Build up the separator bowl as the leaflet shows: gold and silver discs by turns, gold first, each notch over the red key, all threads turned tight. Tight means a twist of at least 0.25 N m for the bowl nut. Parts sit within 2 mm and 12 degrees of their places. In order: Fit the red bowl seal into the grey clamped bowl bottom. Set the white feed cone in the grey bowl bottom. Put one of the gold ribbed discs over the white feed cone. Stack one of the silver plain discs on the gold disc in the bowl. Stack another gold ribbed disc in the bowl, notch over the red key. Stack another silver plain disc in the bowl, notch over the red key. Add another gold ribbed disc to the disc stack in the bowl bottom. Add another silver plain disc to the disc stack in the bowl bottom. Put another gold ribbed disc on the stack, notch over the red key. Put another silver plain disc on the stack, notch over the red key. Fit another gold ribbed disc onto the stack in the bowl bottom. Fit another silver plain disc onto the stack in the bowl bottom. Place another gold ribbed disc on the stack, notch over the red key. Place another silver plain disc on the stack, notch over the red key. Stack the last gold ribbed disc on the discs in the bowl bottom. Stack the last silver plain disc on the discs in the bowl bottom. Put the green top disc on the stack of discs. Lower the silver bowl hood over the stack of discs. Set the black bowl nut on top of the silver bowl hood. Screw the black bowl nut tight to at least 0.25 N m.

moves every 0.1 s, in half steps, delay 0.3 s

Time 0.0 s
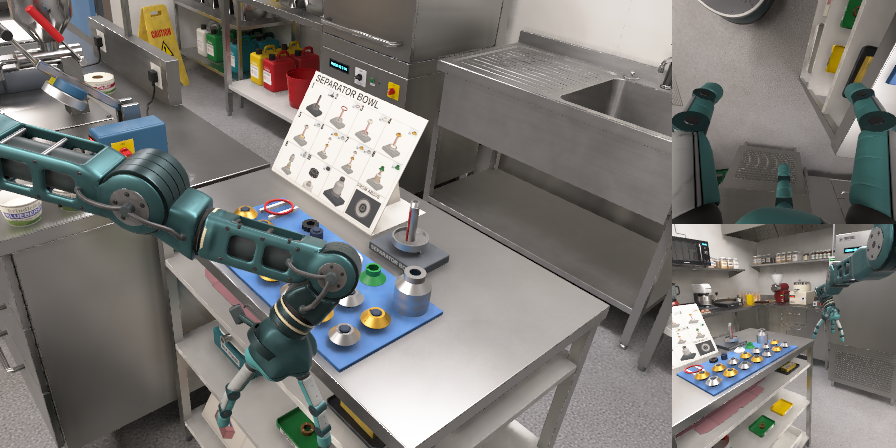C532 R493672399500600500595500533148t500416653i573542653m427542653e448595417

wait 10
Rt500506500i495497500m505497500
Rt500512500i490494500m510494500
Rt500511500i490494500m510494500
Rt500508500i491495500m509495500
Rt500506500i491495500m509495500
Rt500505500i491495500m509495500
Rt500506500i491495500m509495500
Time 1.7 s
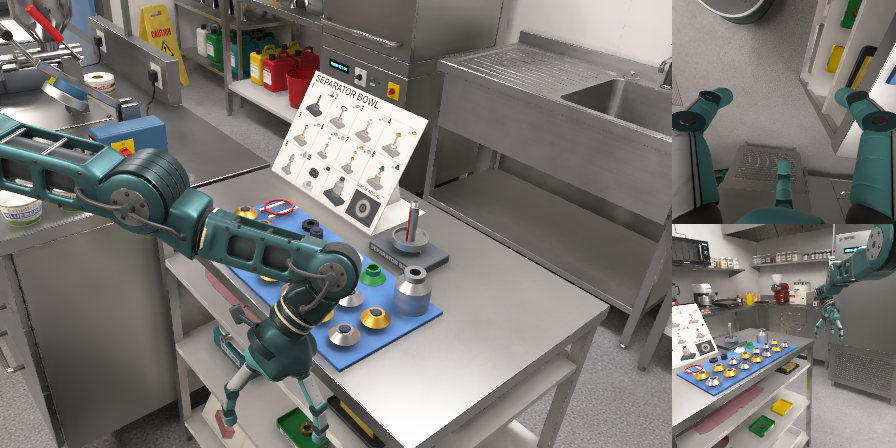C532 R493672399500600500595500533127t500428653i562536653m438536653e448595417

Rt500507500i491495500m509495500
Rt500508500i490494500m510494500
Rt500508500i490494500m510494500
Rt500508500i490494498m510494498
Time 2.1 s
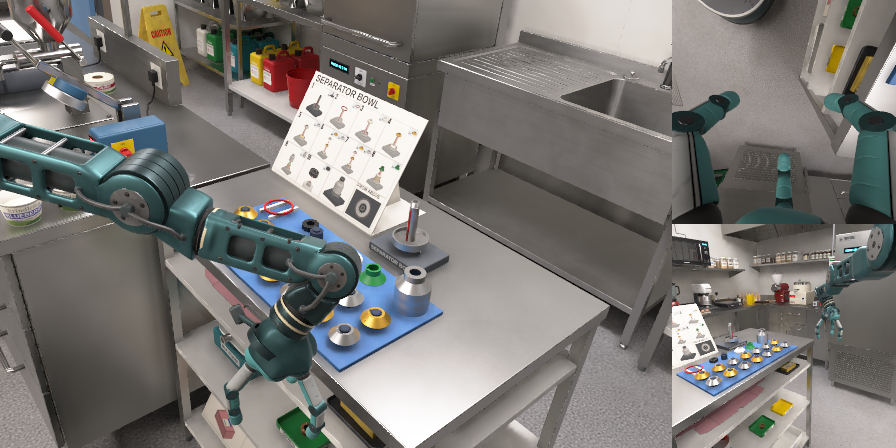C532 R493672399500600500595500533102t500437653i550529653m450529653e448595417

Rt500508500i490494492m510494492
Rt500508499i490494487m510494487
Rt500510498i490494487m510494487
Rt500512492i490494492m510494492
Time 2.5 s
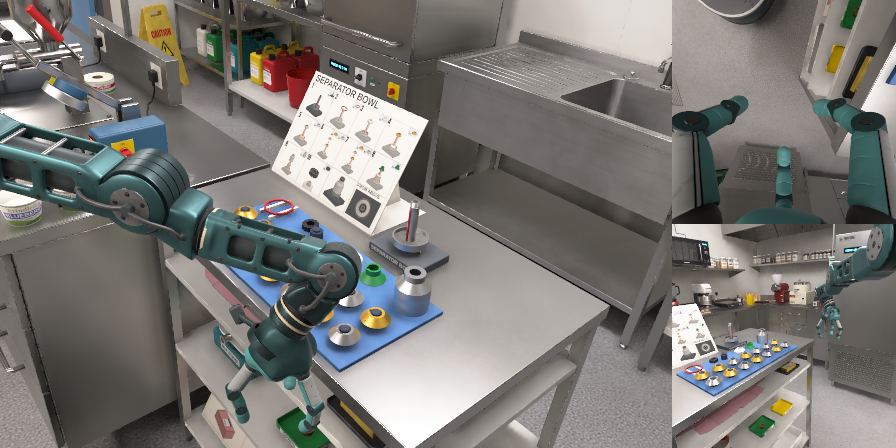C532 R493672399500600500595500533075t500447653i537521650m463521650e448595417

Rt500512489i491495496m509495496
Rt500512487i492495499m508495499
Rt500510491i495497499m505497499
Rt500508496i496498500m504498500
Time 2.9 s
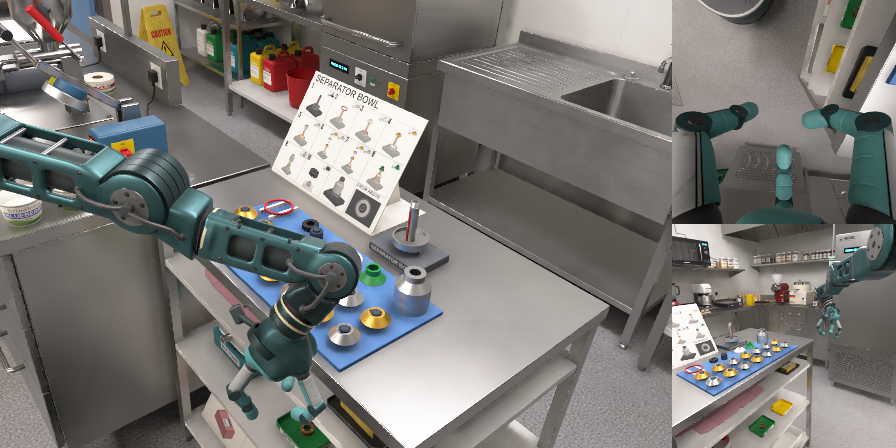C532 R493672399500600500595500533049t500460647i525515638m475515638e448595417

Rt500506499
Rt500505500
Rt500504500
Rt500503499i498499499m502499499
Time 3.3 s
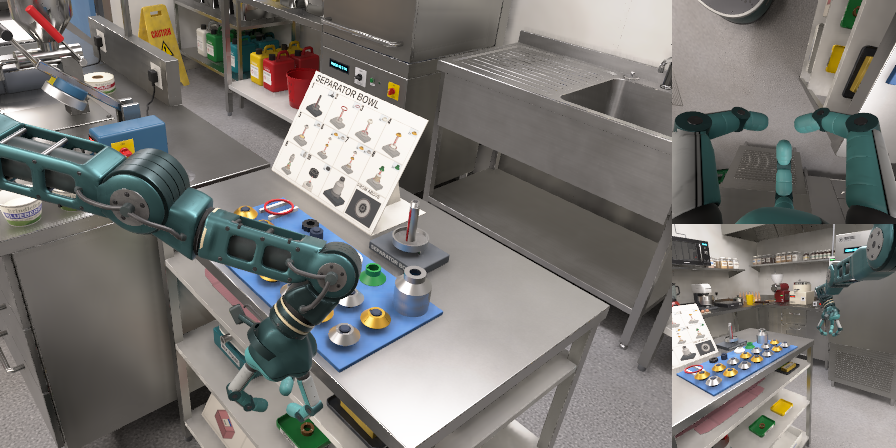C532 R493672399500600500595500533030t500473637i519511637m481511637e448595417

Rt500504498i495497497m505497497
Rt500501499i499499499m501499499
Rt500501501i502501501m498501501
hold
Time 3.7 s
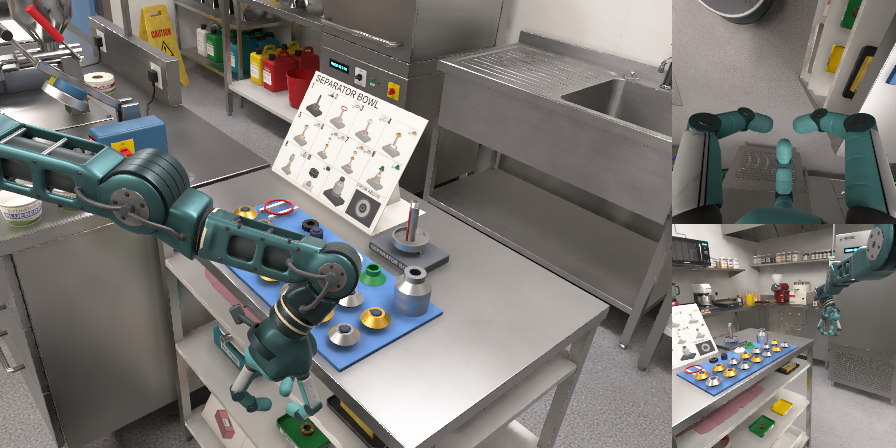C532 R493672399500600500595500533024t500478636i517510636m483510636e448595417

hold
hold
B501500499
B510500491
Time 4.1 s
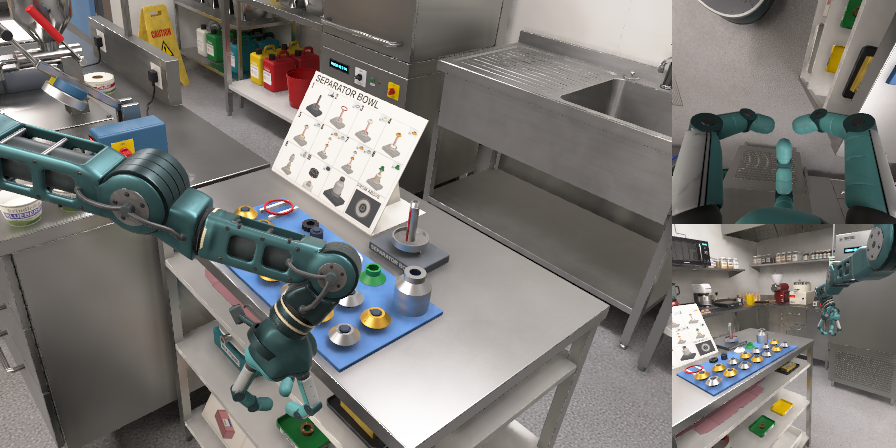C532 R493672399500600500595500533024t500479637i517510637m483510637e448595417

B525500477
B540499463
R511506500 B549498454
R510506498 B553498451
B551498455
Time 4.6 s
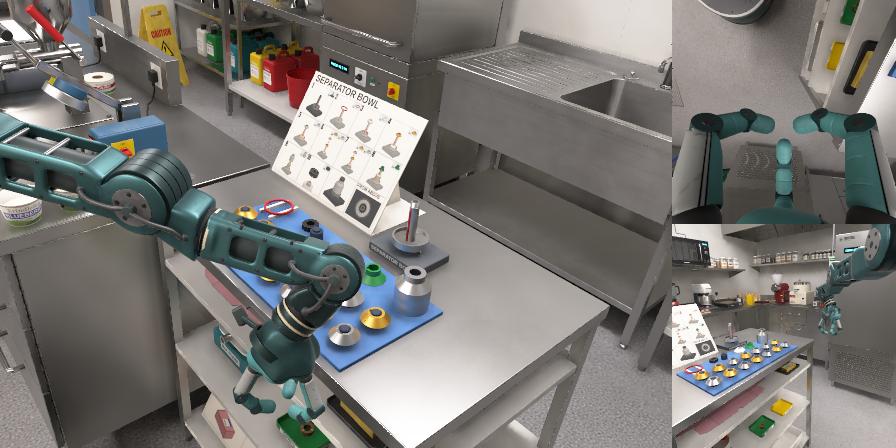C532 R497671394501600500596499528024t500479637i518510637m482510637e457595414

B543498461
B530499472
R492496501 B514500489
R495496504 B509500505
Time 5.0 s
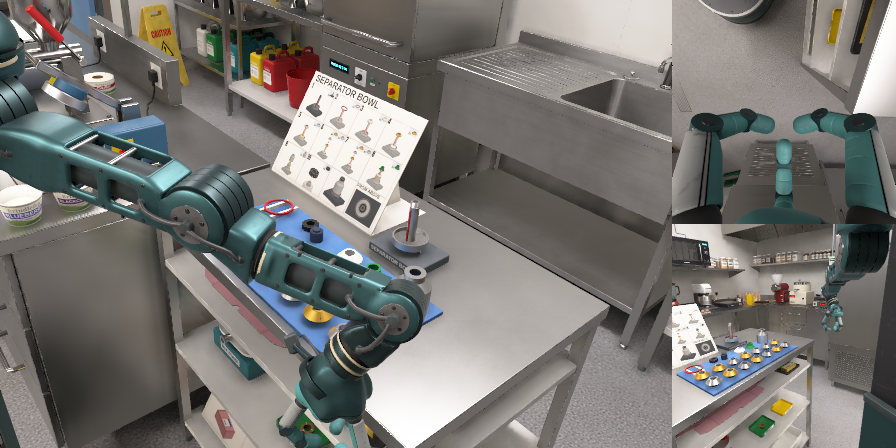C532 R513672381500600500599500516024t500479637i518510637m482510637e471595406

B518500520
B535501534
R513506506 B547502545
B554502550
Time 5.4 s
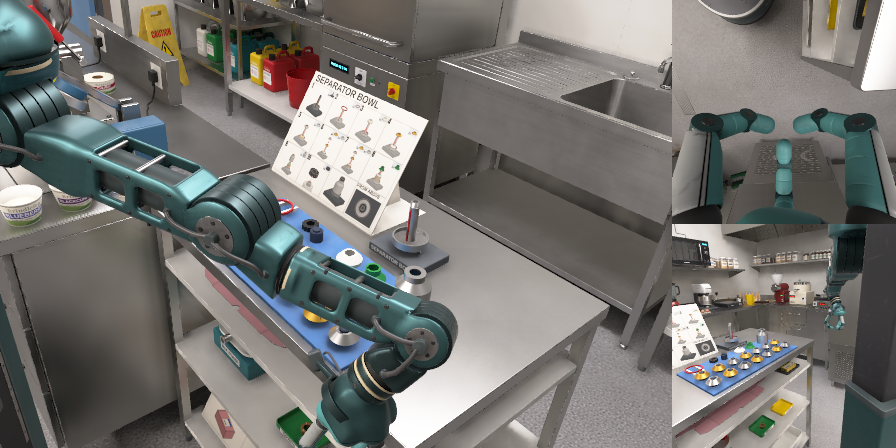C532 R519672375500600500599500511024t500479637i518510637m482510637e479595403

R510506505 B555502550
B551502546
B540501537
B525501523
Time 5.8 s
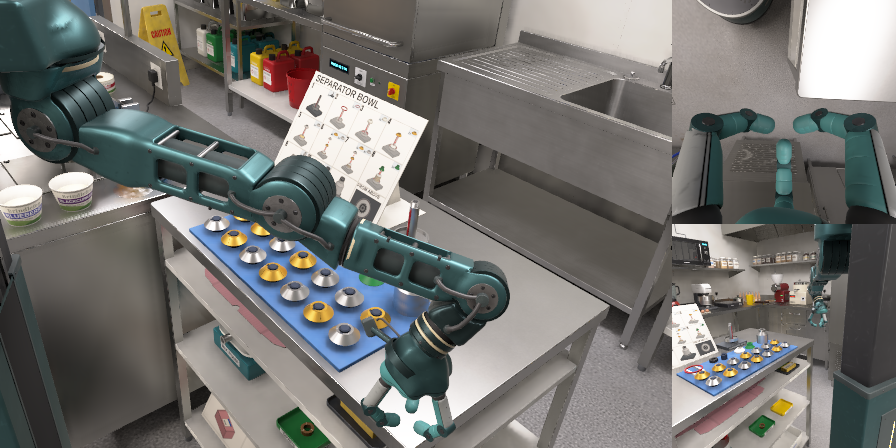C532 R544672396500600500597500524024t500479637i518510637m482510637e500594419

R493496494 B509500509
hold
hold
hold
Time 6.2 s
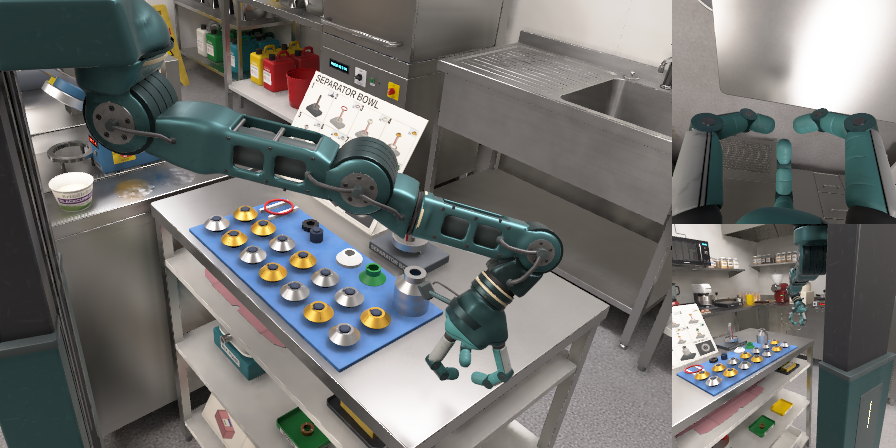C532 R566672420500600500594501535024t500479637i518510637m482510637e519595436

hold
hold
hold
hold
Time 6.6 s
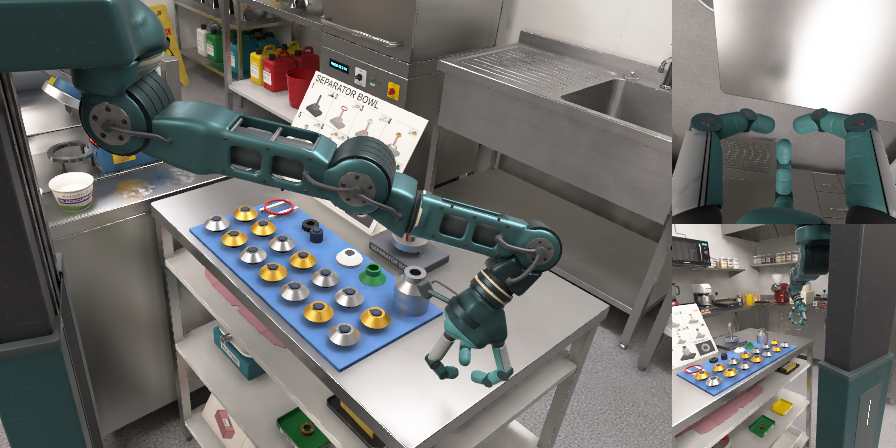C532 R564671418500600500594500535024t500479637i518510637m482510637e519595435

R497498497
hold
R501500504500498500500
R510498516500490500500
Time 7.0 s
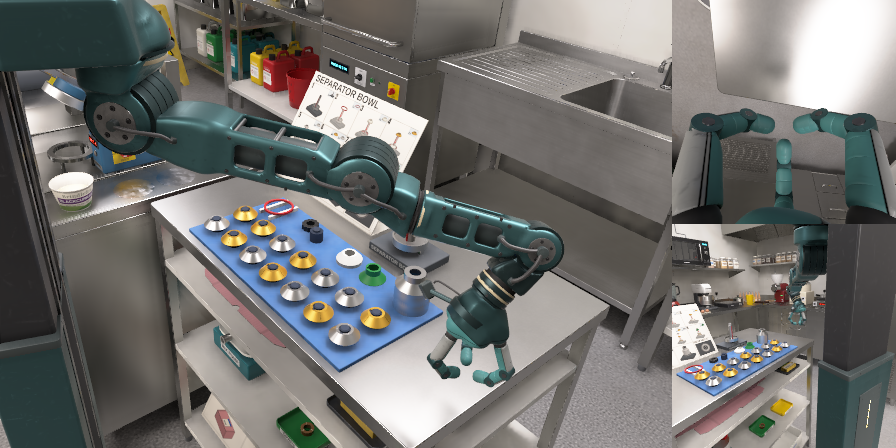C532 R565672418500600500594500535024t500479637i518510637m482510637e519595435

R517494530499478498500
R526490552501460497500
R529486574499444498500
R521492563500454500500
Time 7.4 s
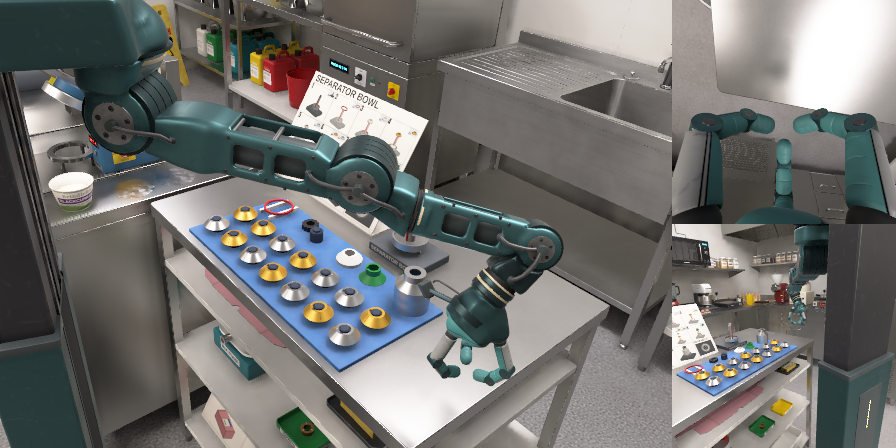C532 R565671419500600500593500538024t500479637i518510637m482510637e519595436

R509496531500480500500
hold
R501500496500500500500
hold
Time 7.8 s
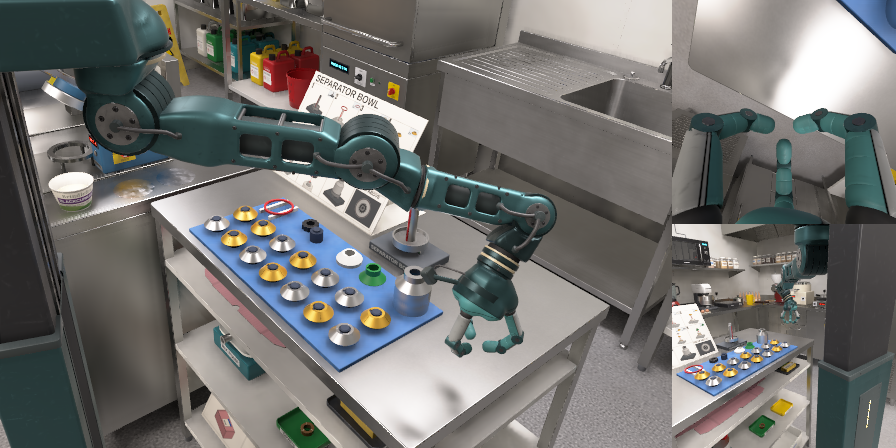C532 R570669432501600500575499566024t500479637i518510637m482510637e521590446

hold
hold
R502500506500498500500
R508500510502494499500
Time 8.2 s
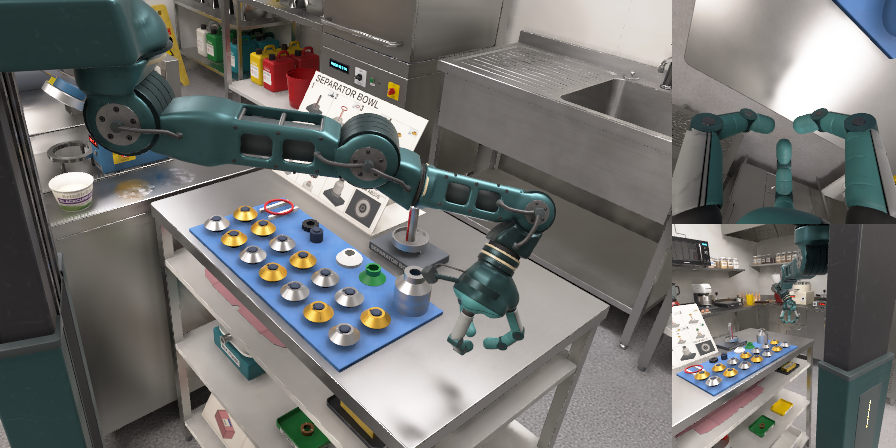C532 R571669432501600501574499567024t500479637i518510637m482510637e521591447

R513500519501488497500
R520498531501482496500
R525494544502476495500e497524527
R526494552504472494500e494534530
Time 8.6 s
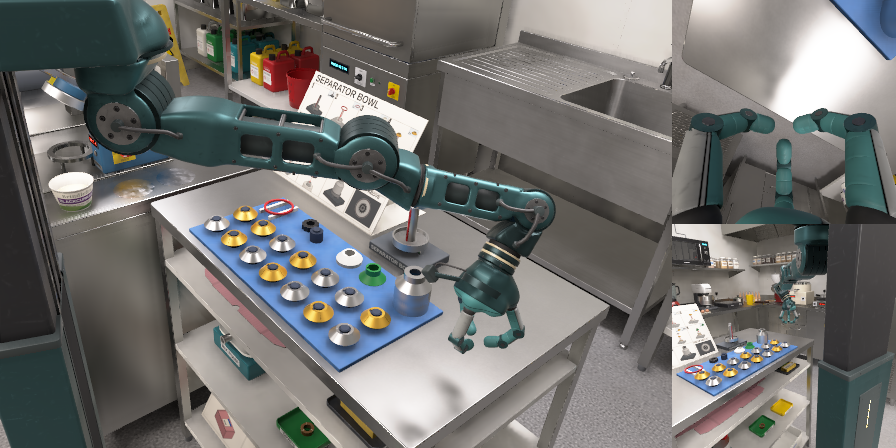C532 R572669434501600501572498569024t500479637i518510637m482510637e520593448

R526492561504466492500e493538534
R525490568502462493500e488540538
R519488574502460493500
R512486581500456494500
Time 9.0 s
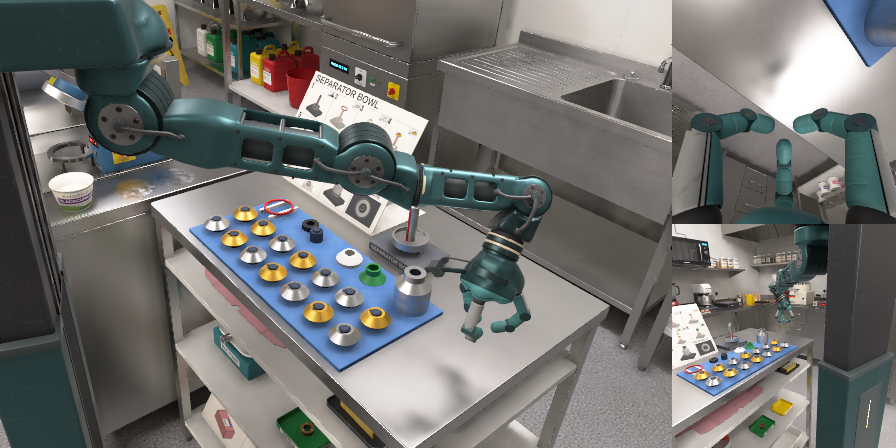C532 R577668444505600504557494582024t500479637i518510637m482510637e519599455

R506482581499456492500
R498480582499456492500
R488480577498456494500
R480480573496456495500
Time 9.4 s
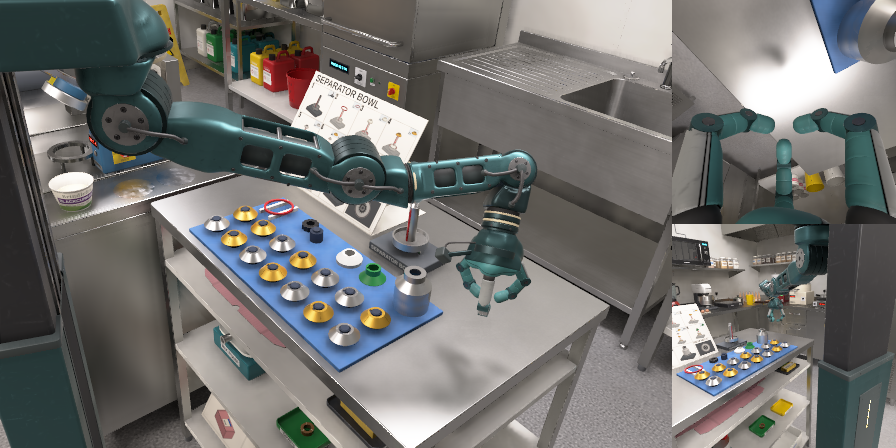C532 R581666459508600506532492594024t500479637i518510637m482510637e516607462

R473480567495458493500
R469478562495462493500
R467480555496466495500
R465482545496470495500
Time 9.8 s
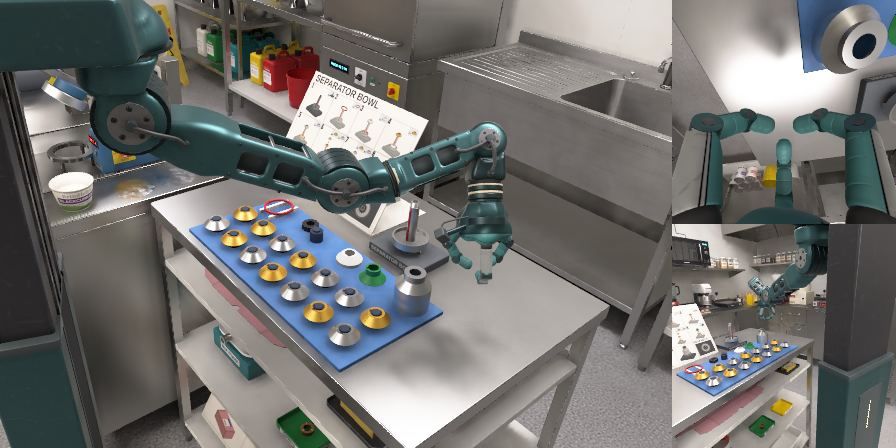C532 R578661476510599507499493600024t500479637i518510637m482510637e510617472

R466486536496474495500
R472488527497478497500
R478490521497482497500
R482492515497488499500
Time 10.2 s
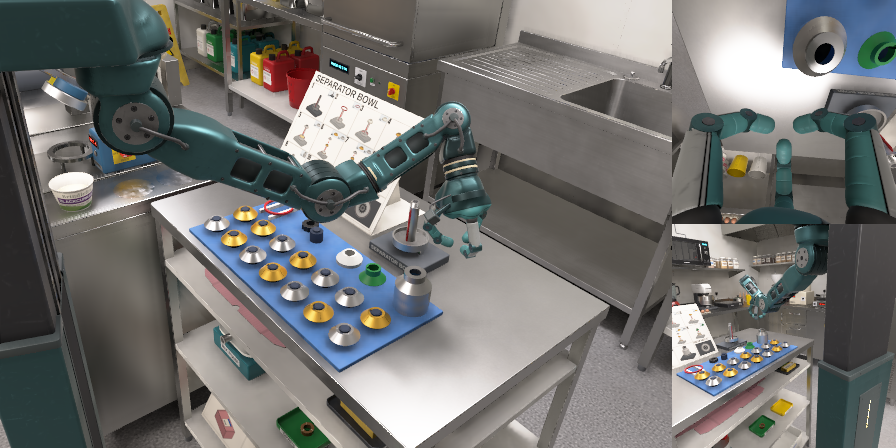C532 R570656489513599507470498595024t500479637i518510637m482510637e501628479

R490496508498494501500
R497500503
R500500500500500500500
hold
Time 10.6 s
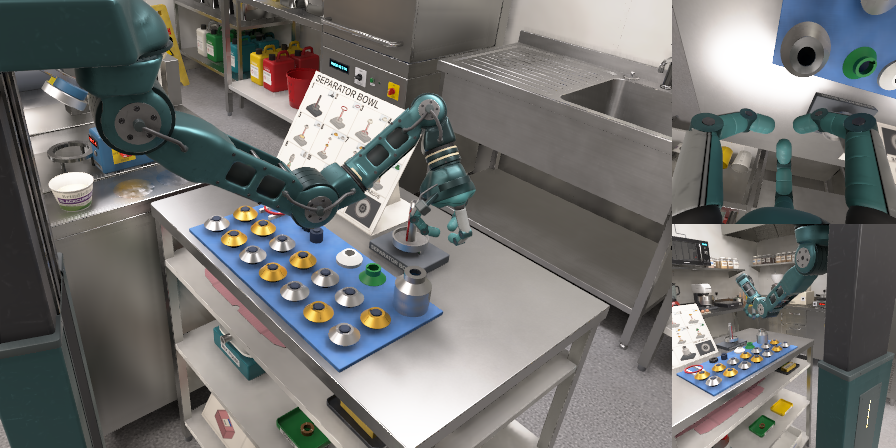C532 R565654493514599506459501591024t500479637i518510637m482510637e498631481

hold
R486500514500496500500
R471502532499490498500
R452500560496476495500
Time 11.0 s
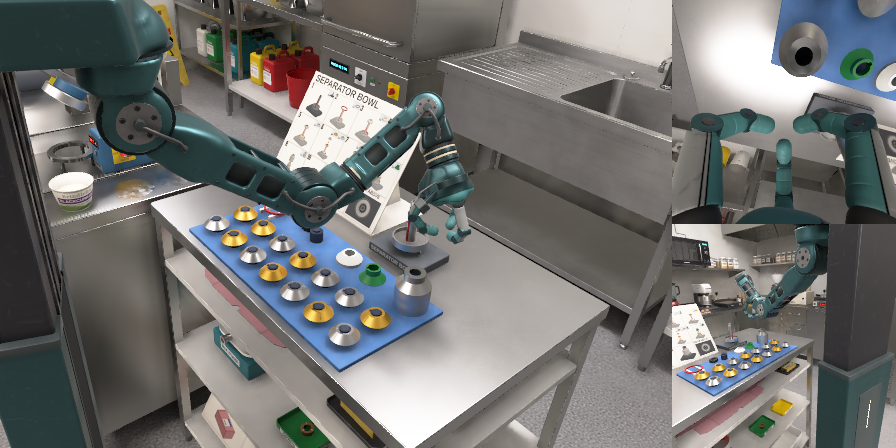C532 R565654493514599506459501591024t500479637i518510637m482510637e498631481

R432498589493462492500
R414502604491456493500
R406504609490456497500
R403506608492456501500
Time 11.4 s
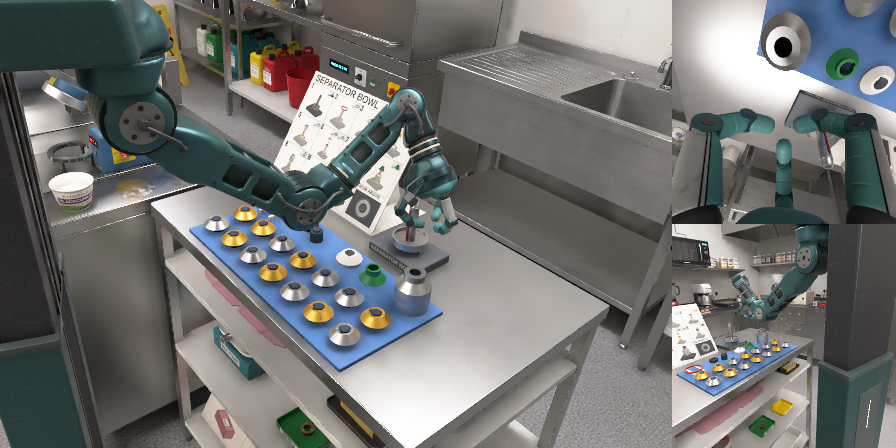C532 R555654505517598506443505582024t500479637i518510637m482510637e490636487

R402508604492456503500
R398510599495458504500
R396512595496460508500
R395514592495460510500
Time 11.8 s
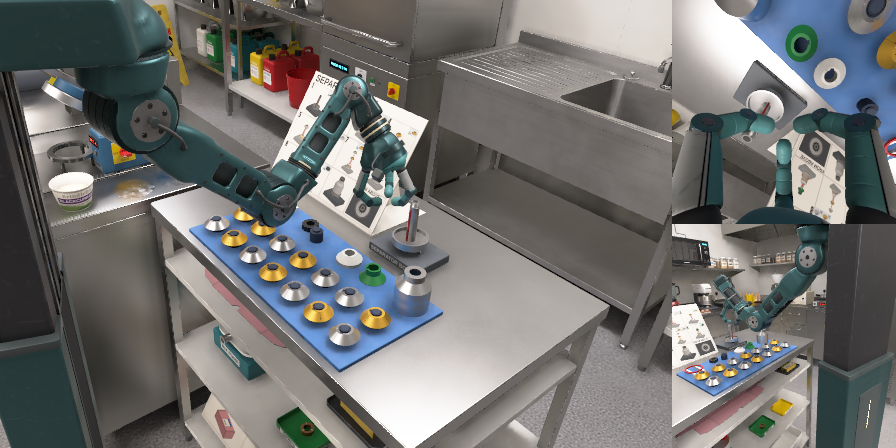C532 R534656529516599504419511558024t500479637i518510637m482510637e476641497

R394516588493462511500
R393518581493466511500
R396518576494468513500
R406518570496472512500
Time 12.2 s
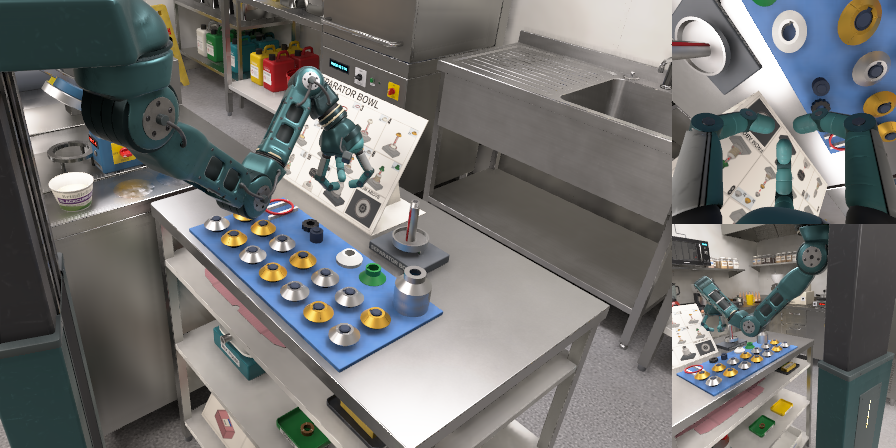C532 R513658547510599504406508535024t500479637i518510637m482510637e467641503

R420518561496476508500
R444520544498482505500
R465518528501490502500
R486510514503496501500
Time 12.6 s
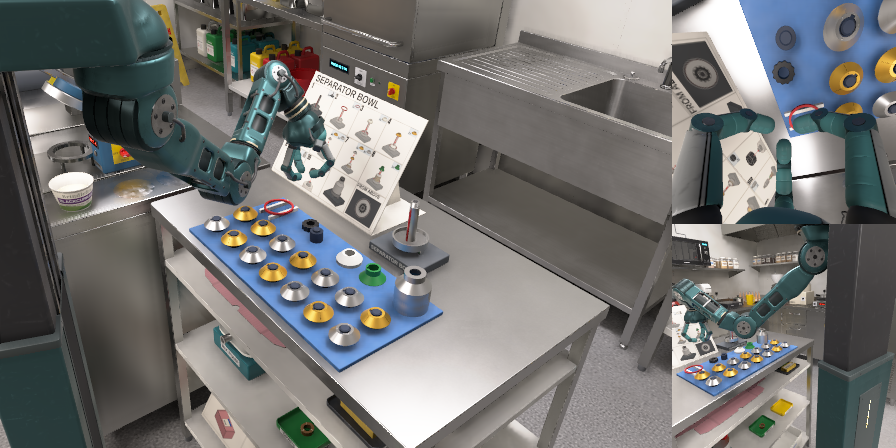C532 R491662563502600501401501512024t500479637i518510637m482510637e456639510

R497502503
hold
hold
hold
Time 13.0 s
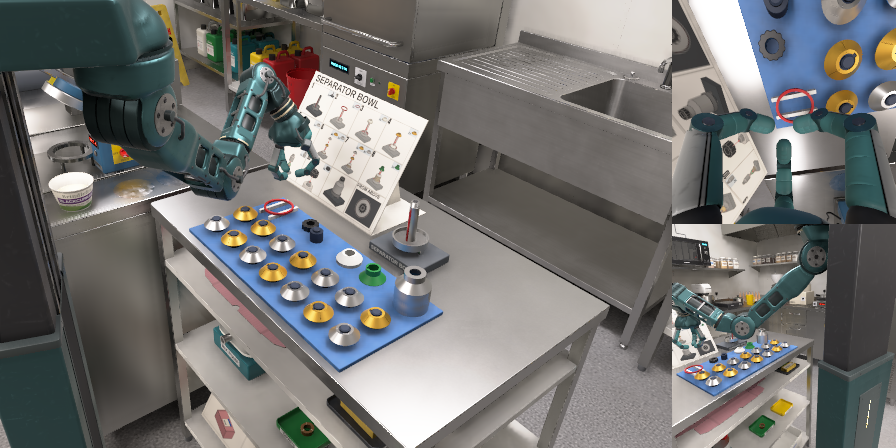C532 R485665568500600500400500505024t500479637i518510637m482510637e452638512

R500518500
R500538500500498500500
R500554500500496500500
R501564502
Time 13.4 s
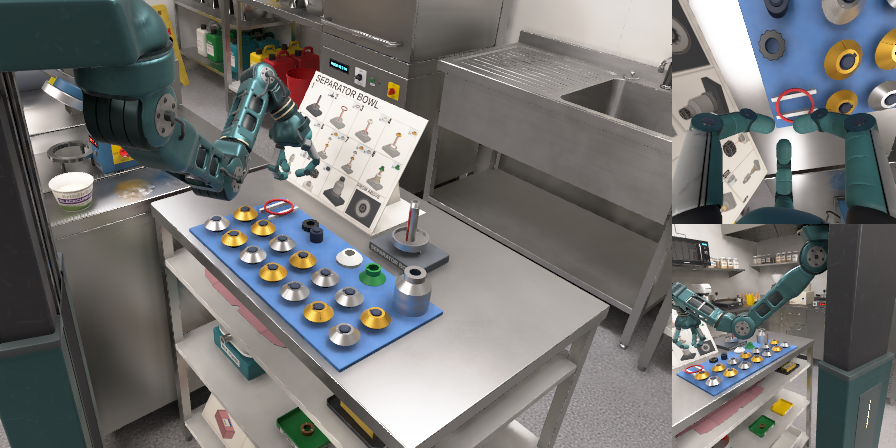C532 R485667568500600500400500505024t500479637i518510637m482510637e452639512

R501568502500498500500
R498564501500496500500
R498552501
R500538500
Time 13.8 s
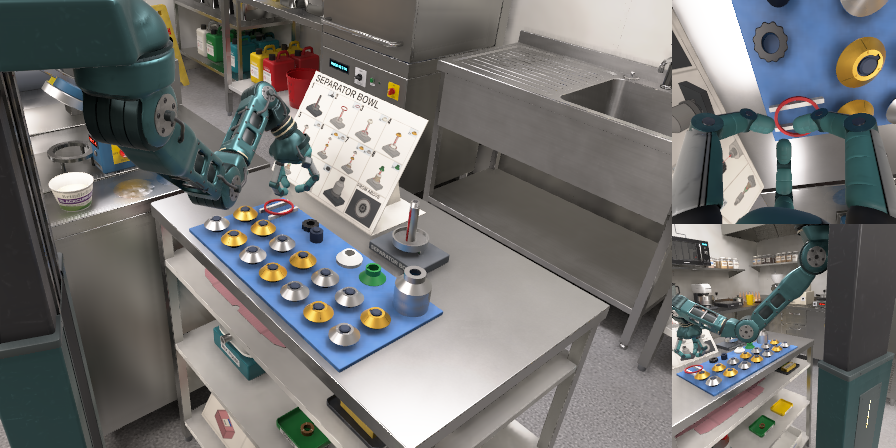C532 R485680568500600500400500503024t500479637i518510637m482510637e451642508

R500520500
hold
hold
hold
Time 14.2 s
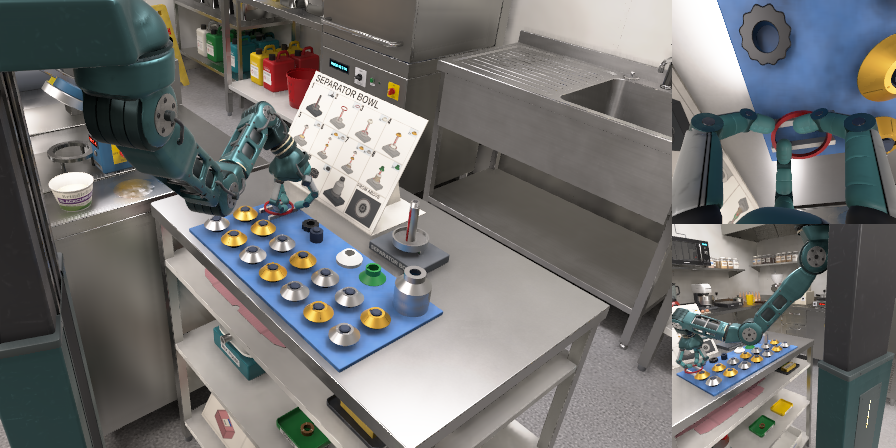C532 R485688569500600500400500502024t500479637i518510637m482510637e450644506

hold
Rt500505500i496497500m505497500
hold
Rt500505500i495497500m505497500
Rt500504500i495497500m505497500
Rt500504500i495497500m505497500
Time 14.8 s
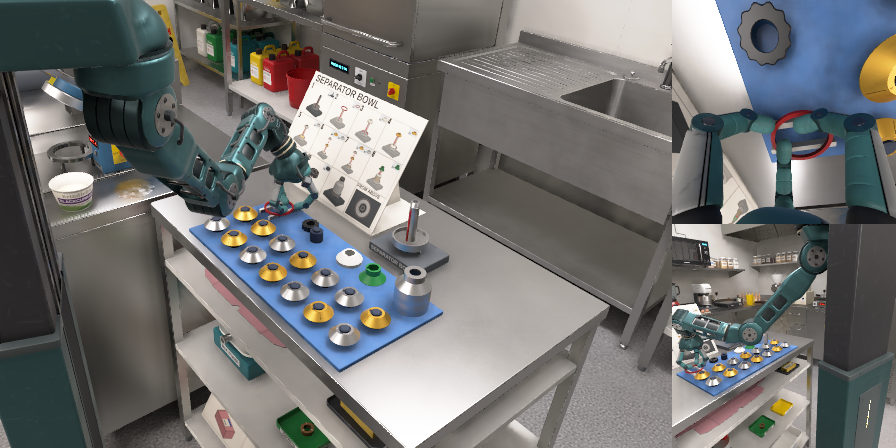C532 R485689569500600500400500502022t500481637i517510637m483510637e450644506

Rt500504500i495497500m505497500
Rt500499500i495497500m505497500
Ri495497499m505497499
Rt500502499i499499499m502499499
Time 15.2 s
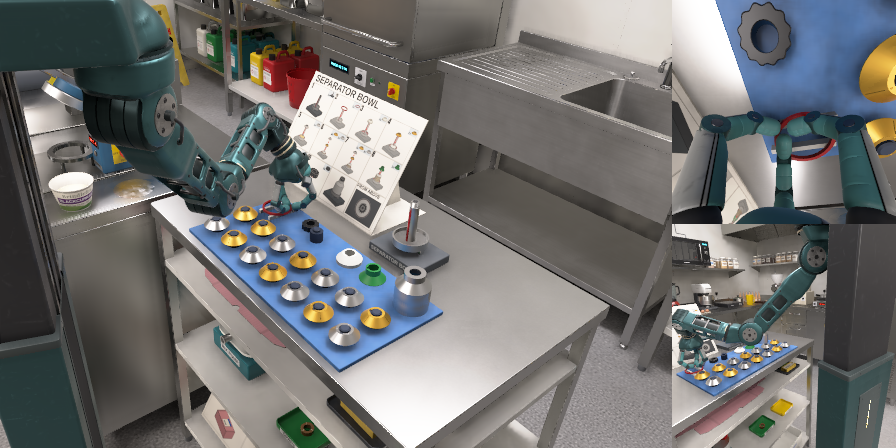C532 R485689569500600500400500502007t500487637i510506637m490506637e450644506

R502502499t500506497i496498496m504498495
hold
Rm504497496
R500500500
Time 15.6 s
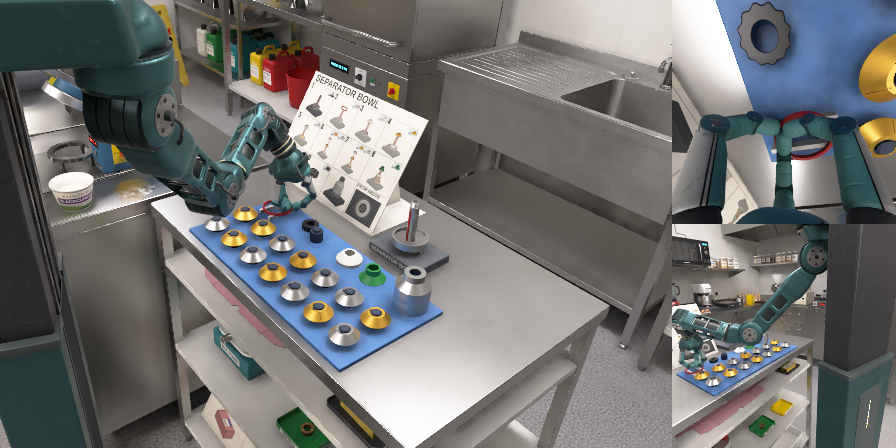C532 R484688569500600500400500502003t500486637i507504637m493504638e450644506

R500498500
R500494500
R500488500
R500478500
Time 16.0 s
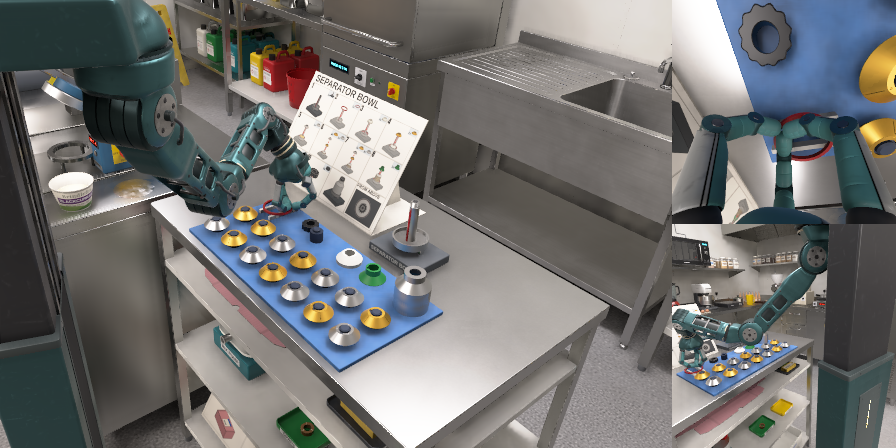C532 R485688568500600500400500502002t500487637i507504636m493504636e450644506

R500468500t500506497i495497497m506497496
R508450497500502500500t500506496i494497496m506496495
R521424488500506500500
R542412476500510500500t500507495i493496495m507496494
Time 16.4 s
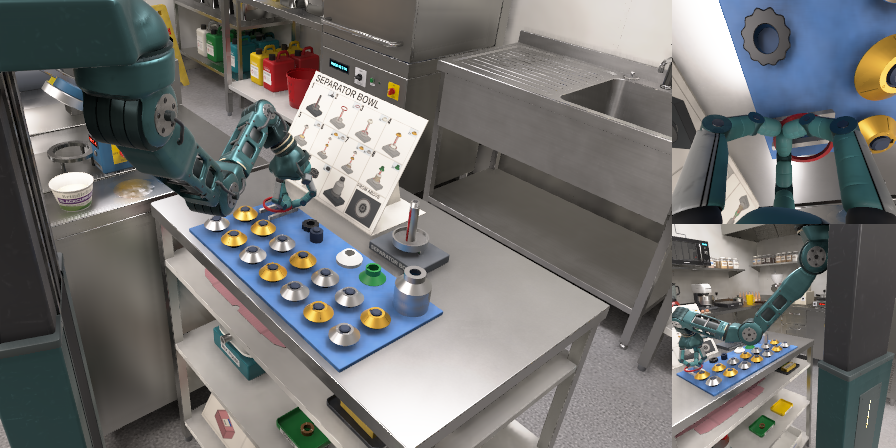C532 R485686568500600500400500502002t500487637i507504636m493504636e451644507

R563418462498516501500t500508495i493496494m508495493
R580430452498520501500
R592440447500522500500t500509494i491495493m509495492
R595452446500524500500
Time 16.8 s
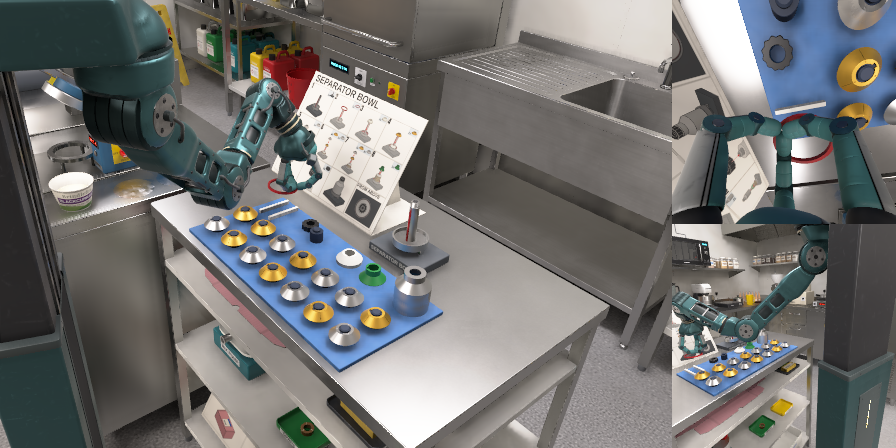C532 R491669565500600501400500507001t500487637i506504636m494504636e456639510

R596460443499524498500t500510493i490494492m511494491
R598464443499524498500
R600470440498526501500t500511492i489494490m512493490
R601474440498526501500i488493490m512493489
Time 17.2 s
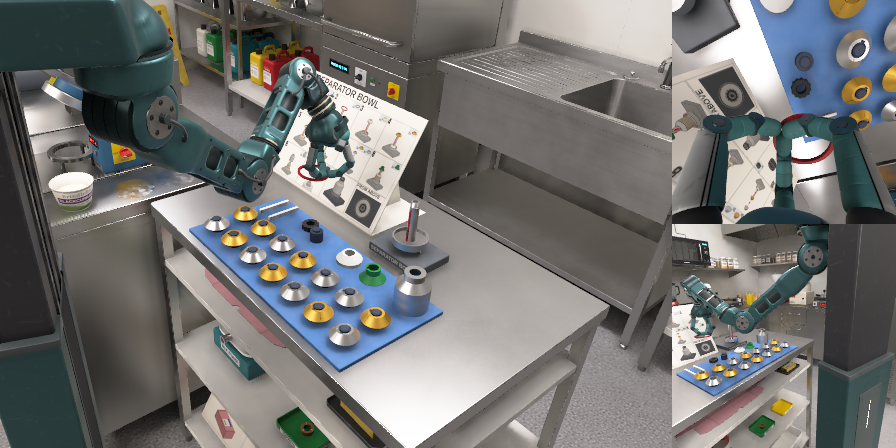C532 R511657553500600501403500525001t500487637i506504636m494504636e469634509

R602478441500524500500t500512491i488493489
R602484441499522498500i487493489m513492488
R601492440499522498500i487492488
R595500444502522499500t500513490i486492487m515492487
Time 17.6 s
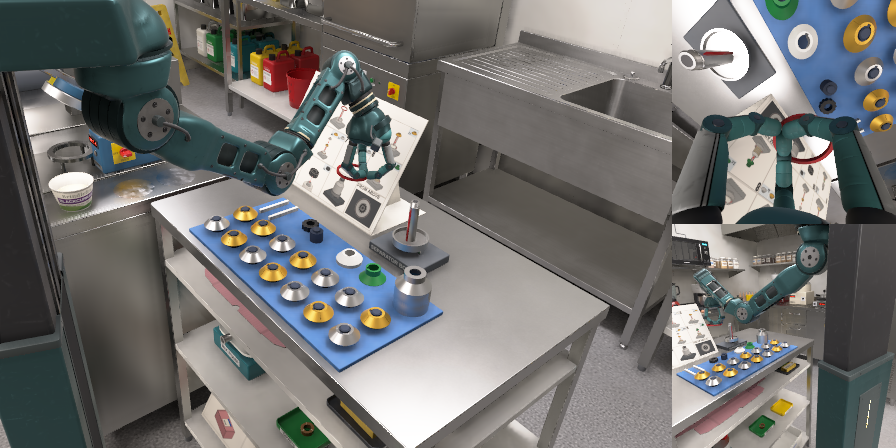C532 R533650540499600500410500543001t500487637i506504636m494504636e483627505

R584510450502518499500t500514490m515491486
R562522465499512498500t500514489i485491486
R530530483499506498500t500515489m516491485
R508524497t500515488i484491485m517490484
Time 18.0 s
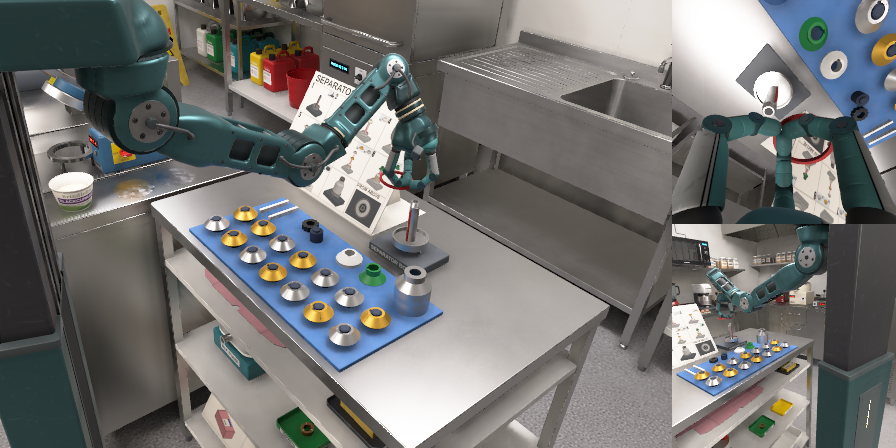C532 R555649528499600500418499557001t500487637i506504636m494504636e496618499

R500512500t500512490i483490484m518490483
Rt500512490i482490484m519489483
Rt500513490i481489483
Rt500513489i481489482m520488481
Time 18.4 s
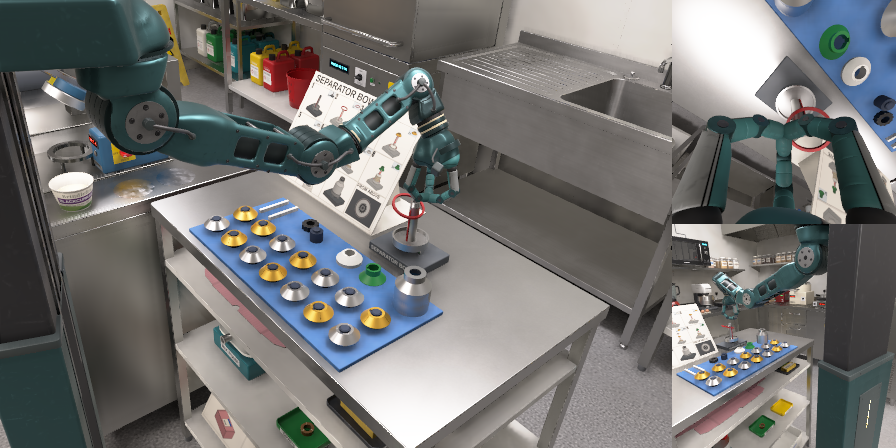C532 R561654524500600500420500560000t500492635i506503635m494503635e497618497

Rt500513489
Ri480489481
Rt500511490i483490484m518490484
Rt500507493i487493489m513492489
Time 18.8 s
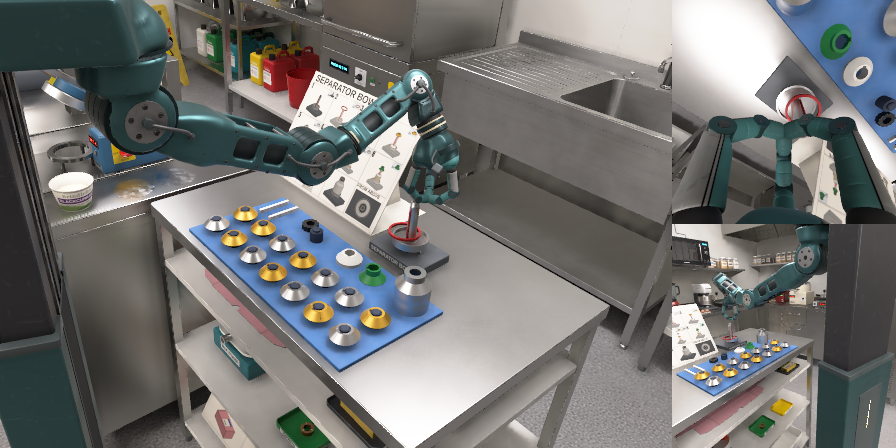C532 R561654524500600500420500560000t500493636i506503636m494503636e497618497

Rt500503496i493496494m508495494
Rt500501499i495497497m505497497
Rt500492505i504502504m497502504
Rt500470518i529517520m471517520
Rt500441519i556532519m444532519
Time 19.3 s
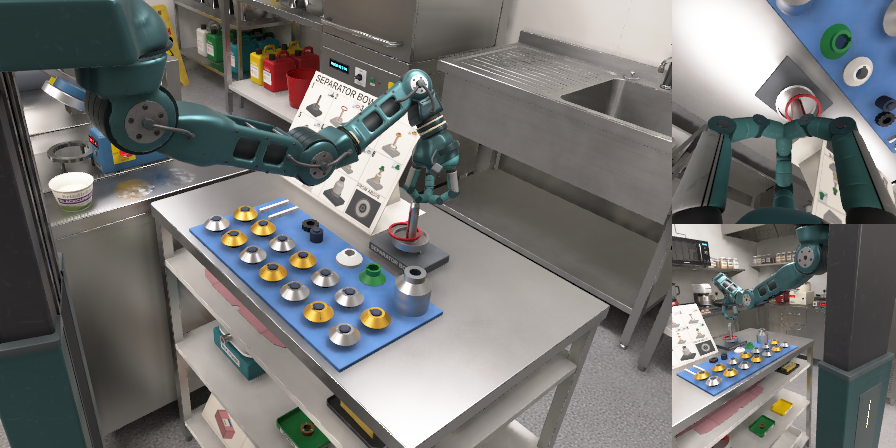C532 R561654524500600500420500560000t500492636i506503636m494503636e497618497

Rt500444510i558534509m448530511
Rt500461499i540523497m465520498
Rt500481496i519511495m479512494
Rt500491498m488507496
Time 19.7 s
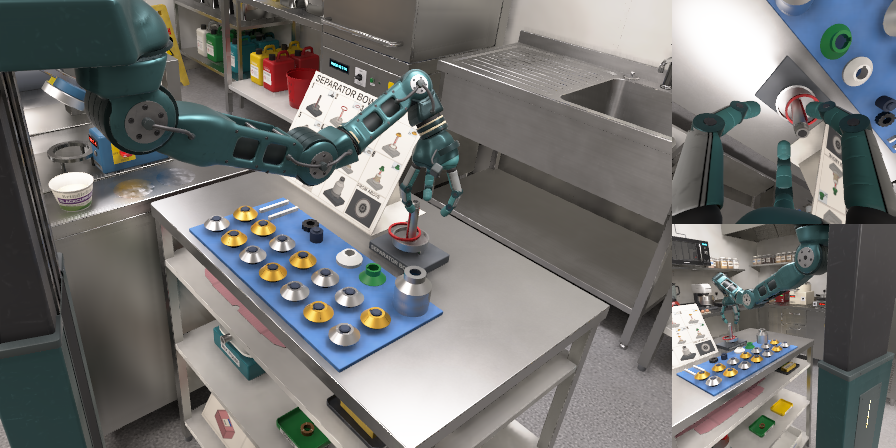C532 R561654524500600500420500560088t500447657i545526658m455526658e497618497

Rt500494499
hold
Rt500497499
R498500501500498500500t500509500i496498500m504498500
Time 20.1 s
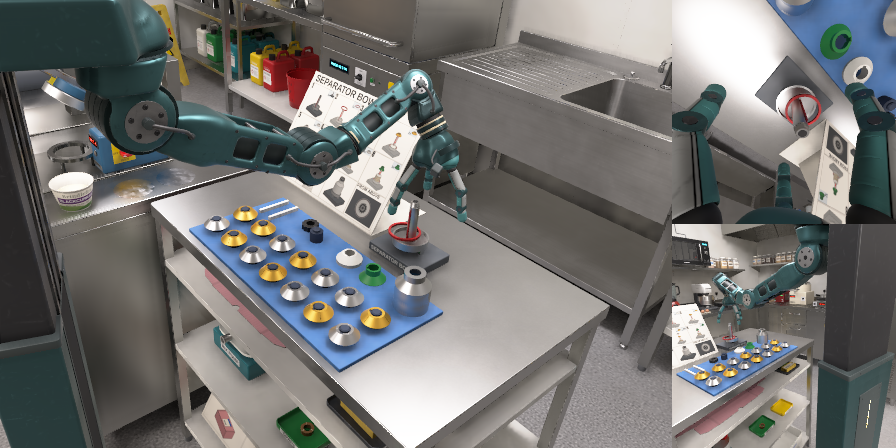C532 R561654524500600500420500560148t500418653i573542653m427542653e497618497

R492502507500488500500t500513500i491495500m509495500
R484506514500474500500t500511500i490494500m510494500
R475510520500454500500t500507499i491495499m509495499
R470516524500438500500t500505500i491495500m509495500
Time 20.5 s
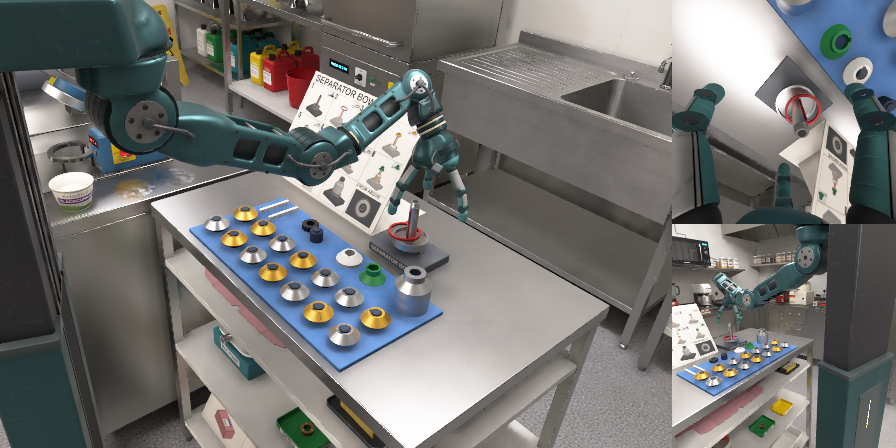C532 R561654525500600500419500559145t500421653i571541653m429541653e497618497

R468524524500428500500t500505500i490494500m510494500
R473530520500426500500t500505500i490494500m510494500
R481536513500432500500t500506500i490494500m510494500
R490542508500446500500t500507500i491495500m510494500
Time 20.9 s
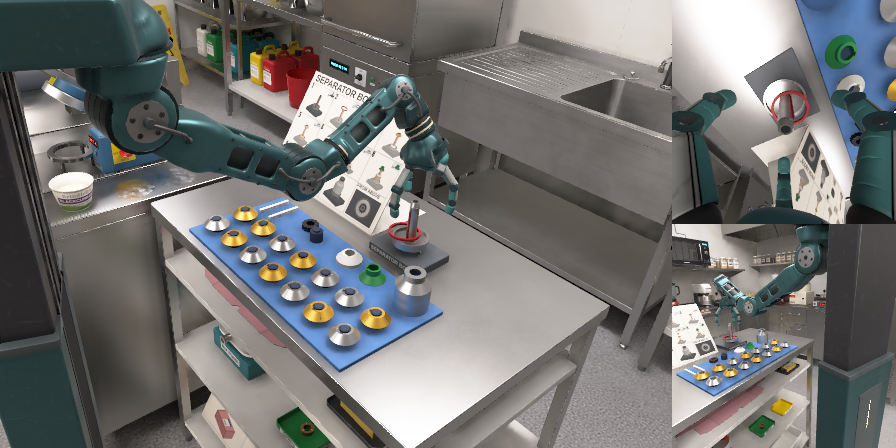C532 R555657529500600500403500524118t500432653i558534653m442534653e492626496

R497548503501470502500t500508500i496498500m504498500
R500548500t500508500i496498500m504498500
R500540500502500499500t500509500
R498530501t500502500i492495499m509495499
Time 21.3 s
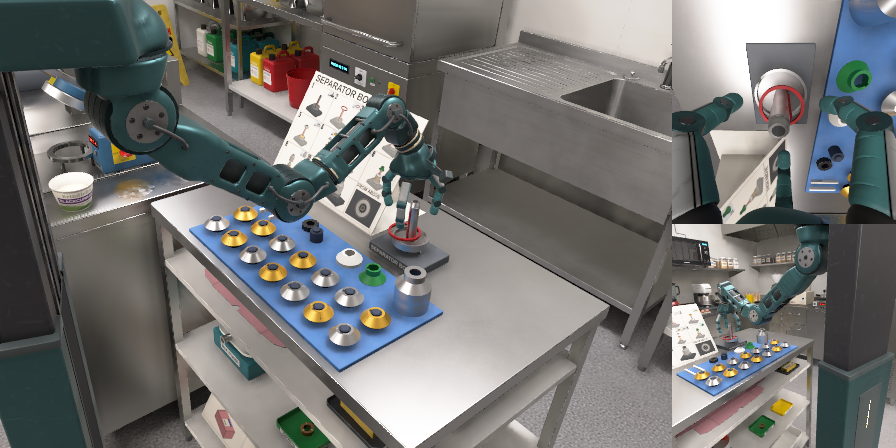C532 R552666532500600499402500479094t500440653i546527653m454526653e488635492

R497522499i499500500m501500500
R500516500t500502500
R500510500
hold
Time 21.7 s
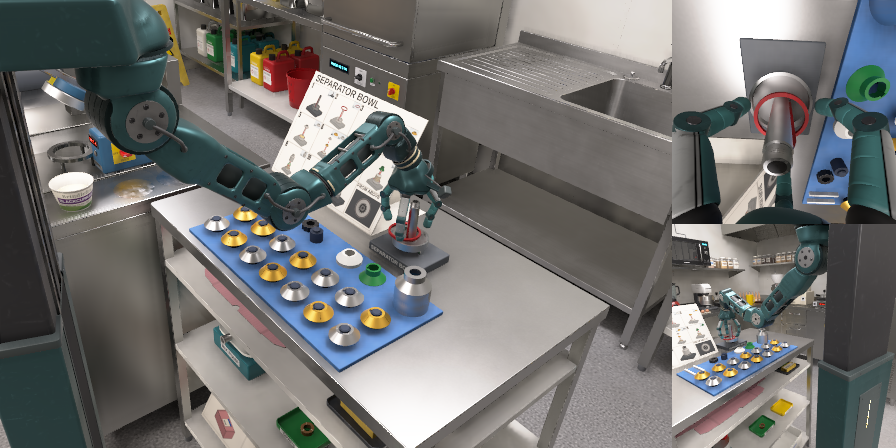C532 R552674532500600500403500478081t500447653i541524652m460523652e485639490

hold
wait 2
R503500497
R506500493
R508500493
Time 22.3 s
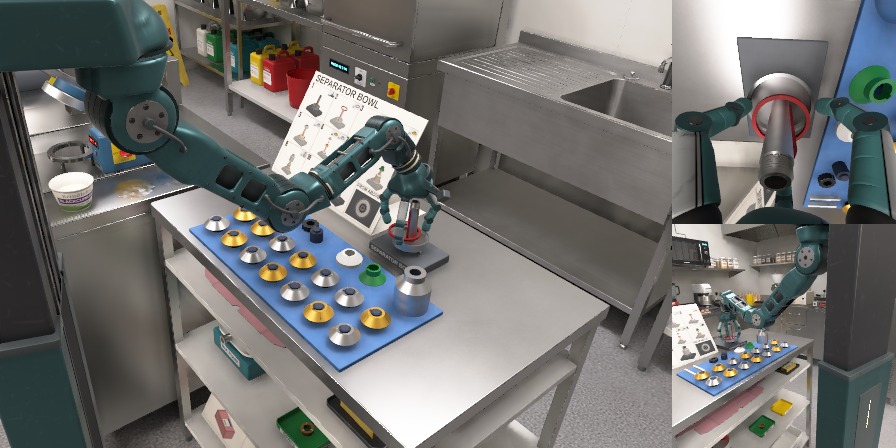C532 R552675532500600500402500478083t500450653i543525653m457525653e485639489

R508500493
R507498491
R507498491
R507500491
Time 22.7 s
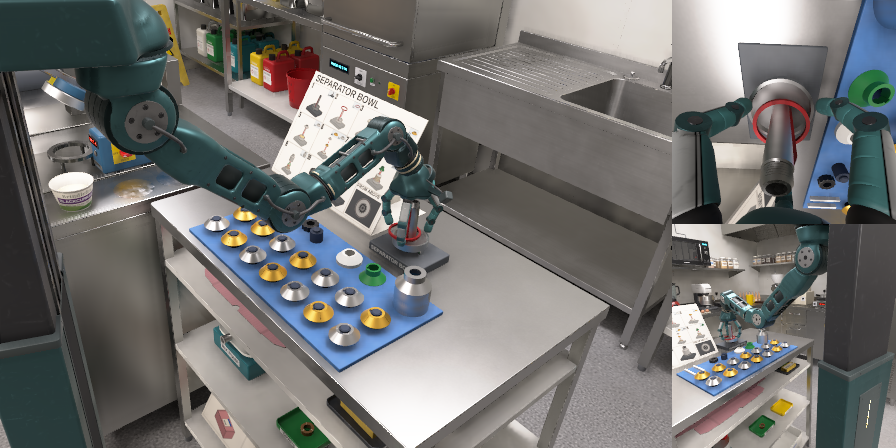C532 R553676531500600500402500478084t500450653i543525653m457525653e486639489

R508500493
R508500493
R508500493
R506500493
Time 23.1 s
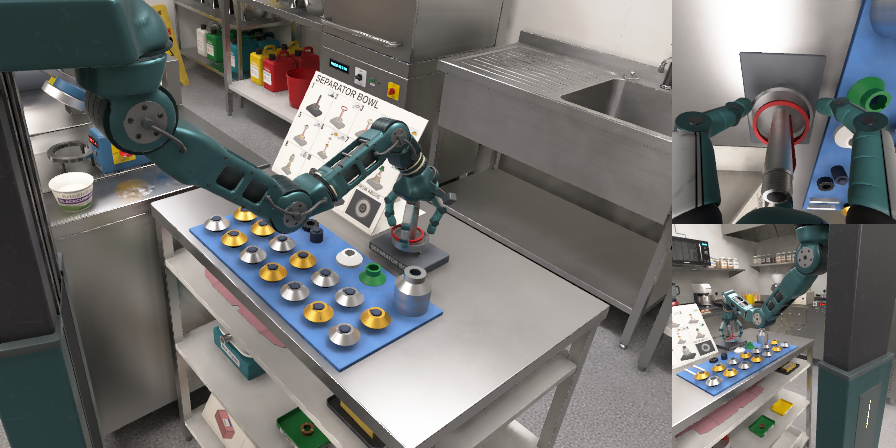C532 R555675529500600500402500478084t500450653i543525653m457525653e487639488

R506500493
R507500491
R507500491
hold
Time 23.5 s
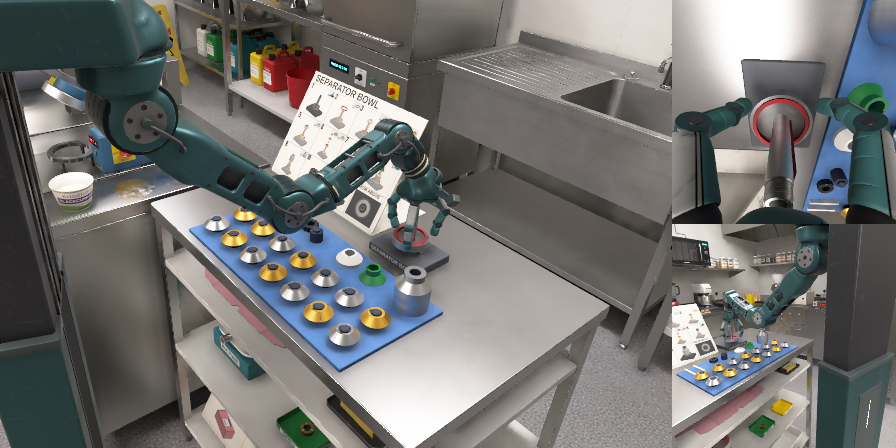C532 R556675528500600500402500478084t500450653i543525653m457525653e487638487

hold
hold
hold
hold
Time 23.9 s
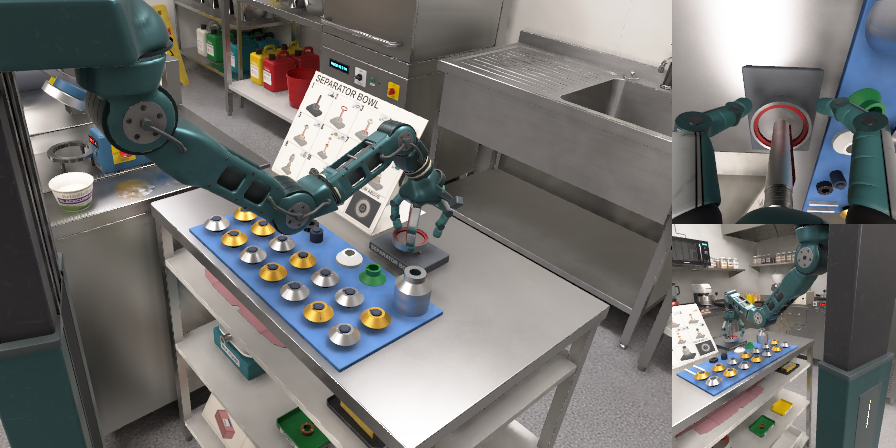C532 R557676526500600500402500478084t500450653i543525653m457525653e488638487

R500482500t500505500i496497500m504497500
R500462500
R500448500t500505500i496497500m504497500
R500440500t500503499i496498499m504498499
R500426500t500513497i484491496m516491496
R496418499t500503500i496498500m504498500
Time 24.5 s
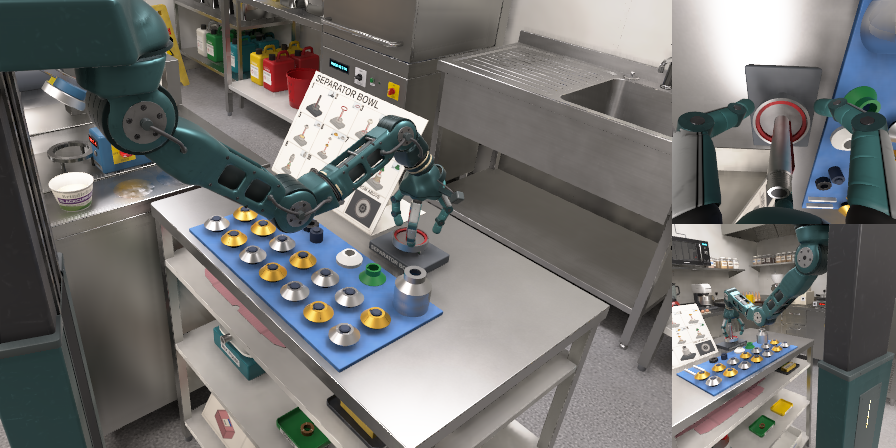C532 R557671526500600500402500478077t500453653i541524653m459523653e489637487

R480418492t500498501i503501501m497502501
R462428484498502501500m493504502
R435470475498504501500
R413518466
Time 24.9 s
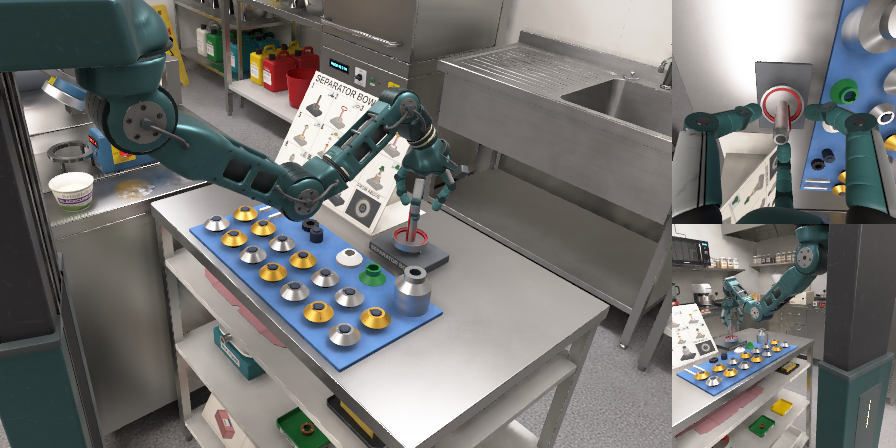C532 R557656526500600500402501478055t500462651i530518651m470518651e492632490

R405556462501502502500
R411576466501504502500
R426586472499504503500
R443584478
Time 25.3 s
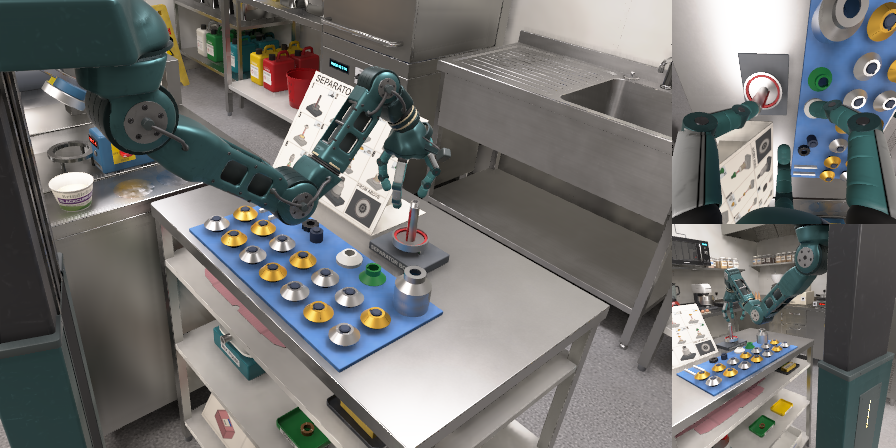C532 R541650520501600500402501480068t500457653i537521652m463521653e484642487

R465566485
R485546493
R495524498500502500500
R500508500
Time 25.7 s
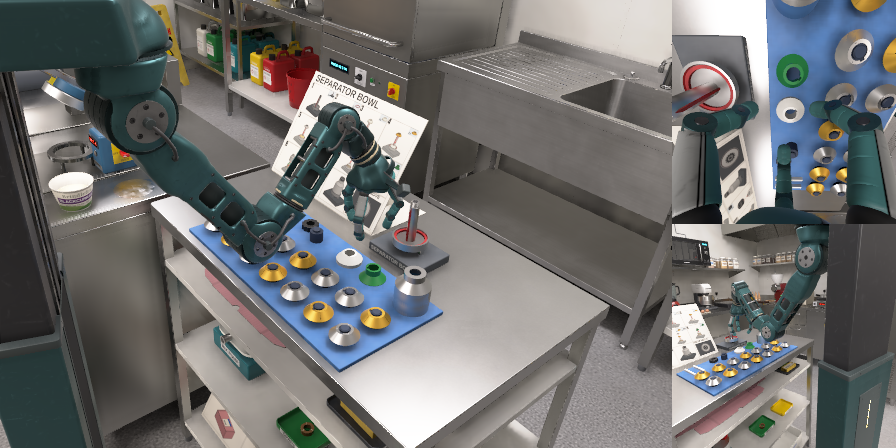C532 R526668514500600500402500482069t500457653i537521652m463521653e470654479

hold
hold
hold
R500494500
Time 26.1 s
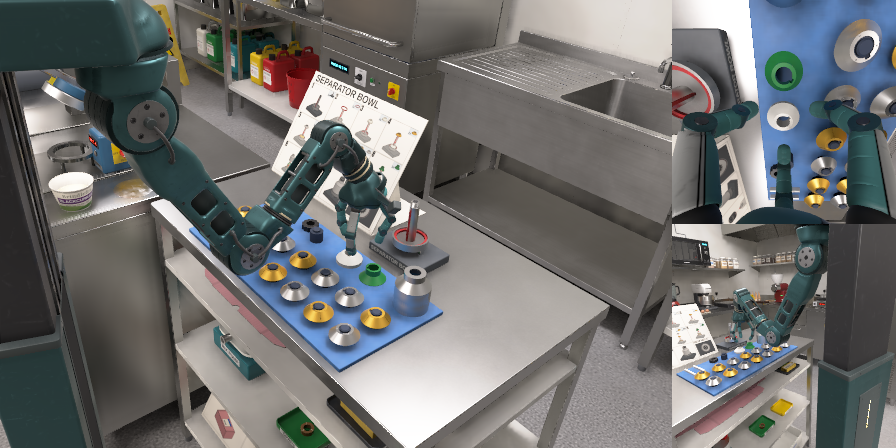C532 R525672514500600500402500482069t500457653i537521652m463521653e468656477

R500482500e500484500
R500472500e499470498
R500470500e499466498
R499482498e499478498
hold
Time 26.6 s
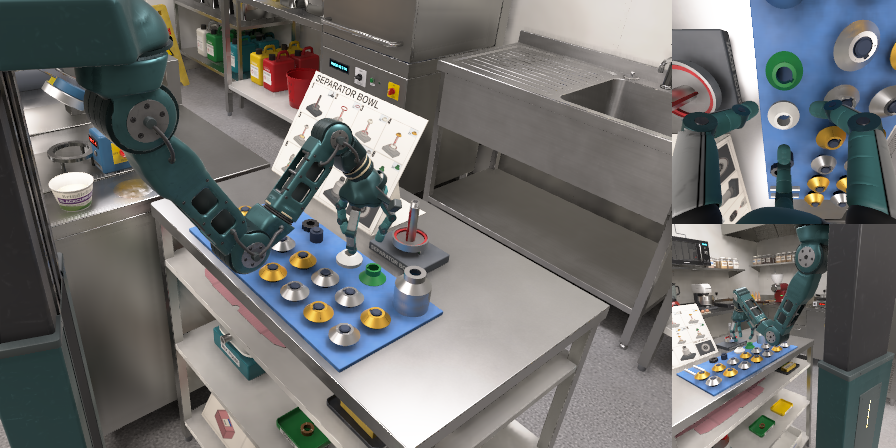C532 R525671514500600500402500482069t500457653i537521652m463521653e468654478

R500500500
hold
hold
hold
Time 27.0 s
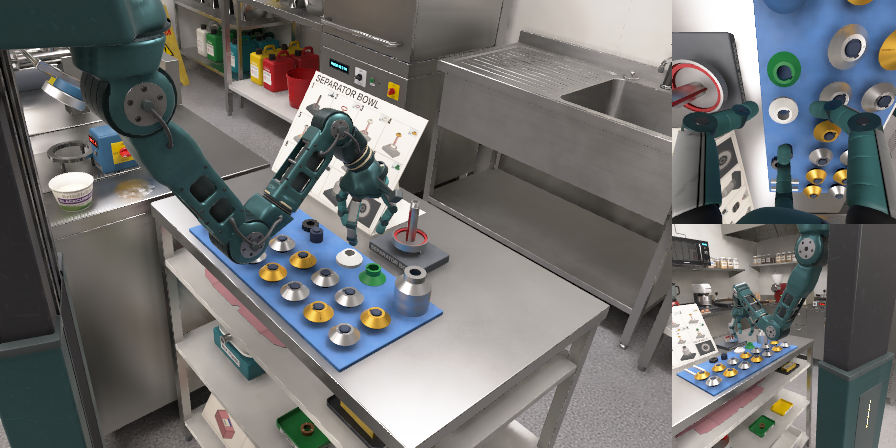C532 R525666514500600500402500482069t500457653i537521652m463521653e468649477

R494508507
R487520516
R482536520
R482544521500502500500
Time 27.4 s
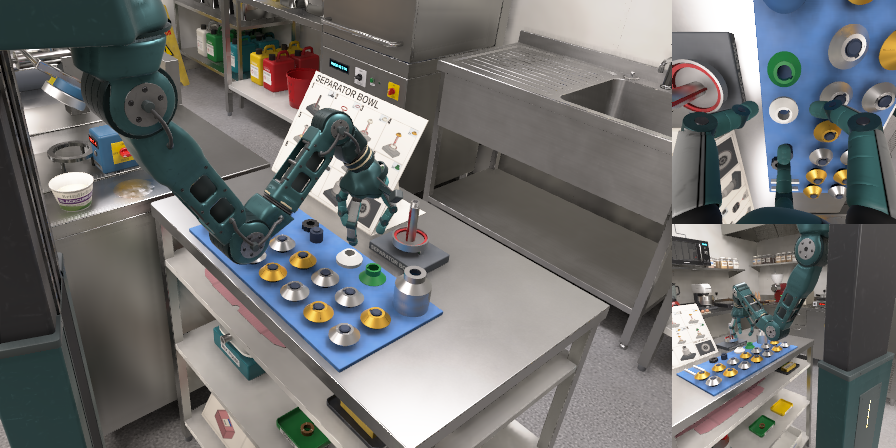C532 R525666514500600500402500482069t500457653i537521652m463521653e468649477

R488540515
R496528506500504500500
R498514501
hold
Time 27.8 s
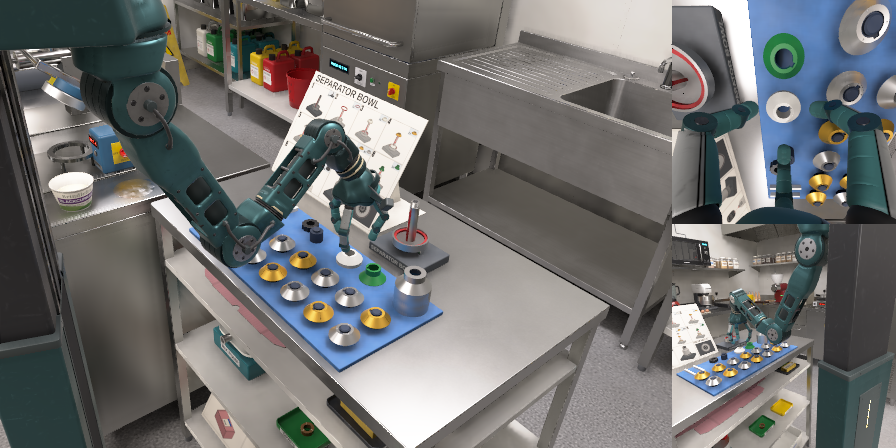C532 R522674518500600500401500483069t500457653i537521652m463521653e464651477

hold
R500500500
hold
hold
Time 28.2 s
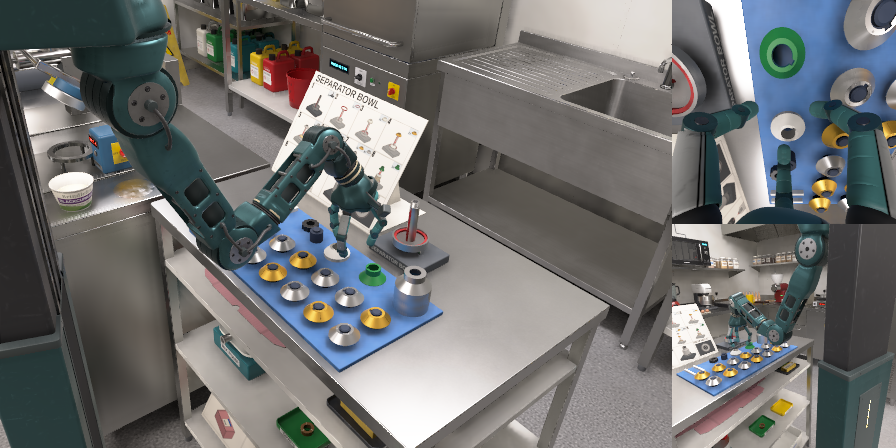C532 R521677518500600500401500485069t500457653i537521652m463521653e462652476

R490498508500490500500
R477498519500478500500
R460502531500462500500
R449508540500448500500
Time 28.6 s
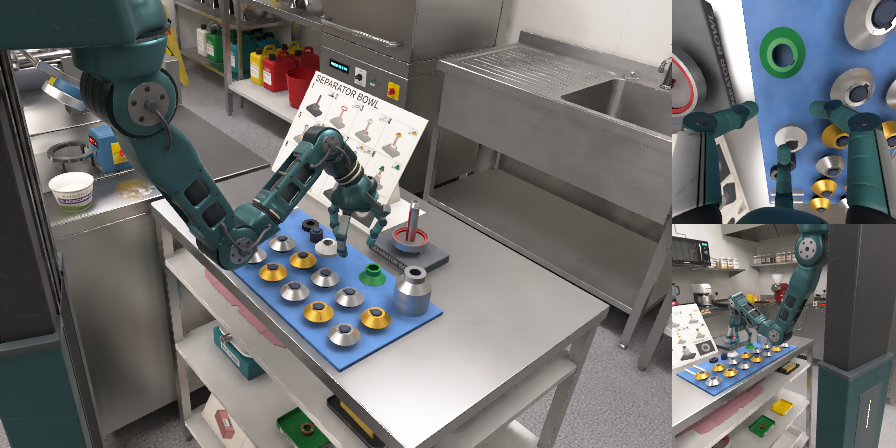C532 R521677519500600500401500484069t500457653i537521652m463521653e462652476

R455522535500450500500
R470536524501462502500
R487536511501478502500
R497530503
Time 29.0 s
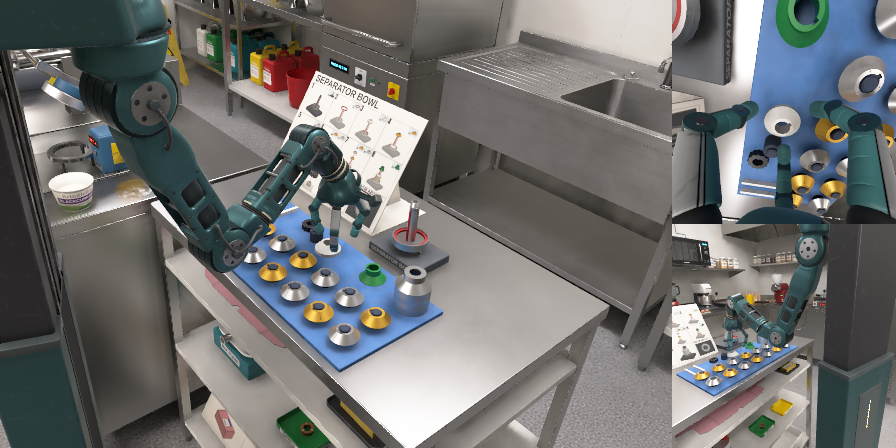C532 R511679526500600499413500451069t500457653i537521652m463521653e457654475

R500524500
R499520498
hold
R500504500
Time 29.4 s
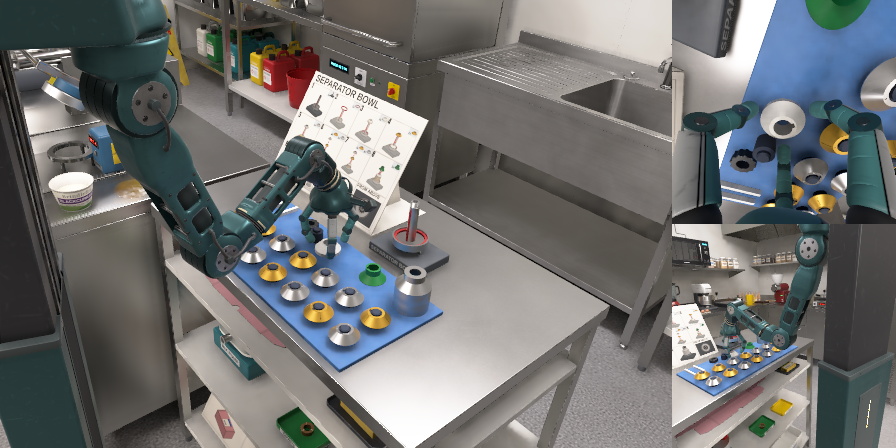C532 R510686528500600499418499442069t500457653i537521652m463521653e456655473

hold
hold
hold
Rt500505500i495497500m505497500
Ri491495500m504498500
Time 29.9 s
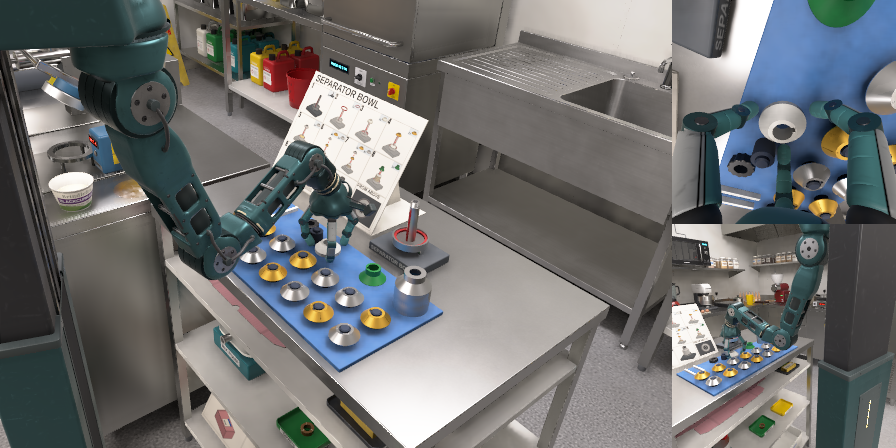C532 R509687528500600500418500442069t500457653i537521652m463521652e455655472

Rt500505500i496498500m504498500
Rt500505500i496498500m504498500
Rt500505500i497498500m504498500
Rt500504500m504498500
Rt500502500i499499500m502499500
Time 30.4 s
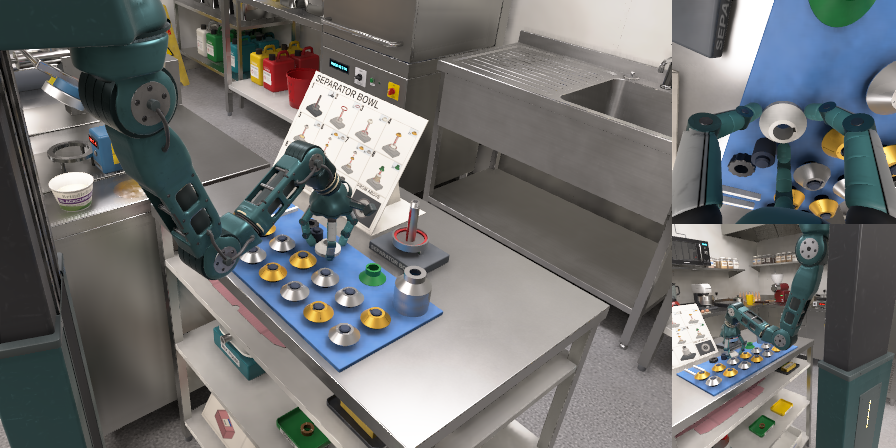C532 R509687528500600500418500442059t500462653i532518652m466520652e455655472

Rt500505498i495497498m506497498
Rt500507497i492495497m509495497
Rt500507498
R499494498
R499476498i493496498
R506444500500506500500
R517412500500514500500
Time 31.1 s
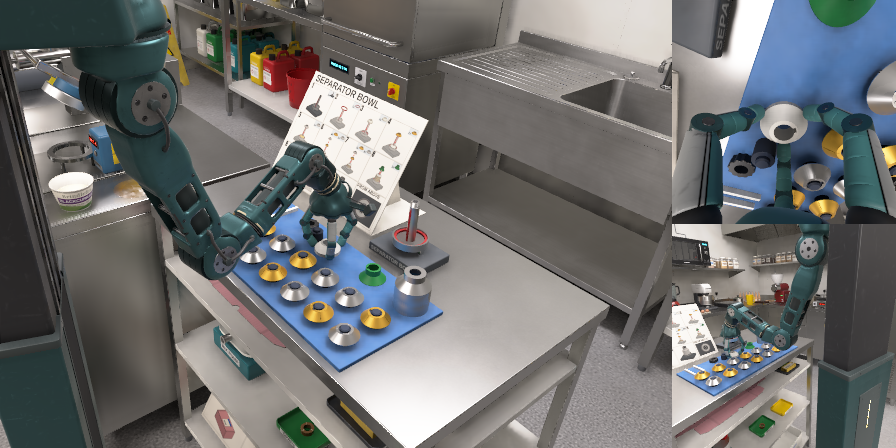C532 R509687528500600500418499442053t500465652i529517652m468518652e455655472

R534394500500524500500
R556394501500534500500
R577402502498540501500
R592414502498544501500
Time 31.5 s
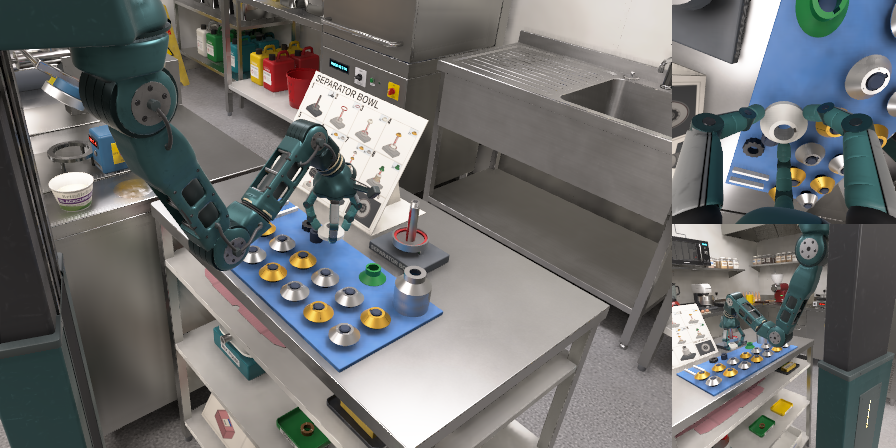C532 R512673528500600500414500448053t500465652i530517652m468518652e459653476

R603430503500544500500
R611444502500544500500
R609464501499540498500
R601488502499532498500
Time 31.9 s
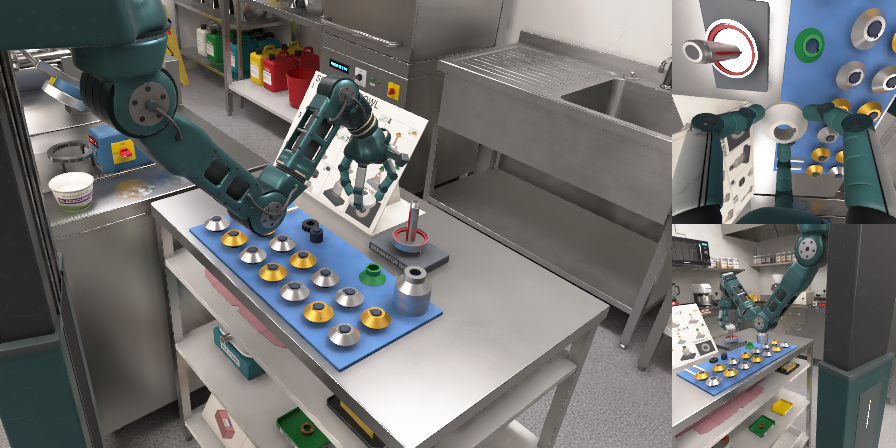C532 R529653528499600500403499477053t500465652i530517652m468518652e475641489

R575512500499522498500
R539528501501510497500
R511530502501502497500
hold
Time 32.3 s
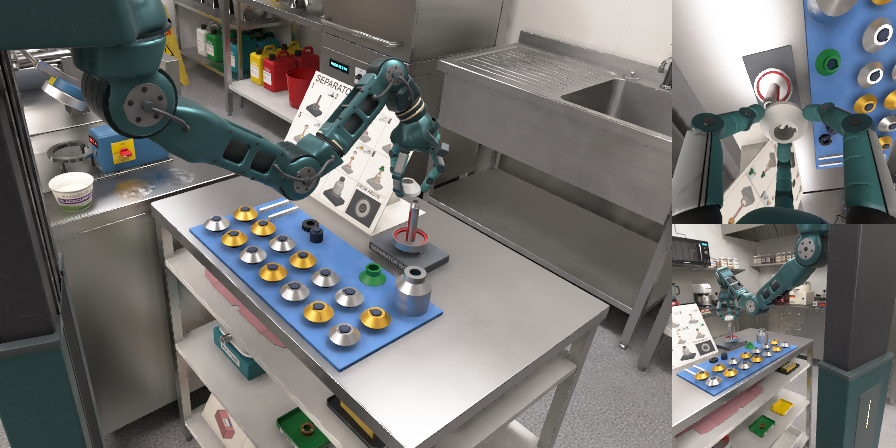C532 R552647529499600500400499505053t500465652i530517652m468518652e490625494

hold
hold
hold
hold
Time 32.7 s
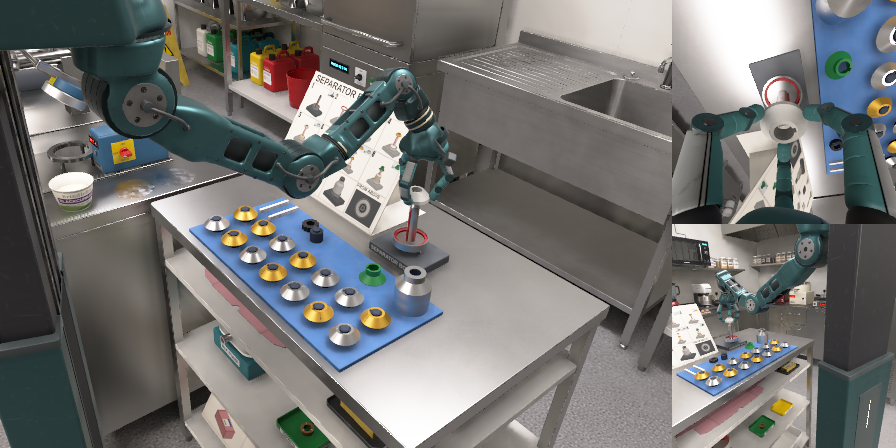C532 R555651529500600500400500507053t500465652i530517652m468518652e491623494

R502508499
R502518499500502500500
R502524499
R500526500
R500518500
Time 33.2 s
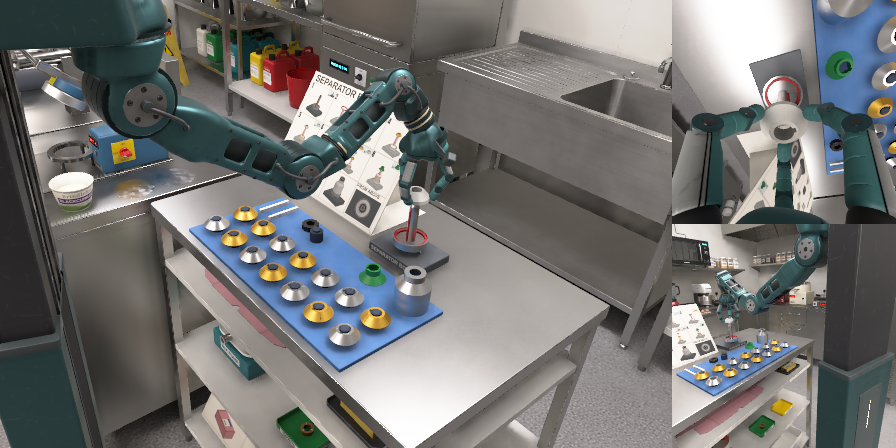C532 R555652529500600500400500507053t500465652i530517652m468518652e491624494

hold
hold
hold
hold
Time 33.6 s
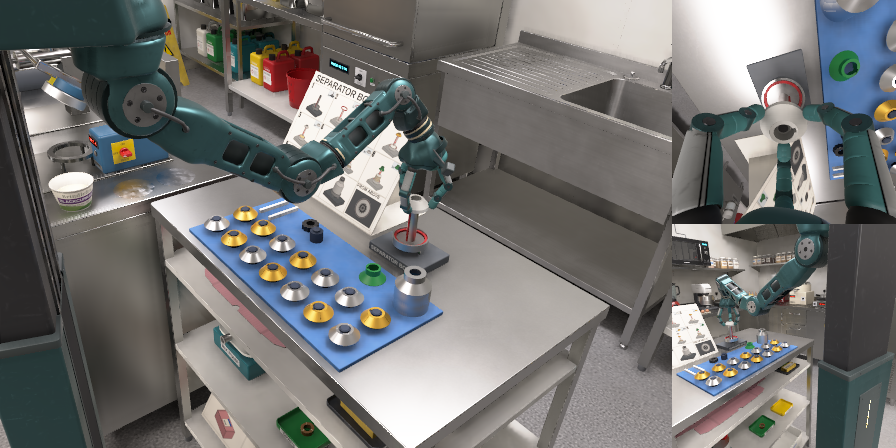C532 R555657529500600500400500508053t500465652i529517652m468518652e490625493

R500524500
R500552500
R499568498
R499570498
R500556500
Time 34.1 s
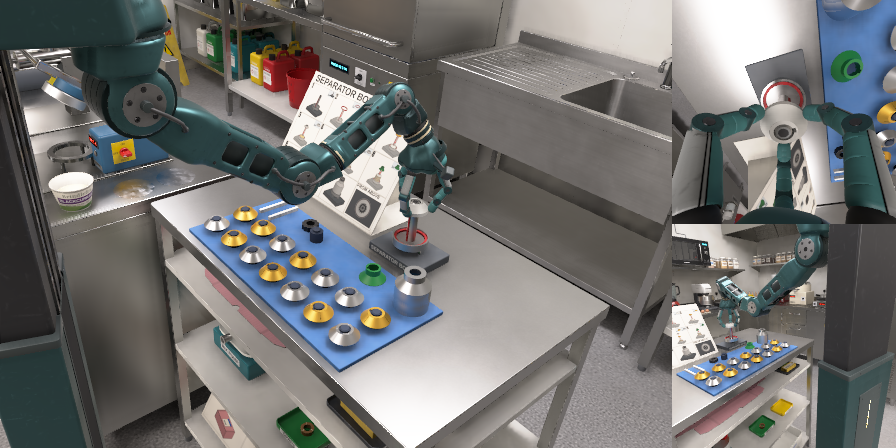C532 R555661529500600500400500508053t500465652i529517652m468518652e490626493

R499536498
R499516498
hold
hold
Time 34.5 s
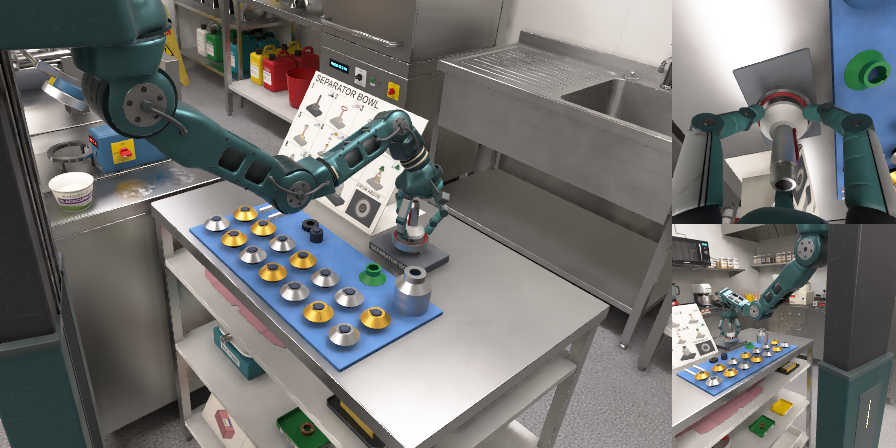C532 R555675529499600500400499508053t500465652i529517652m468518652e487630491

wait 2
Rt500503499i496498499m504498499
R500498500t500499500i499500500m501500500
Ri501501500m499500500
R500494500t500499500i502501500m499501500
R500482500t500498500i502501500m498501500
R500468500t500495500i504502500m497502500
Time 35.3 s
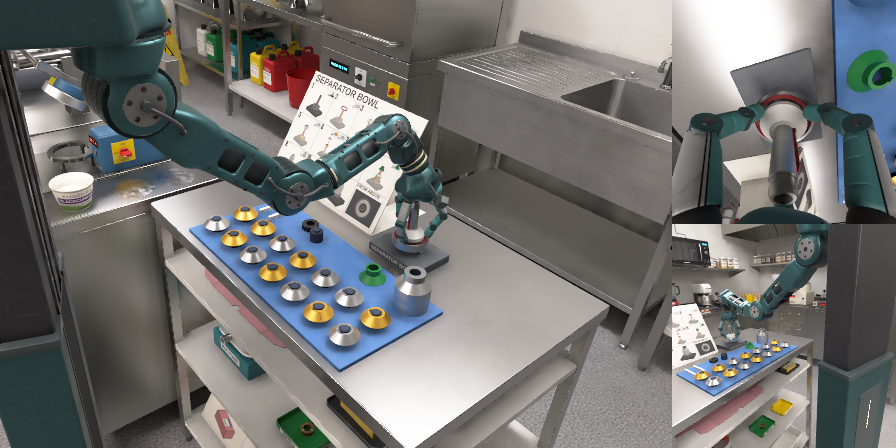C532 R555675529500600500400500508055t500464652i530517652m468519652e487630491

R500454500i504502500m498501500
R500440500
R500430500
R498424494
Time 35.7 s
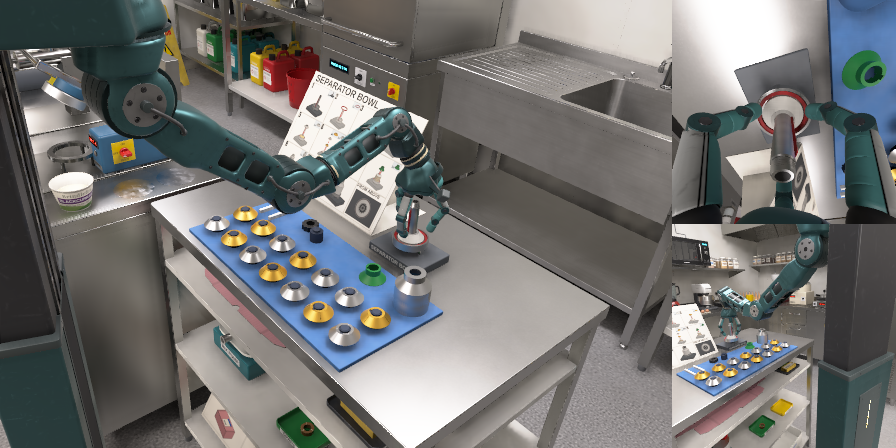C532 R555669529500600500400500508063t500460652i534519652m465520652e488629491

R490430474500508500500
R481444447500516500500
R470474417501526502500
R462502395501534502500
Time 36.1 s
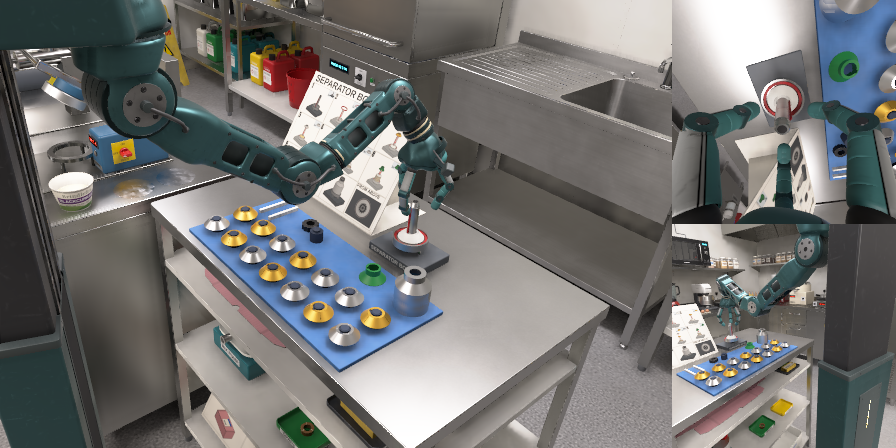C532 R555655528500600500400500509064t500459652i535520652m465520652e490626493

R459524387498538501500
R460536389498538501500i501500500
R461546393499540503500
R462552395499542503500
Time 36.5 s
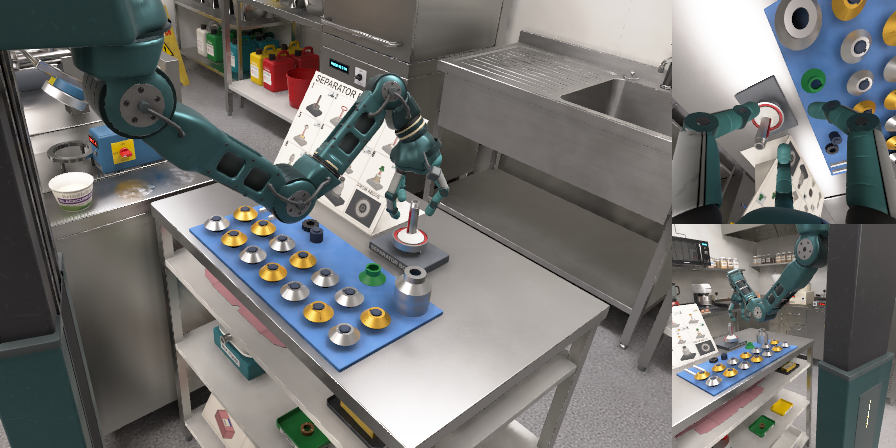C532 R547651506501600501406500533064t500459652i535520652m465520652e487635483

R462558397498544501500
R464560402498542501500
R468564414499538503500
R475562430498530501500
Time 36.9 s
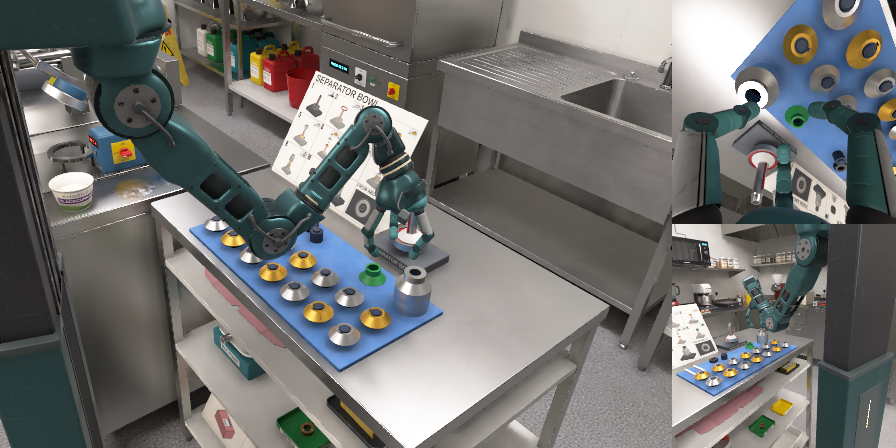C532 R539662483500600501420500560065t500459652i535520652m465520652e478646471

R484552455498520501500
R492538477
R498520494498502501500
R500506500
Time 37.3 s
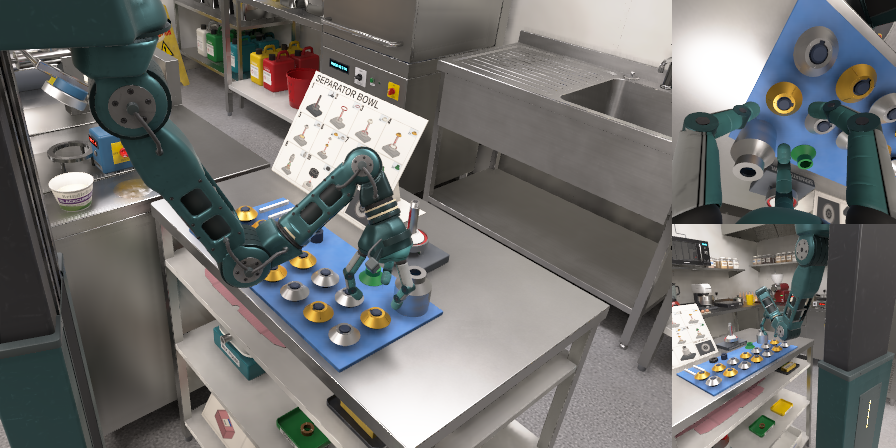C532 R533675468500600501436499577065t500459652i536521652m465520652e469653462

R500500500500500500500
hold
hold
R500512500
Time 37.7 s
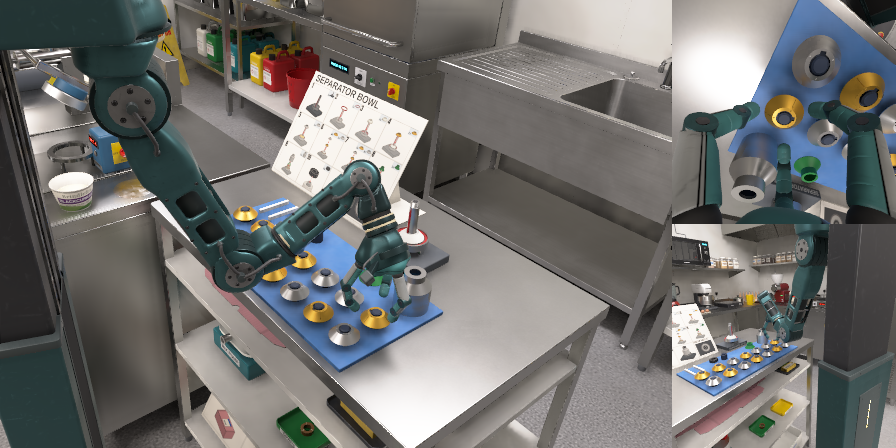C532 R533678467500600500437500578065t500459652i536521652m465520652e468653462

R501526502
R499538503
R499540503
R500532500
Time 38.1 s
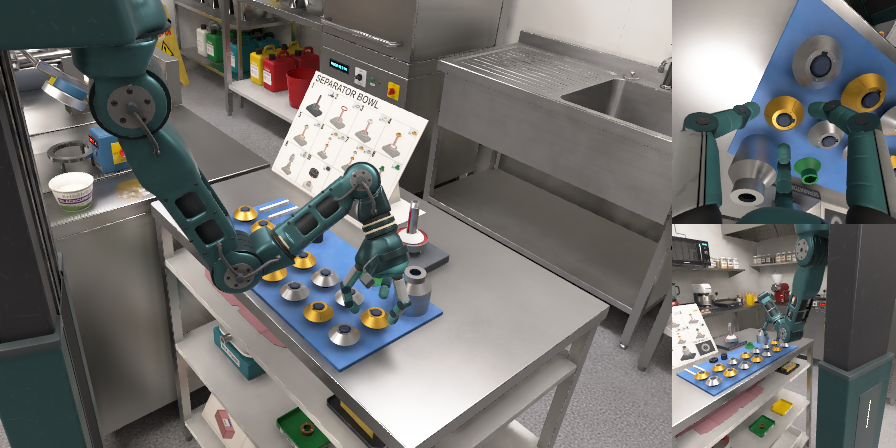C532 R533680467499600500437499578065t500459652i536521652m465520652e467654461

R500520500
hold
R500502500
Ri500500501m499501501
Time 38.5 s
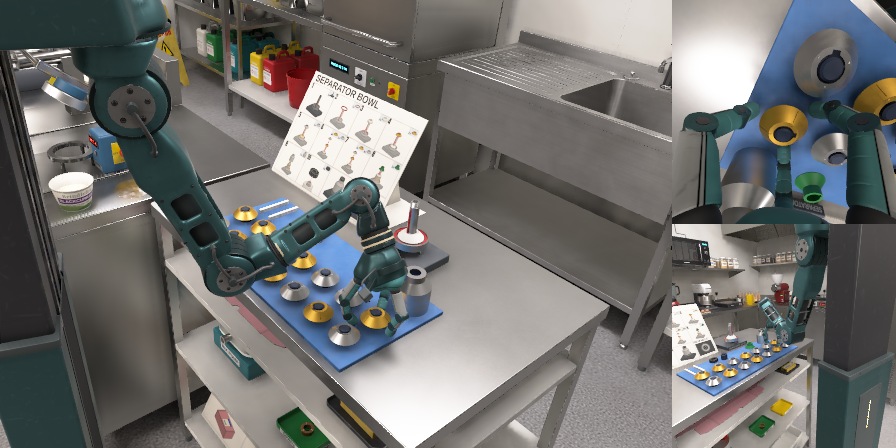C532 R533687467500600500437500578065t500459652i536521652m465520652e464655460

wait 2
R500496500
R501492502
R501492502
R500496500
hold
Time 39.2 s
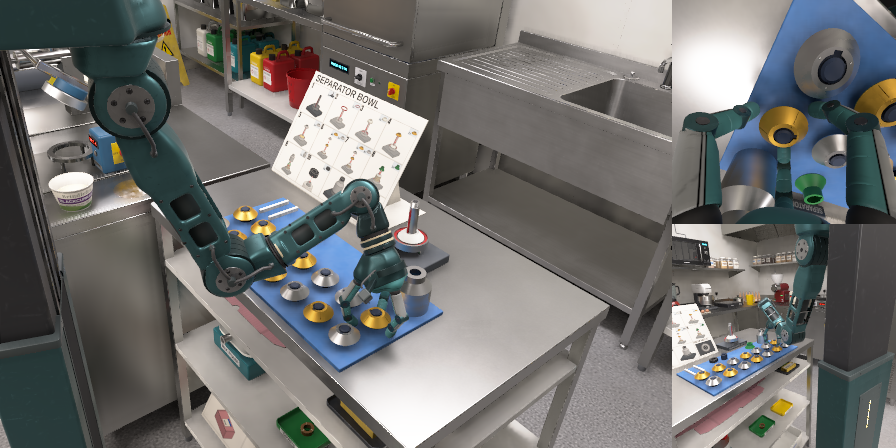C532 R533687467500600500437499578065t500459652i536521653m464521653e465655461

hold
hold
Rt500505500i495497499m505497499
hold
Rt500505500i495497500m505497500
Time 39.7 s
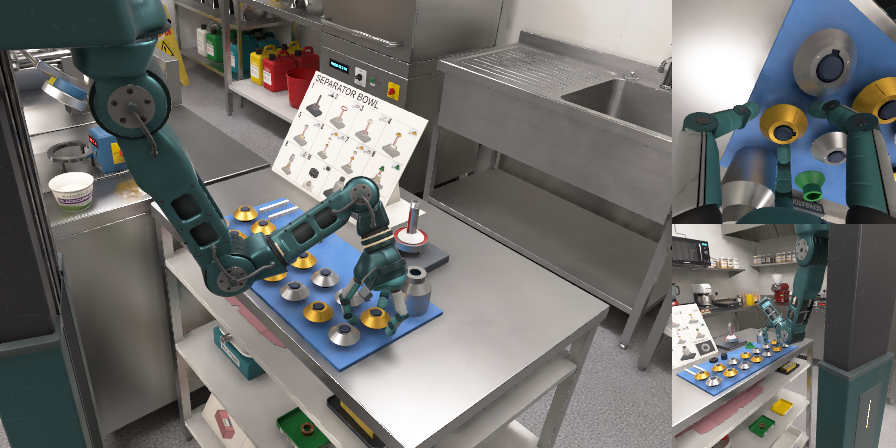C532 R533686467500600500437500578066t500459652i536521653m464521653e465655461

Rt500501500i499499500m501499500
Rt500504499i495497499m505497499
hold
R500492500t500505499i494497498m506496498
R500476500
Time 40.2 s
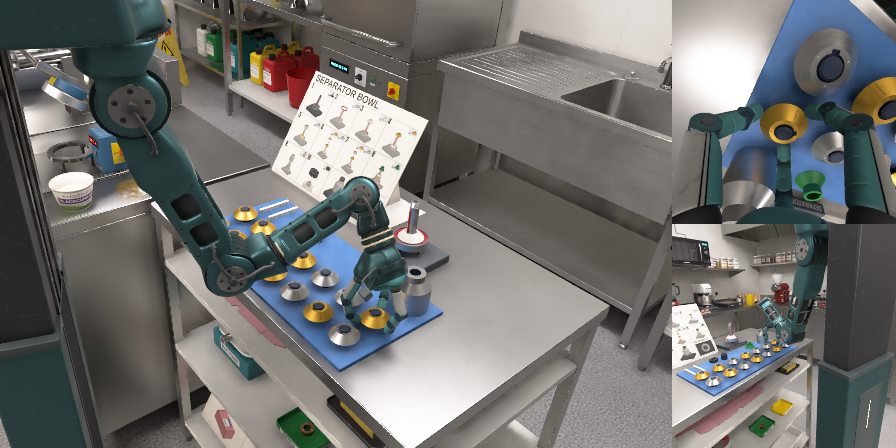C532 R533686467500600500437500578056t500464652i531518652m468518652e465655461

R502448506500496500500i495497499
R505420515500488500500
R512406534500474500500
R521406556500458500500
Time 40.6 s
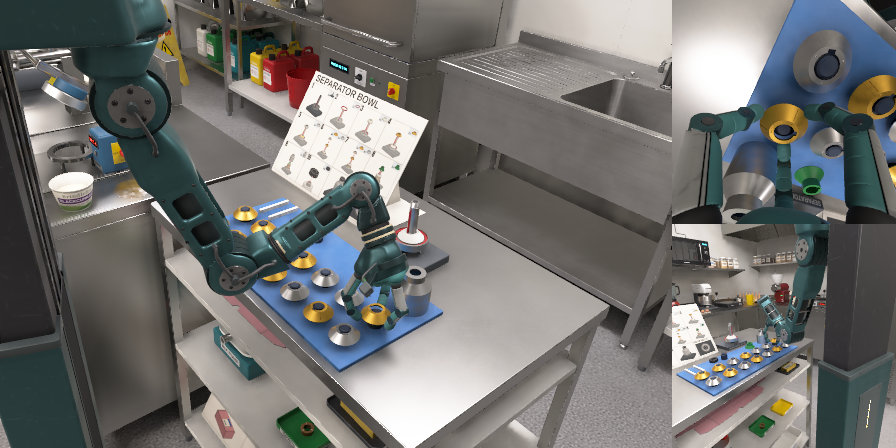C532 R533682467500600500437500577054t500464652i530518652m469518652e466654461

R527412575500448500500
R532424588500446500500
R535434596500444500500
R536444600500444500500
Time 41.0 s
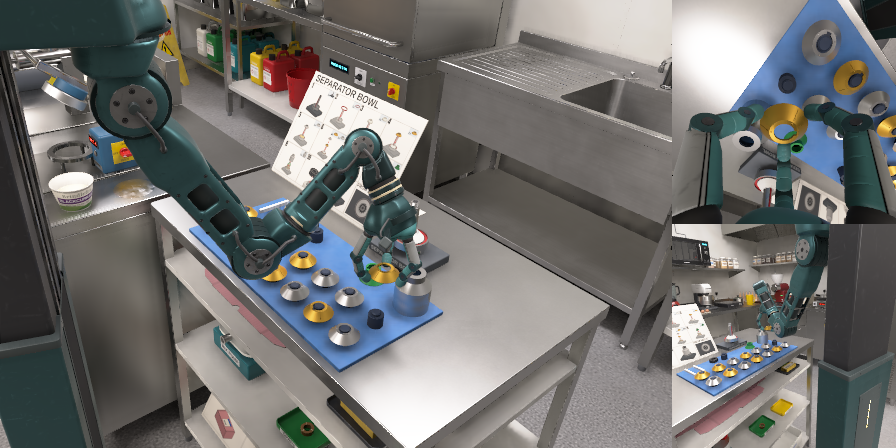C532 R536662477500600500420500560054t500464652i531518652m469518652e475649466

R538452605500444500500
R542462608502446499500
R542476608502448499500
R540492611502448499500
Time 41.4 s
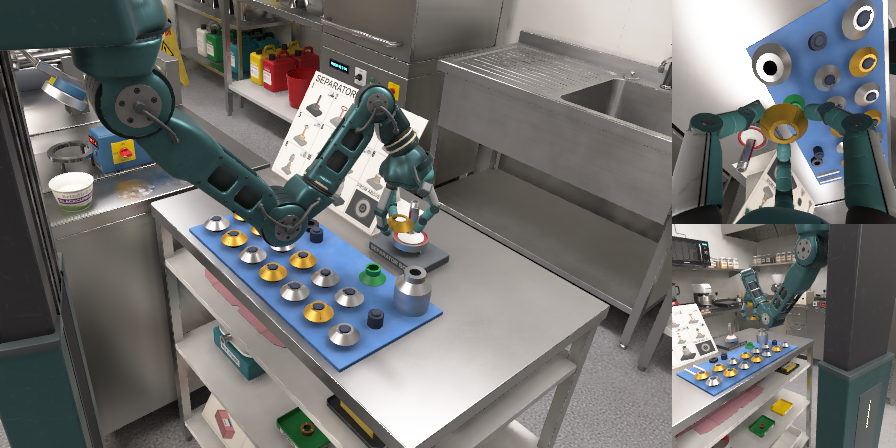C532 R544648498500600499402500522054t500464652i531518652m469518652e485639478

R536516598502458499500
R525544570502472499500
R514556539504486499500
R505552513
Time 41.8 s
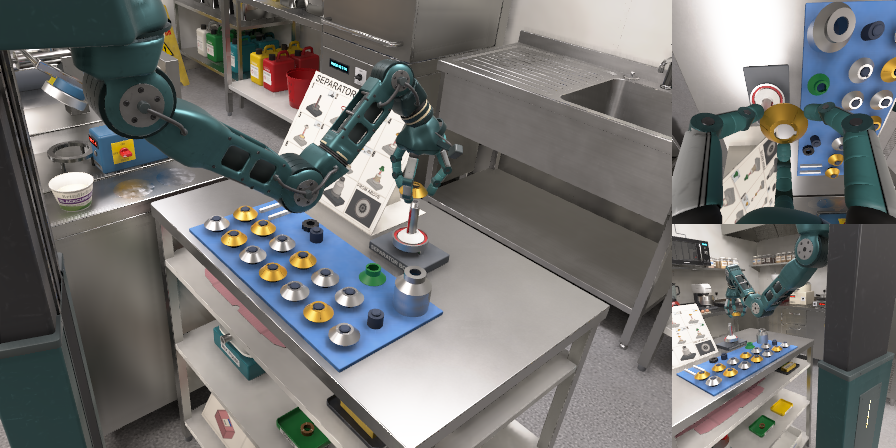C532 R553644522500600499402499482054t500464652i531518652m469518652e492627488

R500536500502500499500
hold
hold
hold
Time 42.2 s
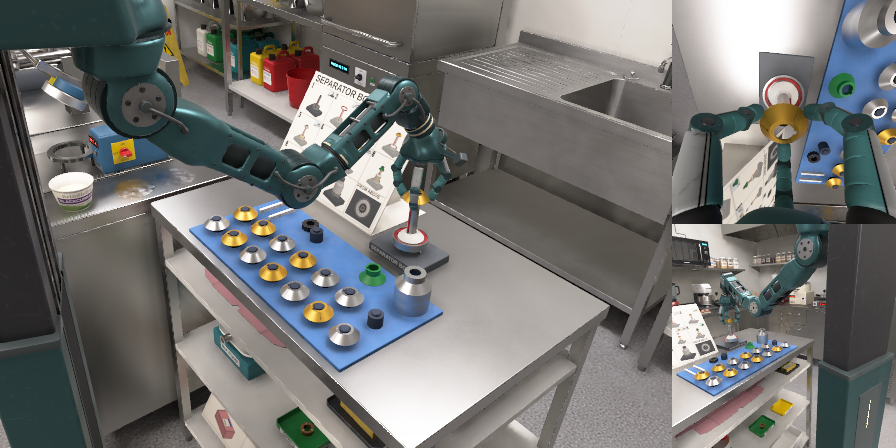C532 R555655529500600500404500473054t500464652i531518652m469518652e491627490

hold
hold
R502514499t500507498i491494497m509494497
R503526501t500509498i489493497m511493497
R501526502
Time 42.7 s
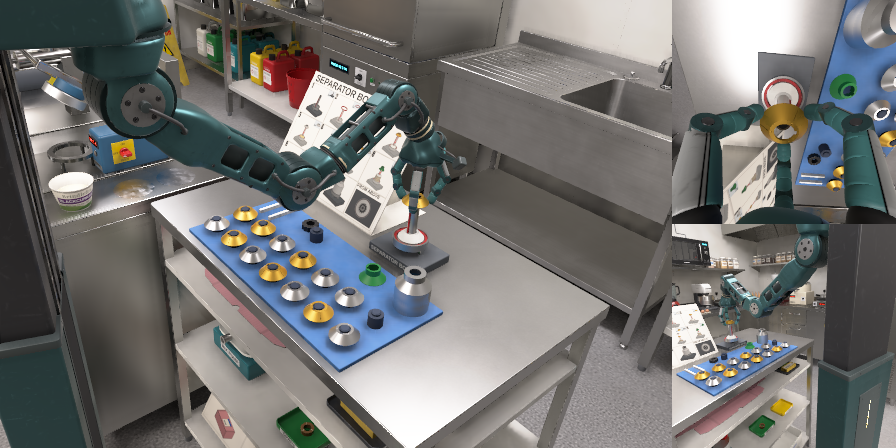C532 R555656529500600500404500473054t500464652i531518652m469518652e490628490

R501518502
R500514500
R499514498
R499522498
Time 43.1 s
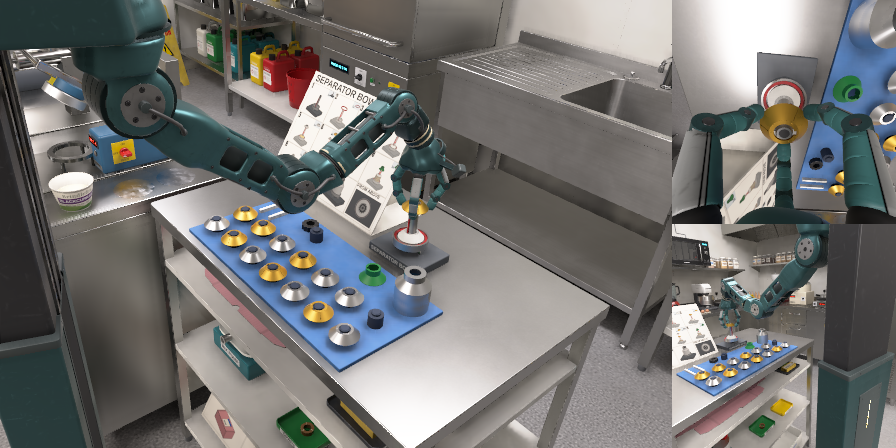C532 R556661529500600500404500473053t500465652i530517652m469518652e490629489

R500532500
R500540500
R500544500
R500542500
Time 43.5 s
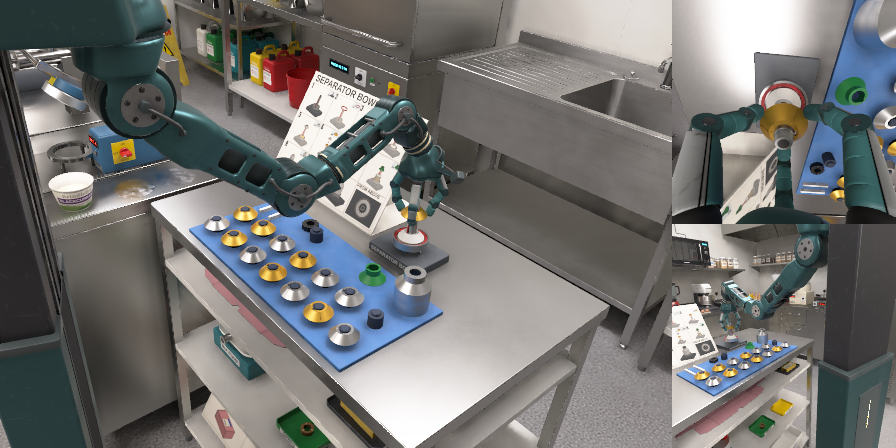C532 R555664529500600500404500473053t500465652i530517652m469518652e489630489

R500536500
R500522500
hold
hold
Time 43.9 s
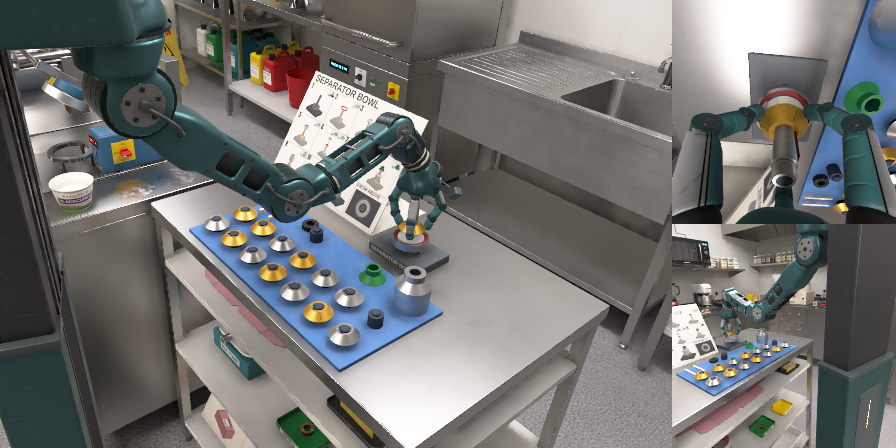C532 R556674529500600500404500473053t500465652i530517652m469518652e487633487

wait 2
R500498500t500504499i495497499m505496499
Rt500501500i499500500m501500500
R500496500t500499500i501500500m499500500
R500496500t500498500i501501500m499501500
R500484500t500498500i502501500m498501500
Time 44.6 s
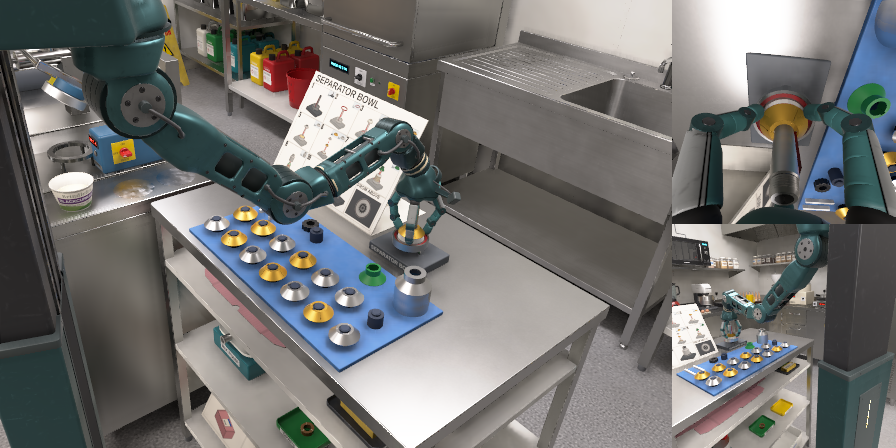C532 R556675529500600500404500473054t500464652i530518653m469518652e487633487

R500470500t500497500i502501500m498501500
R500454500t500497500i504502500m497502500
R500444500
R500432500
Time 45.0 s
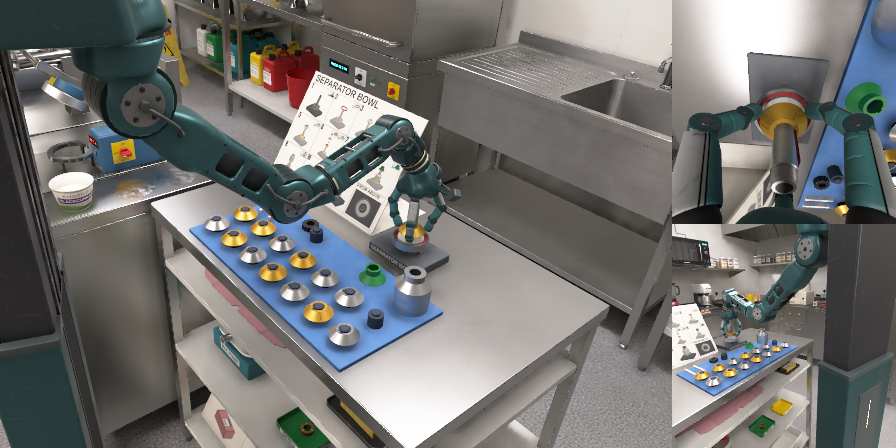C532 R556672529500600500404500473060t500461653i533519653m467519653e487632488

R497424499t500499500
R483416489
R466416476
R444440463500498500500
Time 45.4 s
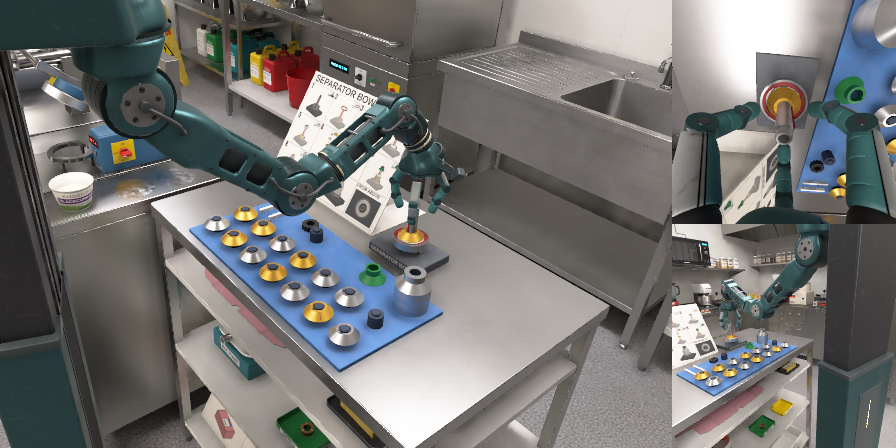C532 R555657529500600500404500473065t500459653i536521653m464520653e490628490

R426474450
R413504442499496503500
R409524437
R410542439499498503500
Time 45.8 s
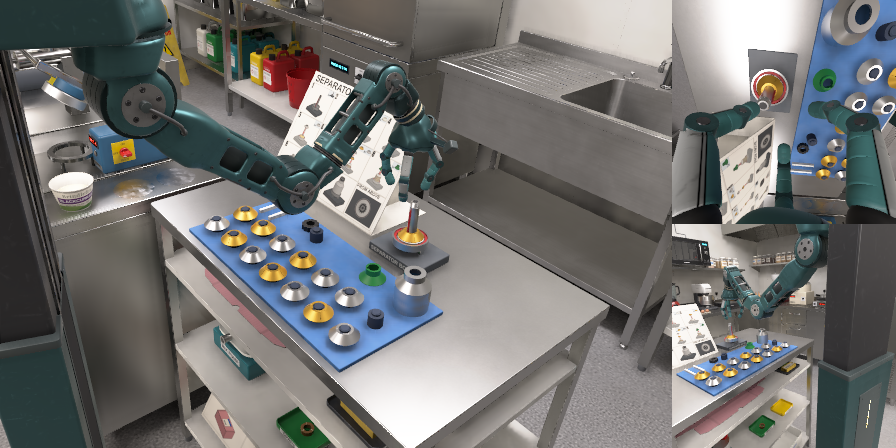C532 R546645523501600501404501472065t500459653i536521653m464521653e489629489

R412554440498498501500
R416566444498496501500
R422576450499496503500
R435588456
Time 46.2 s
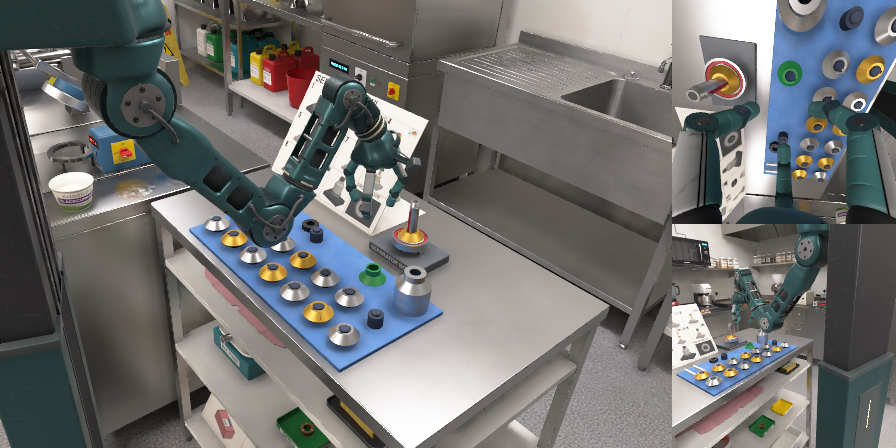C532 R525652509501600501405501470065t500459653i536521653m464521653e474646479

R448596463499498503500
R468596477
R484586491
R495566498
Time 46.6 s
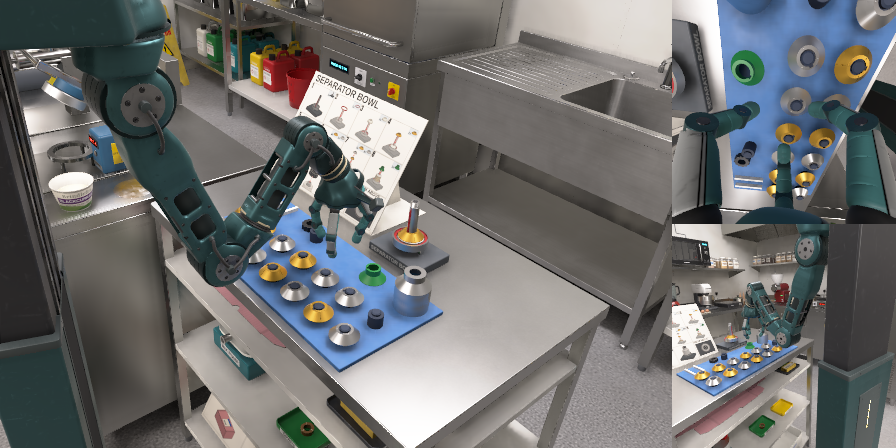C532 R512668500500600500405500468065t500459653i536521653m464521653e459655468

R499542498
R500520500
R500506500
hold
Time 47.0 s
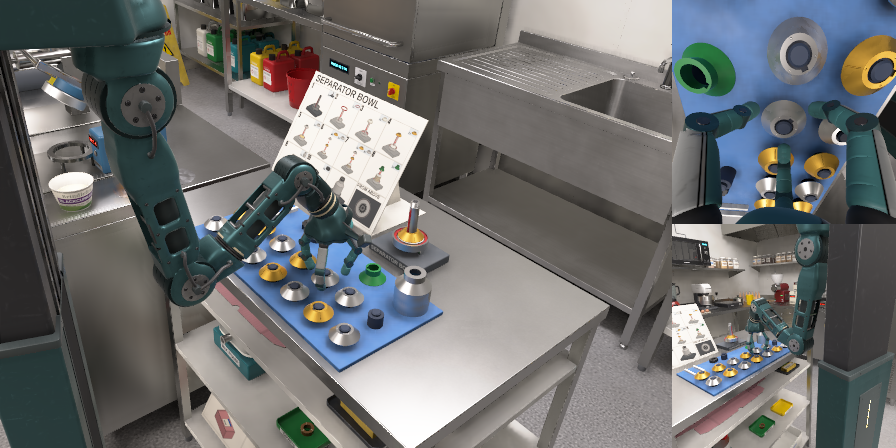C532 R508685497499600500405499468065t500459653i536521653m464521653e446660458

hold
hold
R501498502
hold
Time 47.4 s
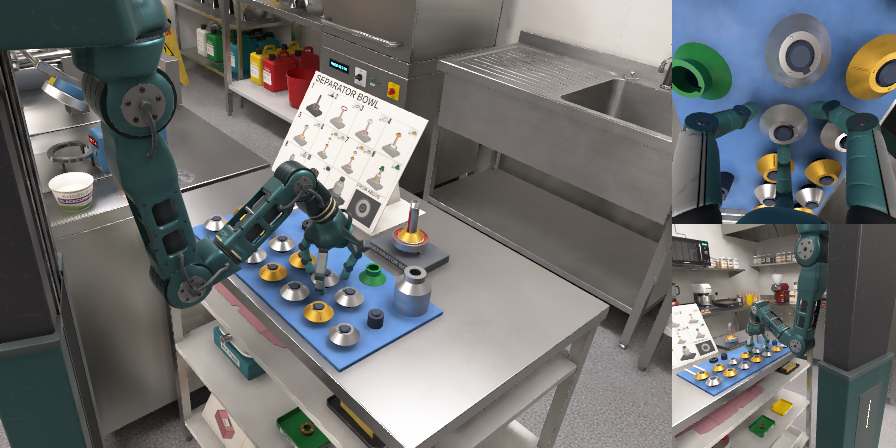C532 R508686497499600500405500468065t500459653i536521653m464521653e445660457

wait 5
Rt500505500i495497500m504497500
hold
Rt500505500i495497500m505497500
R498500501i497498499
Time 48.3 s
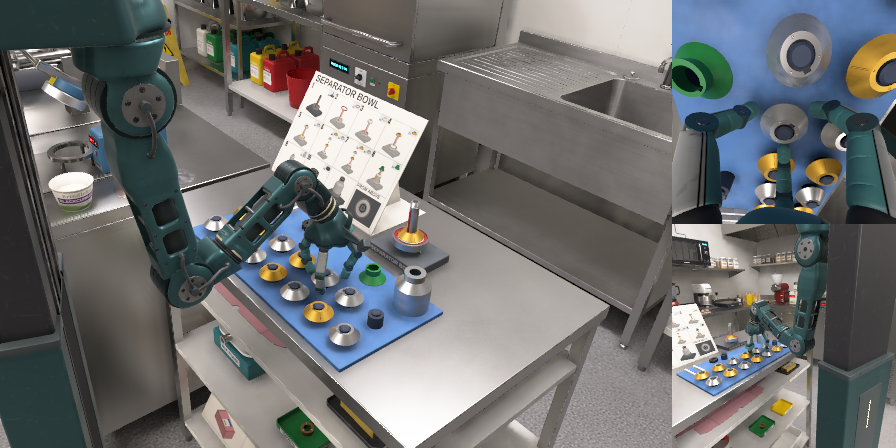C532 R509686498499600500405499468065t500459653i536521653m465520653e445660458

Rt500504499i494497498m506497498
hold
R500490500
R500474500
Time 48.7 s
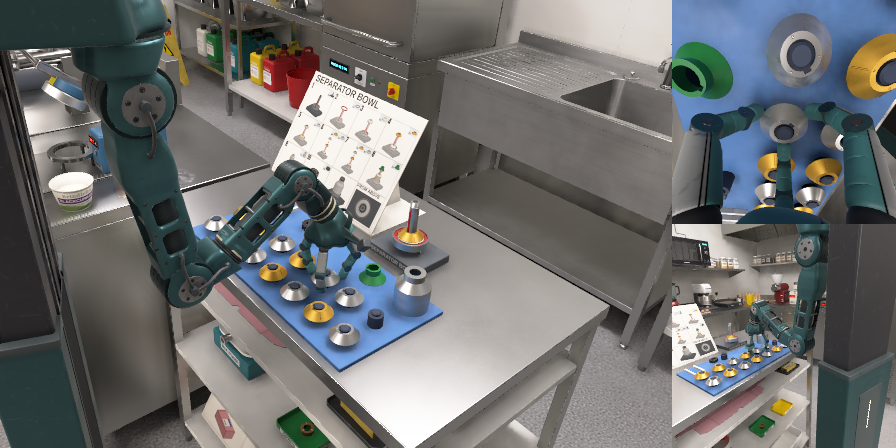C532 R508686498500600500405500468056t500464653i531518653m468518653e445660458

R508446504500506500500
R516416509500518500500
R532402523500532500500
R552406537500546500500
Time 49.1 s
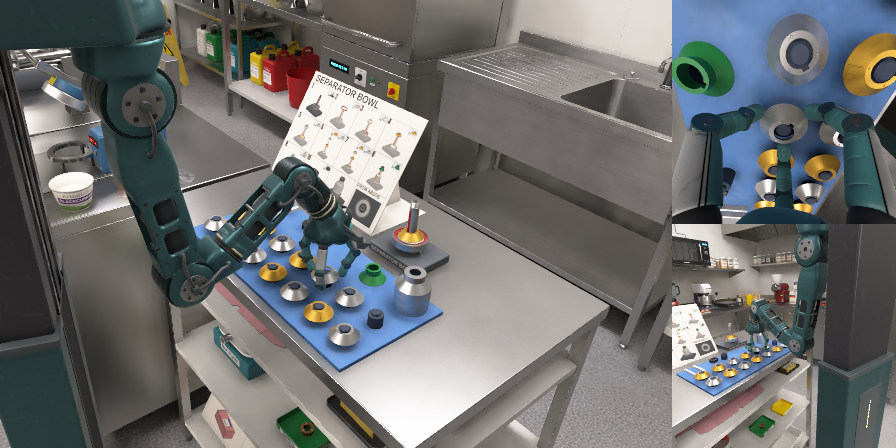C532 R508682498499600500405499468054t500465652i531518652m469518652e448659460

R570418547498554501500
R584430555498556501500
R587442558500554500500
R584454556500552500500
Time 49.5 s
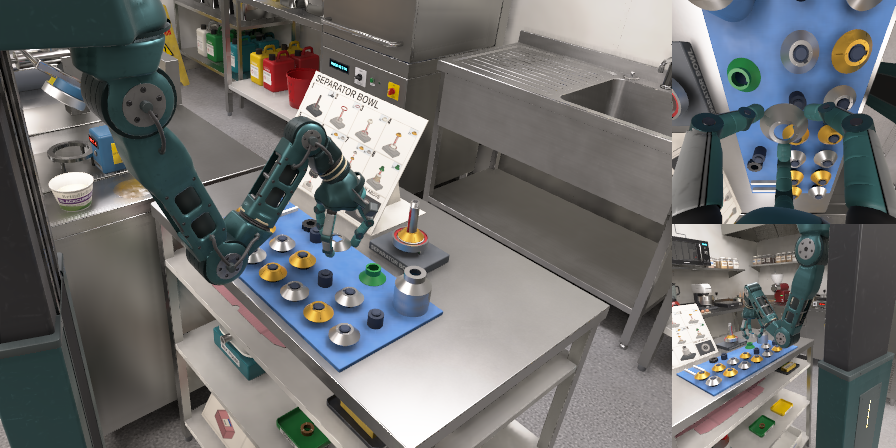C532 R517662504500600501400500495054t500465652i531518652m469518652e467650476

R579466552499548498500
R573476548499542498500
R567486544499536498500
R562494541501534497500
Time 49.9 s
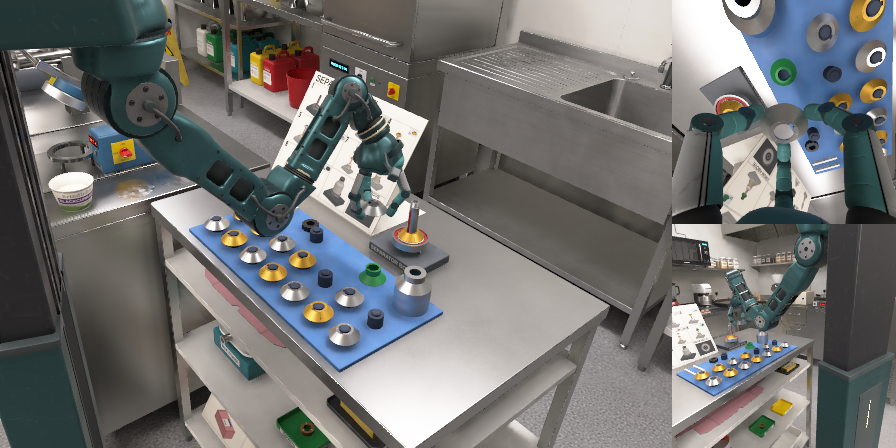C532 R533651514499600500405499531054t500465652i531518652m469518652e480638488

R555508535501526497500
R547524530502516499500
R531534521502510499500
R514540510
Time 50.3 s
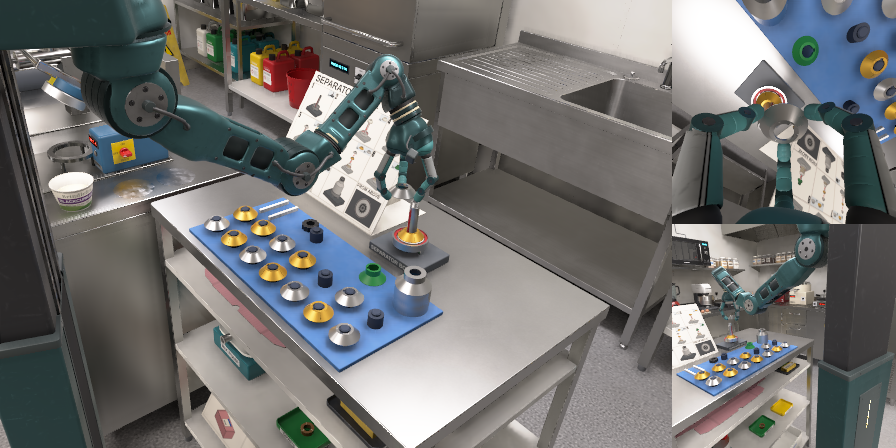C532 R550647526500600500420500560054t500465652i531518652m469518652e492618498

R503532501
hold
hold
R500502500
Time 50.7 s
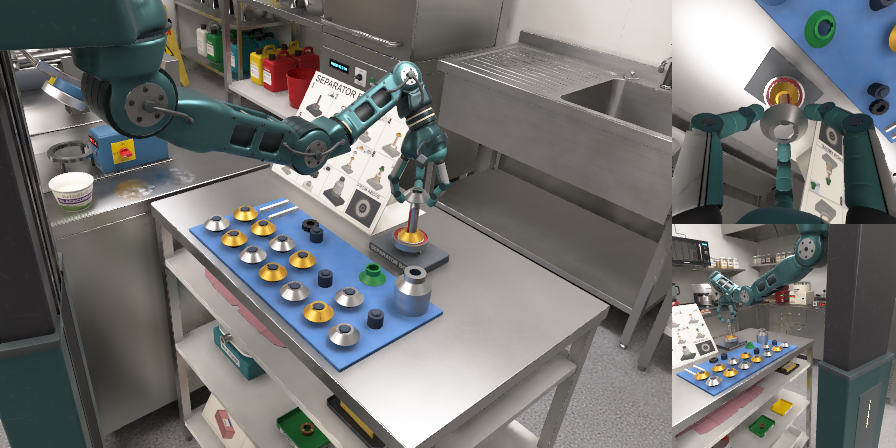C532 R556654529500600500424500565054t500465652i531518652m469518652e494614500

hold
hold
hold
R498512501498498501500t500507498i491495498m508495498
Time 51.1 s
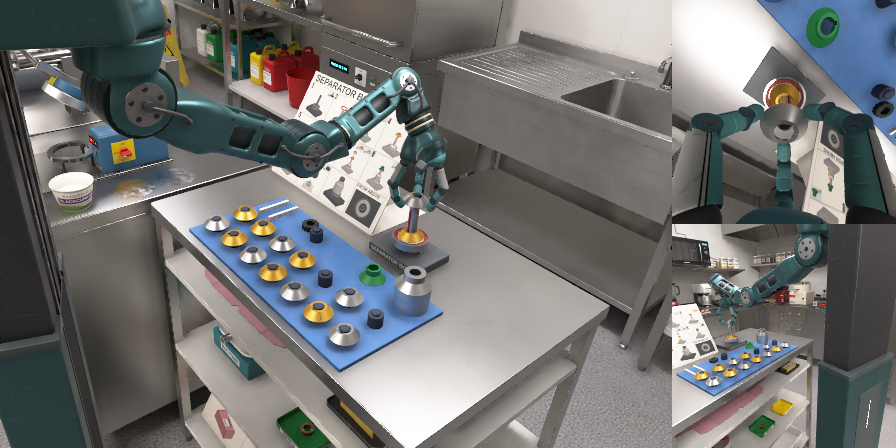C532 R556656529500600500424500564054t500465652i531518652m469518652e493615499

R498524501t500508497i490494497m510494497
R498526501i489494497
R498522501m511494497
R500518500
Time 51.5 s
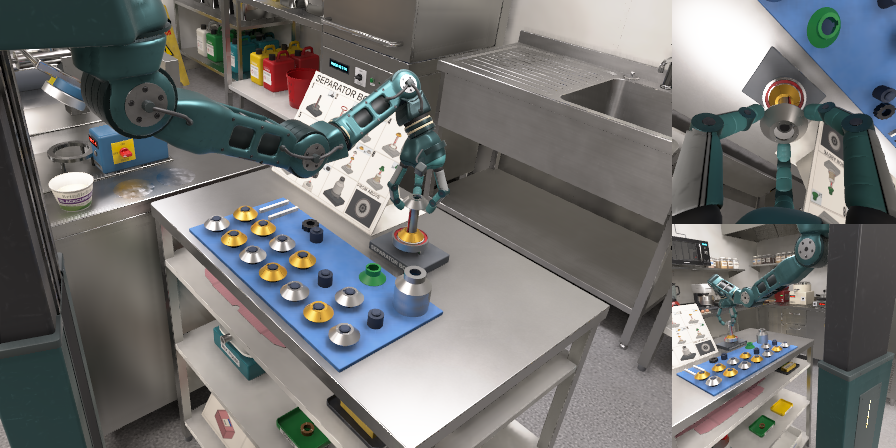C532 R555658529500600500423500564054t500465652i530518652m469518652e493615499

R500512500
R500506500
hold
hold
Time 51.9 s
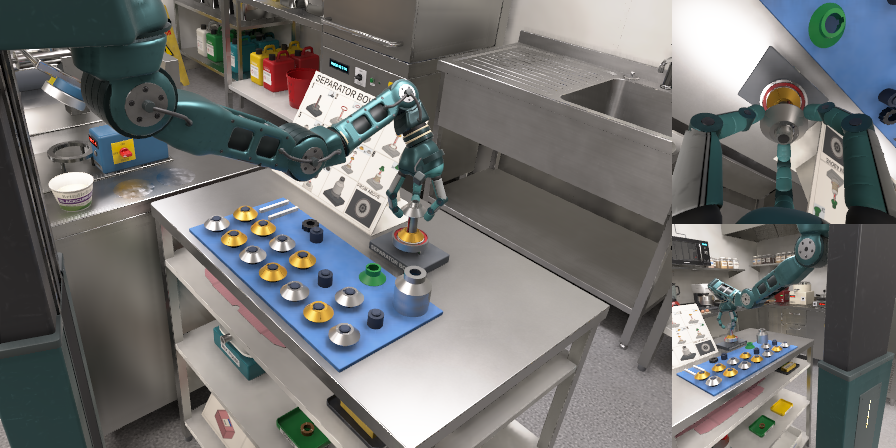C532 R555662529500600500423500564053t500465652i530517652m469518652e492617499

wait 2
R500530500
R500560500
R500562500
R500546500
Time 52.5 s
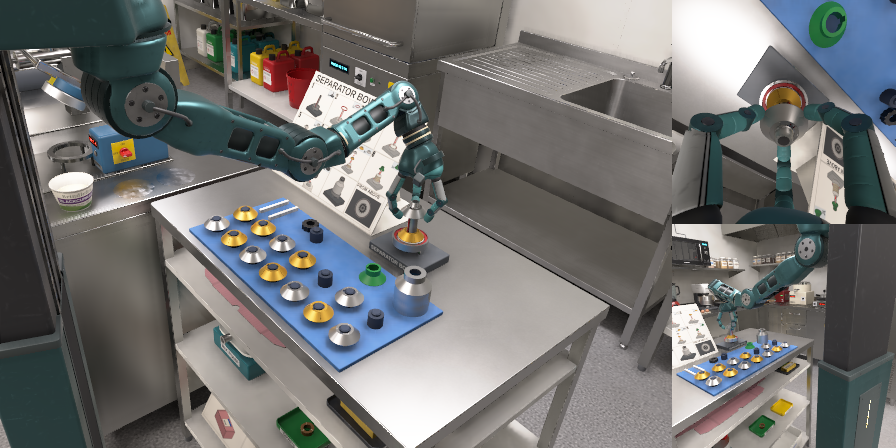C532 R555663529500600500423500564053t500465652i530517652m469518652e492618499

R500524500
hold
hold
hold
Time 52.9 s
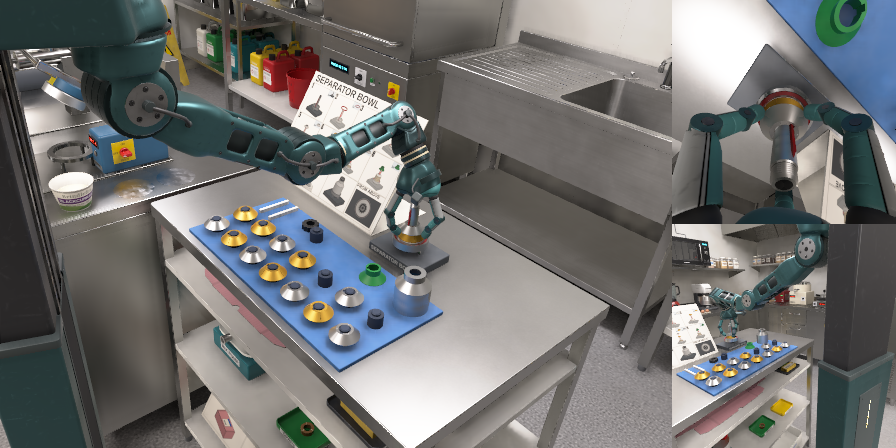C532 R555674529500600500423500564053t500465652i530517652m469518652e492619498

hold
Rt500505499i492496498m508496498
R500498500t500502499i497499499m503498499
Rt500499500i501500500m499500500
R500496500t500499500i501501500m499501500
R500484500t500498500i501501500m499501500
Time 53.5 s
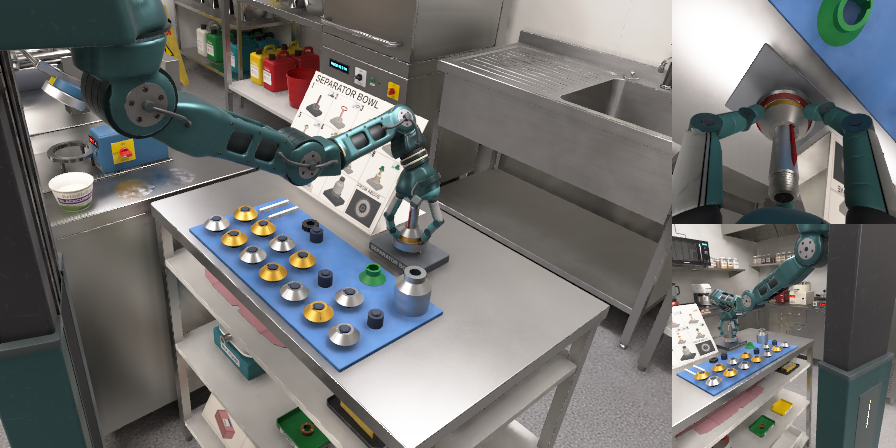C532 R555675529500600500423500564054t500465652i530518652m469518652e491619498

R500468500t500498500i502501500m498501500
R499454498t500497500i503502500m497502500
R499442498i503502500
R500430500t500498500
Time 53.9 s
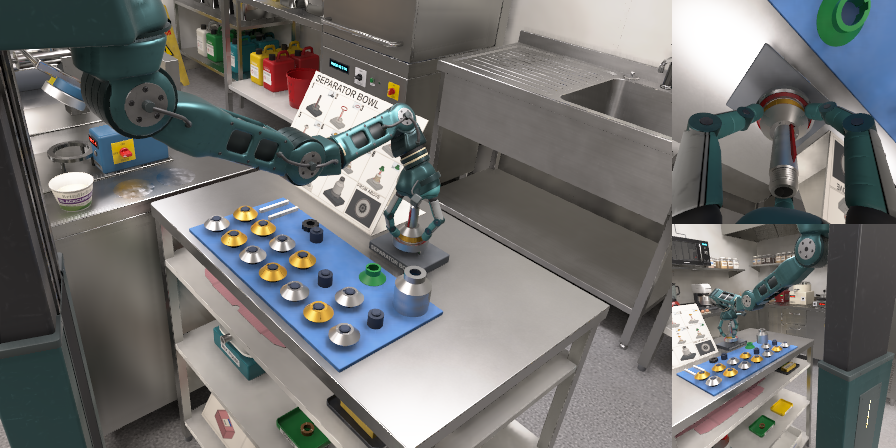C532 R555673529500600500423500564058t500463652i532519652m467519652e492619498

R497426499
R486432484500498500500t500498501
R473442467500496500500
R464460454500494500500
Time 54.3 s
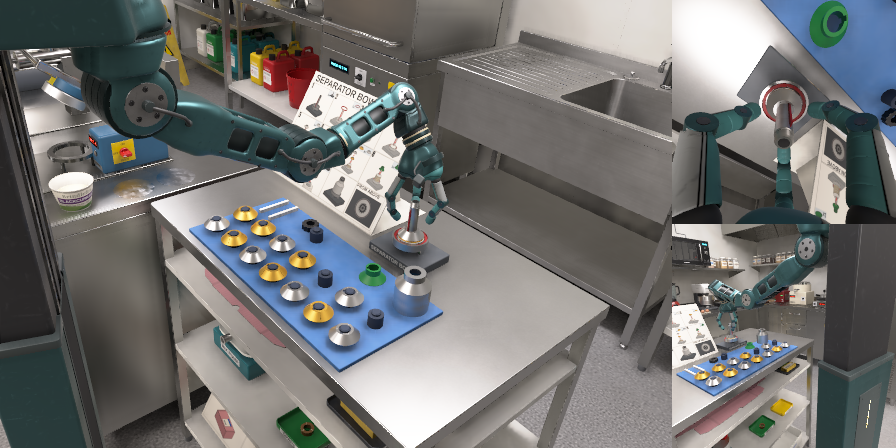C532 R555661529500600500423500564064t500460652i535520652m465520652e492617499

R459476447499490498500
R462488442500486494500
R467492438499484492500
R466496429498484488500
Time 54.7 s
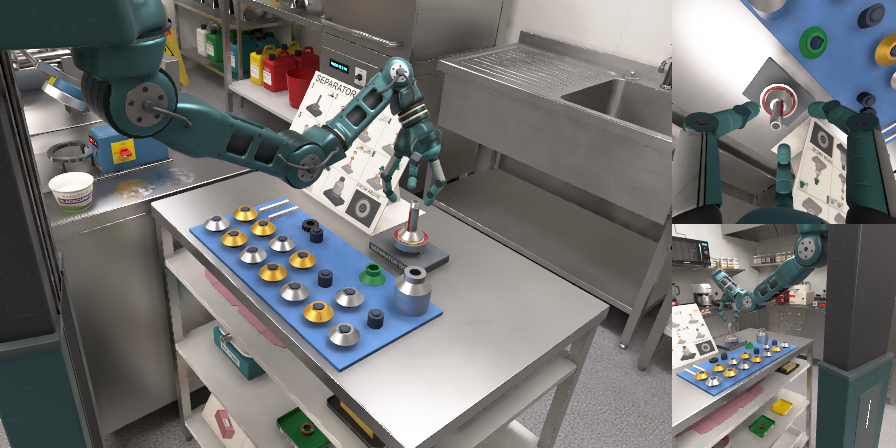C532 R549648522501600500421501561065t500458653i535520652m464520652e489625495

R461500423497484486500
R452510415498484488500
R443520408497486491500
R431534404496490495500
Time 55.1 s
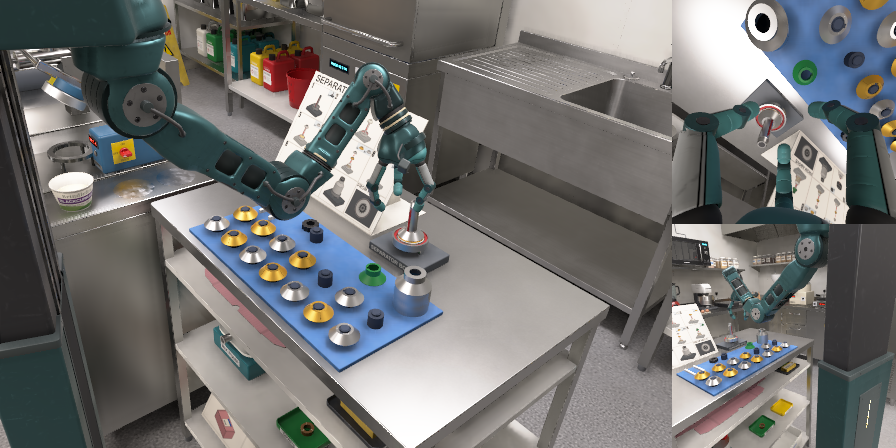C532 R543646509508600501415506552066t500458653i535520652m464520652e484634488

R421548407496494501500
R415560420499496509500
R416570433500498517500
R421580446501502519500
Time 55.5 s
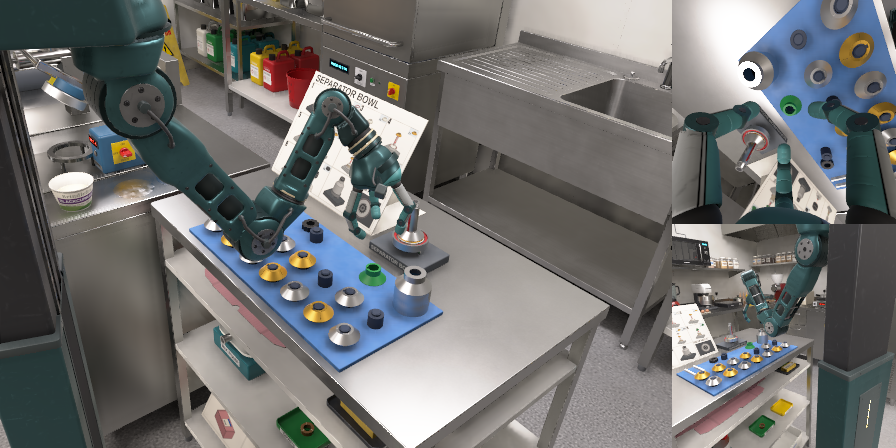C532 R530651490516599500411514543066t500458653i535520652m464520652e472648475

R431586457501502519500
R454588472498502513500
R480584486
R494566496
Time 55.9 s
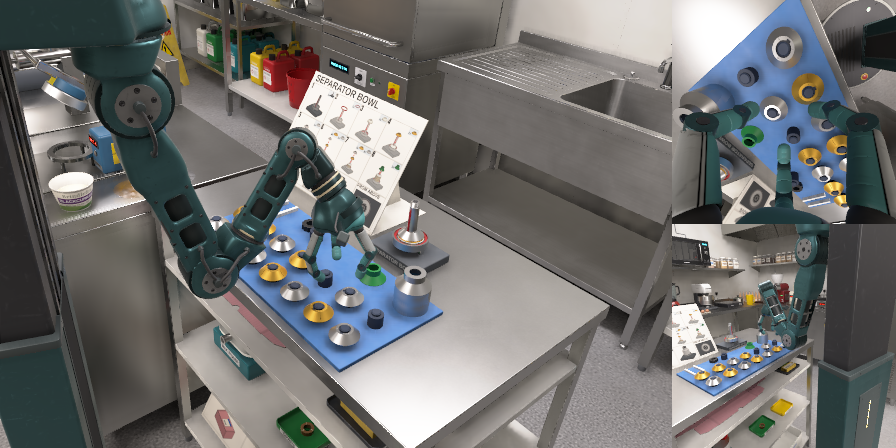C532 R512666474506600500409505542066t500458653i535520652m464521652e453658460

R499542498
R500520500
hold
hold
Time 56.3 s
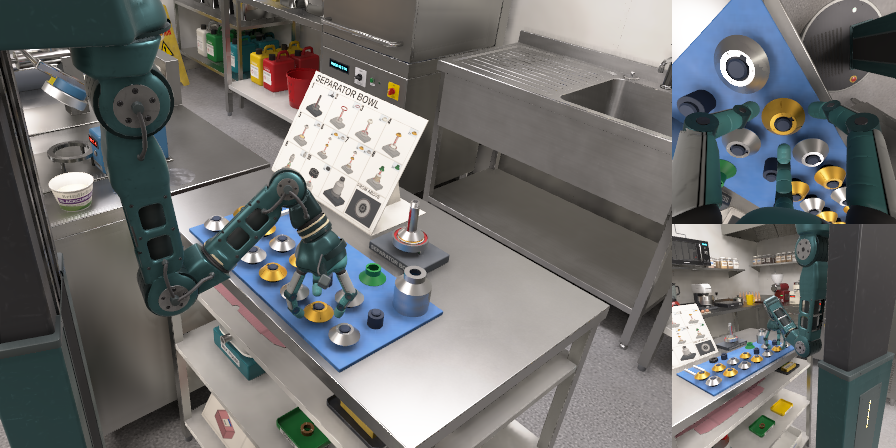C532 R505683470500600500409500543066t500458653i535520652m464521652e439660452

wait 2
R502500499t500506500i496497500m504498500
hold
R502500499t500506500i496497500m504498500
Rt500501500i499500500m501500500
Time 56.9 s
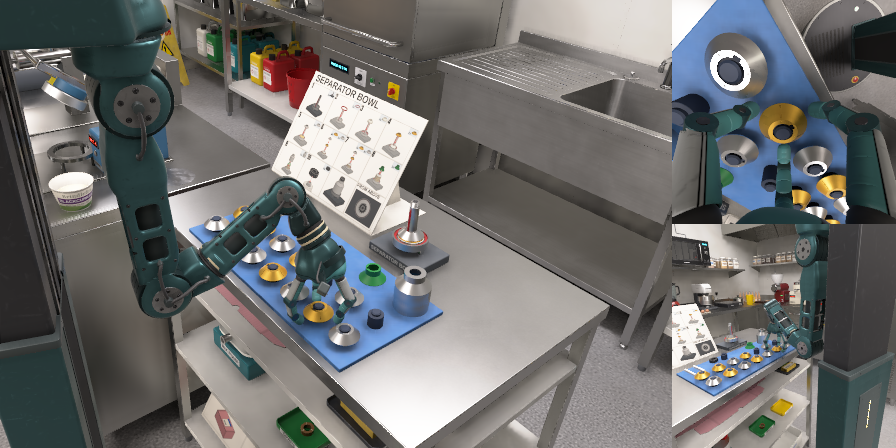C532 R505686470500600500409500543066t500458653i535520652m464520652e438661452

Rt500504499i495497499m504498499
R500498500t500505498i494497498m506497498
R500484500t500506498i494496498
R503464501t500505499m506497499
R512434510502498499500
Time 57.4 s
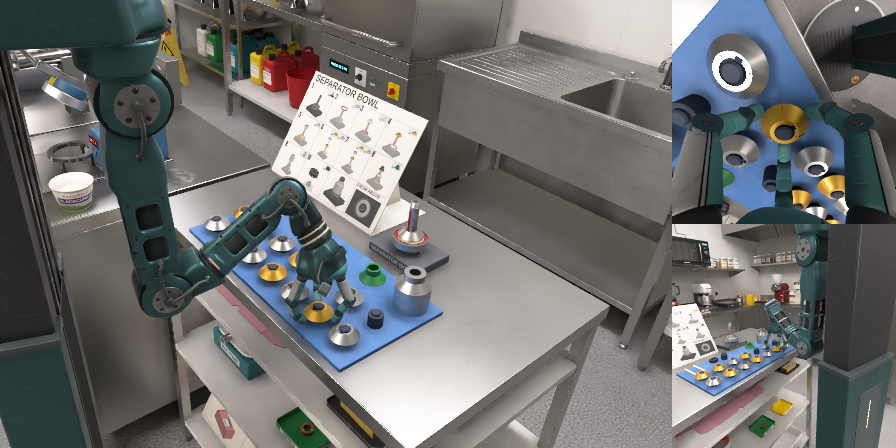C532 R506686470500600500409500543055t500465653i531518652m468518652e438661452

R525412521501498497500
R548408538499496492500
R569416554498494488500
R580424567500494487500
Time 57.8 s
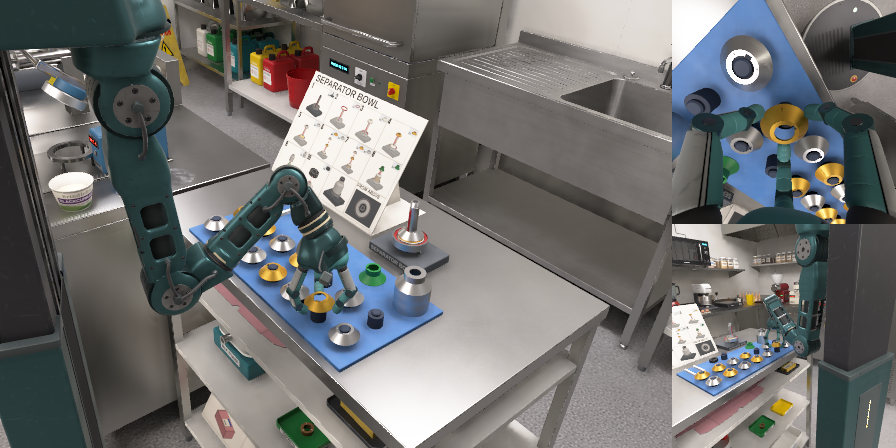C532 R507675471501600500409501542054t500465652i531518652m468518652e448659457

R582432574500494489500
R580440586
R575450594501500502500
R565464597503504508500
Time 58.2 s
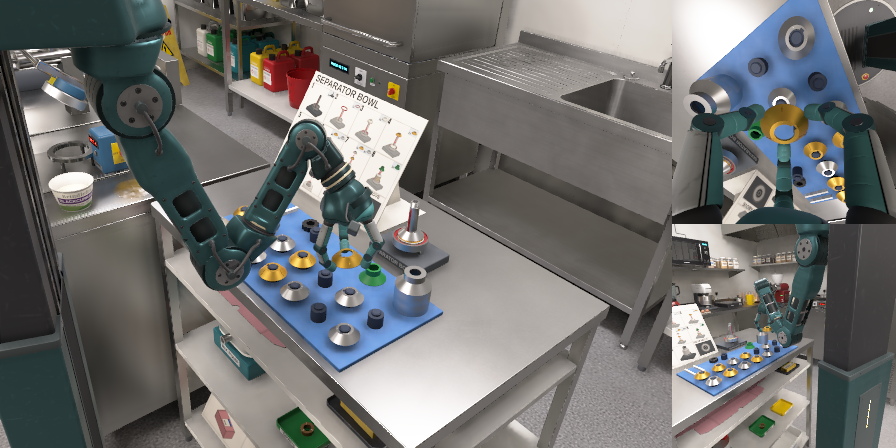C532 R520659482508600500408508539054t500465652i531518652m468518652e463654467

R556476595502508512500
R551484588500508513500
R550490580501508508500
R552498573501508504500
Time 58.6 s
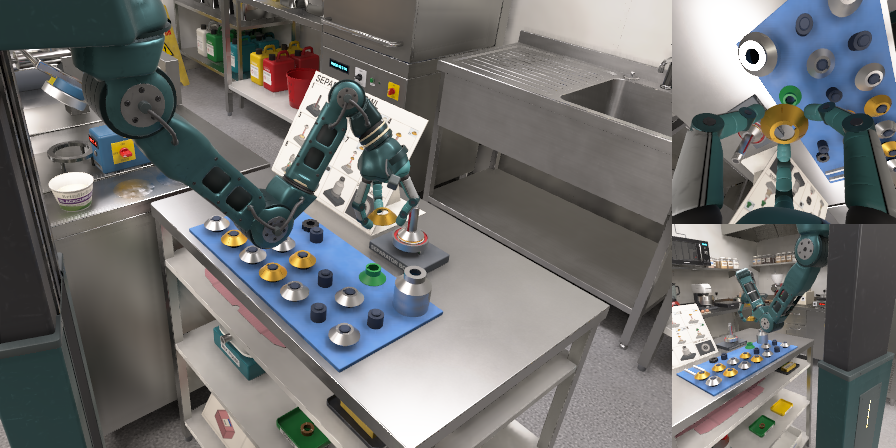C532 R536648502507600500408507538054t500465652i531518652m468518652e480641483

R553508568
R546526556502502499500
R537542542
R522548524
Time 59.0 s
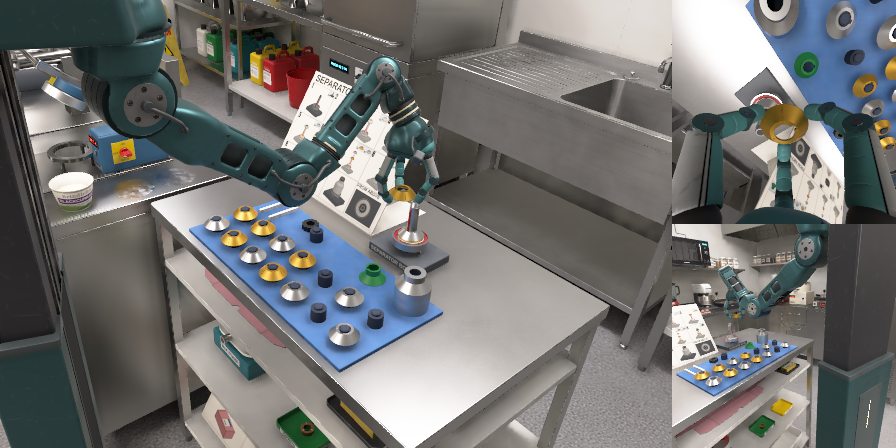C532 R547645520500600499410500544054t500465652i531518652m468518652e489625494

R507542508
R499526498
hold
hold
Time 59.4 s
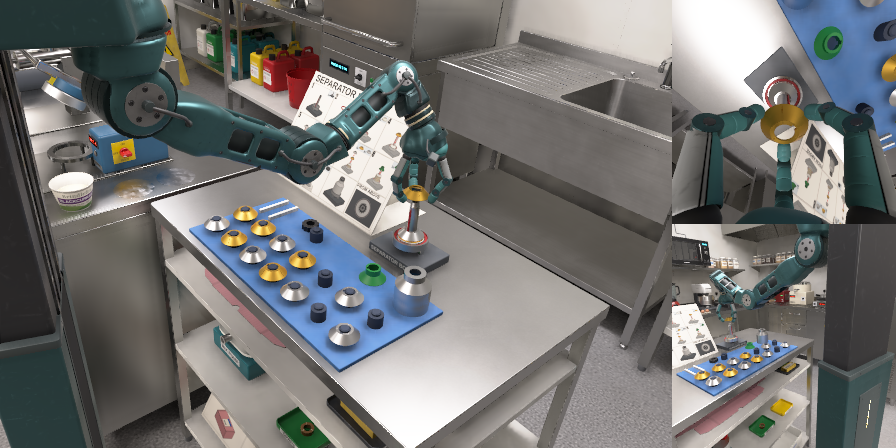C532 R555652529499600499411500545054t500465652i531518652m468518652e492618498

R500502500
hold
hold
hold
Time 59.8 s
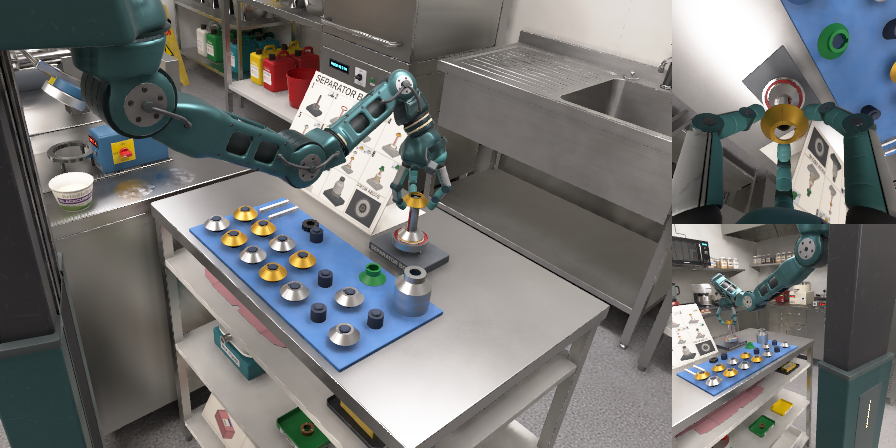C532 R555655529500600500411500545054t500465652i531518652m468518652e492620497

R500512500t500506498i493496498m507496498
R500524500t500509498i489494497m511494497
R500524500500498500500m512493497
R502518499i489494497
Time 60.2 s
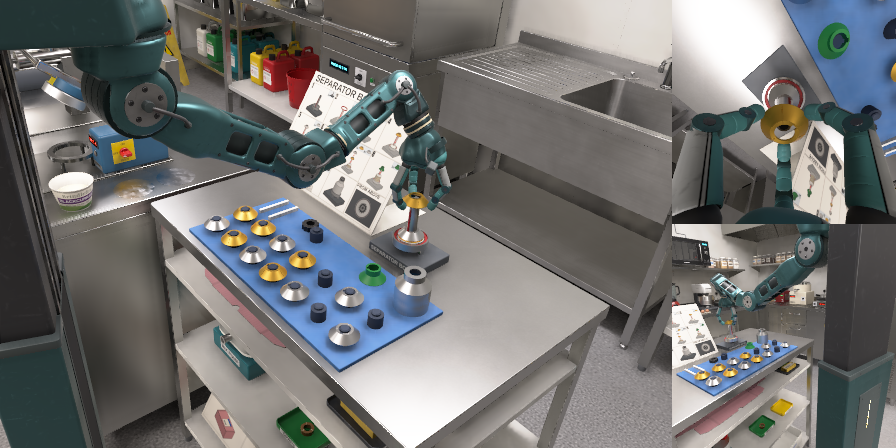C532 R555657529500600500411500545054t500465652i531518652m469518652e491620497

R500514500i489494497
R500514500
R500522500
R500532500
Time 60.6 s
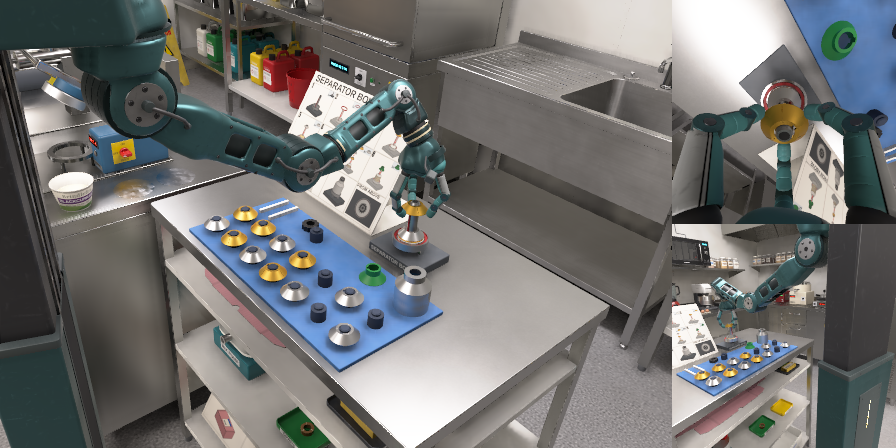C532 R555661529500600500410500544053t500466653i530518652m469518652e491621496

R500540500
R500544500
R500544500
R500536500
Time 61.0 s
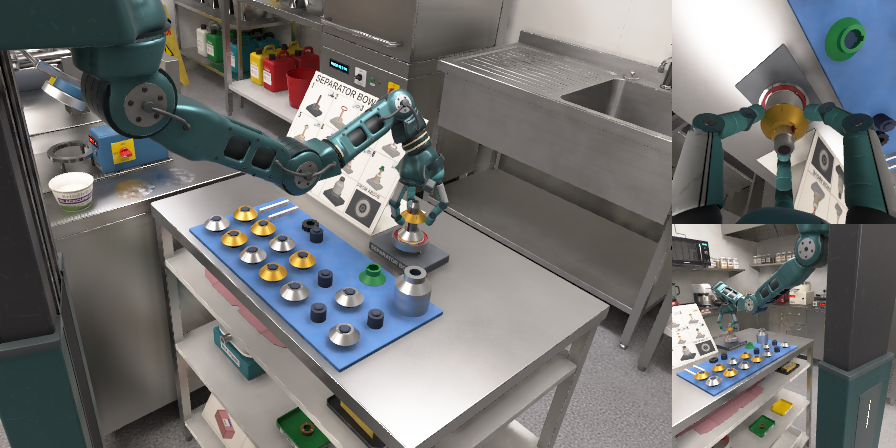C532 R556666529500600500410500544053t500466653i530518652m469518652e490623496

R500520500
R500506500
hold
hold
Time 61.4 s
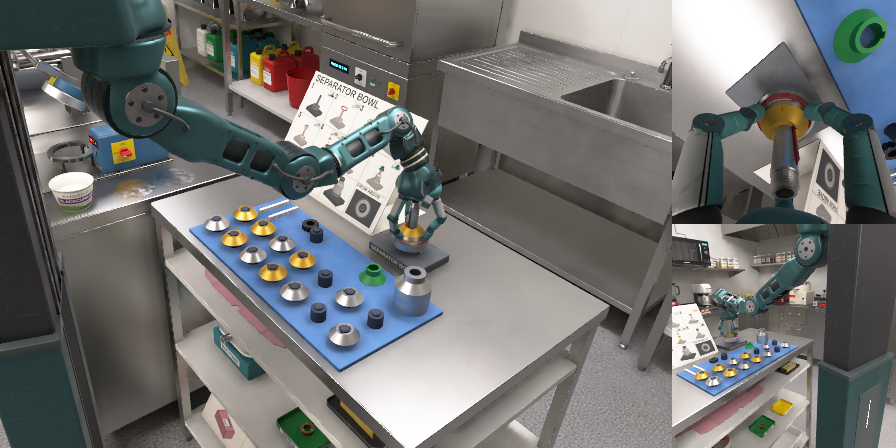C532 R556675529500600500410500544053t500466653i530518652m469518652e489625495

hold
Rt500505499i494497499m506497499
R500498500t500501500i499500500m501500500
Rt500499500i501500500m499500500
R500496500t500498500i501501500m499501500
R500484500t500498500i502501500m498501500
R500470500t500497500i502501500m498501500
R500454500t500495500i503502500m497502500
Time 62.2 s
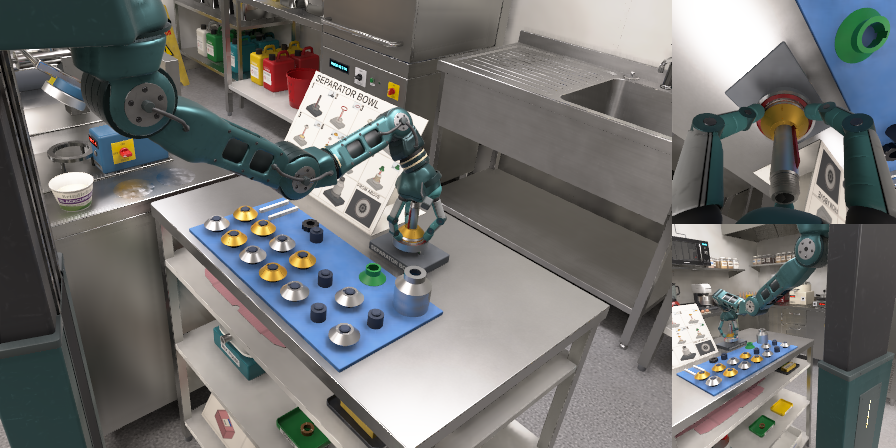C532 R555675529500600500410500544057t500464653i532518653m468519653e489625495

R499444498
R500434500
R499432498
R488434485500502500500
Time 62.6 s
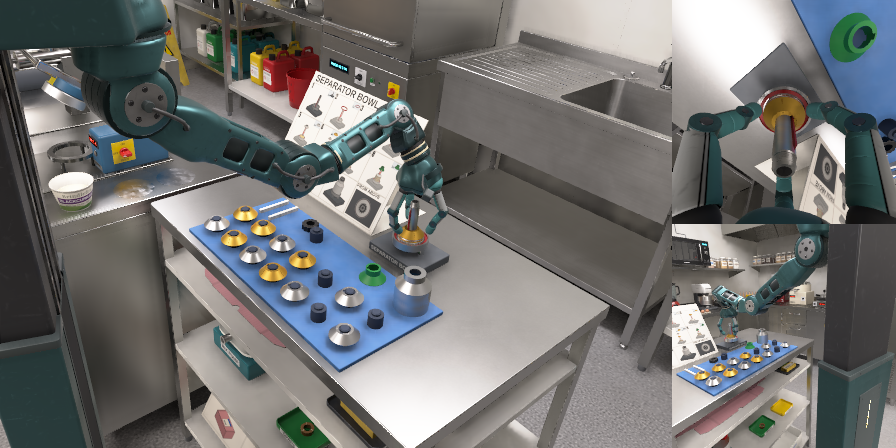C532 R555667529500600500410500544064t500459653i534520653m465520653e490623496

R476442468500504500500t500501500
R462464448499504503500
R452486432498506501500
R446504422499508498500
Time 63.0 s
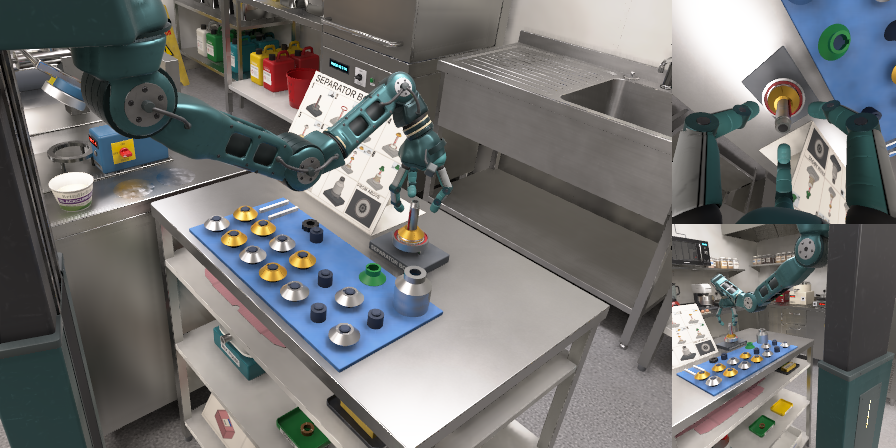C532 R555655528501600500410500545066t500458653i535520653m464521653e491621496

R444518416499508498500
R446530409501508496500
R448542404499510492500
R443554408498512494500
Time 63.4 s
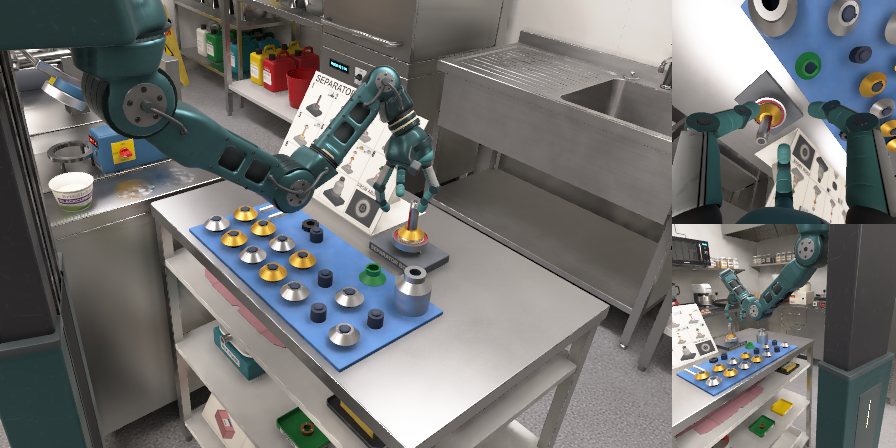C532 R543650512502600501413501549065t500459653i535520653m464521653e484635487

R438566418498512501500
R439576433499514509500
R445584448500514511500
R461586469499510509500
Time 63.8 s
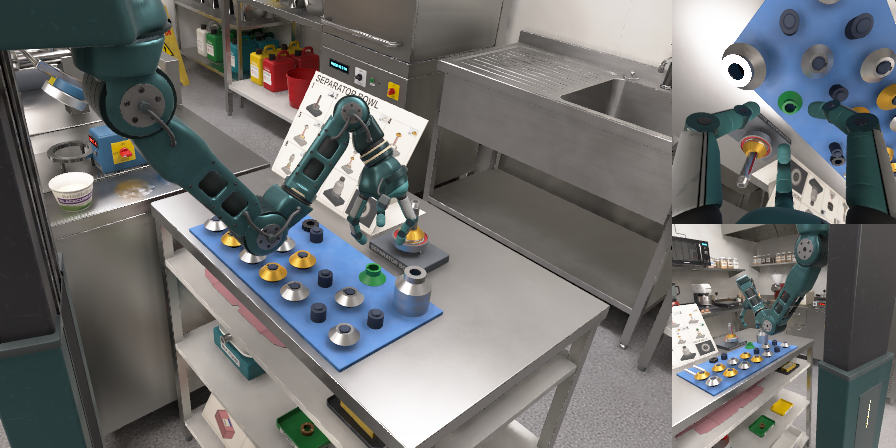C532 R533659494506600501416505555065t500459653i535520653m464521653e474647477

R482580485499506504500
R494562496
R500542500
R501520502
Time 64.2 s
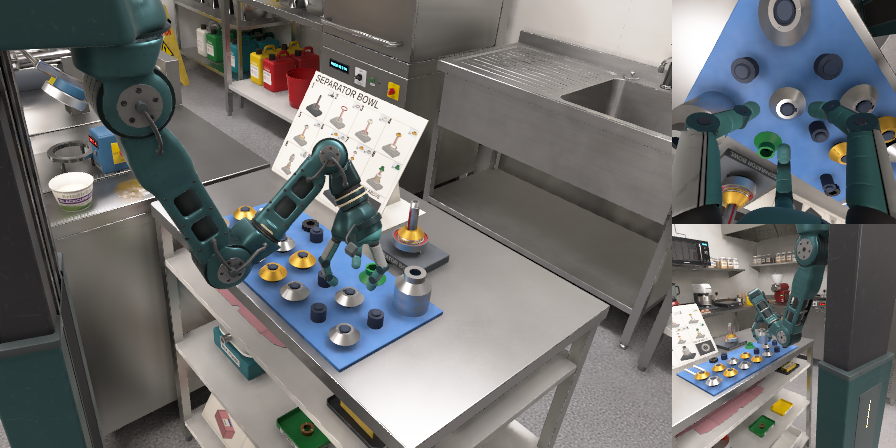C532 R521678482500600500422500563065t500459653i535520653m464521653e458656464

hold
hold
hold
hold
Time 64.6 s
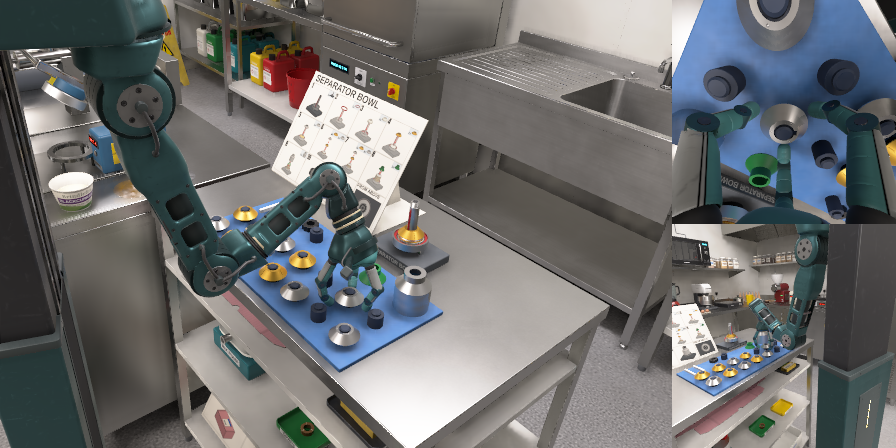C532 R521686482500600500422500563065t500459653i535520653m464521653e456657463

Rt500506500i495497500m505497500
hold
Rt500506500m505497500
Rt500503499i497498499m503498499
Rt500505498i494497498m506496498
hold
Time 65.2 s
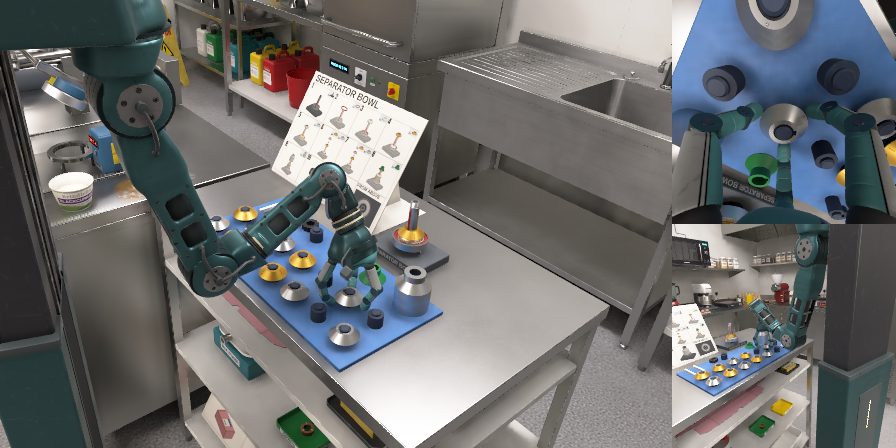C532 R521686482500600500422500563056t500464653i532518653m468519653e456657463

R500492500
R500478500
R503454503500496500500
R507426508500492500500
R520410520499482498500
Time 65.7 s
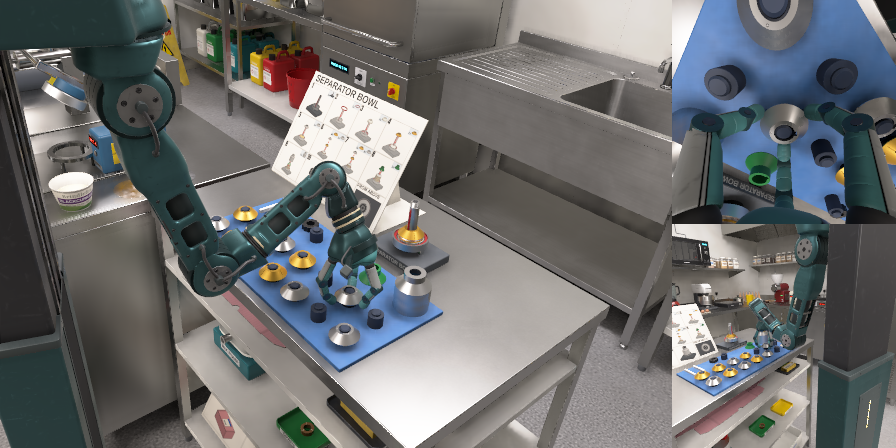C532 R521684482500600500422500563054t500465652i531518652m469518652e457657463

R535408538499468498500
R545412554499458498500
R550420567500456500500
R551428575499456503500
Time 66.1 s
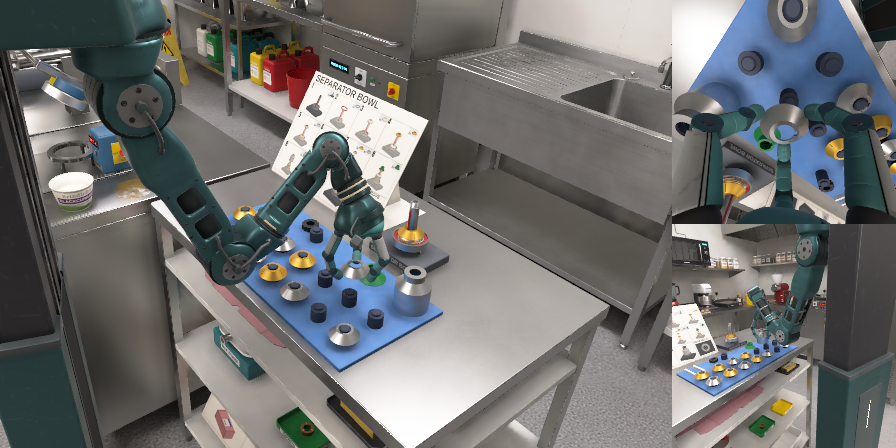C532 R524668486501600500416501555054t500465652i531518652m469518652e463654467

R555438580499456503500
R558450583501456502500
R562460588503456501500
R566476589502458499500
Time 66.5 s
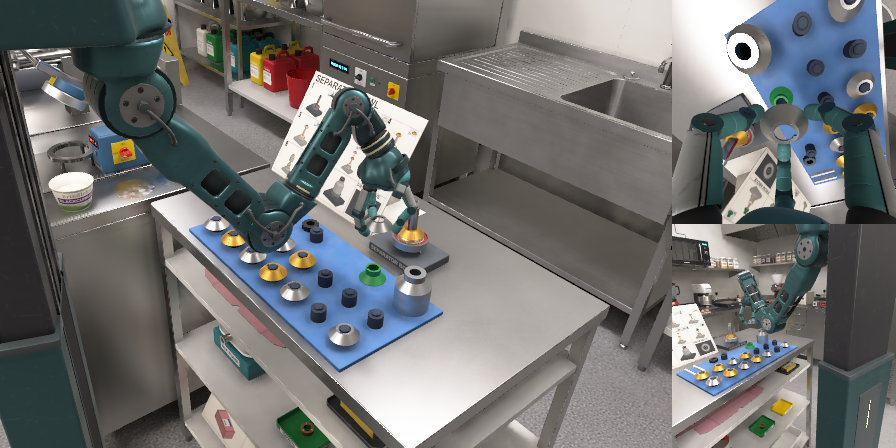C532 R535651501500600499403500524054t500465652i531518652m469518652e478644479

R566494587501462497500
R554520572504470499500
R535546549504480499500
R520556525
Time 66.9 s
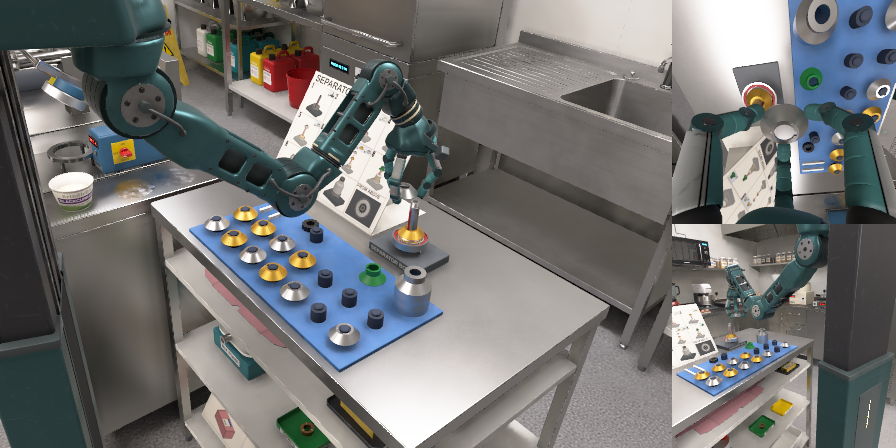C532 R548644520499600499400499491054t500465652i531518652m469518652e489630488

R507550508501498497500
R501534502
hold
hold
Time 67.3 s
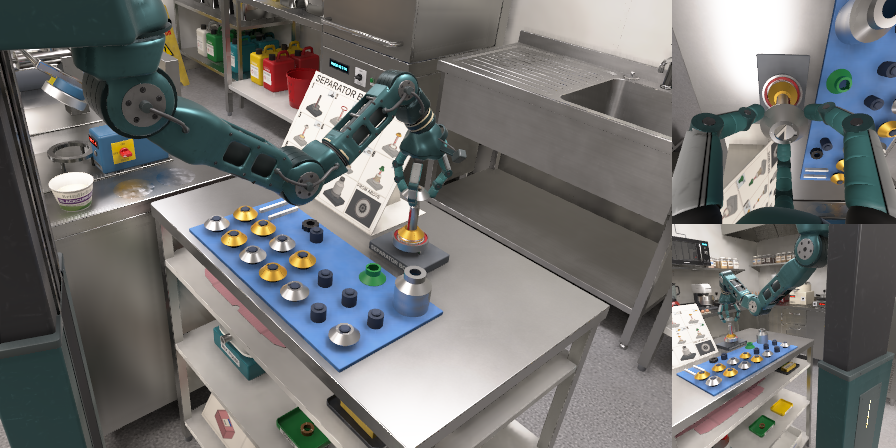C532 R555654529500600499402499479054t500465652i531518652m469518652e491626491

hold
hold
hold
R502514499t500507498i491495497m509495497
R502528499t500509498i489494497m511494497
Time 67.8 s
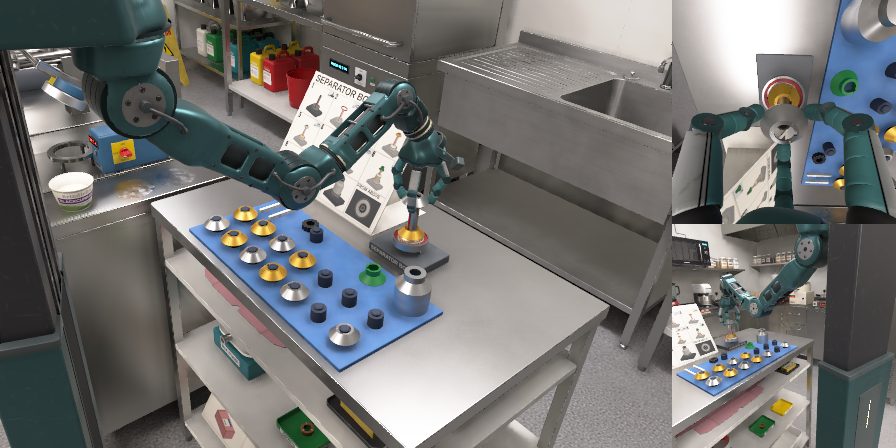C532 R555656529500600500402500479054t500465652i531518652m469518652e490627491

R500526500501498502500
R501516502m511494497
R500514500500500500500
R500514500
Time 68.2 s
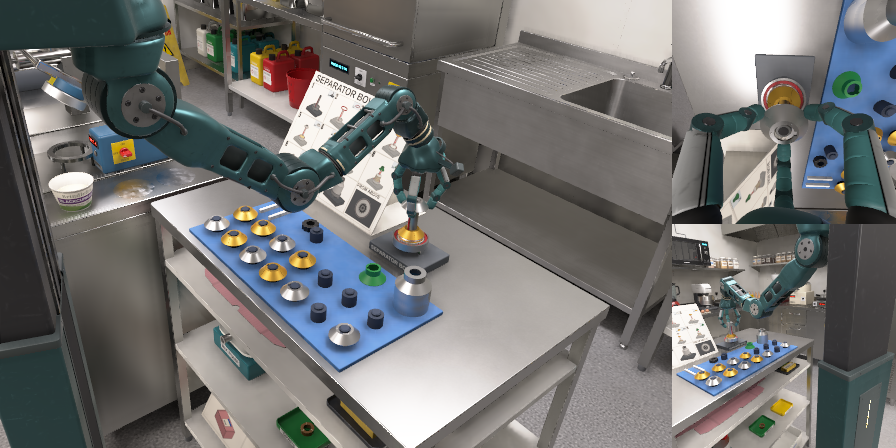C532 R555659529500600500402500479053t500465652i530517652m469518652e490628490

R500522500
R500530500
R499538498
R500540500
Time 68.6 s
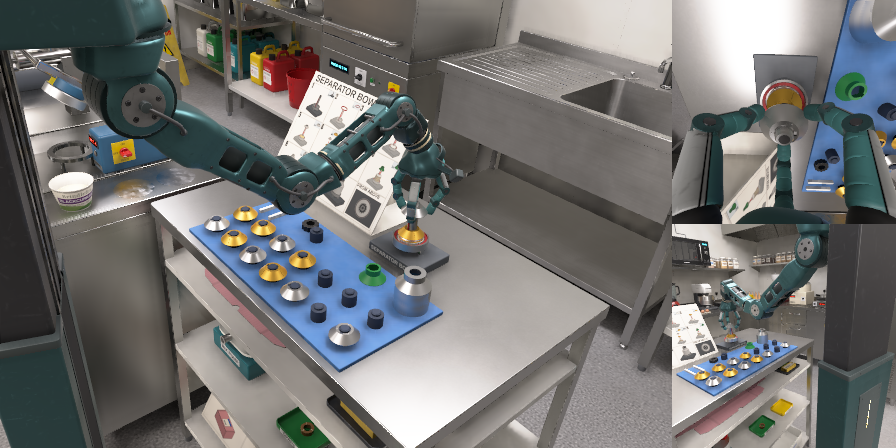C532 R556663530500600500402500478053t500465652i530517652m469518652e489629490

R500542500
R500534500
R500520500
hold
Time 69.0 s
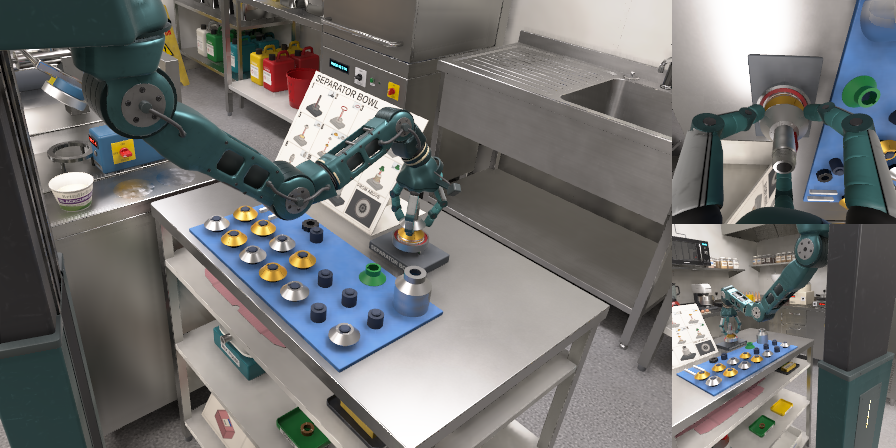C532 R556672529500600500402500478053t500465652i530517652m469518652e487632488

hold
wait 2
R500498500t500504499i495497499m506497499
Rt500501500i499500500m501500500
R500496500t500499500i501500500m499500500
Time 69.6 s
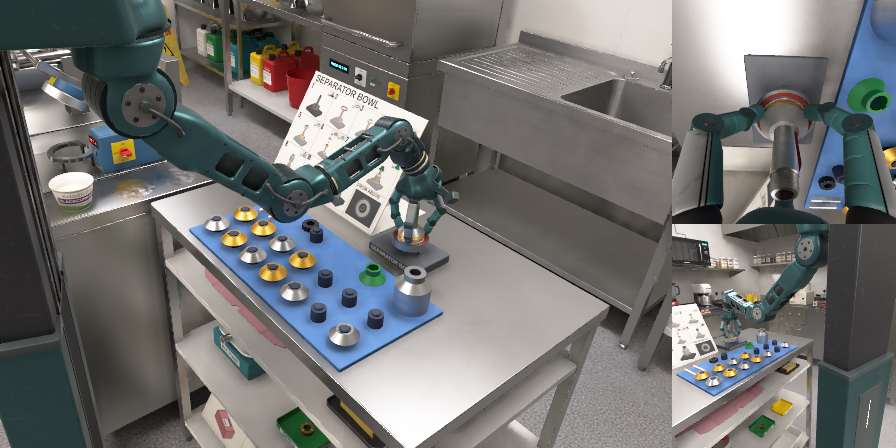C532 R556675529500600500402500478053t500465652i530517652m469518652e487633488

R500494500t500498500i501501500m499501500
R500484500t500498500i502501500m498501500
R500470500t500497500i502501500m498501500
R500452500t500496500i503502500m497502500
R500440500m498501500
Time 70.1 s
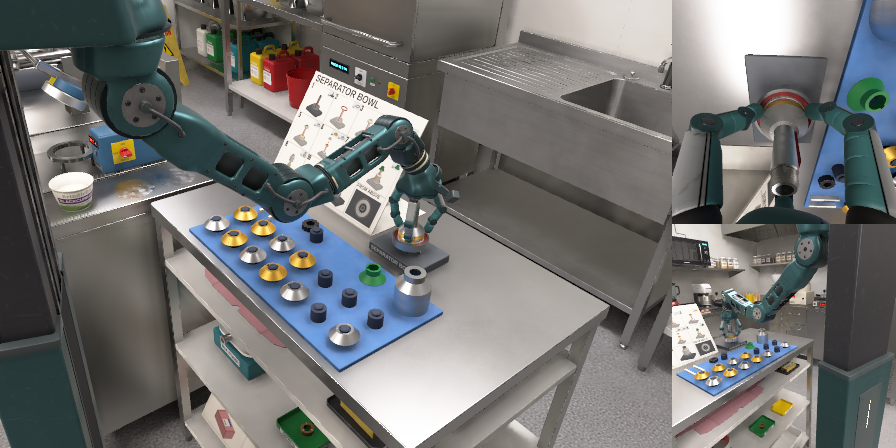C532 R556674529500600500402500478058t500463653i532518652m467519653e487633488

R500428500
R495418498
R474420493500498500500
R448432485500494500500
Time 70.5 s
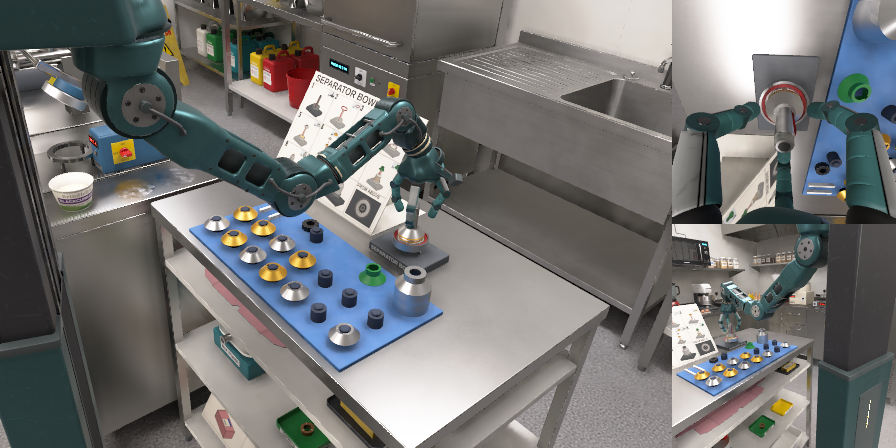C532 R556660529500600500402500478064t500459653i535520652m465520653e489629490

R420464478498492501500
R401494472499490503500
R393522469499488503500
R391538470498486501500
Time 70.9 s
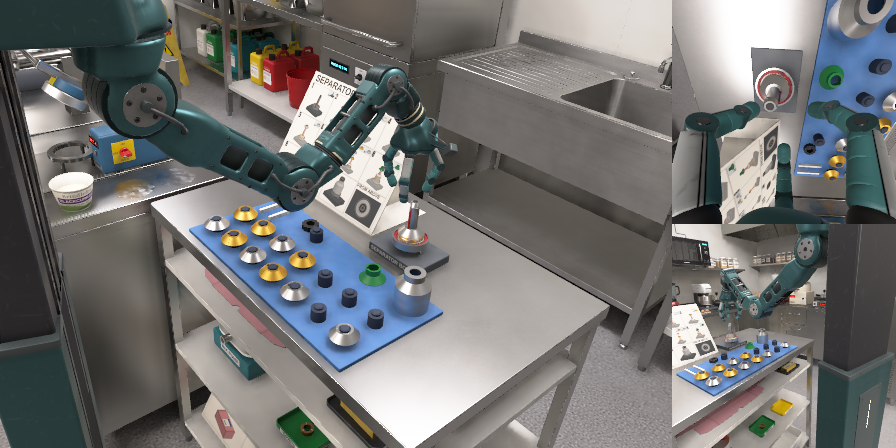C532 R548647527501600501403501476065t500459653i535520652m465520653e489628491

R393552469499486503500
R395560470499486503500
R398566471499484503500
R405570473499484503500
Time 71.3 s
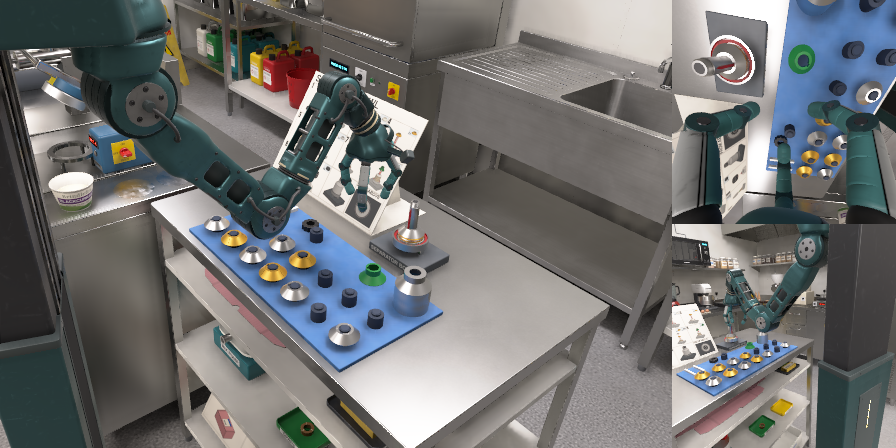C532 R522653520501600500406501466065t500459653i535520652m465520653e472645484

R419574476501486502500
R436572481500488500500
R462558488500492500500
R483540495
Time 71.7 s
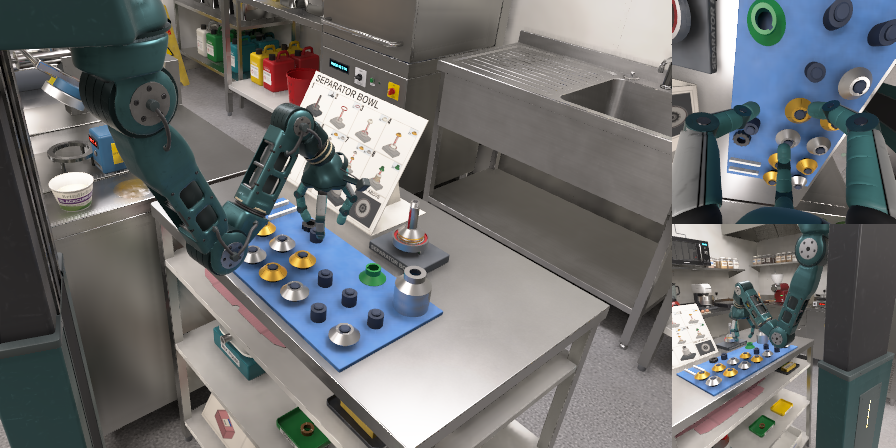C532 R501668514500600500411500455065t500459653i535520652m465520653e454656470

R495522498
hold
hold
hold
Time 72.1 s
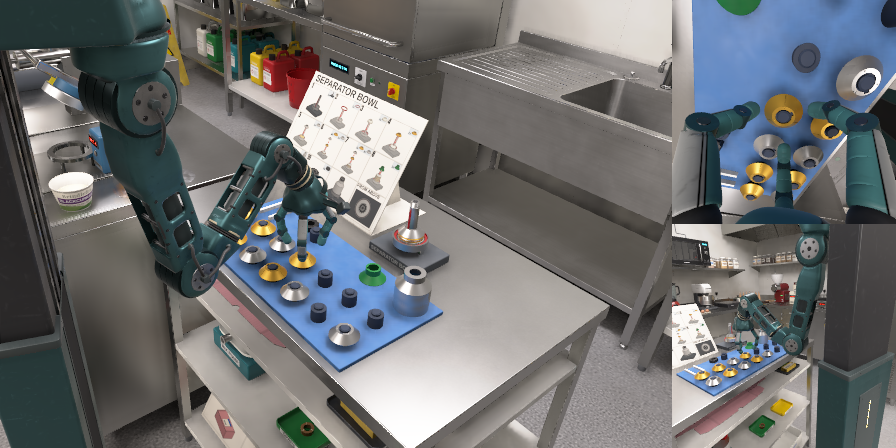C532 R496677512500600500412500452065t500459653i535520652m465520653e446659463

hold
R501516502500496500500
R501532504500492500500
R501538502
R500534500500498500500
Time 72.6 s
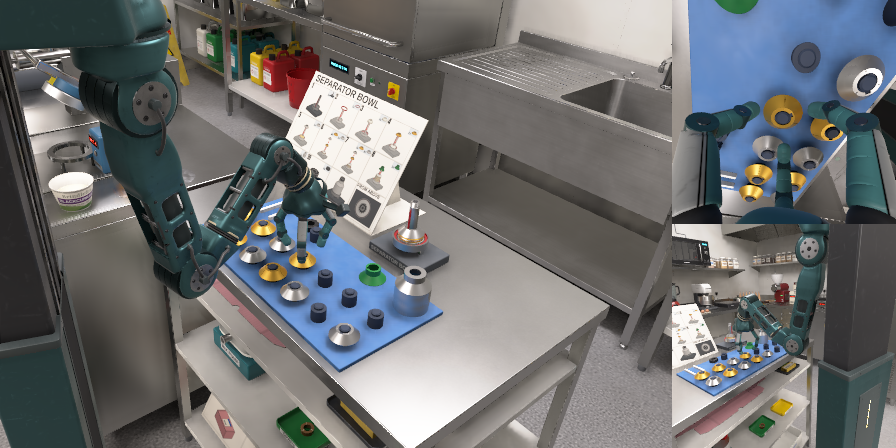C532 R496678512500600500412500452065t500459653i535520652m465520653e446659463

R499522498
hold
hold
hold
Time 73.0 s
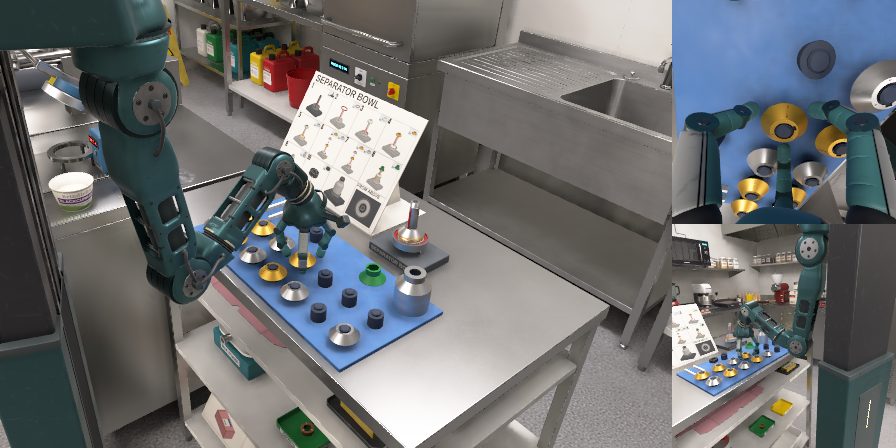C532 R496686513500600500414500449065t500459653i535520652m465520653e444660460

hold
Rt500506500i496498500m505497500
hold
Rt500506500i496498500
Rt500502499m502499499
Rt500505498i494497498m506496498
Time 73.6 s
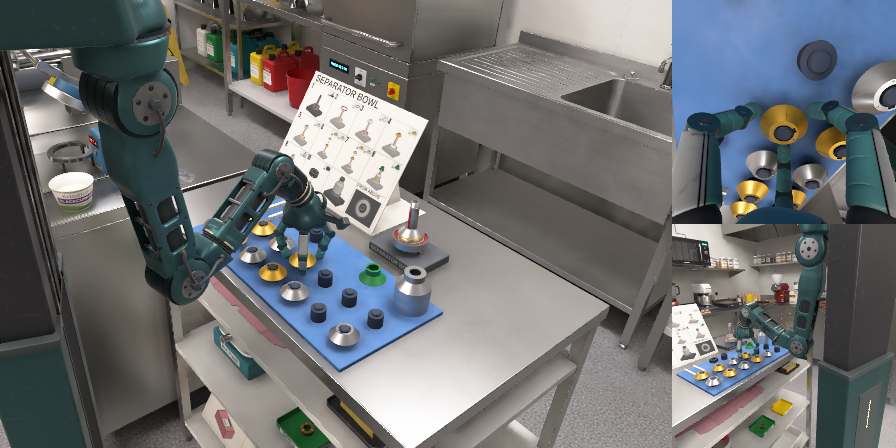C532 R496686513500600500414500449057t500463653i533519652m468519653e443660459

hold
R500490500
R500476500i495497499
R505450502500502500500
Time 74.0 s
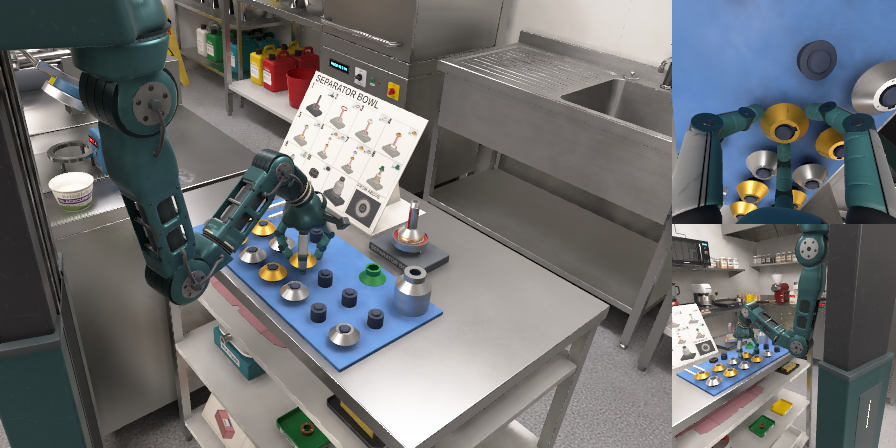C532 R496686513500600500414500449055t500465652i531518652m469518652e443660459

R515422505500508500500
R533408509500518500500
R557408515498528501500
R577416523499534503500
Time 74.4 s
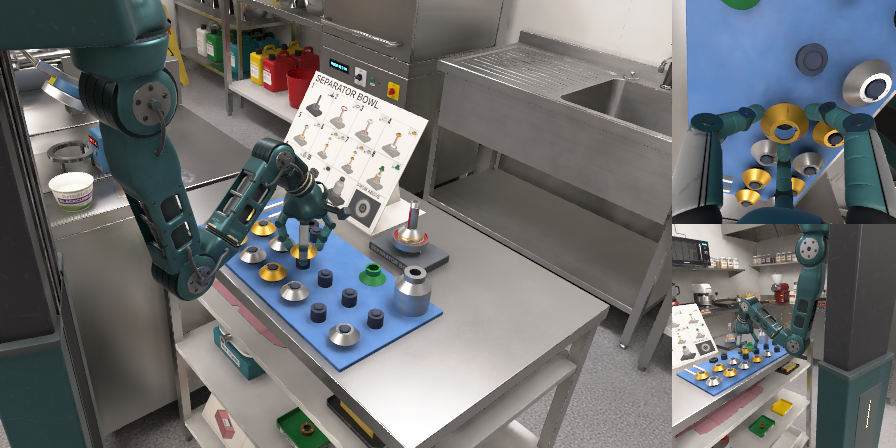C532 R497678513500600500414500450054t500465652i531518652m469518652e445659462

R591426527499538503500
R597436526500538500500
R603446526499536498500
R606456527499534498500
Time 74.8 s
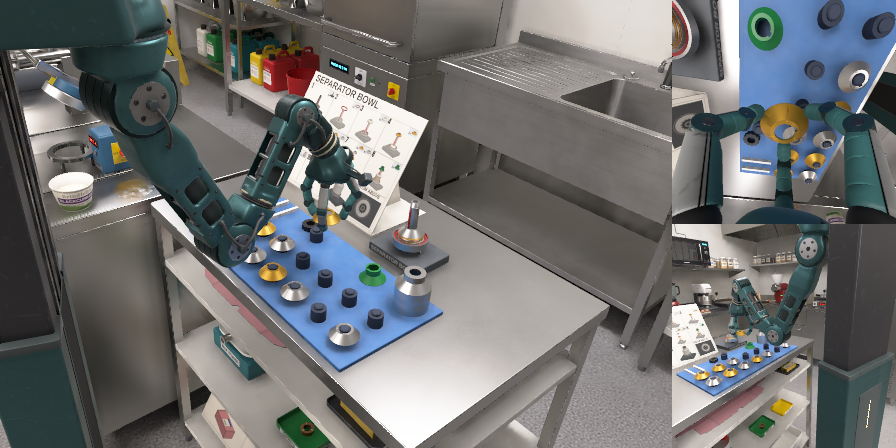C532 R513657518499600500404499474054t500465652i531518652m469518652e466649482

R605468530499534498500
R602480529501532497500
R594492525501528497500
R580512522501520497500
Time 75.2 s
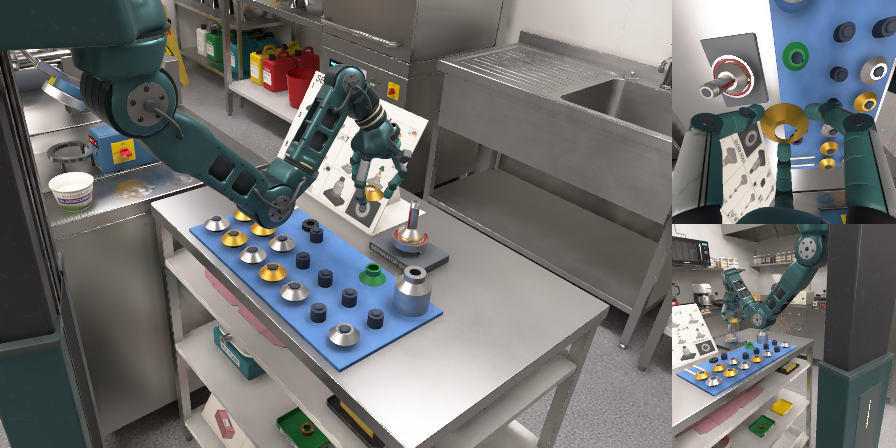C532 R533648523499600500400499497054t500465652i531518652m469518652e479638490

R562534518501514497500
R538546512
R515546505501502497500
R501534502
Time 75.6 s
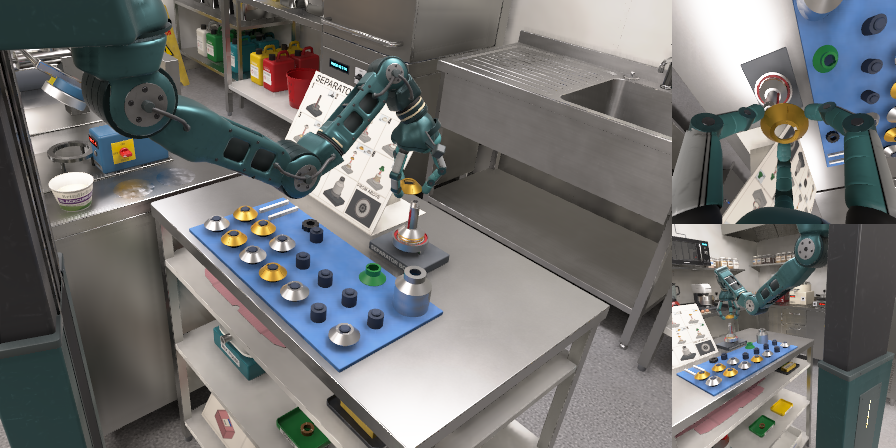C532 R552648528499600500401499516054t500465652i531518652m469518652e490624495

R498516501
hold
hold
hold
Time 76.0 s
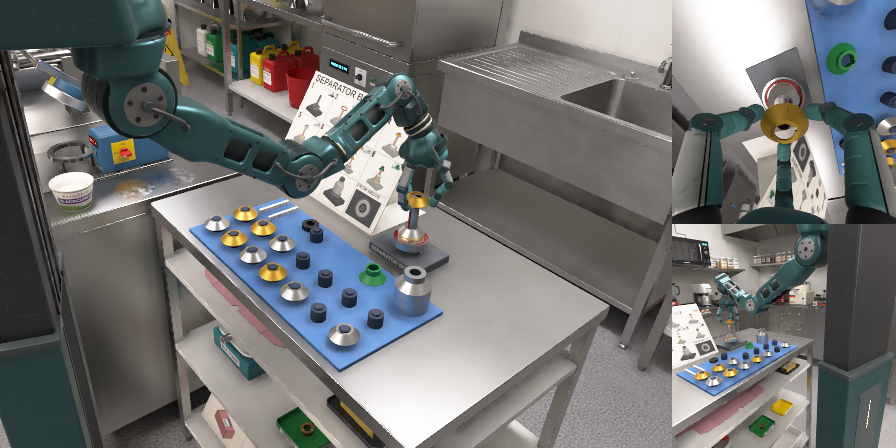C532 R555655529500600500402500518054t500465652i531518652m469518652e491623494

hold
R501514502500502500500t500507498i490495497m510494497
R501526502t500509498i488494497m512493497
R499524503i488494497
R500516500i489494497
R500514500
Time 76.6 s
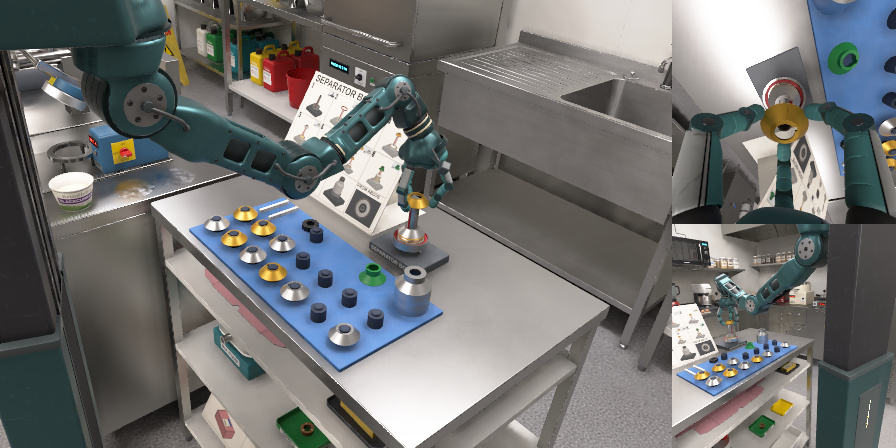C532 R556657529500600500402500518054t500465652i531518652m469518652e490624494

R500516500
R500522500
R500528500
R499536498
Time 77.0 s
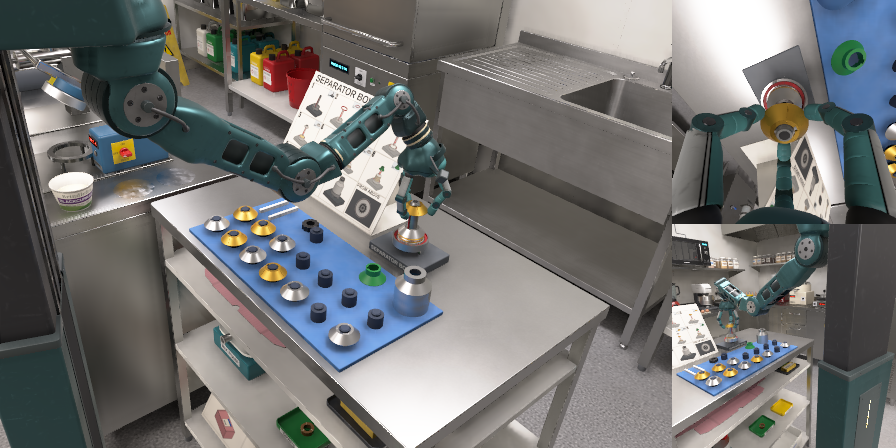C532 R556661530500600500402500519053t500466652i531518652m469518652e489626494

R500540500
R500538500
R500530500
R500518500
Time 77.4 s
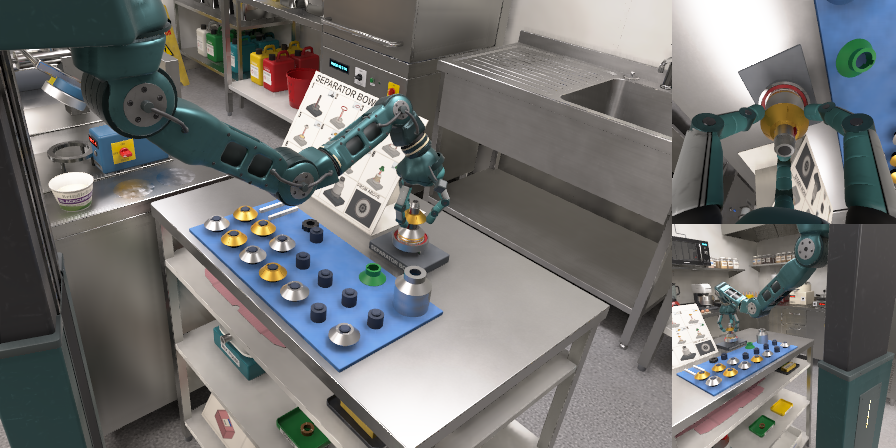C532 R555667530500600500402500519053t500466652i531518652m469518652e488627493

hold
hold
hold
hold
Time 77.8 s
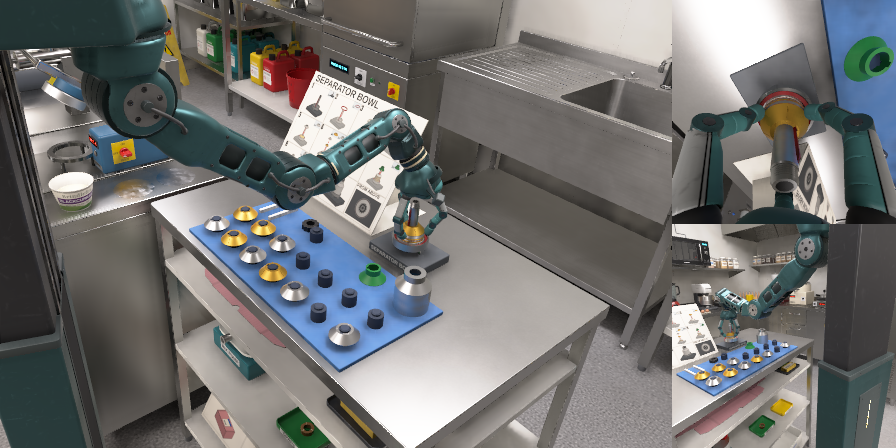C532 R555674530500600500402500519053t500466652i531518652m469518652e488629492

Rt500504499i494497498m506497498
R500498500t500499500i499500500m501500500
Ri501500500m499500500
R500494500t500499500i501501500m499501500
R500482500t500498500i502501500m498501500
R500468500t500497500i502501500m498501500
R500452500t500496500i503502500m497502500
R500438500
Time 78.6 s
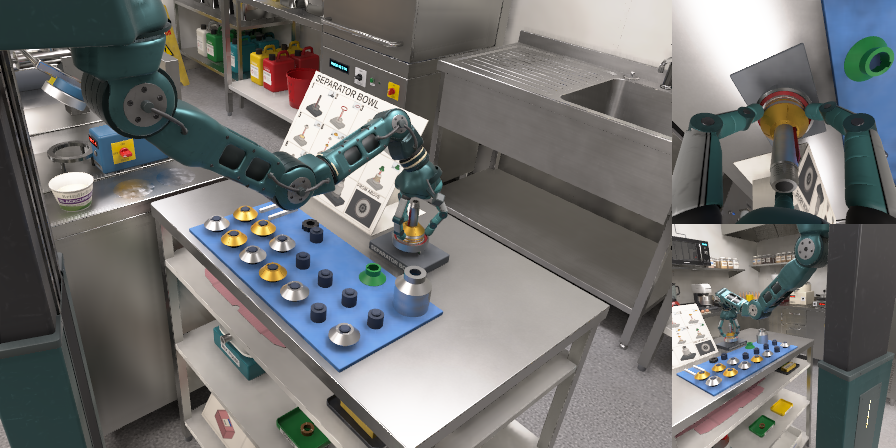C532 R555673530500600500402500519057t500464652i533519652m468519653e488628492

R497420499t500498500
R489410500499498503500
R460418500499492503500
R427436499500484500500
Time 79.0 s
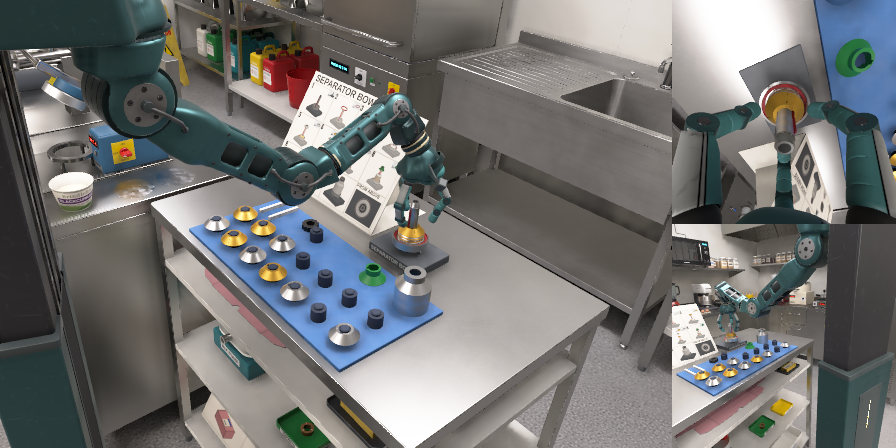C532 R555661530500600500402500519064t500460652i535520652m465520653e490625494

R401464498500478500500
R384490498498474501500
R376514498499472503500
R376528498499470503500
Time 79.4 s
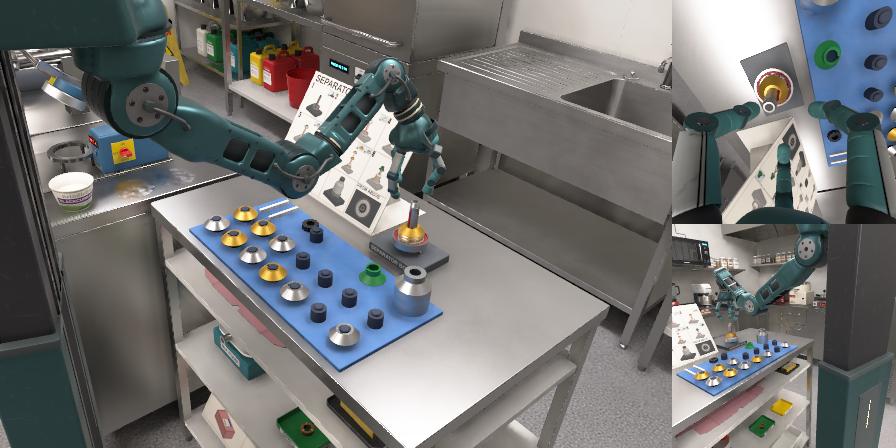C532 R545645529501600501401501511065t500459652i536521652m464521653e485628496

R380540497499468503500
R383550496499466503500
R388560496499466503500
R392570497498466501500
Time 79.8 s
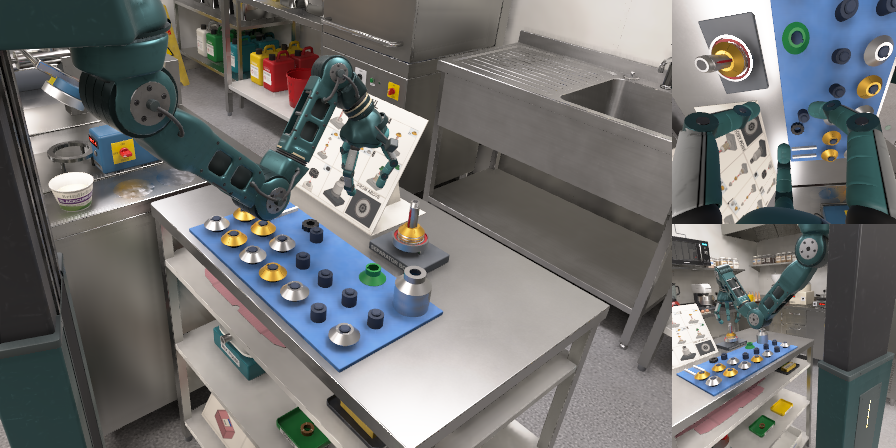C532 R521647529501600500400501492065t500459652i536521652m464521653e474638494

R404582499500466500500
R418590498501470502500
R446596498501480502500
R472594500501488502500
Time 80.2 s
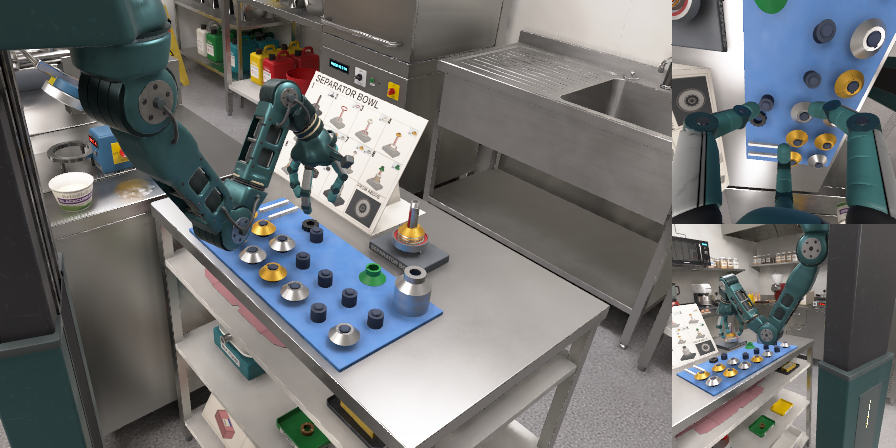C532 R494662528501600500407501464065t500459652i536521652m464521653e452653481

R489572500
R497546499
R500522500
hold
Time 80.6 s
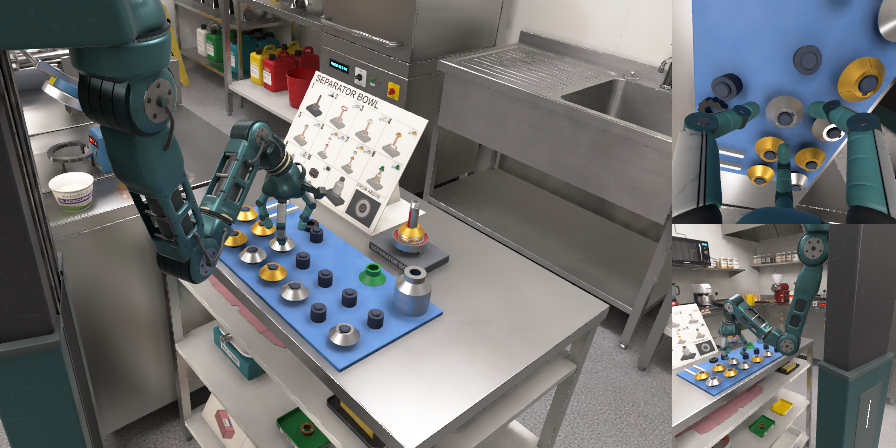C532 R484682528500600499413500451065t500459652i536521652m464521653e444658468

hold
hold
hold
Rt500505500i496498500m505497500
hold
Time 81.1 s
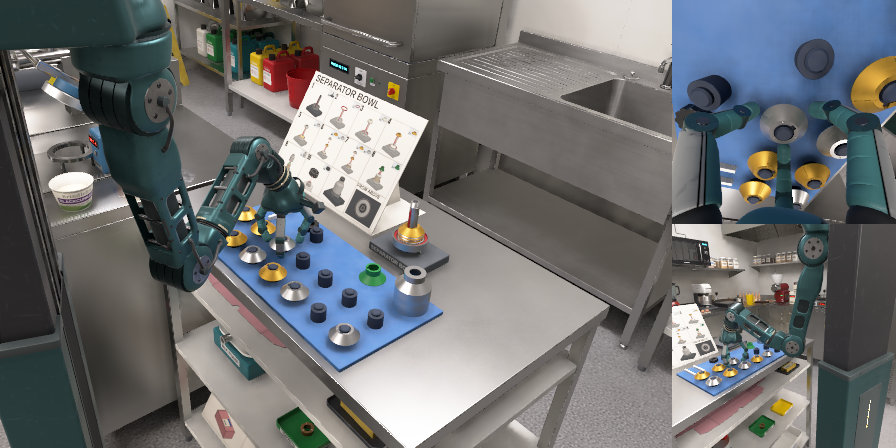C532 R484686528500600500413500452065t500459652i536521652m464521653e443659466

R500500500t500505500i496498500m505497500
Rt500501500i499499500m501500500
Rt500503499i496497499m505497499
Rt500504499i494497499m506497498
R500492500t500505499m506496498
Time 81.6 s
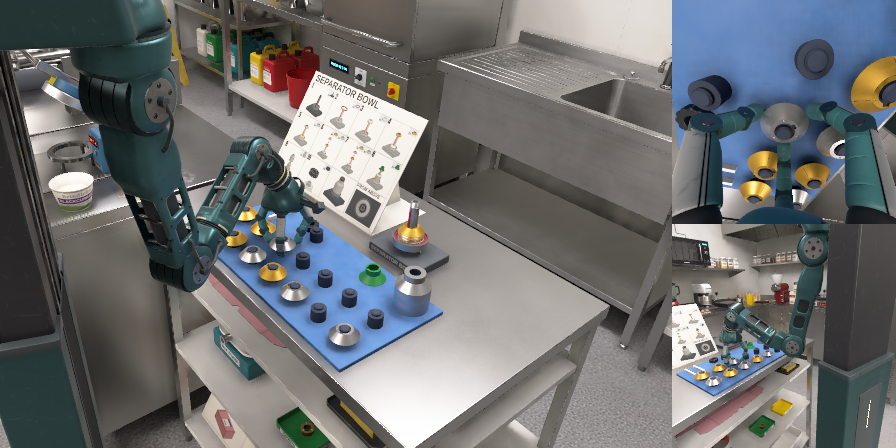C532 R484686528500600500412500452056t500464652i532519652m469518653e443659466

R500478500
R504454501500502500500
R515428501500508500500i494497498
R534414500500518500500
R558412500498530501500
R577420502498538501500
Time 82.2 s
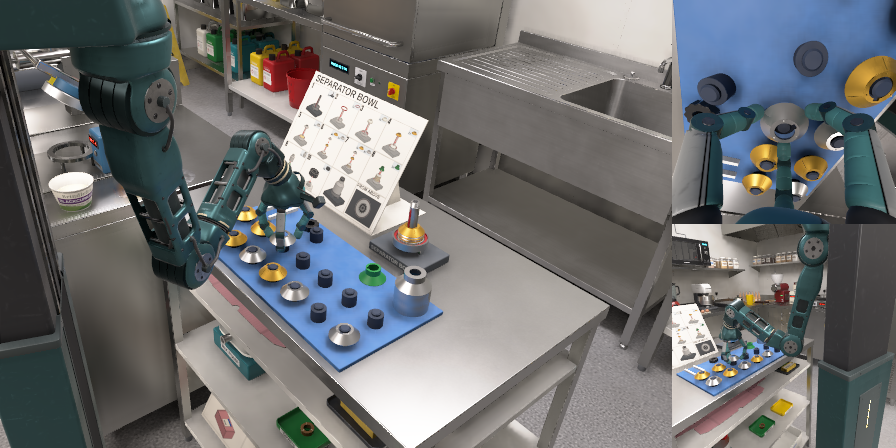C532 R484679528500600500412500453054t500465652i532518652m470517652e446657471

R591430503500542500500
R597442503500544500500
R603448501499544498500
R607456501499542498500
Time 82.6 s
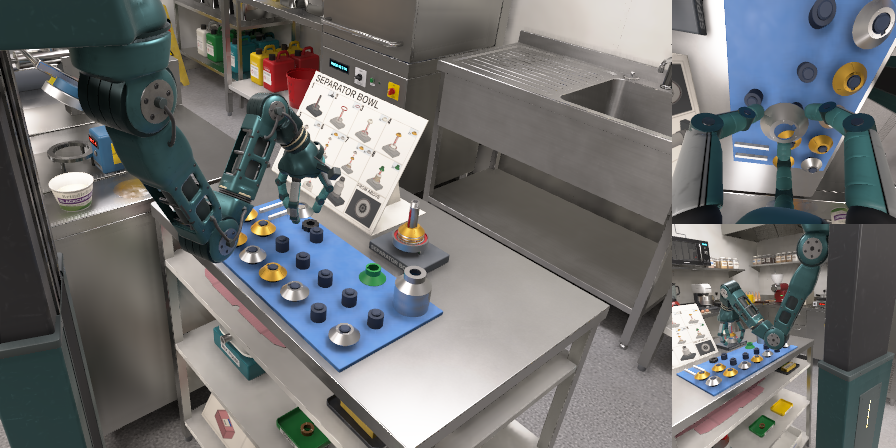C532 R498660528500600500403500475054t500465652i531518652m470517652e459649486

R607464501500540500500
R609472501500538500500
R609478501499536498500
R603488503499534498500
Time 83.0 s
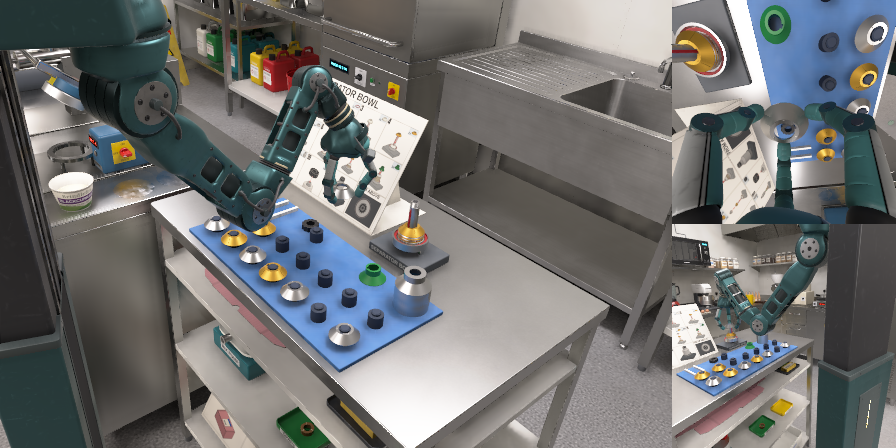C532 R521650529499600500400499508054t500465652i531518652m470517652e475637495

R595498504499530498500
R580514503501522497500
R560534501501514497500
R535546502501508497500
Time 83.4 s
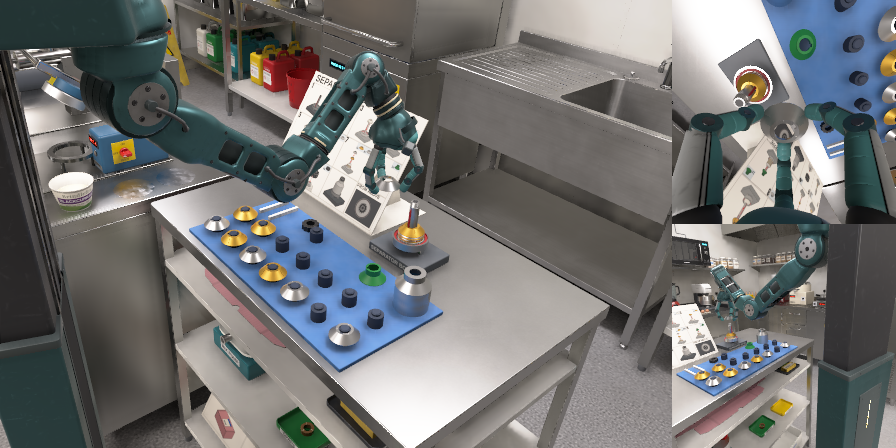C532 R544646529499600500406499534054t500465652i531518652m470517652e489622498

R514542503
R501530502
R498514501
hold
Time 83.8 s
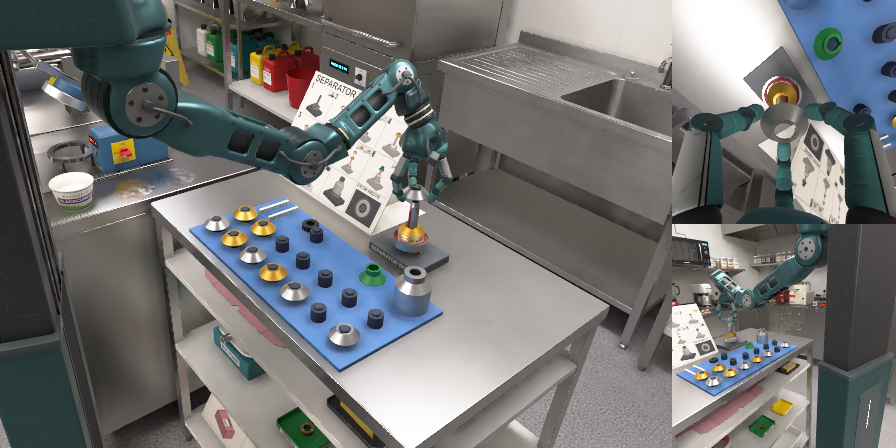C532 R556653529499600500410499543054t500465652i531518652m470517652e492619497

hold
hold
hold
R499514503500498500500t500508498i491494497m509494497
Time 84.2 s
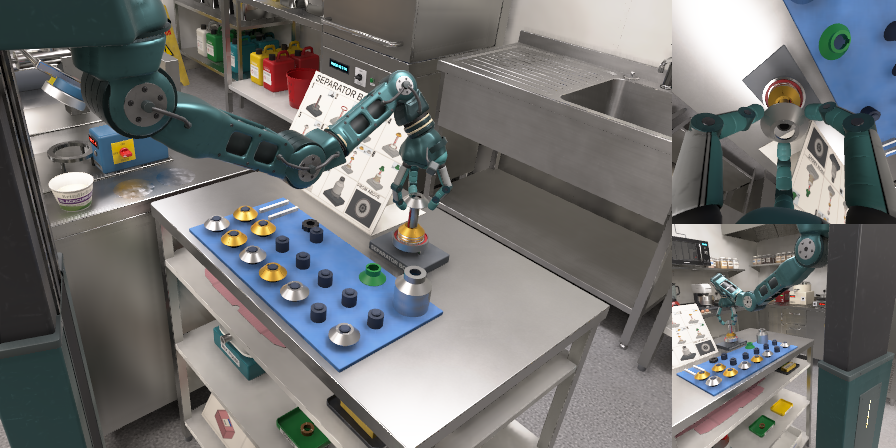C532 R555656529500600500410500543054t500465652i531518652m470517652e492620497

R499526503500496500500t500509498i489493497m511493497
R501526502
R501516502i489493497
R500512500i489493497
R500514500i489493497
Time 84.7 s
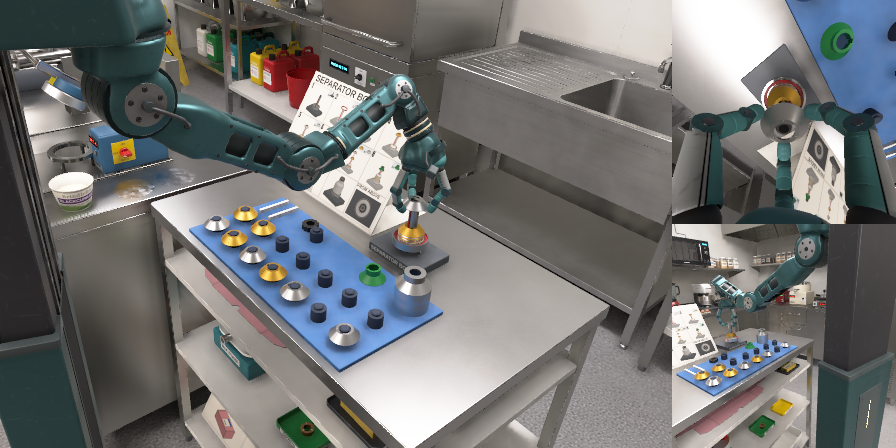C532 R555659530500600500409500542053t500465652i531518652m470517652e491621497

R500520500
R500528500
R500534500
R500536500
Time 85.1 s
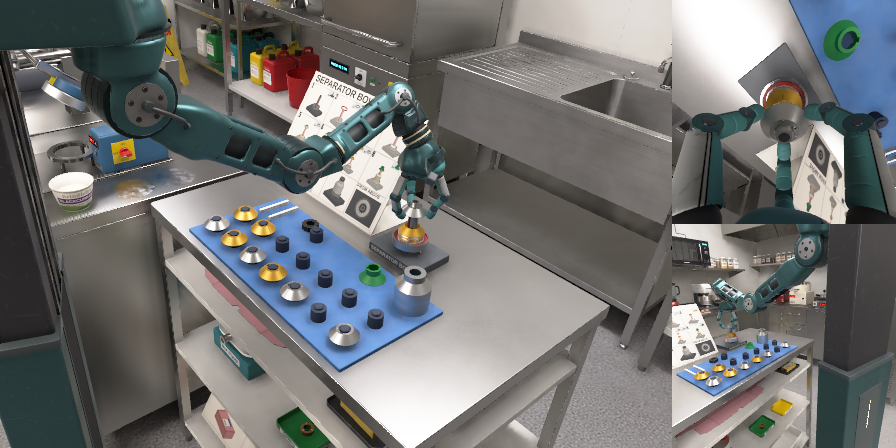C532 R555662530500600500409500542053t500465652i531518652m470517652e490622496

R500534500
R500530500
R499518498
hold
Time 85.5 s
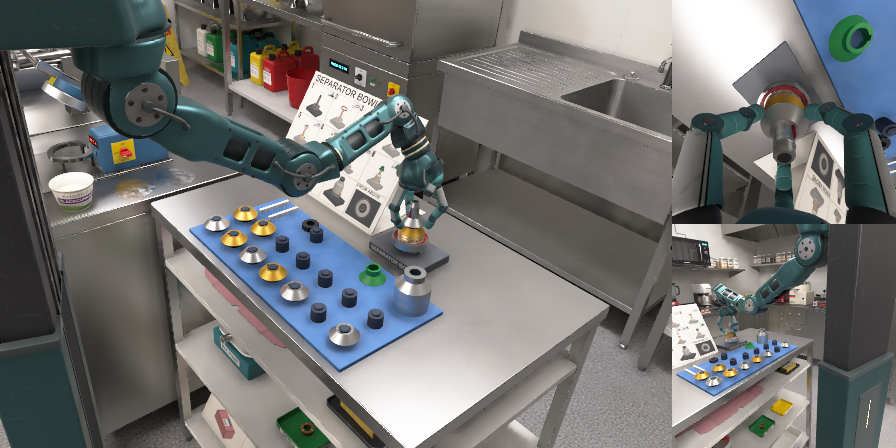C532 R555669530500600500409500541053t500465652i531518652m470517652e490624496

hold
hold
hold
Rt500504499i495496499m505497499
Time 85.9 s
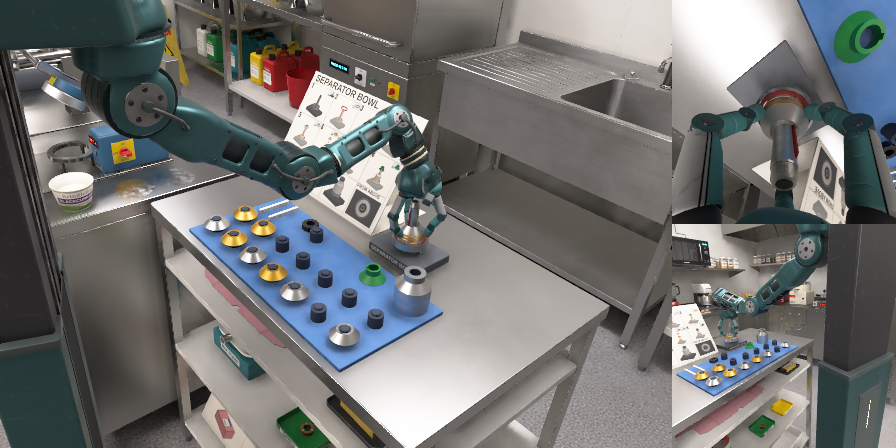C532 R555673530500600500409500542053t500465652i531518652m470517652e489625495

R500498500t500499500i499500500m501500500
Ri501500500m499500500
R500494500t500499500i501501500m499501500
R500482500t500498500i502501500m498501500
R500468500t500497500i502501500m498501500
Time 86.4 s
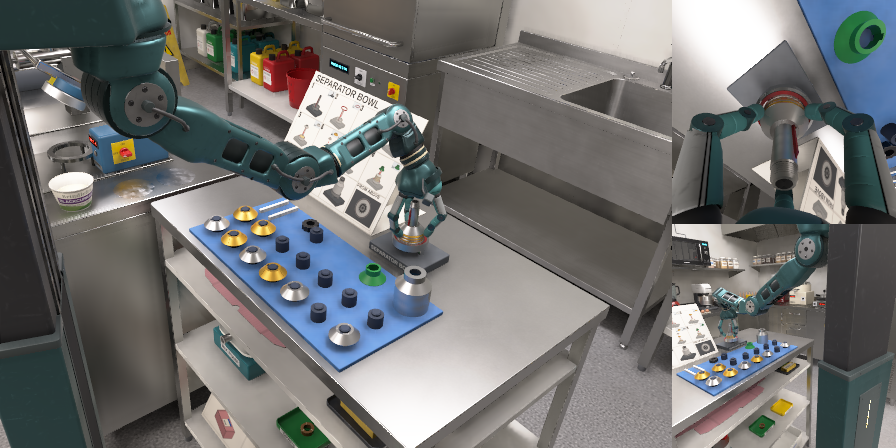C532 R555673530500600500409500542055t500464653i532518652m469518653e489625495

R500454500t500496500i503502500m496502500
R500440500i502501500
R498424501
R488414502500496500500
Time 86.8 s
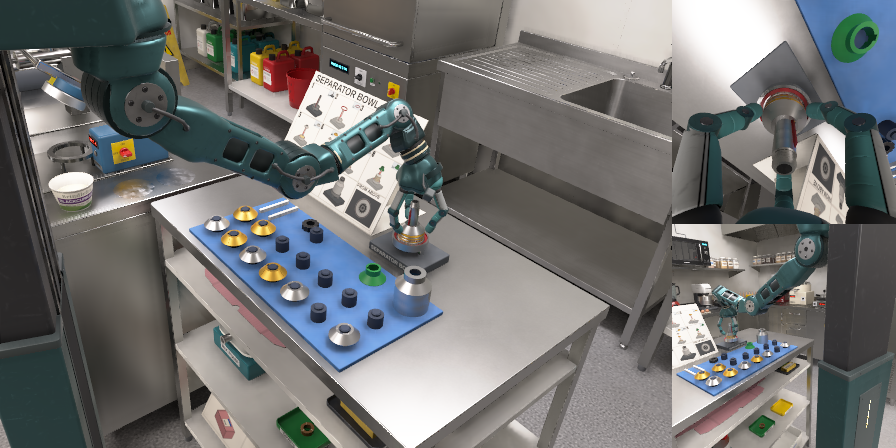C532 R555669530500600500409500542059t500462653i534519653m468519653e489624495

R458420507500488500500
R426438512498482501500
R400464517499474503500
R384484521499466503500
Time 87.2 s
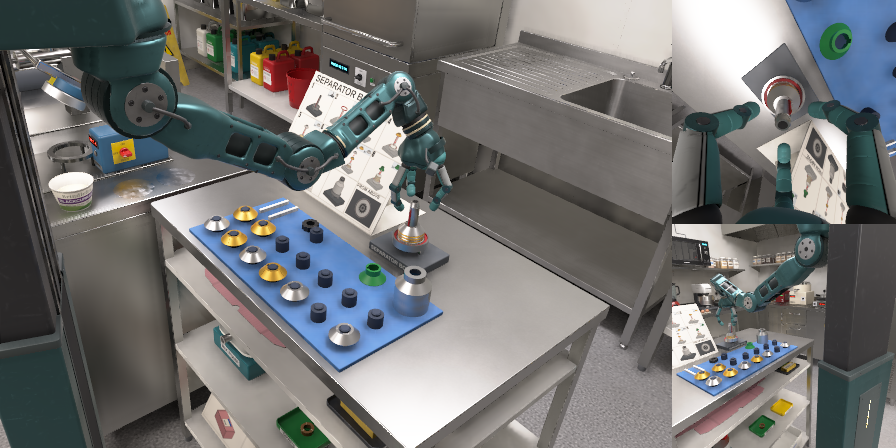C532 R553651530501600501408500539065t500459653i535520653m465520653e490621498

R380504520498462501500
R380518520500462500500
R380528520500460500500
R380534522500458500500
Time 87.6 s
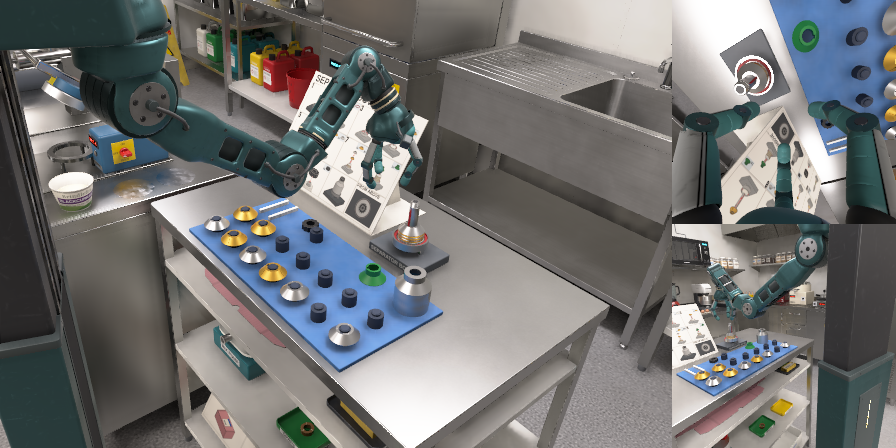C532 R535644533500600500403500523065t500459653i535520653m465520653e482628500

R383540519498458501500
R387548516499460503500
R390556514499460504500
R397562514499460503500
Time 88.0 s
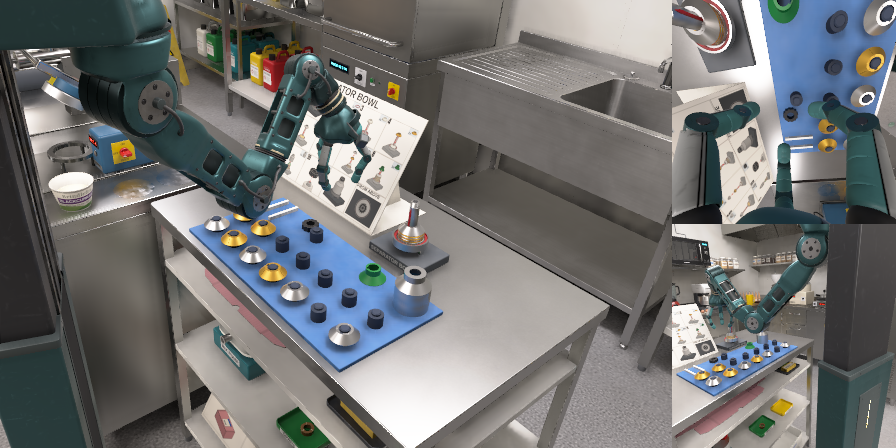C532 R508649538502600501400502493065t500459653i535520653m465520653e465640498

R407574513499462503500
R419586512501466502500
R446590509501476502500
R472586504501488502500
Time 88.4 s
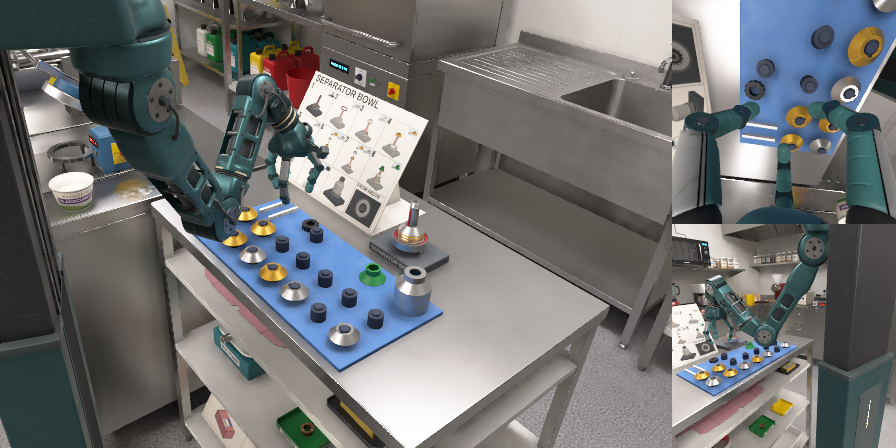C532 R482663541501600500409501459065t500459653i535520653m465520653e448651487

R490568502
R498546501
R500522500
hold
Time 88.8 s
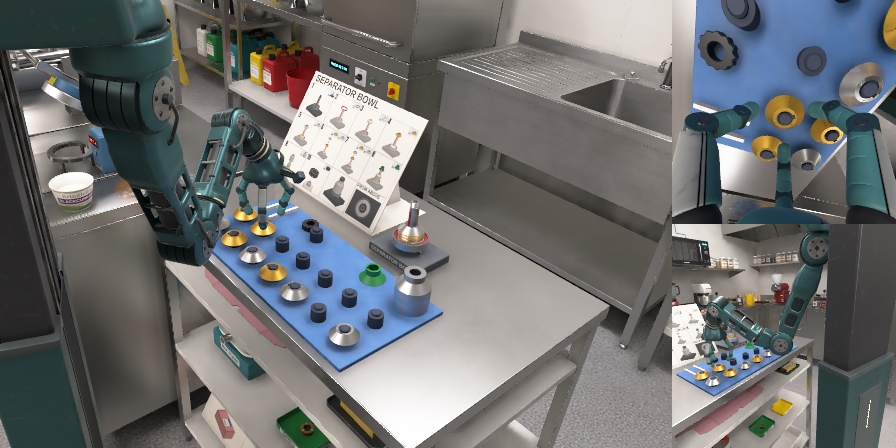C532 R472680543500600499416500446065t500459653i535520653m465520653e443655479

hold
hold
R502500499
hold
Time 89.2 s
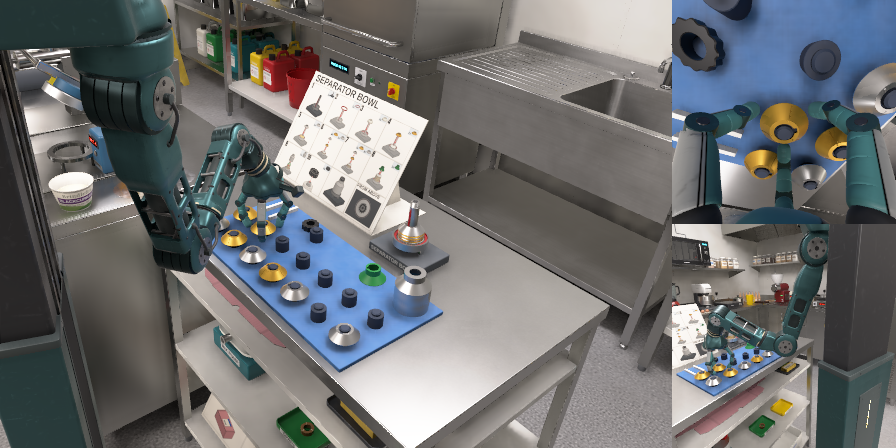C532 R471686543500600500416500446065t500459653i535520653m465520653e442657476

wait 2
Rt500505500i496497500m505497500
hold
Rt500505500i496497500m505497500
Rm503498499
Rt500505499i494497498m506496498
hold
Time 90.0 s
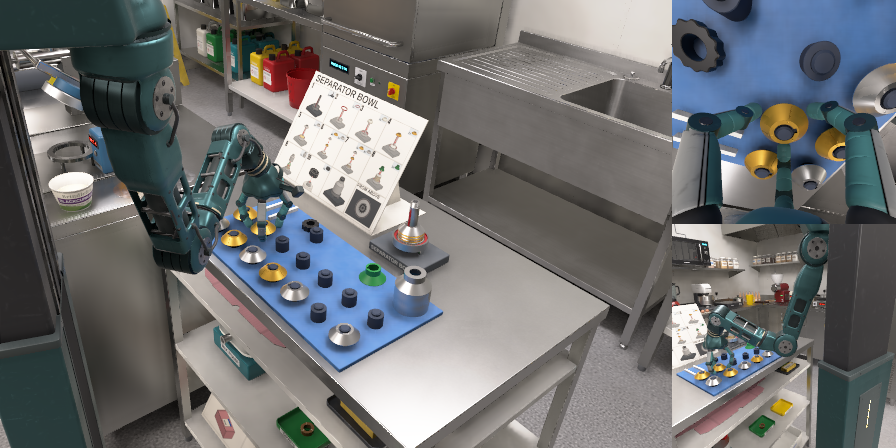C532 R471686543500600500416500446057t500463653i532519653m468518653e442657476

R500492500t500505498i493496498m506496498
R500478500
R504452501t500505499
R515426499500502500500
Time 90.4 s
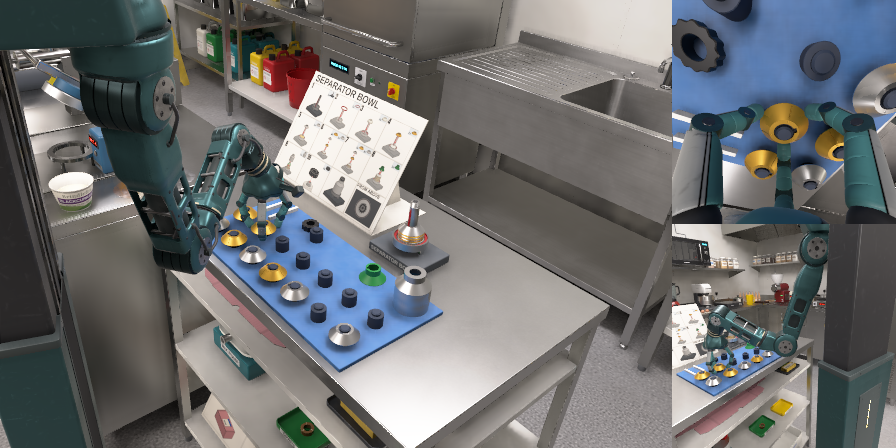C532 R471686543500600500416500446054t500464653i531518652m470518652e442657476

R532410495500508500500
R556408490498516501500
R574416488498520501500
R586426486500522500500
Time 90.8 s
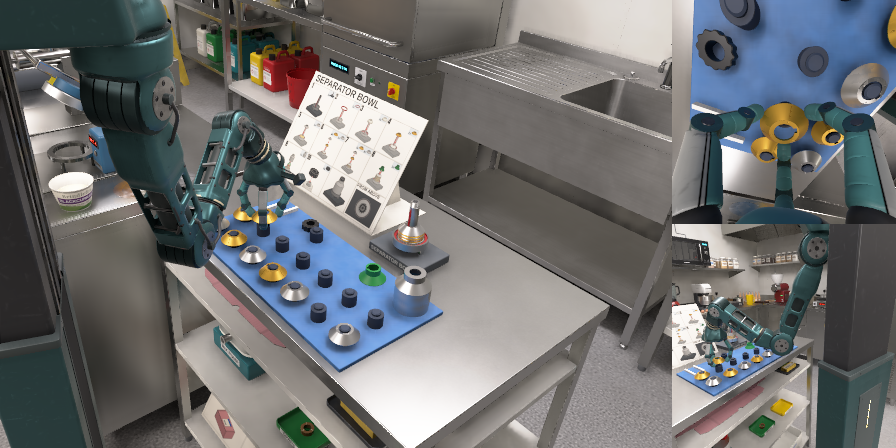C532 R474673543500600500415500447054t500464652i531518652m470517652e445654483

R594434485499524498500
R599442485499524498500
R603450484499524498500
R606456481500524500500
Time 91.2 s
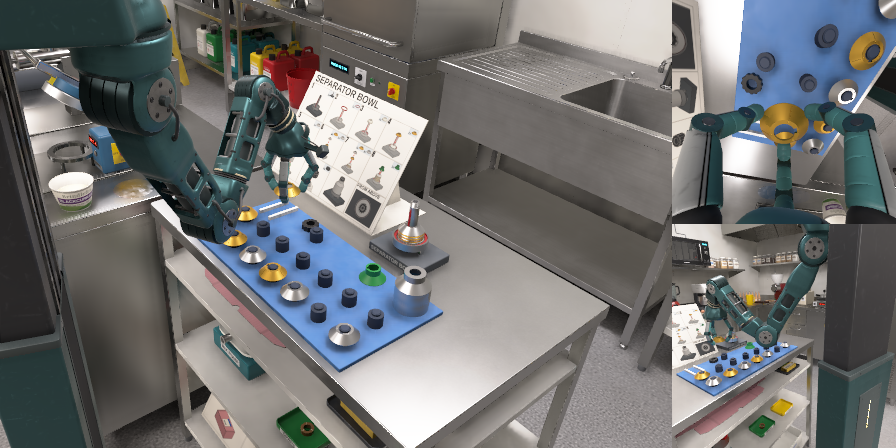C532 R488658540500600500409500459054t500464652i531518652m470517652e454648492

R608462480500524500500
R610468481500522500500
R610476481499522498500
R610484481499520498500
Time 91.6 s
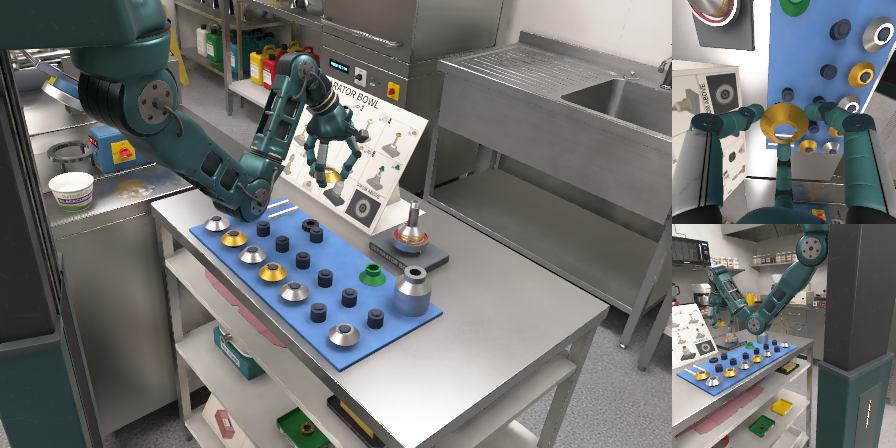C532 R513645536500600500402500479054t500464652i531518652m470517652e472636498

R612498480501518497500
R611516483501518497500
R591540486501514497500
R560560491501508497500
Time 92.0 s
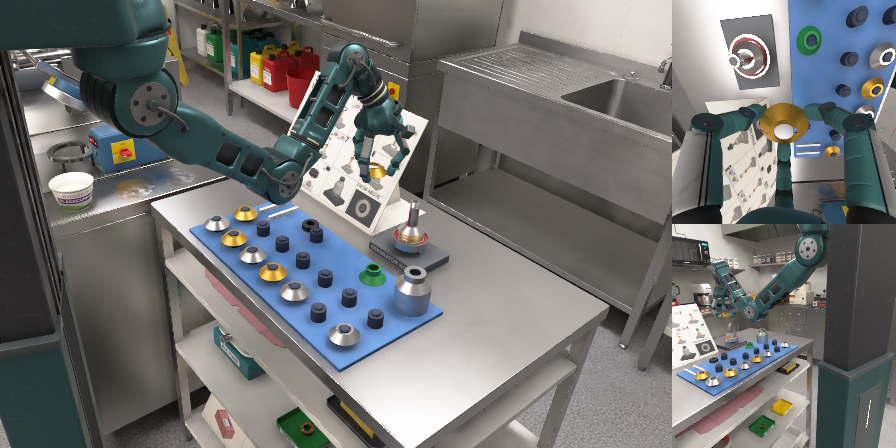C532 R538640532499600499400499494054t500464652i531518652m470517652e486626497

R530564495499504498500
R508552499
R499532503
R499514503502500499500
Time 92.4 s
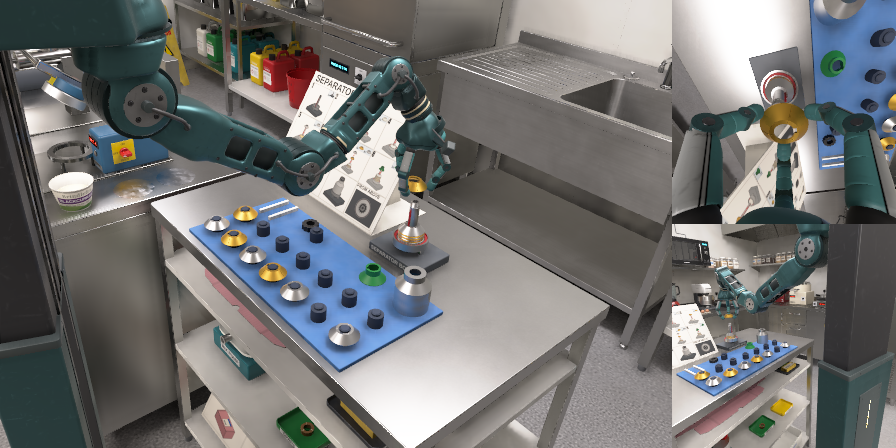C532 R555650529499600500400499503054t500464652i531518652m470517652e491623494

hold
hold
hold
hold
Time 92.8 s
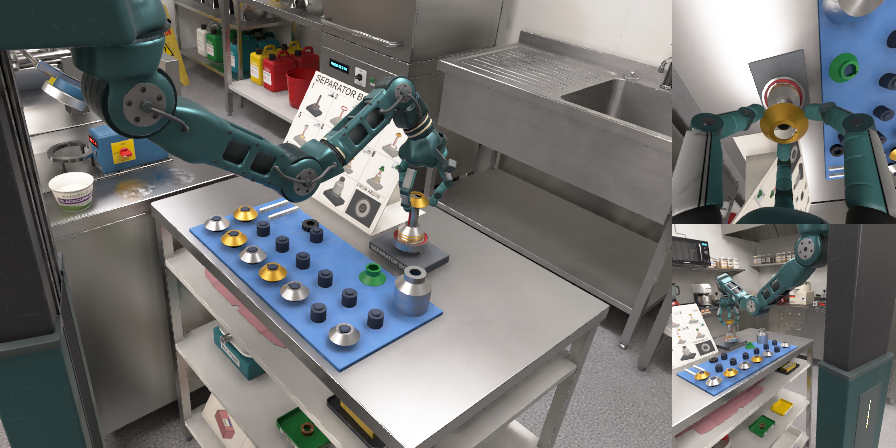C532 R555656529500600500400500504054t500464652i531518652m470517652e490625493

R498514501t500508498i490494498m510495498
R498526501t500510497i489493497m511494497
R500524500m512493496
R501516502i488493496
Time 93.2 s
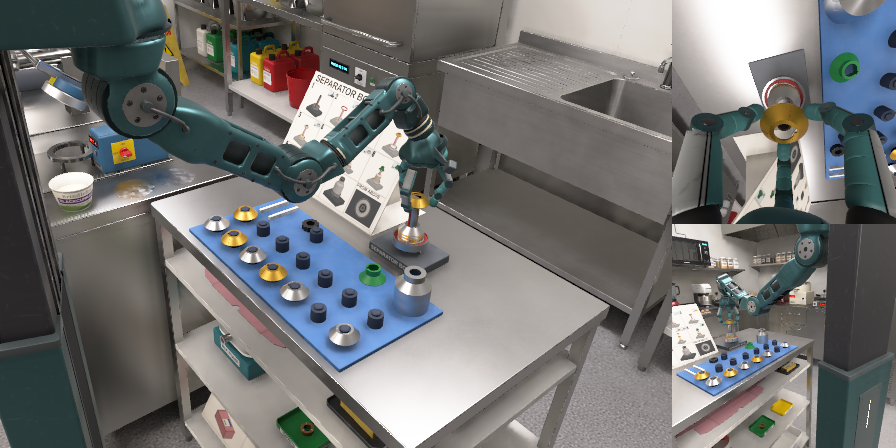C532 R555656529500600500400500504054t500464652i531518652m470517652e490625493

R500514500
R500514500
R500518500
R500526500
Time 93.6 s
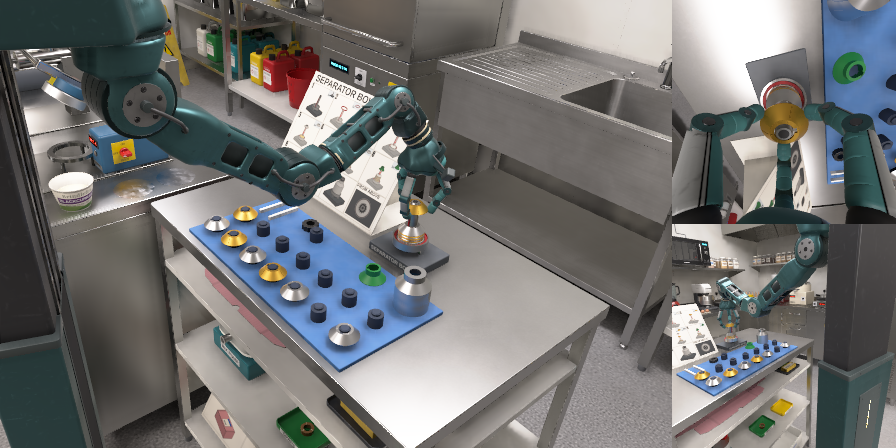C532 R555660530500600500400500504053t500465652i531518652m470517652e489627492

R500532500
R500532500
R500532500
R499528498
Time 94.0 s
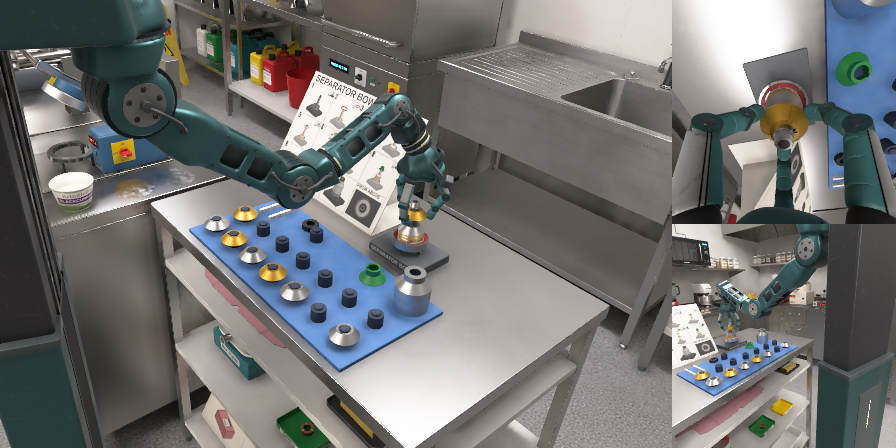C532 R555665530499600500400500504053t500465652i531518652m470517652e489628492

R500516500
hold
hold
hold
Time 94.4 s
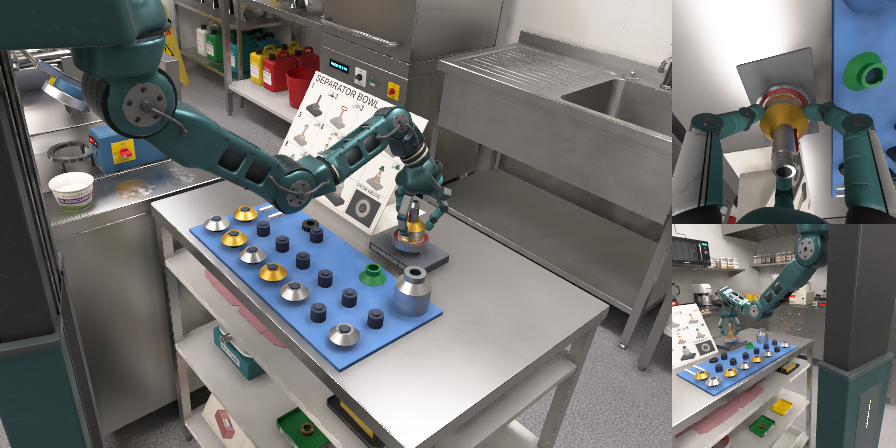C532 R555672529500600500400500504053t500465652i531518652m470517652e487630491

hold
R500498500t500507498i491495498m508495498
Rt500502499i497498499m503498499
R500498500t500499500i501500500m499500500
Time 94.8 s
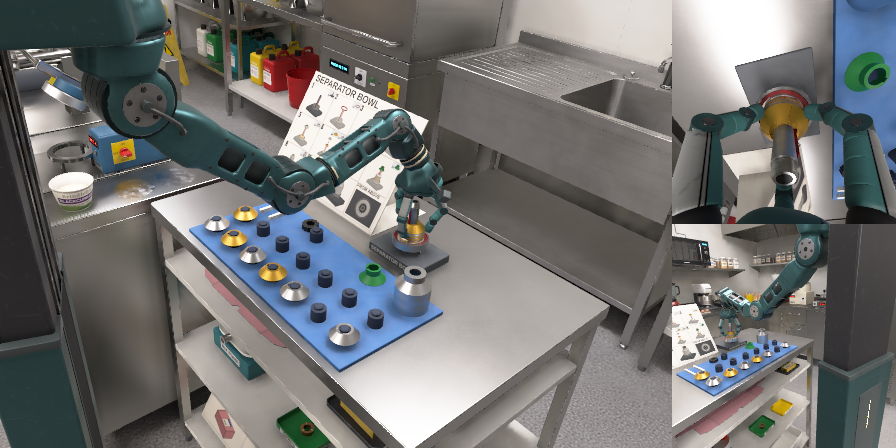C532 R555672530500600500400500504053t500465652i531518652m470517652e487630491

R500496500t500499500m499501500
R500484500t500498500i501501500m499501500
R500470500t500498500i502501500m498501500
R500456500t500496500i504502500m496502500
R499444498i503502500
R498436494
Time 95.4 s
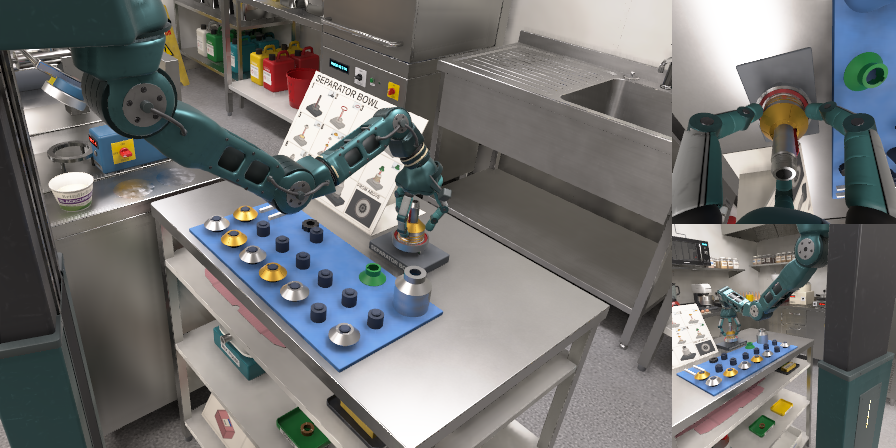C532 R555671530500600500400500504057t500463652i532519653m468518653e487630491

R493434488500502500500
R479454461500504500500
R466478431500506500500
R454500410498508501500
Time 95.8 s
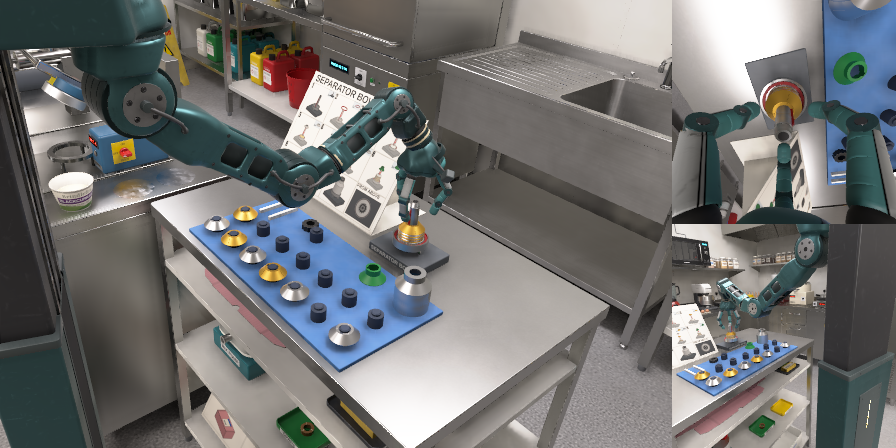C532 R555657529500600500400500504065t500459652i536521653m465520653e490626492

R450512397498508501500
R446520394499510503500
R447524396499512503500
R447528396498512501500
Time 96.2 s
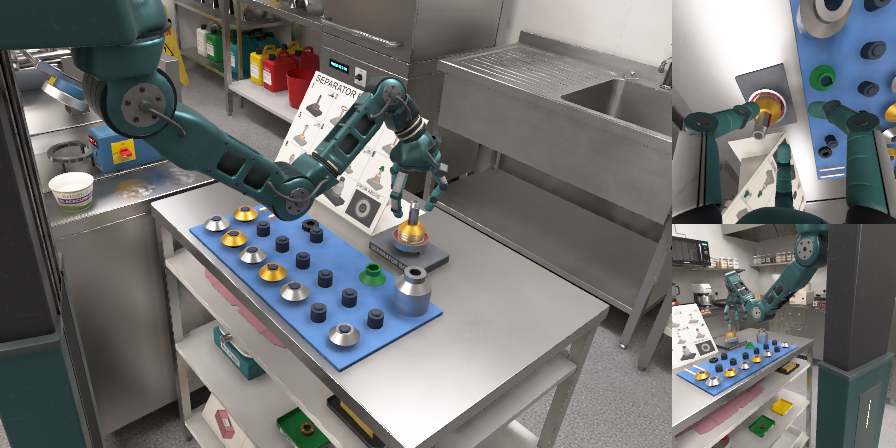C532 R549653516501600500400501508065t500459652i536521653m465520653e487633486

R447532396498514501500
R447536396499516503500
R448538398499518503500
R448542400498520501500
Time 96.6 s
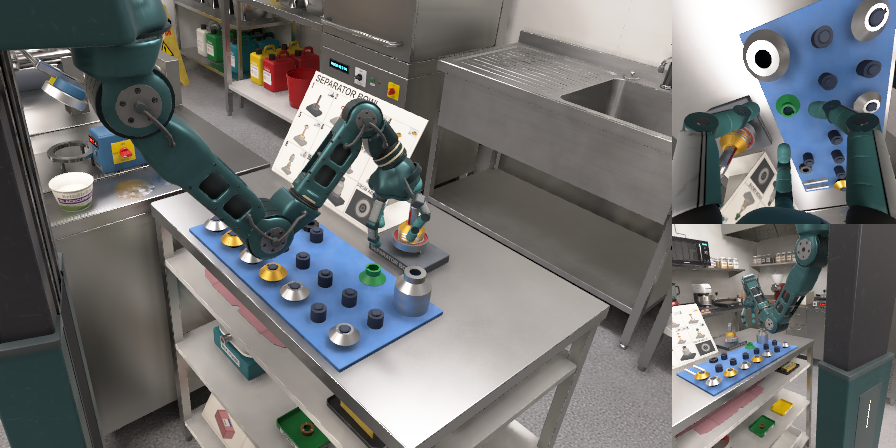C532 R537657494501600500401501516065t500459652i536521653m465520653e478646473

R452544405498520501500
R456546416498520501500
R464548430498518501500
R477542455500512500500
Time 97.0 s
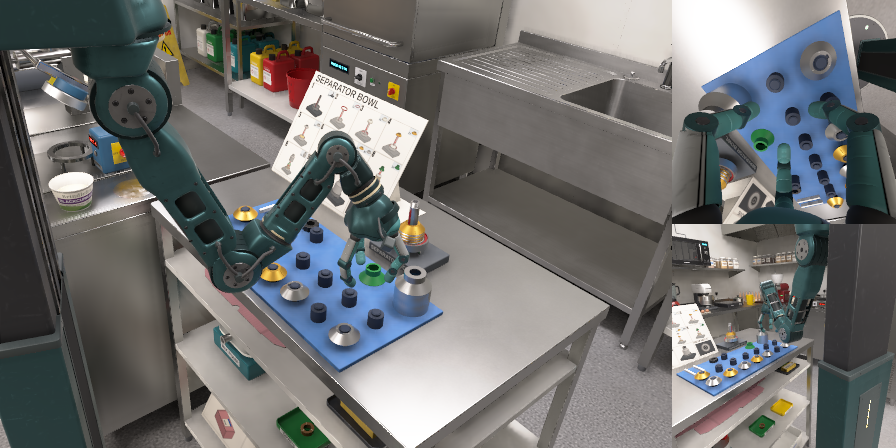C532 R525667468500600500405500531065t500459652i536521653m465520653e461656458

R489532476500506500500
R495518491
hold
R501502502
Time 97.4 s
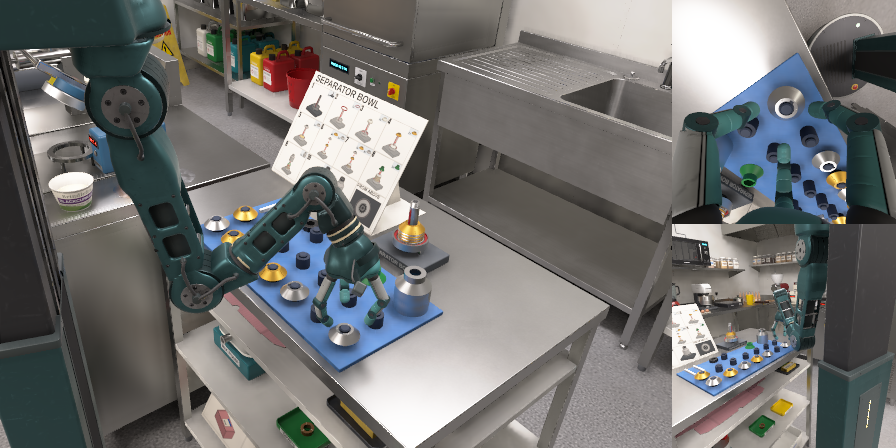C532 R518675456500600501409500541065t500459652i536521653m465520653e452659453

hold
R500500500
hold
hold
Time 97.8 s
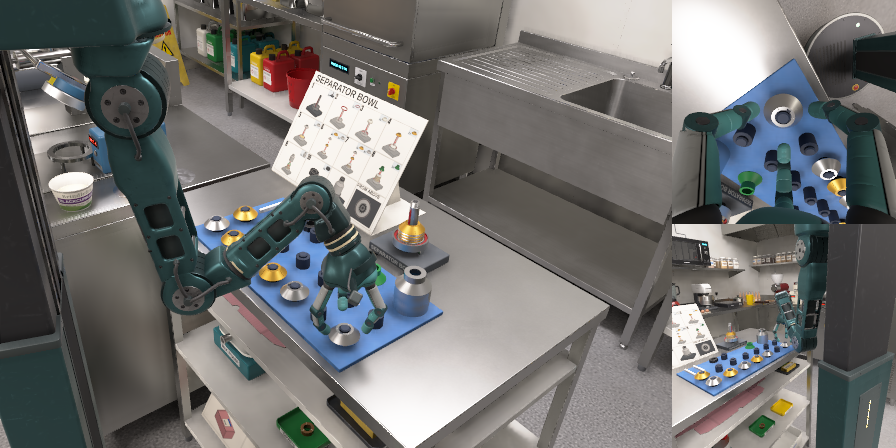C532 R518678455500600500409500542065t500459652i536521653m465520653e449659453

R503516501500502500500
R503534501
R500538500
R500532500
R500520500
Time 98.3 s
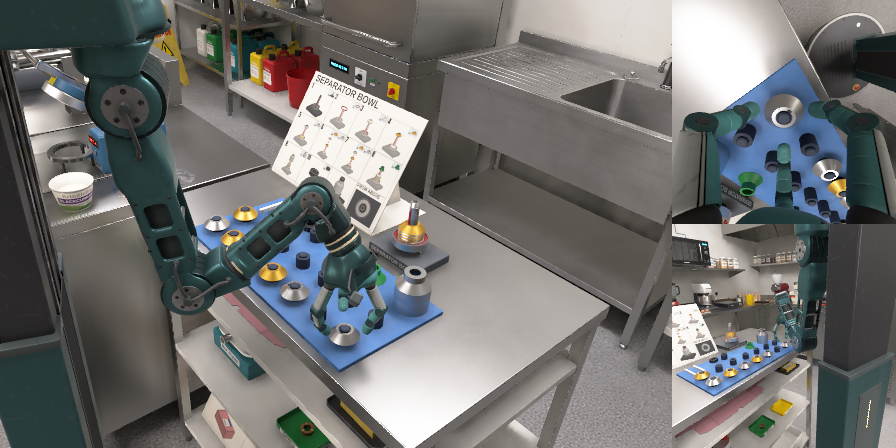C532 R518680455500600500410500543065t500459652i536521653m465520653e448660453

hold
R500500500
hold
hold
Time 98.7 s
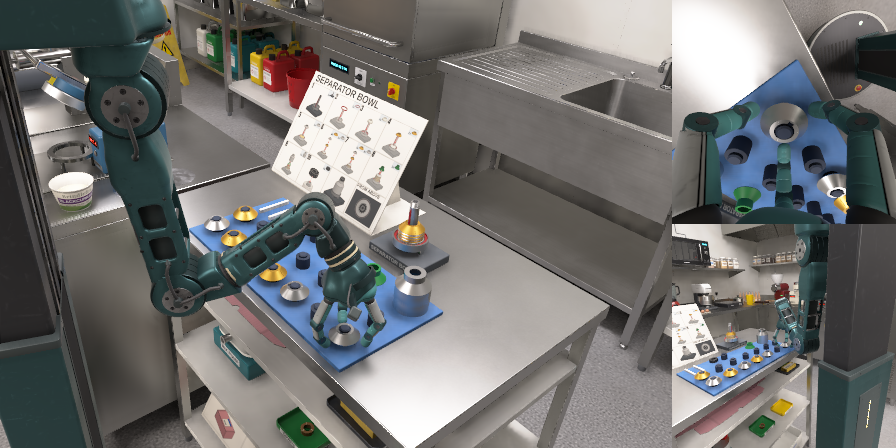C532 R518686455500600500410500543065t500459652i536521653m465520653e445660452

Rt500505500i496497500m505497500
hold
Rt500505500i496497500
Rt500501500
Rt500504499i494497498m506497498
hold
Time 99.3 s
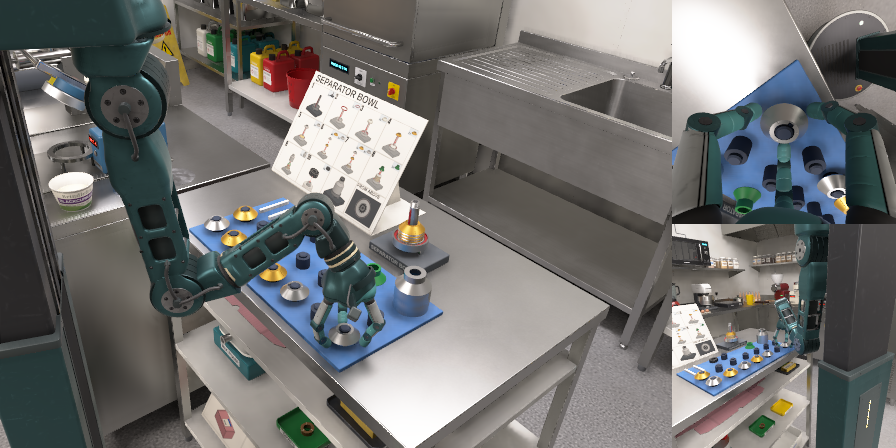C532 R518686455500600500410500543058t500463652i533519653m468518653e445660452

R500492500t500505499i494497498m506496498
R500478500
R504452505i495497499
R508426516
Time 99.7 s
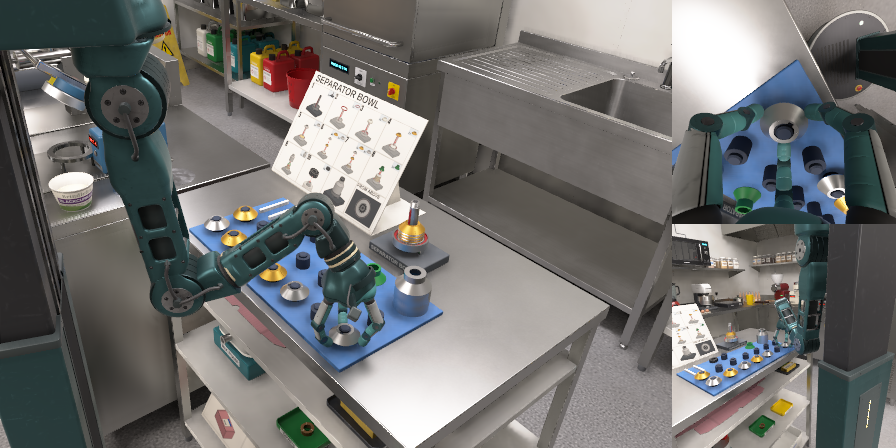C532 R518685455500600500410500543054t500464652i531518652m470517652e445660452

R519414536500504500500
R534416558500508500500
R548426574499508496500
R560436582499506492500
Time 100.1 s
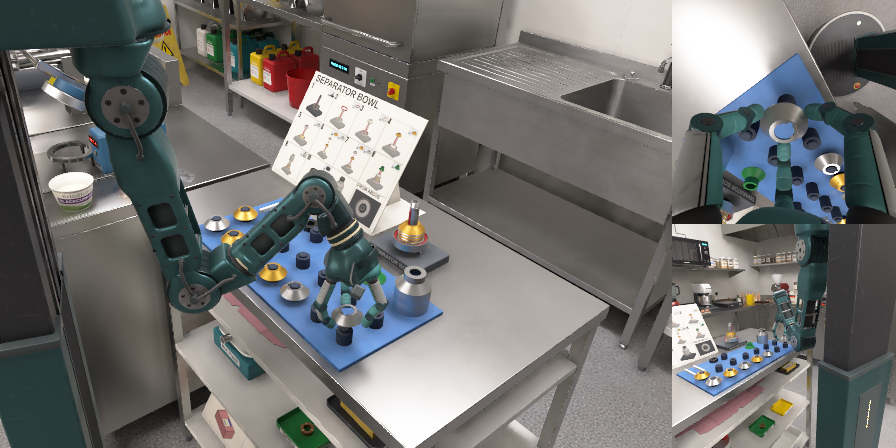C532 R519673457501600500410501543054t500464652i531518652m470517652e452659454

R564444587499506492500
R564450594499508492500
R560458600502510495500
R555466605504512499500
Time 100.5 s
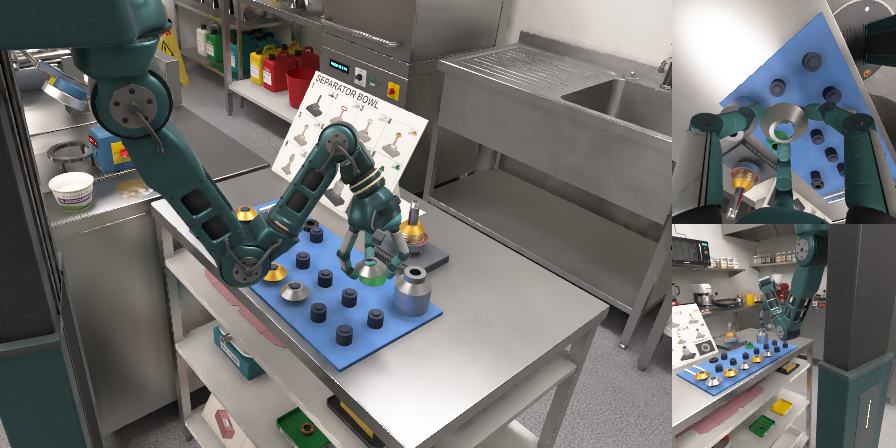C532 R530658474505600499412504548054t500464652i531518652m470517652e470652464

R549474606503516501500
R541482602503518503500
R532488595502518506500
R526494584502518506500
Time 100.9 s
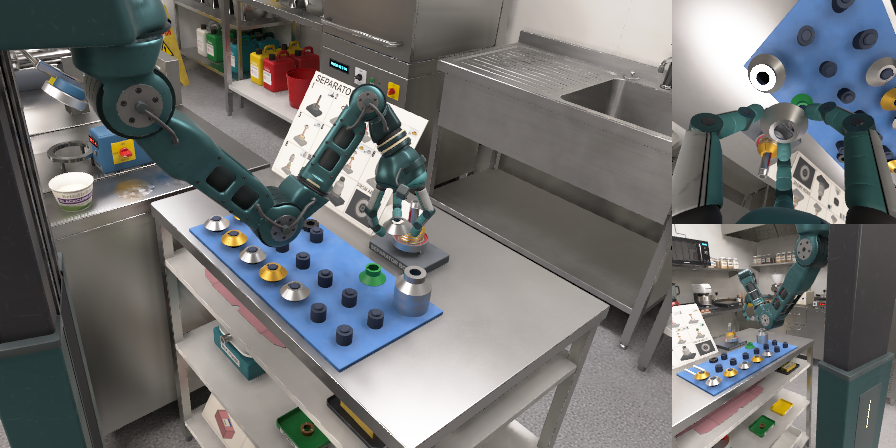C532 R543649496507600499417506555054t500464652i531518652m470517652e483640479

R525500574502518506500
R525504568502516506500
R524512559501510504500
R522526549
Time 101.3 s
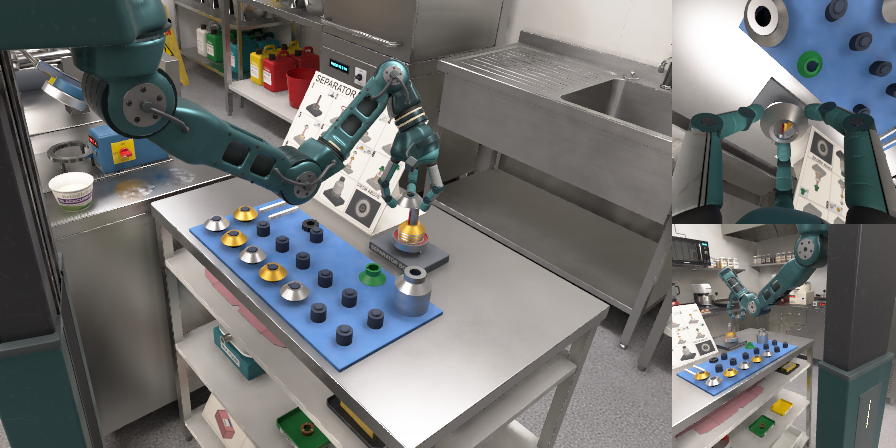C532 R551647518501600500427501568054t500464652i531518652m470517652e492622495

R516536532
R507536514
R501528502
hold
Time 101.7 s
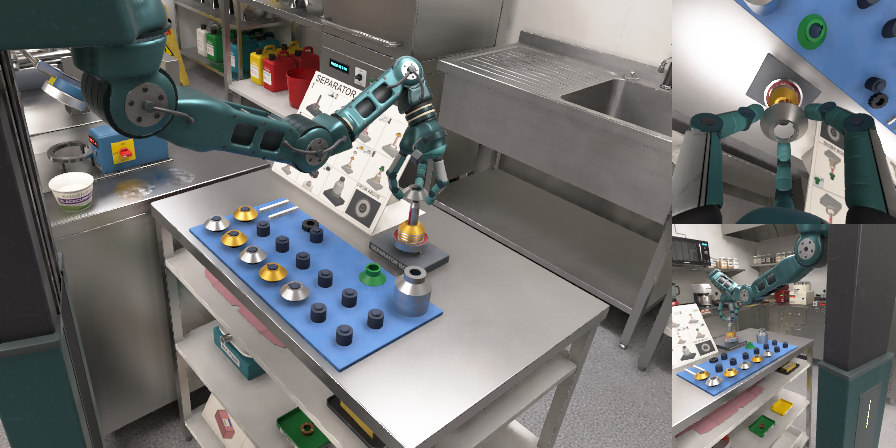C532 R555651528499600500430500571054t500464652i531518652m470517652e494613500

hold
R500500500
hold
hold
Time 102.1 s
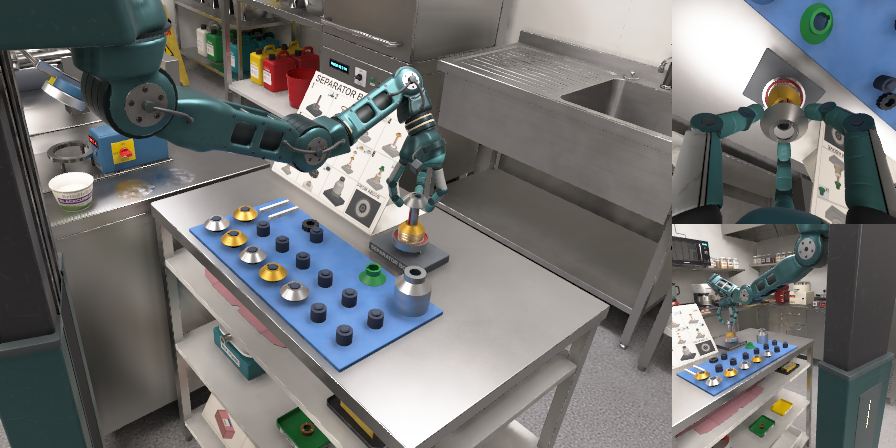C532 R555656529500600500430500571054t500464652i531518652m470517652e494613500

hold
R500514500t500508498i491494498m509494498
R501526502t500509498i489493497m511493497
R501524502i489493497
R500516500
R500514500
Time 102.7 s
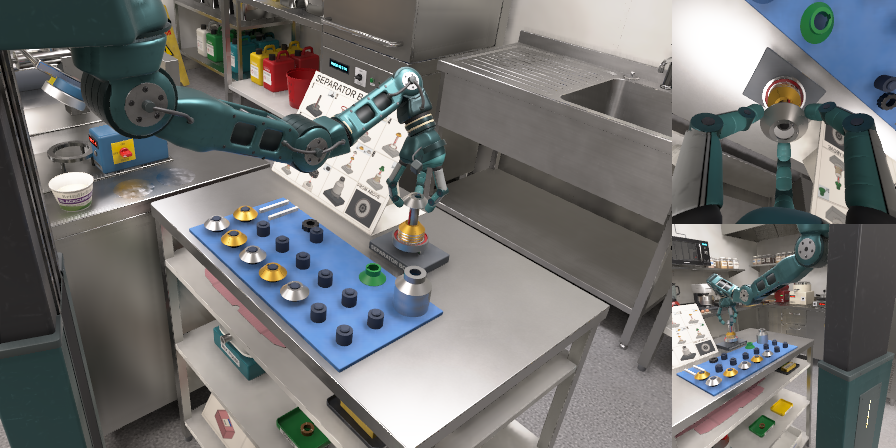C532 R555658529500600500430500571053t500465652i531518652m470517652e494614500

R500514500
R500524500
R500536500
R500542500
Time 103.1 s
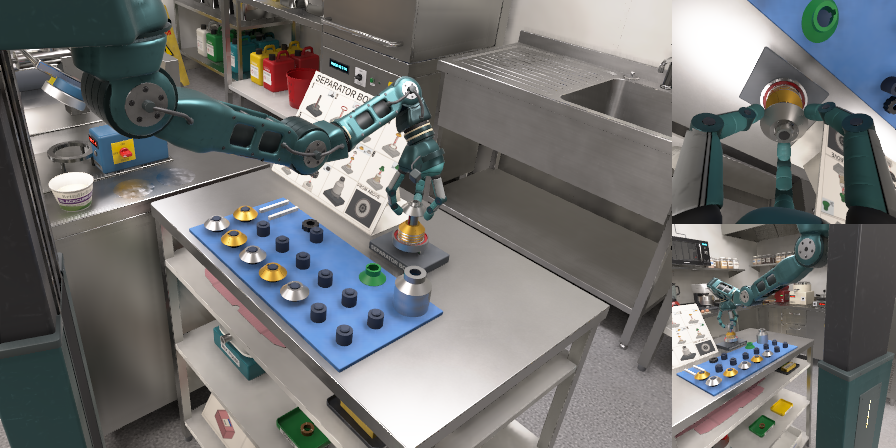C532 R555661530500600500430500571053t500465652i531518652m470517652e494614500

R500540500
R499526498
hold
R500500500
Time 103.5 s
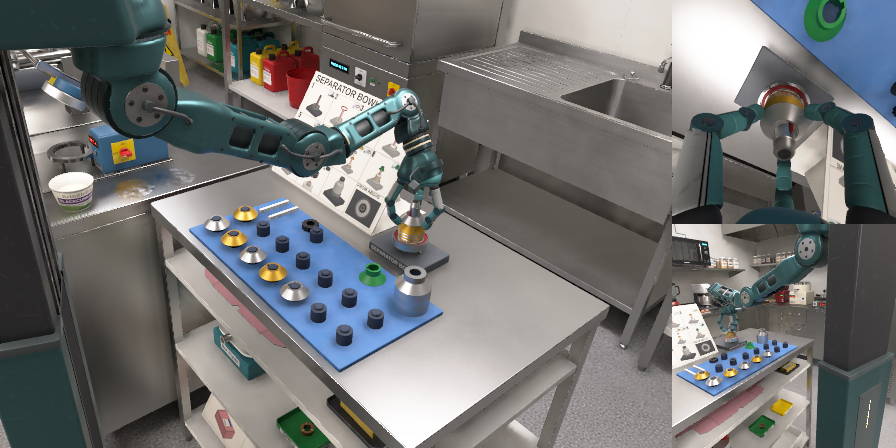C532 R555669530500600500430500571053t500465652i531518652m470517652e493616499

hold
hold
R500498500t500505499i495496499m505497499
Rt500501500i499500500m501500500
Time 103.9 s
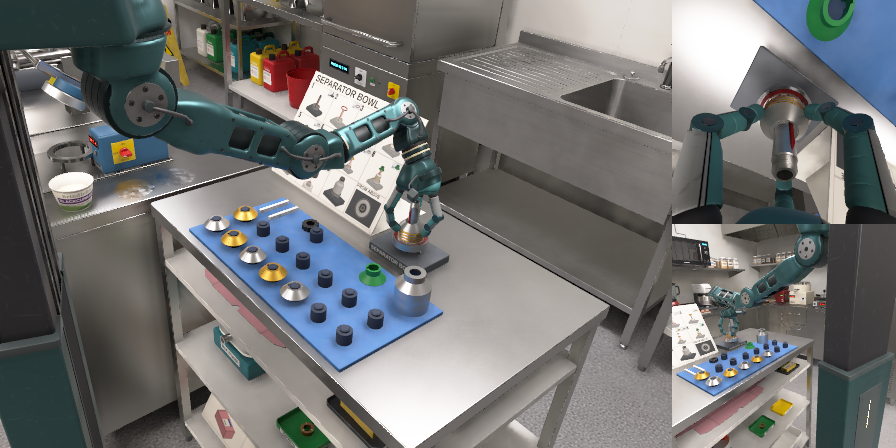C532 R555672530500600500430500571053t500465652i531518652m470517652e493616499

R500498500t500499500i501500500m499500500
R500496500t500498500i501501500m499501500
R500484500t500498500i502501500m498501500
R500470500t500497500i502501500m498501500
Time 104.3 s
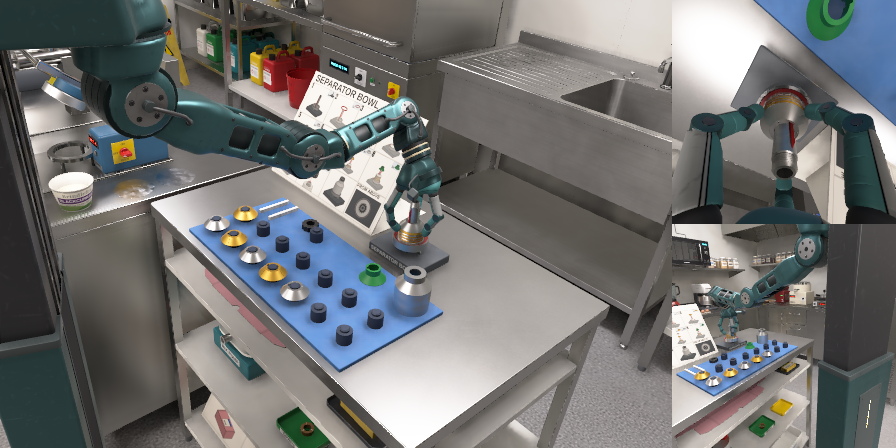C532 R556671530500600500430500571054t500464653i531518653m470518653e493616499

R500454500t500497500i503502500m496502500
R497442499t500497500
R492436496500498500500
R485436493498496501500
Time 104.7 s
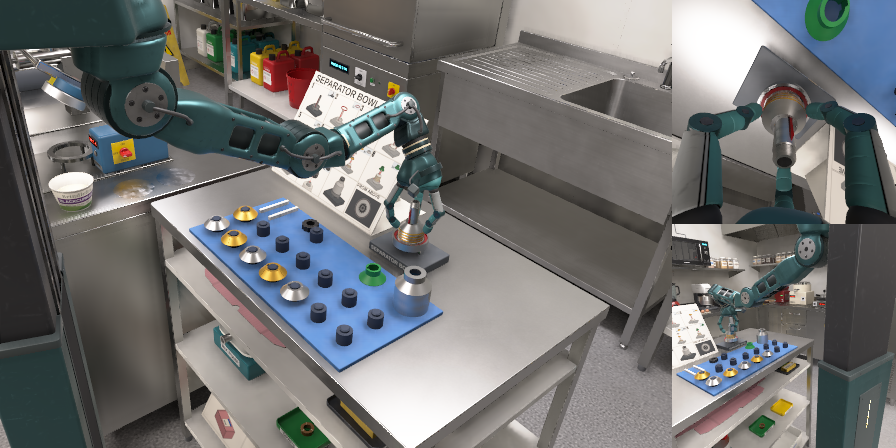C532 R556668530500600500430500571060t500462653i534519653m468519653e493615499

R468454488498492501500
R451476484500486500500
R441492477500478500500
R438496476500470500500
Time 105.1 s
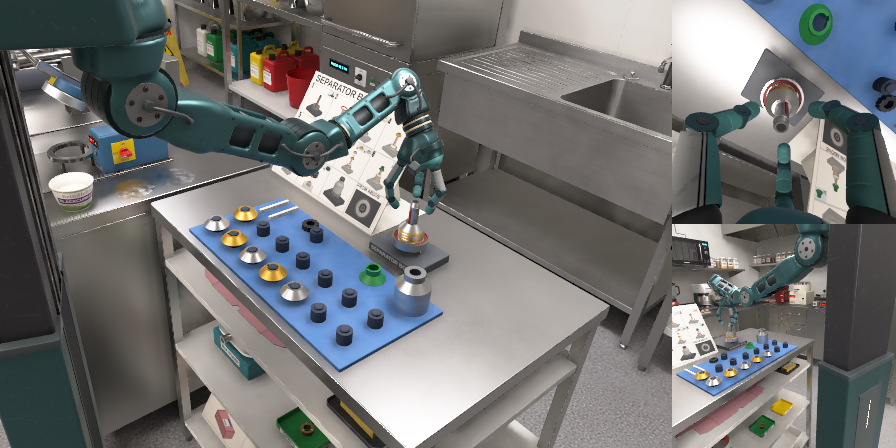C532 R554655529500600500429500570065t500459653i536521653m465520653e493615500

R435500475499466498500
R435502473499462496500
R430504472500458494500
R423508471500454494500
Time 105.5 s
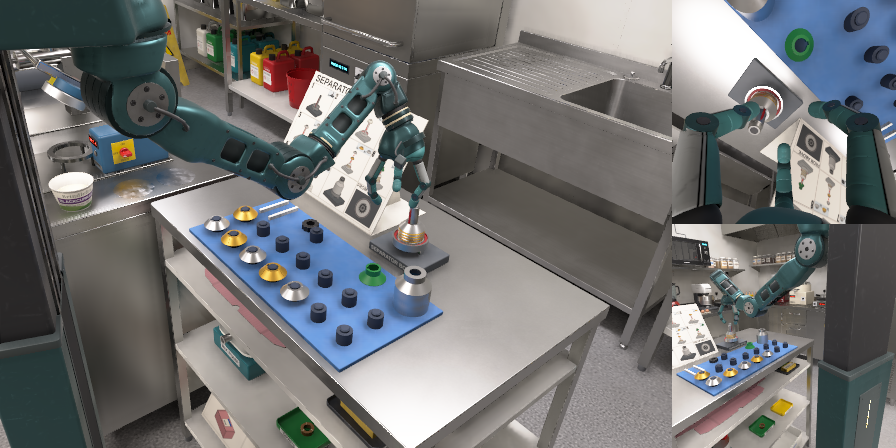C532 R540651524501600500416501555065t500459653i536521653m465520653e483631495

R412514468499450496500
R402520465499446498500
R396530461498446501500
R392538461497448503500
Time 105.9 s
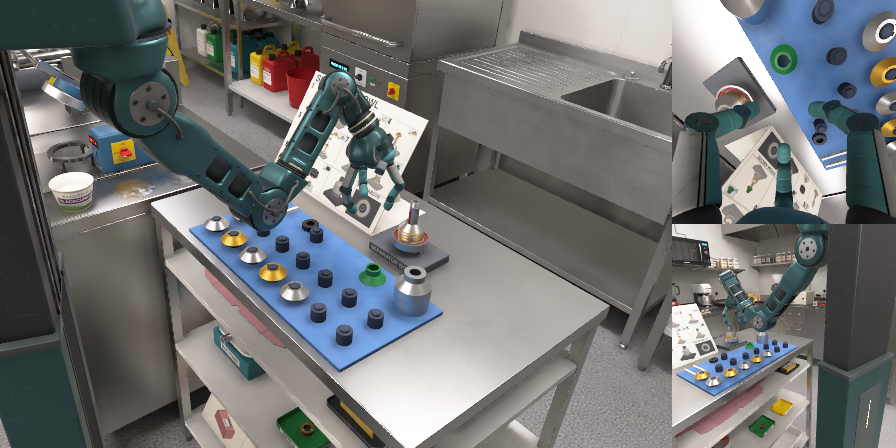C532 R527652518505600501405505530065t500459653i536521653m465520653e473641489

R394544460496450508500
R398550459495450510500
R410560465496452508500
R425570470498456505500
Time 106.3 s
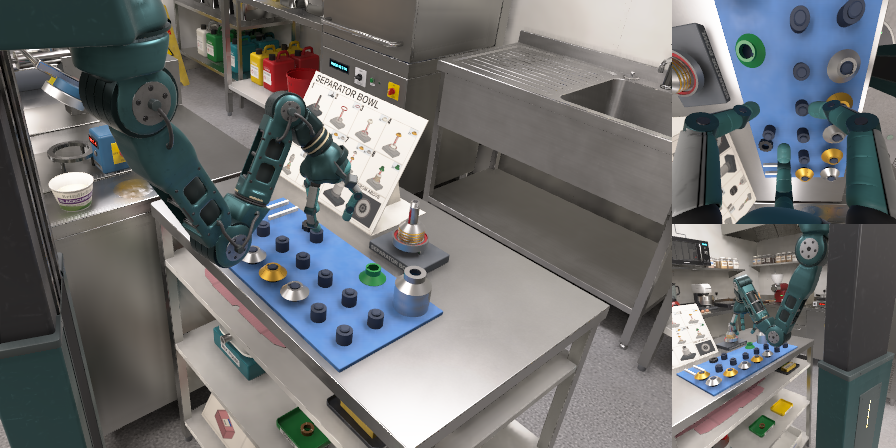C532 R504658510506600502401506490066t500459653i536521653m465520653e457654476

R450578480499470503500
R473580491501486502500
R490564497
R498542501500498500500
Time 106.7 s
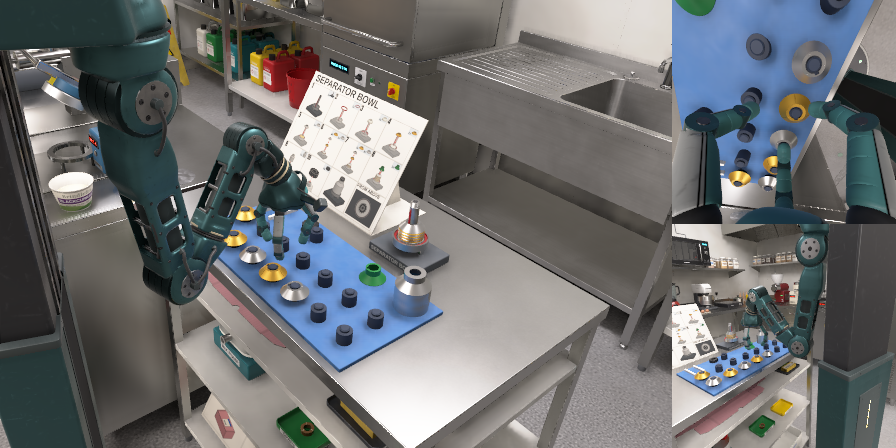C532 R483673501501600499412500452066t500459653i536521653m465520653e437661452

R501522502
hold
hold
hold
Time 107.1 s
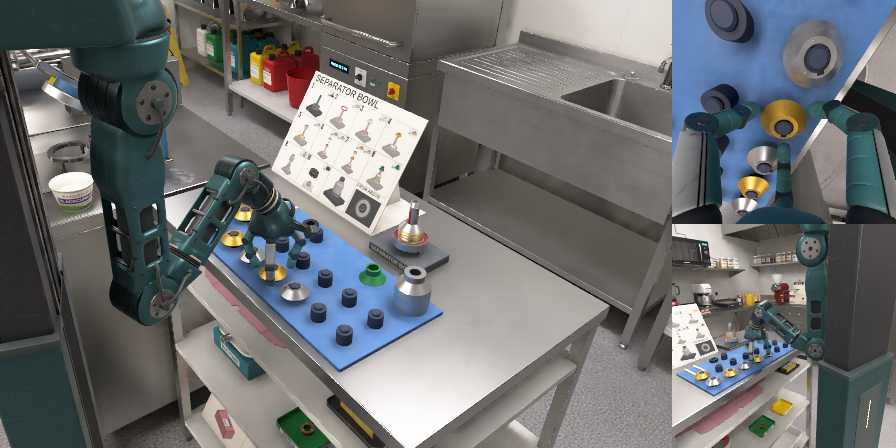C532 R481685501500600499414500448066t500459653i536521653m465520653e432660445

hold
R501498497
R503498497
hold
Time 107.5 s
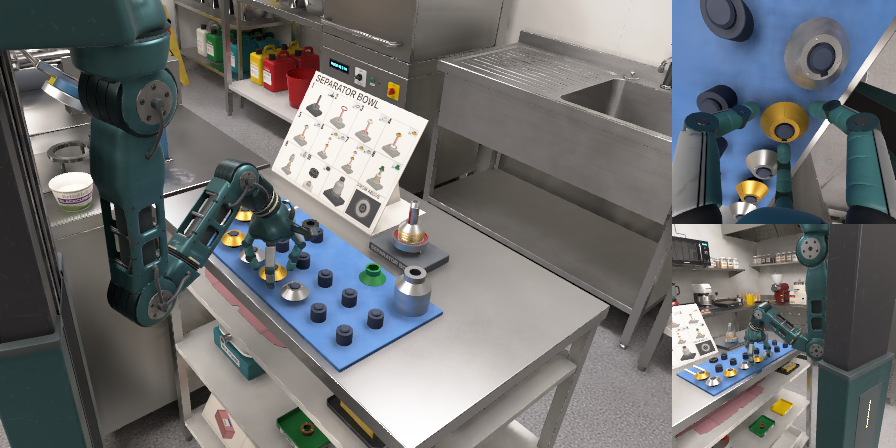C532 R481686501500600499414500448066t500459653i536521653m465520653e432660445

hold
hold
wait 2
Rt500505500i495497500m505497500
hold
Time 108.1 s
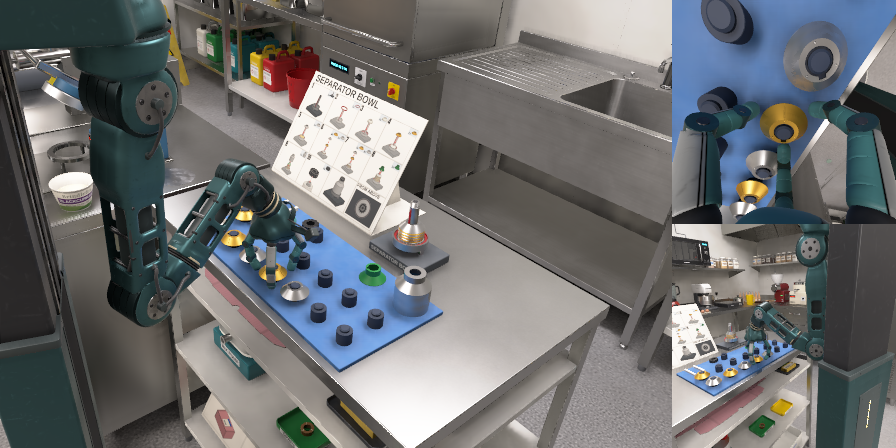C532 R481686500500600499414500448066t500459653i536521653m465520653e432660445

Rt500506500i495497500m505497500
Rt500503499i497498499m503498499
Rt500505498i494497498m506496498
hold
R500490500t500504499
R500474500
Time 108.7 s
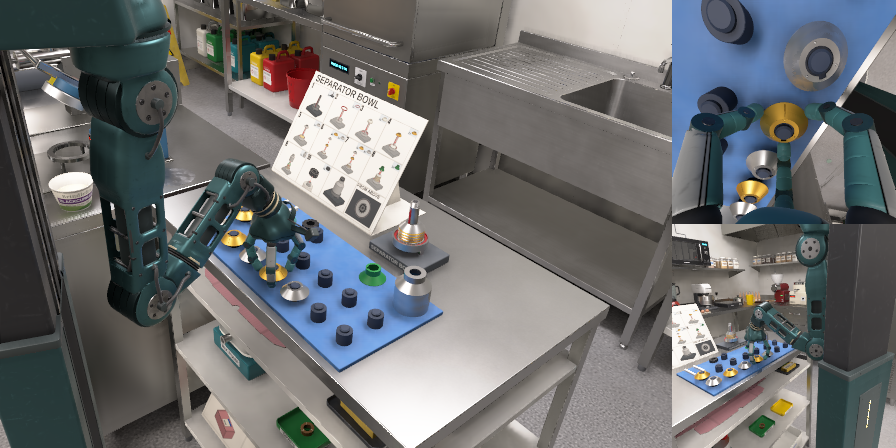C532 R481686500500600499414500448055t500464652i531518652m469518652e432660445

R505452502502512499500
R514428503504532499500
R533416516506554493500
R560418531510576486500
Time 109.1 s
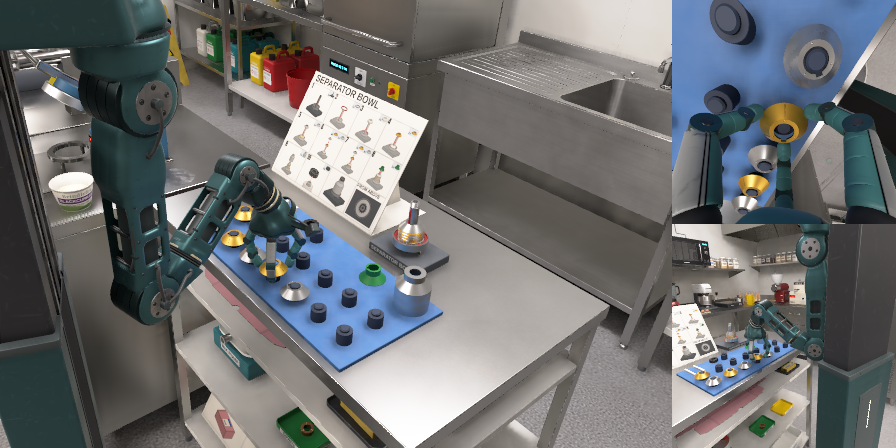C532 R481682500500600500414500449054t500464652i531518652m469518652e432660446

R586426543513584478500
R603434550514580476500
R613440552513572476500
R621446556513566476500
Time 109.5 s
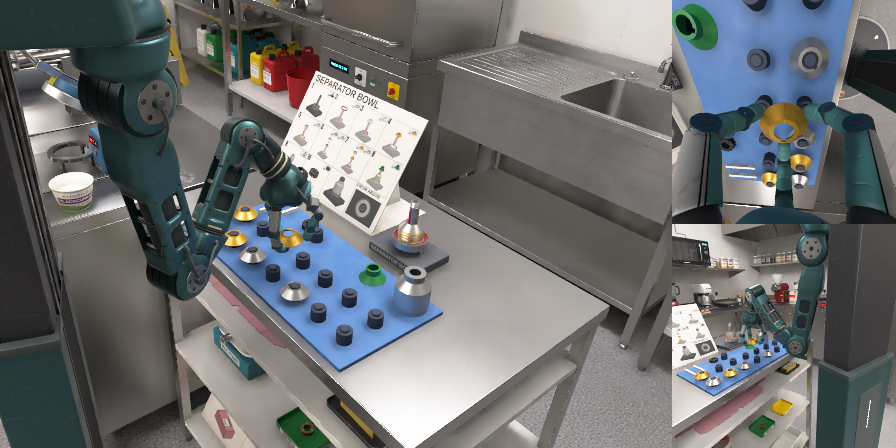C532 R494663506512599506401512501054t500464652i531518652m469518652e447658468

R622454555513558478500
R622462555517554481500
R623466551522550484500
R623472546528550483500
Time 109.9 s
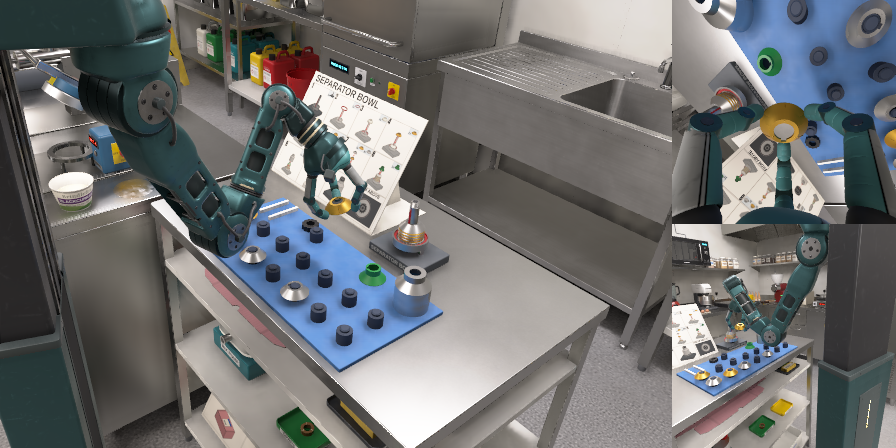C532 R517652517529596505414524546054t500464652i531518652m469518652e458651483

R625476539539552484500
R626478535551554483500
R612484534565554485500
R591492535573554490500
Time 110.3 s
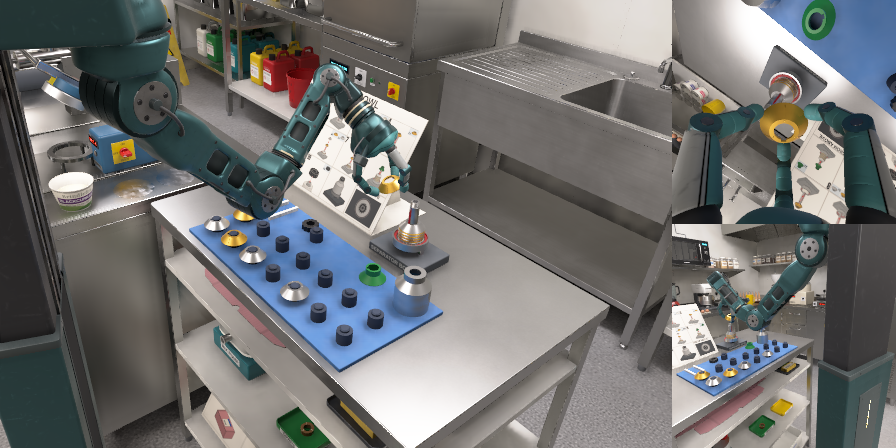C532 R547644529544589509447518583054t500464652i531518652m469518652e477633498

R568496539578552499500
R546498545581552507500
R530498547581552513500
R518500544580552520500
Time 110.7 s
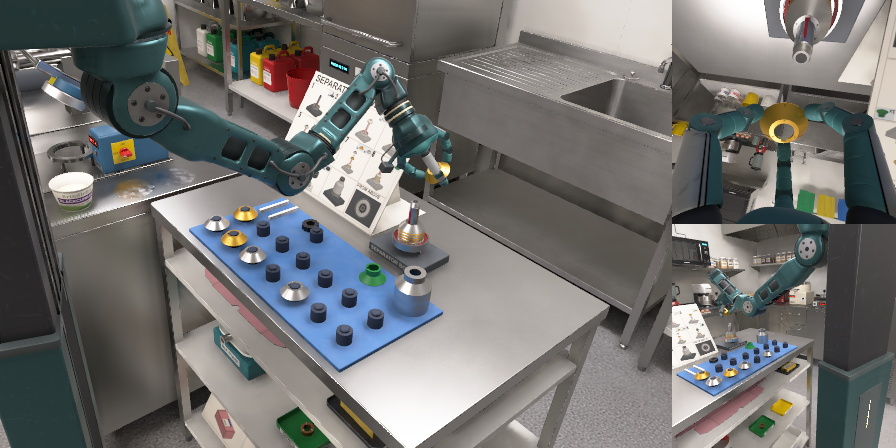C532 R569640538558575531485473595054t500464652i531518652m469518652e489623498

R506500540577554529500
R498502535571554538500
R492502531565556544500
R485504523561558550500
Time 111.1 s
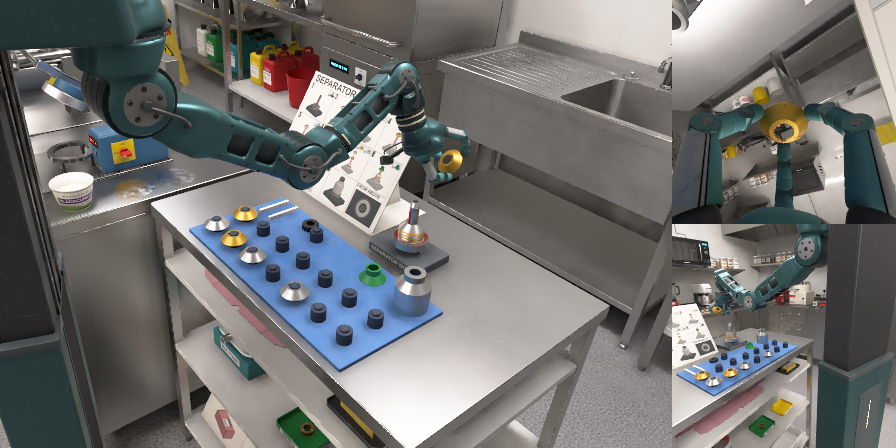C532 R574639547565561545527426562054t500464652i531518652m469518652e494619495

R480506514552558555500
R477506506545558560500
R473508495537560565500
R468510482528560571500
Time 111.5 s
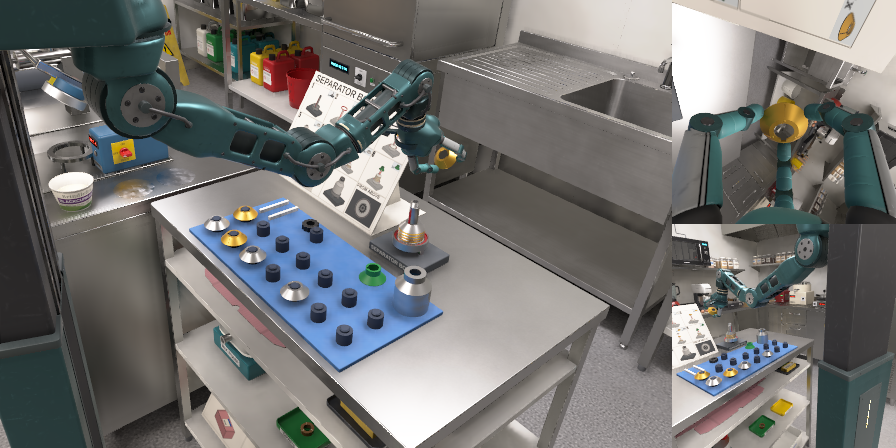C532 R571640552563563545565425512054t500464652i531518652m469518652e496617494

R467510467518562572500
R466510453507564572500
R463512439496566570500
R459514428487570562500
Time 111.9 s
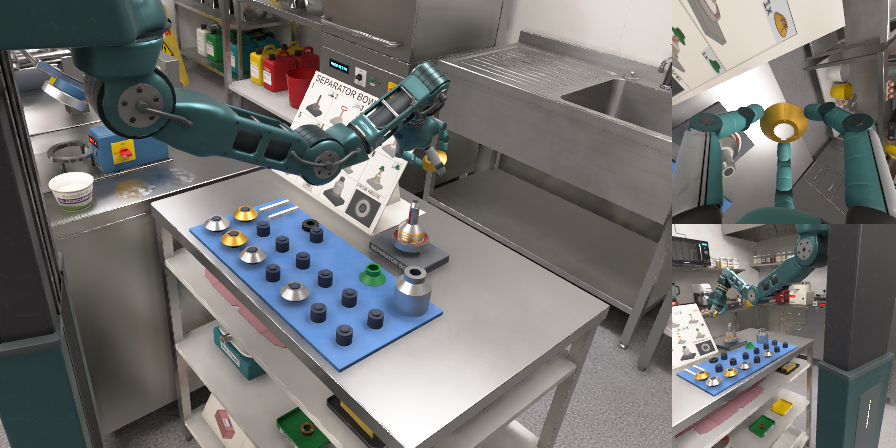C532 R564642548543584534586474456054t500464652i531518652m469518652e501613489

R461516429479572554500
R470518441477574542500
R489522464480564527500
R511532490486548514500
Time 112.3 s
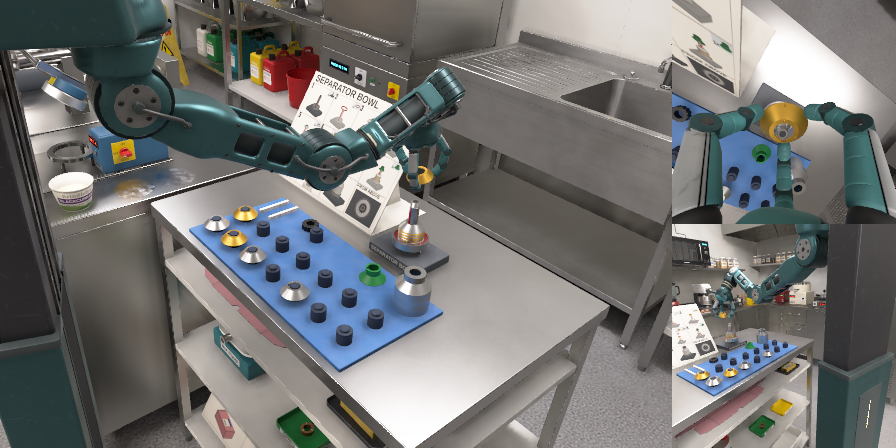C532 R556645535515598516562503422054t500464652i531518652m469518652e503614486

R518536504494528507500
R510536505
R503528501
R500512500
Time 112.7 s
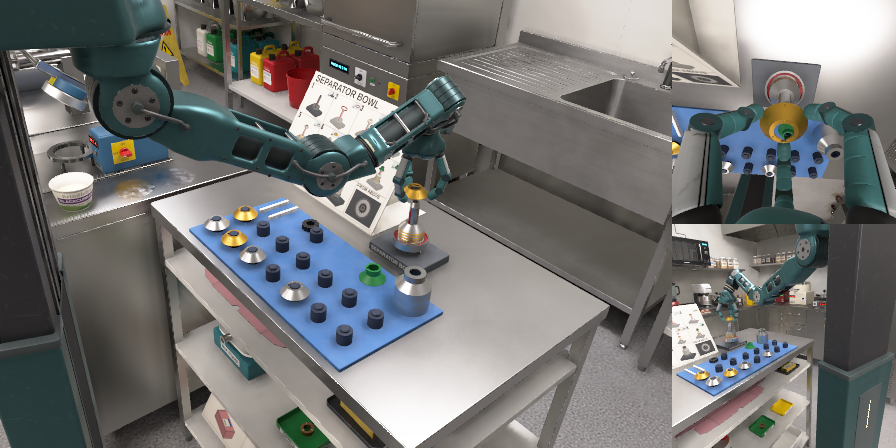C532 R555652529500600500522500403054t500464652i531518652m469518652e503615484

hold
hold
hold
hold
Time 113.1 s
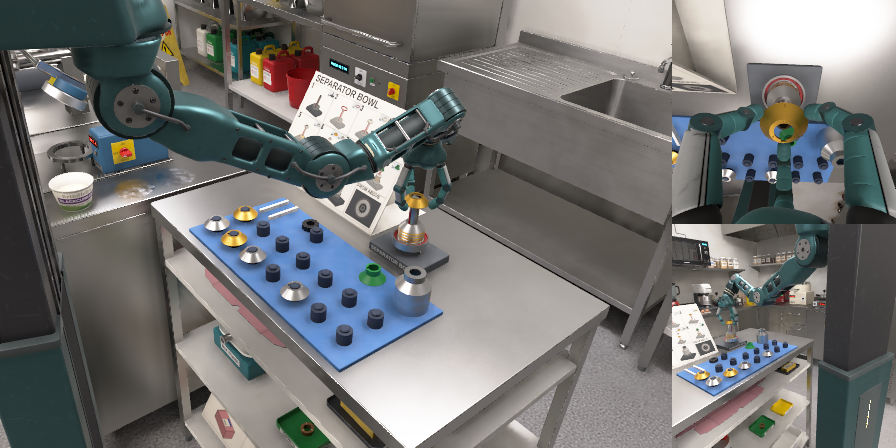C532 R555656529500600500522500402054t500464652i531518652m469518652e503617484

R500514500t500507498i491495497m509494497
R500524500500502500500t500508498i490494497m511493496
R501524502
R501516502t500508498i490494497
R500514500
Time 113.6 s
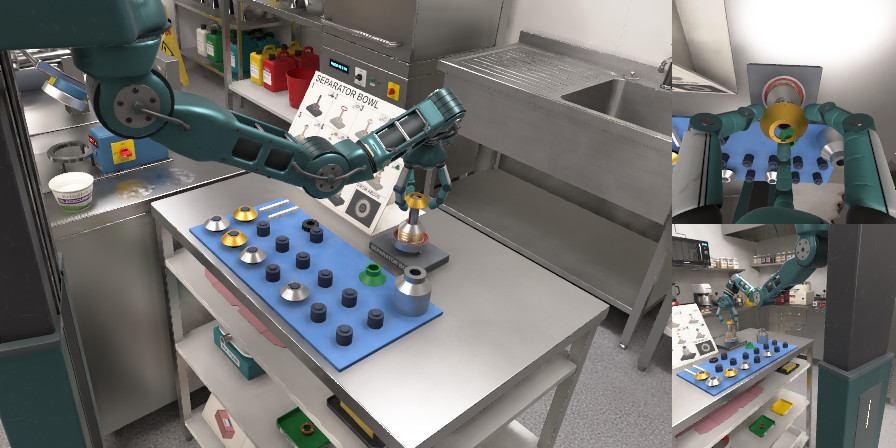C532 R555658529500600500522500402054t500464652i530518652m470517652e502618484

R500516500
R499524498
R499534498
R500538500
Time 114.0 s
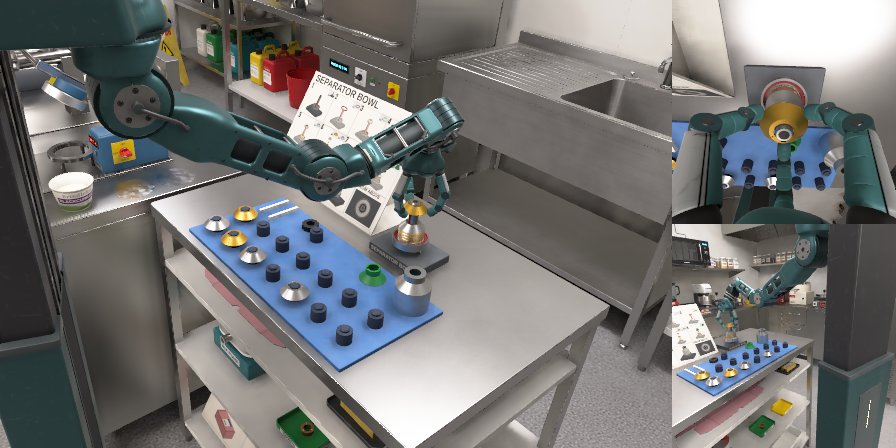C532 R555661530500600500521500402053t500464652i530518652m470517652e502618483

R500536500
R500524500
hold
hold
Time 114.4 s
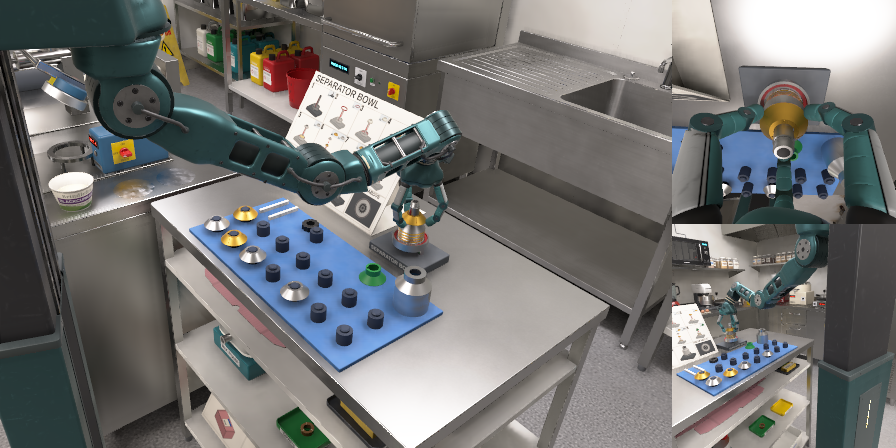C532 R555668529500600500521500402053t500464652i530518652m470517652e501620483

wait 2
R500498500t500504499i495497499m505497499
Rt500499500i499500500m501500500
R500498500i501500500m499500500
R500494500t500499500i501501500m499501500
R500482500t500498500i502501500m498501500
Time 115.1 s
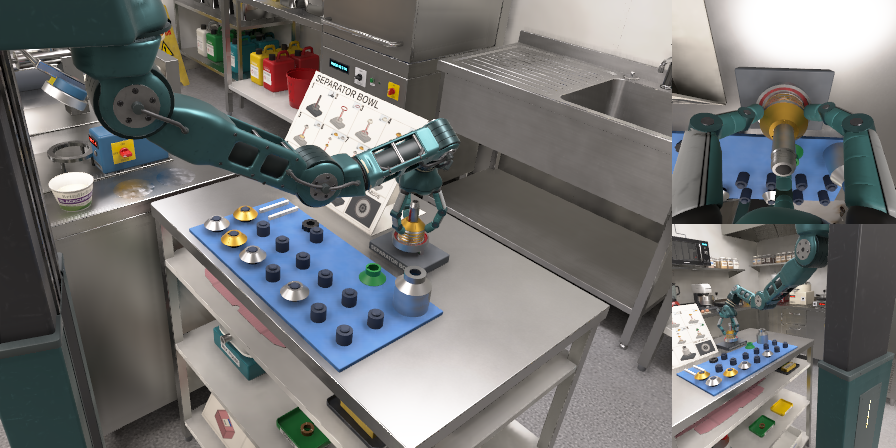C532 R555671529500600500521500402054t500464652i531518652m470518652e500621483

R500468500t500497500i502501500m498501500
R500454500i503501500m497502500
R500442500t500498500
R489436493i502501500
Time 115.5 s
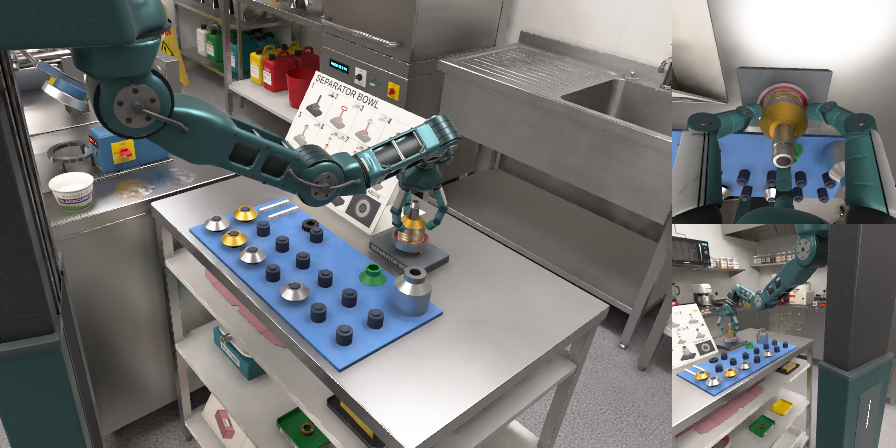C532 R555667529500600500521500402060t500461652i533519652m467519652e501620483

R477438485500502500500
R463458473500508500500
R448476463500514500500
R437492457500518500500
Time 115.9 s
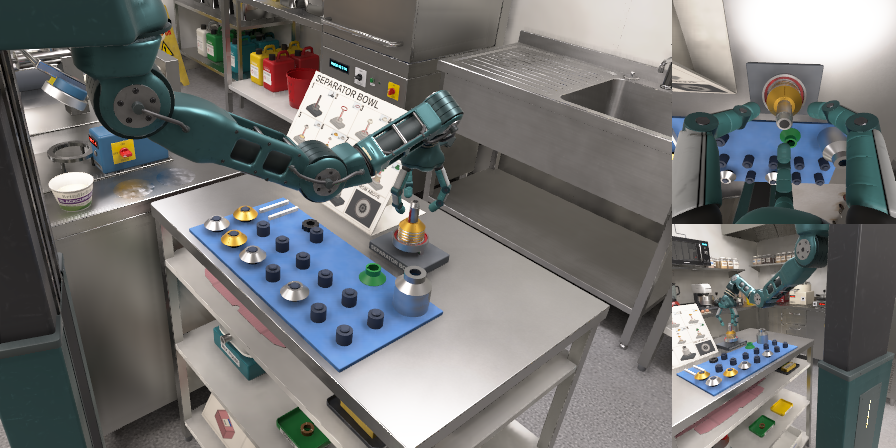C532 R553654528500600500520500402064t500459652i535520652m465520652e501620483

R434498454500522500500
R433500456504526501500
R431504457508530497500
R427508457508532497500
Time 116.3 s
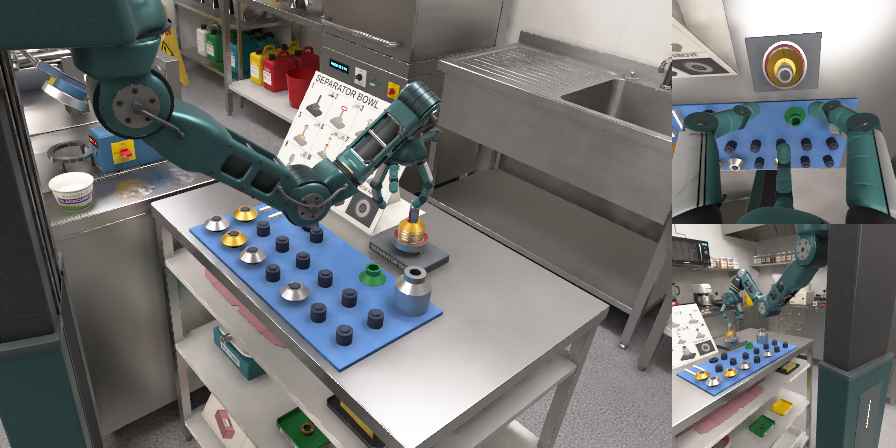C532 R541650519502600501508501400065t500459652i535520652m465520652e493632478

R423514452509534497500
R415524442508534497500
R406536434503534501500
R406548430496530506500
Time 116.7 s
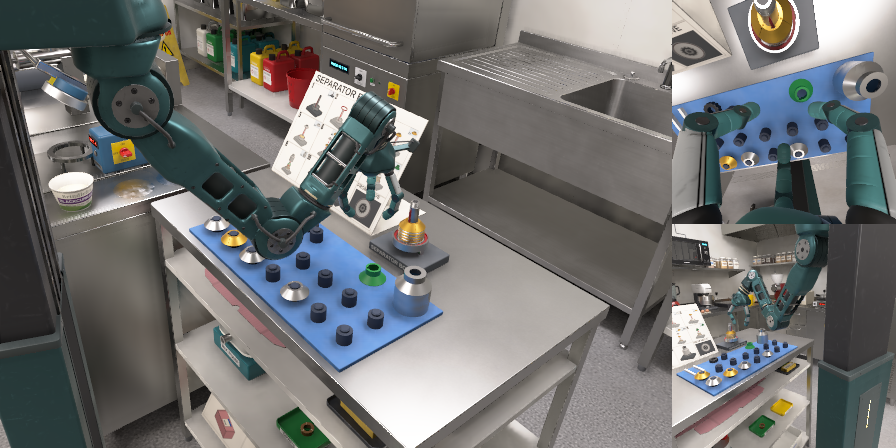C532 R525652509505600507484508402065t500459652i535520652m465520652e479646470

R410558429490526508500
R419568436489522510500
R430578447491520510500
R453586464494514507500
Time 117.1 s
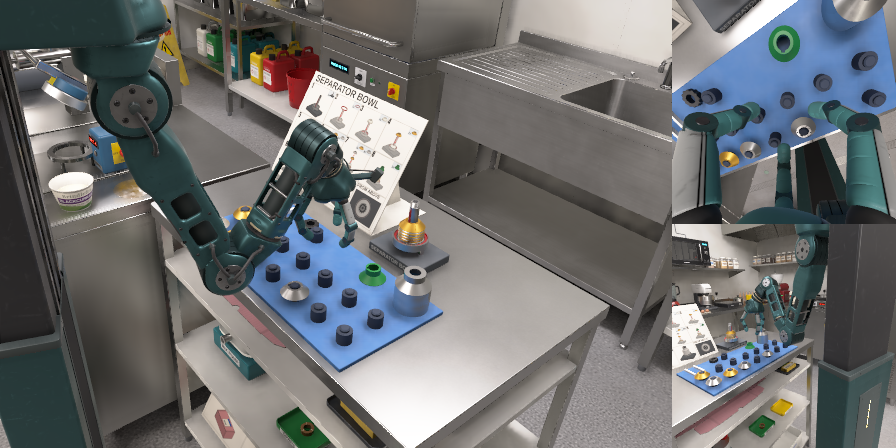C532 R507660496505600506464507407065t500459652i535520652m465520652e463655462

R476586481
R491568493498502501500
R499544498
R503522501
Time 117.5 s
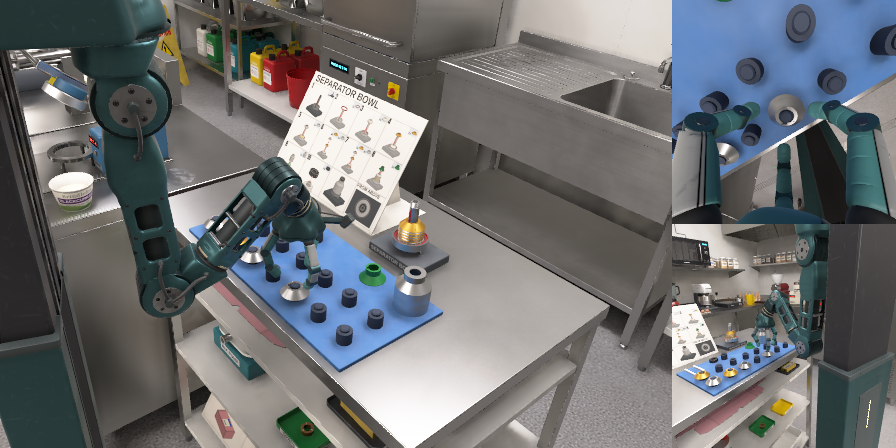C532 R493680485500600500452500412065t500459652i535520652m465520652e435661450

hold
hold
R498500501
hold
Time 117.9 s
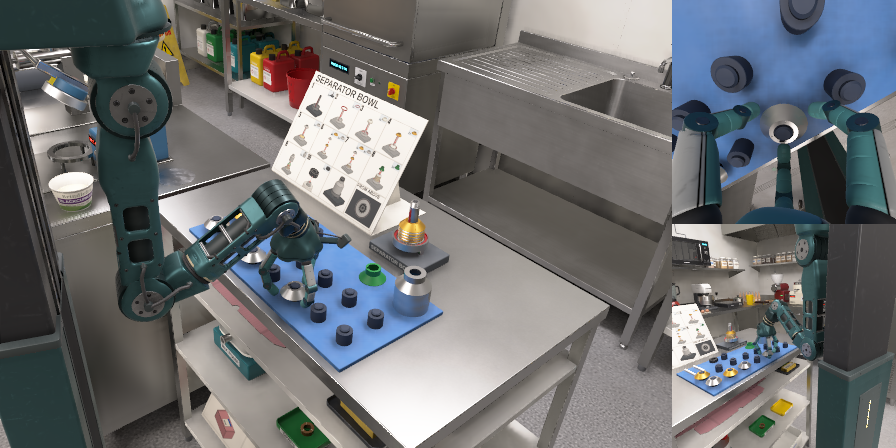C532 R493686485500600500451499413065t500459652i535520652m465520652e431660449

R500500500
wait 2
Rt500504500i496498500m504498500
hold
Rt500504500i496498500m504498500
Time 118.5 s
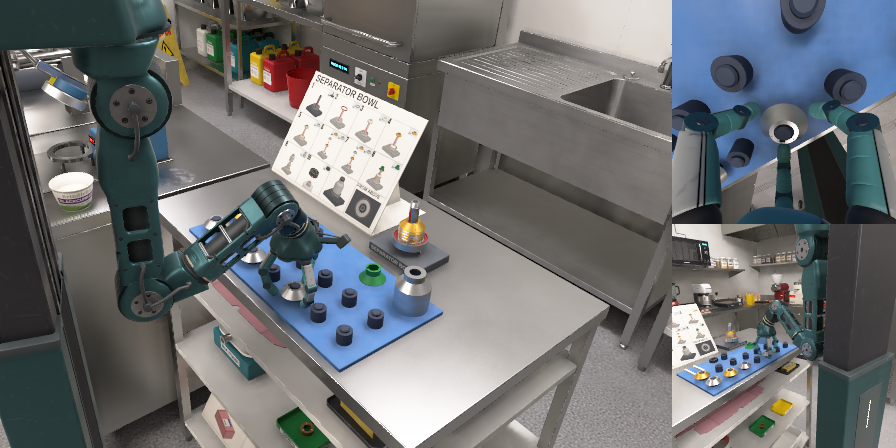C532 R493686485500600500451500413065t500459652i535520652m465520652e431660449

Rt500500501i499500500m501500500
Rt500503500i495497499m505497499
Rt500504499
R500492500t500505499i494496499m506496499
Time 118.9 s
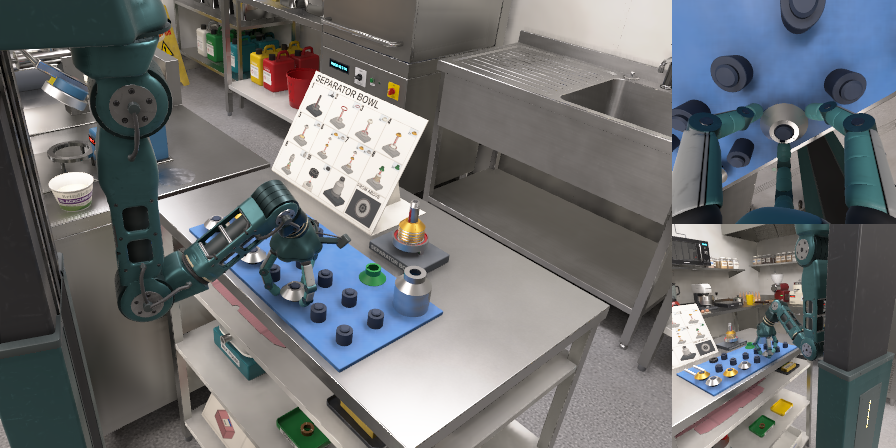C532 R493686485500600500451500413057t500463652i532518652m468518652e431660449

R500476500t500505499
R506452504502498499500
R517424511502494499500
R534414524501486497500
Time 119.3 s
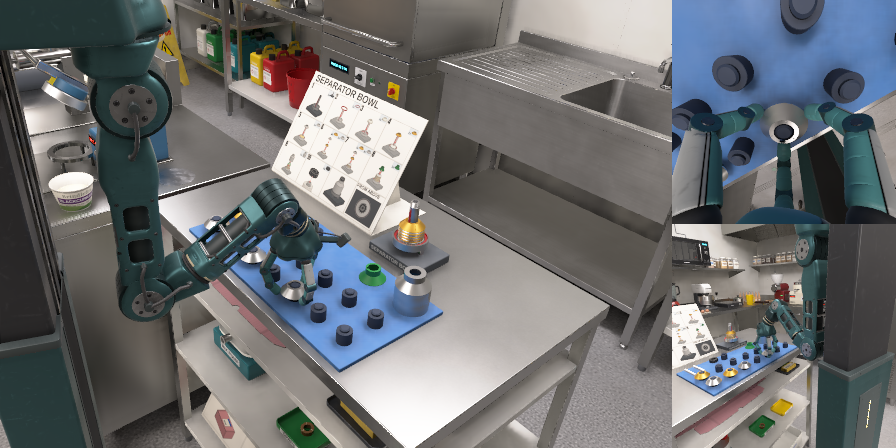C532 R493684485500600500452500413054t500464652i531518652m469518652e432661449

R556418543504478494500
R573426559508476493500
R582432568512474491500
R587440570510472492500
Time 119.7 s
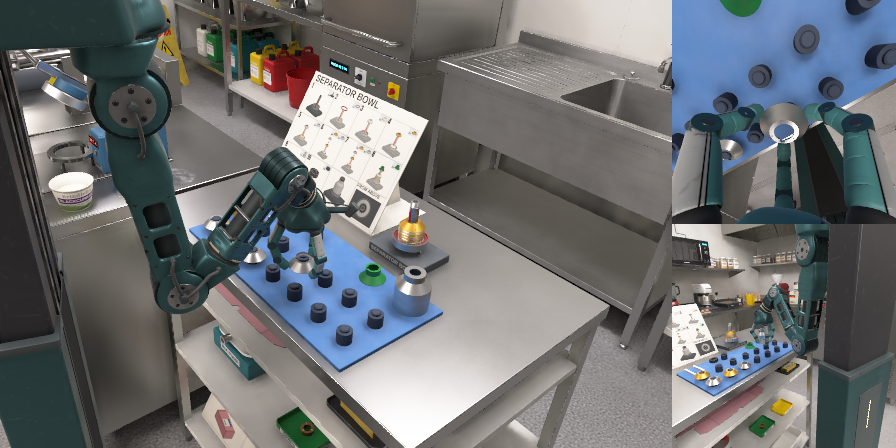C532 R499669489502600501458502409054t500464652i531518652m469518653e445660454

R592446571507468495500
R591454569501466497500
R587466562497464499500
R579478552494464500500
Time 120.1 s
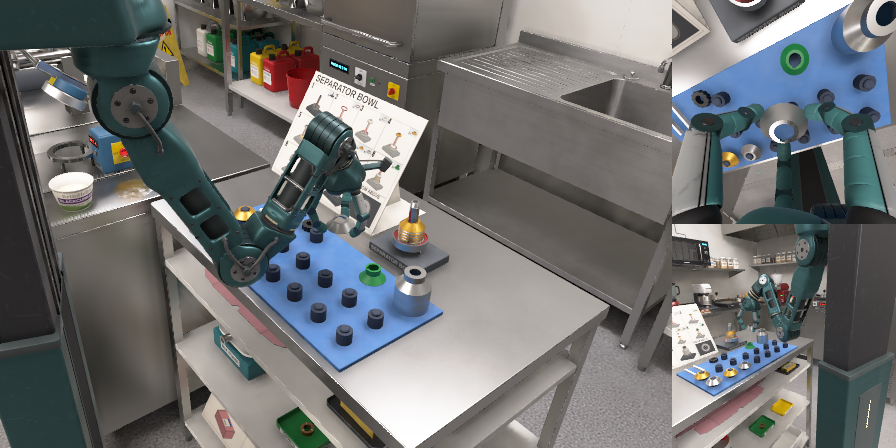C532 R520653506506599509482510402054t500464652i531518652m469518653e475649467

R571486544492466501500
R564492536492468501500
R557498533492470503500
R553502529492474503500
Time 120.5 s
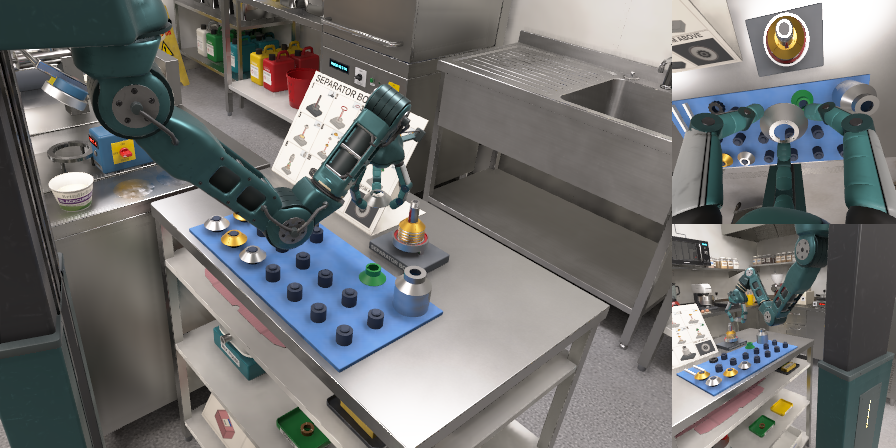C532 R535648517503600506505506400054t500464652i531518652m469518653e488638474

R552506532494478502500
R548514532498482501500
R543526529499490498500
R530534519499496498500
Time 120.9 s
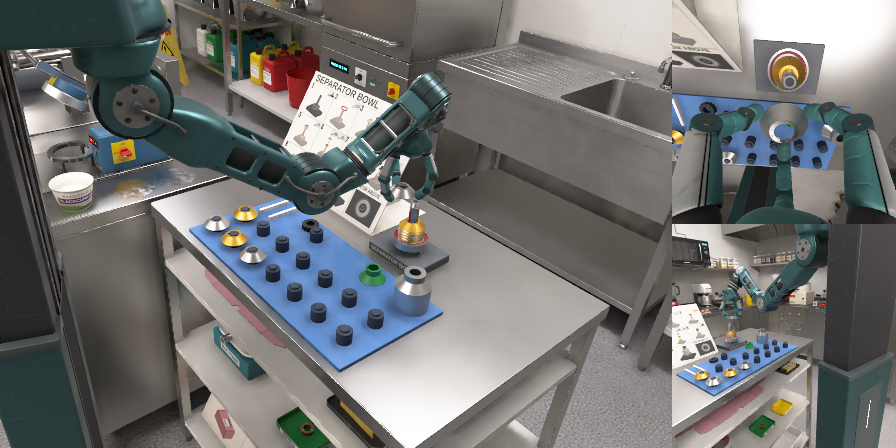C532 R549647525500600500528500404054t500464652i531518652m469518653e501620482

R514538508
R503530501
hold
R499504498
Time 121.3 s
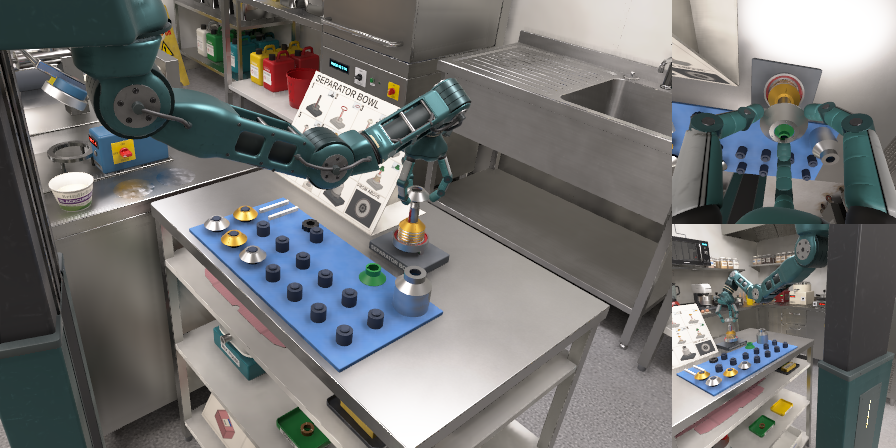C532 R556654530500600499533500406054t500464652i531518652m469518653e504613485

hold
R500500500
hold
hold
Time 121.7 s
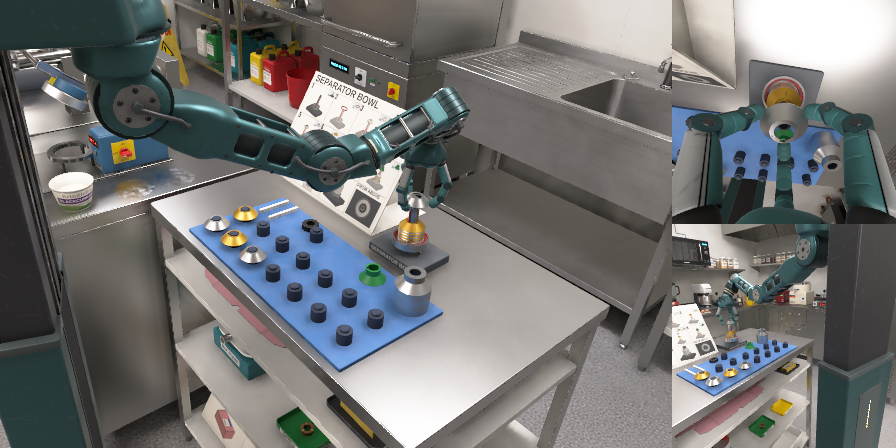C532 R556656530500600500533500405054t500464652i531518652m469518653e504614484

R500514500500498500500t500507498i490494497m510495497
R497526499t500508498i488493496m512494496
R497524499t500509498
R500516500
R500514500
R500516500
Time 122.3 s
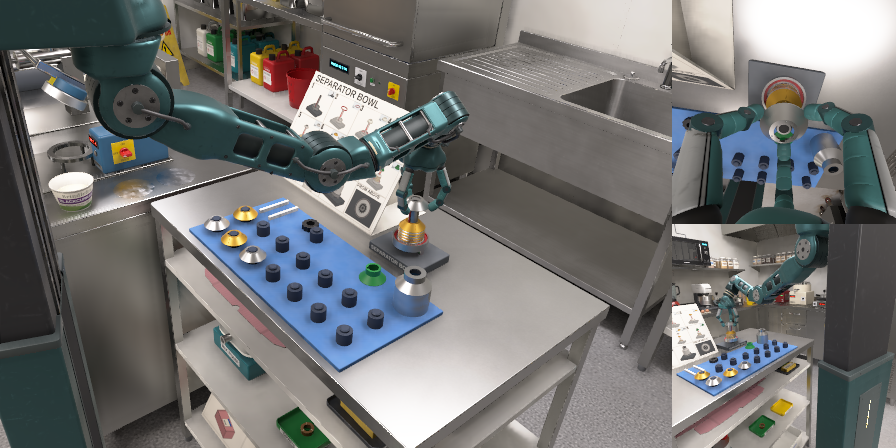C532 R555659529500600500534500406053t500464652i530518652m470517652e503615484

R500522500
R500530500
R500536500
R500532500
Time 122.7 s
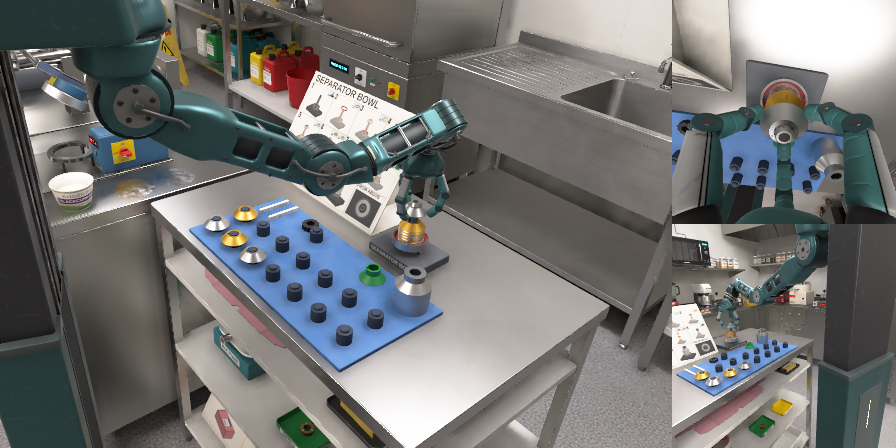C532 R555662529500600500534500406053t500465652i530517652m470517652e503616484

R500520500
R500506500502500499500
hold
hold
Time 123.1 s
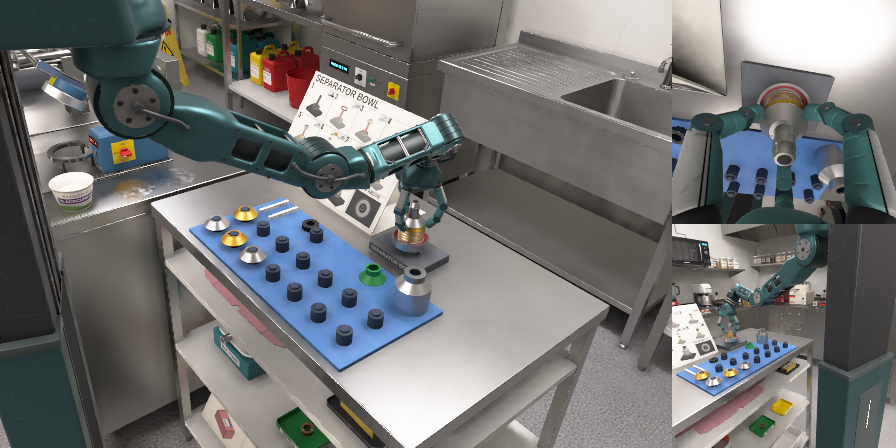C532 R555670529500600500534500406053t500465652i530517652m470517652e502617484

hold
Rt500506498i491495497m508495497
R500498500t500502499i497498499m503498499
Rt500499500i501500500m499500500
R500494500t500499500i501501500m499501500
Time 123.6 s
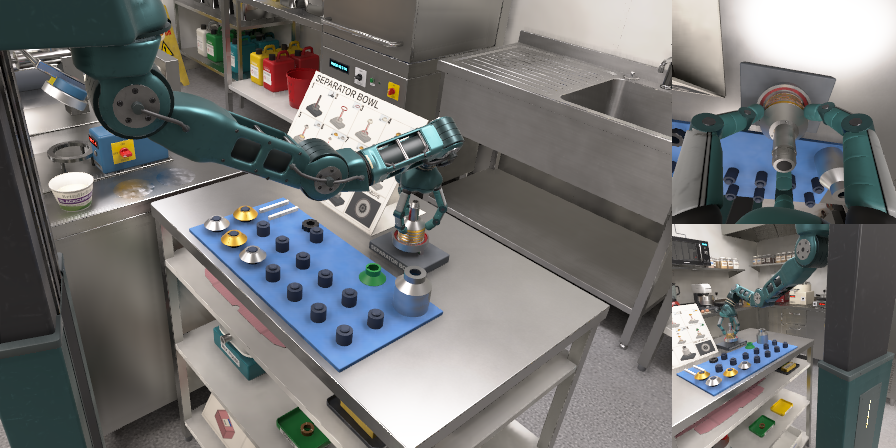C532 R555670530500600500534500406054t500464652i530518652m470517652e502618483

R500484500t500498500i501501500m498501500
R500470500t500498500i502501500m498501500
R500454500t500496500i503502500m496502500
R498440501t500497500i503502500
R489426504
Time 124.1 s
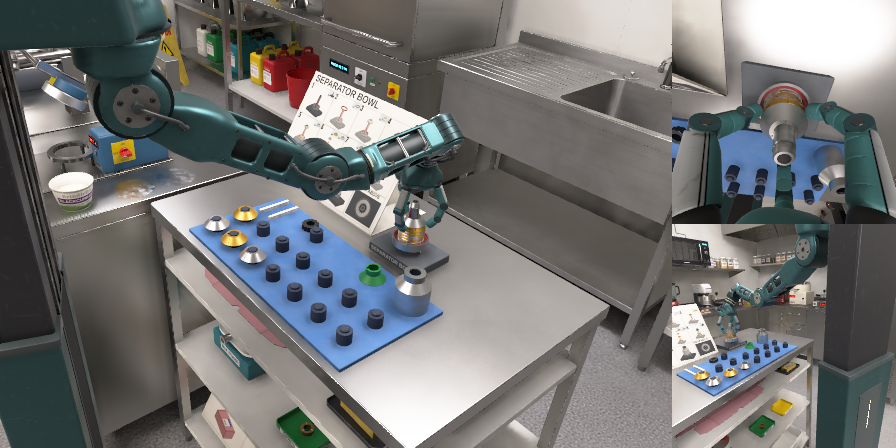C532 R555666530500600501534500406059t500462652i532519652m468519652e502617484

R473418508
R447432517
R420454527
R401476538502502499500
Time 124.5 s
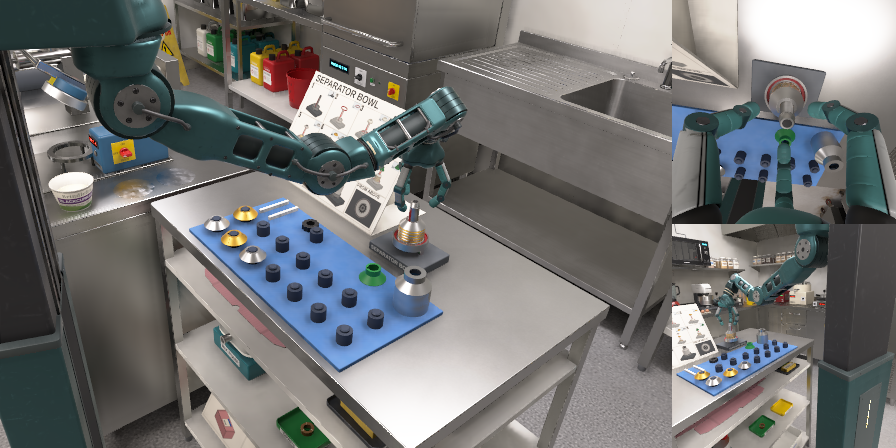C532 R554653530501600501534500406065t500459652i535520652m465520652e503615484

R391488546504502499500
R387498547506502500500
R387508546506500500500
R385516542503498501500
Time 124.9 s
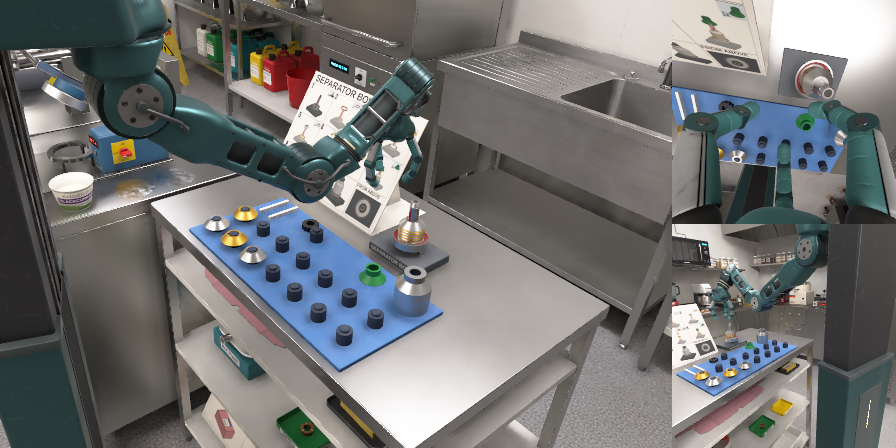C532 R536644537502600502533501406065t500459652i535520652m464521652e496622488

R385522536499496503500
R382530528497492503500
R385538523495490504500
R389542521494490502500
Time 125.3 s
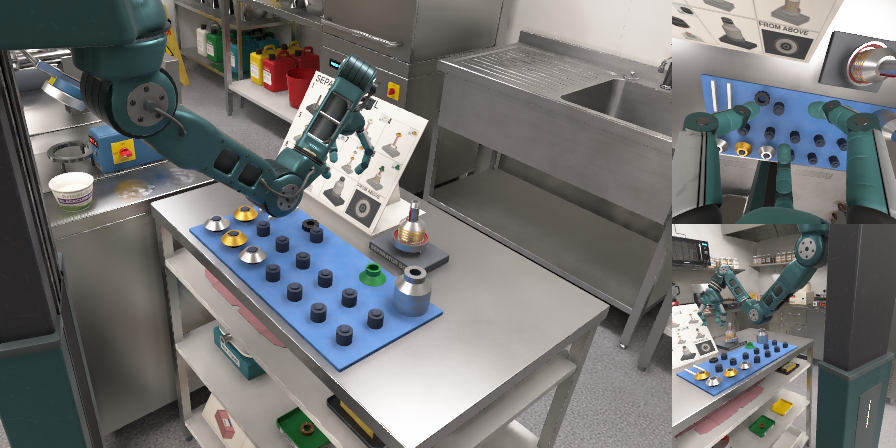C532 R507647547502600505534504406065t500459652i535520652m464521652e478635494

R392546520494492502500
R396552523496494501500
R401560527498494501500
R410570527500494500500
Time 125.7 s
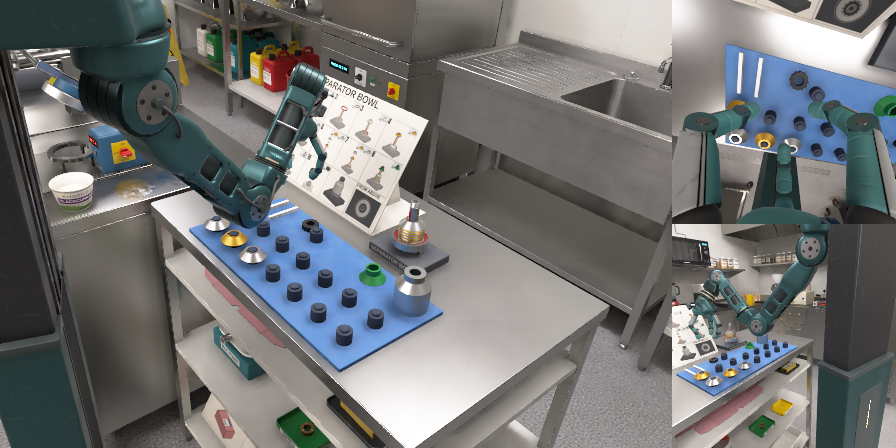C532 R485655551501600501540501408065t500459652i535520652m464521652e467641494

R423578522501494502500
R448584515
R473582508502498499500
R491564503
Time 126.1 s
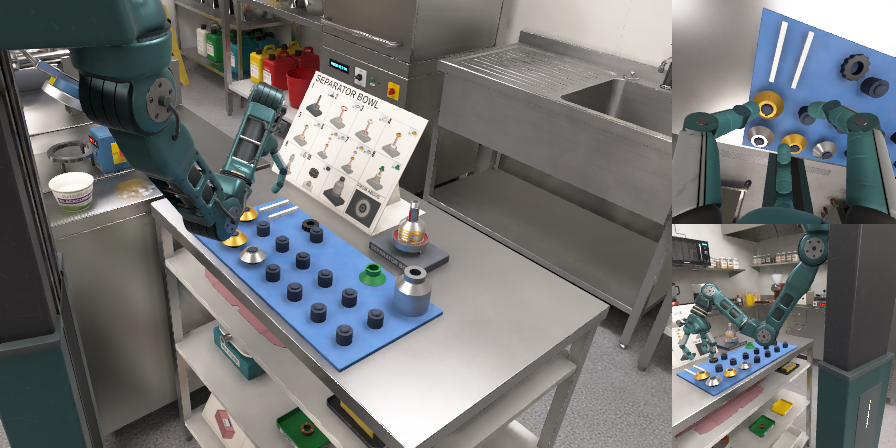C532 R462671557500600499544499410065t500459652i535520652m464521652e451649490

R500542500
R502520499
R500506500
hold
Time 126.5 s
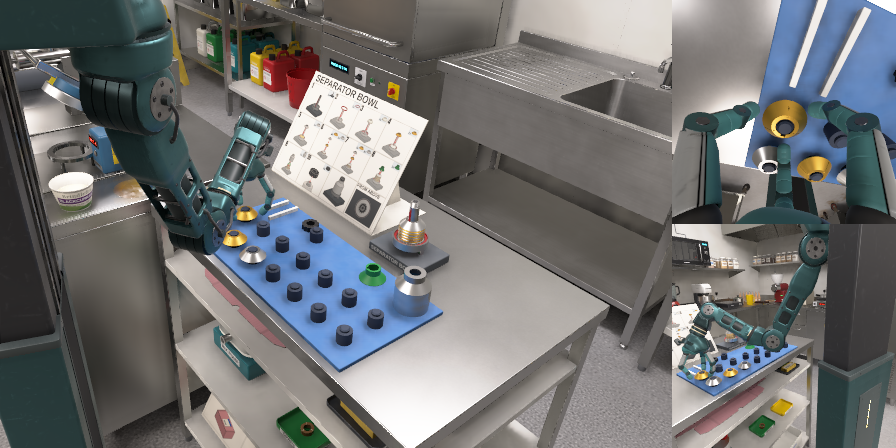C532 R459684558501600500545500411065t500459652i535520652m464521652e447652485

hold
hold
hold
R500498500
hold
R500498500
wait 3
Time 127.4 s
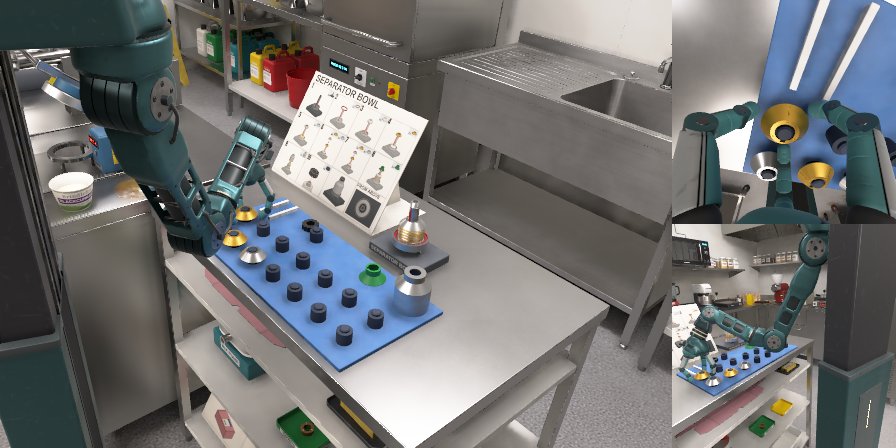C532 R459686558500600500545500411065t500459652i535520652m464521652e447653484

Rt500505500i496498500m504498500
hold
Rt500505500i496498500m504498500
Rt500501500i499500500m501499500
Rt500504499i495497499m504497499
Ri494497499m506497499
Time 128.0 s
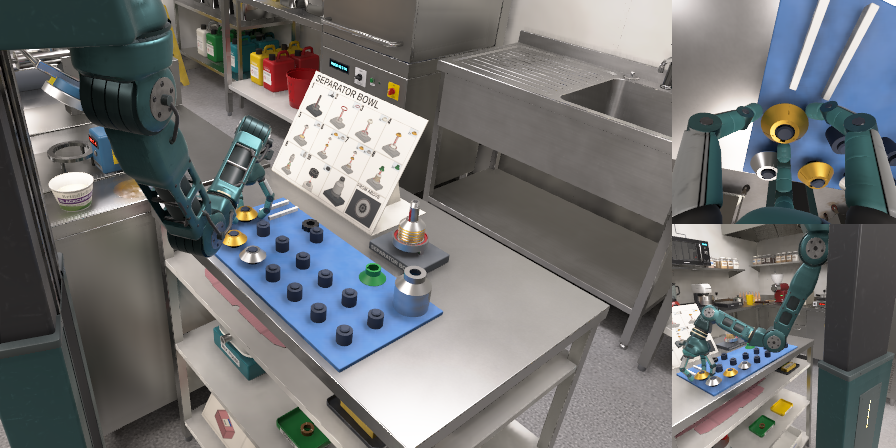C532 R459686558500600500545500411058t500463652i532519652m467519652e447653484

R500490500t500505499
R500474500
R509448497
R527420492i494497498
R550408486500502500500
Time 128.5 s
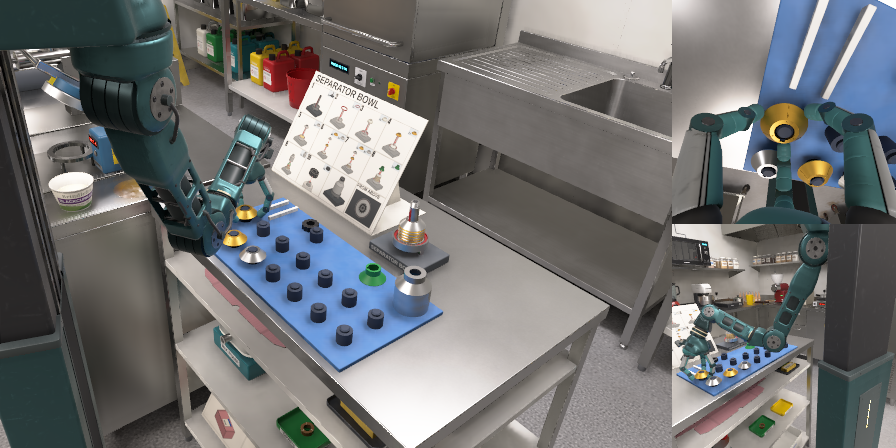C532 R459684558500600500545500411055t500465652i531518652m469518652e447653485

R575414477
R592426473499504503500
R605436472
R610444475502506499500
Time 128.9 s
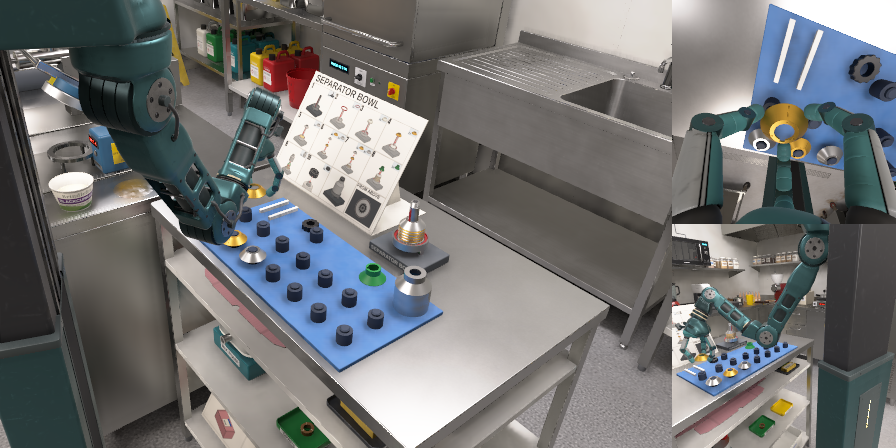C532 R469665555501600501544501410054t500465652i531518652m469518652e455648491

R613450478506508498500
R617456481506508498500
R622460479506508498500
R624466472506506498500
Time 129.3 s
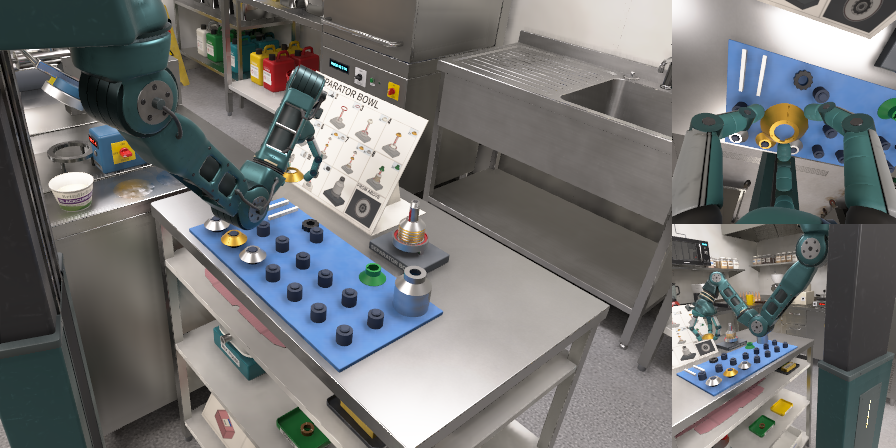C532 R493652550500600503540503408054t500465652i531518652m469518652e470640494

R624472466501504497500
R622480460497500499500
R619488452496498499500
R614498450494496500500
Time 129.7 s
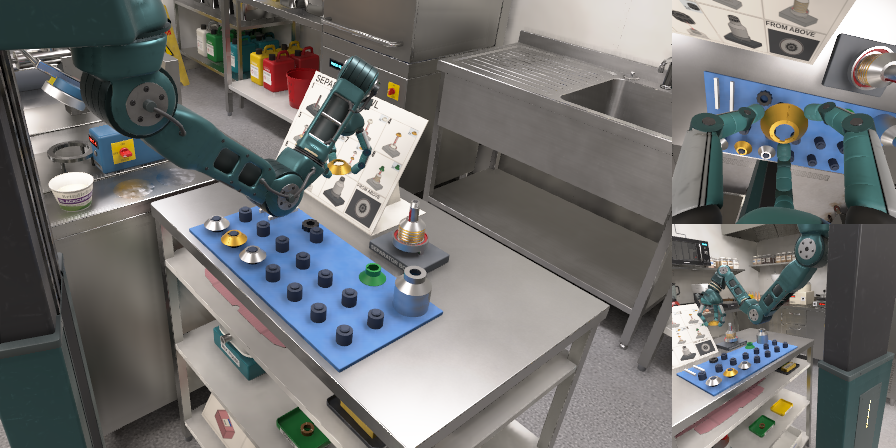C532 R517645545501600506536505407054t500465652i531518652m469518652e482633493

R606508453494496500500
R590524461494498500500
R571544472
R544552486499502498500
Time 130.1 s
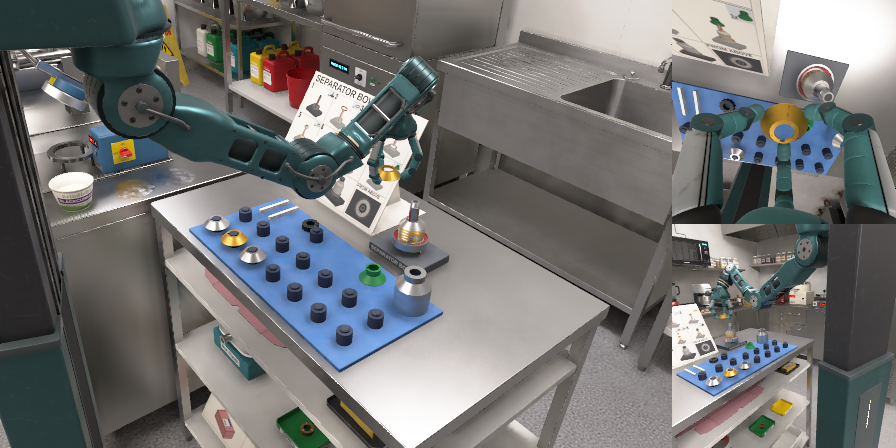C532 R545644534500600502538502408054t500465652i531518652m469518652e501617487

R518548496
R502534499
hold
hold
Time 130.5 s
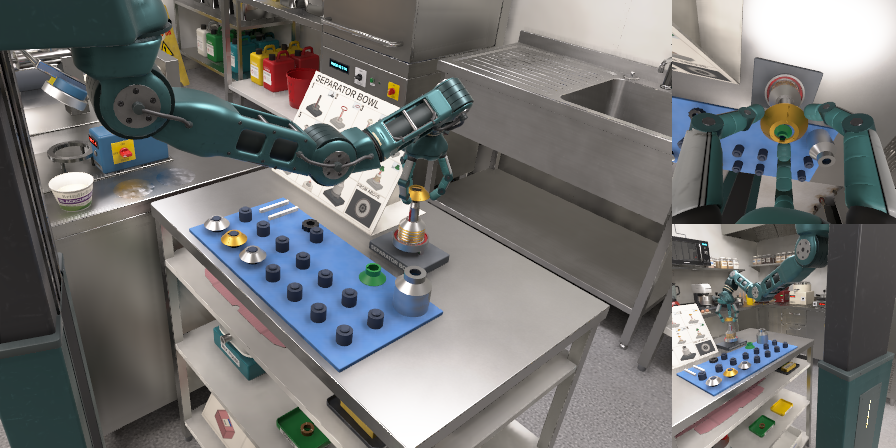C532 R556654530500600500538500407054t500465652i531518652m469518652e505612485

R500500500
hold
hold
R500512500t500507498i491495498m509494497
R498524501500502500500t500509498i489494497m511493496
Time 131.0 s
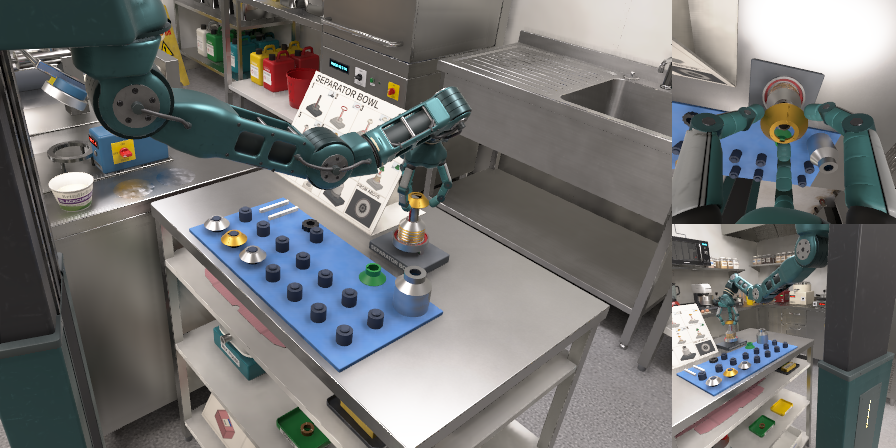C532 R556656530500600500538500407054t500465652i531518652m469518652e504613485

R498524501
R500518500
R502514499
R500514500
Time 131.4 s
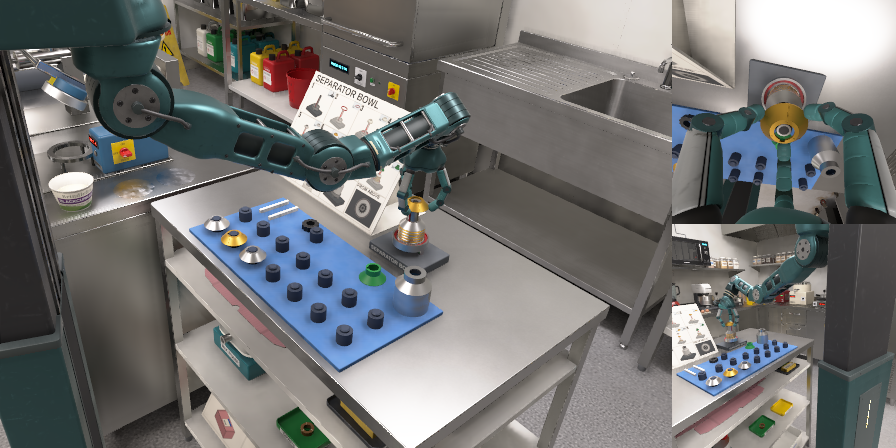C532 R555659530500600500537500407053t500465652i531518652m470518652e504614484

R500520500
R500530500
R500540500t500509498i489494497m511494498
R501532502t500502500i495497499m505497500
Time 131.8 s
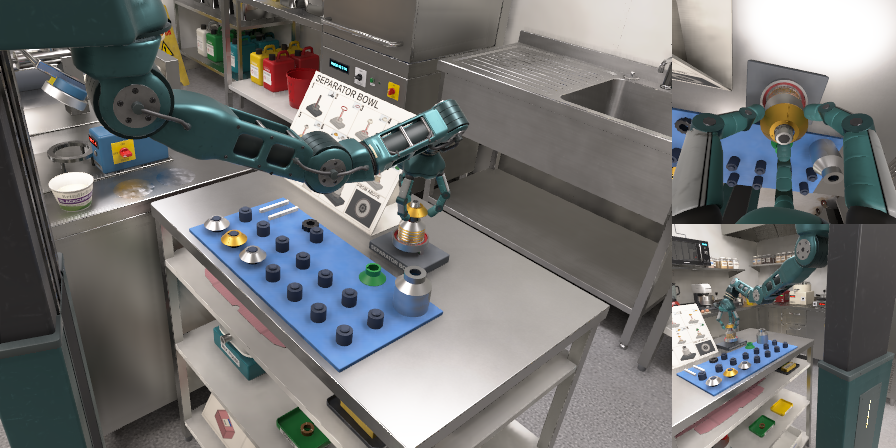C532 R555662530500600500537500407051t500467652i530517652m471517651e504615484

R501518502t500492502i508505503m492505503
R498514501t500490502i509505503m492505503
Rt500491502i509505503m492505503
Ri506503501m497502501
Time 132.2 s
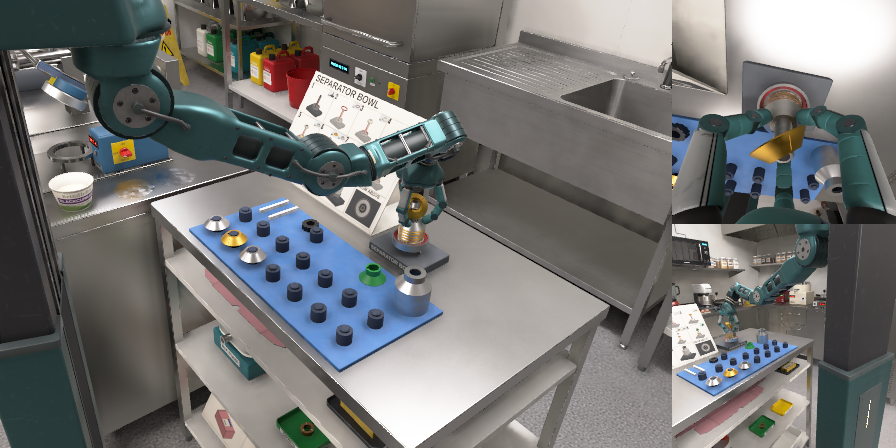C532 R556667530500600500537500407035t500474651i522513650m477513650e503615484

Rt500499500
Rt500501500i501500500
Rt500504499i496497499m504498499
Rt500502499i497498499m503498499
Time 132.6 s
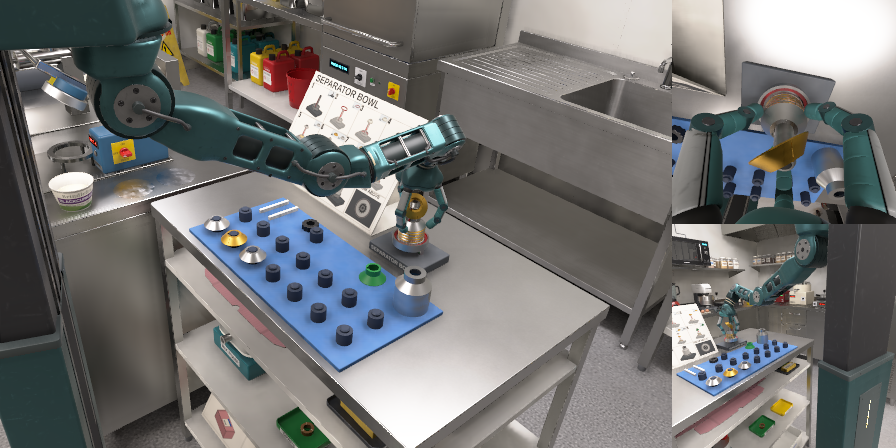C532 R556669530500600500537500407056t500463653i532519653m469518653e503616484

Rt500496500i502501500m497502500
Rt500491500i507504500m492505500
Rt500491500i507504500m491505500
hold
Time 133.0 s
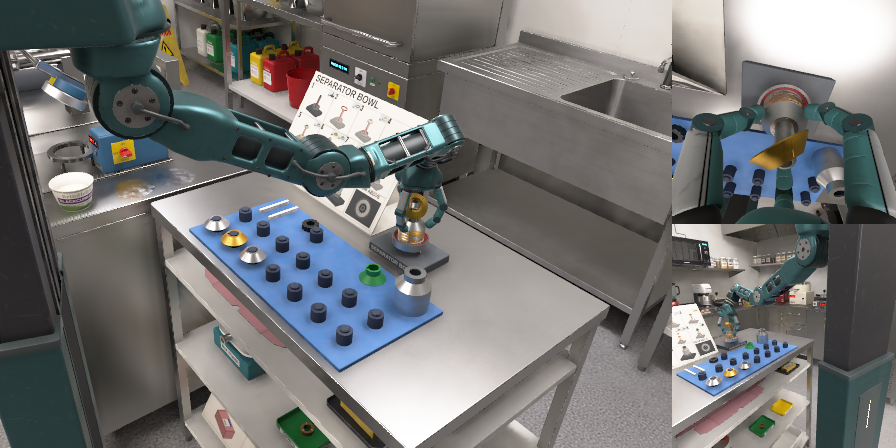C532 R555669530500600500537500407054t500464652i531518653m470517653e503616484

hold
hold
hold
R500488500
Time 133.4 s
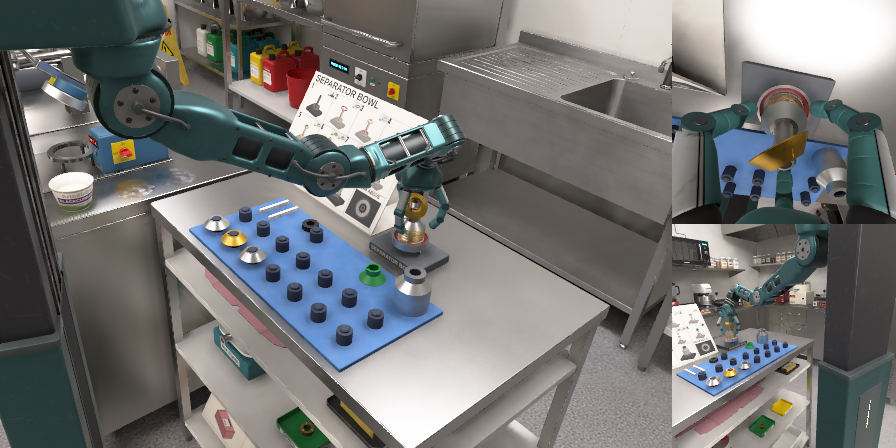C532 R555669530500600500537500407071t500456652i538522653m462522653e503616484

R500472500
R499460498
R499452498
R499454498
R499460498
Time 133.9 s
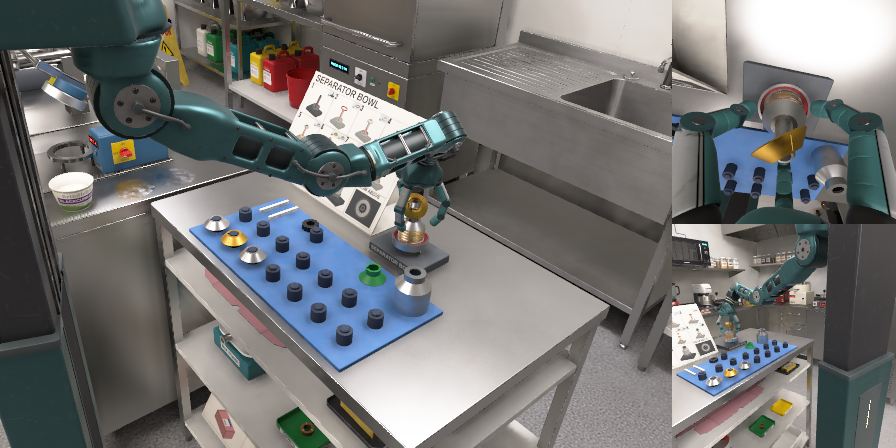C532 R556665530500600500537500407072t500456652i538522653m461522653e503615484

R500476500
R500490500
hold
hold
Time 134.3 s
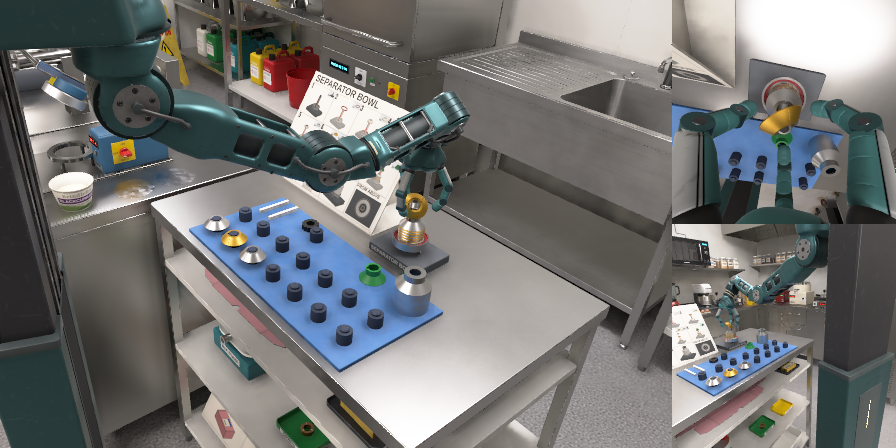C532 R555657529500600500537500407072t500456652i538522653m461522653e504614484

hold
R501502502
hold
R501502502
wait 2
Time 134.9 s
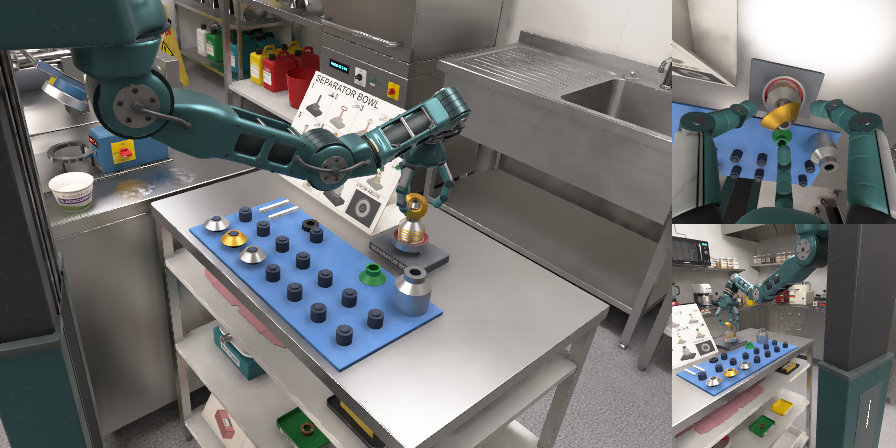C532 R555656530500600500537500407072t500456652i538522653m461522653e504613485

hold
hold
R500486500t500494500i505503500m495503500
R501472497i506503500
R504460492
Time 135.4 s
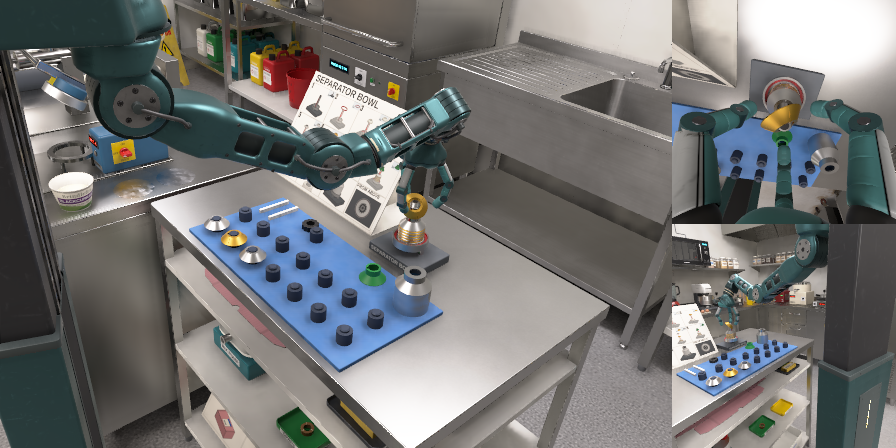C532 R555656530500600500537500407072t500456652i538522653m461522653e504613485

R504456482500504500500t500498500m498501500
R510470462500508500500
R515492443499510503500
R515504448499510503500
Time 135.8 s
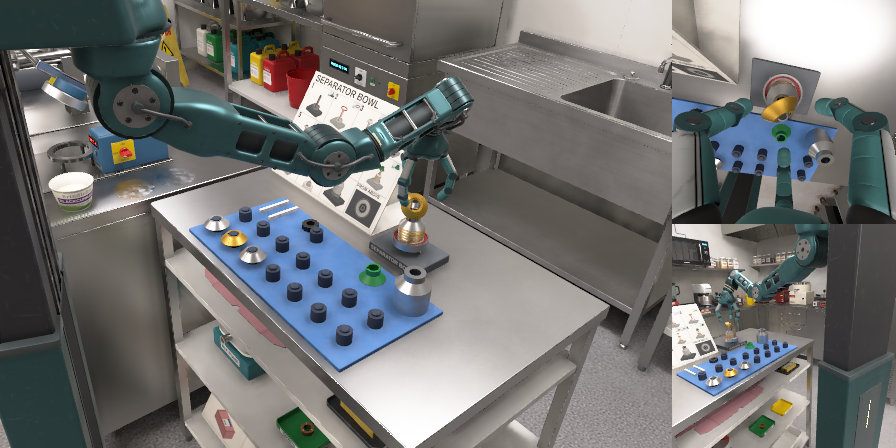C532 R556648528500600500536500407083t500450652i543525653m457525653e506611484

R510506464500508500500
R505504483
hold
hold
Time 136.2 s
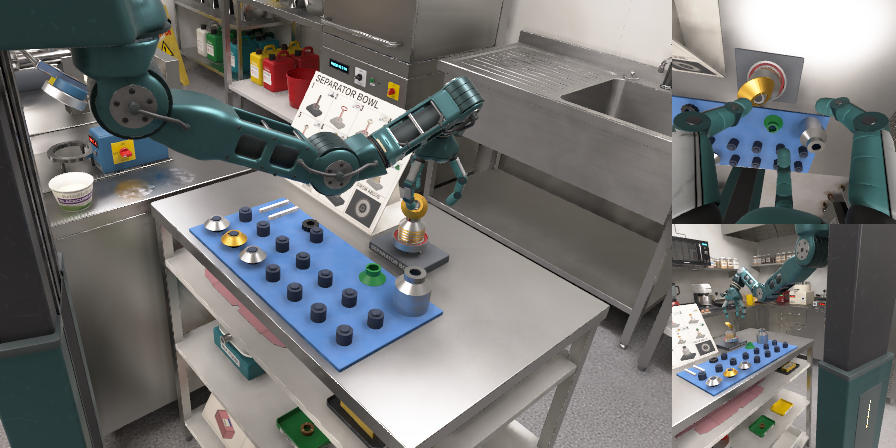C532 R559647518500600500529500404084t500449652i543525653m457525653e507613478

hold
hold
hold
hold
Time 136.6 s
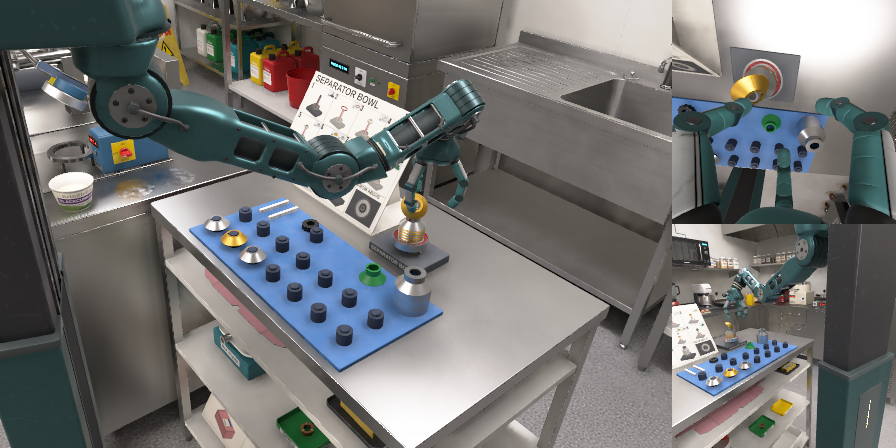C532 R559648517500600500529500404084t500449652i543525653m457525653e507614478

R498502501
R498512501
R500520500
R502522499
R502518499
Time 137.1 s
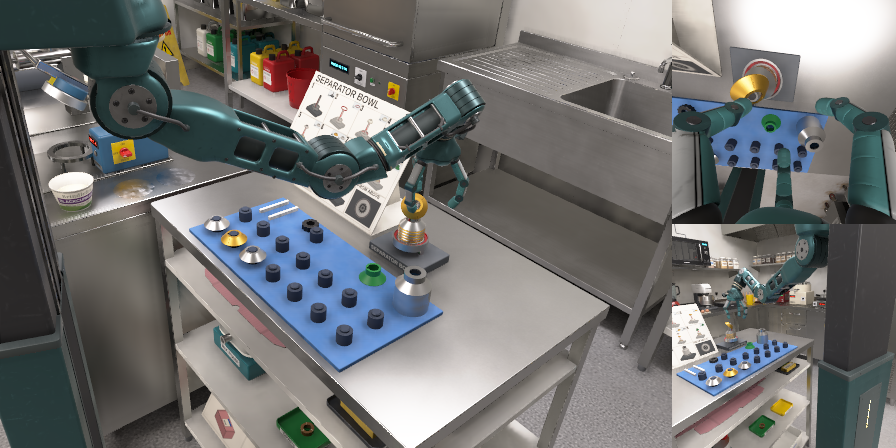C532 R559648517500600500529500404084t500449652i543525653m457525653e507614478

R499514498
R498510501
R499506504
R501504508
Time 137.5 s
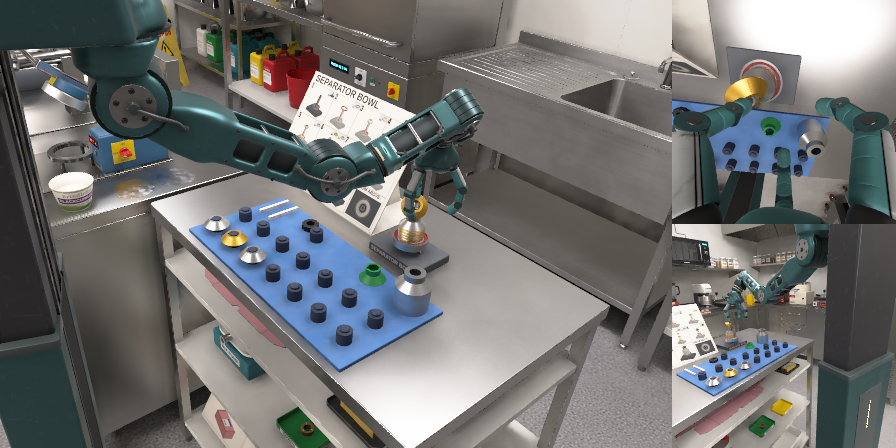C532 R559652517500600500529500404084t500449652i543525653m457525653e506615478

R502500510
R502500510
R502502510
R500504511
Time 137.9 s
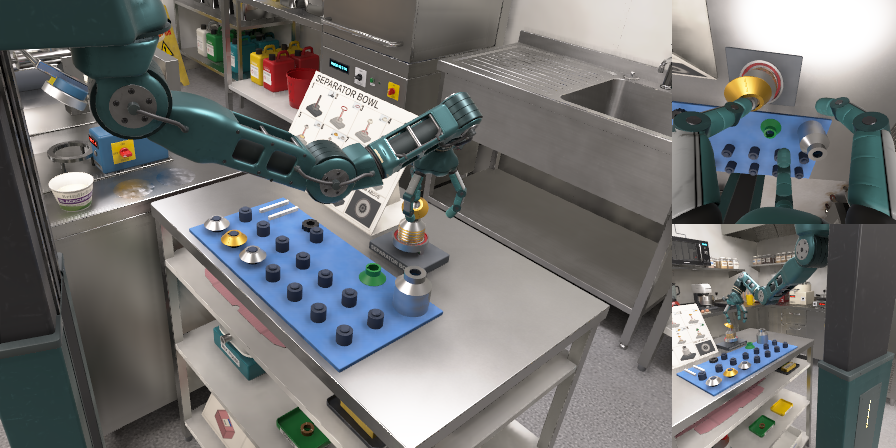C532 R559654518500600500529500404084t500449652i543525653m457525653e506615478

R500504511
R501504508
R500498506
R499490504
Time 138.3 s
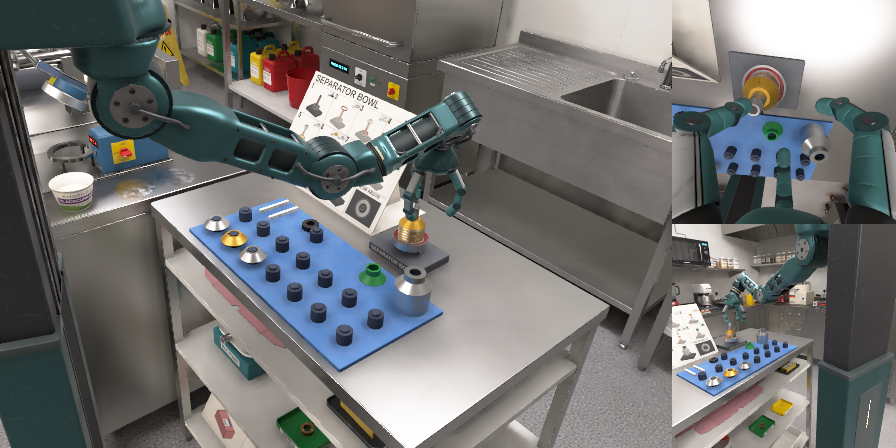C532 R559654520500600500529500404084t500449652i543525653m457525653e506615479

R501480502
R500474500
R500482500
hold
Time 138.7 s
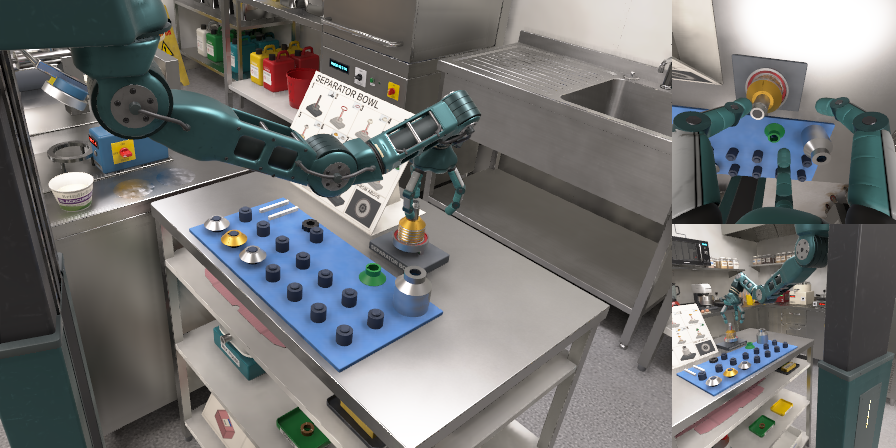C532 R559653522500600500529500404084t500449652i543525653m457525653e506613480

hold
hold
hold
R495504508
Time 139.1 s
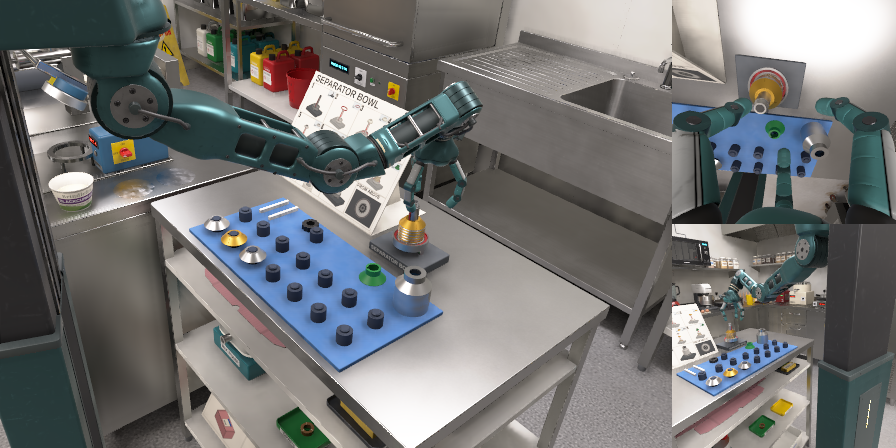C532 R559650522500600500529500404084t500449652i543525653m457525653e507612480

R490510519
R488514526
R486516531
R486514526
R490510519
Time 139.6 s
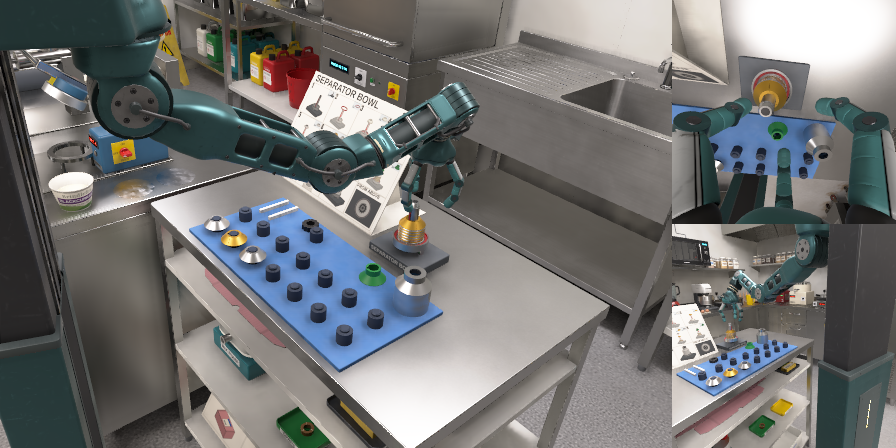C532 R558652524500600500529500404084t500449652i543525653m457525653e506613481

R495506510
hold
hold
R502498499
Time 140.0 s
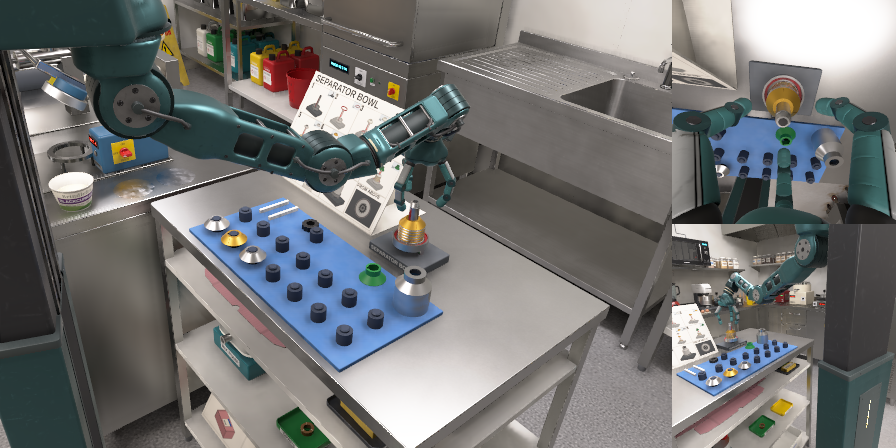C532 R555654530500600500529500404084t500449652i543525653m457525653e504614484

hold
hold
hold
Rt500505500i496497500m504497500
R500498500
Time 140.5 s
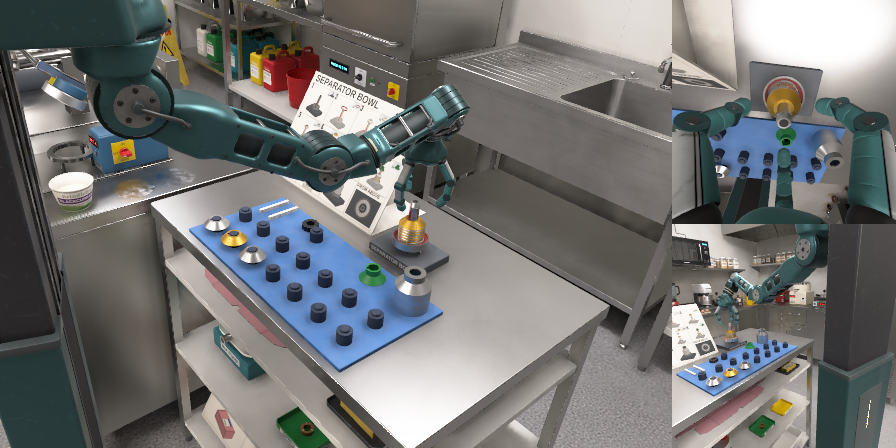C532 R556654530500600500529500404084t500449652i543525653m457525653e504614484

Rt500505500i496497500m504497500
R500496500t500505500i496497500m504497500
R497482499t500501500i499499500m501499500
R493468498t500509499i488493498m512493498
R473466495t500502500i498499500m502499500
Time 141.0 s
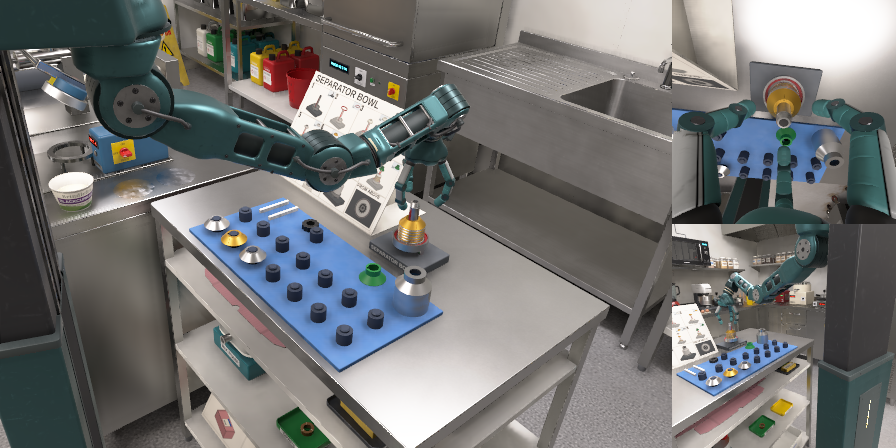C532 R556654530500600500529500404072t500455652i539522653m461522653e504614484

R447474494500502500500t500508499i491495498m509495498
R430484494502506499500t500498501i503502501m497502501
R423492494504510499500
R418498498506514498500m495503501
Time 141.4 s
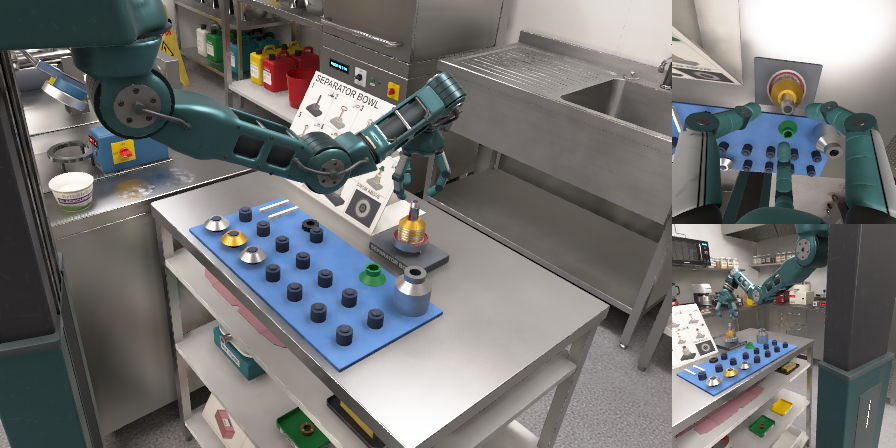C532 R552648529500600500529500404060t500460652i533519652m467519652e503615485

R414500504509516497500
R406504505512516498500
R394510502511514500500
R382518498509512501500
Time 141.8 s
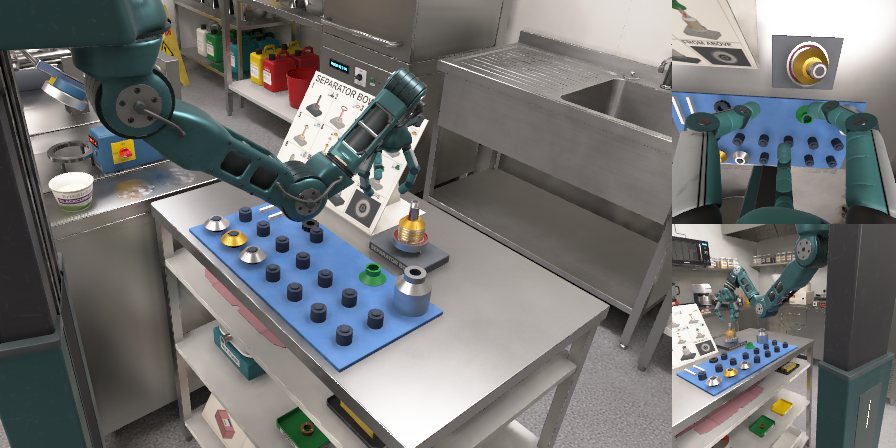C532 R534646528502600504520503402064t500459653i535520653m465520653e494629483

R374526493507510502500
R373536485501506504500
R378546476497502503500
R388554466491500503500
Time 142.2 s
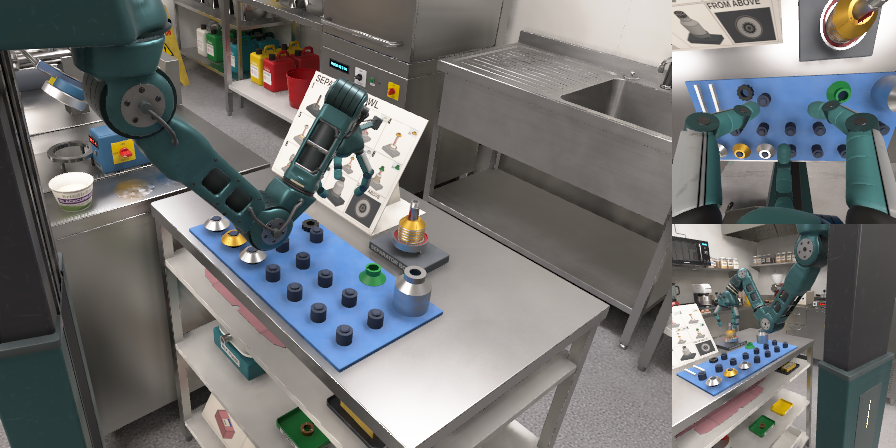C532 R507650528504599512509512401065t500459653i535520653m464521653e473647479

R394562460485498505500
R405572460485496505500
R419580466489494504500
R445584478492494503500
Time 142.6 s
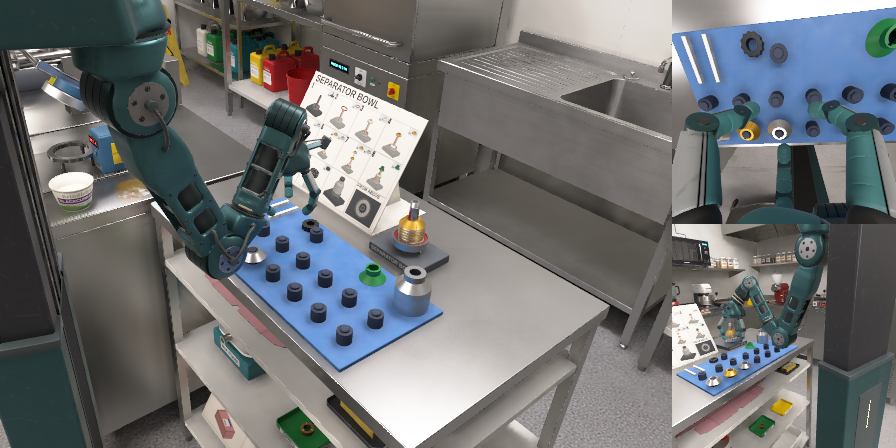C532 R484660522503600508508507401065t500459653i535520653m464521653e458655472

R471584491
R490568497
R500546500
R503522501
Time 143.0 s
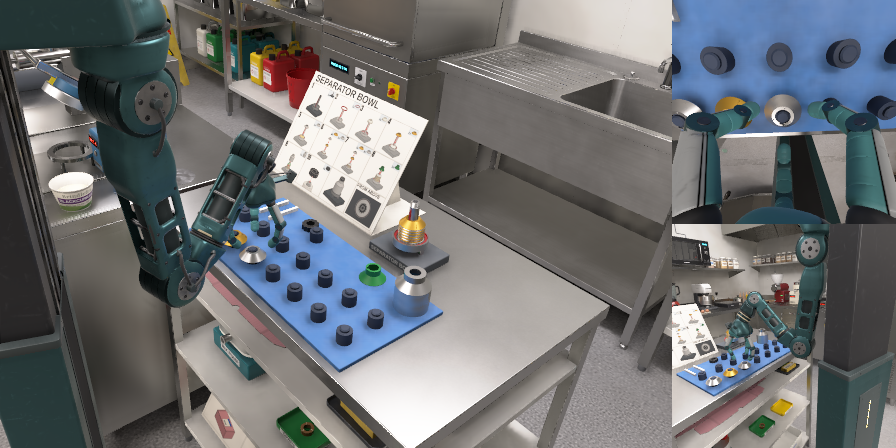C532 R469680516500600500512500401065t500459653i535520653m464521653e439660455

R500506500
hold
hold
hold
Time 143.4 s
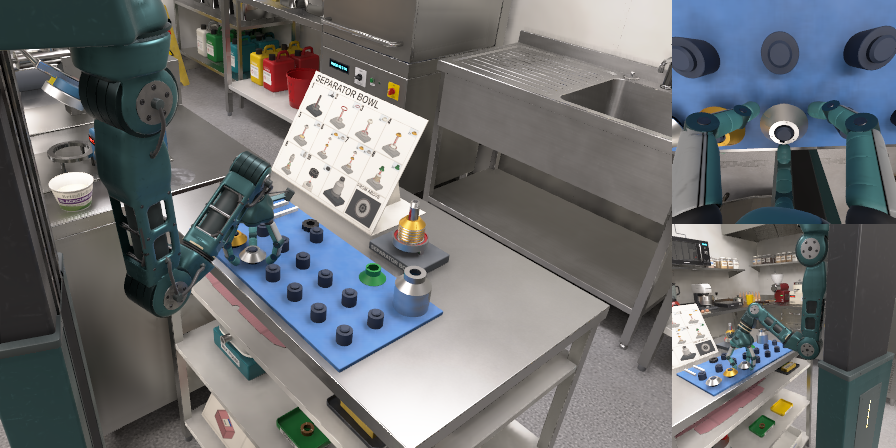C532 R469686516500600500512500401065t500459653i535520653m464521653e436661452

R500498500
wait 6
Rt500506500i495497500m505497500
hold
Rt500506500i495497500m505497500
Rt500503499i497498499m502499499
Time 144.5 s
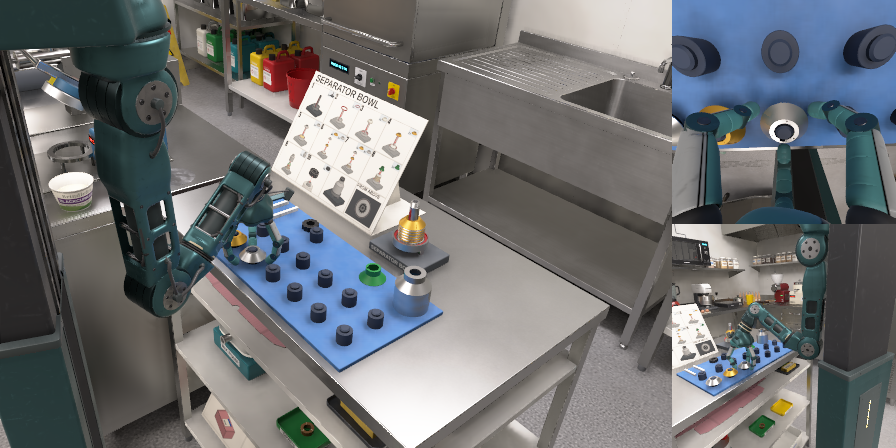C532 R468686515500600500512500401065t500459653i535520653m464521653e436661452

Rt500505498i494496498m506497498
hold
R500490500
R500474500
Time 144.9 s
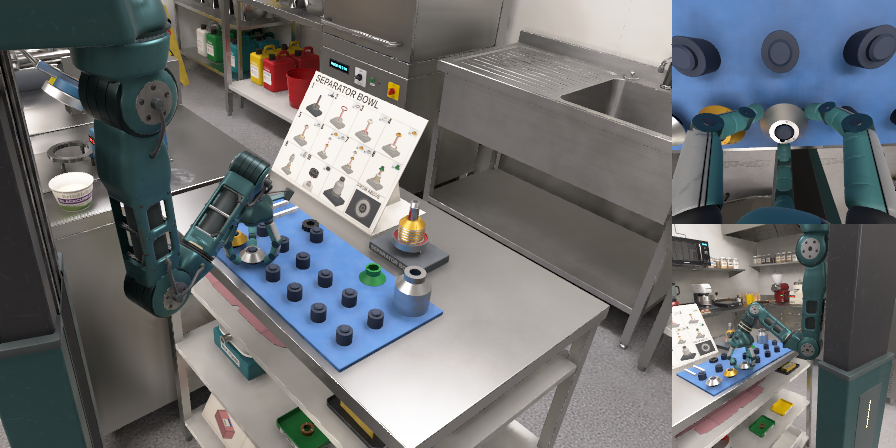C532 R468686515500600500512500401055t500464653i531518653m468518652e436661452

R510450503
R524422506
R546410515504500501500
R572416529508502499500
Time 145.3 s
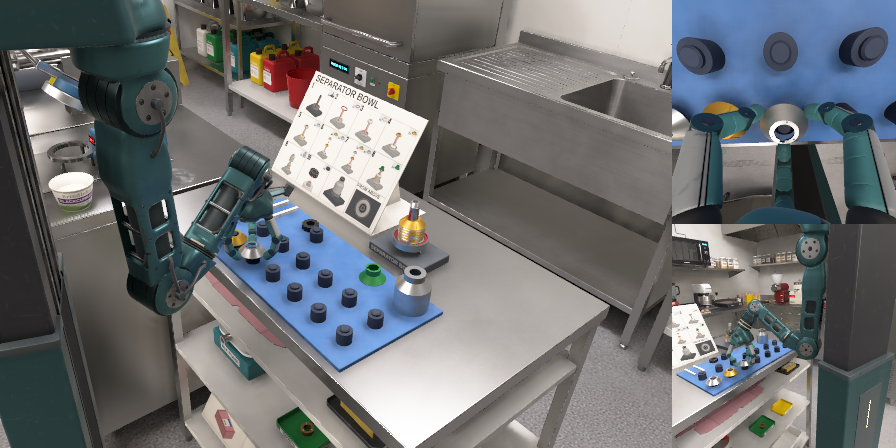C532 R469680516500600500512500401054t500465652i531518652m469518652e439660455

R593426539511502496500
R602434541513500495500
R612442538511500496500
R620450531508498497500
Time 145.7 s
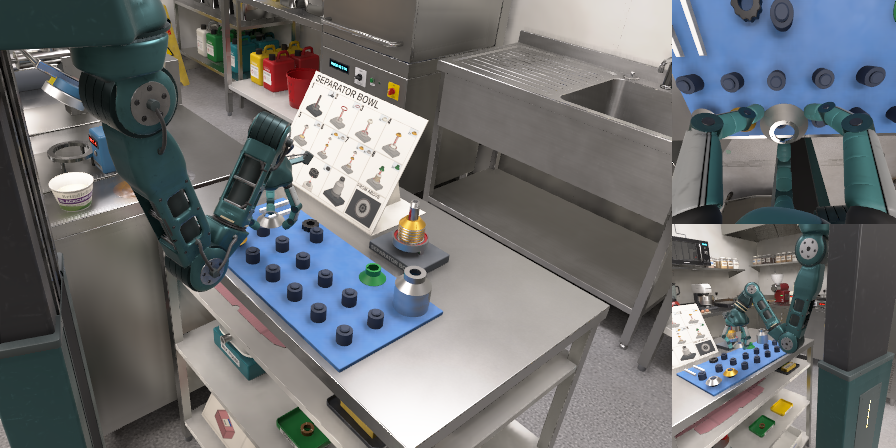C532 R484662522502600506511506401054t500465652i531518652m469518652e455656470

R625458522503494497500
R627468515499490496500
R622476509493486498500
R613484501491484499500
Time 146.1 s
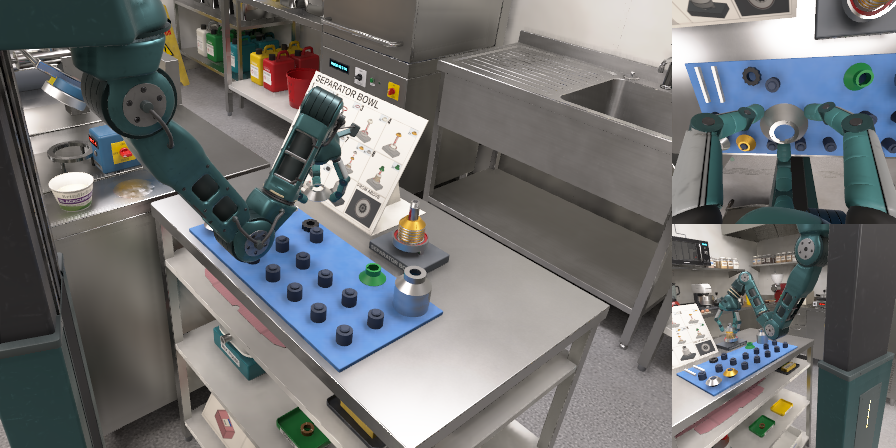C532 R506651528503599512513511401054t500465652i531518652m469518652e470648478

R599492496489482500500
R587498494489480500500
R577502495492482501500
R572506499494486502500
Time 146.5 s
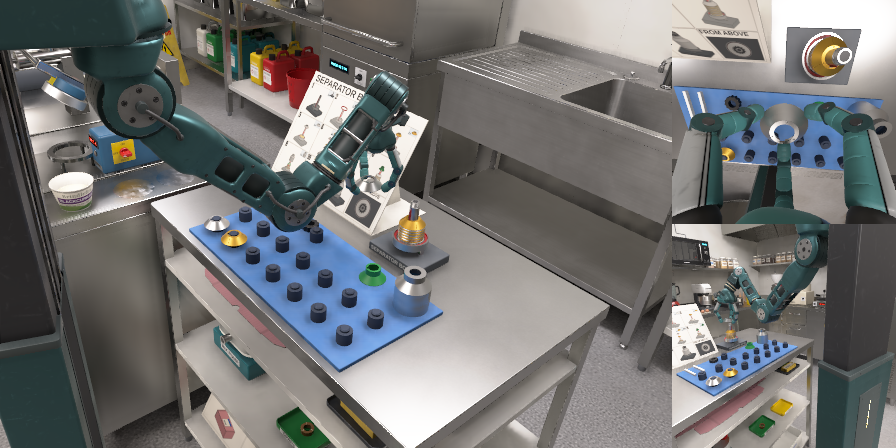C532 R534647529502600505525505403054t500465652i531518652m469518652e492630483

R565514504496492501500
R557526505497496499500
R540536505
R518538502
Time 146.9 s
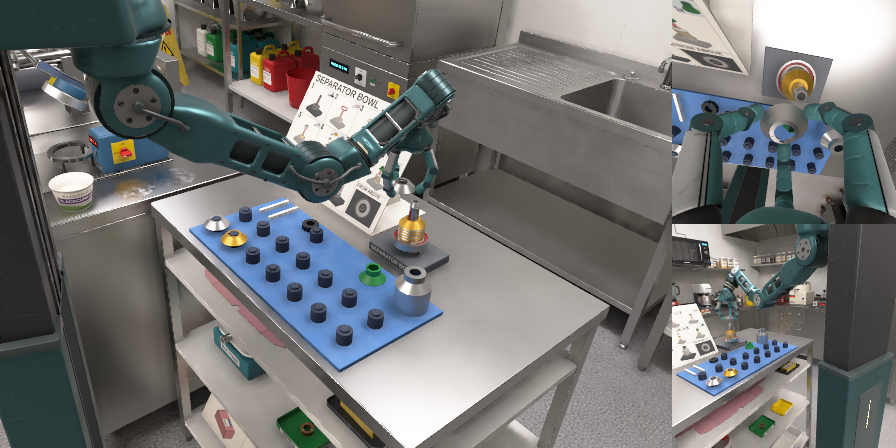C532 R549647529500600501535501406054t500465652i531518652m469518652e501619484

R503530501
R498514501500500500500
hold
hold
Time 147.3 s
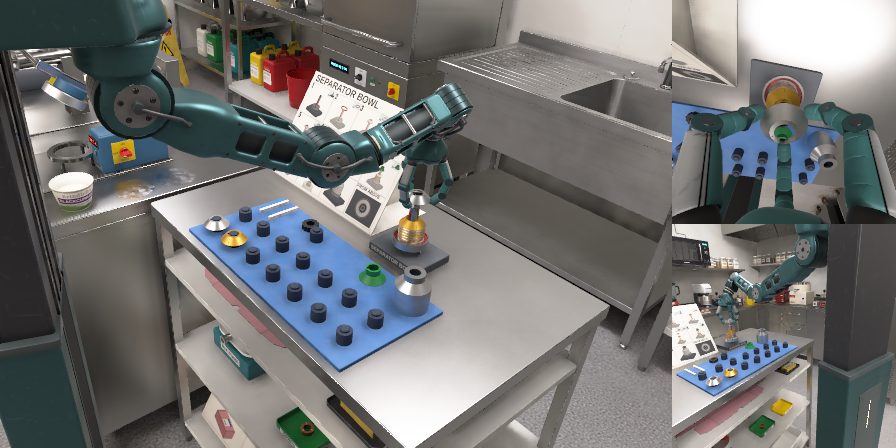C532 R556655530500600500536500407054t500465652i531518652m469518652e504613485

hold
hold
R498514501t500507499i490494497m509495498
R498528501t500509498i489493496m511494497
R497526499
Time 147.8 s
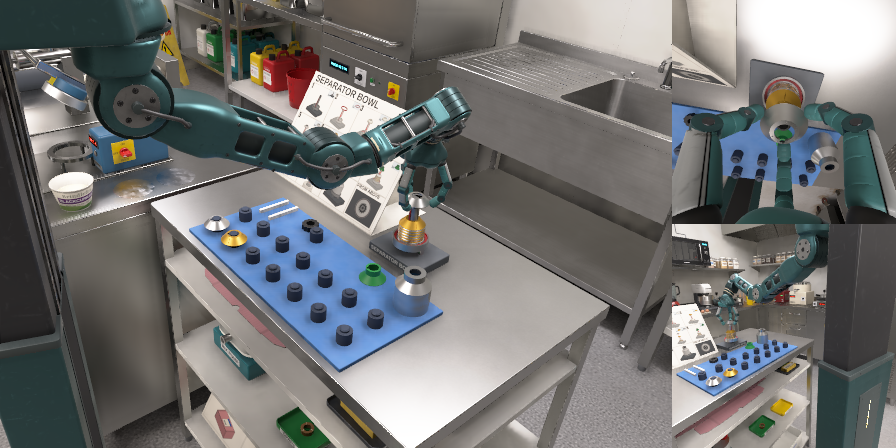C532 R556656530500600500536500407054t500465652i531518652m469518652e504613485

R500518500
R502512499
R500512500
R500518500
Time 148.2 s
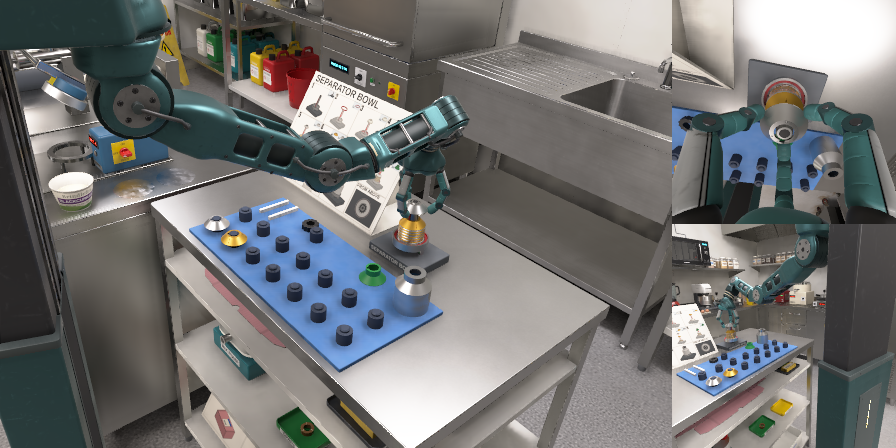C532 R555661530500600500536500407053t500465652i530517652m469518652e504614484

R500526500
R500528500
R500526500
R500516500
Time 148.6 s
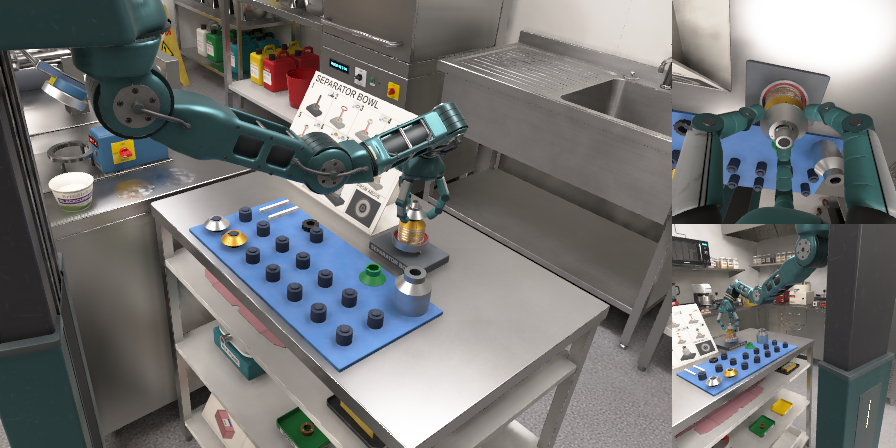C532 R555665530500600500536500407053t500465652i530517652m469518652e503615484

hold
hold
hold
hold
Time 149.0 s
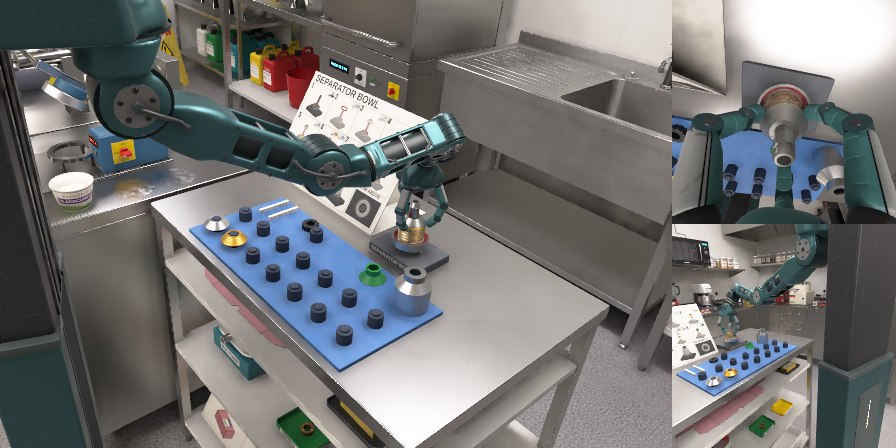C532 R556668530500600500536500407053t500465652i530517652m469518652e503616484

Rt500504499i494497499m505497499
R500498500t500499500i499500500m501500500
Ri501500500m499500500
R500496500t500499500i501501500m499501500
R500484500t500498500i502501500m498501500
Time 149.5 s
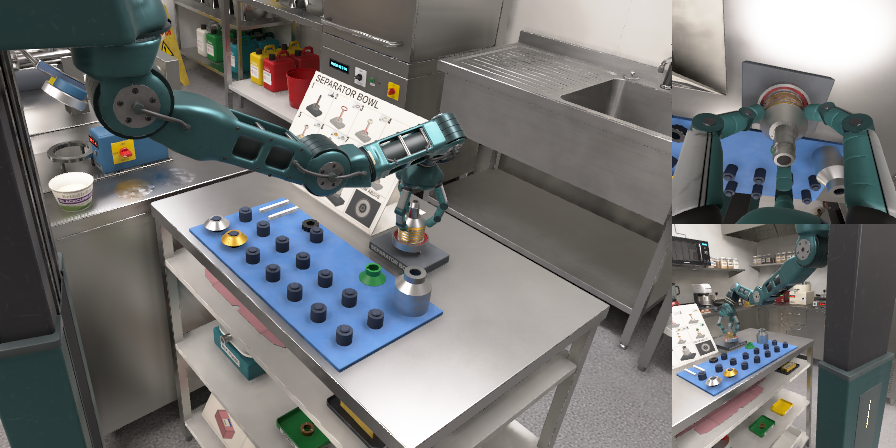C532 R556668530500600500536500407054t500465652i530518652m469518652e503616484

R500468500t500497500i502501500m498501500
R500448500t500496500i503502500m497502500
R496434499
R481426501500502500500
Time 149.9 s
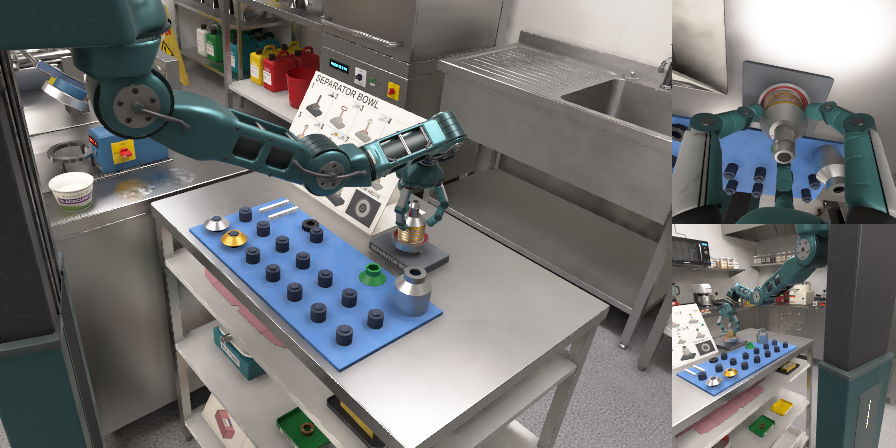C532 R555667530500600500536500407058t500463653i532519653m467519652e503616484

R464428500500504500500
R446444503500508500500
R430464506502512499500
R419480512504516499500
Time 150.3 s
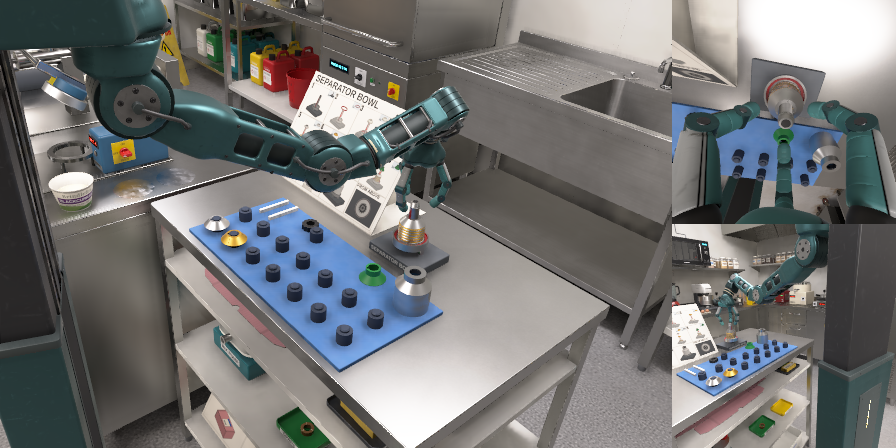C532 R553651530500600500535500406065t500459653i535520653m465520652e503616485

R413488517508518499500
R402494519510520498500
R392500520510520498500
R381508518509518501500
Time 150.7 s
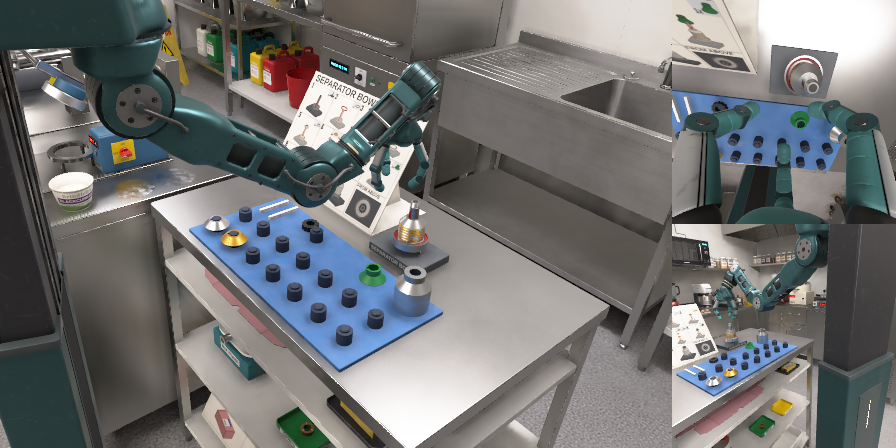C532 R540644531502600502527501404065t500459653i535520653m464520652e496624486

R373516514505514502500
R370528507501512504500
R372536500499508504500
R377544490495506504500
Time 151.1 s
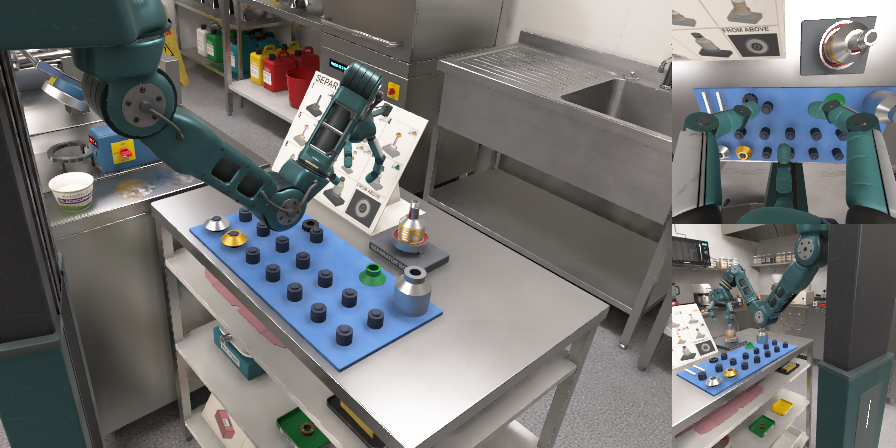C532 R516644535504600509513509401065t500459653i535520653m464521652e482638486

R383550483491504503500
R388556479489502504500
R395562481489500504500
R403574486491500503500
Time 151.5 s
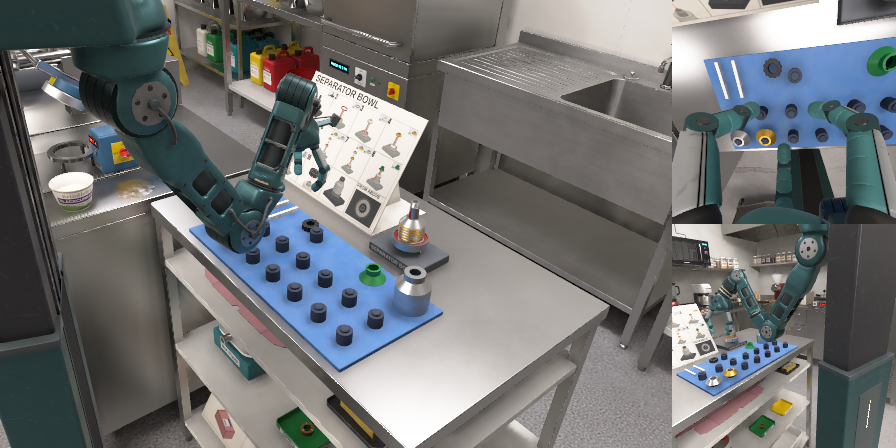C532 R488652535502600508505508400065t500459653i535520653m464521652e463649483

R414582493
R442586498
R470584500
R489568500501498502500
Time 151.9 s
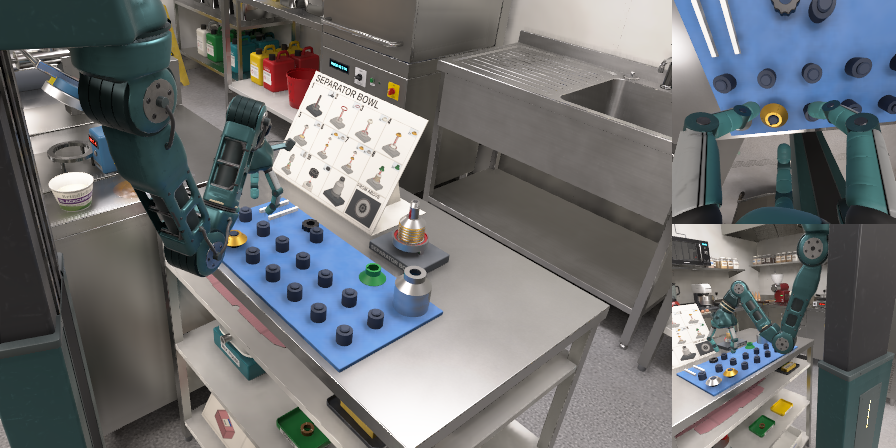C532 R465666531500600501504501400065t500459653i535520653m464521652e446657473

R498546501
R502522499
hold
hold
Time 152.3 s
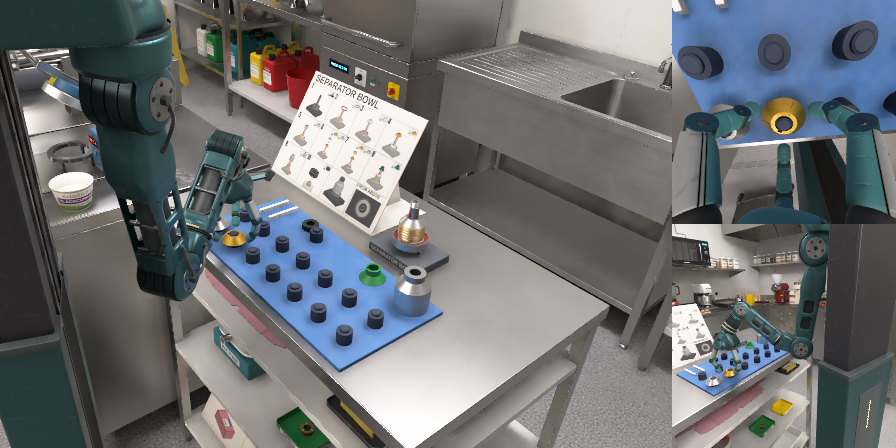C532 R456684530500600500505500400065t500459653i535520653m464521652e438660459

hold
hold
R499498503
hold
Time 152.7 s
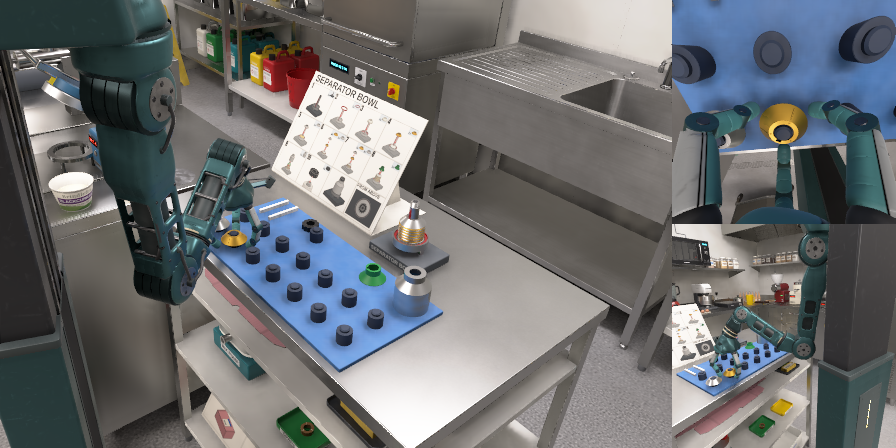C532 R456686530500600500505500400065t500459653i535520653m464521652e438660458

R501498502
hold
R500500500
hold
hold
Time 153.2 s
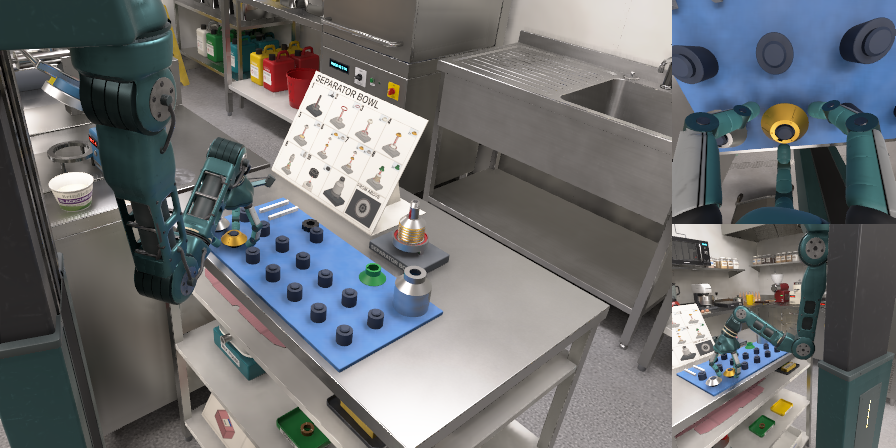C532 R456686531500600500505500400065t500459653i535520653m464521652e438660459

Rt500505500i495497500m504498500
R501502497
Rt500505500m504498500
Rt500501500m501499500
Rt500504499i494497499m505497499
R500496500t500505498i494497498m506497498
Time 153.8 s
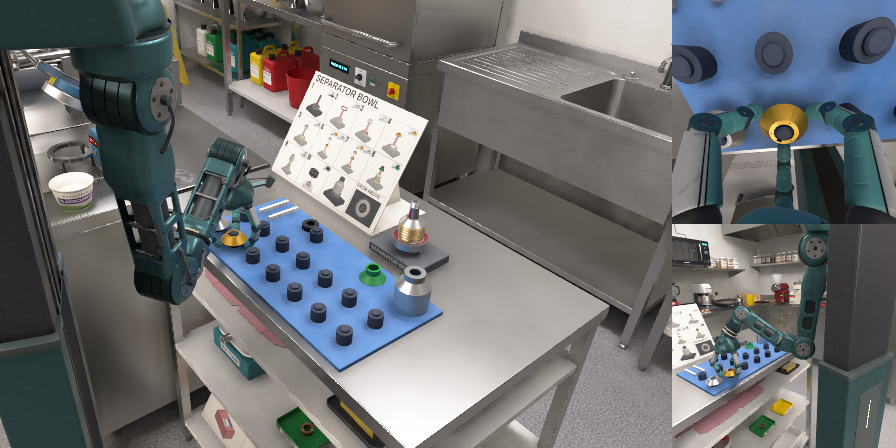C532 R456686531500600500505500400057t500463653i531518653m467519652e438660458

R500482500i494496498m506496498
R503464501t500505499
R517436500
R537414501500498500500
R565414502500492500500
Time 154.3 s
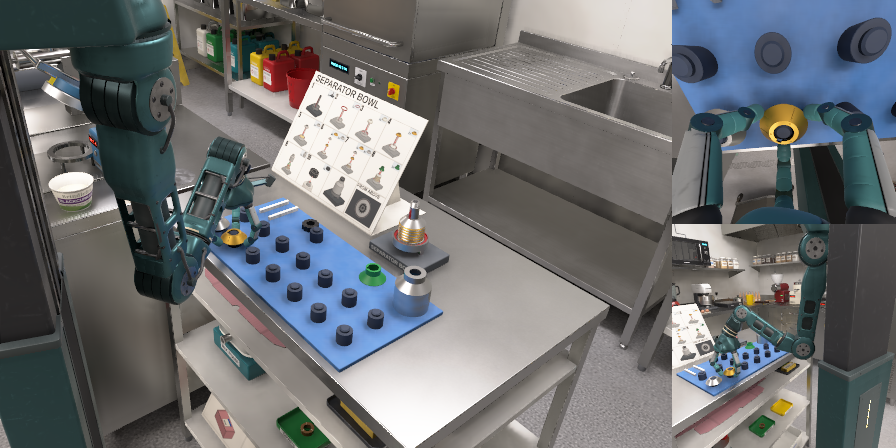C532 R456684530500600500505500400054t500465652i530517652m469518652e439660459

R591422505502488499500
R607434512506488498500
R613444518509488497500
R618450519511488496500
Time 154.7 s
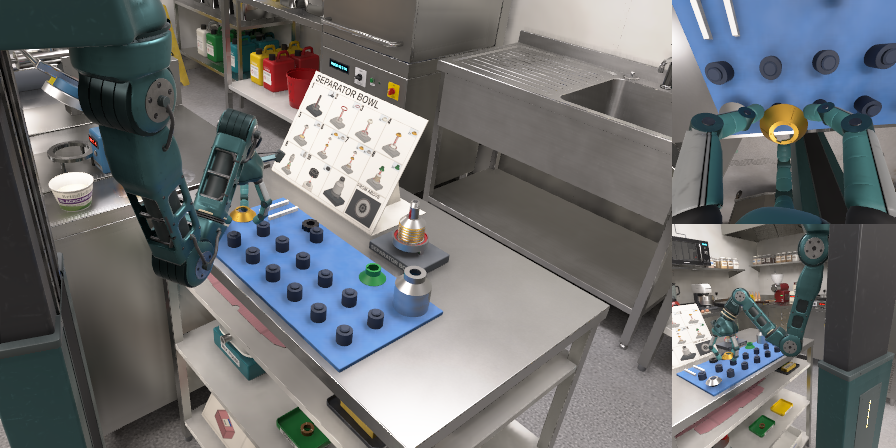C532 R464668531500600501508501400054t500465652i530517652m469518652e445658471

R622454519511486496500
R627460515509484495500
R629468510504482494500
R630474506502482495500
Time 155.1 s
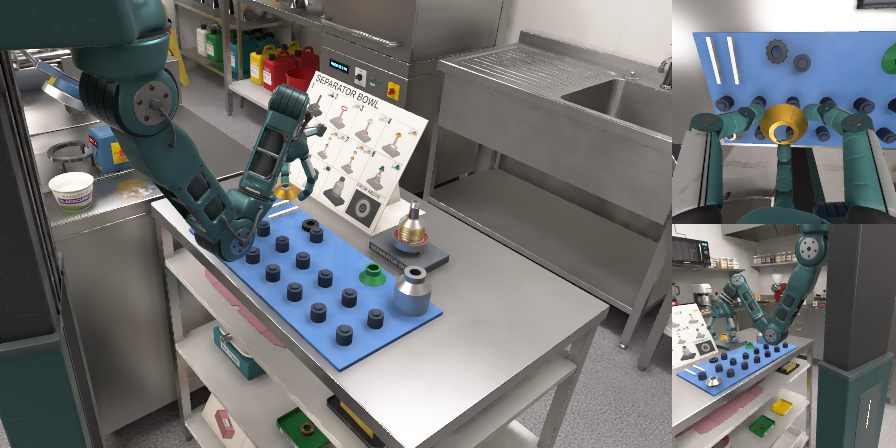C532 R492654535501600508519508402054t500465652i530517652m469518652e468647483

R628480500500480494500
R618488495498478494500
R605494491496476495500
R591500488492476496500
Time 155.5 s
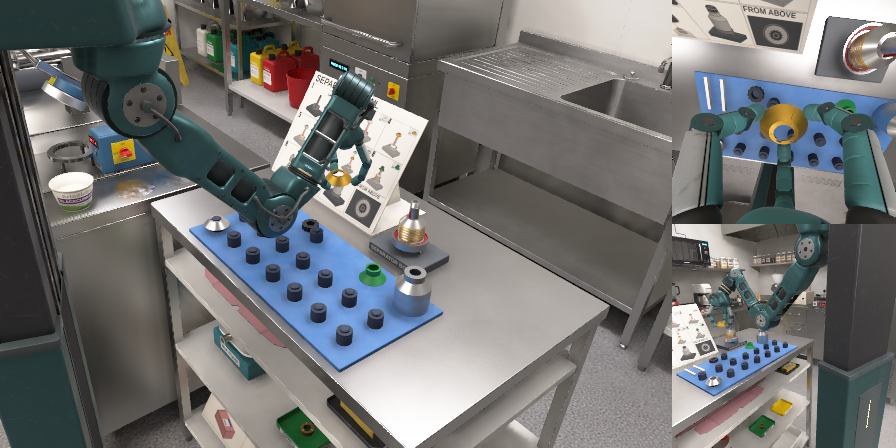C532 R520647537503599512532510406054t500465652i530517652m469518652e487634486

R579504484490478497500
R564508477489478500500
R550512473489480504500
R544522480491486505500
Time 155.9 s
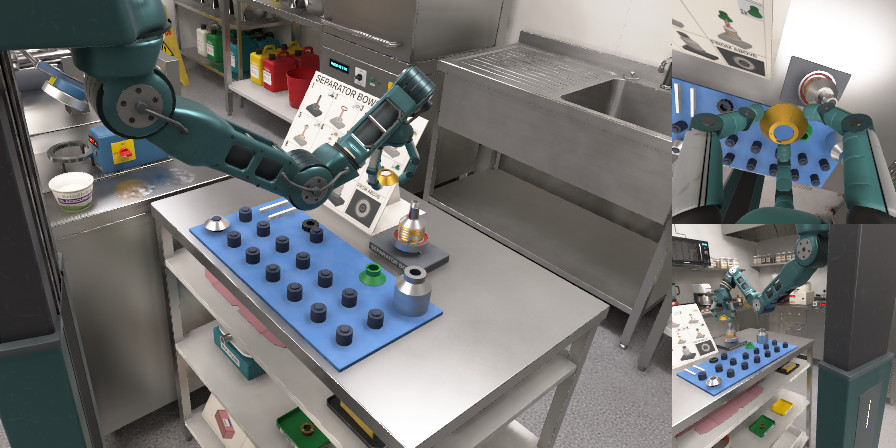C532 R541646535504600509547506412054t500465652i530517652m469518652e497622486

R536530487494494502500
R521536492
R506536498498500501500
R500522500
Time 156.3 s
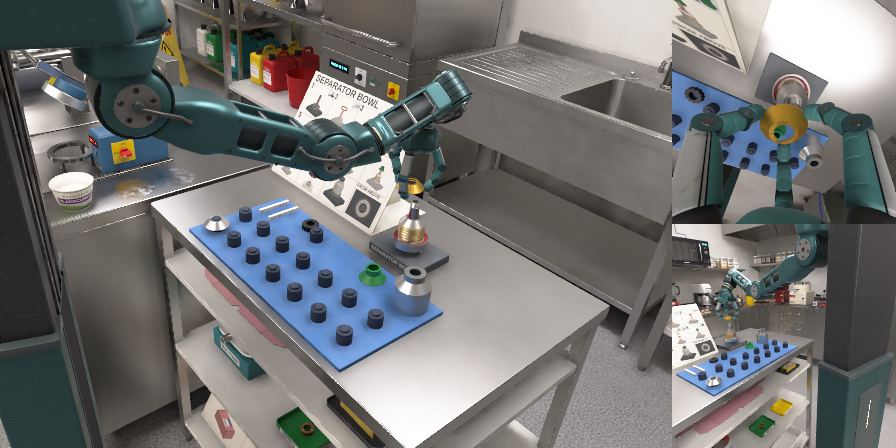C532 R554650530500600501559501419054t500465652i530517652m469518652e507605486

hold
hold
hold
hold
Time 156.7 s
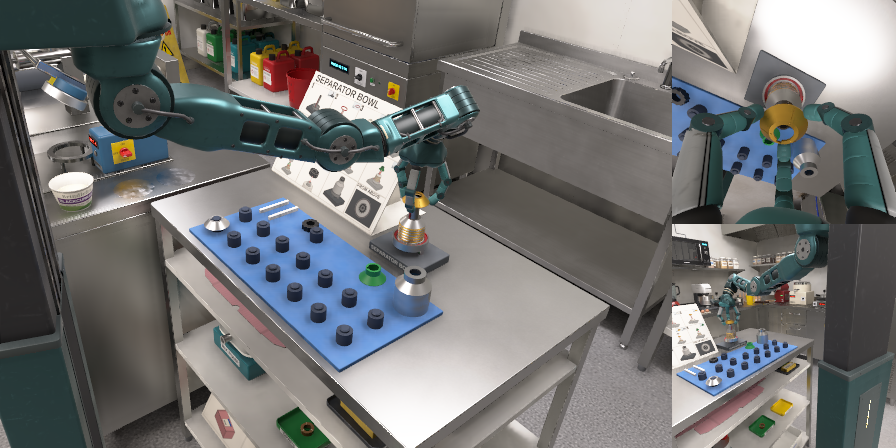C532 R556656529499600500560500420054t500465652i530517652m469518652e508605486

R501514502t500508498i491495497m509494498
R499528503t500509498i489494497m511493497
R498526501
R500518500m511493497
R502514499
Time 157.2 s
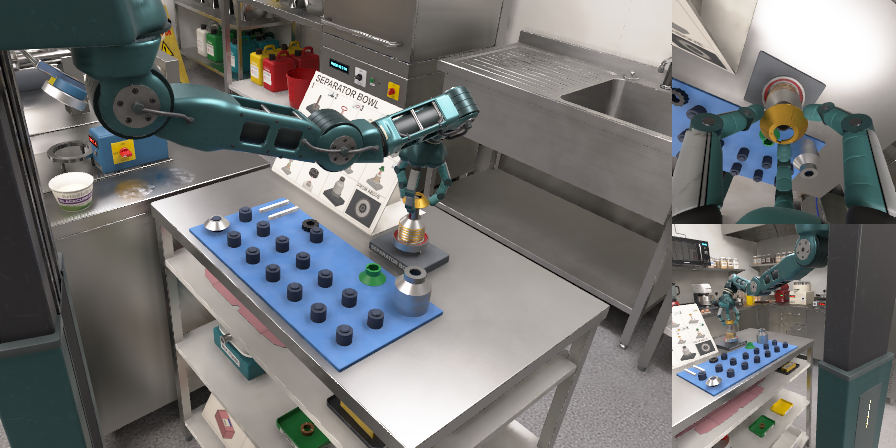C532 R556658530500600500559500420053t500465652i530517652m469518652e507605486

R500512500
R500516500
R500522500
R500524500
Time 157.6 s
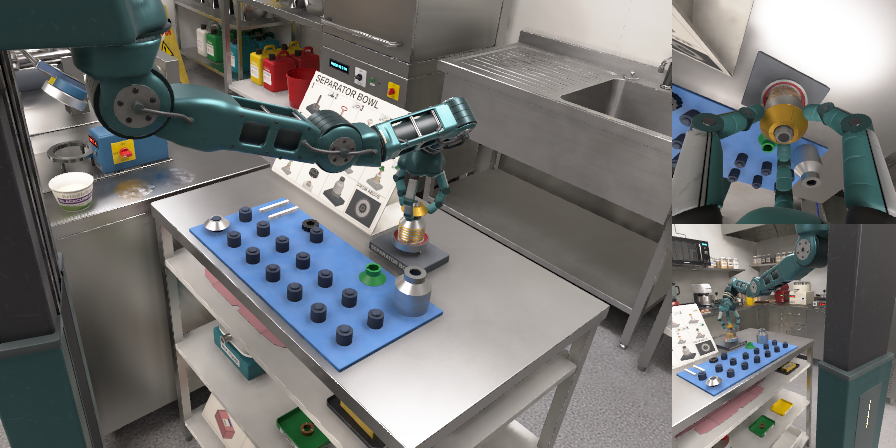C532 R556662530500600500559500420053t500465652i530517652m469518652e507605486

R500522500
R499514498
hold
R500500500
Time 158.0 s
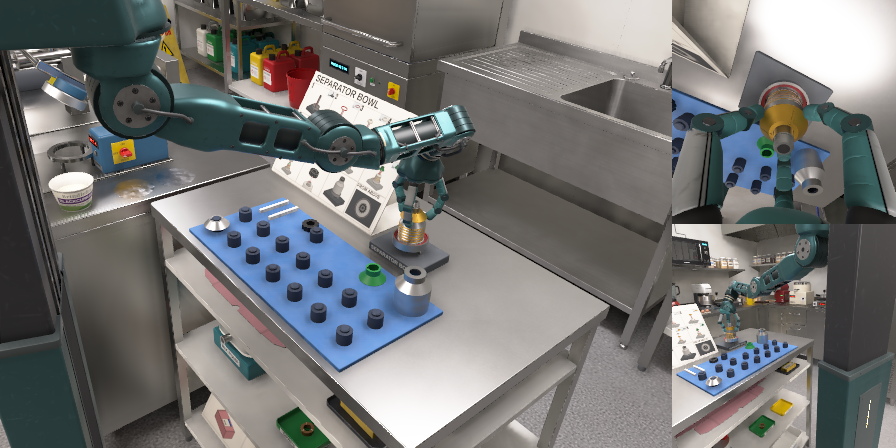C532 R556666530500600500559500420053t500465652i530517652m469518652e507605486

hold
hold
hold
Rt500507498i492495497m508495497
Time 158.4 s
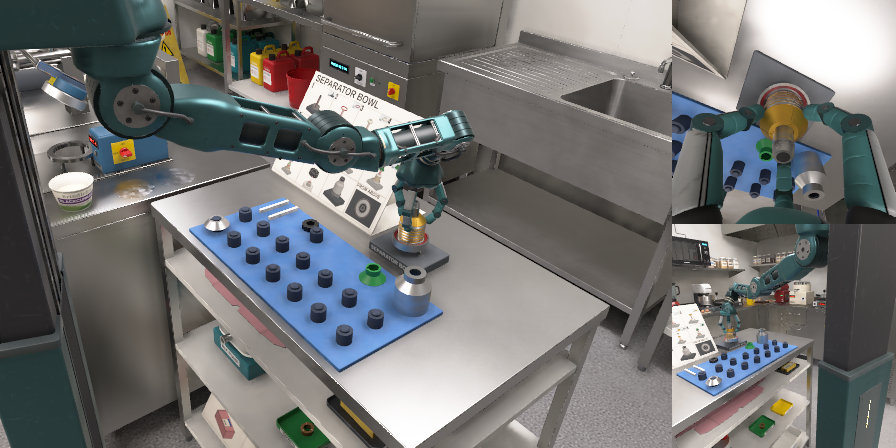C532 R556668530500600500559500420053t500465652i530517652m469518652e507605486

R500498500t500502499i497498499m503498499
Rt500499500i501500500m499500500
R500496500t500499500i501501500
R500484500t500498500i502501500m499501500
R500468500t500498500i502501500m498501500
R500450500t500496500i504502500m496502500
R496436501
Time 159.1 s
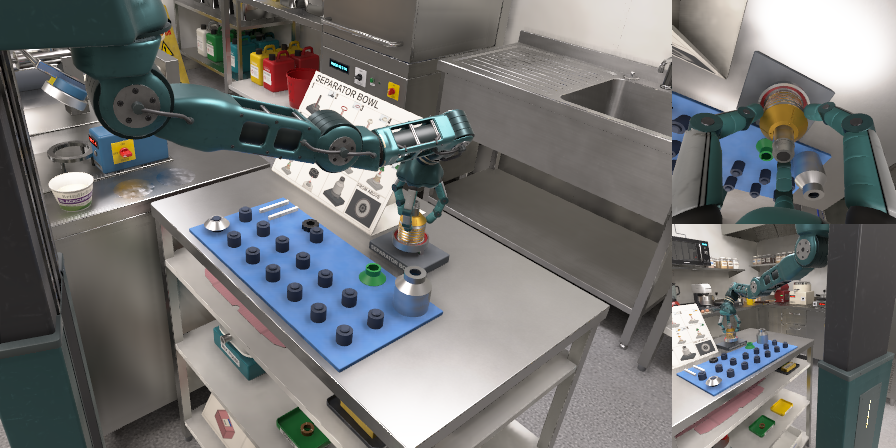C532 R556667530500600500559500420057t500463653i531518652m468519652e507605486

R482436504502502499500m498501500
R465448510503504497500
R454464519505508496500
R446474528508514497500
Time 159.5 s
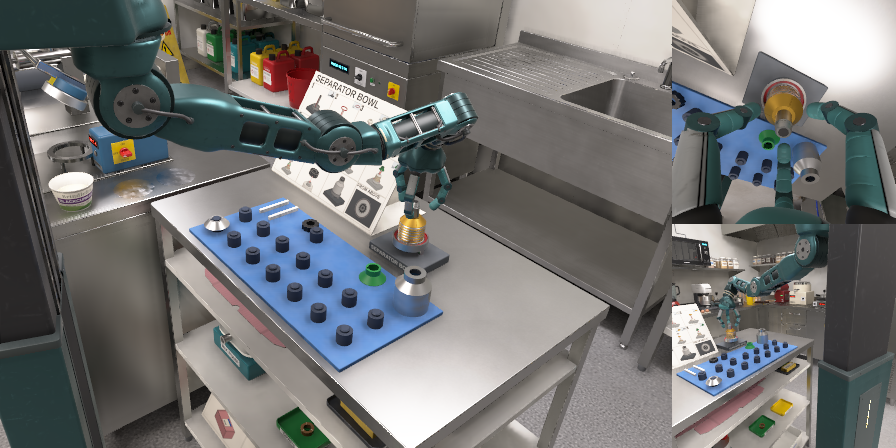C532 R556657530500600500559500420064t500460653i534520652m465520652e507605486

R435484532510518498500
R422488531508520499500
R406492528507520502500
R393498526508520504500
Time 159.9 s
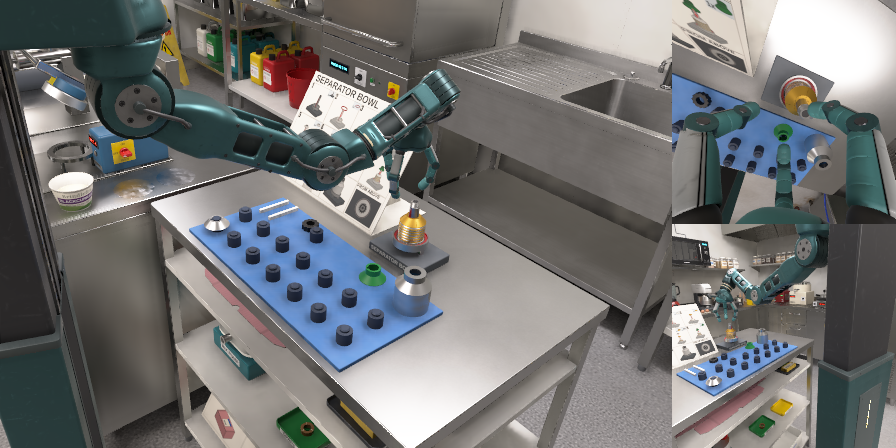C532 R545647535503600505552503415065t500459653i535520652m464521652e499620487

R380506522504518505500
R373510519501516504500
R369518516499512504500
R372524511496510506500
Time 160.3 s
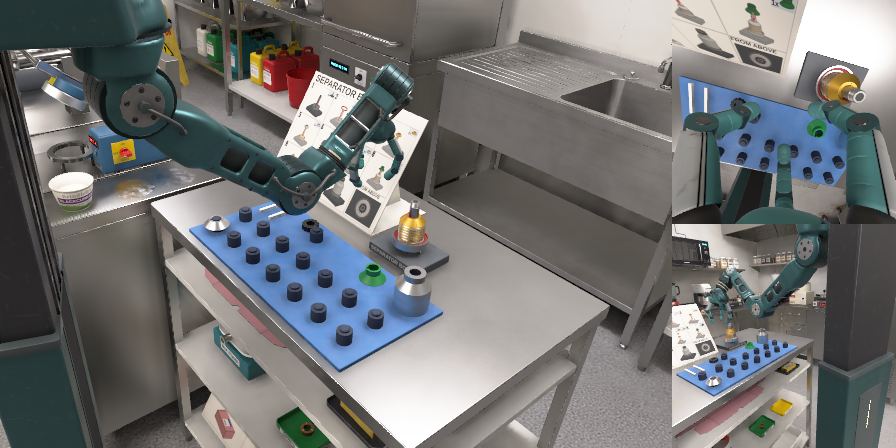C532 R526646540504599510541507409065t500459653i535520652m464521652e489630488

R374528504493510505500
R376534498491508503500
R380538497489506504500
R384540498490506502500
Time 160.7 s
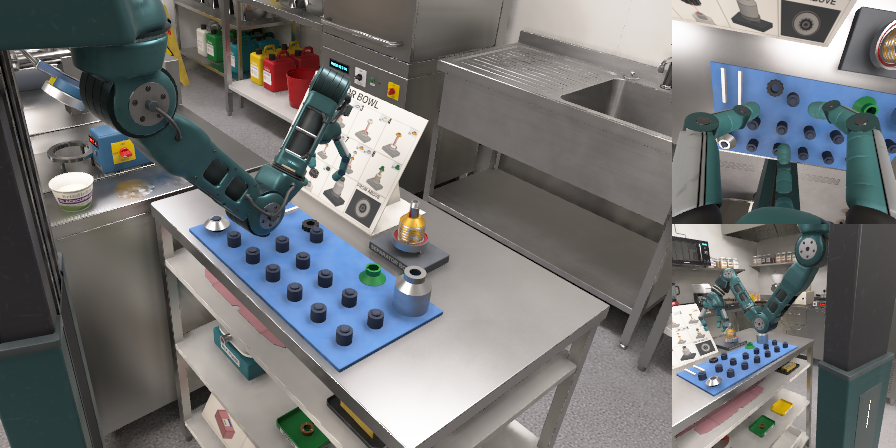C532 R495651544502600508530507405065t500459652i535520652m464521652e467645489

R386546503494506502500
R390552508496508501500
R396560512498506501500
R407568513
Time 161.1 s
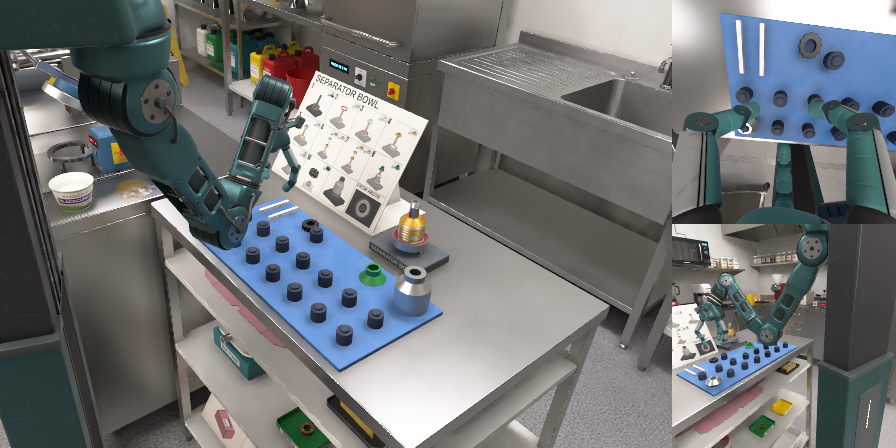C532 R468659543501600501525501403065t500459653i535520652m464521652e451652485

R435578509
R465580504
R488564502
R498544501
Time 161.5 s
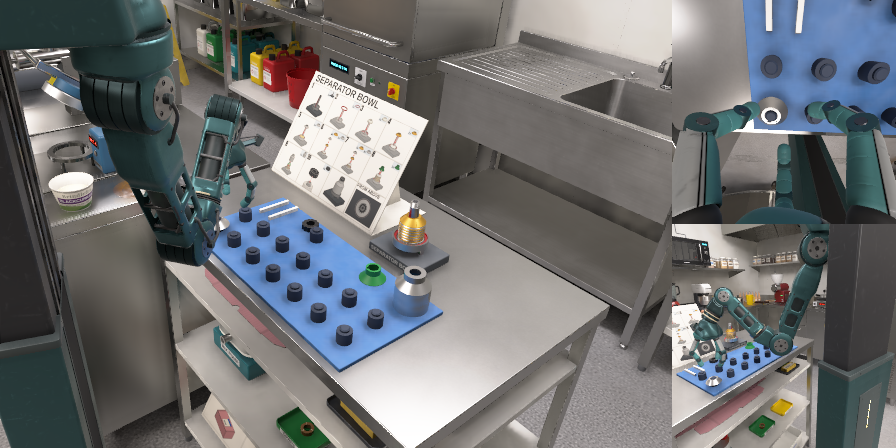C532 R449671545501600500522499402065t500459653i535520652m464521652e442656478

R500522500
hold
hold
hold
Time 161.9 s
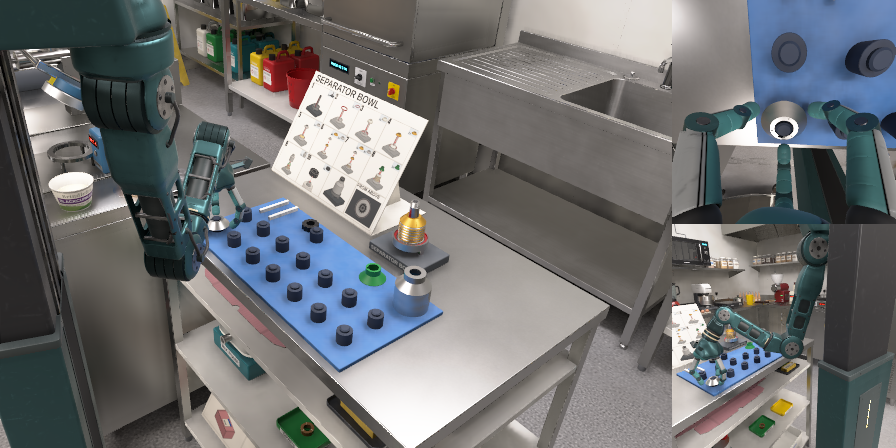C532 R444686546500600499522499402065t500459652i535520652m464521652e439658470

hold
Rt500505500i496498500m504498500
hold
Rt500505500i496498500m504498500
Rt500503500i497498500m504498500
Rt500503499i496498499m504498499
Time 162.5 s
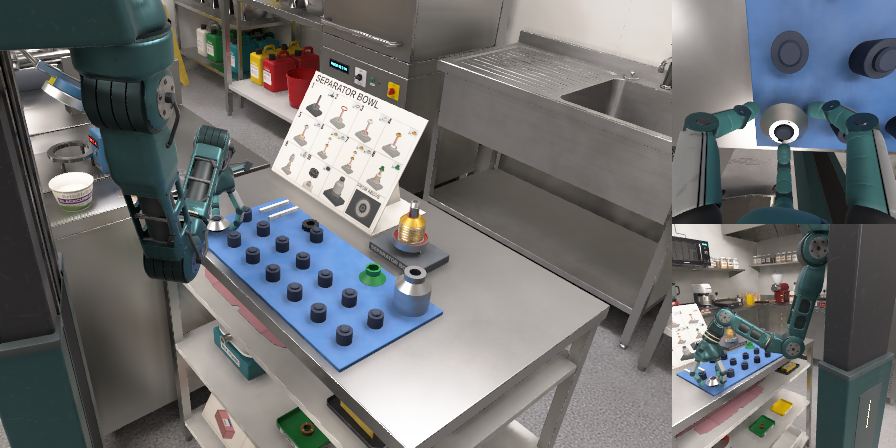C532 R444686546500600500522500402063t500460653i535520652m465520652e439658470

Rt500504499i494497499m505497499
R500490500
R500474500
R510448498
R530422495i495497498
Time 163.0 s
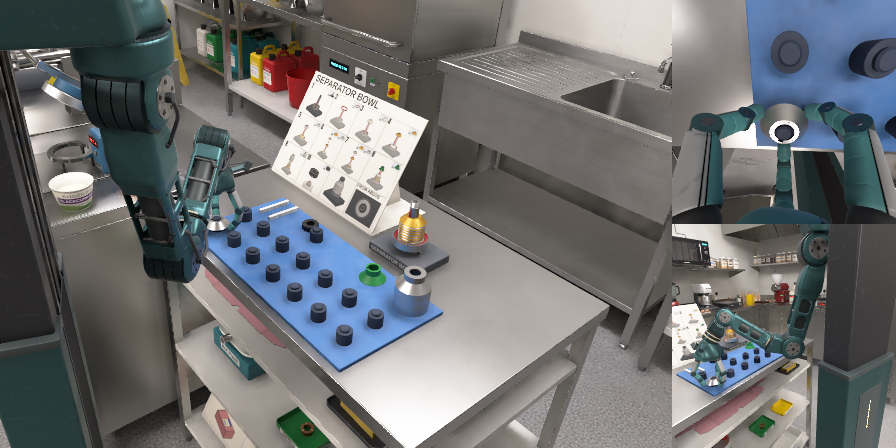C532 R444686546500600500522500402055t500465652i531518652m468518652e439658471

R559412491500498500500
R585422488498496501500
R606434487500494500500
R615444488502494499500
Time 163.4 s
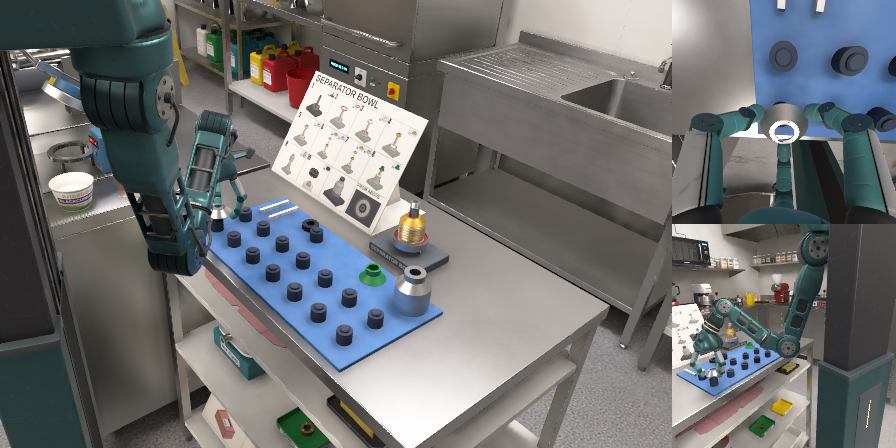C532 R447675545500600500522500402055t500465652i531518653m468518652e440657476

R619452493504494499500
R621458498506494500500
R624462502508496499500
R628464500509496497500
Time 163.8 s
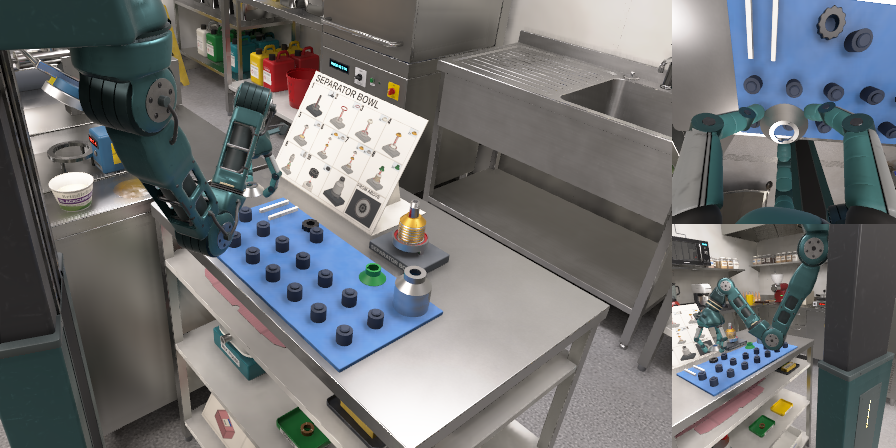C532 R471659543500600502526502403054t500465652i531518652m468518652e457650487

R630470495507494495500
R633476490504492494500
R632480484501488496500
R632486477499486496500
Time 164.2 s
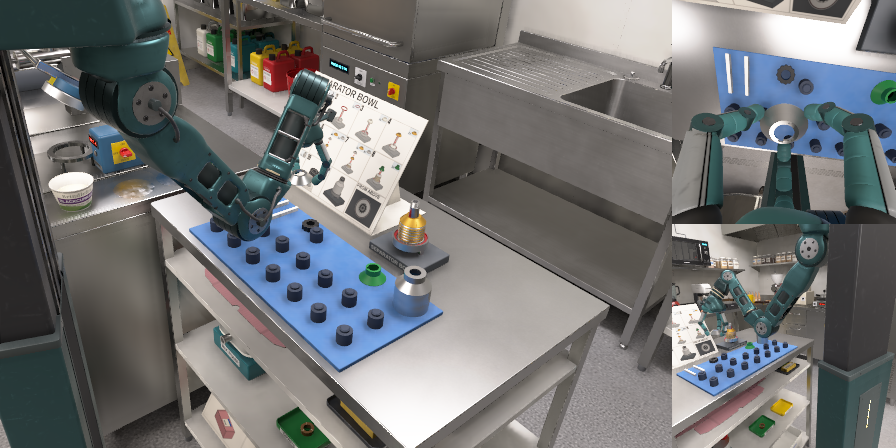C532 R495651543501600507529507405054t500465652i531518652m468518652e470643489

R625492474497484497500
R611498472493482498500
R595502469491482499500
R581508466490482502500
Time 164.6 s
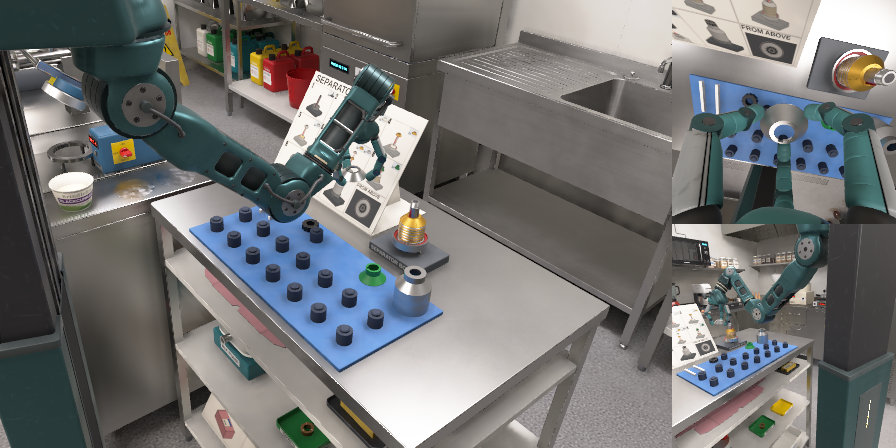C532 R528647539502600508539507408054t500465652i531518652m468518652e492628488

R568516471492488501500
R558524479494496502500
R542532487
R518538496
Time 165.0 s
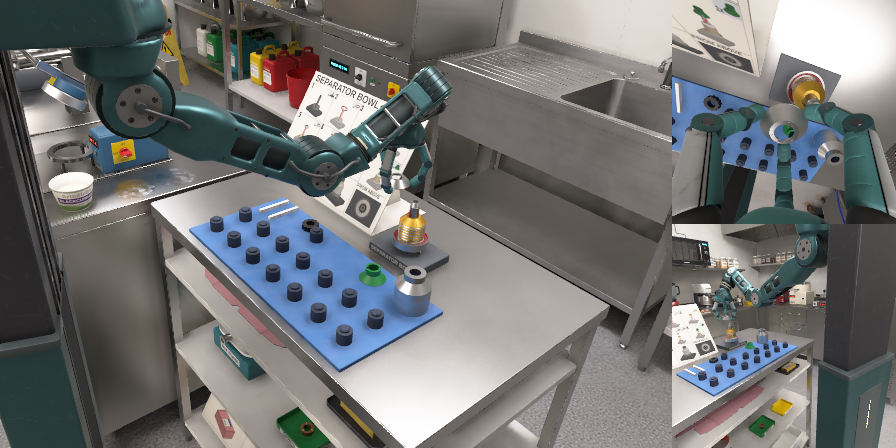C532 R548648532500600502551501414054t500465652i531518652m468518652e504612486

R503532501
R498514501
hold
R500500500
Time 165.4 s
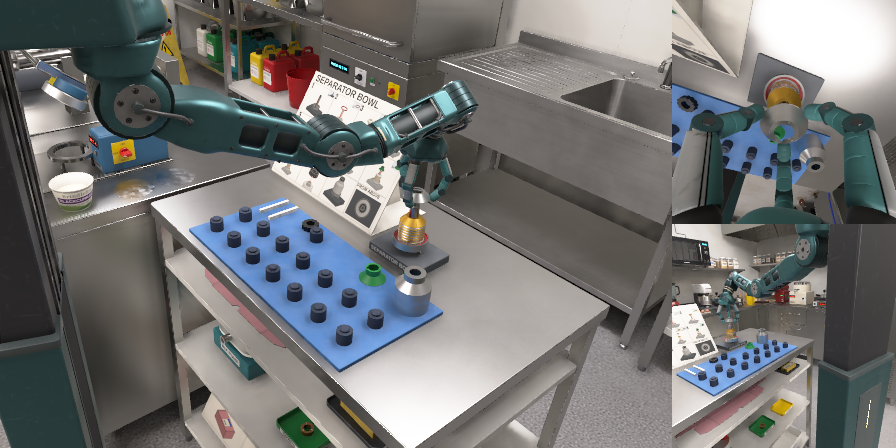C532 R556655530499600500551500414054t500465652i531518652m468518652e506608486

hold
hold
hold
R498514501t500507498i492495498m509494497
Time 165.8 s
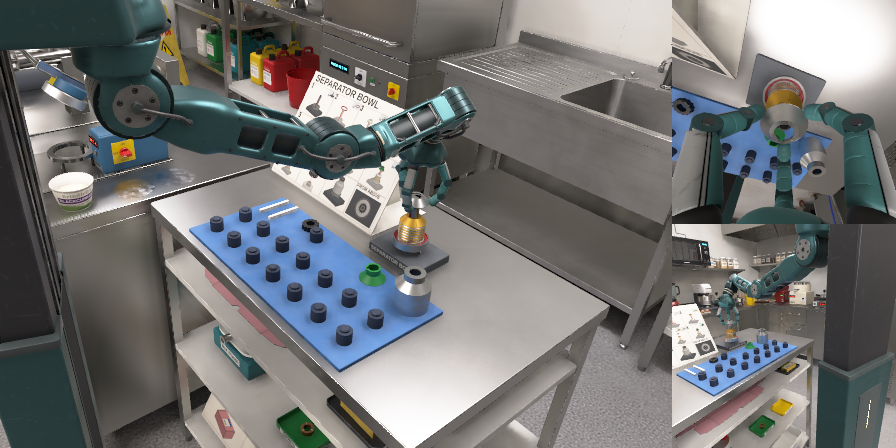C532 R556656530500600500551500414054t500465652i531518652m468518652e506608486

R497526499t500508497i490494497m510493496
R499526498t500508498m510493497
R502518499
R500514500
R500514500
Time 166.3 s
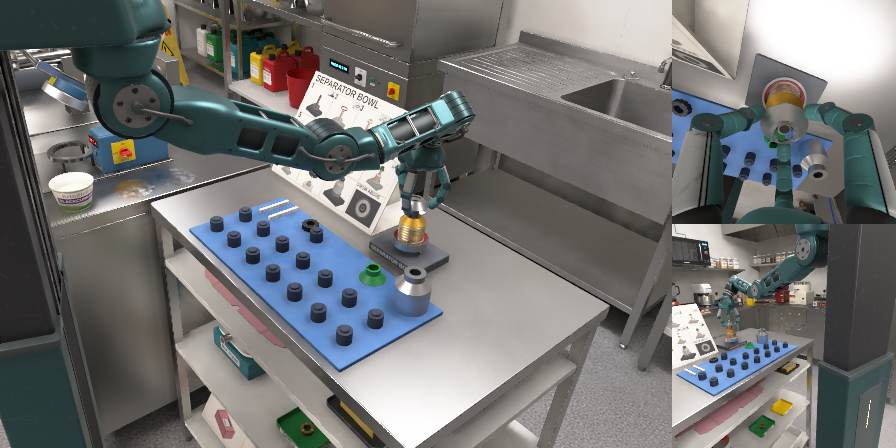C532 R555658530500600500551500414053t500466652i531518652m469518652e506609485

R500524500
R500532500
R500522500
R500508500
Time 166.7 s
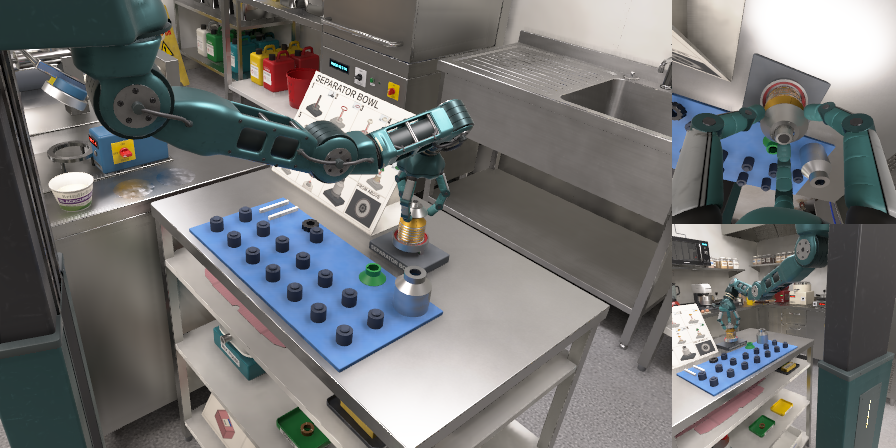C532 R555662530500600500551500414053t500466652i531518652m469518652e506610485

hold
hold
hold
R500498500t500504499i495497499m505497499
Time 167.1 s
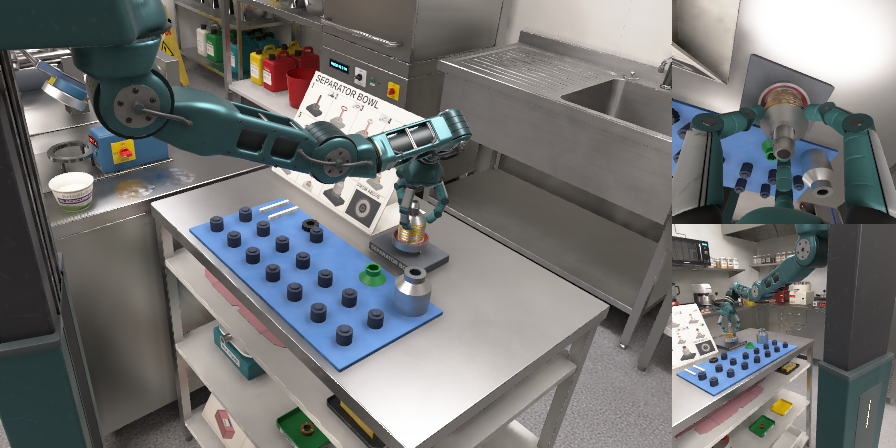C532 R555667530500600500551500414053t500466652i531518652m469518652e505610485

Rt500499500i499500500m501500500
R500498500i501500500m499500500
R500496500t500499500i501501500m499501500
R500484500t500498500i502501500m498501500
R500470500t500497500i502501500m498501500
R500454500t500497500
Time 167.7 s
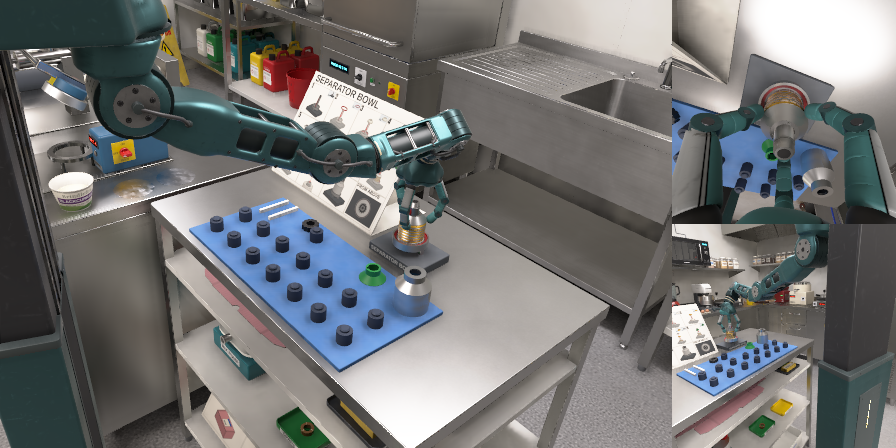C532 R555666530500600500551500414056t500464652i532518652m468519652e505610485

R499444498
R490452489500504500500t500499500i501501500
R478470476500512500500t500499500
R471494466500520500500
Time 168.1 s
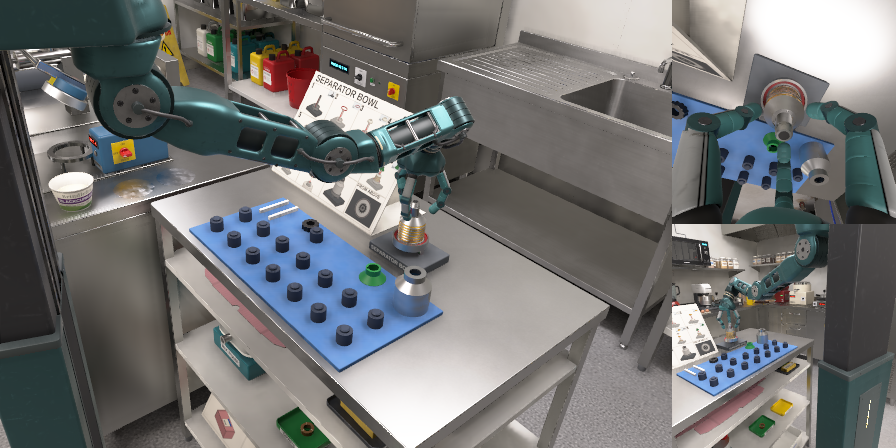C532 R555657530500600500551500414062t500461652i534519652m466520652e506609485

R466510459500526500500
R460524455498532501500
R456534448498536501500
R452546443501542502500
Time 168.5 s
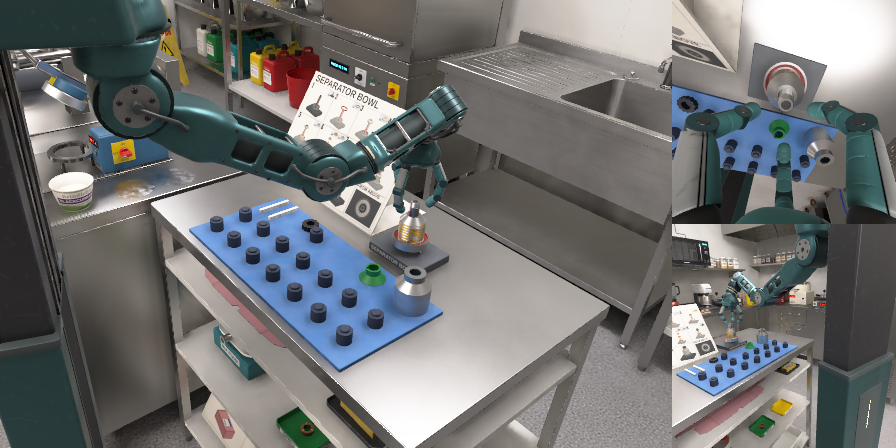C532 R550654523501600500539500408063t500460652i534520652m466520652e501622481

R448556440501548502500
R453562447500546500500
R461564457500540500500
R478552474498526501500
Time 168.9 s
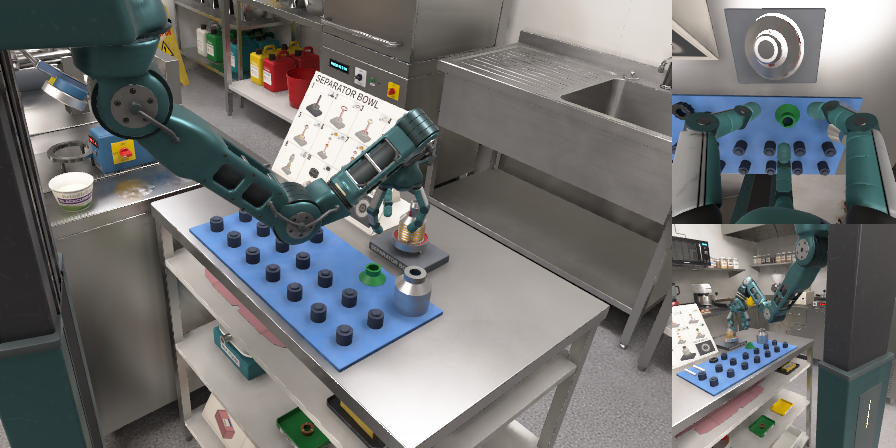C532 R541662512500600500513500401063t500460652i535520652m466520652e492635474

R491536488
R497520497500502500500
hold
hold
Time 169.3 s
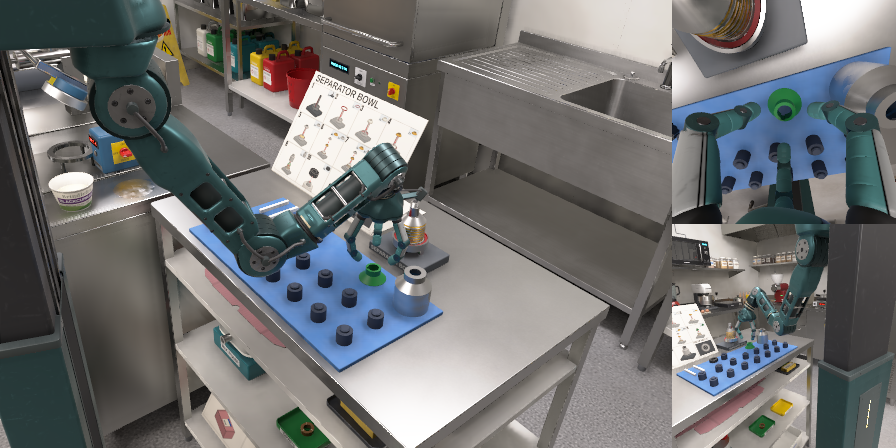C532 R534674504500600500488500401063t500460652i535520652m466520652e478648466

hold
hold
hold
R503516501500504500500t500505500i496498500m504498500
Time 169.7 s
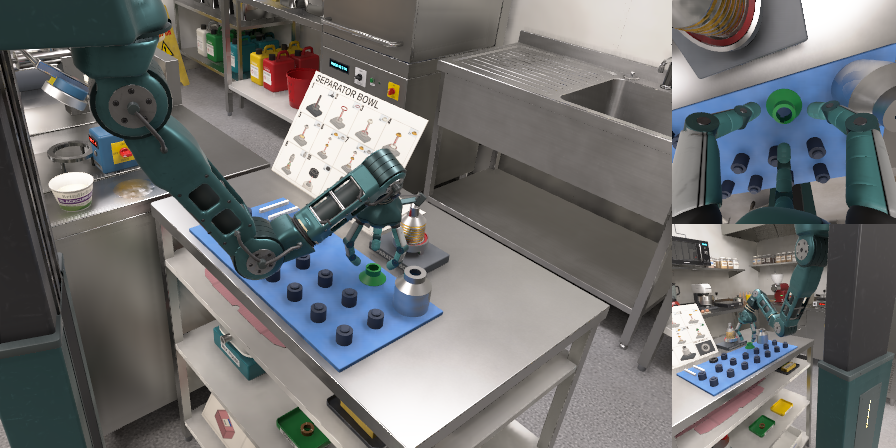C532 R533676504500600500488500401063t500460652i535520652m466520652e476649466

R502532499500508500500
R499536498t500505500i496498500m504498500
R498530501t500505500i496498500m504498500
R498518501t500504499i495497499m505497499
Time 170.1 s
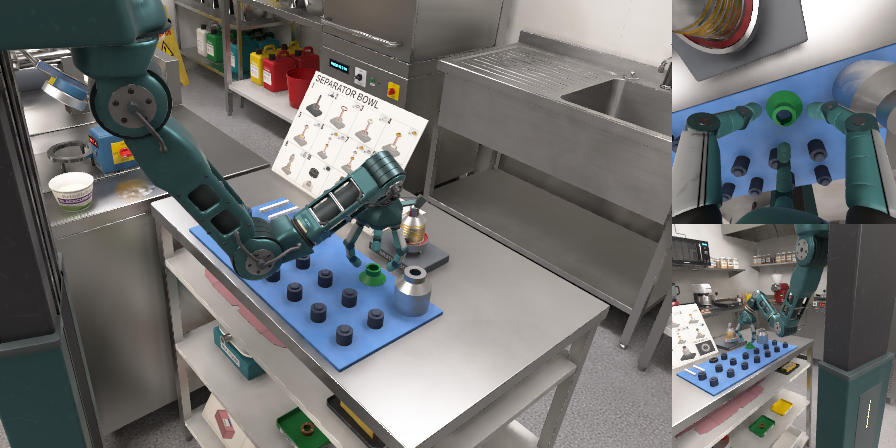C532 R534680504500600500485500401057t500464652i532518652m468518652e475649465

Rt500513496i483490494m517490494
Rt500502499i497498499m503498499
Rt500497502i504502502m496502502
Ri508505503m492505503
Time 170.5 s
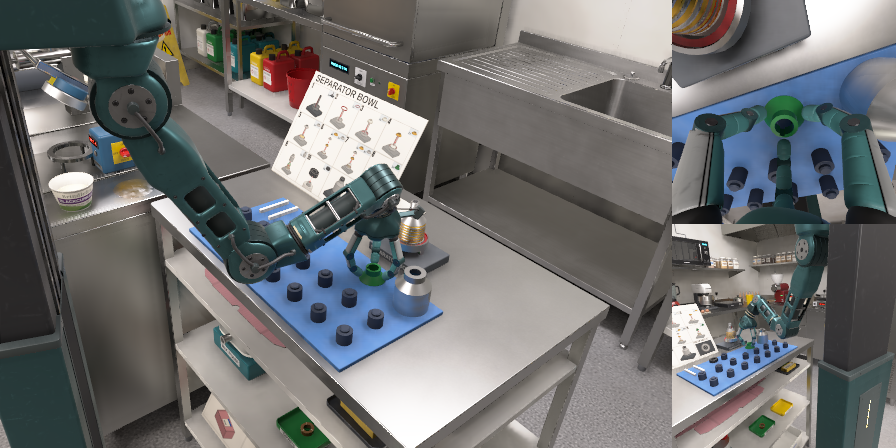C532 R533684504500600500484500401045t500469652i527516652m473516652e473650465

Ri504502502
Rt500499500m499501500
hold
Rt500504500i497498500m502499500
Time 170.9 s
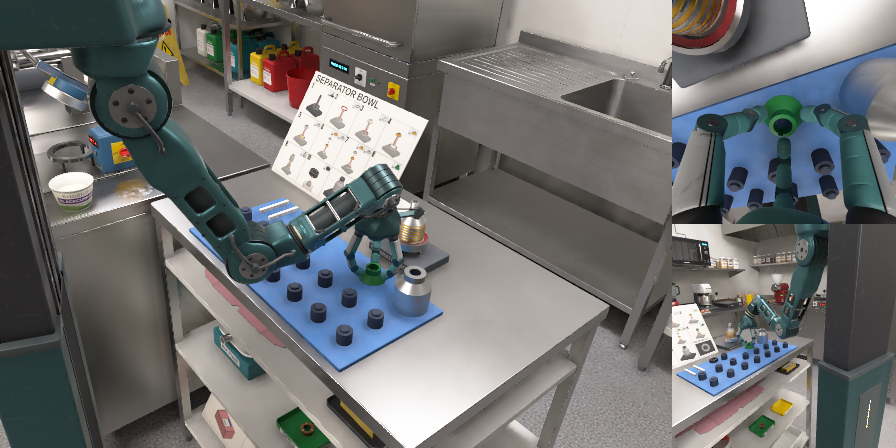C532 R533684504500600500484500401047t500468653i528516653m472516652e473650465

Rt500508500i495497499m507496500
Rt500505500i495497499m509495500
Rt500505500i495497500m504498500
Rt500504500i496498500m504498500
Ri496498500
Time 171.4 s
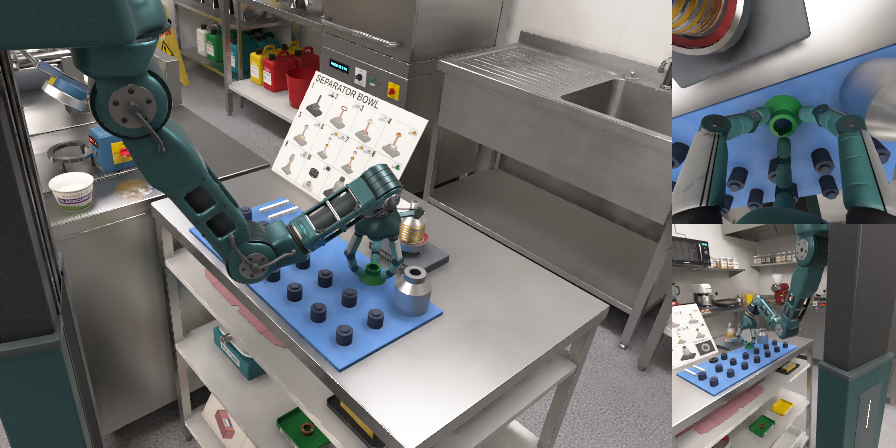C532 R533684504500600500484500401035t500475653i524514652m478513652e473650465

Rt500503498i497498498m505497498
Rt500506497i493496496m508495496
R500498500t500508496i490494495m511494495
R500486500
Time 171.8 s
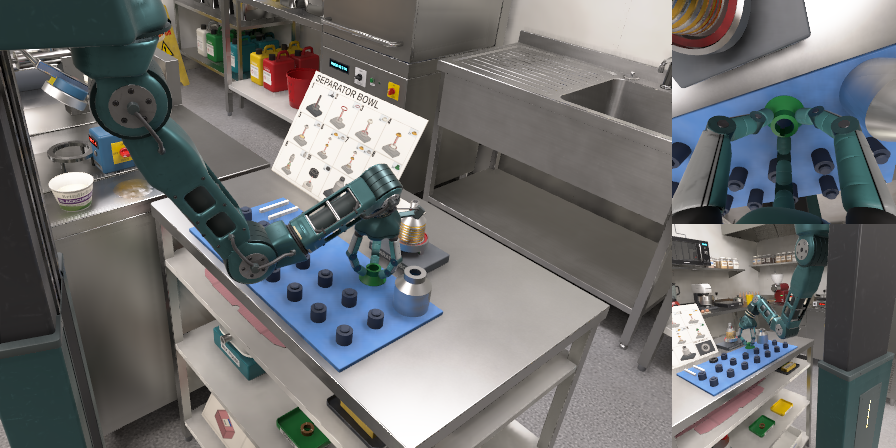C532 R533684504500600500484500401030t500477653i521512653m480512653e473650465

R503468501
R504438505500494500500
R508414510500484500500
R521402522498474501500
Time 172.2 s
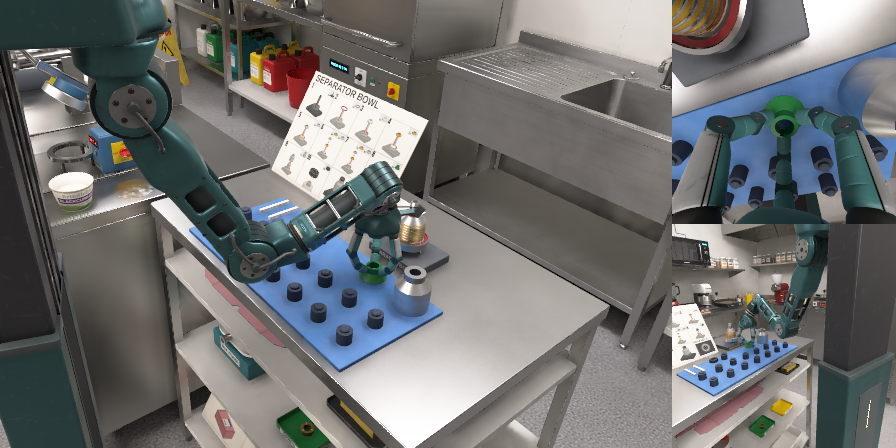C532 R533682504500600500484500401028t500478652i520512652m481511652e474650465

R532402535500468500500
R544410550502466499500
R552422560503466497500
R552436560502468499500
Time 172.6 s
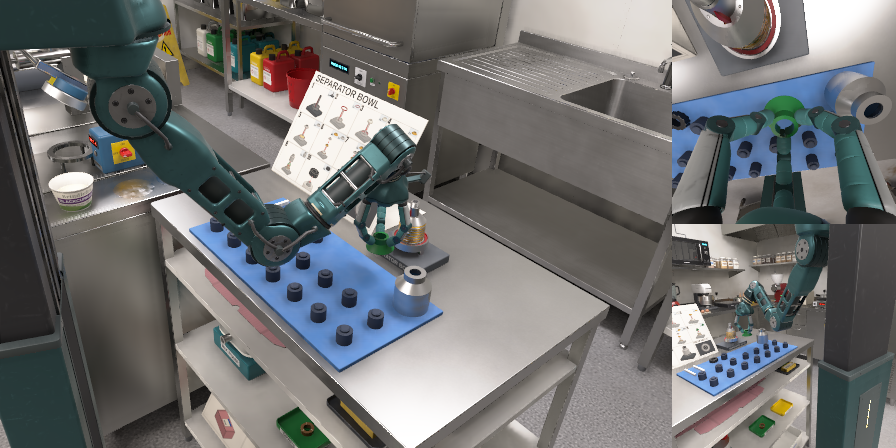C532 R537663508500600500499500400028t500478652i520512652m481511652e483644469

R548450555498468501500
R541470549498472501500
R537488542498476501500
R529514534500484500500
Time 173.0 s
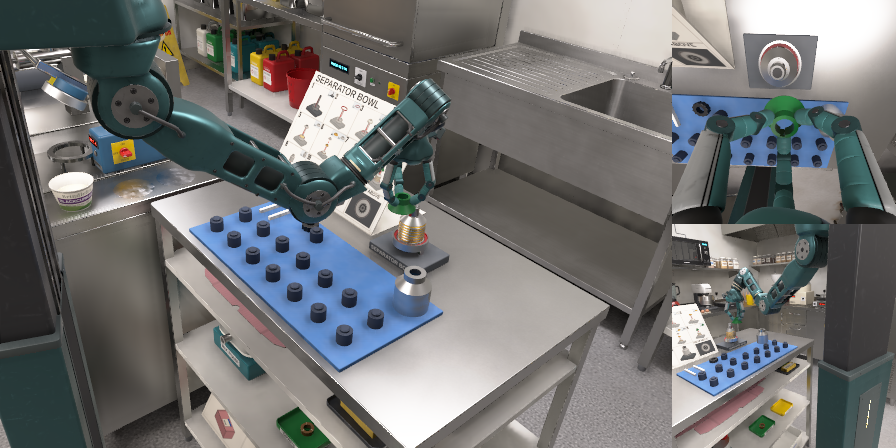C532 R549646522500600501527500404028t500478652i520512652m481511652e501621480

R520536525500490500500
R511544513
R503534503
R500520500
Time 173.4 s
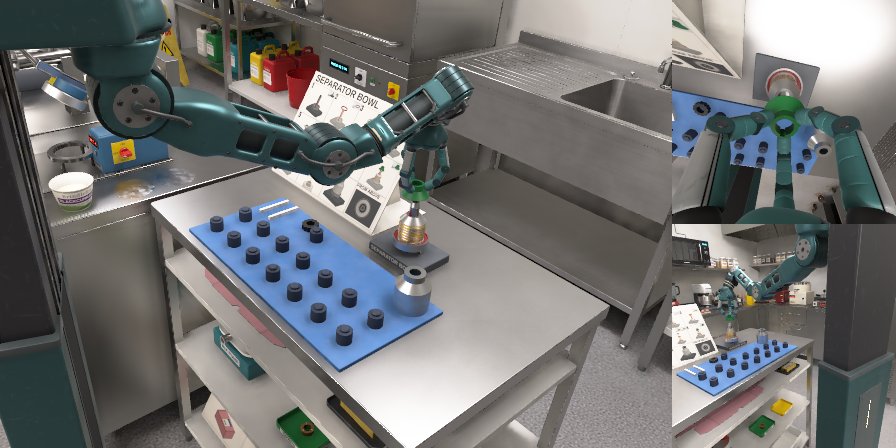C532 R555647529500600500539500408028t500478652i520512652m481511652e505611485

hold
hold
hold
hold
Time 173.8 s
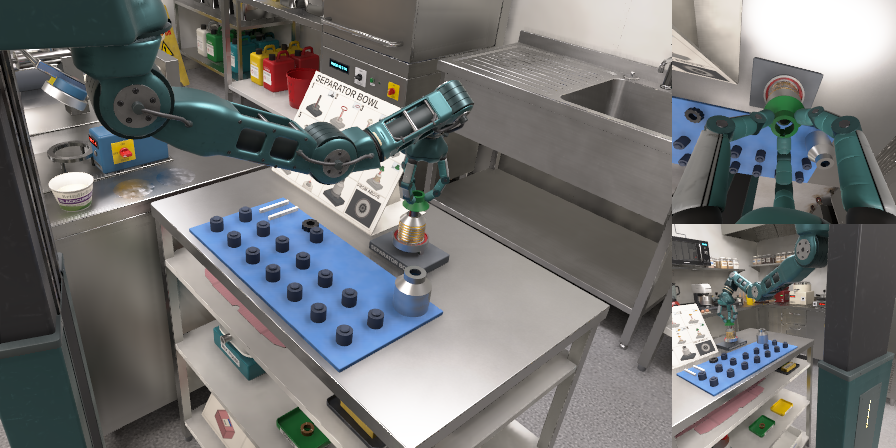C532 R556653530500600499540500408028t500478652i520512652m481511652e505610485

R499506498
R497512499502502499500
R497518499
R499520498m511494495
hold
R500504500
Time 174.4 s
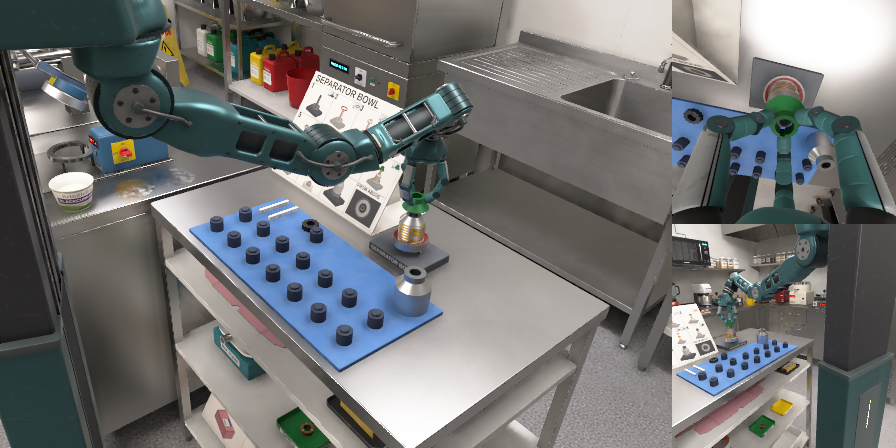C532 R555654530500600500539500408028t500478652i520512652m481511652e505612485

hold
hold
hold
R500516500
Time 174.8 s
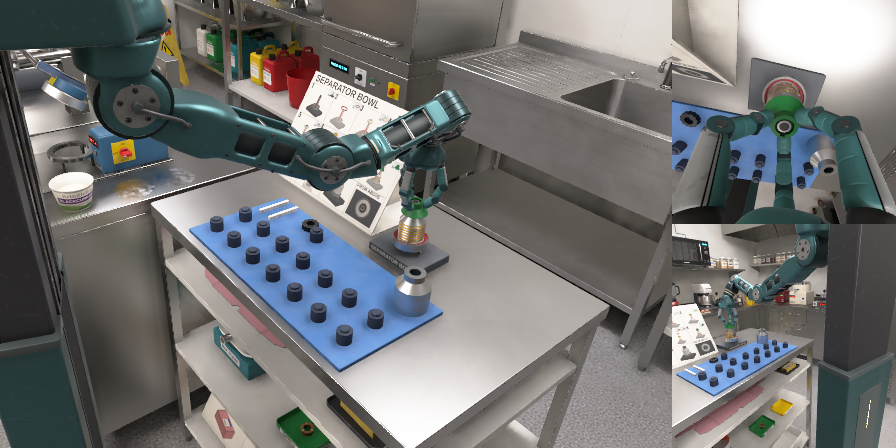C532 R555657530500600500539500408028t500478652i520512652m481511652e504613484

R500530500
R500522500
hold
R500500500
hold
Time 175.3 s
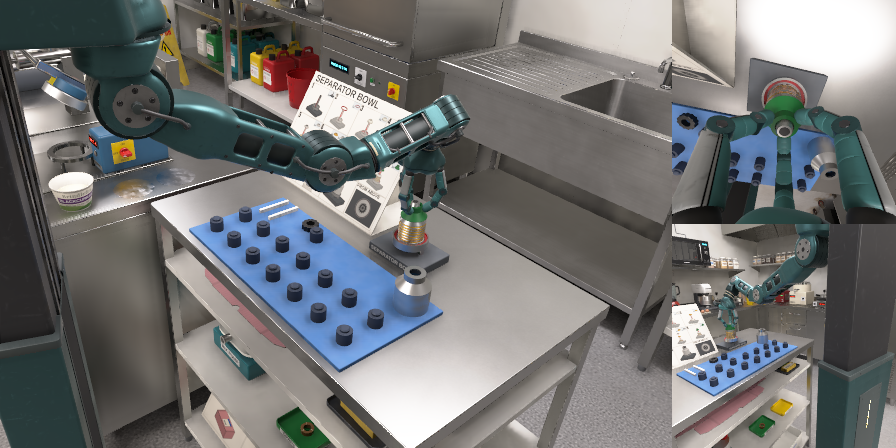C532 R555660530500600500539500408028t500478652i520512652m481511652e504614484

hold
Rt500503499i495497498m506497497
R500498500t500499500i499500500m501500500
R500496500i501500500m499500500
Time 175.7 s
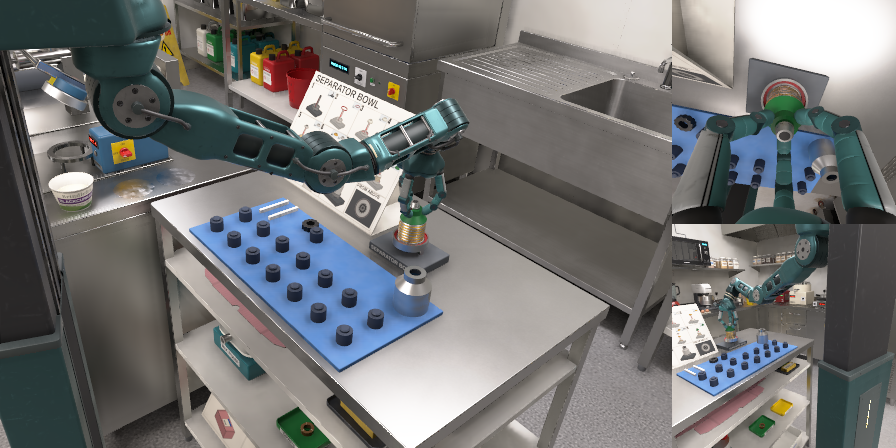C532 R555661530500600500539500408028t500478652i520512652m481511652e504614484

R500494500t500499500i501501500m499501500
R500486500t500498500i502501500m498501500
R501472497500502500500t500497500i502501500m498501500
R500452487500506500500t500491500i507504500m492505500
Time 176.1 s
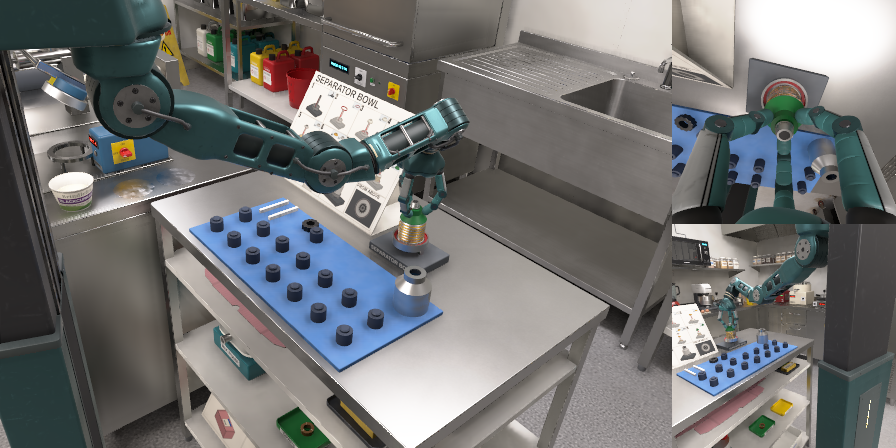C532 R555660530500600500539500408031t500476652i522512652m480512652e504614484

R497440474500514500500t500489500i509505500m490506500
R493454447498524501500
R493478422498534501500
R492504403500544500500
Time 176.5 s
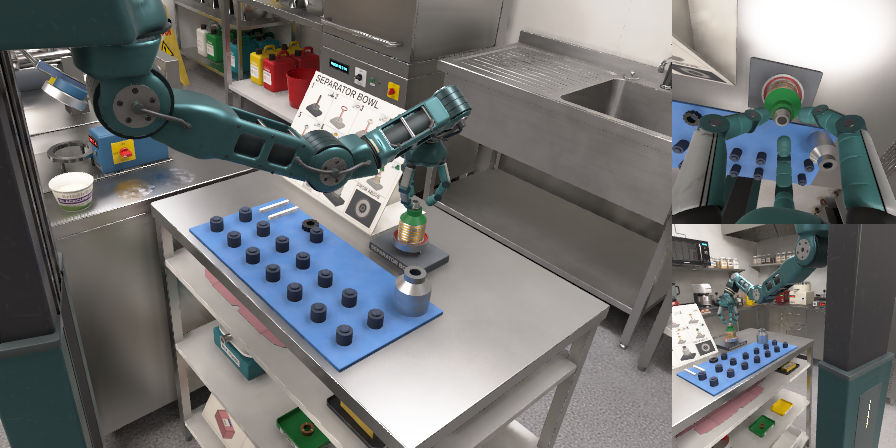C532 R555653528500600501536500407043t500470652i526515652m475515652e504614484

R491522393501550502500
R490534391499552503500
R492540396498550501500
R492544409498544501500
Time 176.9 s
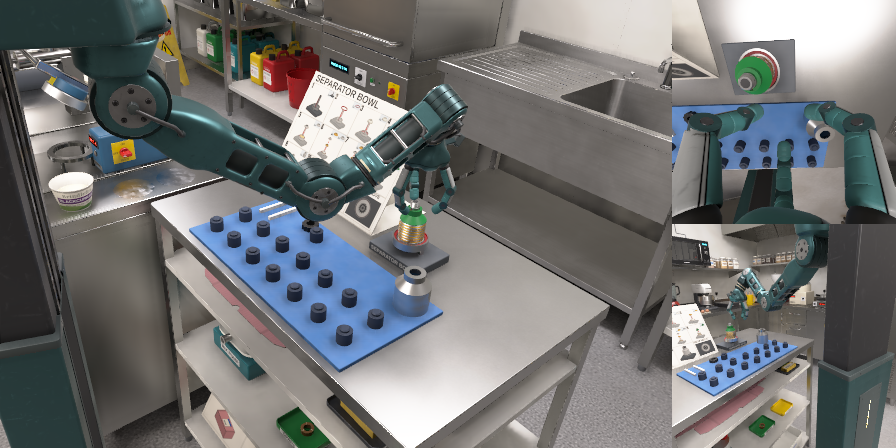C532 R553650507500600501503501400056t500464652i531518652m469518652e500627471

R493542424500538500500
R495534446500524500500
R497526469498512501500
R500514487
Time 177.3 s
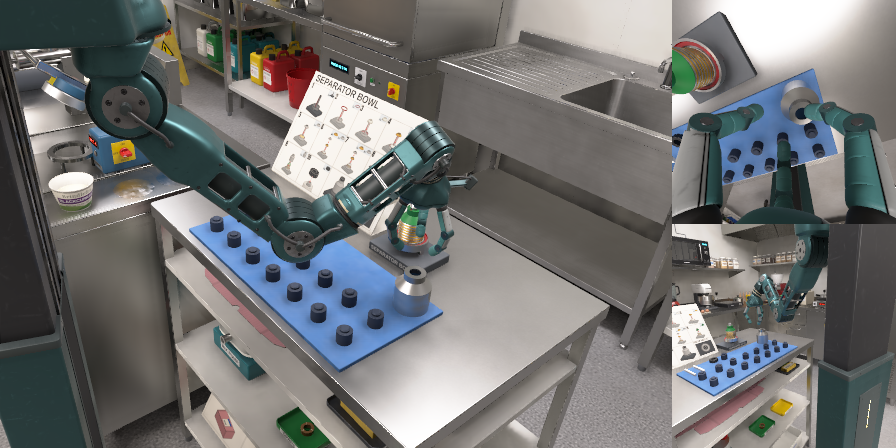C532 R552659487500600501469501405056t500464652i531518652m469518652e492638460

hold
hold
hold
hold
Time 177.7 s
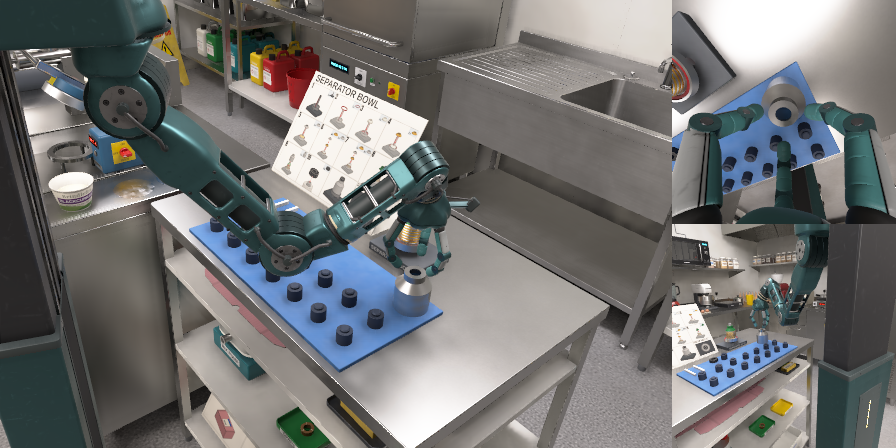C532 R552663482500600500464500407056t500464652i531518652m469518652e490640458

R500516500
R501532502
R501536502
R501530502
R500518500
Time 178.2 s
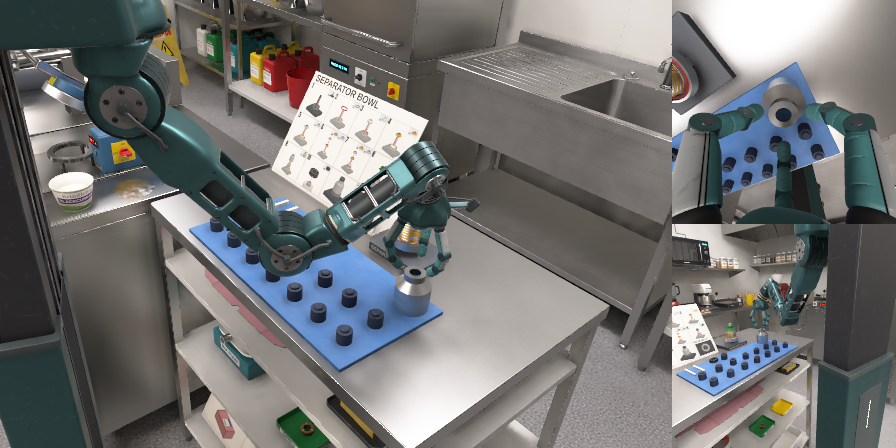C532 R552664482500600500464500407056t500464652i531518652m469518652e490641458

hold
hold
hold
hold
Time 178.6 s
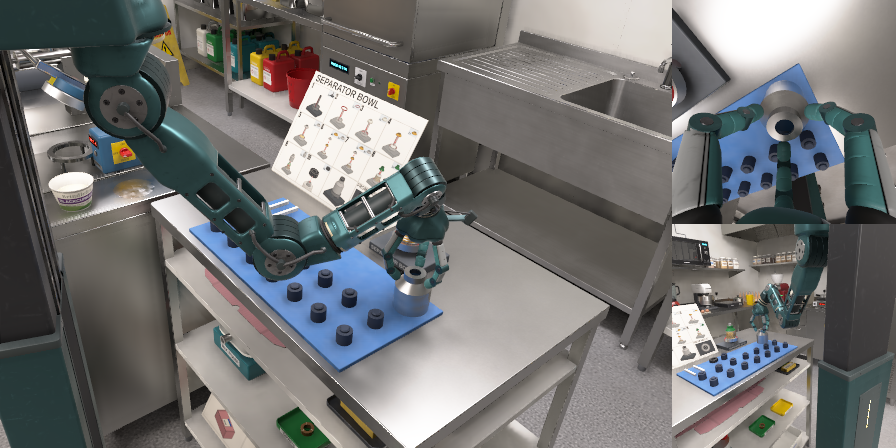C532 R552670483500600500464500407056t500464652i531518652m469518652e487643458

Rt500504500i496498500m505497500
Rt500510500i491495500m509495500
Rt500502500i497498499m503498499
Rt500507498i490494497m510494497
Rt500503500i498499500m503498500
Rt500503501i502501501m498501501
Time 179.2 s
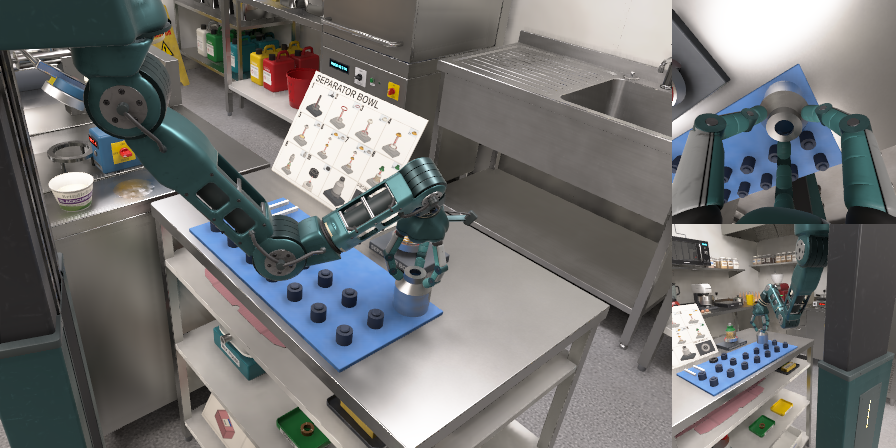C532 R552670483500600500464500407042t500470652i526515652m474515652e487643458

Rt500502500i496498499m504498499
Rt500508497i487493495m513493495
Rt500514494i481489491m521488490
hold
R500492500
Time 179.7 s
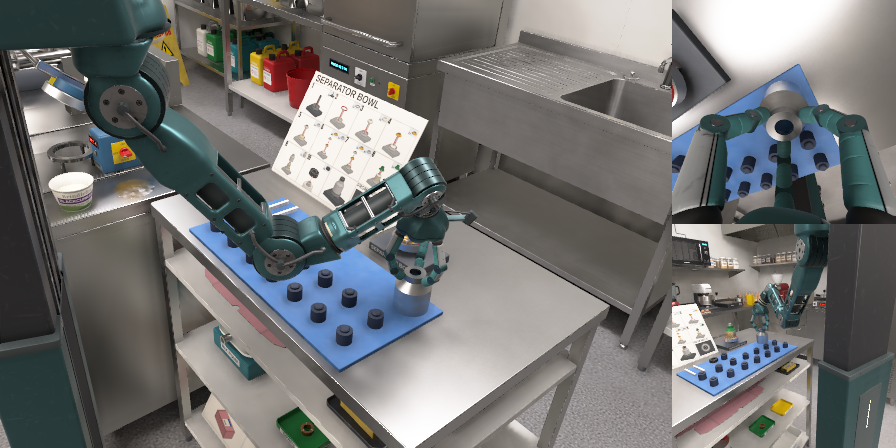C532 R552670483500600500464500407038t500473652i524514651m476514652e487643458

R500478500m518490491
R501456502
R499434503
R501414515500498500500
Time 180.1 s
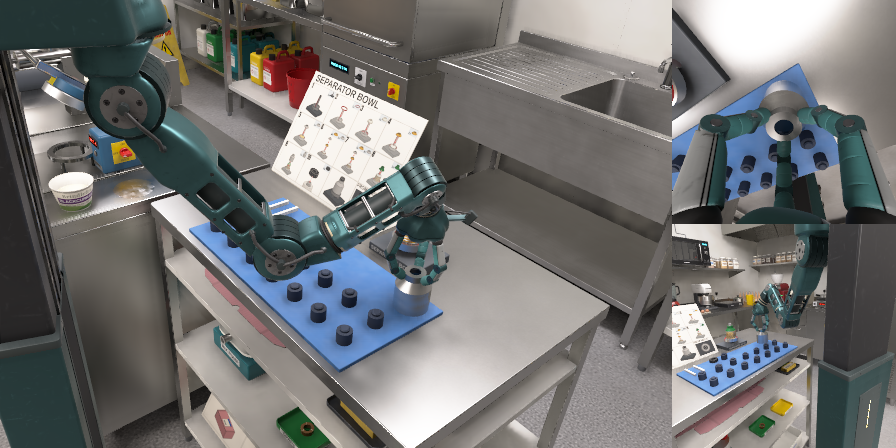C532 R552668483500600500464500407036t500473652i523513651m477513652e488642458

R504402535500492500500
R505404556502488499500
R510416573501486497500
R510428586500484500500
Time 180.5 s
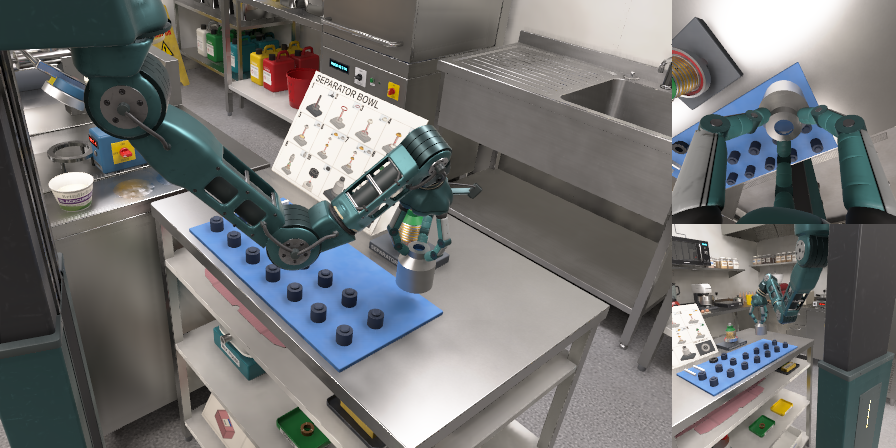C532 R552654485500600500466500406036t500473652i523513651m477513652e493638459

R507436595500482500500
R505448602500480500500
R505462607500478500500
R507482600500480500500
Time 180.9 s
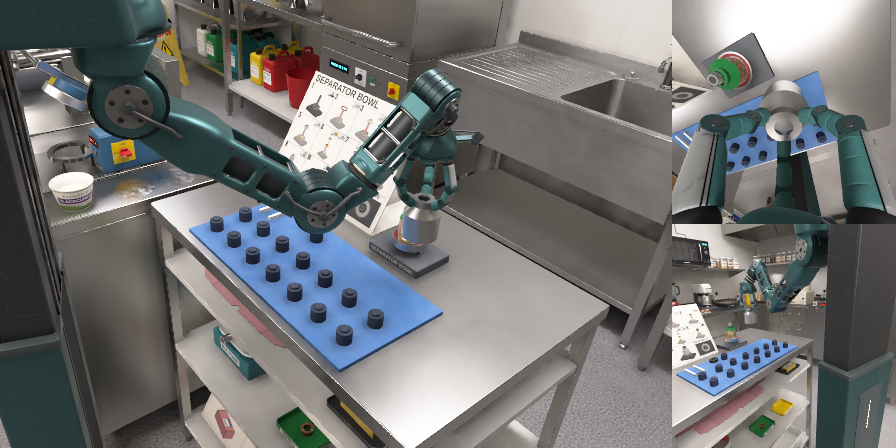C532 R554635504501600500478500402036t500473652i523513651m477513652e504622472

R506502587500486500500i483491492
R505518560502490499500
R504528528
R502526506
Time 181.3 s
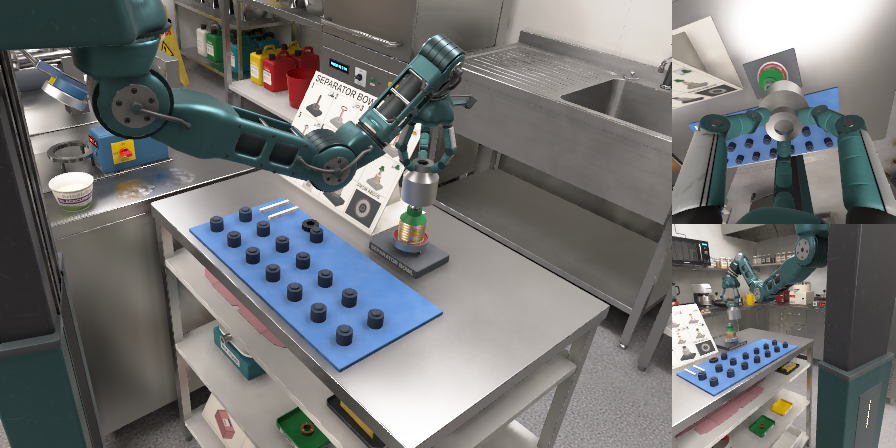C532 R555630524500600499492499400036t500473652i523513651m477513652e506613482

hold
hold
Rt500513494i483491493m519489490
hold
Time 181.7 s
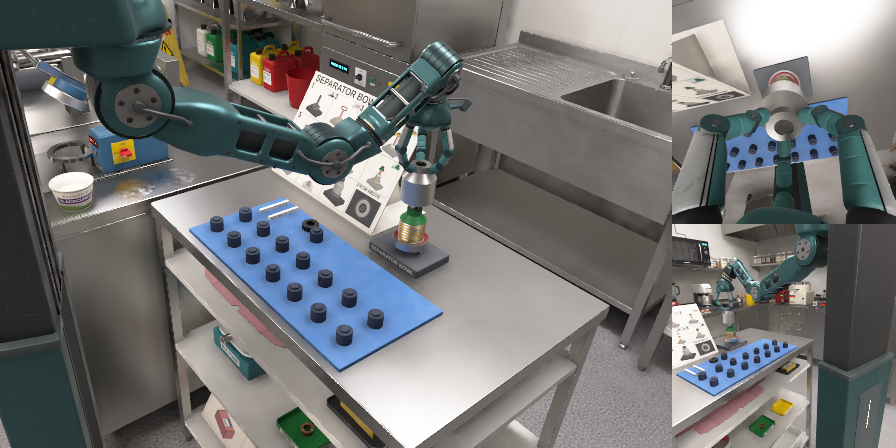C532 R556635530500600500495500400036t500473652i523513651m477513652e504611486

hold
hold
R499518498
R499538498
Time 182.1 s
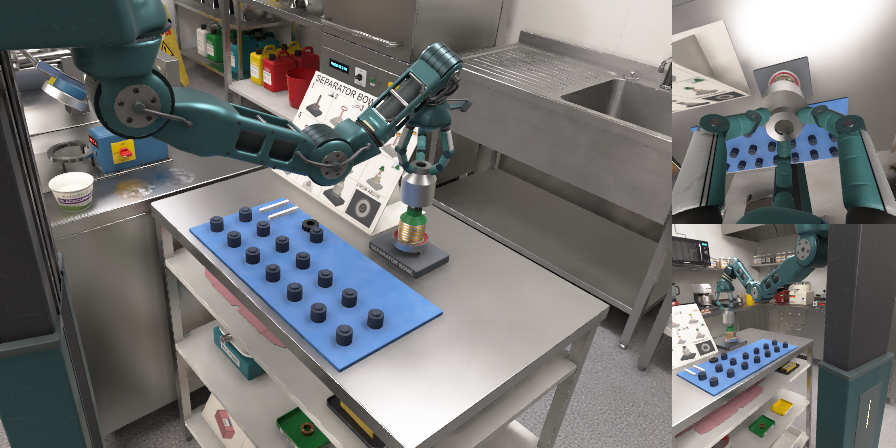C532 R556635530500600500495500400036t500473651i523513651m477513651e504612486

R499554498
R499562498
R497560499i483492493
R500552500i483492493
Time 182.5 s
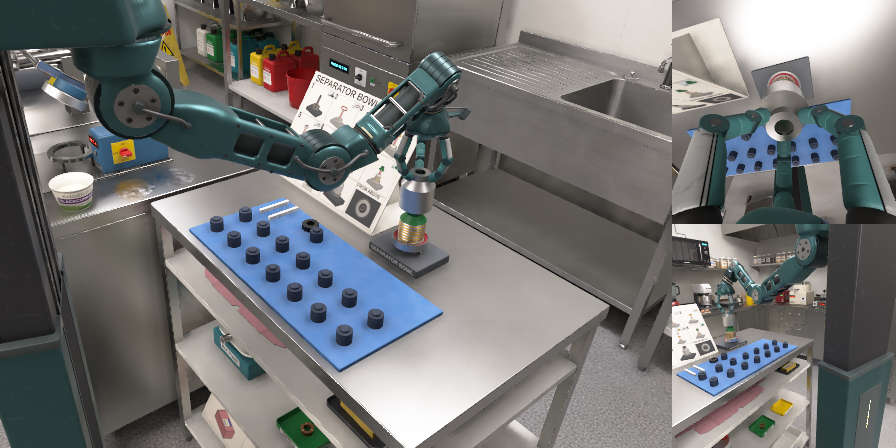C532 R556643530500600500495500400036t500473651i523513651m477513651e503616485

R500544500i483492493
R498538501i483492492
R498530501i483492492
R500522500i483492493
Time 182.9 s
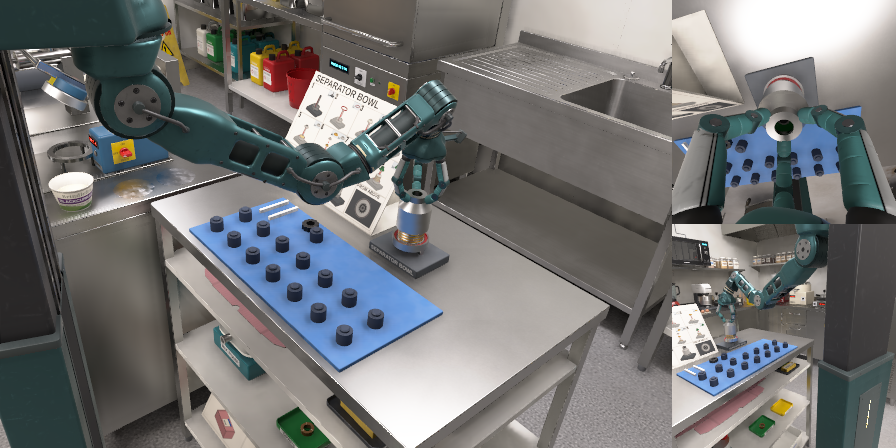C532 R556654529500600500495500400036t500473651i523513652m477513651e500620484

Ri483492493
Rt500512495i483492493
Ri483492493
Ri483492493
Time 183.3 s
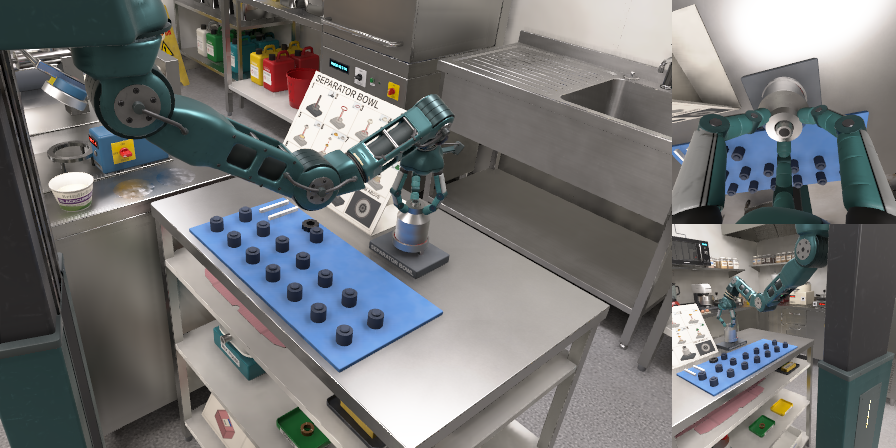C532 R555659529501600500495500400036t500474651i523513651m477513651e499623483

Ri483492493
R500504500i483492493
Ri483492493
Ri483492493
Ri483492493
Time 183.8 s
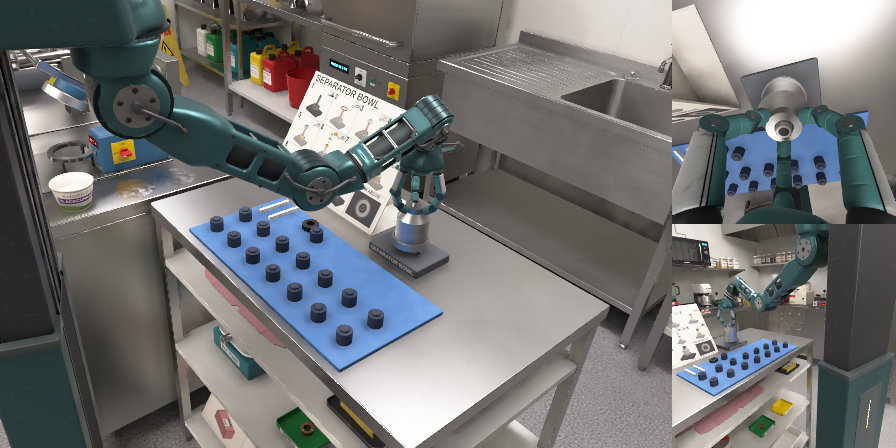C532 R555659529501600501495501400036t500473651i523513651m477513651e499623483

R501500502i483492493
R501496502i483492493
R502496499i483492493
Ri483493493
R499502498i483493493
R497506499i483493493
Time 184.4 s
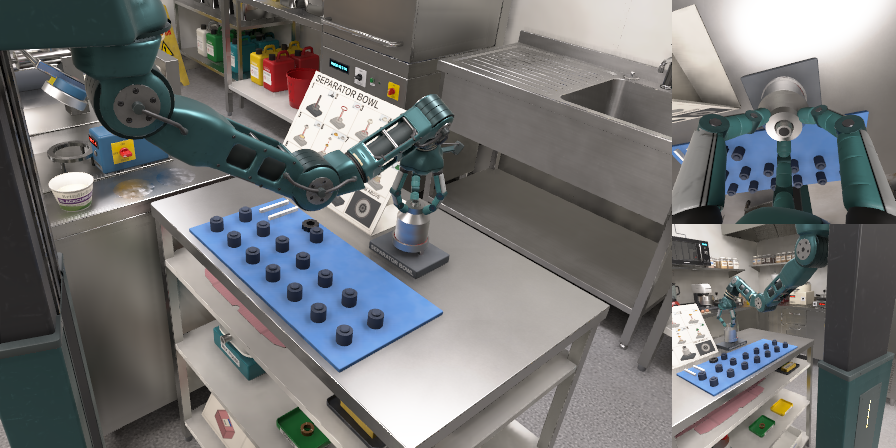C532 R556659530500600500495500400036t500473651i523513651m477513651e499623483

Ri483493493
Ri483493493
Ri483493493
Ri483493493
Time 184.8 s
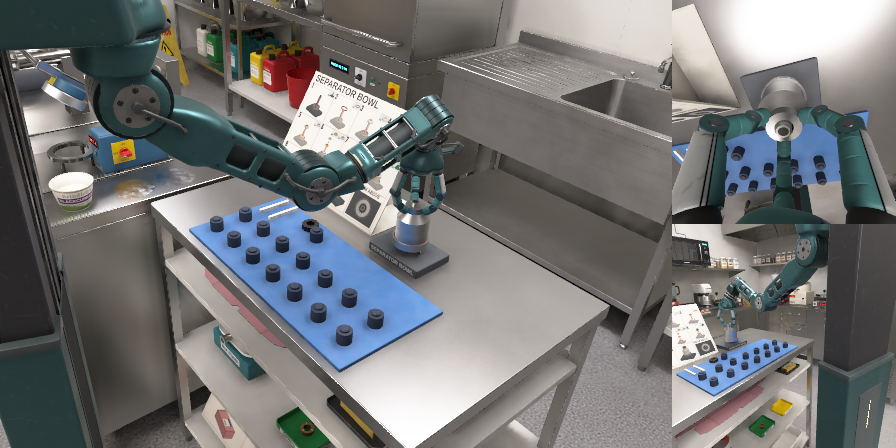C532 R555659529501600501495501400036t500473651i523513651m477513651e499623483

R502504499i483493493
Ri483493493
Ri483493493
Ri483493493
Ri483493493
R502500499498500501500i483493493
R502496499i483493493
Ri483493493
Ri483493493
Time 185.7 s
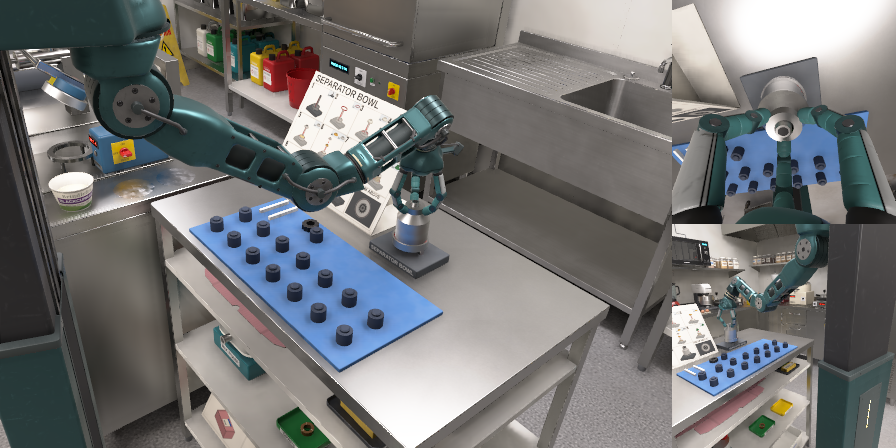C532 R555659529501600501495501400036t500473651i523513651m477513651e499623483

R500500500i483493493
R498504501i483493493
Ri483493493m519489490
Ri483493493
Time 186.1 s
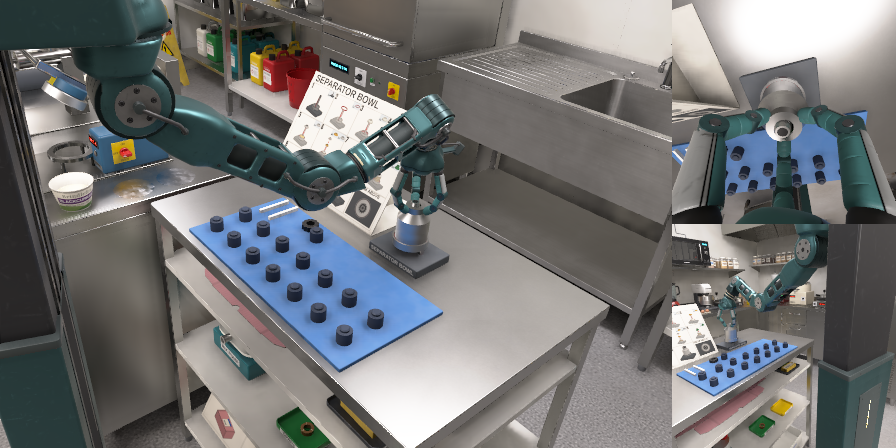C532 R556659529500600500495500400036t500473651i523513651m477513651e499623483

Ri483493493
R501500497i483493493
Ri483494493
Ri483494493
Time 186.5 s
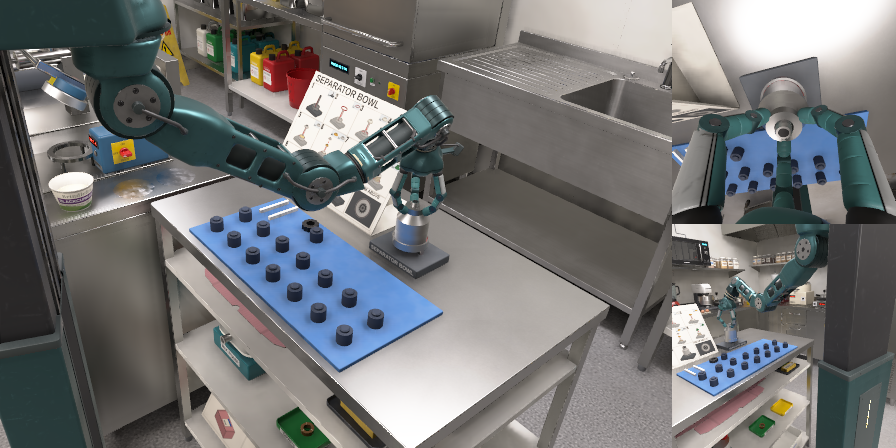C532 R555660529500600500495500400036t500473651i523513651m477513651e499623483

Ri483494493
Ri483494493
Rt500509497i487495496m515492493
Rt500503499i495498499m505497498
R500498500t500499500i501500500m499500500
hold
R500496500t500499500i502501500m499501500
R500484500t500498500i502501500m499501500
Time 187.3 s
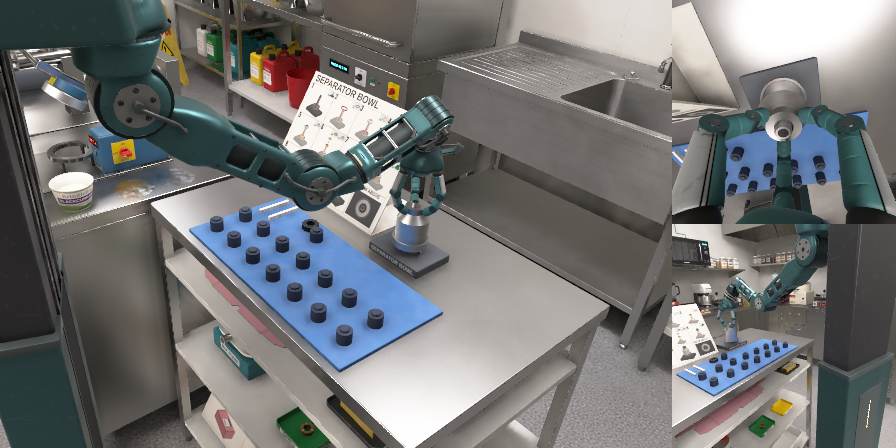C532 R555660529500600500495500400038t500472651i524514652m477513652e499623483

R498468501t500495500i505503500m495503500
R491450503500498500500t500494500m495503500
R476444509500496500500t500496501
R444464522500488500500i502501501m497501501
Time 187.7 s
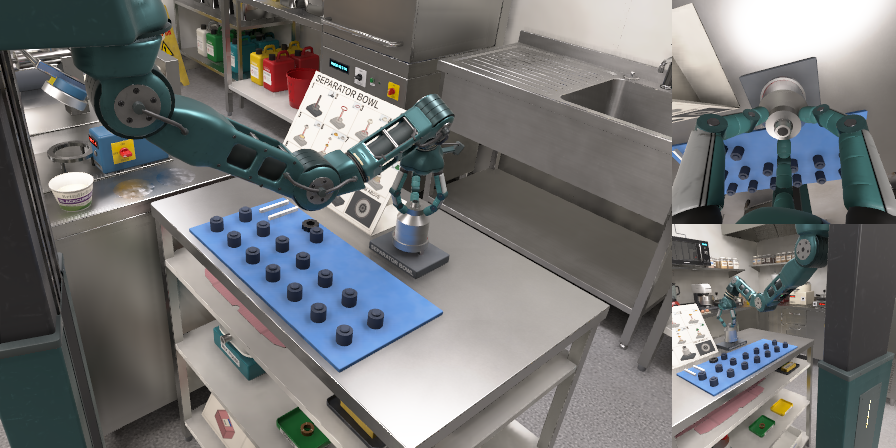C532 R556658529500600500494500400042t500470652i525515652m475514652e499622483

R411492535500482500500
R392516542500478500500i501501500
R390532542499476503500
R392544542499476503500
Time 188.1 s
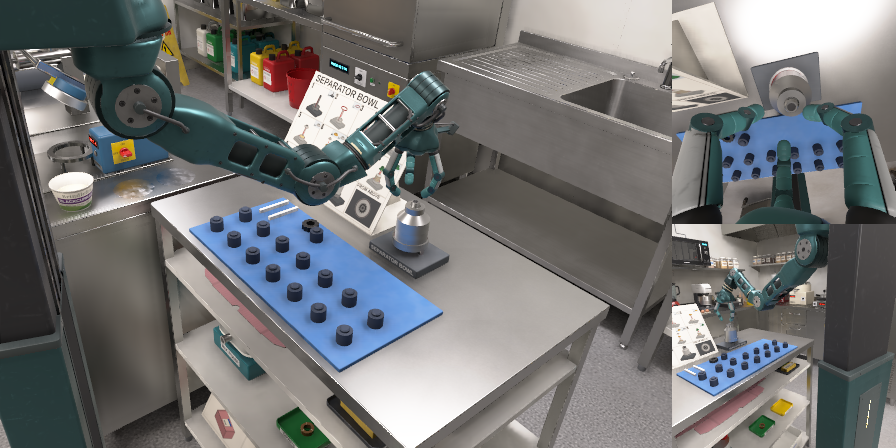C532 R547649532501600500501500400053t500465652i530517652m470517652e495625487

R395550540501476502500
R399558539501476502500
R403562538500476500500
R416566533500478500500
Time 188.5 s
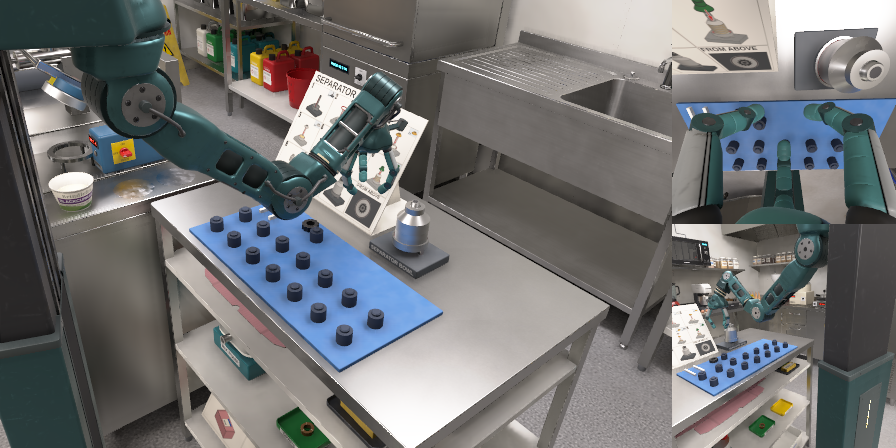C532 R523656542501600500519500402054t500465652i531518652m469518653e481636489

R431566527501482502500
R457556516501488502500
R481540507
R494520502500498500500
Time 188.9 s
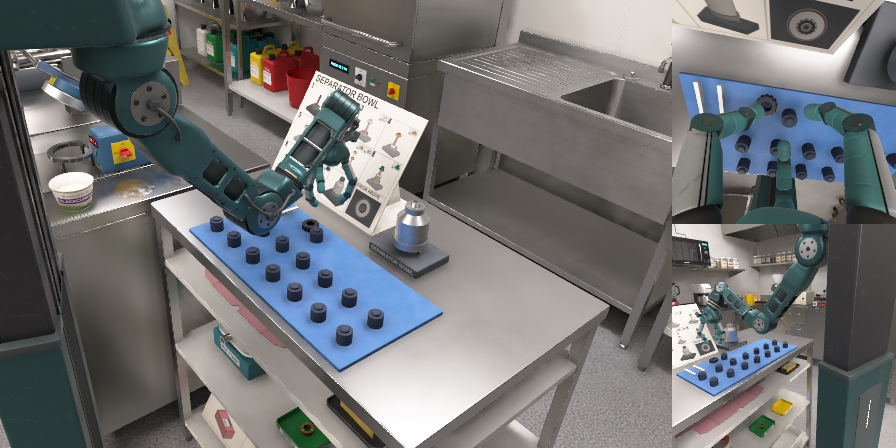C532 R503670549501600500535500406054t500465652i531518652m469518653e469644489

R498506501
R500500500
hold
hold
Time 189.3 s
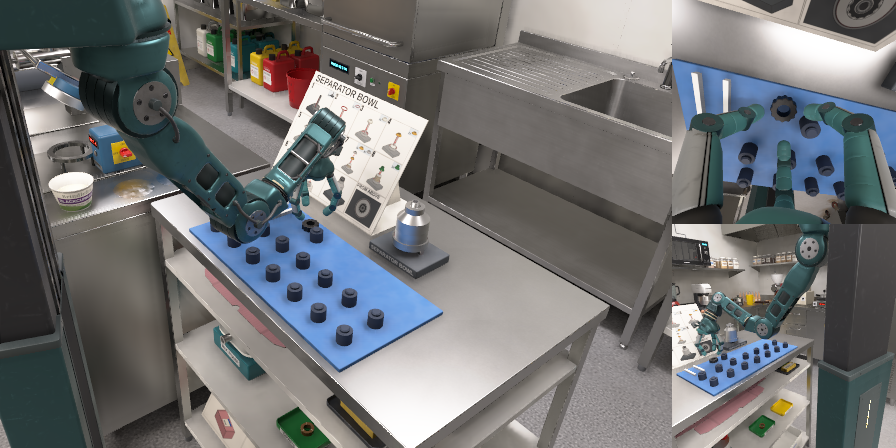C532 R499677551500600500539500408054t500465652i531518652m469518653e467645488

R500510500500494500500
R500520500500488500500
R502532499500486500500
R502538499501488502500
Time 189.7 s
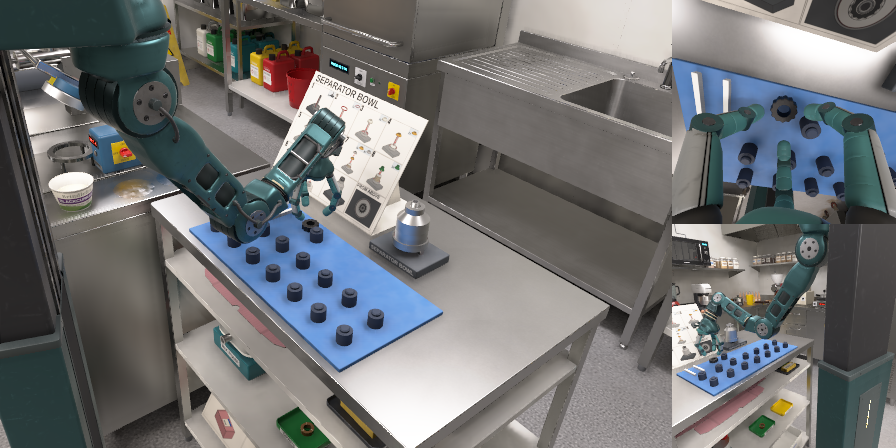C532 R498677551500600500540500408054t500465652i531518652m469518653e467645488

R500534500
R500526500500498500500
R500514500
hold
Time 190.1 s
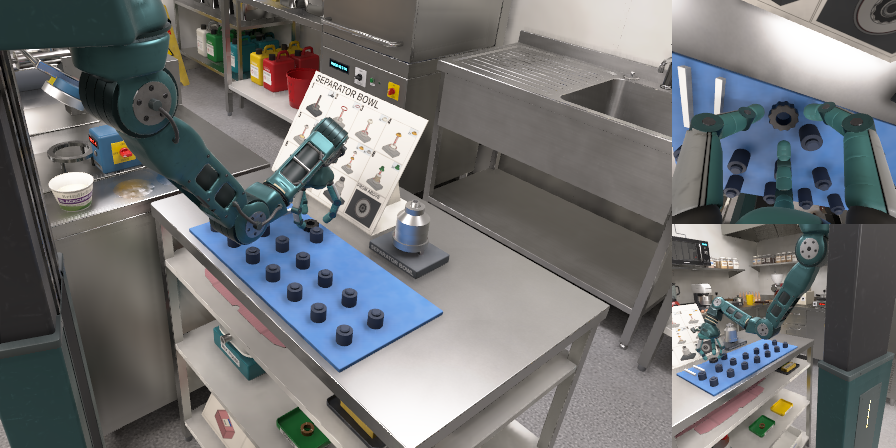C532 R499683551500600500547500412054t500465652i531518652m469518653e467646487

hold
hold
hold
Rt500506500i496498500m505497500
Rt500511500i491495500m510494500
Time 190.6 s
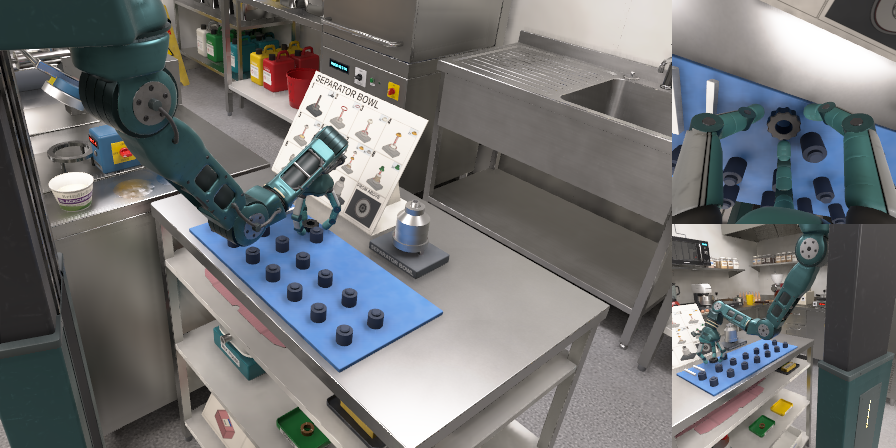C532 R499687551500600500548500412054t500465652i531518652m469518653e466646487

Rt500511500i490494500m510494500
Rt500503499i496498499m504497498
Rt500505497i493496497m508495496
Rt500509496i488493495m513492494
R500492500t500510496i487492494m513492494
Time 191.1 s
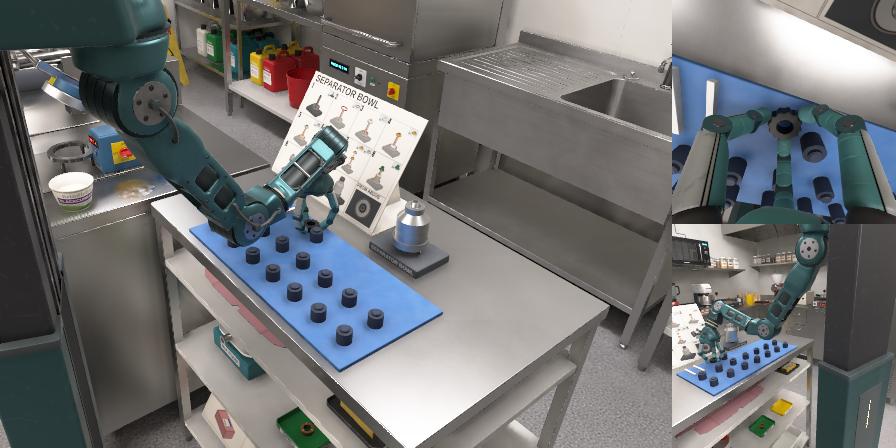C532 R499687551500600500548500412038t500473653i525514653m476514653e466646487

R500476500
R506450498500498500500
R515422495500494500500i488493495
R533406490502490499500
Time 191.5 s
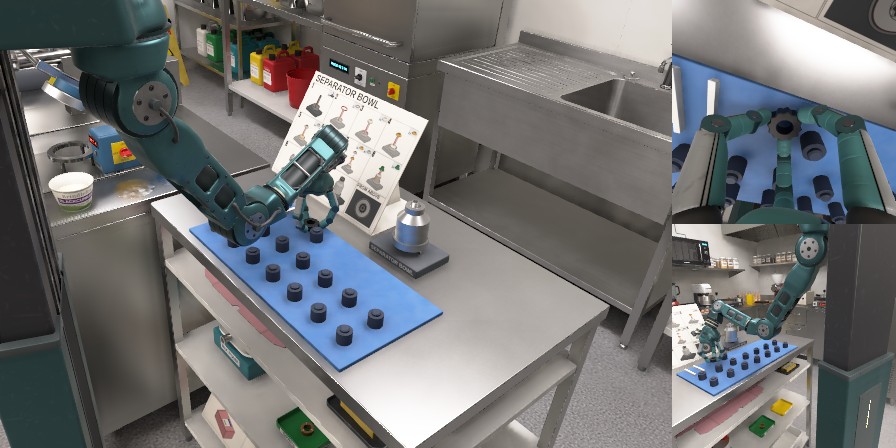C532 R499685551500600500548500412036t500474652i524514652m477513652e466646487

R556406484502486499500
R577414483504486499500
R591424488508492497500
R601434491511496496500
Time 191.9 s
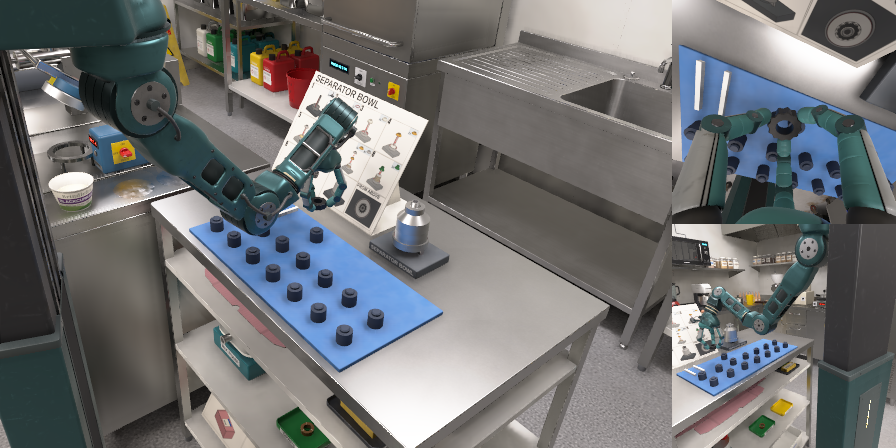C532 R504668549501600501553501415036t500474652i524514652m477513652e471642490

R608442488511496494500
R613454478506496493500
R614464469502494495500
R603478460497490497500
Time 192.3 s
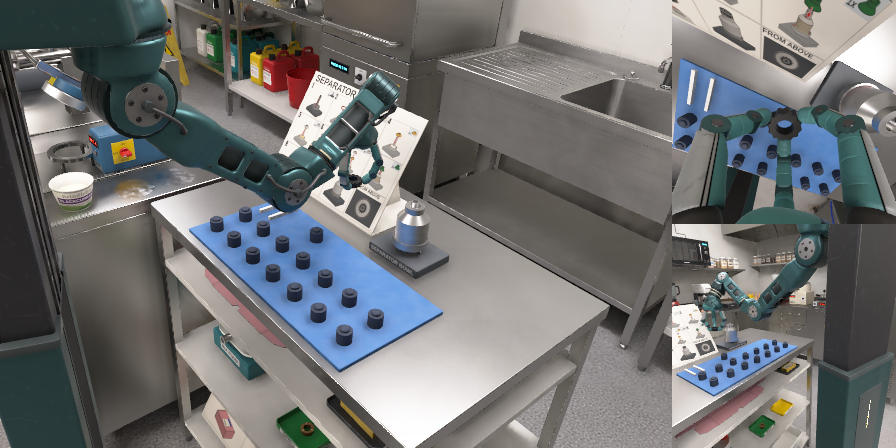C532 R528651546503600508559505419036t500474652i524514652m477513652e490626492

R583490453493486498500
R558502449490484502500
R537512450488484507500
R522522462489490506500
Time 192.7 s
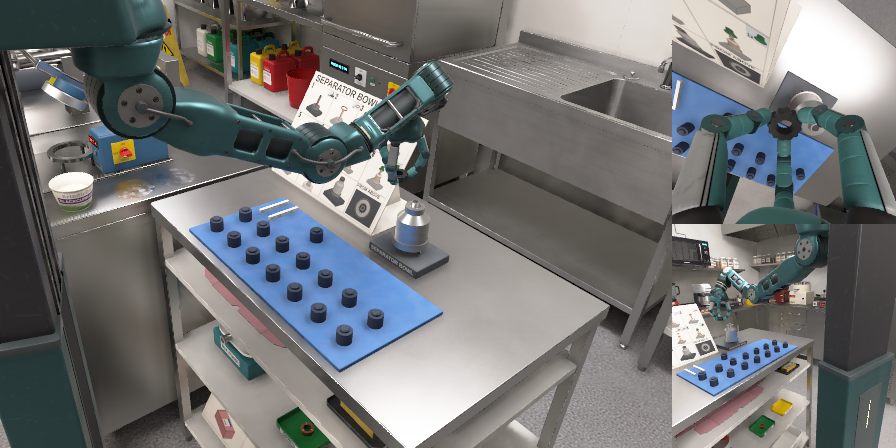C532 R548646540505600508563503423036t500474652i524514652m477513652e501613490

R510530479495496504500
R502526493
R502512499
R500504500
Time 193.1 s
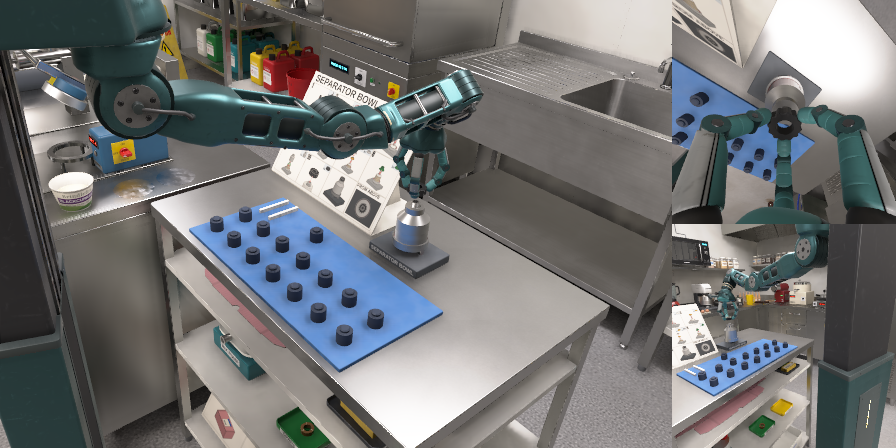C532 R555650530500600501570500429036t500474652i524514652m477513652e509599487

hold
hold
hold
R498506501
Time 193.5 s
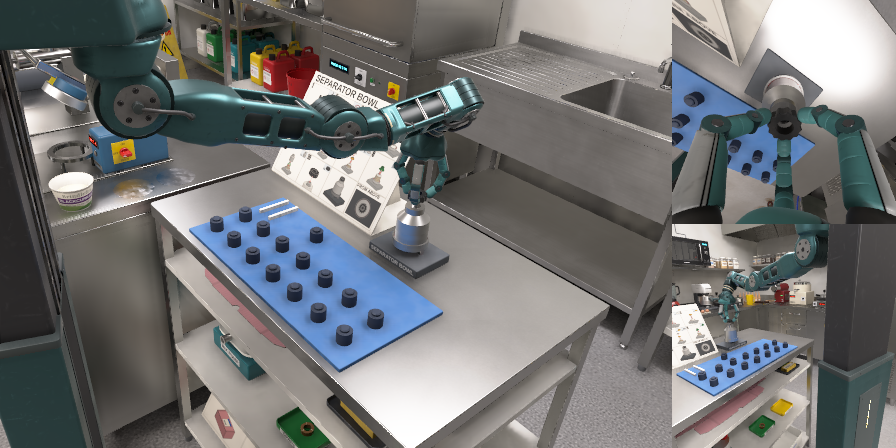C532 R556652530500600501570500429036t500474652i524514652m477513652e509599487

R498514501
R498514501
R500510500498502501500
R500506500498518501500
R501502502500538500500
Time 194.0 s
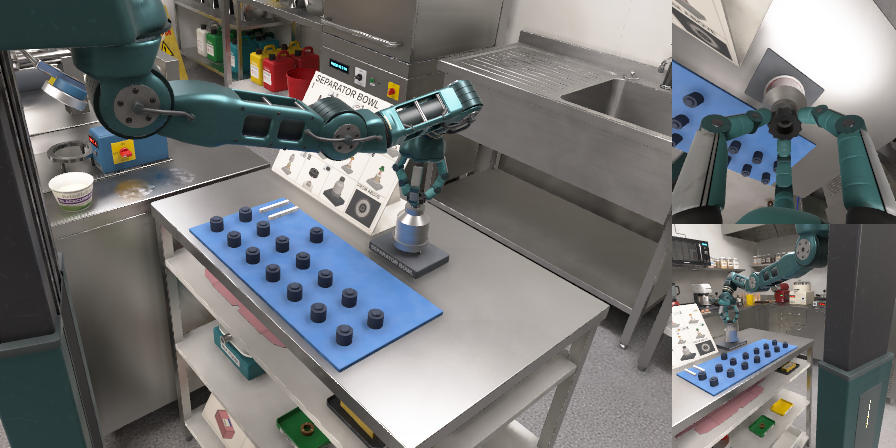C532 R555654530500600501570500429036t500474652i524514652m477513652e509600487

R501502502500560500500
R501502502500574500500
R501502502500580500500i488492495m512492495
R501502502500582500500
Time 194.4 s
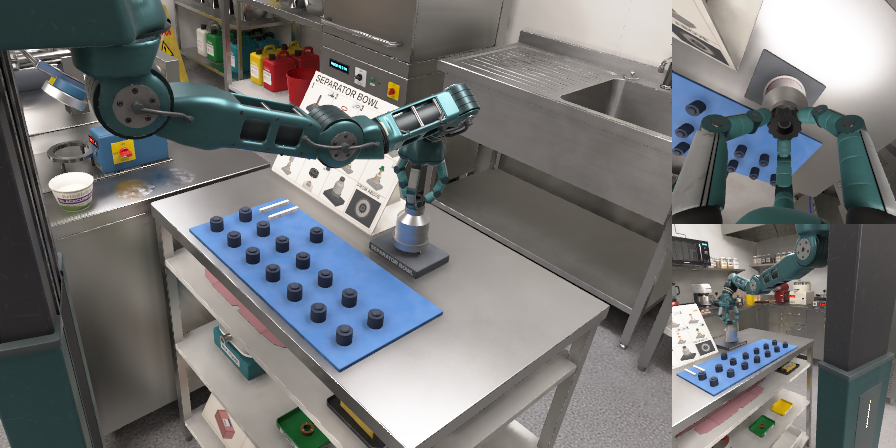C532 R555655530500600500560500420036t500474652i523514652m477513652e507605486

R501502502500582500500
R501502502499582498500i488492495m512492495
R501502502499582498500t500509497i488492495m512492495
R501502502500580500500i488492495m512492495
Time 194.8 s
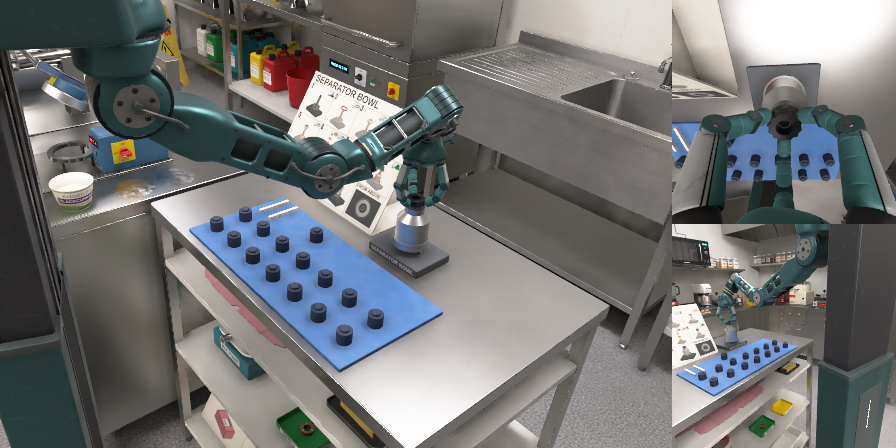C532 R555655530499600500498500400036t500474651i524514652m477513652e500621484

R501502502500566500500i488492495m512491495
R501502502500550500500i488492495m512491495
R501502502500526500500i488492495m512491495
R501502502500508500500i488492495m512491495
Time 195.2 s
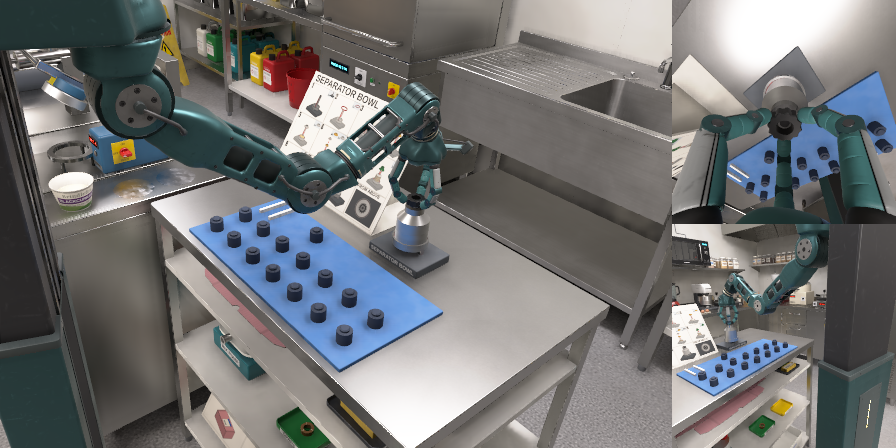C532 R555655530500600500442500418036t500474652i524514652m477513652e494627486

Ri488492495m512491495
Ri488492495m512491495
Ri488492495m512491495
Ri488492495m512491495
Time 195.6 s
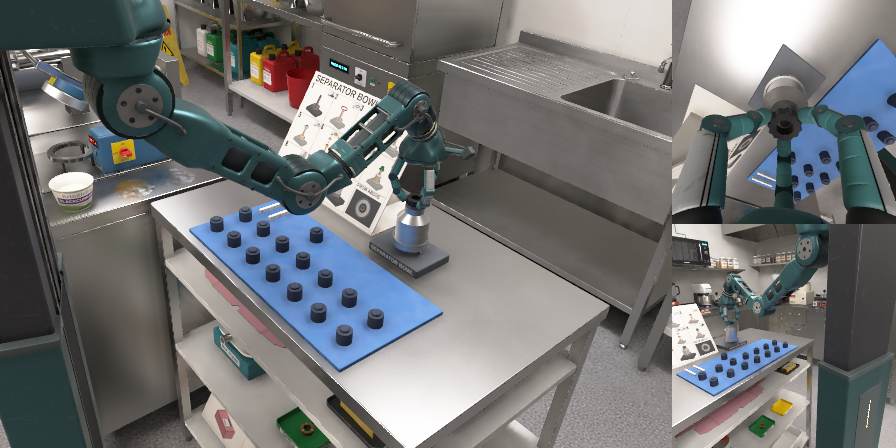C532 R556655530500600500429500430036t500474652i524514652m477513652e493627486

Ri488492495m512491495
Ri488492495m512491495
Rt500507498i491494496m509493496
Rt500502499i497498499m503498499
Rt500499500i501500500m499500500
Rt500499500m499501500
Rt500498500i501501500m499501500
Rt500497500i501501500m498501500
Rt500494500i504503500m495503500
Rt500489500i511506500m490506500
Rt500487500i511506500m489506500
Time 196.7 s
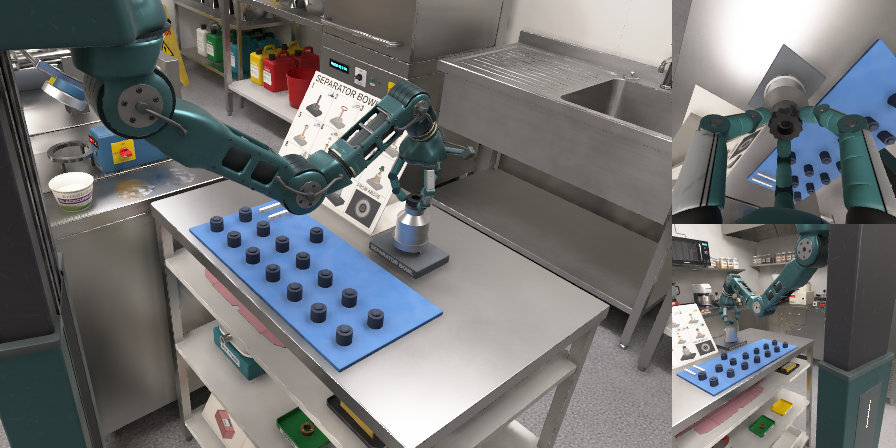C532 R556655530500600500429500429041t500472652i526515652m475514652e493627486

Ri507504500
hold
hold
R500498500500498500500
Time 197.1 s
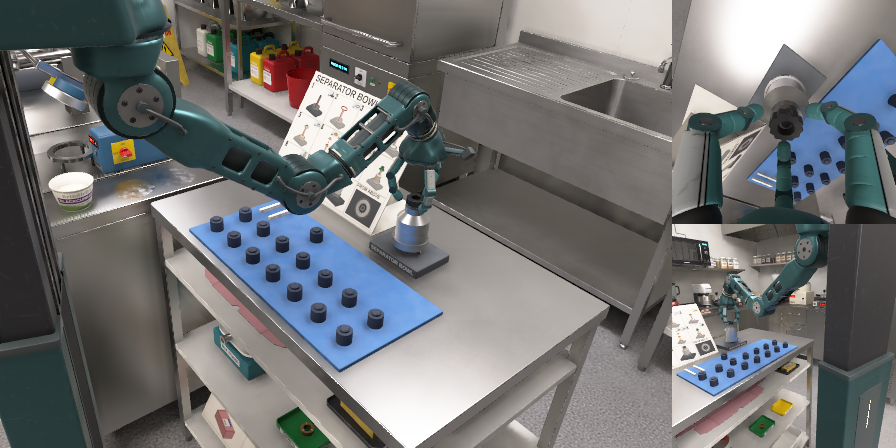C532 R556655530500600500429500429065t500459652i536521652m465520653e493627486

R499496498500484500500
R499494496500468500500
R499496496500450500500
R500498500500436500500
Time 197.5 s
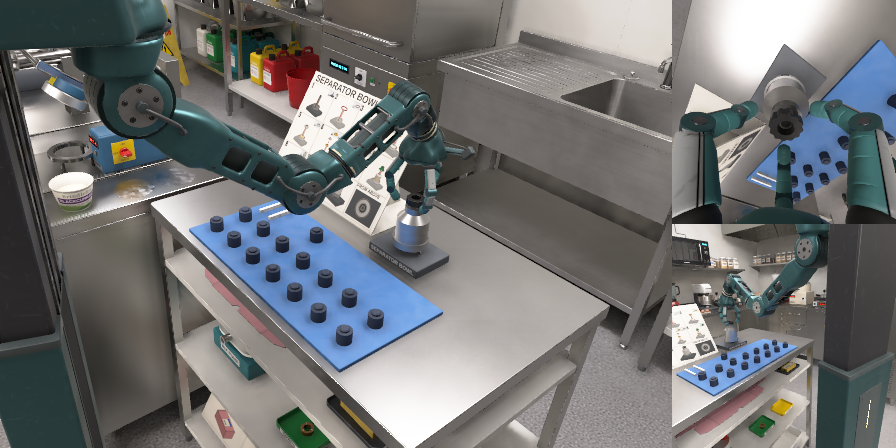C532 R556655530500600500431500428069t500457652i537521652m463521652e493627486

R502500499500432500500
R502500499500430500500
R500500500500430500500
R500498500500434500500
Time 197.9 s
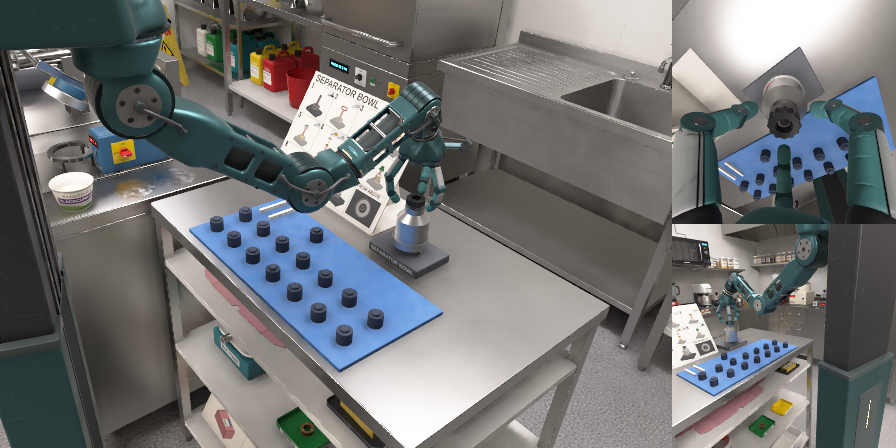C532 R555654530500600500471500404069t500457652i537522652m463521652e497624484

R502498493501444502500
R509500484501458502500
R527500475500478500500
R541500468
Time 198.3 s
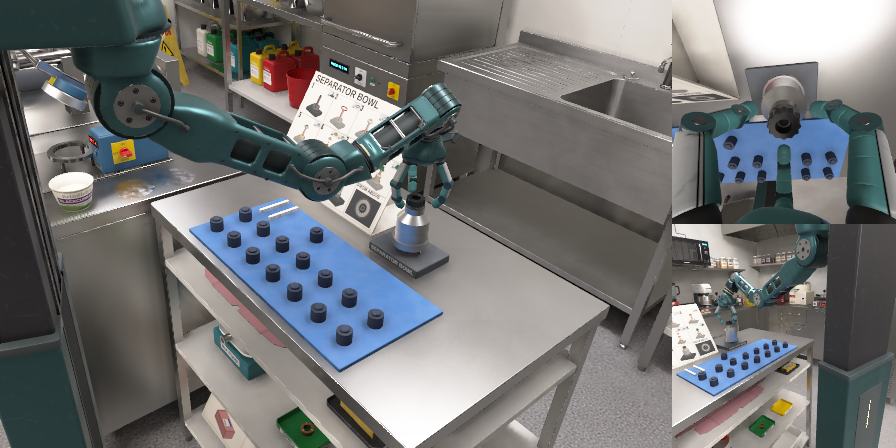C532 R555654529500600499515499401069t500457652i537522652m463521652e501618484

R540500464
R529500457500500500500t500503500
R508500452t500506500
R488500449t500508500
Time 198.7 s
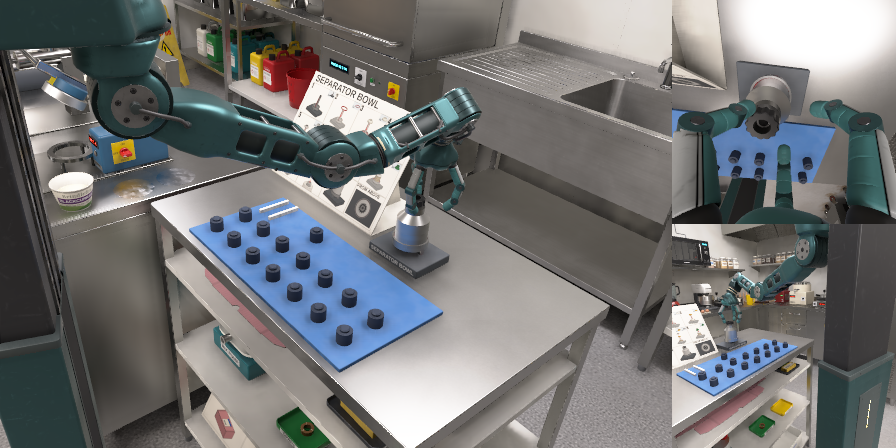C532 R562654524500600500529500404072t500453652i537522652m463521652e507611482

R463502458t500509500
R444502476t500506499
R442498504
R452500526t500497500
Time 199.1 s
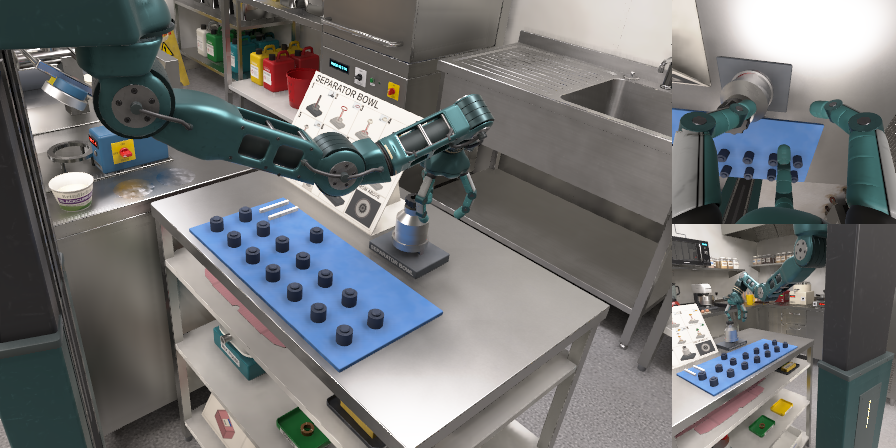C532 R563654514500600500528500404067t500460652i537522652m463521652e507615476

R475504543t500495501
R497504550t500492502
R519502546t500489502
R539504537t500489502
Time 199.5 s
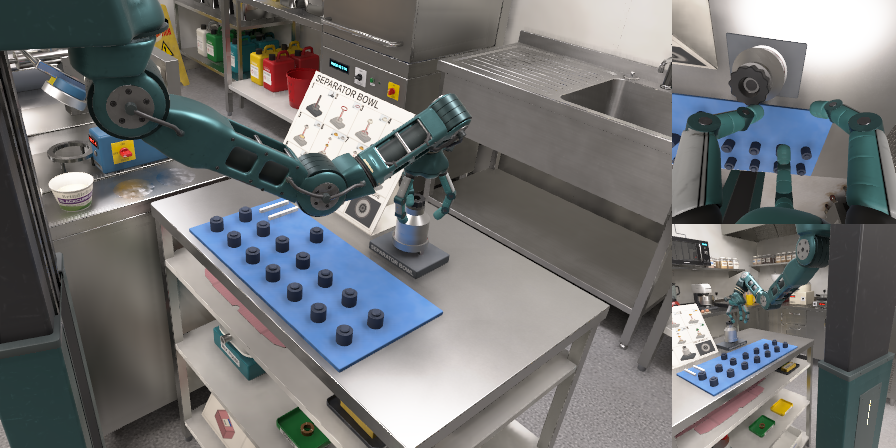C532 R553654516500600500529500404064t500465651i537522652m463521652e503621476

R552504519t500495501
R551502500
R539500477t500502500
R525498463t500504499
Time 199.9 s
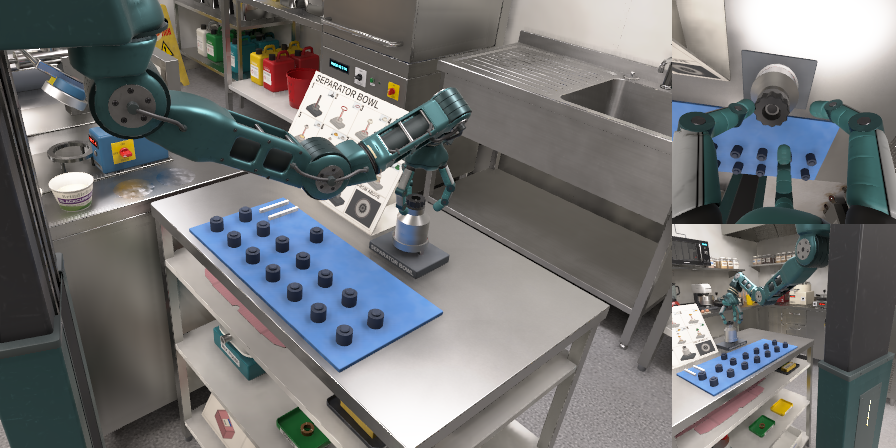C532 R556654524500600500531500405073t500452653i537522652m463521652e504616481

R505498456t500506499
R485500452t500509499
R465500462t500510499
R446502475t500508499
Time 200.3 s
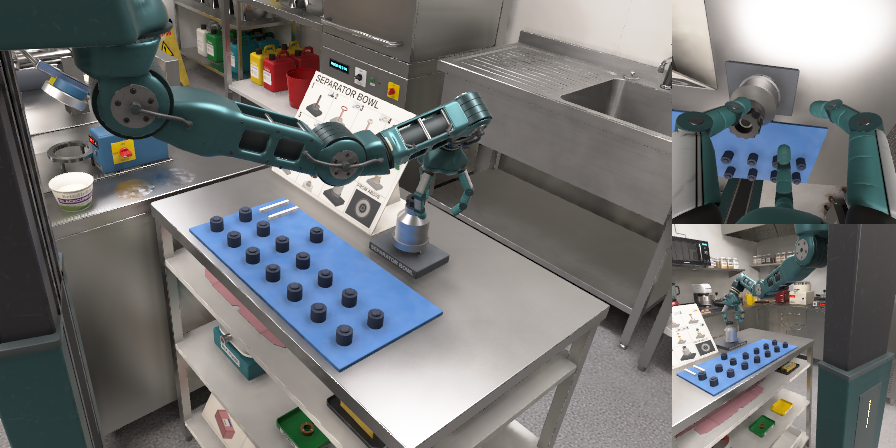C532 R565654520500600500529500404075t500448653i537522652m463521652e509608480

R439502501t500502500
R449498525t500497500
R471502543t500495501
R493502551t500492501
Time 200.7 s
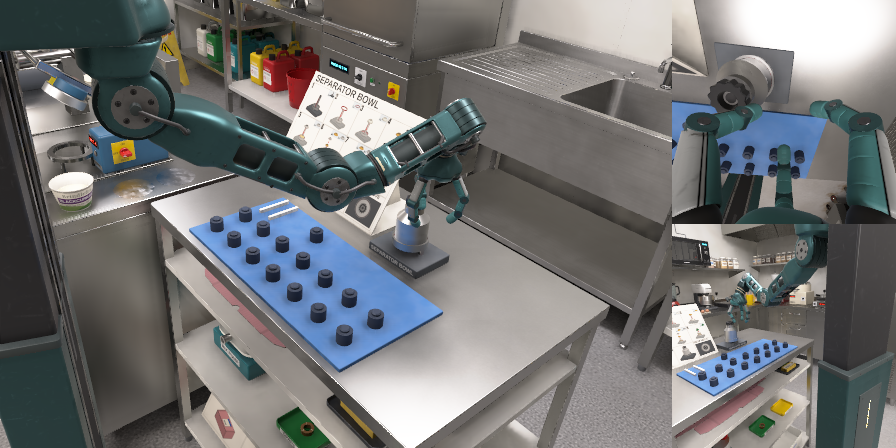C532 R559654513500600500528500404066t500462652i537522652m463521652e505618475

R518502549t500488502
R536502540t500487502
R549504523t500491502
R552504502
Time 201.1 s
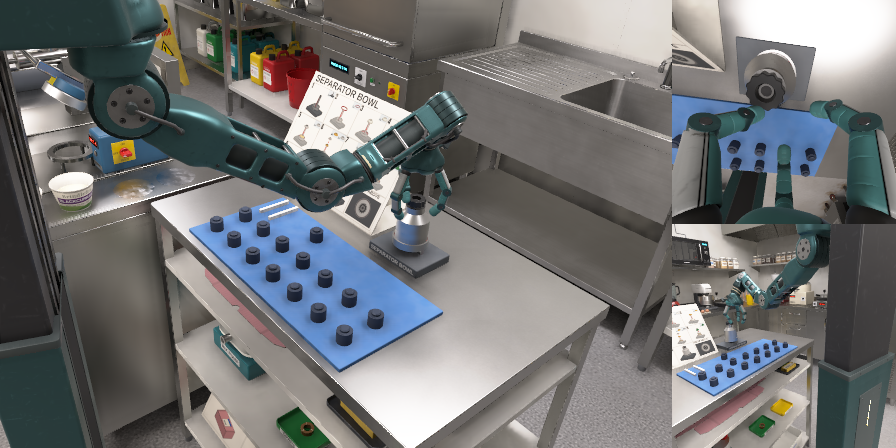C532 R553654521499600500530500405067t500461651i537522652m463521652e503619480

R541502479t500501500
R525498463t500503500
R503496456t500506500
R484498455t500508499
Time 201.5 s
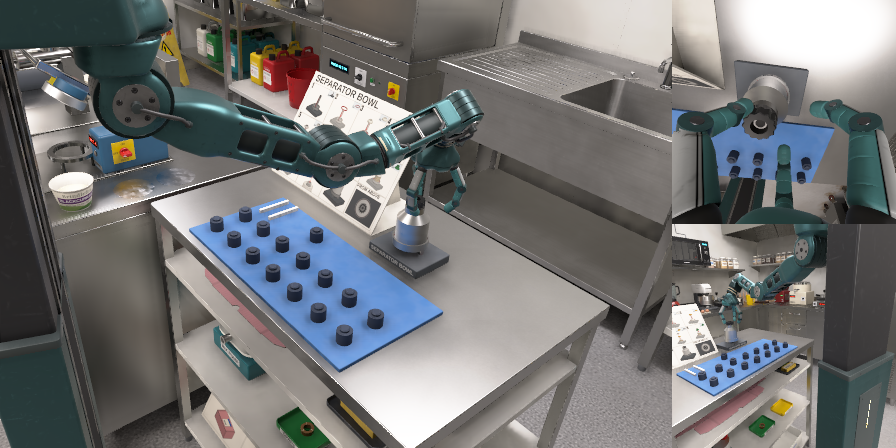C532 R563655523499600500530500404074t500450653i537522652m463521652e508609481

R463502462t500509499
R447502477t500507499
R439498503
R449500525t500497501
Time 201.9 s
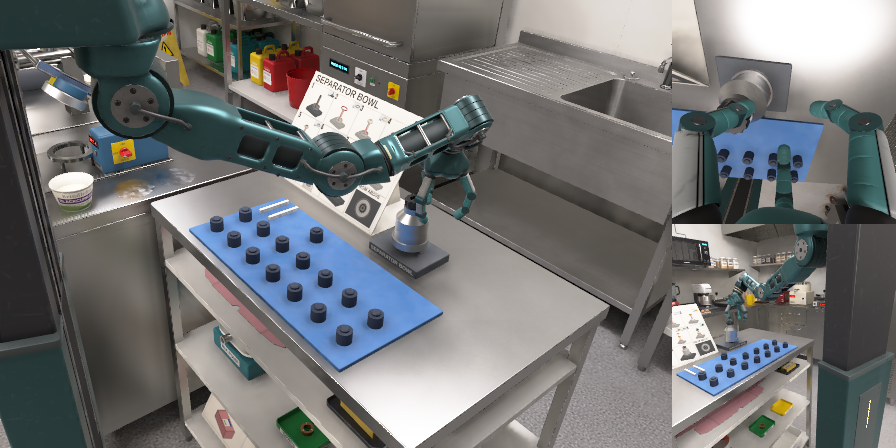C532 R564654515501600500528500404070t500456653i537522652m463521652e508612477

R471502543t500495501
R493502551t500492501
R518502555t500489502
R531502550t500489502
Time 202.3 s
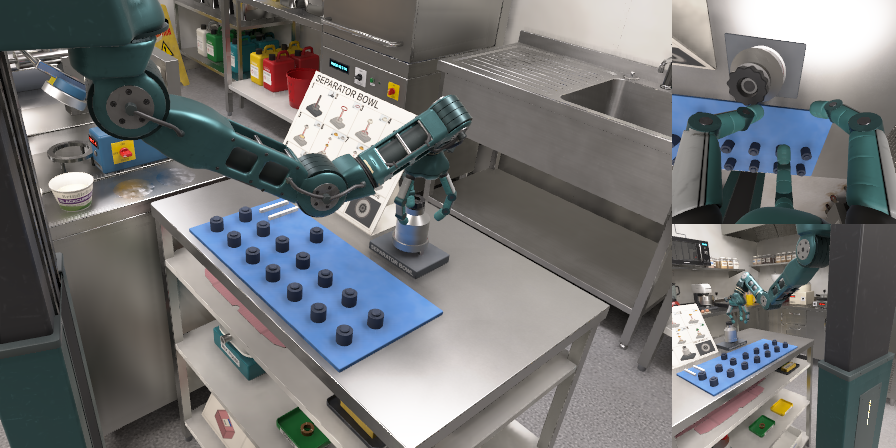C532 R553654517500600499529500404063t500466651i537522652m463521652e502622477

R528504530t500494501
R512502510t500499500
Rt500502499
Rt500504499
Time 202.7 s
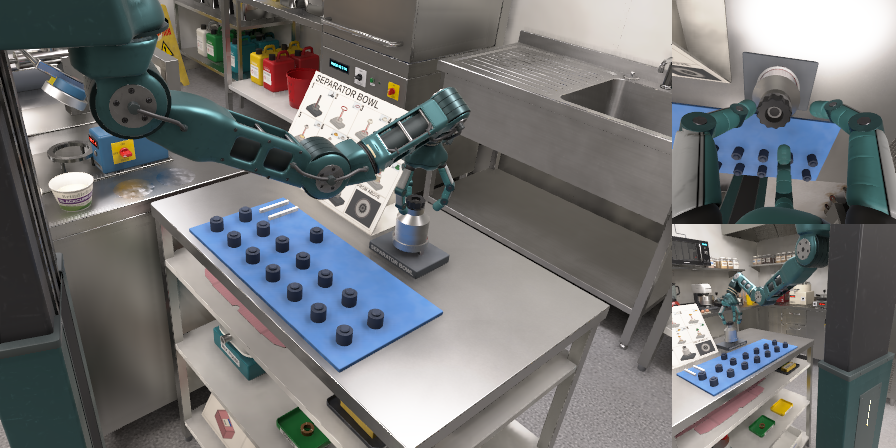C532 R556655526500600499530500405072t500453653i537522652m463521652e504615482

hold
hold
hold
hold
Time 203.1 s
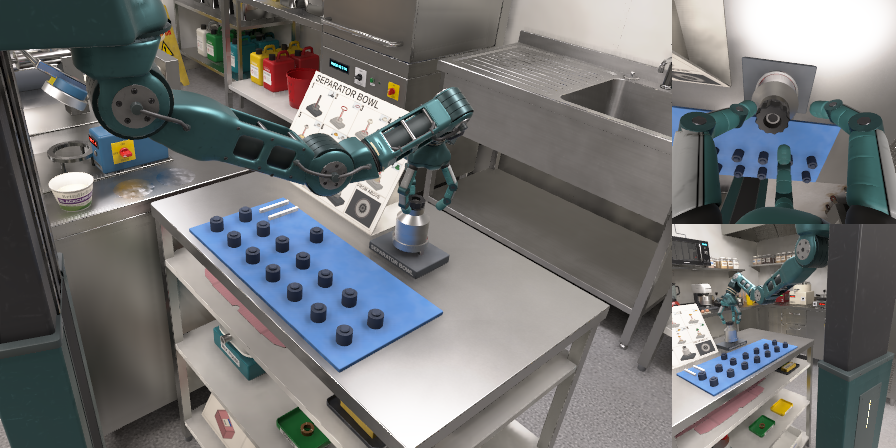C532 R557654526500600500529500404070t500456652i537522652m463521652e504615482

R520500491
R538500482
R540498470
R530500459
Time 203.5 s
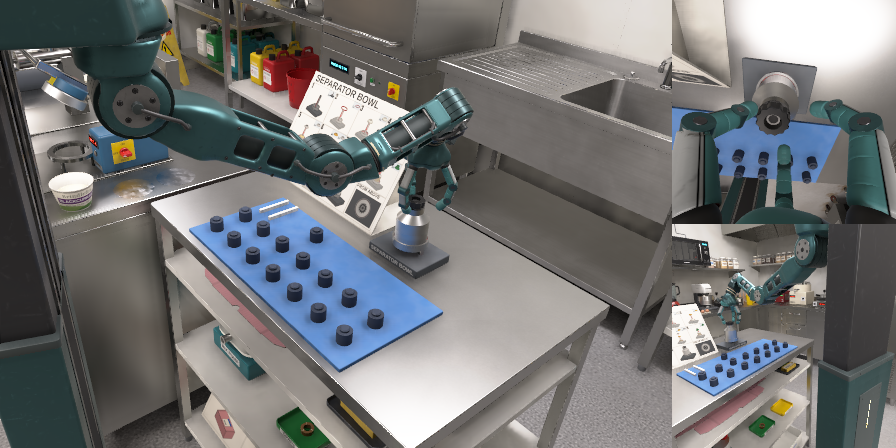C532 R558655526500600500529500404070t500455652i537522652m463521652e505613482

R510500452t500506500
R488500449t500508499
R462502459t500508499
R442502476t500505499
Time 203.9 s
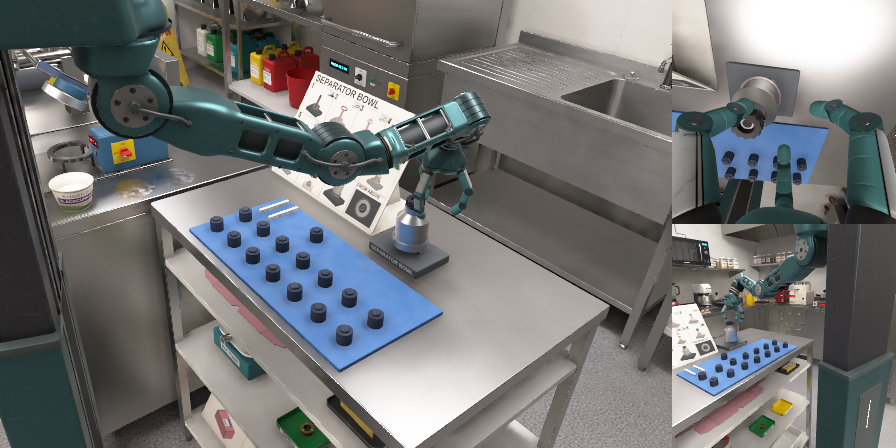C532 R565655521500600500529500404073t500451653i537522652m463521652e509608480

R444498503
R456500525t500498501
R476504541t500495501
R496502548t500492502
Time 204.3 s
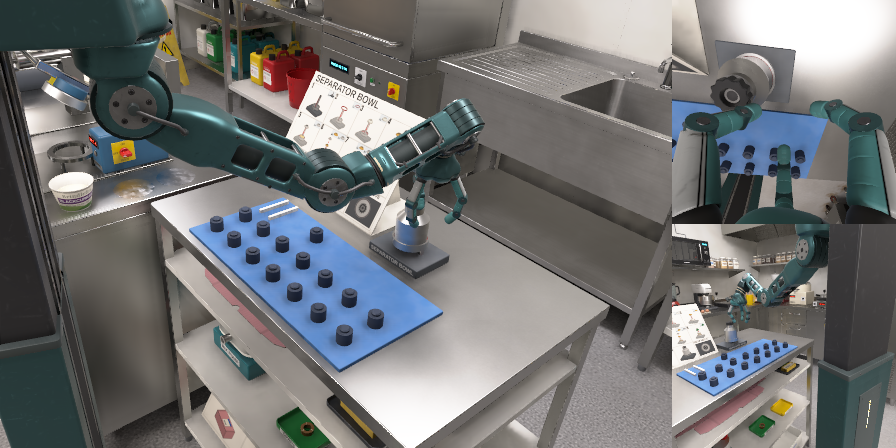C532 R556654513501600500529500404065t500463651i537522652m463521652e504620476

R520502548t500488503
R536502540t500487502
R551504524t500490501
R554504502t500498500
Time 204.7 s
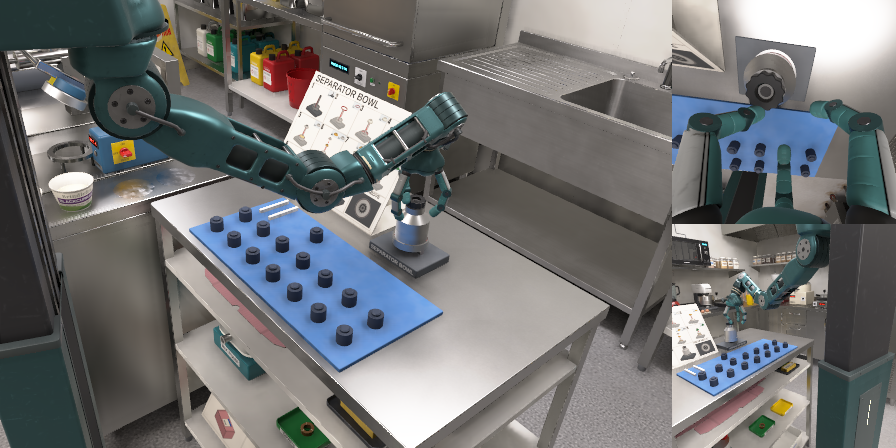C532 R553654521499600500530500405066t500461652i537522652m463521652e503619480

R543502478t500501500
R526498461t500503500
R503496454t500505500
R484498455t500508499
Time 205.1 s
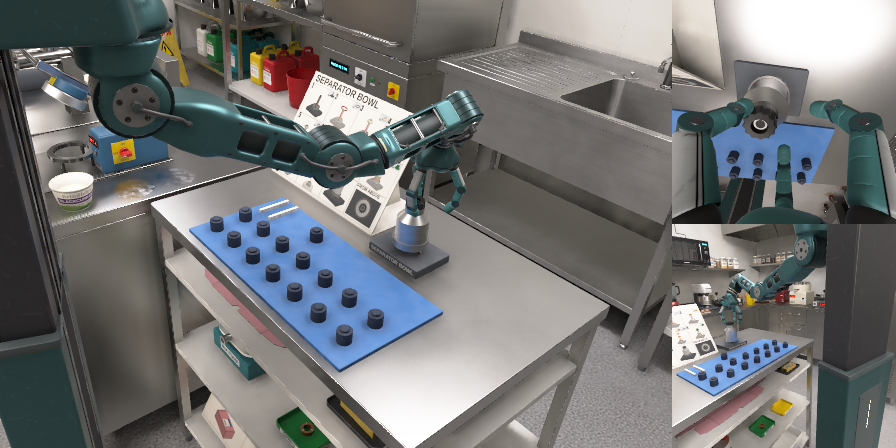C532 R563655523499600500530500404074t500450653i537522652m463521652e508609481

R464500464t500509499
R447502477t500507499
R439500503
R449500525
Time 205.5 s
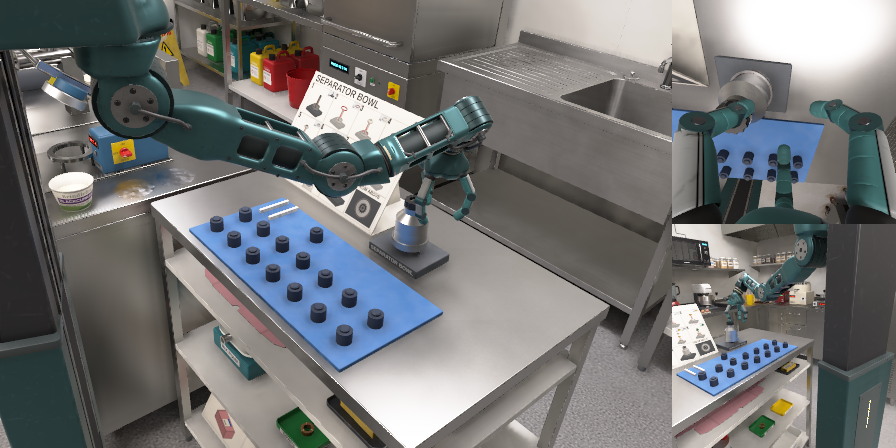C532 R563655514501600500527500404067t500460652i537522652m463521652e507615476

R471502543t500495501
R493502551t500491501
R518502555t500488502
R532502552t500488502
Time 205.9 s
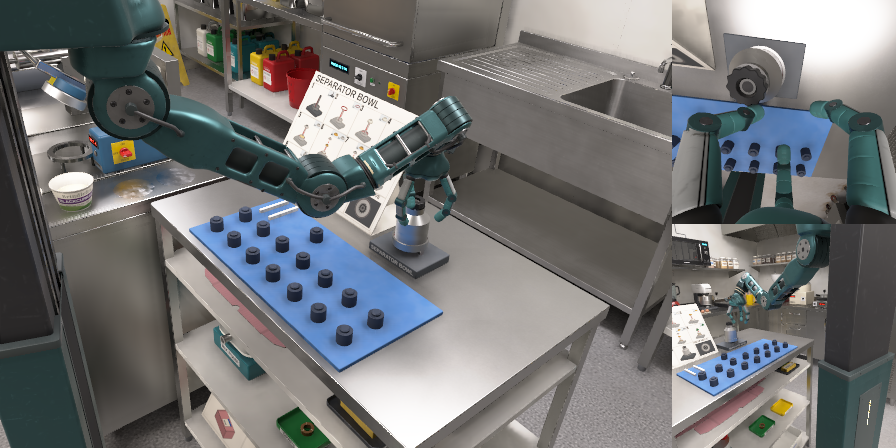C532 R553655515500600500529500404064t500465651i537522652m463521652e502622476

R529504532t500493501
Rt500499500
Rt500502500
Rt500504500
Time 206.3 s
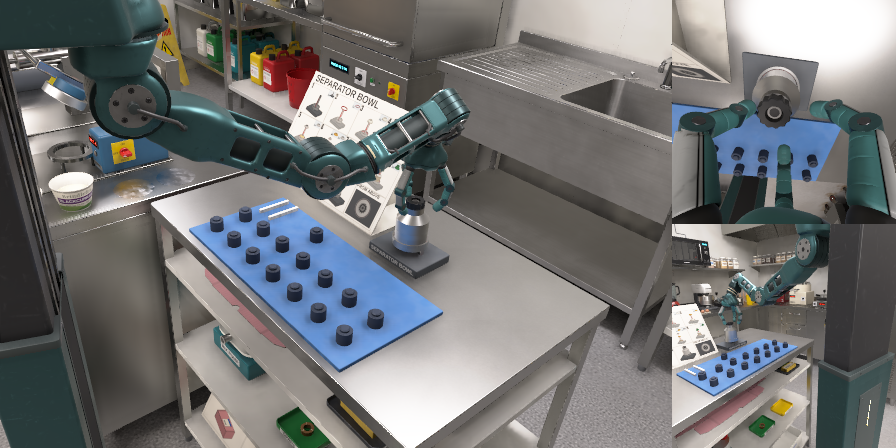C532 R557655526500600499530500405072t500453653i537522652m463521652e504615482

hold
hold
hold
hold
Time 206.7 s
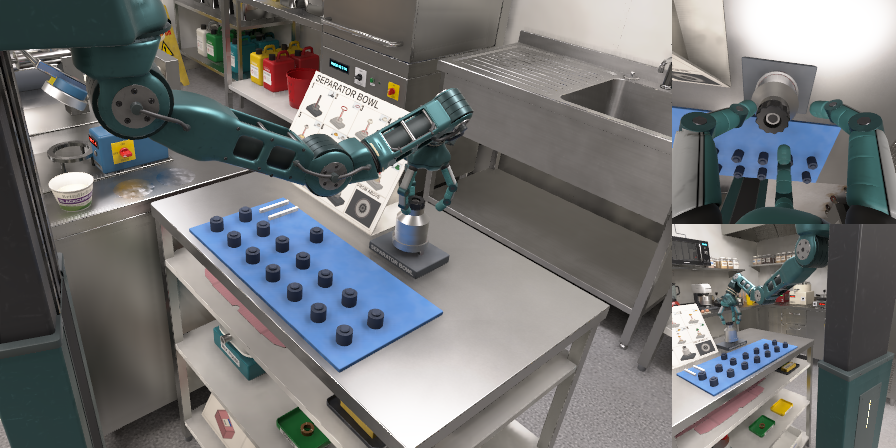C532 R556655526500600500529500404070t500456653i537522652m463521652e504615482

R520500491
R538498482
R540498470
R532500459t500504499
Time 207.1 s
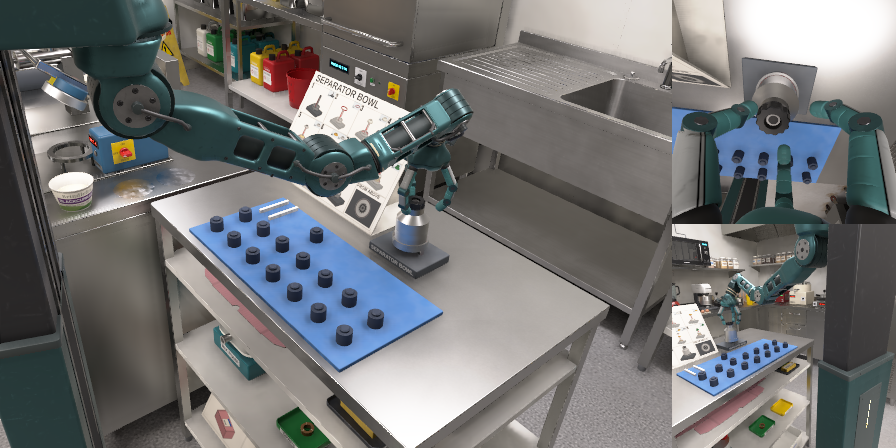C532 R557655526500600500529500404070t500456653i537522652m463521652e504615482

R518500444t500507499
R499500434t500509499
R467502440t500512499
R438498463t500506499
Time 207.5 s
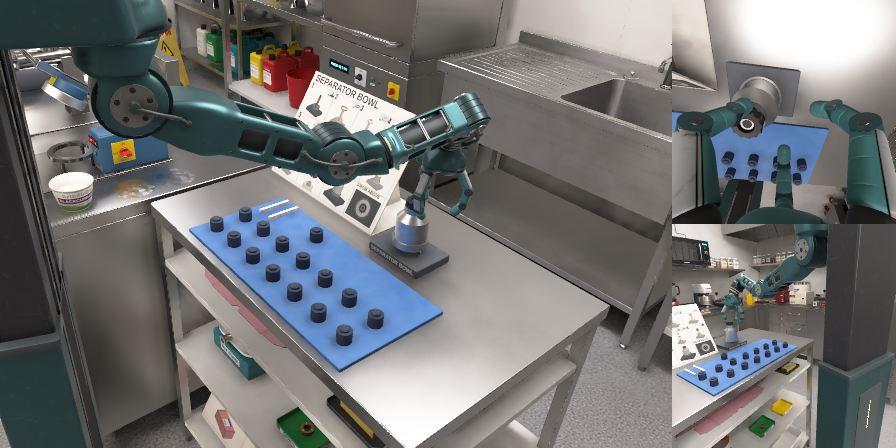C532 R565655521500600500529500404074t500449653i537522652m463521652e509608480

R432498499t500499500
R440502535
R464502560
R491502569t500498500
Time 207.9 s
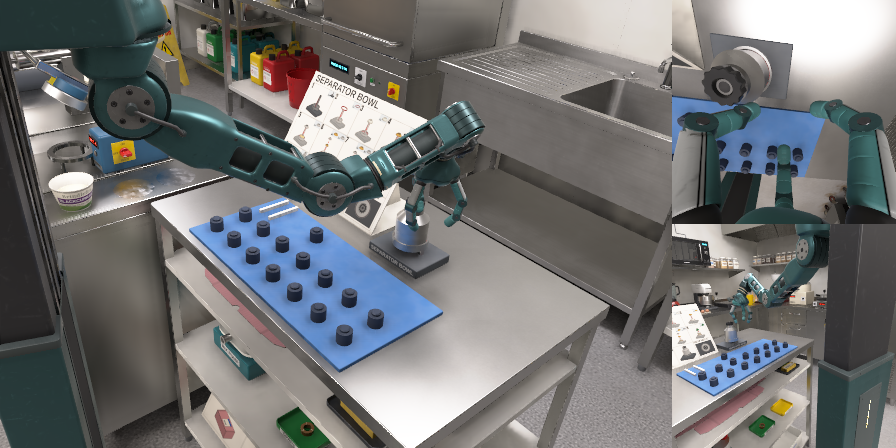C532 R557655510500600500529500404067t500460652i537522652m463522652e505619474

R521500558
R541498542
R532498523
hold
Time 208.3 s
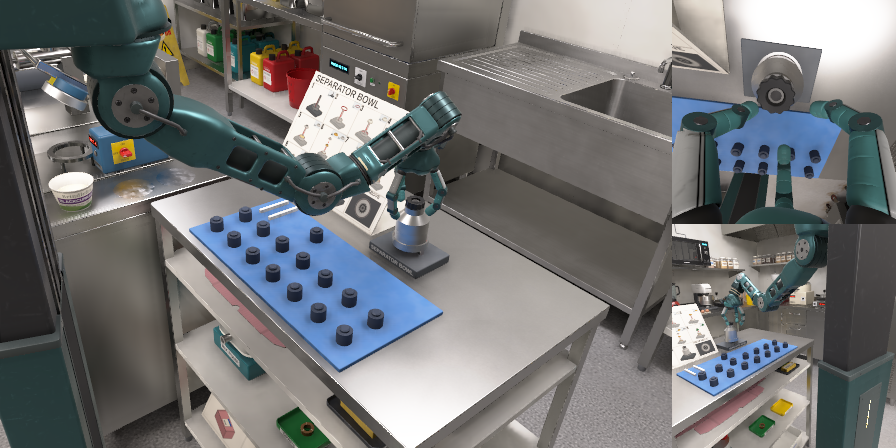C532 R551655523500600499529500404069t500457652i537522652m463522652e500623479

hold
R500498500
hold
hold
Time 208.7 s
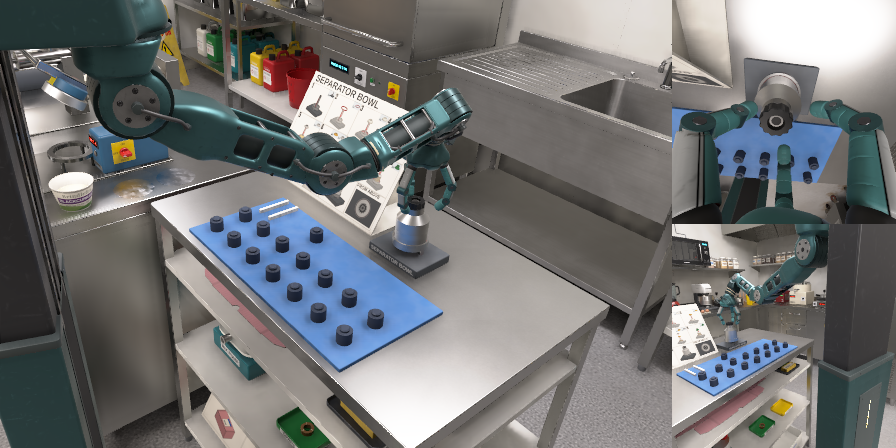C532 R556655527500600500529500404070t500456652i537522652m463522652e504615483

hold
R499502503500482500500t500505500i496497500m505497500
R498502505500464500500t500511500i491495500m510494500
R497500510500450500500t500511500i490494500m510494500
R497502510500442500500t500511500i490494500m511494500
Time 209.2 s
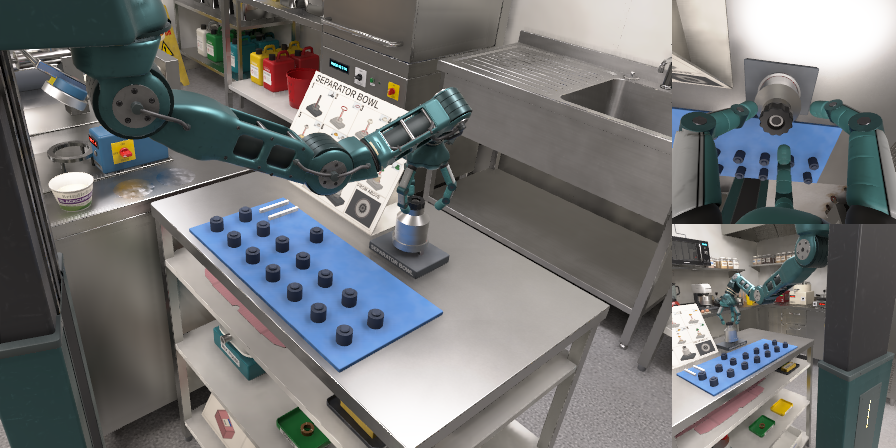C532 R556655527500600500531500405069t500457652i537521652m463521652e505614483

R498500507500450500500t500511500i490494500m509495500
R498500505500464500500t500503499i496498499m504497498
R498500501500480500500t500507497i491495496m510494495
Rt500513494i485491492m518489490
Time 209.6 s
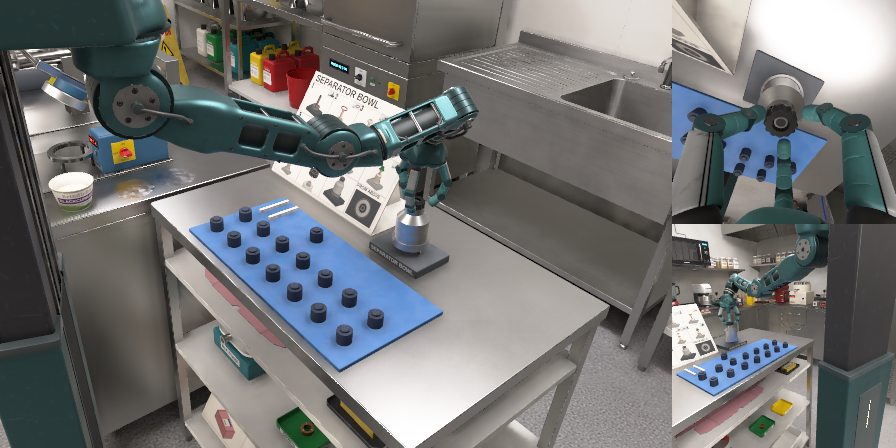C532 R556656529500600500564500423042t500470652i526515652m475514653e508601487

Rt500514494i483490491m519489490
hold
hold
R500498500500504500500t500512495m517490491
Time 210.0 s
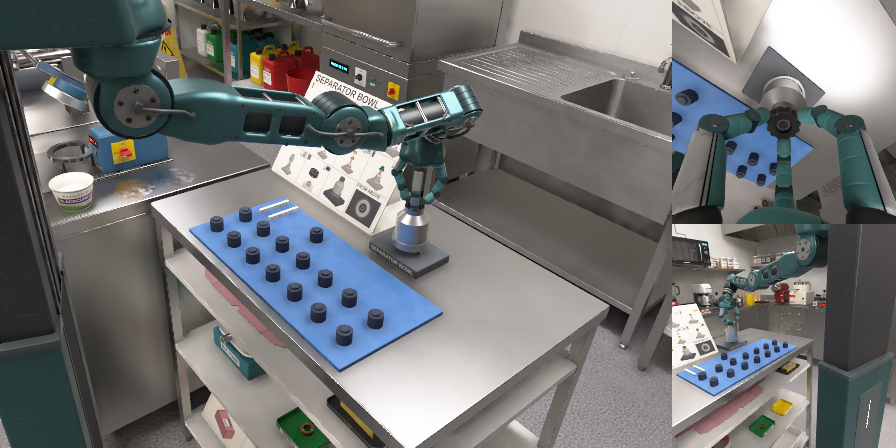C532 R556656529500600500573500432037t500472652i523513651m477513651e509597488

R500498500500514500500
R500498500500528500500
R500498500500544500500
R500498500500556500500
R501498502502560499500
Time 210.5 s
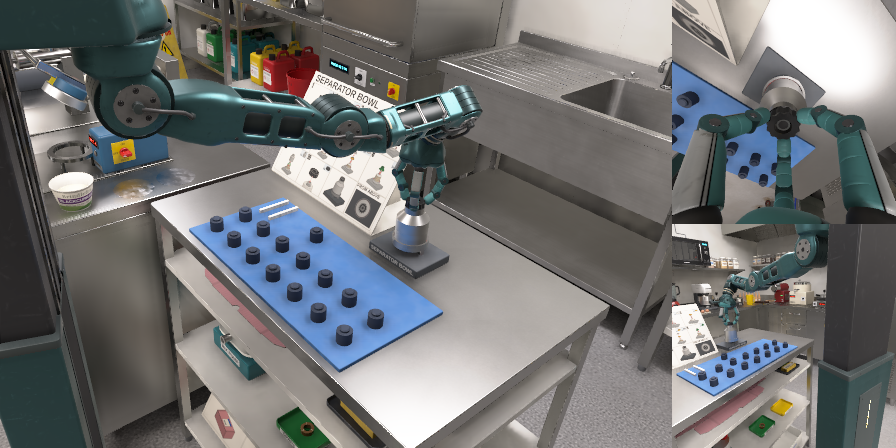C532 R556656529500600500570500429036t500473651i522513651m477513651e509599487

R501498502500560500500
R501498502500560500500
R499498503499562498500t500513495i486492493
R499498503499562498500
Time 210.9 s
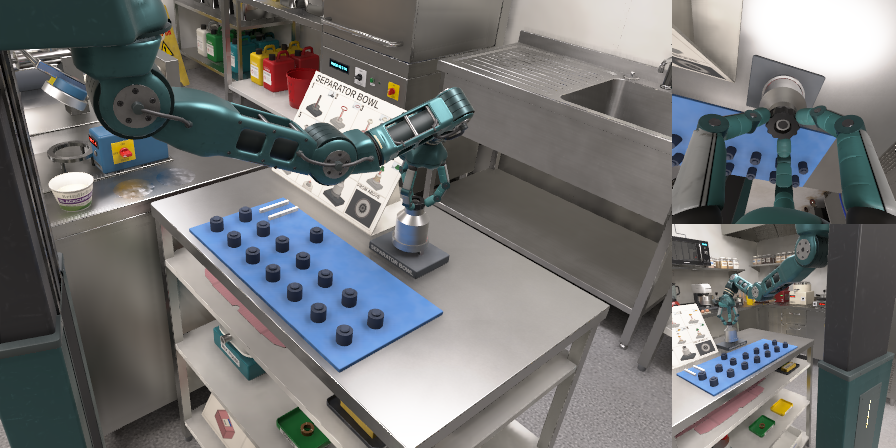C532 R556656529500600500534500406035t500473651i521512650m478513651e504615484

R501498502500562500500
R501498502500564500500
R501498502500564500500
R499500503500562500500
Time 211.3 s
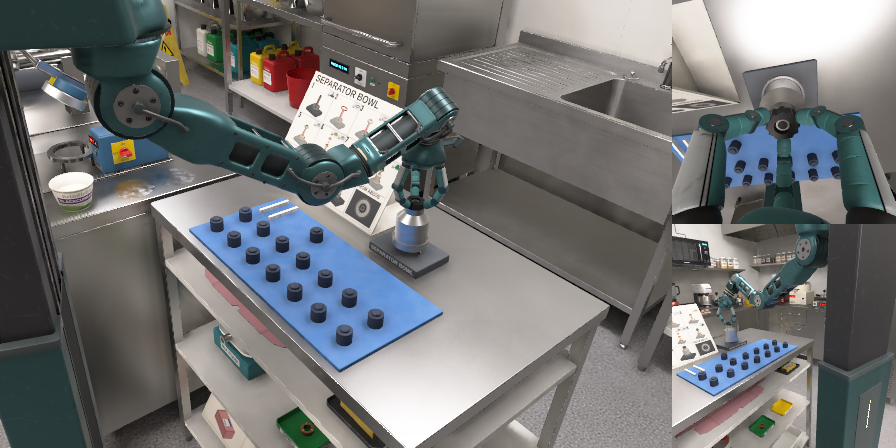C532 R556656529500600500496500400035t500473651i521512650m478513651e500621483

R499500504499560498500i488493494m518489491
R501500504497552499500
R501500502498540501500i486492493m518489491
R500500500500522500500
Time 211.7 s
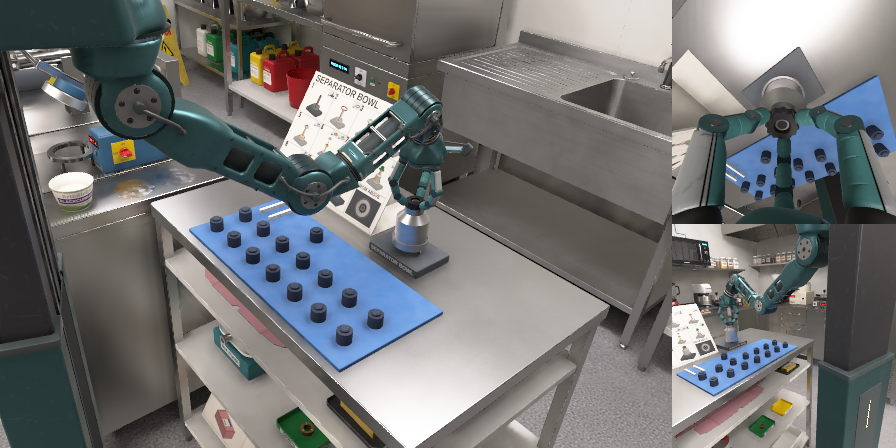C532 R556656529500600501448500415035t500473651i521512650m477513651e494627485

R501500502500510500500
hold
R501500502
Rt500509496i488494495m513492494
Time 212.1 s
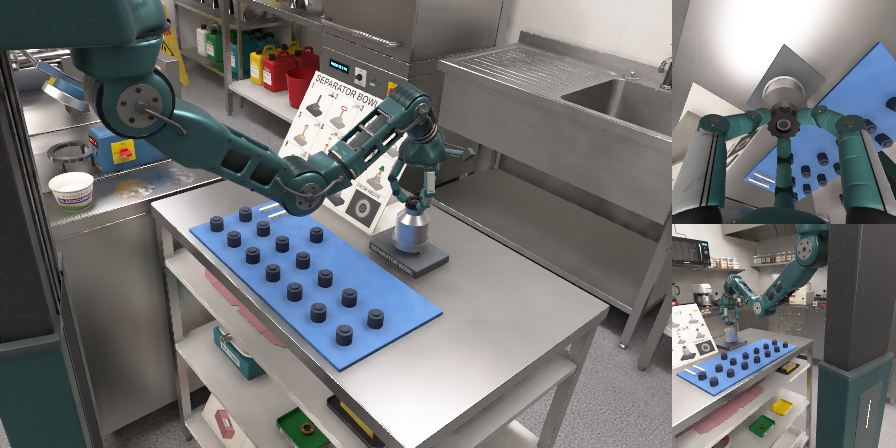C532 R555656529500600501431500428036t500473651i522513650m477513651e493628486

Rt500503499i496498499m505497499
Rt500499500i501500500m499500500
Rt500499500i501501500
Rt500498500i501501500m499500500
Rt500498500i501501500m499501500
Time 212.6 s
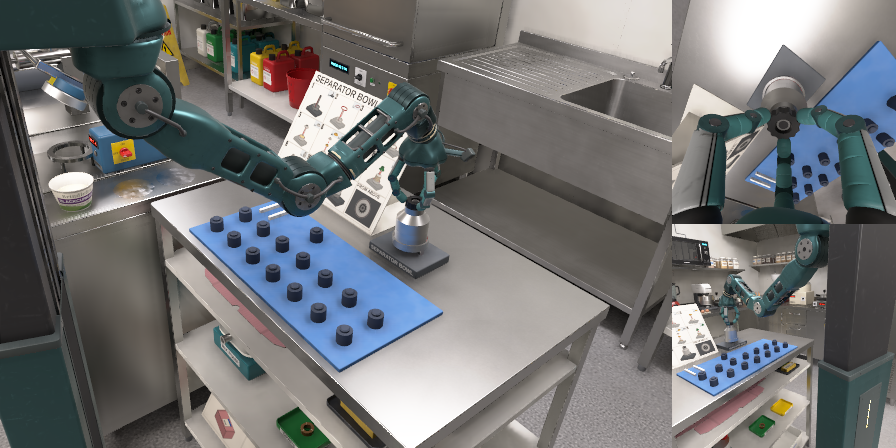C532 R556655529500600500430500429037t500473651i523513651m476514652e493628486

Rt500498500i501501500
Rm499501499
Rt500499500
hold
Rt500498501i502501501m498501501
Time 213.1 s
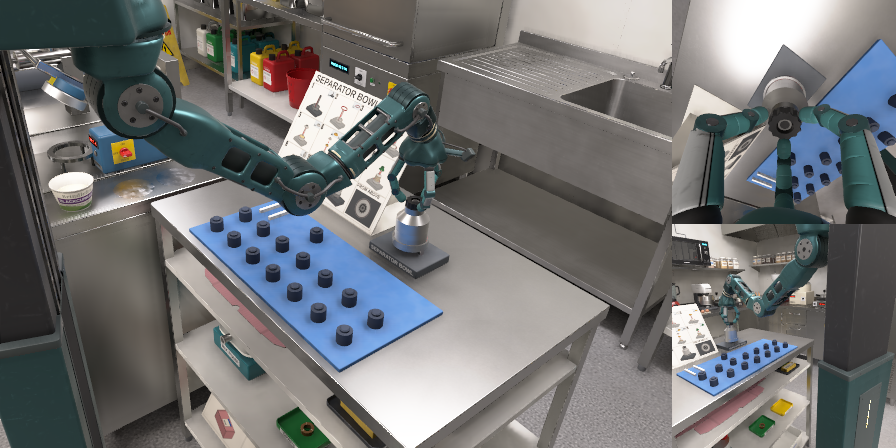C532 R556656530500600500429500429045t500469652i526515651m473516651e493628486

Rt500498501i503502501m498501501
Rt500497501m498501501
Ri502501501
hold
R500498500t500497500i503502500m497502500
R500484500t500493500i506504500m493504500
R499464498500498500500
R494442496500488500500
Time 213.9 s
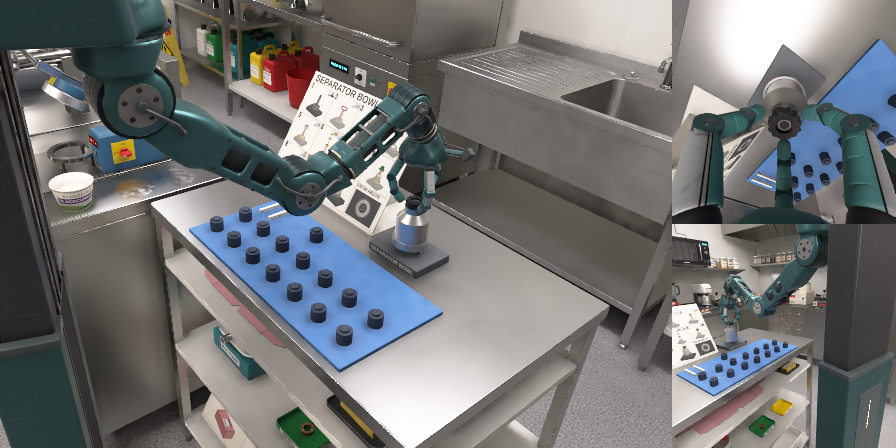C532 R556656530500600500429500429050t500466652i529517652m471517652e493628486

R486428490500474500500
R463430475500456500500
R444444463500446500500
R446466464498456501500
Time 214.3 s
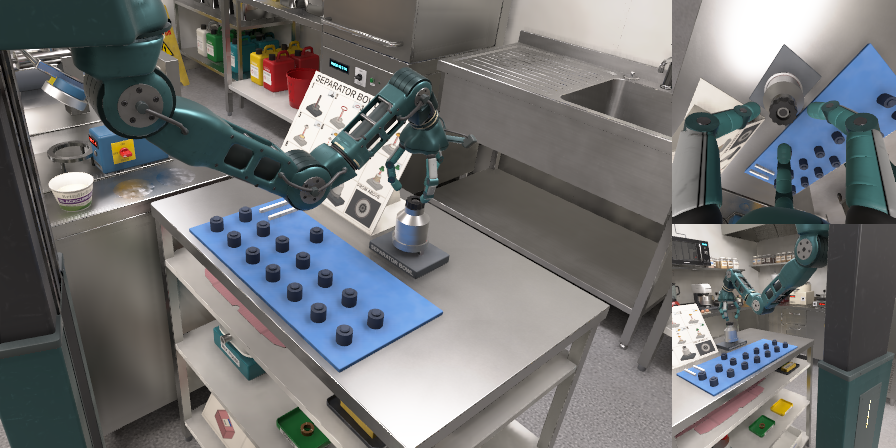C532 R554644529500600500436500423064t500459652i535520652m465520652e496624487

R463484473499474503500
R481496488
hold
R500502500
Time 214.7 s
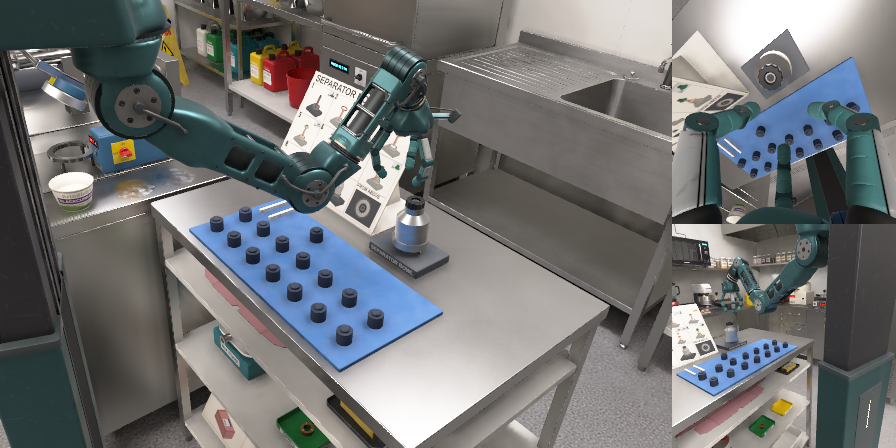C532 R545636522501600500462500408065t500459652i535520652m464521652e497625484

R500502500500500500500
hold
hold
hold
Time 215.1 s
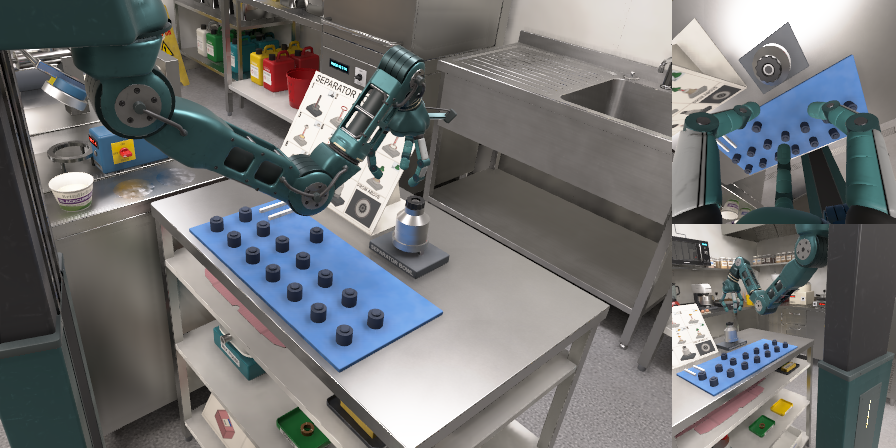C532 R543636521500600500464500407065t500459652i535520652m464521652e496625483

hold
hold
hold
hold
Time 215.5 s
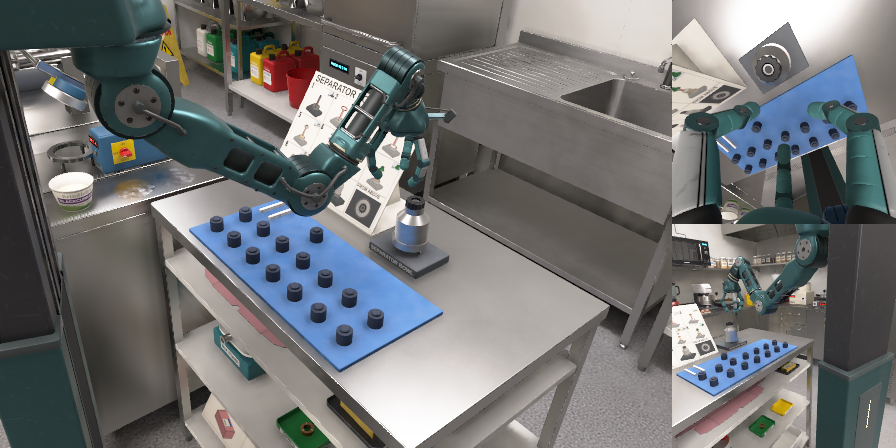C532 R543636521500600500464500407065t500459652i535520652m464521652e496626483

hold
hold
hold
hold
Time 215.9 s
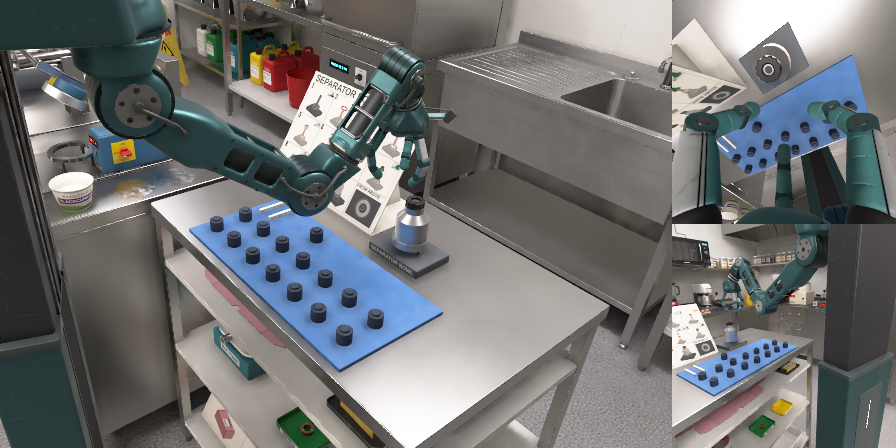C532 R543636521500600500464500407065t500459652i535520652m464521652e496626483

hold
hold
hold
hold
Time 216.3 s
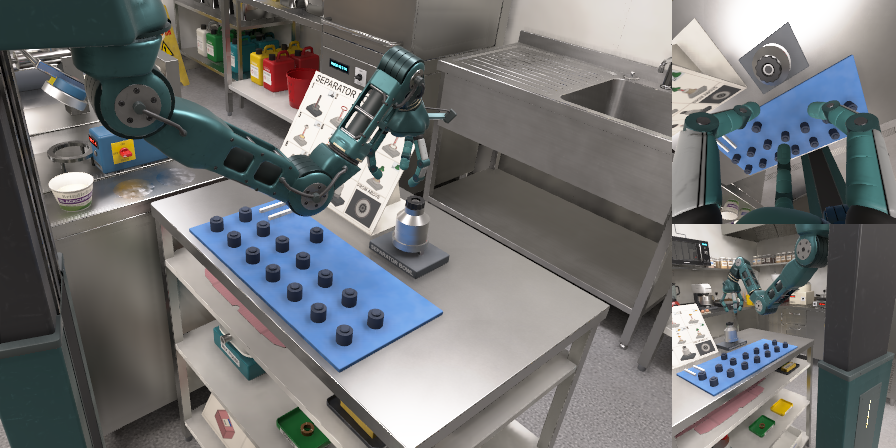C532 R543636521500600500464500407065t500459652i535520652m464521652e496626483

done
